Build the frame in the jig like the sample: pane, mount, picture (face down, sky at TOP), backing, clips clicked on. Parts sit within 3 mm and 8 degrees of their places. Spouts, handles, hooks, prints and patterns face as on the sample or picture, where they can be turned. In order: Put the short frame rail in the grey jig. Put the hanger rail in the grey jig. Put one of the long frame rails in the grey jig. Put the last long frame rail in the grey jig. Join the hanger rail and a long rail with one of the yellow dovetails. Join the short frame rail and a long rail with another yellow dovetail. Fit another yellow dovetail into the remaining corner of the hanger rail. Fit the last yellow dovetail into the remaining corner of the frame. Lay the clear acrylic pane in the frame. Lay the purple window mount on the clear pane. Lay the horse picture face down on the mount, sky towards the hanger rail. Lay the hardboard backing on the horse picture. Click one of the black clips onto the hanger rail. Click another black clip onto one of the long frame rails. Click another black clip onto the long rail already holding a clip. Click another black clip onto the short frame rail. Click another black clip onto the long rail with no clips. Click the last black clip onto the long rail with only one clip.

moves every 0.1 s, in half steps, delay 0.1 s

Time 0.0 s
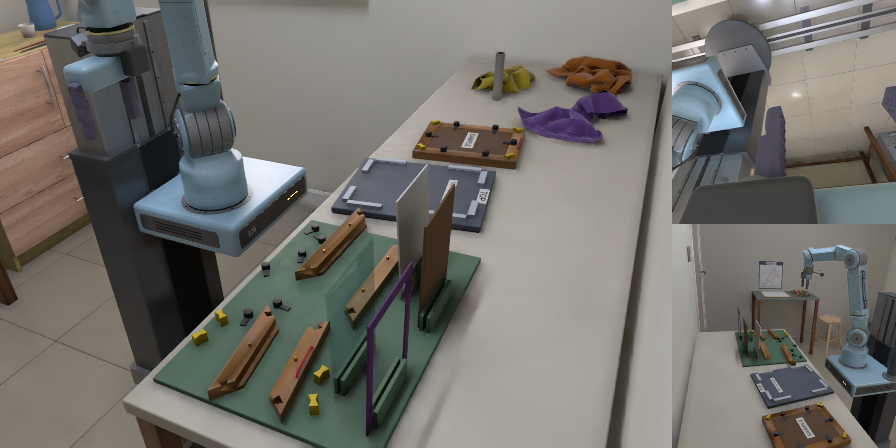C533 R420583453500600500455500411072e425529534

hold
R500494500
R500480500e500482500
R500464500e500464500
R500454500e500456500
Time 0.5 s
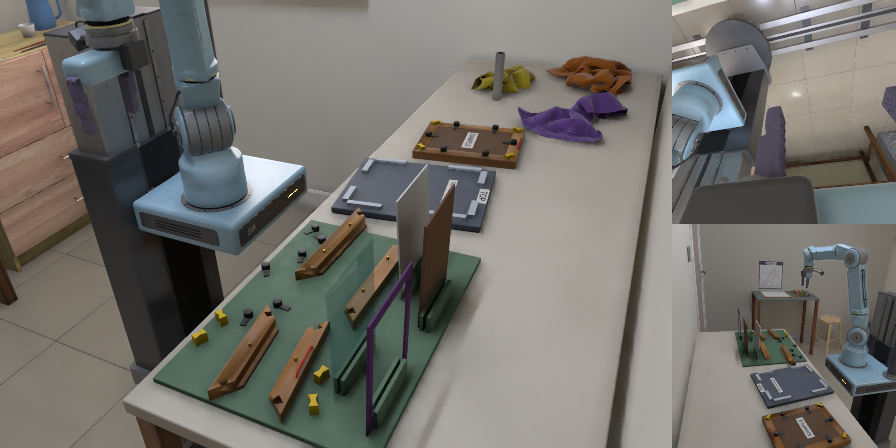C533 R420579453499600500455500411072e425528534

R500452500e500458500
R500456500e500460500
R500464500e500460500
R500478500e500464500
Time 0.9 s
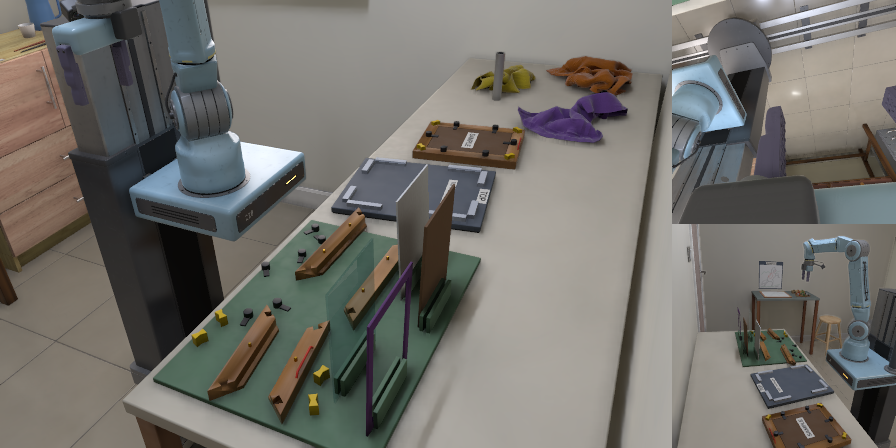C533 R420569453500600500455500411072e425518534

hold
hold
hold
hold
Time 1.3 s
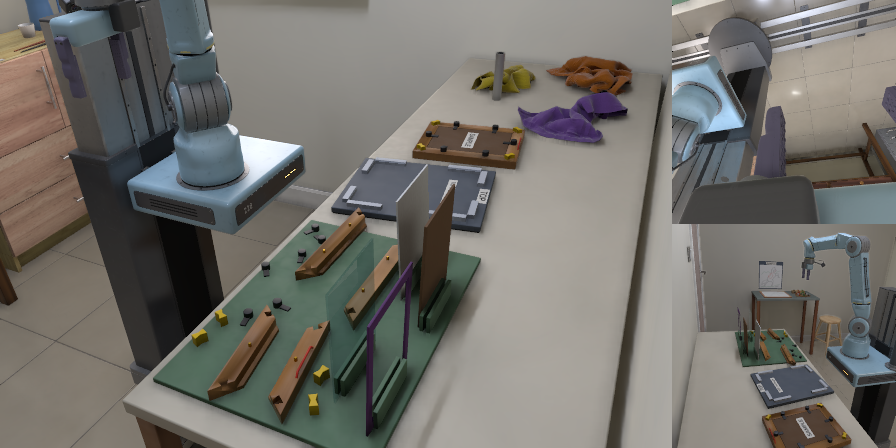C533 R421568453500600500455500411072e425514534

hold
R507516492500508500469
R516536483500518500500
R531562472500530500500
R541580465500540500500
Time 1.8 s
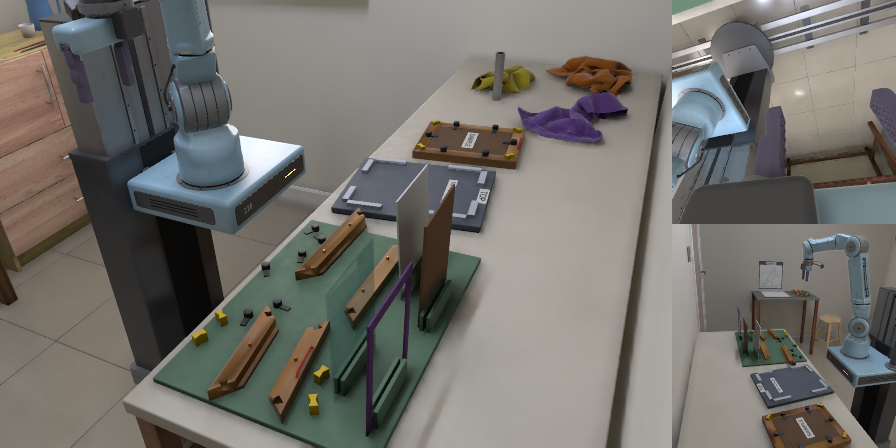C533 R422571451499600500449500414057e426514532

R547590460500544500500
R546594456500546500500
R547596458500548500500
R547596458500548500500
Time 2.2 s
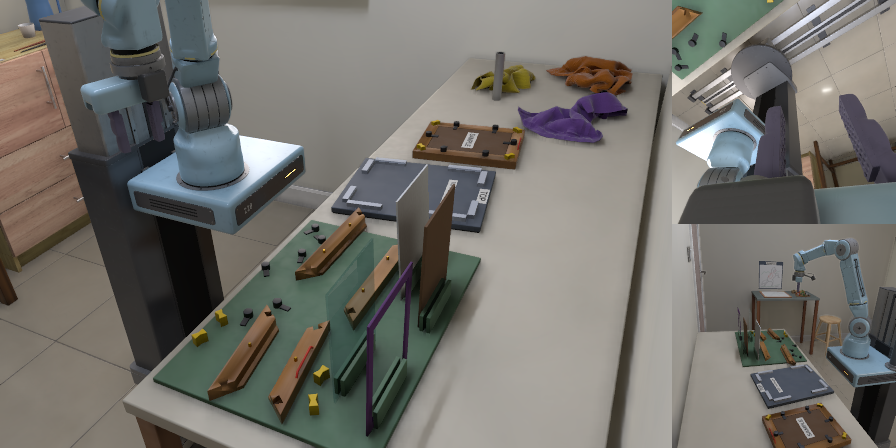C533 R432590443499600501425500434041e433518521

R548596457500548500500
R548596457500548500500
R547594458498546501500
R547596458498548501500
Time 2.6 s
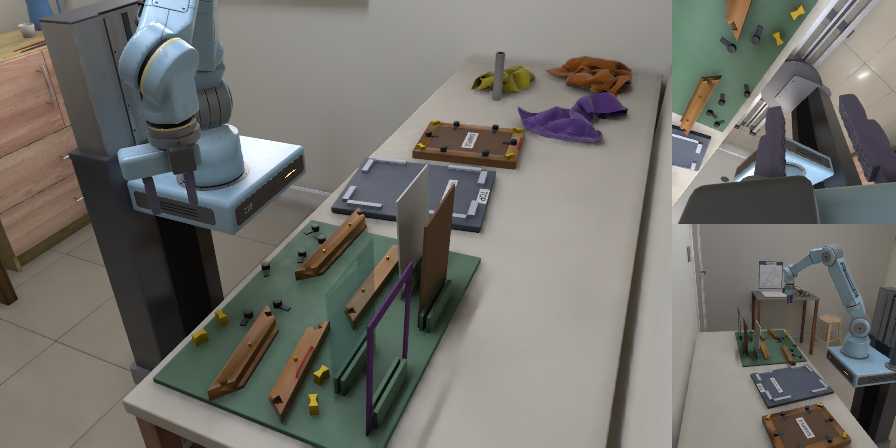C533 R442612433499600501406500466041e444527507

R548596457499548498500
R548596457499548498500
R547594458500548500500
R545594459500546500500e557580451
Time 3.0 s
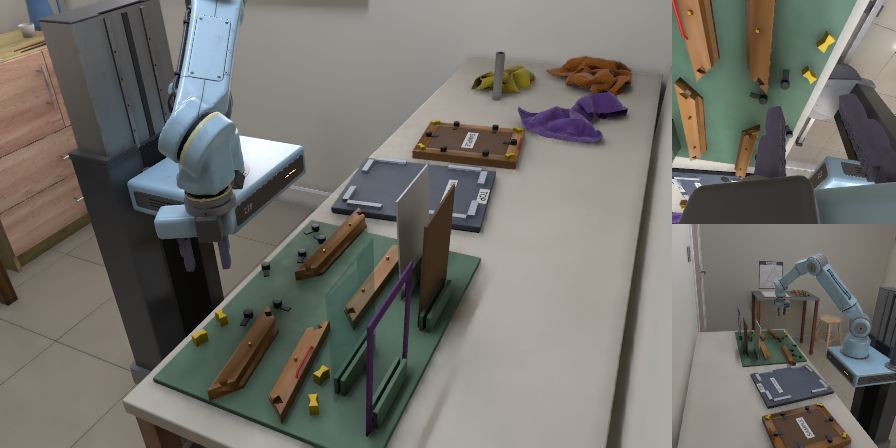C533 R453633424499600500400499502041e456541494

R537588467500538500500
R528580476500528500500
R516562486500514500500
R505542496500504500500
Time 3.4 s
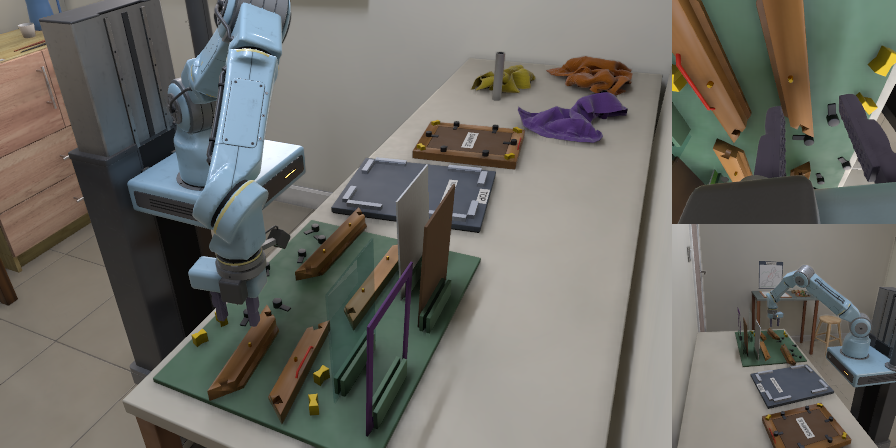C533 R461652416499600501405499530041e466557484

R500520500497502499500
hold
R500500500500500500500
R500500500
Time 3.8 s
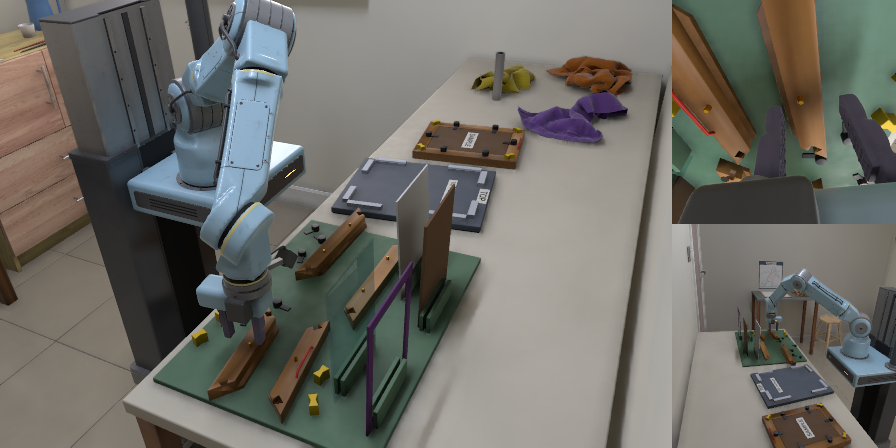C533 R462658416499600500406499533041e467561482

hold
R500502500
R498516501
R497530499500498500500
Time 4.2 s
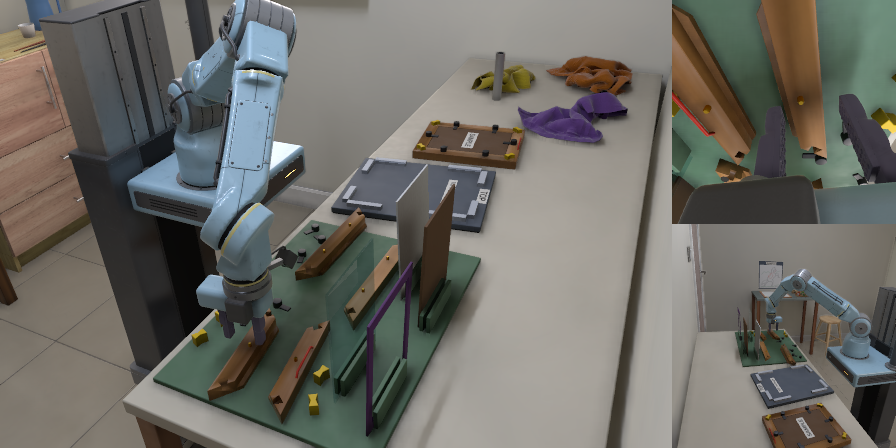C533 R462658415499600500405499533041e467561482

R496530500
R496524502
R496514502
hold
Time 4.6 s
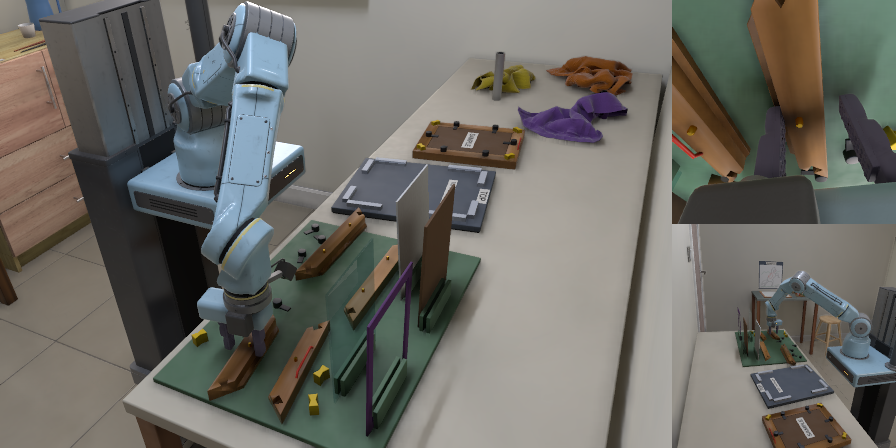C533 R461665416499600500405499532041e467564480

R500500500
R500500500500500500460
hold
R500500500
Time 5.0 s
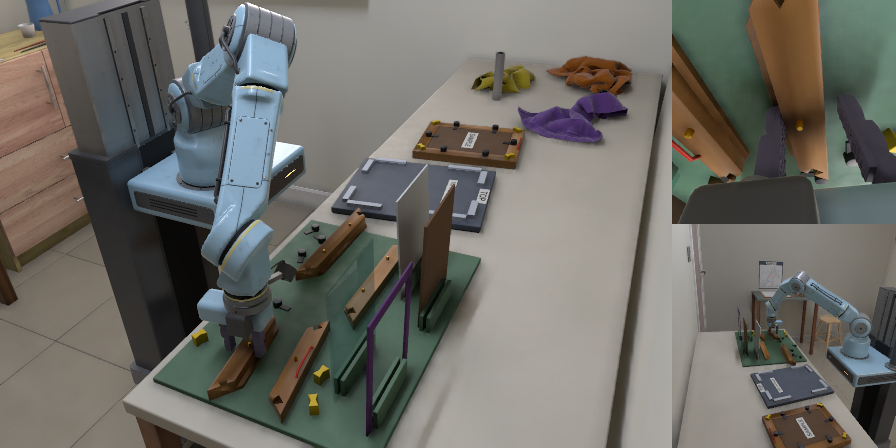C533 R461665416499600500405499532036e467564480

hold
hold
hold
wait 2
R500492500
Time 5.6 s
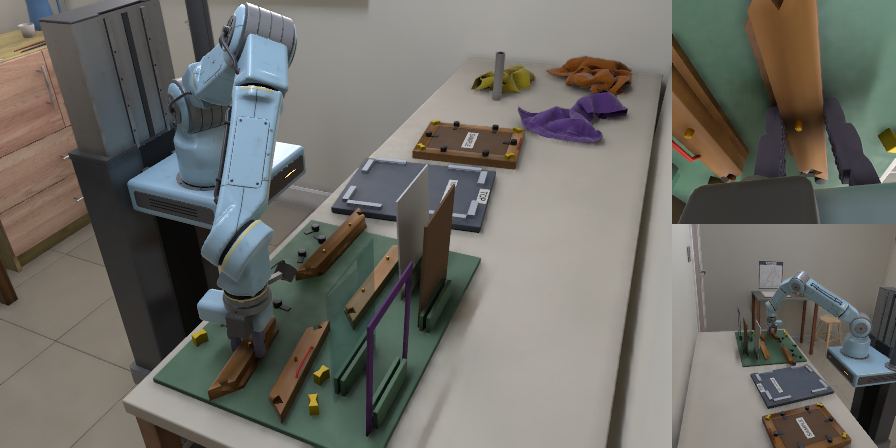C533 R461665416499600500405499532028e467564480

R500484500
R500470500
R502456504
R508442521
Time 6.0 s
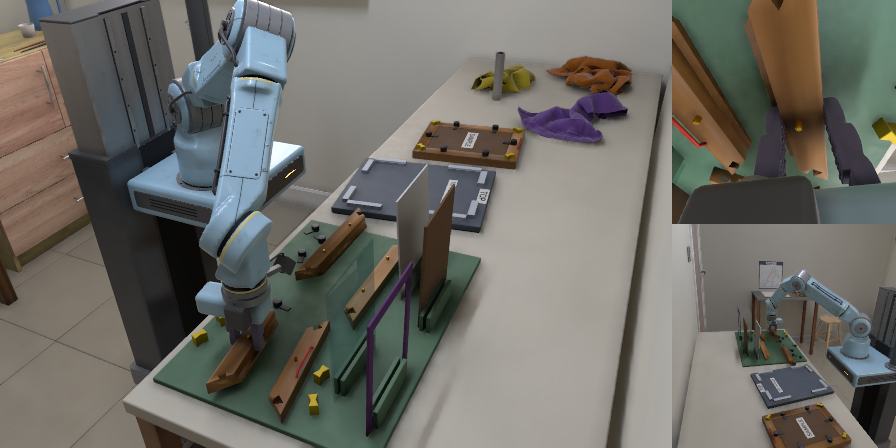C533 R461662416499600500405499532028e467562481

R517440545
R530462579
R541488607
R544500616
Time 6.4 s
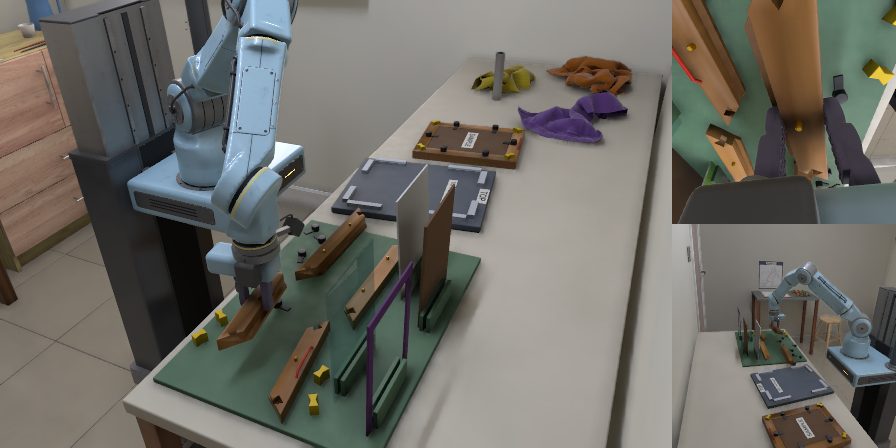C533 R466651429499600500405500532028e468551491

R545500618e529458581
R544500616
R545500618
R543498619
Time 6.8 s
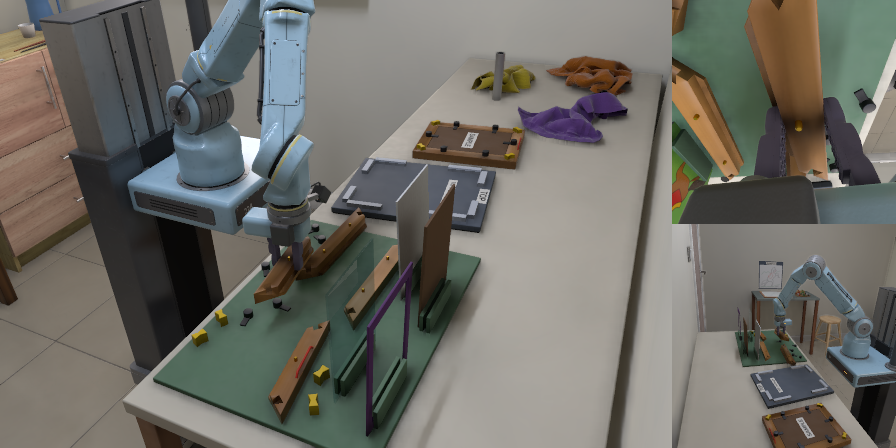C533 R476651455500600500405500532028e474541509

R542500617
R545500618
R544500616
R543500619
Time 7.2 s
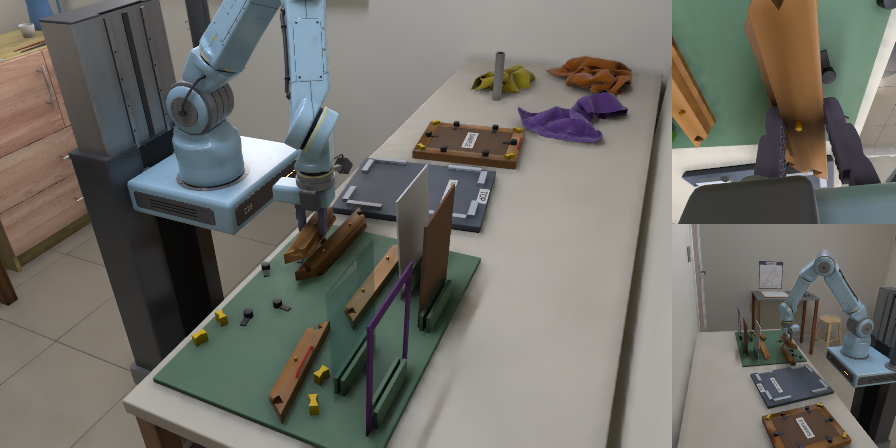C533 R485651481500600500405500532028e477534526

R544498616
R544498616
R542500617
R541500615
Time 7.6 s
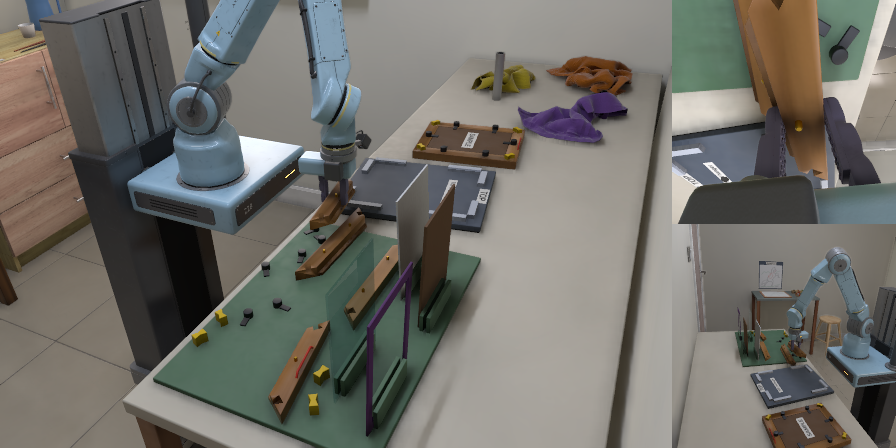C533 R495651507500600500405500532028e478531544

R544500616e503500591
R544500616501500502500e502504594
R541502615e497506588
R539504610
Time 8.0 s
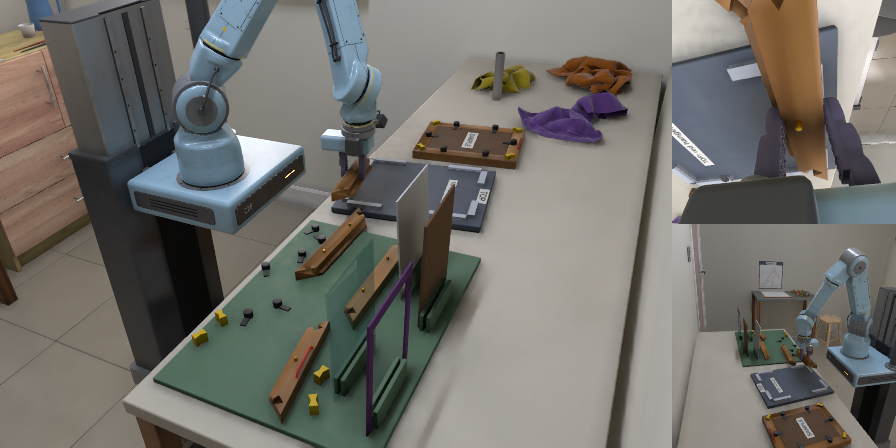C533 R505651532499600499405499532028e478530564

R537510602
R525524568
R512536530
R503526507
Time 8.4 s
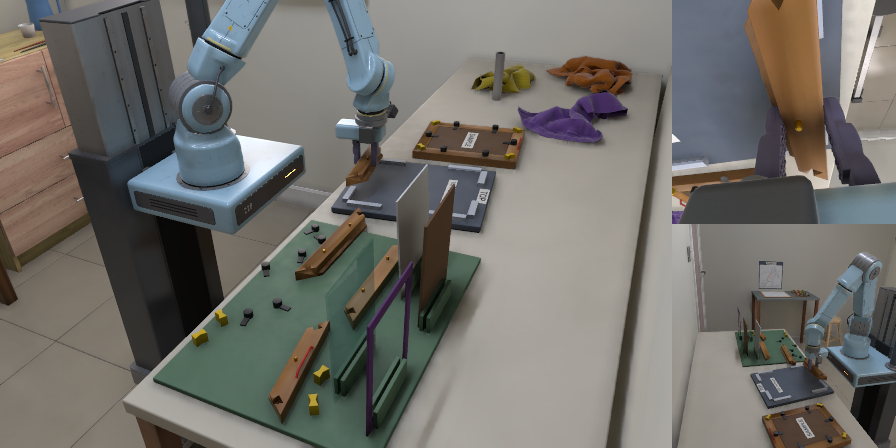C533 R511655550499600499405500532028e479534579

hold
hold
hold
R501508497
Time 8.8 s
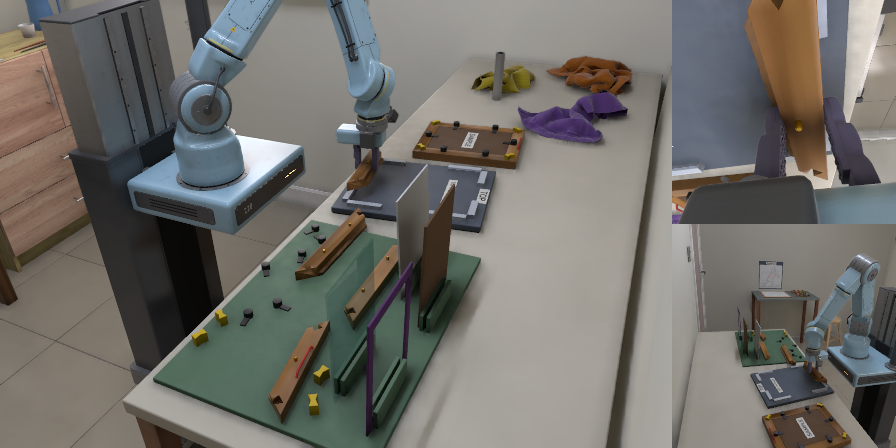C533 R512657551499600500405500532028e481535579

R503518496500502500500
R505522497
R504518500502500499500
R502516499
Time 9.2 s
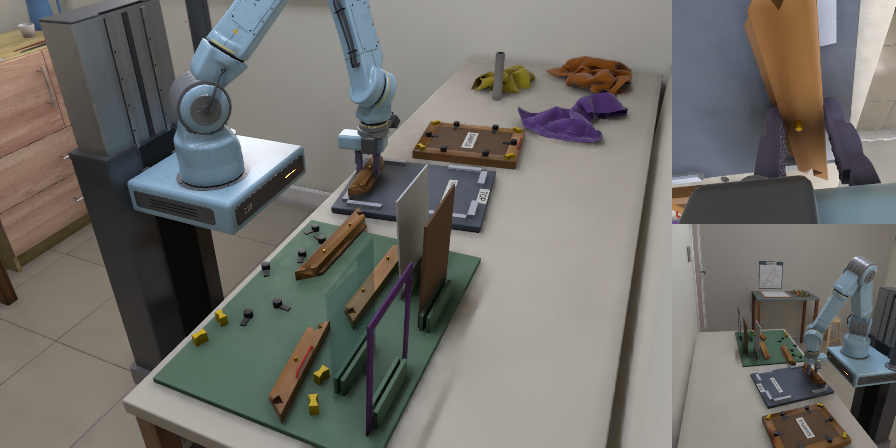C533 R512660550499600500406500533028e484537578

R501514497
R500510500
R501508502
hold
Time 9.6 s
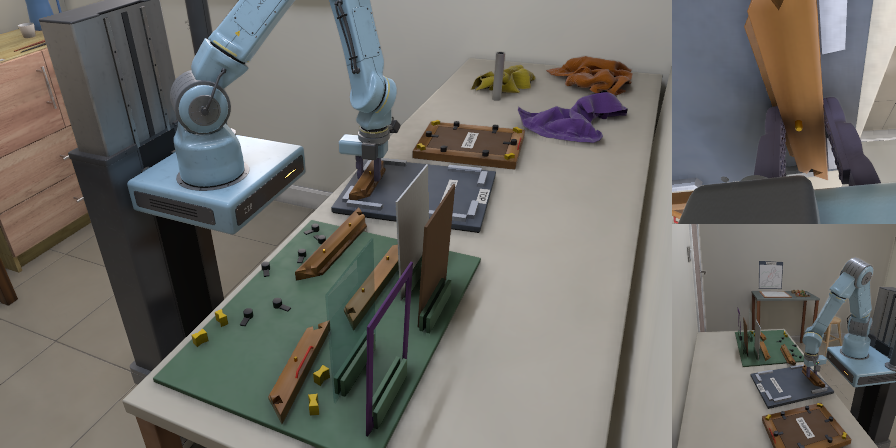C533 R513663550500600500406500533028e486539576

R500502500
hold
hold
R500500500
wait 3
R500500500500500500510
R500500500500500500509
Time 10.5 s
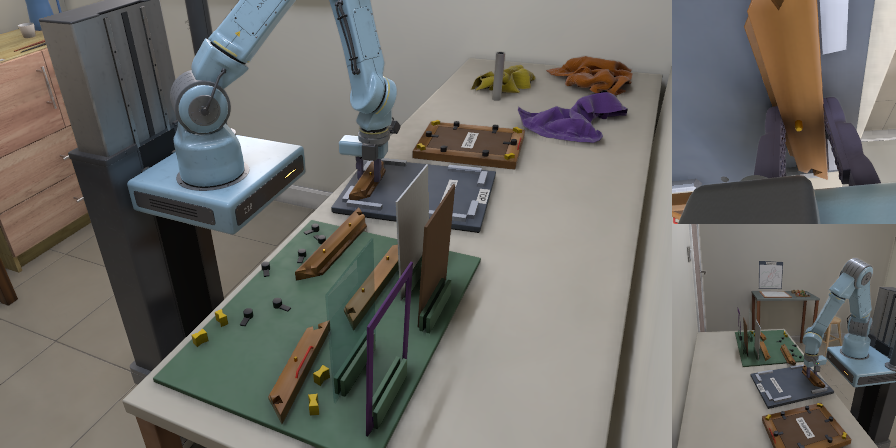C533 R513664550500600500406500533028e487539576

hold
hold
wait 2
R502494499
R504486498
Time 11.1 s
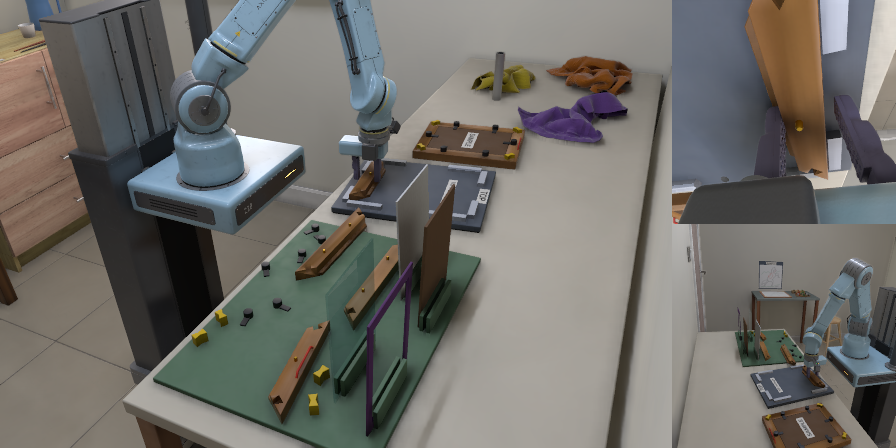C533 R513663550500600500406500533038e487539576

R504472498
R500458496500500500503
R494448474
R490450445
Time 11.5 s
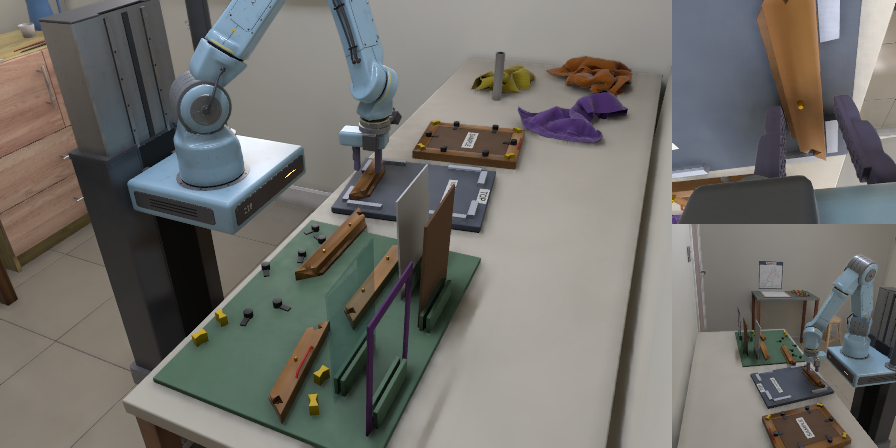C533 R513656549500600500406500533039e482536577

R481468409499500498500
R475490386
R472500376499500498500
R474500375496500497500
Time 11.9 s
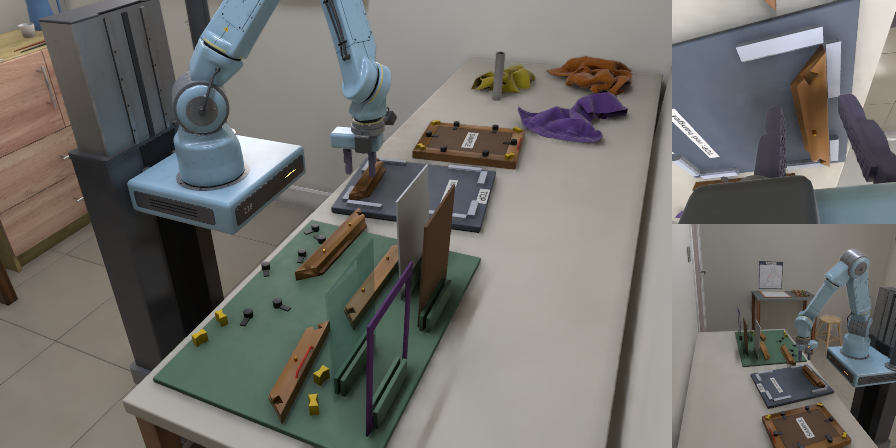C533 R508650528501600500406501533040e479531566

R473500378496500497500
R472500376499500498500
R474500375499500498500
R473500378498500496500
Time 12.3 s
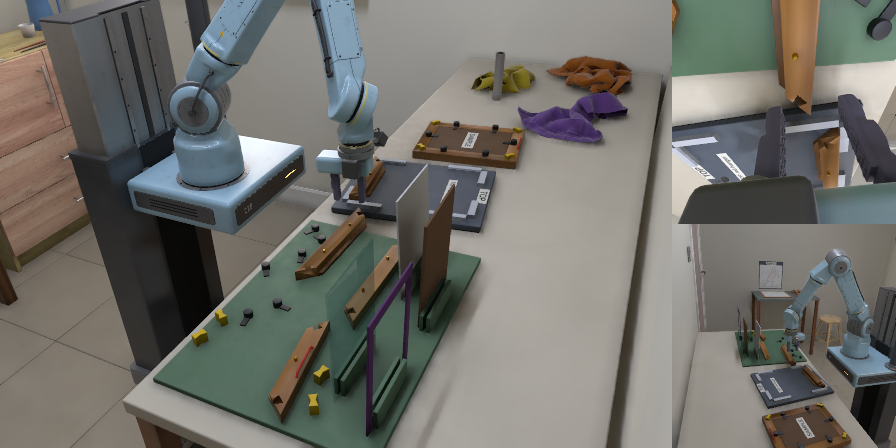C533 R503650504502600499405502533040e481532546

R472500376
R472500376499500498500
R474500375498500496500
R472500376
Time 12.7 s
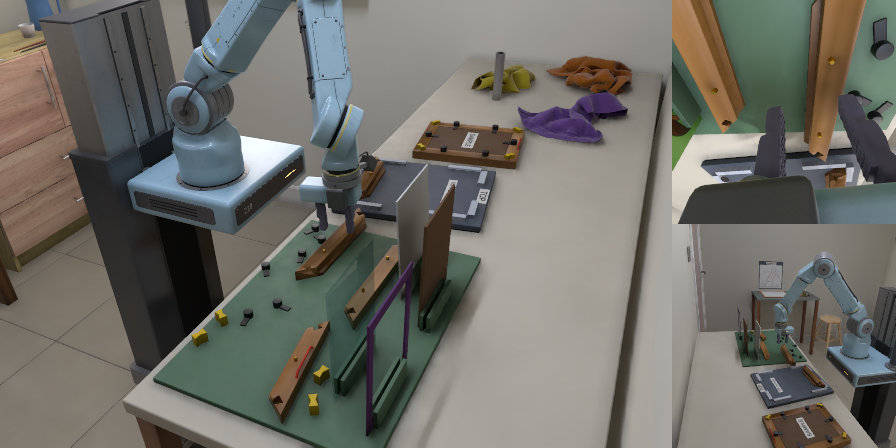C533 R496650474504600499405504532041e480536528

R473500378497500499500e498536426
R473500378496500497500e494538426
R473500378e487542422
R472500374498500496500e484546419
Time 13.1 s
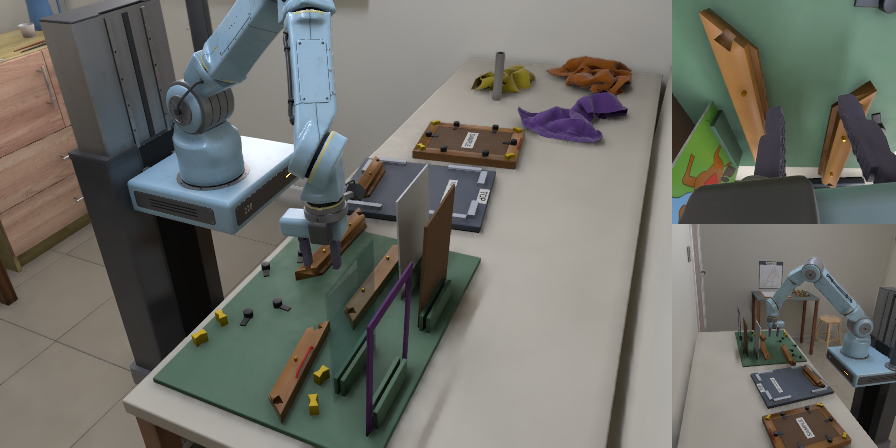C533 R490650446506600497405506532040e479544510

R473500378
R471500379498500496500
R472504380
R476512392
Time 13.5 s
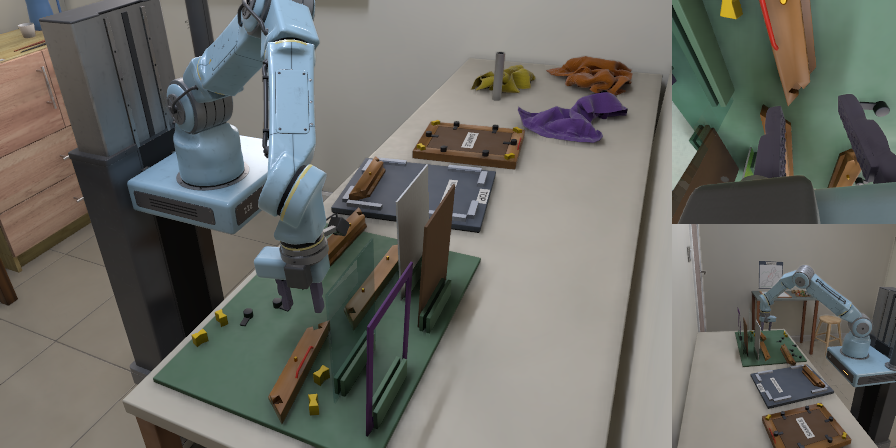C533 R484650423507600497405508532040e474555492

R485526432499500498500
R494536469
R501526493
hold
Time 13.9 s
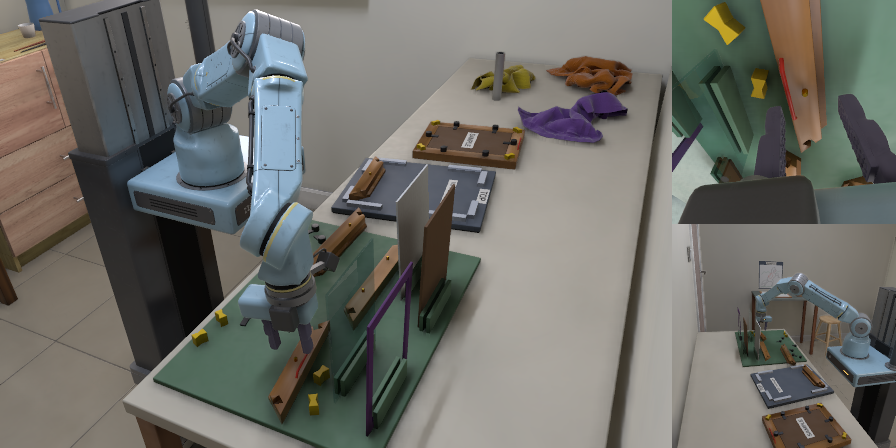C533 R480656406508600497405509531040e470567480

R501500502
hold
R502502499
R502512499
R504524500499500498500
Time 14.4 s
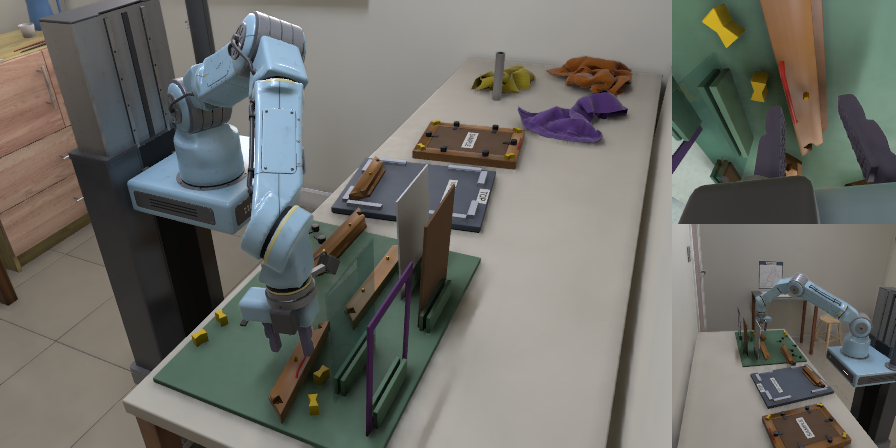C533 R481657406508600497405509531040e470568480

R504528500
R502524499
R500522500
R498518501
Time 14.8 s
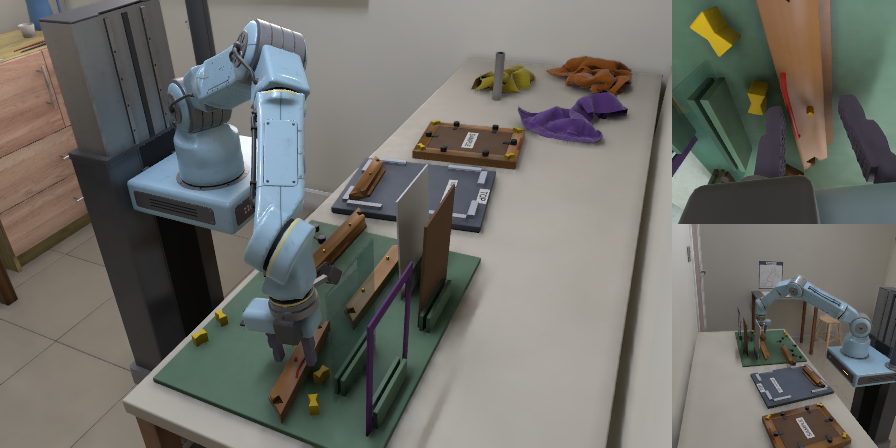C533 R481662406509600496405510531040e471570478

hold
hold
R500500500500500500460
R500500500
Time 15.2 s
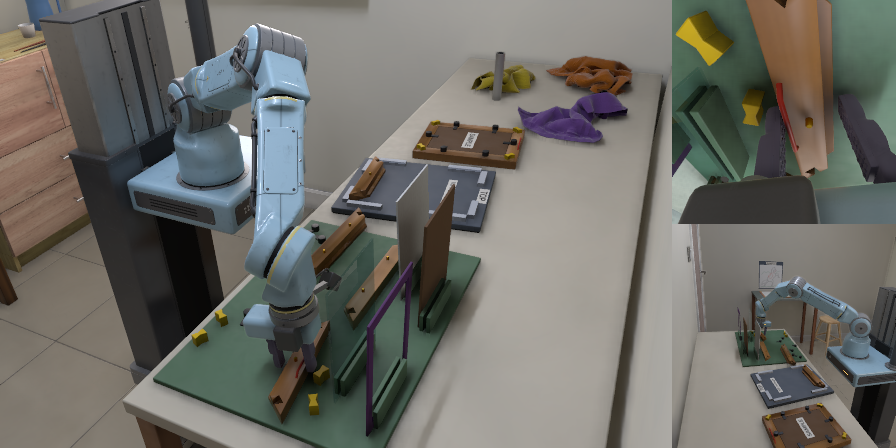C533 R481664406509600496405510531040e471572478

hold
hold
hold
hold
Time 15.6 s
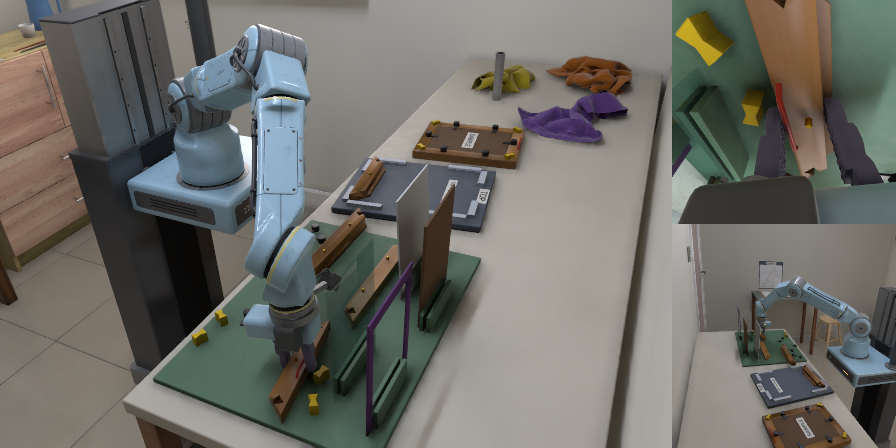C533 R481665406509600496405510531029e471572478

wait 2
R500492500
R500484500
R500470500
R502458504
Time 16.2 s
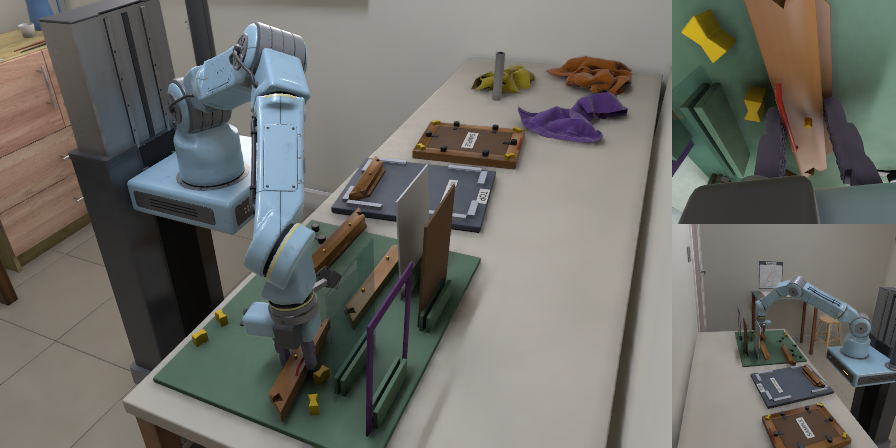C533 R481663406509600496405510531029e471571478

R509444520
R522442543
R539464572
R552490597501500502500
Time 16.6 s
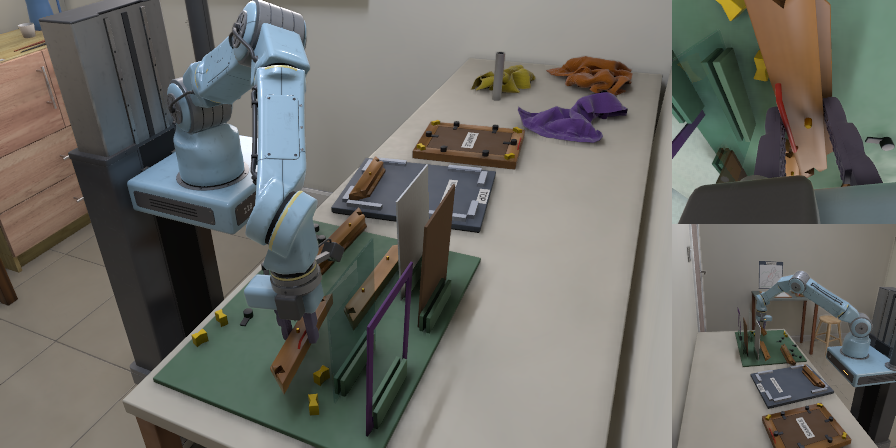C533 R483652411509599496406510531029e471562484

R557500606e546460578
R557500606501500502500e542464580
R557500608501500502500
R557500606
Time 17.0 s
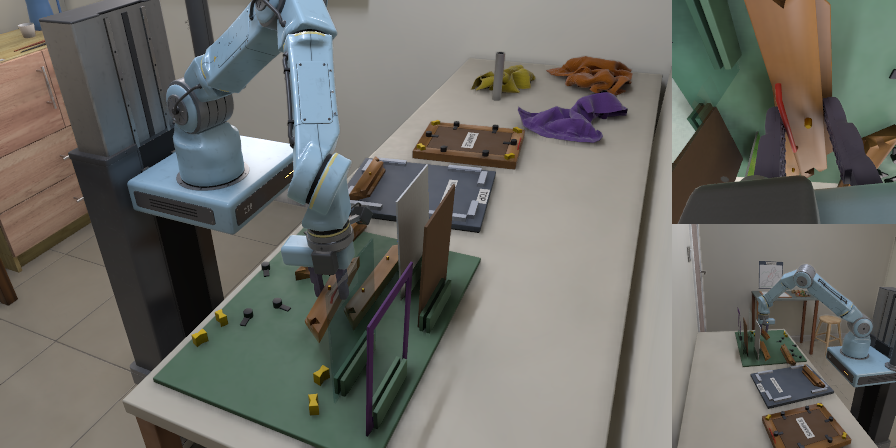C533 R495650433509600496406509532029e480552501

R557500608501500502500
R556500609
R555500607501500502500
R557500606
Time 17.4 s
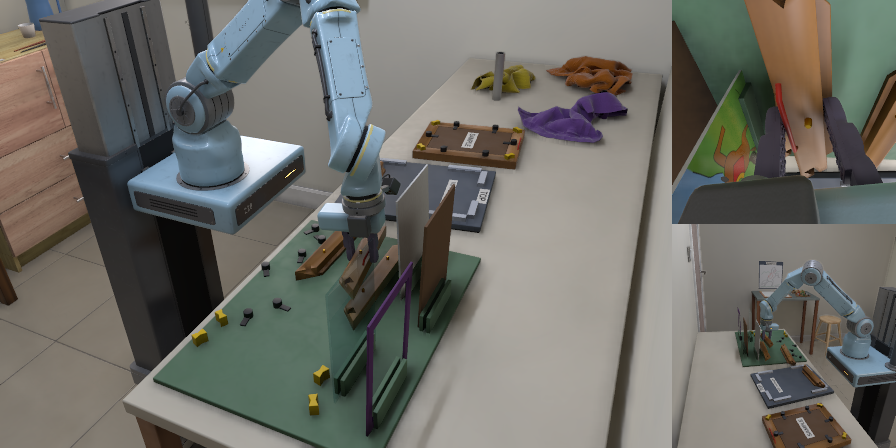C533 R506651454508600496406509532029e486546518

R557500606501500502500
R557500606
R560500604
R563500601501500502500
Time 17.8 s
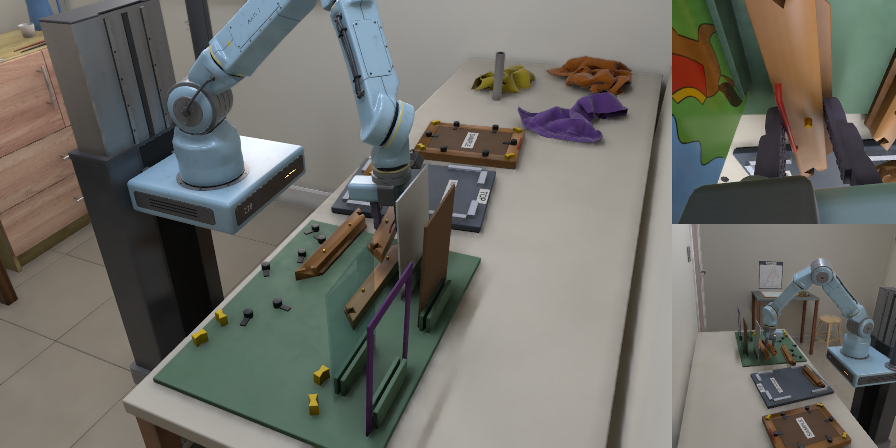C533 R521651480507600496406508532029e491543535

R568500598
R576500595e525518577
R580500590
R585500586
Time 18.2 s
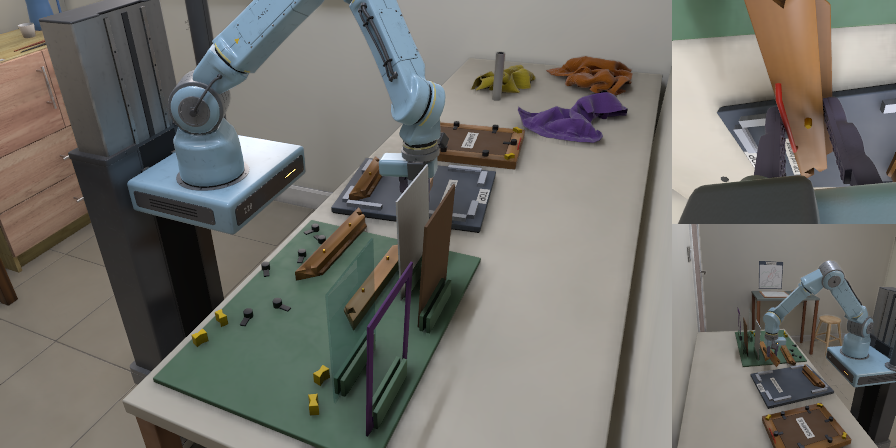C533 R536651502506600496406507532029e495545552

R584500584501500502500
R585502586
R583504582
R574510573
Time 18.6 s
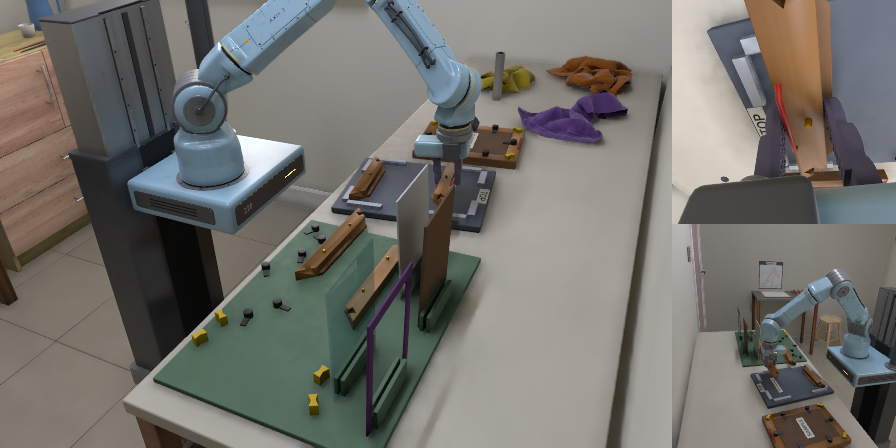C533 R555651521505600496406506532029e501553565

R549522548
R521532521502500499500
R504524505
hold
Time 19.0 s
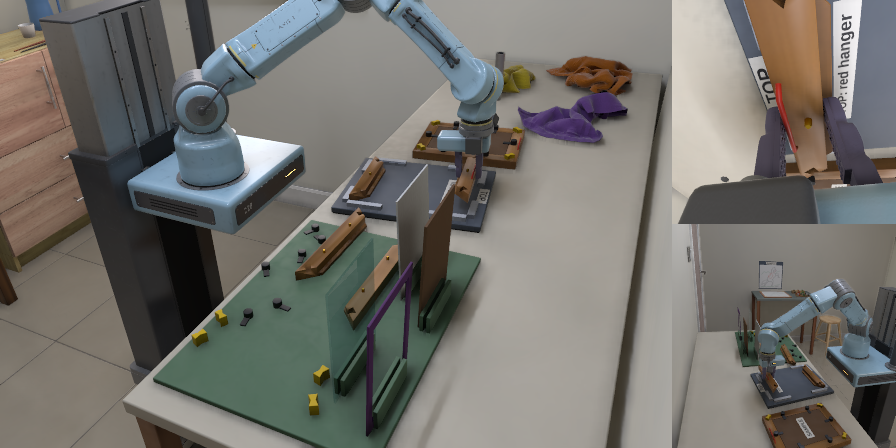C533 R566655532505600497405506532029e505560571

R499500498
hold
hold
hold
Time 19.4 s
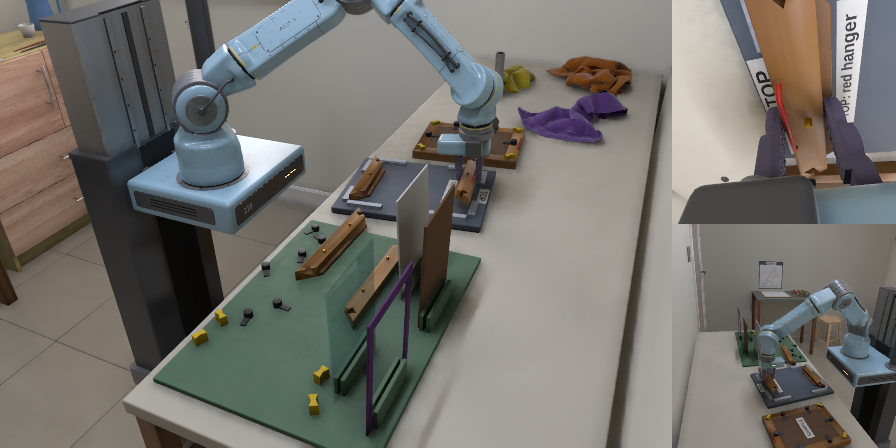C533 R566656532506600497405506532029e506561571

R502506499498500496500
R502514499497502493500
R498520501497502495500
R496520502498500496500
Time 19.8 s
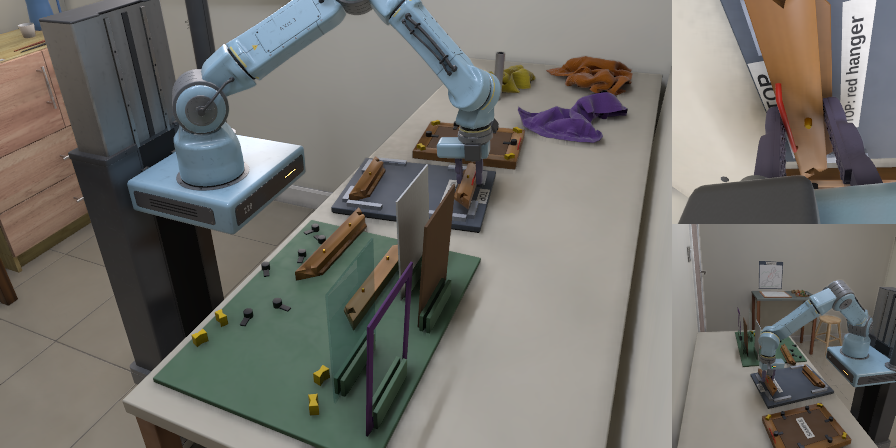C533 R566658532509600495406510533029e506561571

R498516501
R498514501
R498512501
R500512500
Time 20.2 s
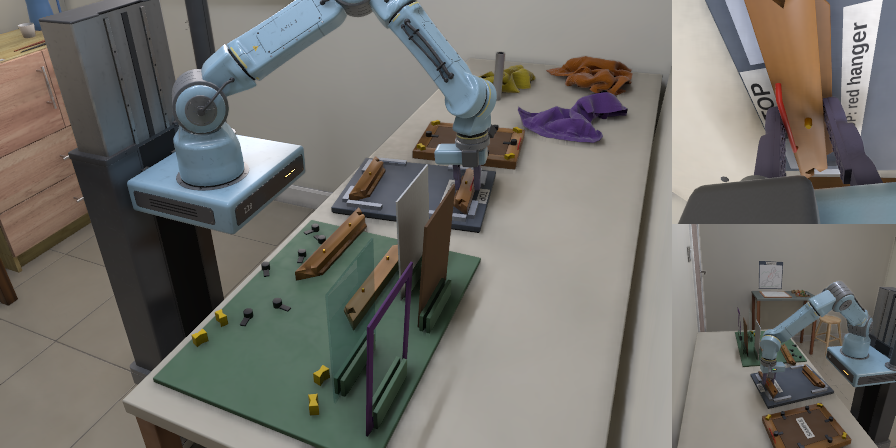C533 R566662532510599495406511532029e507562571

hold
hold
R500502500500500500510
R500502500500500500508
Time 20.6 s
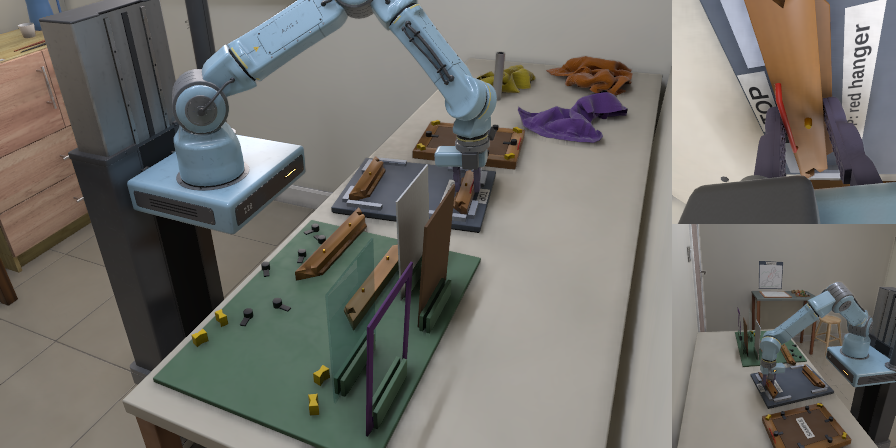C533 R566663532510599495406511532029e507563571

hold
hold
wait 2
R504494498
R505486497
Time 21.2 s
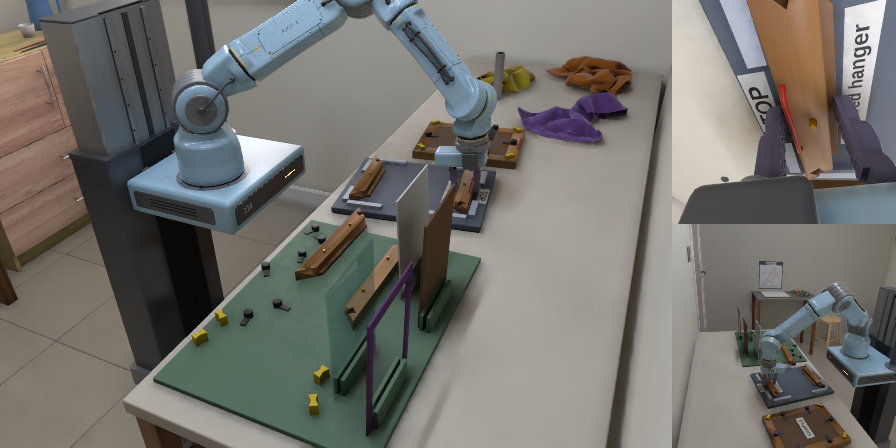C533 R566663532509599495406511532037e507563571

R504470498
R498456496500500500504
R477452484
R452456468501504502500
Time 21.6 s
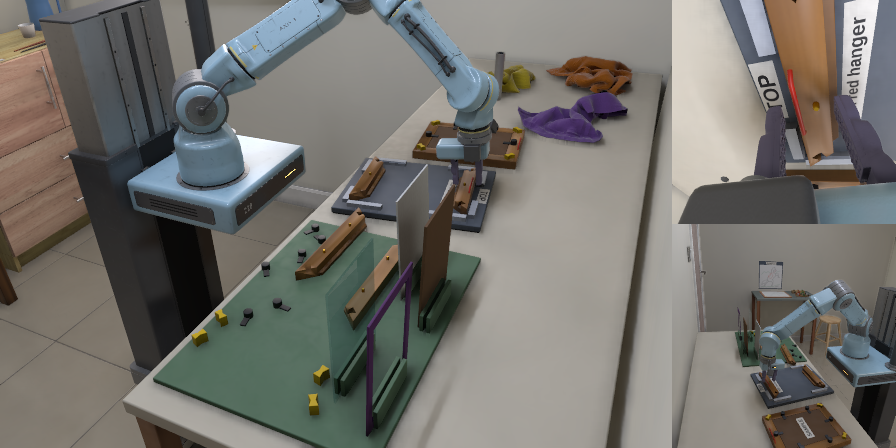C533 R566657531510599495406511532040e505560571

R424472447502506504500
R405490434502506504500e471456467
R396500430502506504500
R396500430502506504500
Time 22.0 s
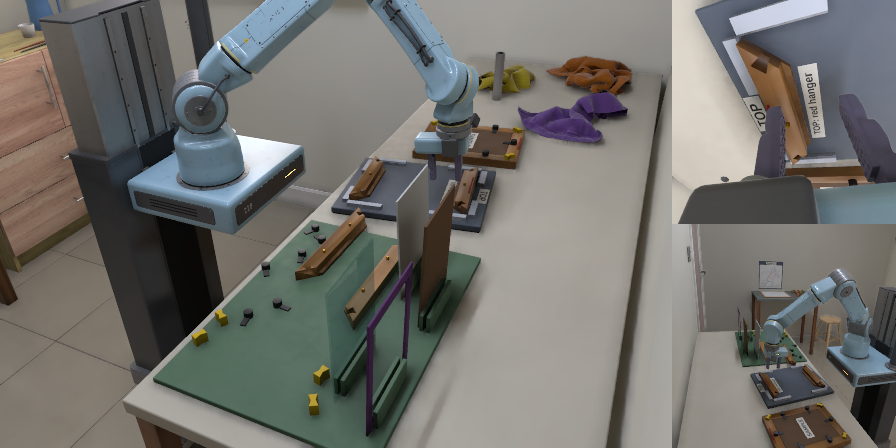C533 R554650523508600496407509535041e499550566

R398500429503506505500
R396500430503506505500
R396500430503506505500
R395500428500508504500
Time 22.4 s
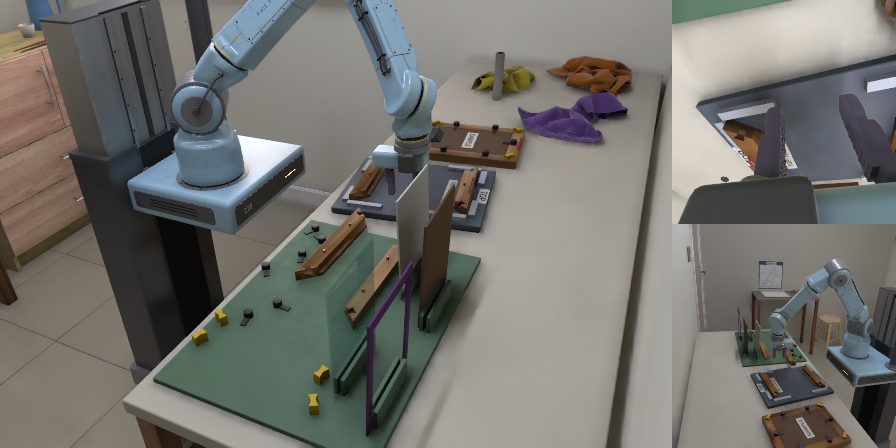C533 R527651505505600497409505540041e492542554

R395500428500508504500
R395500428503506505500
R404506433503506505500
R415516441502506504500
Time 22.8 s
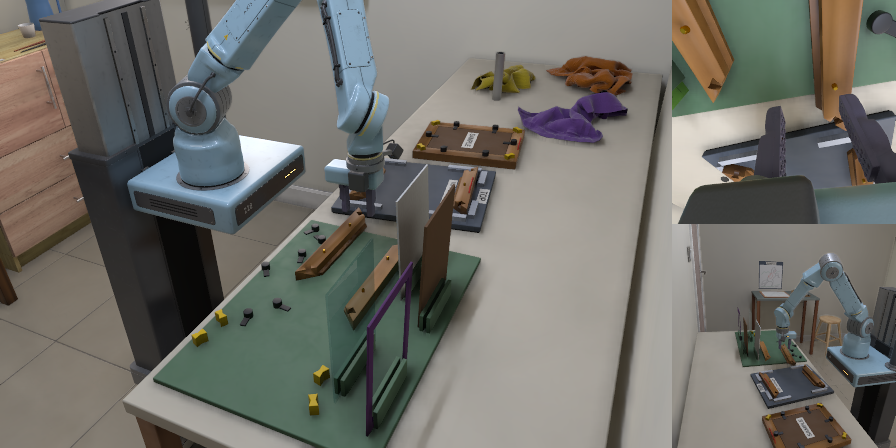C533 R507651492502600498411502545041e485537540

R443528463
R474536483
R495526498
R500510500
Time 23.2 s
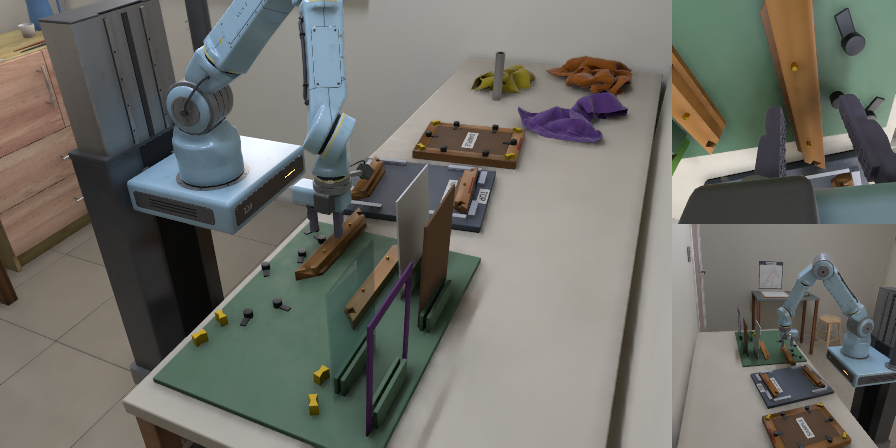C533 R491655481500600500412500547041e483539528

hold
hold
hold
R500510500
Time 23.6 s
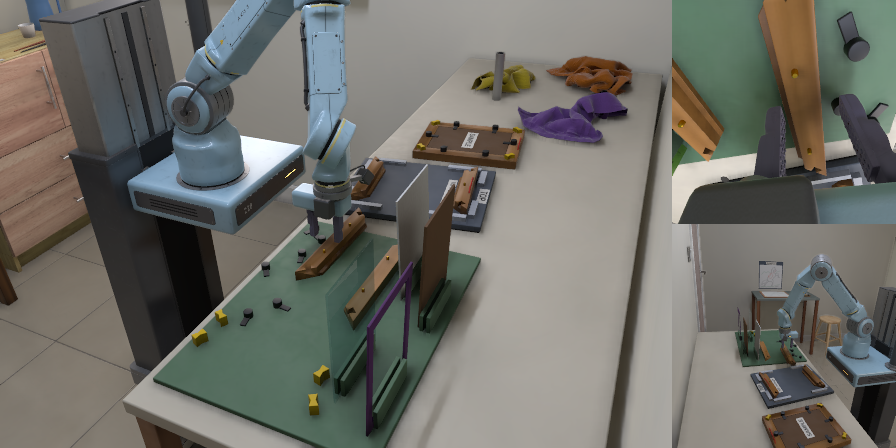C533 R491657481499600499412500547041e484539527

R500524500501502502500
R500528500
R500526500
R496520502
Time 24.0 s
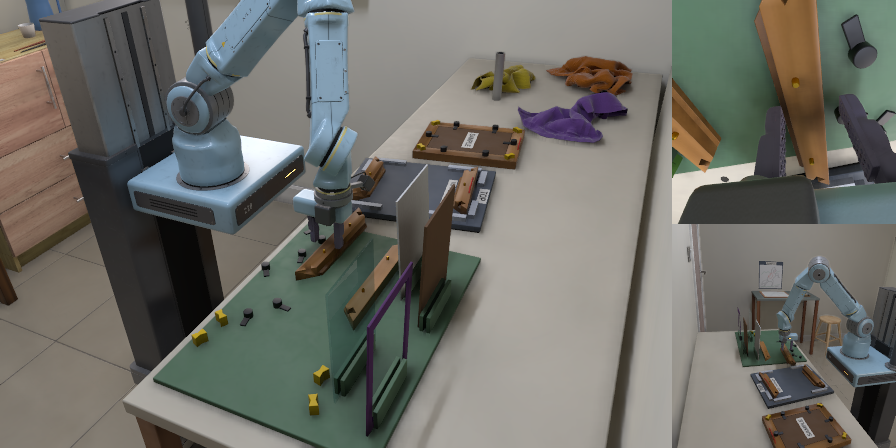C533 R491661481499600500412499548041e486542525

R497514504
R498508501
hold
R500500500
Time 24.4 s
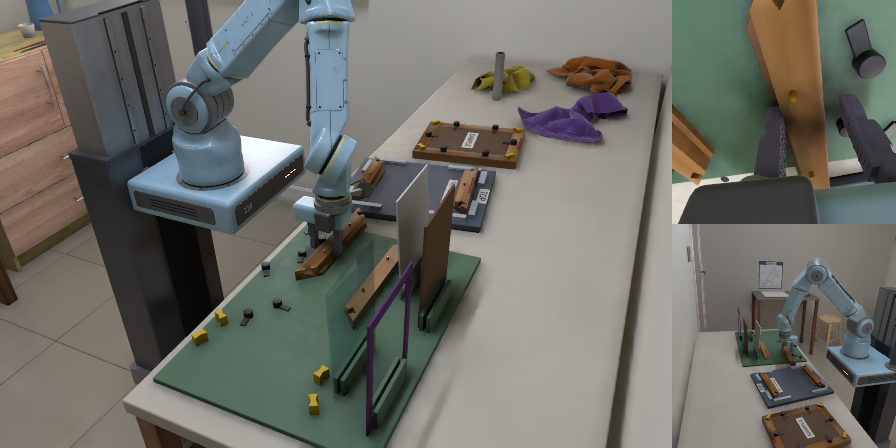C533 R490665481499600500412499548041e487544523

R501500502500500500460
R500500500
hold
hold
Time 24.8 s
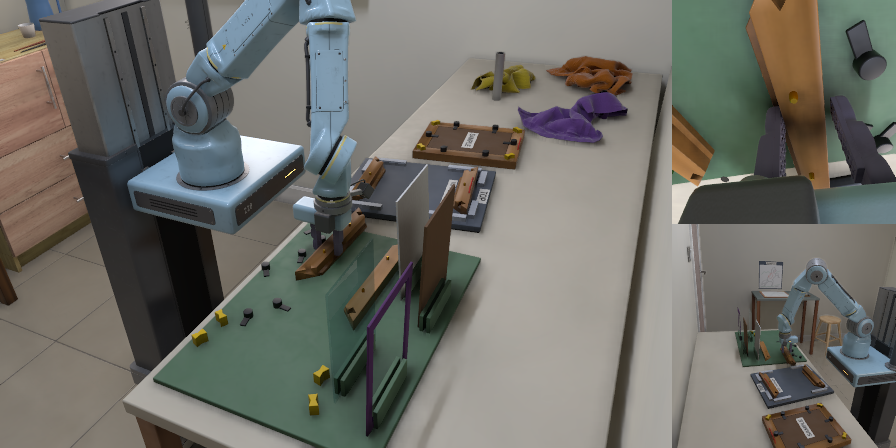C533 R490665481499600500412499548029e487544523

hold
hold
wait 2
R500492500
R500484500
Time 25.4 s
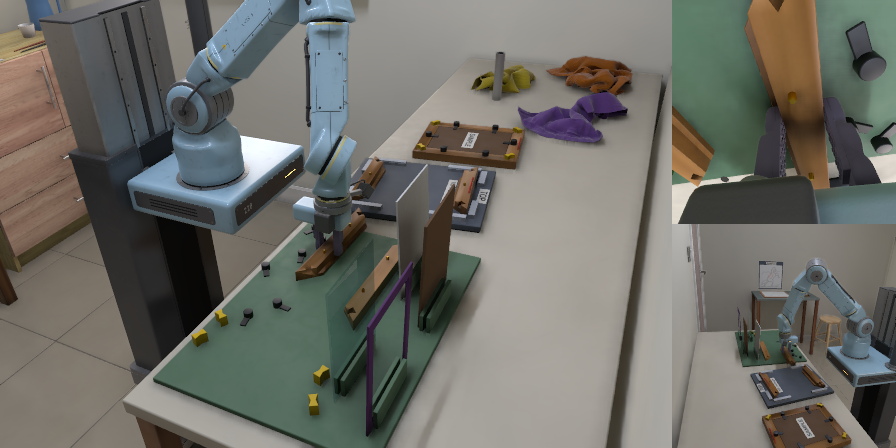C533 R490665481499600500412499548028e487544523

R500470500
R504458503500496500500
R514444516500484500500
R532440529500466500500
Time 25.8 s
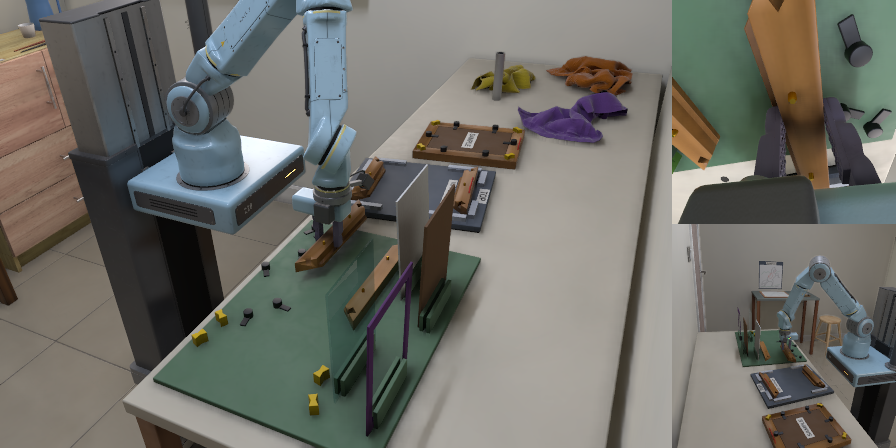C533 R491659481499600500412499547028e485540527

R551462547500444500500
R568488561500426500500
R576500568500420500500
R575500571500418500500e510500535
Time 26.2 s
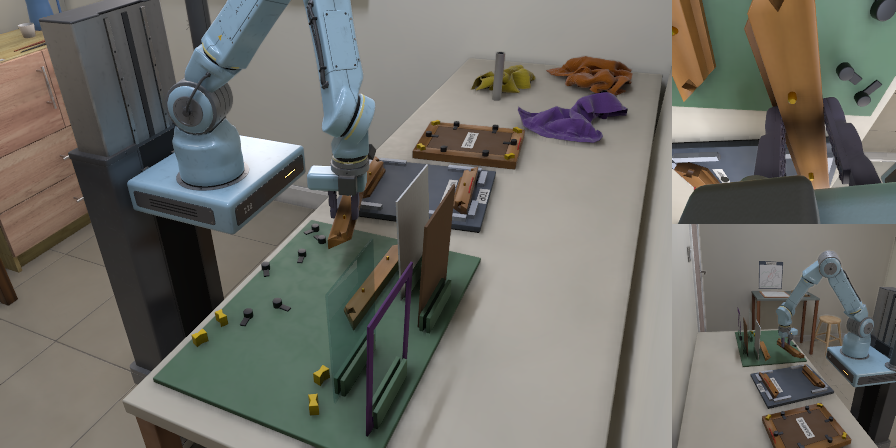C533 R499650489499600499401499517028e482535536

R574498569500418500500e511504532
R574500569502418499500e510504526
R574500569502420499500
R574500569502420499500
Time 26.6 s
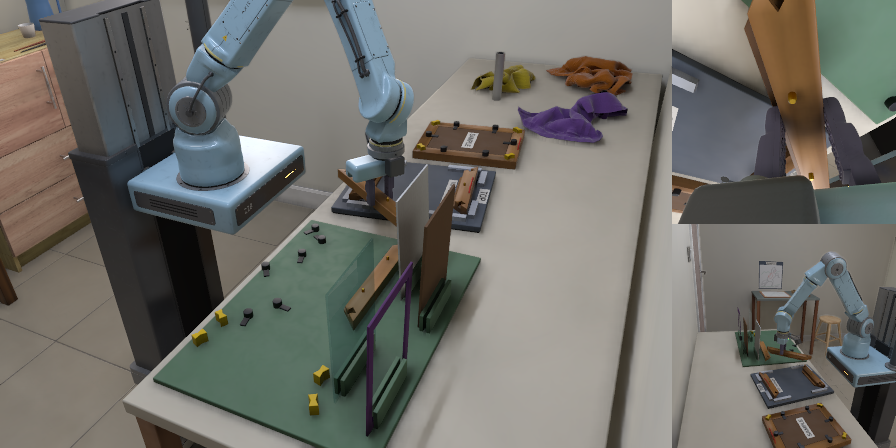C533 R518651506499600499415498448028e484535543

R571504566499422498500
R563512559499430498500
R541526540502454499500
R519536517502480499500
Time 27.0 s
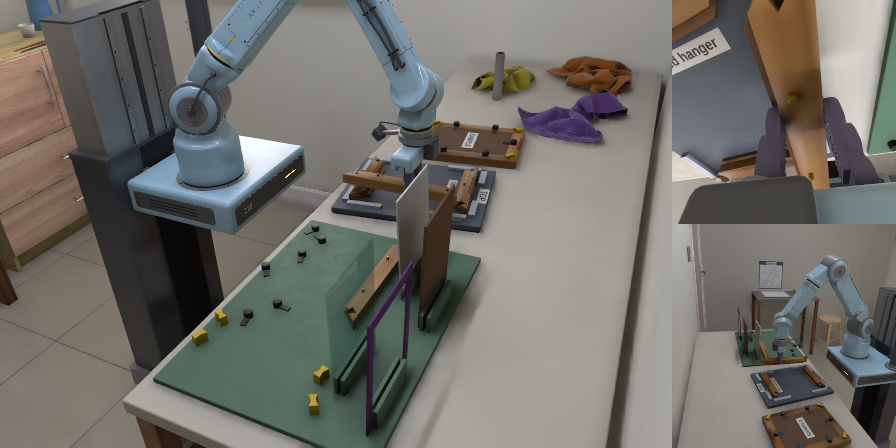C533 R534652520499600499459499409028e488538547

R506524504500494500500
hold
hold
hold
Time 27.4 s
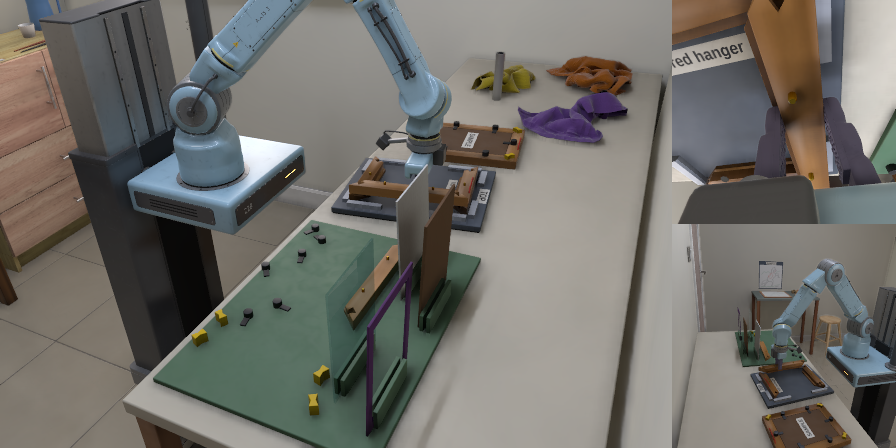C533 R536657523499600499468499405028e491542546

R497508499498502501500
R496518500
R498522501498502501500
R499520503
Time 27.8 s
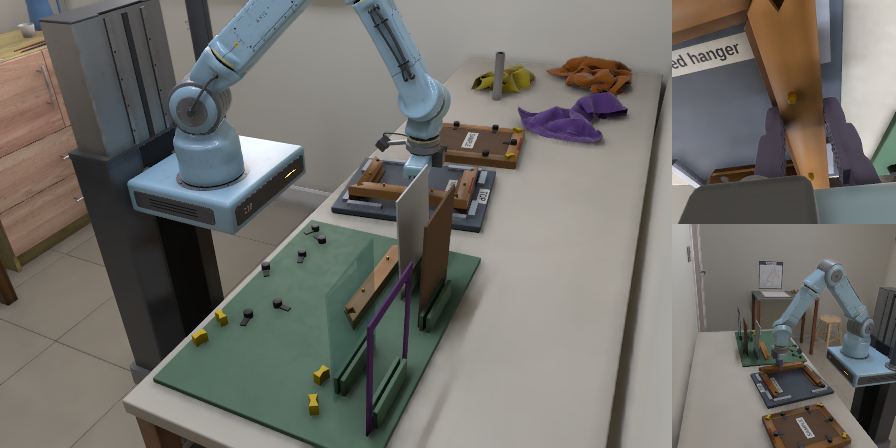C533 R536659523499600498467498406028e492543546

R502516504
R501512502
R500512500
R499510498
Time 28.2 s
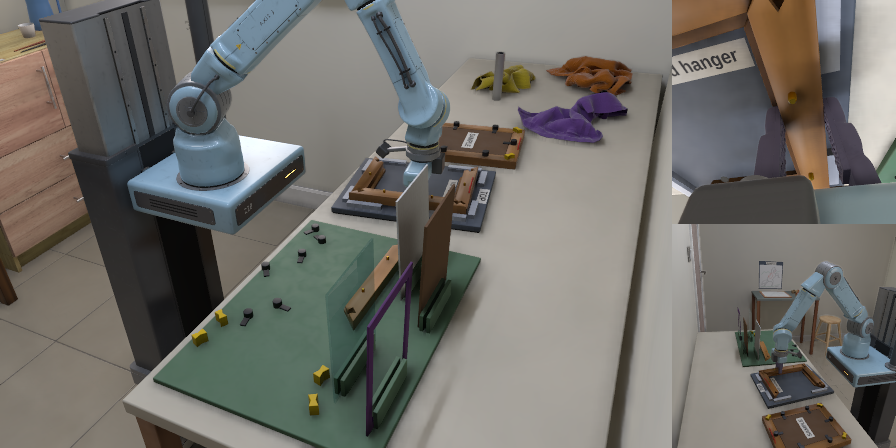C533 R536662523499600498467498406028e494545546

R499506498
hold
hold
R500500500500500500500
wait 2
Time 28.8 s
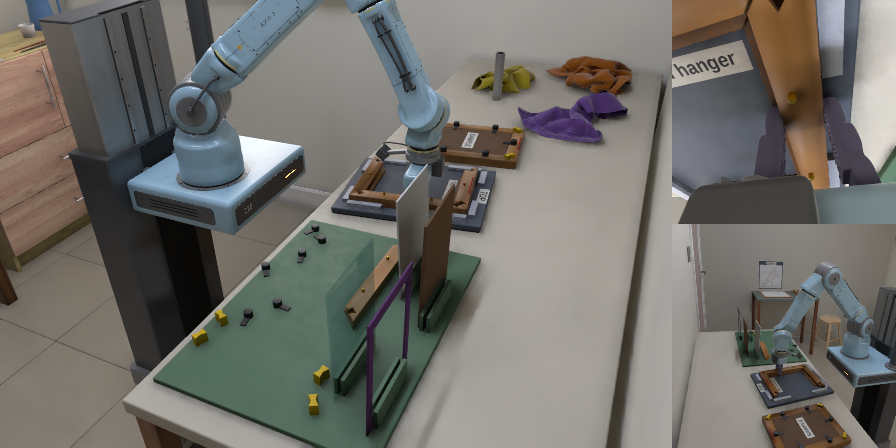C533 R536664523499600498467498406028e495546546

hold
R500500500500500500510
R500500500500500500508
hold
hold
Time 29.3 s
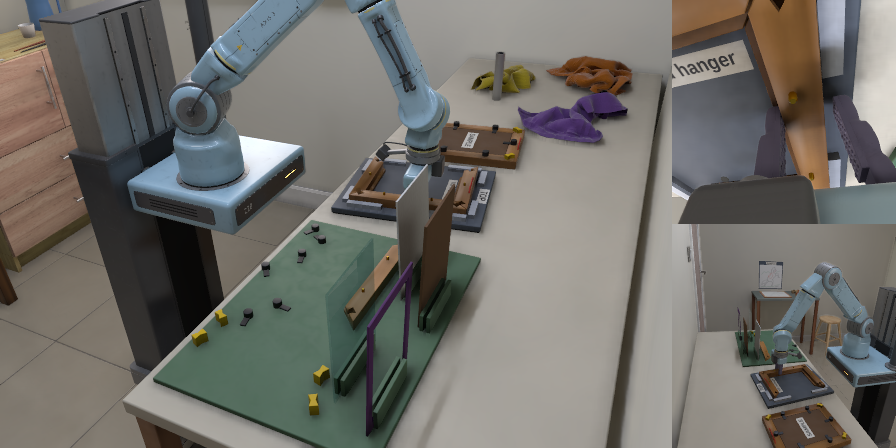C533 R536664523499600498467498406037e495546546

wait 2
R501494502
R502486504
R500472504
R496458497500504500504
R492448477499518498500
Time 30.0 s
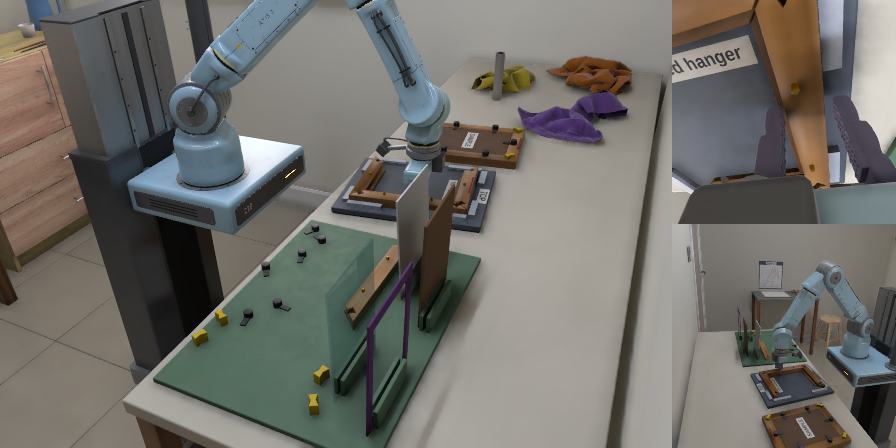C533 R536661524499600498467498406037e493544547

R482448453501534497500
R473468424504554494500
R465490402504572489500
R460500388504580489500
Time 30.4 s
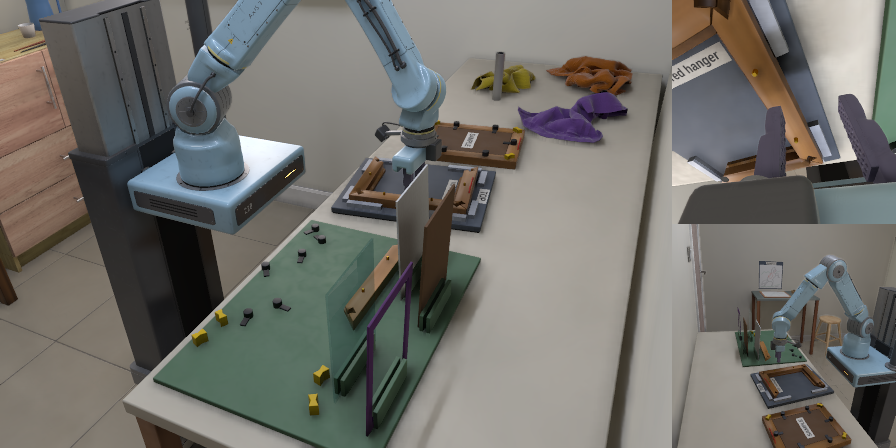C533 R532651514502600499444500417041e487538544

R459500389504580489500
R460502391504580489500
R460502391504580489500
R460500388503580488500
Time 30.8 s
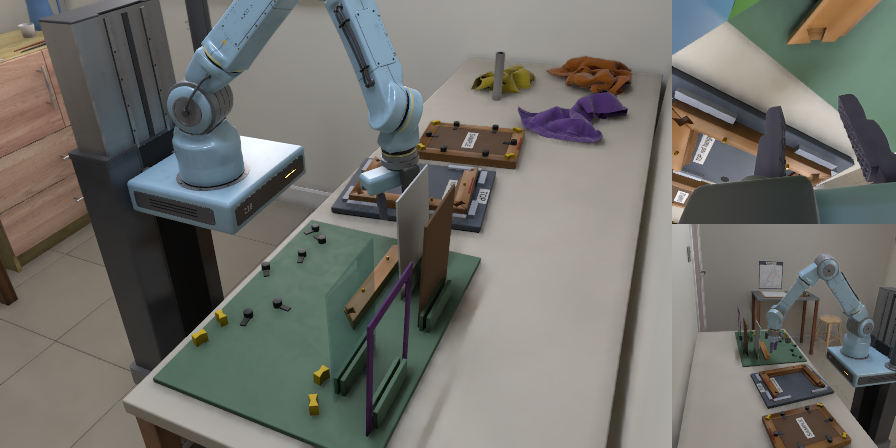C533 R523651490510600498407508465041e484538532

R460500391503578488500
R461502394504576489500
R465508402505570491500e510528460
R479520432504546494500e515530466
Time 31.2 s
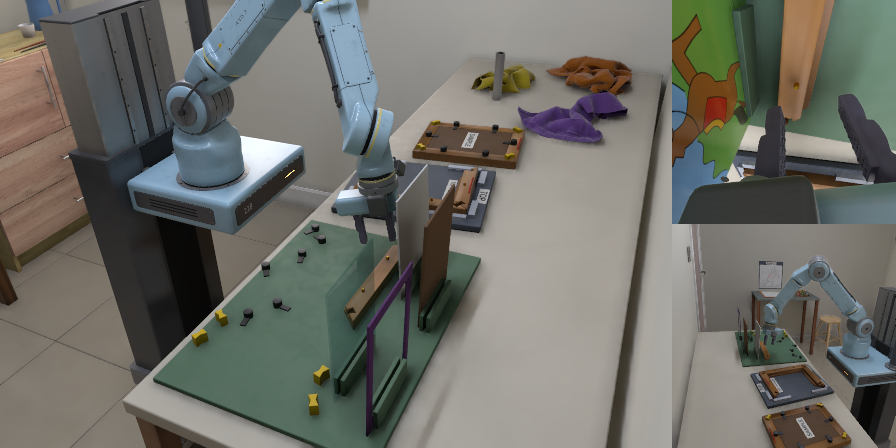C533 R514651466516598493405517524041e483541521

R494532468501520497500
R502522490499506498500
R502508499
hold
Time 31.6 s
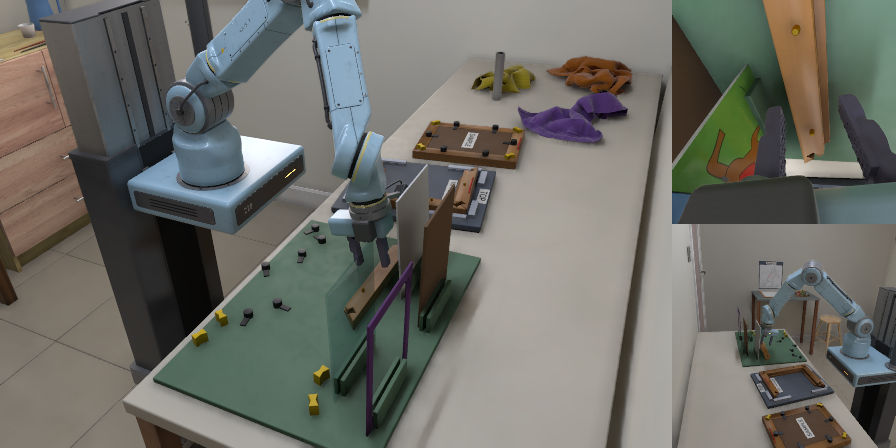C533 R512656456517598490413520545041e486547516

hold
R502512499
R504524498
R505528497
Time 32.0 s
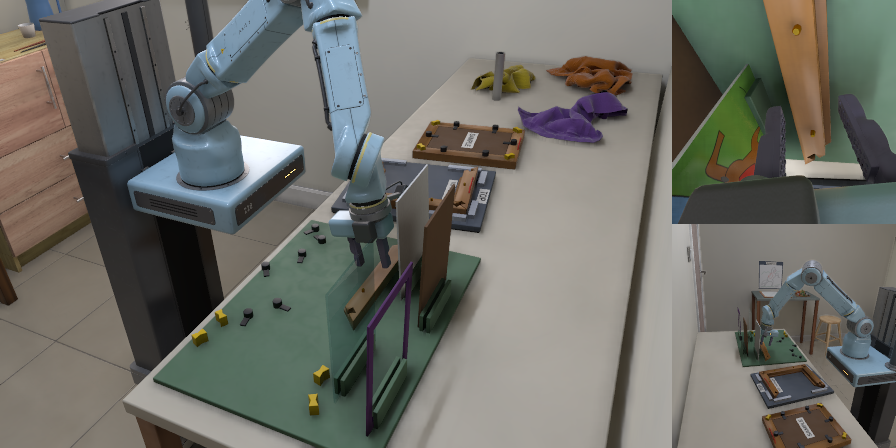C533 R512657457518598490413520545041e486547515

R504526498
R502522499498500501500
R500516500
hold
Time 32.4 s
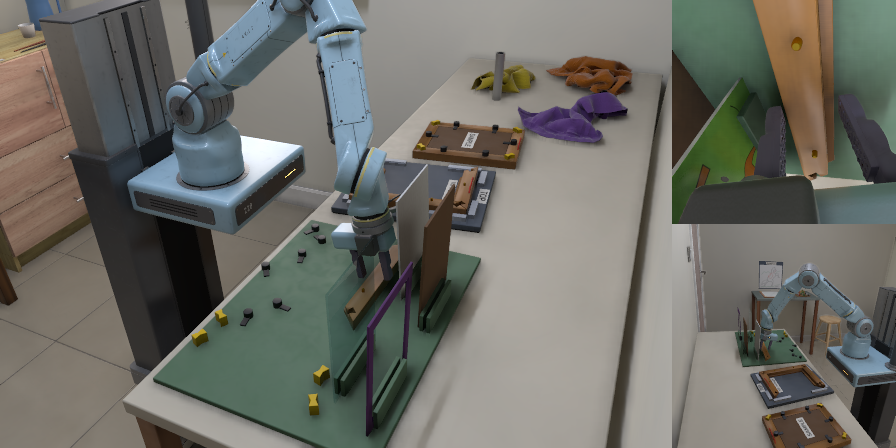C533 R513662456517598489413520545041e488551513

hold
hold
R500500500500498500460
hold
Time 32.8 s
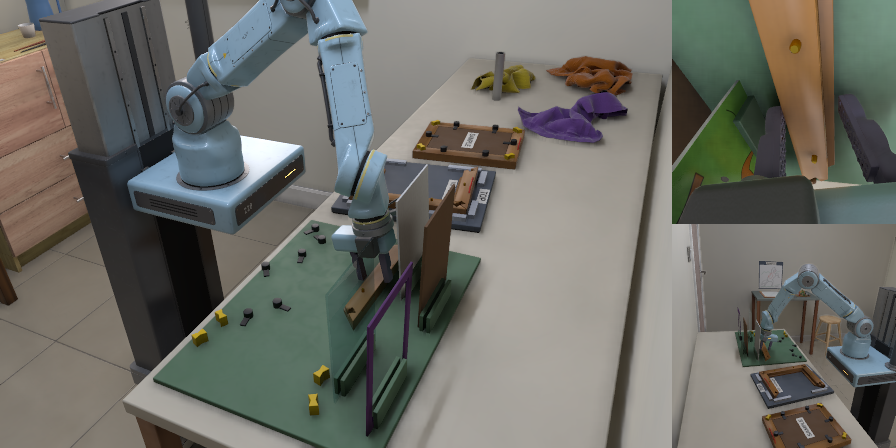C533 R513663456517598489413520545041e488551512

hold
hold
hold
hold
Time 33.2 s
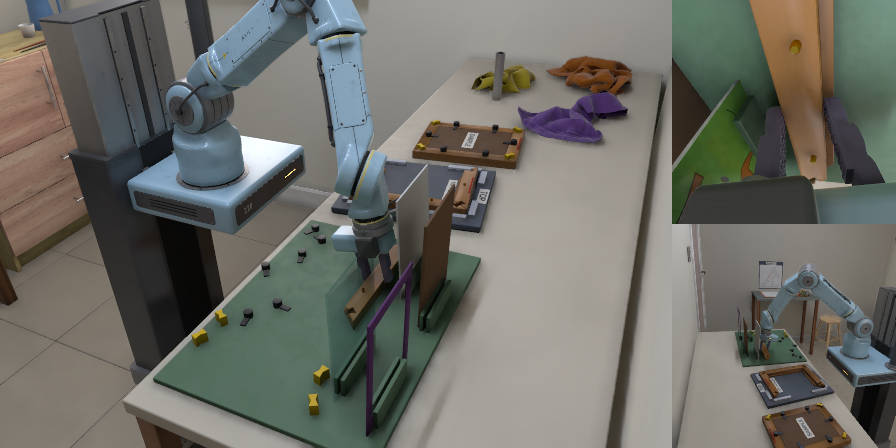C533 R513663456517598489413520544030e488551512

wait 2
R498494501
R496484502
R495470503
R494458507
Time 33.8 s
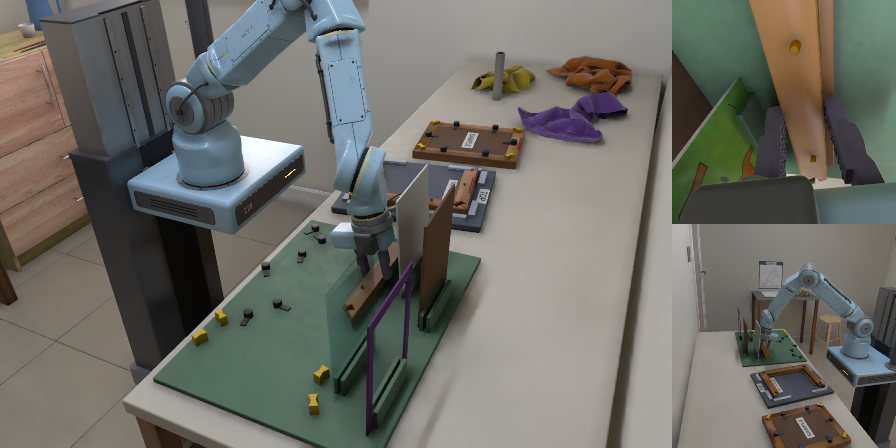C533 R512662456517598489413520544030e487550513

R498448529
R506448555
R520468584500498500500
R532490606501494502500
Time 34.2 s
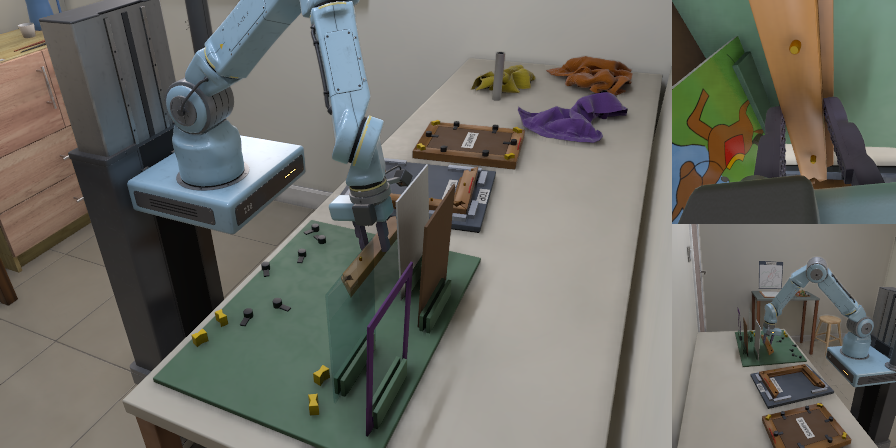C533 R513651465518598489413521544030e484542521

R537500615501484502500
R536500618499472503500
R535500616499458503500
R535500616499448503500
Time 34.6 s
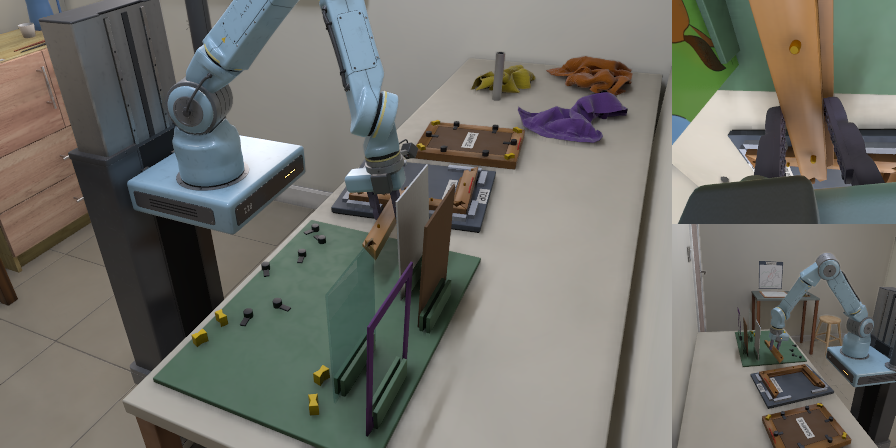C533 R521650490518598492406519529030e484537536

R535500616499438503500
R536500618500432504500
R536500618500430504500
R536498618500430504500
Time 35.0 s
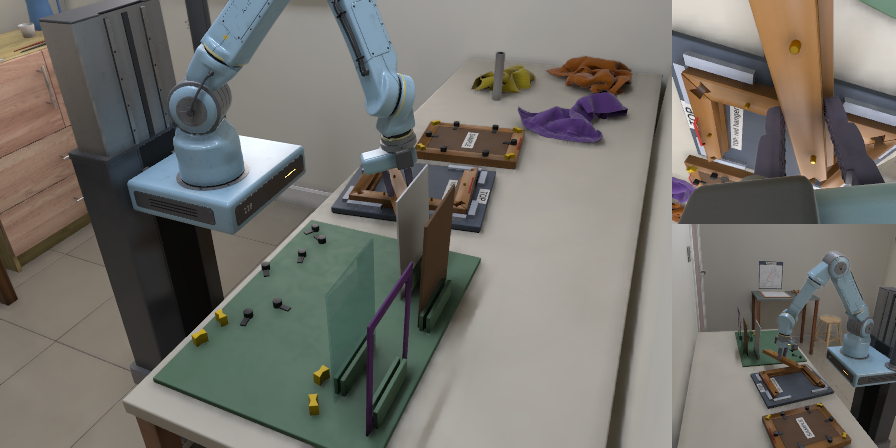C533 R529651516516599500403516482030e483534546

R534498614499432503500
R533500617499432503500
R533500617500430504500e511510548
R533500617500430504500e514514549
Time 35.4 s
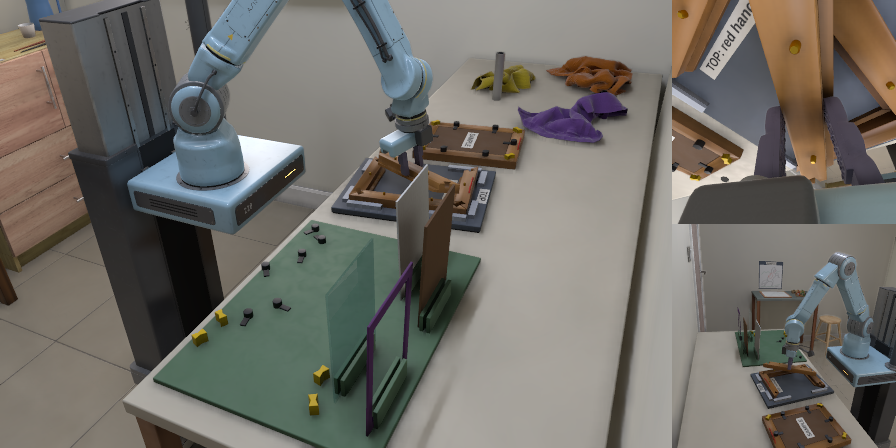C533 R536651542512599507425513435030e484534555

R533502613499434503500
R528506602501440502500
R518520567501460502500
R509530529501482502500
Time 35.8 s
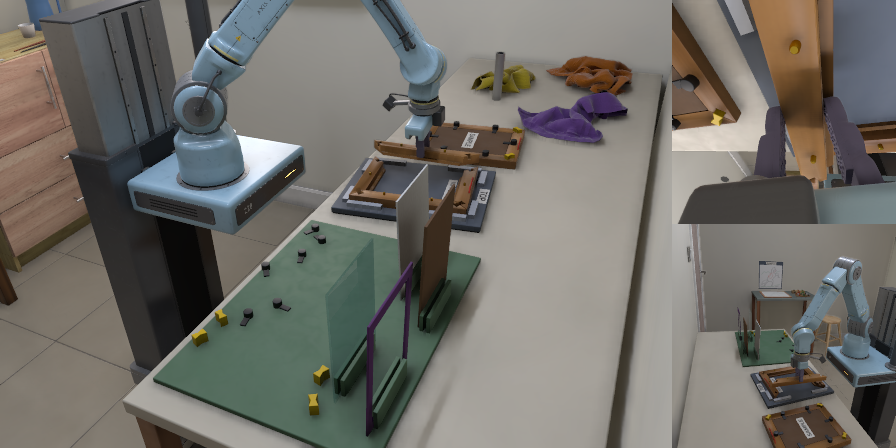C533 R543652565505599511463512408030e488538564

R503522507500494500500
hold
hold
hold
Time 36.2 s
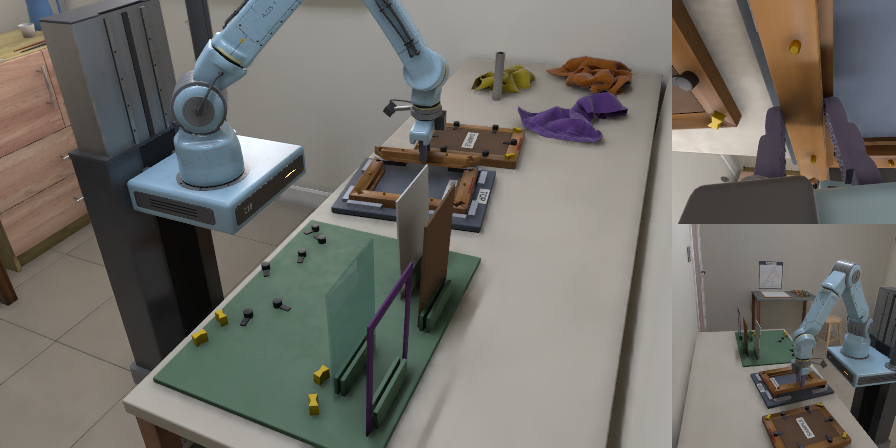C533 R544656567504599511468511406030e491541565

R500504500505500497500
R500510500512500497500
R501514497512500497500
R501518497509500496500
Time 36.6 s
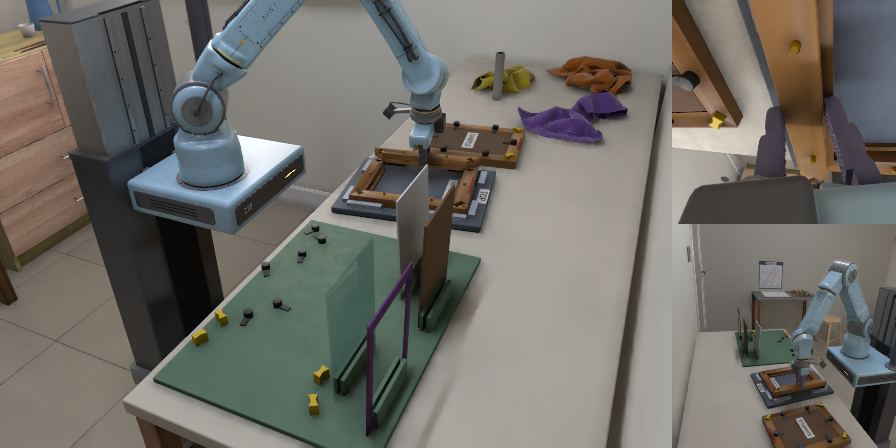C533 R544657567506599516468517407030e492541562

R499520498
R498522496
R497528499
R497532499
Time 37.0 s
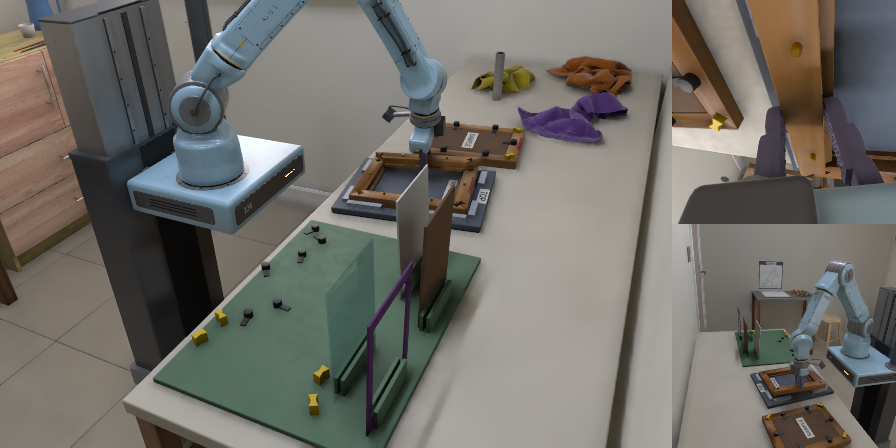C533 R544658566508598518469520407030e493542558

hold
hold
R499526498
R499518498
hold
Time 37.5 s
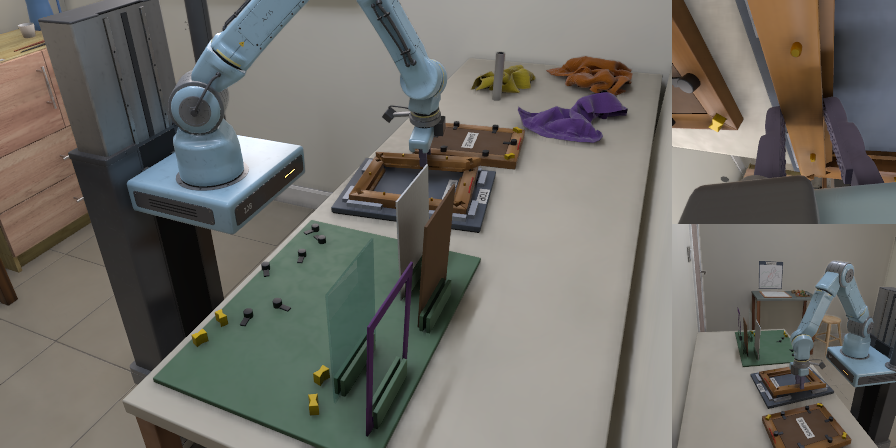C533 R544658566508598518469519407030e492542558

R501518497
R501520497
R501524497
R501528497
R502532499
hold
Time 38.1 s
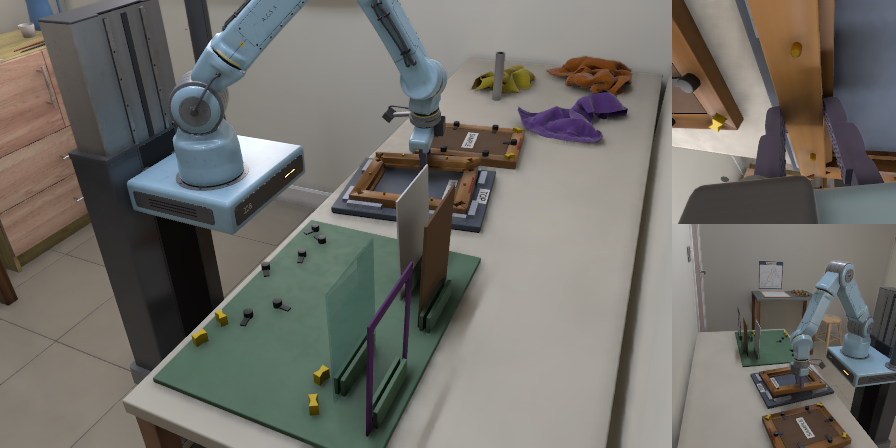C533 R544658566508598518469520407030e493542558

hold
R501518497
R499506498
R498494501
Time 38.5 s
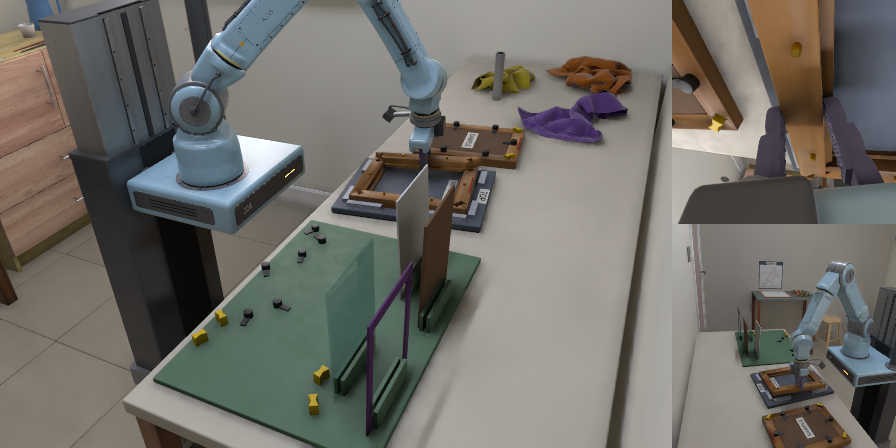C533 R544658566507598518469519407030e492542559

R497486504
R498486505
hold
hold
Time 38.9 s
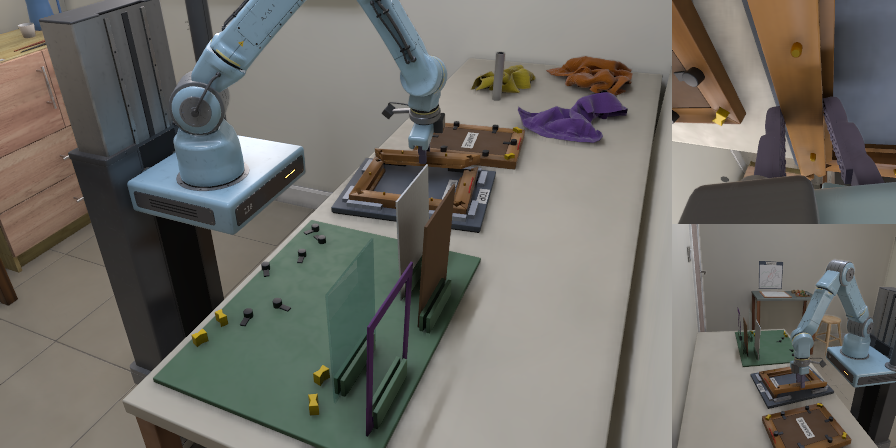C533 R544656567507598519469520407030e491541558

hold
R502502499498498505500
R502504499498496510500
R501510502499498507500
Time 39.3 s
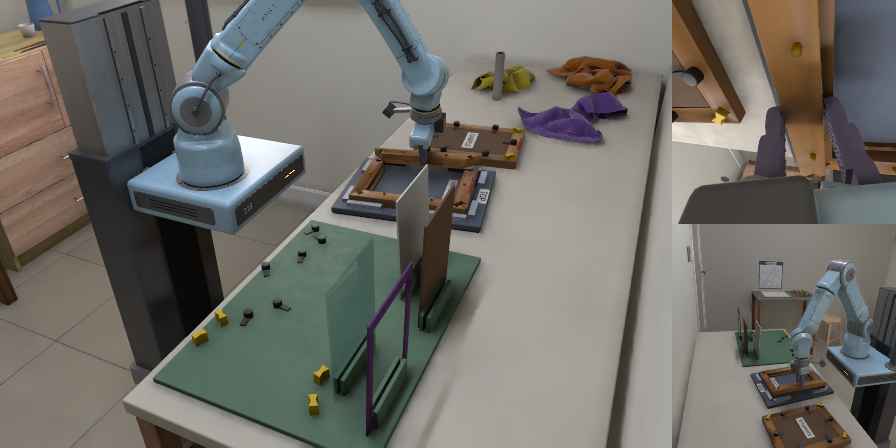C533 R544656567504598518469518407030e491541559

R501512502500498504500
R502512499
R503512496
R505506496
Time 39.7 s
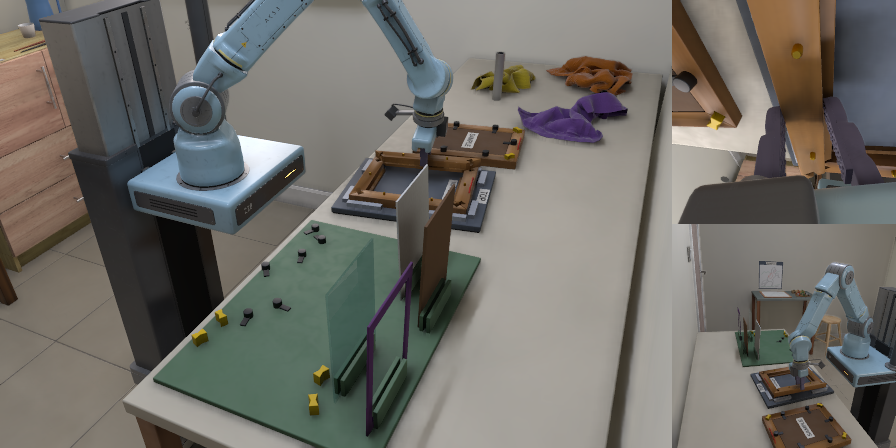C533 R544659567501598518470517406030e494543560

R505502496
R501500497
R496500497
hold
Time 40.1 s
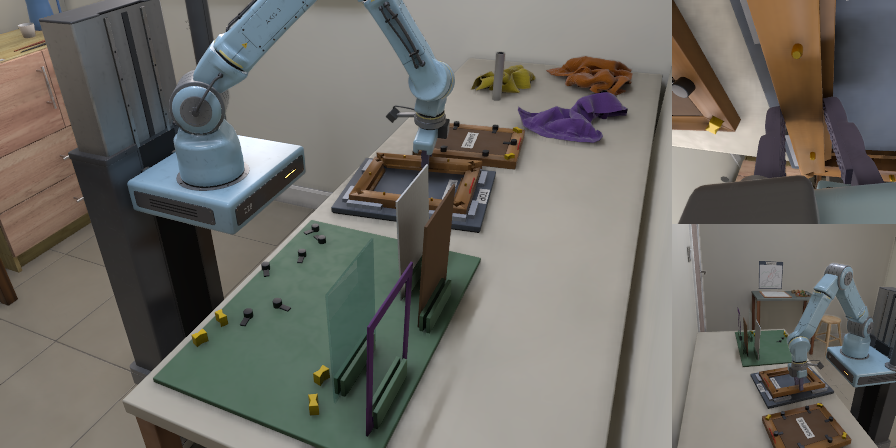C533 R545659566501598518470517406030e494544559

hold
hold
R498502501499500503500
R498506501500500504500
R500510500
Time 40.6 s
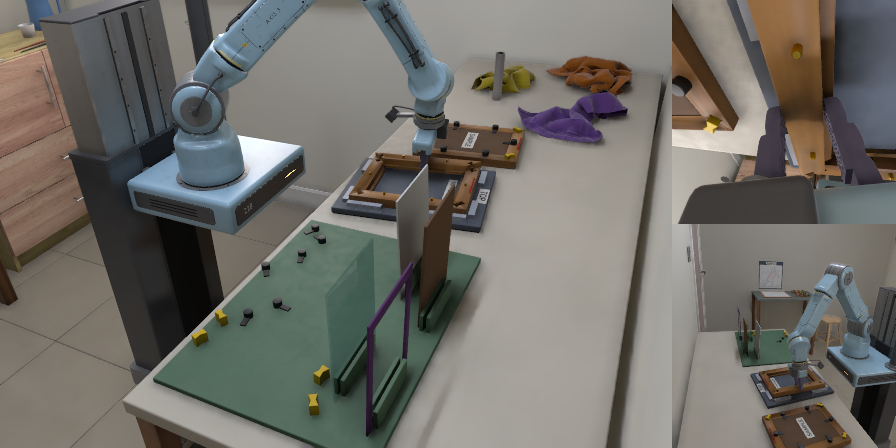C533 R544660566500598518470517406030e494544559

R499512498
R500512500
R500510500
R500506500
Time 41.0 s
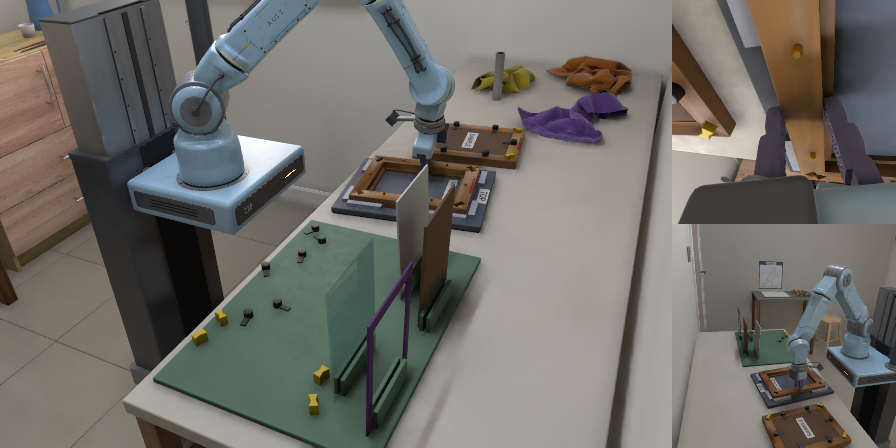C533 R544662566499598518469517406030e496546559

hold
hold
R500500500
hold
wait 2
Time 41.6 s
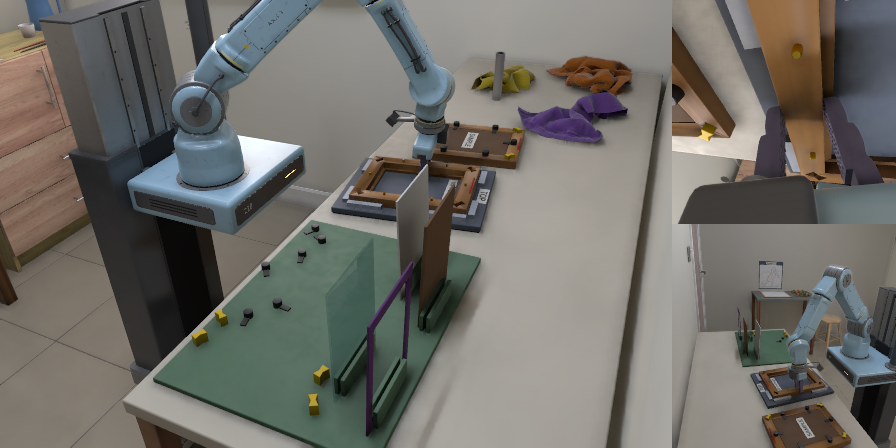C533 R544662566499598518469517406030e496546559

R500500500500500500510
R500500500500500500507
hold
hold
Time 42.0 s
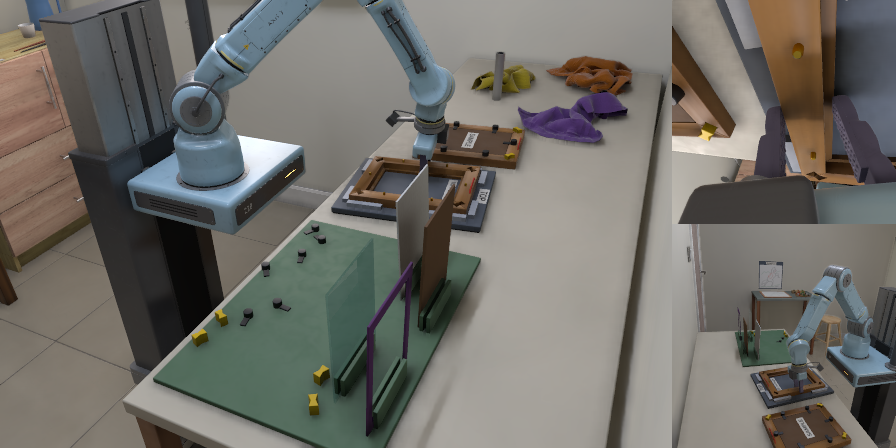C533 R544662566499598518469517406037e496546559

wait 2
R501494502
R500486504
R500472504
R497460499500500500497
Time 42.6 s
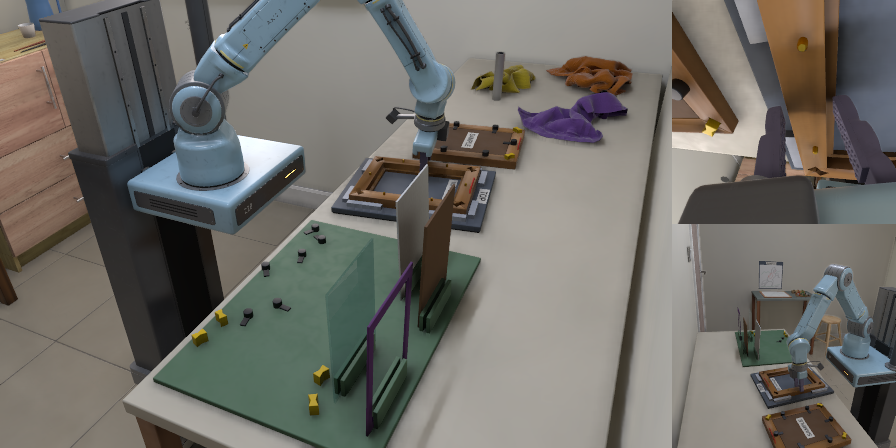C533 R544660567499598518469517406037e495545560

R483454477498502501500
R464456453498506501500
R447472425498508501500
R434492407496510502500
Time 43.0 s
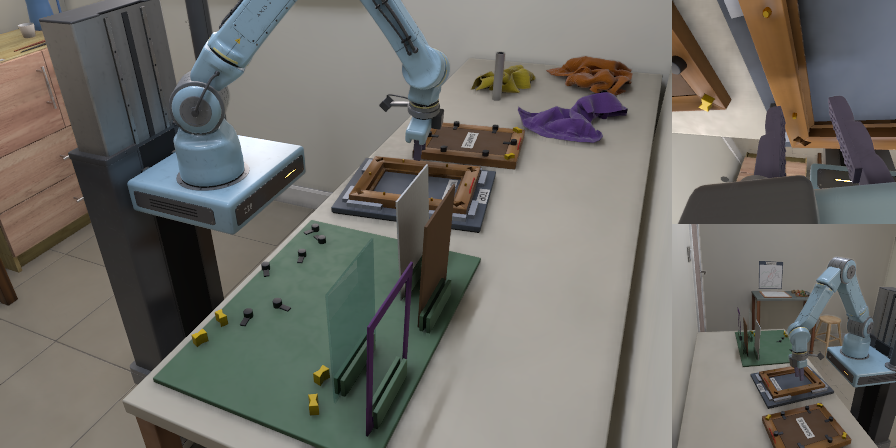C533 R539651560499599517466516407034e488538558

R426500400496510502500
R423500397496510500500
R425502396496510500500
R425502398495512503500
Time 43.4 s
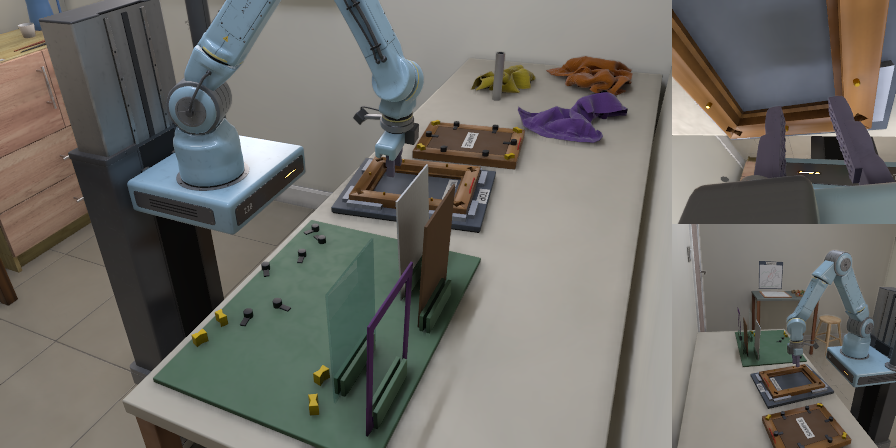C533 R522650538500599514459513410034e480532547

R425500398495512503500
R425500398496510502500
R425500398496510502500
R425500396496512500500
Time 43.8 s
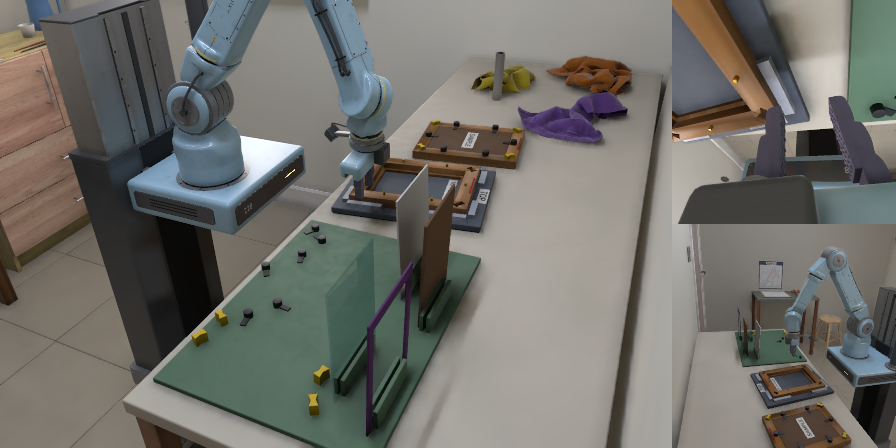C533 R506650515500599512452510413034e473529535

R424500399496510500500
R425502398496510502500e474502455
R426502400495512503500e477504456
R426500400495512503500e472506449
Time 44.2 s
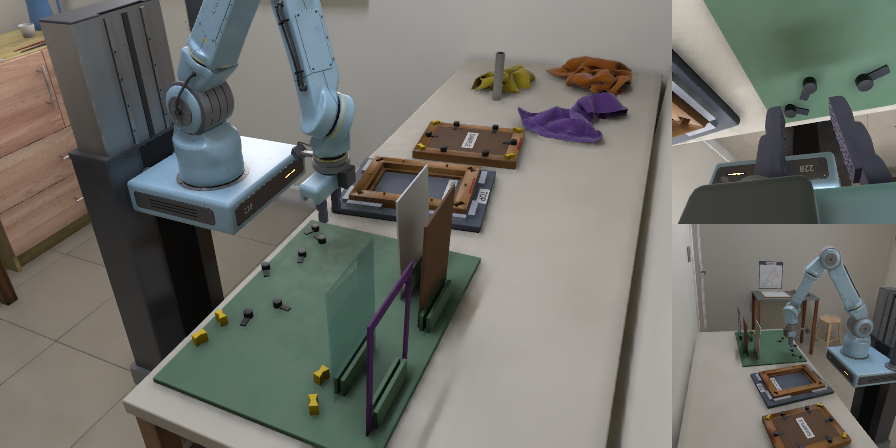C533 R489651493500600509444508417034e466529523

R425500398496510502500e470508446
R425500398496510502500e470512446
R425500398496512500500e468514446
R424500399496512500500
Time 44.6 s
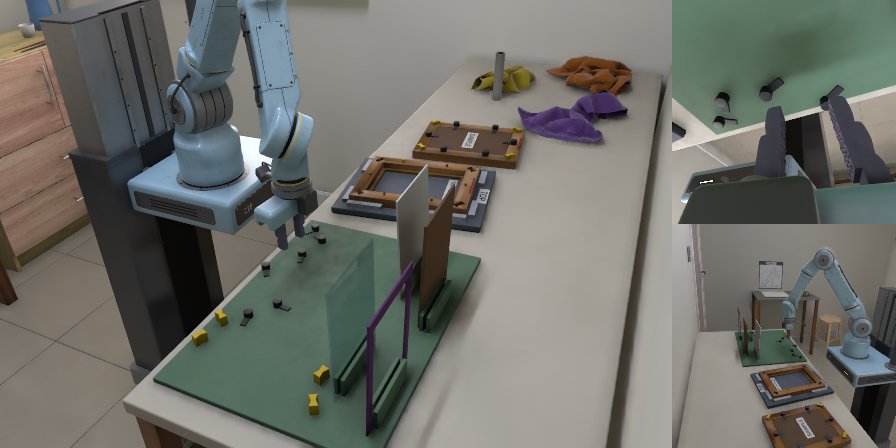C533 R472650471500600506438505422034e459530512

R423500397495510503500
R424500401496510502500
R425500398496512500500
R426502400496512500500
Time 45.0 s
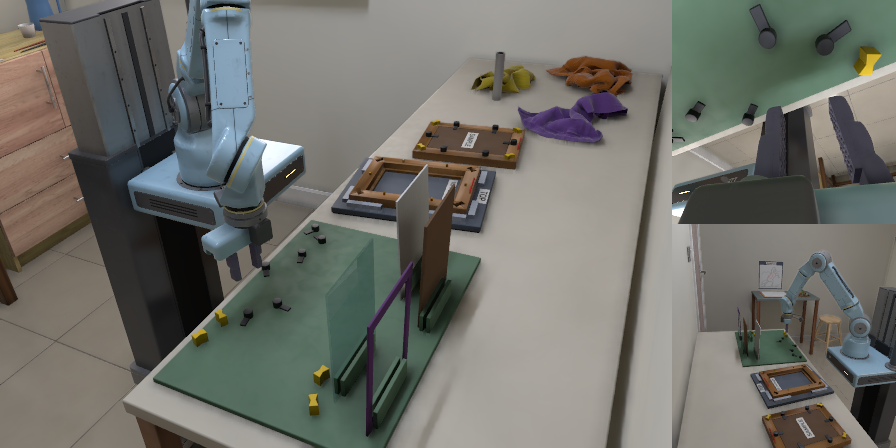C533 R455650449499600503431502427034e452535499

R429506405496510502500
R436514415496508502500
R458526444496506502500
R482536475
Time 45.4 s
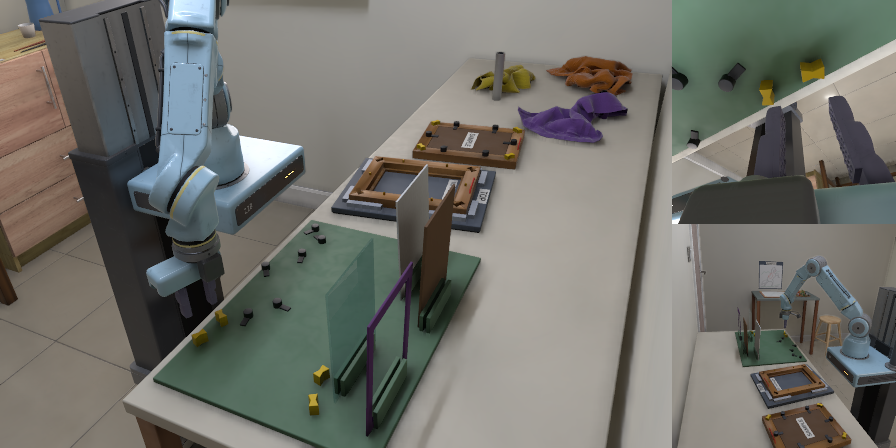C533 R440653429499600501426500432034e445542487

R497524495
hold
R503500501
hold
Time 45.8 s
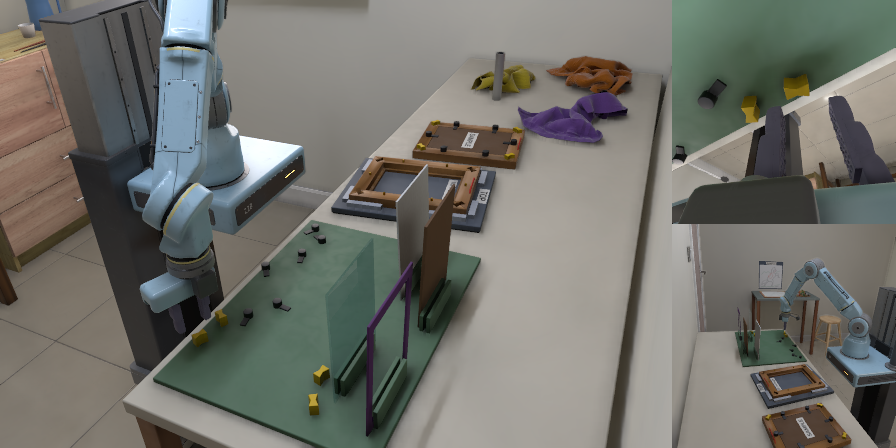C533 R439657427498600500426499433034e444546483

hold
hold
R500512500499502498500
R500524500
R497530499
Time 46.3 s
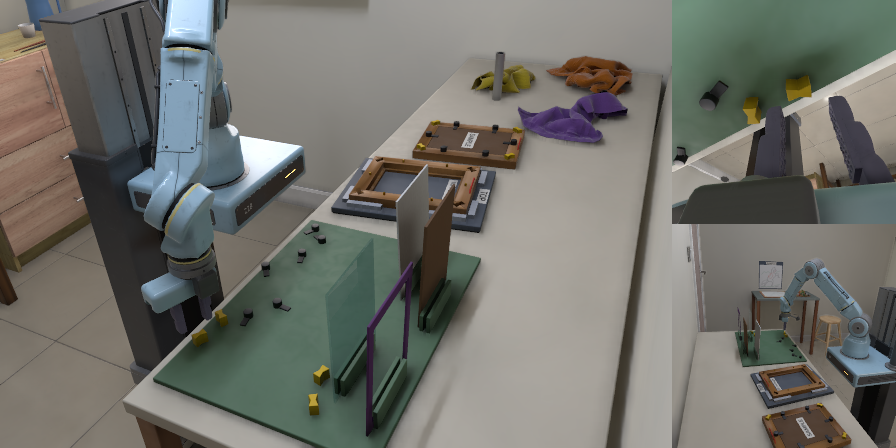C533 R439657428498600500426499433034e444547483

R500528500
R499522498
R496516497
hold
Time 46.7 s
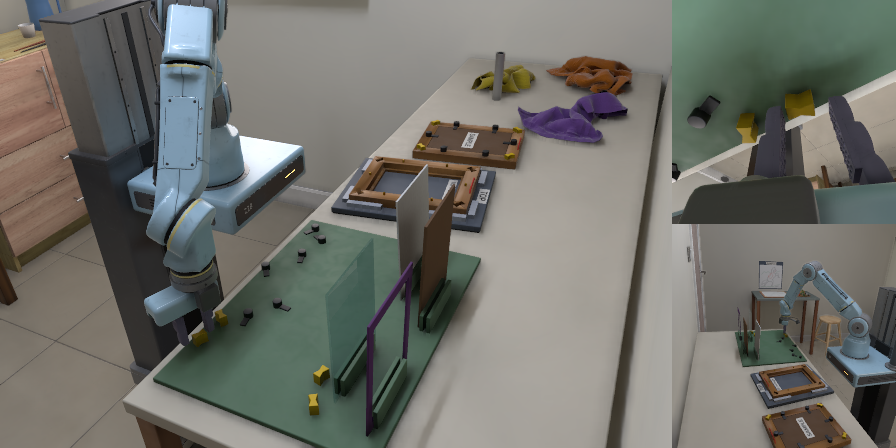C533 R439663427499600500425499433034e444550480

hold
R500500500500500500466
R500500500
hold
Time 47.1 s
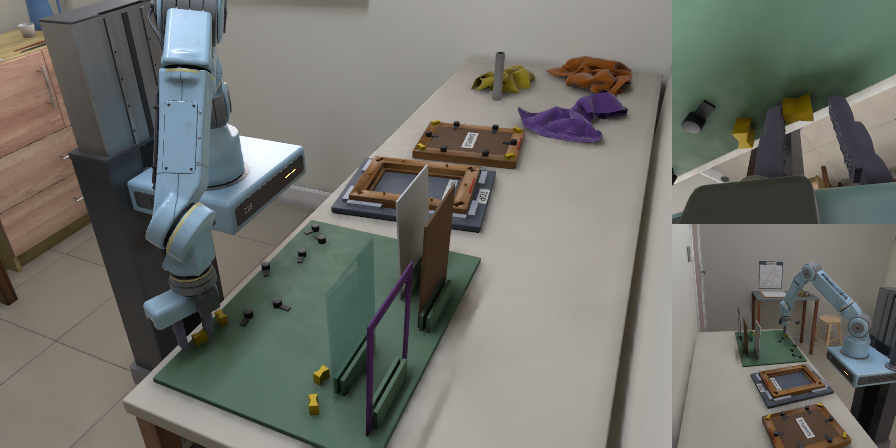C533 R438665427499600500425499433032e443551479

hold
hold
hold
hold
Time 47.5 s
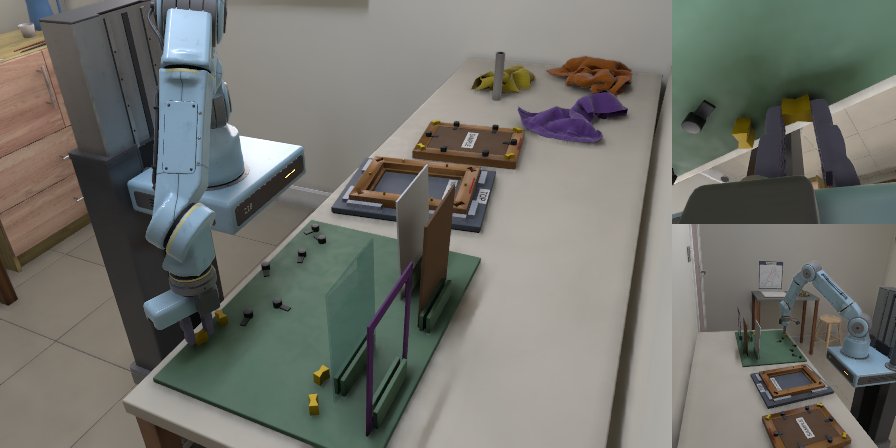C533 R438665427499600500425499433020e443551479

hold
R500494500
R500484500
R500470500
R504458503
R517446512
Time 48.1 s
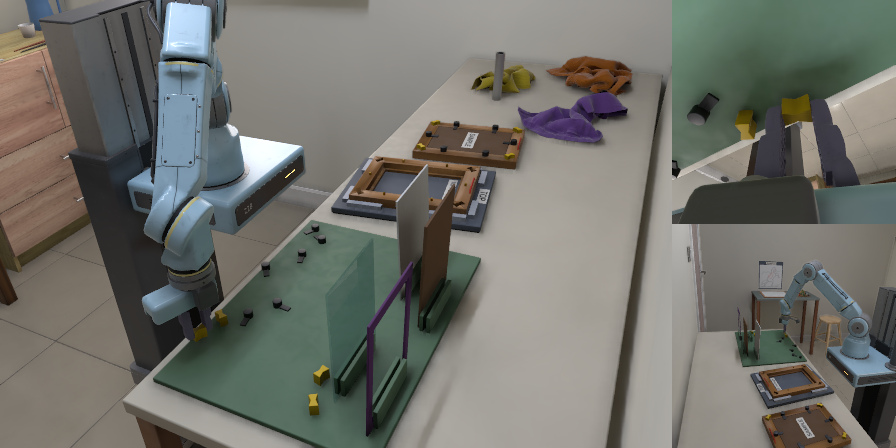C533 R438661427499600500425499433020e443548481

R534442526500502500500
R562464546500504500500
R583488563500506500500
R593500571500506500500e561482549
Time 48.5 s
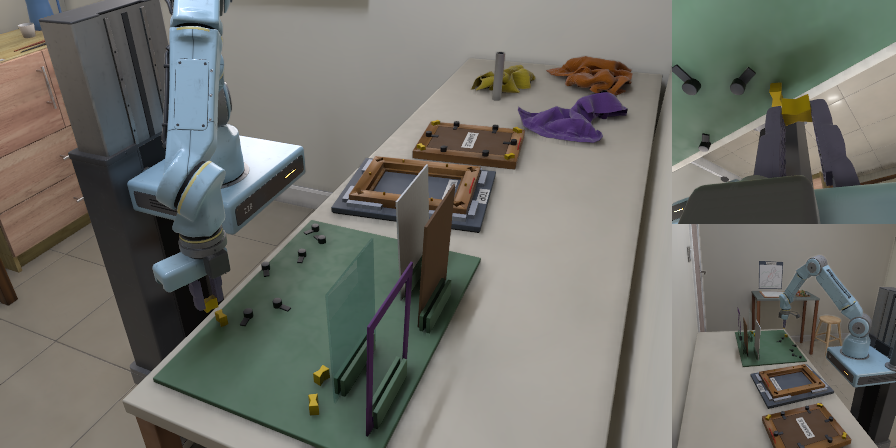C533 R446651433499600500424499435020e447541490

R594500573502506499500
R593500571502506499500
R592500569500506500500
R595500570500506500500
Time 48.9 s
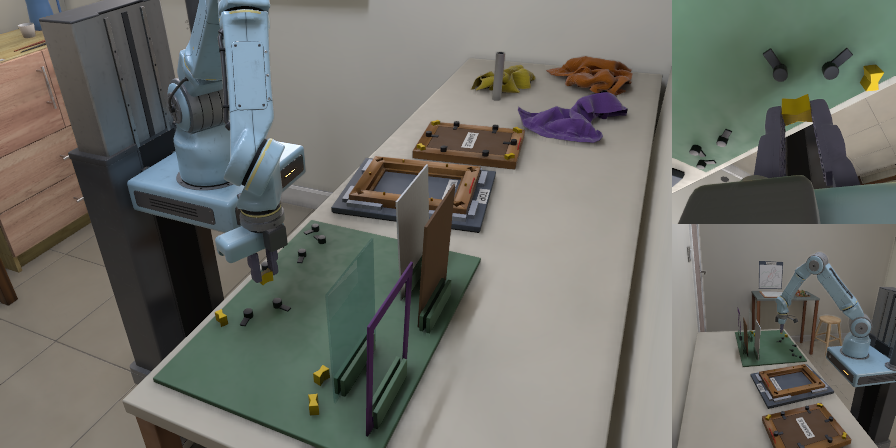C533 R464650447500600500421500438020e460537501

R593500571500506500500
R593500571500506500500
R593500571500506500500
R593502571500506500500
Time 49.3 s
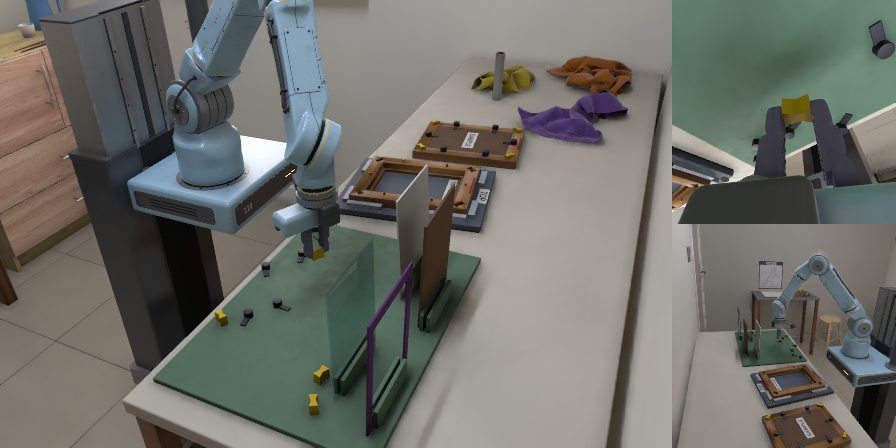C533 R488650464499600499418499442020e471536513

R593502571500506500500
R593500571502506499500
R591500572502506499500
R593500571500506500500
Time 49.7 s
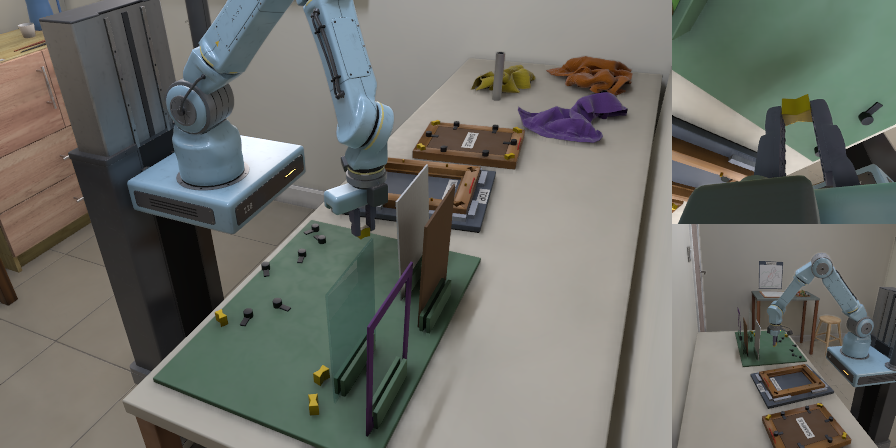C533 R508650479499600499416499446020e481537525

R593500571500506500500
R593500571500506500500e544526561
R591502570500506500500
R593500571500506500500
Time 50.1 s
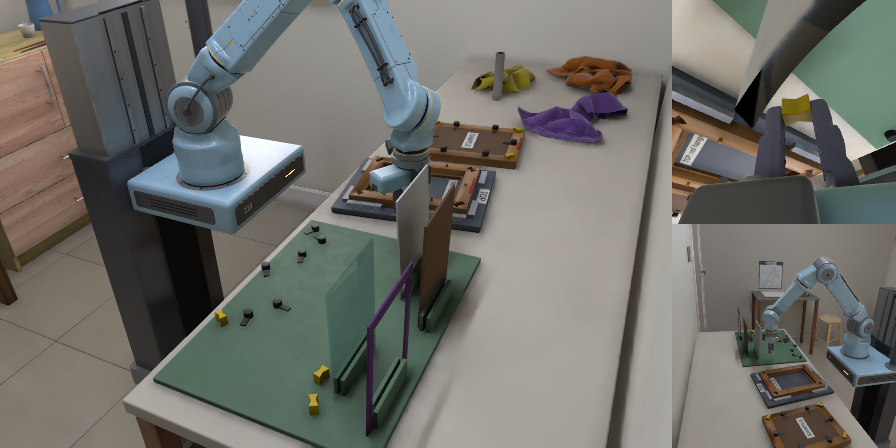C533 R529650495499600499413499451020e490542538

R592500569500506500500
R586506565500506500500
R579514560502506499500
R551526538
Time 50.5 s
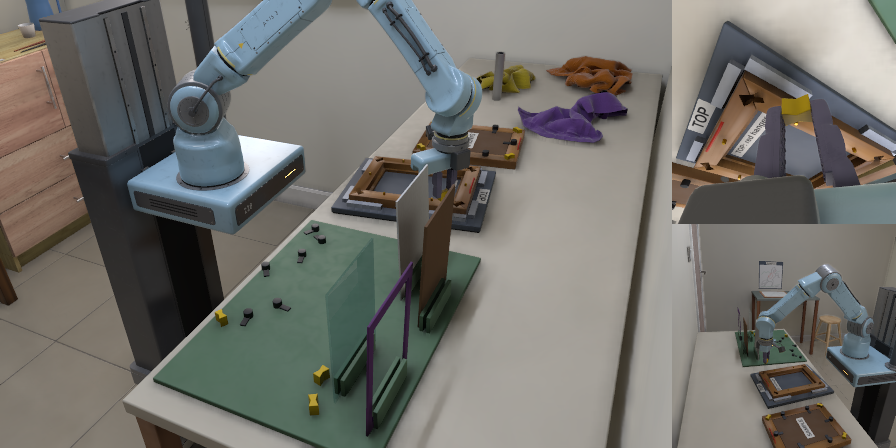C533 R549651510499600498411498455020e499549549

R520534515
R504522503
R500508500
hold
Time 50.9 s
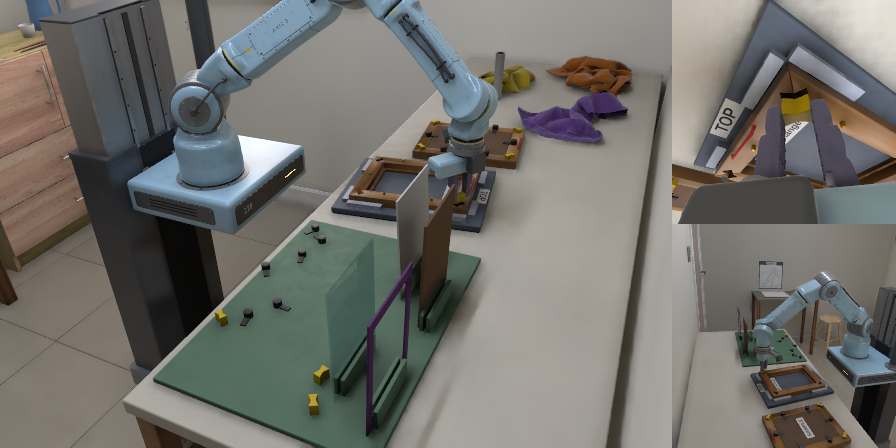C533 R556656515499600499410499456020e503555552

hold
R500506500
R500512500498502501500
R500516500
R500516500500500500500
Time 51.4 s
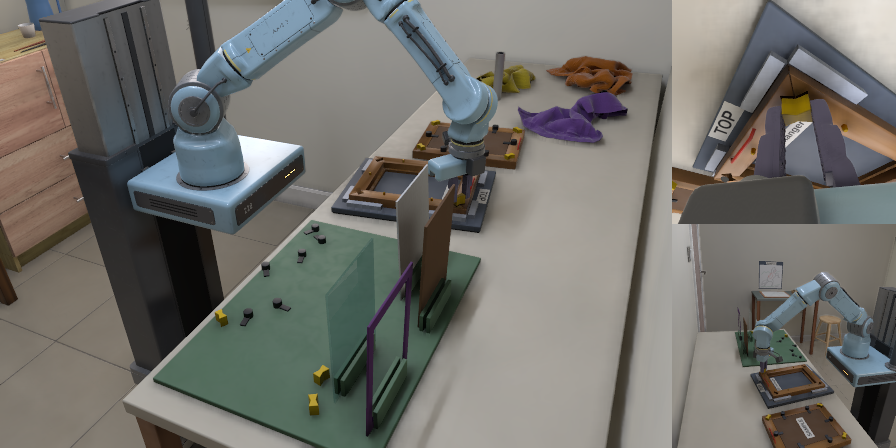C533 R556657515499600499410499456020e504556552

R500516500
R498520501
R498522501
R498524501
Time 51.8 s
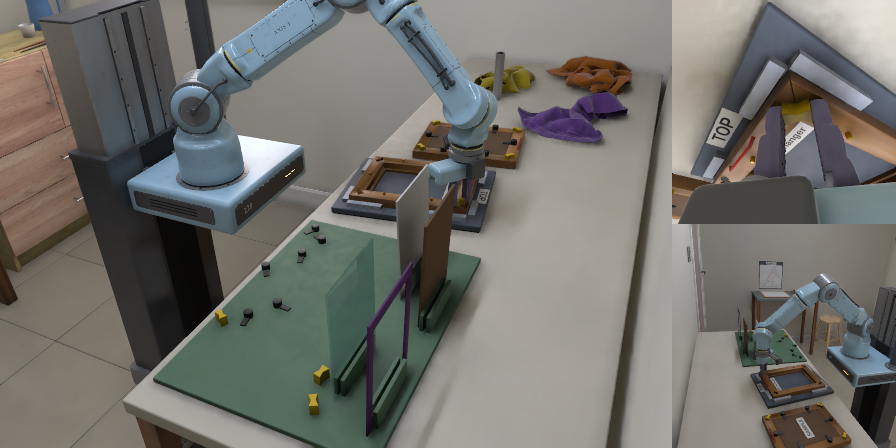C533 R557660515499600499410499457020e505557552

R498528501
R498532501
R498524501
R498514501
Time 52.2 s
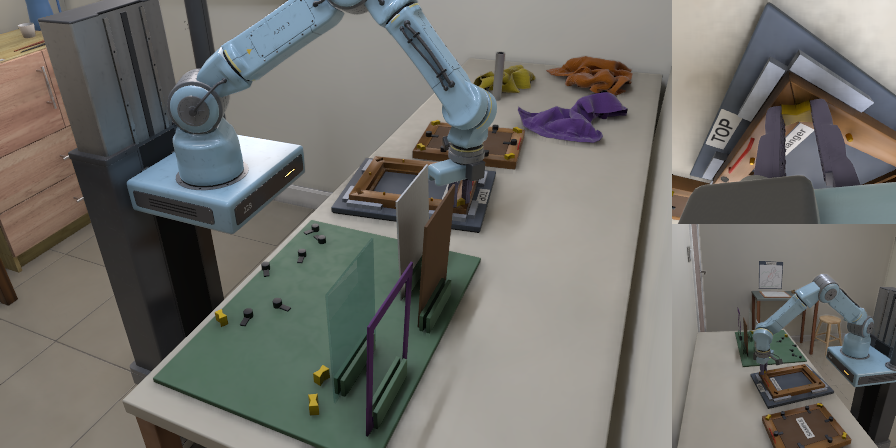C533 R557660515499600499410499457020e505558551

R500504500
R500496500
R500494500
hold
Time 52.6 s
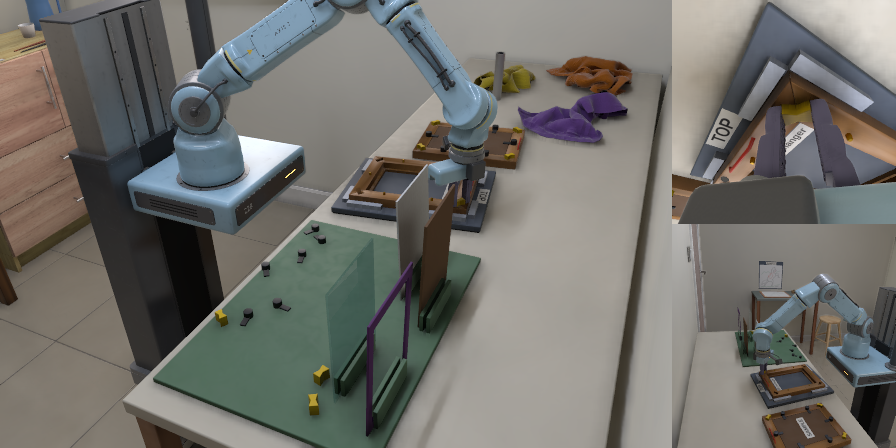C533 R557660515499600499410499457020e505557551

hold
hold
R500508500
R500514500500500500510
R500506500500500500508
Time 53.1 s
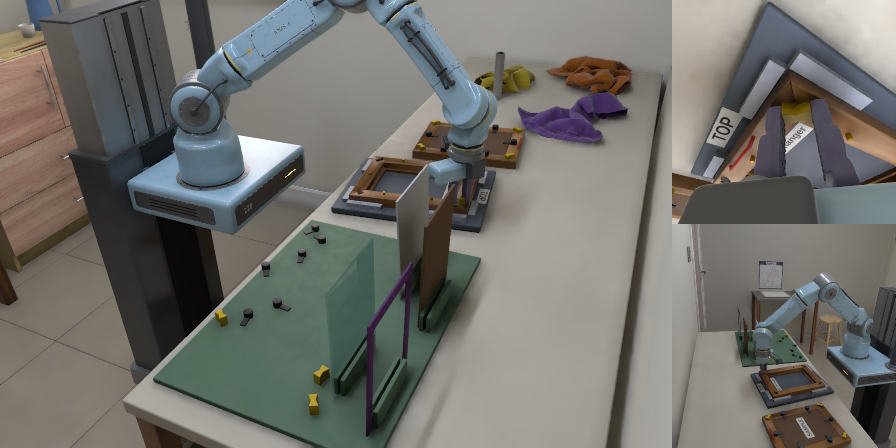C533 R557660515499600499410499457020e505557551

R497500499
hold
hold
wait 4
R501494502
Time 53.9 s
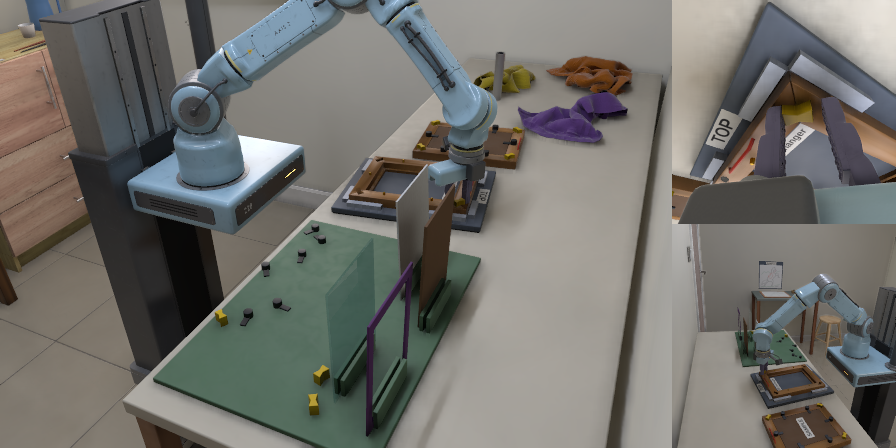C533 R557660515499600499410499456029e505557551

R504484503
R503468501
R498458496500500500505
R479456483
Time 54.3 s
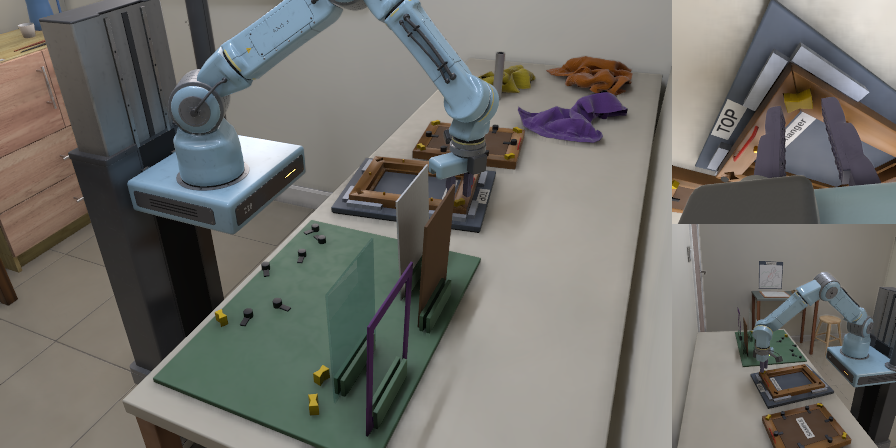C533 R557657516499600499410499457029e504556552

R455462466
R429478447
R411494434e465464468
R405502430500506500500e467468463
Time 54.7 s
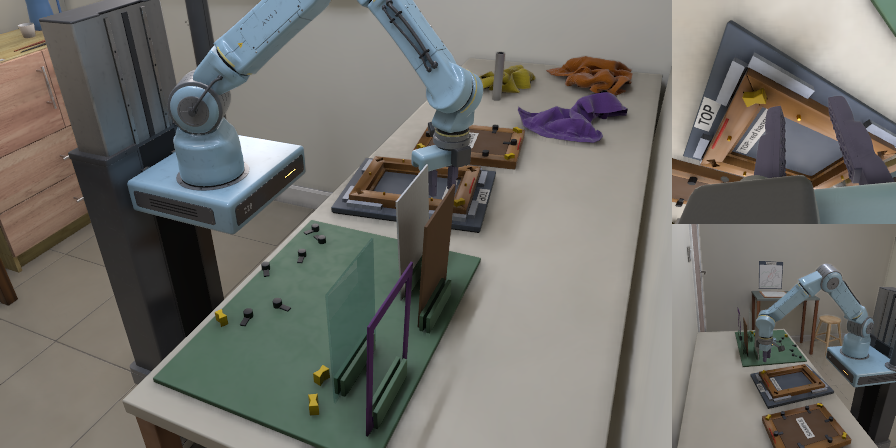C533 R545649507499600499410499457033e497547548

R405502430498512501500
R404500428498520501500
R405502430500528500500
R405502430500536500500
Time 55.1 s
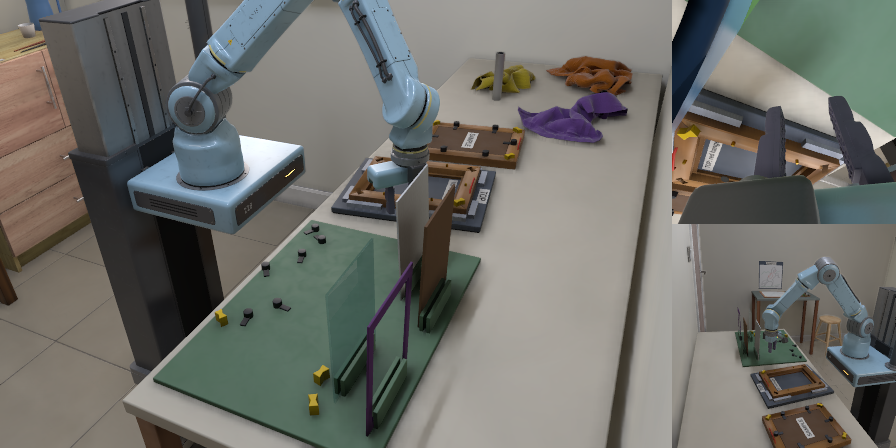C533 R524649491499600499405499468034e490541539

R404500428500542500500
R405502430500546500500
R404502428500548500500
R405502430500548500500
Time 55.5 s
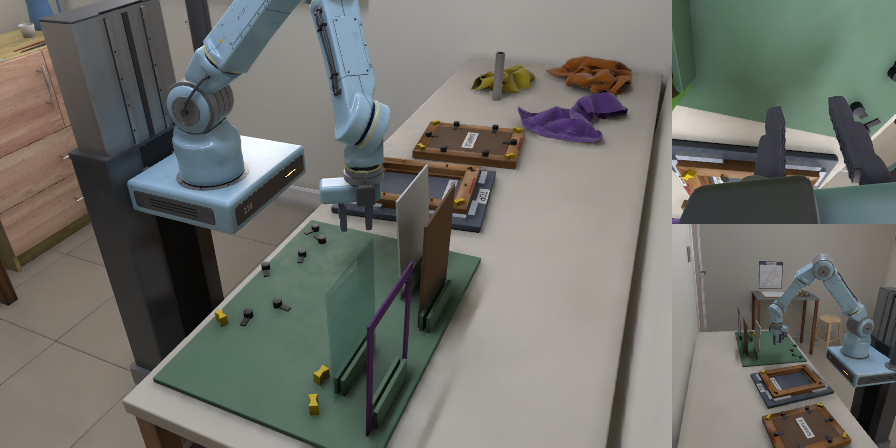C533 R505650478499600499400499495034e483538529

R404502428501548502500
R404502428501548502500
R404502428500548500500e483514450
R405502430500546500500e482516449
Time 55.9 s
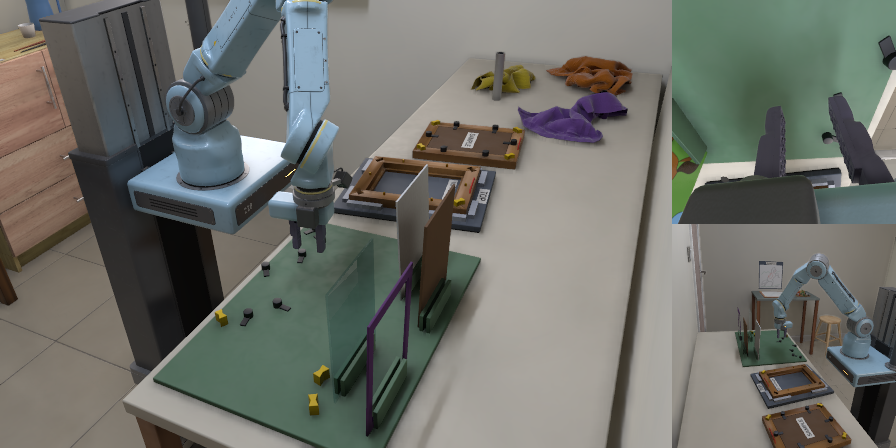C533 R481650460499600500407499536034e478539518

R407502429500546500500
R403502426500548500500
R405502430500548500500
R409506434500544500500
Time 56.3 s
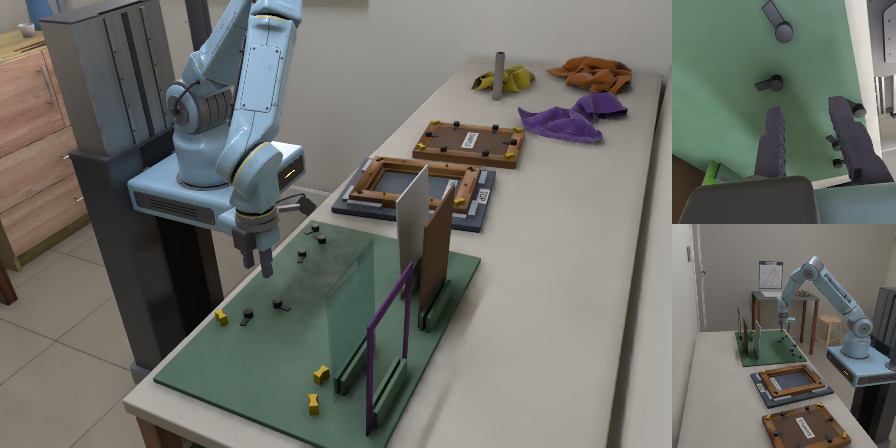C533 R460650445499600500426499567034e473543505

R418514439500540500500
R448526460498526501500
R477534484498512501500
R495524498
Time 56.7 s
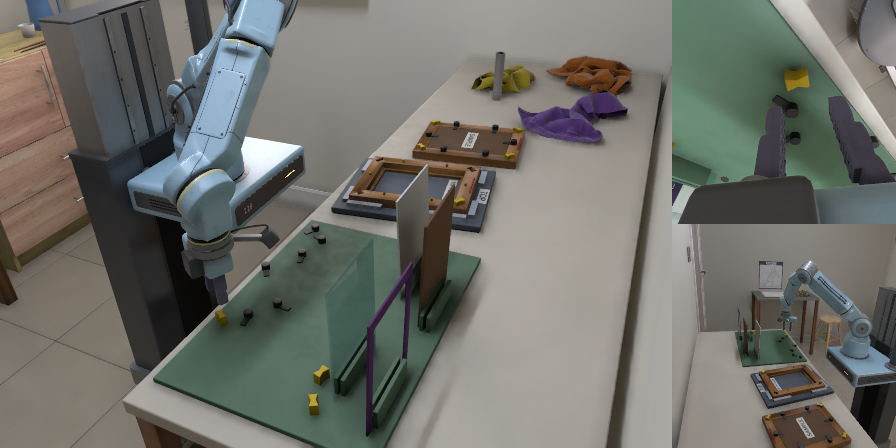C533 R445654434499600500445500583034e469550493

hold
hold
R502498499
R502502499
R502512499
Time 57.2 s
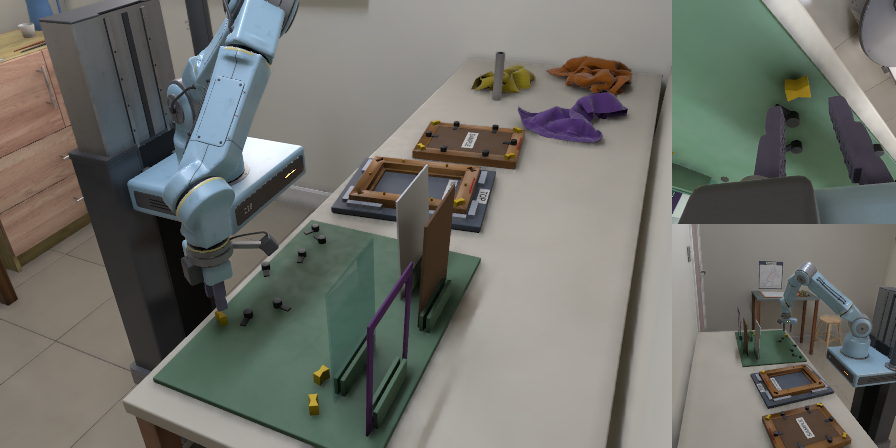C533 R445656434499600500445500584034e469552491

R502524499
R500528500
R499526503
R497520504
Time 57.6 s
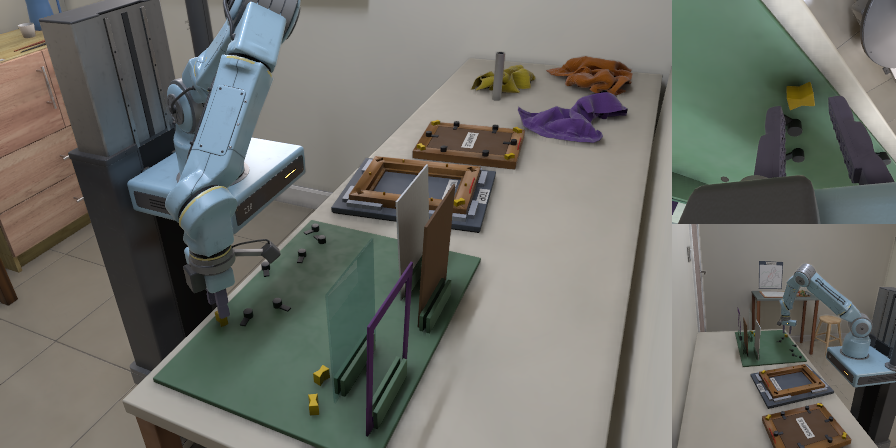C533 R445661434499600500445500583034e469554489

R499516503502502499500
hold
R500504500500500500500
R498500501500500500467
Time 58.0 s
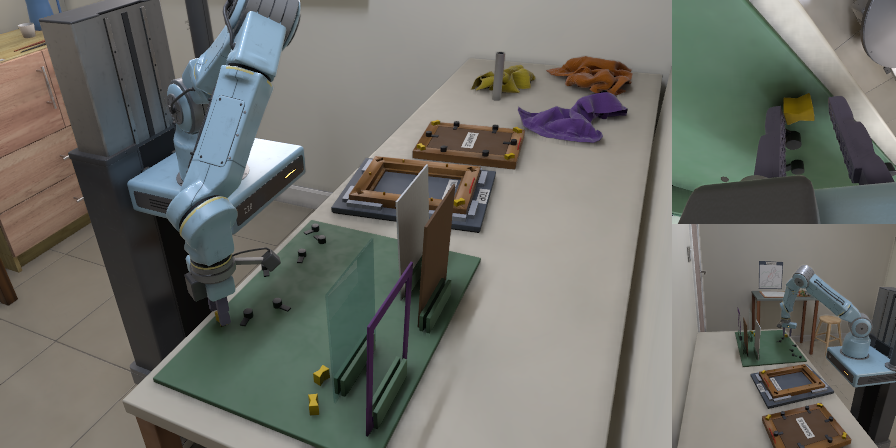C533 R445664434499600500446499584034e469556487

hold
hold
hold
hold
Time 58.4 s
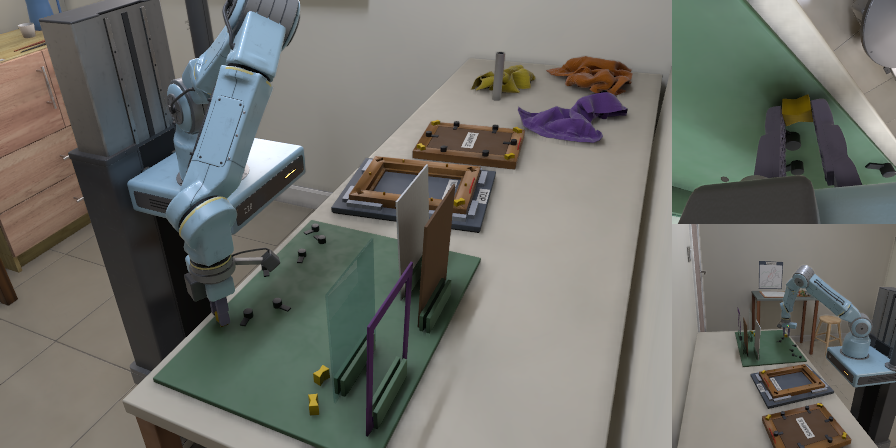C533 R445664434499600500446499584021e469556487

hold
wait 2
R500492500
R500484500
R500470500
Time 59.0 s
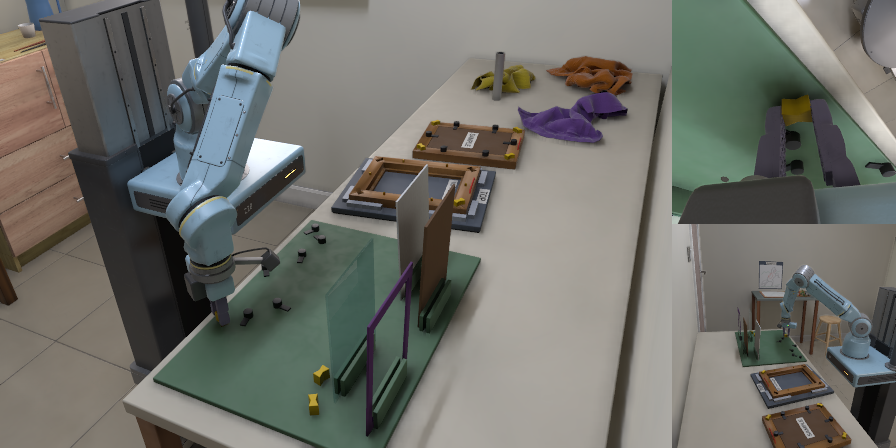C533 R445664434499600500446499584020e469556488

R504458503
R513446518
R524446542
R542466571500502500500
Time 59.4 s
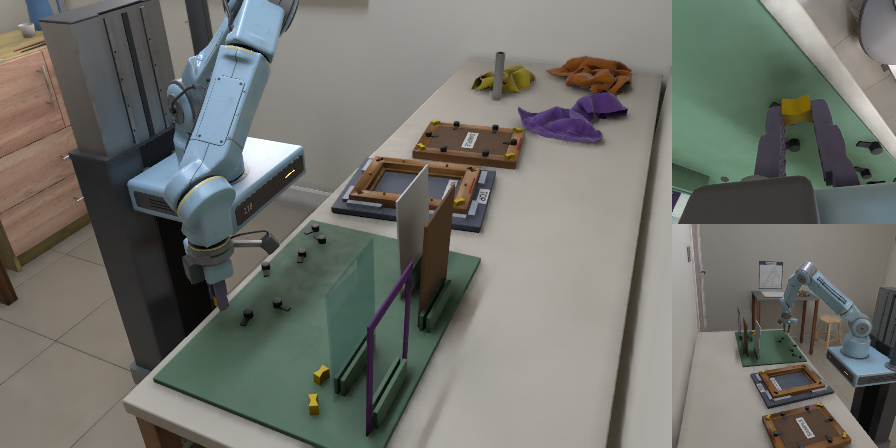C533 R445656435499600500446499584020e469550493

R557488593500504500500e537466578
R563500601501504502500
R564500603501504502500
R562500603500504500500
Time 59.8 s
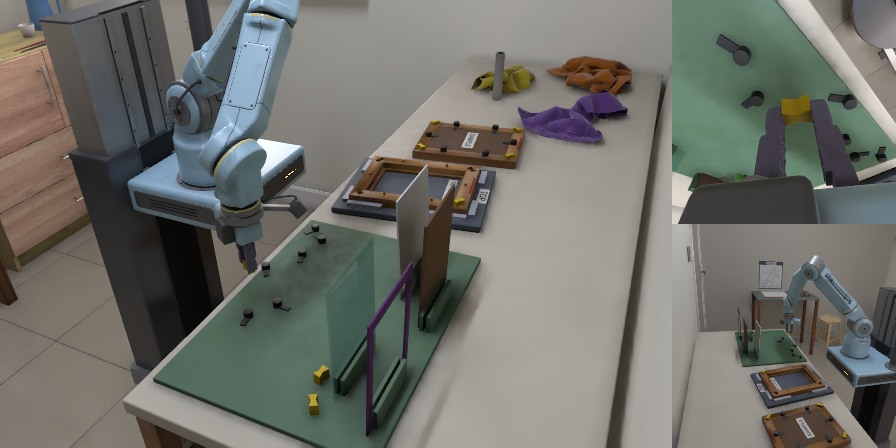C533 R457650454499600500448500585020e475542509

R562500603500504500500
R564500603
R563500601500502500500
R564500603500504500500
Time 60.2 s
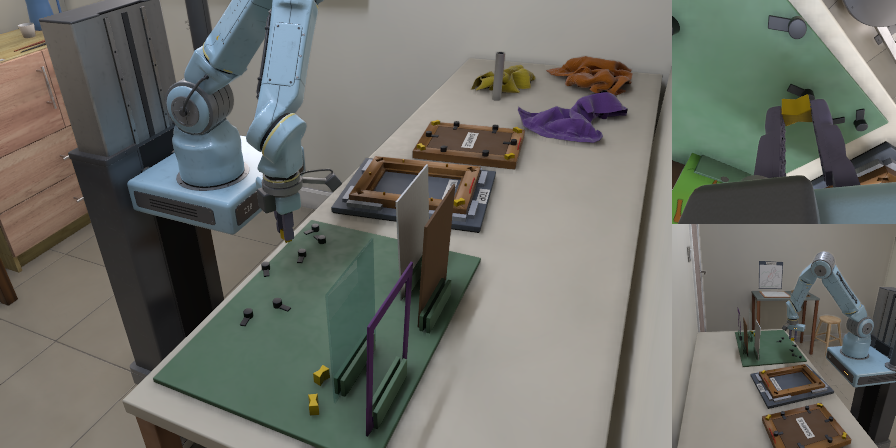C533 R471650477499600499450500587020e480536528

R562500603500504500500
R561500602500504500500
R562500603502504499500
R563500601502504499500e508504596
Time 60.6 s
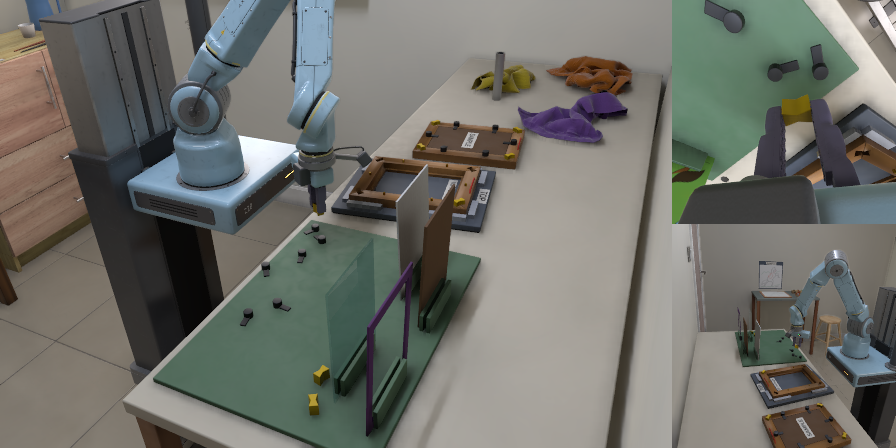C533 R485650500499600499453501588020e483534549

R561502602500504500500
R560506600
R553510588500502500500
R535522554502502499500
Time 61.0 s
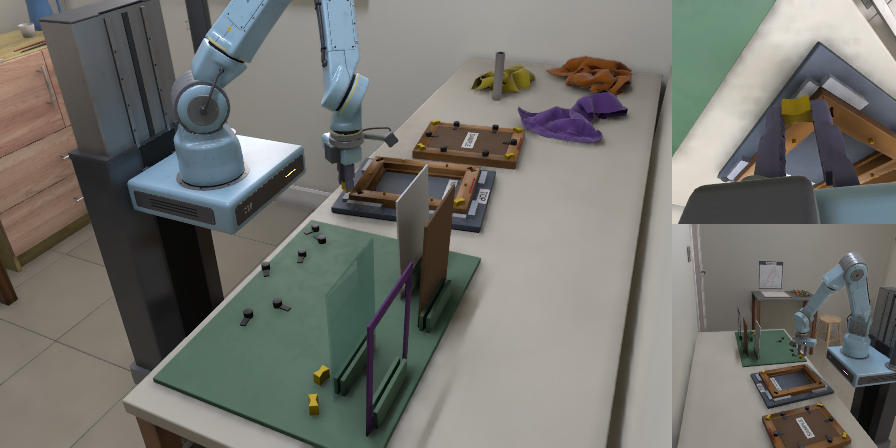C533 R499651522499600499455501589020e484536570

R516534525
R504524505
R500508500500500500500
hold
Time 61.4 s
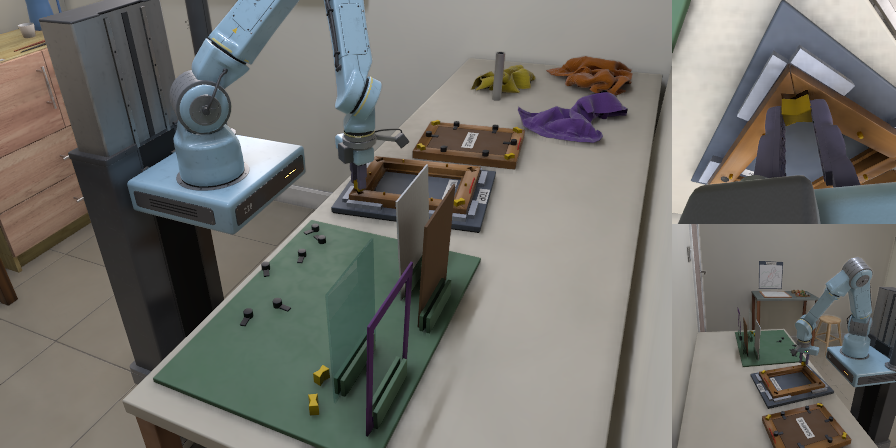C533 R504656530499600499456500590020e487539575

R500500500
hold
R500504500
R500512500
R500514500
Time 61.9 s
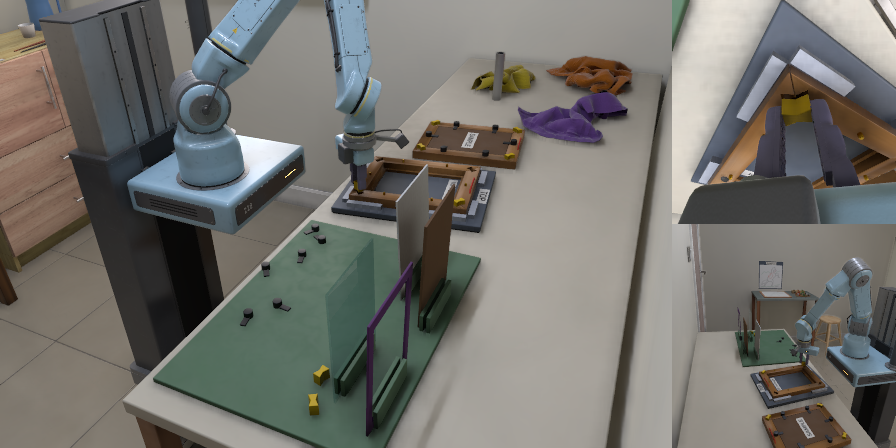C533 R504657530499600499456501590020e487540575

R500514500
R500514500
R499514498
R500514500
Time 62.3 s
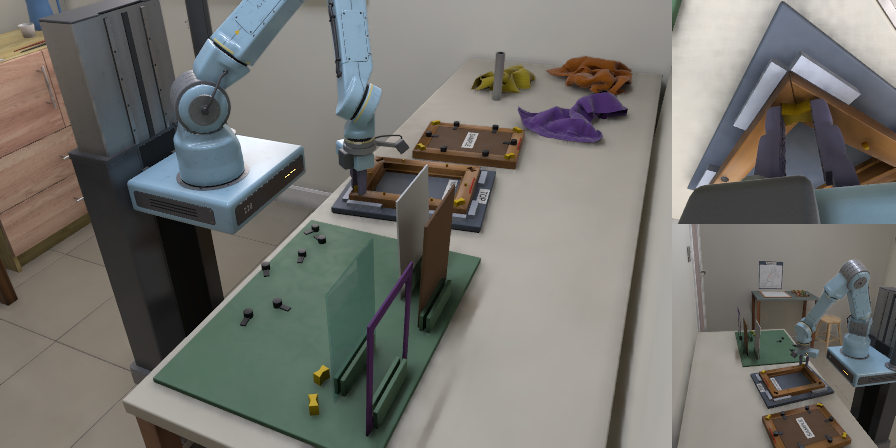C533 R504660530499600499456501590020e490542574

R500520500
R498526501
R498528501
R500522500
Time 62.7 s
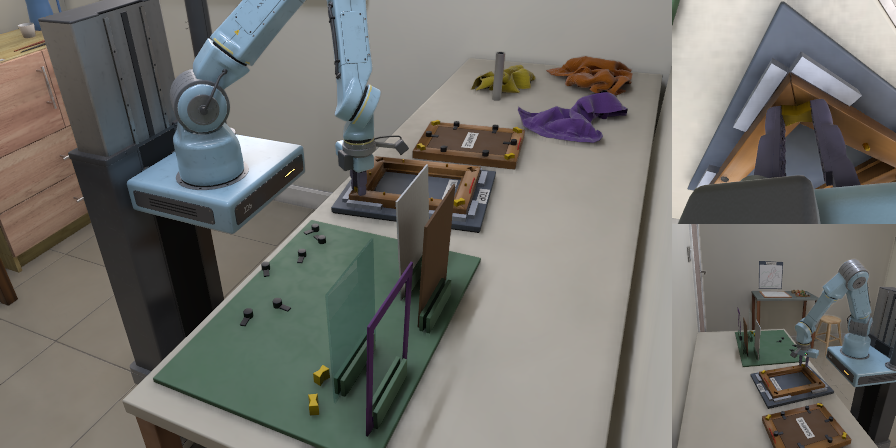C533 R504660530500600500456500590020e490541573

R500512500
R500502500
R500494500
hold
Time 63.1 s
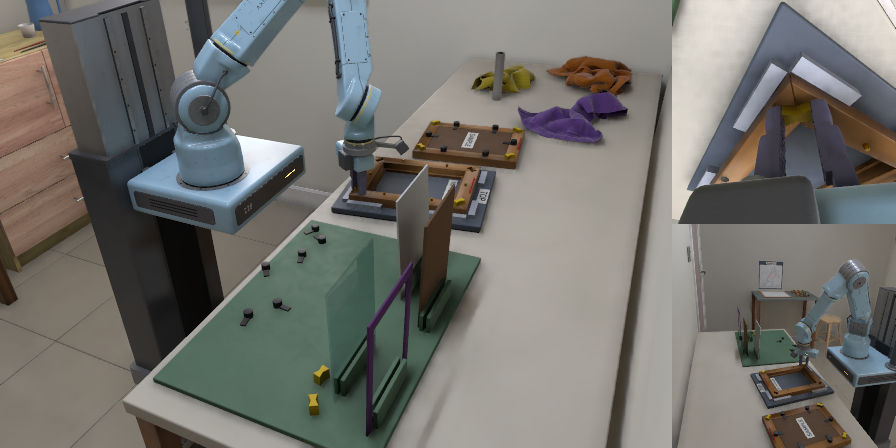C533 R504660530499600500456500590020e490542574

R500496500
hold
hold
R500506500
R500512500
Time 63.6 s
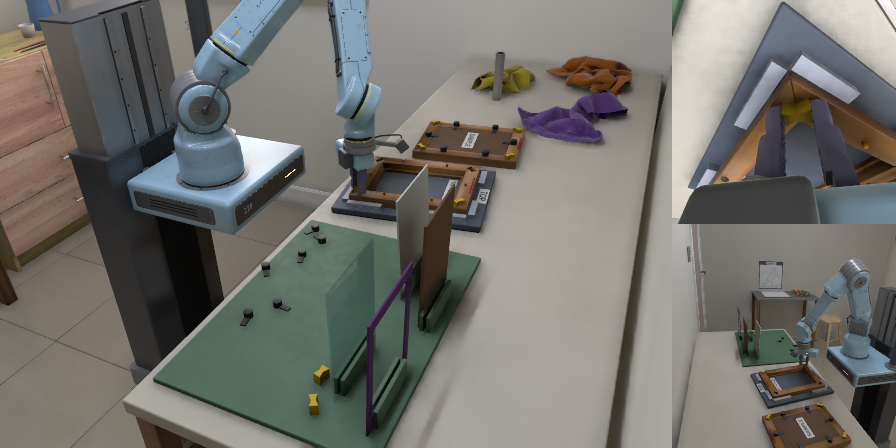C533 R504659530499600499456501590020e489541574

R500516500
R500520500
R500526500
R498532501
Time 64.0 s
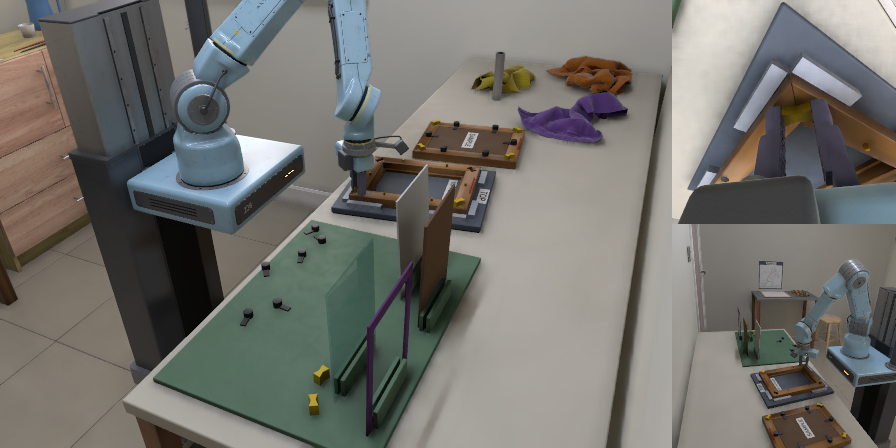C533 R504660530500600500456500590020e490541573

R499538503
R499542503
R499534503
R499526503
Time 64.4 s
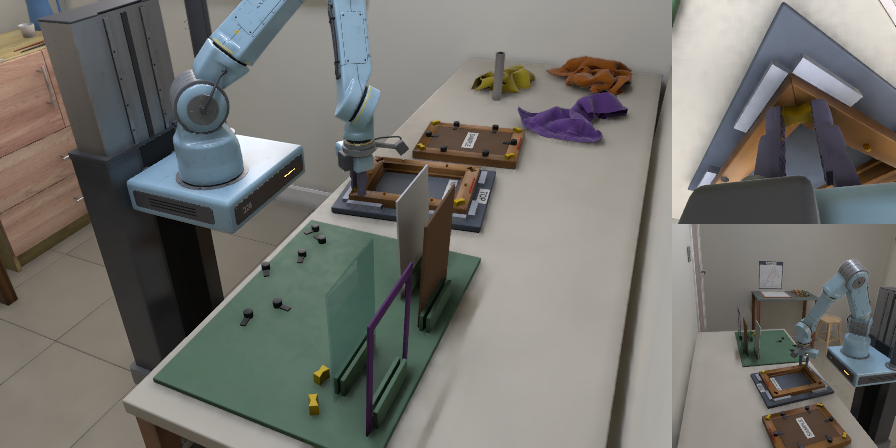C533 R504660530500600500456501590021e490542573

R499518503
R501508502
R500500500
R500494500
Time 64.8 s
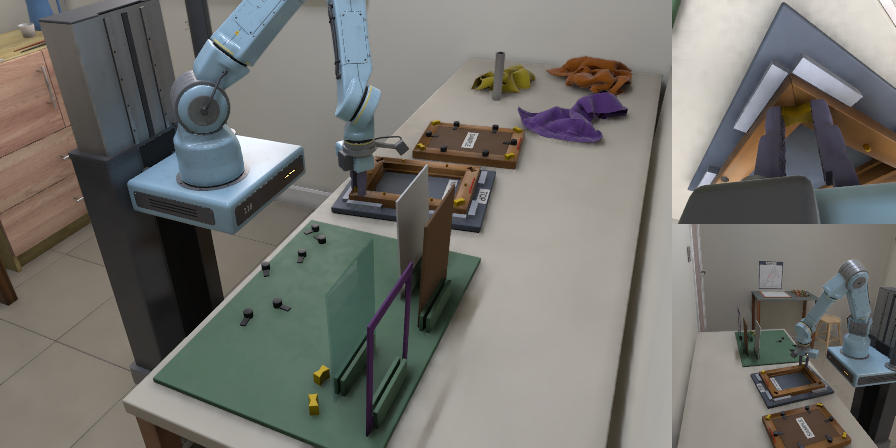C533 R504660530500600499456500590020e490542573

R500492500
hold
hold
hold
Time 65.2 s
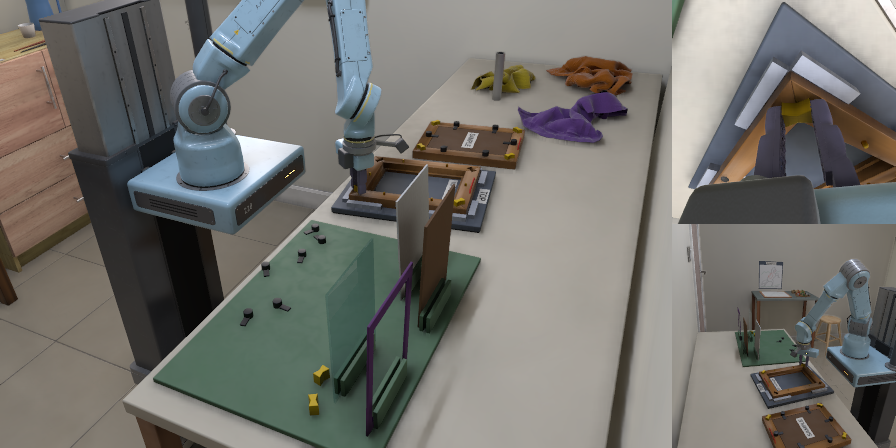C533 R504659530499600499456500590020e489541574

R500508500
R500516500500500500510
R501508502500500500508
R501500502
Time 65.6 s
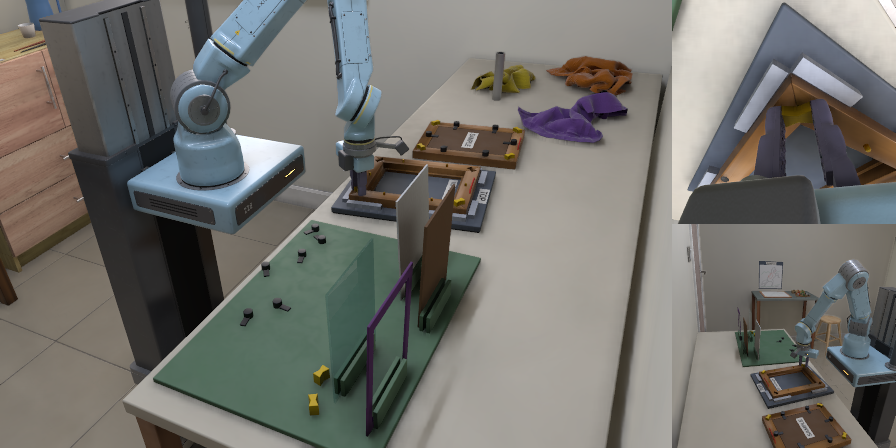C533 R504660530499600499456501590022e490542573

hold
hold
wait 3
R501496497
R502490495
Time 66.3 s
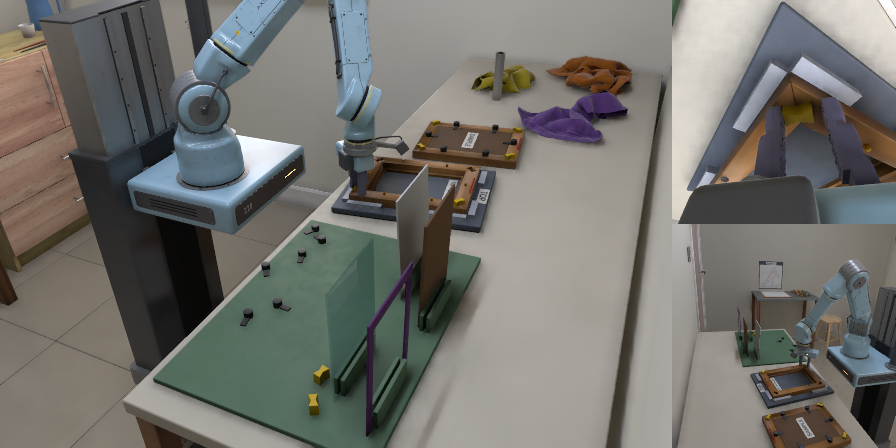C533 R504660530499600499456501590029e490542574

R503478496
R500472500
R493480512
R489496523
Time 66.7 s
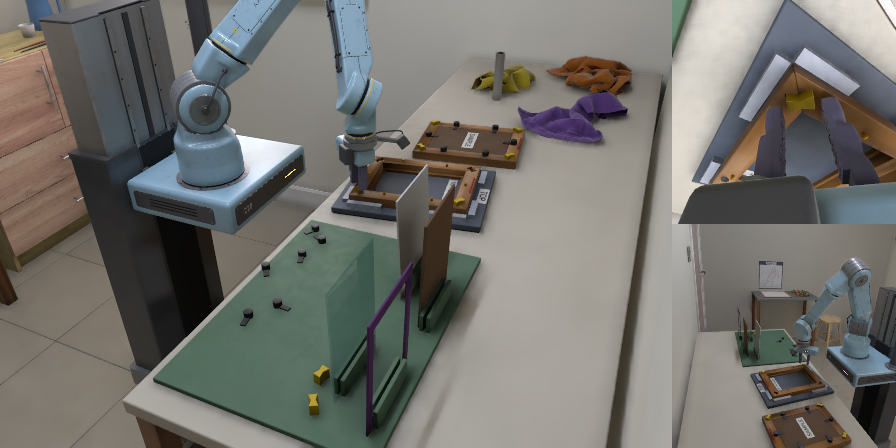C533 R504656529499600499456501590029e487539575

R490508520
R494512512
R497514504
R501516502
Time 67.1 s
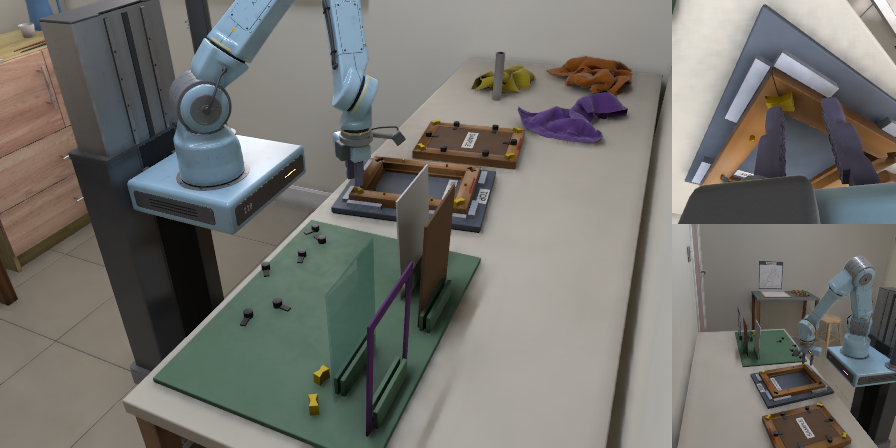C533 R503656533499600499456501590029e485538577

R500516500
R500518500
R500524500
R500530500
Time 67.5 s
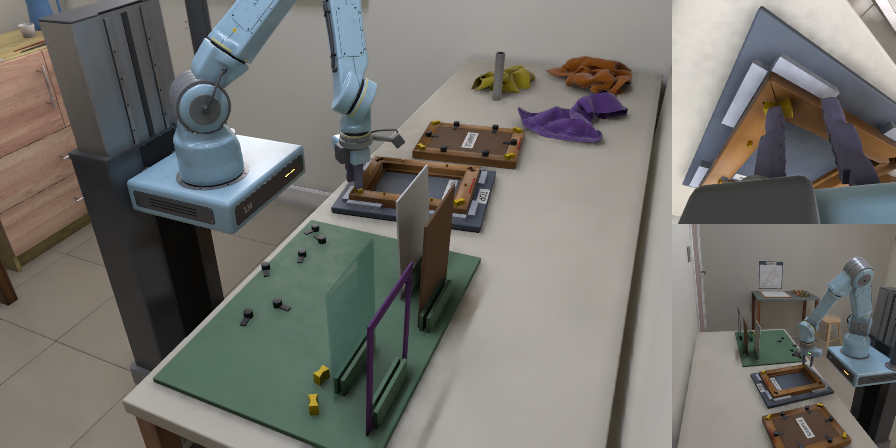C533 R502658533500600499456501590029e487539576

R500536500
R500540500
hold
hold
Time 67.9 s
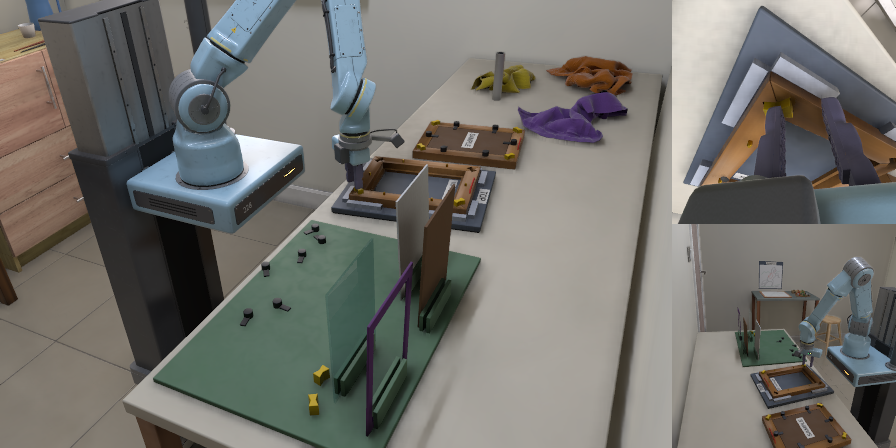C533 R502658533501600498456502590029e487539575

R501534497
R502526495
R502508495
R502486490499498503505
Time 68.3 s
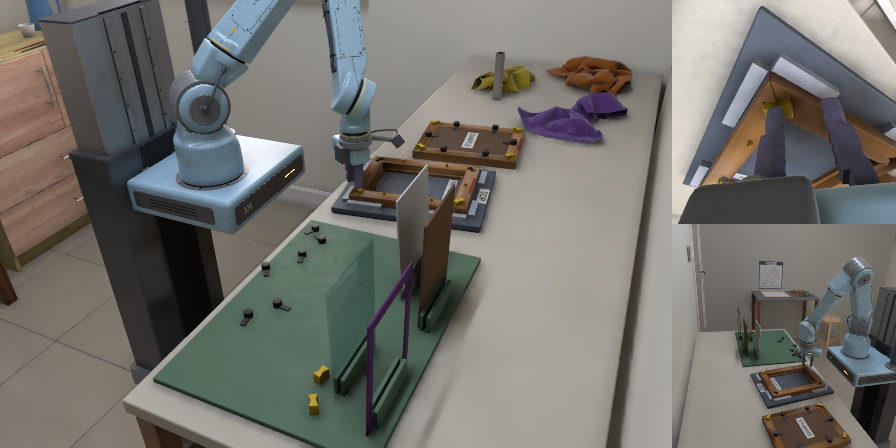C533 R502658533500600499456501590029e486539575

R498466468498486501500
R491454443496468502500
R485470408493450503500
R484490386491436504500
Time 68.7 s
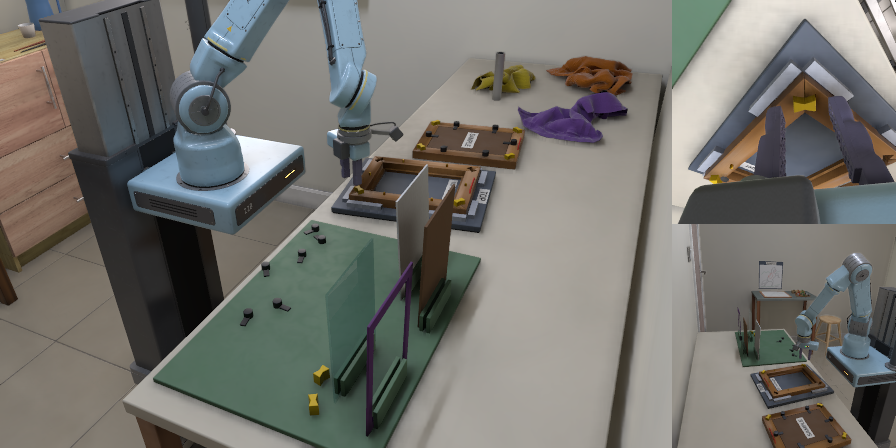C533 R501651524499600497441502581034e483535572

R481500376491432504500
R480500374488430503500
R480500377488430503500
R480498379488432503500
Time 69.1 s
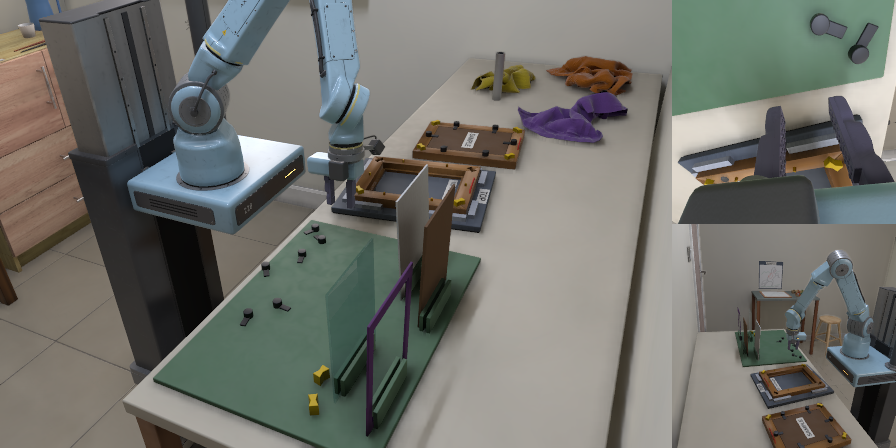C533 R497651497499599489409504541034e483534550

R481498381490434502500
R484498386490436502500
R484500390489438501500
R484500395490442498500
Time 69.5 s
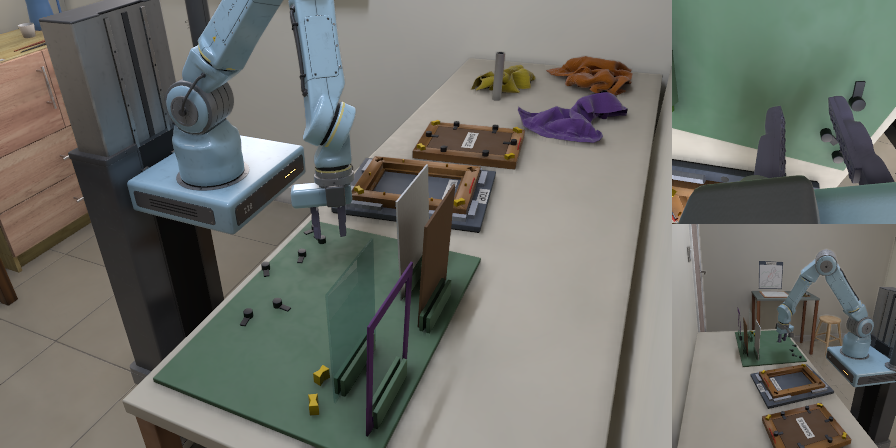C533 R493650471504598482400502491034e477534528

R484498397492442497500e449512411
R487498402494444496500e451516419
R490498403493446494500e443518416
R485498399492444493500e432522413
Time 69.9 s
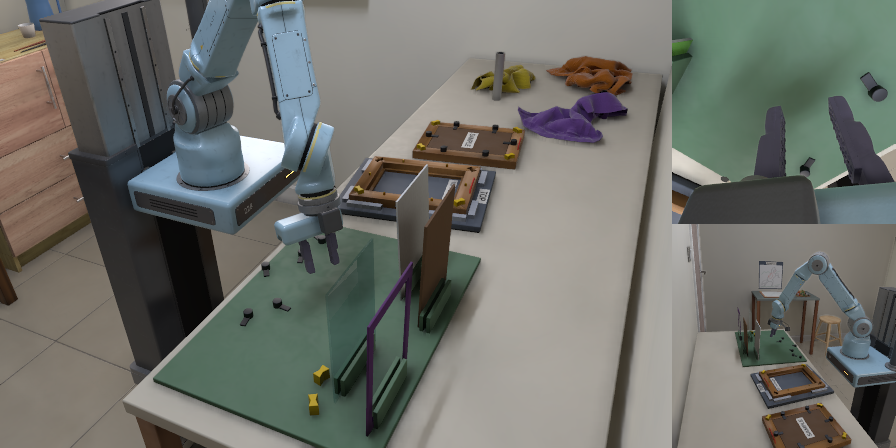C533 R489650449514597481414503449034e466536508

R485498399494442492500
R486500396494440492500
R485500388493436490500
R484498386493436490500
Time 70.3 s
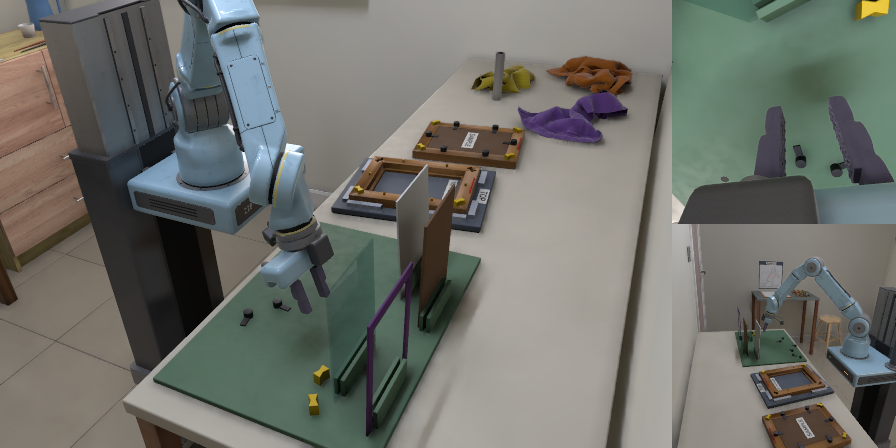C533 R487650429525596485440503420034e451543489

R484498390493438490500
R485502403494444492500
R486510414495450494500
R488516424497456493500
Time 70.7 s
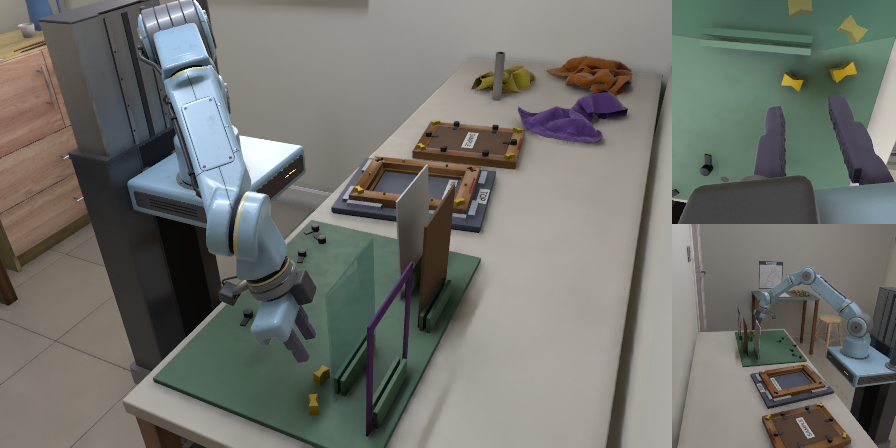C533 R482650403536593497488502401034e438559471

R491526444497468495500
R494538469498482496500
R500532491
hold
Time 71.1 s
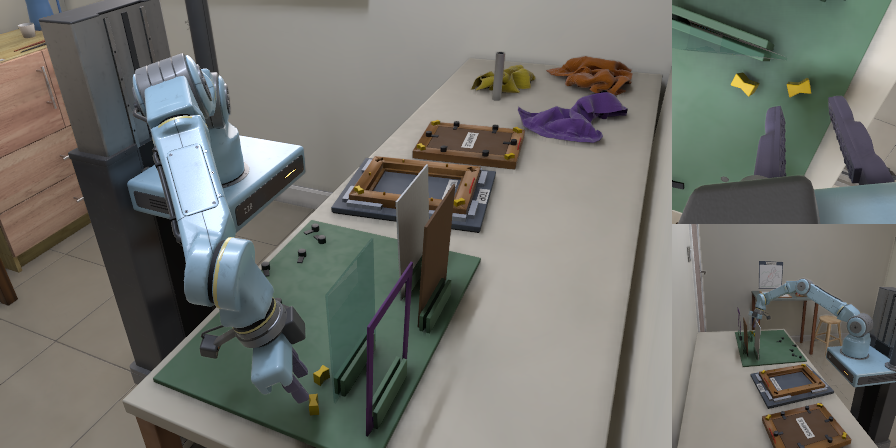C533 R481657393539592504509501400034e436577462

R500504500
hold
hold
R507510501500498500500
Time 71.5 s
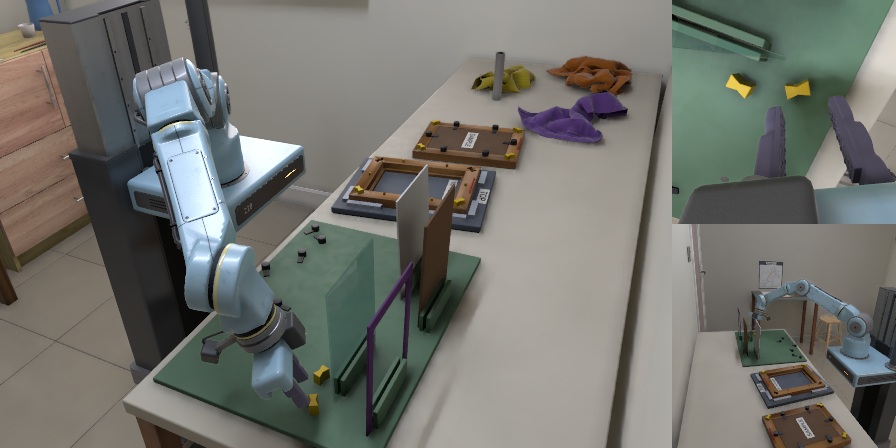C533 R481658393539592504509501400034e435578461

R512522501
R514528502
R512524501
R510520498
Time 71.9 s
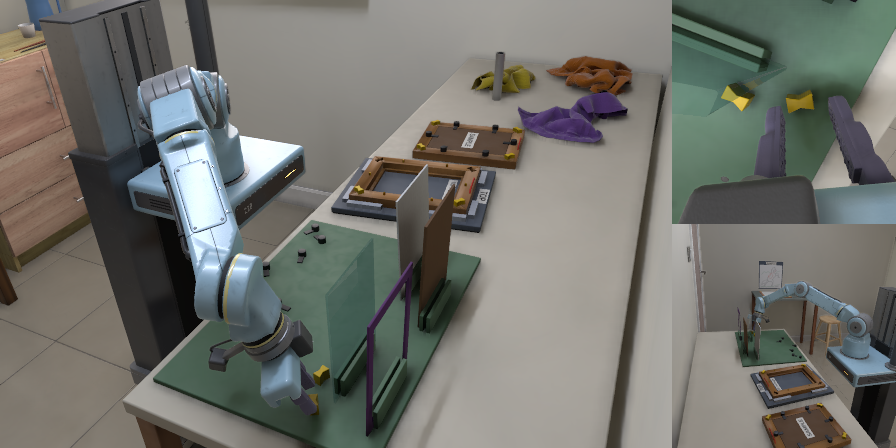C533 R483662393539592504510501400034e437581460

R507516497
R504508498
hold
hold
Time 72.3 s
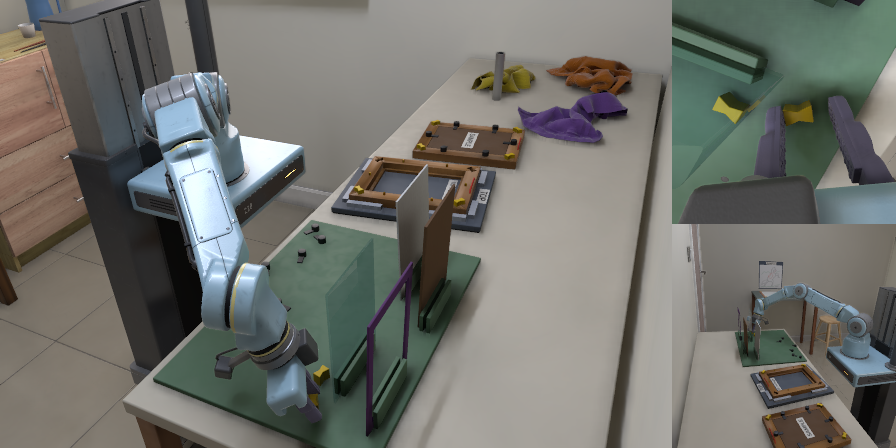C533 R485665393539592504510500400034e438584460

R500500500500498500467
hold
hold
hold
hold
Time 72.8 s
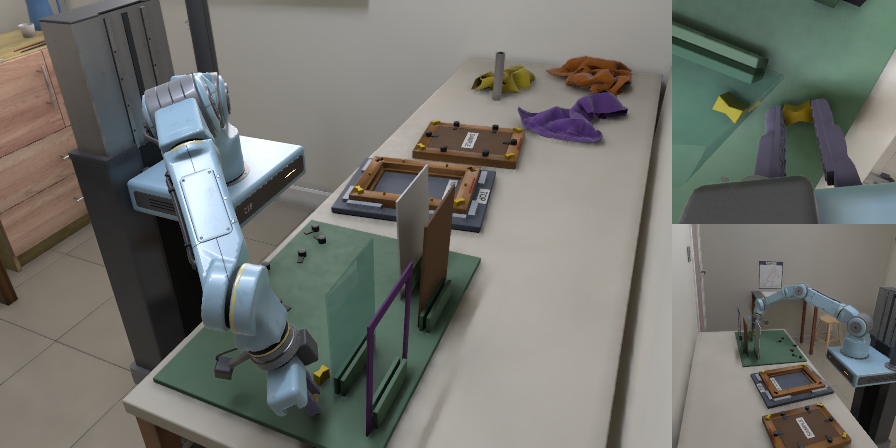C533 R485665393539592505511501401021e438584460

hold
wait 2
R500494500
R500484500
R500470500
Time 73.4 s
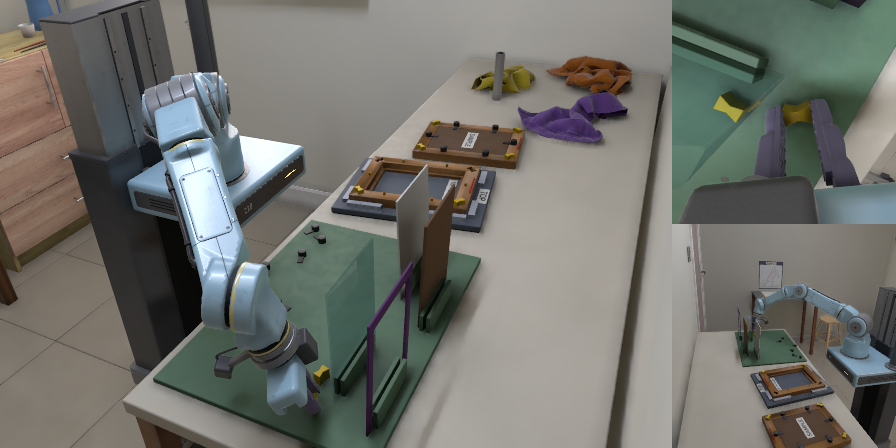C533 R485664393539592505511500401020e438584460

R500458504
R499444521
R497438541500498500500
R497458568500496500500
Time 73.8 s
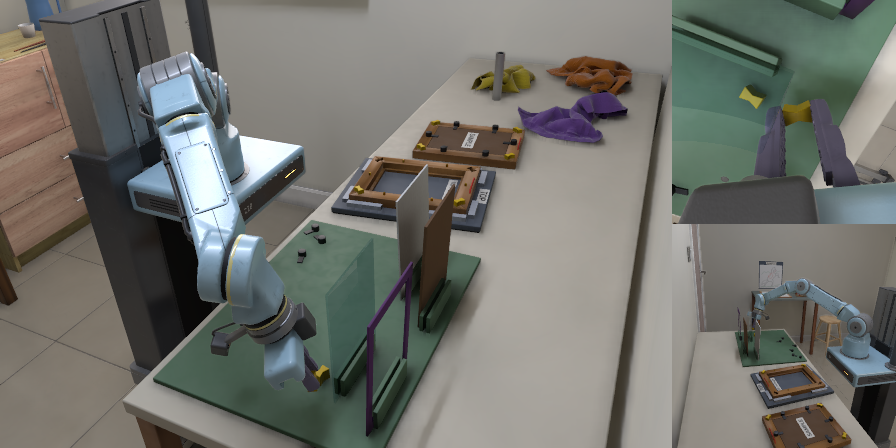C533 R484654395539592504511500401020e437576462

R494484587500496500500
R492498601500496500500
R493500612500494500500e485424549
R495500620501494502500
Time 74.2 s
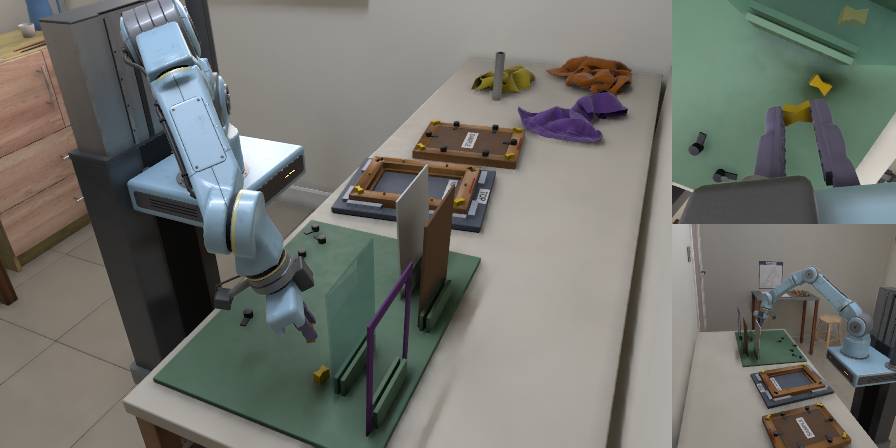C533 R483650415539592505514500401020e433558471

R495502622501494502500
R506502621500492500500
R522500618500492500500
R540500612501492502500
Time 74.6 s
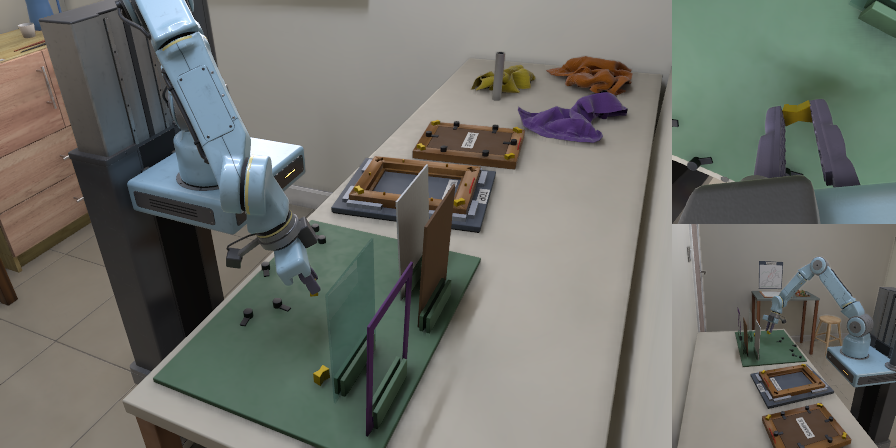C533 R483650439539592506518499402020e430544482

R555502607502492499500
R566502602502494499500
R571500599500494500500
R574500596500492500500
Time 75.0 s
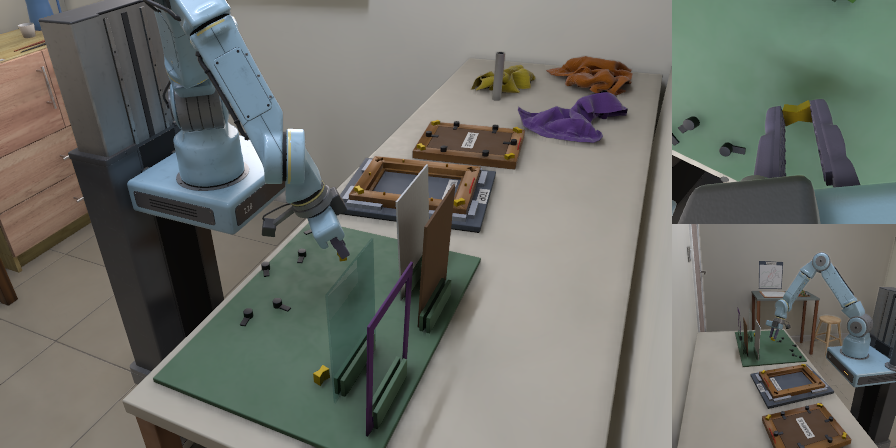C533 R494650462539592509523500403020e436538489

R576500595500492500500
R576500595500494500500
R574500596500494500500
R573500594502494499500
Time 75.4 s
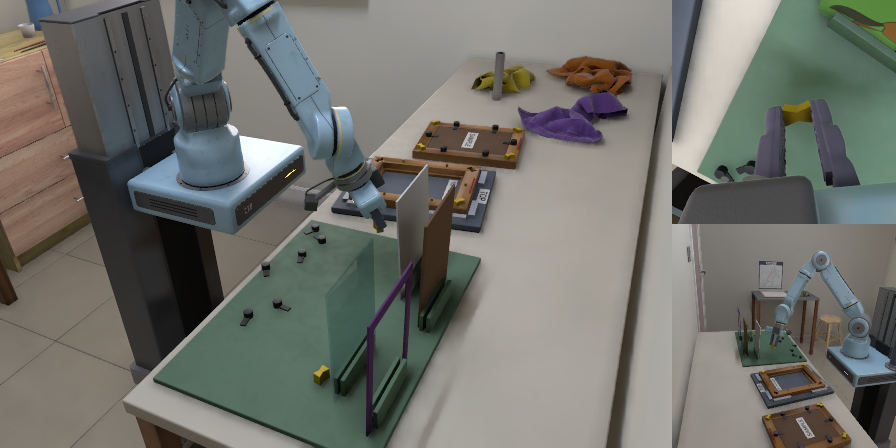C533 R513650486538592511528499404020e449536496

R574500596502494499500
R574500596500494500500
R574500596500492500500
R575500597500492500500
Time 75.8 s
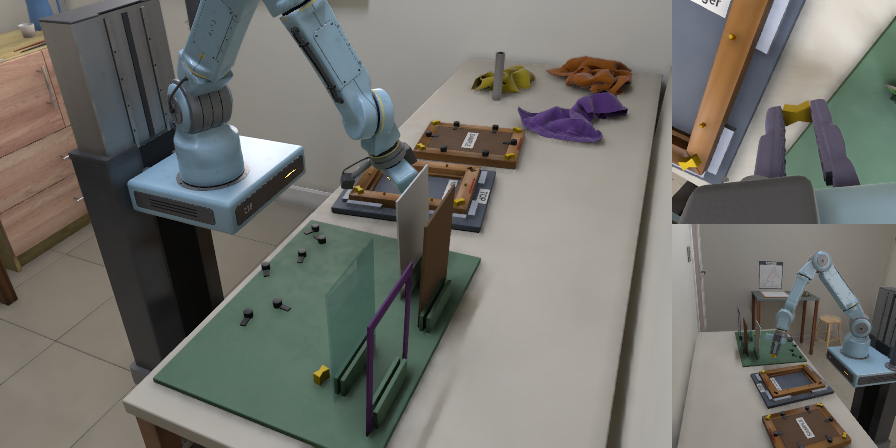C533 R529650507537592513533500406020e463535506

R573500594500494500500
R571500595500494500500e564506578
R574500596500494500500
R574498596500494500500
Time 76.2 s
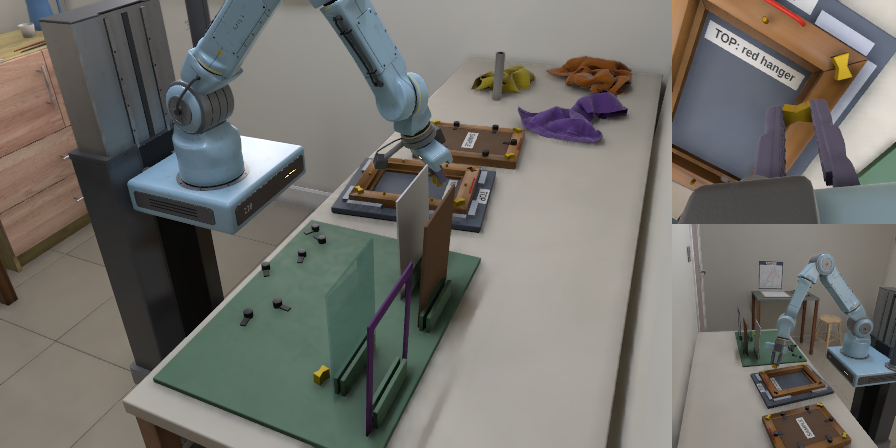C533 R544650525537592515537500407020e477537522

R574500596500494500500
R570504593499494498500
R568510587499494498500
R550520565500496500500
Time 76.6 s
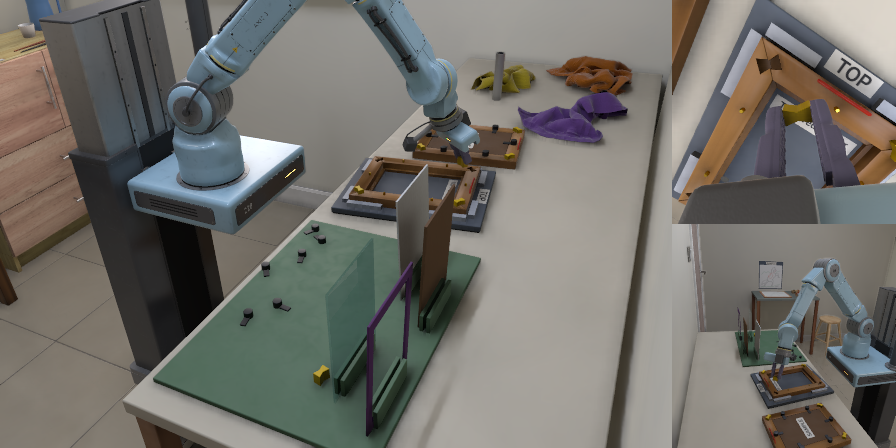C533 R560650546536592516542499409020e489541539

R527532534
R509530509
hold
hold
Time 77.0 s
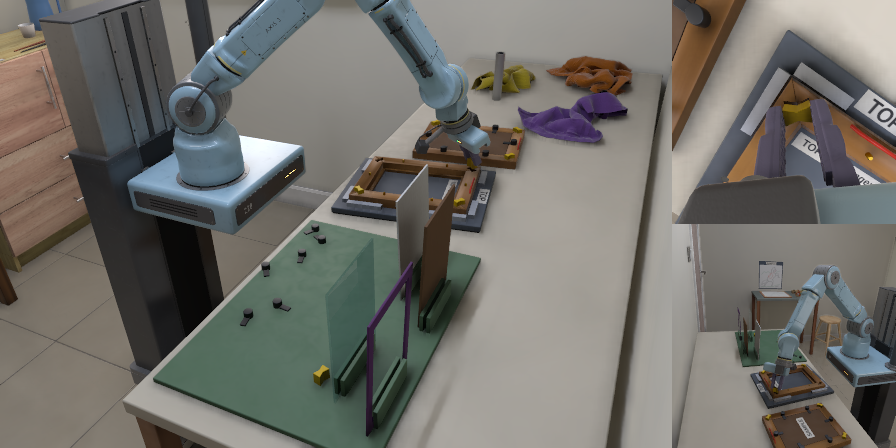C533 R568656555536592516543499410020e496547545

R500500500500498500500
hold
hold
R498506501501500497500
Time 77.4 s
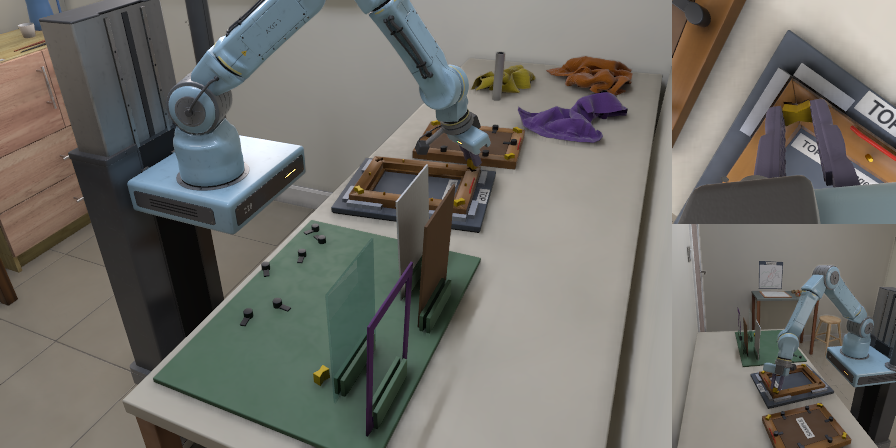C533 R568657555536592517544499410020e496547545

R498512501504498494500
R499514498
R501514497
R500516500
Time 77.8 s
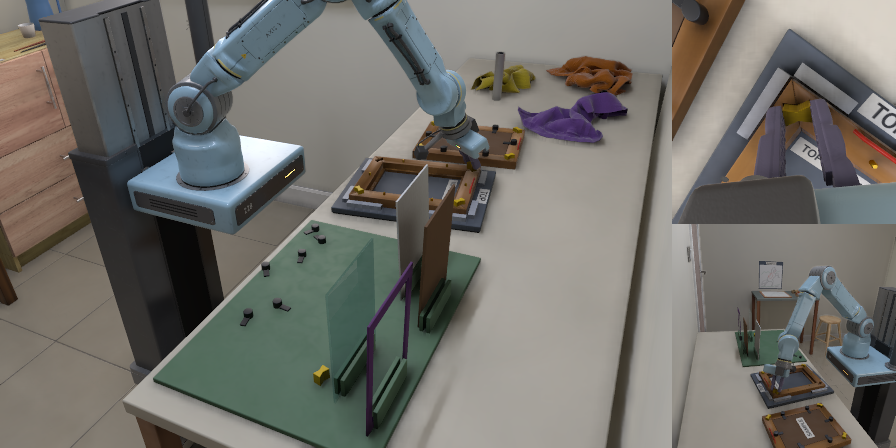C533 R567659555538591519545499411020e497548541

R500520500
R500520500
R500524500
R500530500
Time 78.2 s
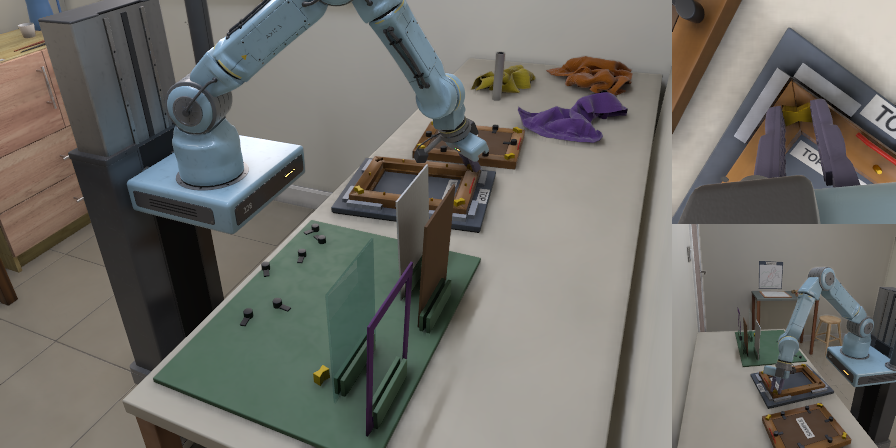C533 R567660555539590518545499411020e498550540

R500534500
R500526500
R500516500
R500506500
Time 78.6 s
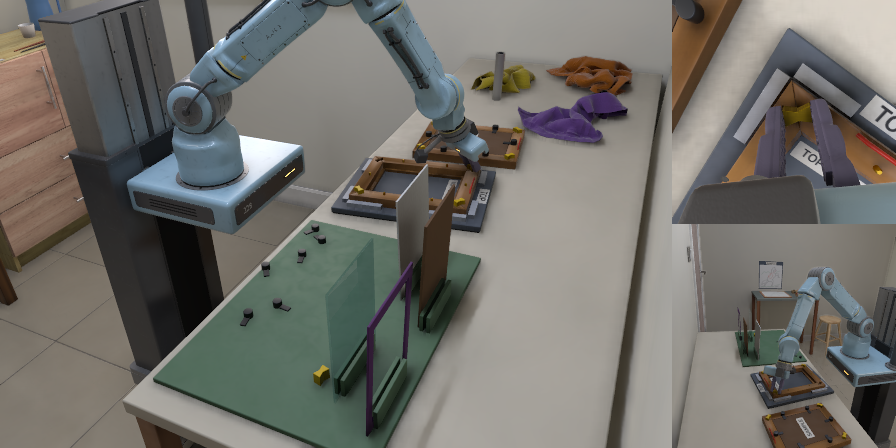C533 R567660555539590518545498411020e498550540

R500496500
R500494500
hold
hold
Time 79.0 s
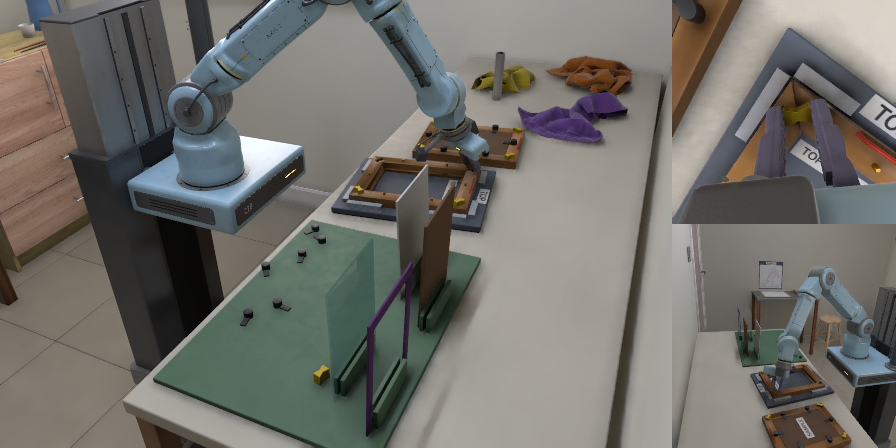C533 R567660555538591519545499411020e497549540

hold
R500512500
R500524500
R500524500
R500526500
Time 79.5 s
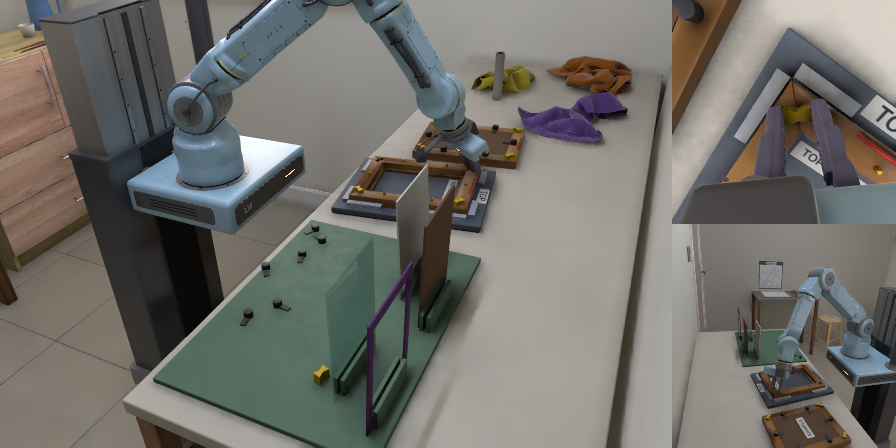C533 R567660555539590518545499411020e498550540

R500516500
R500506500500500504510
R500504500501500502508
R500502500500500500500
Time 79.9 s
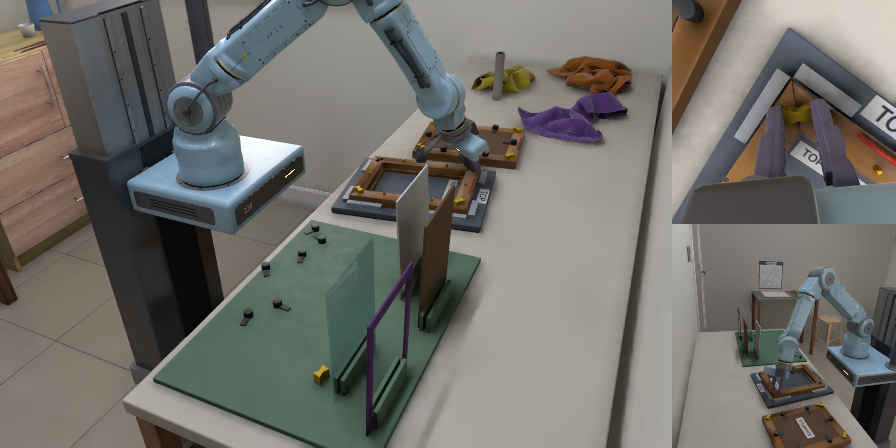C533 R567660556538591518545499411022e498550540

hold
hold
hold
hold
R498494501
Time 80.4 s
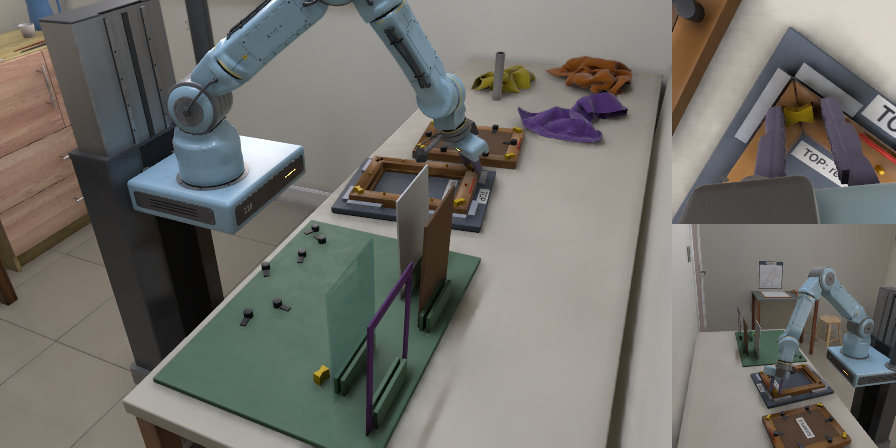C533 R567660556538591518545499411028e498550540

R497486504
R498470505
R497458499500500500505
R483454477
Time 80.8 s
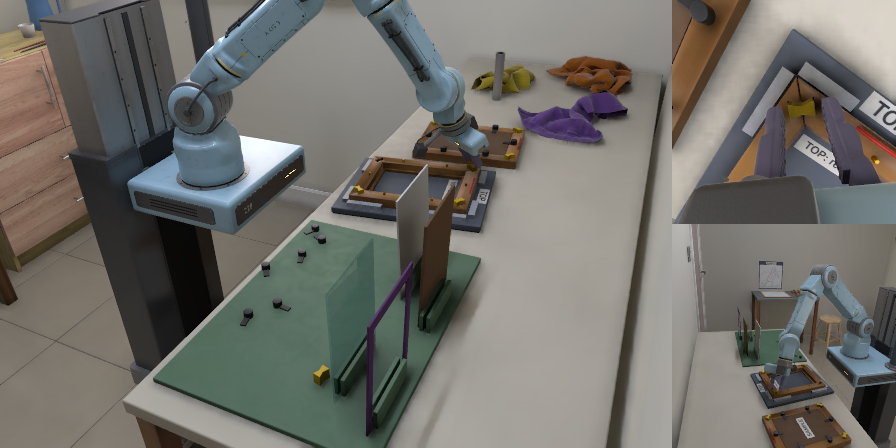C533 R567656556538591518545499411029e496547542

R462460452
R441478426
R428494412
R423500406
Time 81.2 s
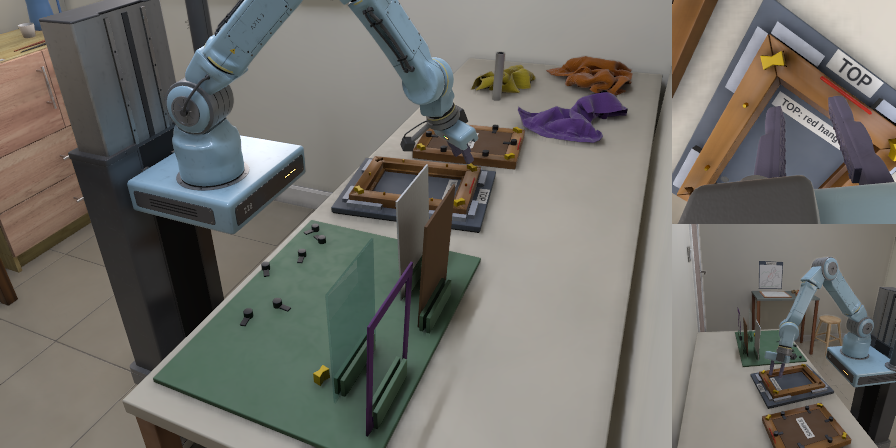C533 R557649544538591518545499411034e487540535

R421500407e441484422
R423502406
R423502406
R421502402
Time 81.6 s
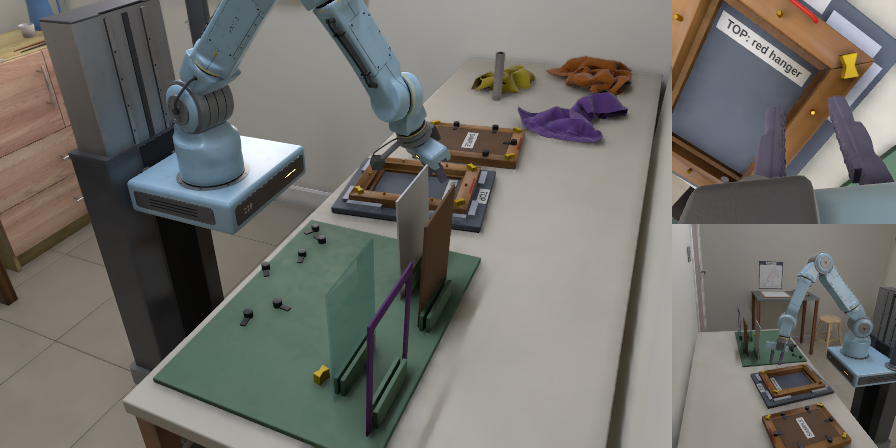C533 R540649524538591519545500411034e474536517

R423500406
R424502405498502501500
R424502401498504501500
R431502396498510501500
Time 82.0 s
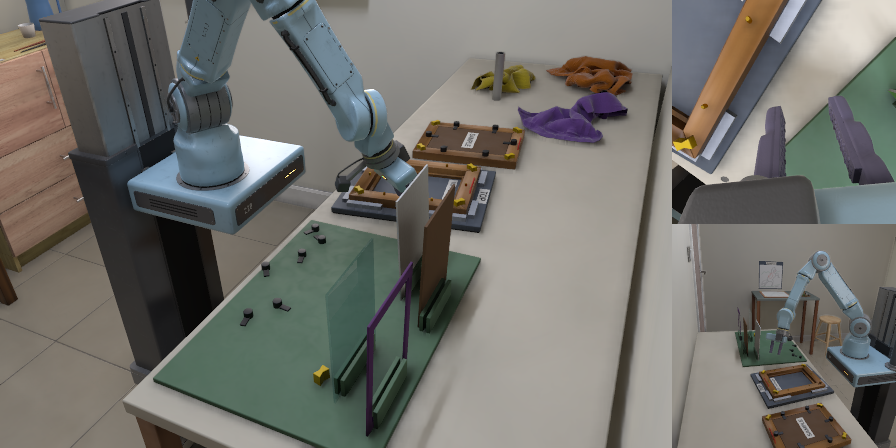C533 R522649503538591518544499410033e459536502

R439502394498520501500
R447500388496532500500
R455500382494540501500
R461502379493546503500
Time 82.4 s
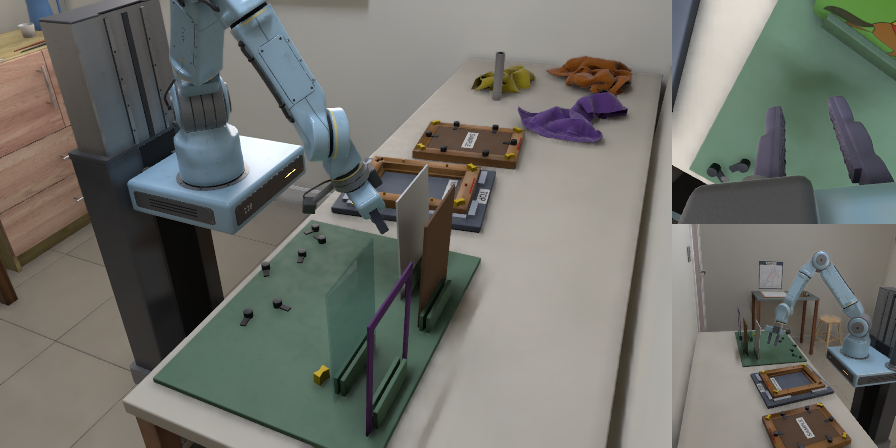C533 R509649478540591508526497404034e446536494

R465502379493550503500e507504497
R466502377492552502500e514508496
R466502377492552502500
R465502375495554503500
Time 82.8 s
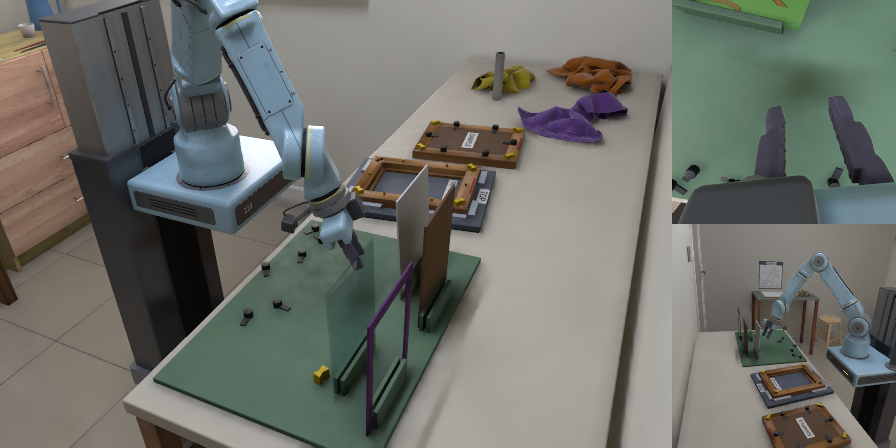C533 R501650452538592489490492401034e445537493

R464502378495554503500
R465502379492552502500
R465504379492552502500
R468512391493546503500
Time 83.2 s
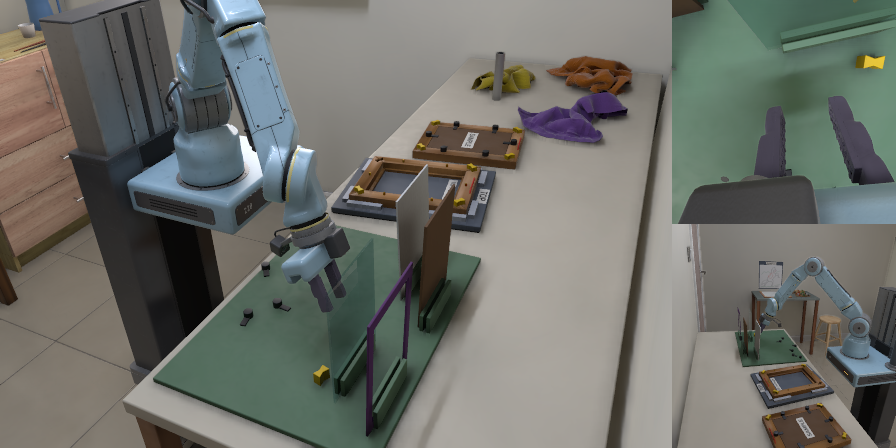C533 R492650425528591470452487413034e452542490

R473524406495540503500
R485534445496526500500
R494538478
R500524496498502501500
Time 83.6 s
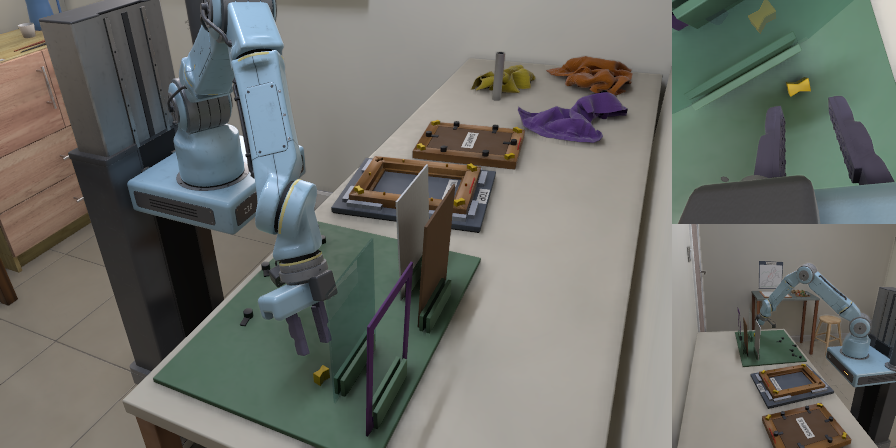C533 R487656408519590461432484428034e460552485

hold
R503500501
hold
R502502499
R505512496
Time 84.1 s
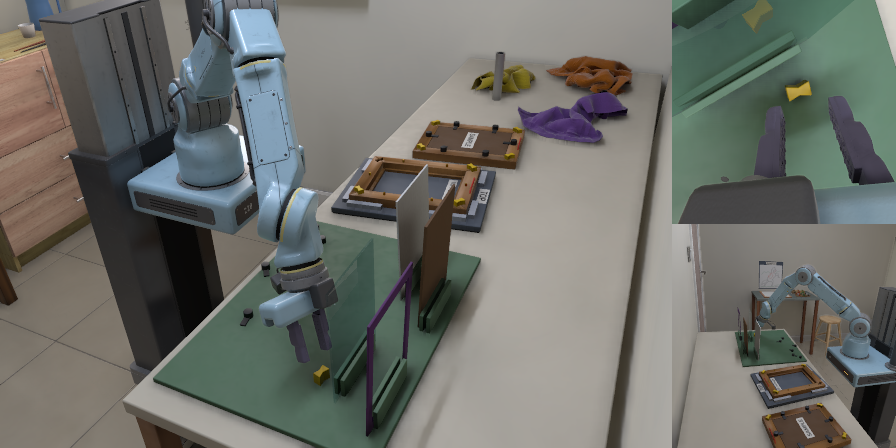C533 R487658408518590461432483429034e461554484

R505522491
R506526488
R504524489
R502520490
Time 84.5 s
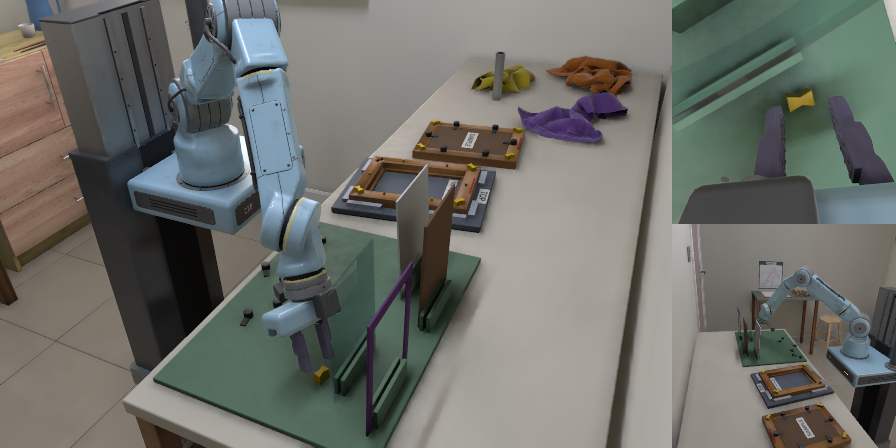C533 R488661406518590461432483428034e462558481

R500514491
hold
hold
R500500500500500500467
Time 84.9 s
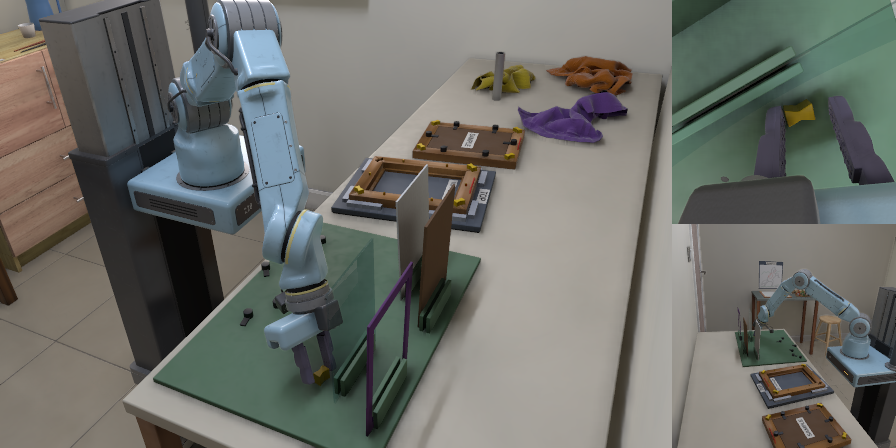C533 R488665404518590461432483428034e462560479

hold
hold
hold
hold
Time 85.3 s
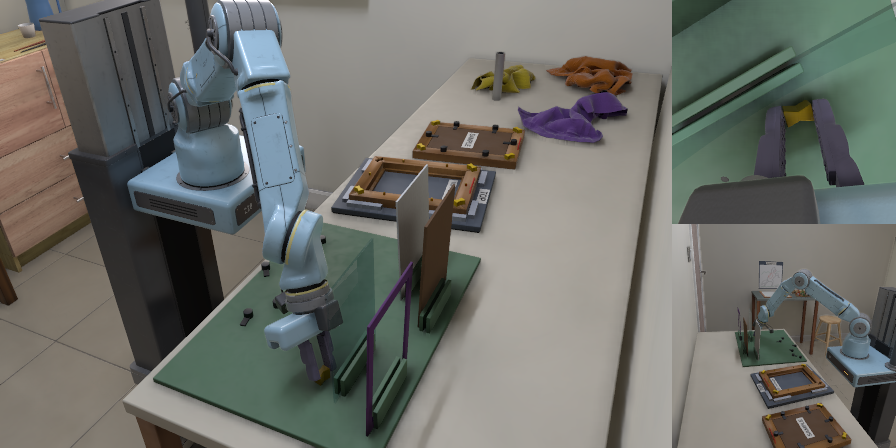C533 R488665404518590461432483428022e462561479

hold
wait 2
R499494503
R496484506
R493470512
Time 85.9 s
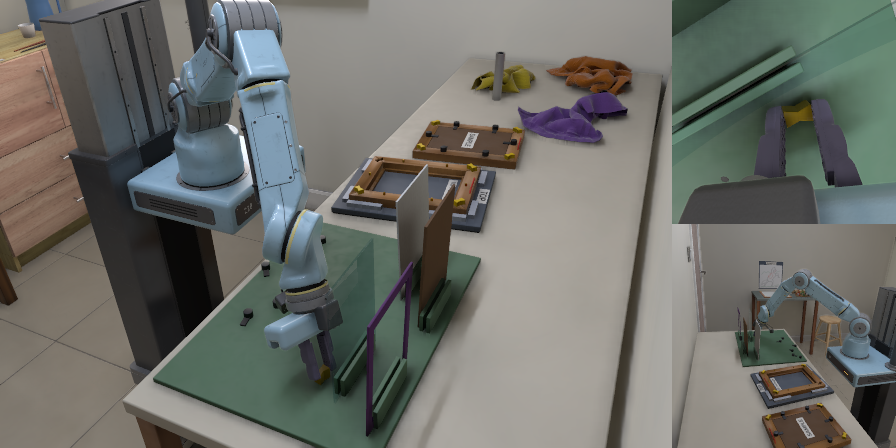C533 R488664405518590461432483428021e462560480

R492458521
R491444537
R493442556
R505460586
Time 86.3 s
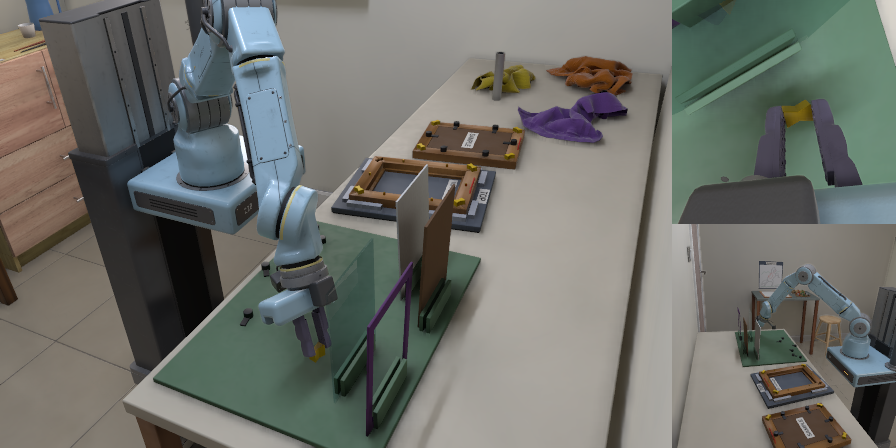C533 R487657408519590461432483429021e460552485

R516486610
R522498618
R521500619
R521502620
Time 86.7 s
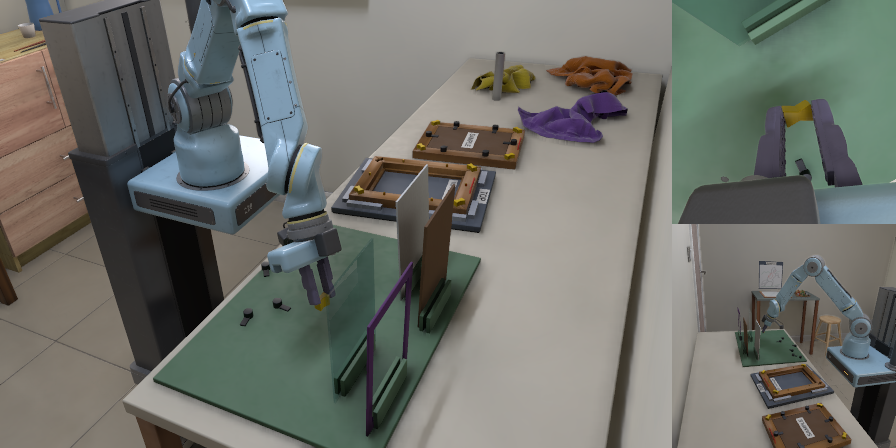C533 R489650431519590461432483429021e460540498

R522502622
R523502620
R522500618e516476561
R521500619e516478561
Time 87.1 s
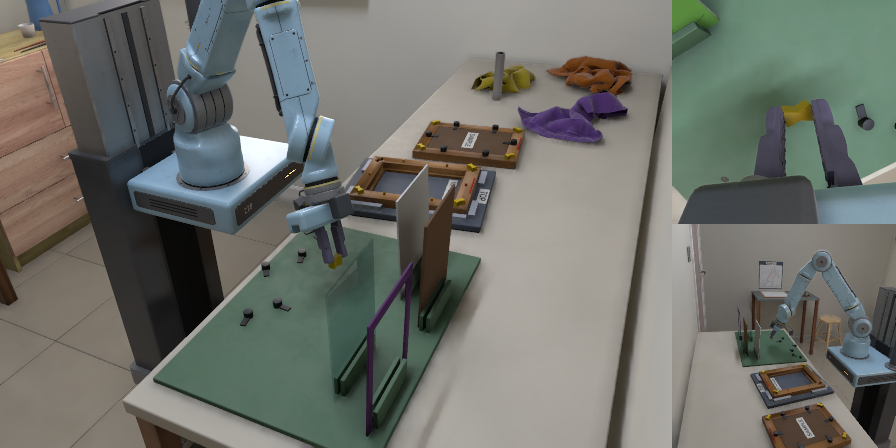C533 R494650458519590461432483429021e463532512

R521502619e520482566
R521502620e523486571
R521502620501498502500e522488576
R521500620e521490578
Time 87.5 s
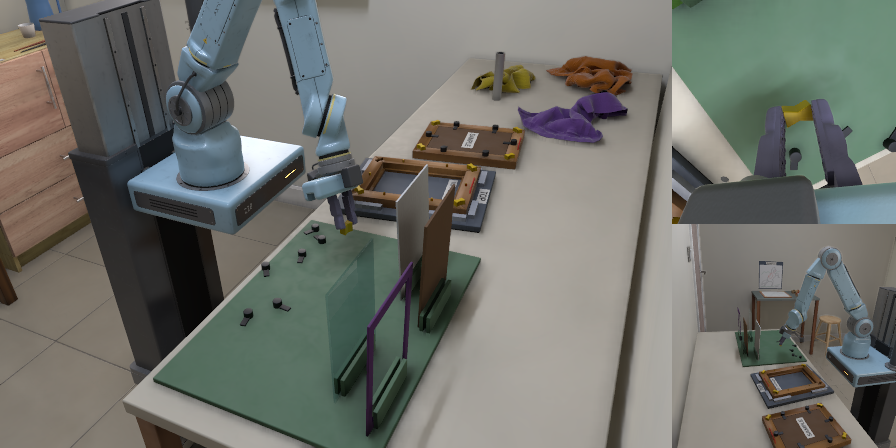C533 R498650481519590461432483429021e467528526

R521502620
R521502620
R522500618
R521500619503502501500
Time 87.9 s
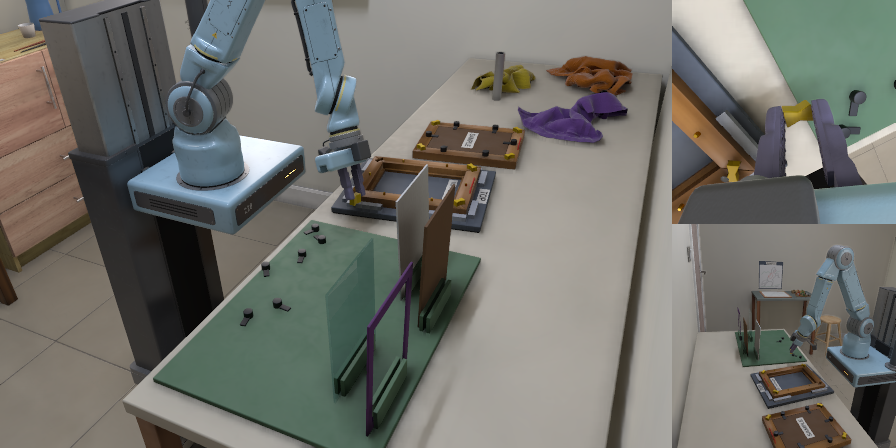C533 R504650511519590461432483428021e472527545

R522502618502506499500e505502577
R525502610502512499500e506504559
R525500601502516499500e506506541
R529500604503522496500e511510532
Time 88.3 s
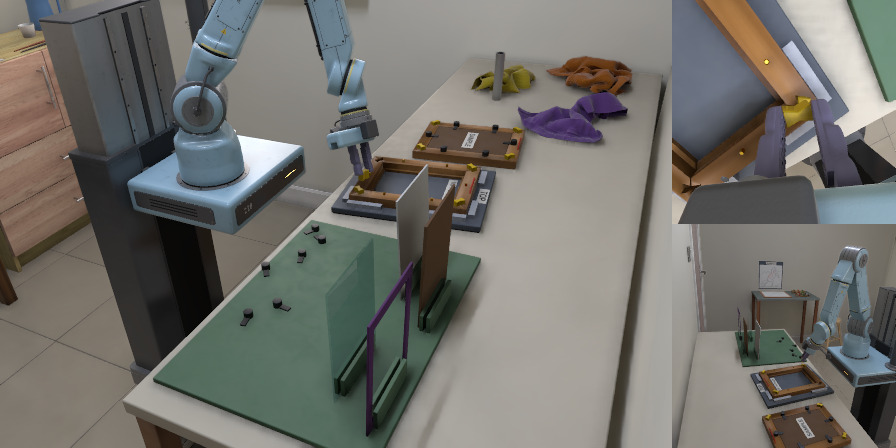C533 R509650536517590460429483432021e473527562

R532500609504530494500e517516536
R534504610504536494500e523522544
R535510607503538496500e528530549
R525522577503528496500
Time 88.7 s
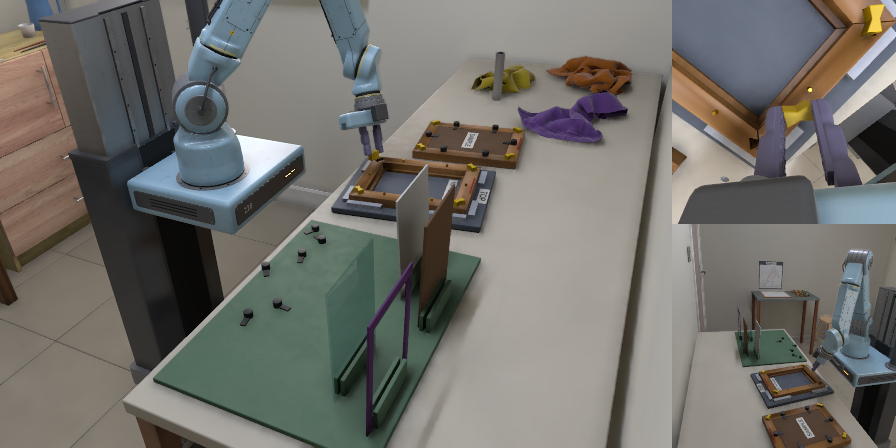C533 R516650560512590458415488448021e477530571

R512534539504514498500
R503530512502506499500
R503514501
hold
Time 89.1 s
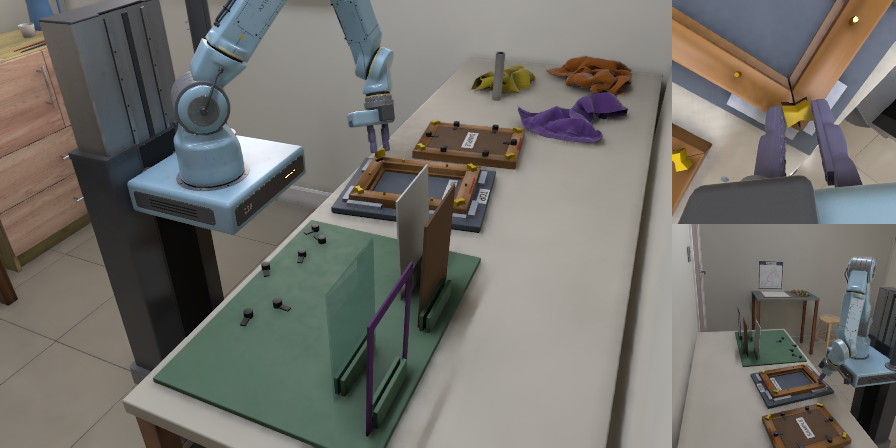C533 R520655571508590458409489460021e482536578

hold
hold
R500504500496500506500
R498508501496500511500
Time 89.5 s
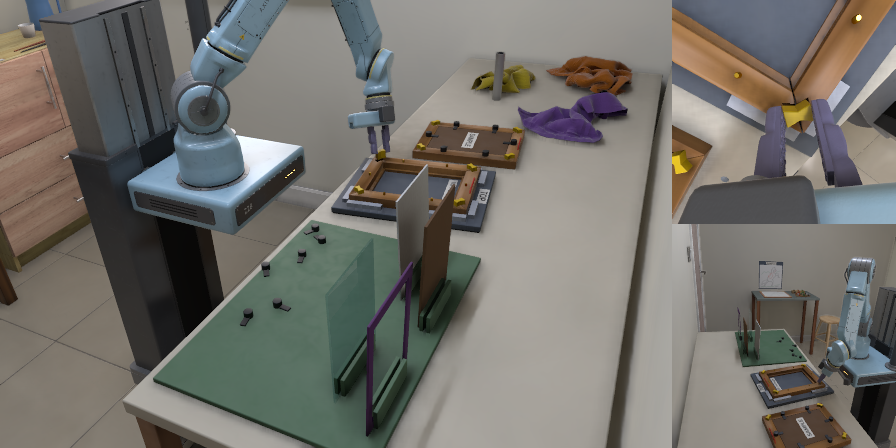C533 R520656571508590458409490461021e483537578

R500512500497502508500
R500514500
R500516500499500503500
R500516500
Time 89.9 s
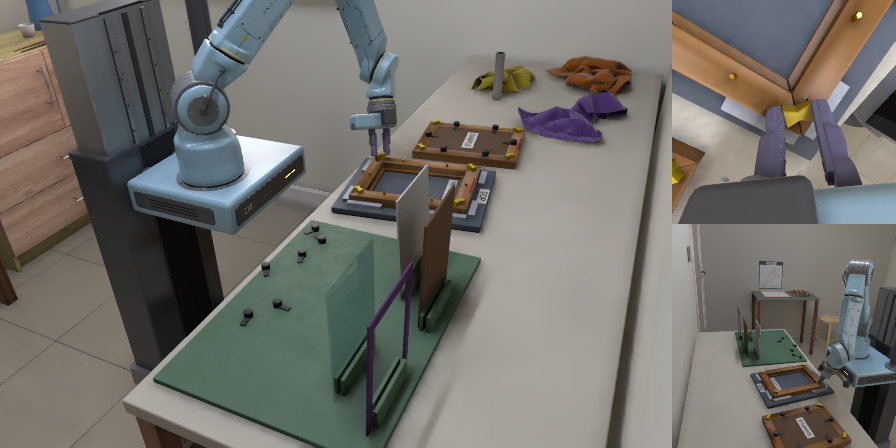C533 R520658571503590456409484462021e486539578

R500520500
R498524501
R498530501
R498534501
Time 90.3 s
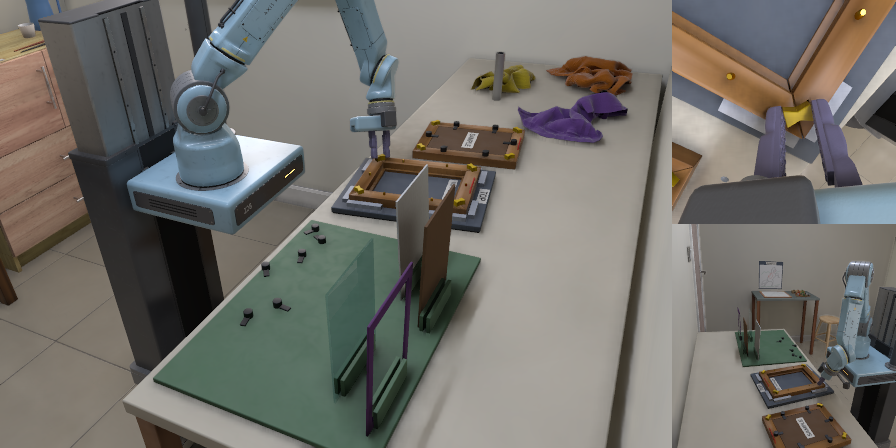C533 R520659571503589455409483462021e487540579

R499526498
R500518500
R500508500
R500500500
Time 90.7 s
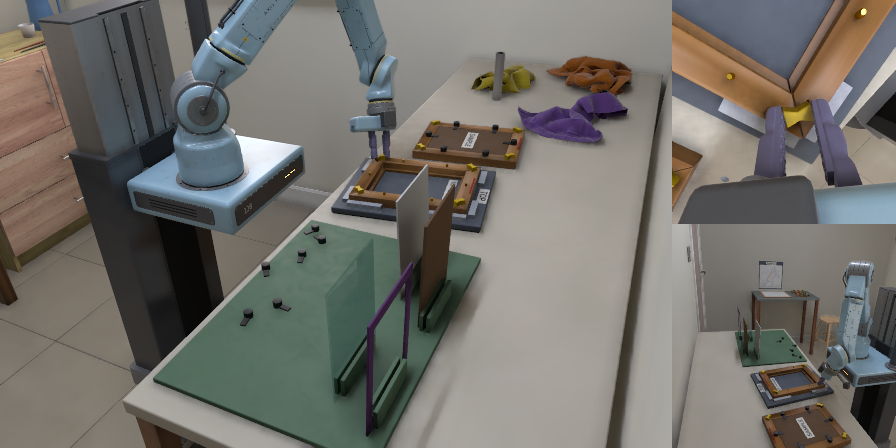C533 R520660571503589455409484462021e487540578

R499498498
hold
hold
R500500500
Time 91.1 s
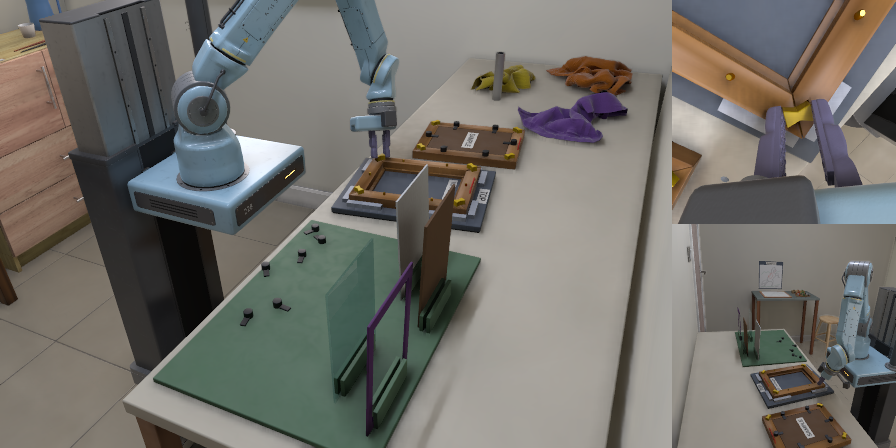C533 R520659571502590456409483461021e486540577

R500502500
R500506500
R500512500
R500518500
R500526500
R498532501
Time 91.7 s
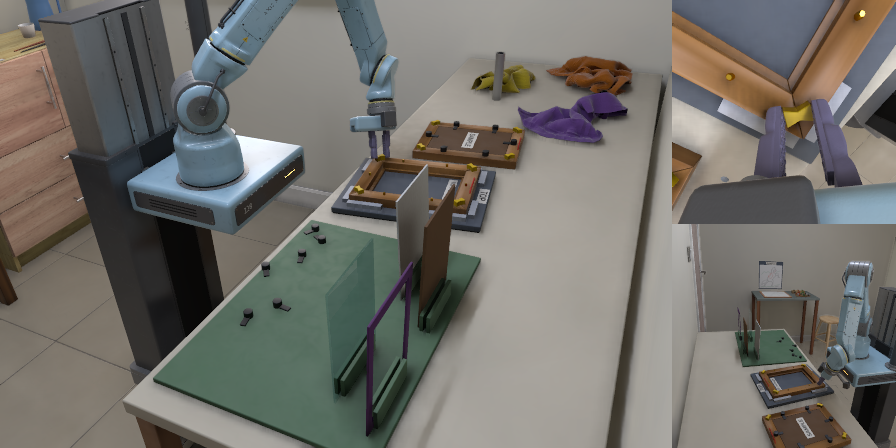C533 R520659570502589455409483461021e487540578

R499538503
R499544503
R499548503
R499542503
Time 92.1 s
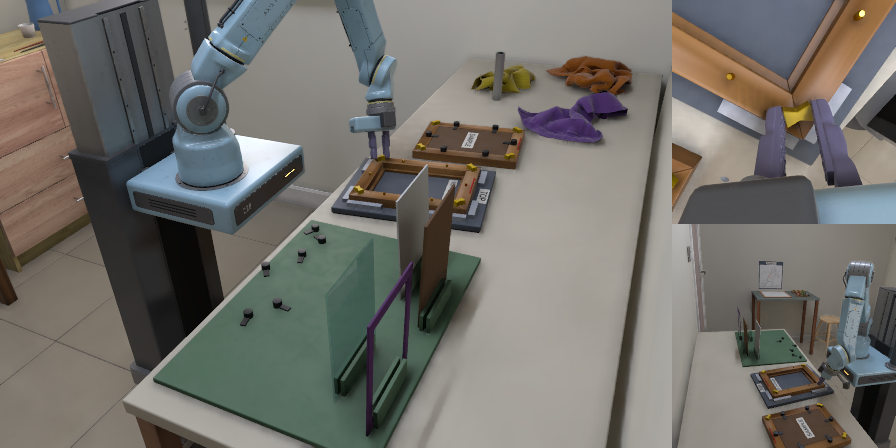C533 R519660570504589454409484462021e487540579

R505502502500500500500
hold
hold
R502504499
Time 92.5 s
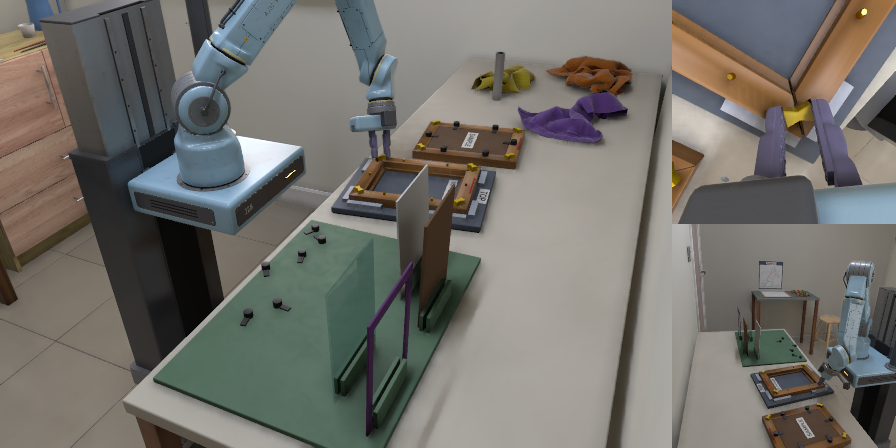C533 R520659571504589454409484462021e486540579

hold
hold
R499502498
R499500498
hold
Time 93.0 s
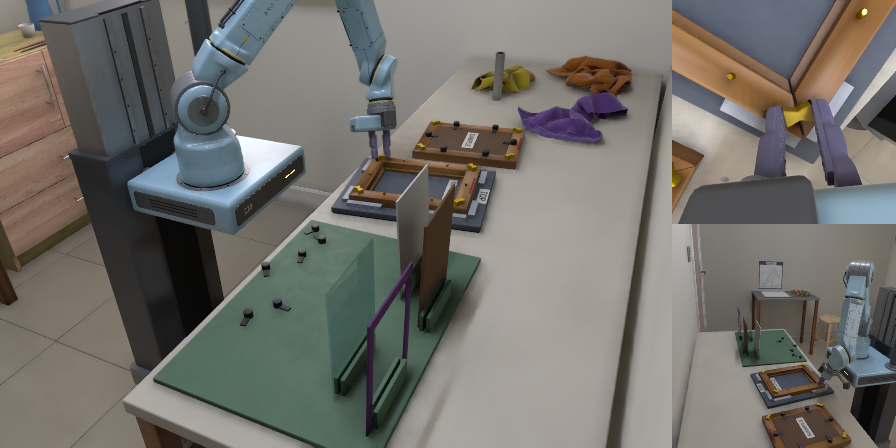C533 R520659571504589455409484462021e486540579

R500496500
R500494500
hold
hold
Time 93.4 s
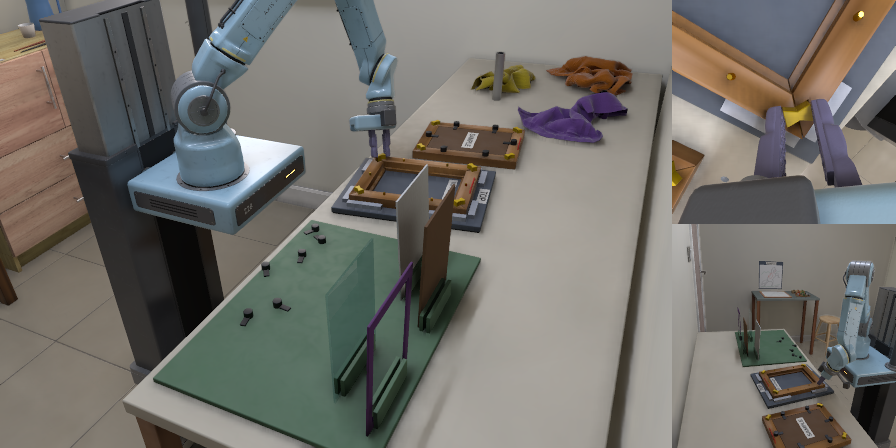C533 R520659571504589454409484462021e486540578

hold
R501508502
R501514502500500500510
R500508500500500500507
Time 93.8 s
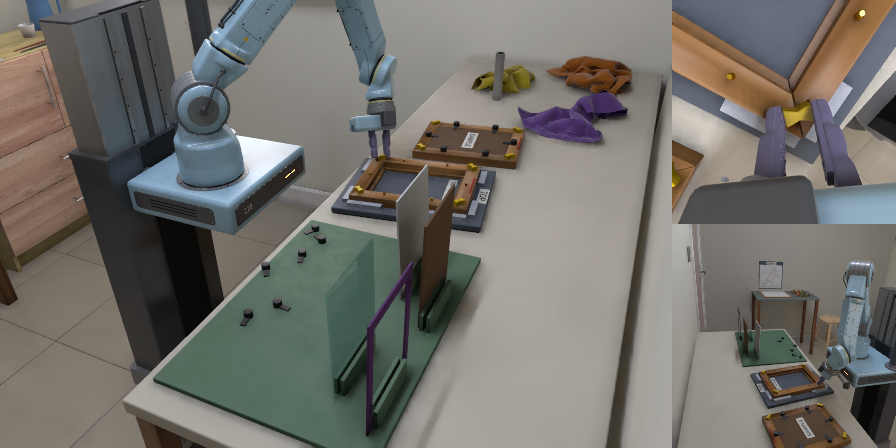C533 R520659571504589454409484462021e486540579

R500502500
R500500500
hold
hold
hold
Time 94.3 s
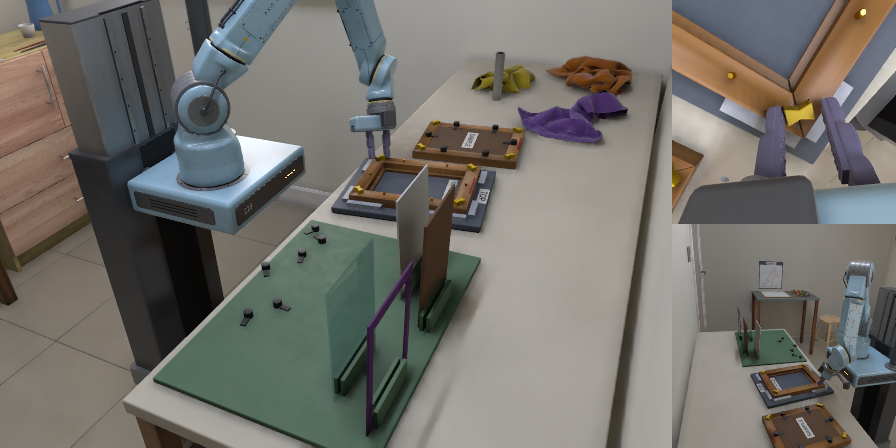C533 R520659571504589454409484462028e486540579

hold
R503498501
R505492502
R503482501
R500478500
R497486499507500501500
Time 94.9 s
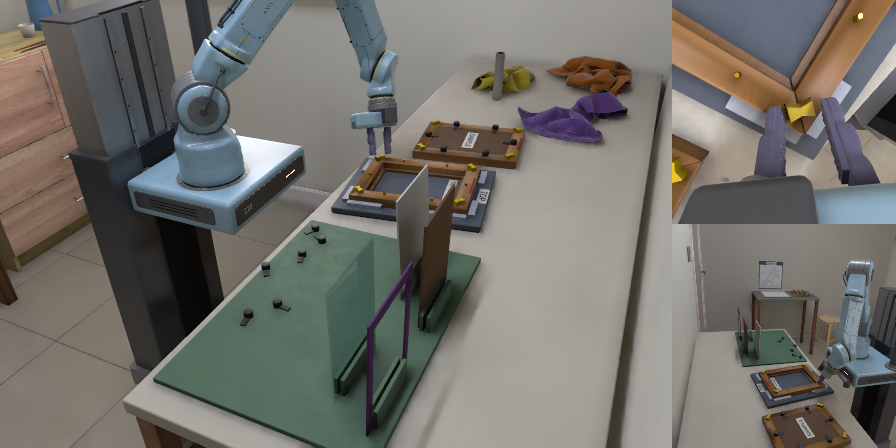C533 R520657571504589454409484462028e485539578

R495496498514500502500
R492502497523500502500
R490502498530500503500
R489502496535500503500
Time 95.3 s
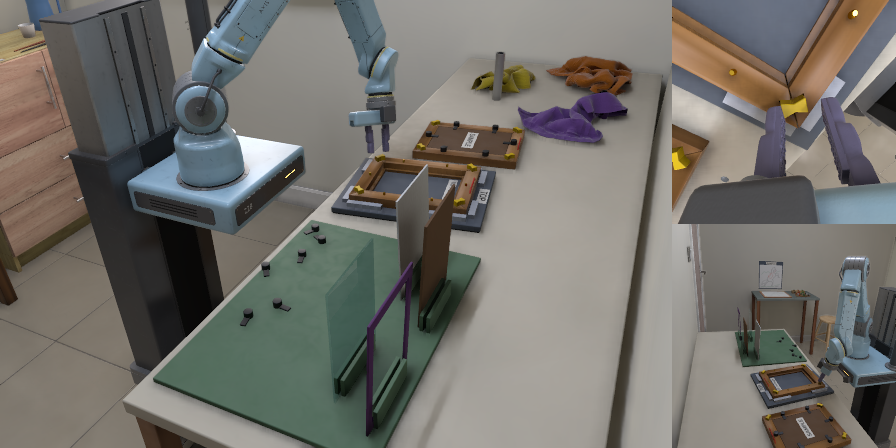C533 R519656571502594467409488460028e484536571

R487502495535500503500
R488500497533500504500e503496412
R490502498529500504500e504504410
R494506496521500501500e507510435
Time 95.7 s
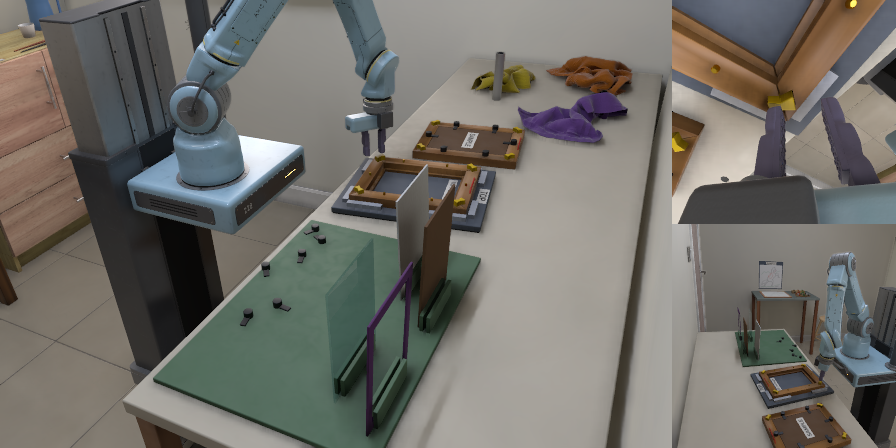C533 R516656570499600491409496458028e483534555

R497510499511500499500
R500514500
R500518500
R500516500
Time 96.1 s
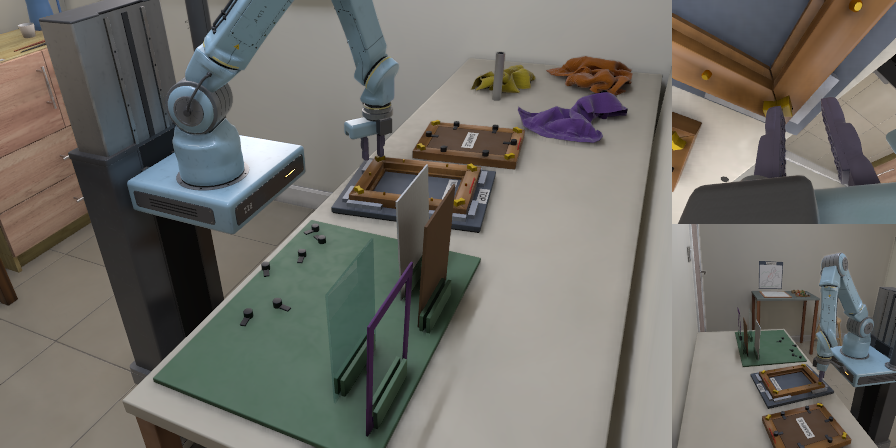C533 R516658570500600499409499458028e485535546

R498522501
R498528501
R498532501
R498534501
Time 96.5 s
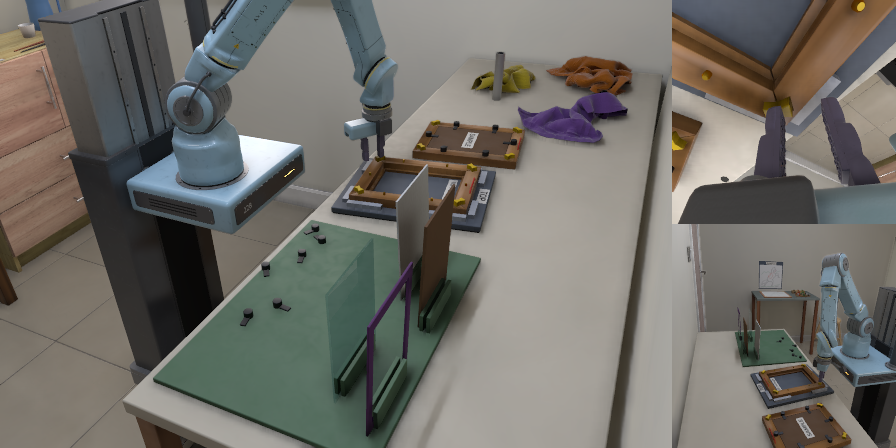C533 R516659570501600499409500458028e485535547

R497534499500500504500
hold
hold
R498516501500500504505
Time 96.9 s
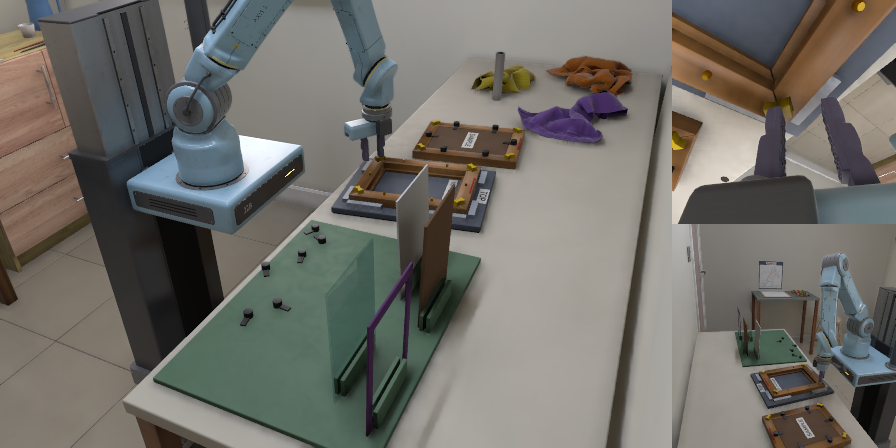C533 R516659570501600499409500458028e485536547

R498498501
R498470501
R500442500e464476466
R499442498e465478459
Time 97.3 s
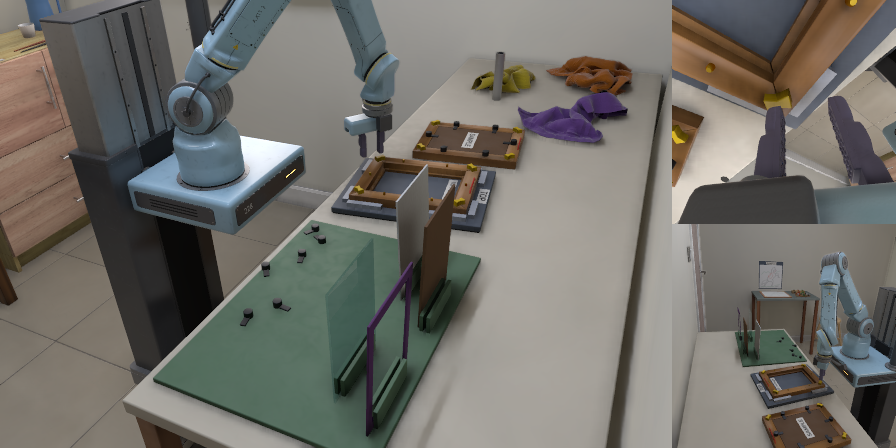C533 R515654570499600499409499458033e483535545

R501458497e477488469
R500478500e488494484
Re497498495
hold
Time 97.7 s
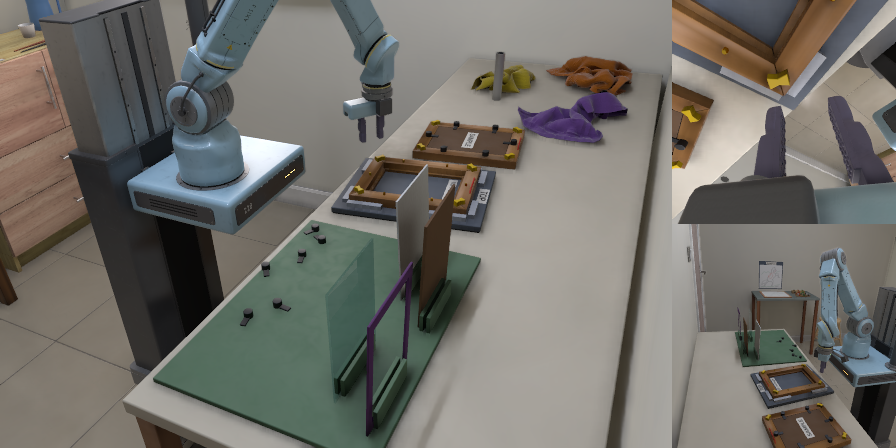C533 R515647570499600499409499458033e477531538

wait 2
R502500499
R503502496497502499500
R503502492496504497500
R504502489496506497500
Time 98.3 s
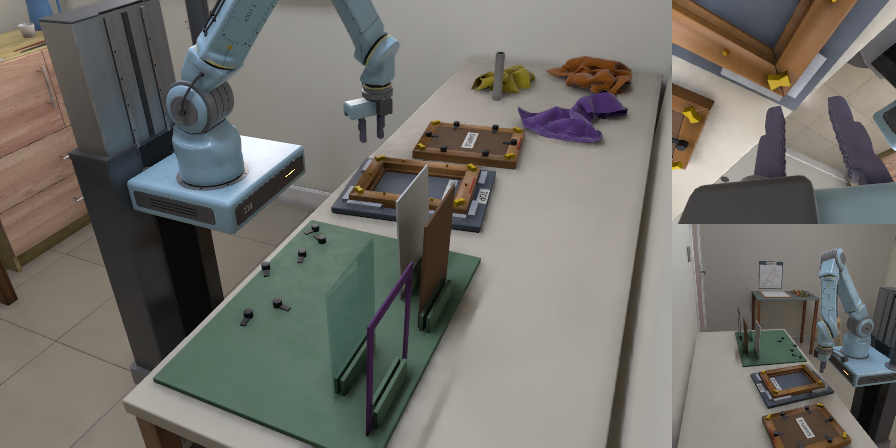C533 R516647569499600498409499458033e477531538

R506504484496508495500e500502496
R509504482496510495500
R511504477495510494500
R512504474494512492500e498498501
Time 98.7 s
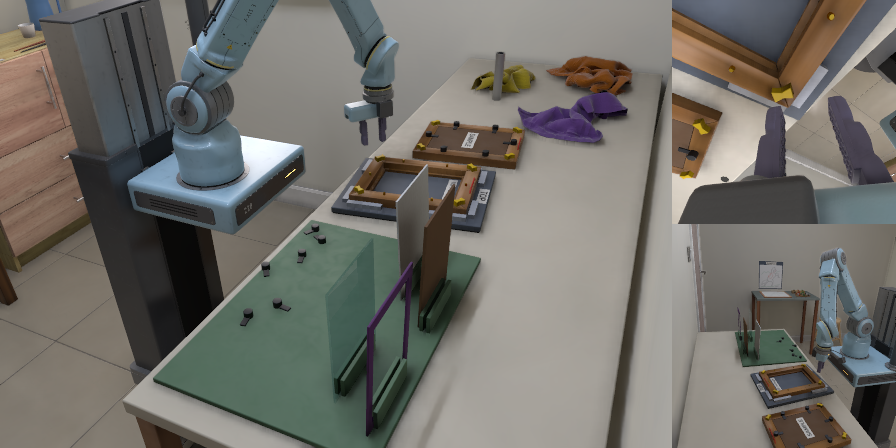C533 R517647566502600495407500464033e477531538

R511504473493514490500e498500496
R513504467495516489500
R513504467495516489500
R514504465494518487500e497498504
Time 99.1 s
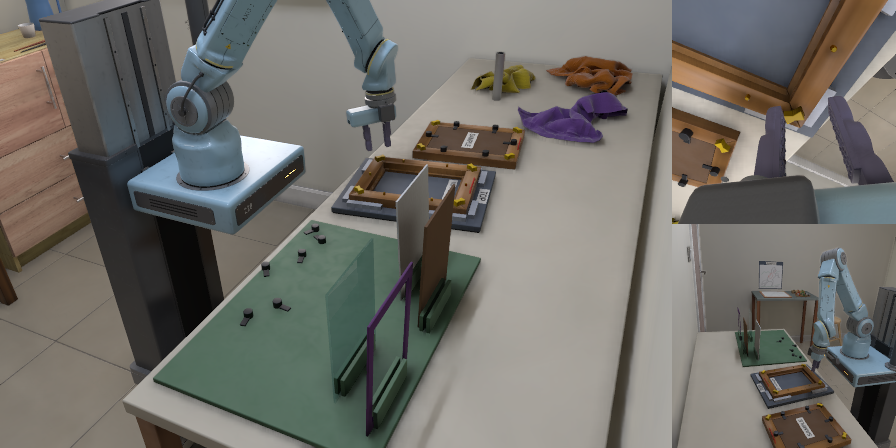C533 R520648560508599490404506474033e477531538

R516502464494518487500e497498499
R514500460494520487500e497498499
R514500460495520485500e496496502
R514500460497520484500e495496503
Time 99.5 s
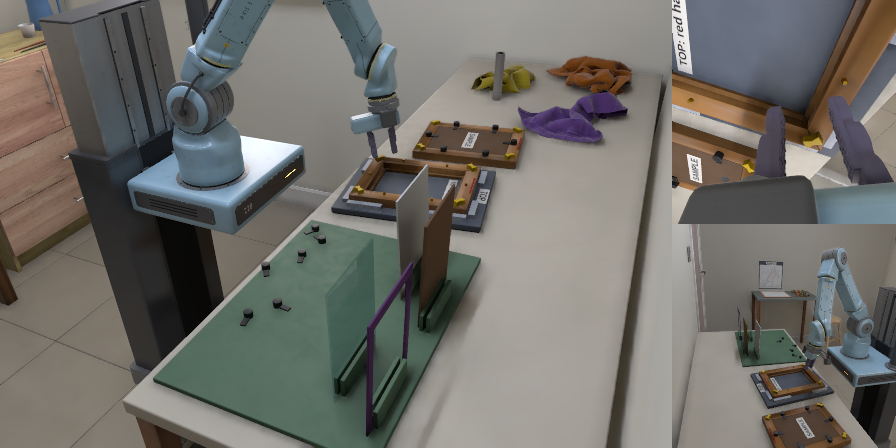C533 R523649552516597484402514487033e476530538

R513500461497522484500e495496503
R510498460499522485500
R510498460499520485500
R507498459499520485500
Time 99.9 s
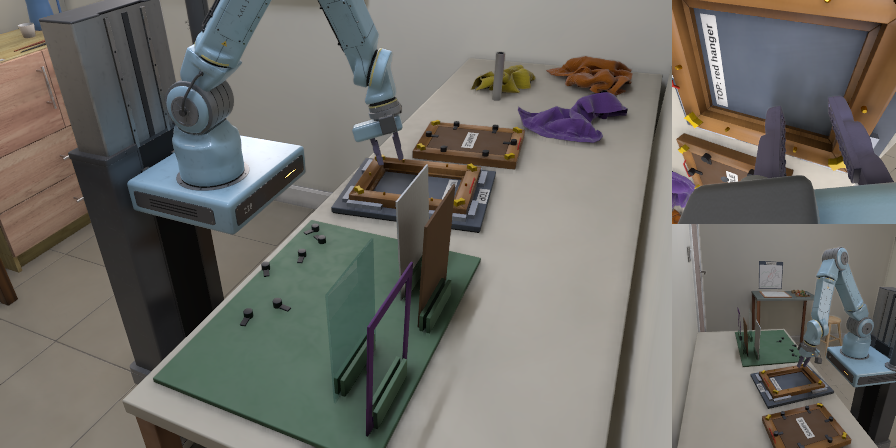C533 R526649543525595479403526502033e475529539

R504498463502522486500
R502498462504522485500
R502498462505520487500e494496501
R498496463507520488500e494494505
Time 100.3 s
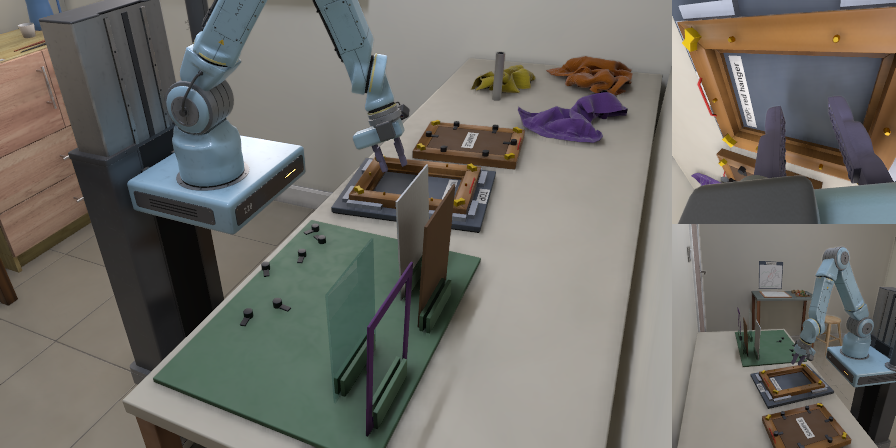C533 R527648534532592476409536518033e474529538

R495496471510520489500e493494503
R495498480513520490500e495496503
R499500494515518491500e495498504
R499500503519518493500e495498504
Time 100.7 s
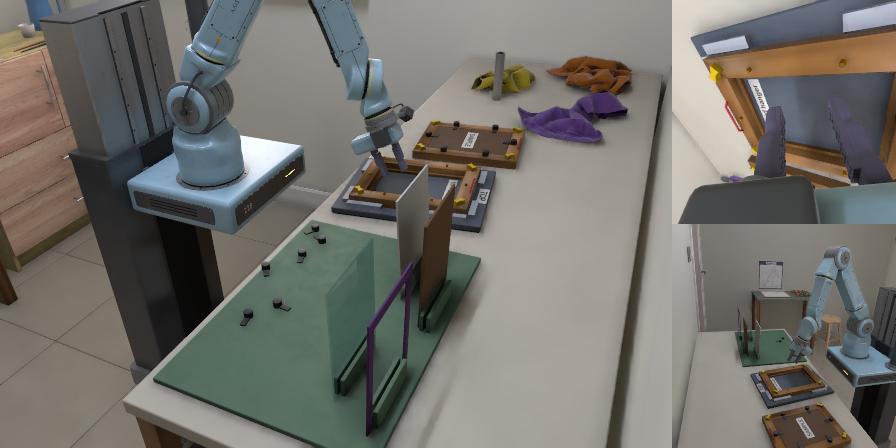C533 R526648528536590477415542532033e472528539

R496500506520516495500e495496504
R495500509521516497500
R491502513521516501500e497498504
R488502512520516506500e499498512
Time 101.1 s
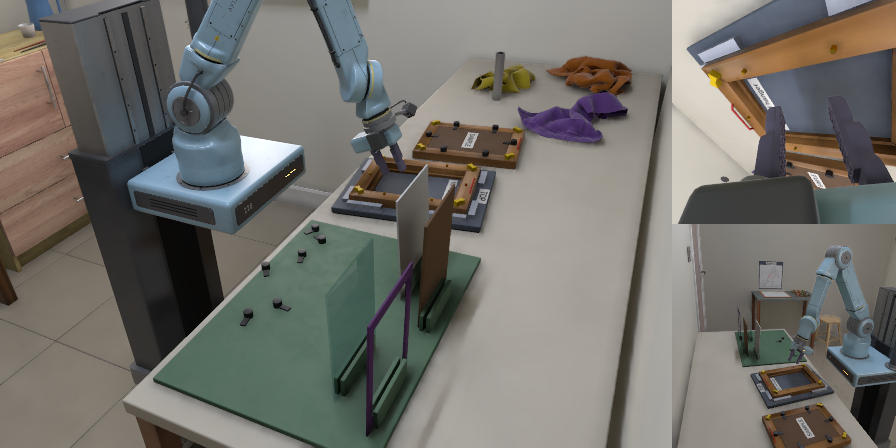C533 R525648529537592486423539551033e471527539

R485502516521516508500e497498508
R483504510519518508500e497498504
R478504510517518512500e498498505
R477502508513518514500e498498505
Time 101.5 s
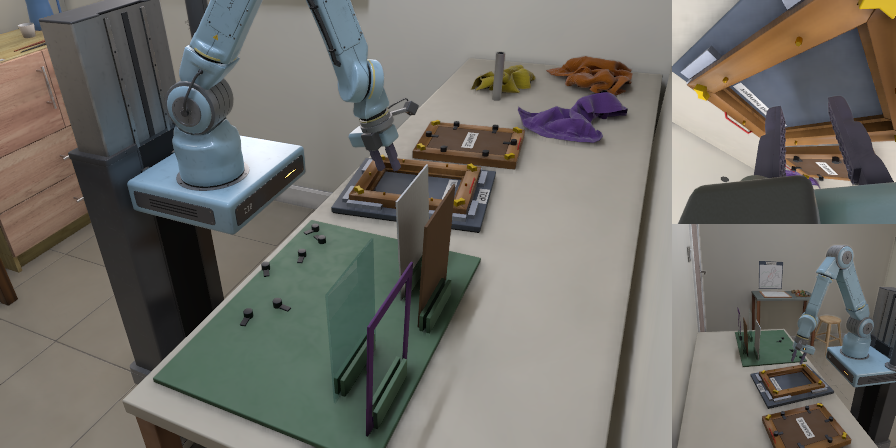C533 R522648532532595496429527566033e471526541

R475502503511518515500
R474502501510516513500
R476502500509516514500e498498501
R475500499505516515500e498498501
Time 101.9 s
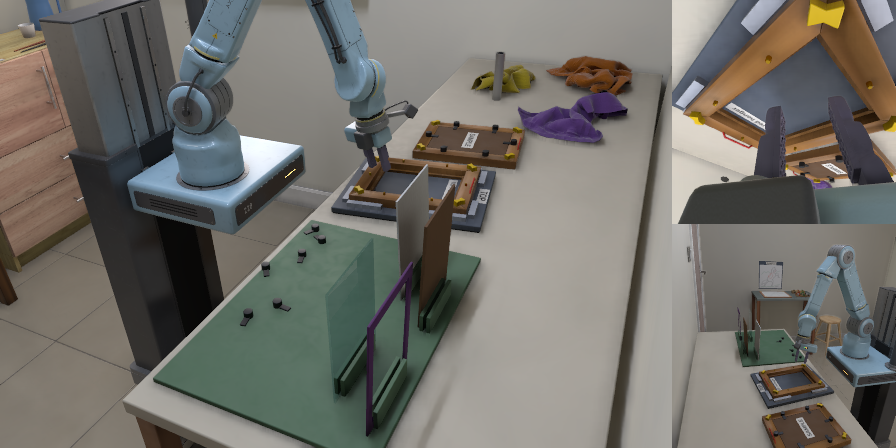C533 R517649533523597500436515575033e470526542

R476500496502516514500e497498504
R477500493502516513500e497500504
R479500492502514513500e499500503
R480500494501512511500e499500503
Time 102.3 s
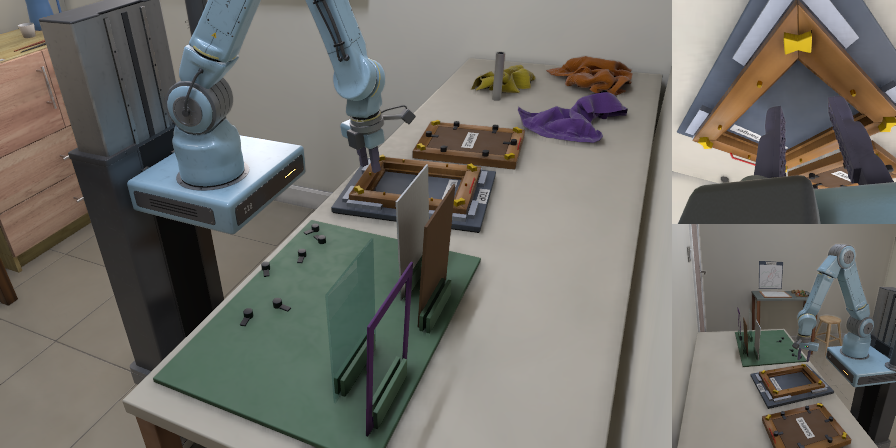C533 R511649532511599502446505584033e469525543

R482500495499510512500e499500503
R484498494498510510500e499500503
R488498493499508507500
R488500494498506505500
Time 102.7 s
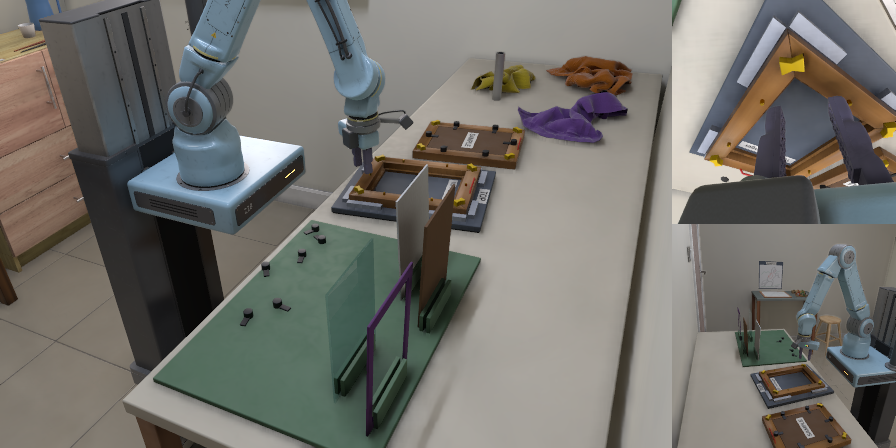C533 R507648531504600501453501588033e469525543

R492500497500504504500
R495500498499504503500
hold
hold
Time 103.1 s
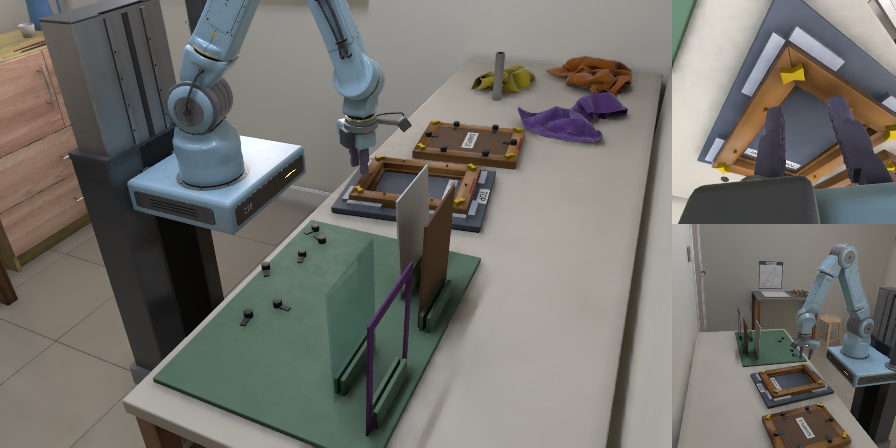C533 R505648530500600500457500590033e469525544

hold
R499518498
R496536495501500502500
R495544494
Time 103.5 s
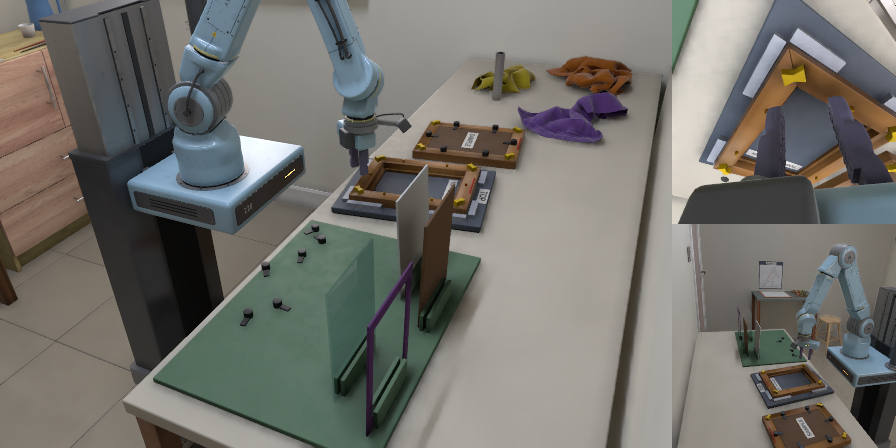C533 R505648530500600500457500590033e470526544

R496540495
R497534499498498501500
R499524503
R497512504500500500500
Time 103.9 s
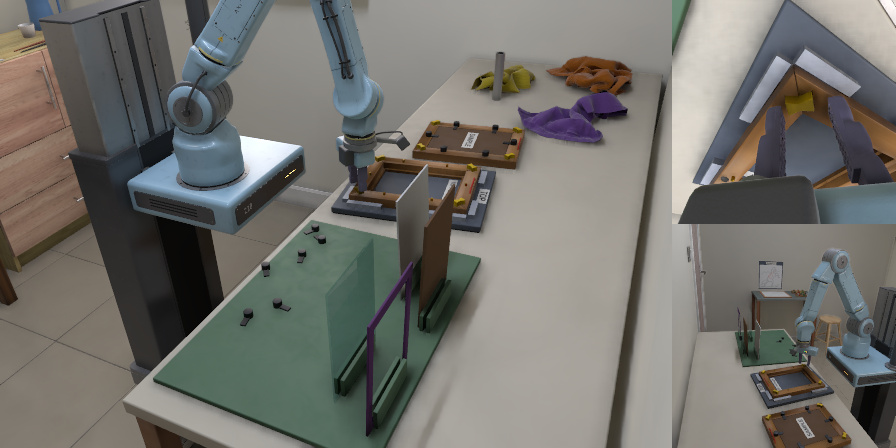C533 R504658529499600500456500590033e478531541

R498504501
hold
R500500500500500500467
R500500500
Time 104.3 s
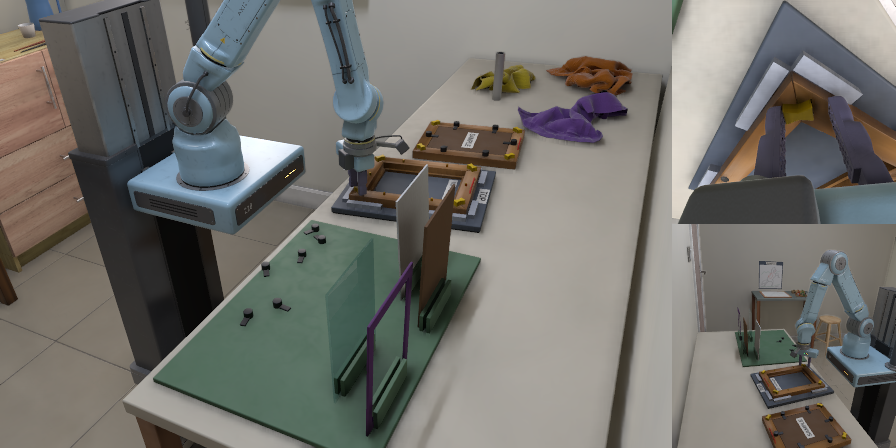C533 R504660530499600500456500590033e479532541

hold
hold
hold
hold
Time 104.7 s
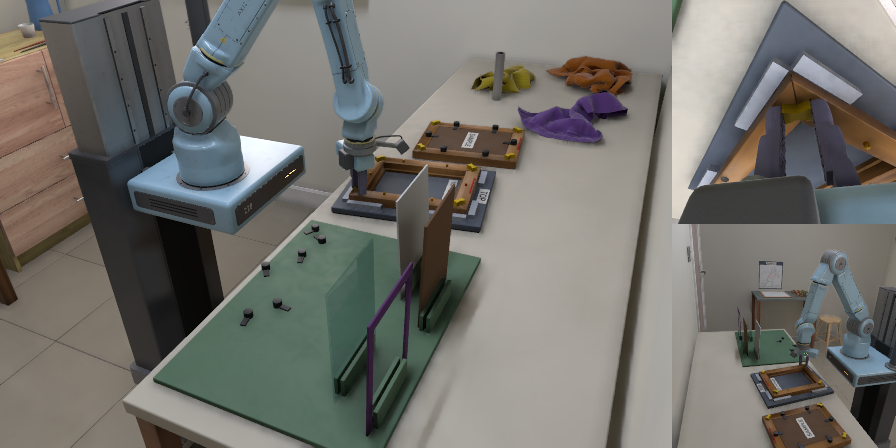C533 R504660530499600500456500590021e479532541

hold
hold
R500498500
R500494500
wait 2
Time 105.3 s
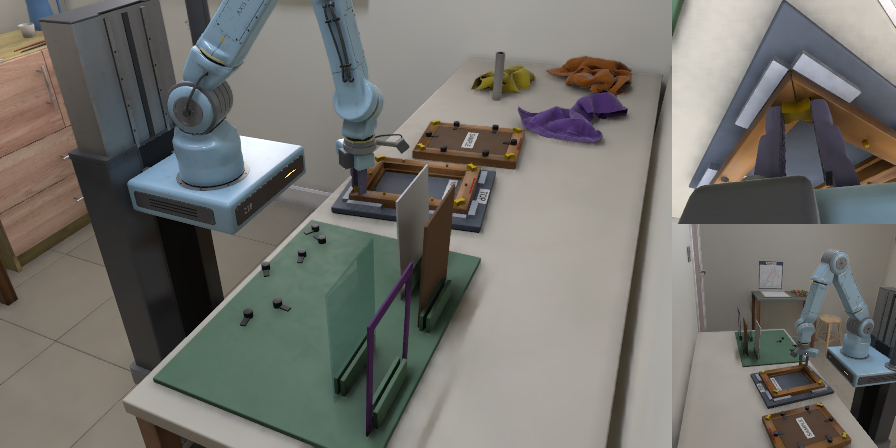C533 R504659530499600500456500590020e479532541

hold
R500484500e486490498
R500466500
R500446500
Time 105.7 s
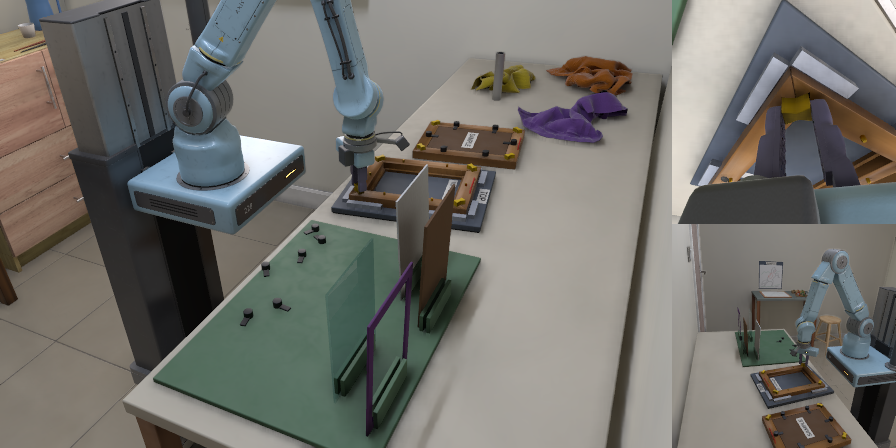C533 R504658530499600500456500590020e477531541

R501436502
R501448502
R500474500
R501518502
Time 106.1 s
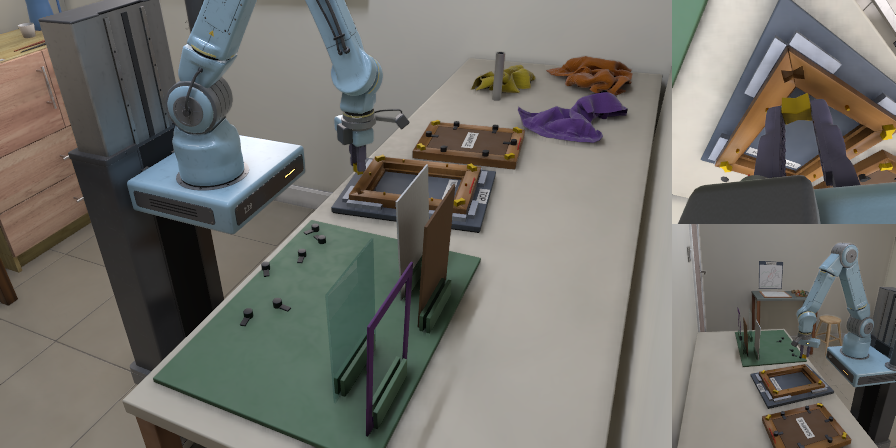C533 R504646530499600500456500590020e467524544

R501552502
R502556499
R500540500
R498520501
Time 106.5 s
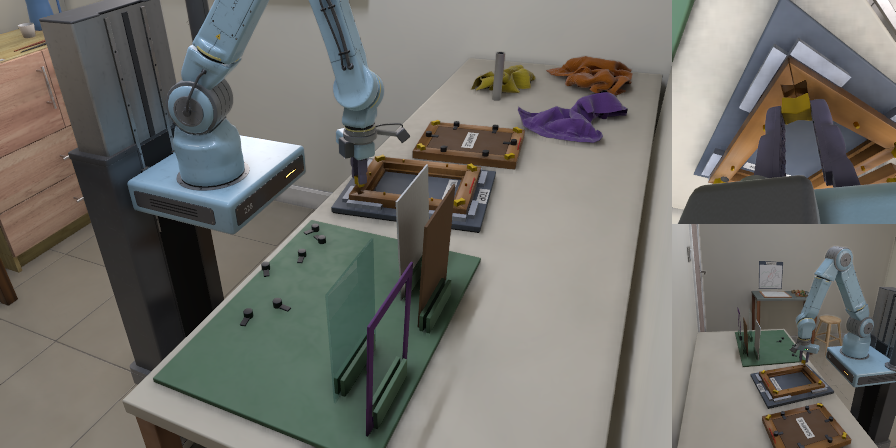C533 R504655530499600500456500590020e474528543

hold
hold
hold
hold
R499504498
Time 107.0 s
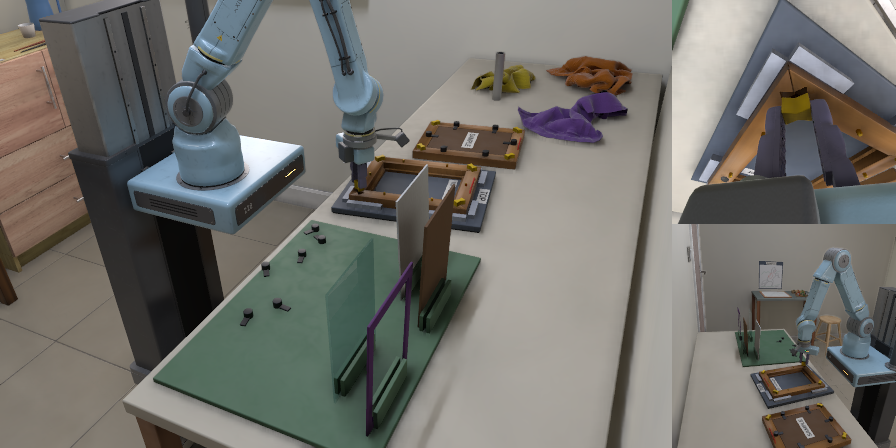C533 R504656530499600500456500590020e476529542

R501510497
R502512499499498503500
R500510500
R500510500500500500500
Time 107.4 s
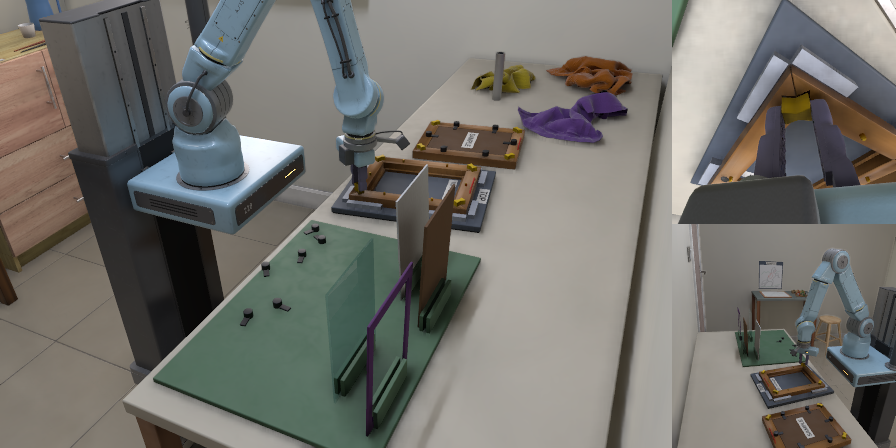C533 R504658530498600499456500590020e478531541

R500512500
R500514500
R500516500
R500518500
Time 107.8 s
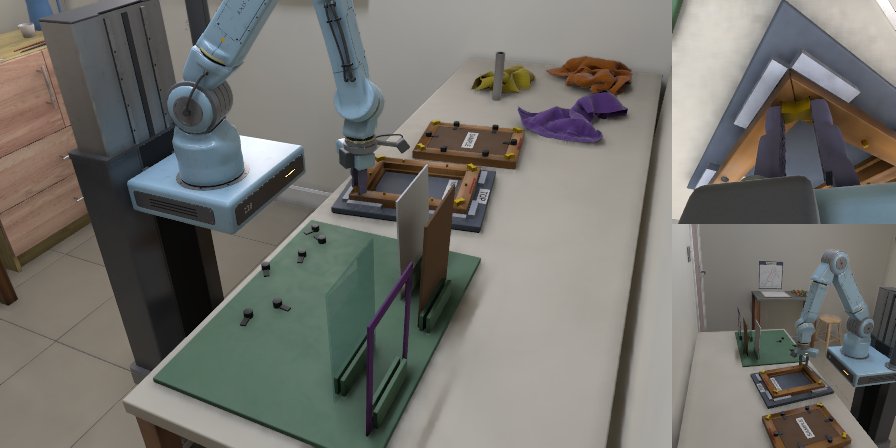C533 R504660530498600499456500590020e479532541

R500520500
R500526500
R500530500
hold
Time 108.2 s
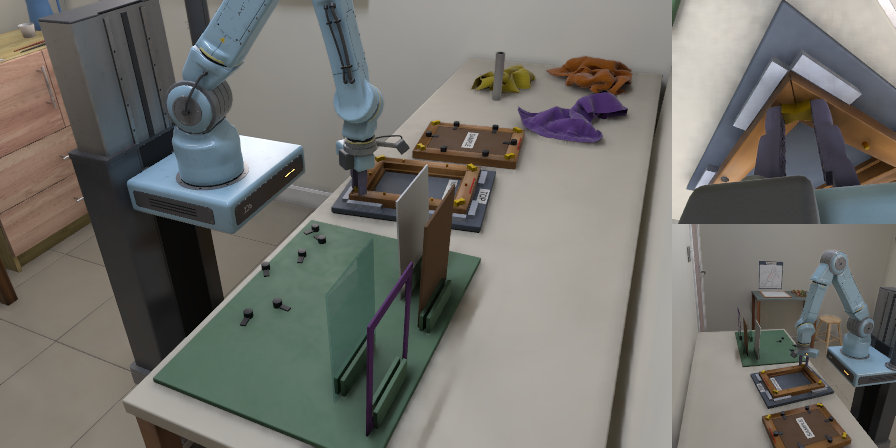C533 R504660530499600500456500590020e480532540

R500530500
hold
R500530500
R500528500
R500518500
R500508500
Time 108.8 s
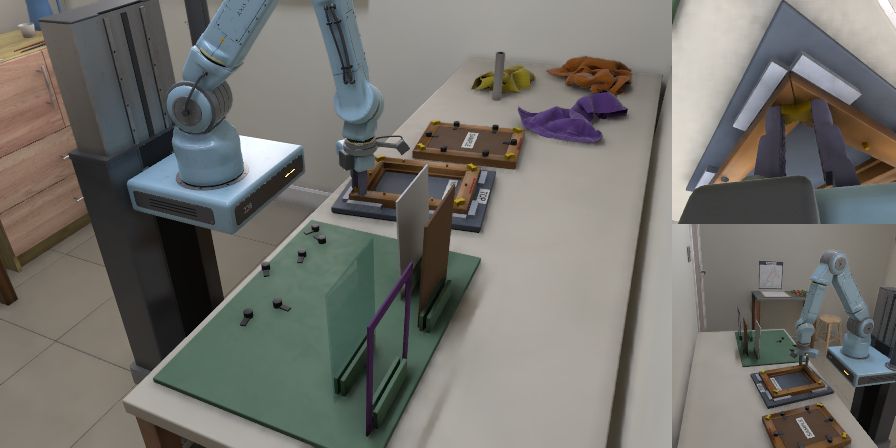C533 R504660530498600500456499590020e480532540

R500500500
R500496500
R500494500
hold
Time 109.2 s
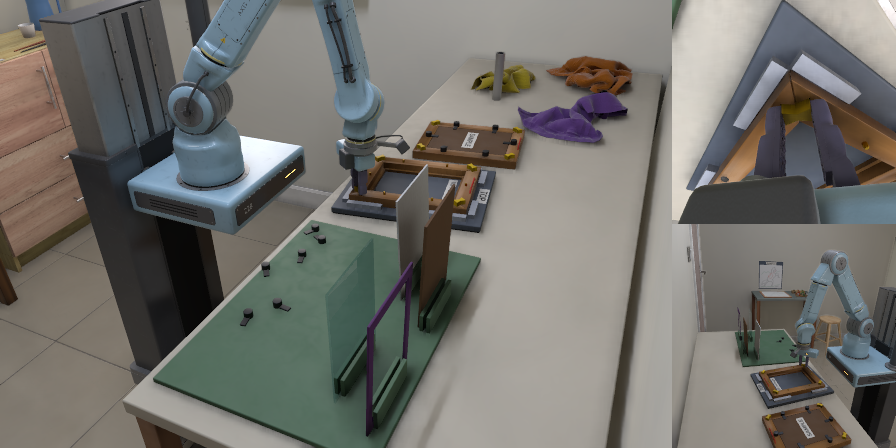C533 R504660530498600499456500590020e479532541

hold
hold
R500508500
R500514500500500500513
R500506500
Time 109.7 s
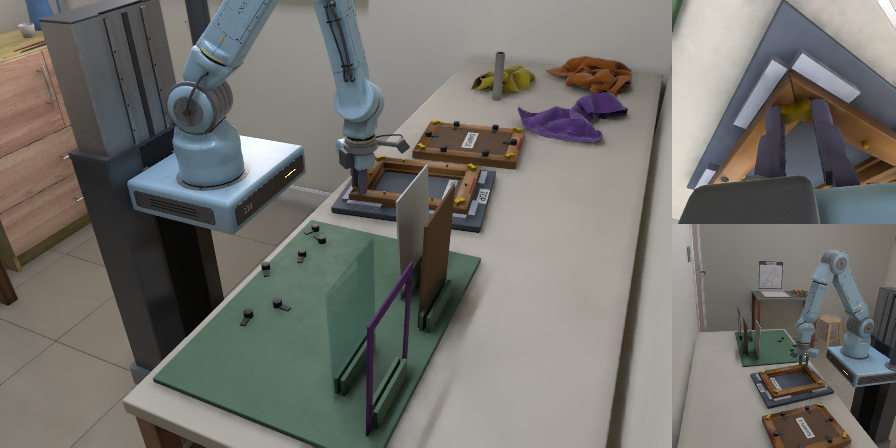C533 R504660530498600499456500590020e479532541

R500500500
R500498500
hold
hold
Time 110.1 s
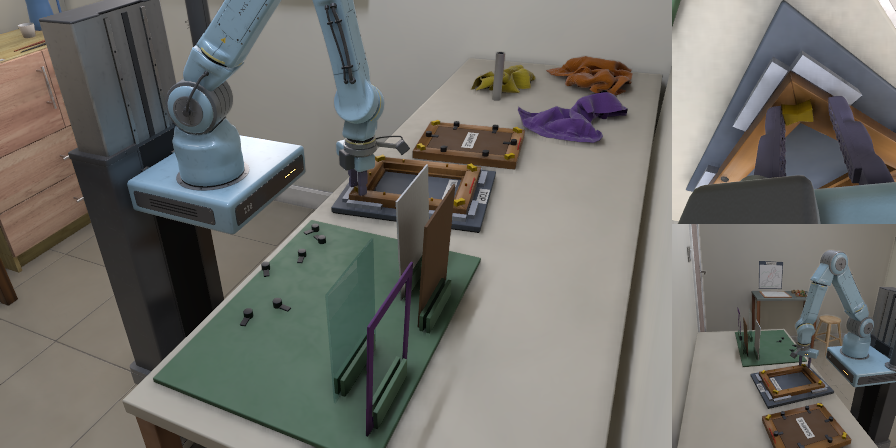C533 R504660530498600499456500590034e480532541

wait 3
R501494497
R502484495
R502470495
R503460501500496500500e464476508
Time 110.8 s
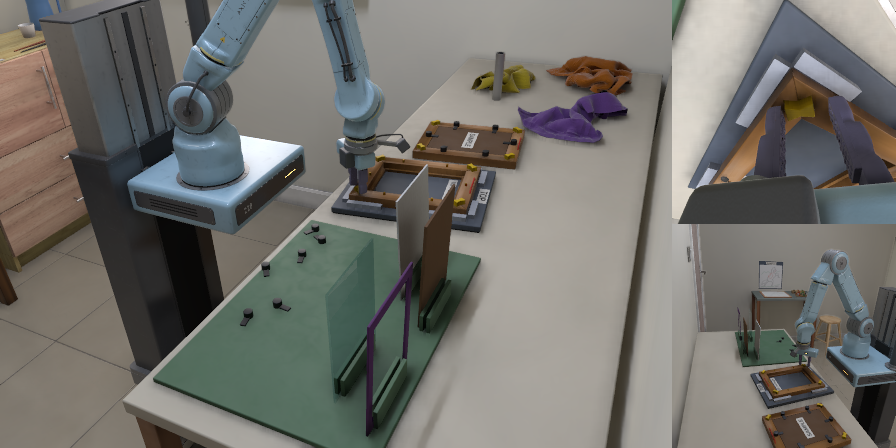C533 R504659529498600499456500590034e478531541

R508456523500478500500e463474515
R514462544500456500500
R522480565500434500500
R527496576500420500500
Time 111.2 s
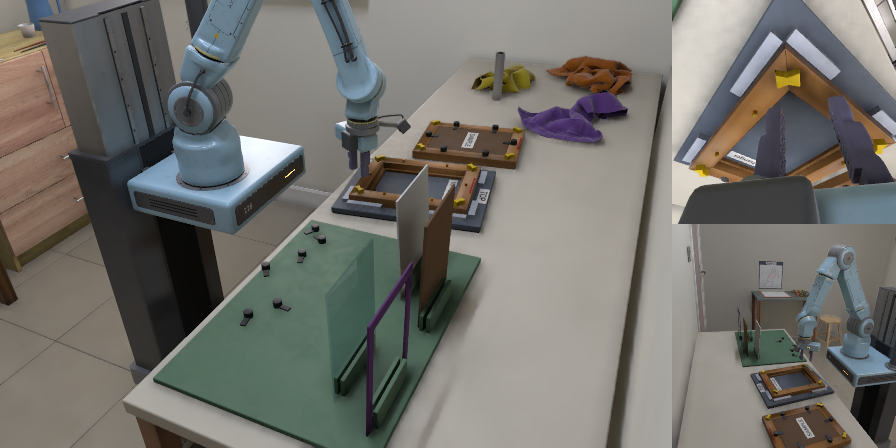C533 R506650534498600499441500581034e471526545

R529502579500416500500
R529502581502416499500
R529504581502418499500
R529504581500416500500
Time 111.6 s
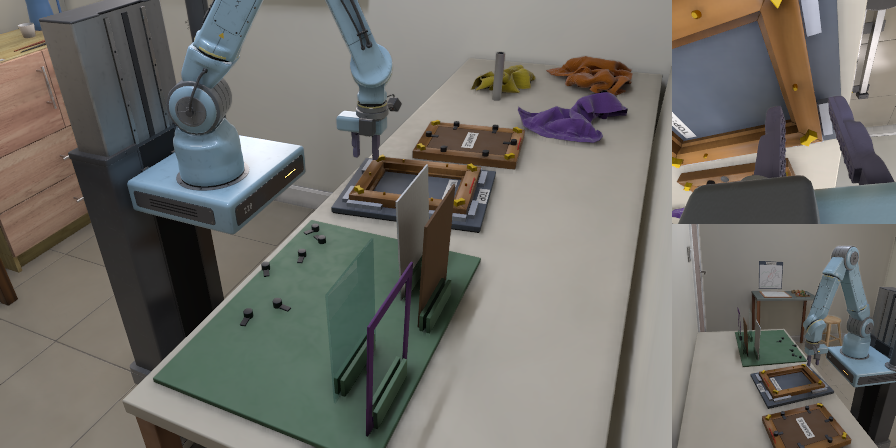C533 R513649551499600499405499531034e473527550

R527502580500418500500e522514514
R523504573502424499500e524516509
R519514551502446499500e526518508
R510524531500470500500
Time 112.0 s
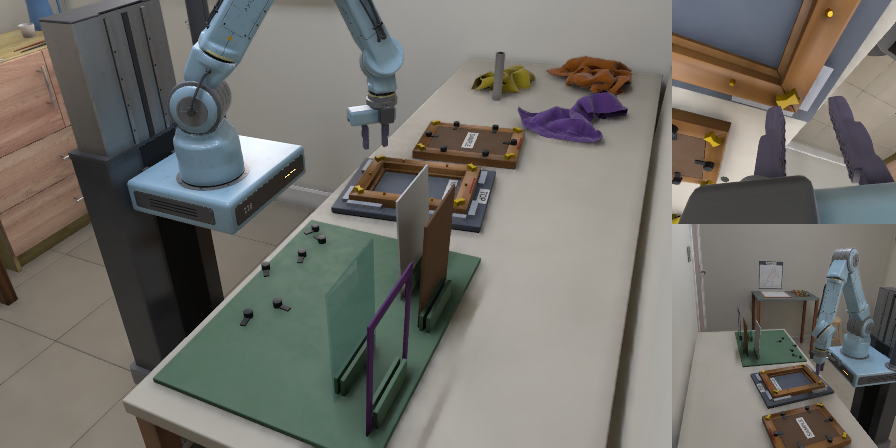C533 R519650568499600499405499469034e478530554

R504516514500486500500
hold
R500500500
hold
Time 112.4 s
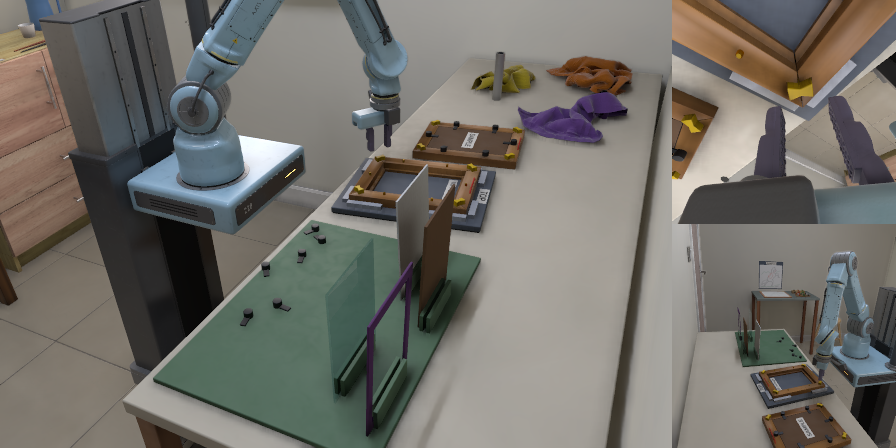C533 R520653572499600499411499455034e482532555

R499502498
R499510498500502500500
R500520496500504500500
R499526498500504500500
R499524498
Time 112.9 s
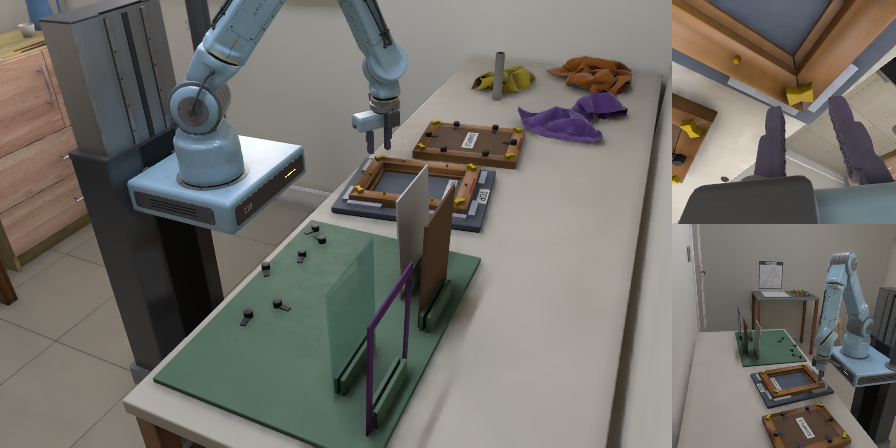C533 R520656572499600499410499457034e483534555

R497520499
R496514497
R497508499
hold
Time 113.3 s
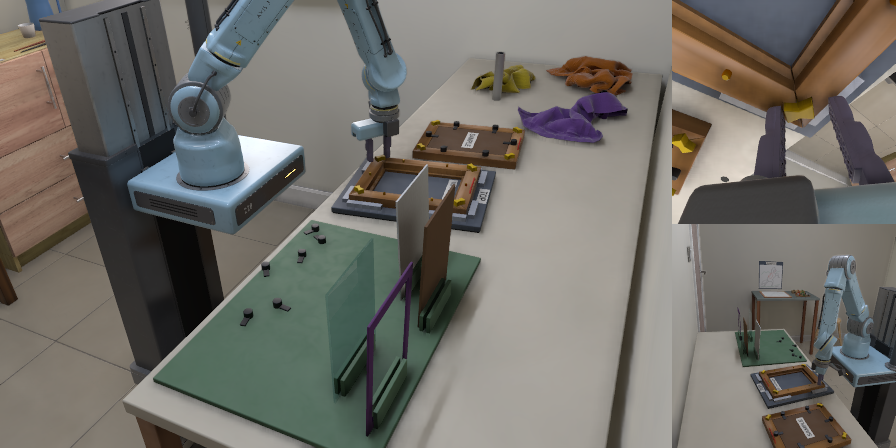C533 R519660571499600499410499457034e486536557

R500500500
R500500500500500500467
hold
R500500500
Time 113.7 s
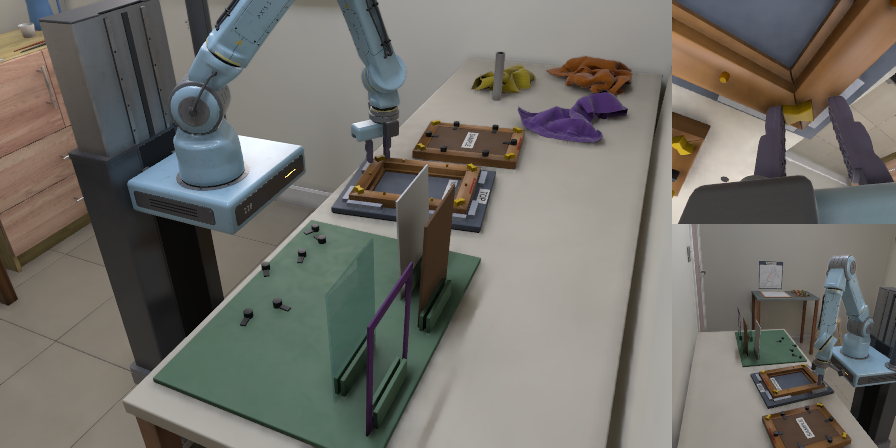C533 R519660571499600499410499457031e486536557

hold
hold
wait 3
R500498500
R500496500
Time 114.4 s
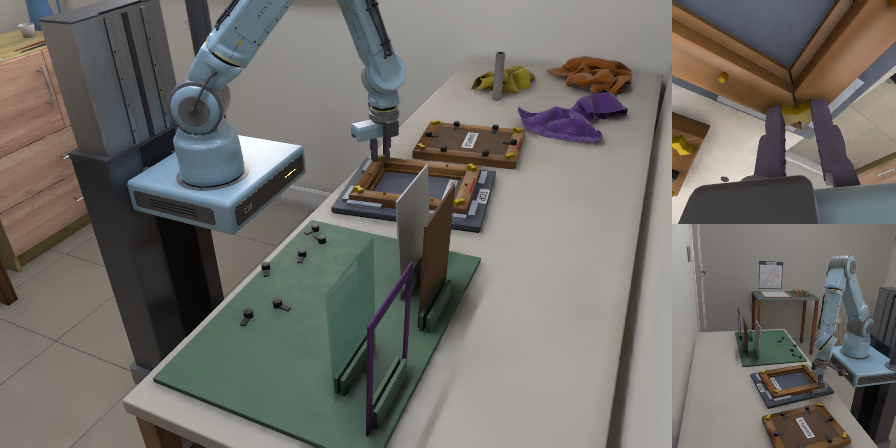C533 R519660571499600499410499457020e486536557

R500496500
hold
hold
R500508500
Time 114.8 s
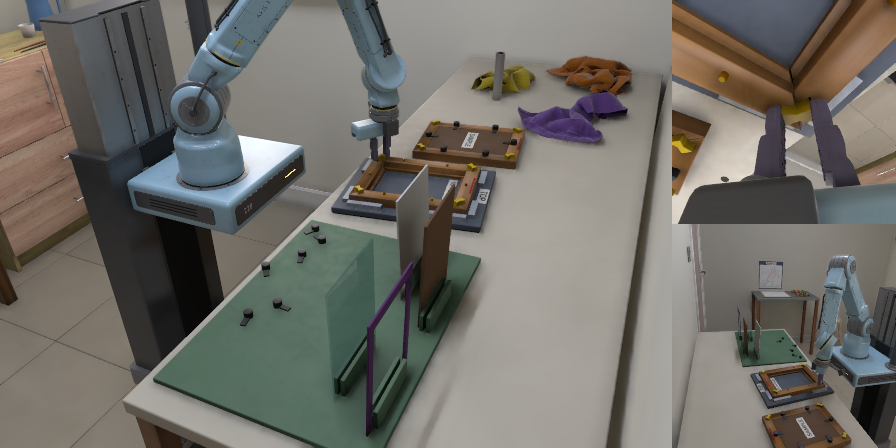C533 R519660571499600499410499457020e486536556

R500512500499500498510
R500506500500500500508
R500498500
hold
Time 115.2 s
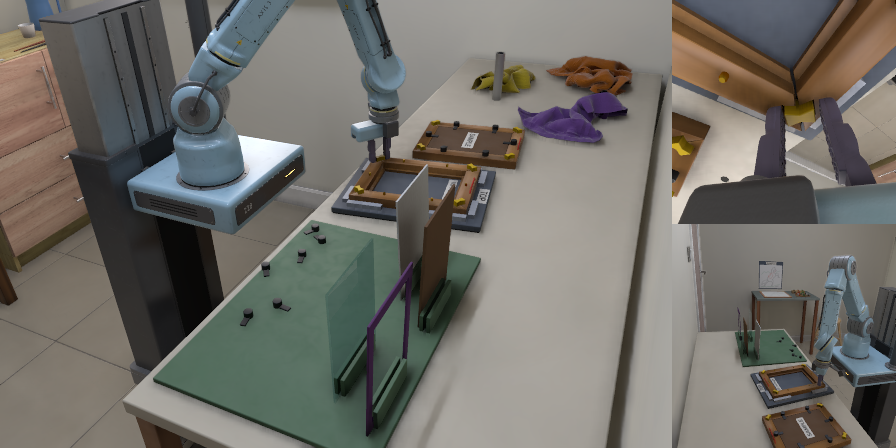C533 R519661572500600499410499457028e487536557

hold
hold
hold
hold
R503492501
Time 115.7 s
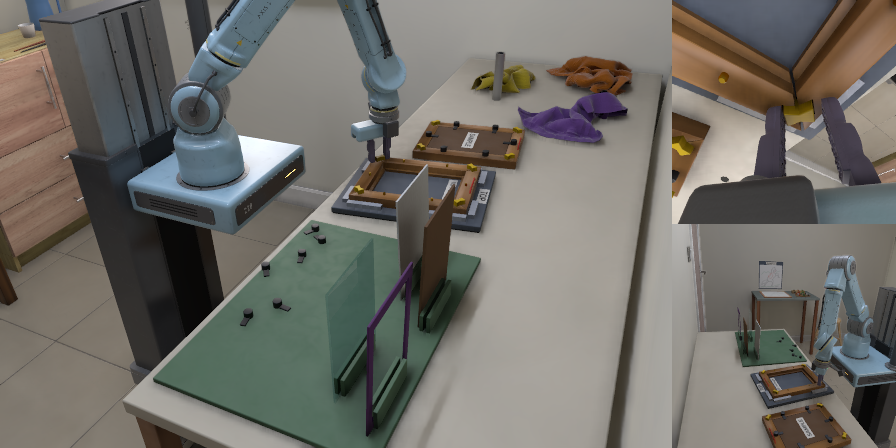C533 R519661571499600499410499457029e486536557

R505484502
R503470501
R500458496500502500496
R499448474499504498500
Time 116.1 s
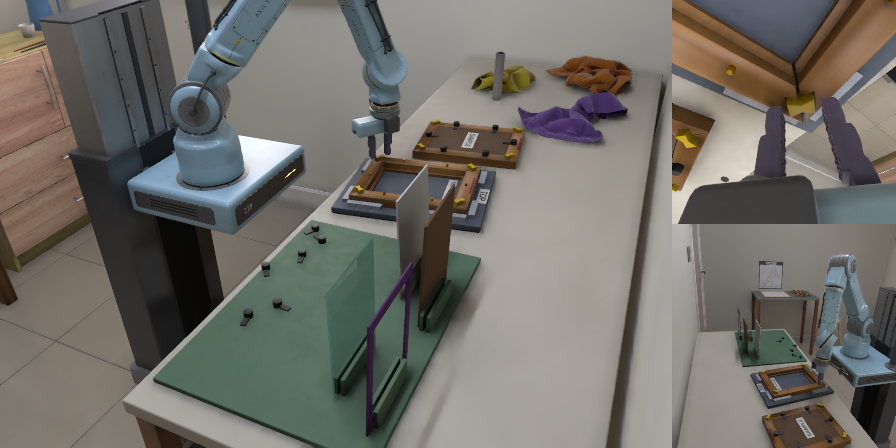C533 R520657572499600499410499457029e484534556

R495448447500508500500
R491460416500514500500
R490470394500516500500
R488474386500518500500e464486437
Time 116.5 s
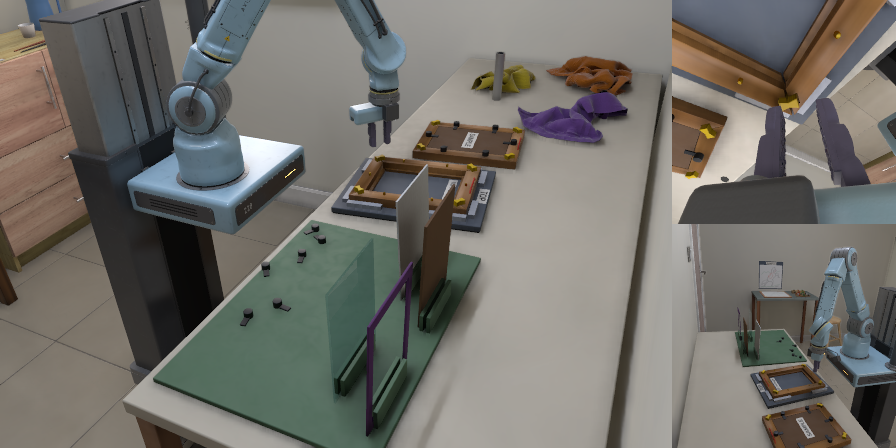C533 R519646561500600499407500464025e474528549

R488472382500518500500
R488474382500518500500
R490474385500518500500
R490474385498518501500
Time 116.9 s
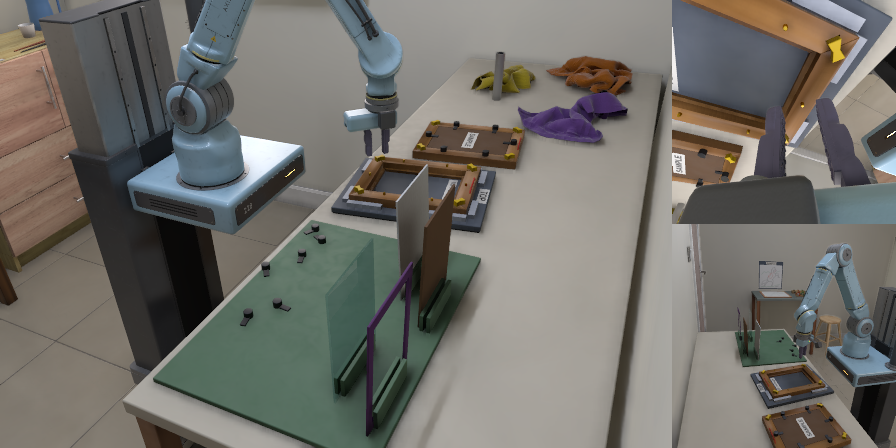C533 R516640535500600499403500477025e466525536

R489474383498520501500
R487474384500520500500
R487474384500518500500
R490474385500518500500
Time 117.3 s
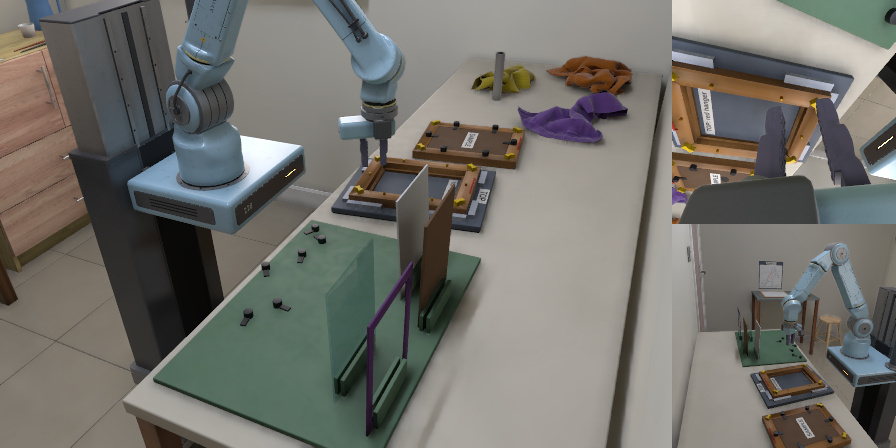C533 R513635510499600499400499491025e460524527

R490474385500518500500
R487474384498518501500
R487474384498518501500e491516453
R489474383500520500500e491522449
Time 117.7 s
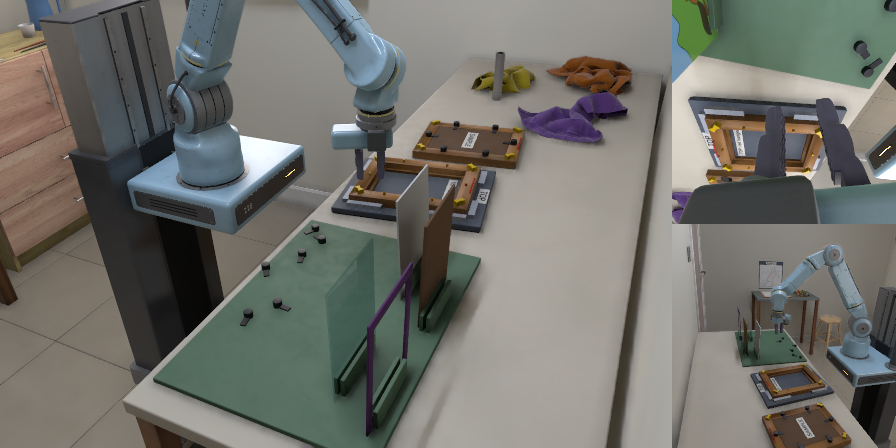C533 R511629484499600499400499505025e458526519

R490474385500518500500e497524451
R488474386500518500500
R487474384500520500500
R487474382500520500500
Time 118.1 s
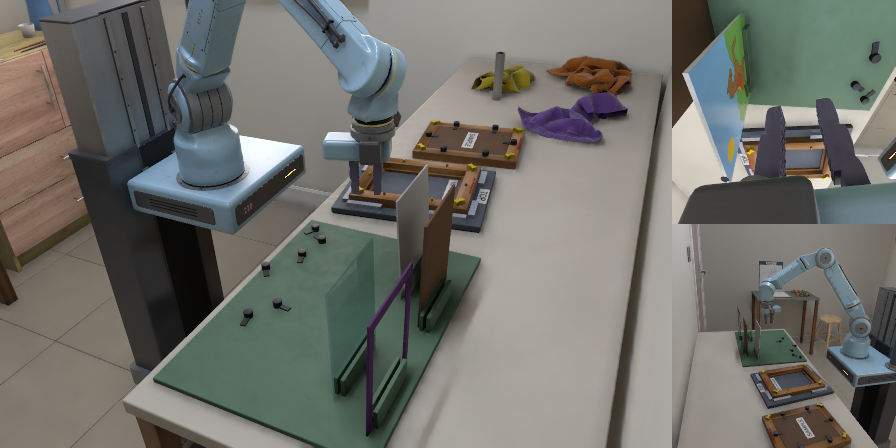C533 R508623459499600500402499519025e457531507

R490474385499518498500
R489474383497518499500
R487476389498518501500
R488478400500516500500
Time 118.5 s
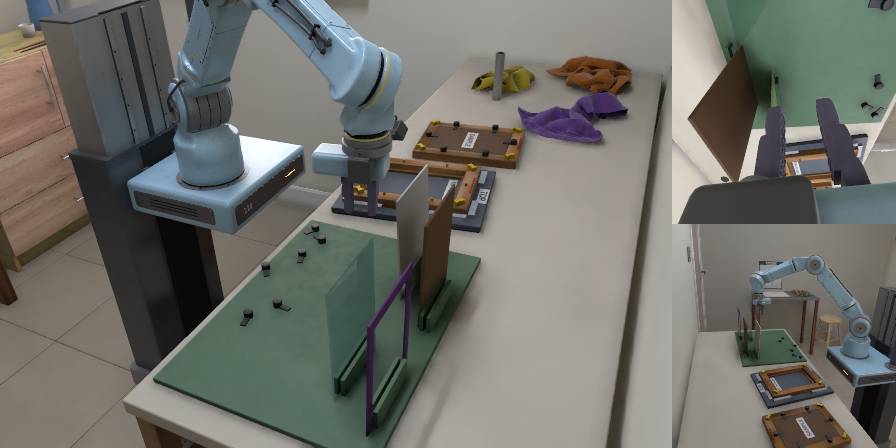C533 R505617433499600500406499533025e459541495

R490480409500514500500
R493488428499512498500
R495500452499508498500
R497506470500504500500
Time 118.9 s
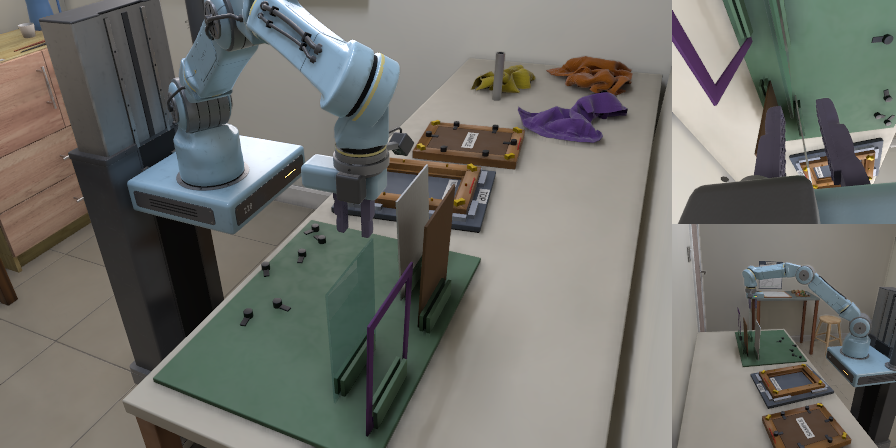C533 R503613415498600500409498542025e461555483

hold
R501502497
hold
hold
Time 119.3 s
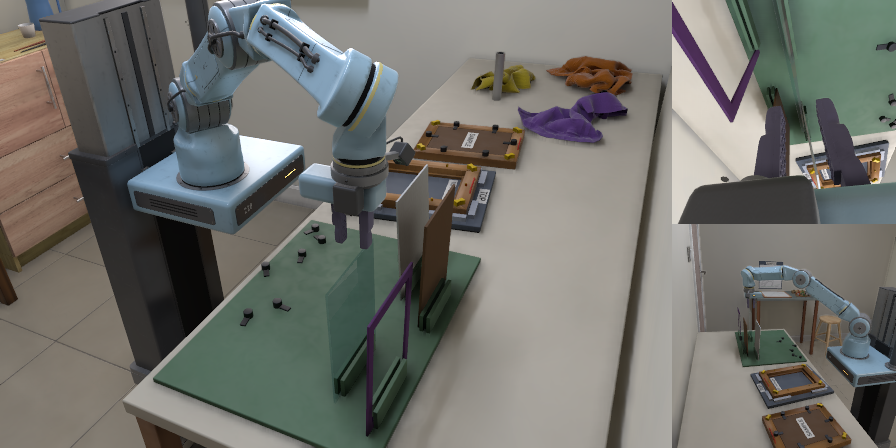C533 R503613410498600500410498545025e462560480

R498516501
R495530503
R495536503497500499500
R495532503
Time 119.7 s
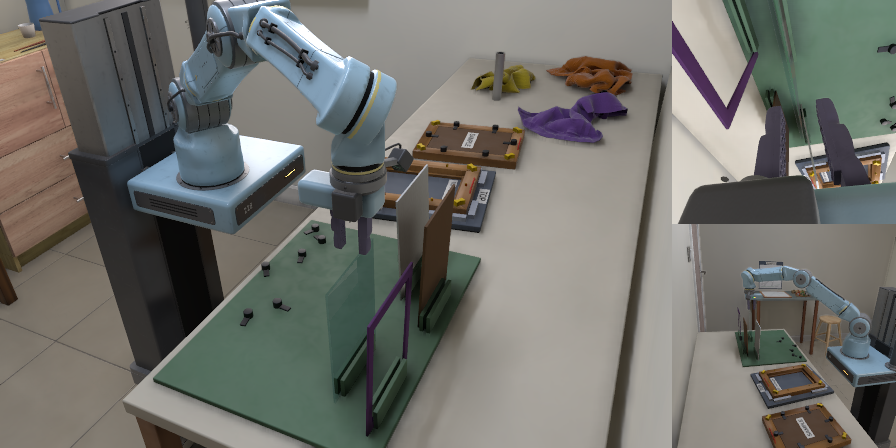C533 R502617410498600500410498544025e462559480

R495526503
R497520499
R500512500
hold
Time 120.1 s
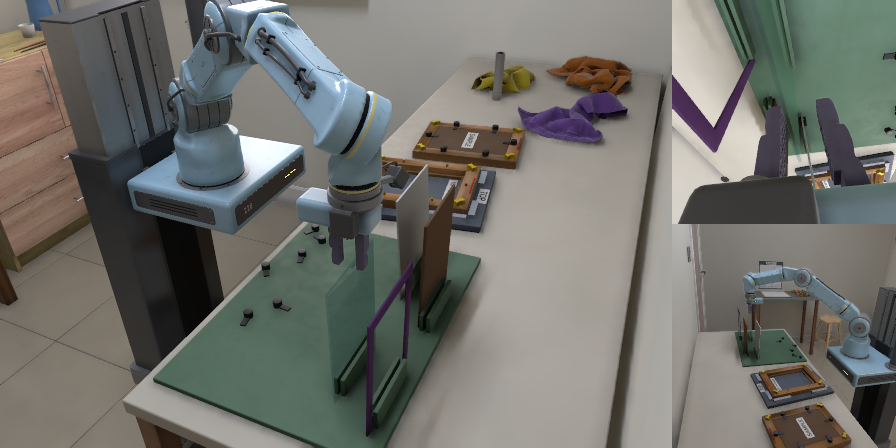C533 R501623410499600499410499545025e461558480

hold
R498500501500500500476
hold
hold
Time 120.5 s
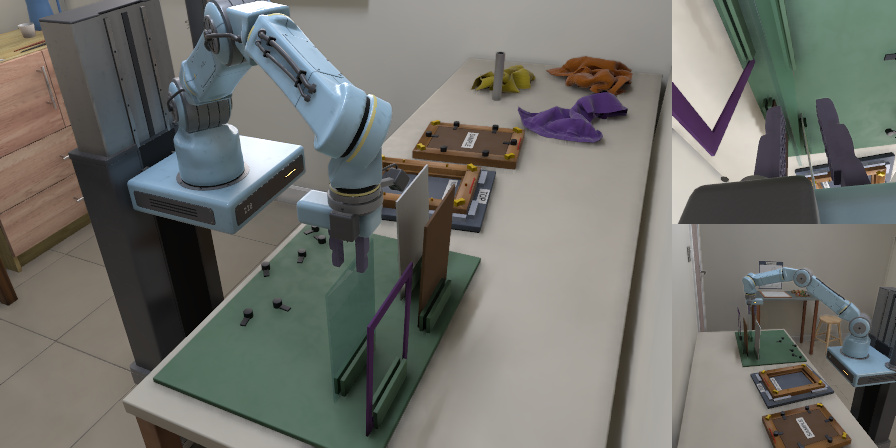C533 R501624410499600499410499545025e461558480

hold
hold
hold
hold
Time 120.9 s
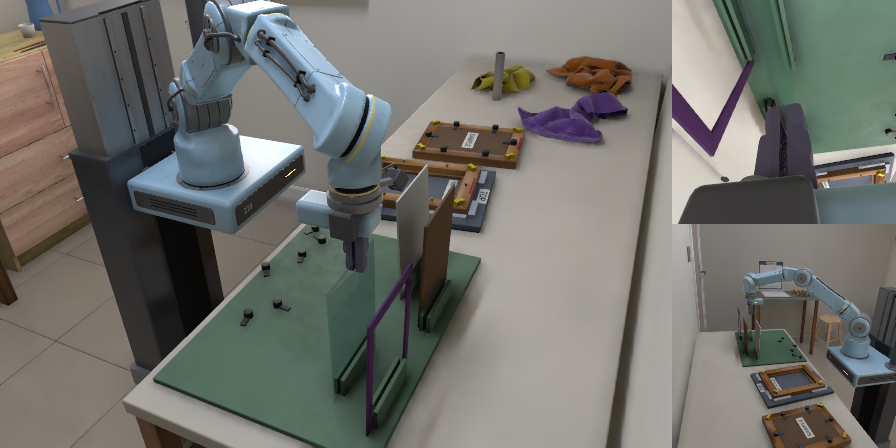C533 R501624410499600499410499545003e461558480

hold
R501482497
R499464498
R500452500
R503448505
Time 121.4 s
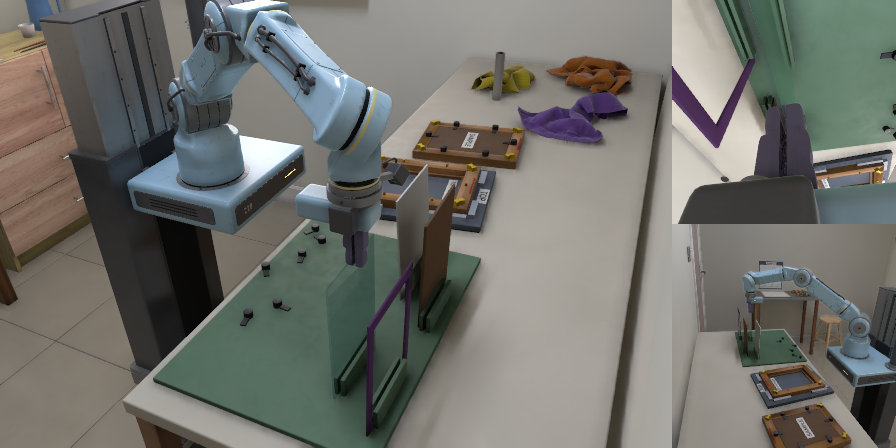C533 R501621410498600499410499545003e461558481

R507454528501502502500e493472519
R512462554
R517476583501504502500
R522492602502504504500
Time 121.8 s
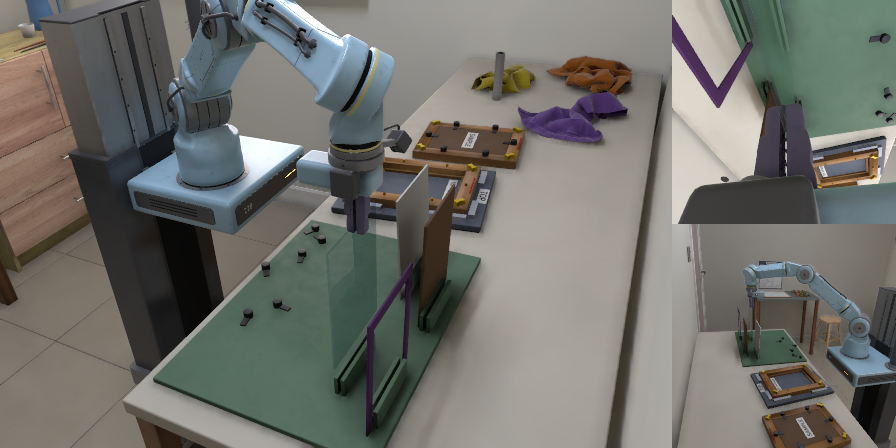C533 R502610416498600499411498546003e460551485

R522500611502504504500
R523500611504504503500
R523498611504506503500
R523498609502506504500
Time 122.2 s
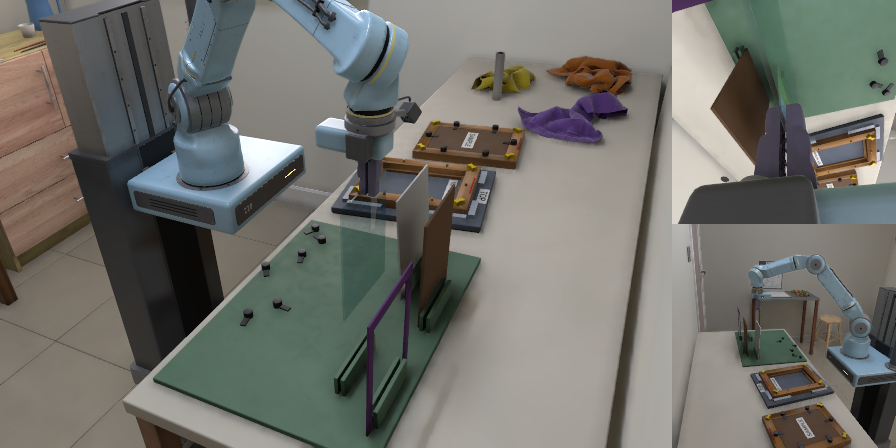C533 R506609436496600500412497548003e459537501

R522500611502504504500
R521500610502504504500
R522500607504506503500
R523498609
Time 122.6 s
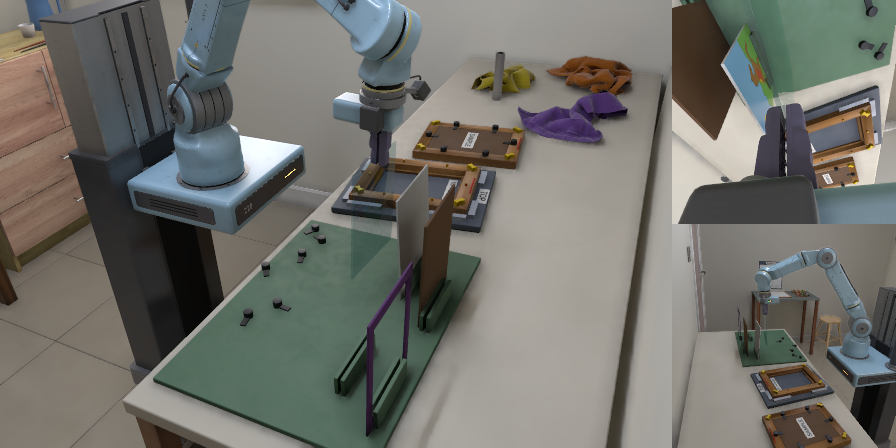C533 R512609464494600502415494552003e459529515

R521498610502504504500
R522498611502506504500e495482545
R523500609504506503500
R521502605504504503500
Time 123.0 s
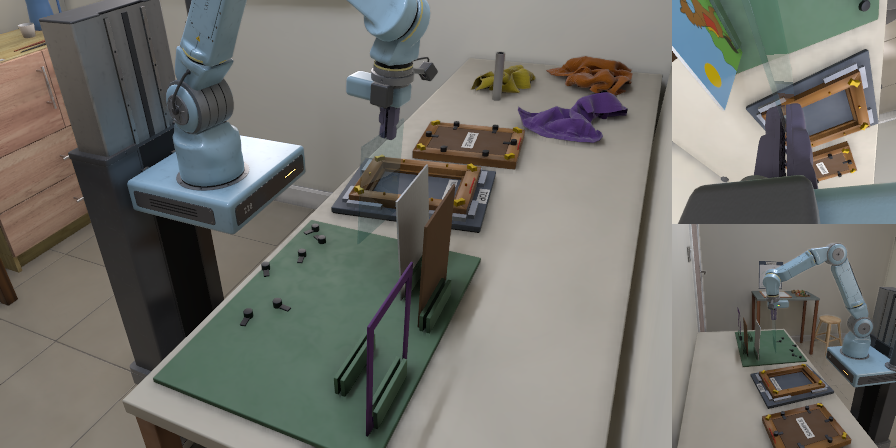C533 R517609488492600503417492556003e458524526

R521502605501504502500
R520502603501504502500
R519504602504504503500
R520506599504504503500
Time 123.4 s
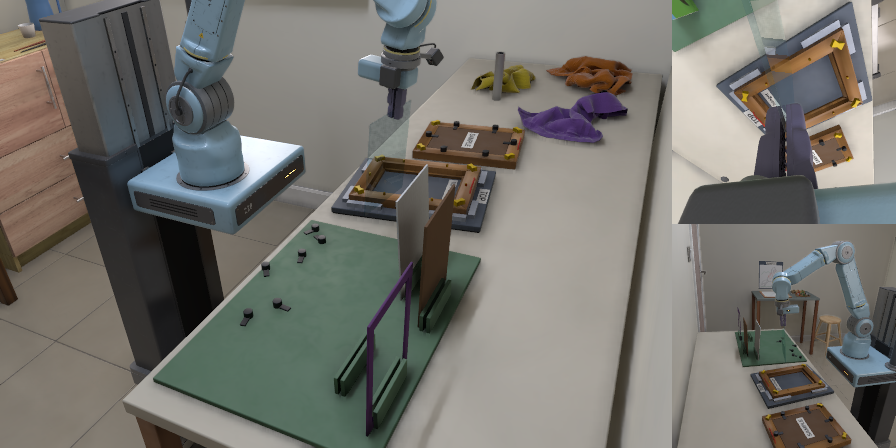C533 R521609508491600504419490558003e458521535

R520504599501504502500
R519504602501504502500
R518506595504504503500
R517508587504504503500
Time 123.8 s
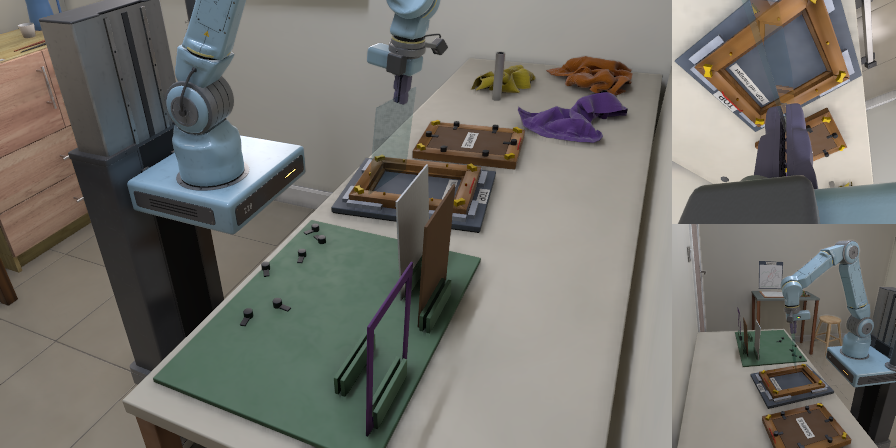C533 R526611533489599506422488561003e461521542

R511516557
R507522528500502500500
R502516508
R500506500
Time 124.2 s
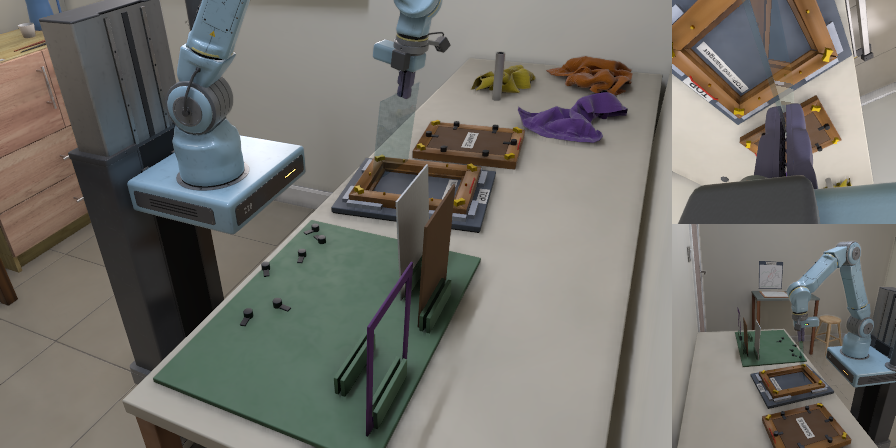C533 R529614546488599507423486562003e464522546

hold
hold
hold
hold
R498512501
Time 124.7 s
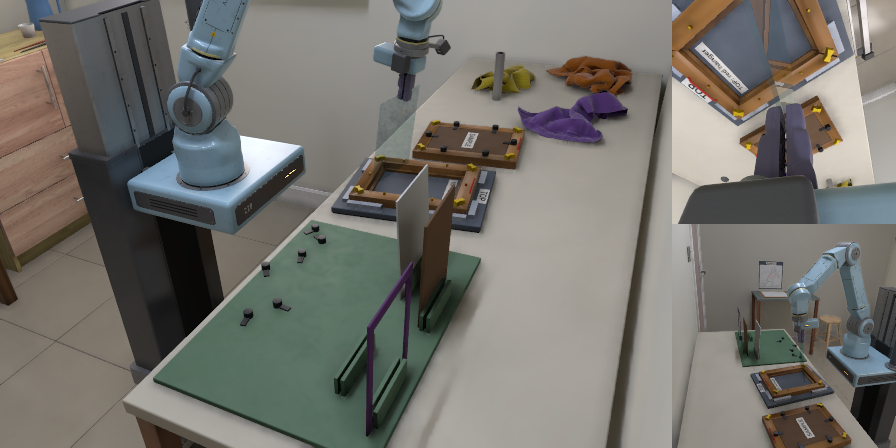C533 R529615546488599508423486563002e465522546

R498526501
R499526503501494502500
R498520505502488504500e514508487
R498514505503480505500e516510486
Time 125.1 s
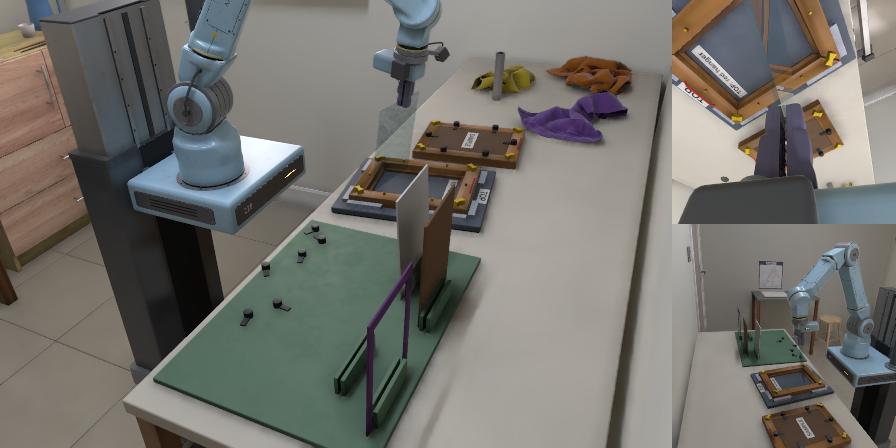C533 R529619547488599508422486561003e467523545

R498506505506472508500
R498504510505468511500
R500504509505468511500
R510508502508474516500
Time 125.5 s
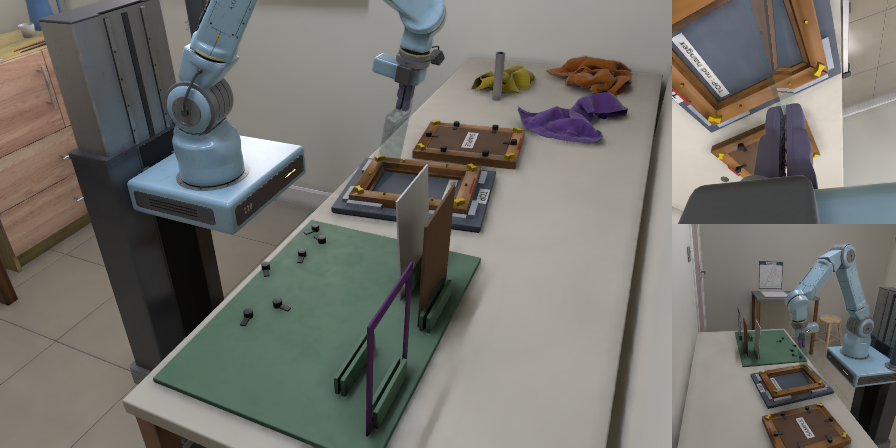C533 R528621548480598508413479544003e470526543

R521514497509484524500
R530520493512494530500
R533522491511498532500
R536526487511500532500
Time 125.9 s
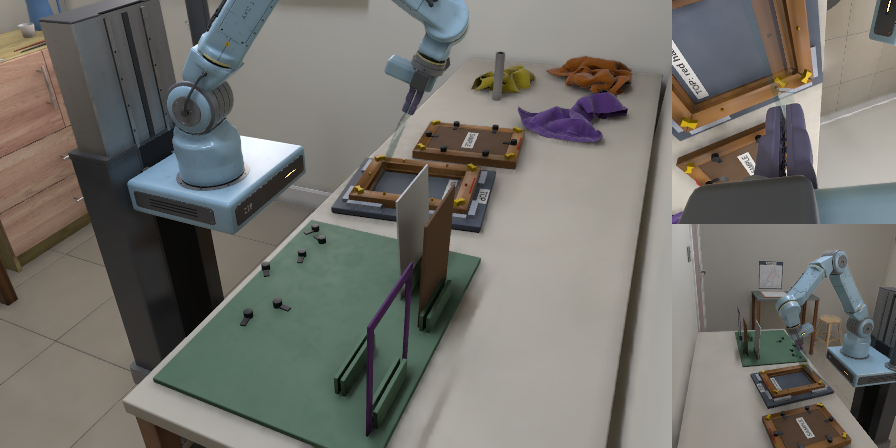C533 R532624548463592512413461531003e481534540

R536528487511500532500
R528524489507500525500
R521516492506500517500
hold
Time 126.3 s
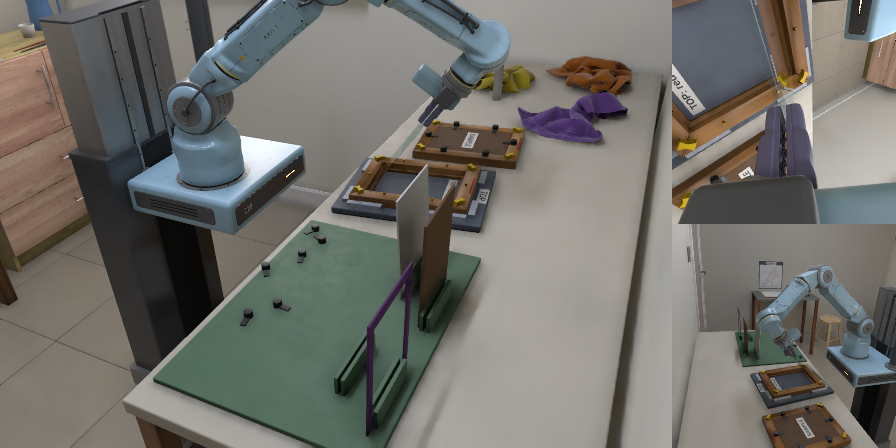C533 R539629546444581518424441527003e497550536

R502502499501500502500
hold
R500500500
R500500500500500500518
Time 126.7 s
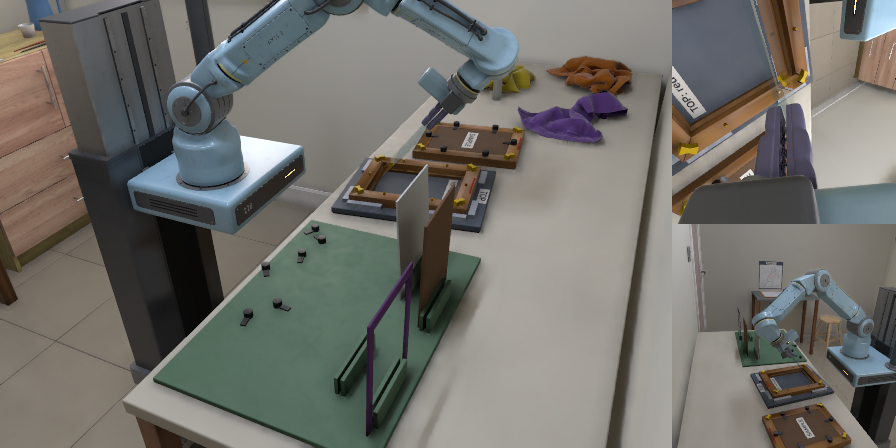C533 R541630545440578519427437526002e499553535

hold
hold
hold
hold
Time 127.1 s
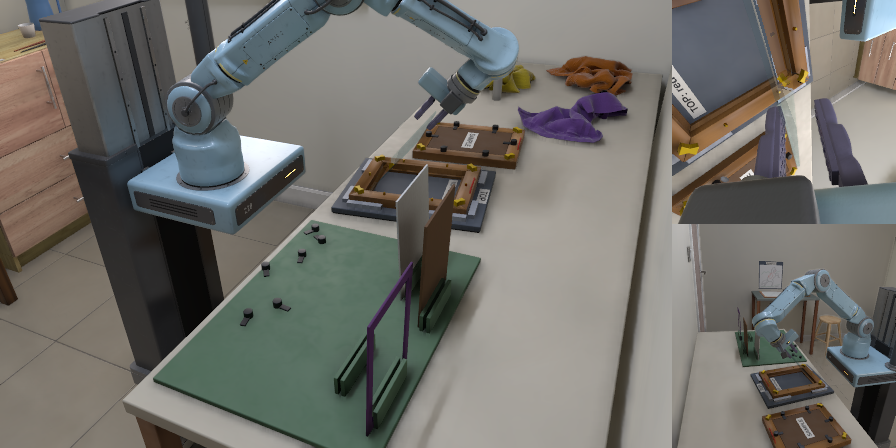C533 R541630545440578519427437526024e499553535

hold
R515512495
R529526491
R539536488
R539540488
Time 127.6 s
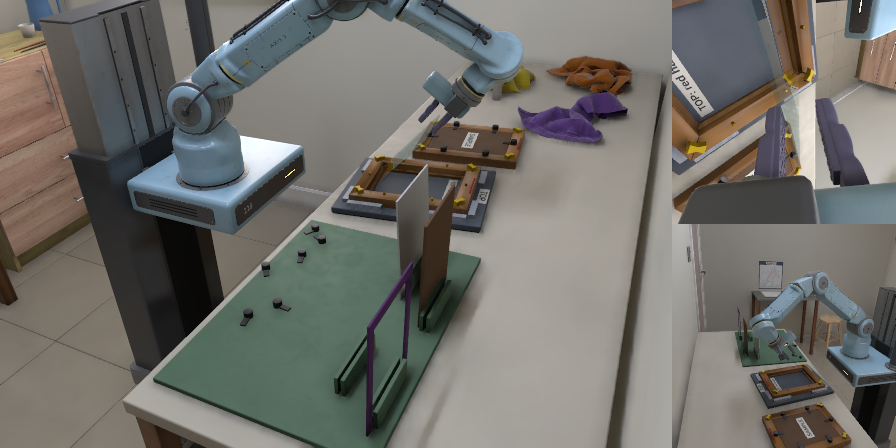C533 R544633544440577519427437526024e502556535

R536546487
R533548486
R530550488
R527552492
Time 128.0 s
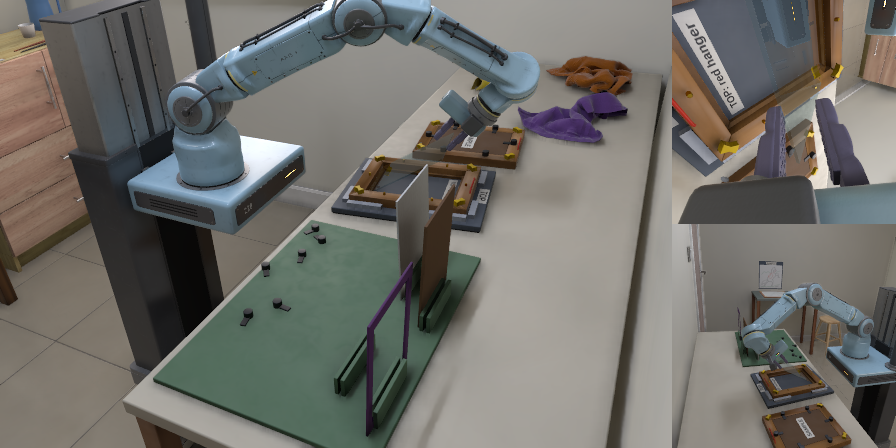C533 R552643541440577519427437526024e509568535

R522548494
R517544494
R512538497
R510532498
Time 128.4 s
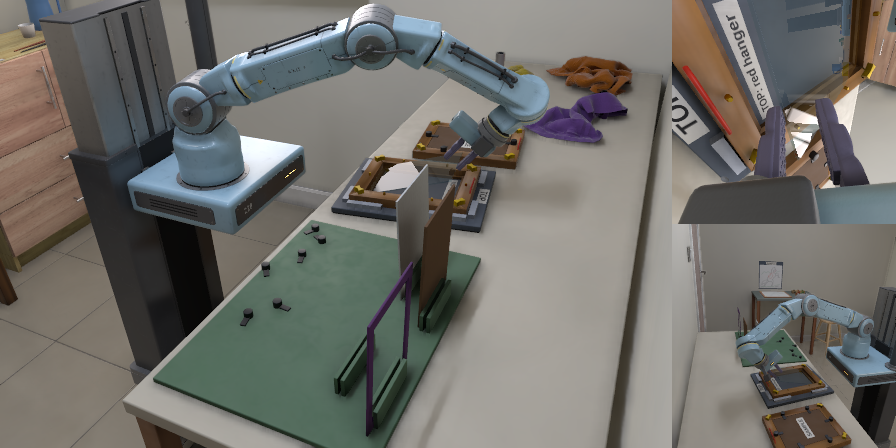C533 R557653540440577519427437526024e514580535

R509522496
R509514496
R509504496
R510492498
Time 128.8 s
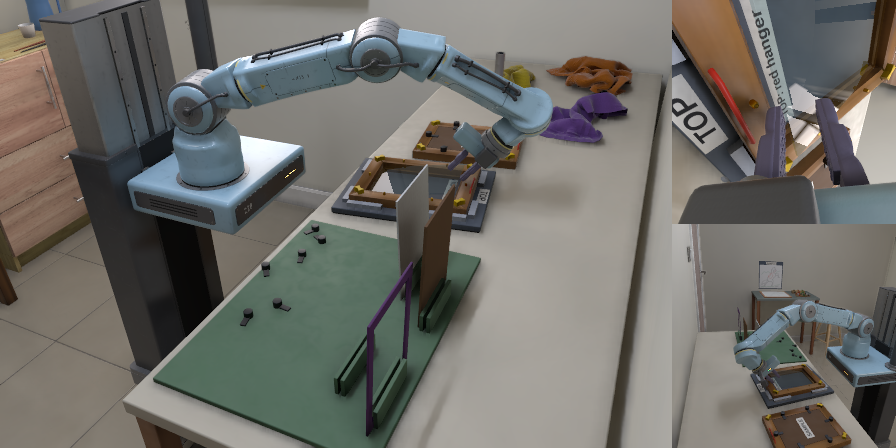C533 R559659539440577519427437526024e515585535

R510484498
R510480498
R505486497
hold
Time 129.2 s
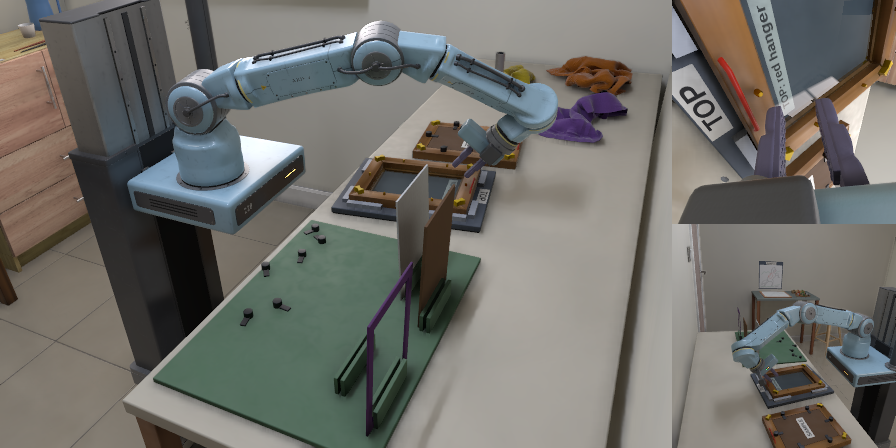C533 R561656539440578519427437526024e516587535

hold
hold
R499480498
R497460493e491476491
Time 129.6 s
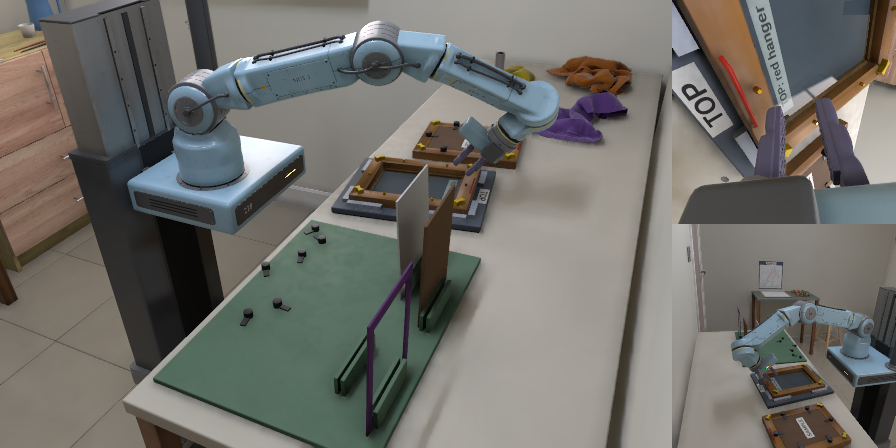C533 R561655538440578519427437526024e516586535

R489450459497502495500
R481450423494502487500
R474448404492504484500
R472450398494504483500
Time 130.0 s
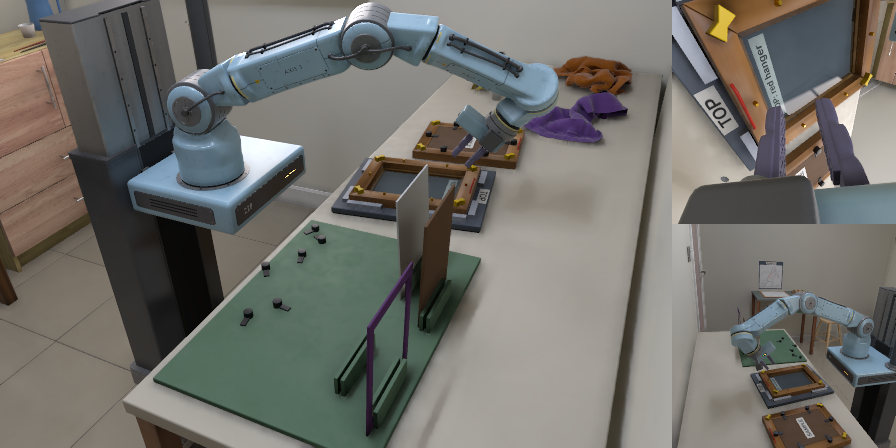C533 R558644527445582517423442528024e511577530

R473452396495502485500
R473452396493502486500
R475452395492504484500e453458452
R473452396494504483500
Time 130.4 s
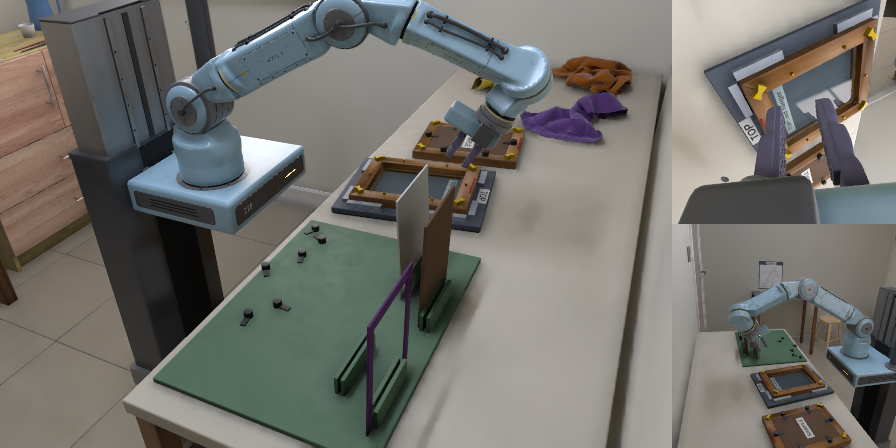C533 R552633504456588515418453533024e502564520

R472452394494504483500
R473452396492504484500
R475452395492502484500
R474452393492502484500
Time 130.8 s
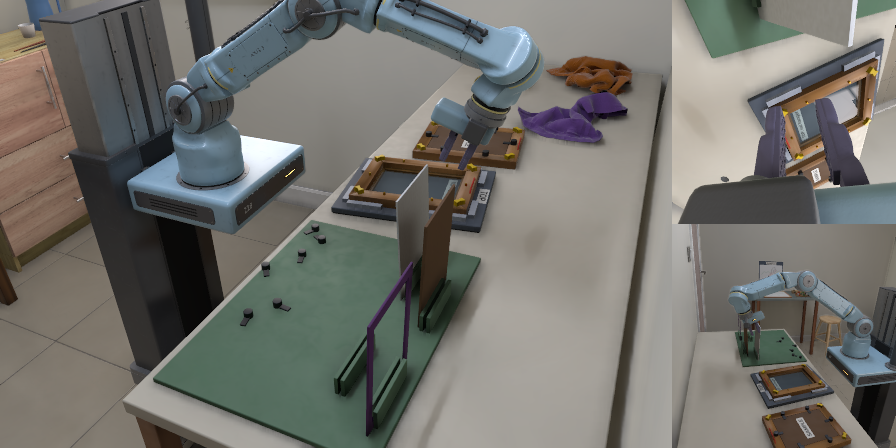C533 R546623481468594511413466537024e492557510

R473454391492504484500
R472460394493504481500
R473470391492504479500
R471476388491504480500
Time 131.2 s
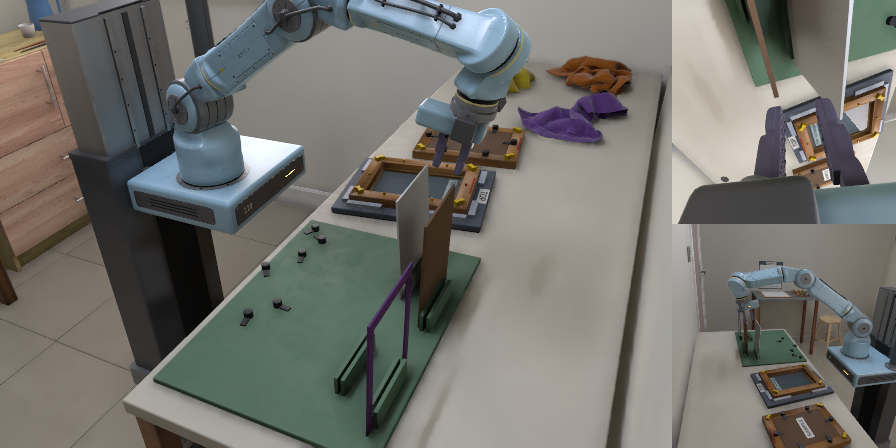C533 R540613457481598507411480540024e484555502

R473490387491504480500e468524446
R476500397491506480500e468528446
R482510424493504486500
R490516460496502491500
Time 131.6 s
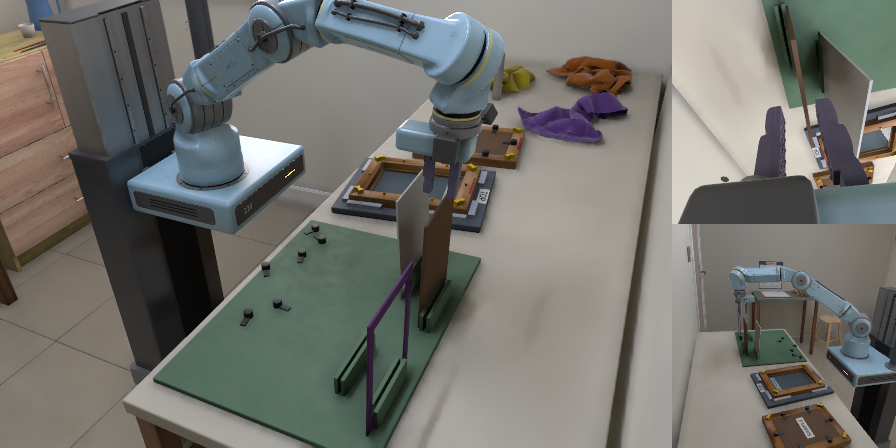C533 R534611434496600501410496544024e477560490

R497512484
hold
hold
hold
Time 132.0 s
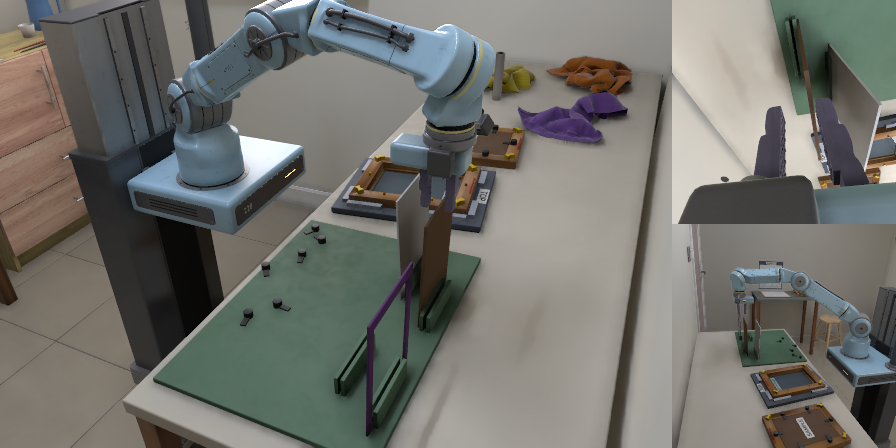C533 R533613430498600500411499545024e476562488

B500499500
B500492500
B500479500
B500464500
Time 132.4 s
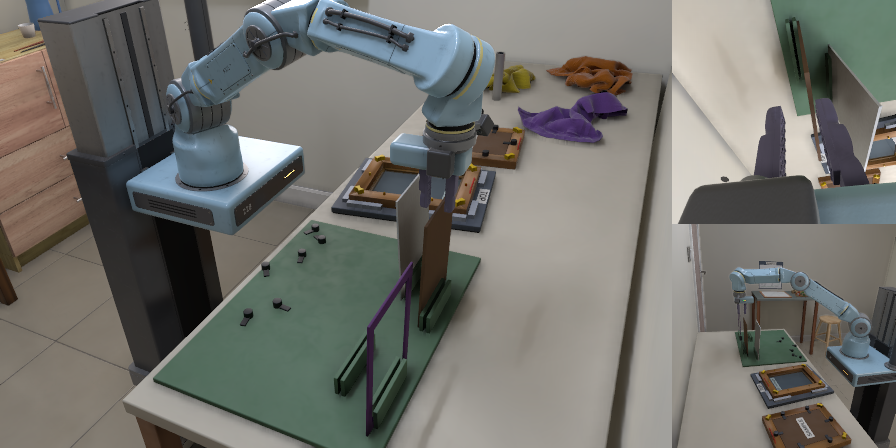C533 R533613429498600500410499545024e475562487

B500452500
B500446500
B500445500
B500450499
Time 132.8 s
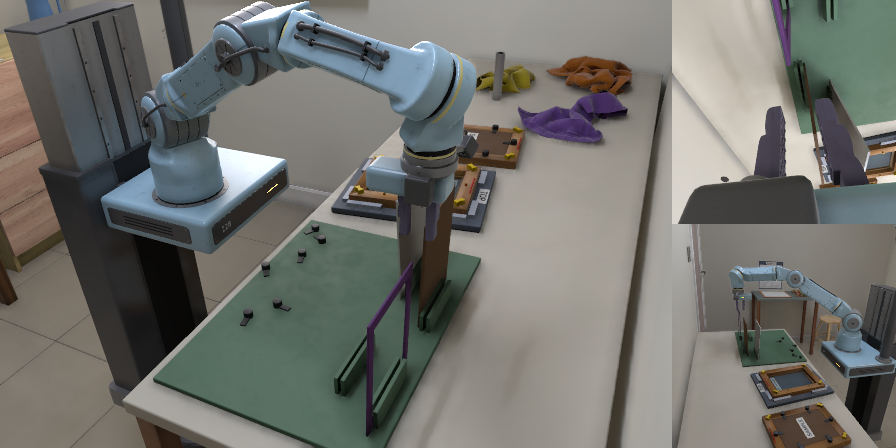C533 R523613409498600500411499545024e467562469

B500458499
B500470500
B500484500
hold
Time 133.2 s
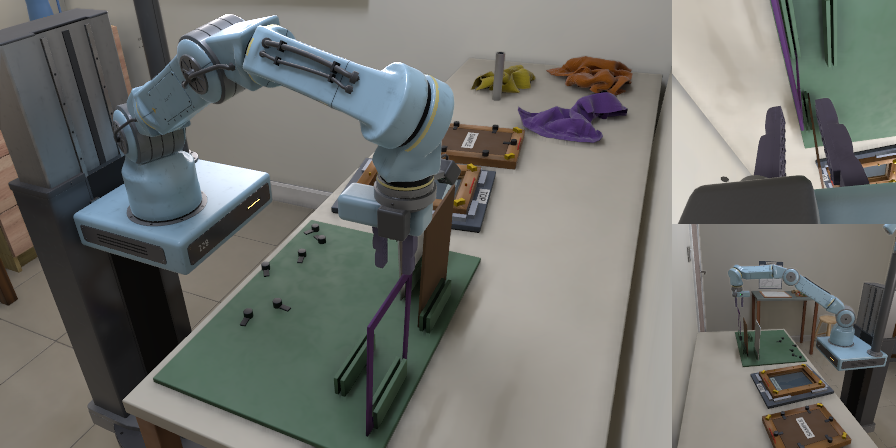C533 R515614394498600500411499545024e458562452

hold
hold
hold
hold
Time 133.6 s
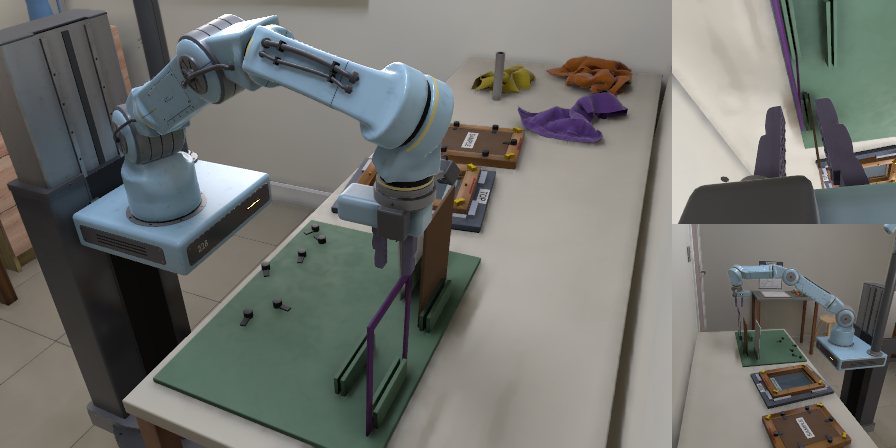C533 R515613394498600500411499545024e458562452

R500502500
R498514501
R495526503
R493530503
R493532503
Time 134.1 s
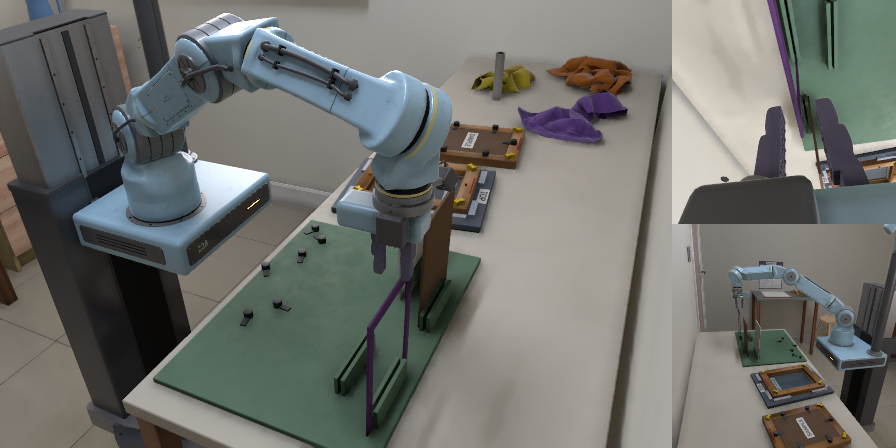C533 R515616394498600500411498545024e457561451

R493528503
R493522503
R493514503
R493508503
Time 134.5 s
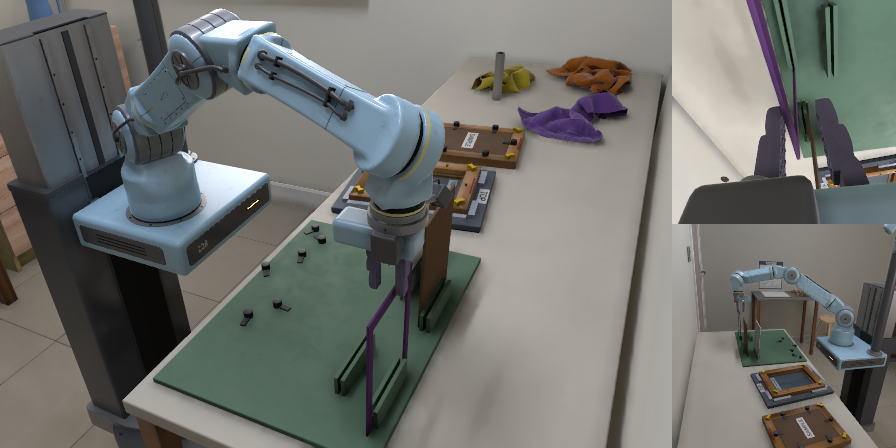C533 R513622395498600500411499545024e455560451

R495504503
hold
hold
R500500500499498498476
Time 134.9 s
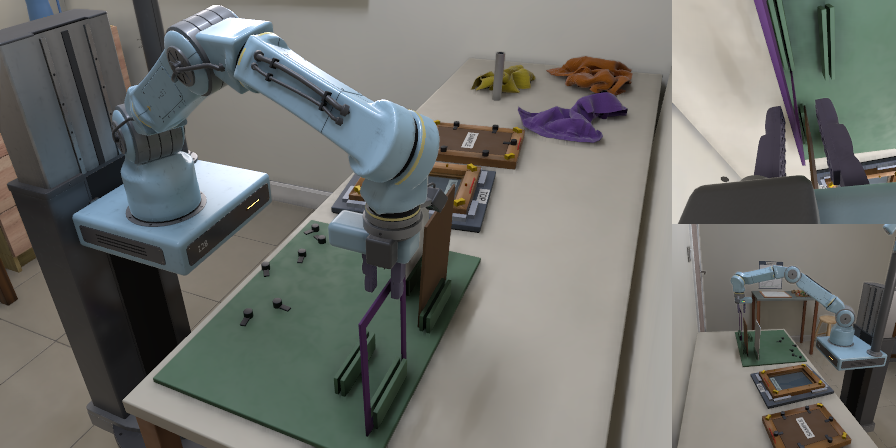C533 R512624396498600500411499545024e454559451

hold
R500498500500500500500
hold
hold
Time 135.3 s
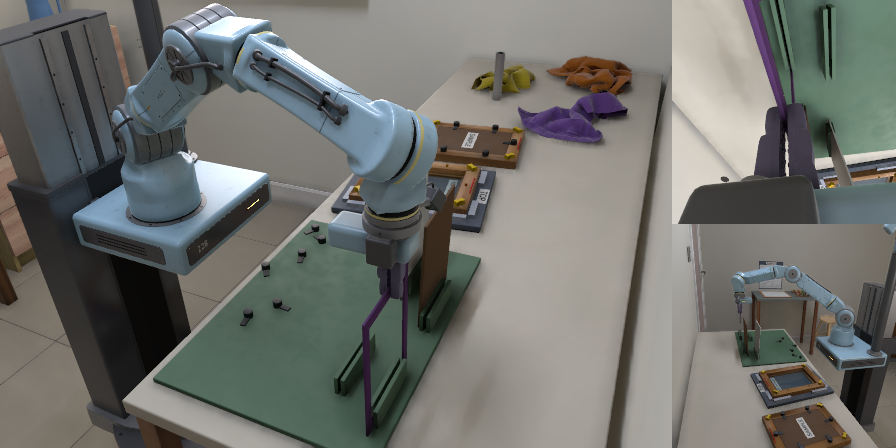C533 R512624396499600500410499544003e454558451

hold
hold
hold
R500482500
R500462500
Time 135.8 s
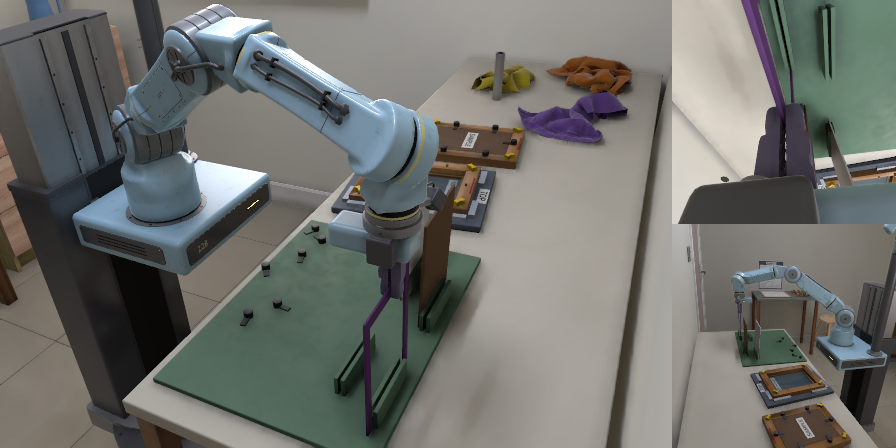C533 R512623396499600500410499544002e454558451

R498450501
R496448502
R479454512
R456464523
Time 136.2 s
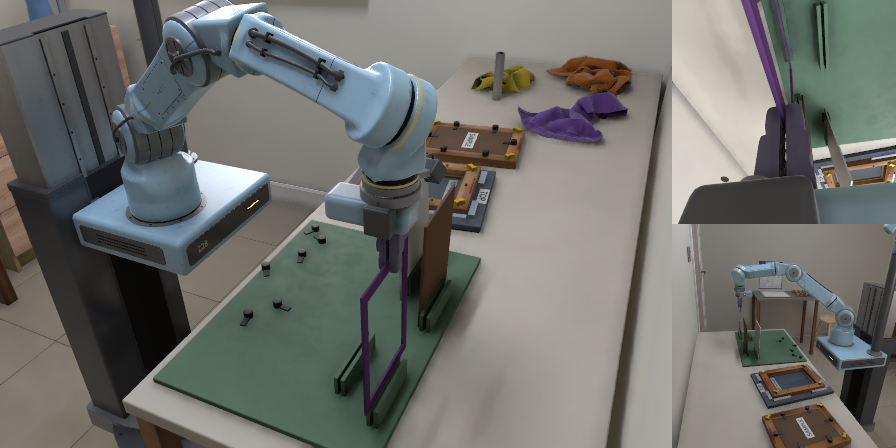C533 R511612396499600500410499544002e454556453

R434478533
R421494539
R416500542e430432535
R418500541e435442535
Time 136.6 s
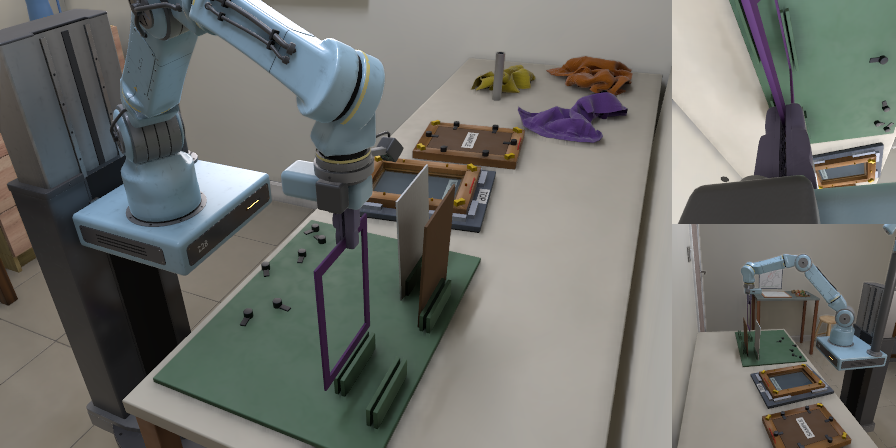C533 R499609402499600499410500544002e442541460

R434500533e451456532
R454500524e470472525
R476500511499500503500e486486513
hold
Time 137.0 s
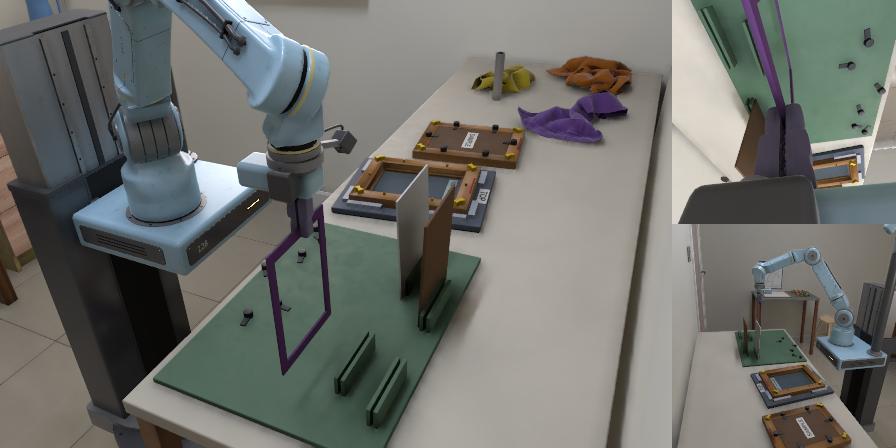C533 R483609410499600500410499545002e431531467

R502498499500500500500
hold
R500500500 B500501500
B500507500
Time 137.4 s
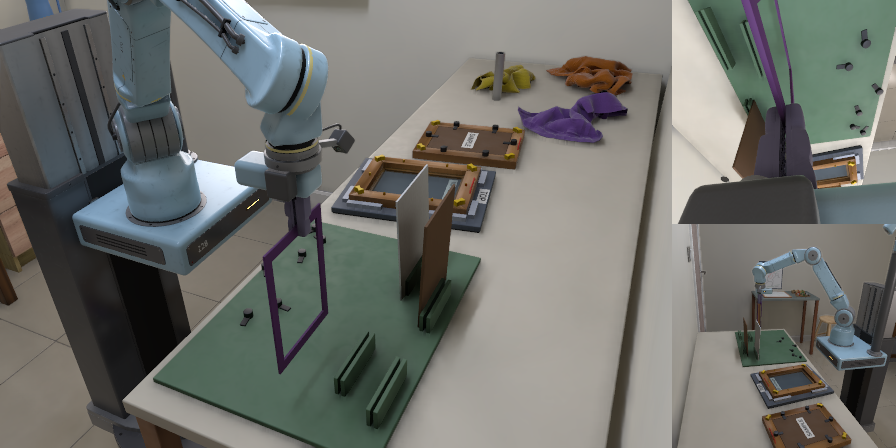C533 R483609410499600499410499544002e431531467

B500518500
B500531500
B500543500
B500551500
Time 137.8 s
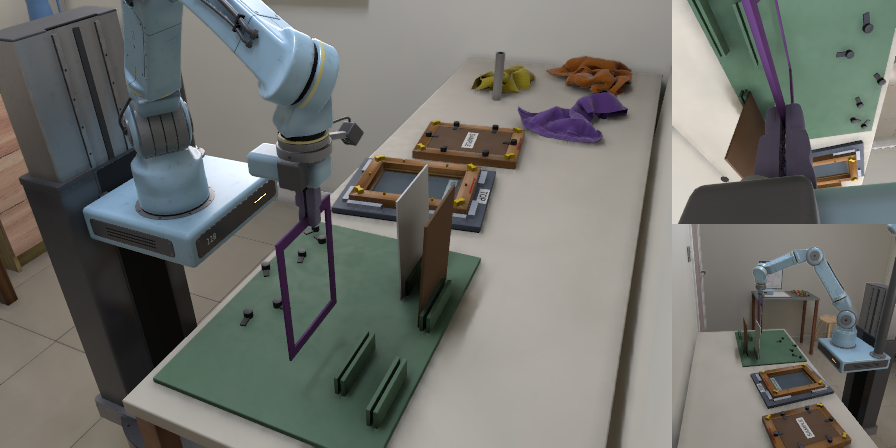C533 R487609419499600500410499544002e434531474

B500556500
B500560500
B500560500
B500557500
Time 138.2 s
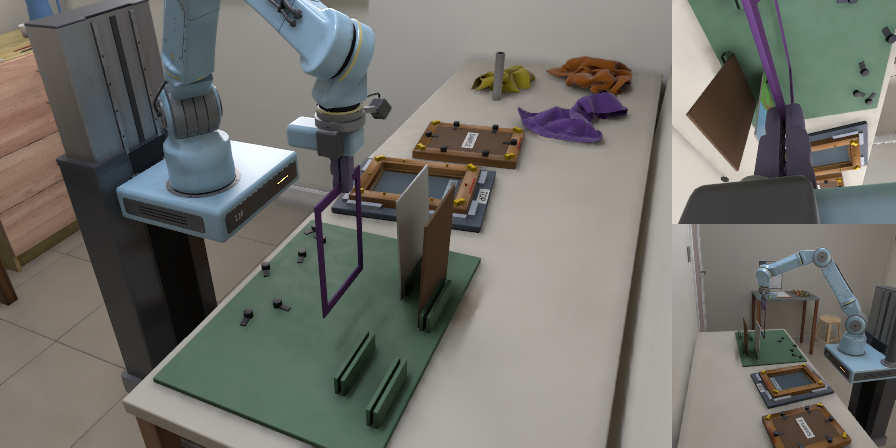C533 R497609438499600499410499545002e445531495

B500551500
B500543500
B500531500
B500520500
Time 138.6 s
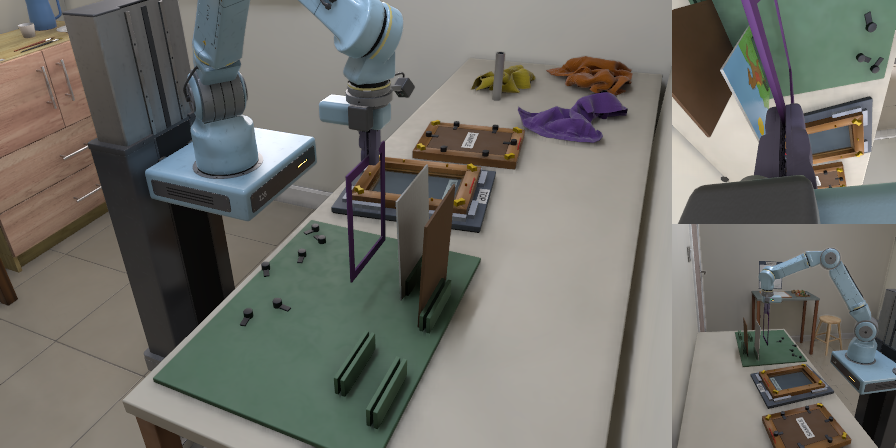C533 R508609461499600499410499544002e455531516

hold
hold
hold
hold
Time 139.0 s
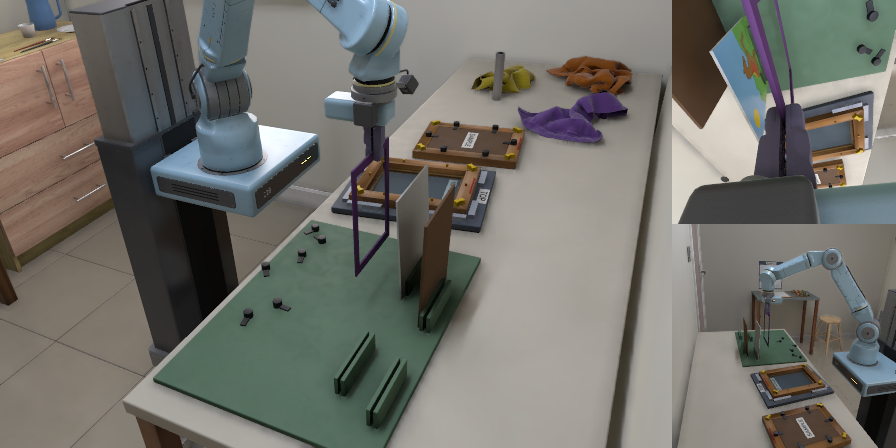C533 R509609463499600499410499545002e457531521

hold
hold
R503498516
R509498538501502502500
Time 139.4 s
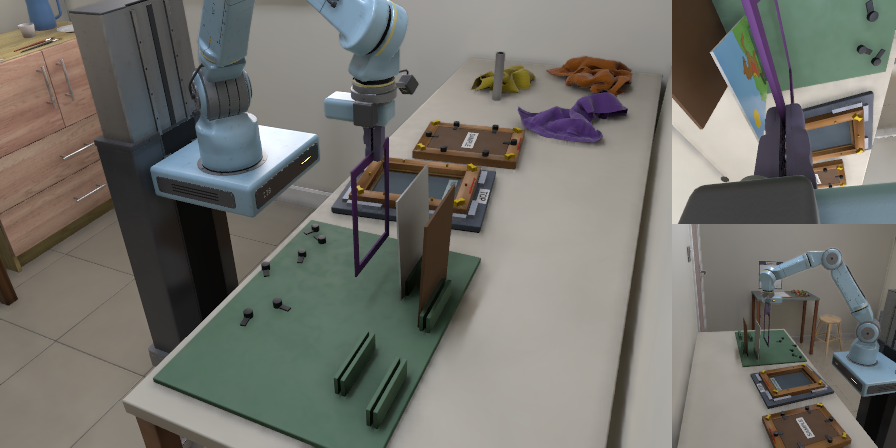C533 R509609464499600499410499545002e457531520

R515498564502506504500
R520500584502508504500
R522500598502508504500
R523500604504508505500
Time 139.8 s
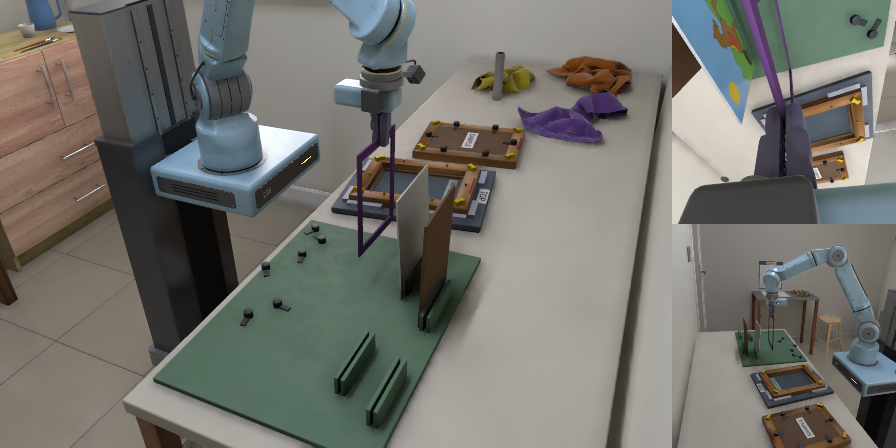C533 R513608476497600500412497548002e458527528

R524500608504508505500
R524500606504508505500
R524500606504508505500
R524500606504508505500e501488535
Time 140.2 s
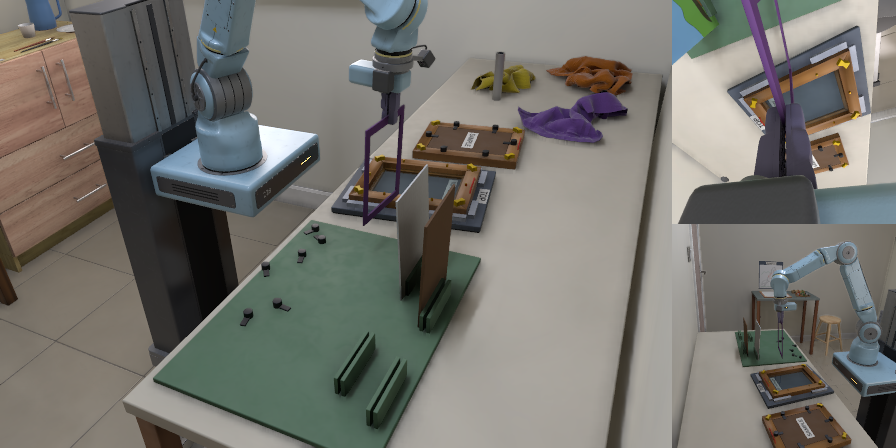C533 R518608500494600503416493553002e459522539

R524500606504508505500
R524502603502508504500
R524506602502506504500
R523508600504506503500
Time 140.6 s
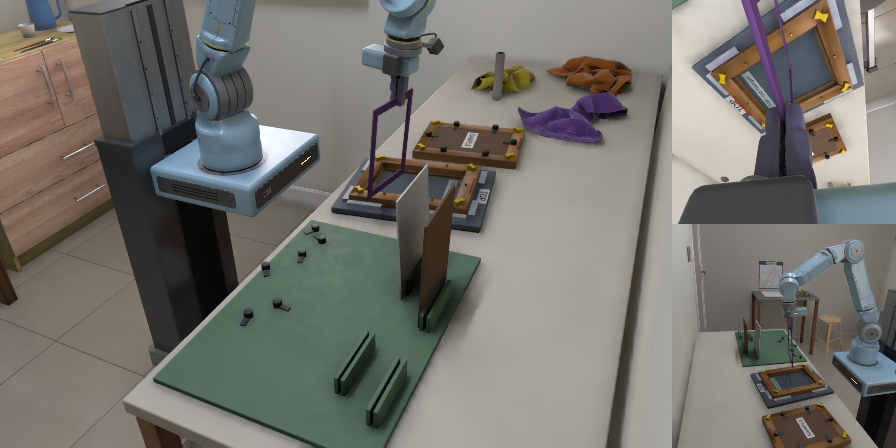C533 R524609526491599505420489559002e460520547

R521508592504508503500
R519510582504508503500
R512518554504504503500
R505524524
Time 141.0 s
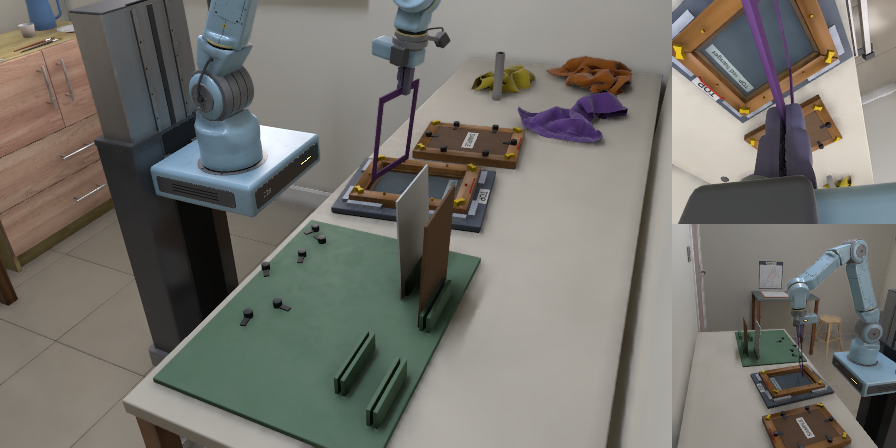C533 R528611545489599508423486563002e464520553

R502516508
hold
R500500500
hold
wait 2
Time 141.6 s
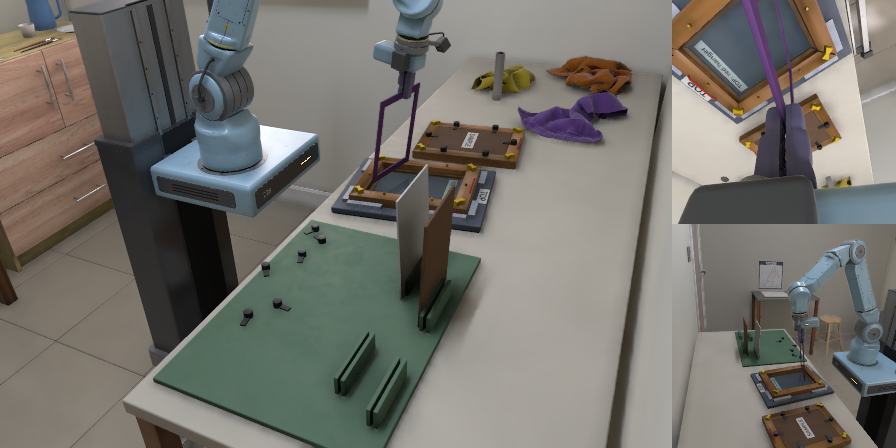C533 R529614547489599509423486563002e466521553

R499500498
hold
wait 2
R500512500
R498526501
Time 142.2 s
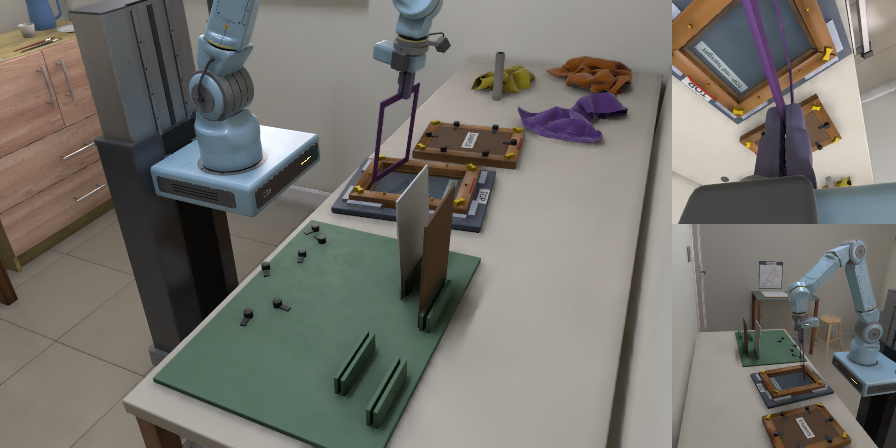C533 R529614547489599509423486563002e466521553

R498528501501496502500
R499520503501490502500
R498512505503480505500
R497506508504470509500e515510484
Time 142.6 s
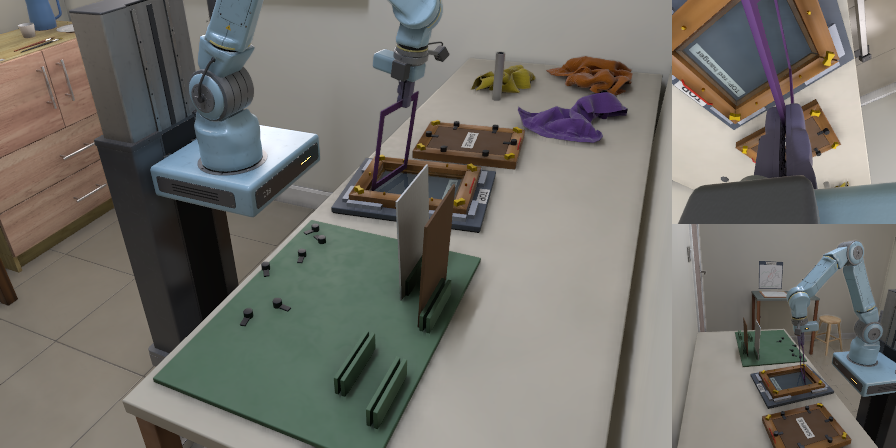C533 R528619547487599509421485560002e468522551

R500504509506466508500
R502504508507468510500
R509508505508476516500
R521514497509484524500
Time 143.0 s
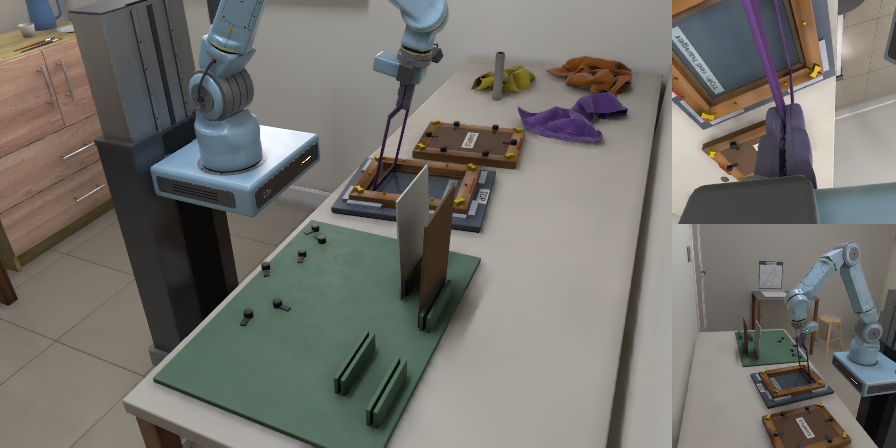C533 R528620549478597509411477539002e472524548

R529520491512492530500
R534522488512498534500
R537526489512500534500
R536528487510502531500
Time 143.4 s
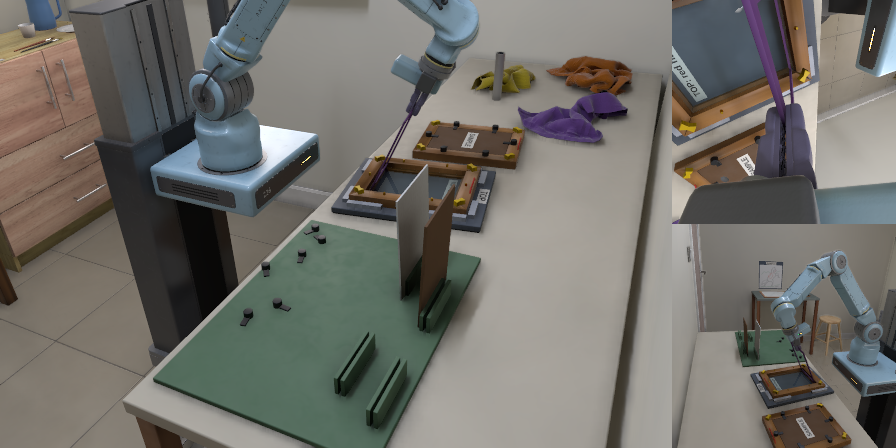C533 R534624547457589514416455529002e486535543

R528522489507500525500
R521516492506500517500
R510508498504500509500
R502502499
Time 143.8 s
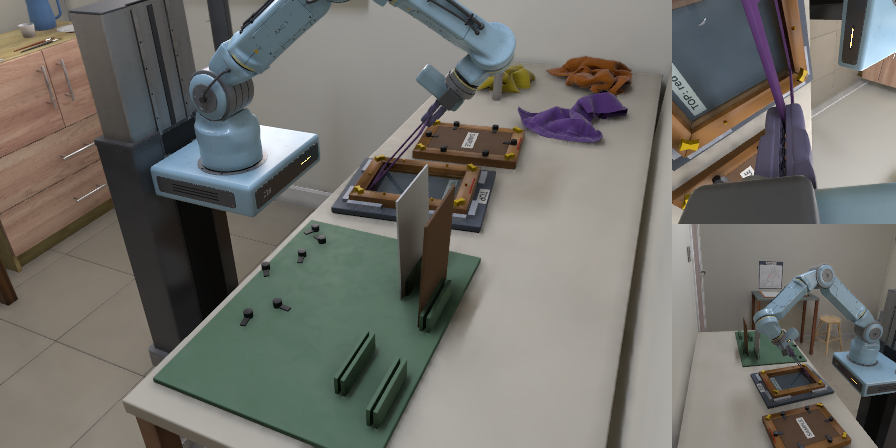C533 R540629545441578520426438526002e500548539

hold
hold
R500500500500500500518
hold
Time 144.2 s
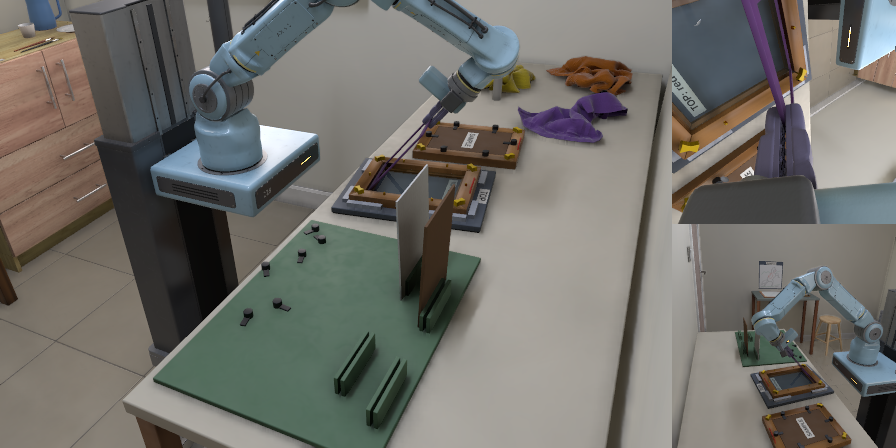C533 R541629545440577520427436526002e500549539

hold
hold
hold
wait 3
R514512496
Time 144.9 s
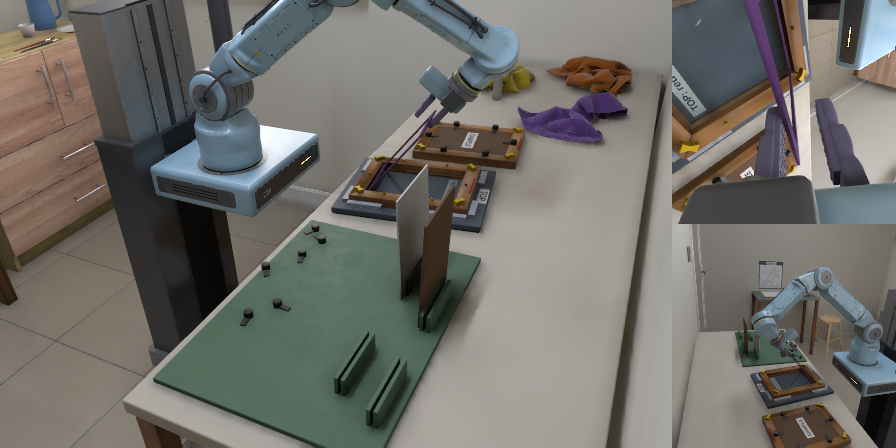C533 R541629545440577520427436526024e500549539

R529526491
R538536487
R540540486
R536546487e531552490
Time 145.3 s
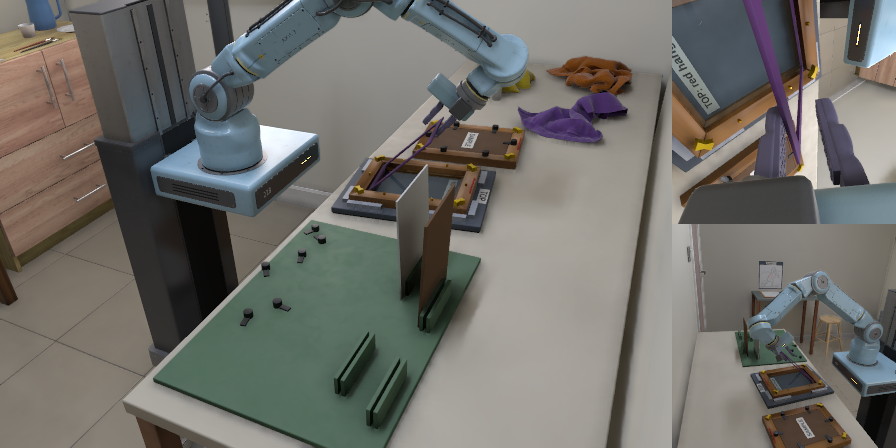C533 R546634543440577521427436526024e505556538

R534550488e531554490
R530552488e529552495
R527552492e526550499
R523550492e522548496
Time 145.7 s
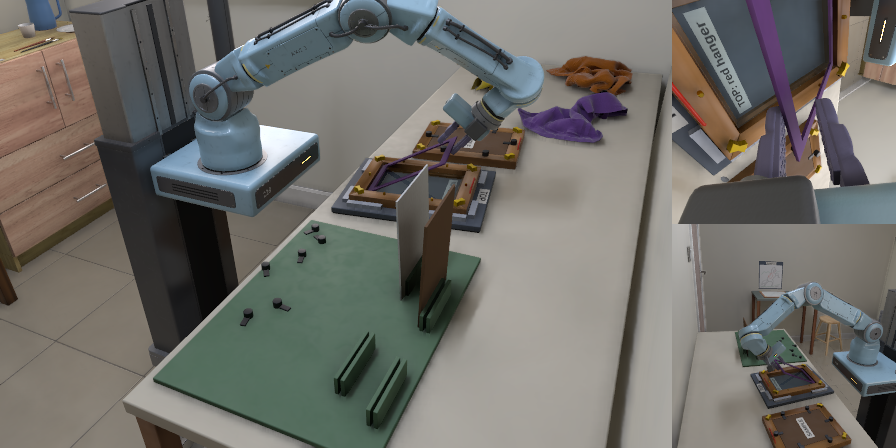C533 R553643541440577520427436526024e512567537

R517546494
R512540497
R510534498
R509526496
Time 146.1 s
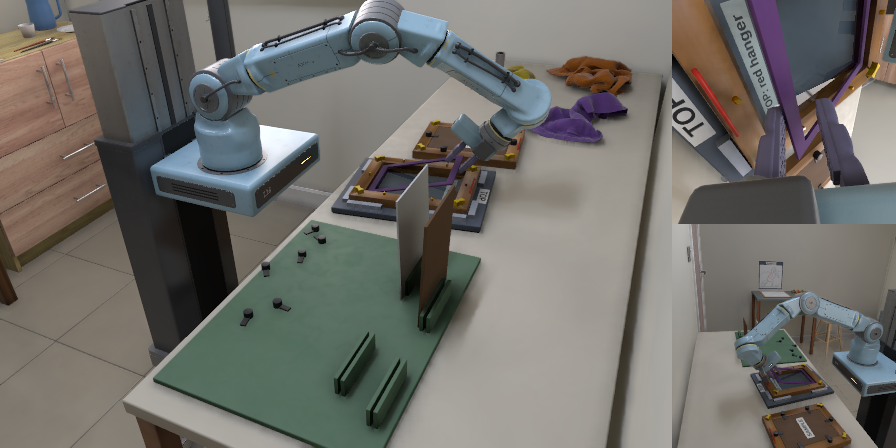C533 R557655539440577520427436526024e516577536

R509518496
R510506498
R510494498
R509482496
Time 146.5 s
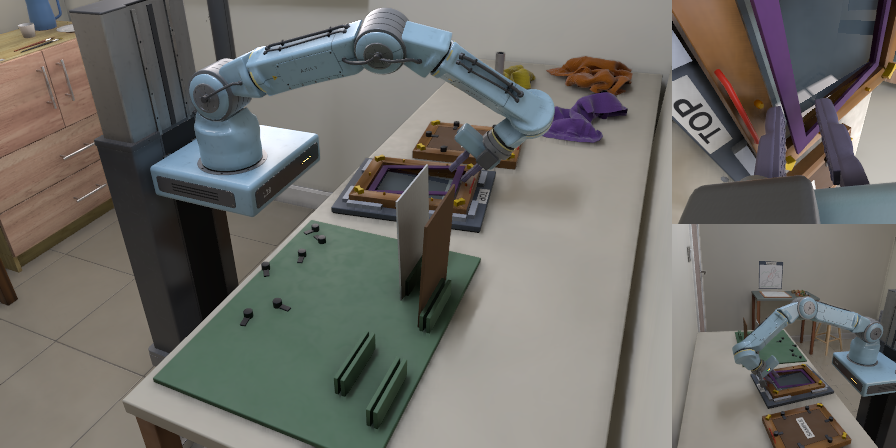C533 R560659539440577520427436525024e518581537

R509478496
R506486499
hold
hold
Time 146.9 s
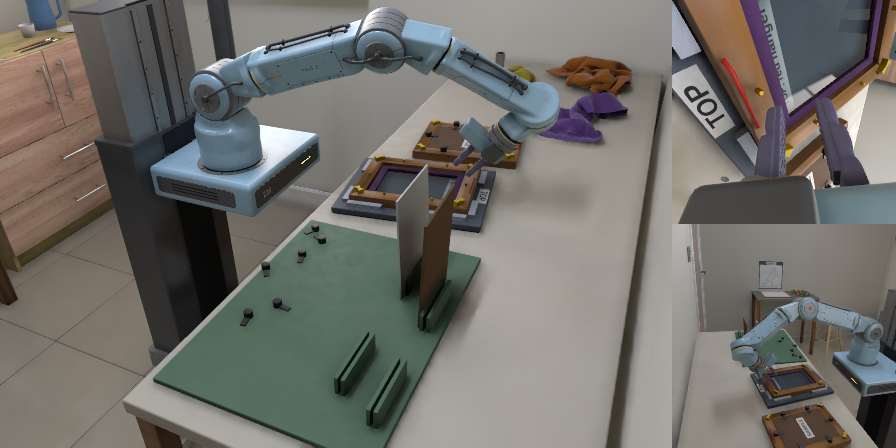C533 R561655538440577520427437526024e519581537

hold
R499480498
R497458493499500498500
R485444467495502489500
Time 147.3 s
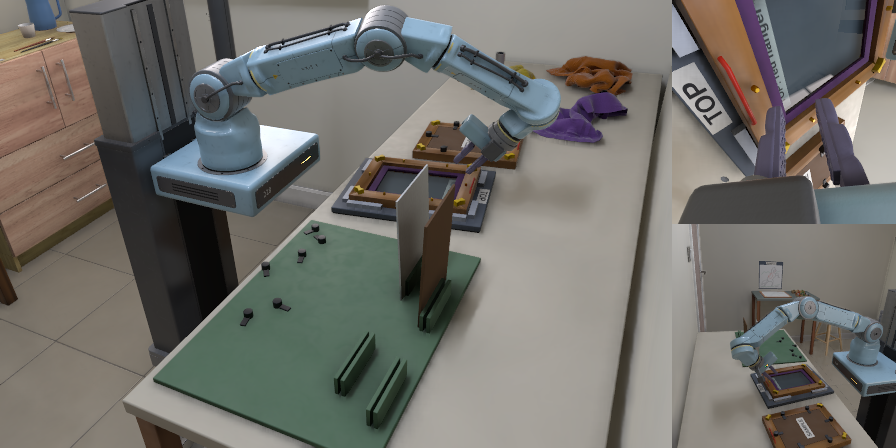C533 R561652538440577520427437526024e518580538

R474442439491504480500
R464438420491506476500e430414455
R462440414490506474500e424418456
R463440411489506472500e423422463
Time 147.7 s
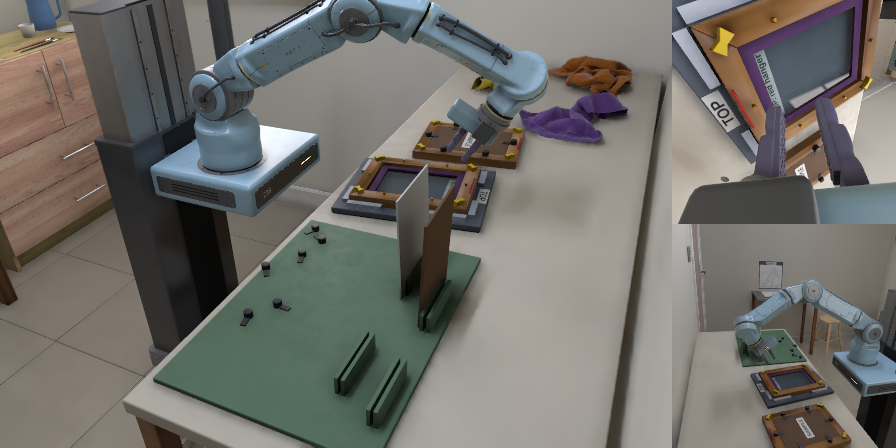C533 R555639524453587517419450532024e508564532

R462440414489504472500e425430471
R462442410488504475500e425438476
R461442408488506475500
R461448408491506476500
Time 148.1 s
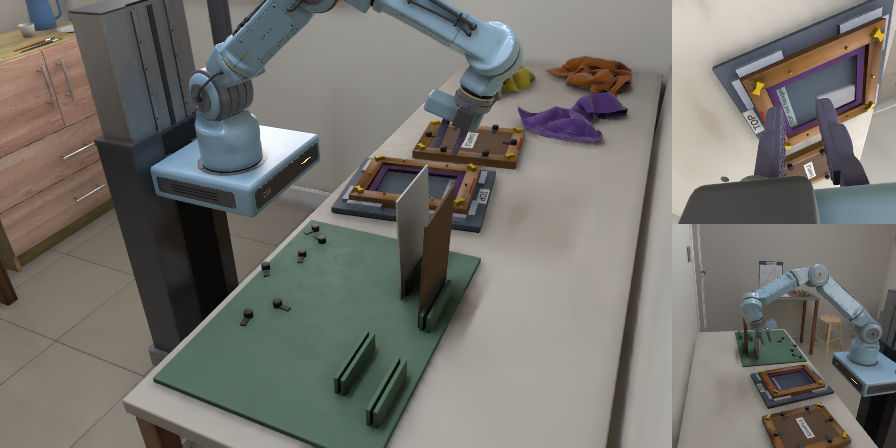C533 R546626504472596510412471538024e491549525

R457452403492504477500
R457460403491504480500
R456466401491504482500
R455472404492504484500e451492470
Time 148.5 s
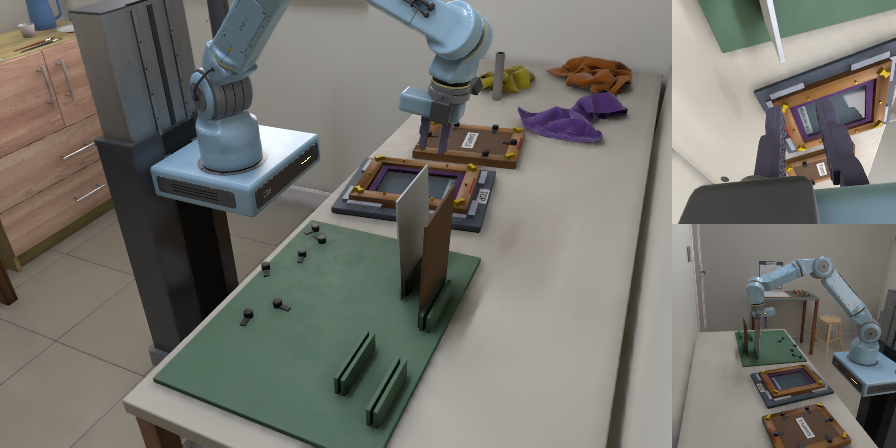C533 R538617486488599505410487542024e477540520

R459478409493504486500e457498469
R470490437494502492500e472502478
R485504463496500495500e487504486
R495508485
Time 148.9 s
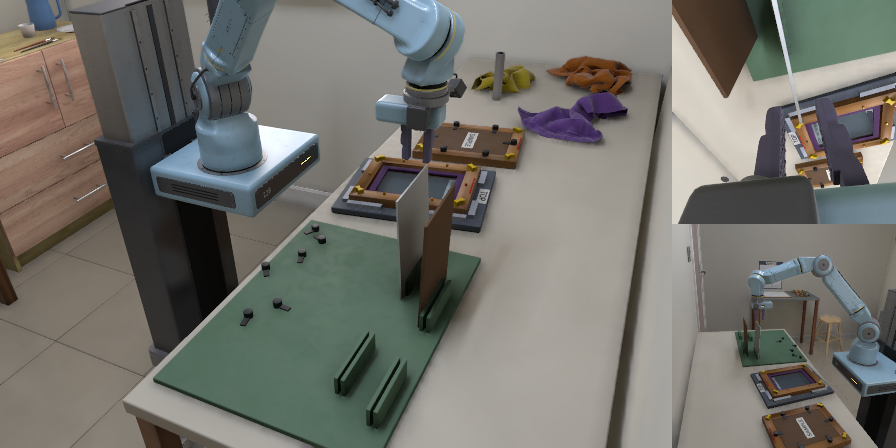C533 R529613467498600500411498545024e468539515

hold
hold
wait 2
R498516501
R497530499
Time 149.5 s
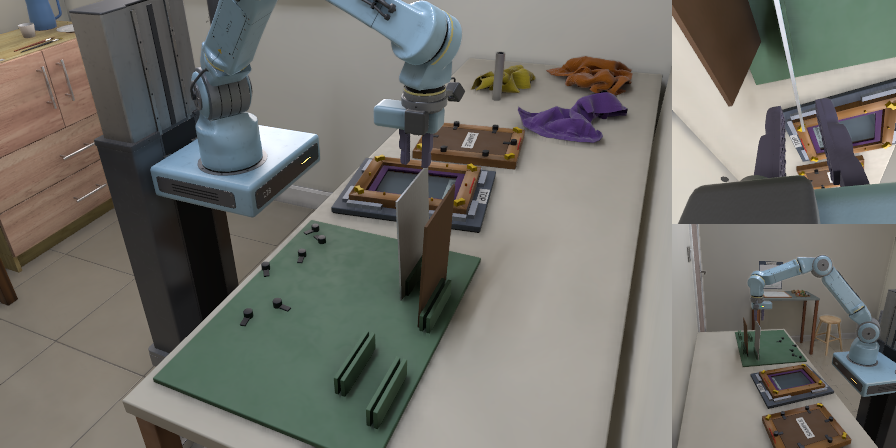C533 R529614465499600500411499545024e467540514

R499536498
R498534501
R498528501
R499520498
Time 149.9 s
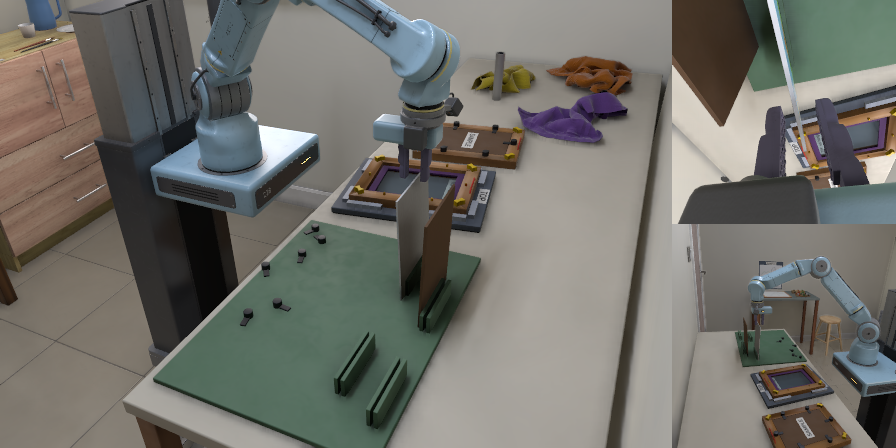C533 R528621465498600500410499545024e468541512

R500512500
hold
hold
R500500500502500499476
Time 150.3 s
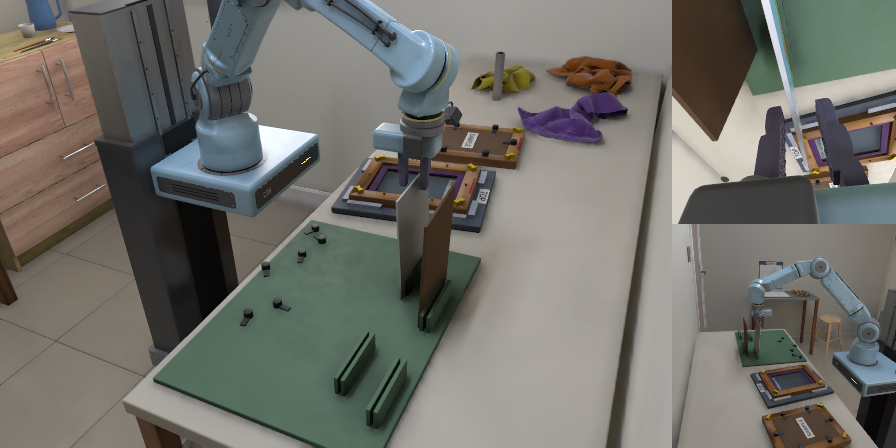C533 R528624465499600500411499545024e468542512

hold
R500500500500500500500
hold
hold
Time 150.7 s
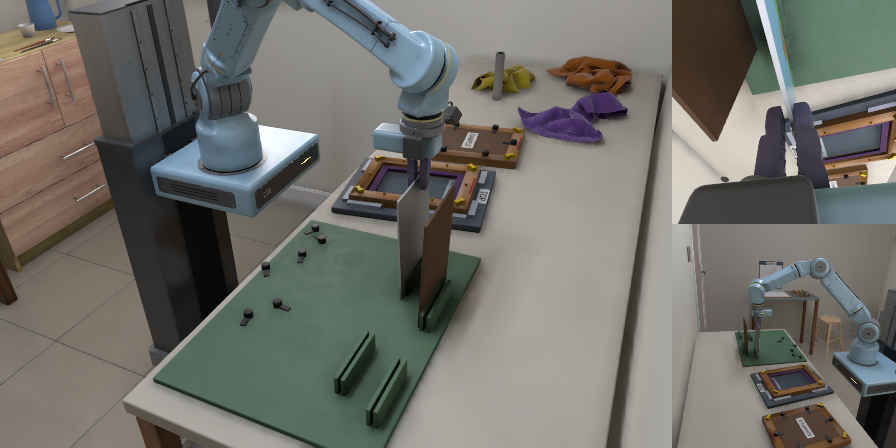C533 R528624465499600500410499545003e468542511

hold
hold
hold
R500482500
R500464500
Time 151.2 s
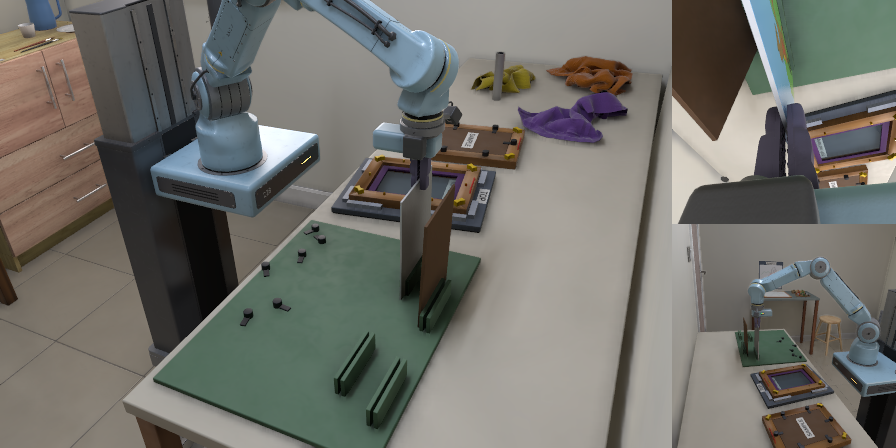C533 R528624465499600500410499545003e468542511

R498450501
R499448503500496500500
R500452520499478498500
R499466540499456498500
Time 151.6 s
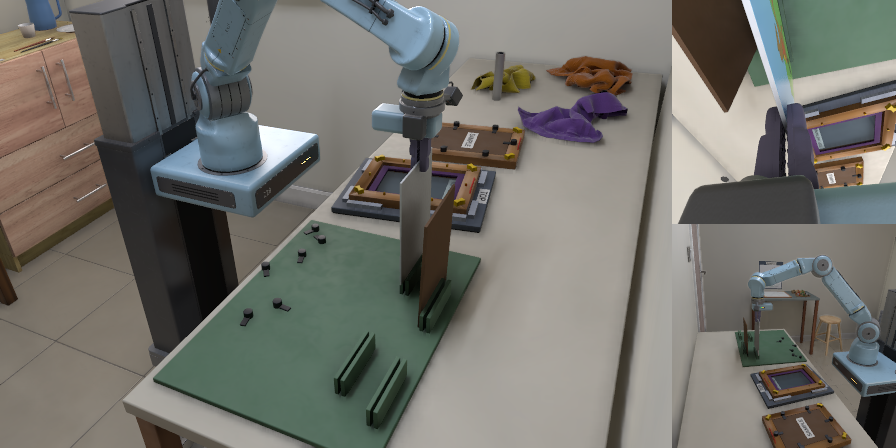C533 R528615465499600500410499544003e467539514

R497482555499440498500e471472518
R498494561500432496500
R497500563500428496500
R498500565500430496500
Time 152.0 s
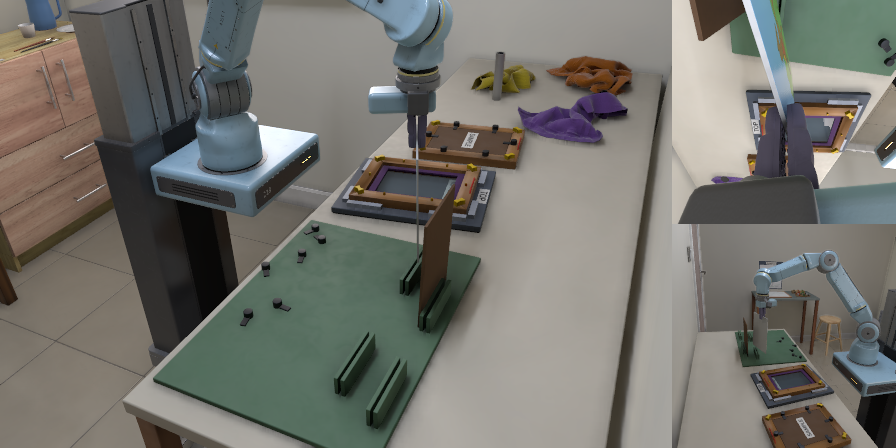C533 R528609476501600500400501503003e461533519

R497500568501428497500
R496498566501428497500
R498498565503428496500e477488508
R498500565504428498500e480492505
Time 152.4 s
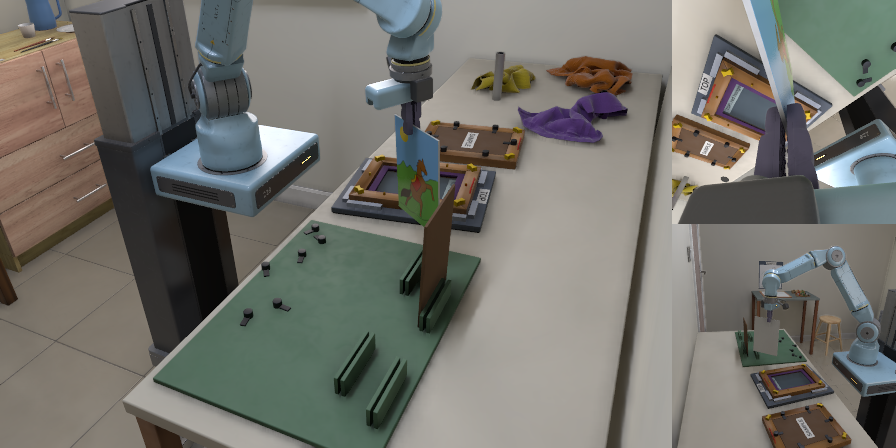C533 R527609491503600502413504450003e456529523

R495502564504428498500e484492508
R496500566504428498500e486492509
R496498566504428498500e489494505
R495500564502430499500e491496504
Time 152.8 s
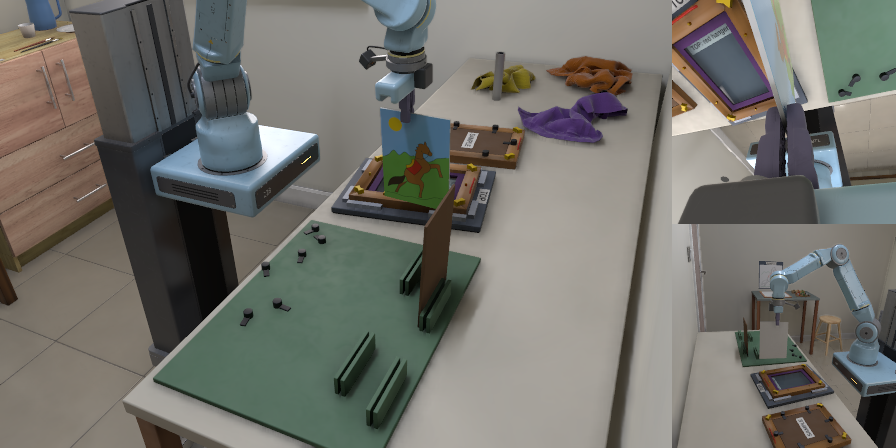C533 R526609506503600507453507412003e453527525

R494500562502432499500
R497500563504432500500
R496502562504432500500
R495504560503432501500
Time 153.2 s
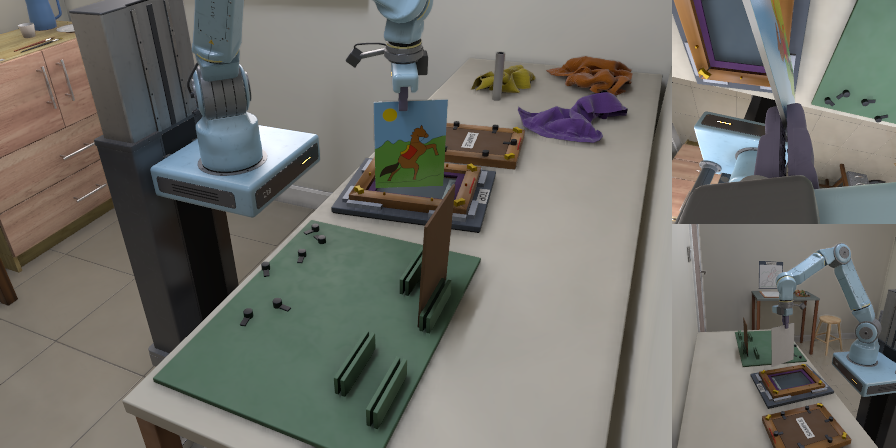C533 R525609518499600509497509400003e452526526

R494502558503434501500
R496502557503436501500e508504494
R494502558504438503500e512506492
R495504551503442501500
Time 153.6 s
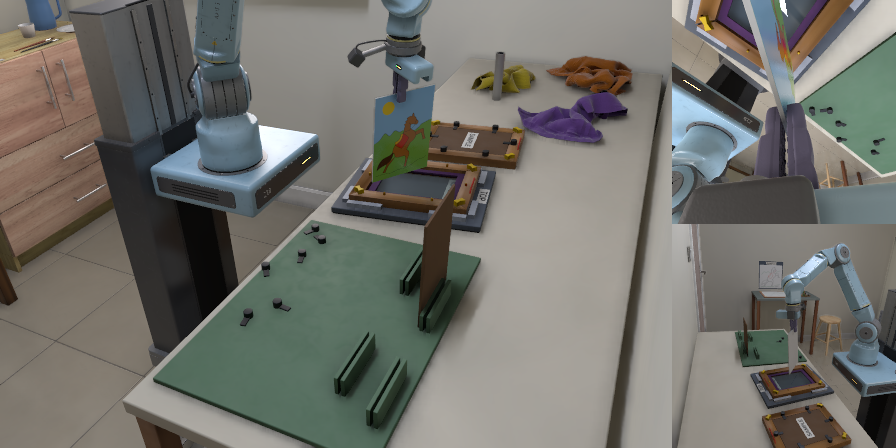C533 R524610531493599510547512412003e453527525

R497516537503458501500
R499524521501478502500
R501516506500492500500
R499504503
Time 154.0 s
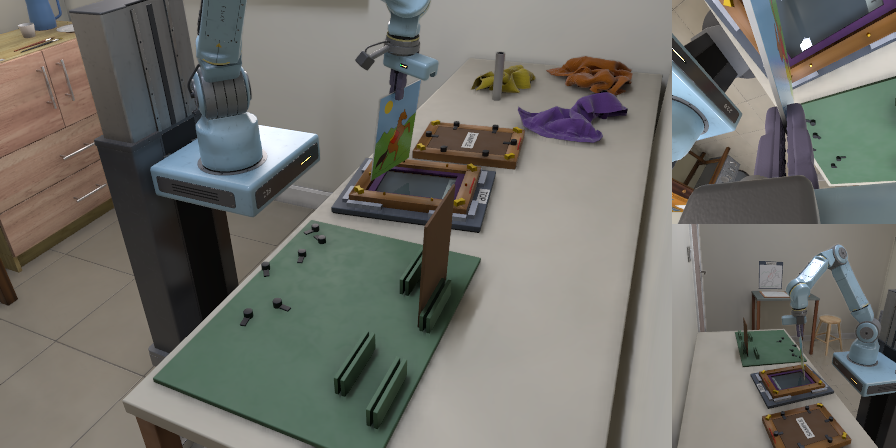C533 R524612541488599509575515436003e456528524

hold
R500500500500500500500
R500502500
R500514500
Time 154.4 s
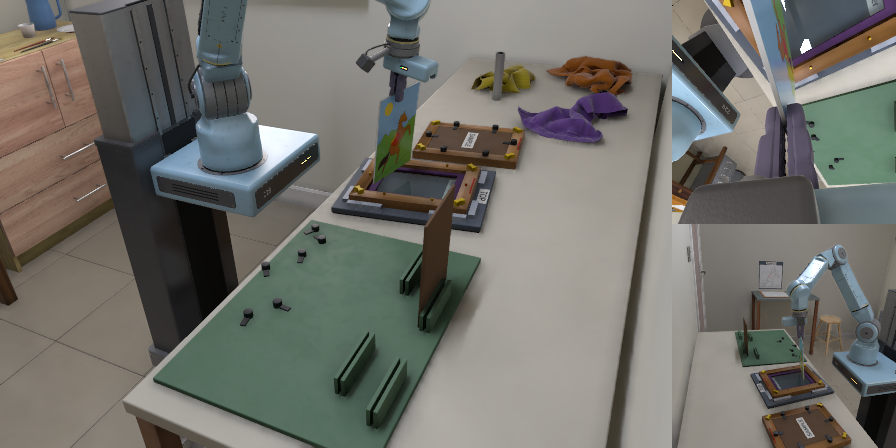C533 R524613541488599508577514437003e456528524

R500526500501500502500
R501526502502496504500
R502520504504488503500
R502512504504478505500
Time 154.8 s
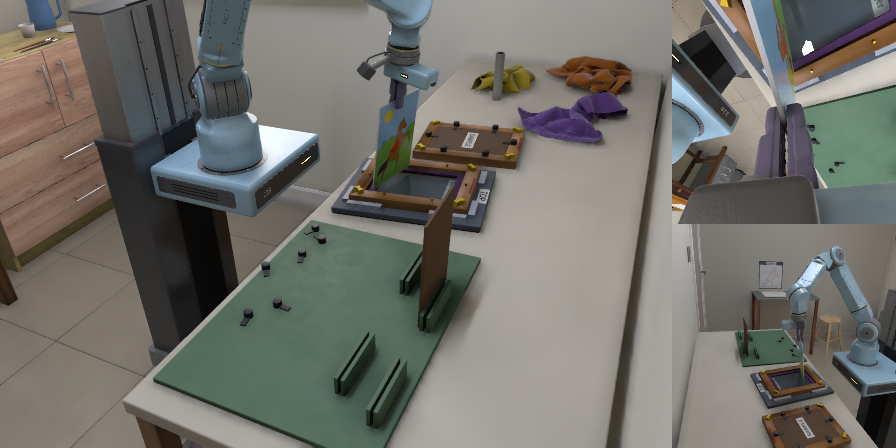C533 R524618541487599509577516438003e459530522

R504506503503472507500
R506504504504468509500
R508504503505468511500
R517508499508474516500
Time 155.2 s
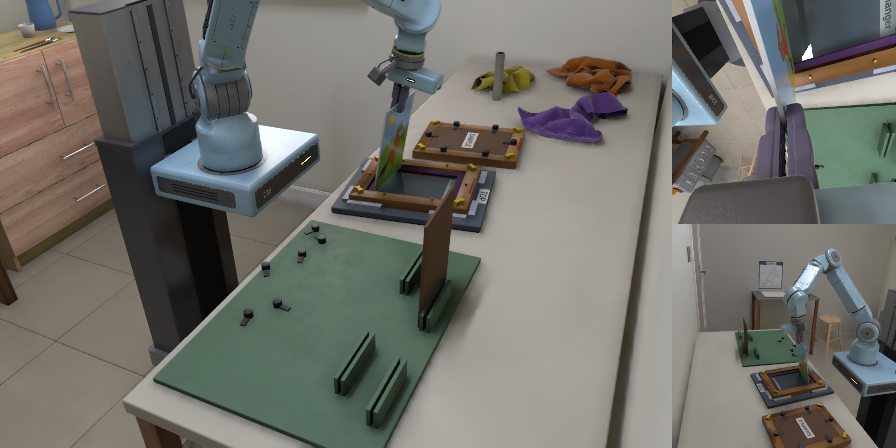C533 R524620542480598509587522456003e463534520

R524514495509484524500e561548480
R531518490512492530500
R532520489512498534500
R537524489512500534500
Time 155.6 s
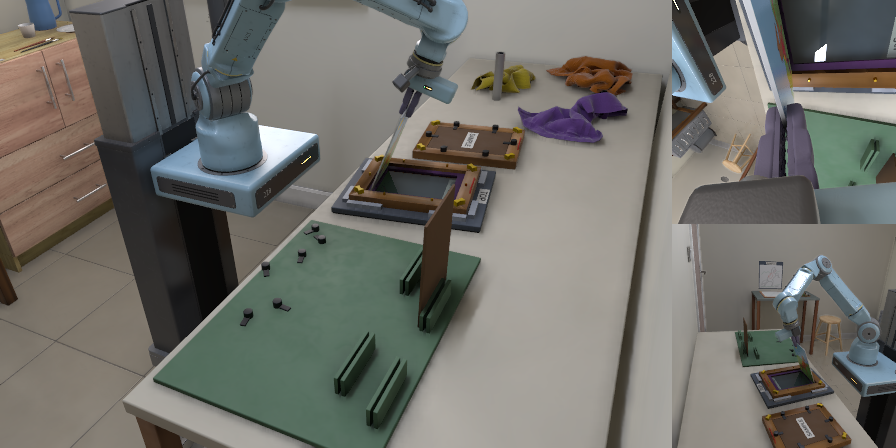C533 R529622541462592512587539470003e475543516

R537528489511500532500
R528522489507500525500
R521514492506500517500
R509508496504500509500
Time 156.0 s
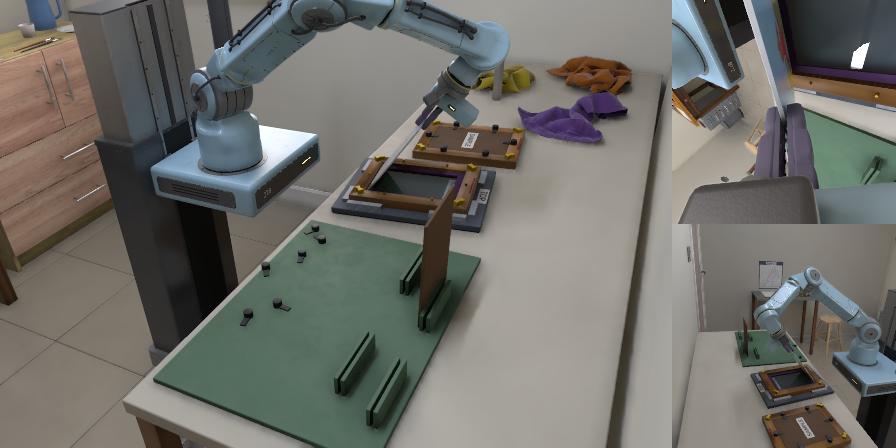C533 R537627539442579519575561474003e491556517

R502504499
hold
hold
R502500499500500500518
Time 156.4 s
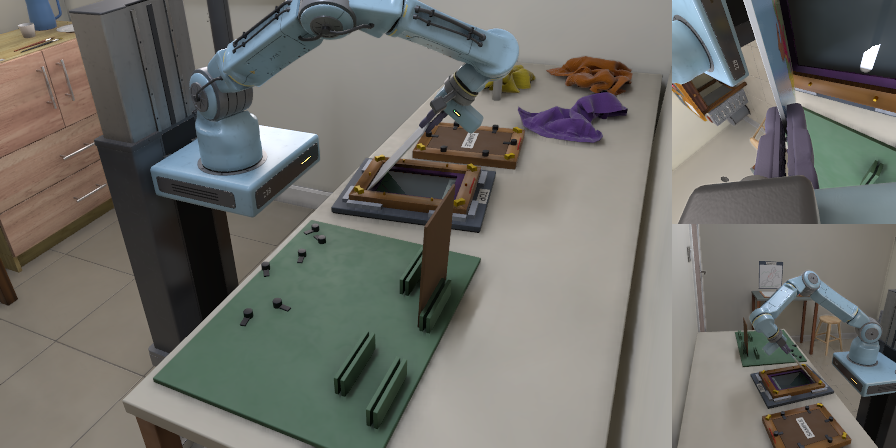C533 R538628539439577520572564475003e494559517

hold
R500500500
hold
hold
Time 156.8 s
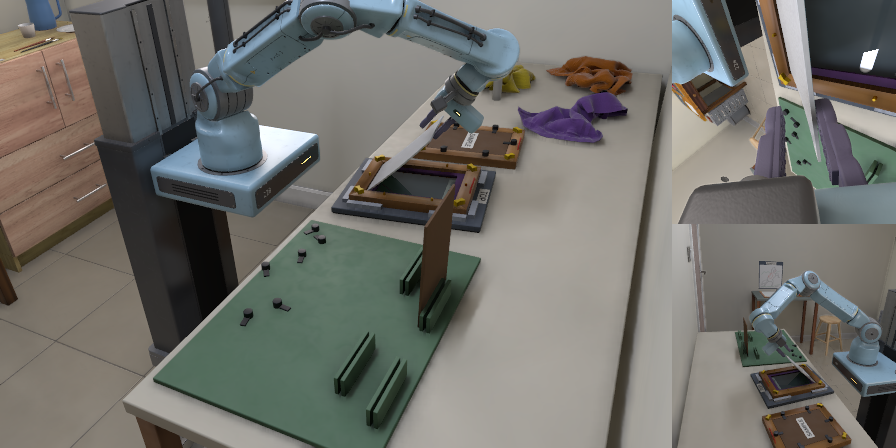C533 R538628538439576520572564475024e494559517

hold
R514514496
R525530493
R532542489
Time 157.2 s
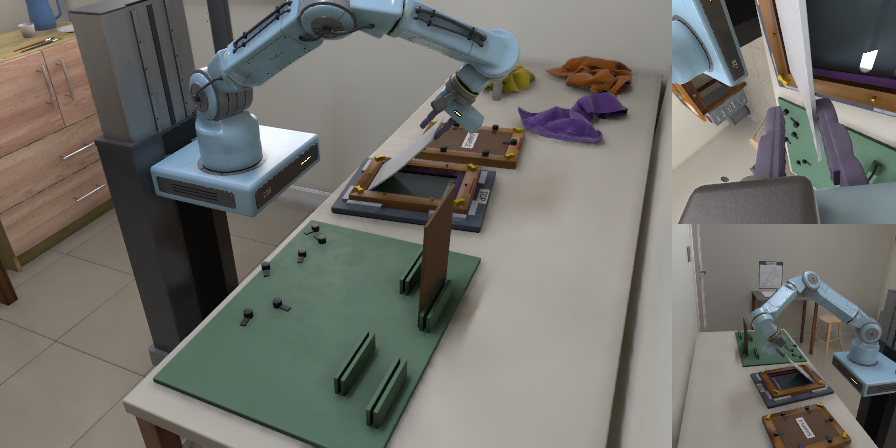C533 R539629538439577520572564475024e495560517

R534546488
R532550489
R531554490e528550498
R524554491e525550497
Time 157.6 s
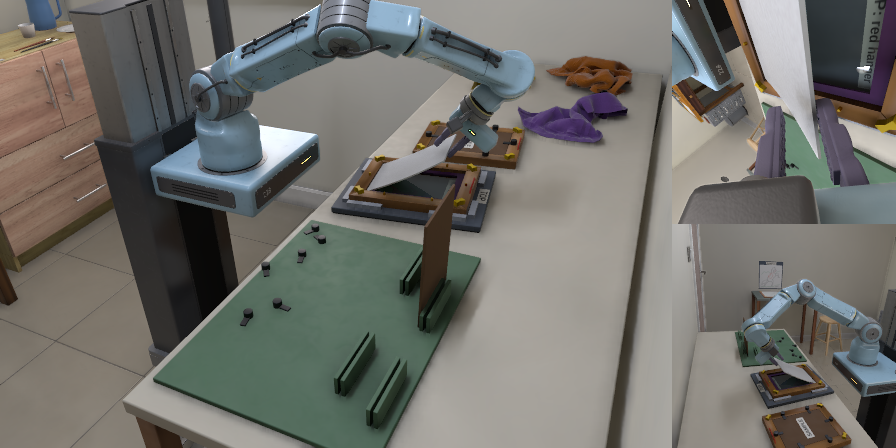C533 R546639536439576520572565475024e502569518

R521554492e522546499
R515546495
R509536496
R507528497
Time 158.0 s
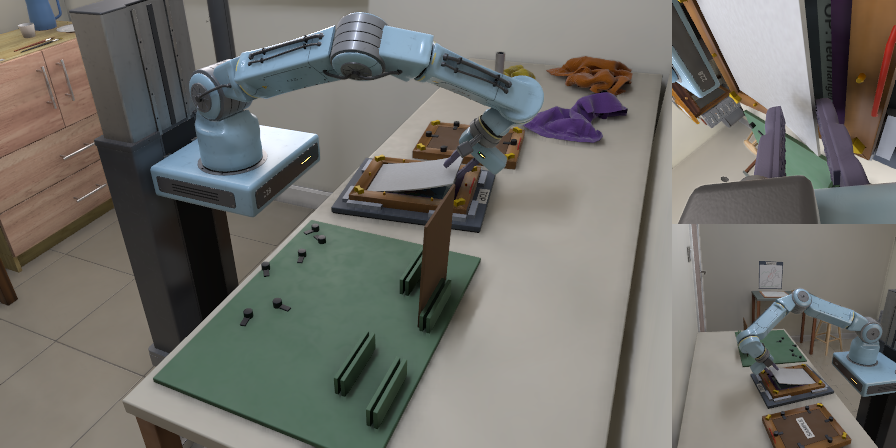C533 R551651534439576520572565475024e507579518

R508520498
R510506498
R511494495
R509484496
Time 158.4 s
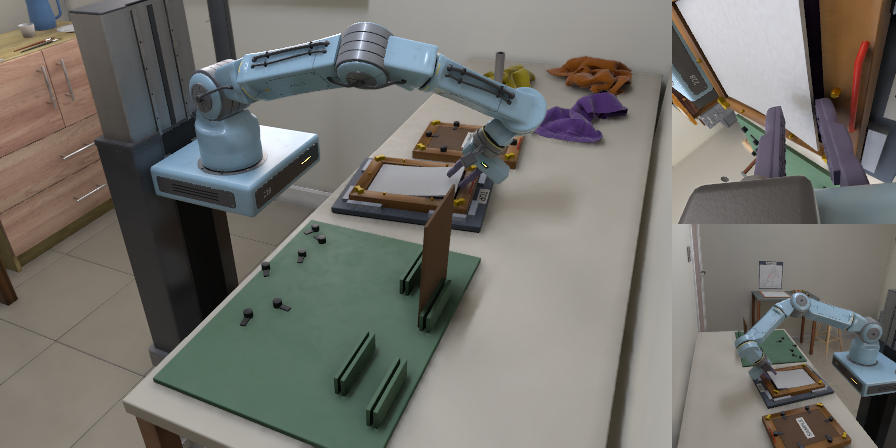C533 R553655534439576520572564475024e509583519

R508480498
R506484499
hold
hold
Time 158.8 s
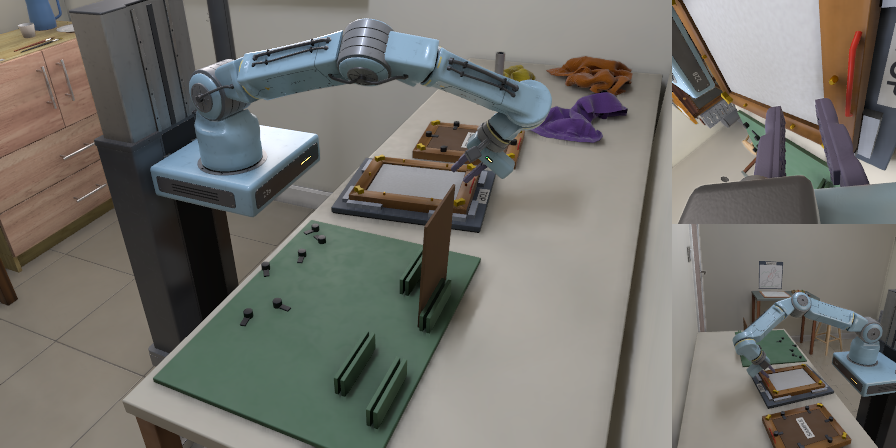C533 R555652533439577520572564475024e510582520

hold
R496486495497508499500
R491472486494520501500
R482466466489542501500
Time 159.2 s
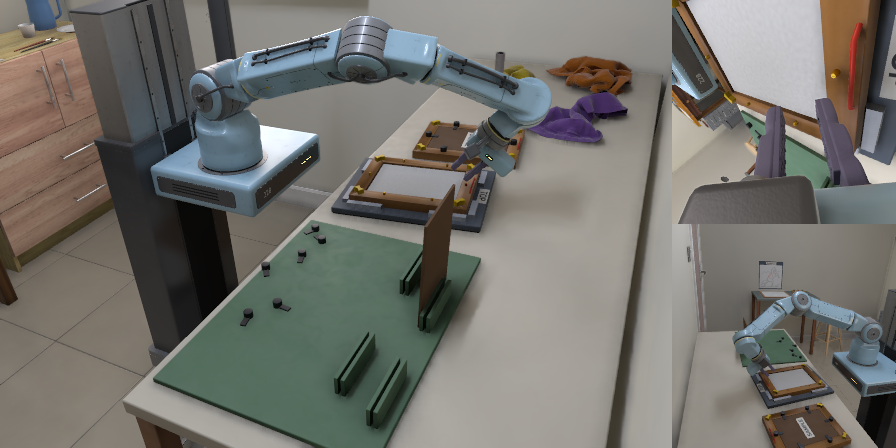C533 R554649532440577521571564471024e509581520

R474470450482564500500e440466442
R469468439478576499500e425462434
R469466439478580499500
R471468439478580499500
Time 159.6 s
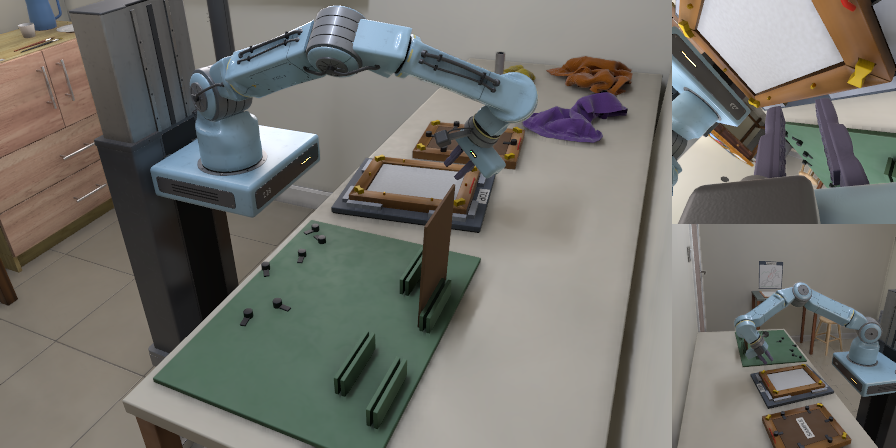C533 R549643521455581536548556433024e497573509

R470468437478580499500
R472468436478580501500
R472468436478580501500
R472470436478578499500e427446495
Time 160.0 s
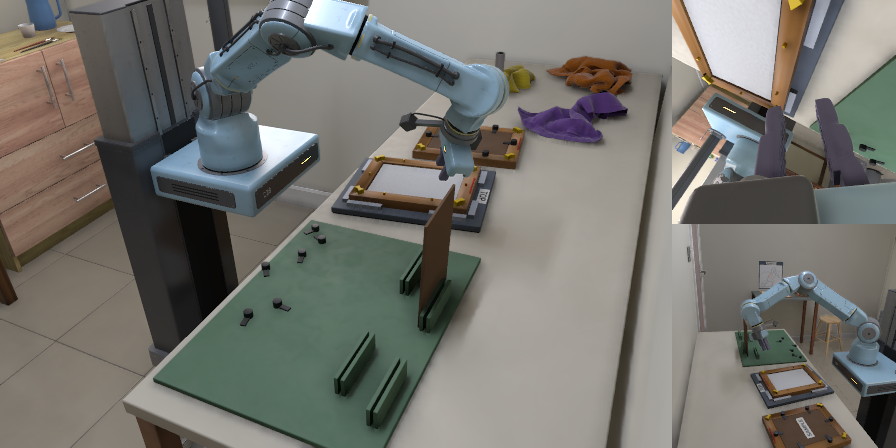C533 R542636507480589542497542409024e480561502

R471470434478578499500
R469468430478580499500
R471468430478580501500
R475470428479580503500
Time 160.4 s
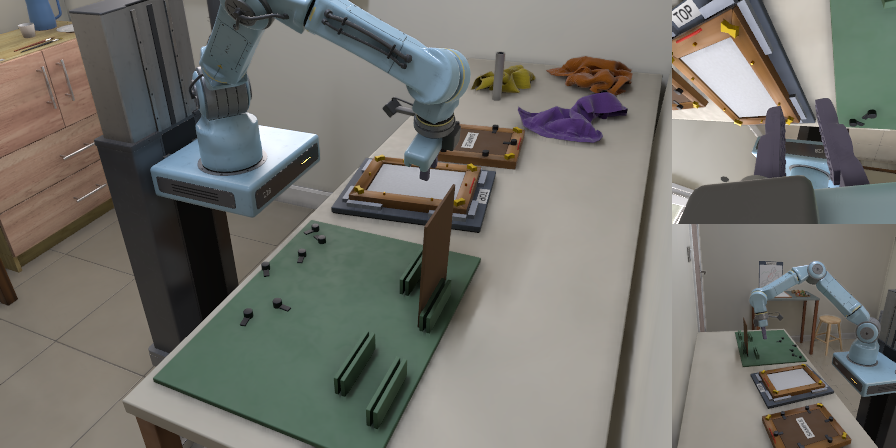C533 R535629492503595530445527421024e465549503

R478470424479580503500
R487468420483580506500e492476521
R495466414486582509500
R507470411491580513500
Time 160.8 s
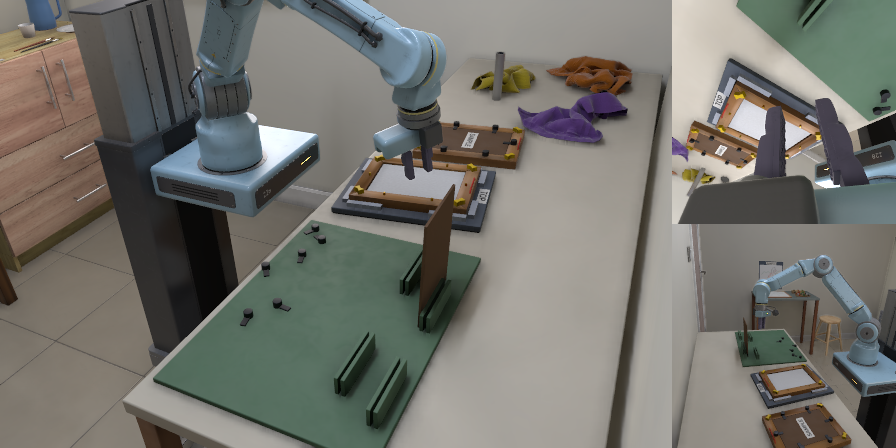C533 R531621475512599511407515465024e460541509

R515468409493578514500
R521474417498570514500
R520480429500558513500
R519484438501548511500
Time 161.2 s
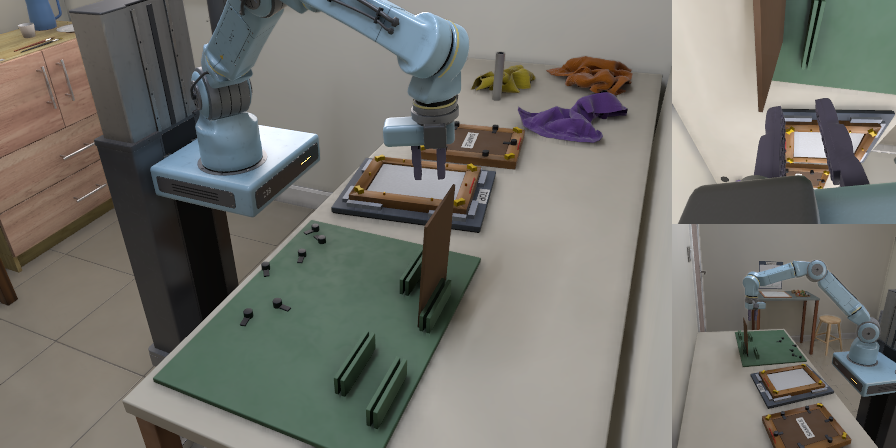C533 R534615456505600501402504519024e470546508

R515494453500538509500
R510506469501526506500
R505506487
R500504496500502500500
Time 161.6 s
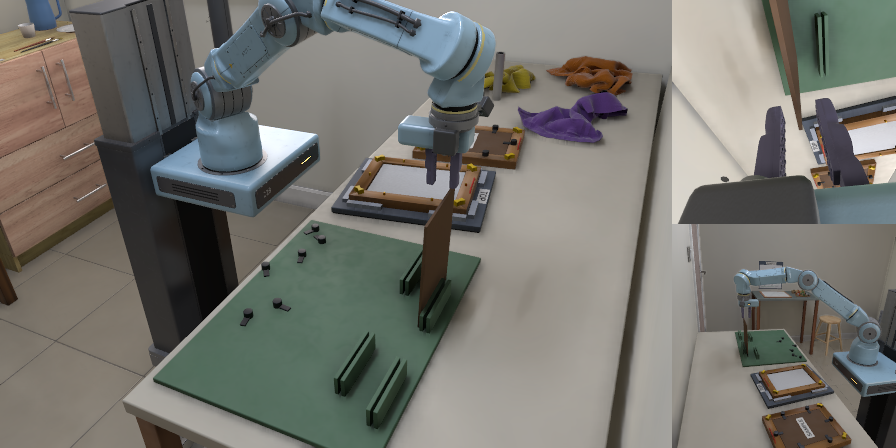C533 R537614447499600501410499543024e480558505

hold
hold
R498518501498500501500
R494534501
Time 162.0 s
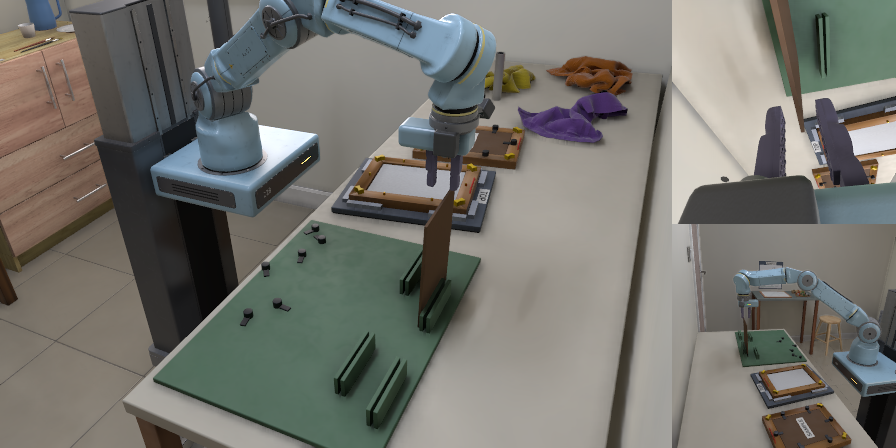C533 R537614447499600500410499544024e480558504

R492538502
R491534504
R490524507
R490514507
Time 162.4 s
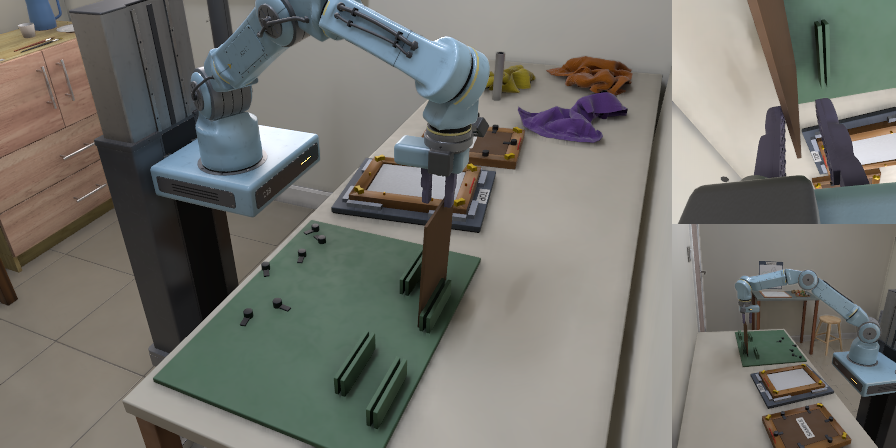C533 R535622447499600500410499544024e479557504

R493506503
hold
hold
R500500500498498501476
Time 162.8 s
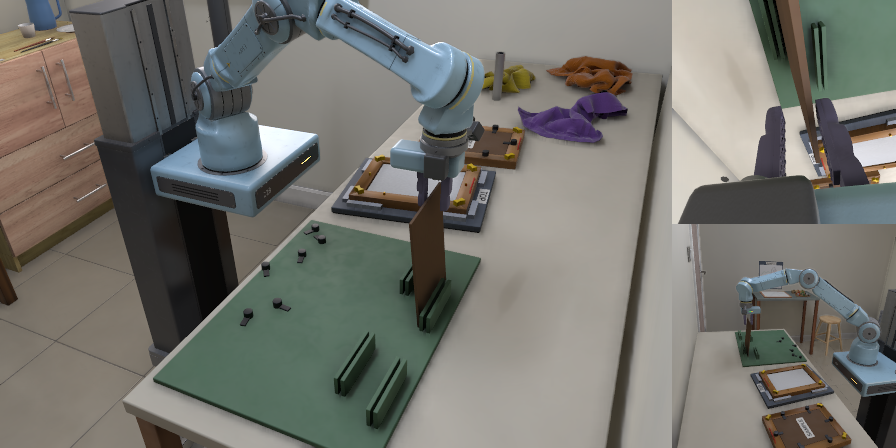C533 R534624448499600500410499544024e478556504

hold
R500500500500500500500
hold
hold
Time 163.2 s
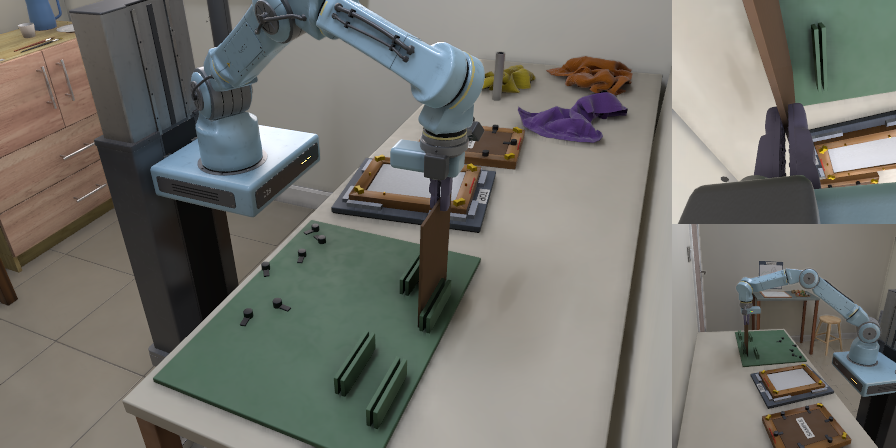C533 R534624448499600499410499543004e478556504

hold
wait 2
R500482500e495498498
R500462500
R500448500
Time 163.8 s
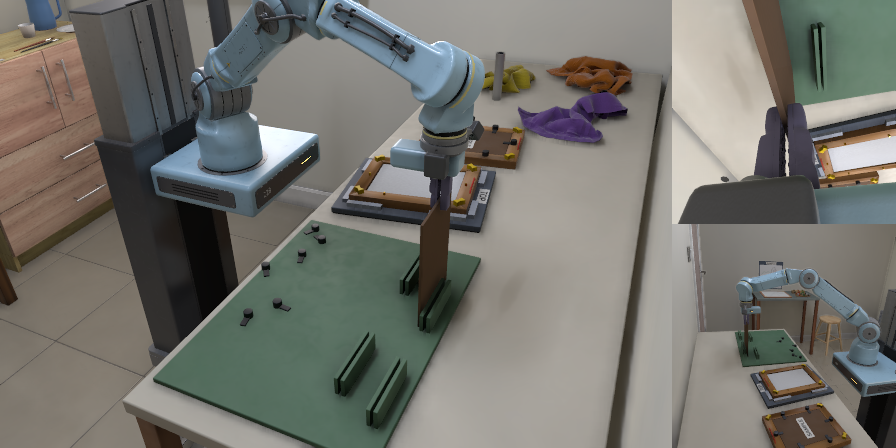C533 R534623448498600500410499543004e477556504

R501444506
R498454534501502502500
R497468568501504502500
R495482597502506504500
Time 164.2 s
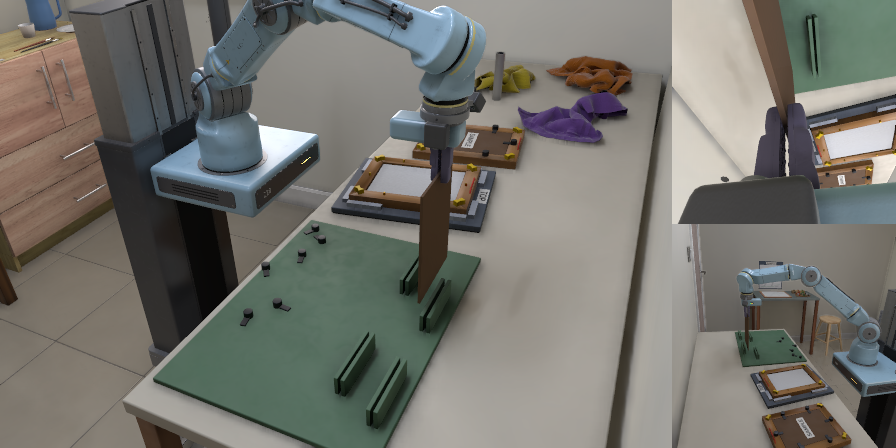C533 R534611451498600500410498544004e476551508

R494494613503508505500
R494500618503508505500e477440559
R495500620503508505500
R492498619504508503500
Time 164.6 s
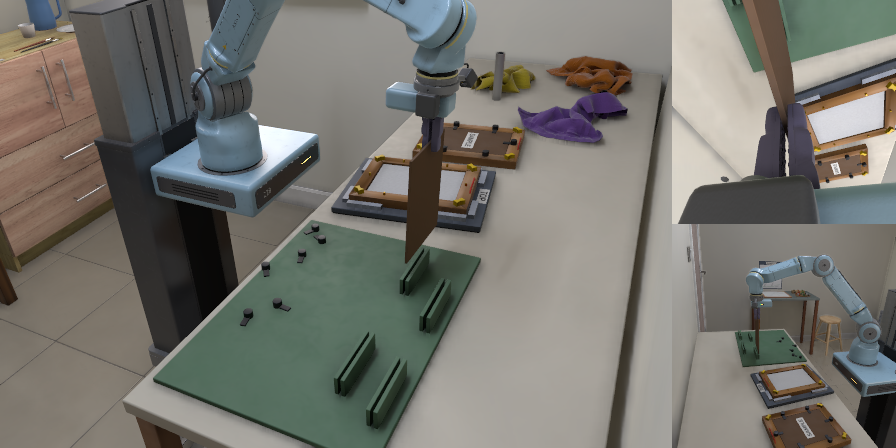C533 R533609474495600501413496549004e472537521

R494498618504508503500
R494498618504508505500
R494500618503508505500
R494500613503508505500
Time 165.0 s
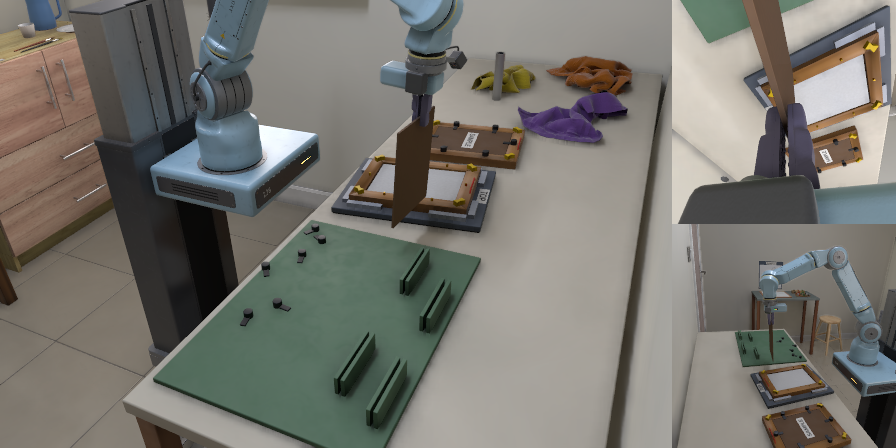C533 R531609500493600503416492554004e468527534

R494498613504508505500
R495498611504508503500
R494498609504508503500e486484540
R493498603504506503500e489488532
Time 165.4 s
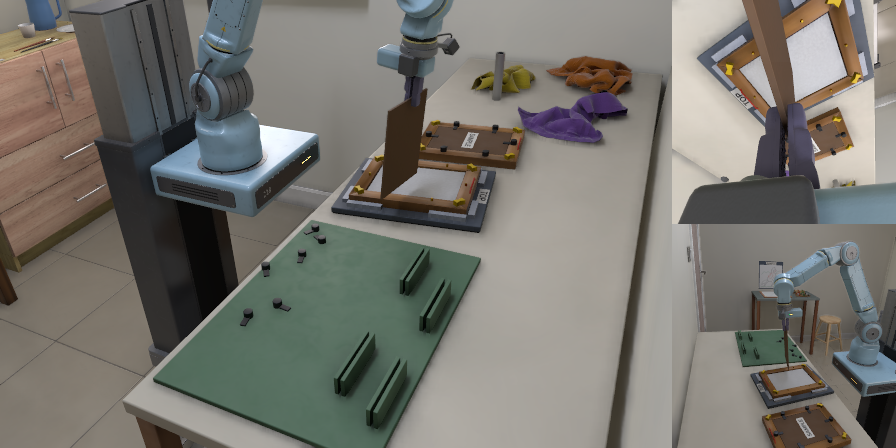C533 R530609526491599506420489559004e465522546

R493502594503506505500
R496512566502504504500
R498524534
R500518509
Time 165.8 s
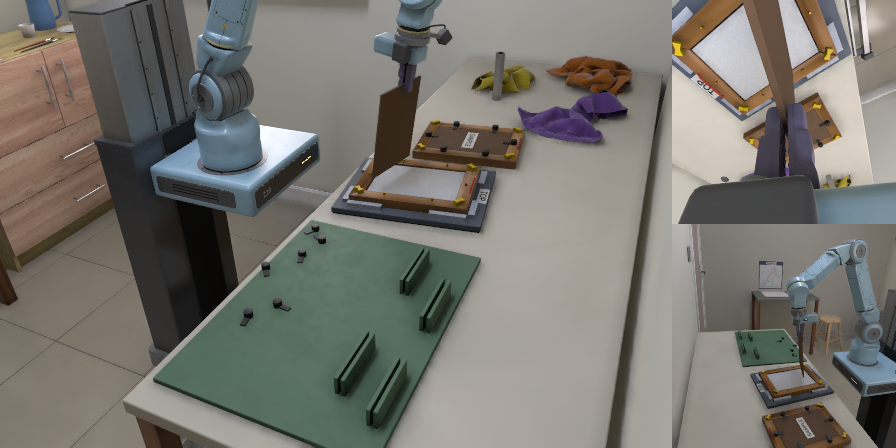C533 R529610545488599508423486563004e464520553

hold
hold
hold
R499512498
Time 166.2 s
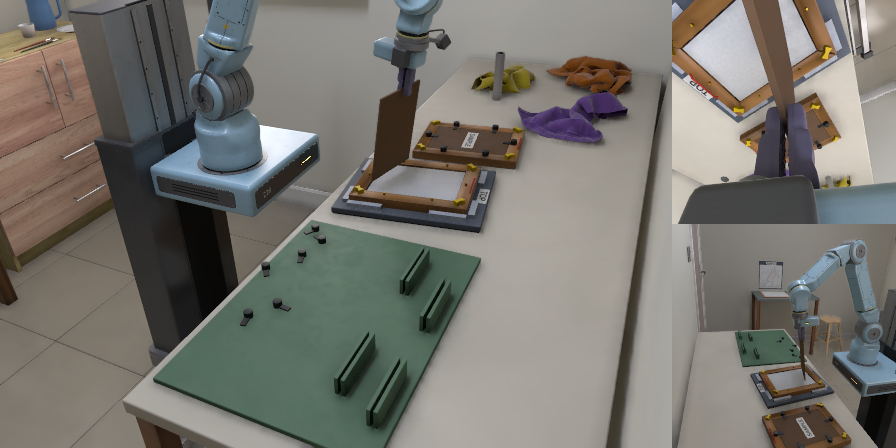C533 R529612547488599508423486563004e465520553

R500526500
R499528503501496502500
R497520504502490504500
R498512505503480505500
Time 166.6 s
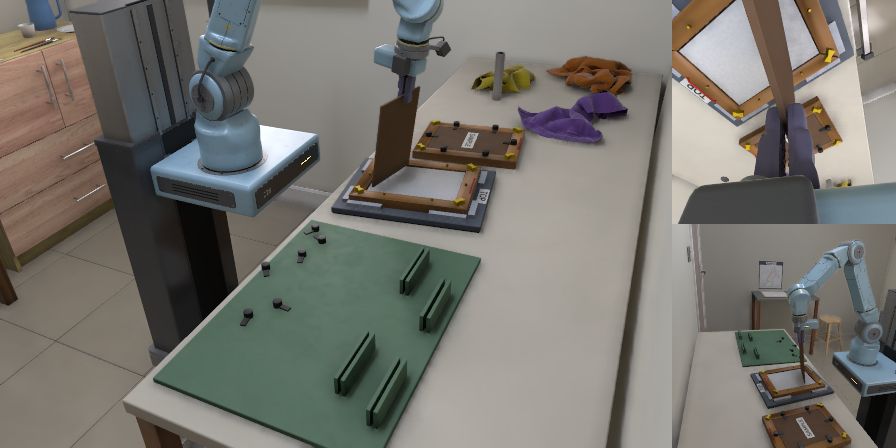C533 R529617547488599508423485562004e467521552

R499506507505470506500
R500504509506466508500
R500504509505468511500
R511508504509476518500
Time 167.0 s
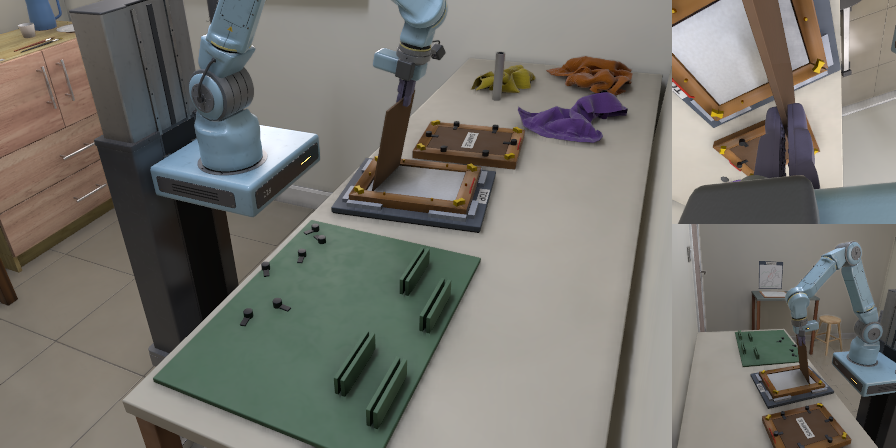C533 R528619548481598508413480544004e470523550

R521512497509486524500
R529520491512494530500
R532522489512498534500
R536526487512500534500
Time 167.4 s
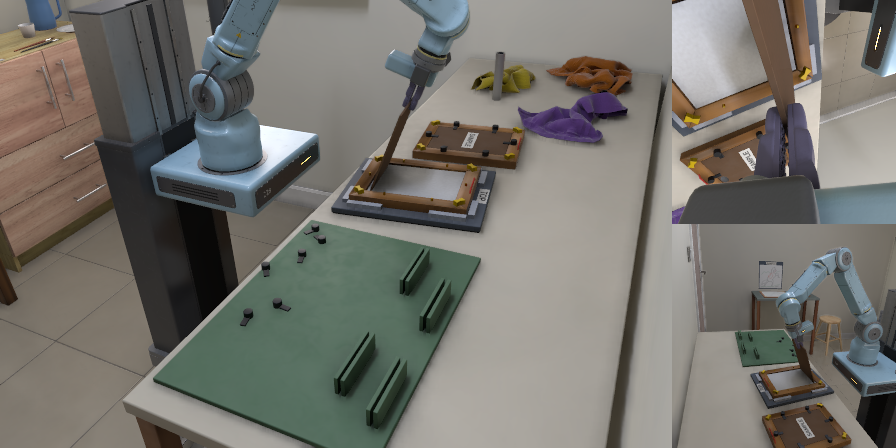C533 R532621548463592512413461531004e482531545

R537526489511500532500
R529522491509500524500e558564477
R521516492506500517500
R509508496
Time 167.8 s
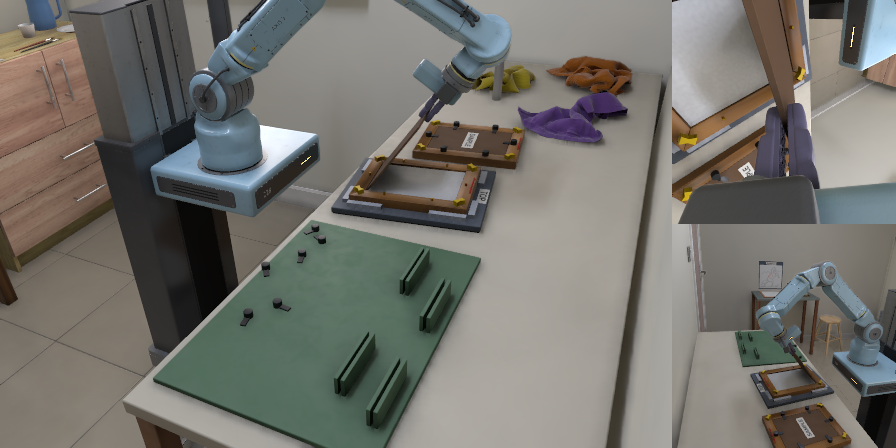C533 R539626546444581518424441527004e497546540

R503502501501500502500
hold
hold
R500500500500500500518
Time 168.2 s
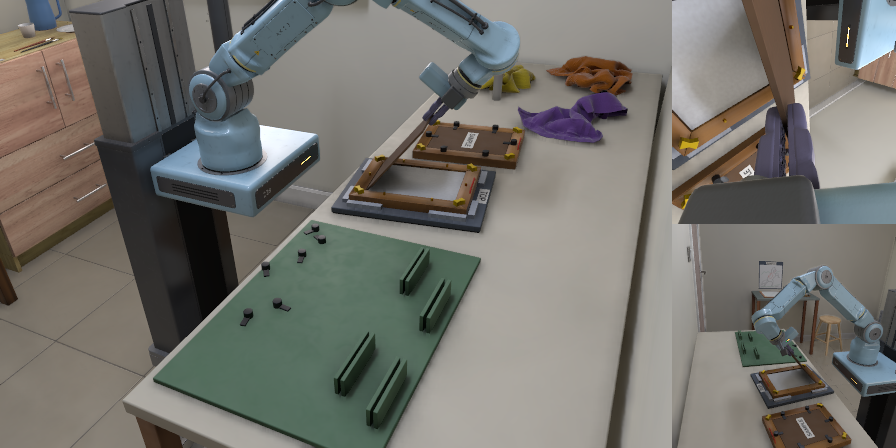C533 R541628545440578520427437526004e500549539

hold
hold
hold
hold
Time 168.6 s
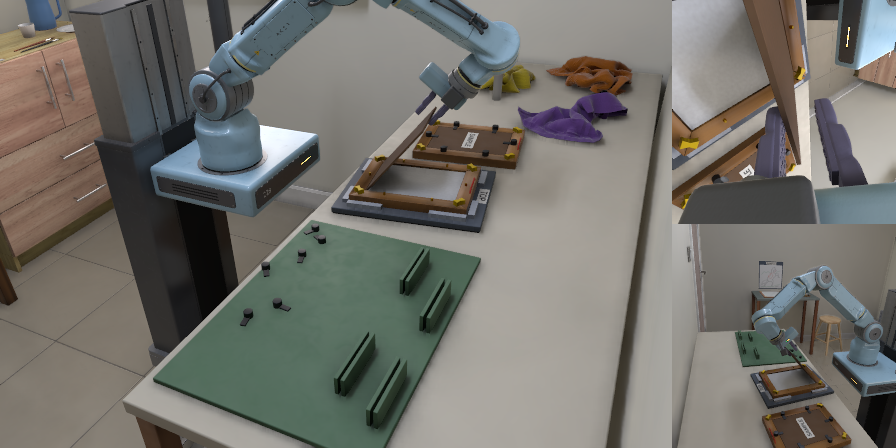C533 R541628545440578520427437526024e500549539

hold
R514514493
R528526489
R538538487
R539540488
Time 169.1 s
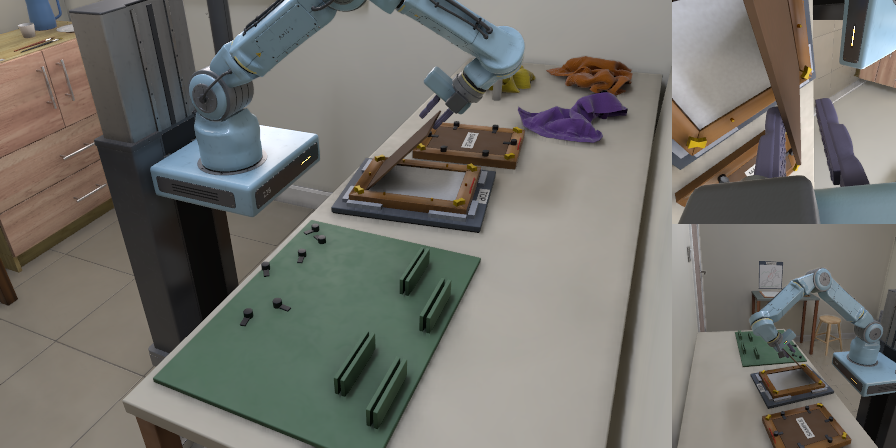C533 R544630544440577520427437526024e503552538

R537546489
R534550488
R528552489
R524554491
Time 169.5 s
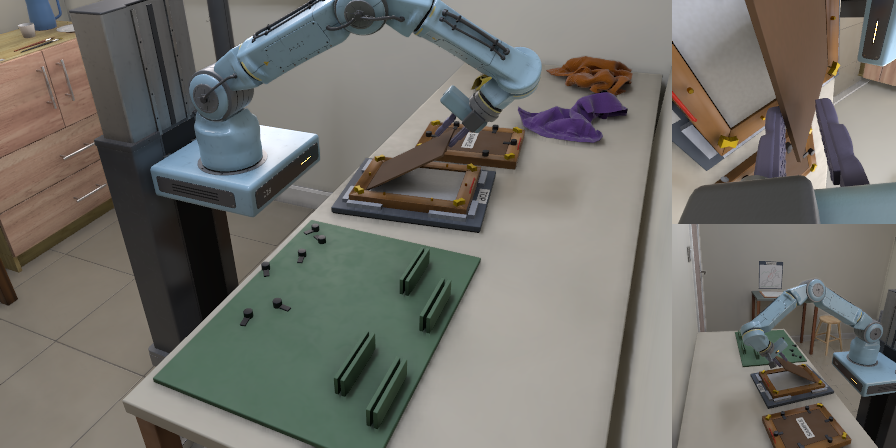C533 R551639542440577520427437526024e510564538

R521552492
R517548494e519546493
R512542497e514538491
R507536497
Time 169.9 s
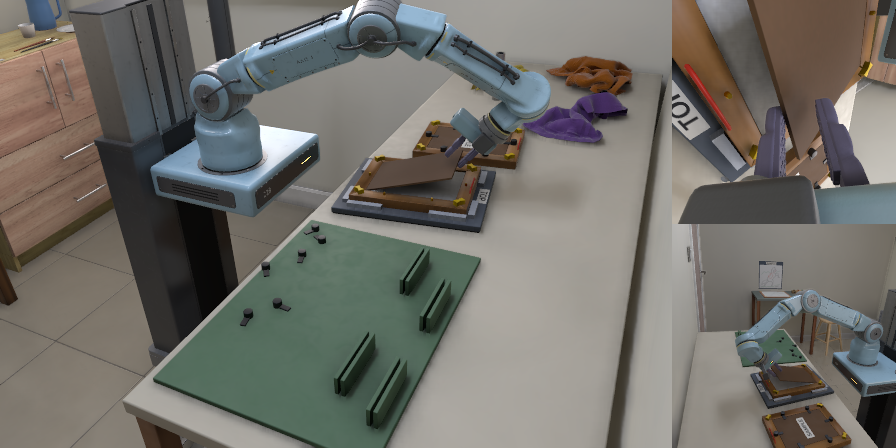C533 R557652540440577519427437526024e516575537

R508528498
R510522498
R509508496
R509494496
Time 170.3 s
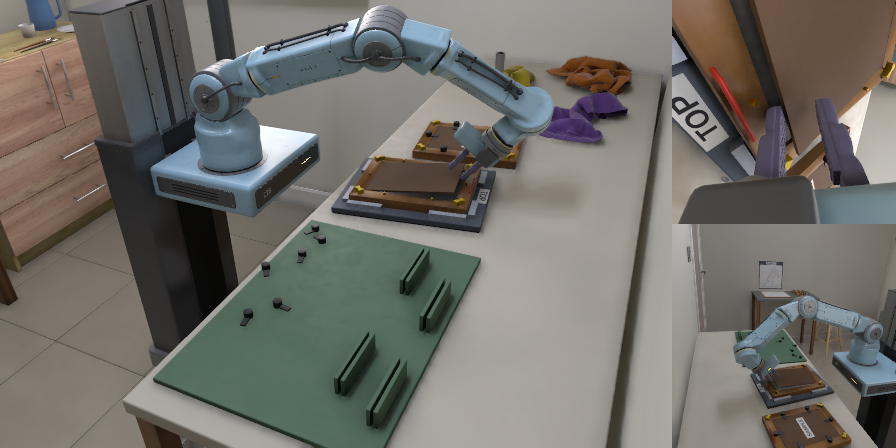C533 R559658539440577519427437526024e518581536

R510482498
R508480498
R505486497
hold
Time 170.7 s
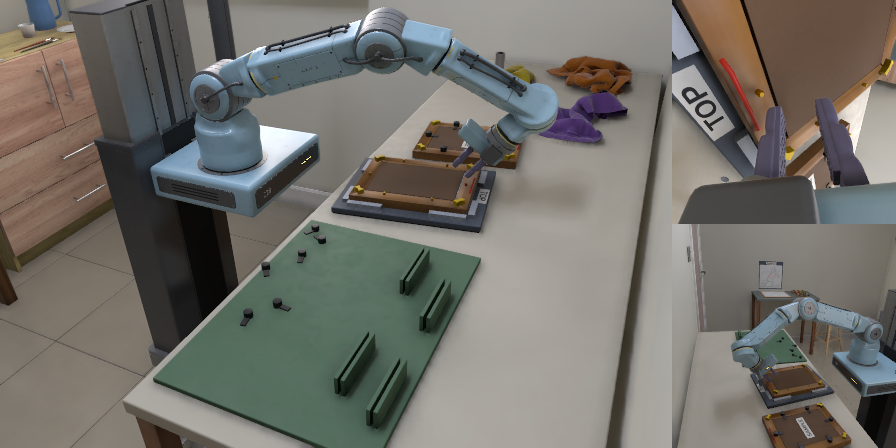C533 R561656538440578519427437526024e518581537

R500500500
hold
R500496500
R500478500
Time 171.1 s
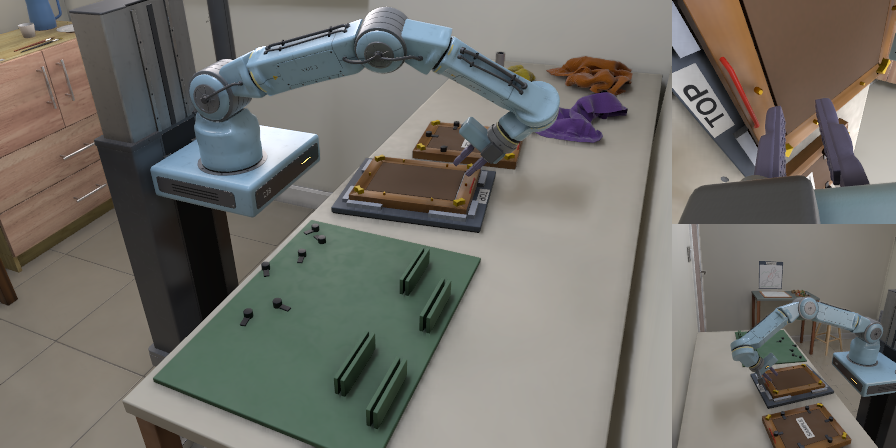C533 R561655538440578519427437526024e518581537

R494462496499498498504
R466470480500488491500
R436488464503480483500
R420496456503476479500e431414453
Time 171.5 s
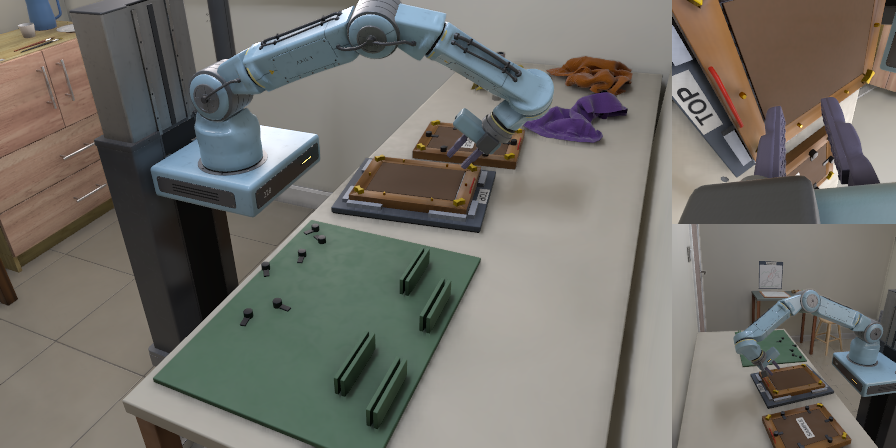C533 R558650536441579517424439523028e515573536

R413500452502472477500
R407500449502470477500
R403500444503468474500
R399502441503466474500
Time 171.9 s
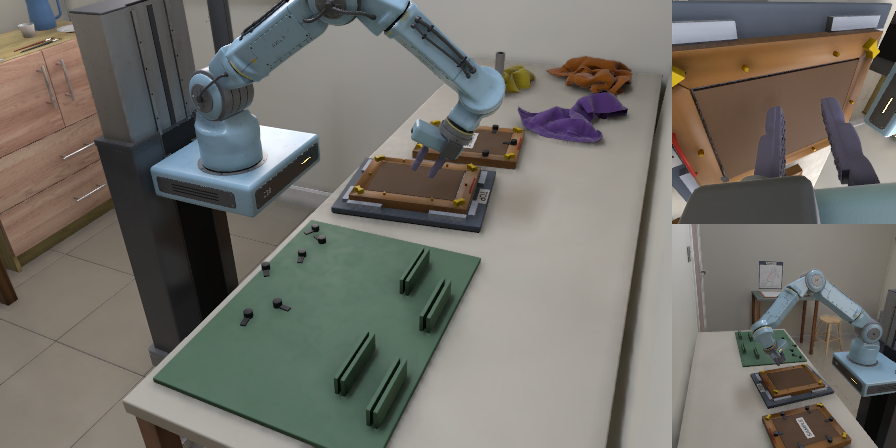C533 R536649524455589507411455502028e498555527

R398502442503466474500e401438465
R400502443502466472500
R400502443502466472500
R398500444503466474500
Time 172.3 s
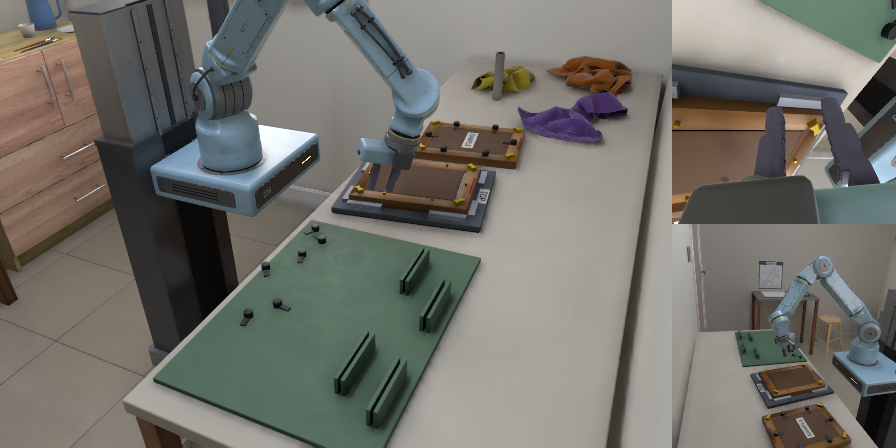C533 R514650511474597501406475476028e477540520

R400500443503468474500
R404506446503470474500
R419520454503472479500e412494468
R439532465501480484500
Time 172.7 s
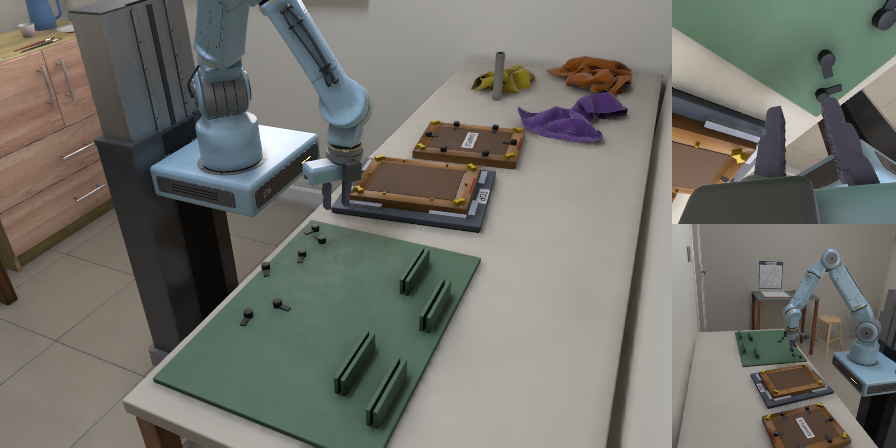C533 R492651500493600500412494454028e454533516

R469538481500490491500
R488534494
hold
R500504500500500500500
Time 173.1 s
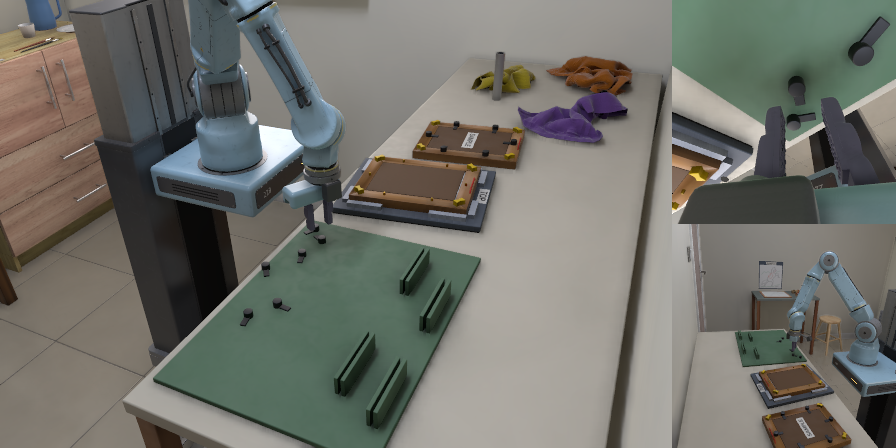C533 R486658496499600500415499447028e448536510

hold
hold
R500514500
R499526498500498500500
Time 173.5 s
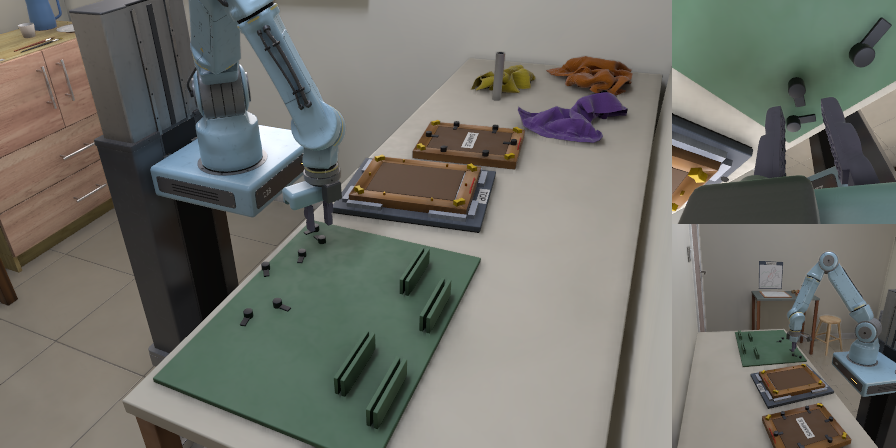C533 R486659496499600500415499447028e448536509

R499530498
R499528498500498500500
R499522498
R496516497
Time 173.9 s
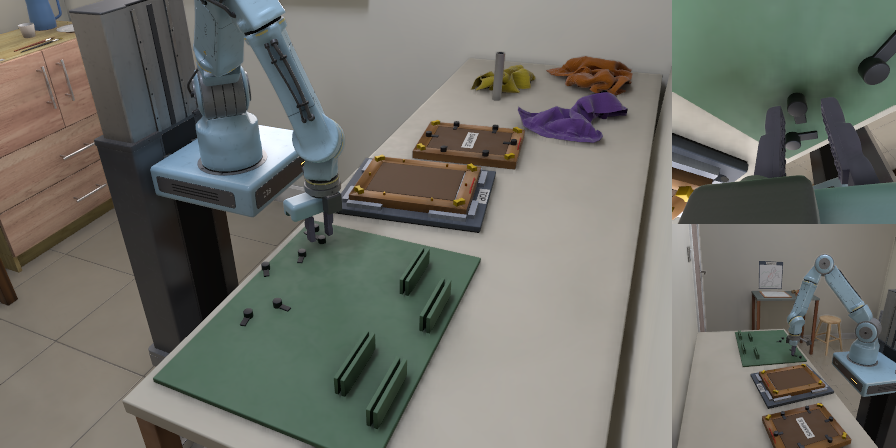C533 R485665496499600500416500446028e452539507

R497508499
hold
hold
R500500500500500500472
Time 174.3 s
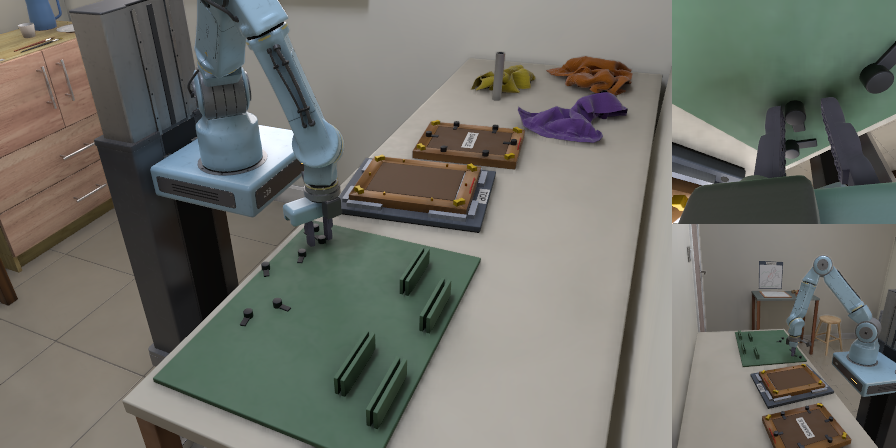C533 R485667496499600500416500446028e454541506

hold
hold
hold
hold
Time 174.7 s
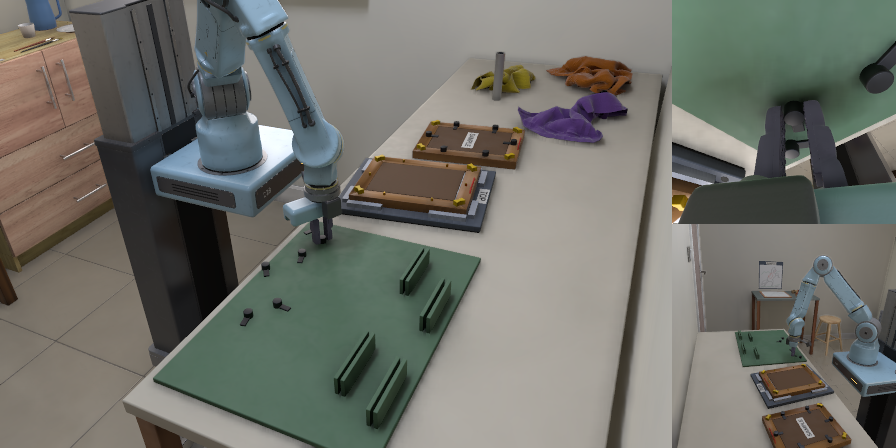C533 R485667496499600500416500446015e454541506

hold
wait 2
R500492500
R500484500
R498470501
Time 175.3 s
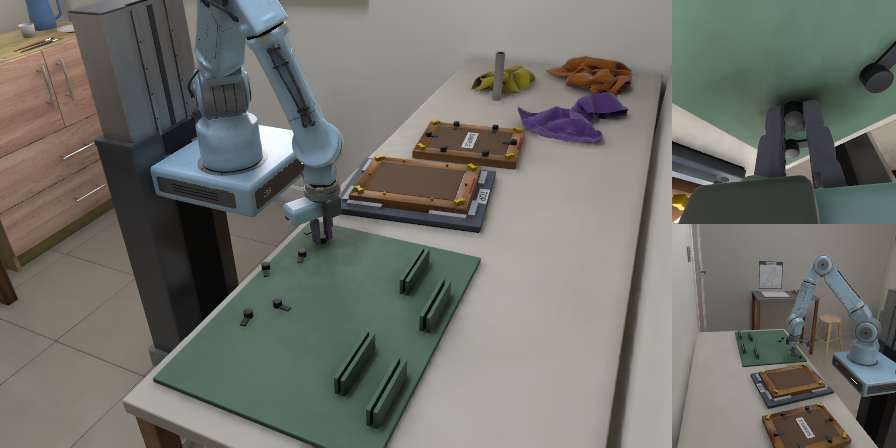C533 R485666496499600500416500446015e453540506

R503456501
R515438508501496502500
R534432520501490502500
R568452536500482500500e514484524
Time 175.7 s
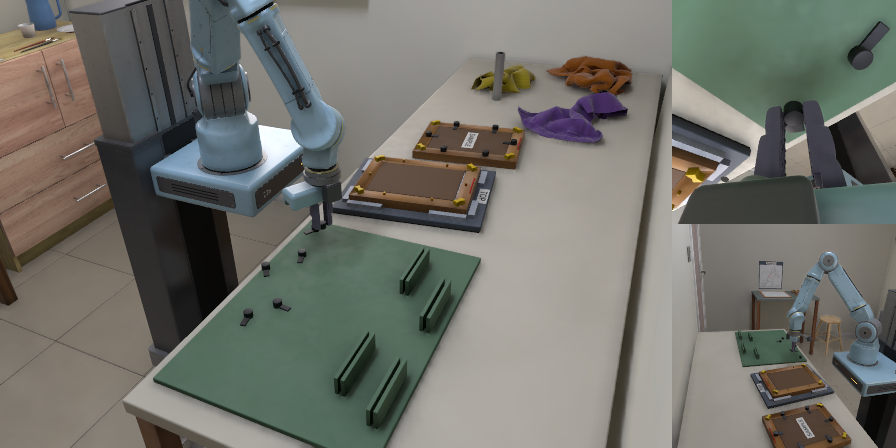C533 R486657497499600500417499445015e448535510

R596482550500476500500e548506508
R613498557500474500500e568520503
R611500558499474498500e573522505
R610498561499472498500e574526507
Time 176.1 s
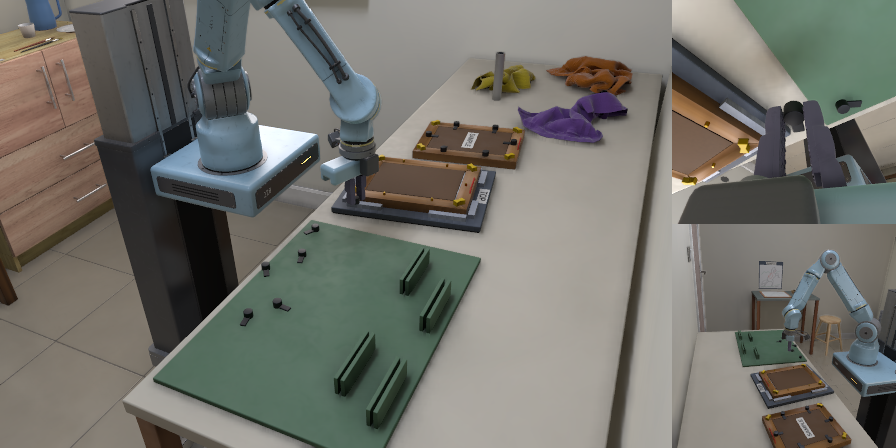C533 R505650506498600500427499432015e456535514

R611500558500472500500
R611500558500474500500
R611500558500472500500
R610500559502472499500
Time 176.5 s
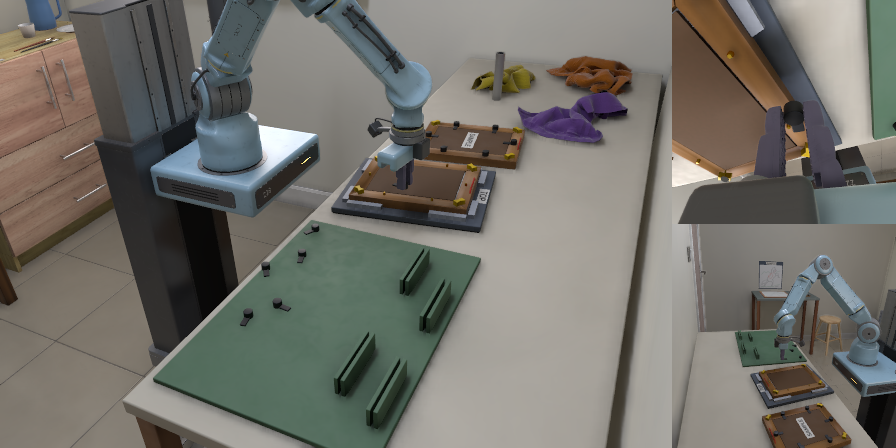C533 R530650519498600499443499418015e473541516

R609500557501474497500
R603506555499476498500e574548520
R591516548500478500500
R558532530500486500500
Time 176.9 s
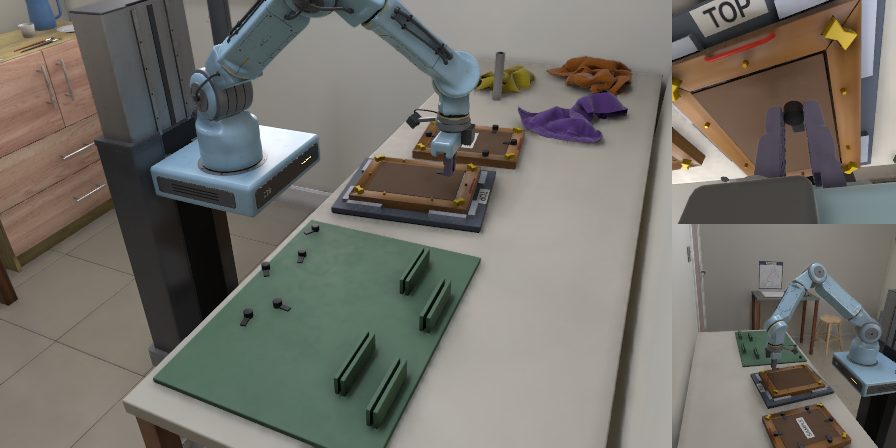C533 R554651532499600499461499408015e490551521

R523538511499494498500
R504524500
hold
hold
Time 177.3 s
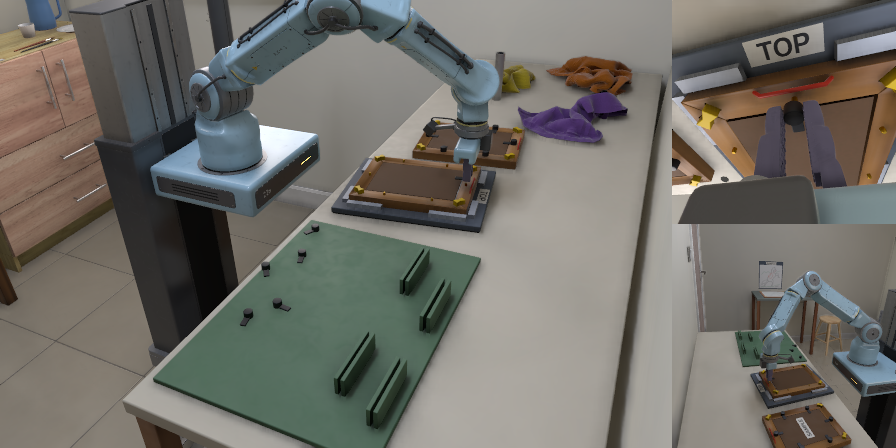C533 R562657536499600499467499406015e498558522

R498500501
hold
R498506501503502501500
R497510499503504501500
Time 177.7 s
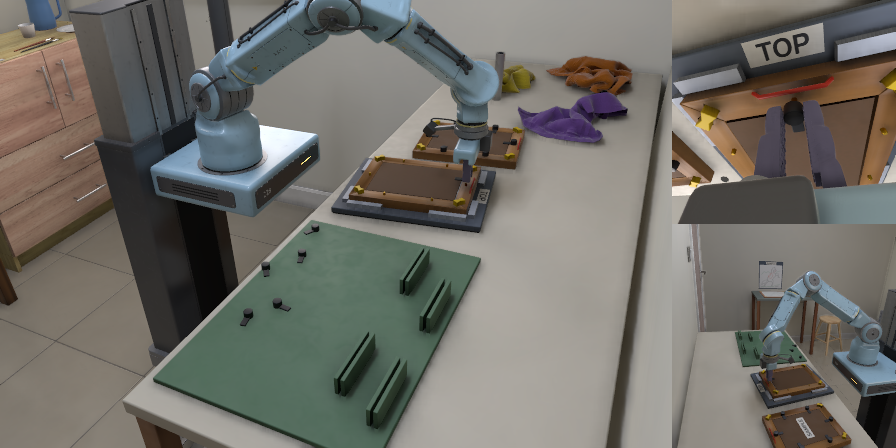C533 R562657536499600499467499406015e498558522

R499514498
R500514500500502500500
R500514500
R500514500
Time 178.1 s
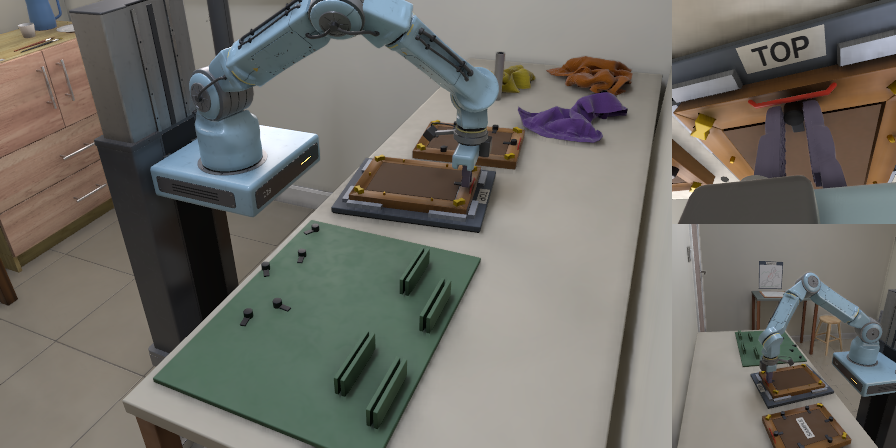C533 R562660536499600500465500406015e498560522

R500518500
R500524500
R498530501
R498532501
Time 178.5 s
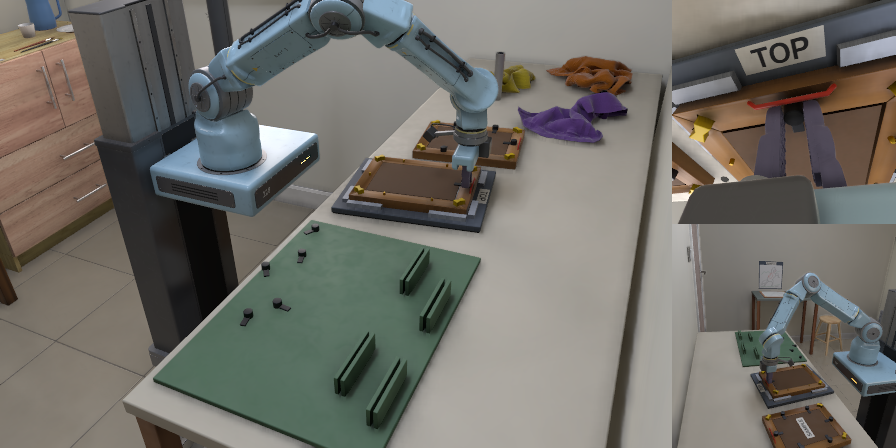C533 R562661536499600499465499406015e499560522

R498524501
R498514501
R500504500
R500496500
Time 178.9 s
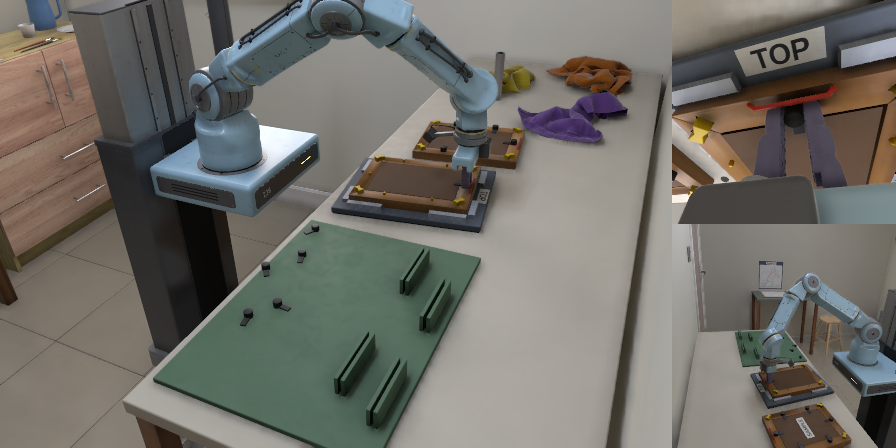C533 R562661536499600499465499406015e499560522

R500494500
hold
hold
hold
R500498500500500500510
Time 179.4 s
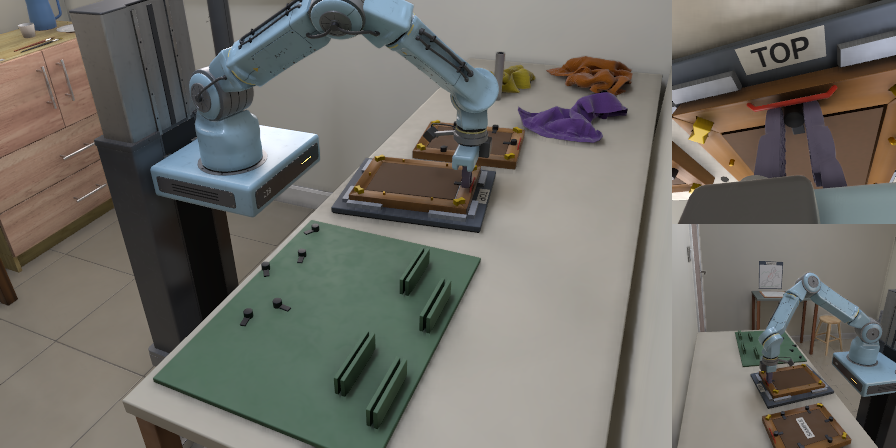C533 R562660536499600500465500406015e499560522

R500498500500500500508
hold
hold
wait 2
R499494503
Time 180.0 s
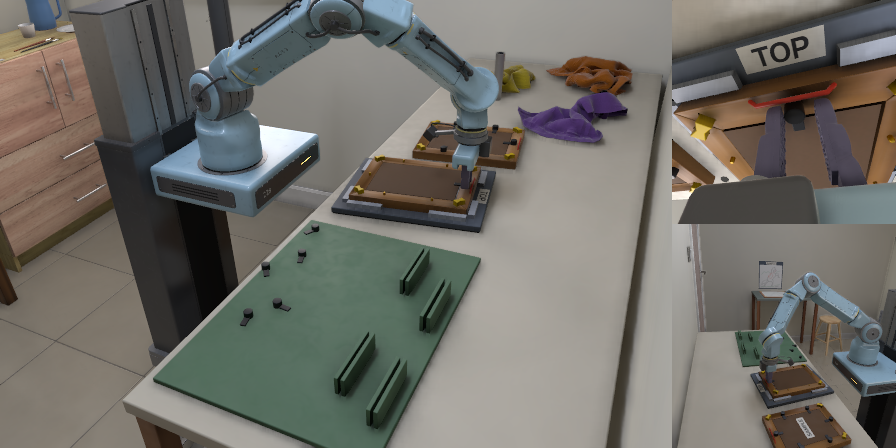C533 R562660536499600500465500406023e499559522

R501486506
R502470504
R496460500500498500505e481480498
R471456489500496500500
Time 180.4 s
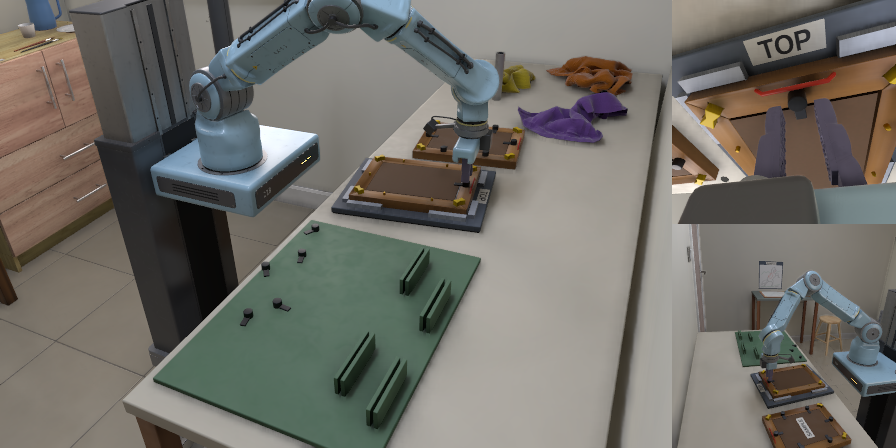C533 R562655536499600500465500406023e498557523

R441462479500492500500
R413478470500488500500
R393496464500484500500
R384502460500484500500
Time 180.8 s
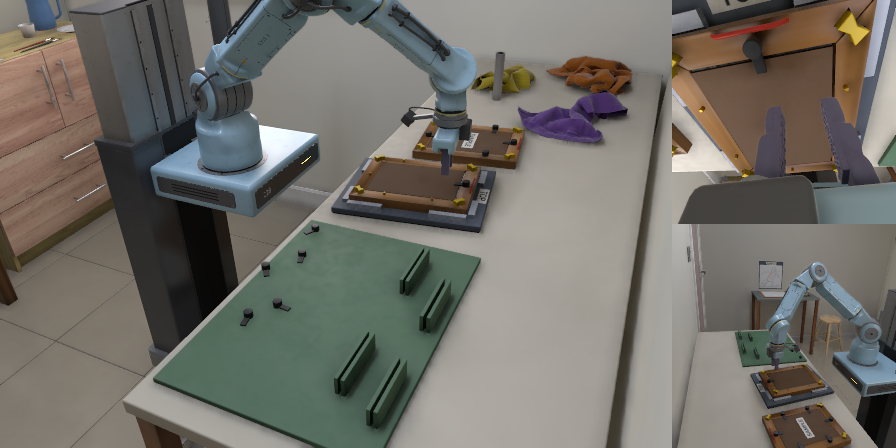C533 R547649531499600500472500404028e487548520

R384502460500484500500e417462475
R385504462500482500500e416468478
R384504460500482500500e417468484
R382502461500484500500e416468491
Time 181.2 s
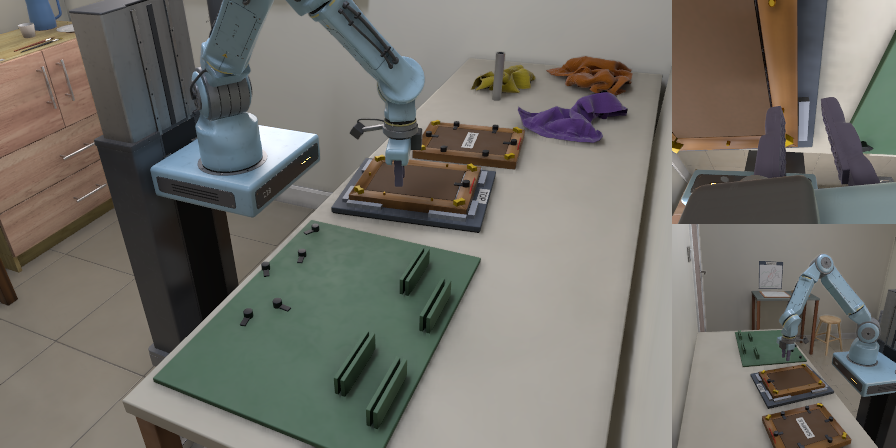C533 R521650523499600500485500401028e468540515

R384502460500484500500e418472495
R384504460499484503500e417476497
R384506460499484503500
R397516465500486500500
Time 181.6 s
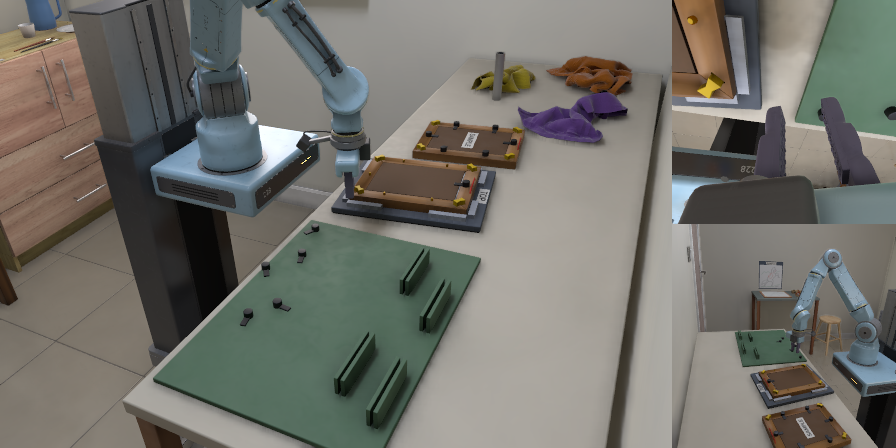C533 R498650515499600500495500400028e450533513

R416528471500488500500
R452538483
R480540494500498500500
R496524497
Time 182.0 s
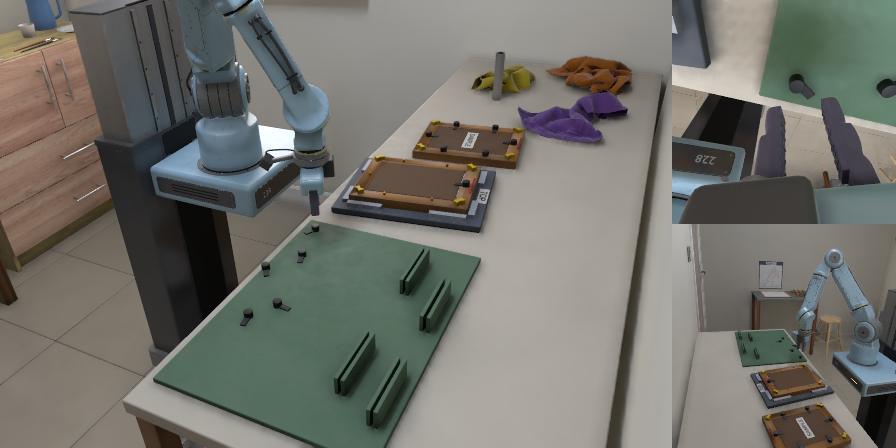C533 R480655509499600501504501400028e440533511

R500506500
R500500500
hold
R500502500
R499514498498498501500
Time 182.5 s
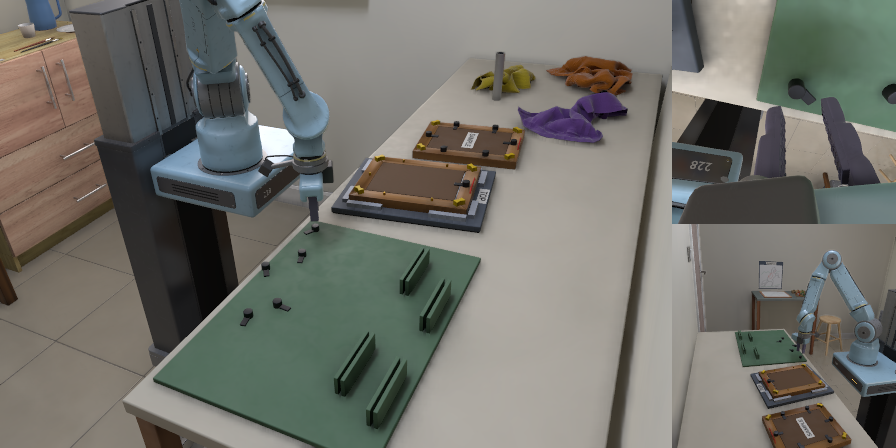C533 R480658509499600501504501400028e442535510

R501524497
R501528497501498502500e519520480
R499528498e517520481
R498524496e516516486
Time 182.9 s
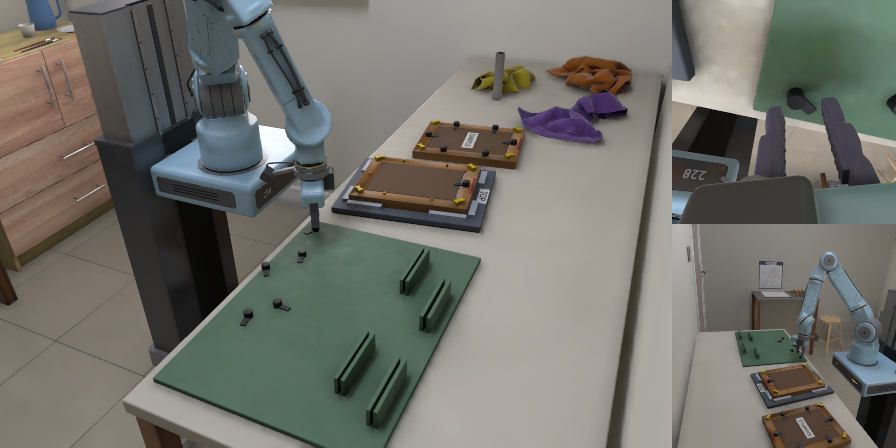C533 R480663509499600500506500400028e446537507

R501516497e512510492
Re506506495
R500502500
hold
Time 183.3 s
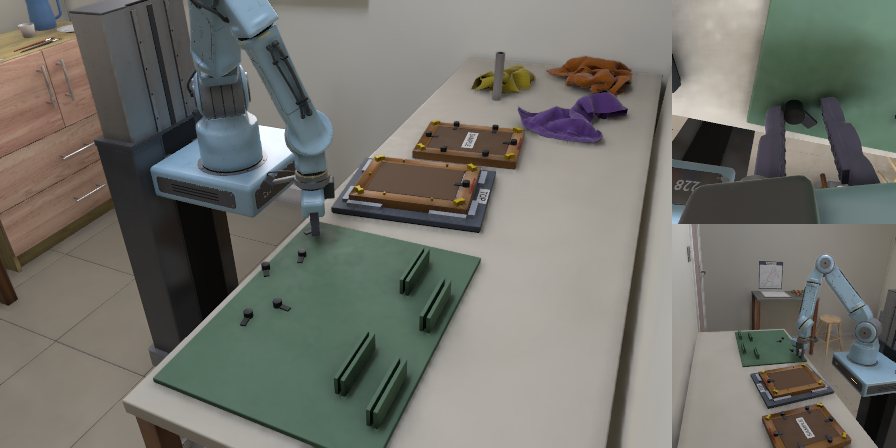C533 R479667508498600500506501400028e449540505

R500500500500498500472
hold
hold
hold
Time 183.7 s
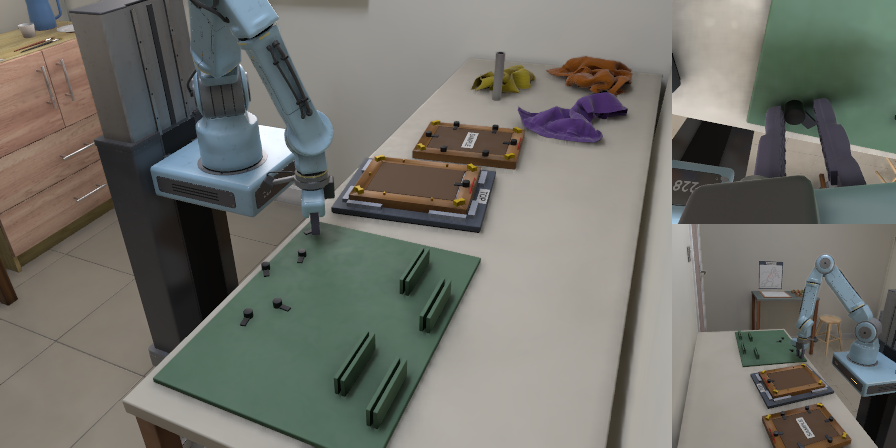C533 R479667508498600500507500400017e449540505

hold
hold
hold
hold
R500494500
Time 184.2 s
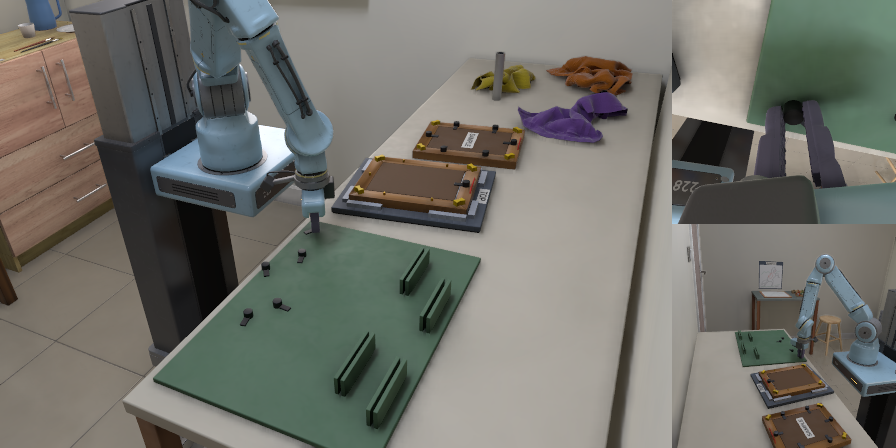C533 R479667508498600500506500400015e449540505

R500484500
R500470500
R501456502
R508440512500498500500
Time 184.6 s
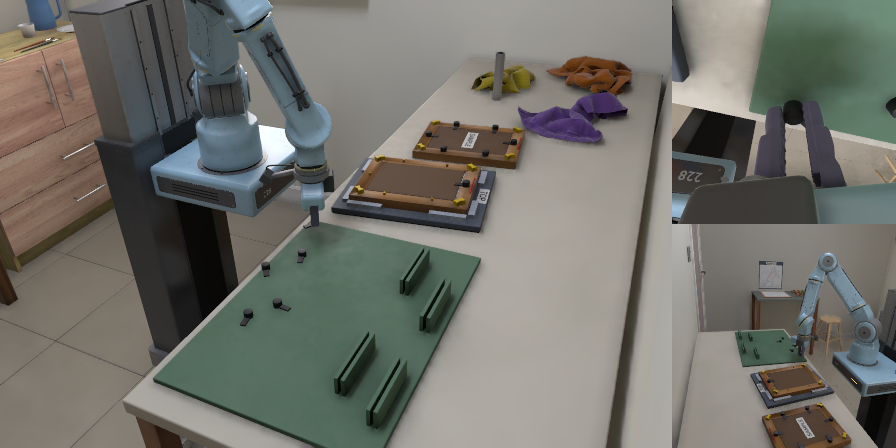C533 R480662508498600500506500400015e446538507

R520434524500492500500
R542454551500484500500
R563480577500476500500e544492523
R575496588500472500500e565504516
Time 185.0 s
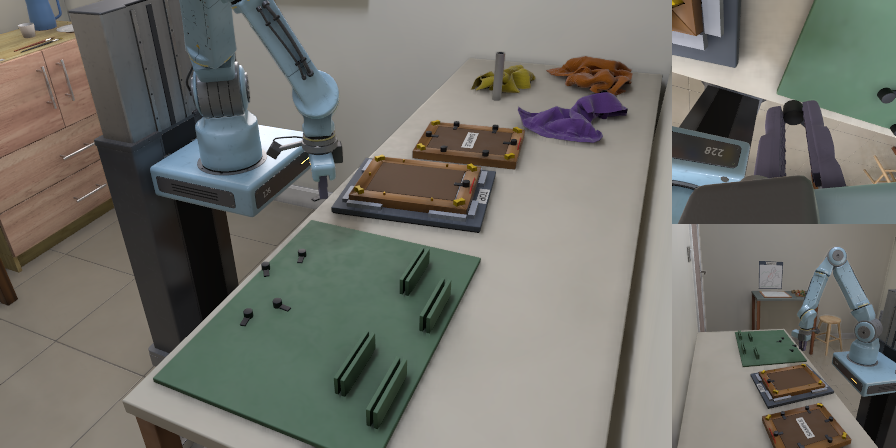C533 R486650516499600500515500401015e442530515

R574500591502472499500e571508515
R573500589502474499500e572512517
R575500588500472500500e573514519
R573500589500472500500e576518520
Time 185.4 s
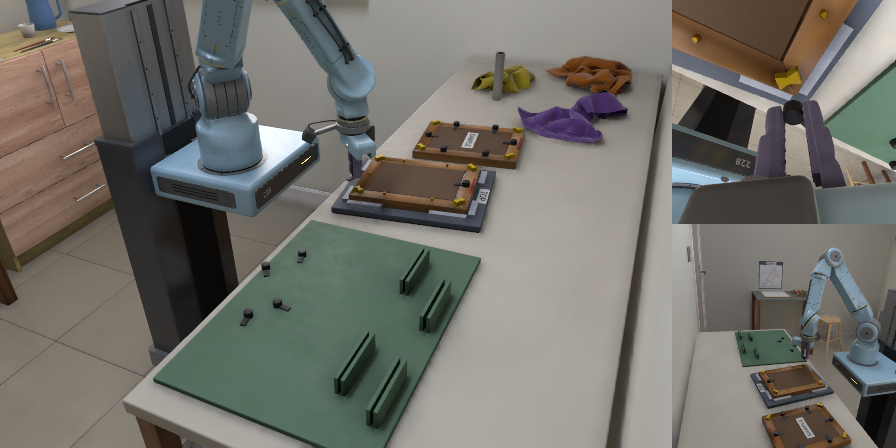C533 R503650536499600499535500407015e457532519

R573498589502472499500e575520522
R573498589502474499500e574524525
R572502588500474500500e573528528
R566510579499474498500e573532528
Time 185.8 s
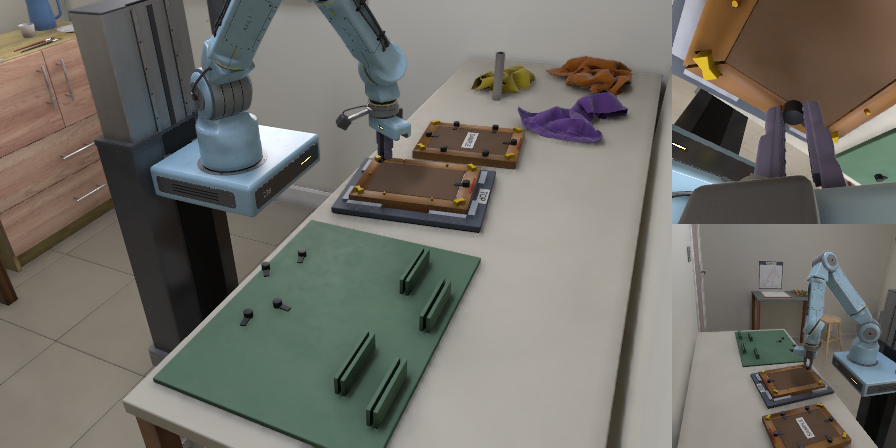C533 R519650556499600500554500416015e474536524

R557518570501478497500
R536528543502488499500
R515534517500496500500
R504522503
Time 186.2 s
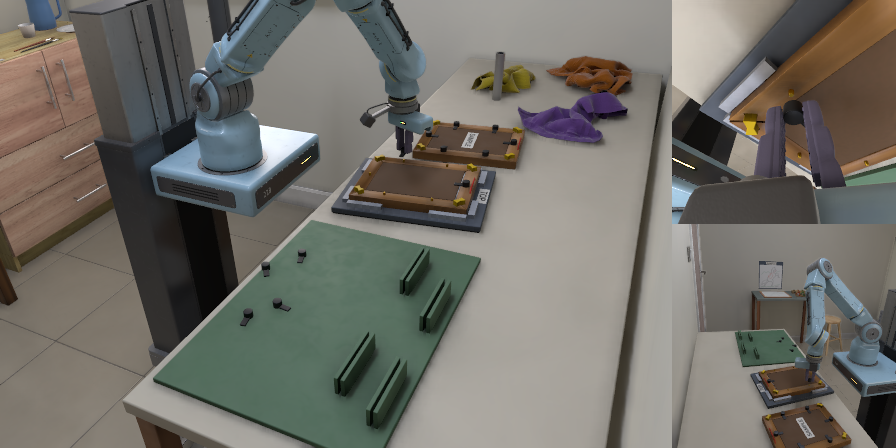C533 R529654568499600499565500424015e489543530

R500506500
hold
hold
R497506499499498503500
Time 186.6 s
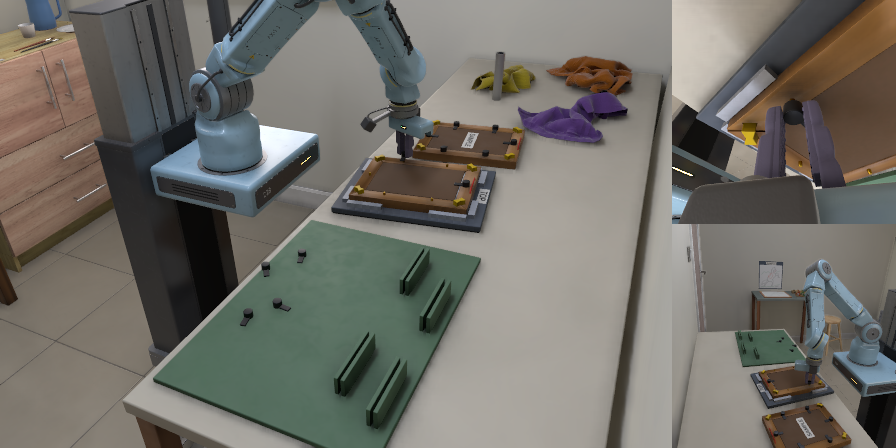C533 R530657568499600499565500424015e491545530

R496510497497496504500
R499514498
R500514500
R500512500
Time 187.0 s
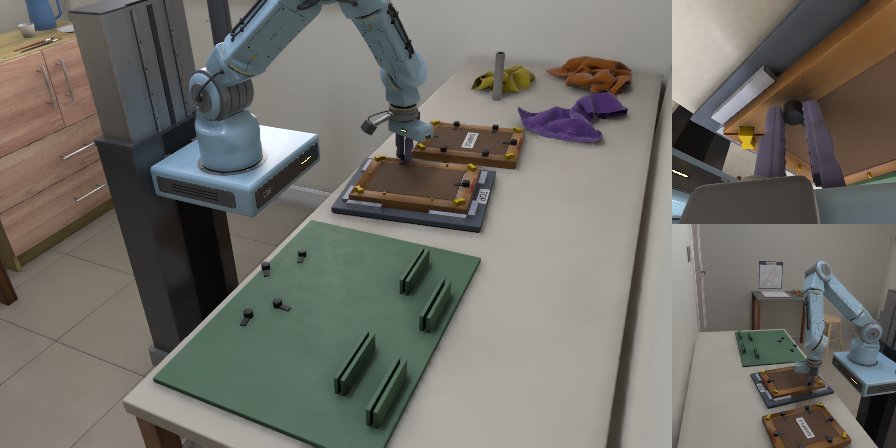C533 R529659568498600498566500425015e492546530

R500512500
R500516500
R500520500
R500526500
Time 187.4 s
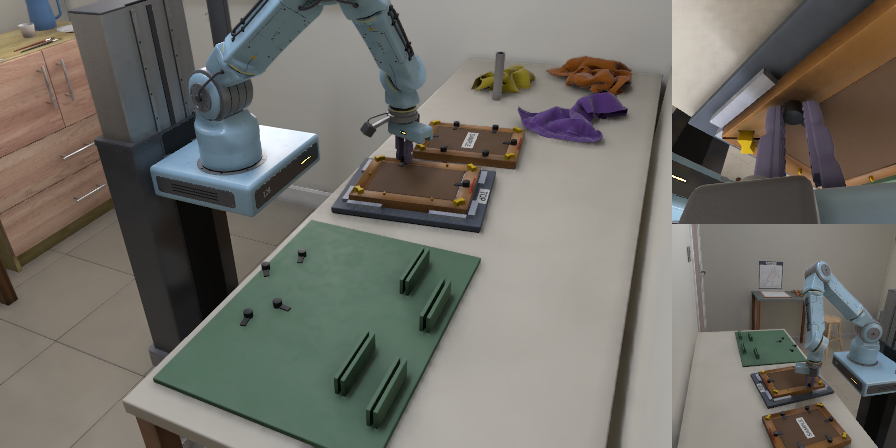C533 R529660568498600498566499425015e493547531

R500530500
R500522500
R500512500
R500504500
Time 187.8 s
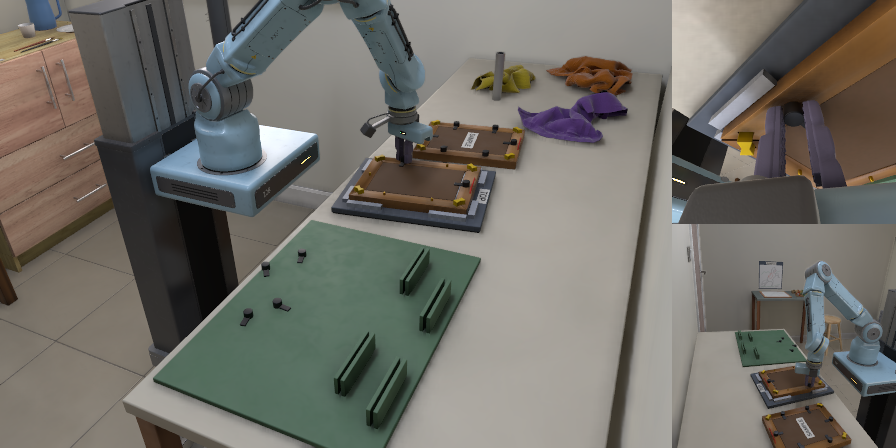C533 R529661568499600497567499425015e494547532

R500498500
R500496500
hold
hold
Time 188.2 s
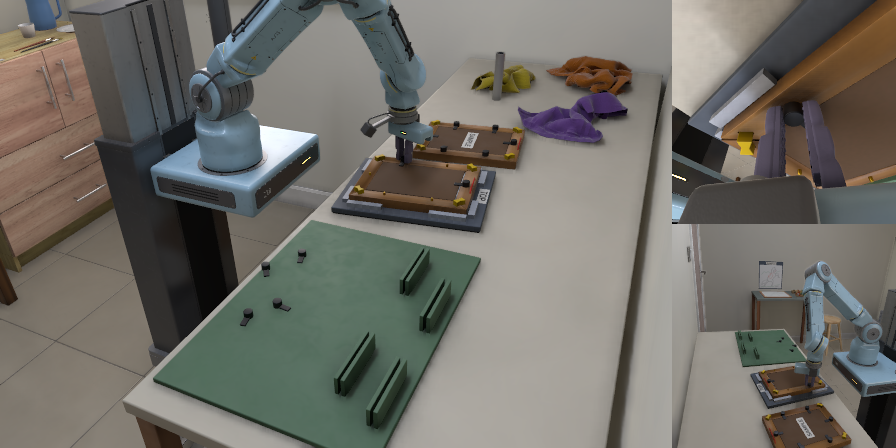C533 R529660568498600498567500425015e493547531

hold
R500498500501502502510
R500498500501502502508
R500498500500500500500
hold
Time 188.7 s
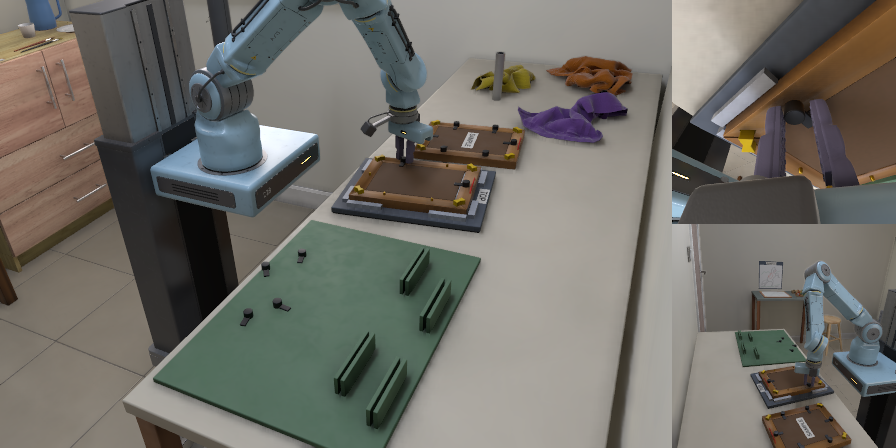C533 R529660568497600498566501425024e493547531

hold
hold
R498494501
R497486504e491494495
R497470504
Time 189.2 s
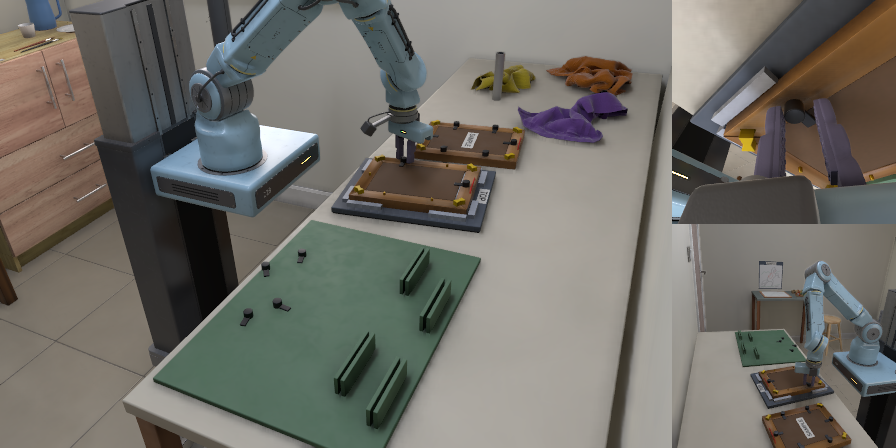C533 R529659568497600498566500425023e493546531

R496458497500500500505
R482456475500498500500
R464464448500496500500
R447480421500494500500
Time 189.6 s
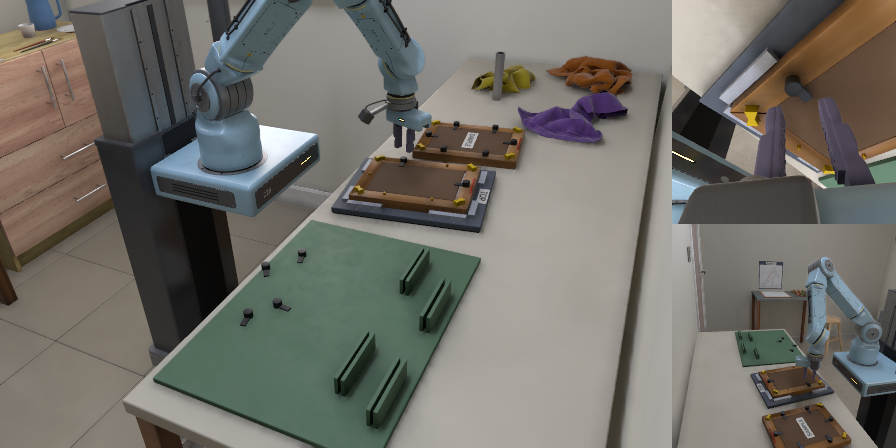C533 R527651566498600498567500425028e486541530

R437496404500494500500e421480451
R432502397502494499500
R431502396502494499500
R429502396500494500500
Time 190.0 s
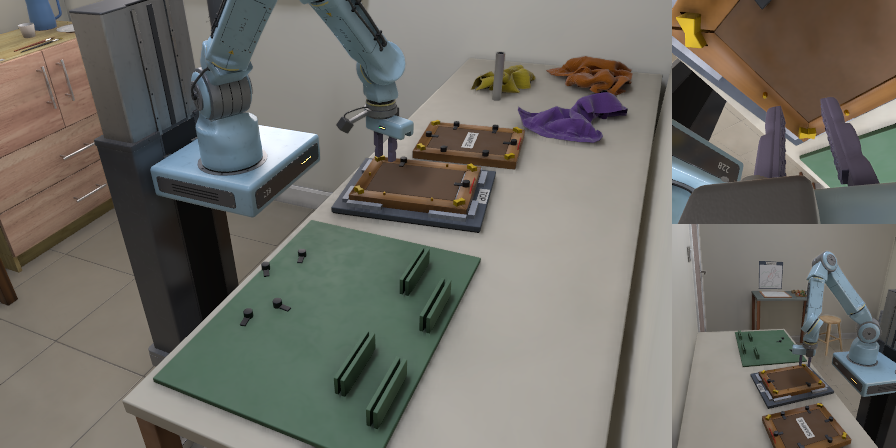C533 R514649547498600499570501428028e469536520

R432504397500492500500
R432504397500492500500e414500463
R431502396500494500500e412504464
R431502396500494500500e415506469
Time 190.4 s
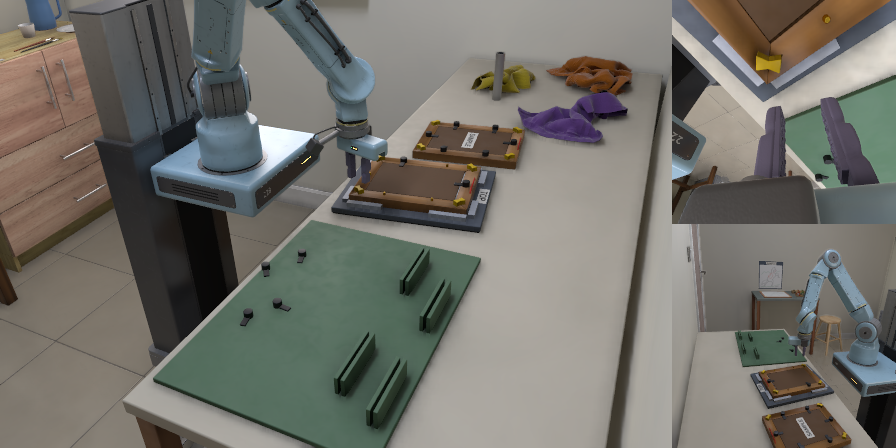C533 R500649527498600499573501432028e450534512

R431502396500494500500e417508475
R429502396500494500500e418512477
R433504399500492500500e424518479
R441518413500494500500e442526475
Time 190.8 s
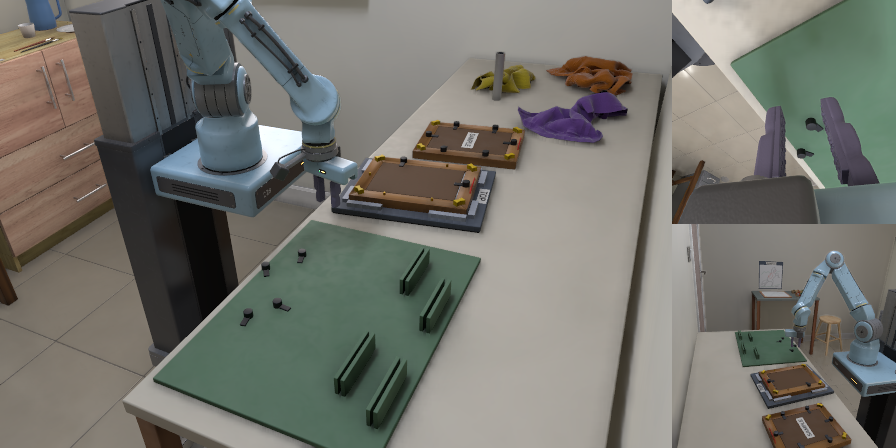C533 R483650501499600500577501436028e431536506

R453532429500496500500e461530470
R473540457e485530469
R490540483500498500500
R499524498
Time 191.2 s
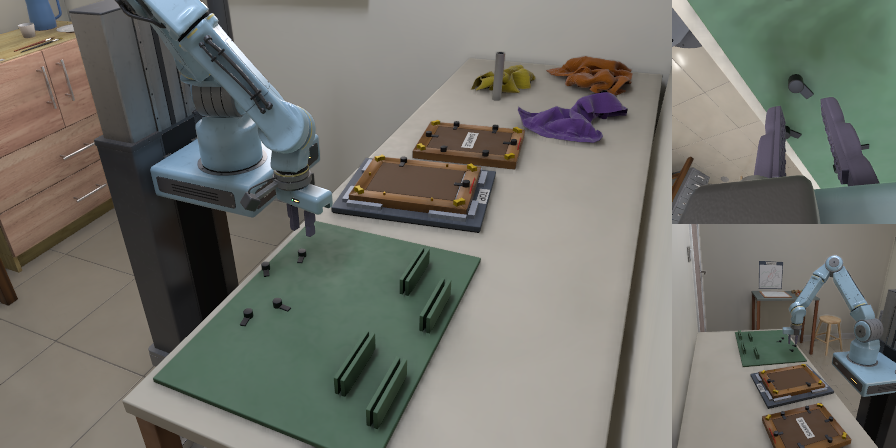C533 R472656486499600501579501438028e421543500

hold
hold
hold
R500512500
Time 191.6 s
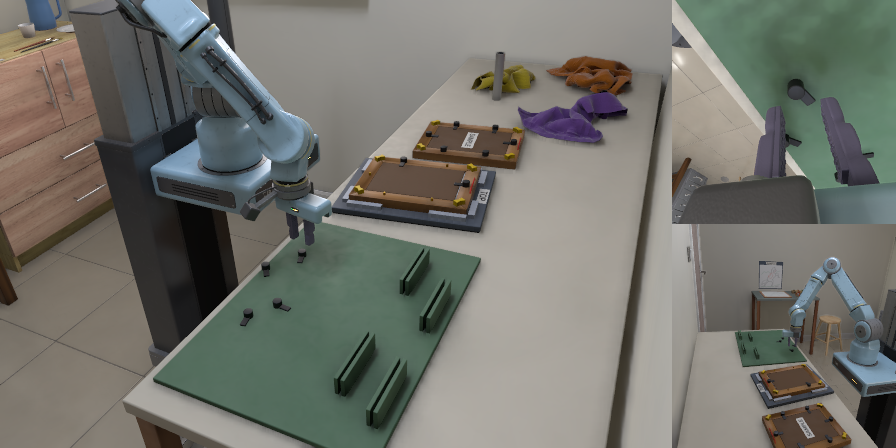C533 R472659486499600501579501439028e422544498

R500526500
R501530497
R501526497497498499500
R502522499
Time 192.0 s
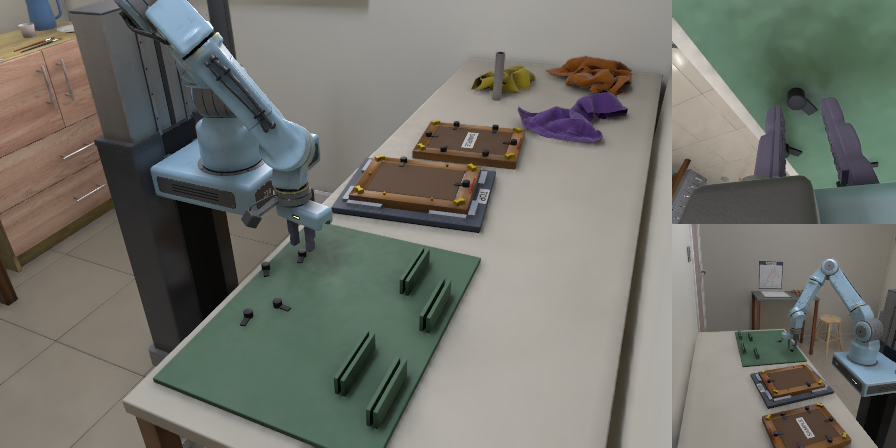C533 R472663486499600501579502439028e424547495

R504516498500500500500
R503510496
hold
hold
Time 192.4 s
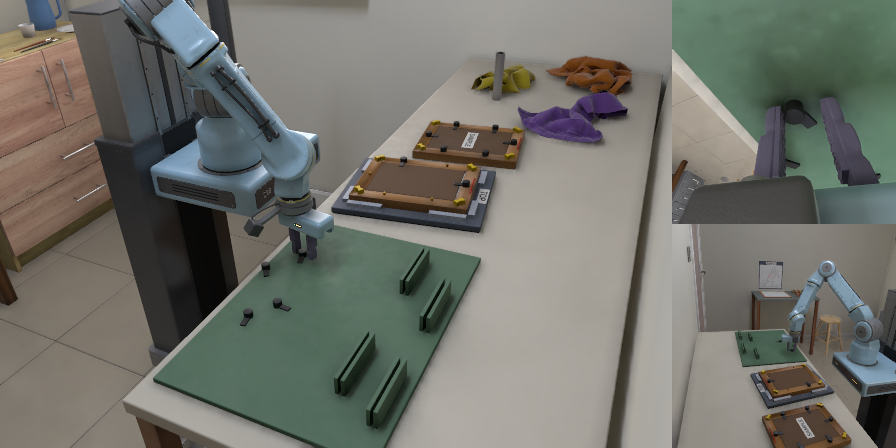C533 R473667485499600500580501439028e426549494

R498498501500500500472
hold
R501500502
hold
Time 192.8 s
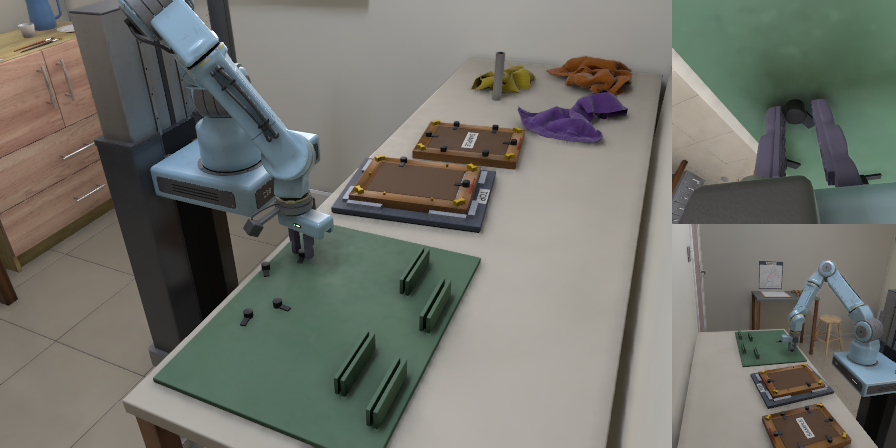C533 R472667485499600500580501439016e426549494

hold
hold
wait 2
R500494500
R500484500
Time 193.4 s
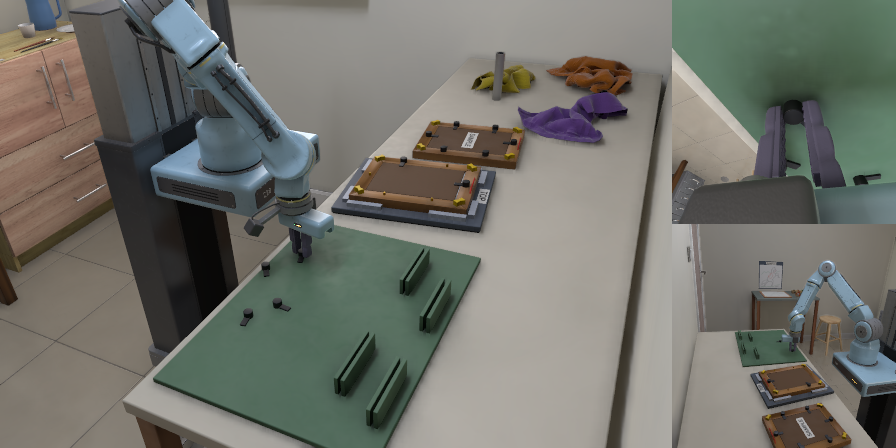C533 R473667485499600500580501440015e426549494

R500470500
R501456502
R510440511
R525432524500502500500e496460537
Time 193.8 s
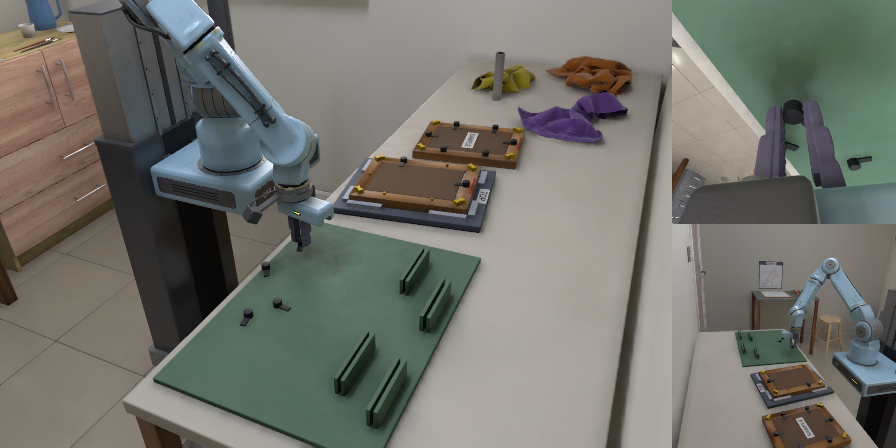C533 R473661485499600500580501439015e424545497

R553452548500504500500e526470527
R577480570500506500500e560484516
R590494583501506502500e580494511
R588498584500506500500
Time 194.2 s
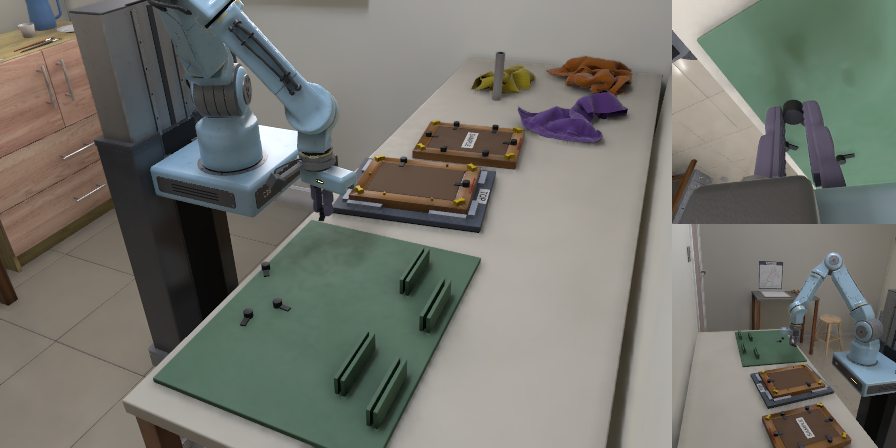C533 R486650497499600500577500437015e430538504

R590500583500506500500
R590500583502506499500
R590500583502508499500e586512514
R590500583500508500500e586514519
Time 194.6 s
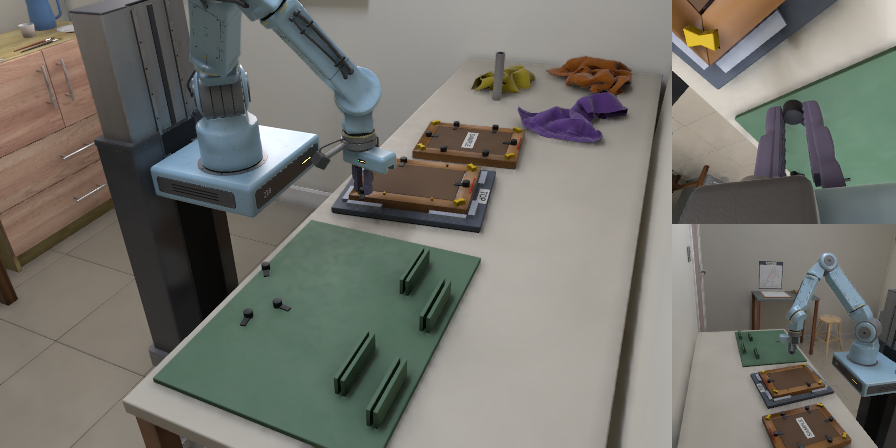C533 R506650516499600500574501433015e449538507

R590500583500506500500e589516524
R590500583500506500500e586518528
R589498582499506498500e583522531
R591498585501506497500
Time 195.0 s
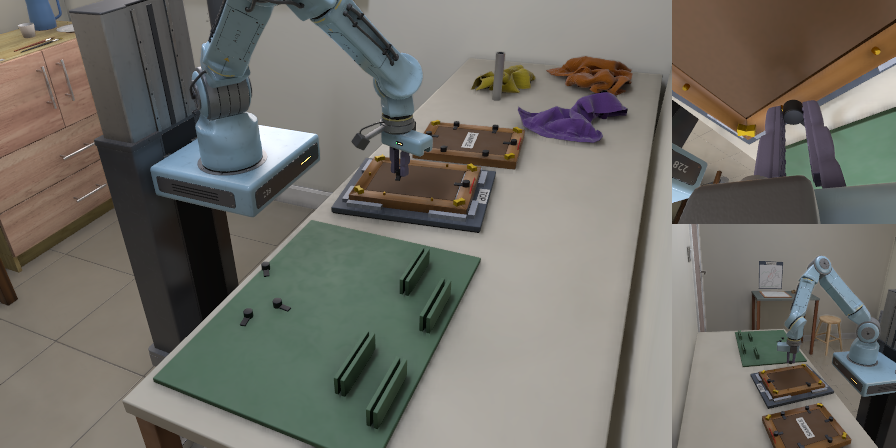C533 R523650531498600499571501430015e469542512

R590498583502506499500
R587502581500508500500
R582510574500506500500
R571518566500504500500e570540536
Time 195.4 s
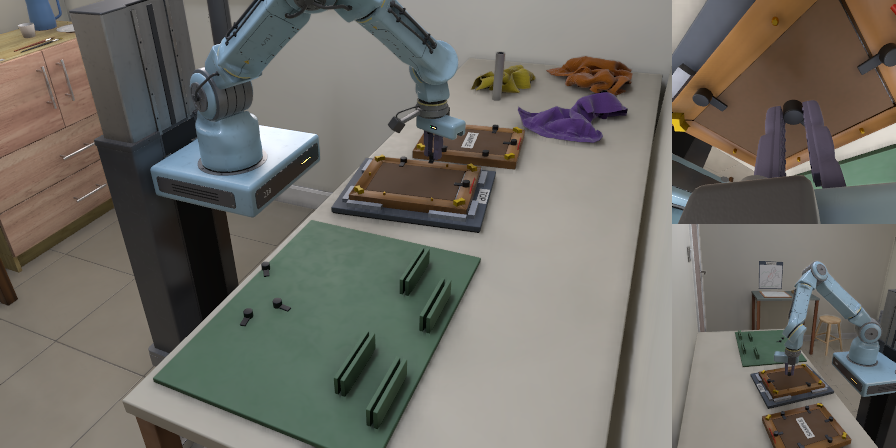C533 R546650552499600499567500426015e487548521

R546530540500504500500e549536519
R518536516e528528507
R504524503
hold
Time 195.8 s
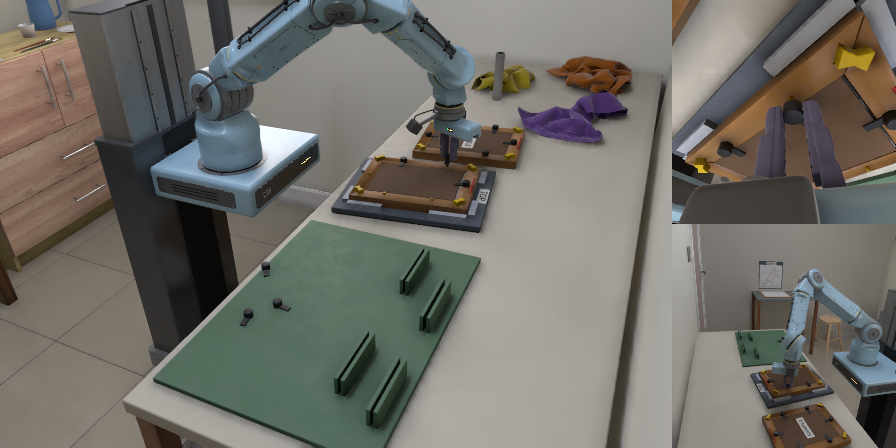C533 R554657559499600499565500424015e498556527

hold
hold
R497504499
R496510497498500501500
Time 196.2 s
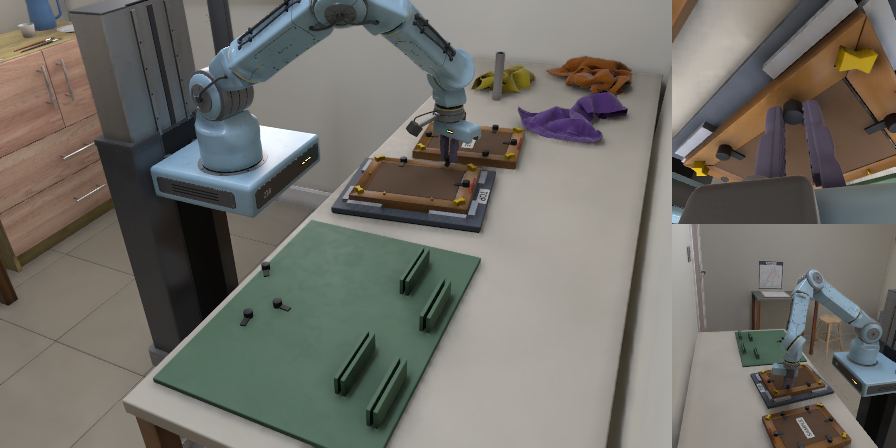C533 R554657559499600499565500424015e499556526

R499514498
R500514500
R500514500
R500516500
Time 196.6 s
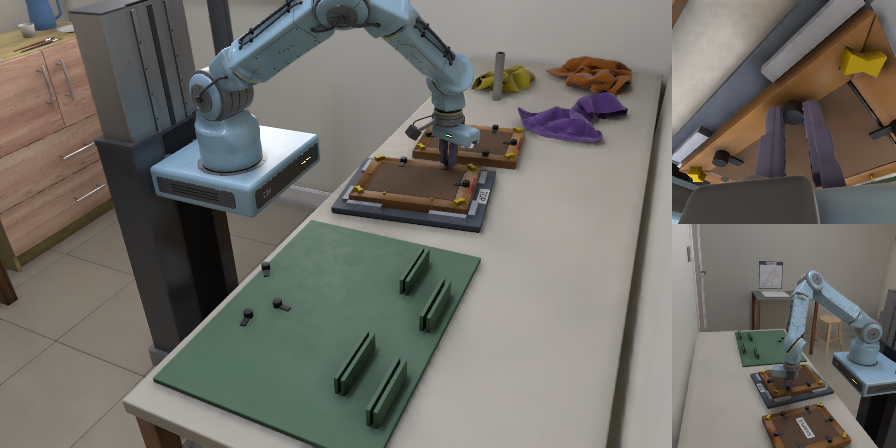C533 R553660559498600498565500424015e500557527

R500516500
R500522500
R500526500
R500530500
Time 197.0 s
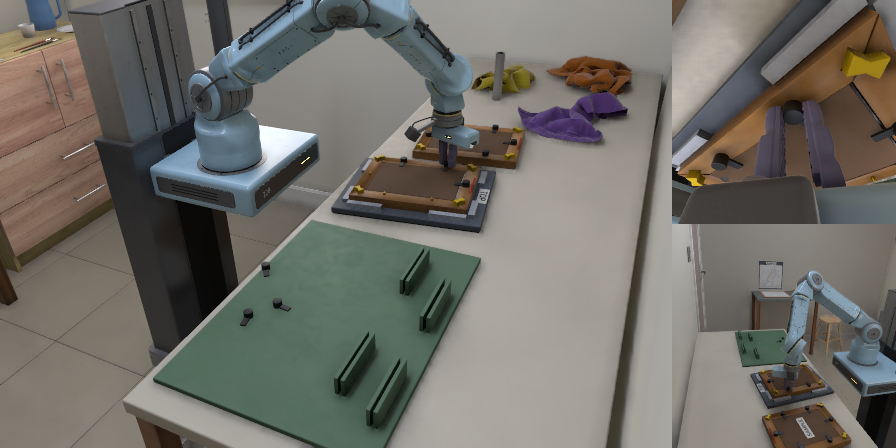C533 R553661559499600498565499424015e500557527

R500524500
R502514499
R502504499
R502498499
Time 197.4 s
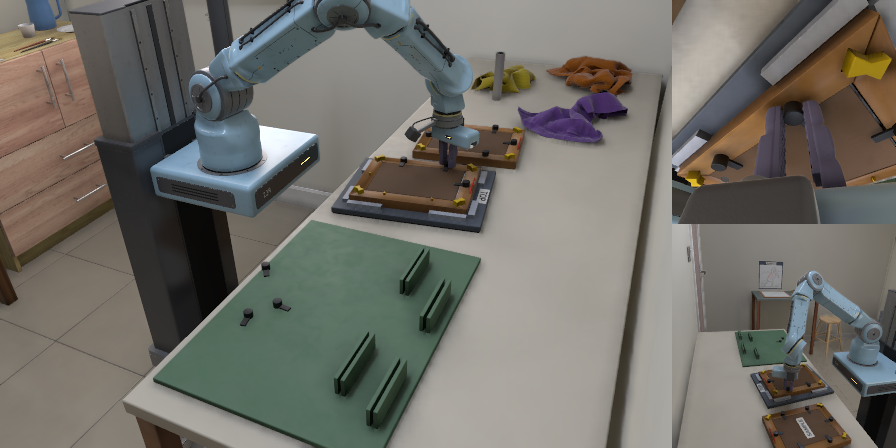C533 R553661559499600498565499424015e500557527

R502496499
hold
hold
R500500500
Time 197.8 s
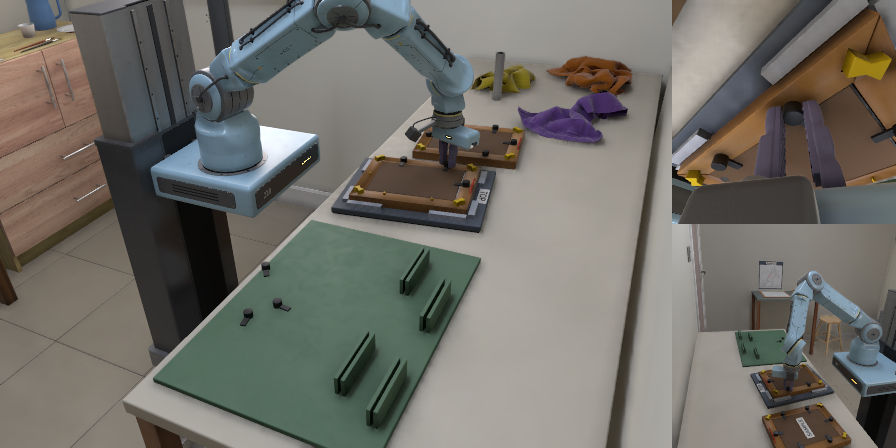C533 R553661559498600498566500424015e500557527

hold
hold
hold
R500500500500500500510
R500500500500500500508
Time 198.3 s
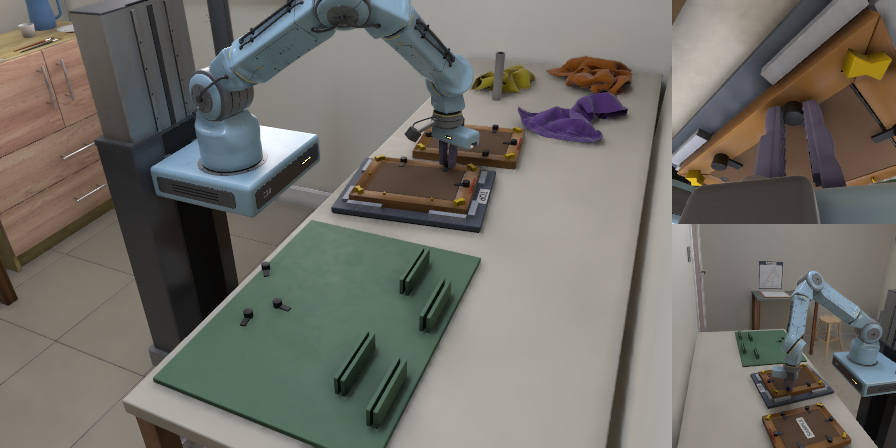C533 R553661559499600498566500424015e500557527

hold
hold
hold
hold
R498492501
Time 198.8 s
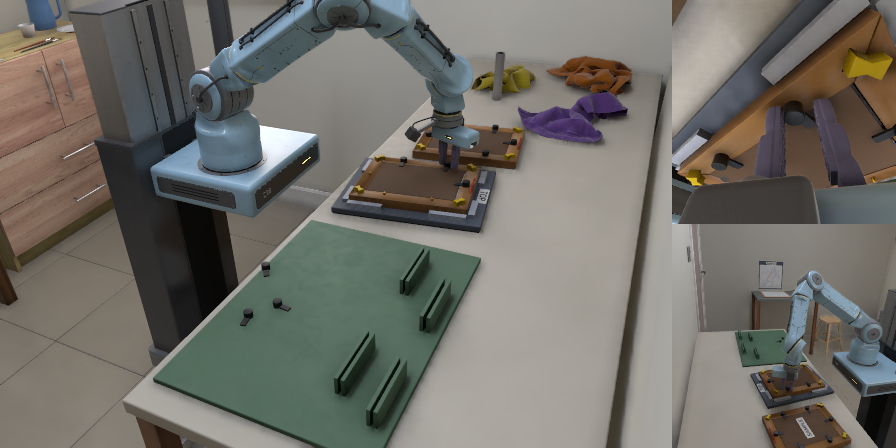C533 R553661559499600498566500424023e500557527

R496480502
R496466502
R496458497500502500505
R483458477500508500500
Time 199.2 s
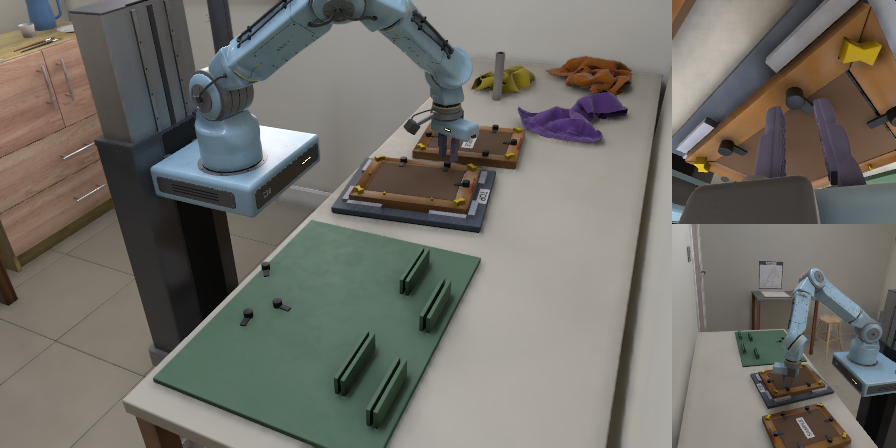C533 R553655559499600498565499424023e498554527

R464462451500516500500
R443478425500524500500
R431496411500528500500e430472455
R425502403500532500500e427478453
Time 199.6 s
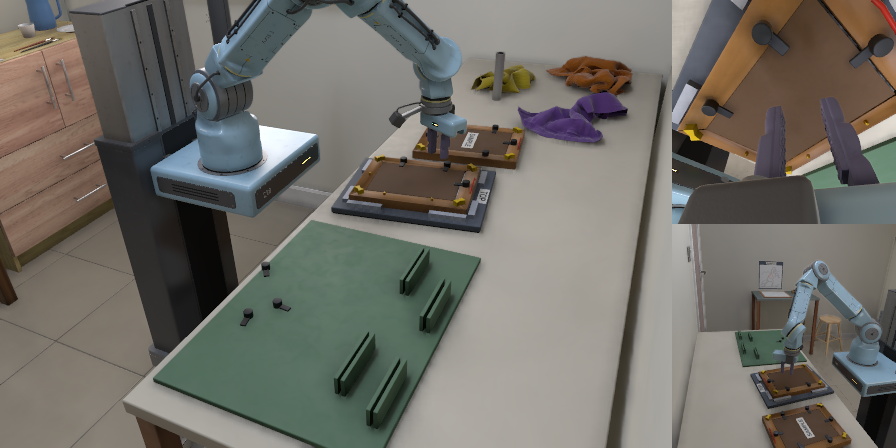C533 R543649547499600498554499416028e488546524

R424502401500532500500
R425502403500532500500
R425502403500532500500
R425502403500532500500
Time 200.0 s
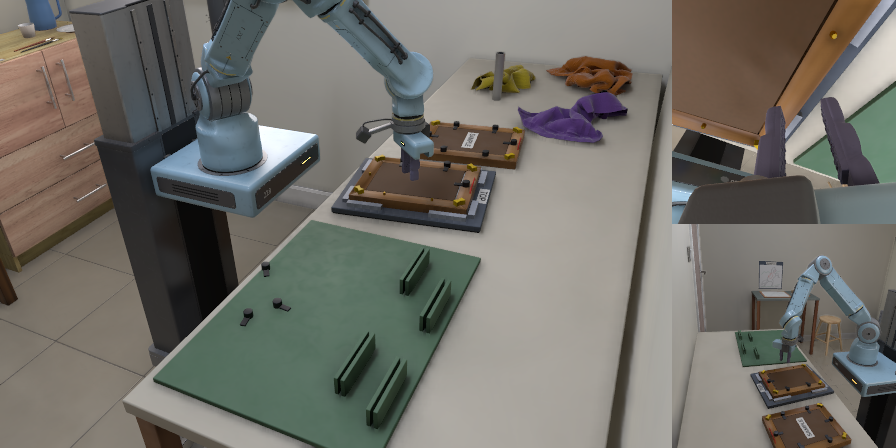C533 R528649528499600499534499406028e471541515

R425502403501532502500e431492471
R427502402501532502500e431496471
R425502403500530500500e433498474
R425502403500530500500e436500477
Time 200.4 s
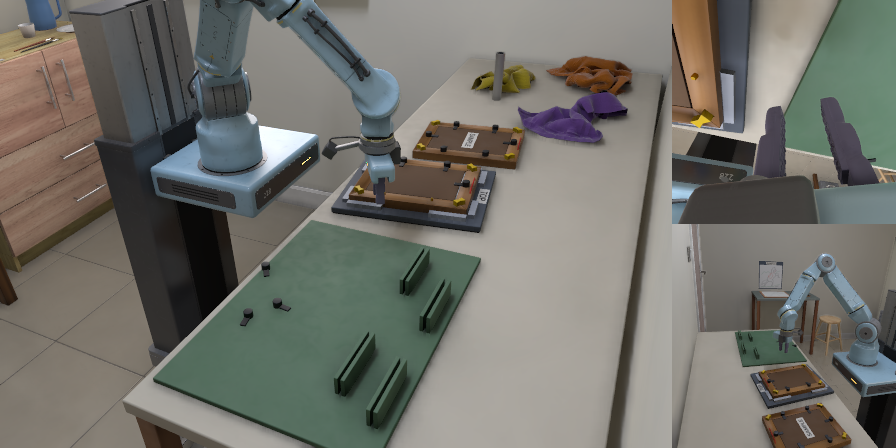C533 R510649504498600500507500400028e456539509

R425502403500532500500e439502478
R427502402500532500500e441506479
R426502404500532500500e444510480
R425500403498532501500e446512479
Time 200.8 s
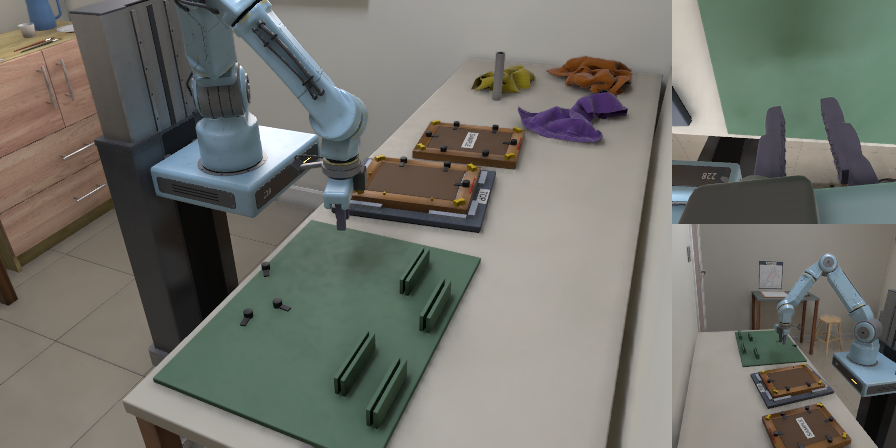C533 R493650482499600500483500401028e442540504

R425500403498532501500
R425502403500532500500
R427506406500532500500
R436516415500528500500
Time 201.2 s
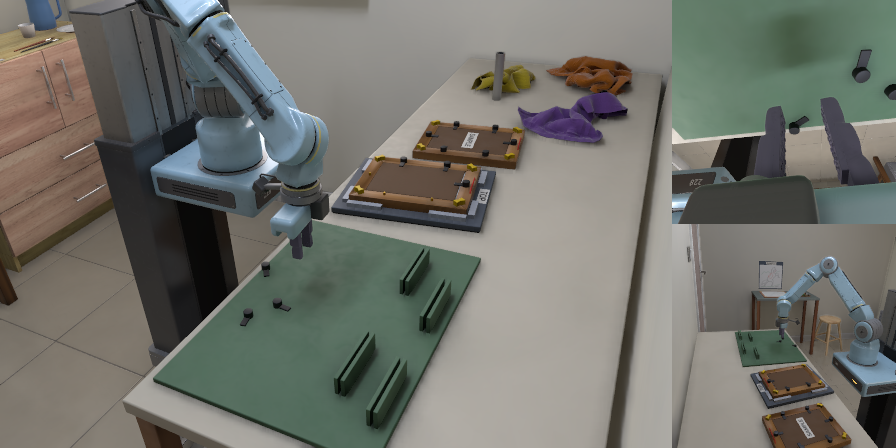C533 R476650461499600500459500409028e431543499

R449532434500522500500
R473540462500512500500e485536472
R491538485
R498524496
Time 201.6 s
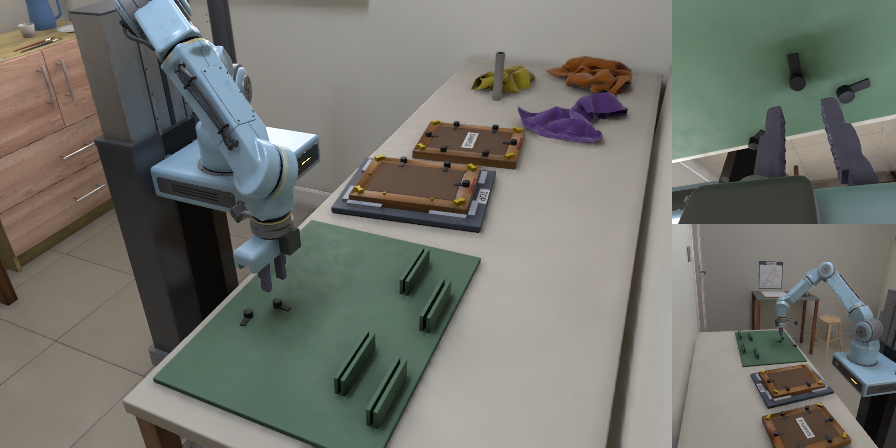C533 R467657449499600501447500415028e425551493

hold
hold
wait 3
R501500502
hold
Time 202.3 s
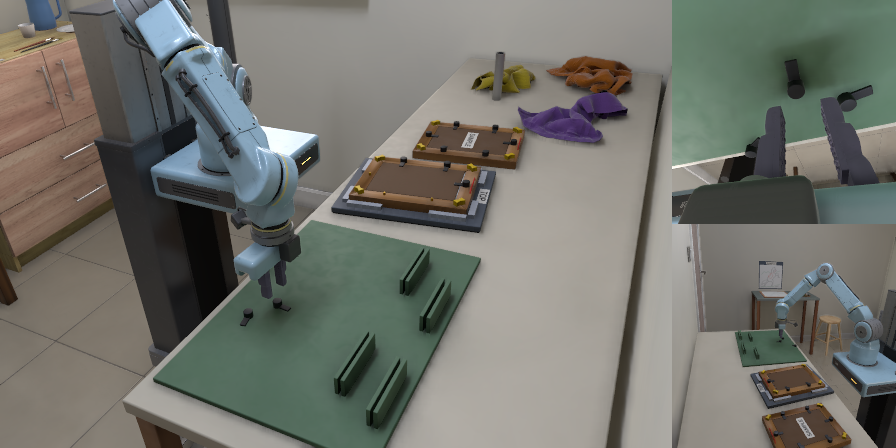C533 R467659449499600501447500415028e425552491

hold
hold
R500512500500502500500
R499524498
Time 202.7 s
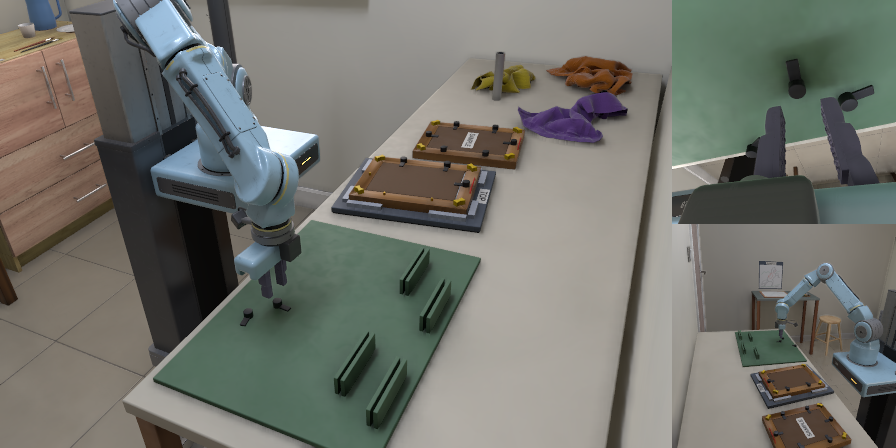C533 R467659449499600501447500415028e425552491

R499530498
R499528498497500499500
R499522498
R499516498
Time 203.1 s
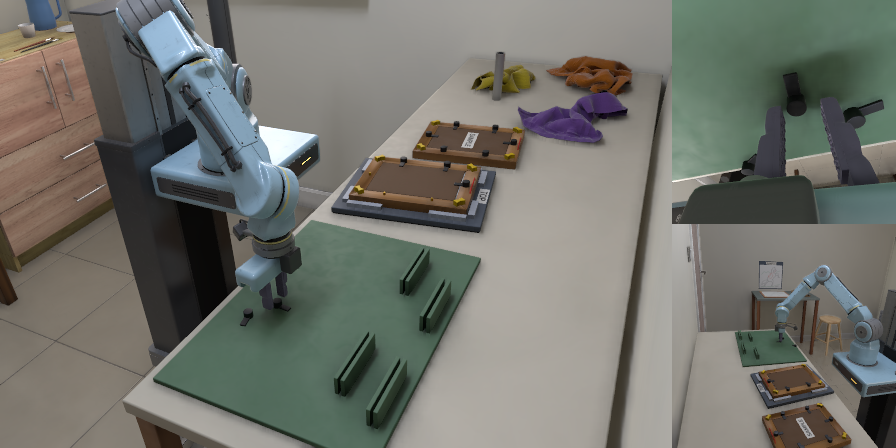C533 R467665449499600500447499415028e426555489

R499508498
hold
R500500500500500500472
hold
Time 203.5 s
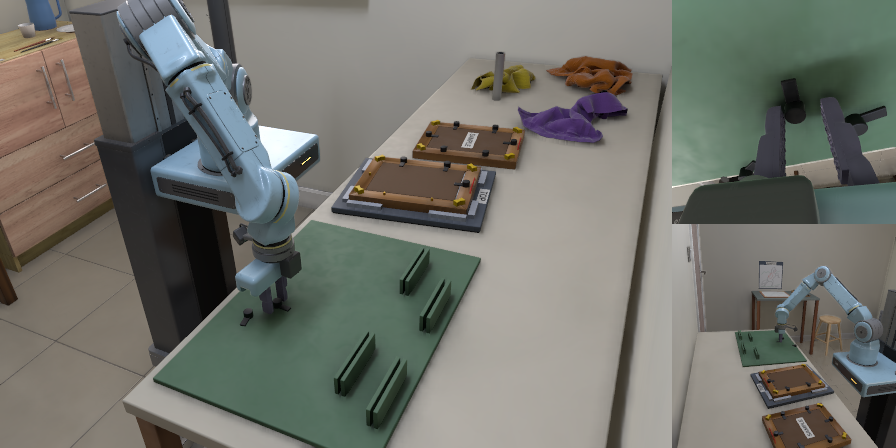C533 R467667449499600500447499415028e427557488

hold
hold
hold
hold
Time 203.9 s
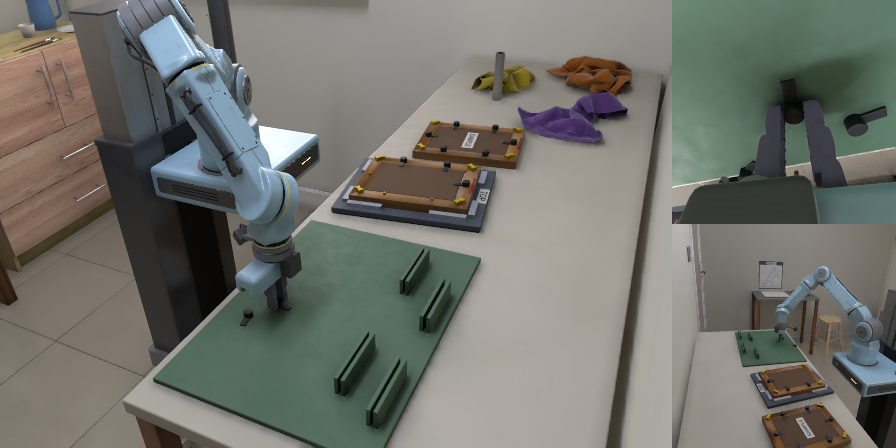C533 R467667449499600500447499415015e427557488

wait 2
R500494500
R500484500
R500470500
R501456502
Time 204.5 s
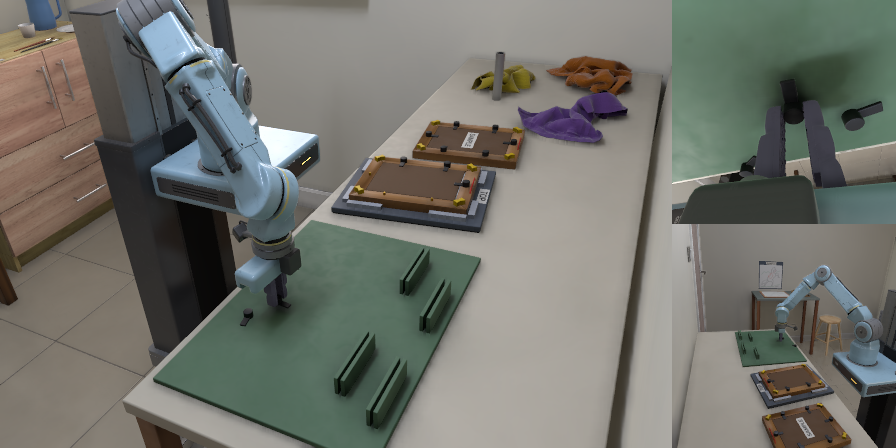C533 R467665449499600500447499415015e426556489

R505438515
R513430536500498500500
R529450570500496500500e506450541
R542480598503494501500
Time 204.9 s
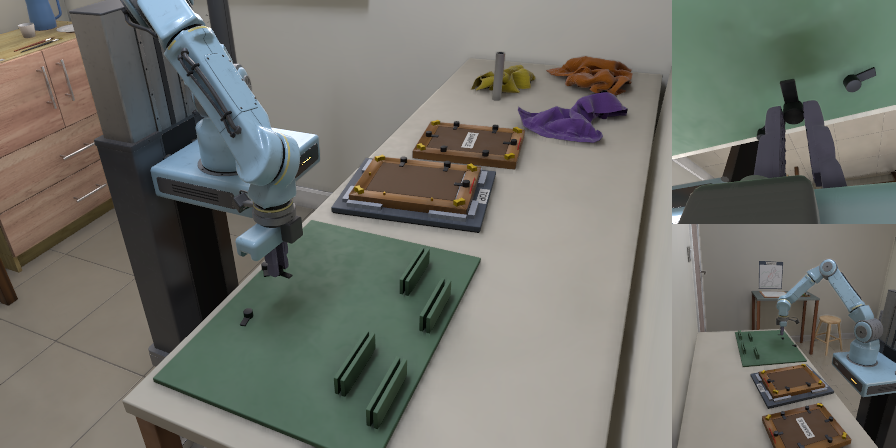C533 R469651454499600499447499415015e426547496

R548496610503492501500
R547500615500492500500
R546502616500492500500
R548500617500492500500e545472539
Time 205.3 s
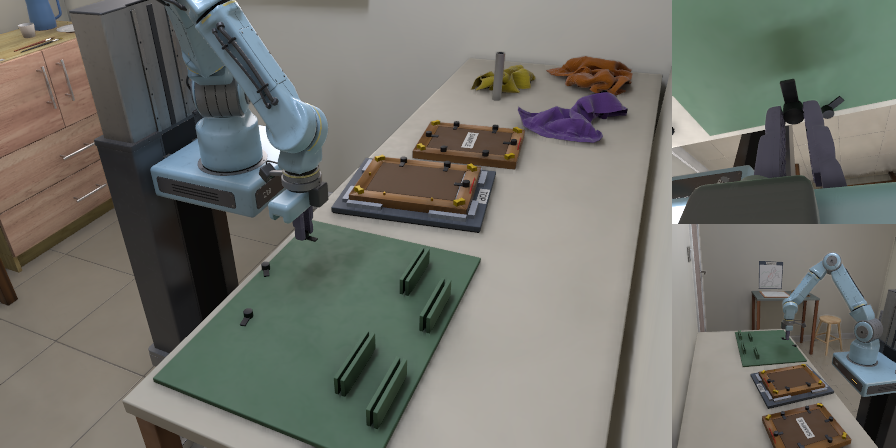C533 R479650479499600500452499412015e433538505

R550500616500492500500
R547500615502494499500
R547502615502494499500
R546502616500492500500
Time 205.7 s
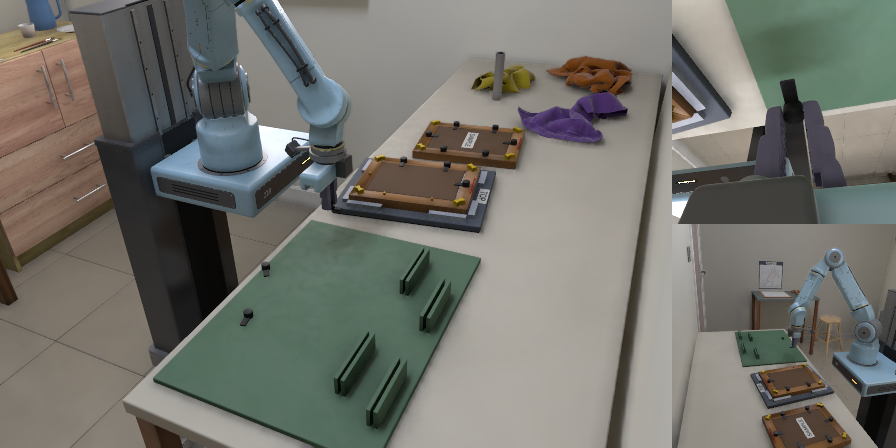C533 R489650501499600500456499410015e444532514

R548500617500492500500e559488545
R547498615502492499500
R547500613502492499500
R547502615500492500500
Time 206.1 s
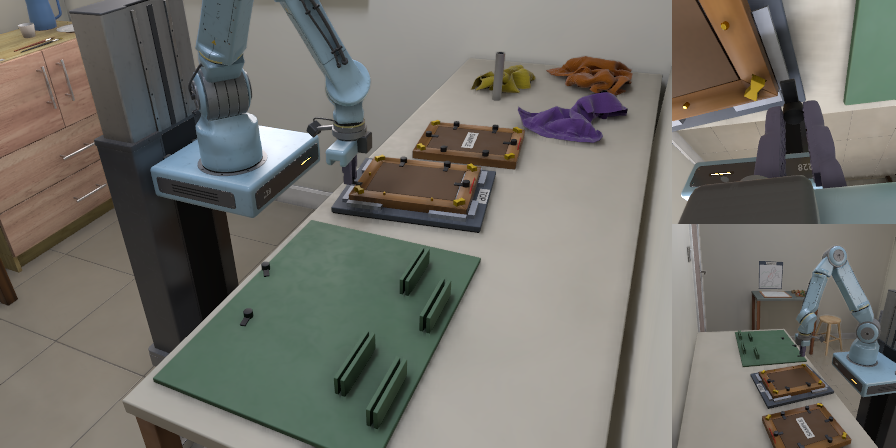C533 R500650529499600500462499407015e457529524

R545506609500494500500
R540514598503494501500e562512537
R525526563e556520520
R513536527e546522509
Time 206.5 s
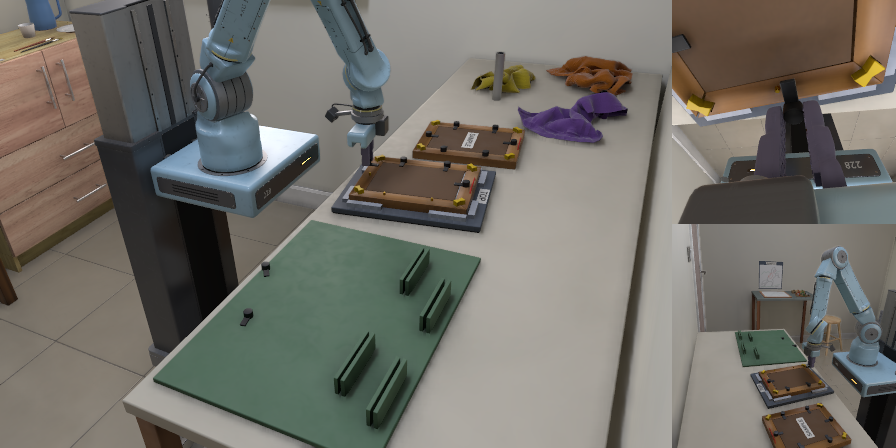C533 R510652552499600500467499406015e472529535

R503526507e528514502
Re509504500
hold
hold
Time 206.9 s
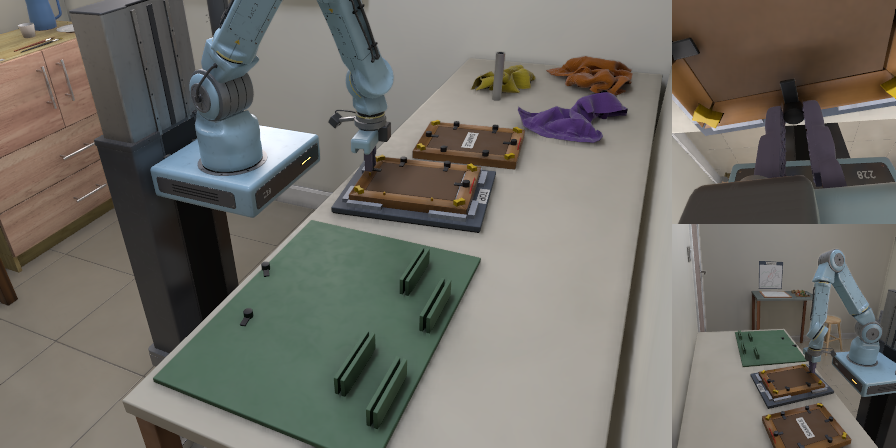C533 R510657554499600500467500406015e478532537

R499504498500498500500
R498510496
R498514496498498501500
R499514498
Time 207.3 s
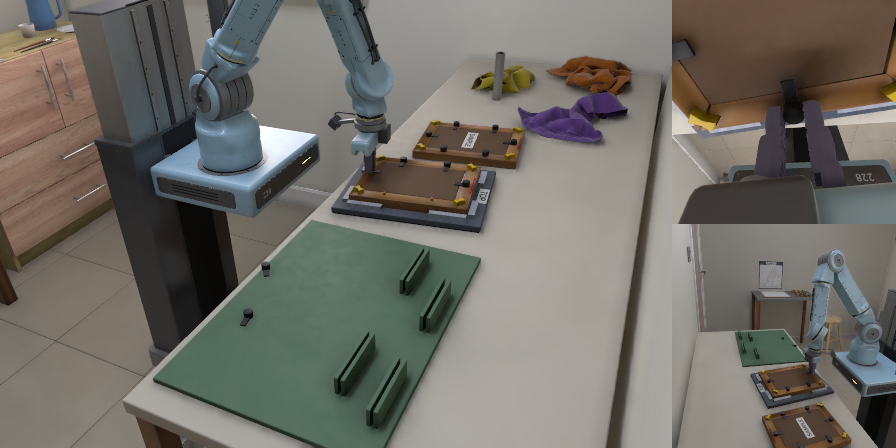C533 R510658553499600500468500405015e479533537

R500514500
R500514500
R500516500
R500520500
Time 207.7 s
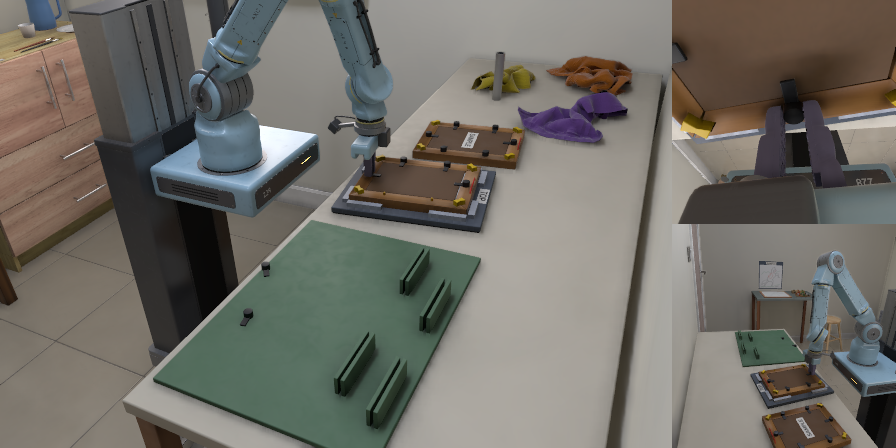C533 R510660553499600499468498405015e482534538

R500526500502500499500
R500528500
R499518498
R499506498
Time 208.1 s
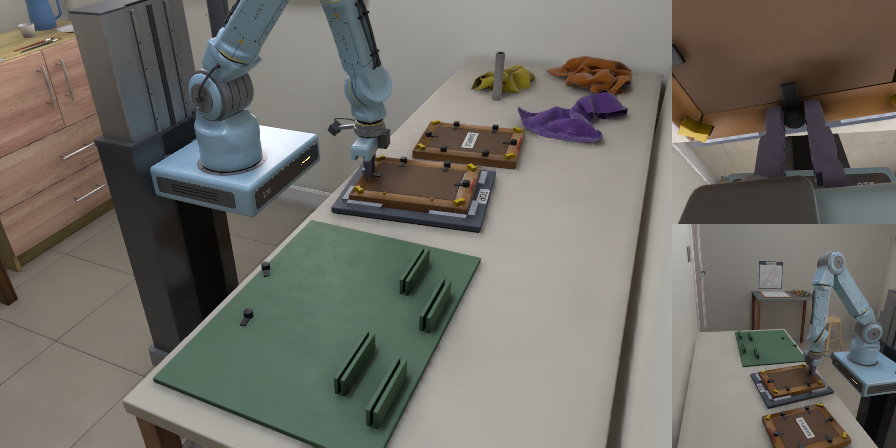C533 R510661553500600499468499405016e483534539

R501498497
R501492497
R500490500
hold
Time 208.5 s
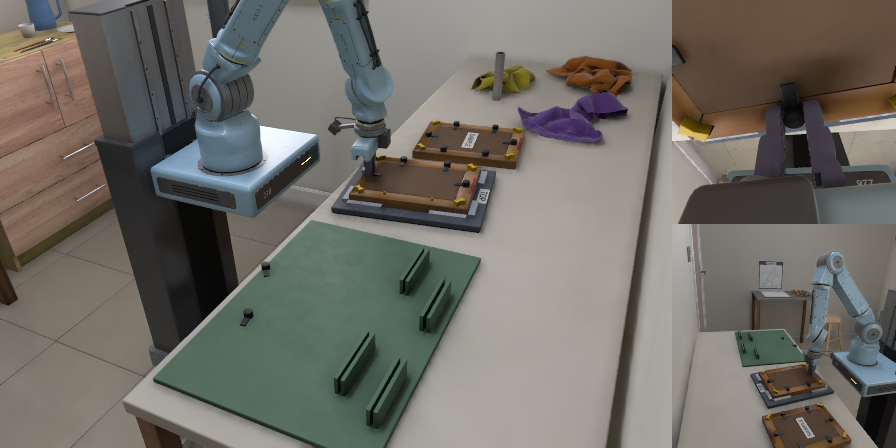C533 R510660553499600500468499405015e482534538

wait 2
R502500499
R503500501500500500510
R503500501500500500508
hold
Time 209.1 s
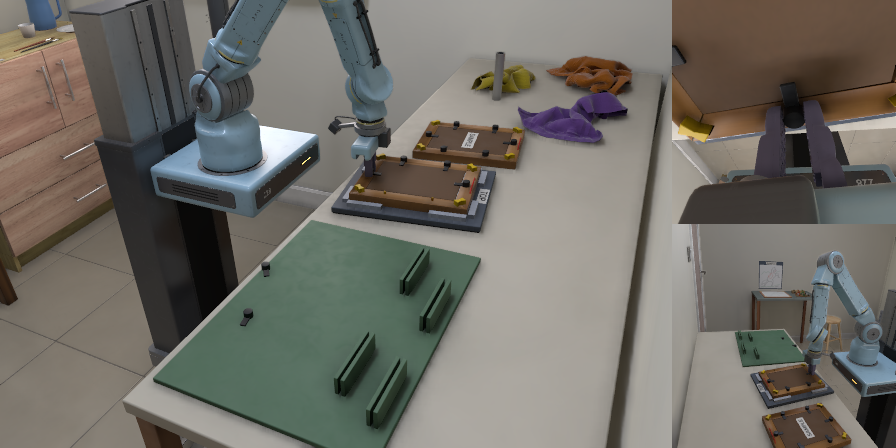C533 R511660553499600500468499405017e482534538

hold
hold
hold
R501492502
R501484506
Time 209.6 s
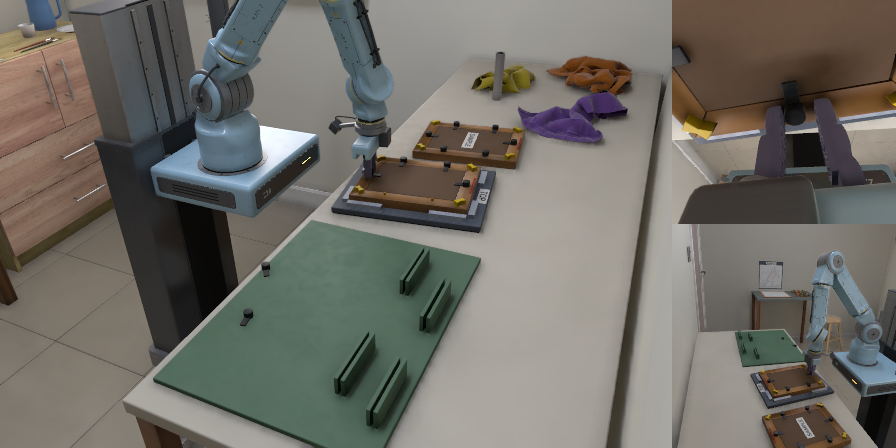C533 R511660553499600499468499405023e482534538

R500470504
R498460496500502500505
R486458476500510500500
R471464452500518500500
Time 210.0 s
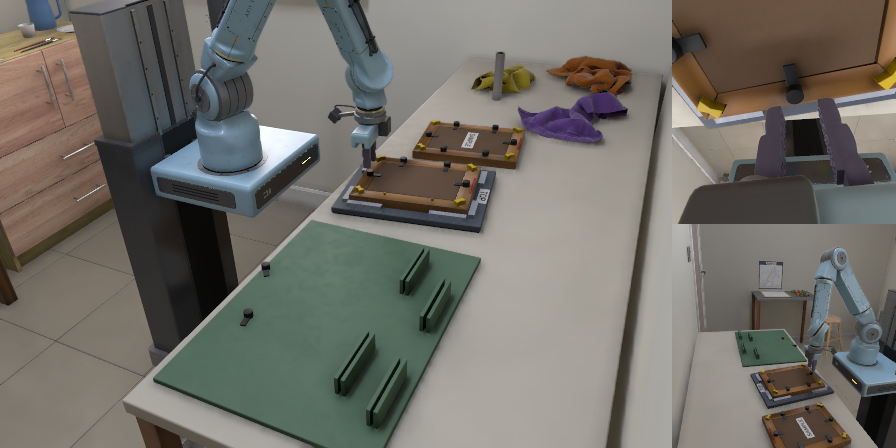C533 R511654554499600499468499405026e476530538

R452478426500528500500e434482473
R441494408500536500500e437490465
R437504399500538500500
R438504401500538500500
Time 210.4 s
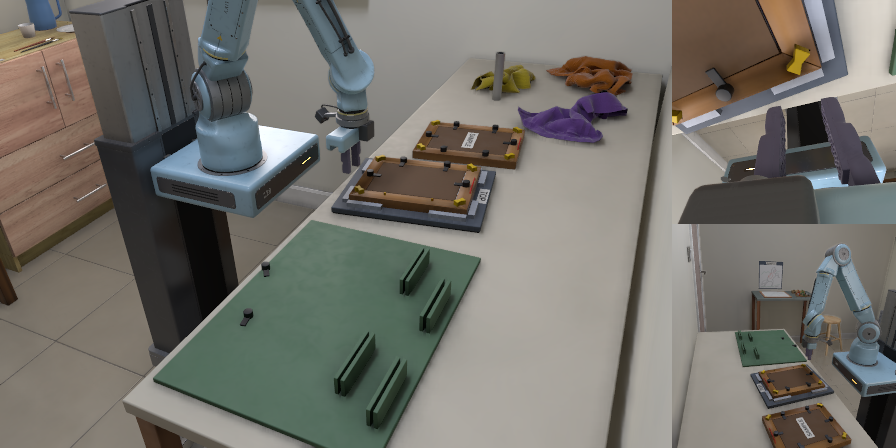C533 R499649536499600500446499416028e462526532

R437502399500540500500
R437502399501540502500
R438502401501538502500
R437502399500538500500
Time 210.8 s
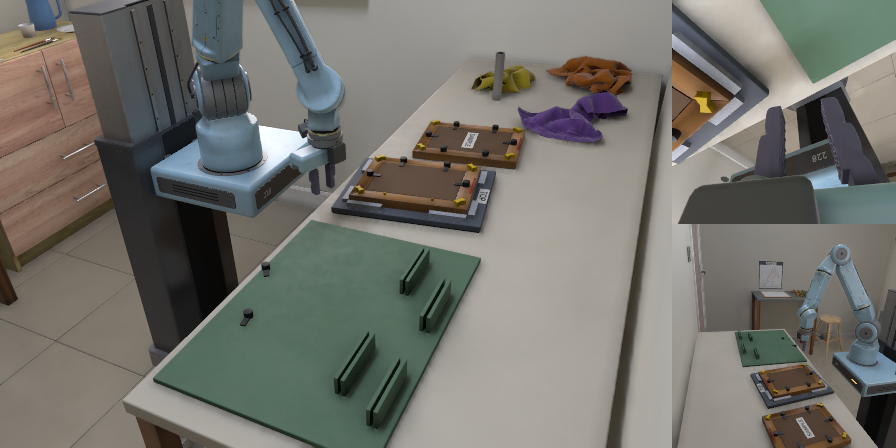C533 R487649517499600500426500433028e450526525

R437502399498540501500e448512465
R437502399498540501500
R438502401500540500500
R441506404500538500500
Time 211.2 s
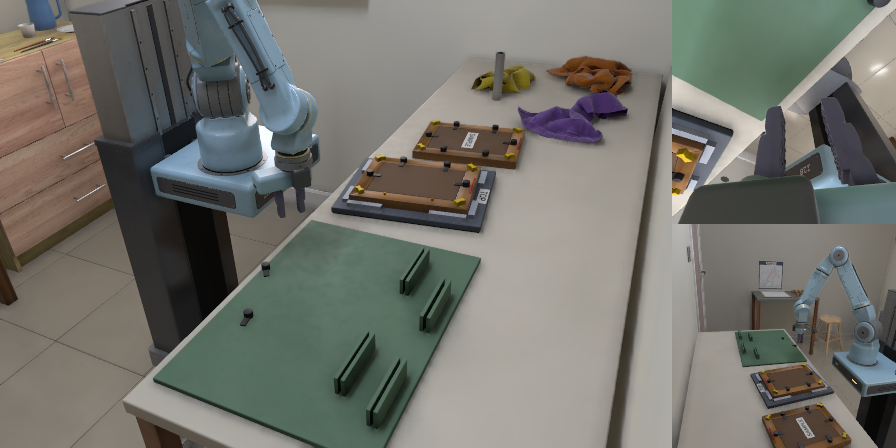C533 R471650492499600501408499461028e438528517

R449518416500532500500
R457532432498526501500
R476538463498514501500
R494536487500506500500
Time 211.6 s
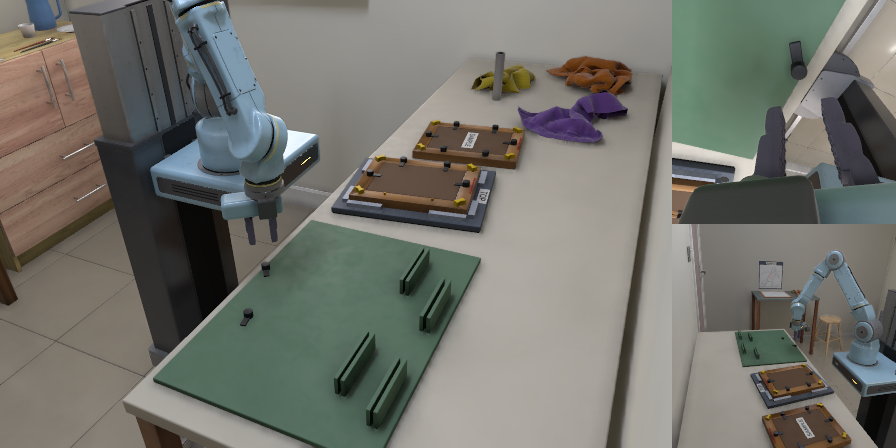C533 R460655475499600501401499483028e431534509

R501522497
R500508500
Re495502498
hold
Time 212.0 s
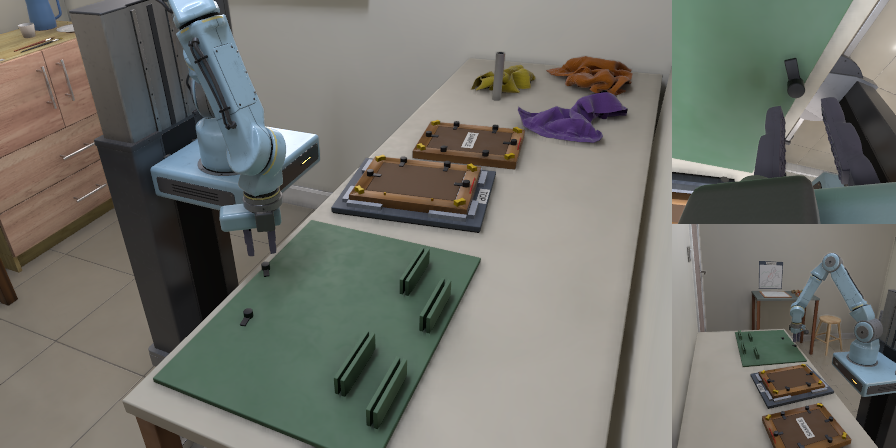C533 R460659475499600501401499484028e432537505

hold
R500512500
R499524498
R499530498
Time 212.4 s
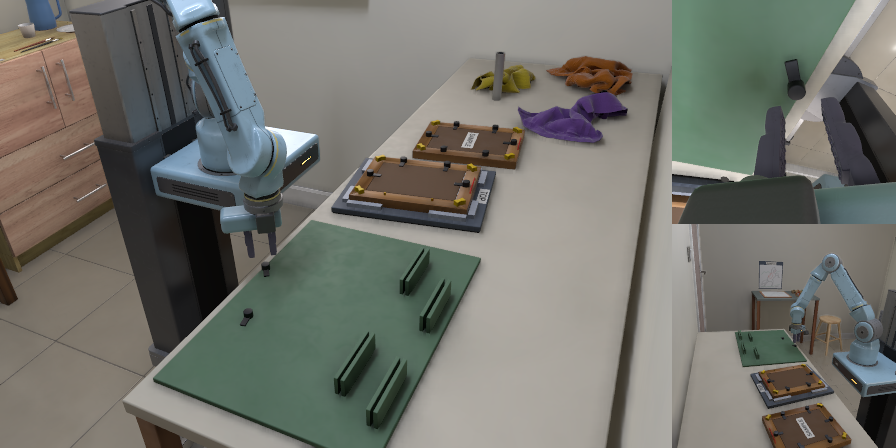C533 R460661475499600501401499484028e432538504

R497528499
R497522499
R497516499
R497508499497500499500
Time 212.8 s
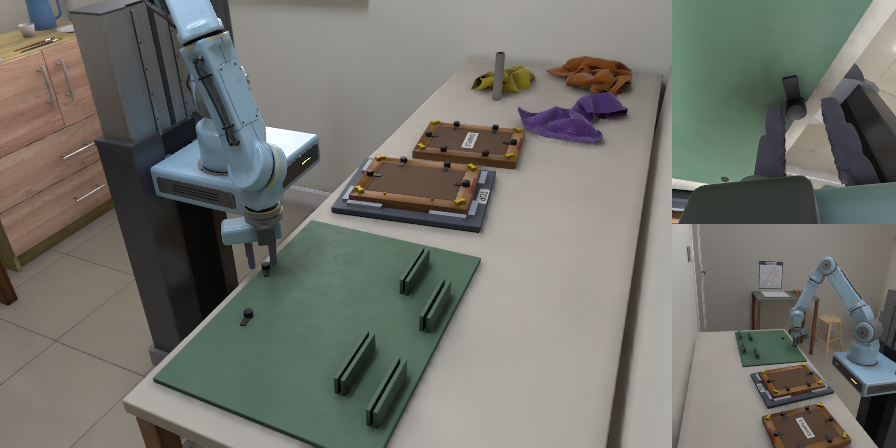C533 R460666474499600501401499484028e434542501

hold
hold
R500500500500500500472
hold
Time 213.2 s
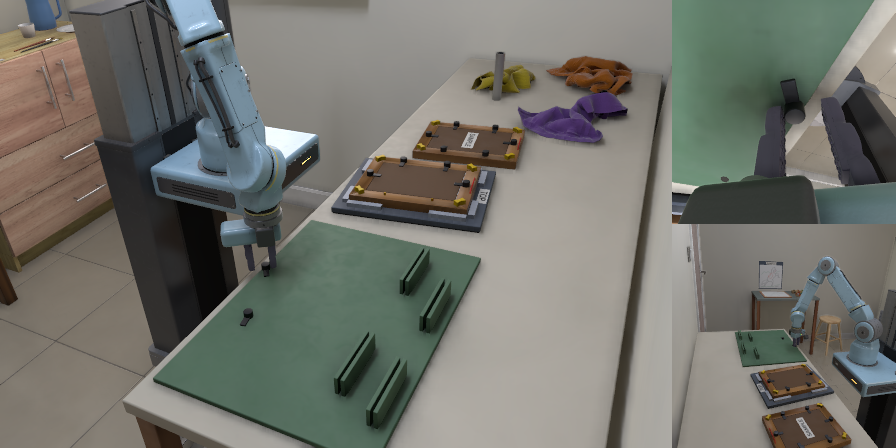C533 R459667474499600500401499484028e435542501

hold
hold
hold
hold
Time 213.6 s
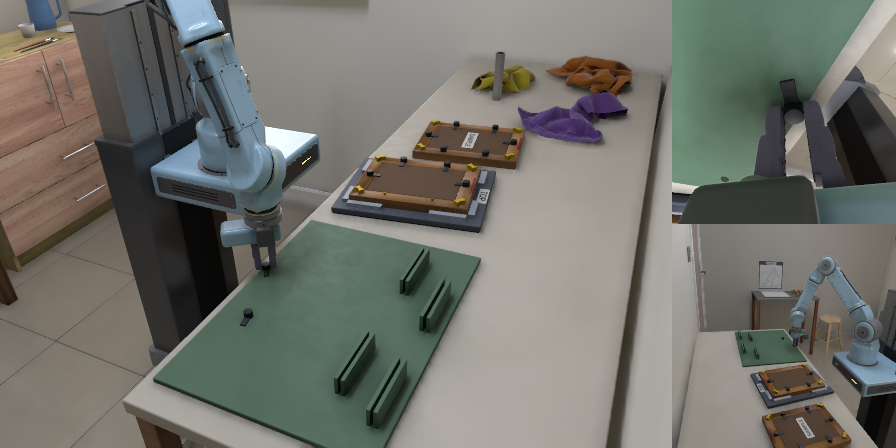C533 R459667474499600500401499484015e435542500

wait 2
R500492500
R500484500
R500470500
R503456501501496502500
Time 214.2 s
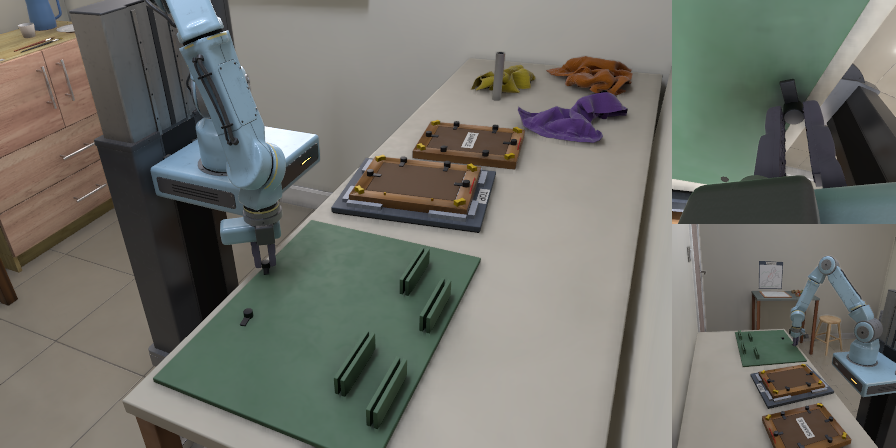C533 R459665474499600500401499484015e434541501

R513440509500486500500
R531432519500472500500
R553452533500448500500
R576480544500428500500e519496507
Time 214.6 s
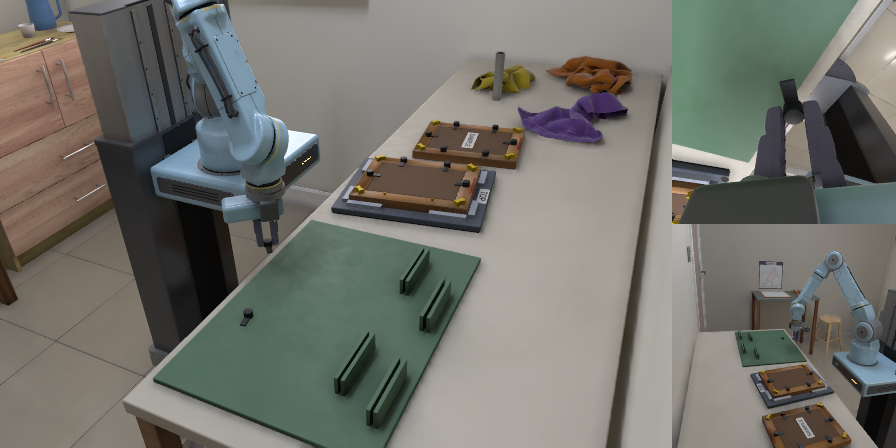C533 R462655476499600500403499477015e431534509

R587498548500418500500
R588500551500416500500
R586500552502418499500
R586500552502418499500
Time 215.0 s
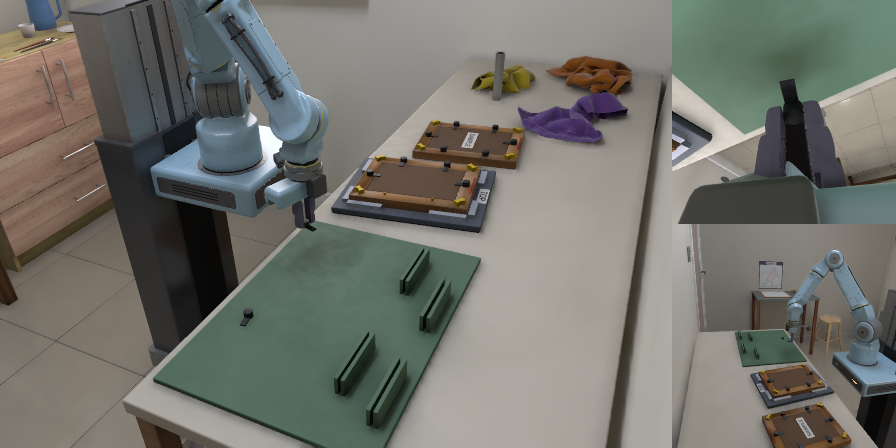C533 R481650487499600500435499424015e437534510

R587500549500418500500e541520485
R588500551500418500500
R586500550500418500500
R585498548500418500500
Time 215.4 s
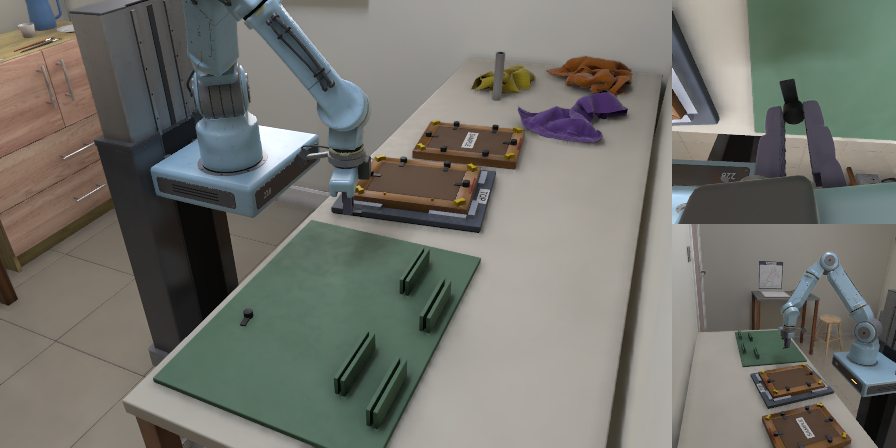C533 R498650496499600500485500401015e447538507

R586498550500418500500
R586500550501418497500e554532488
R586500550501418497500e557536489
R585500548500418500500e561538493
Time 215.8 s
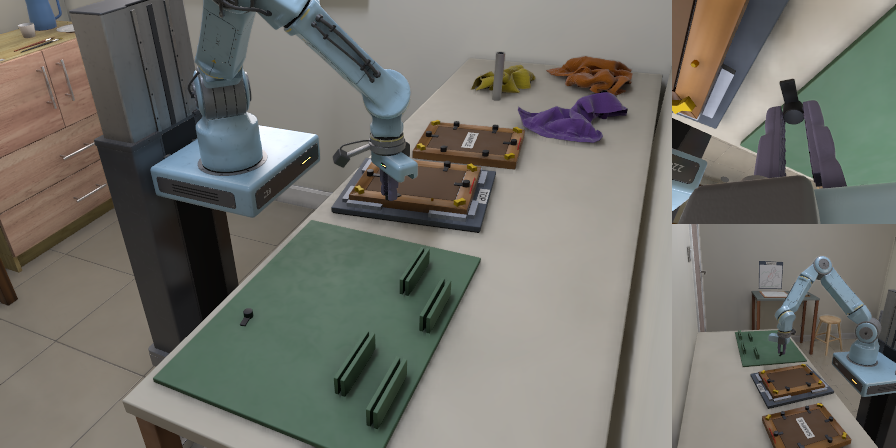C533 R517650507499600500547500412015e459544505

R582508547500422500500
R572518541500432500500
R545530525500456500500
R519536511499480498500
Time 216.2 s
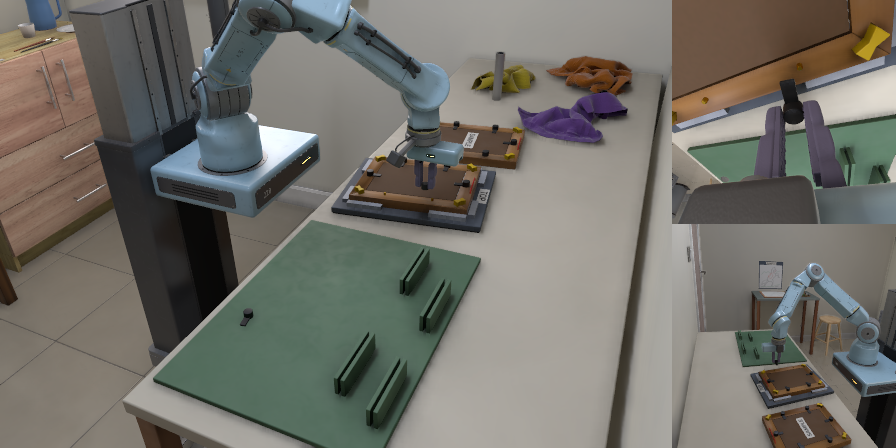C533 R535652518499600500589501454015e473552504

R504524503
R501508502
hold
hold
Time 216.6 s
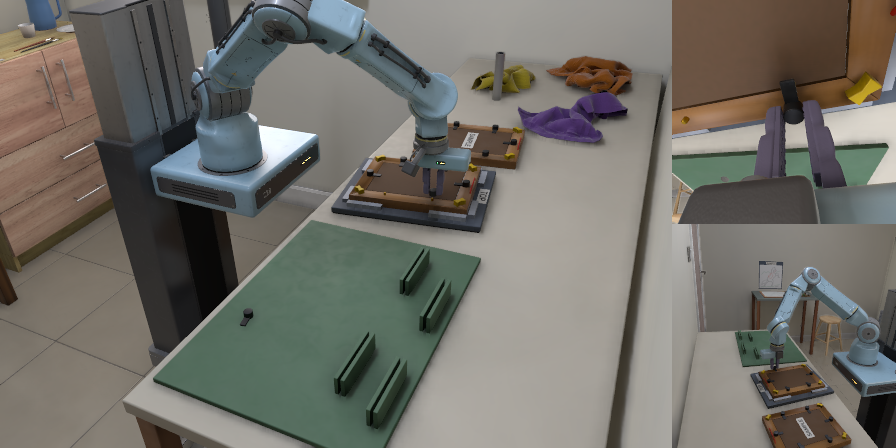C533 R539657520499600499595500468015e477556504

R497504499501500502500
R497510499
R499514498
R499514498
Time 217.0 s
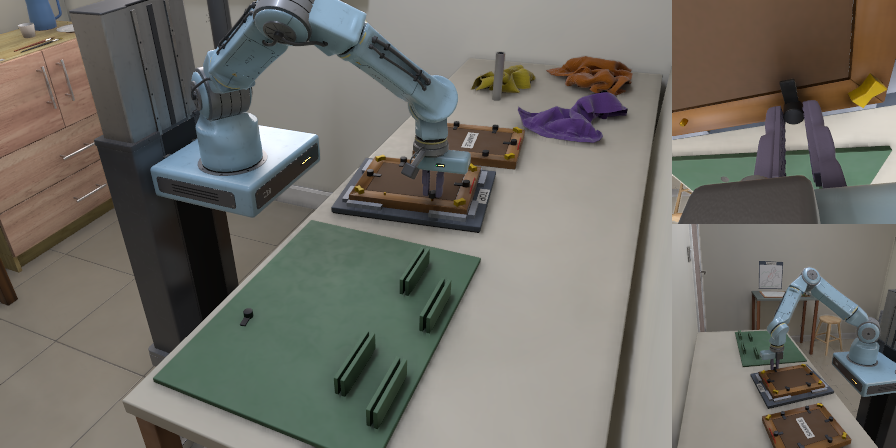C533 R539658520499600500595501468015e477557504

R500514500
R500514500
R500516500
R500522500
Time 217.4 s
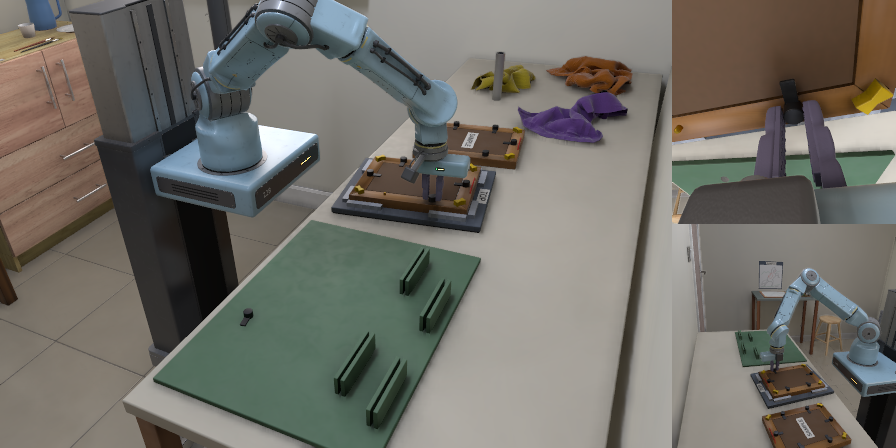C533 R539660520499600500595501468015e478558503

R500528500
R500530500
R500524500e505520491
R500514500
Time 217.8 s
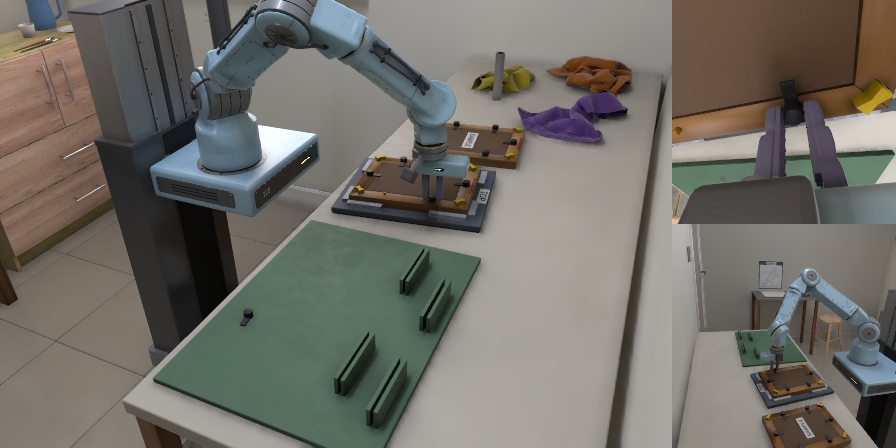C533 R539661520500600499595500468015e478558503

R500504500
R500498500
R500496500
hold
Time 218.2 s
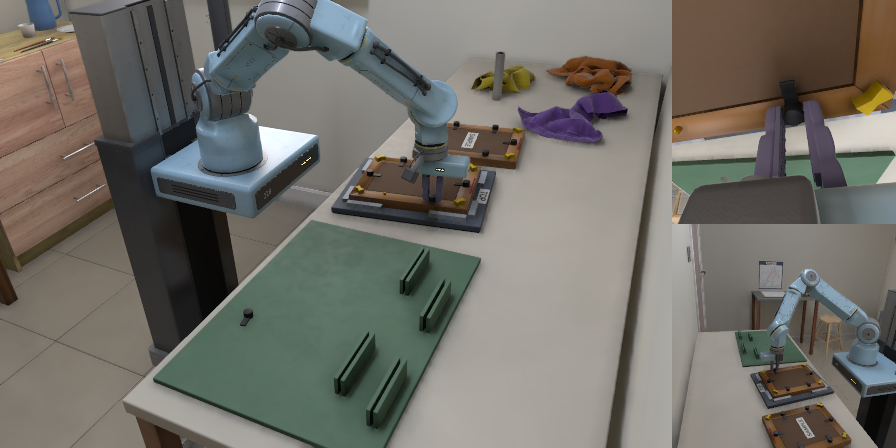C533 R539661520499600500595501468015e478559503

hold
hold
R500498500501500502510
R500498500501500502508
R500500500500500500500
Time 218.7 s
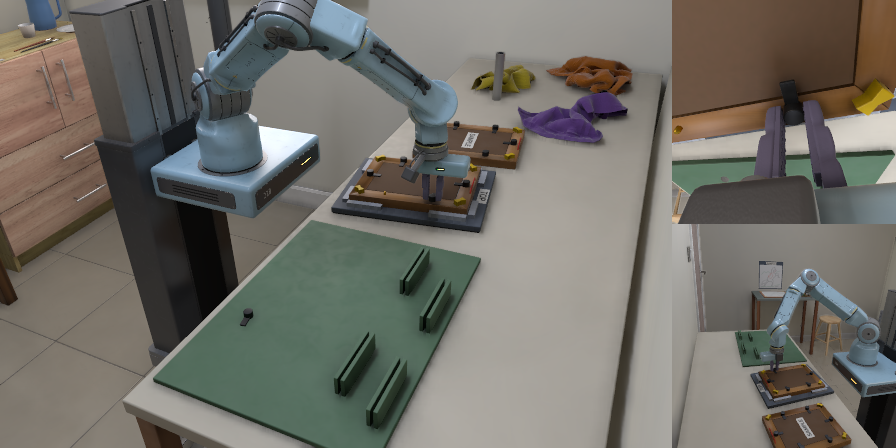C533 R539660520498600500595502468017e478558503

R500500500
hold
hold
R496494502
R495484503
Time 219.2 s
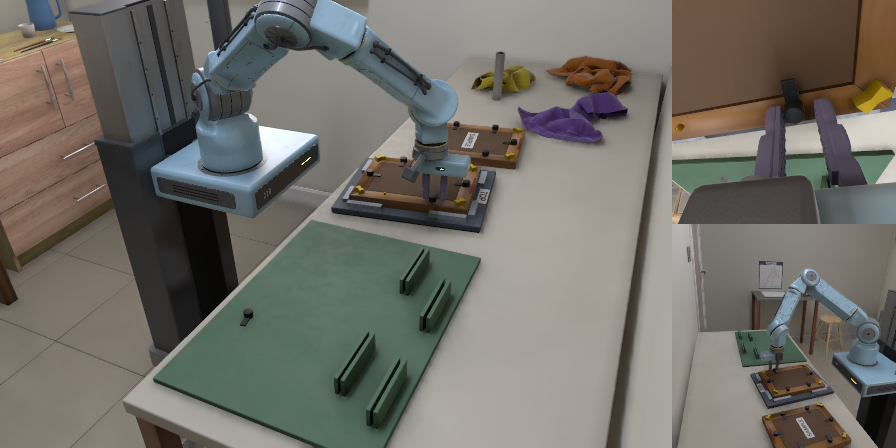C533 R539660520498600500595502468023e478558503

R496470500
R496460495500500500505
R481456483
R459462464
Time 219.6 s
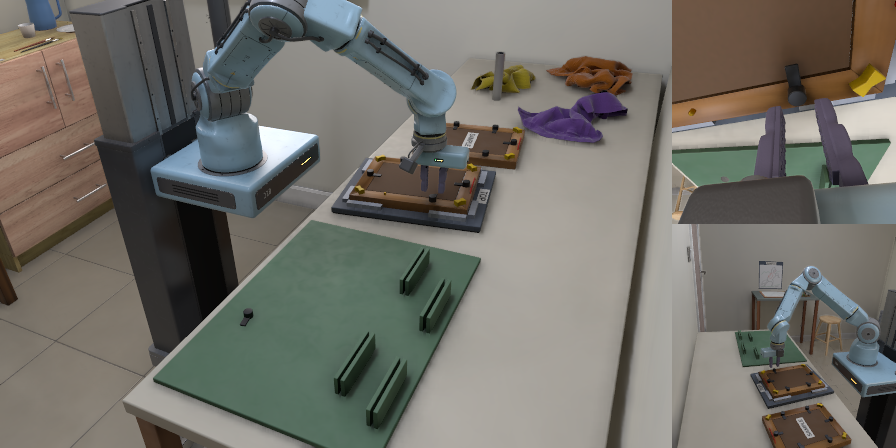C533 R538654520498600500595501468027e475554504

R437478441500498500500e432478479
R422494428e423486472
R417502422e419490474
R415504423500498500500
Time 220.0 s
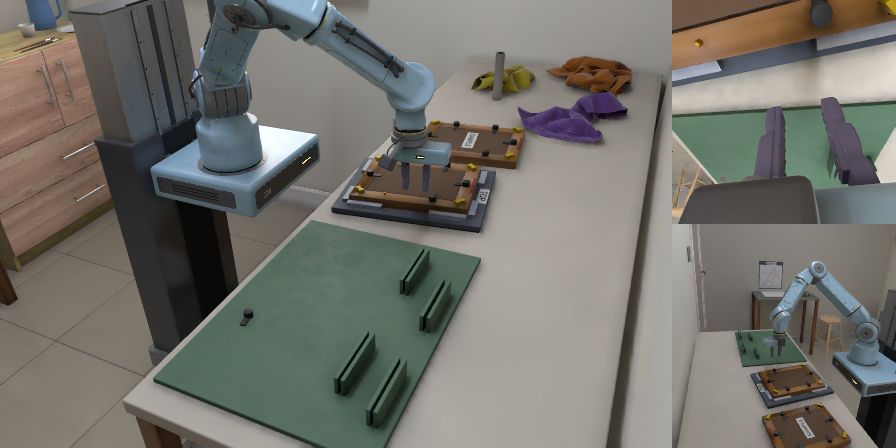C533 R525649508499600500595501469028e460549501

R414502421
R414502421
R414502421500498500500
R415502423e425504487
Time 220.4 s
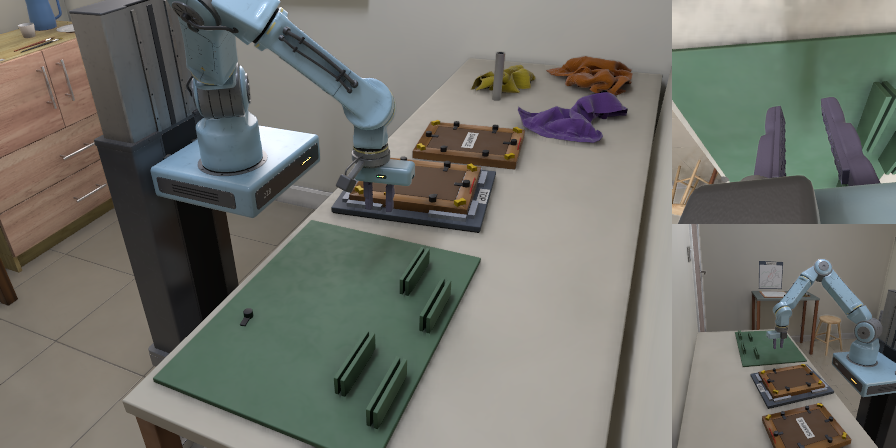C533 R506649491499600500595501469028e443547497

R414502421e425508487
R414502421500498500500e429510489
R414502421e433510494
R414502421e438514494
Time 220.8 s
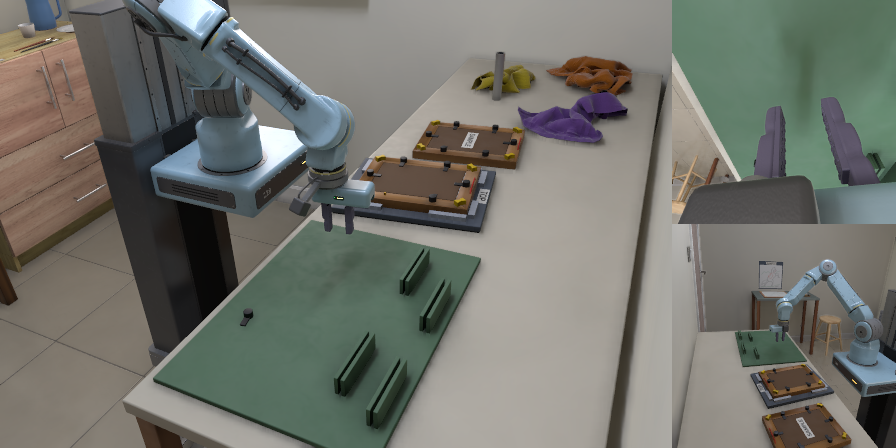C533 R487650474499600501596501471028e426548494

R415502423500498500500e440516495
R414500421e445518495
R413500419498498501500e446522494
R418506426
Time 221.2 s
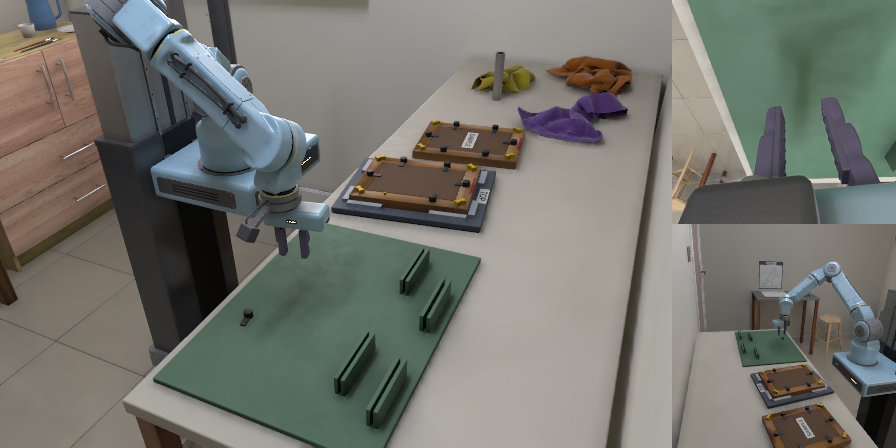C533 R471650459499600501596501472028e413552493

R431522438
R449534453500498500500
R472540473
R490538489
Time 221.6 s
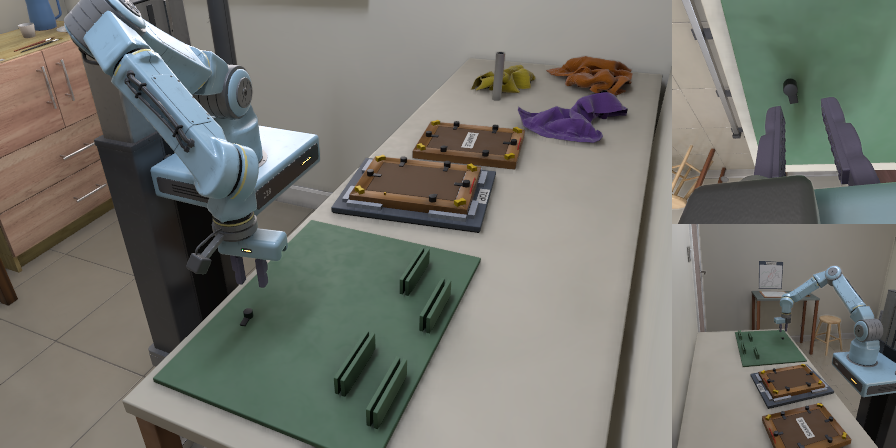C533 R453654443499600501596501473028e404558491

R501522497
hold
R501500502
hold
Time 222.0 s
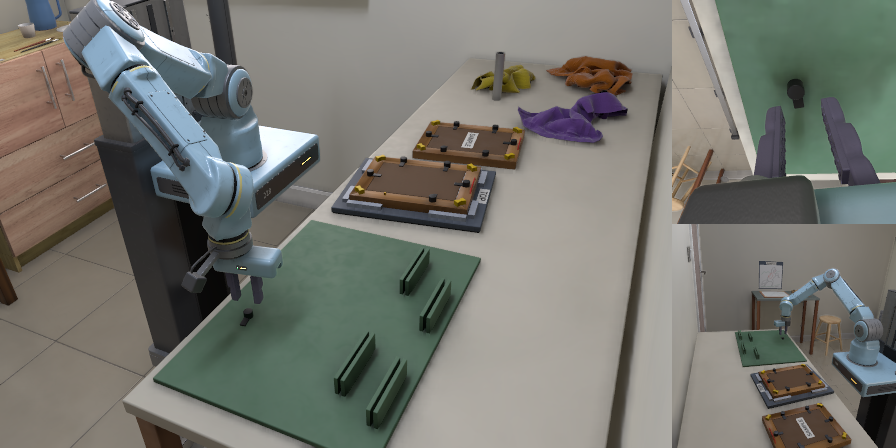C533 R452659442499600501596501474028e404561489

R500502500
R500512500
R499524498
R501530497
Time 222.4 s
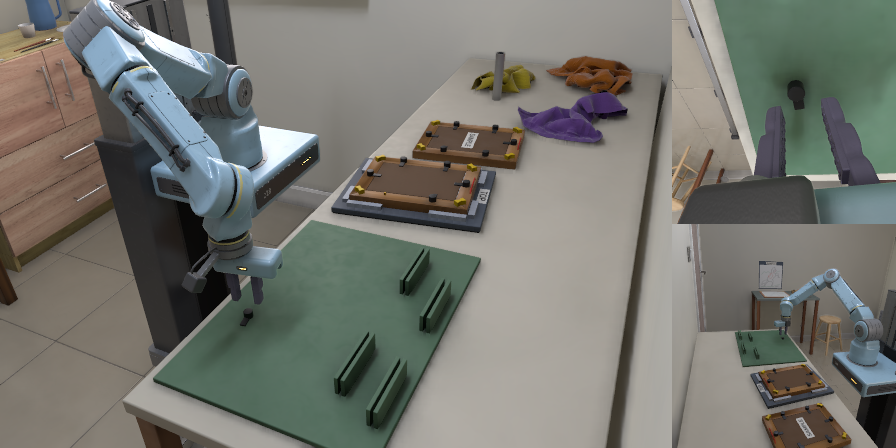C533 R452660442499600501596501474028e404562488

R502528499
R503522501
R504516500e500514491
Re499510494
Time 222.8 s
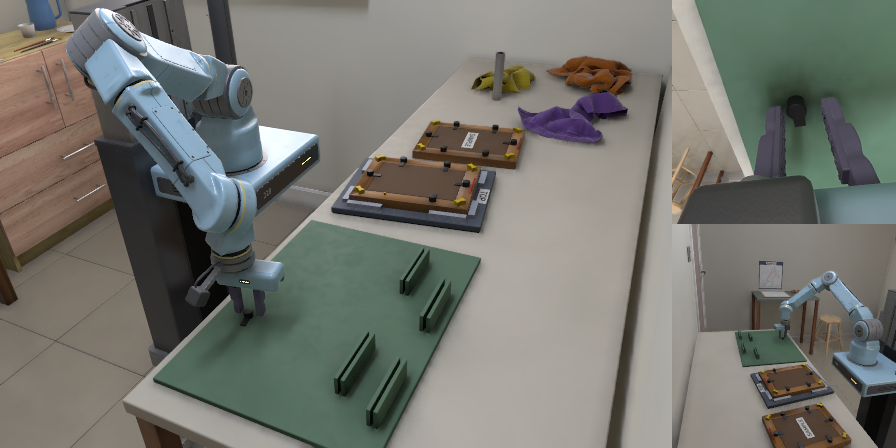C533 R452666442499600501596501474028e405565486

hold
R500500500
R500500500500500500472
hold
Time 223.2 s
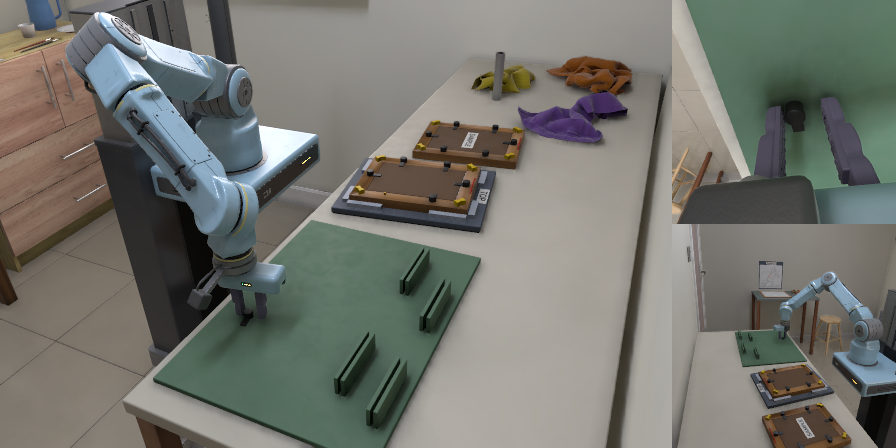C533 R452667441499600501596501474028e405566485

hold
hold
hold
hold
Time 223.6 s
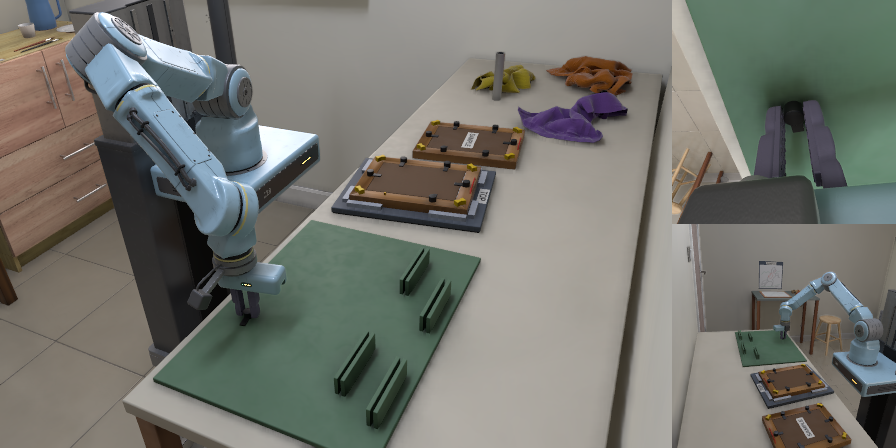C533 R452667442499600501596501474015e405566485

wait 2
R500494500
R500484500
R500470500
R501456502501502502500
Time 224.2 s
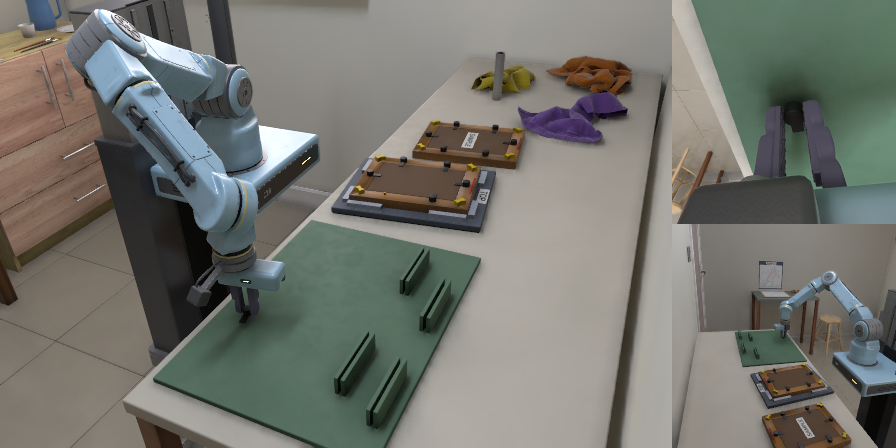C533 R452665442499600501596501474015e405565486

R508440512501512502500
R518432525500526500500
R535450546502548499500e539436537
R550476563502566499500e569432538
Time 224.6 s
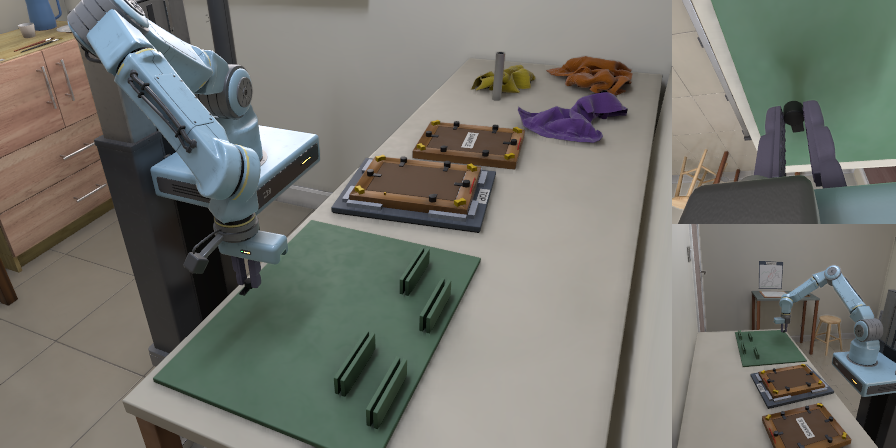C533 R454653444498600501593502464015e406556491

R557494570500574500500e584436538
R556498571500576500500e576450535
R555500569502576499500e564462532
R556502571502578499500
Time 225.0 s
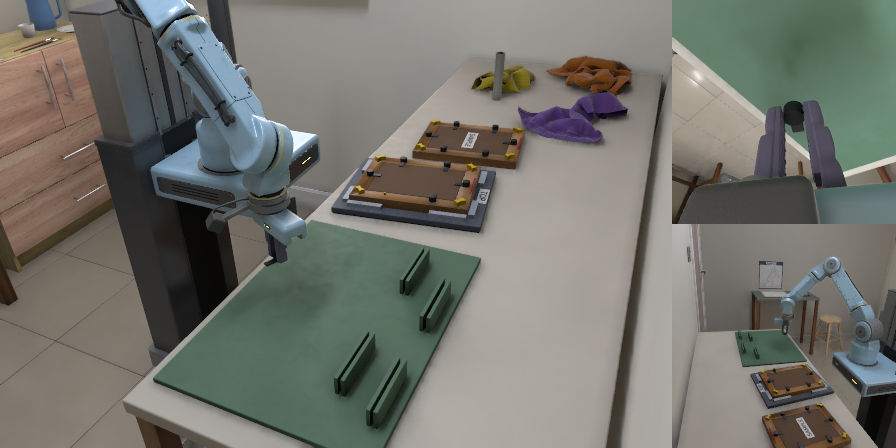C533 R466650459499600501562501421015e422543499

R556500573500578500500
R558500576500580500500
R558500576500580500500
R557500575500582500500
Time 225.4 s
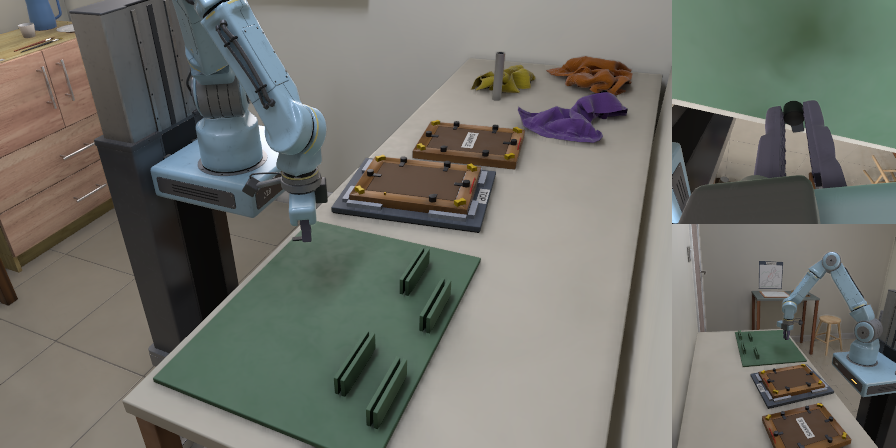C533 R478650475500600501506501400015e437536507

R557500575503582501500
R557500575503580501500
R557502575500580500500
R558502576500580500500
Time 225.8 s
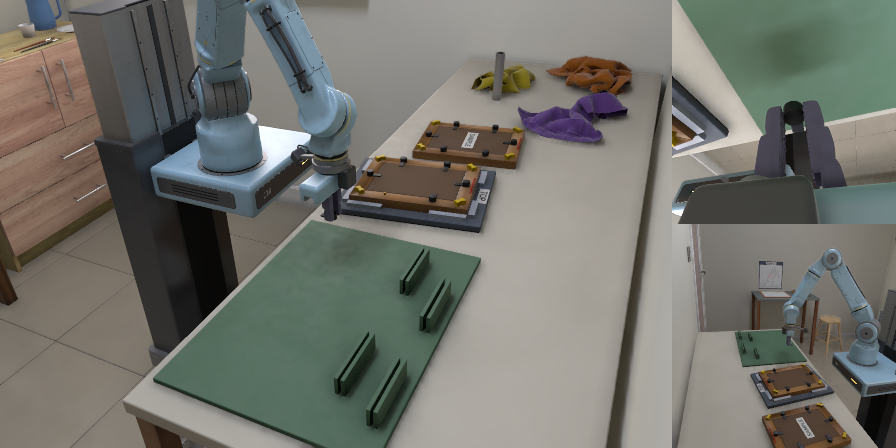C533 R492650493500600500441500419015e453532517

R558500576501582502500
R557500575501582502500
R557500575500580500500e552496555
R556500576502580499500
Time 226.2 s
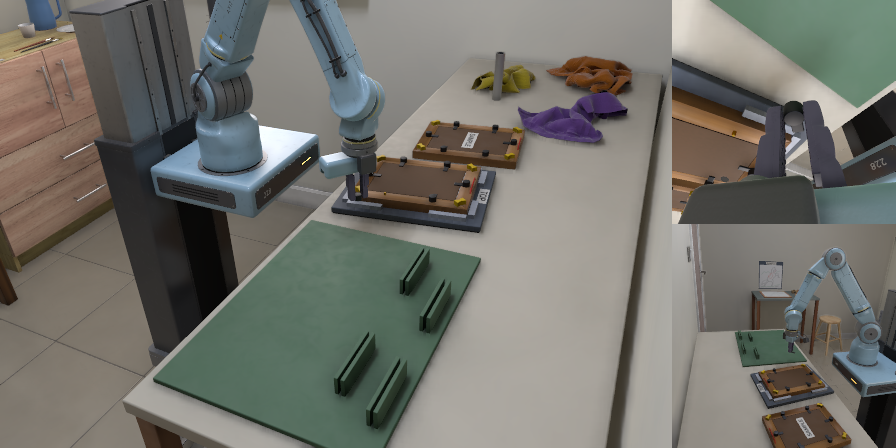C533 R505650509500600499405499469015e467529531

R555504574502578499500
R553510570501576502500
R539520550501554502500
R521534526500528500500
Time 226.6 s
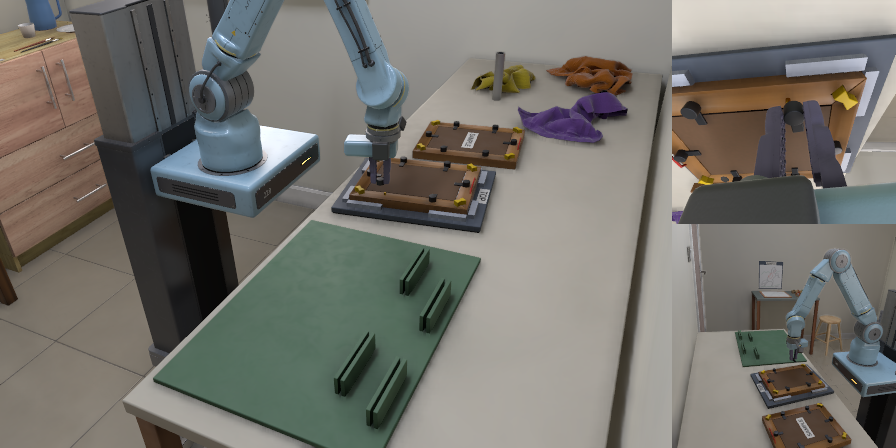C533 R517652525499600499403499526015e479530543

R506528508
R501512502502502499500
hold
R499500498500500500500
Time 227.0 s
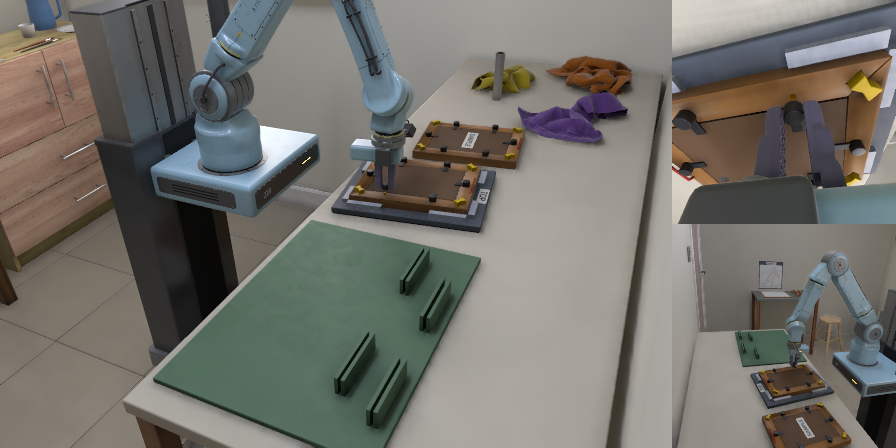C533 R519656527499600500406500533015e484533545

hold
hold
R500504500
R500510500500498500500
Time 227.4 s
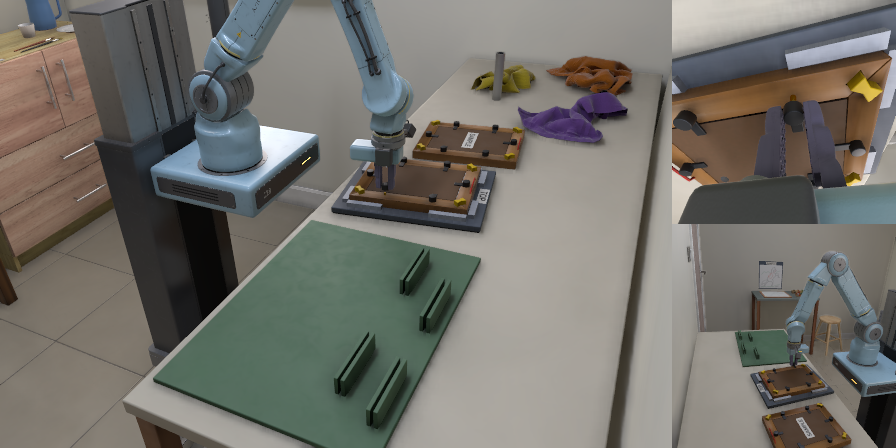C533 R519656527499600499406500533015e484533545

R500512500
R498514501
R498514501
R500514500
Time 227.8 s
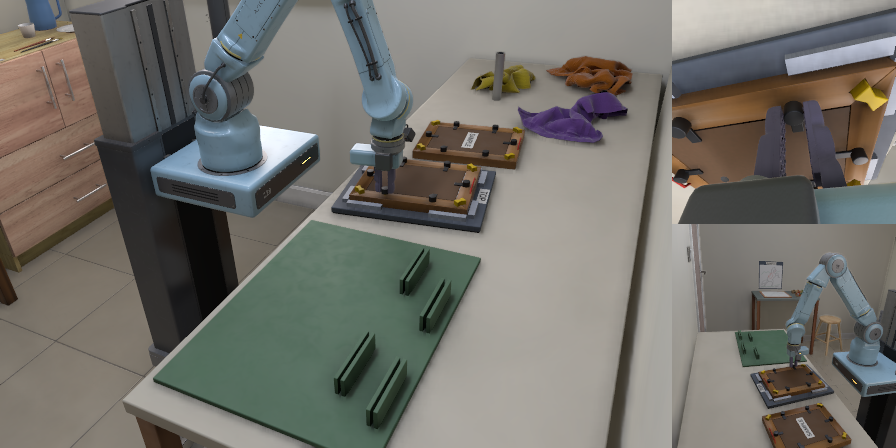C533 R518659527499600499405500532015e486535544

R500514500
R500518500
R500524500
R500530500
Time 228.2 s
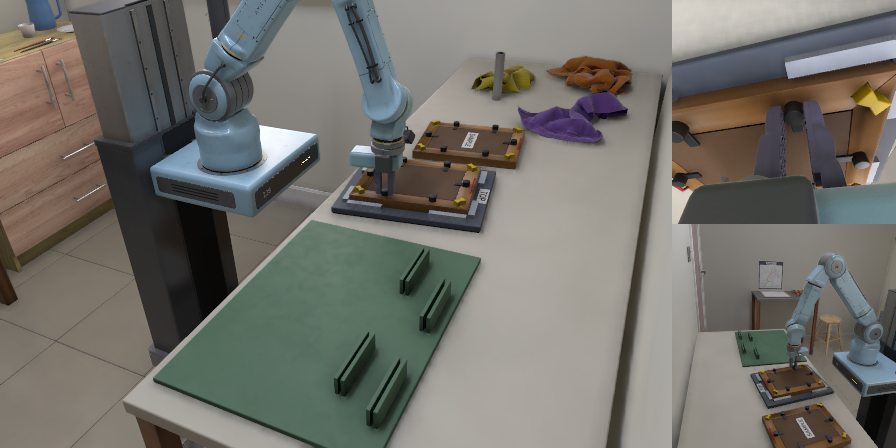C533 R518660527499600499405499532015e487535543

R500524500
R498512501
R500504500
R500496500
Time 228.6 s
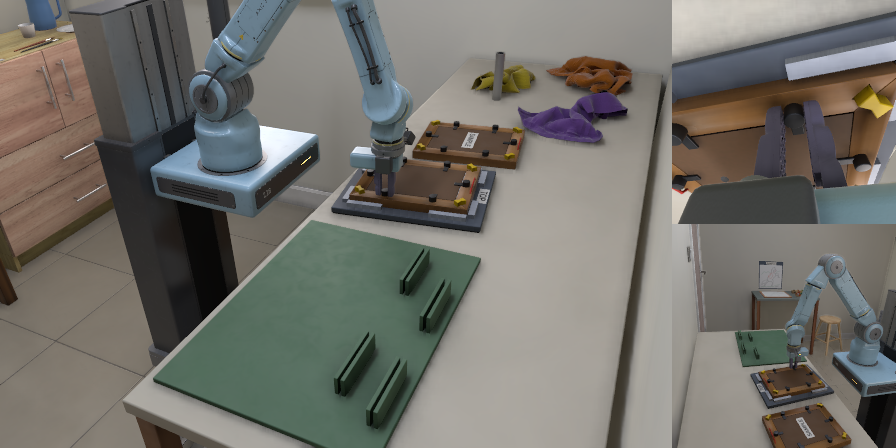C533 R518660527499600499405499532015e487536543

R500492500
hold
hold
hold
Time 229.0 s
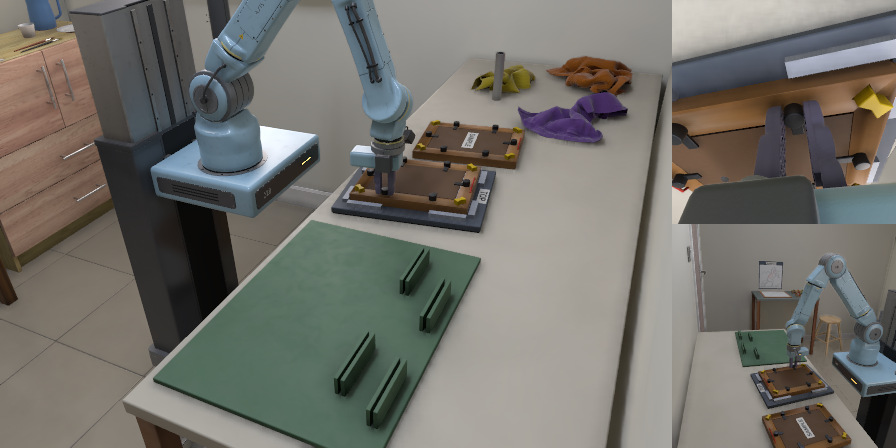C533 R518660527499600499405499532015e487535544

R500498500499500498510
R500498500499500498508
hold
hold
hold
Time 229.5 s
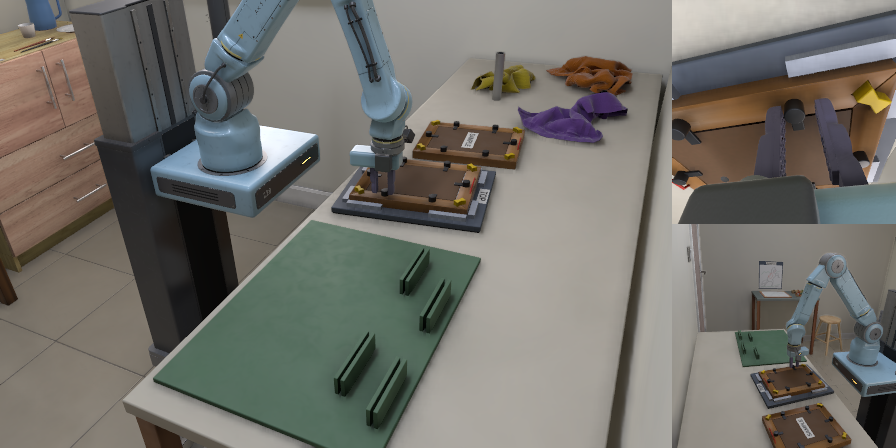C533 R518659527500600499405500532023e486535544

hold
R502494499
R506484499
R504470498
R500458500501500502540
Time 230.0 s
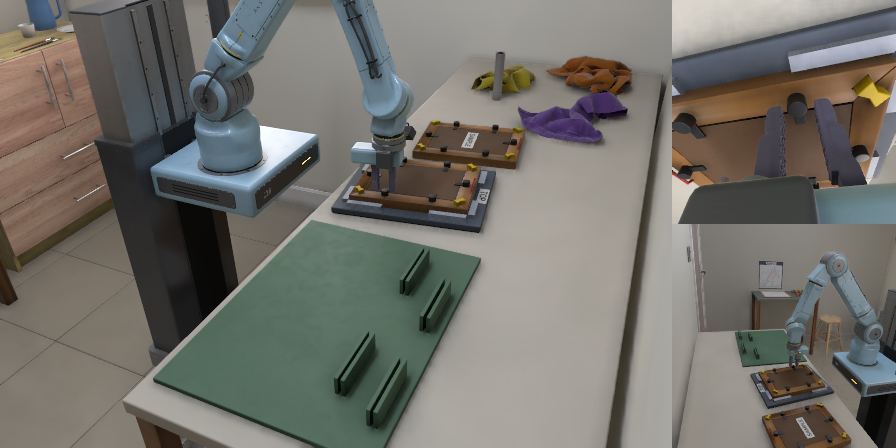C533 R519657527500600499405500532023e485534545

R500444500500500500540
R500434500500500500540
R499430498500500500540
R500432500
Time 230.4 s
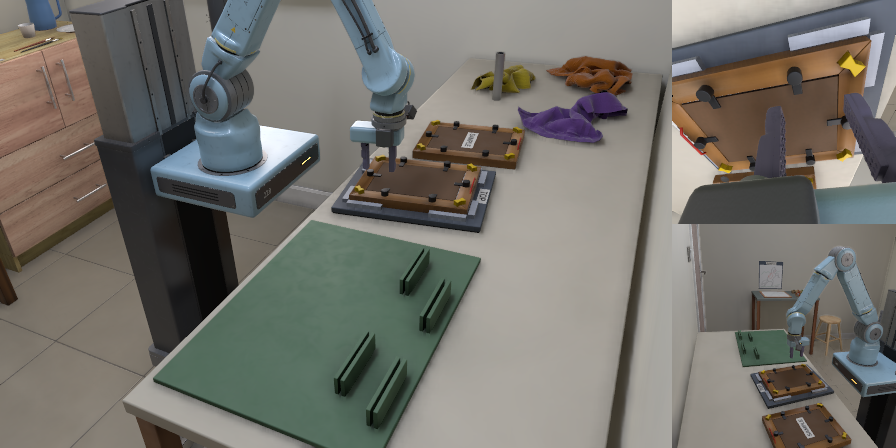C533 R519644527500600499405500532051e478528549

R500446500
R500464500
R500484500
hold
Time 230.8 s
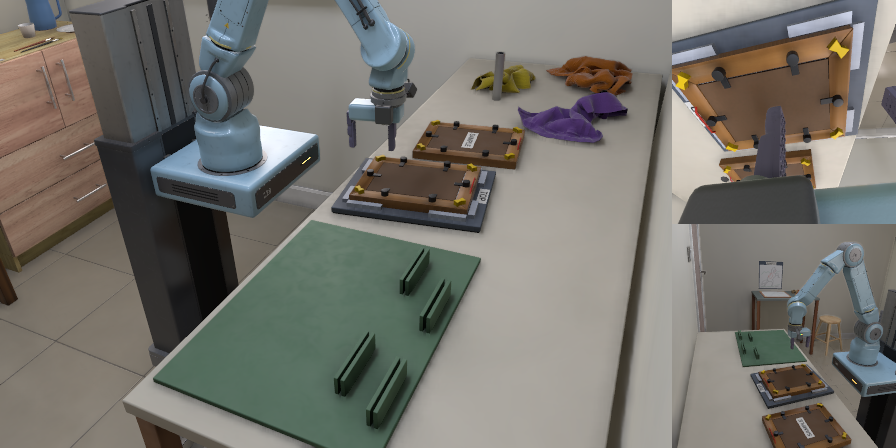C533 R519633527500600499405500532072e470523553

hold
hold
R500500500
hold
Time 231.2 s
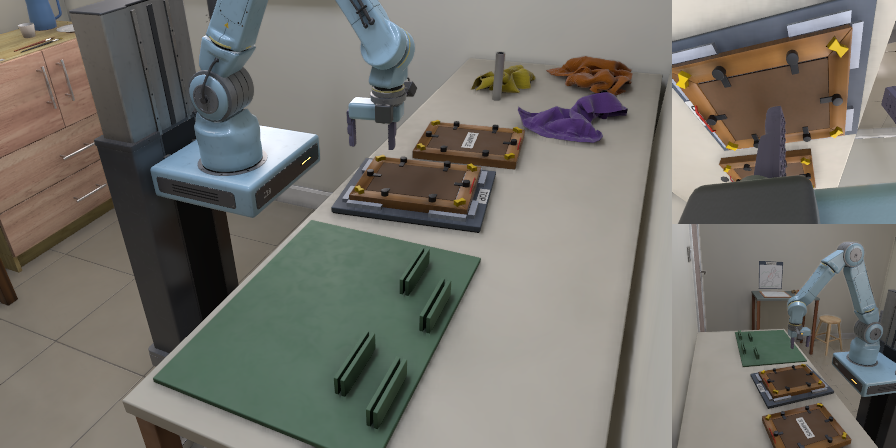C533 R519633527500600499405500532072e469522553

hold
hold
hold
hold
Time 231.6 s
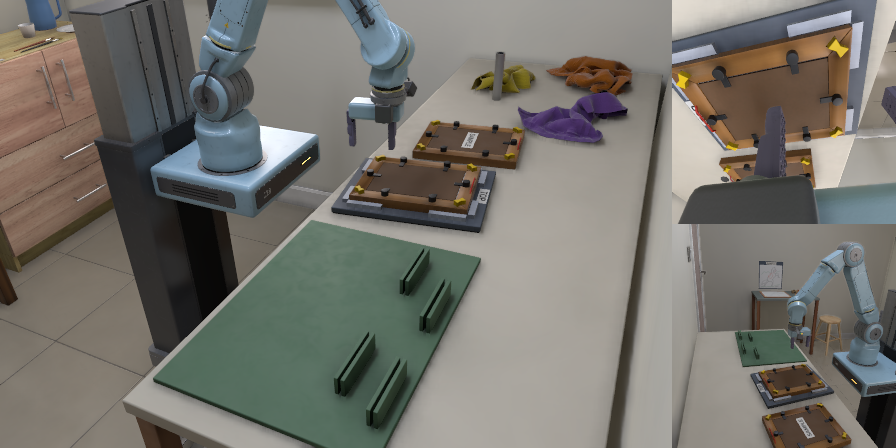C533 R519633527500600499405500532072e469522553

done
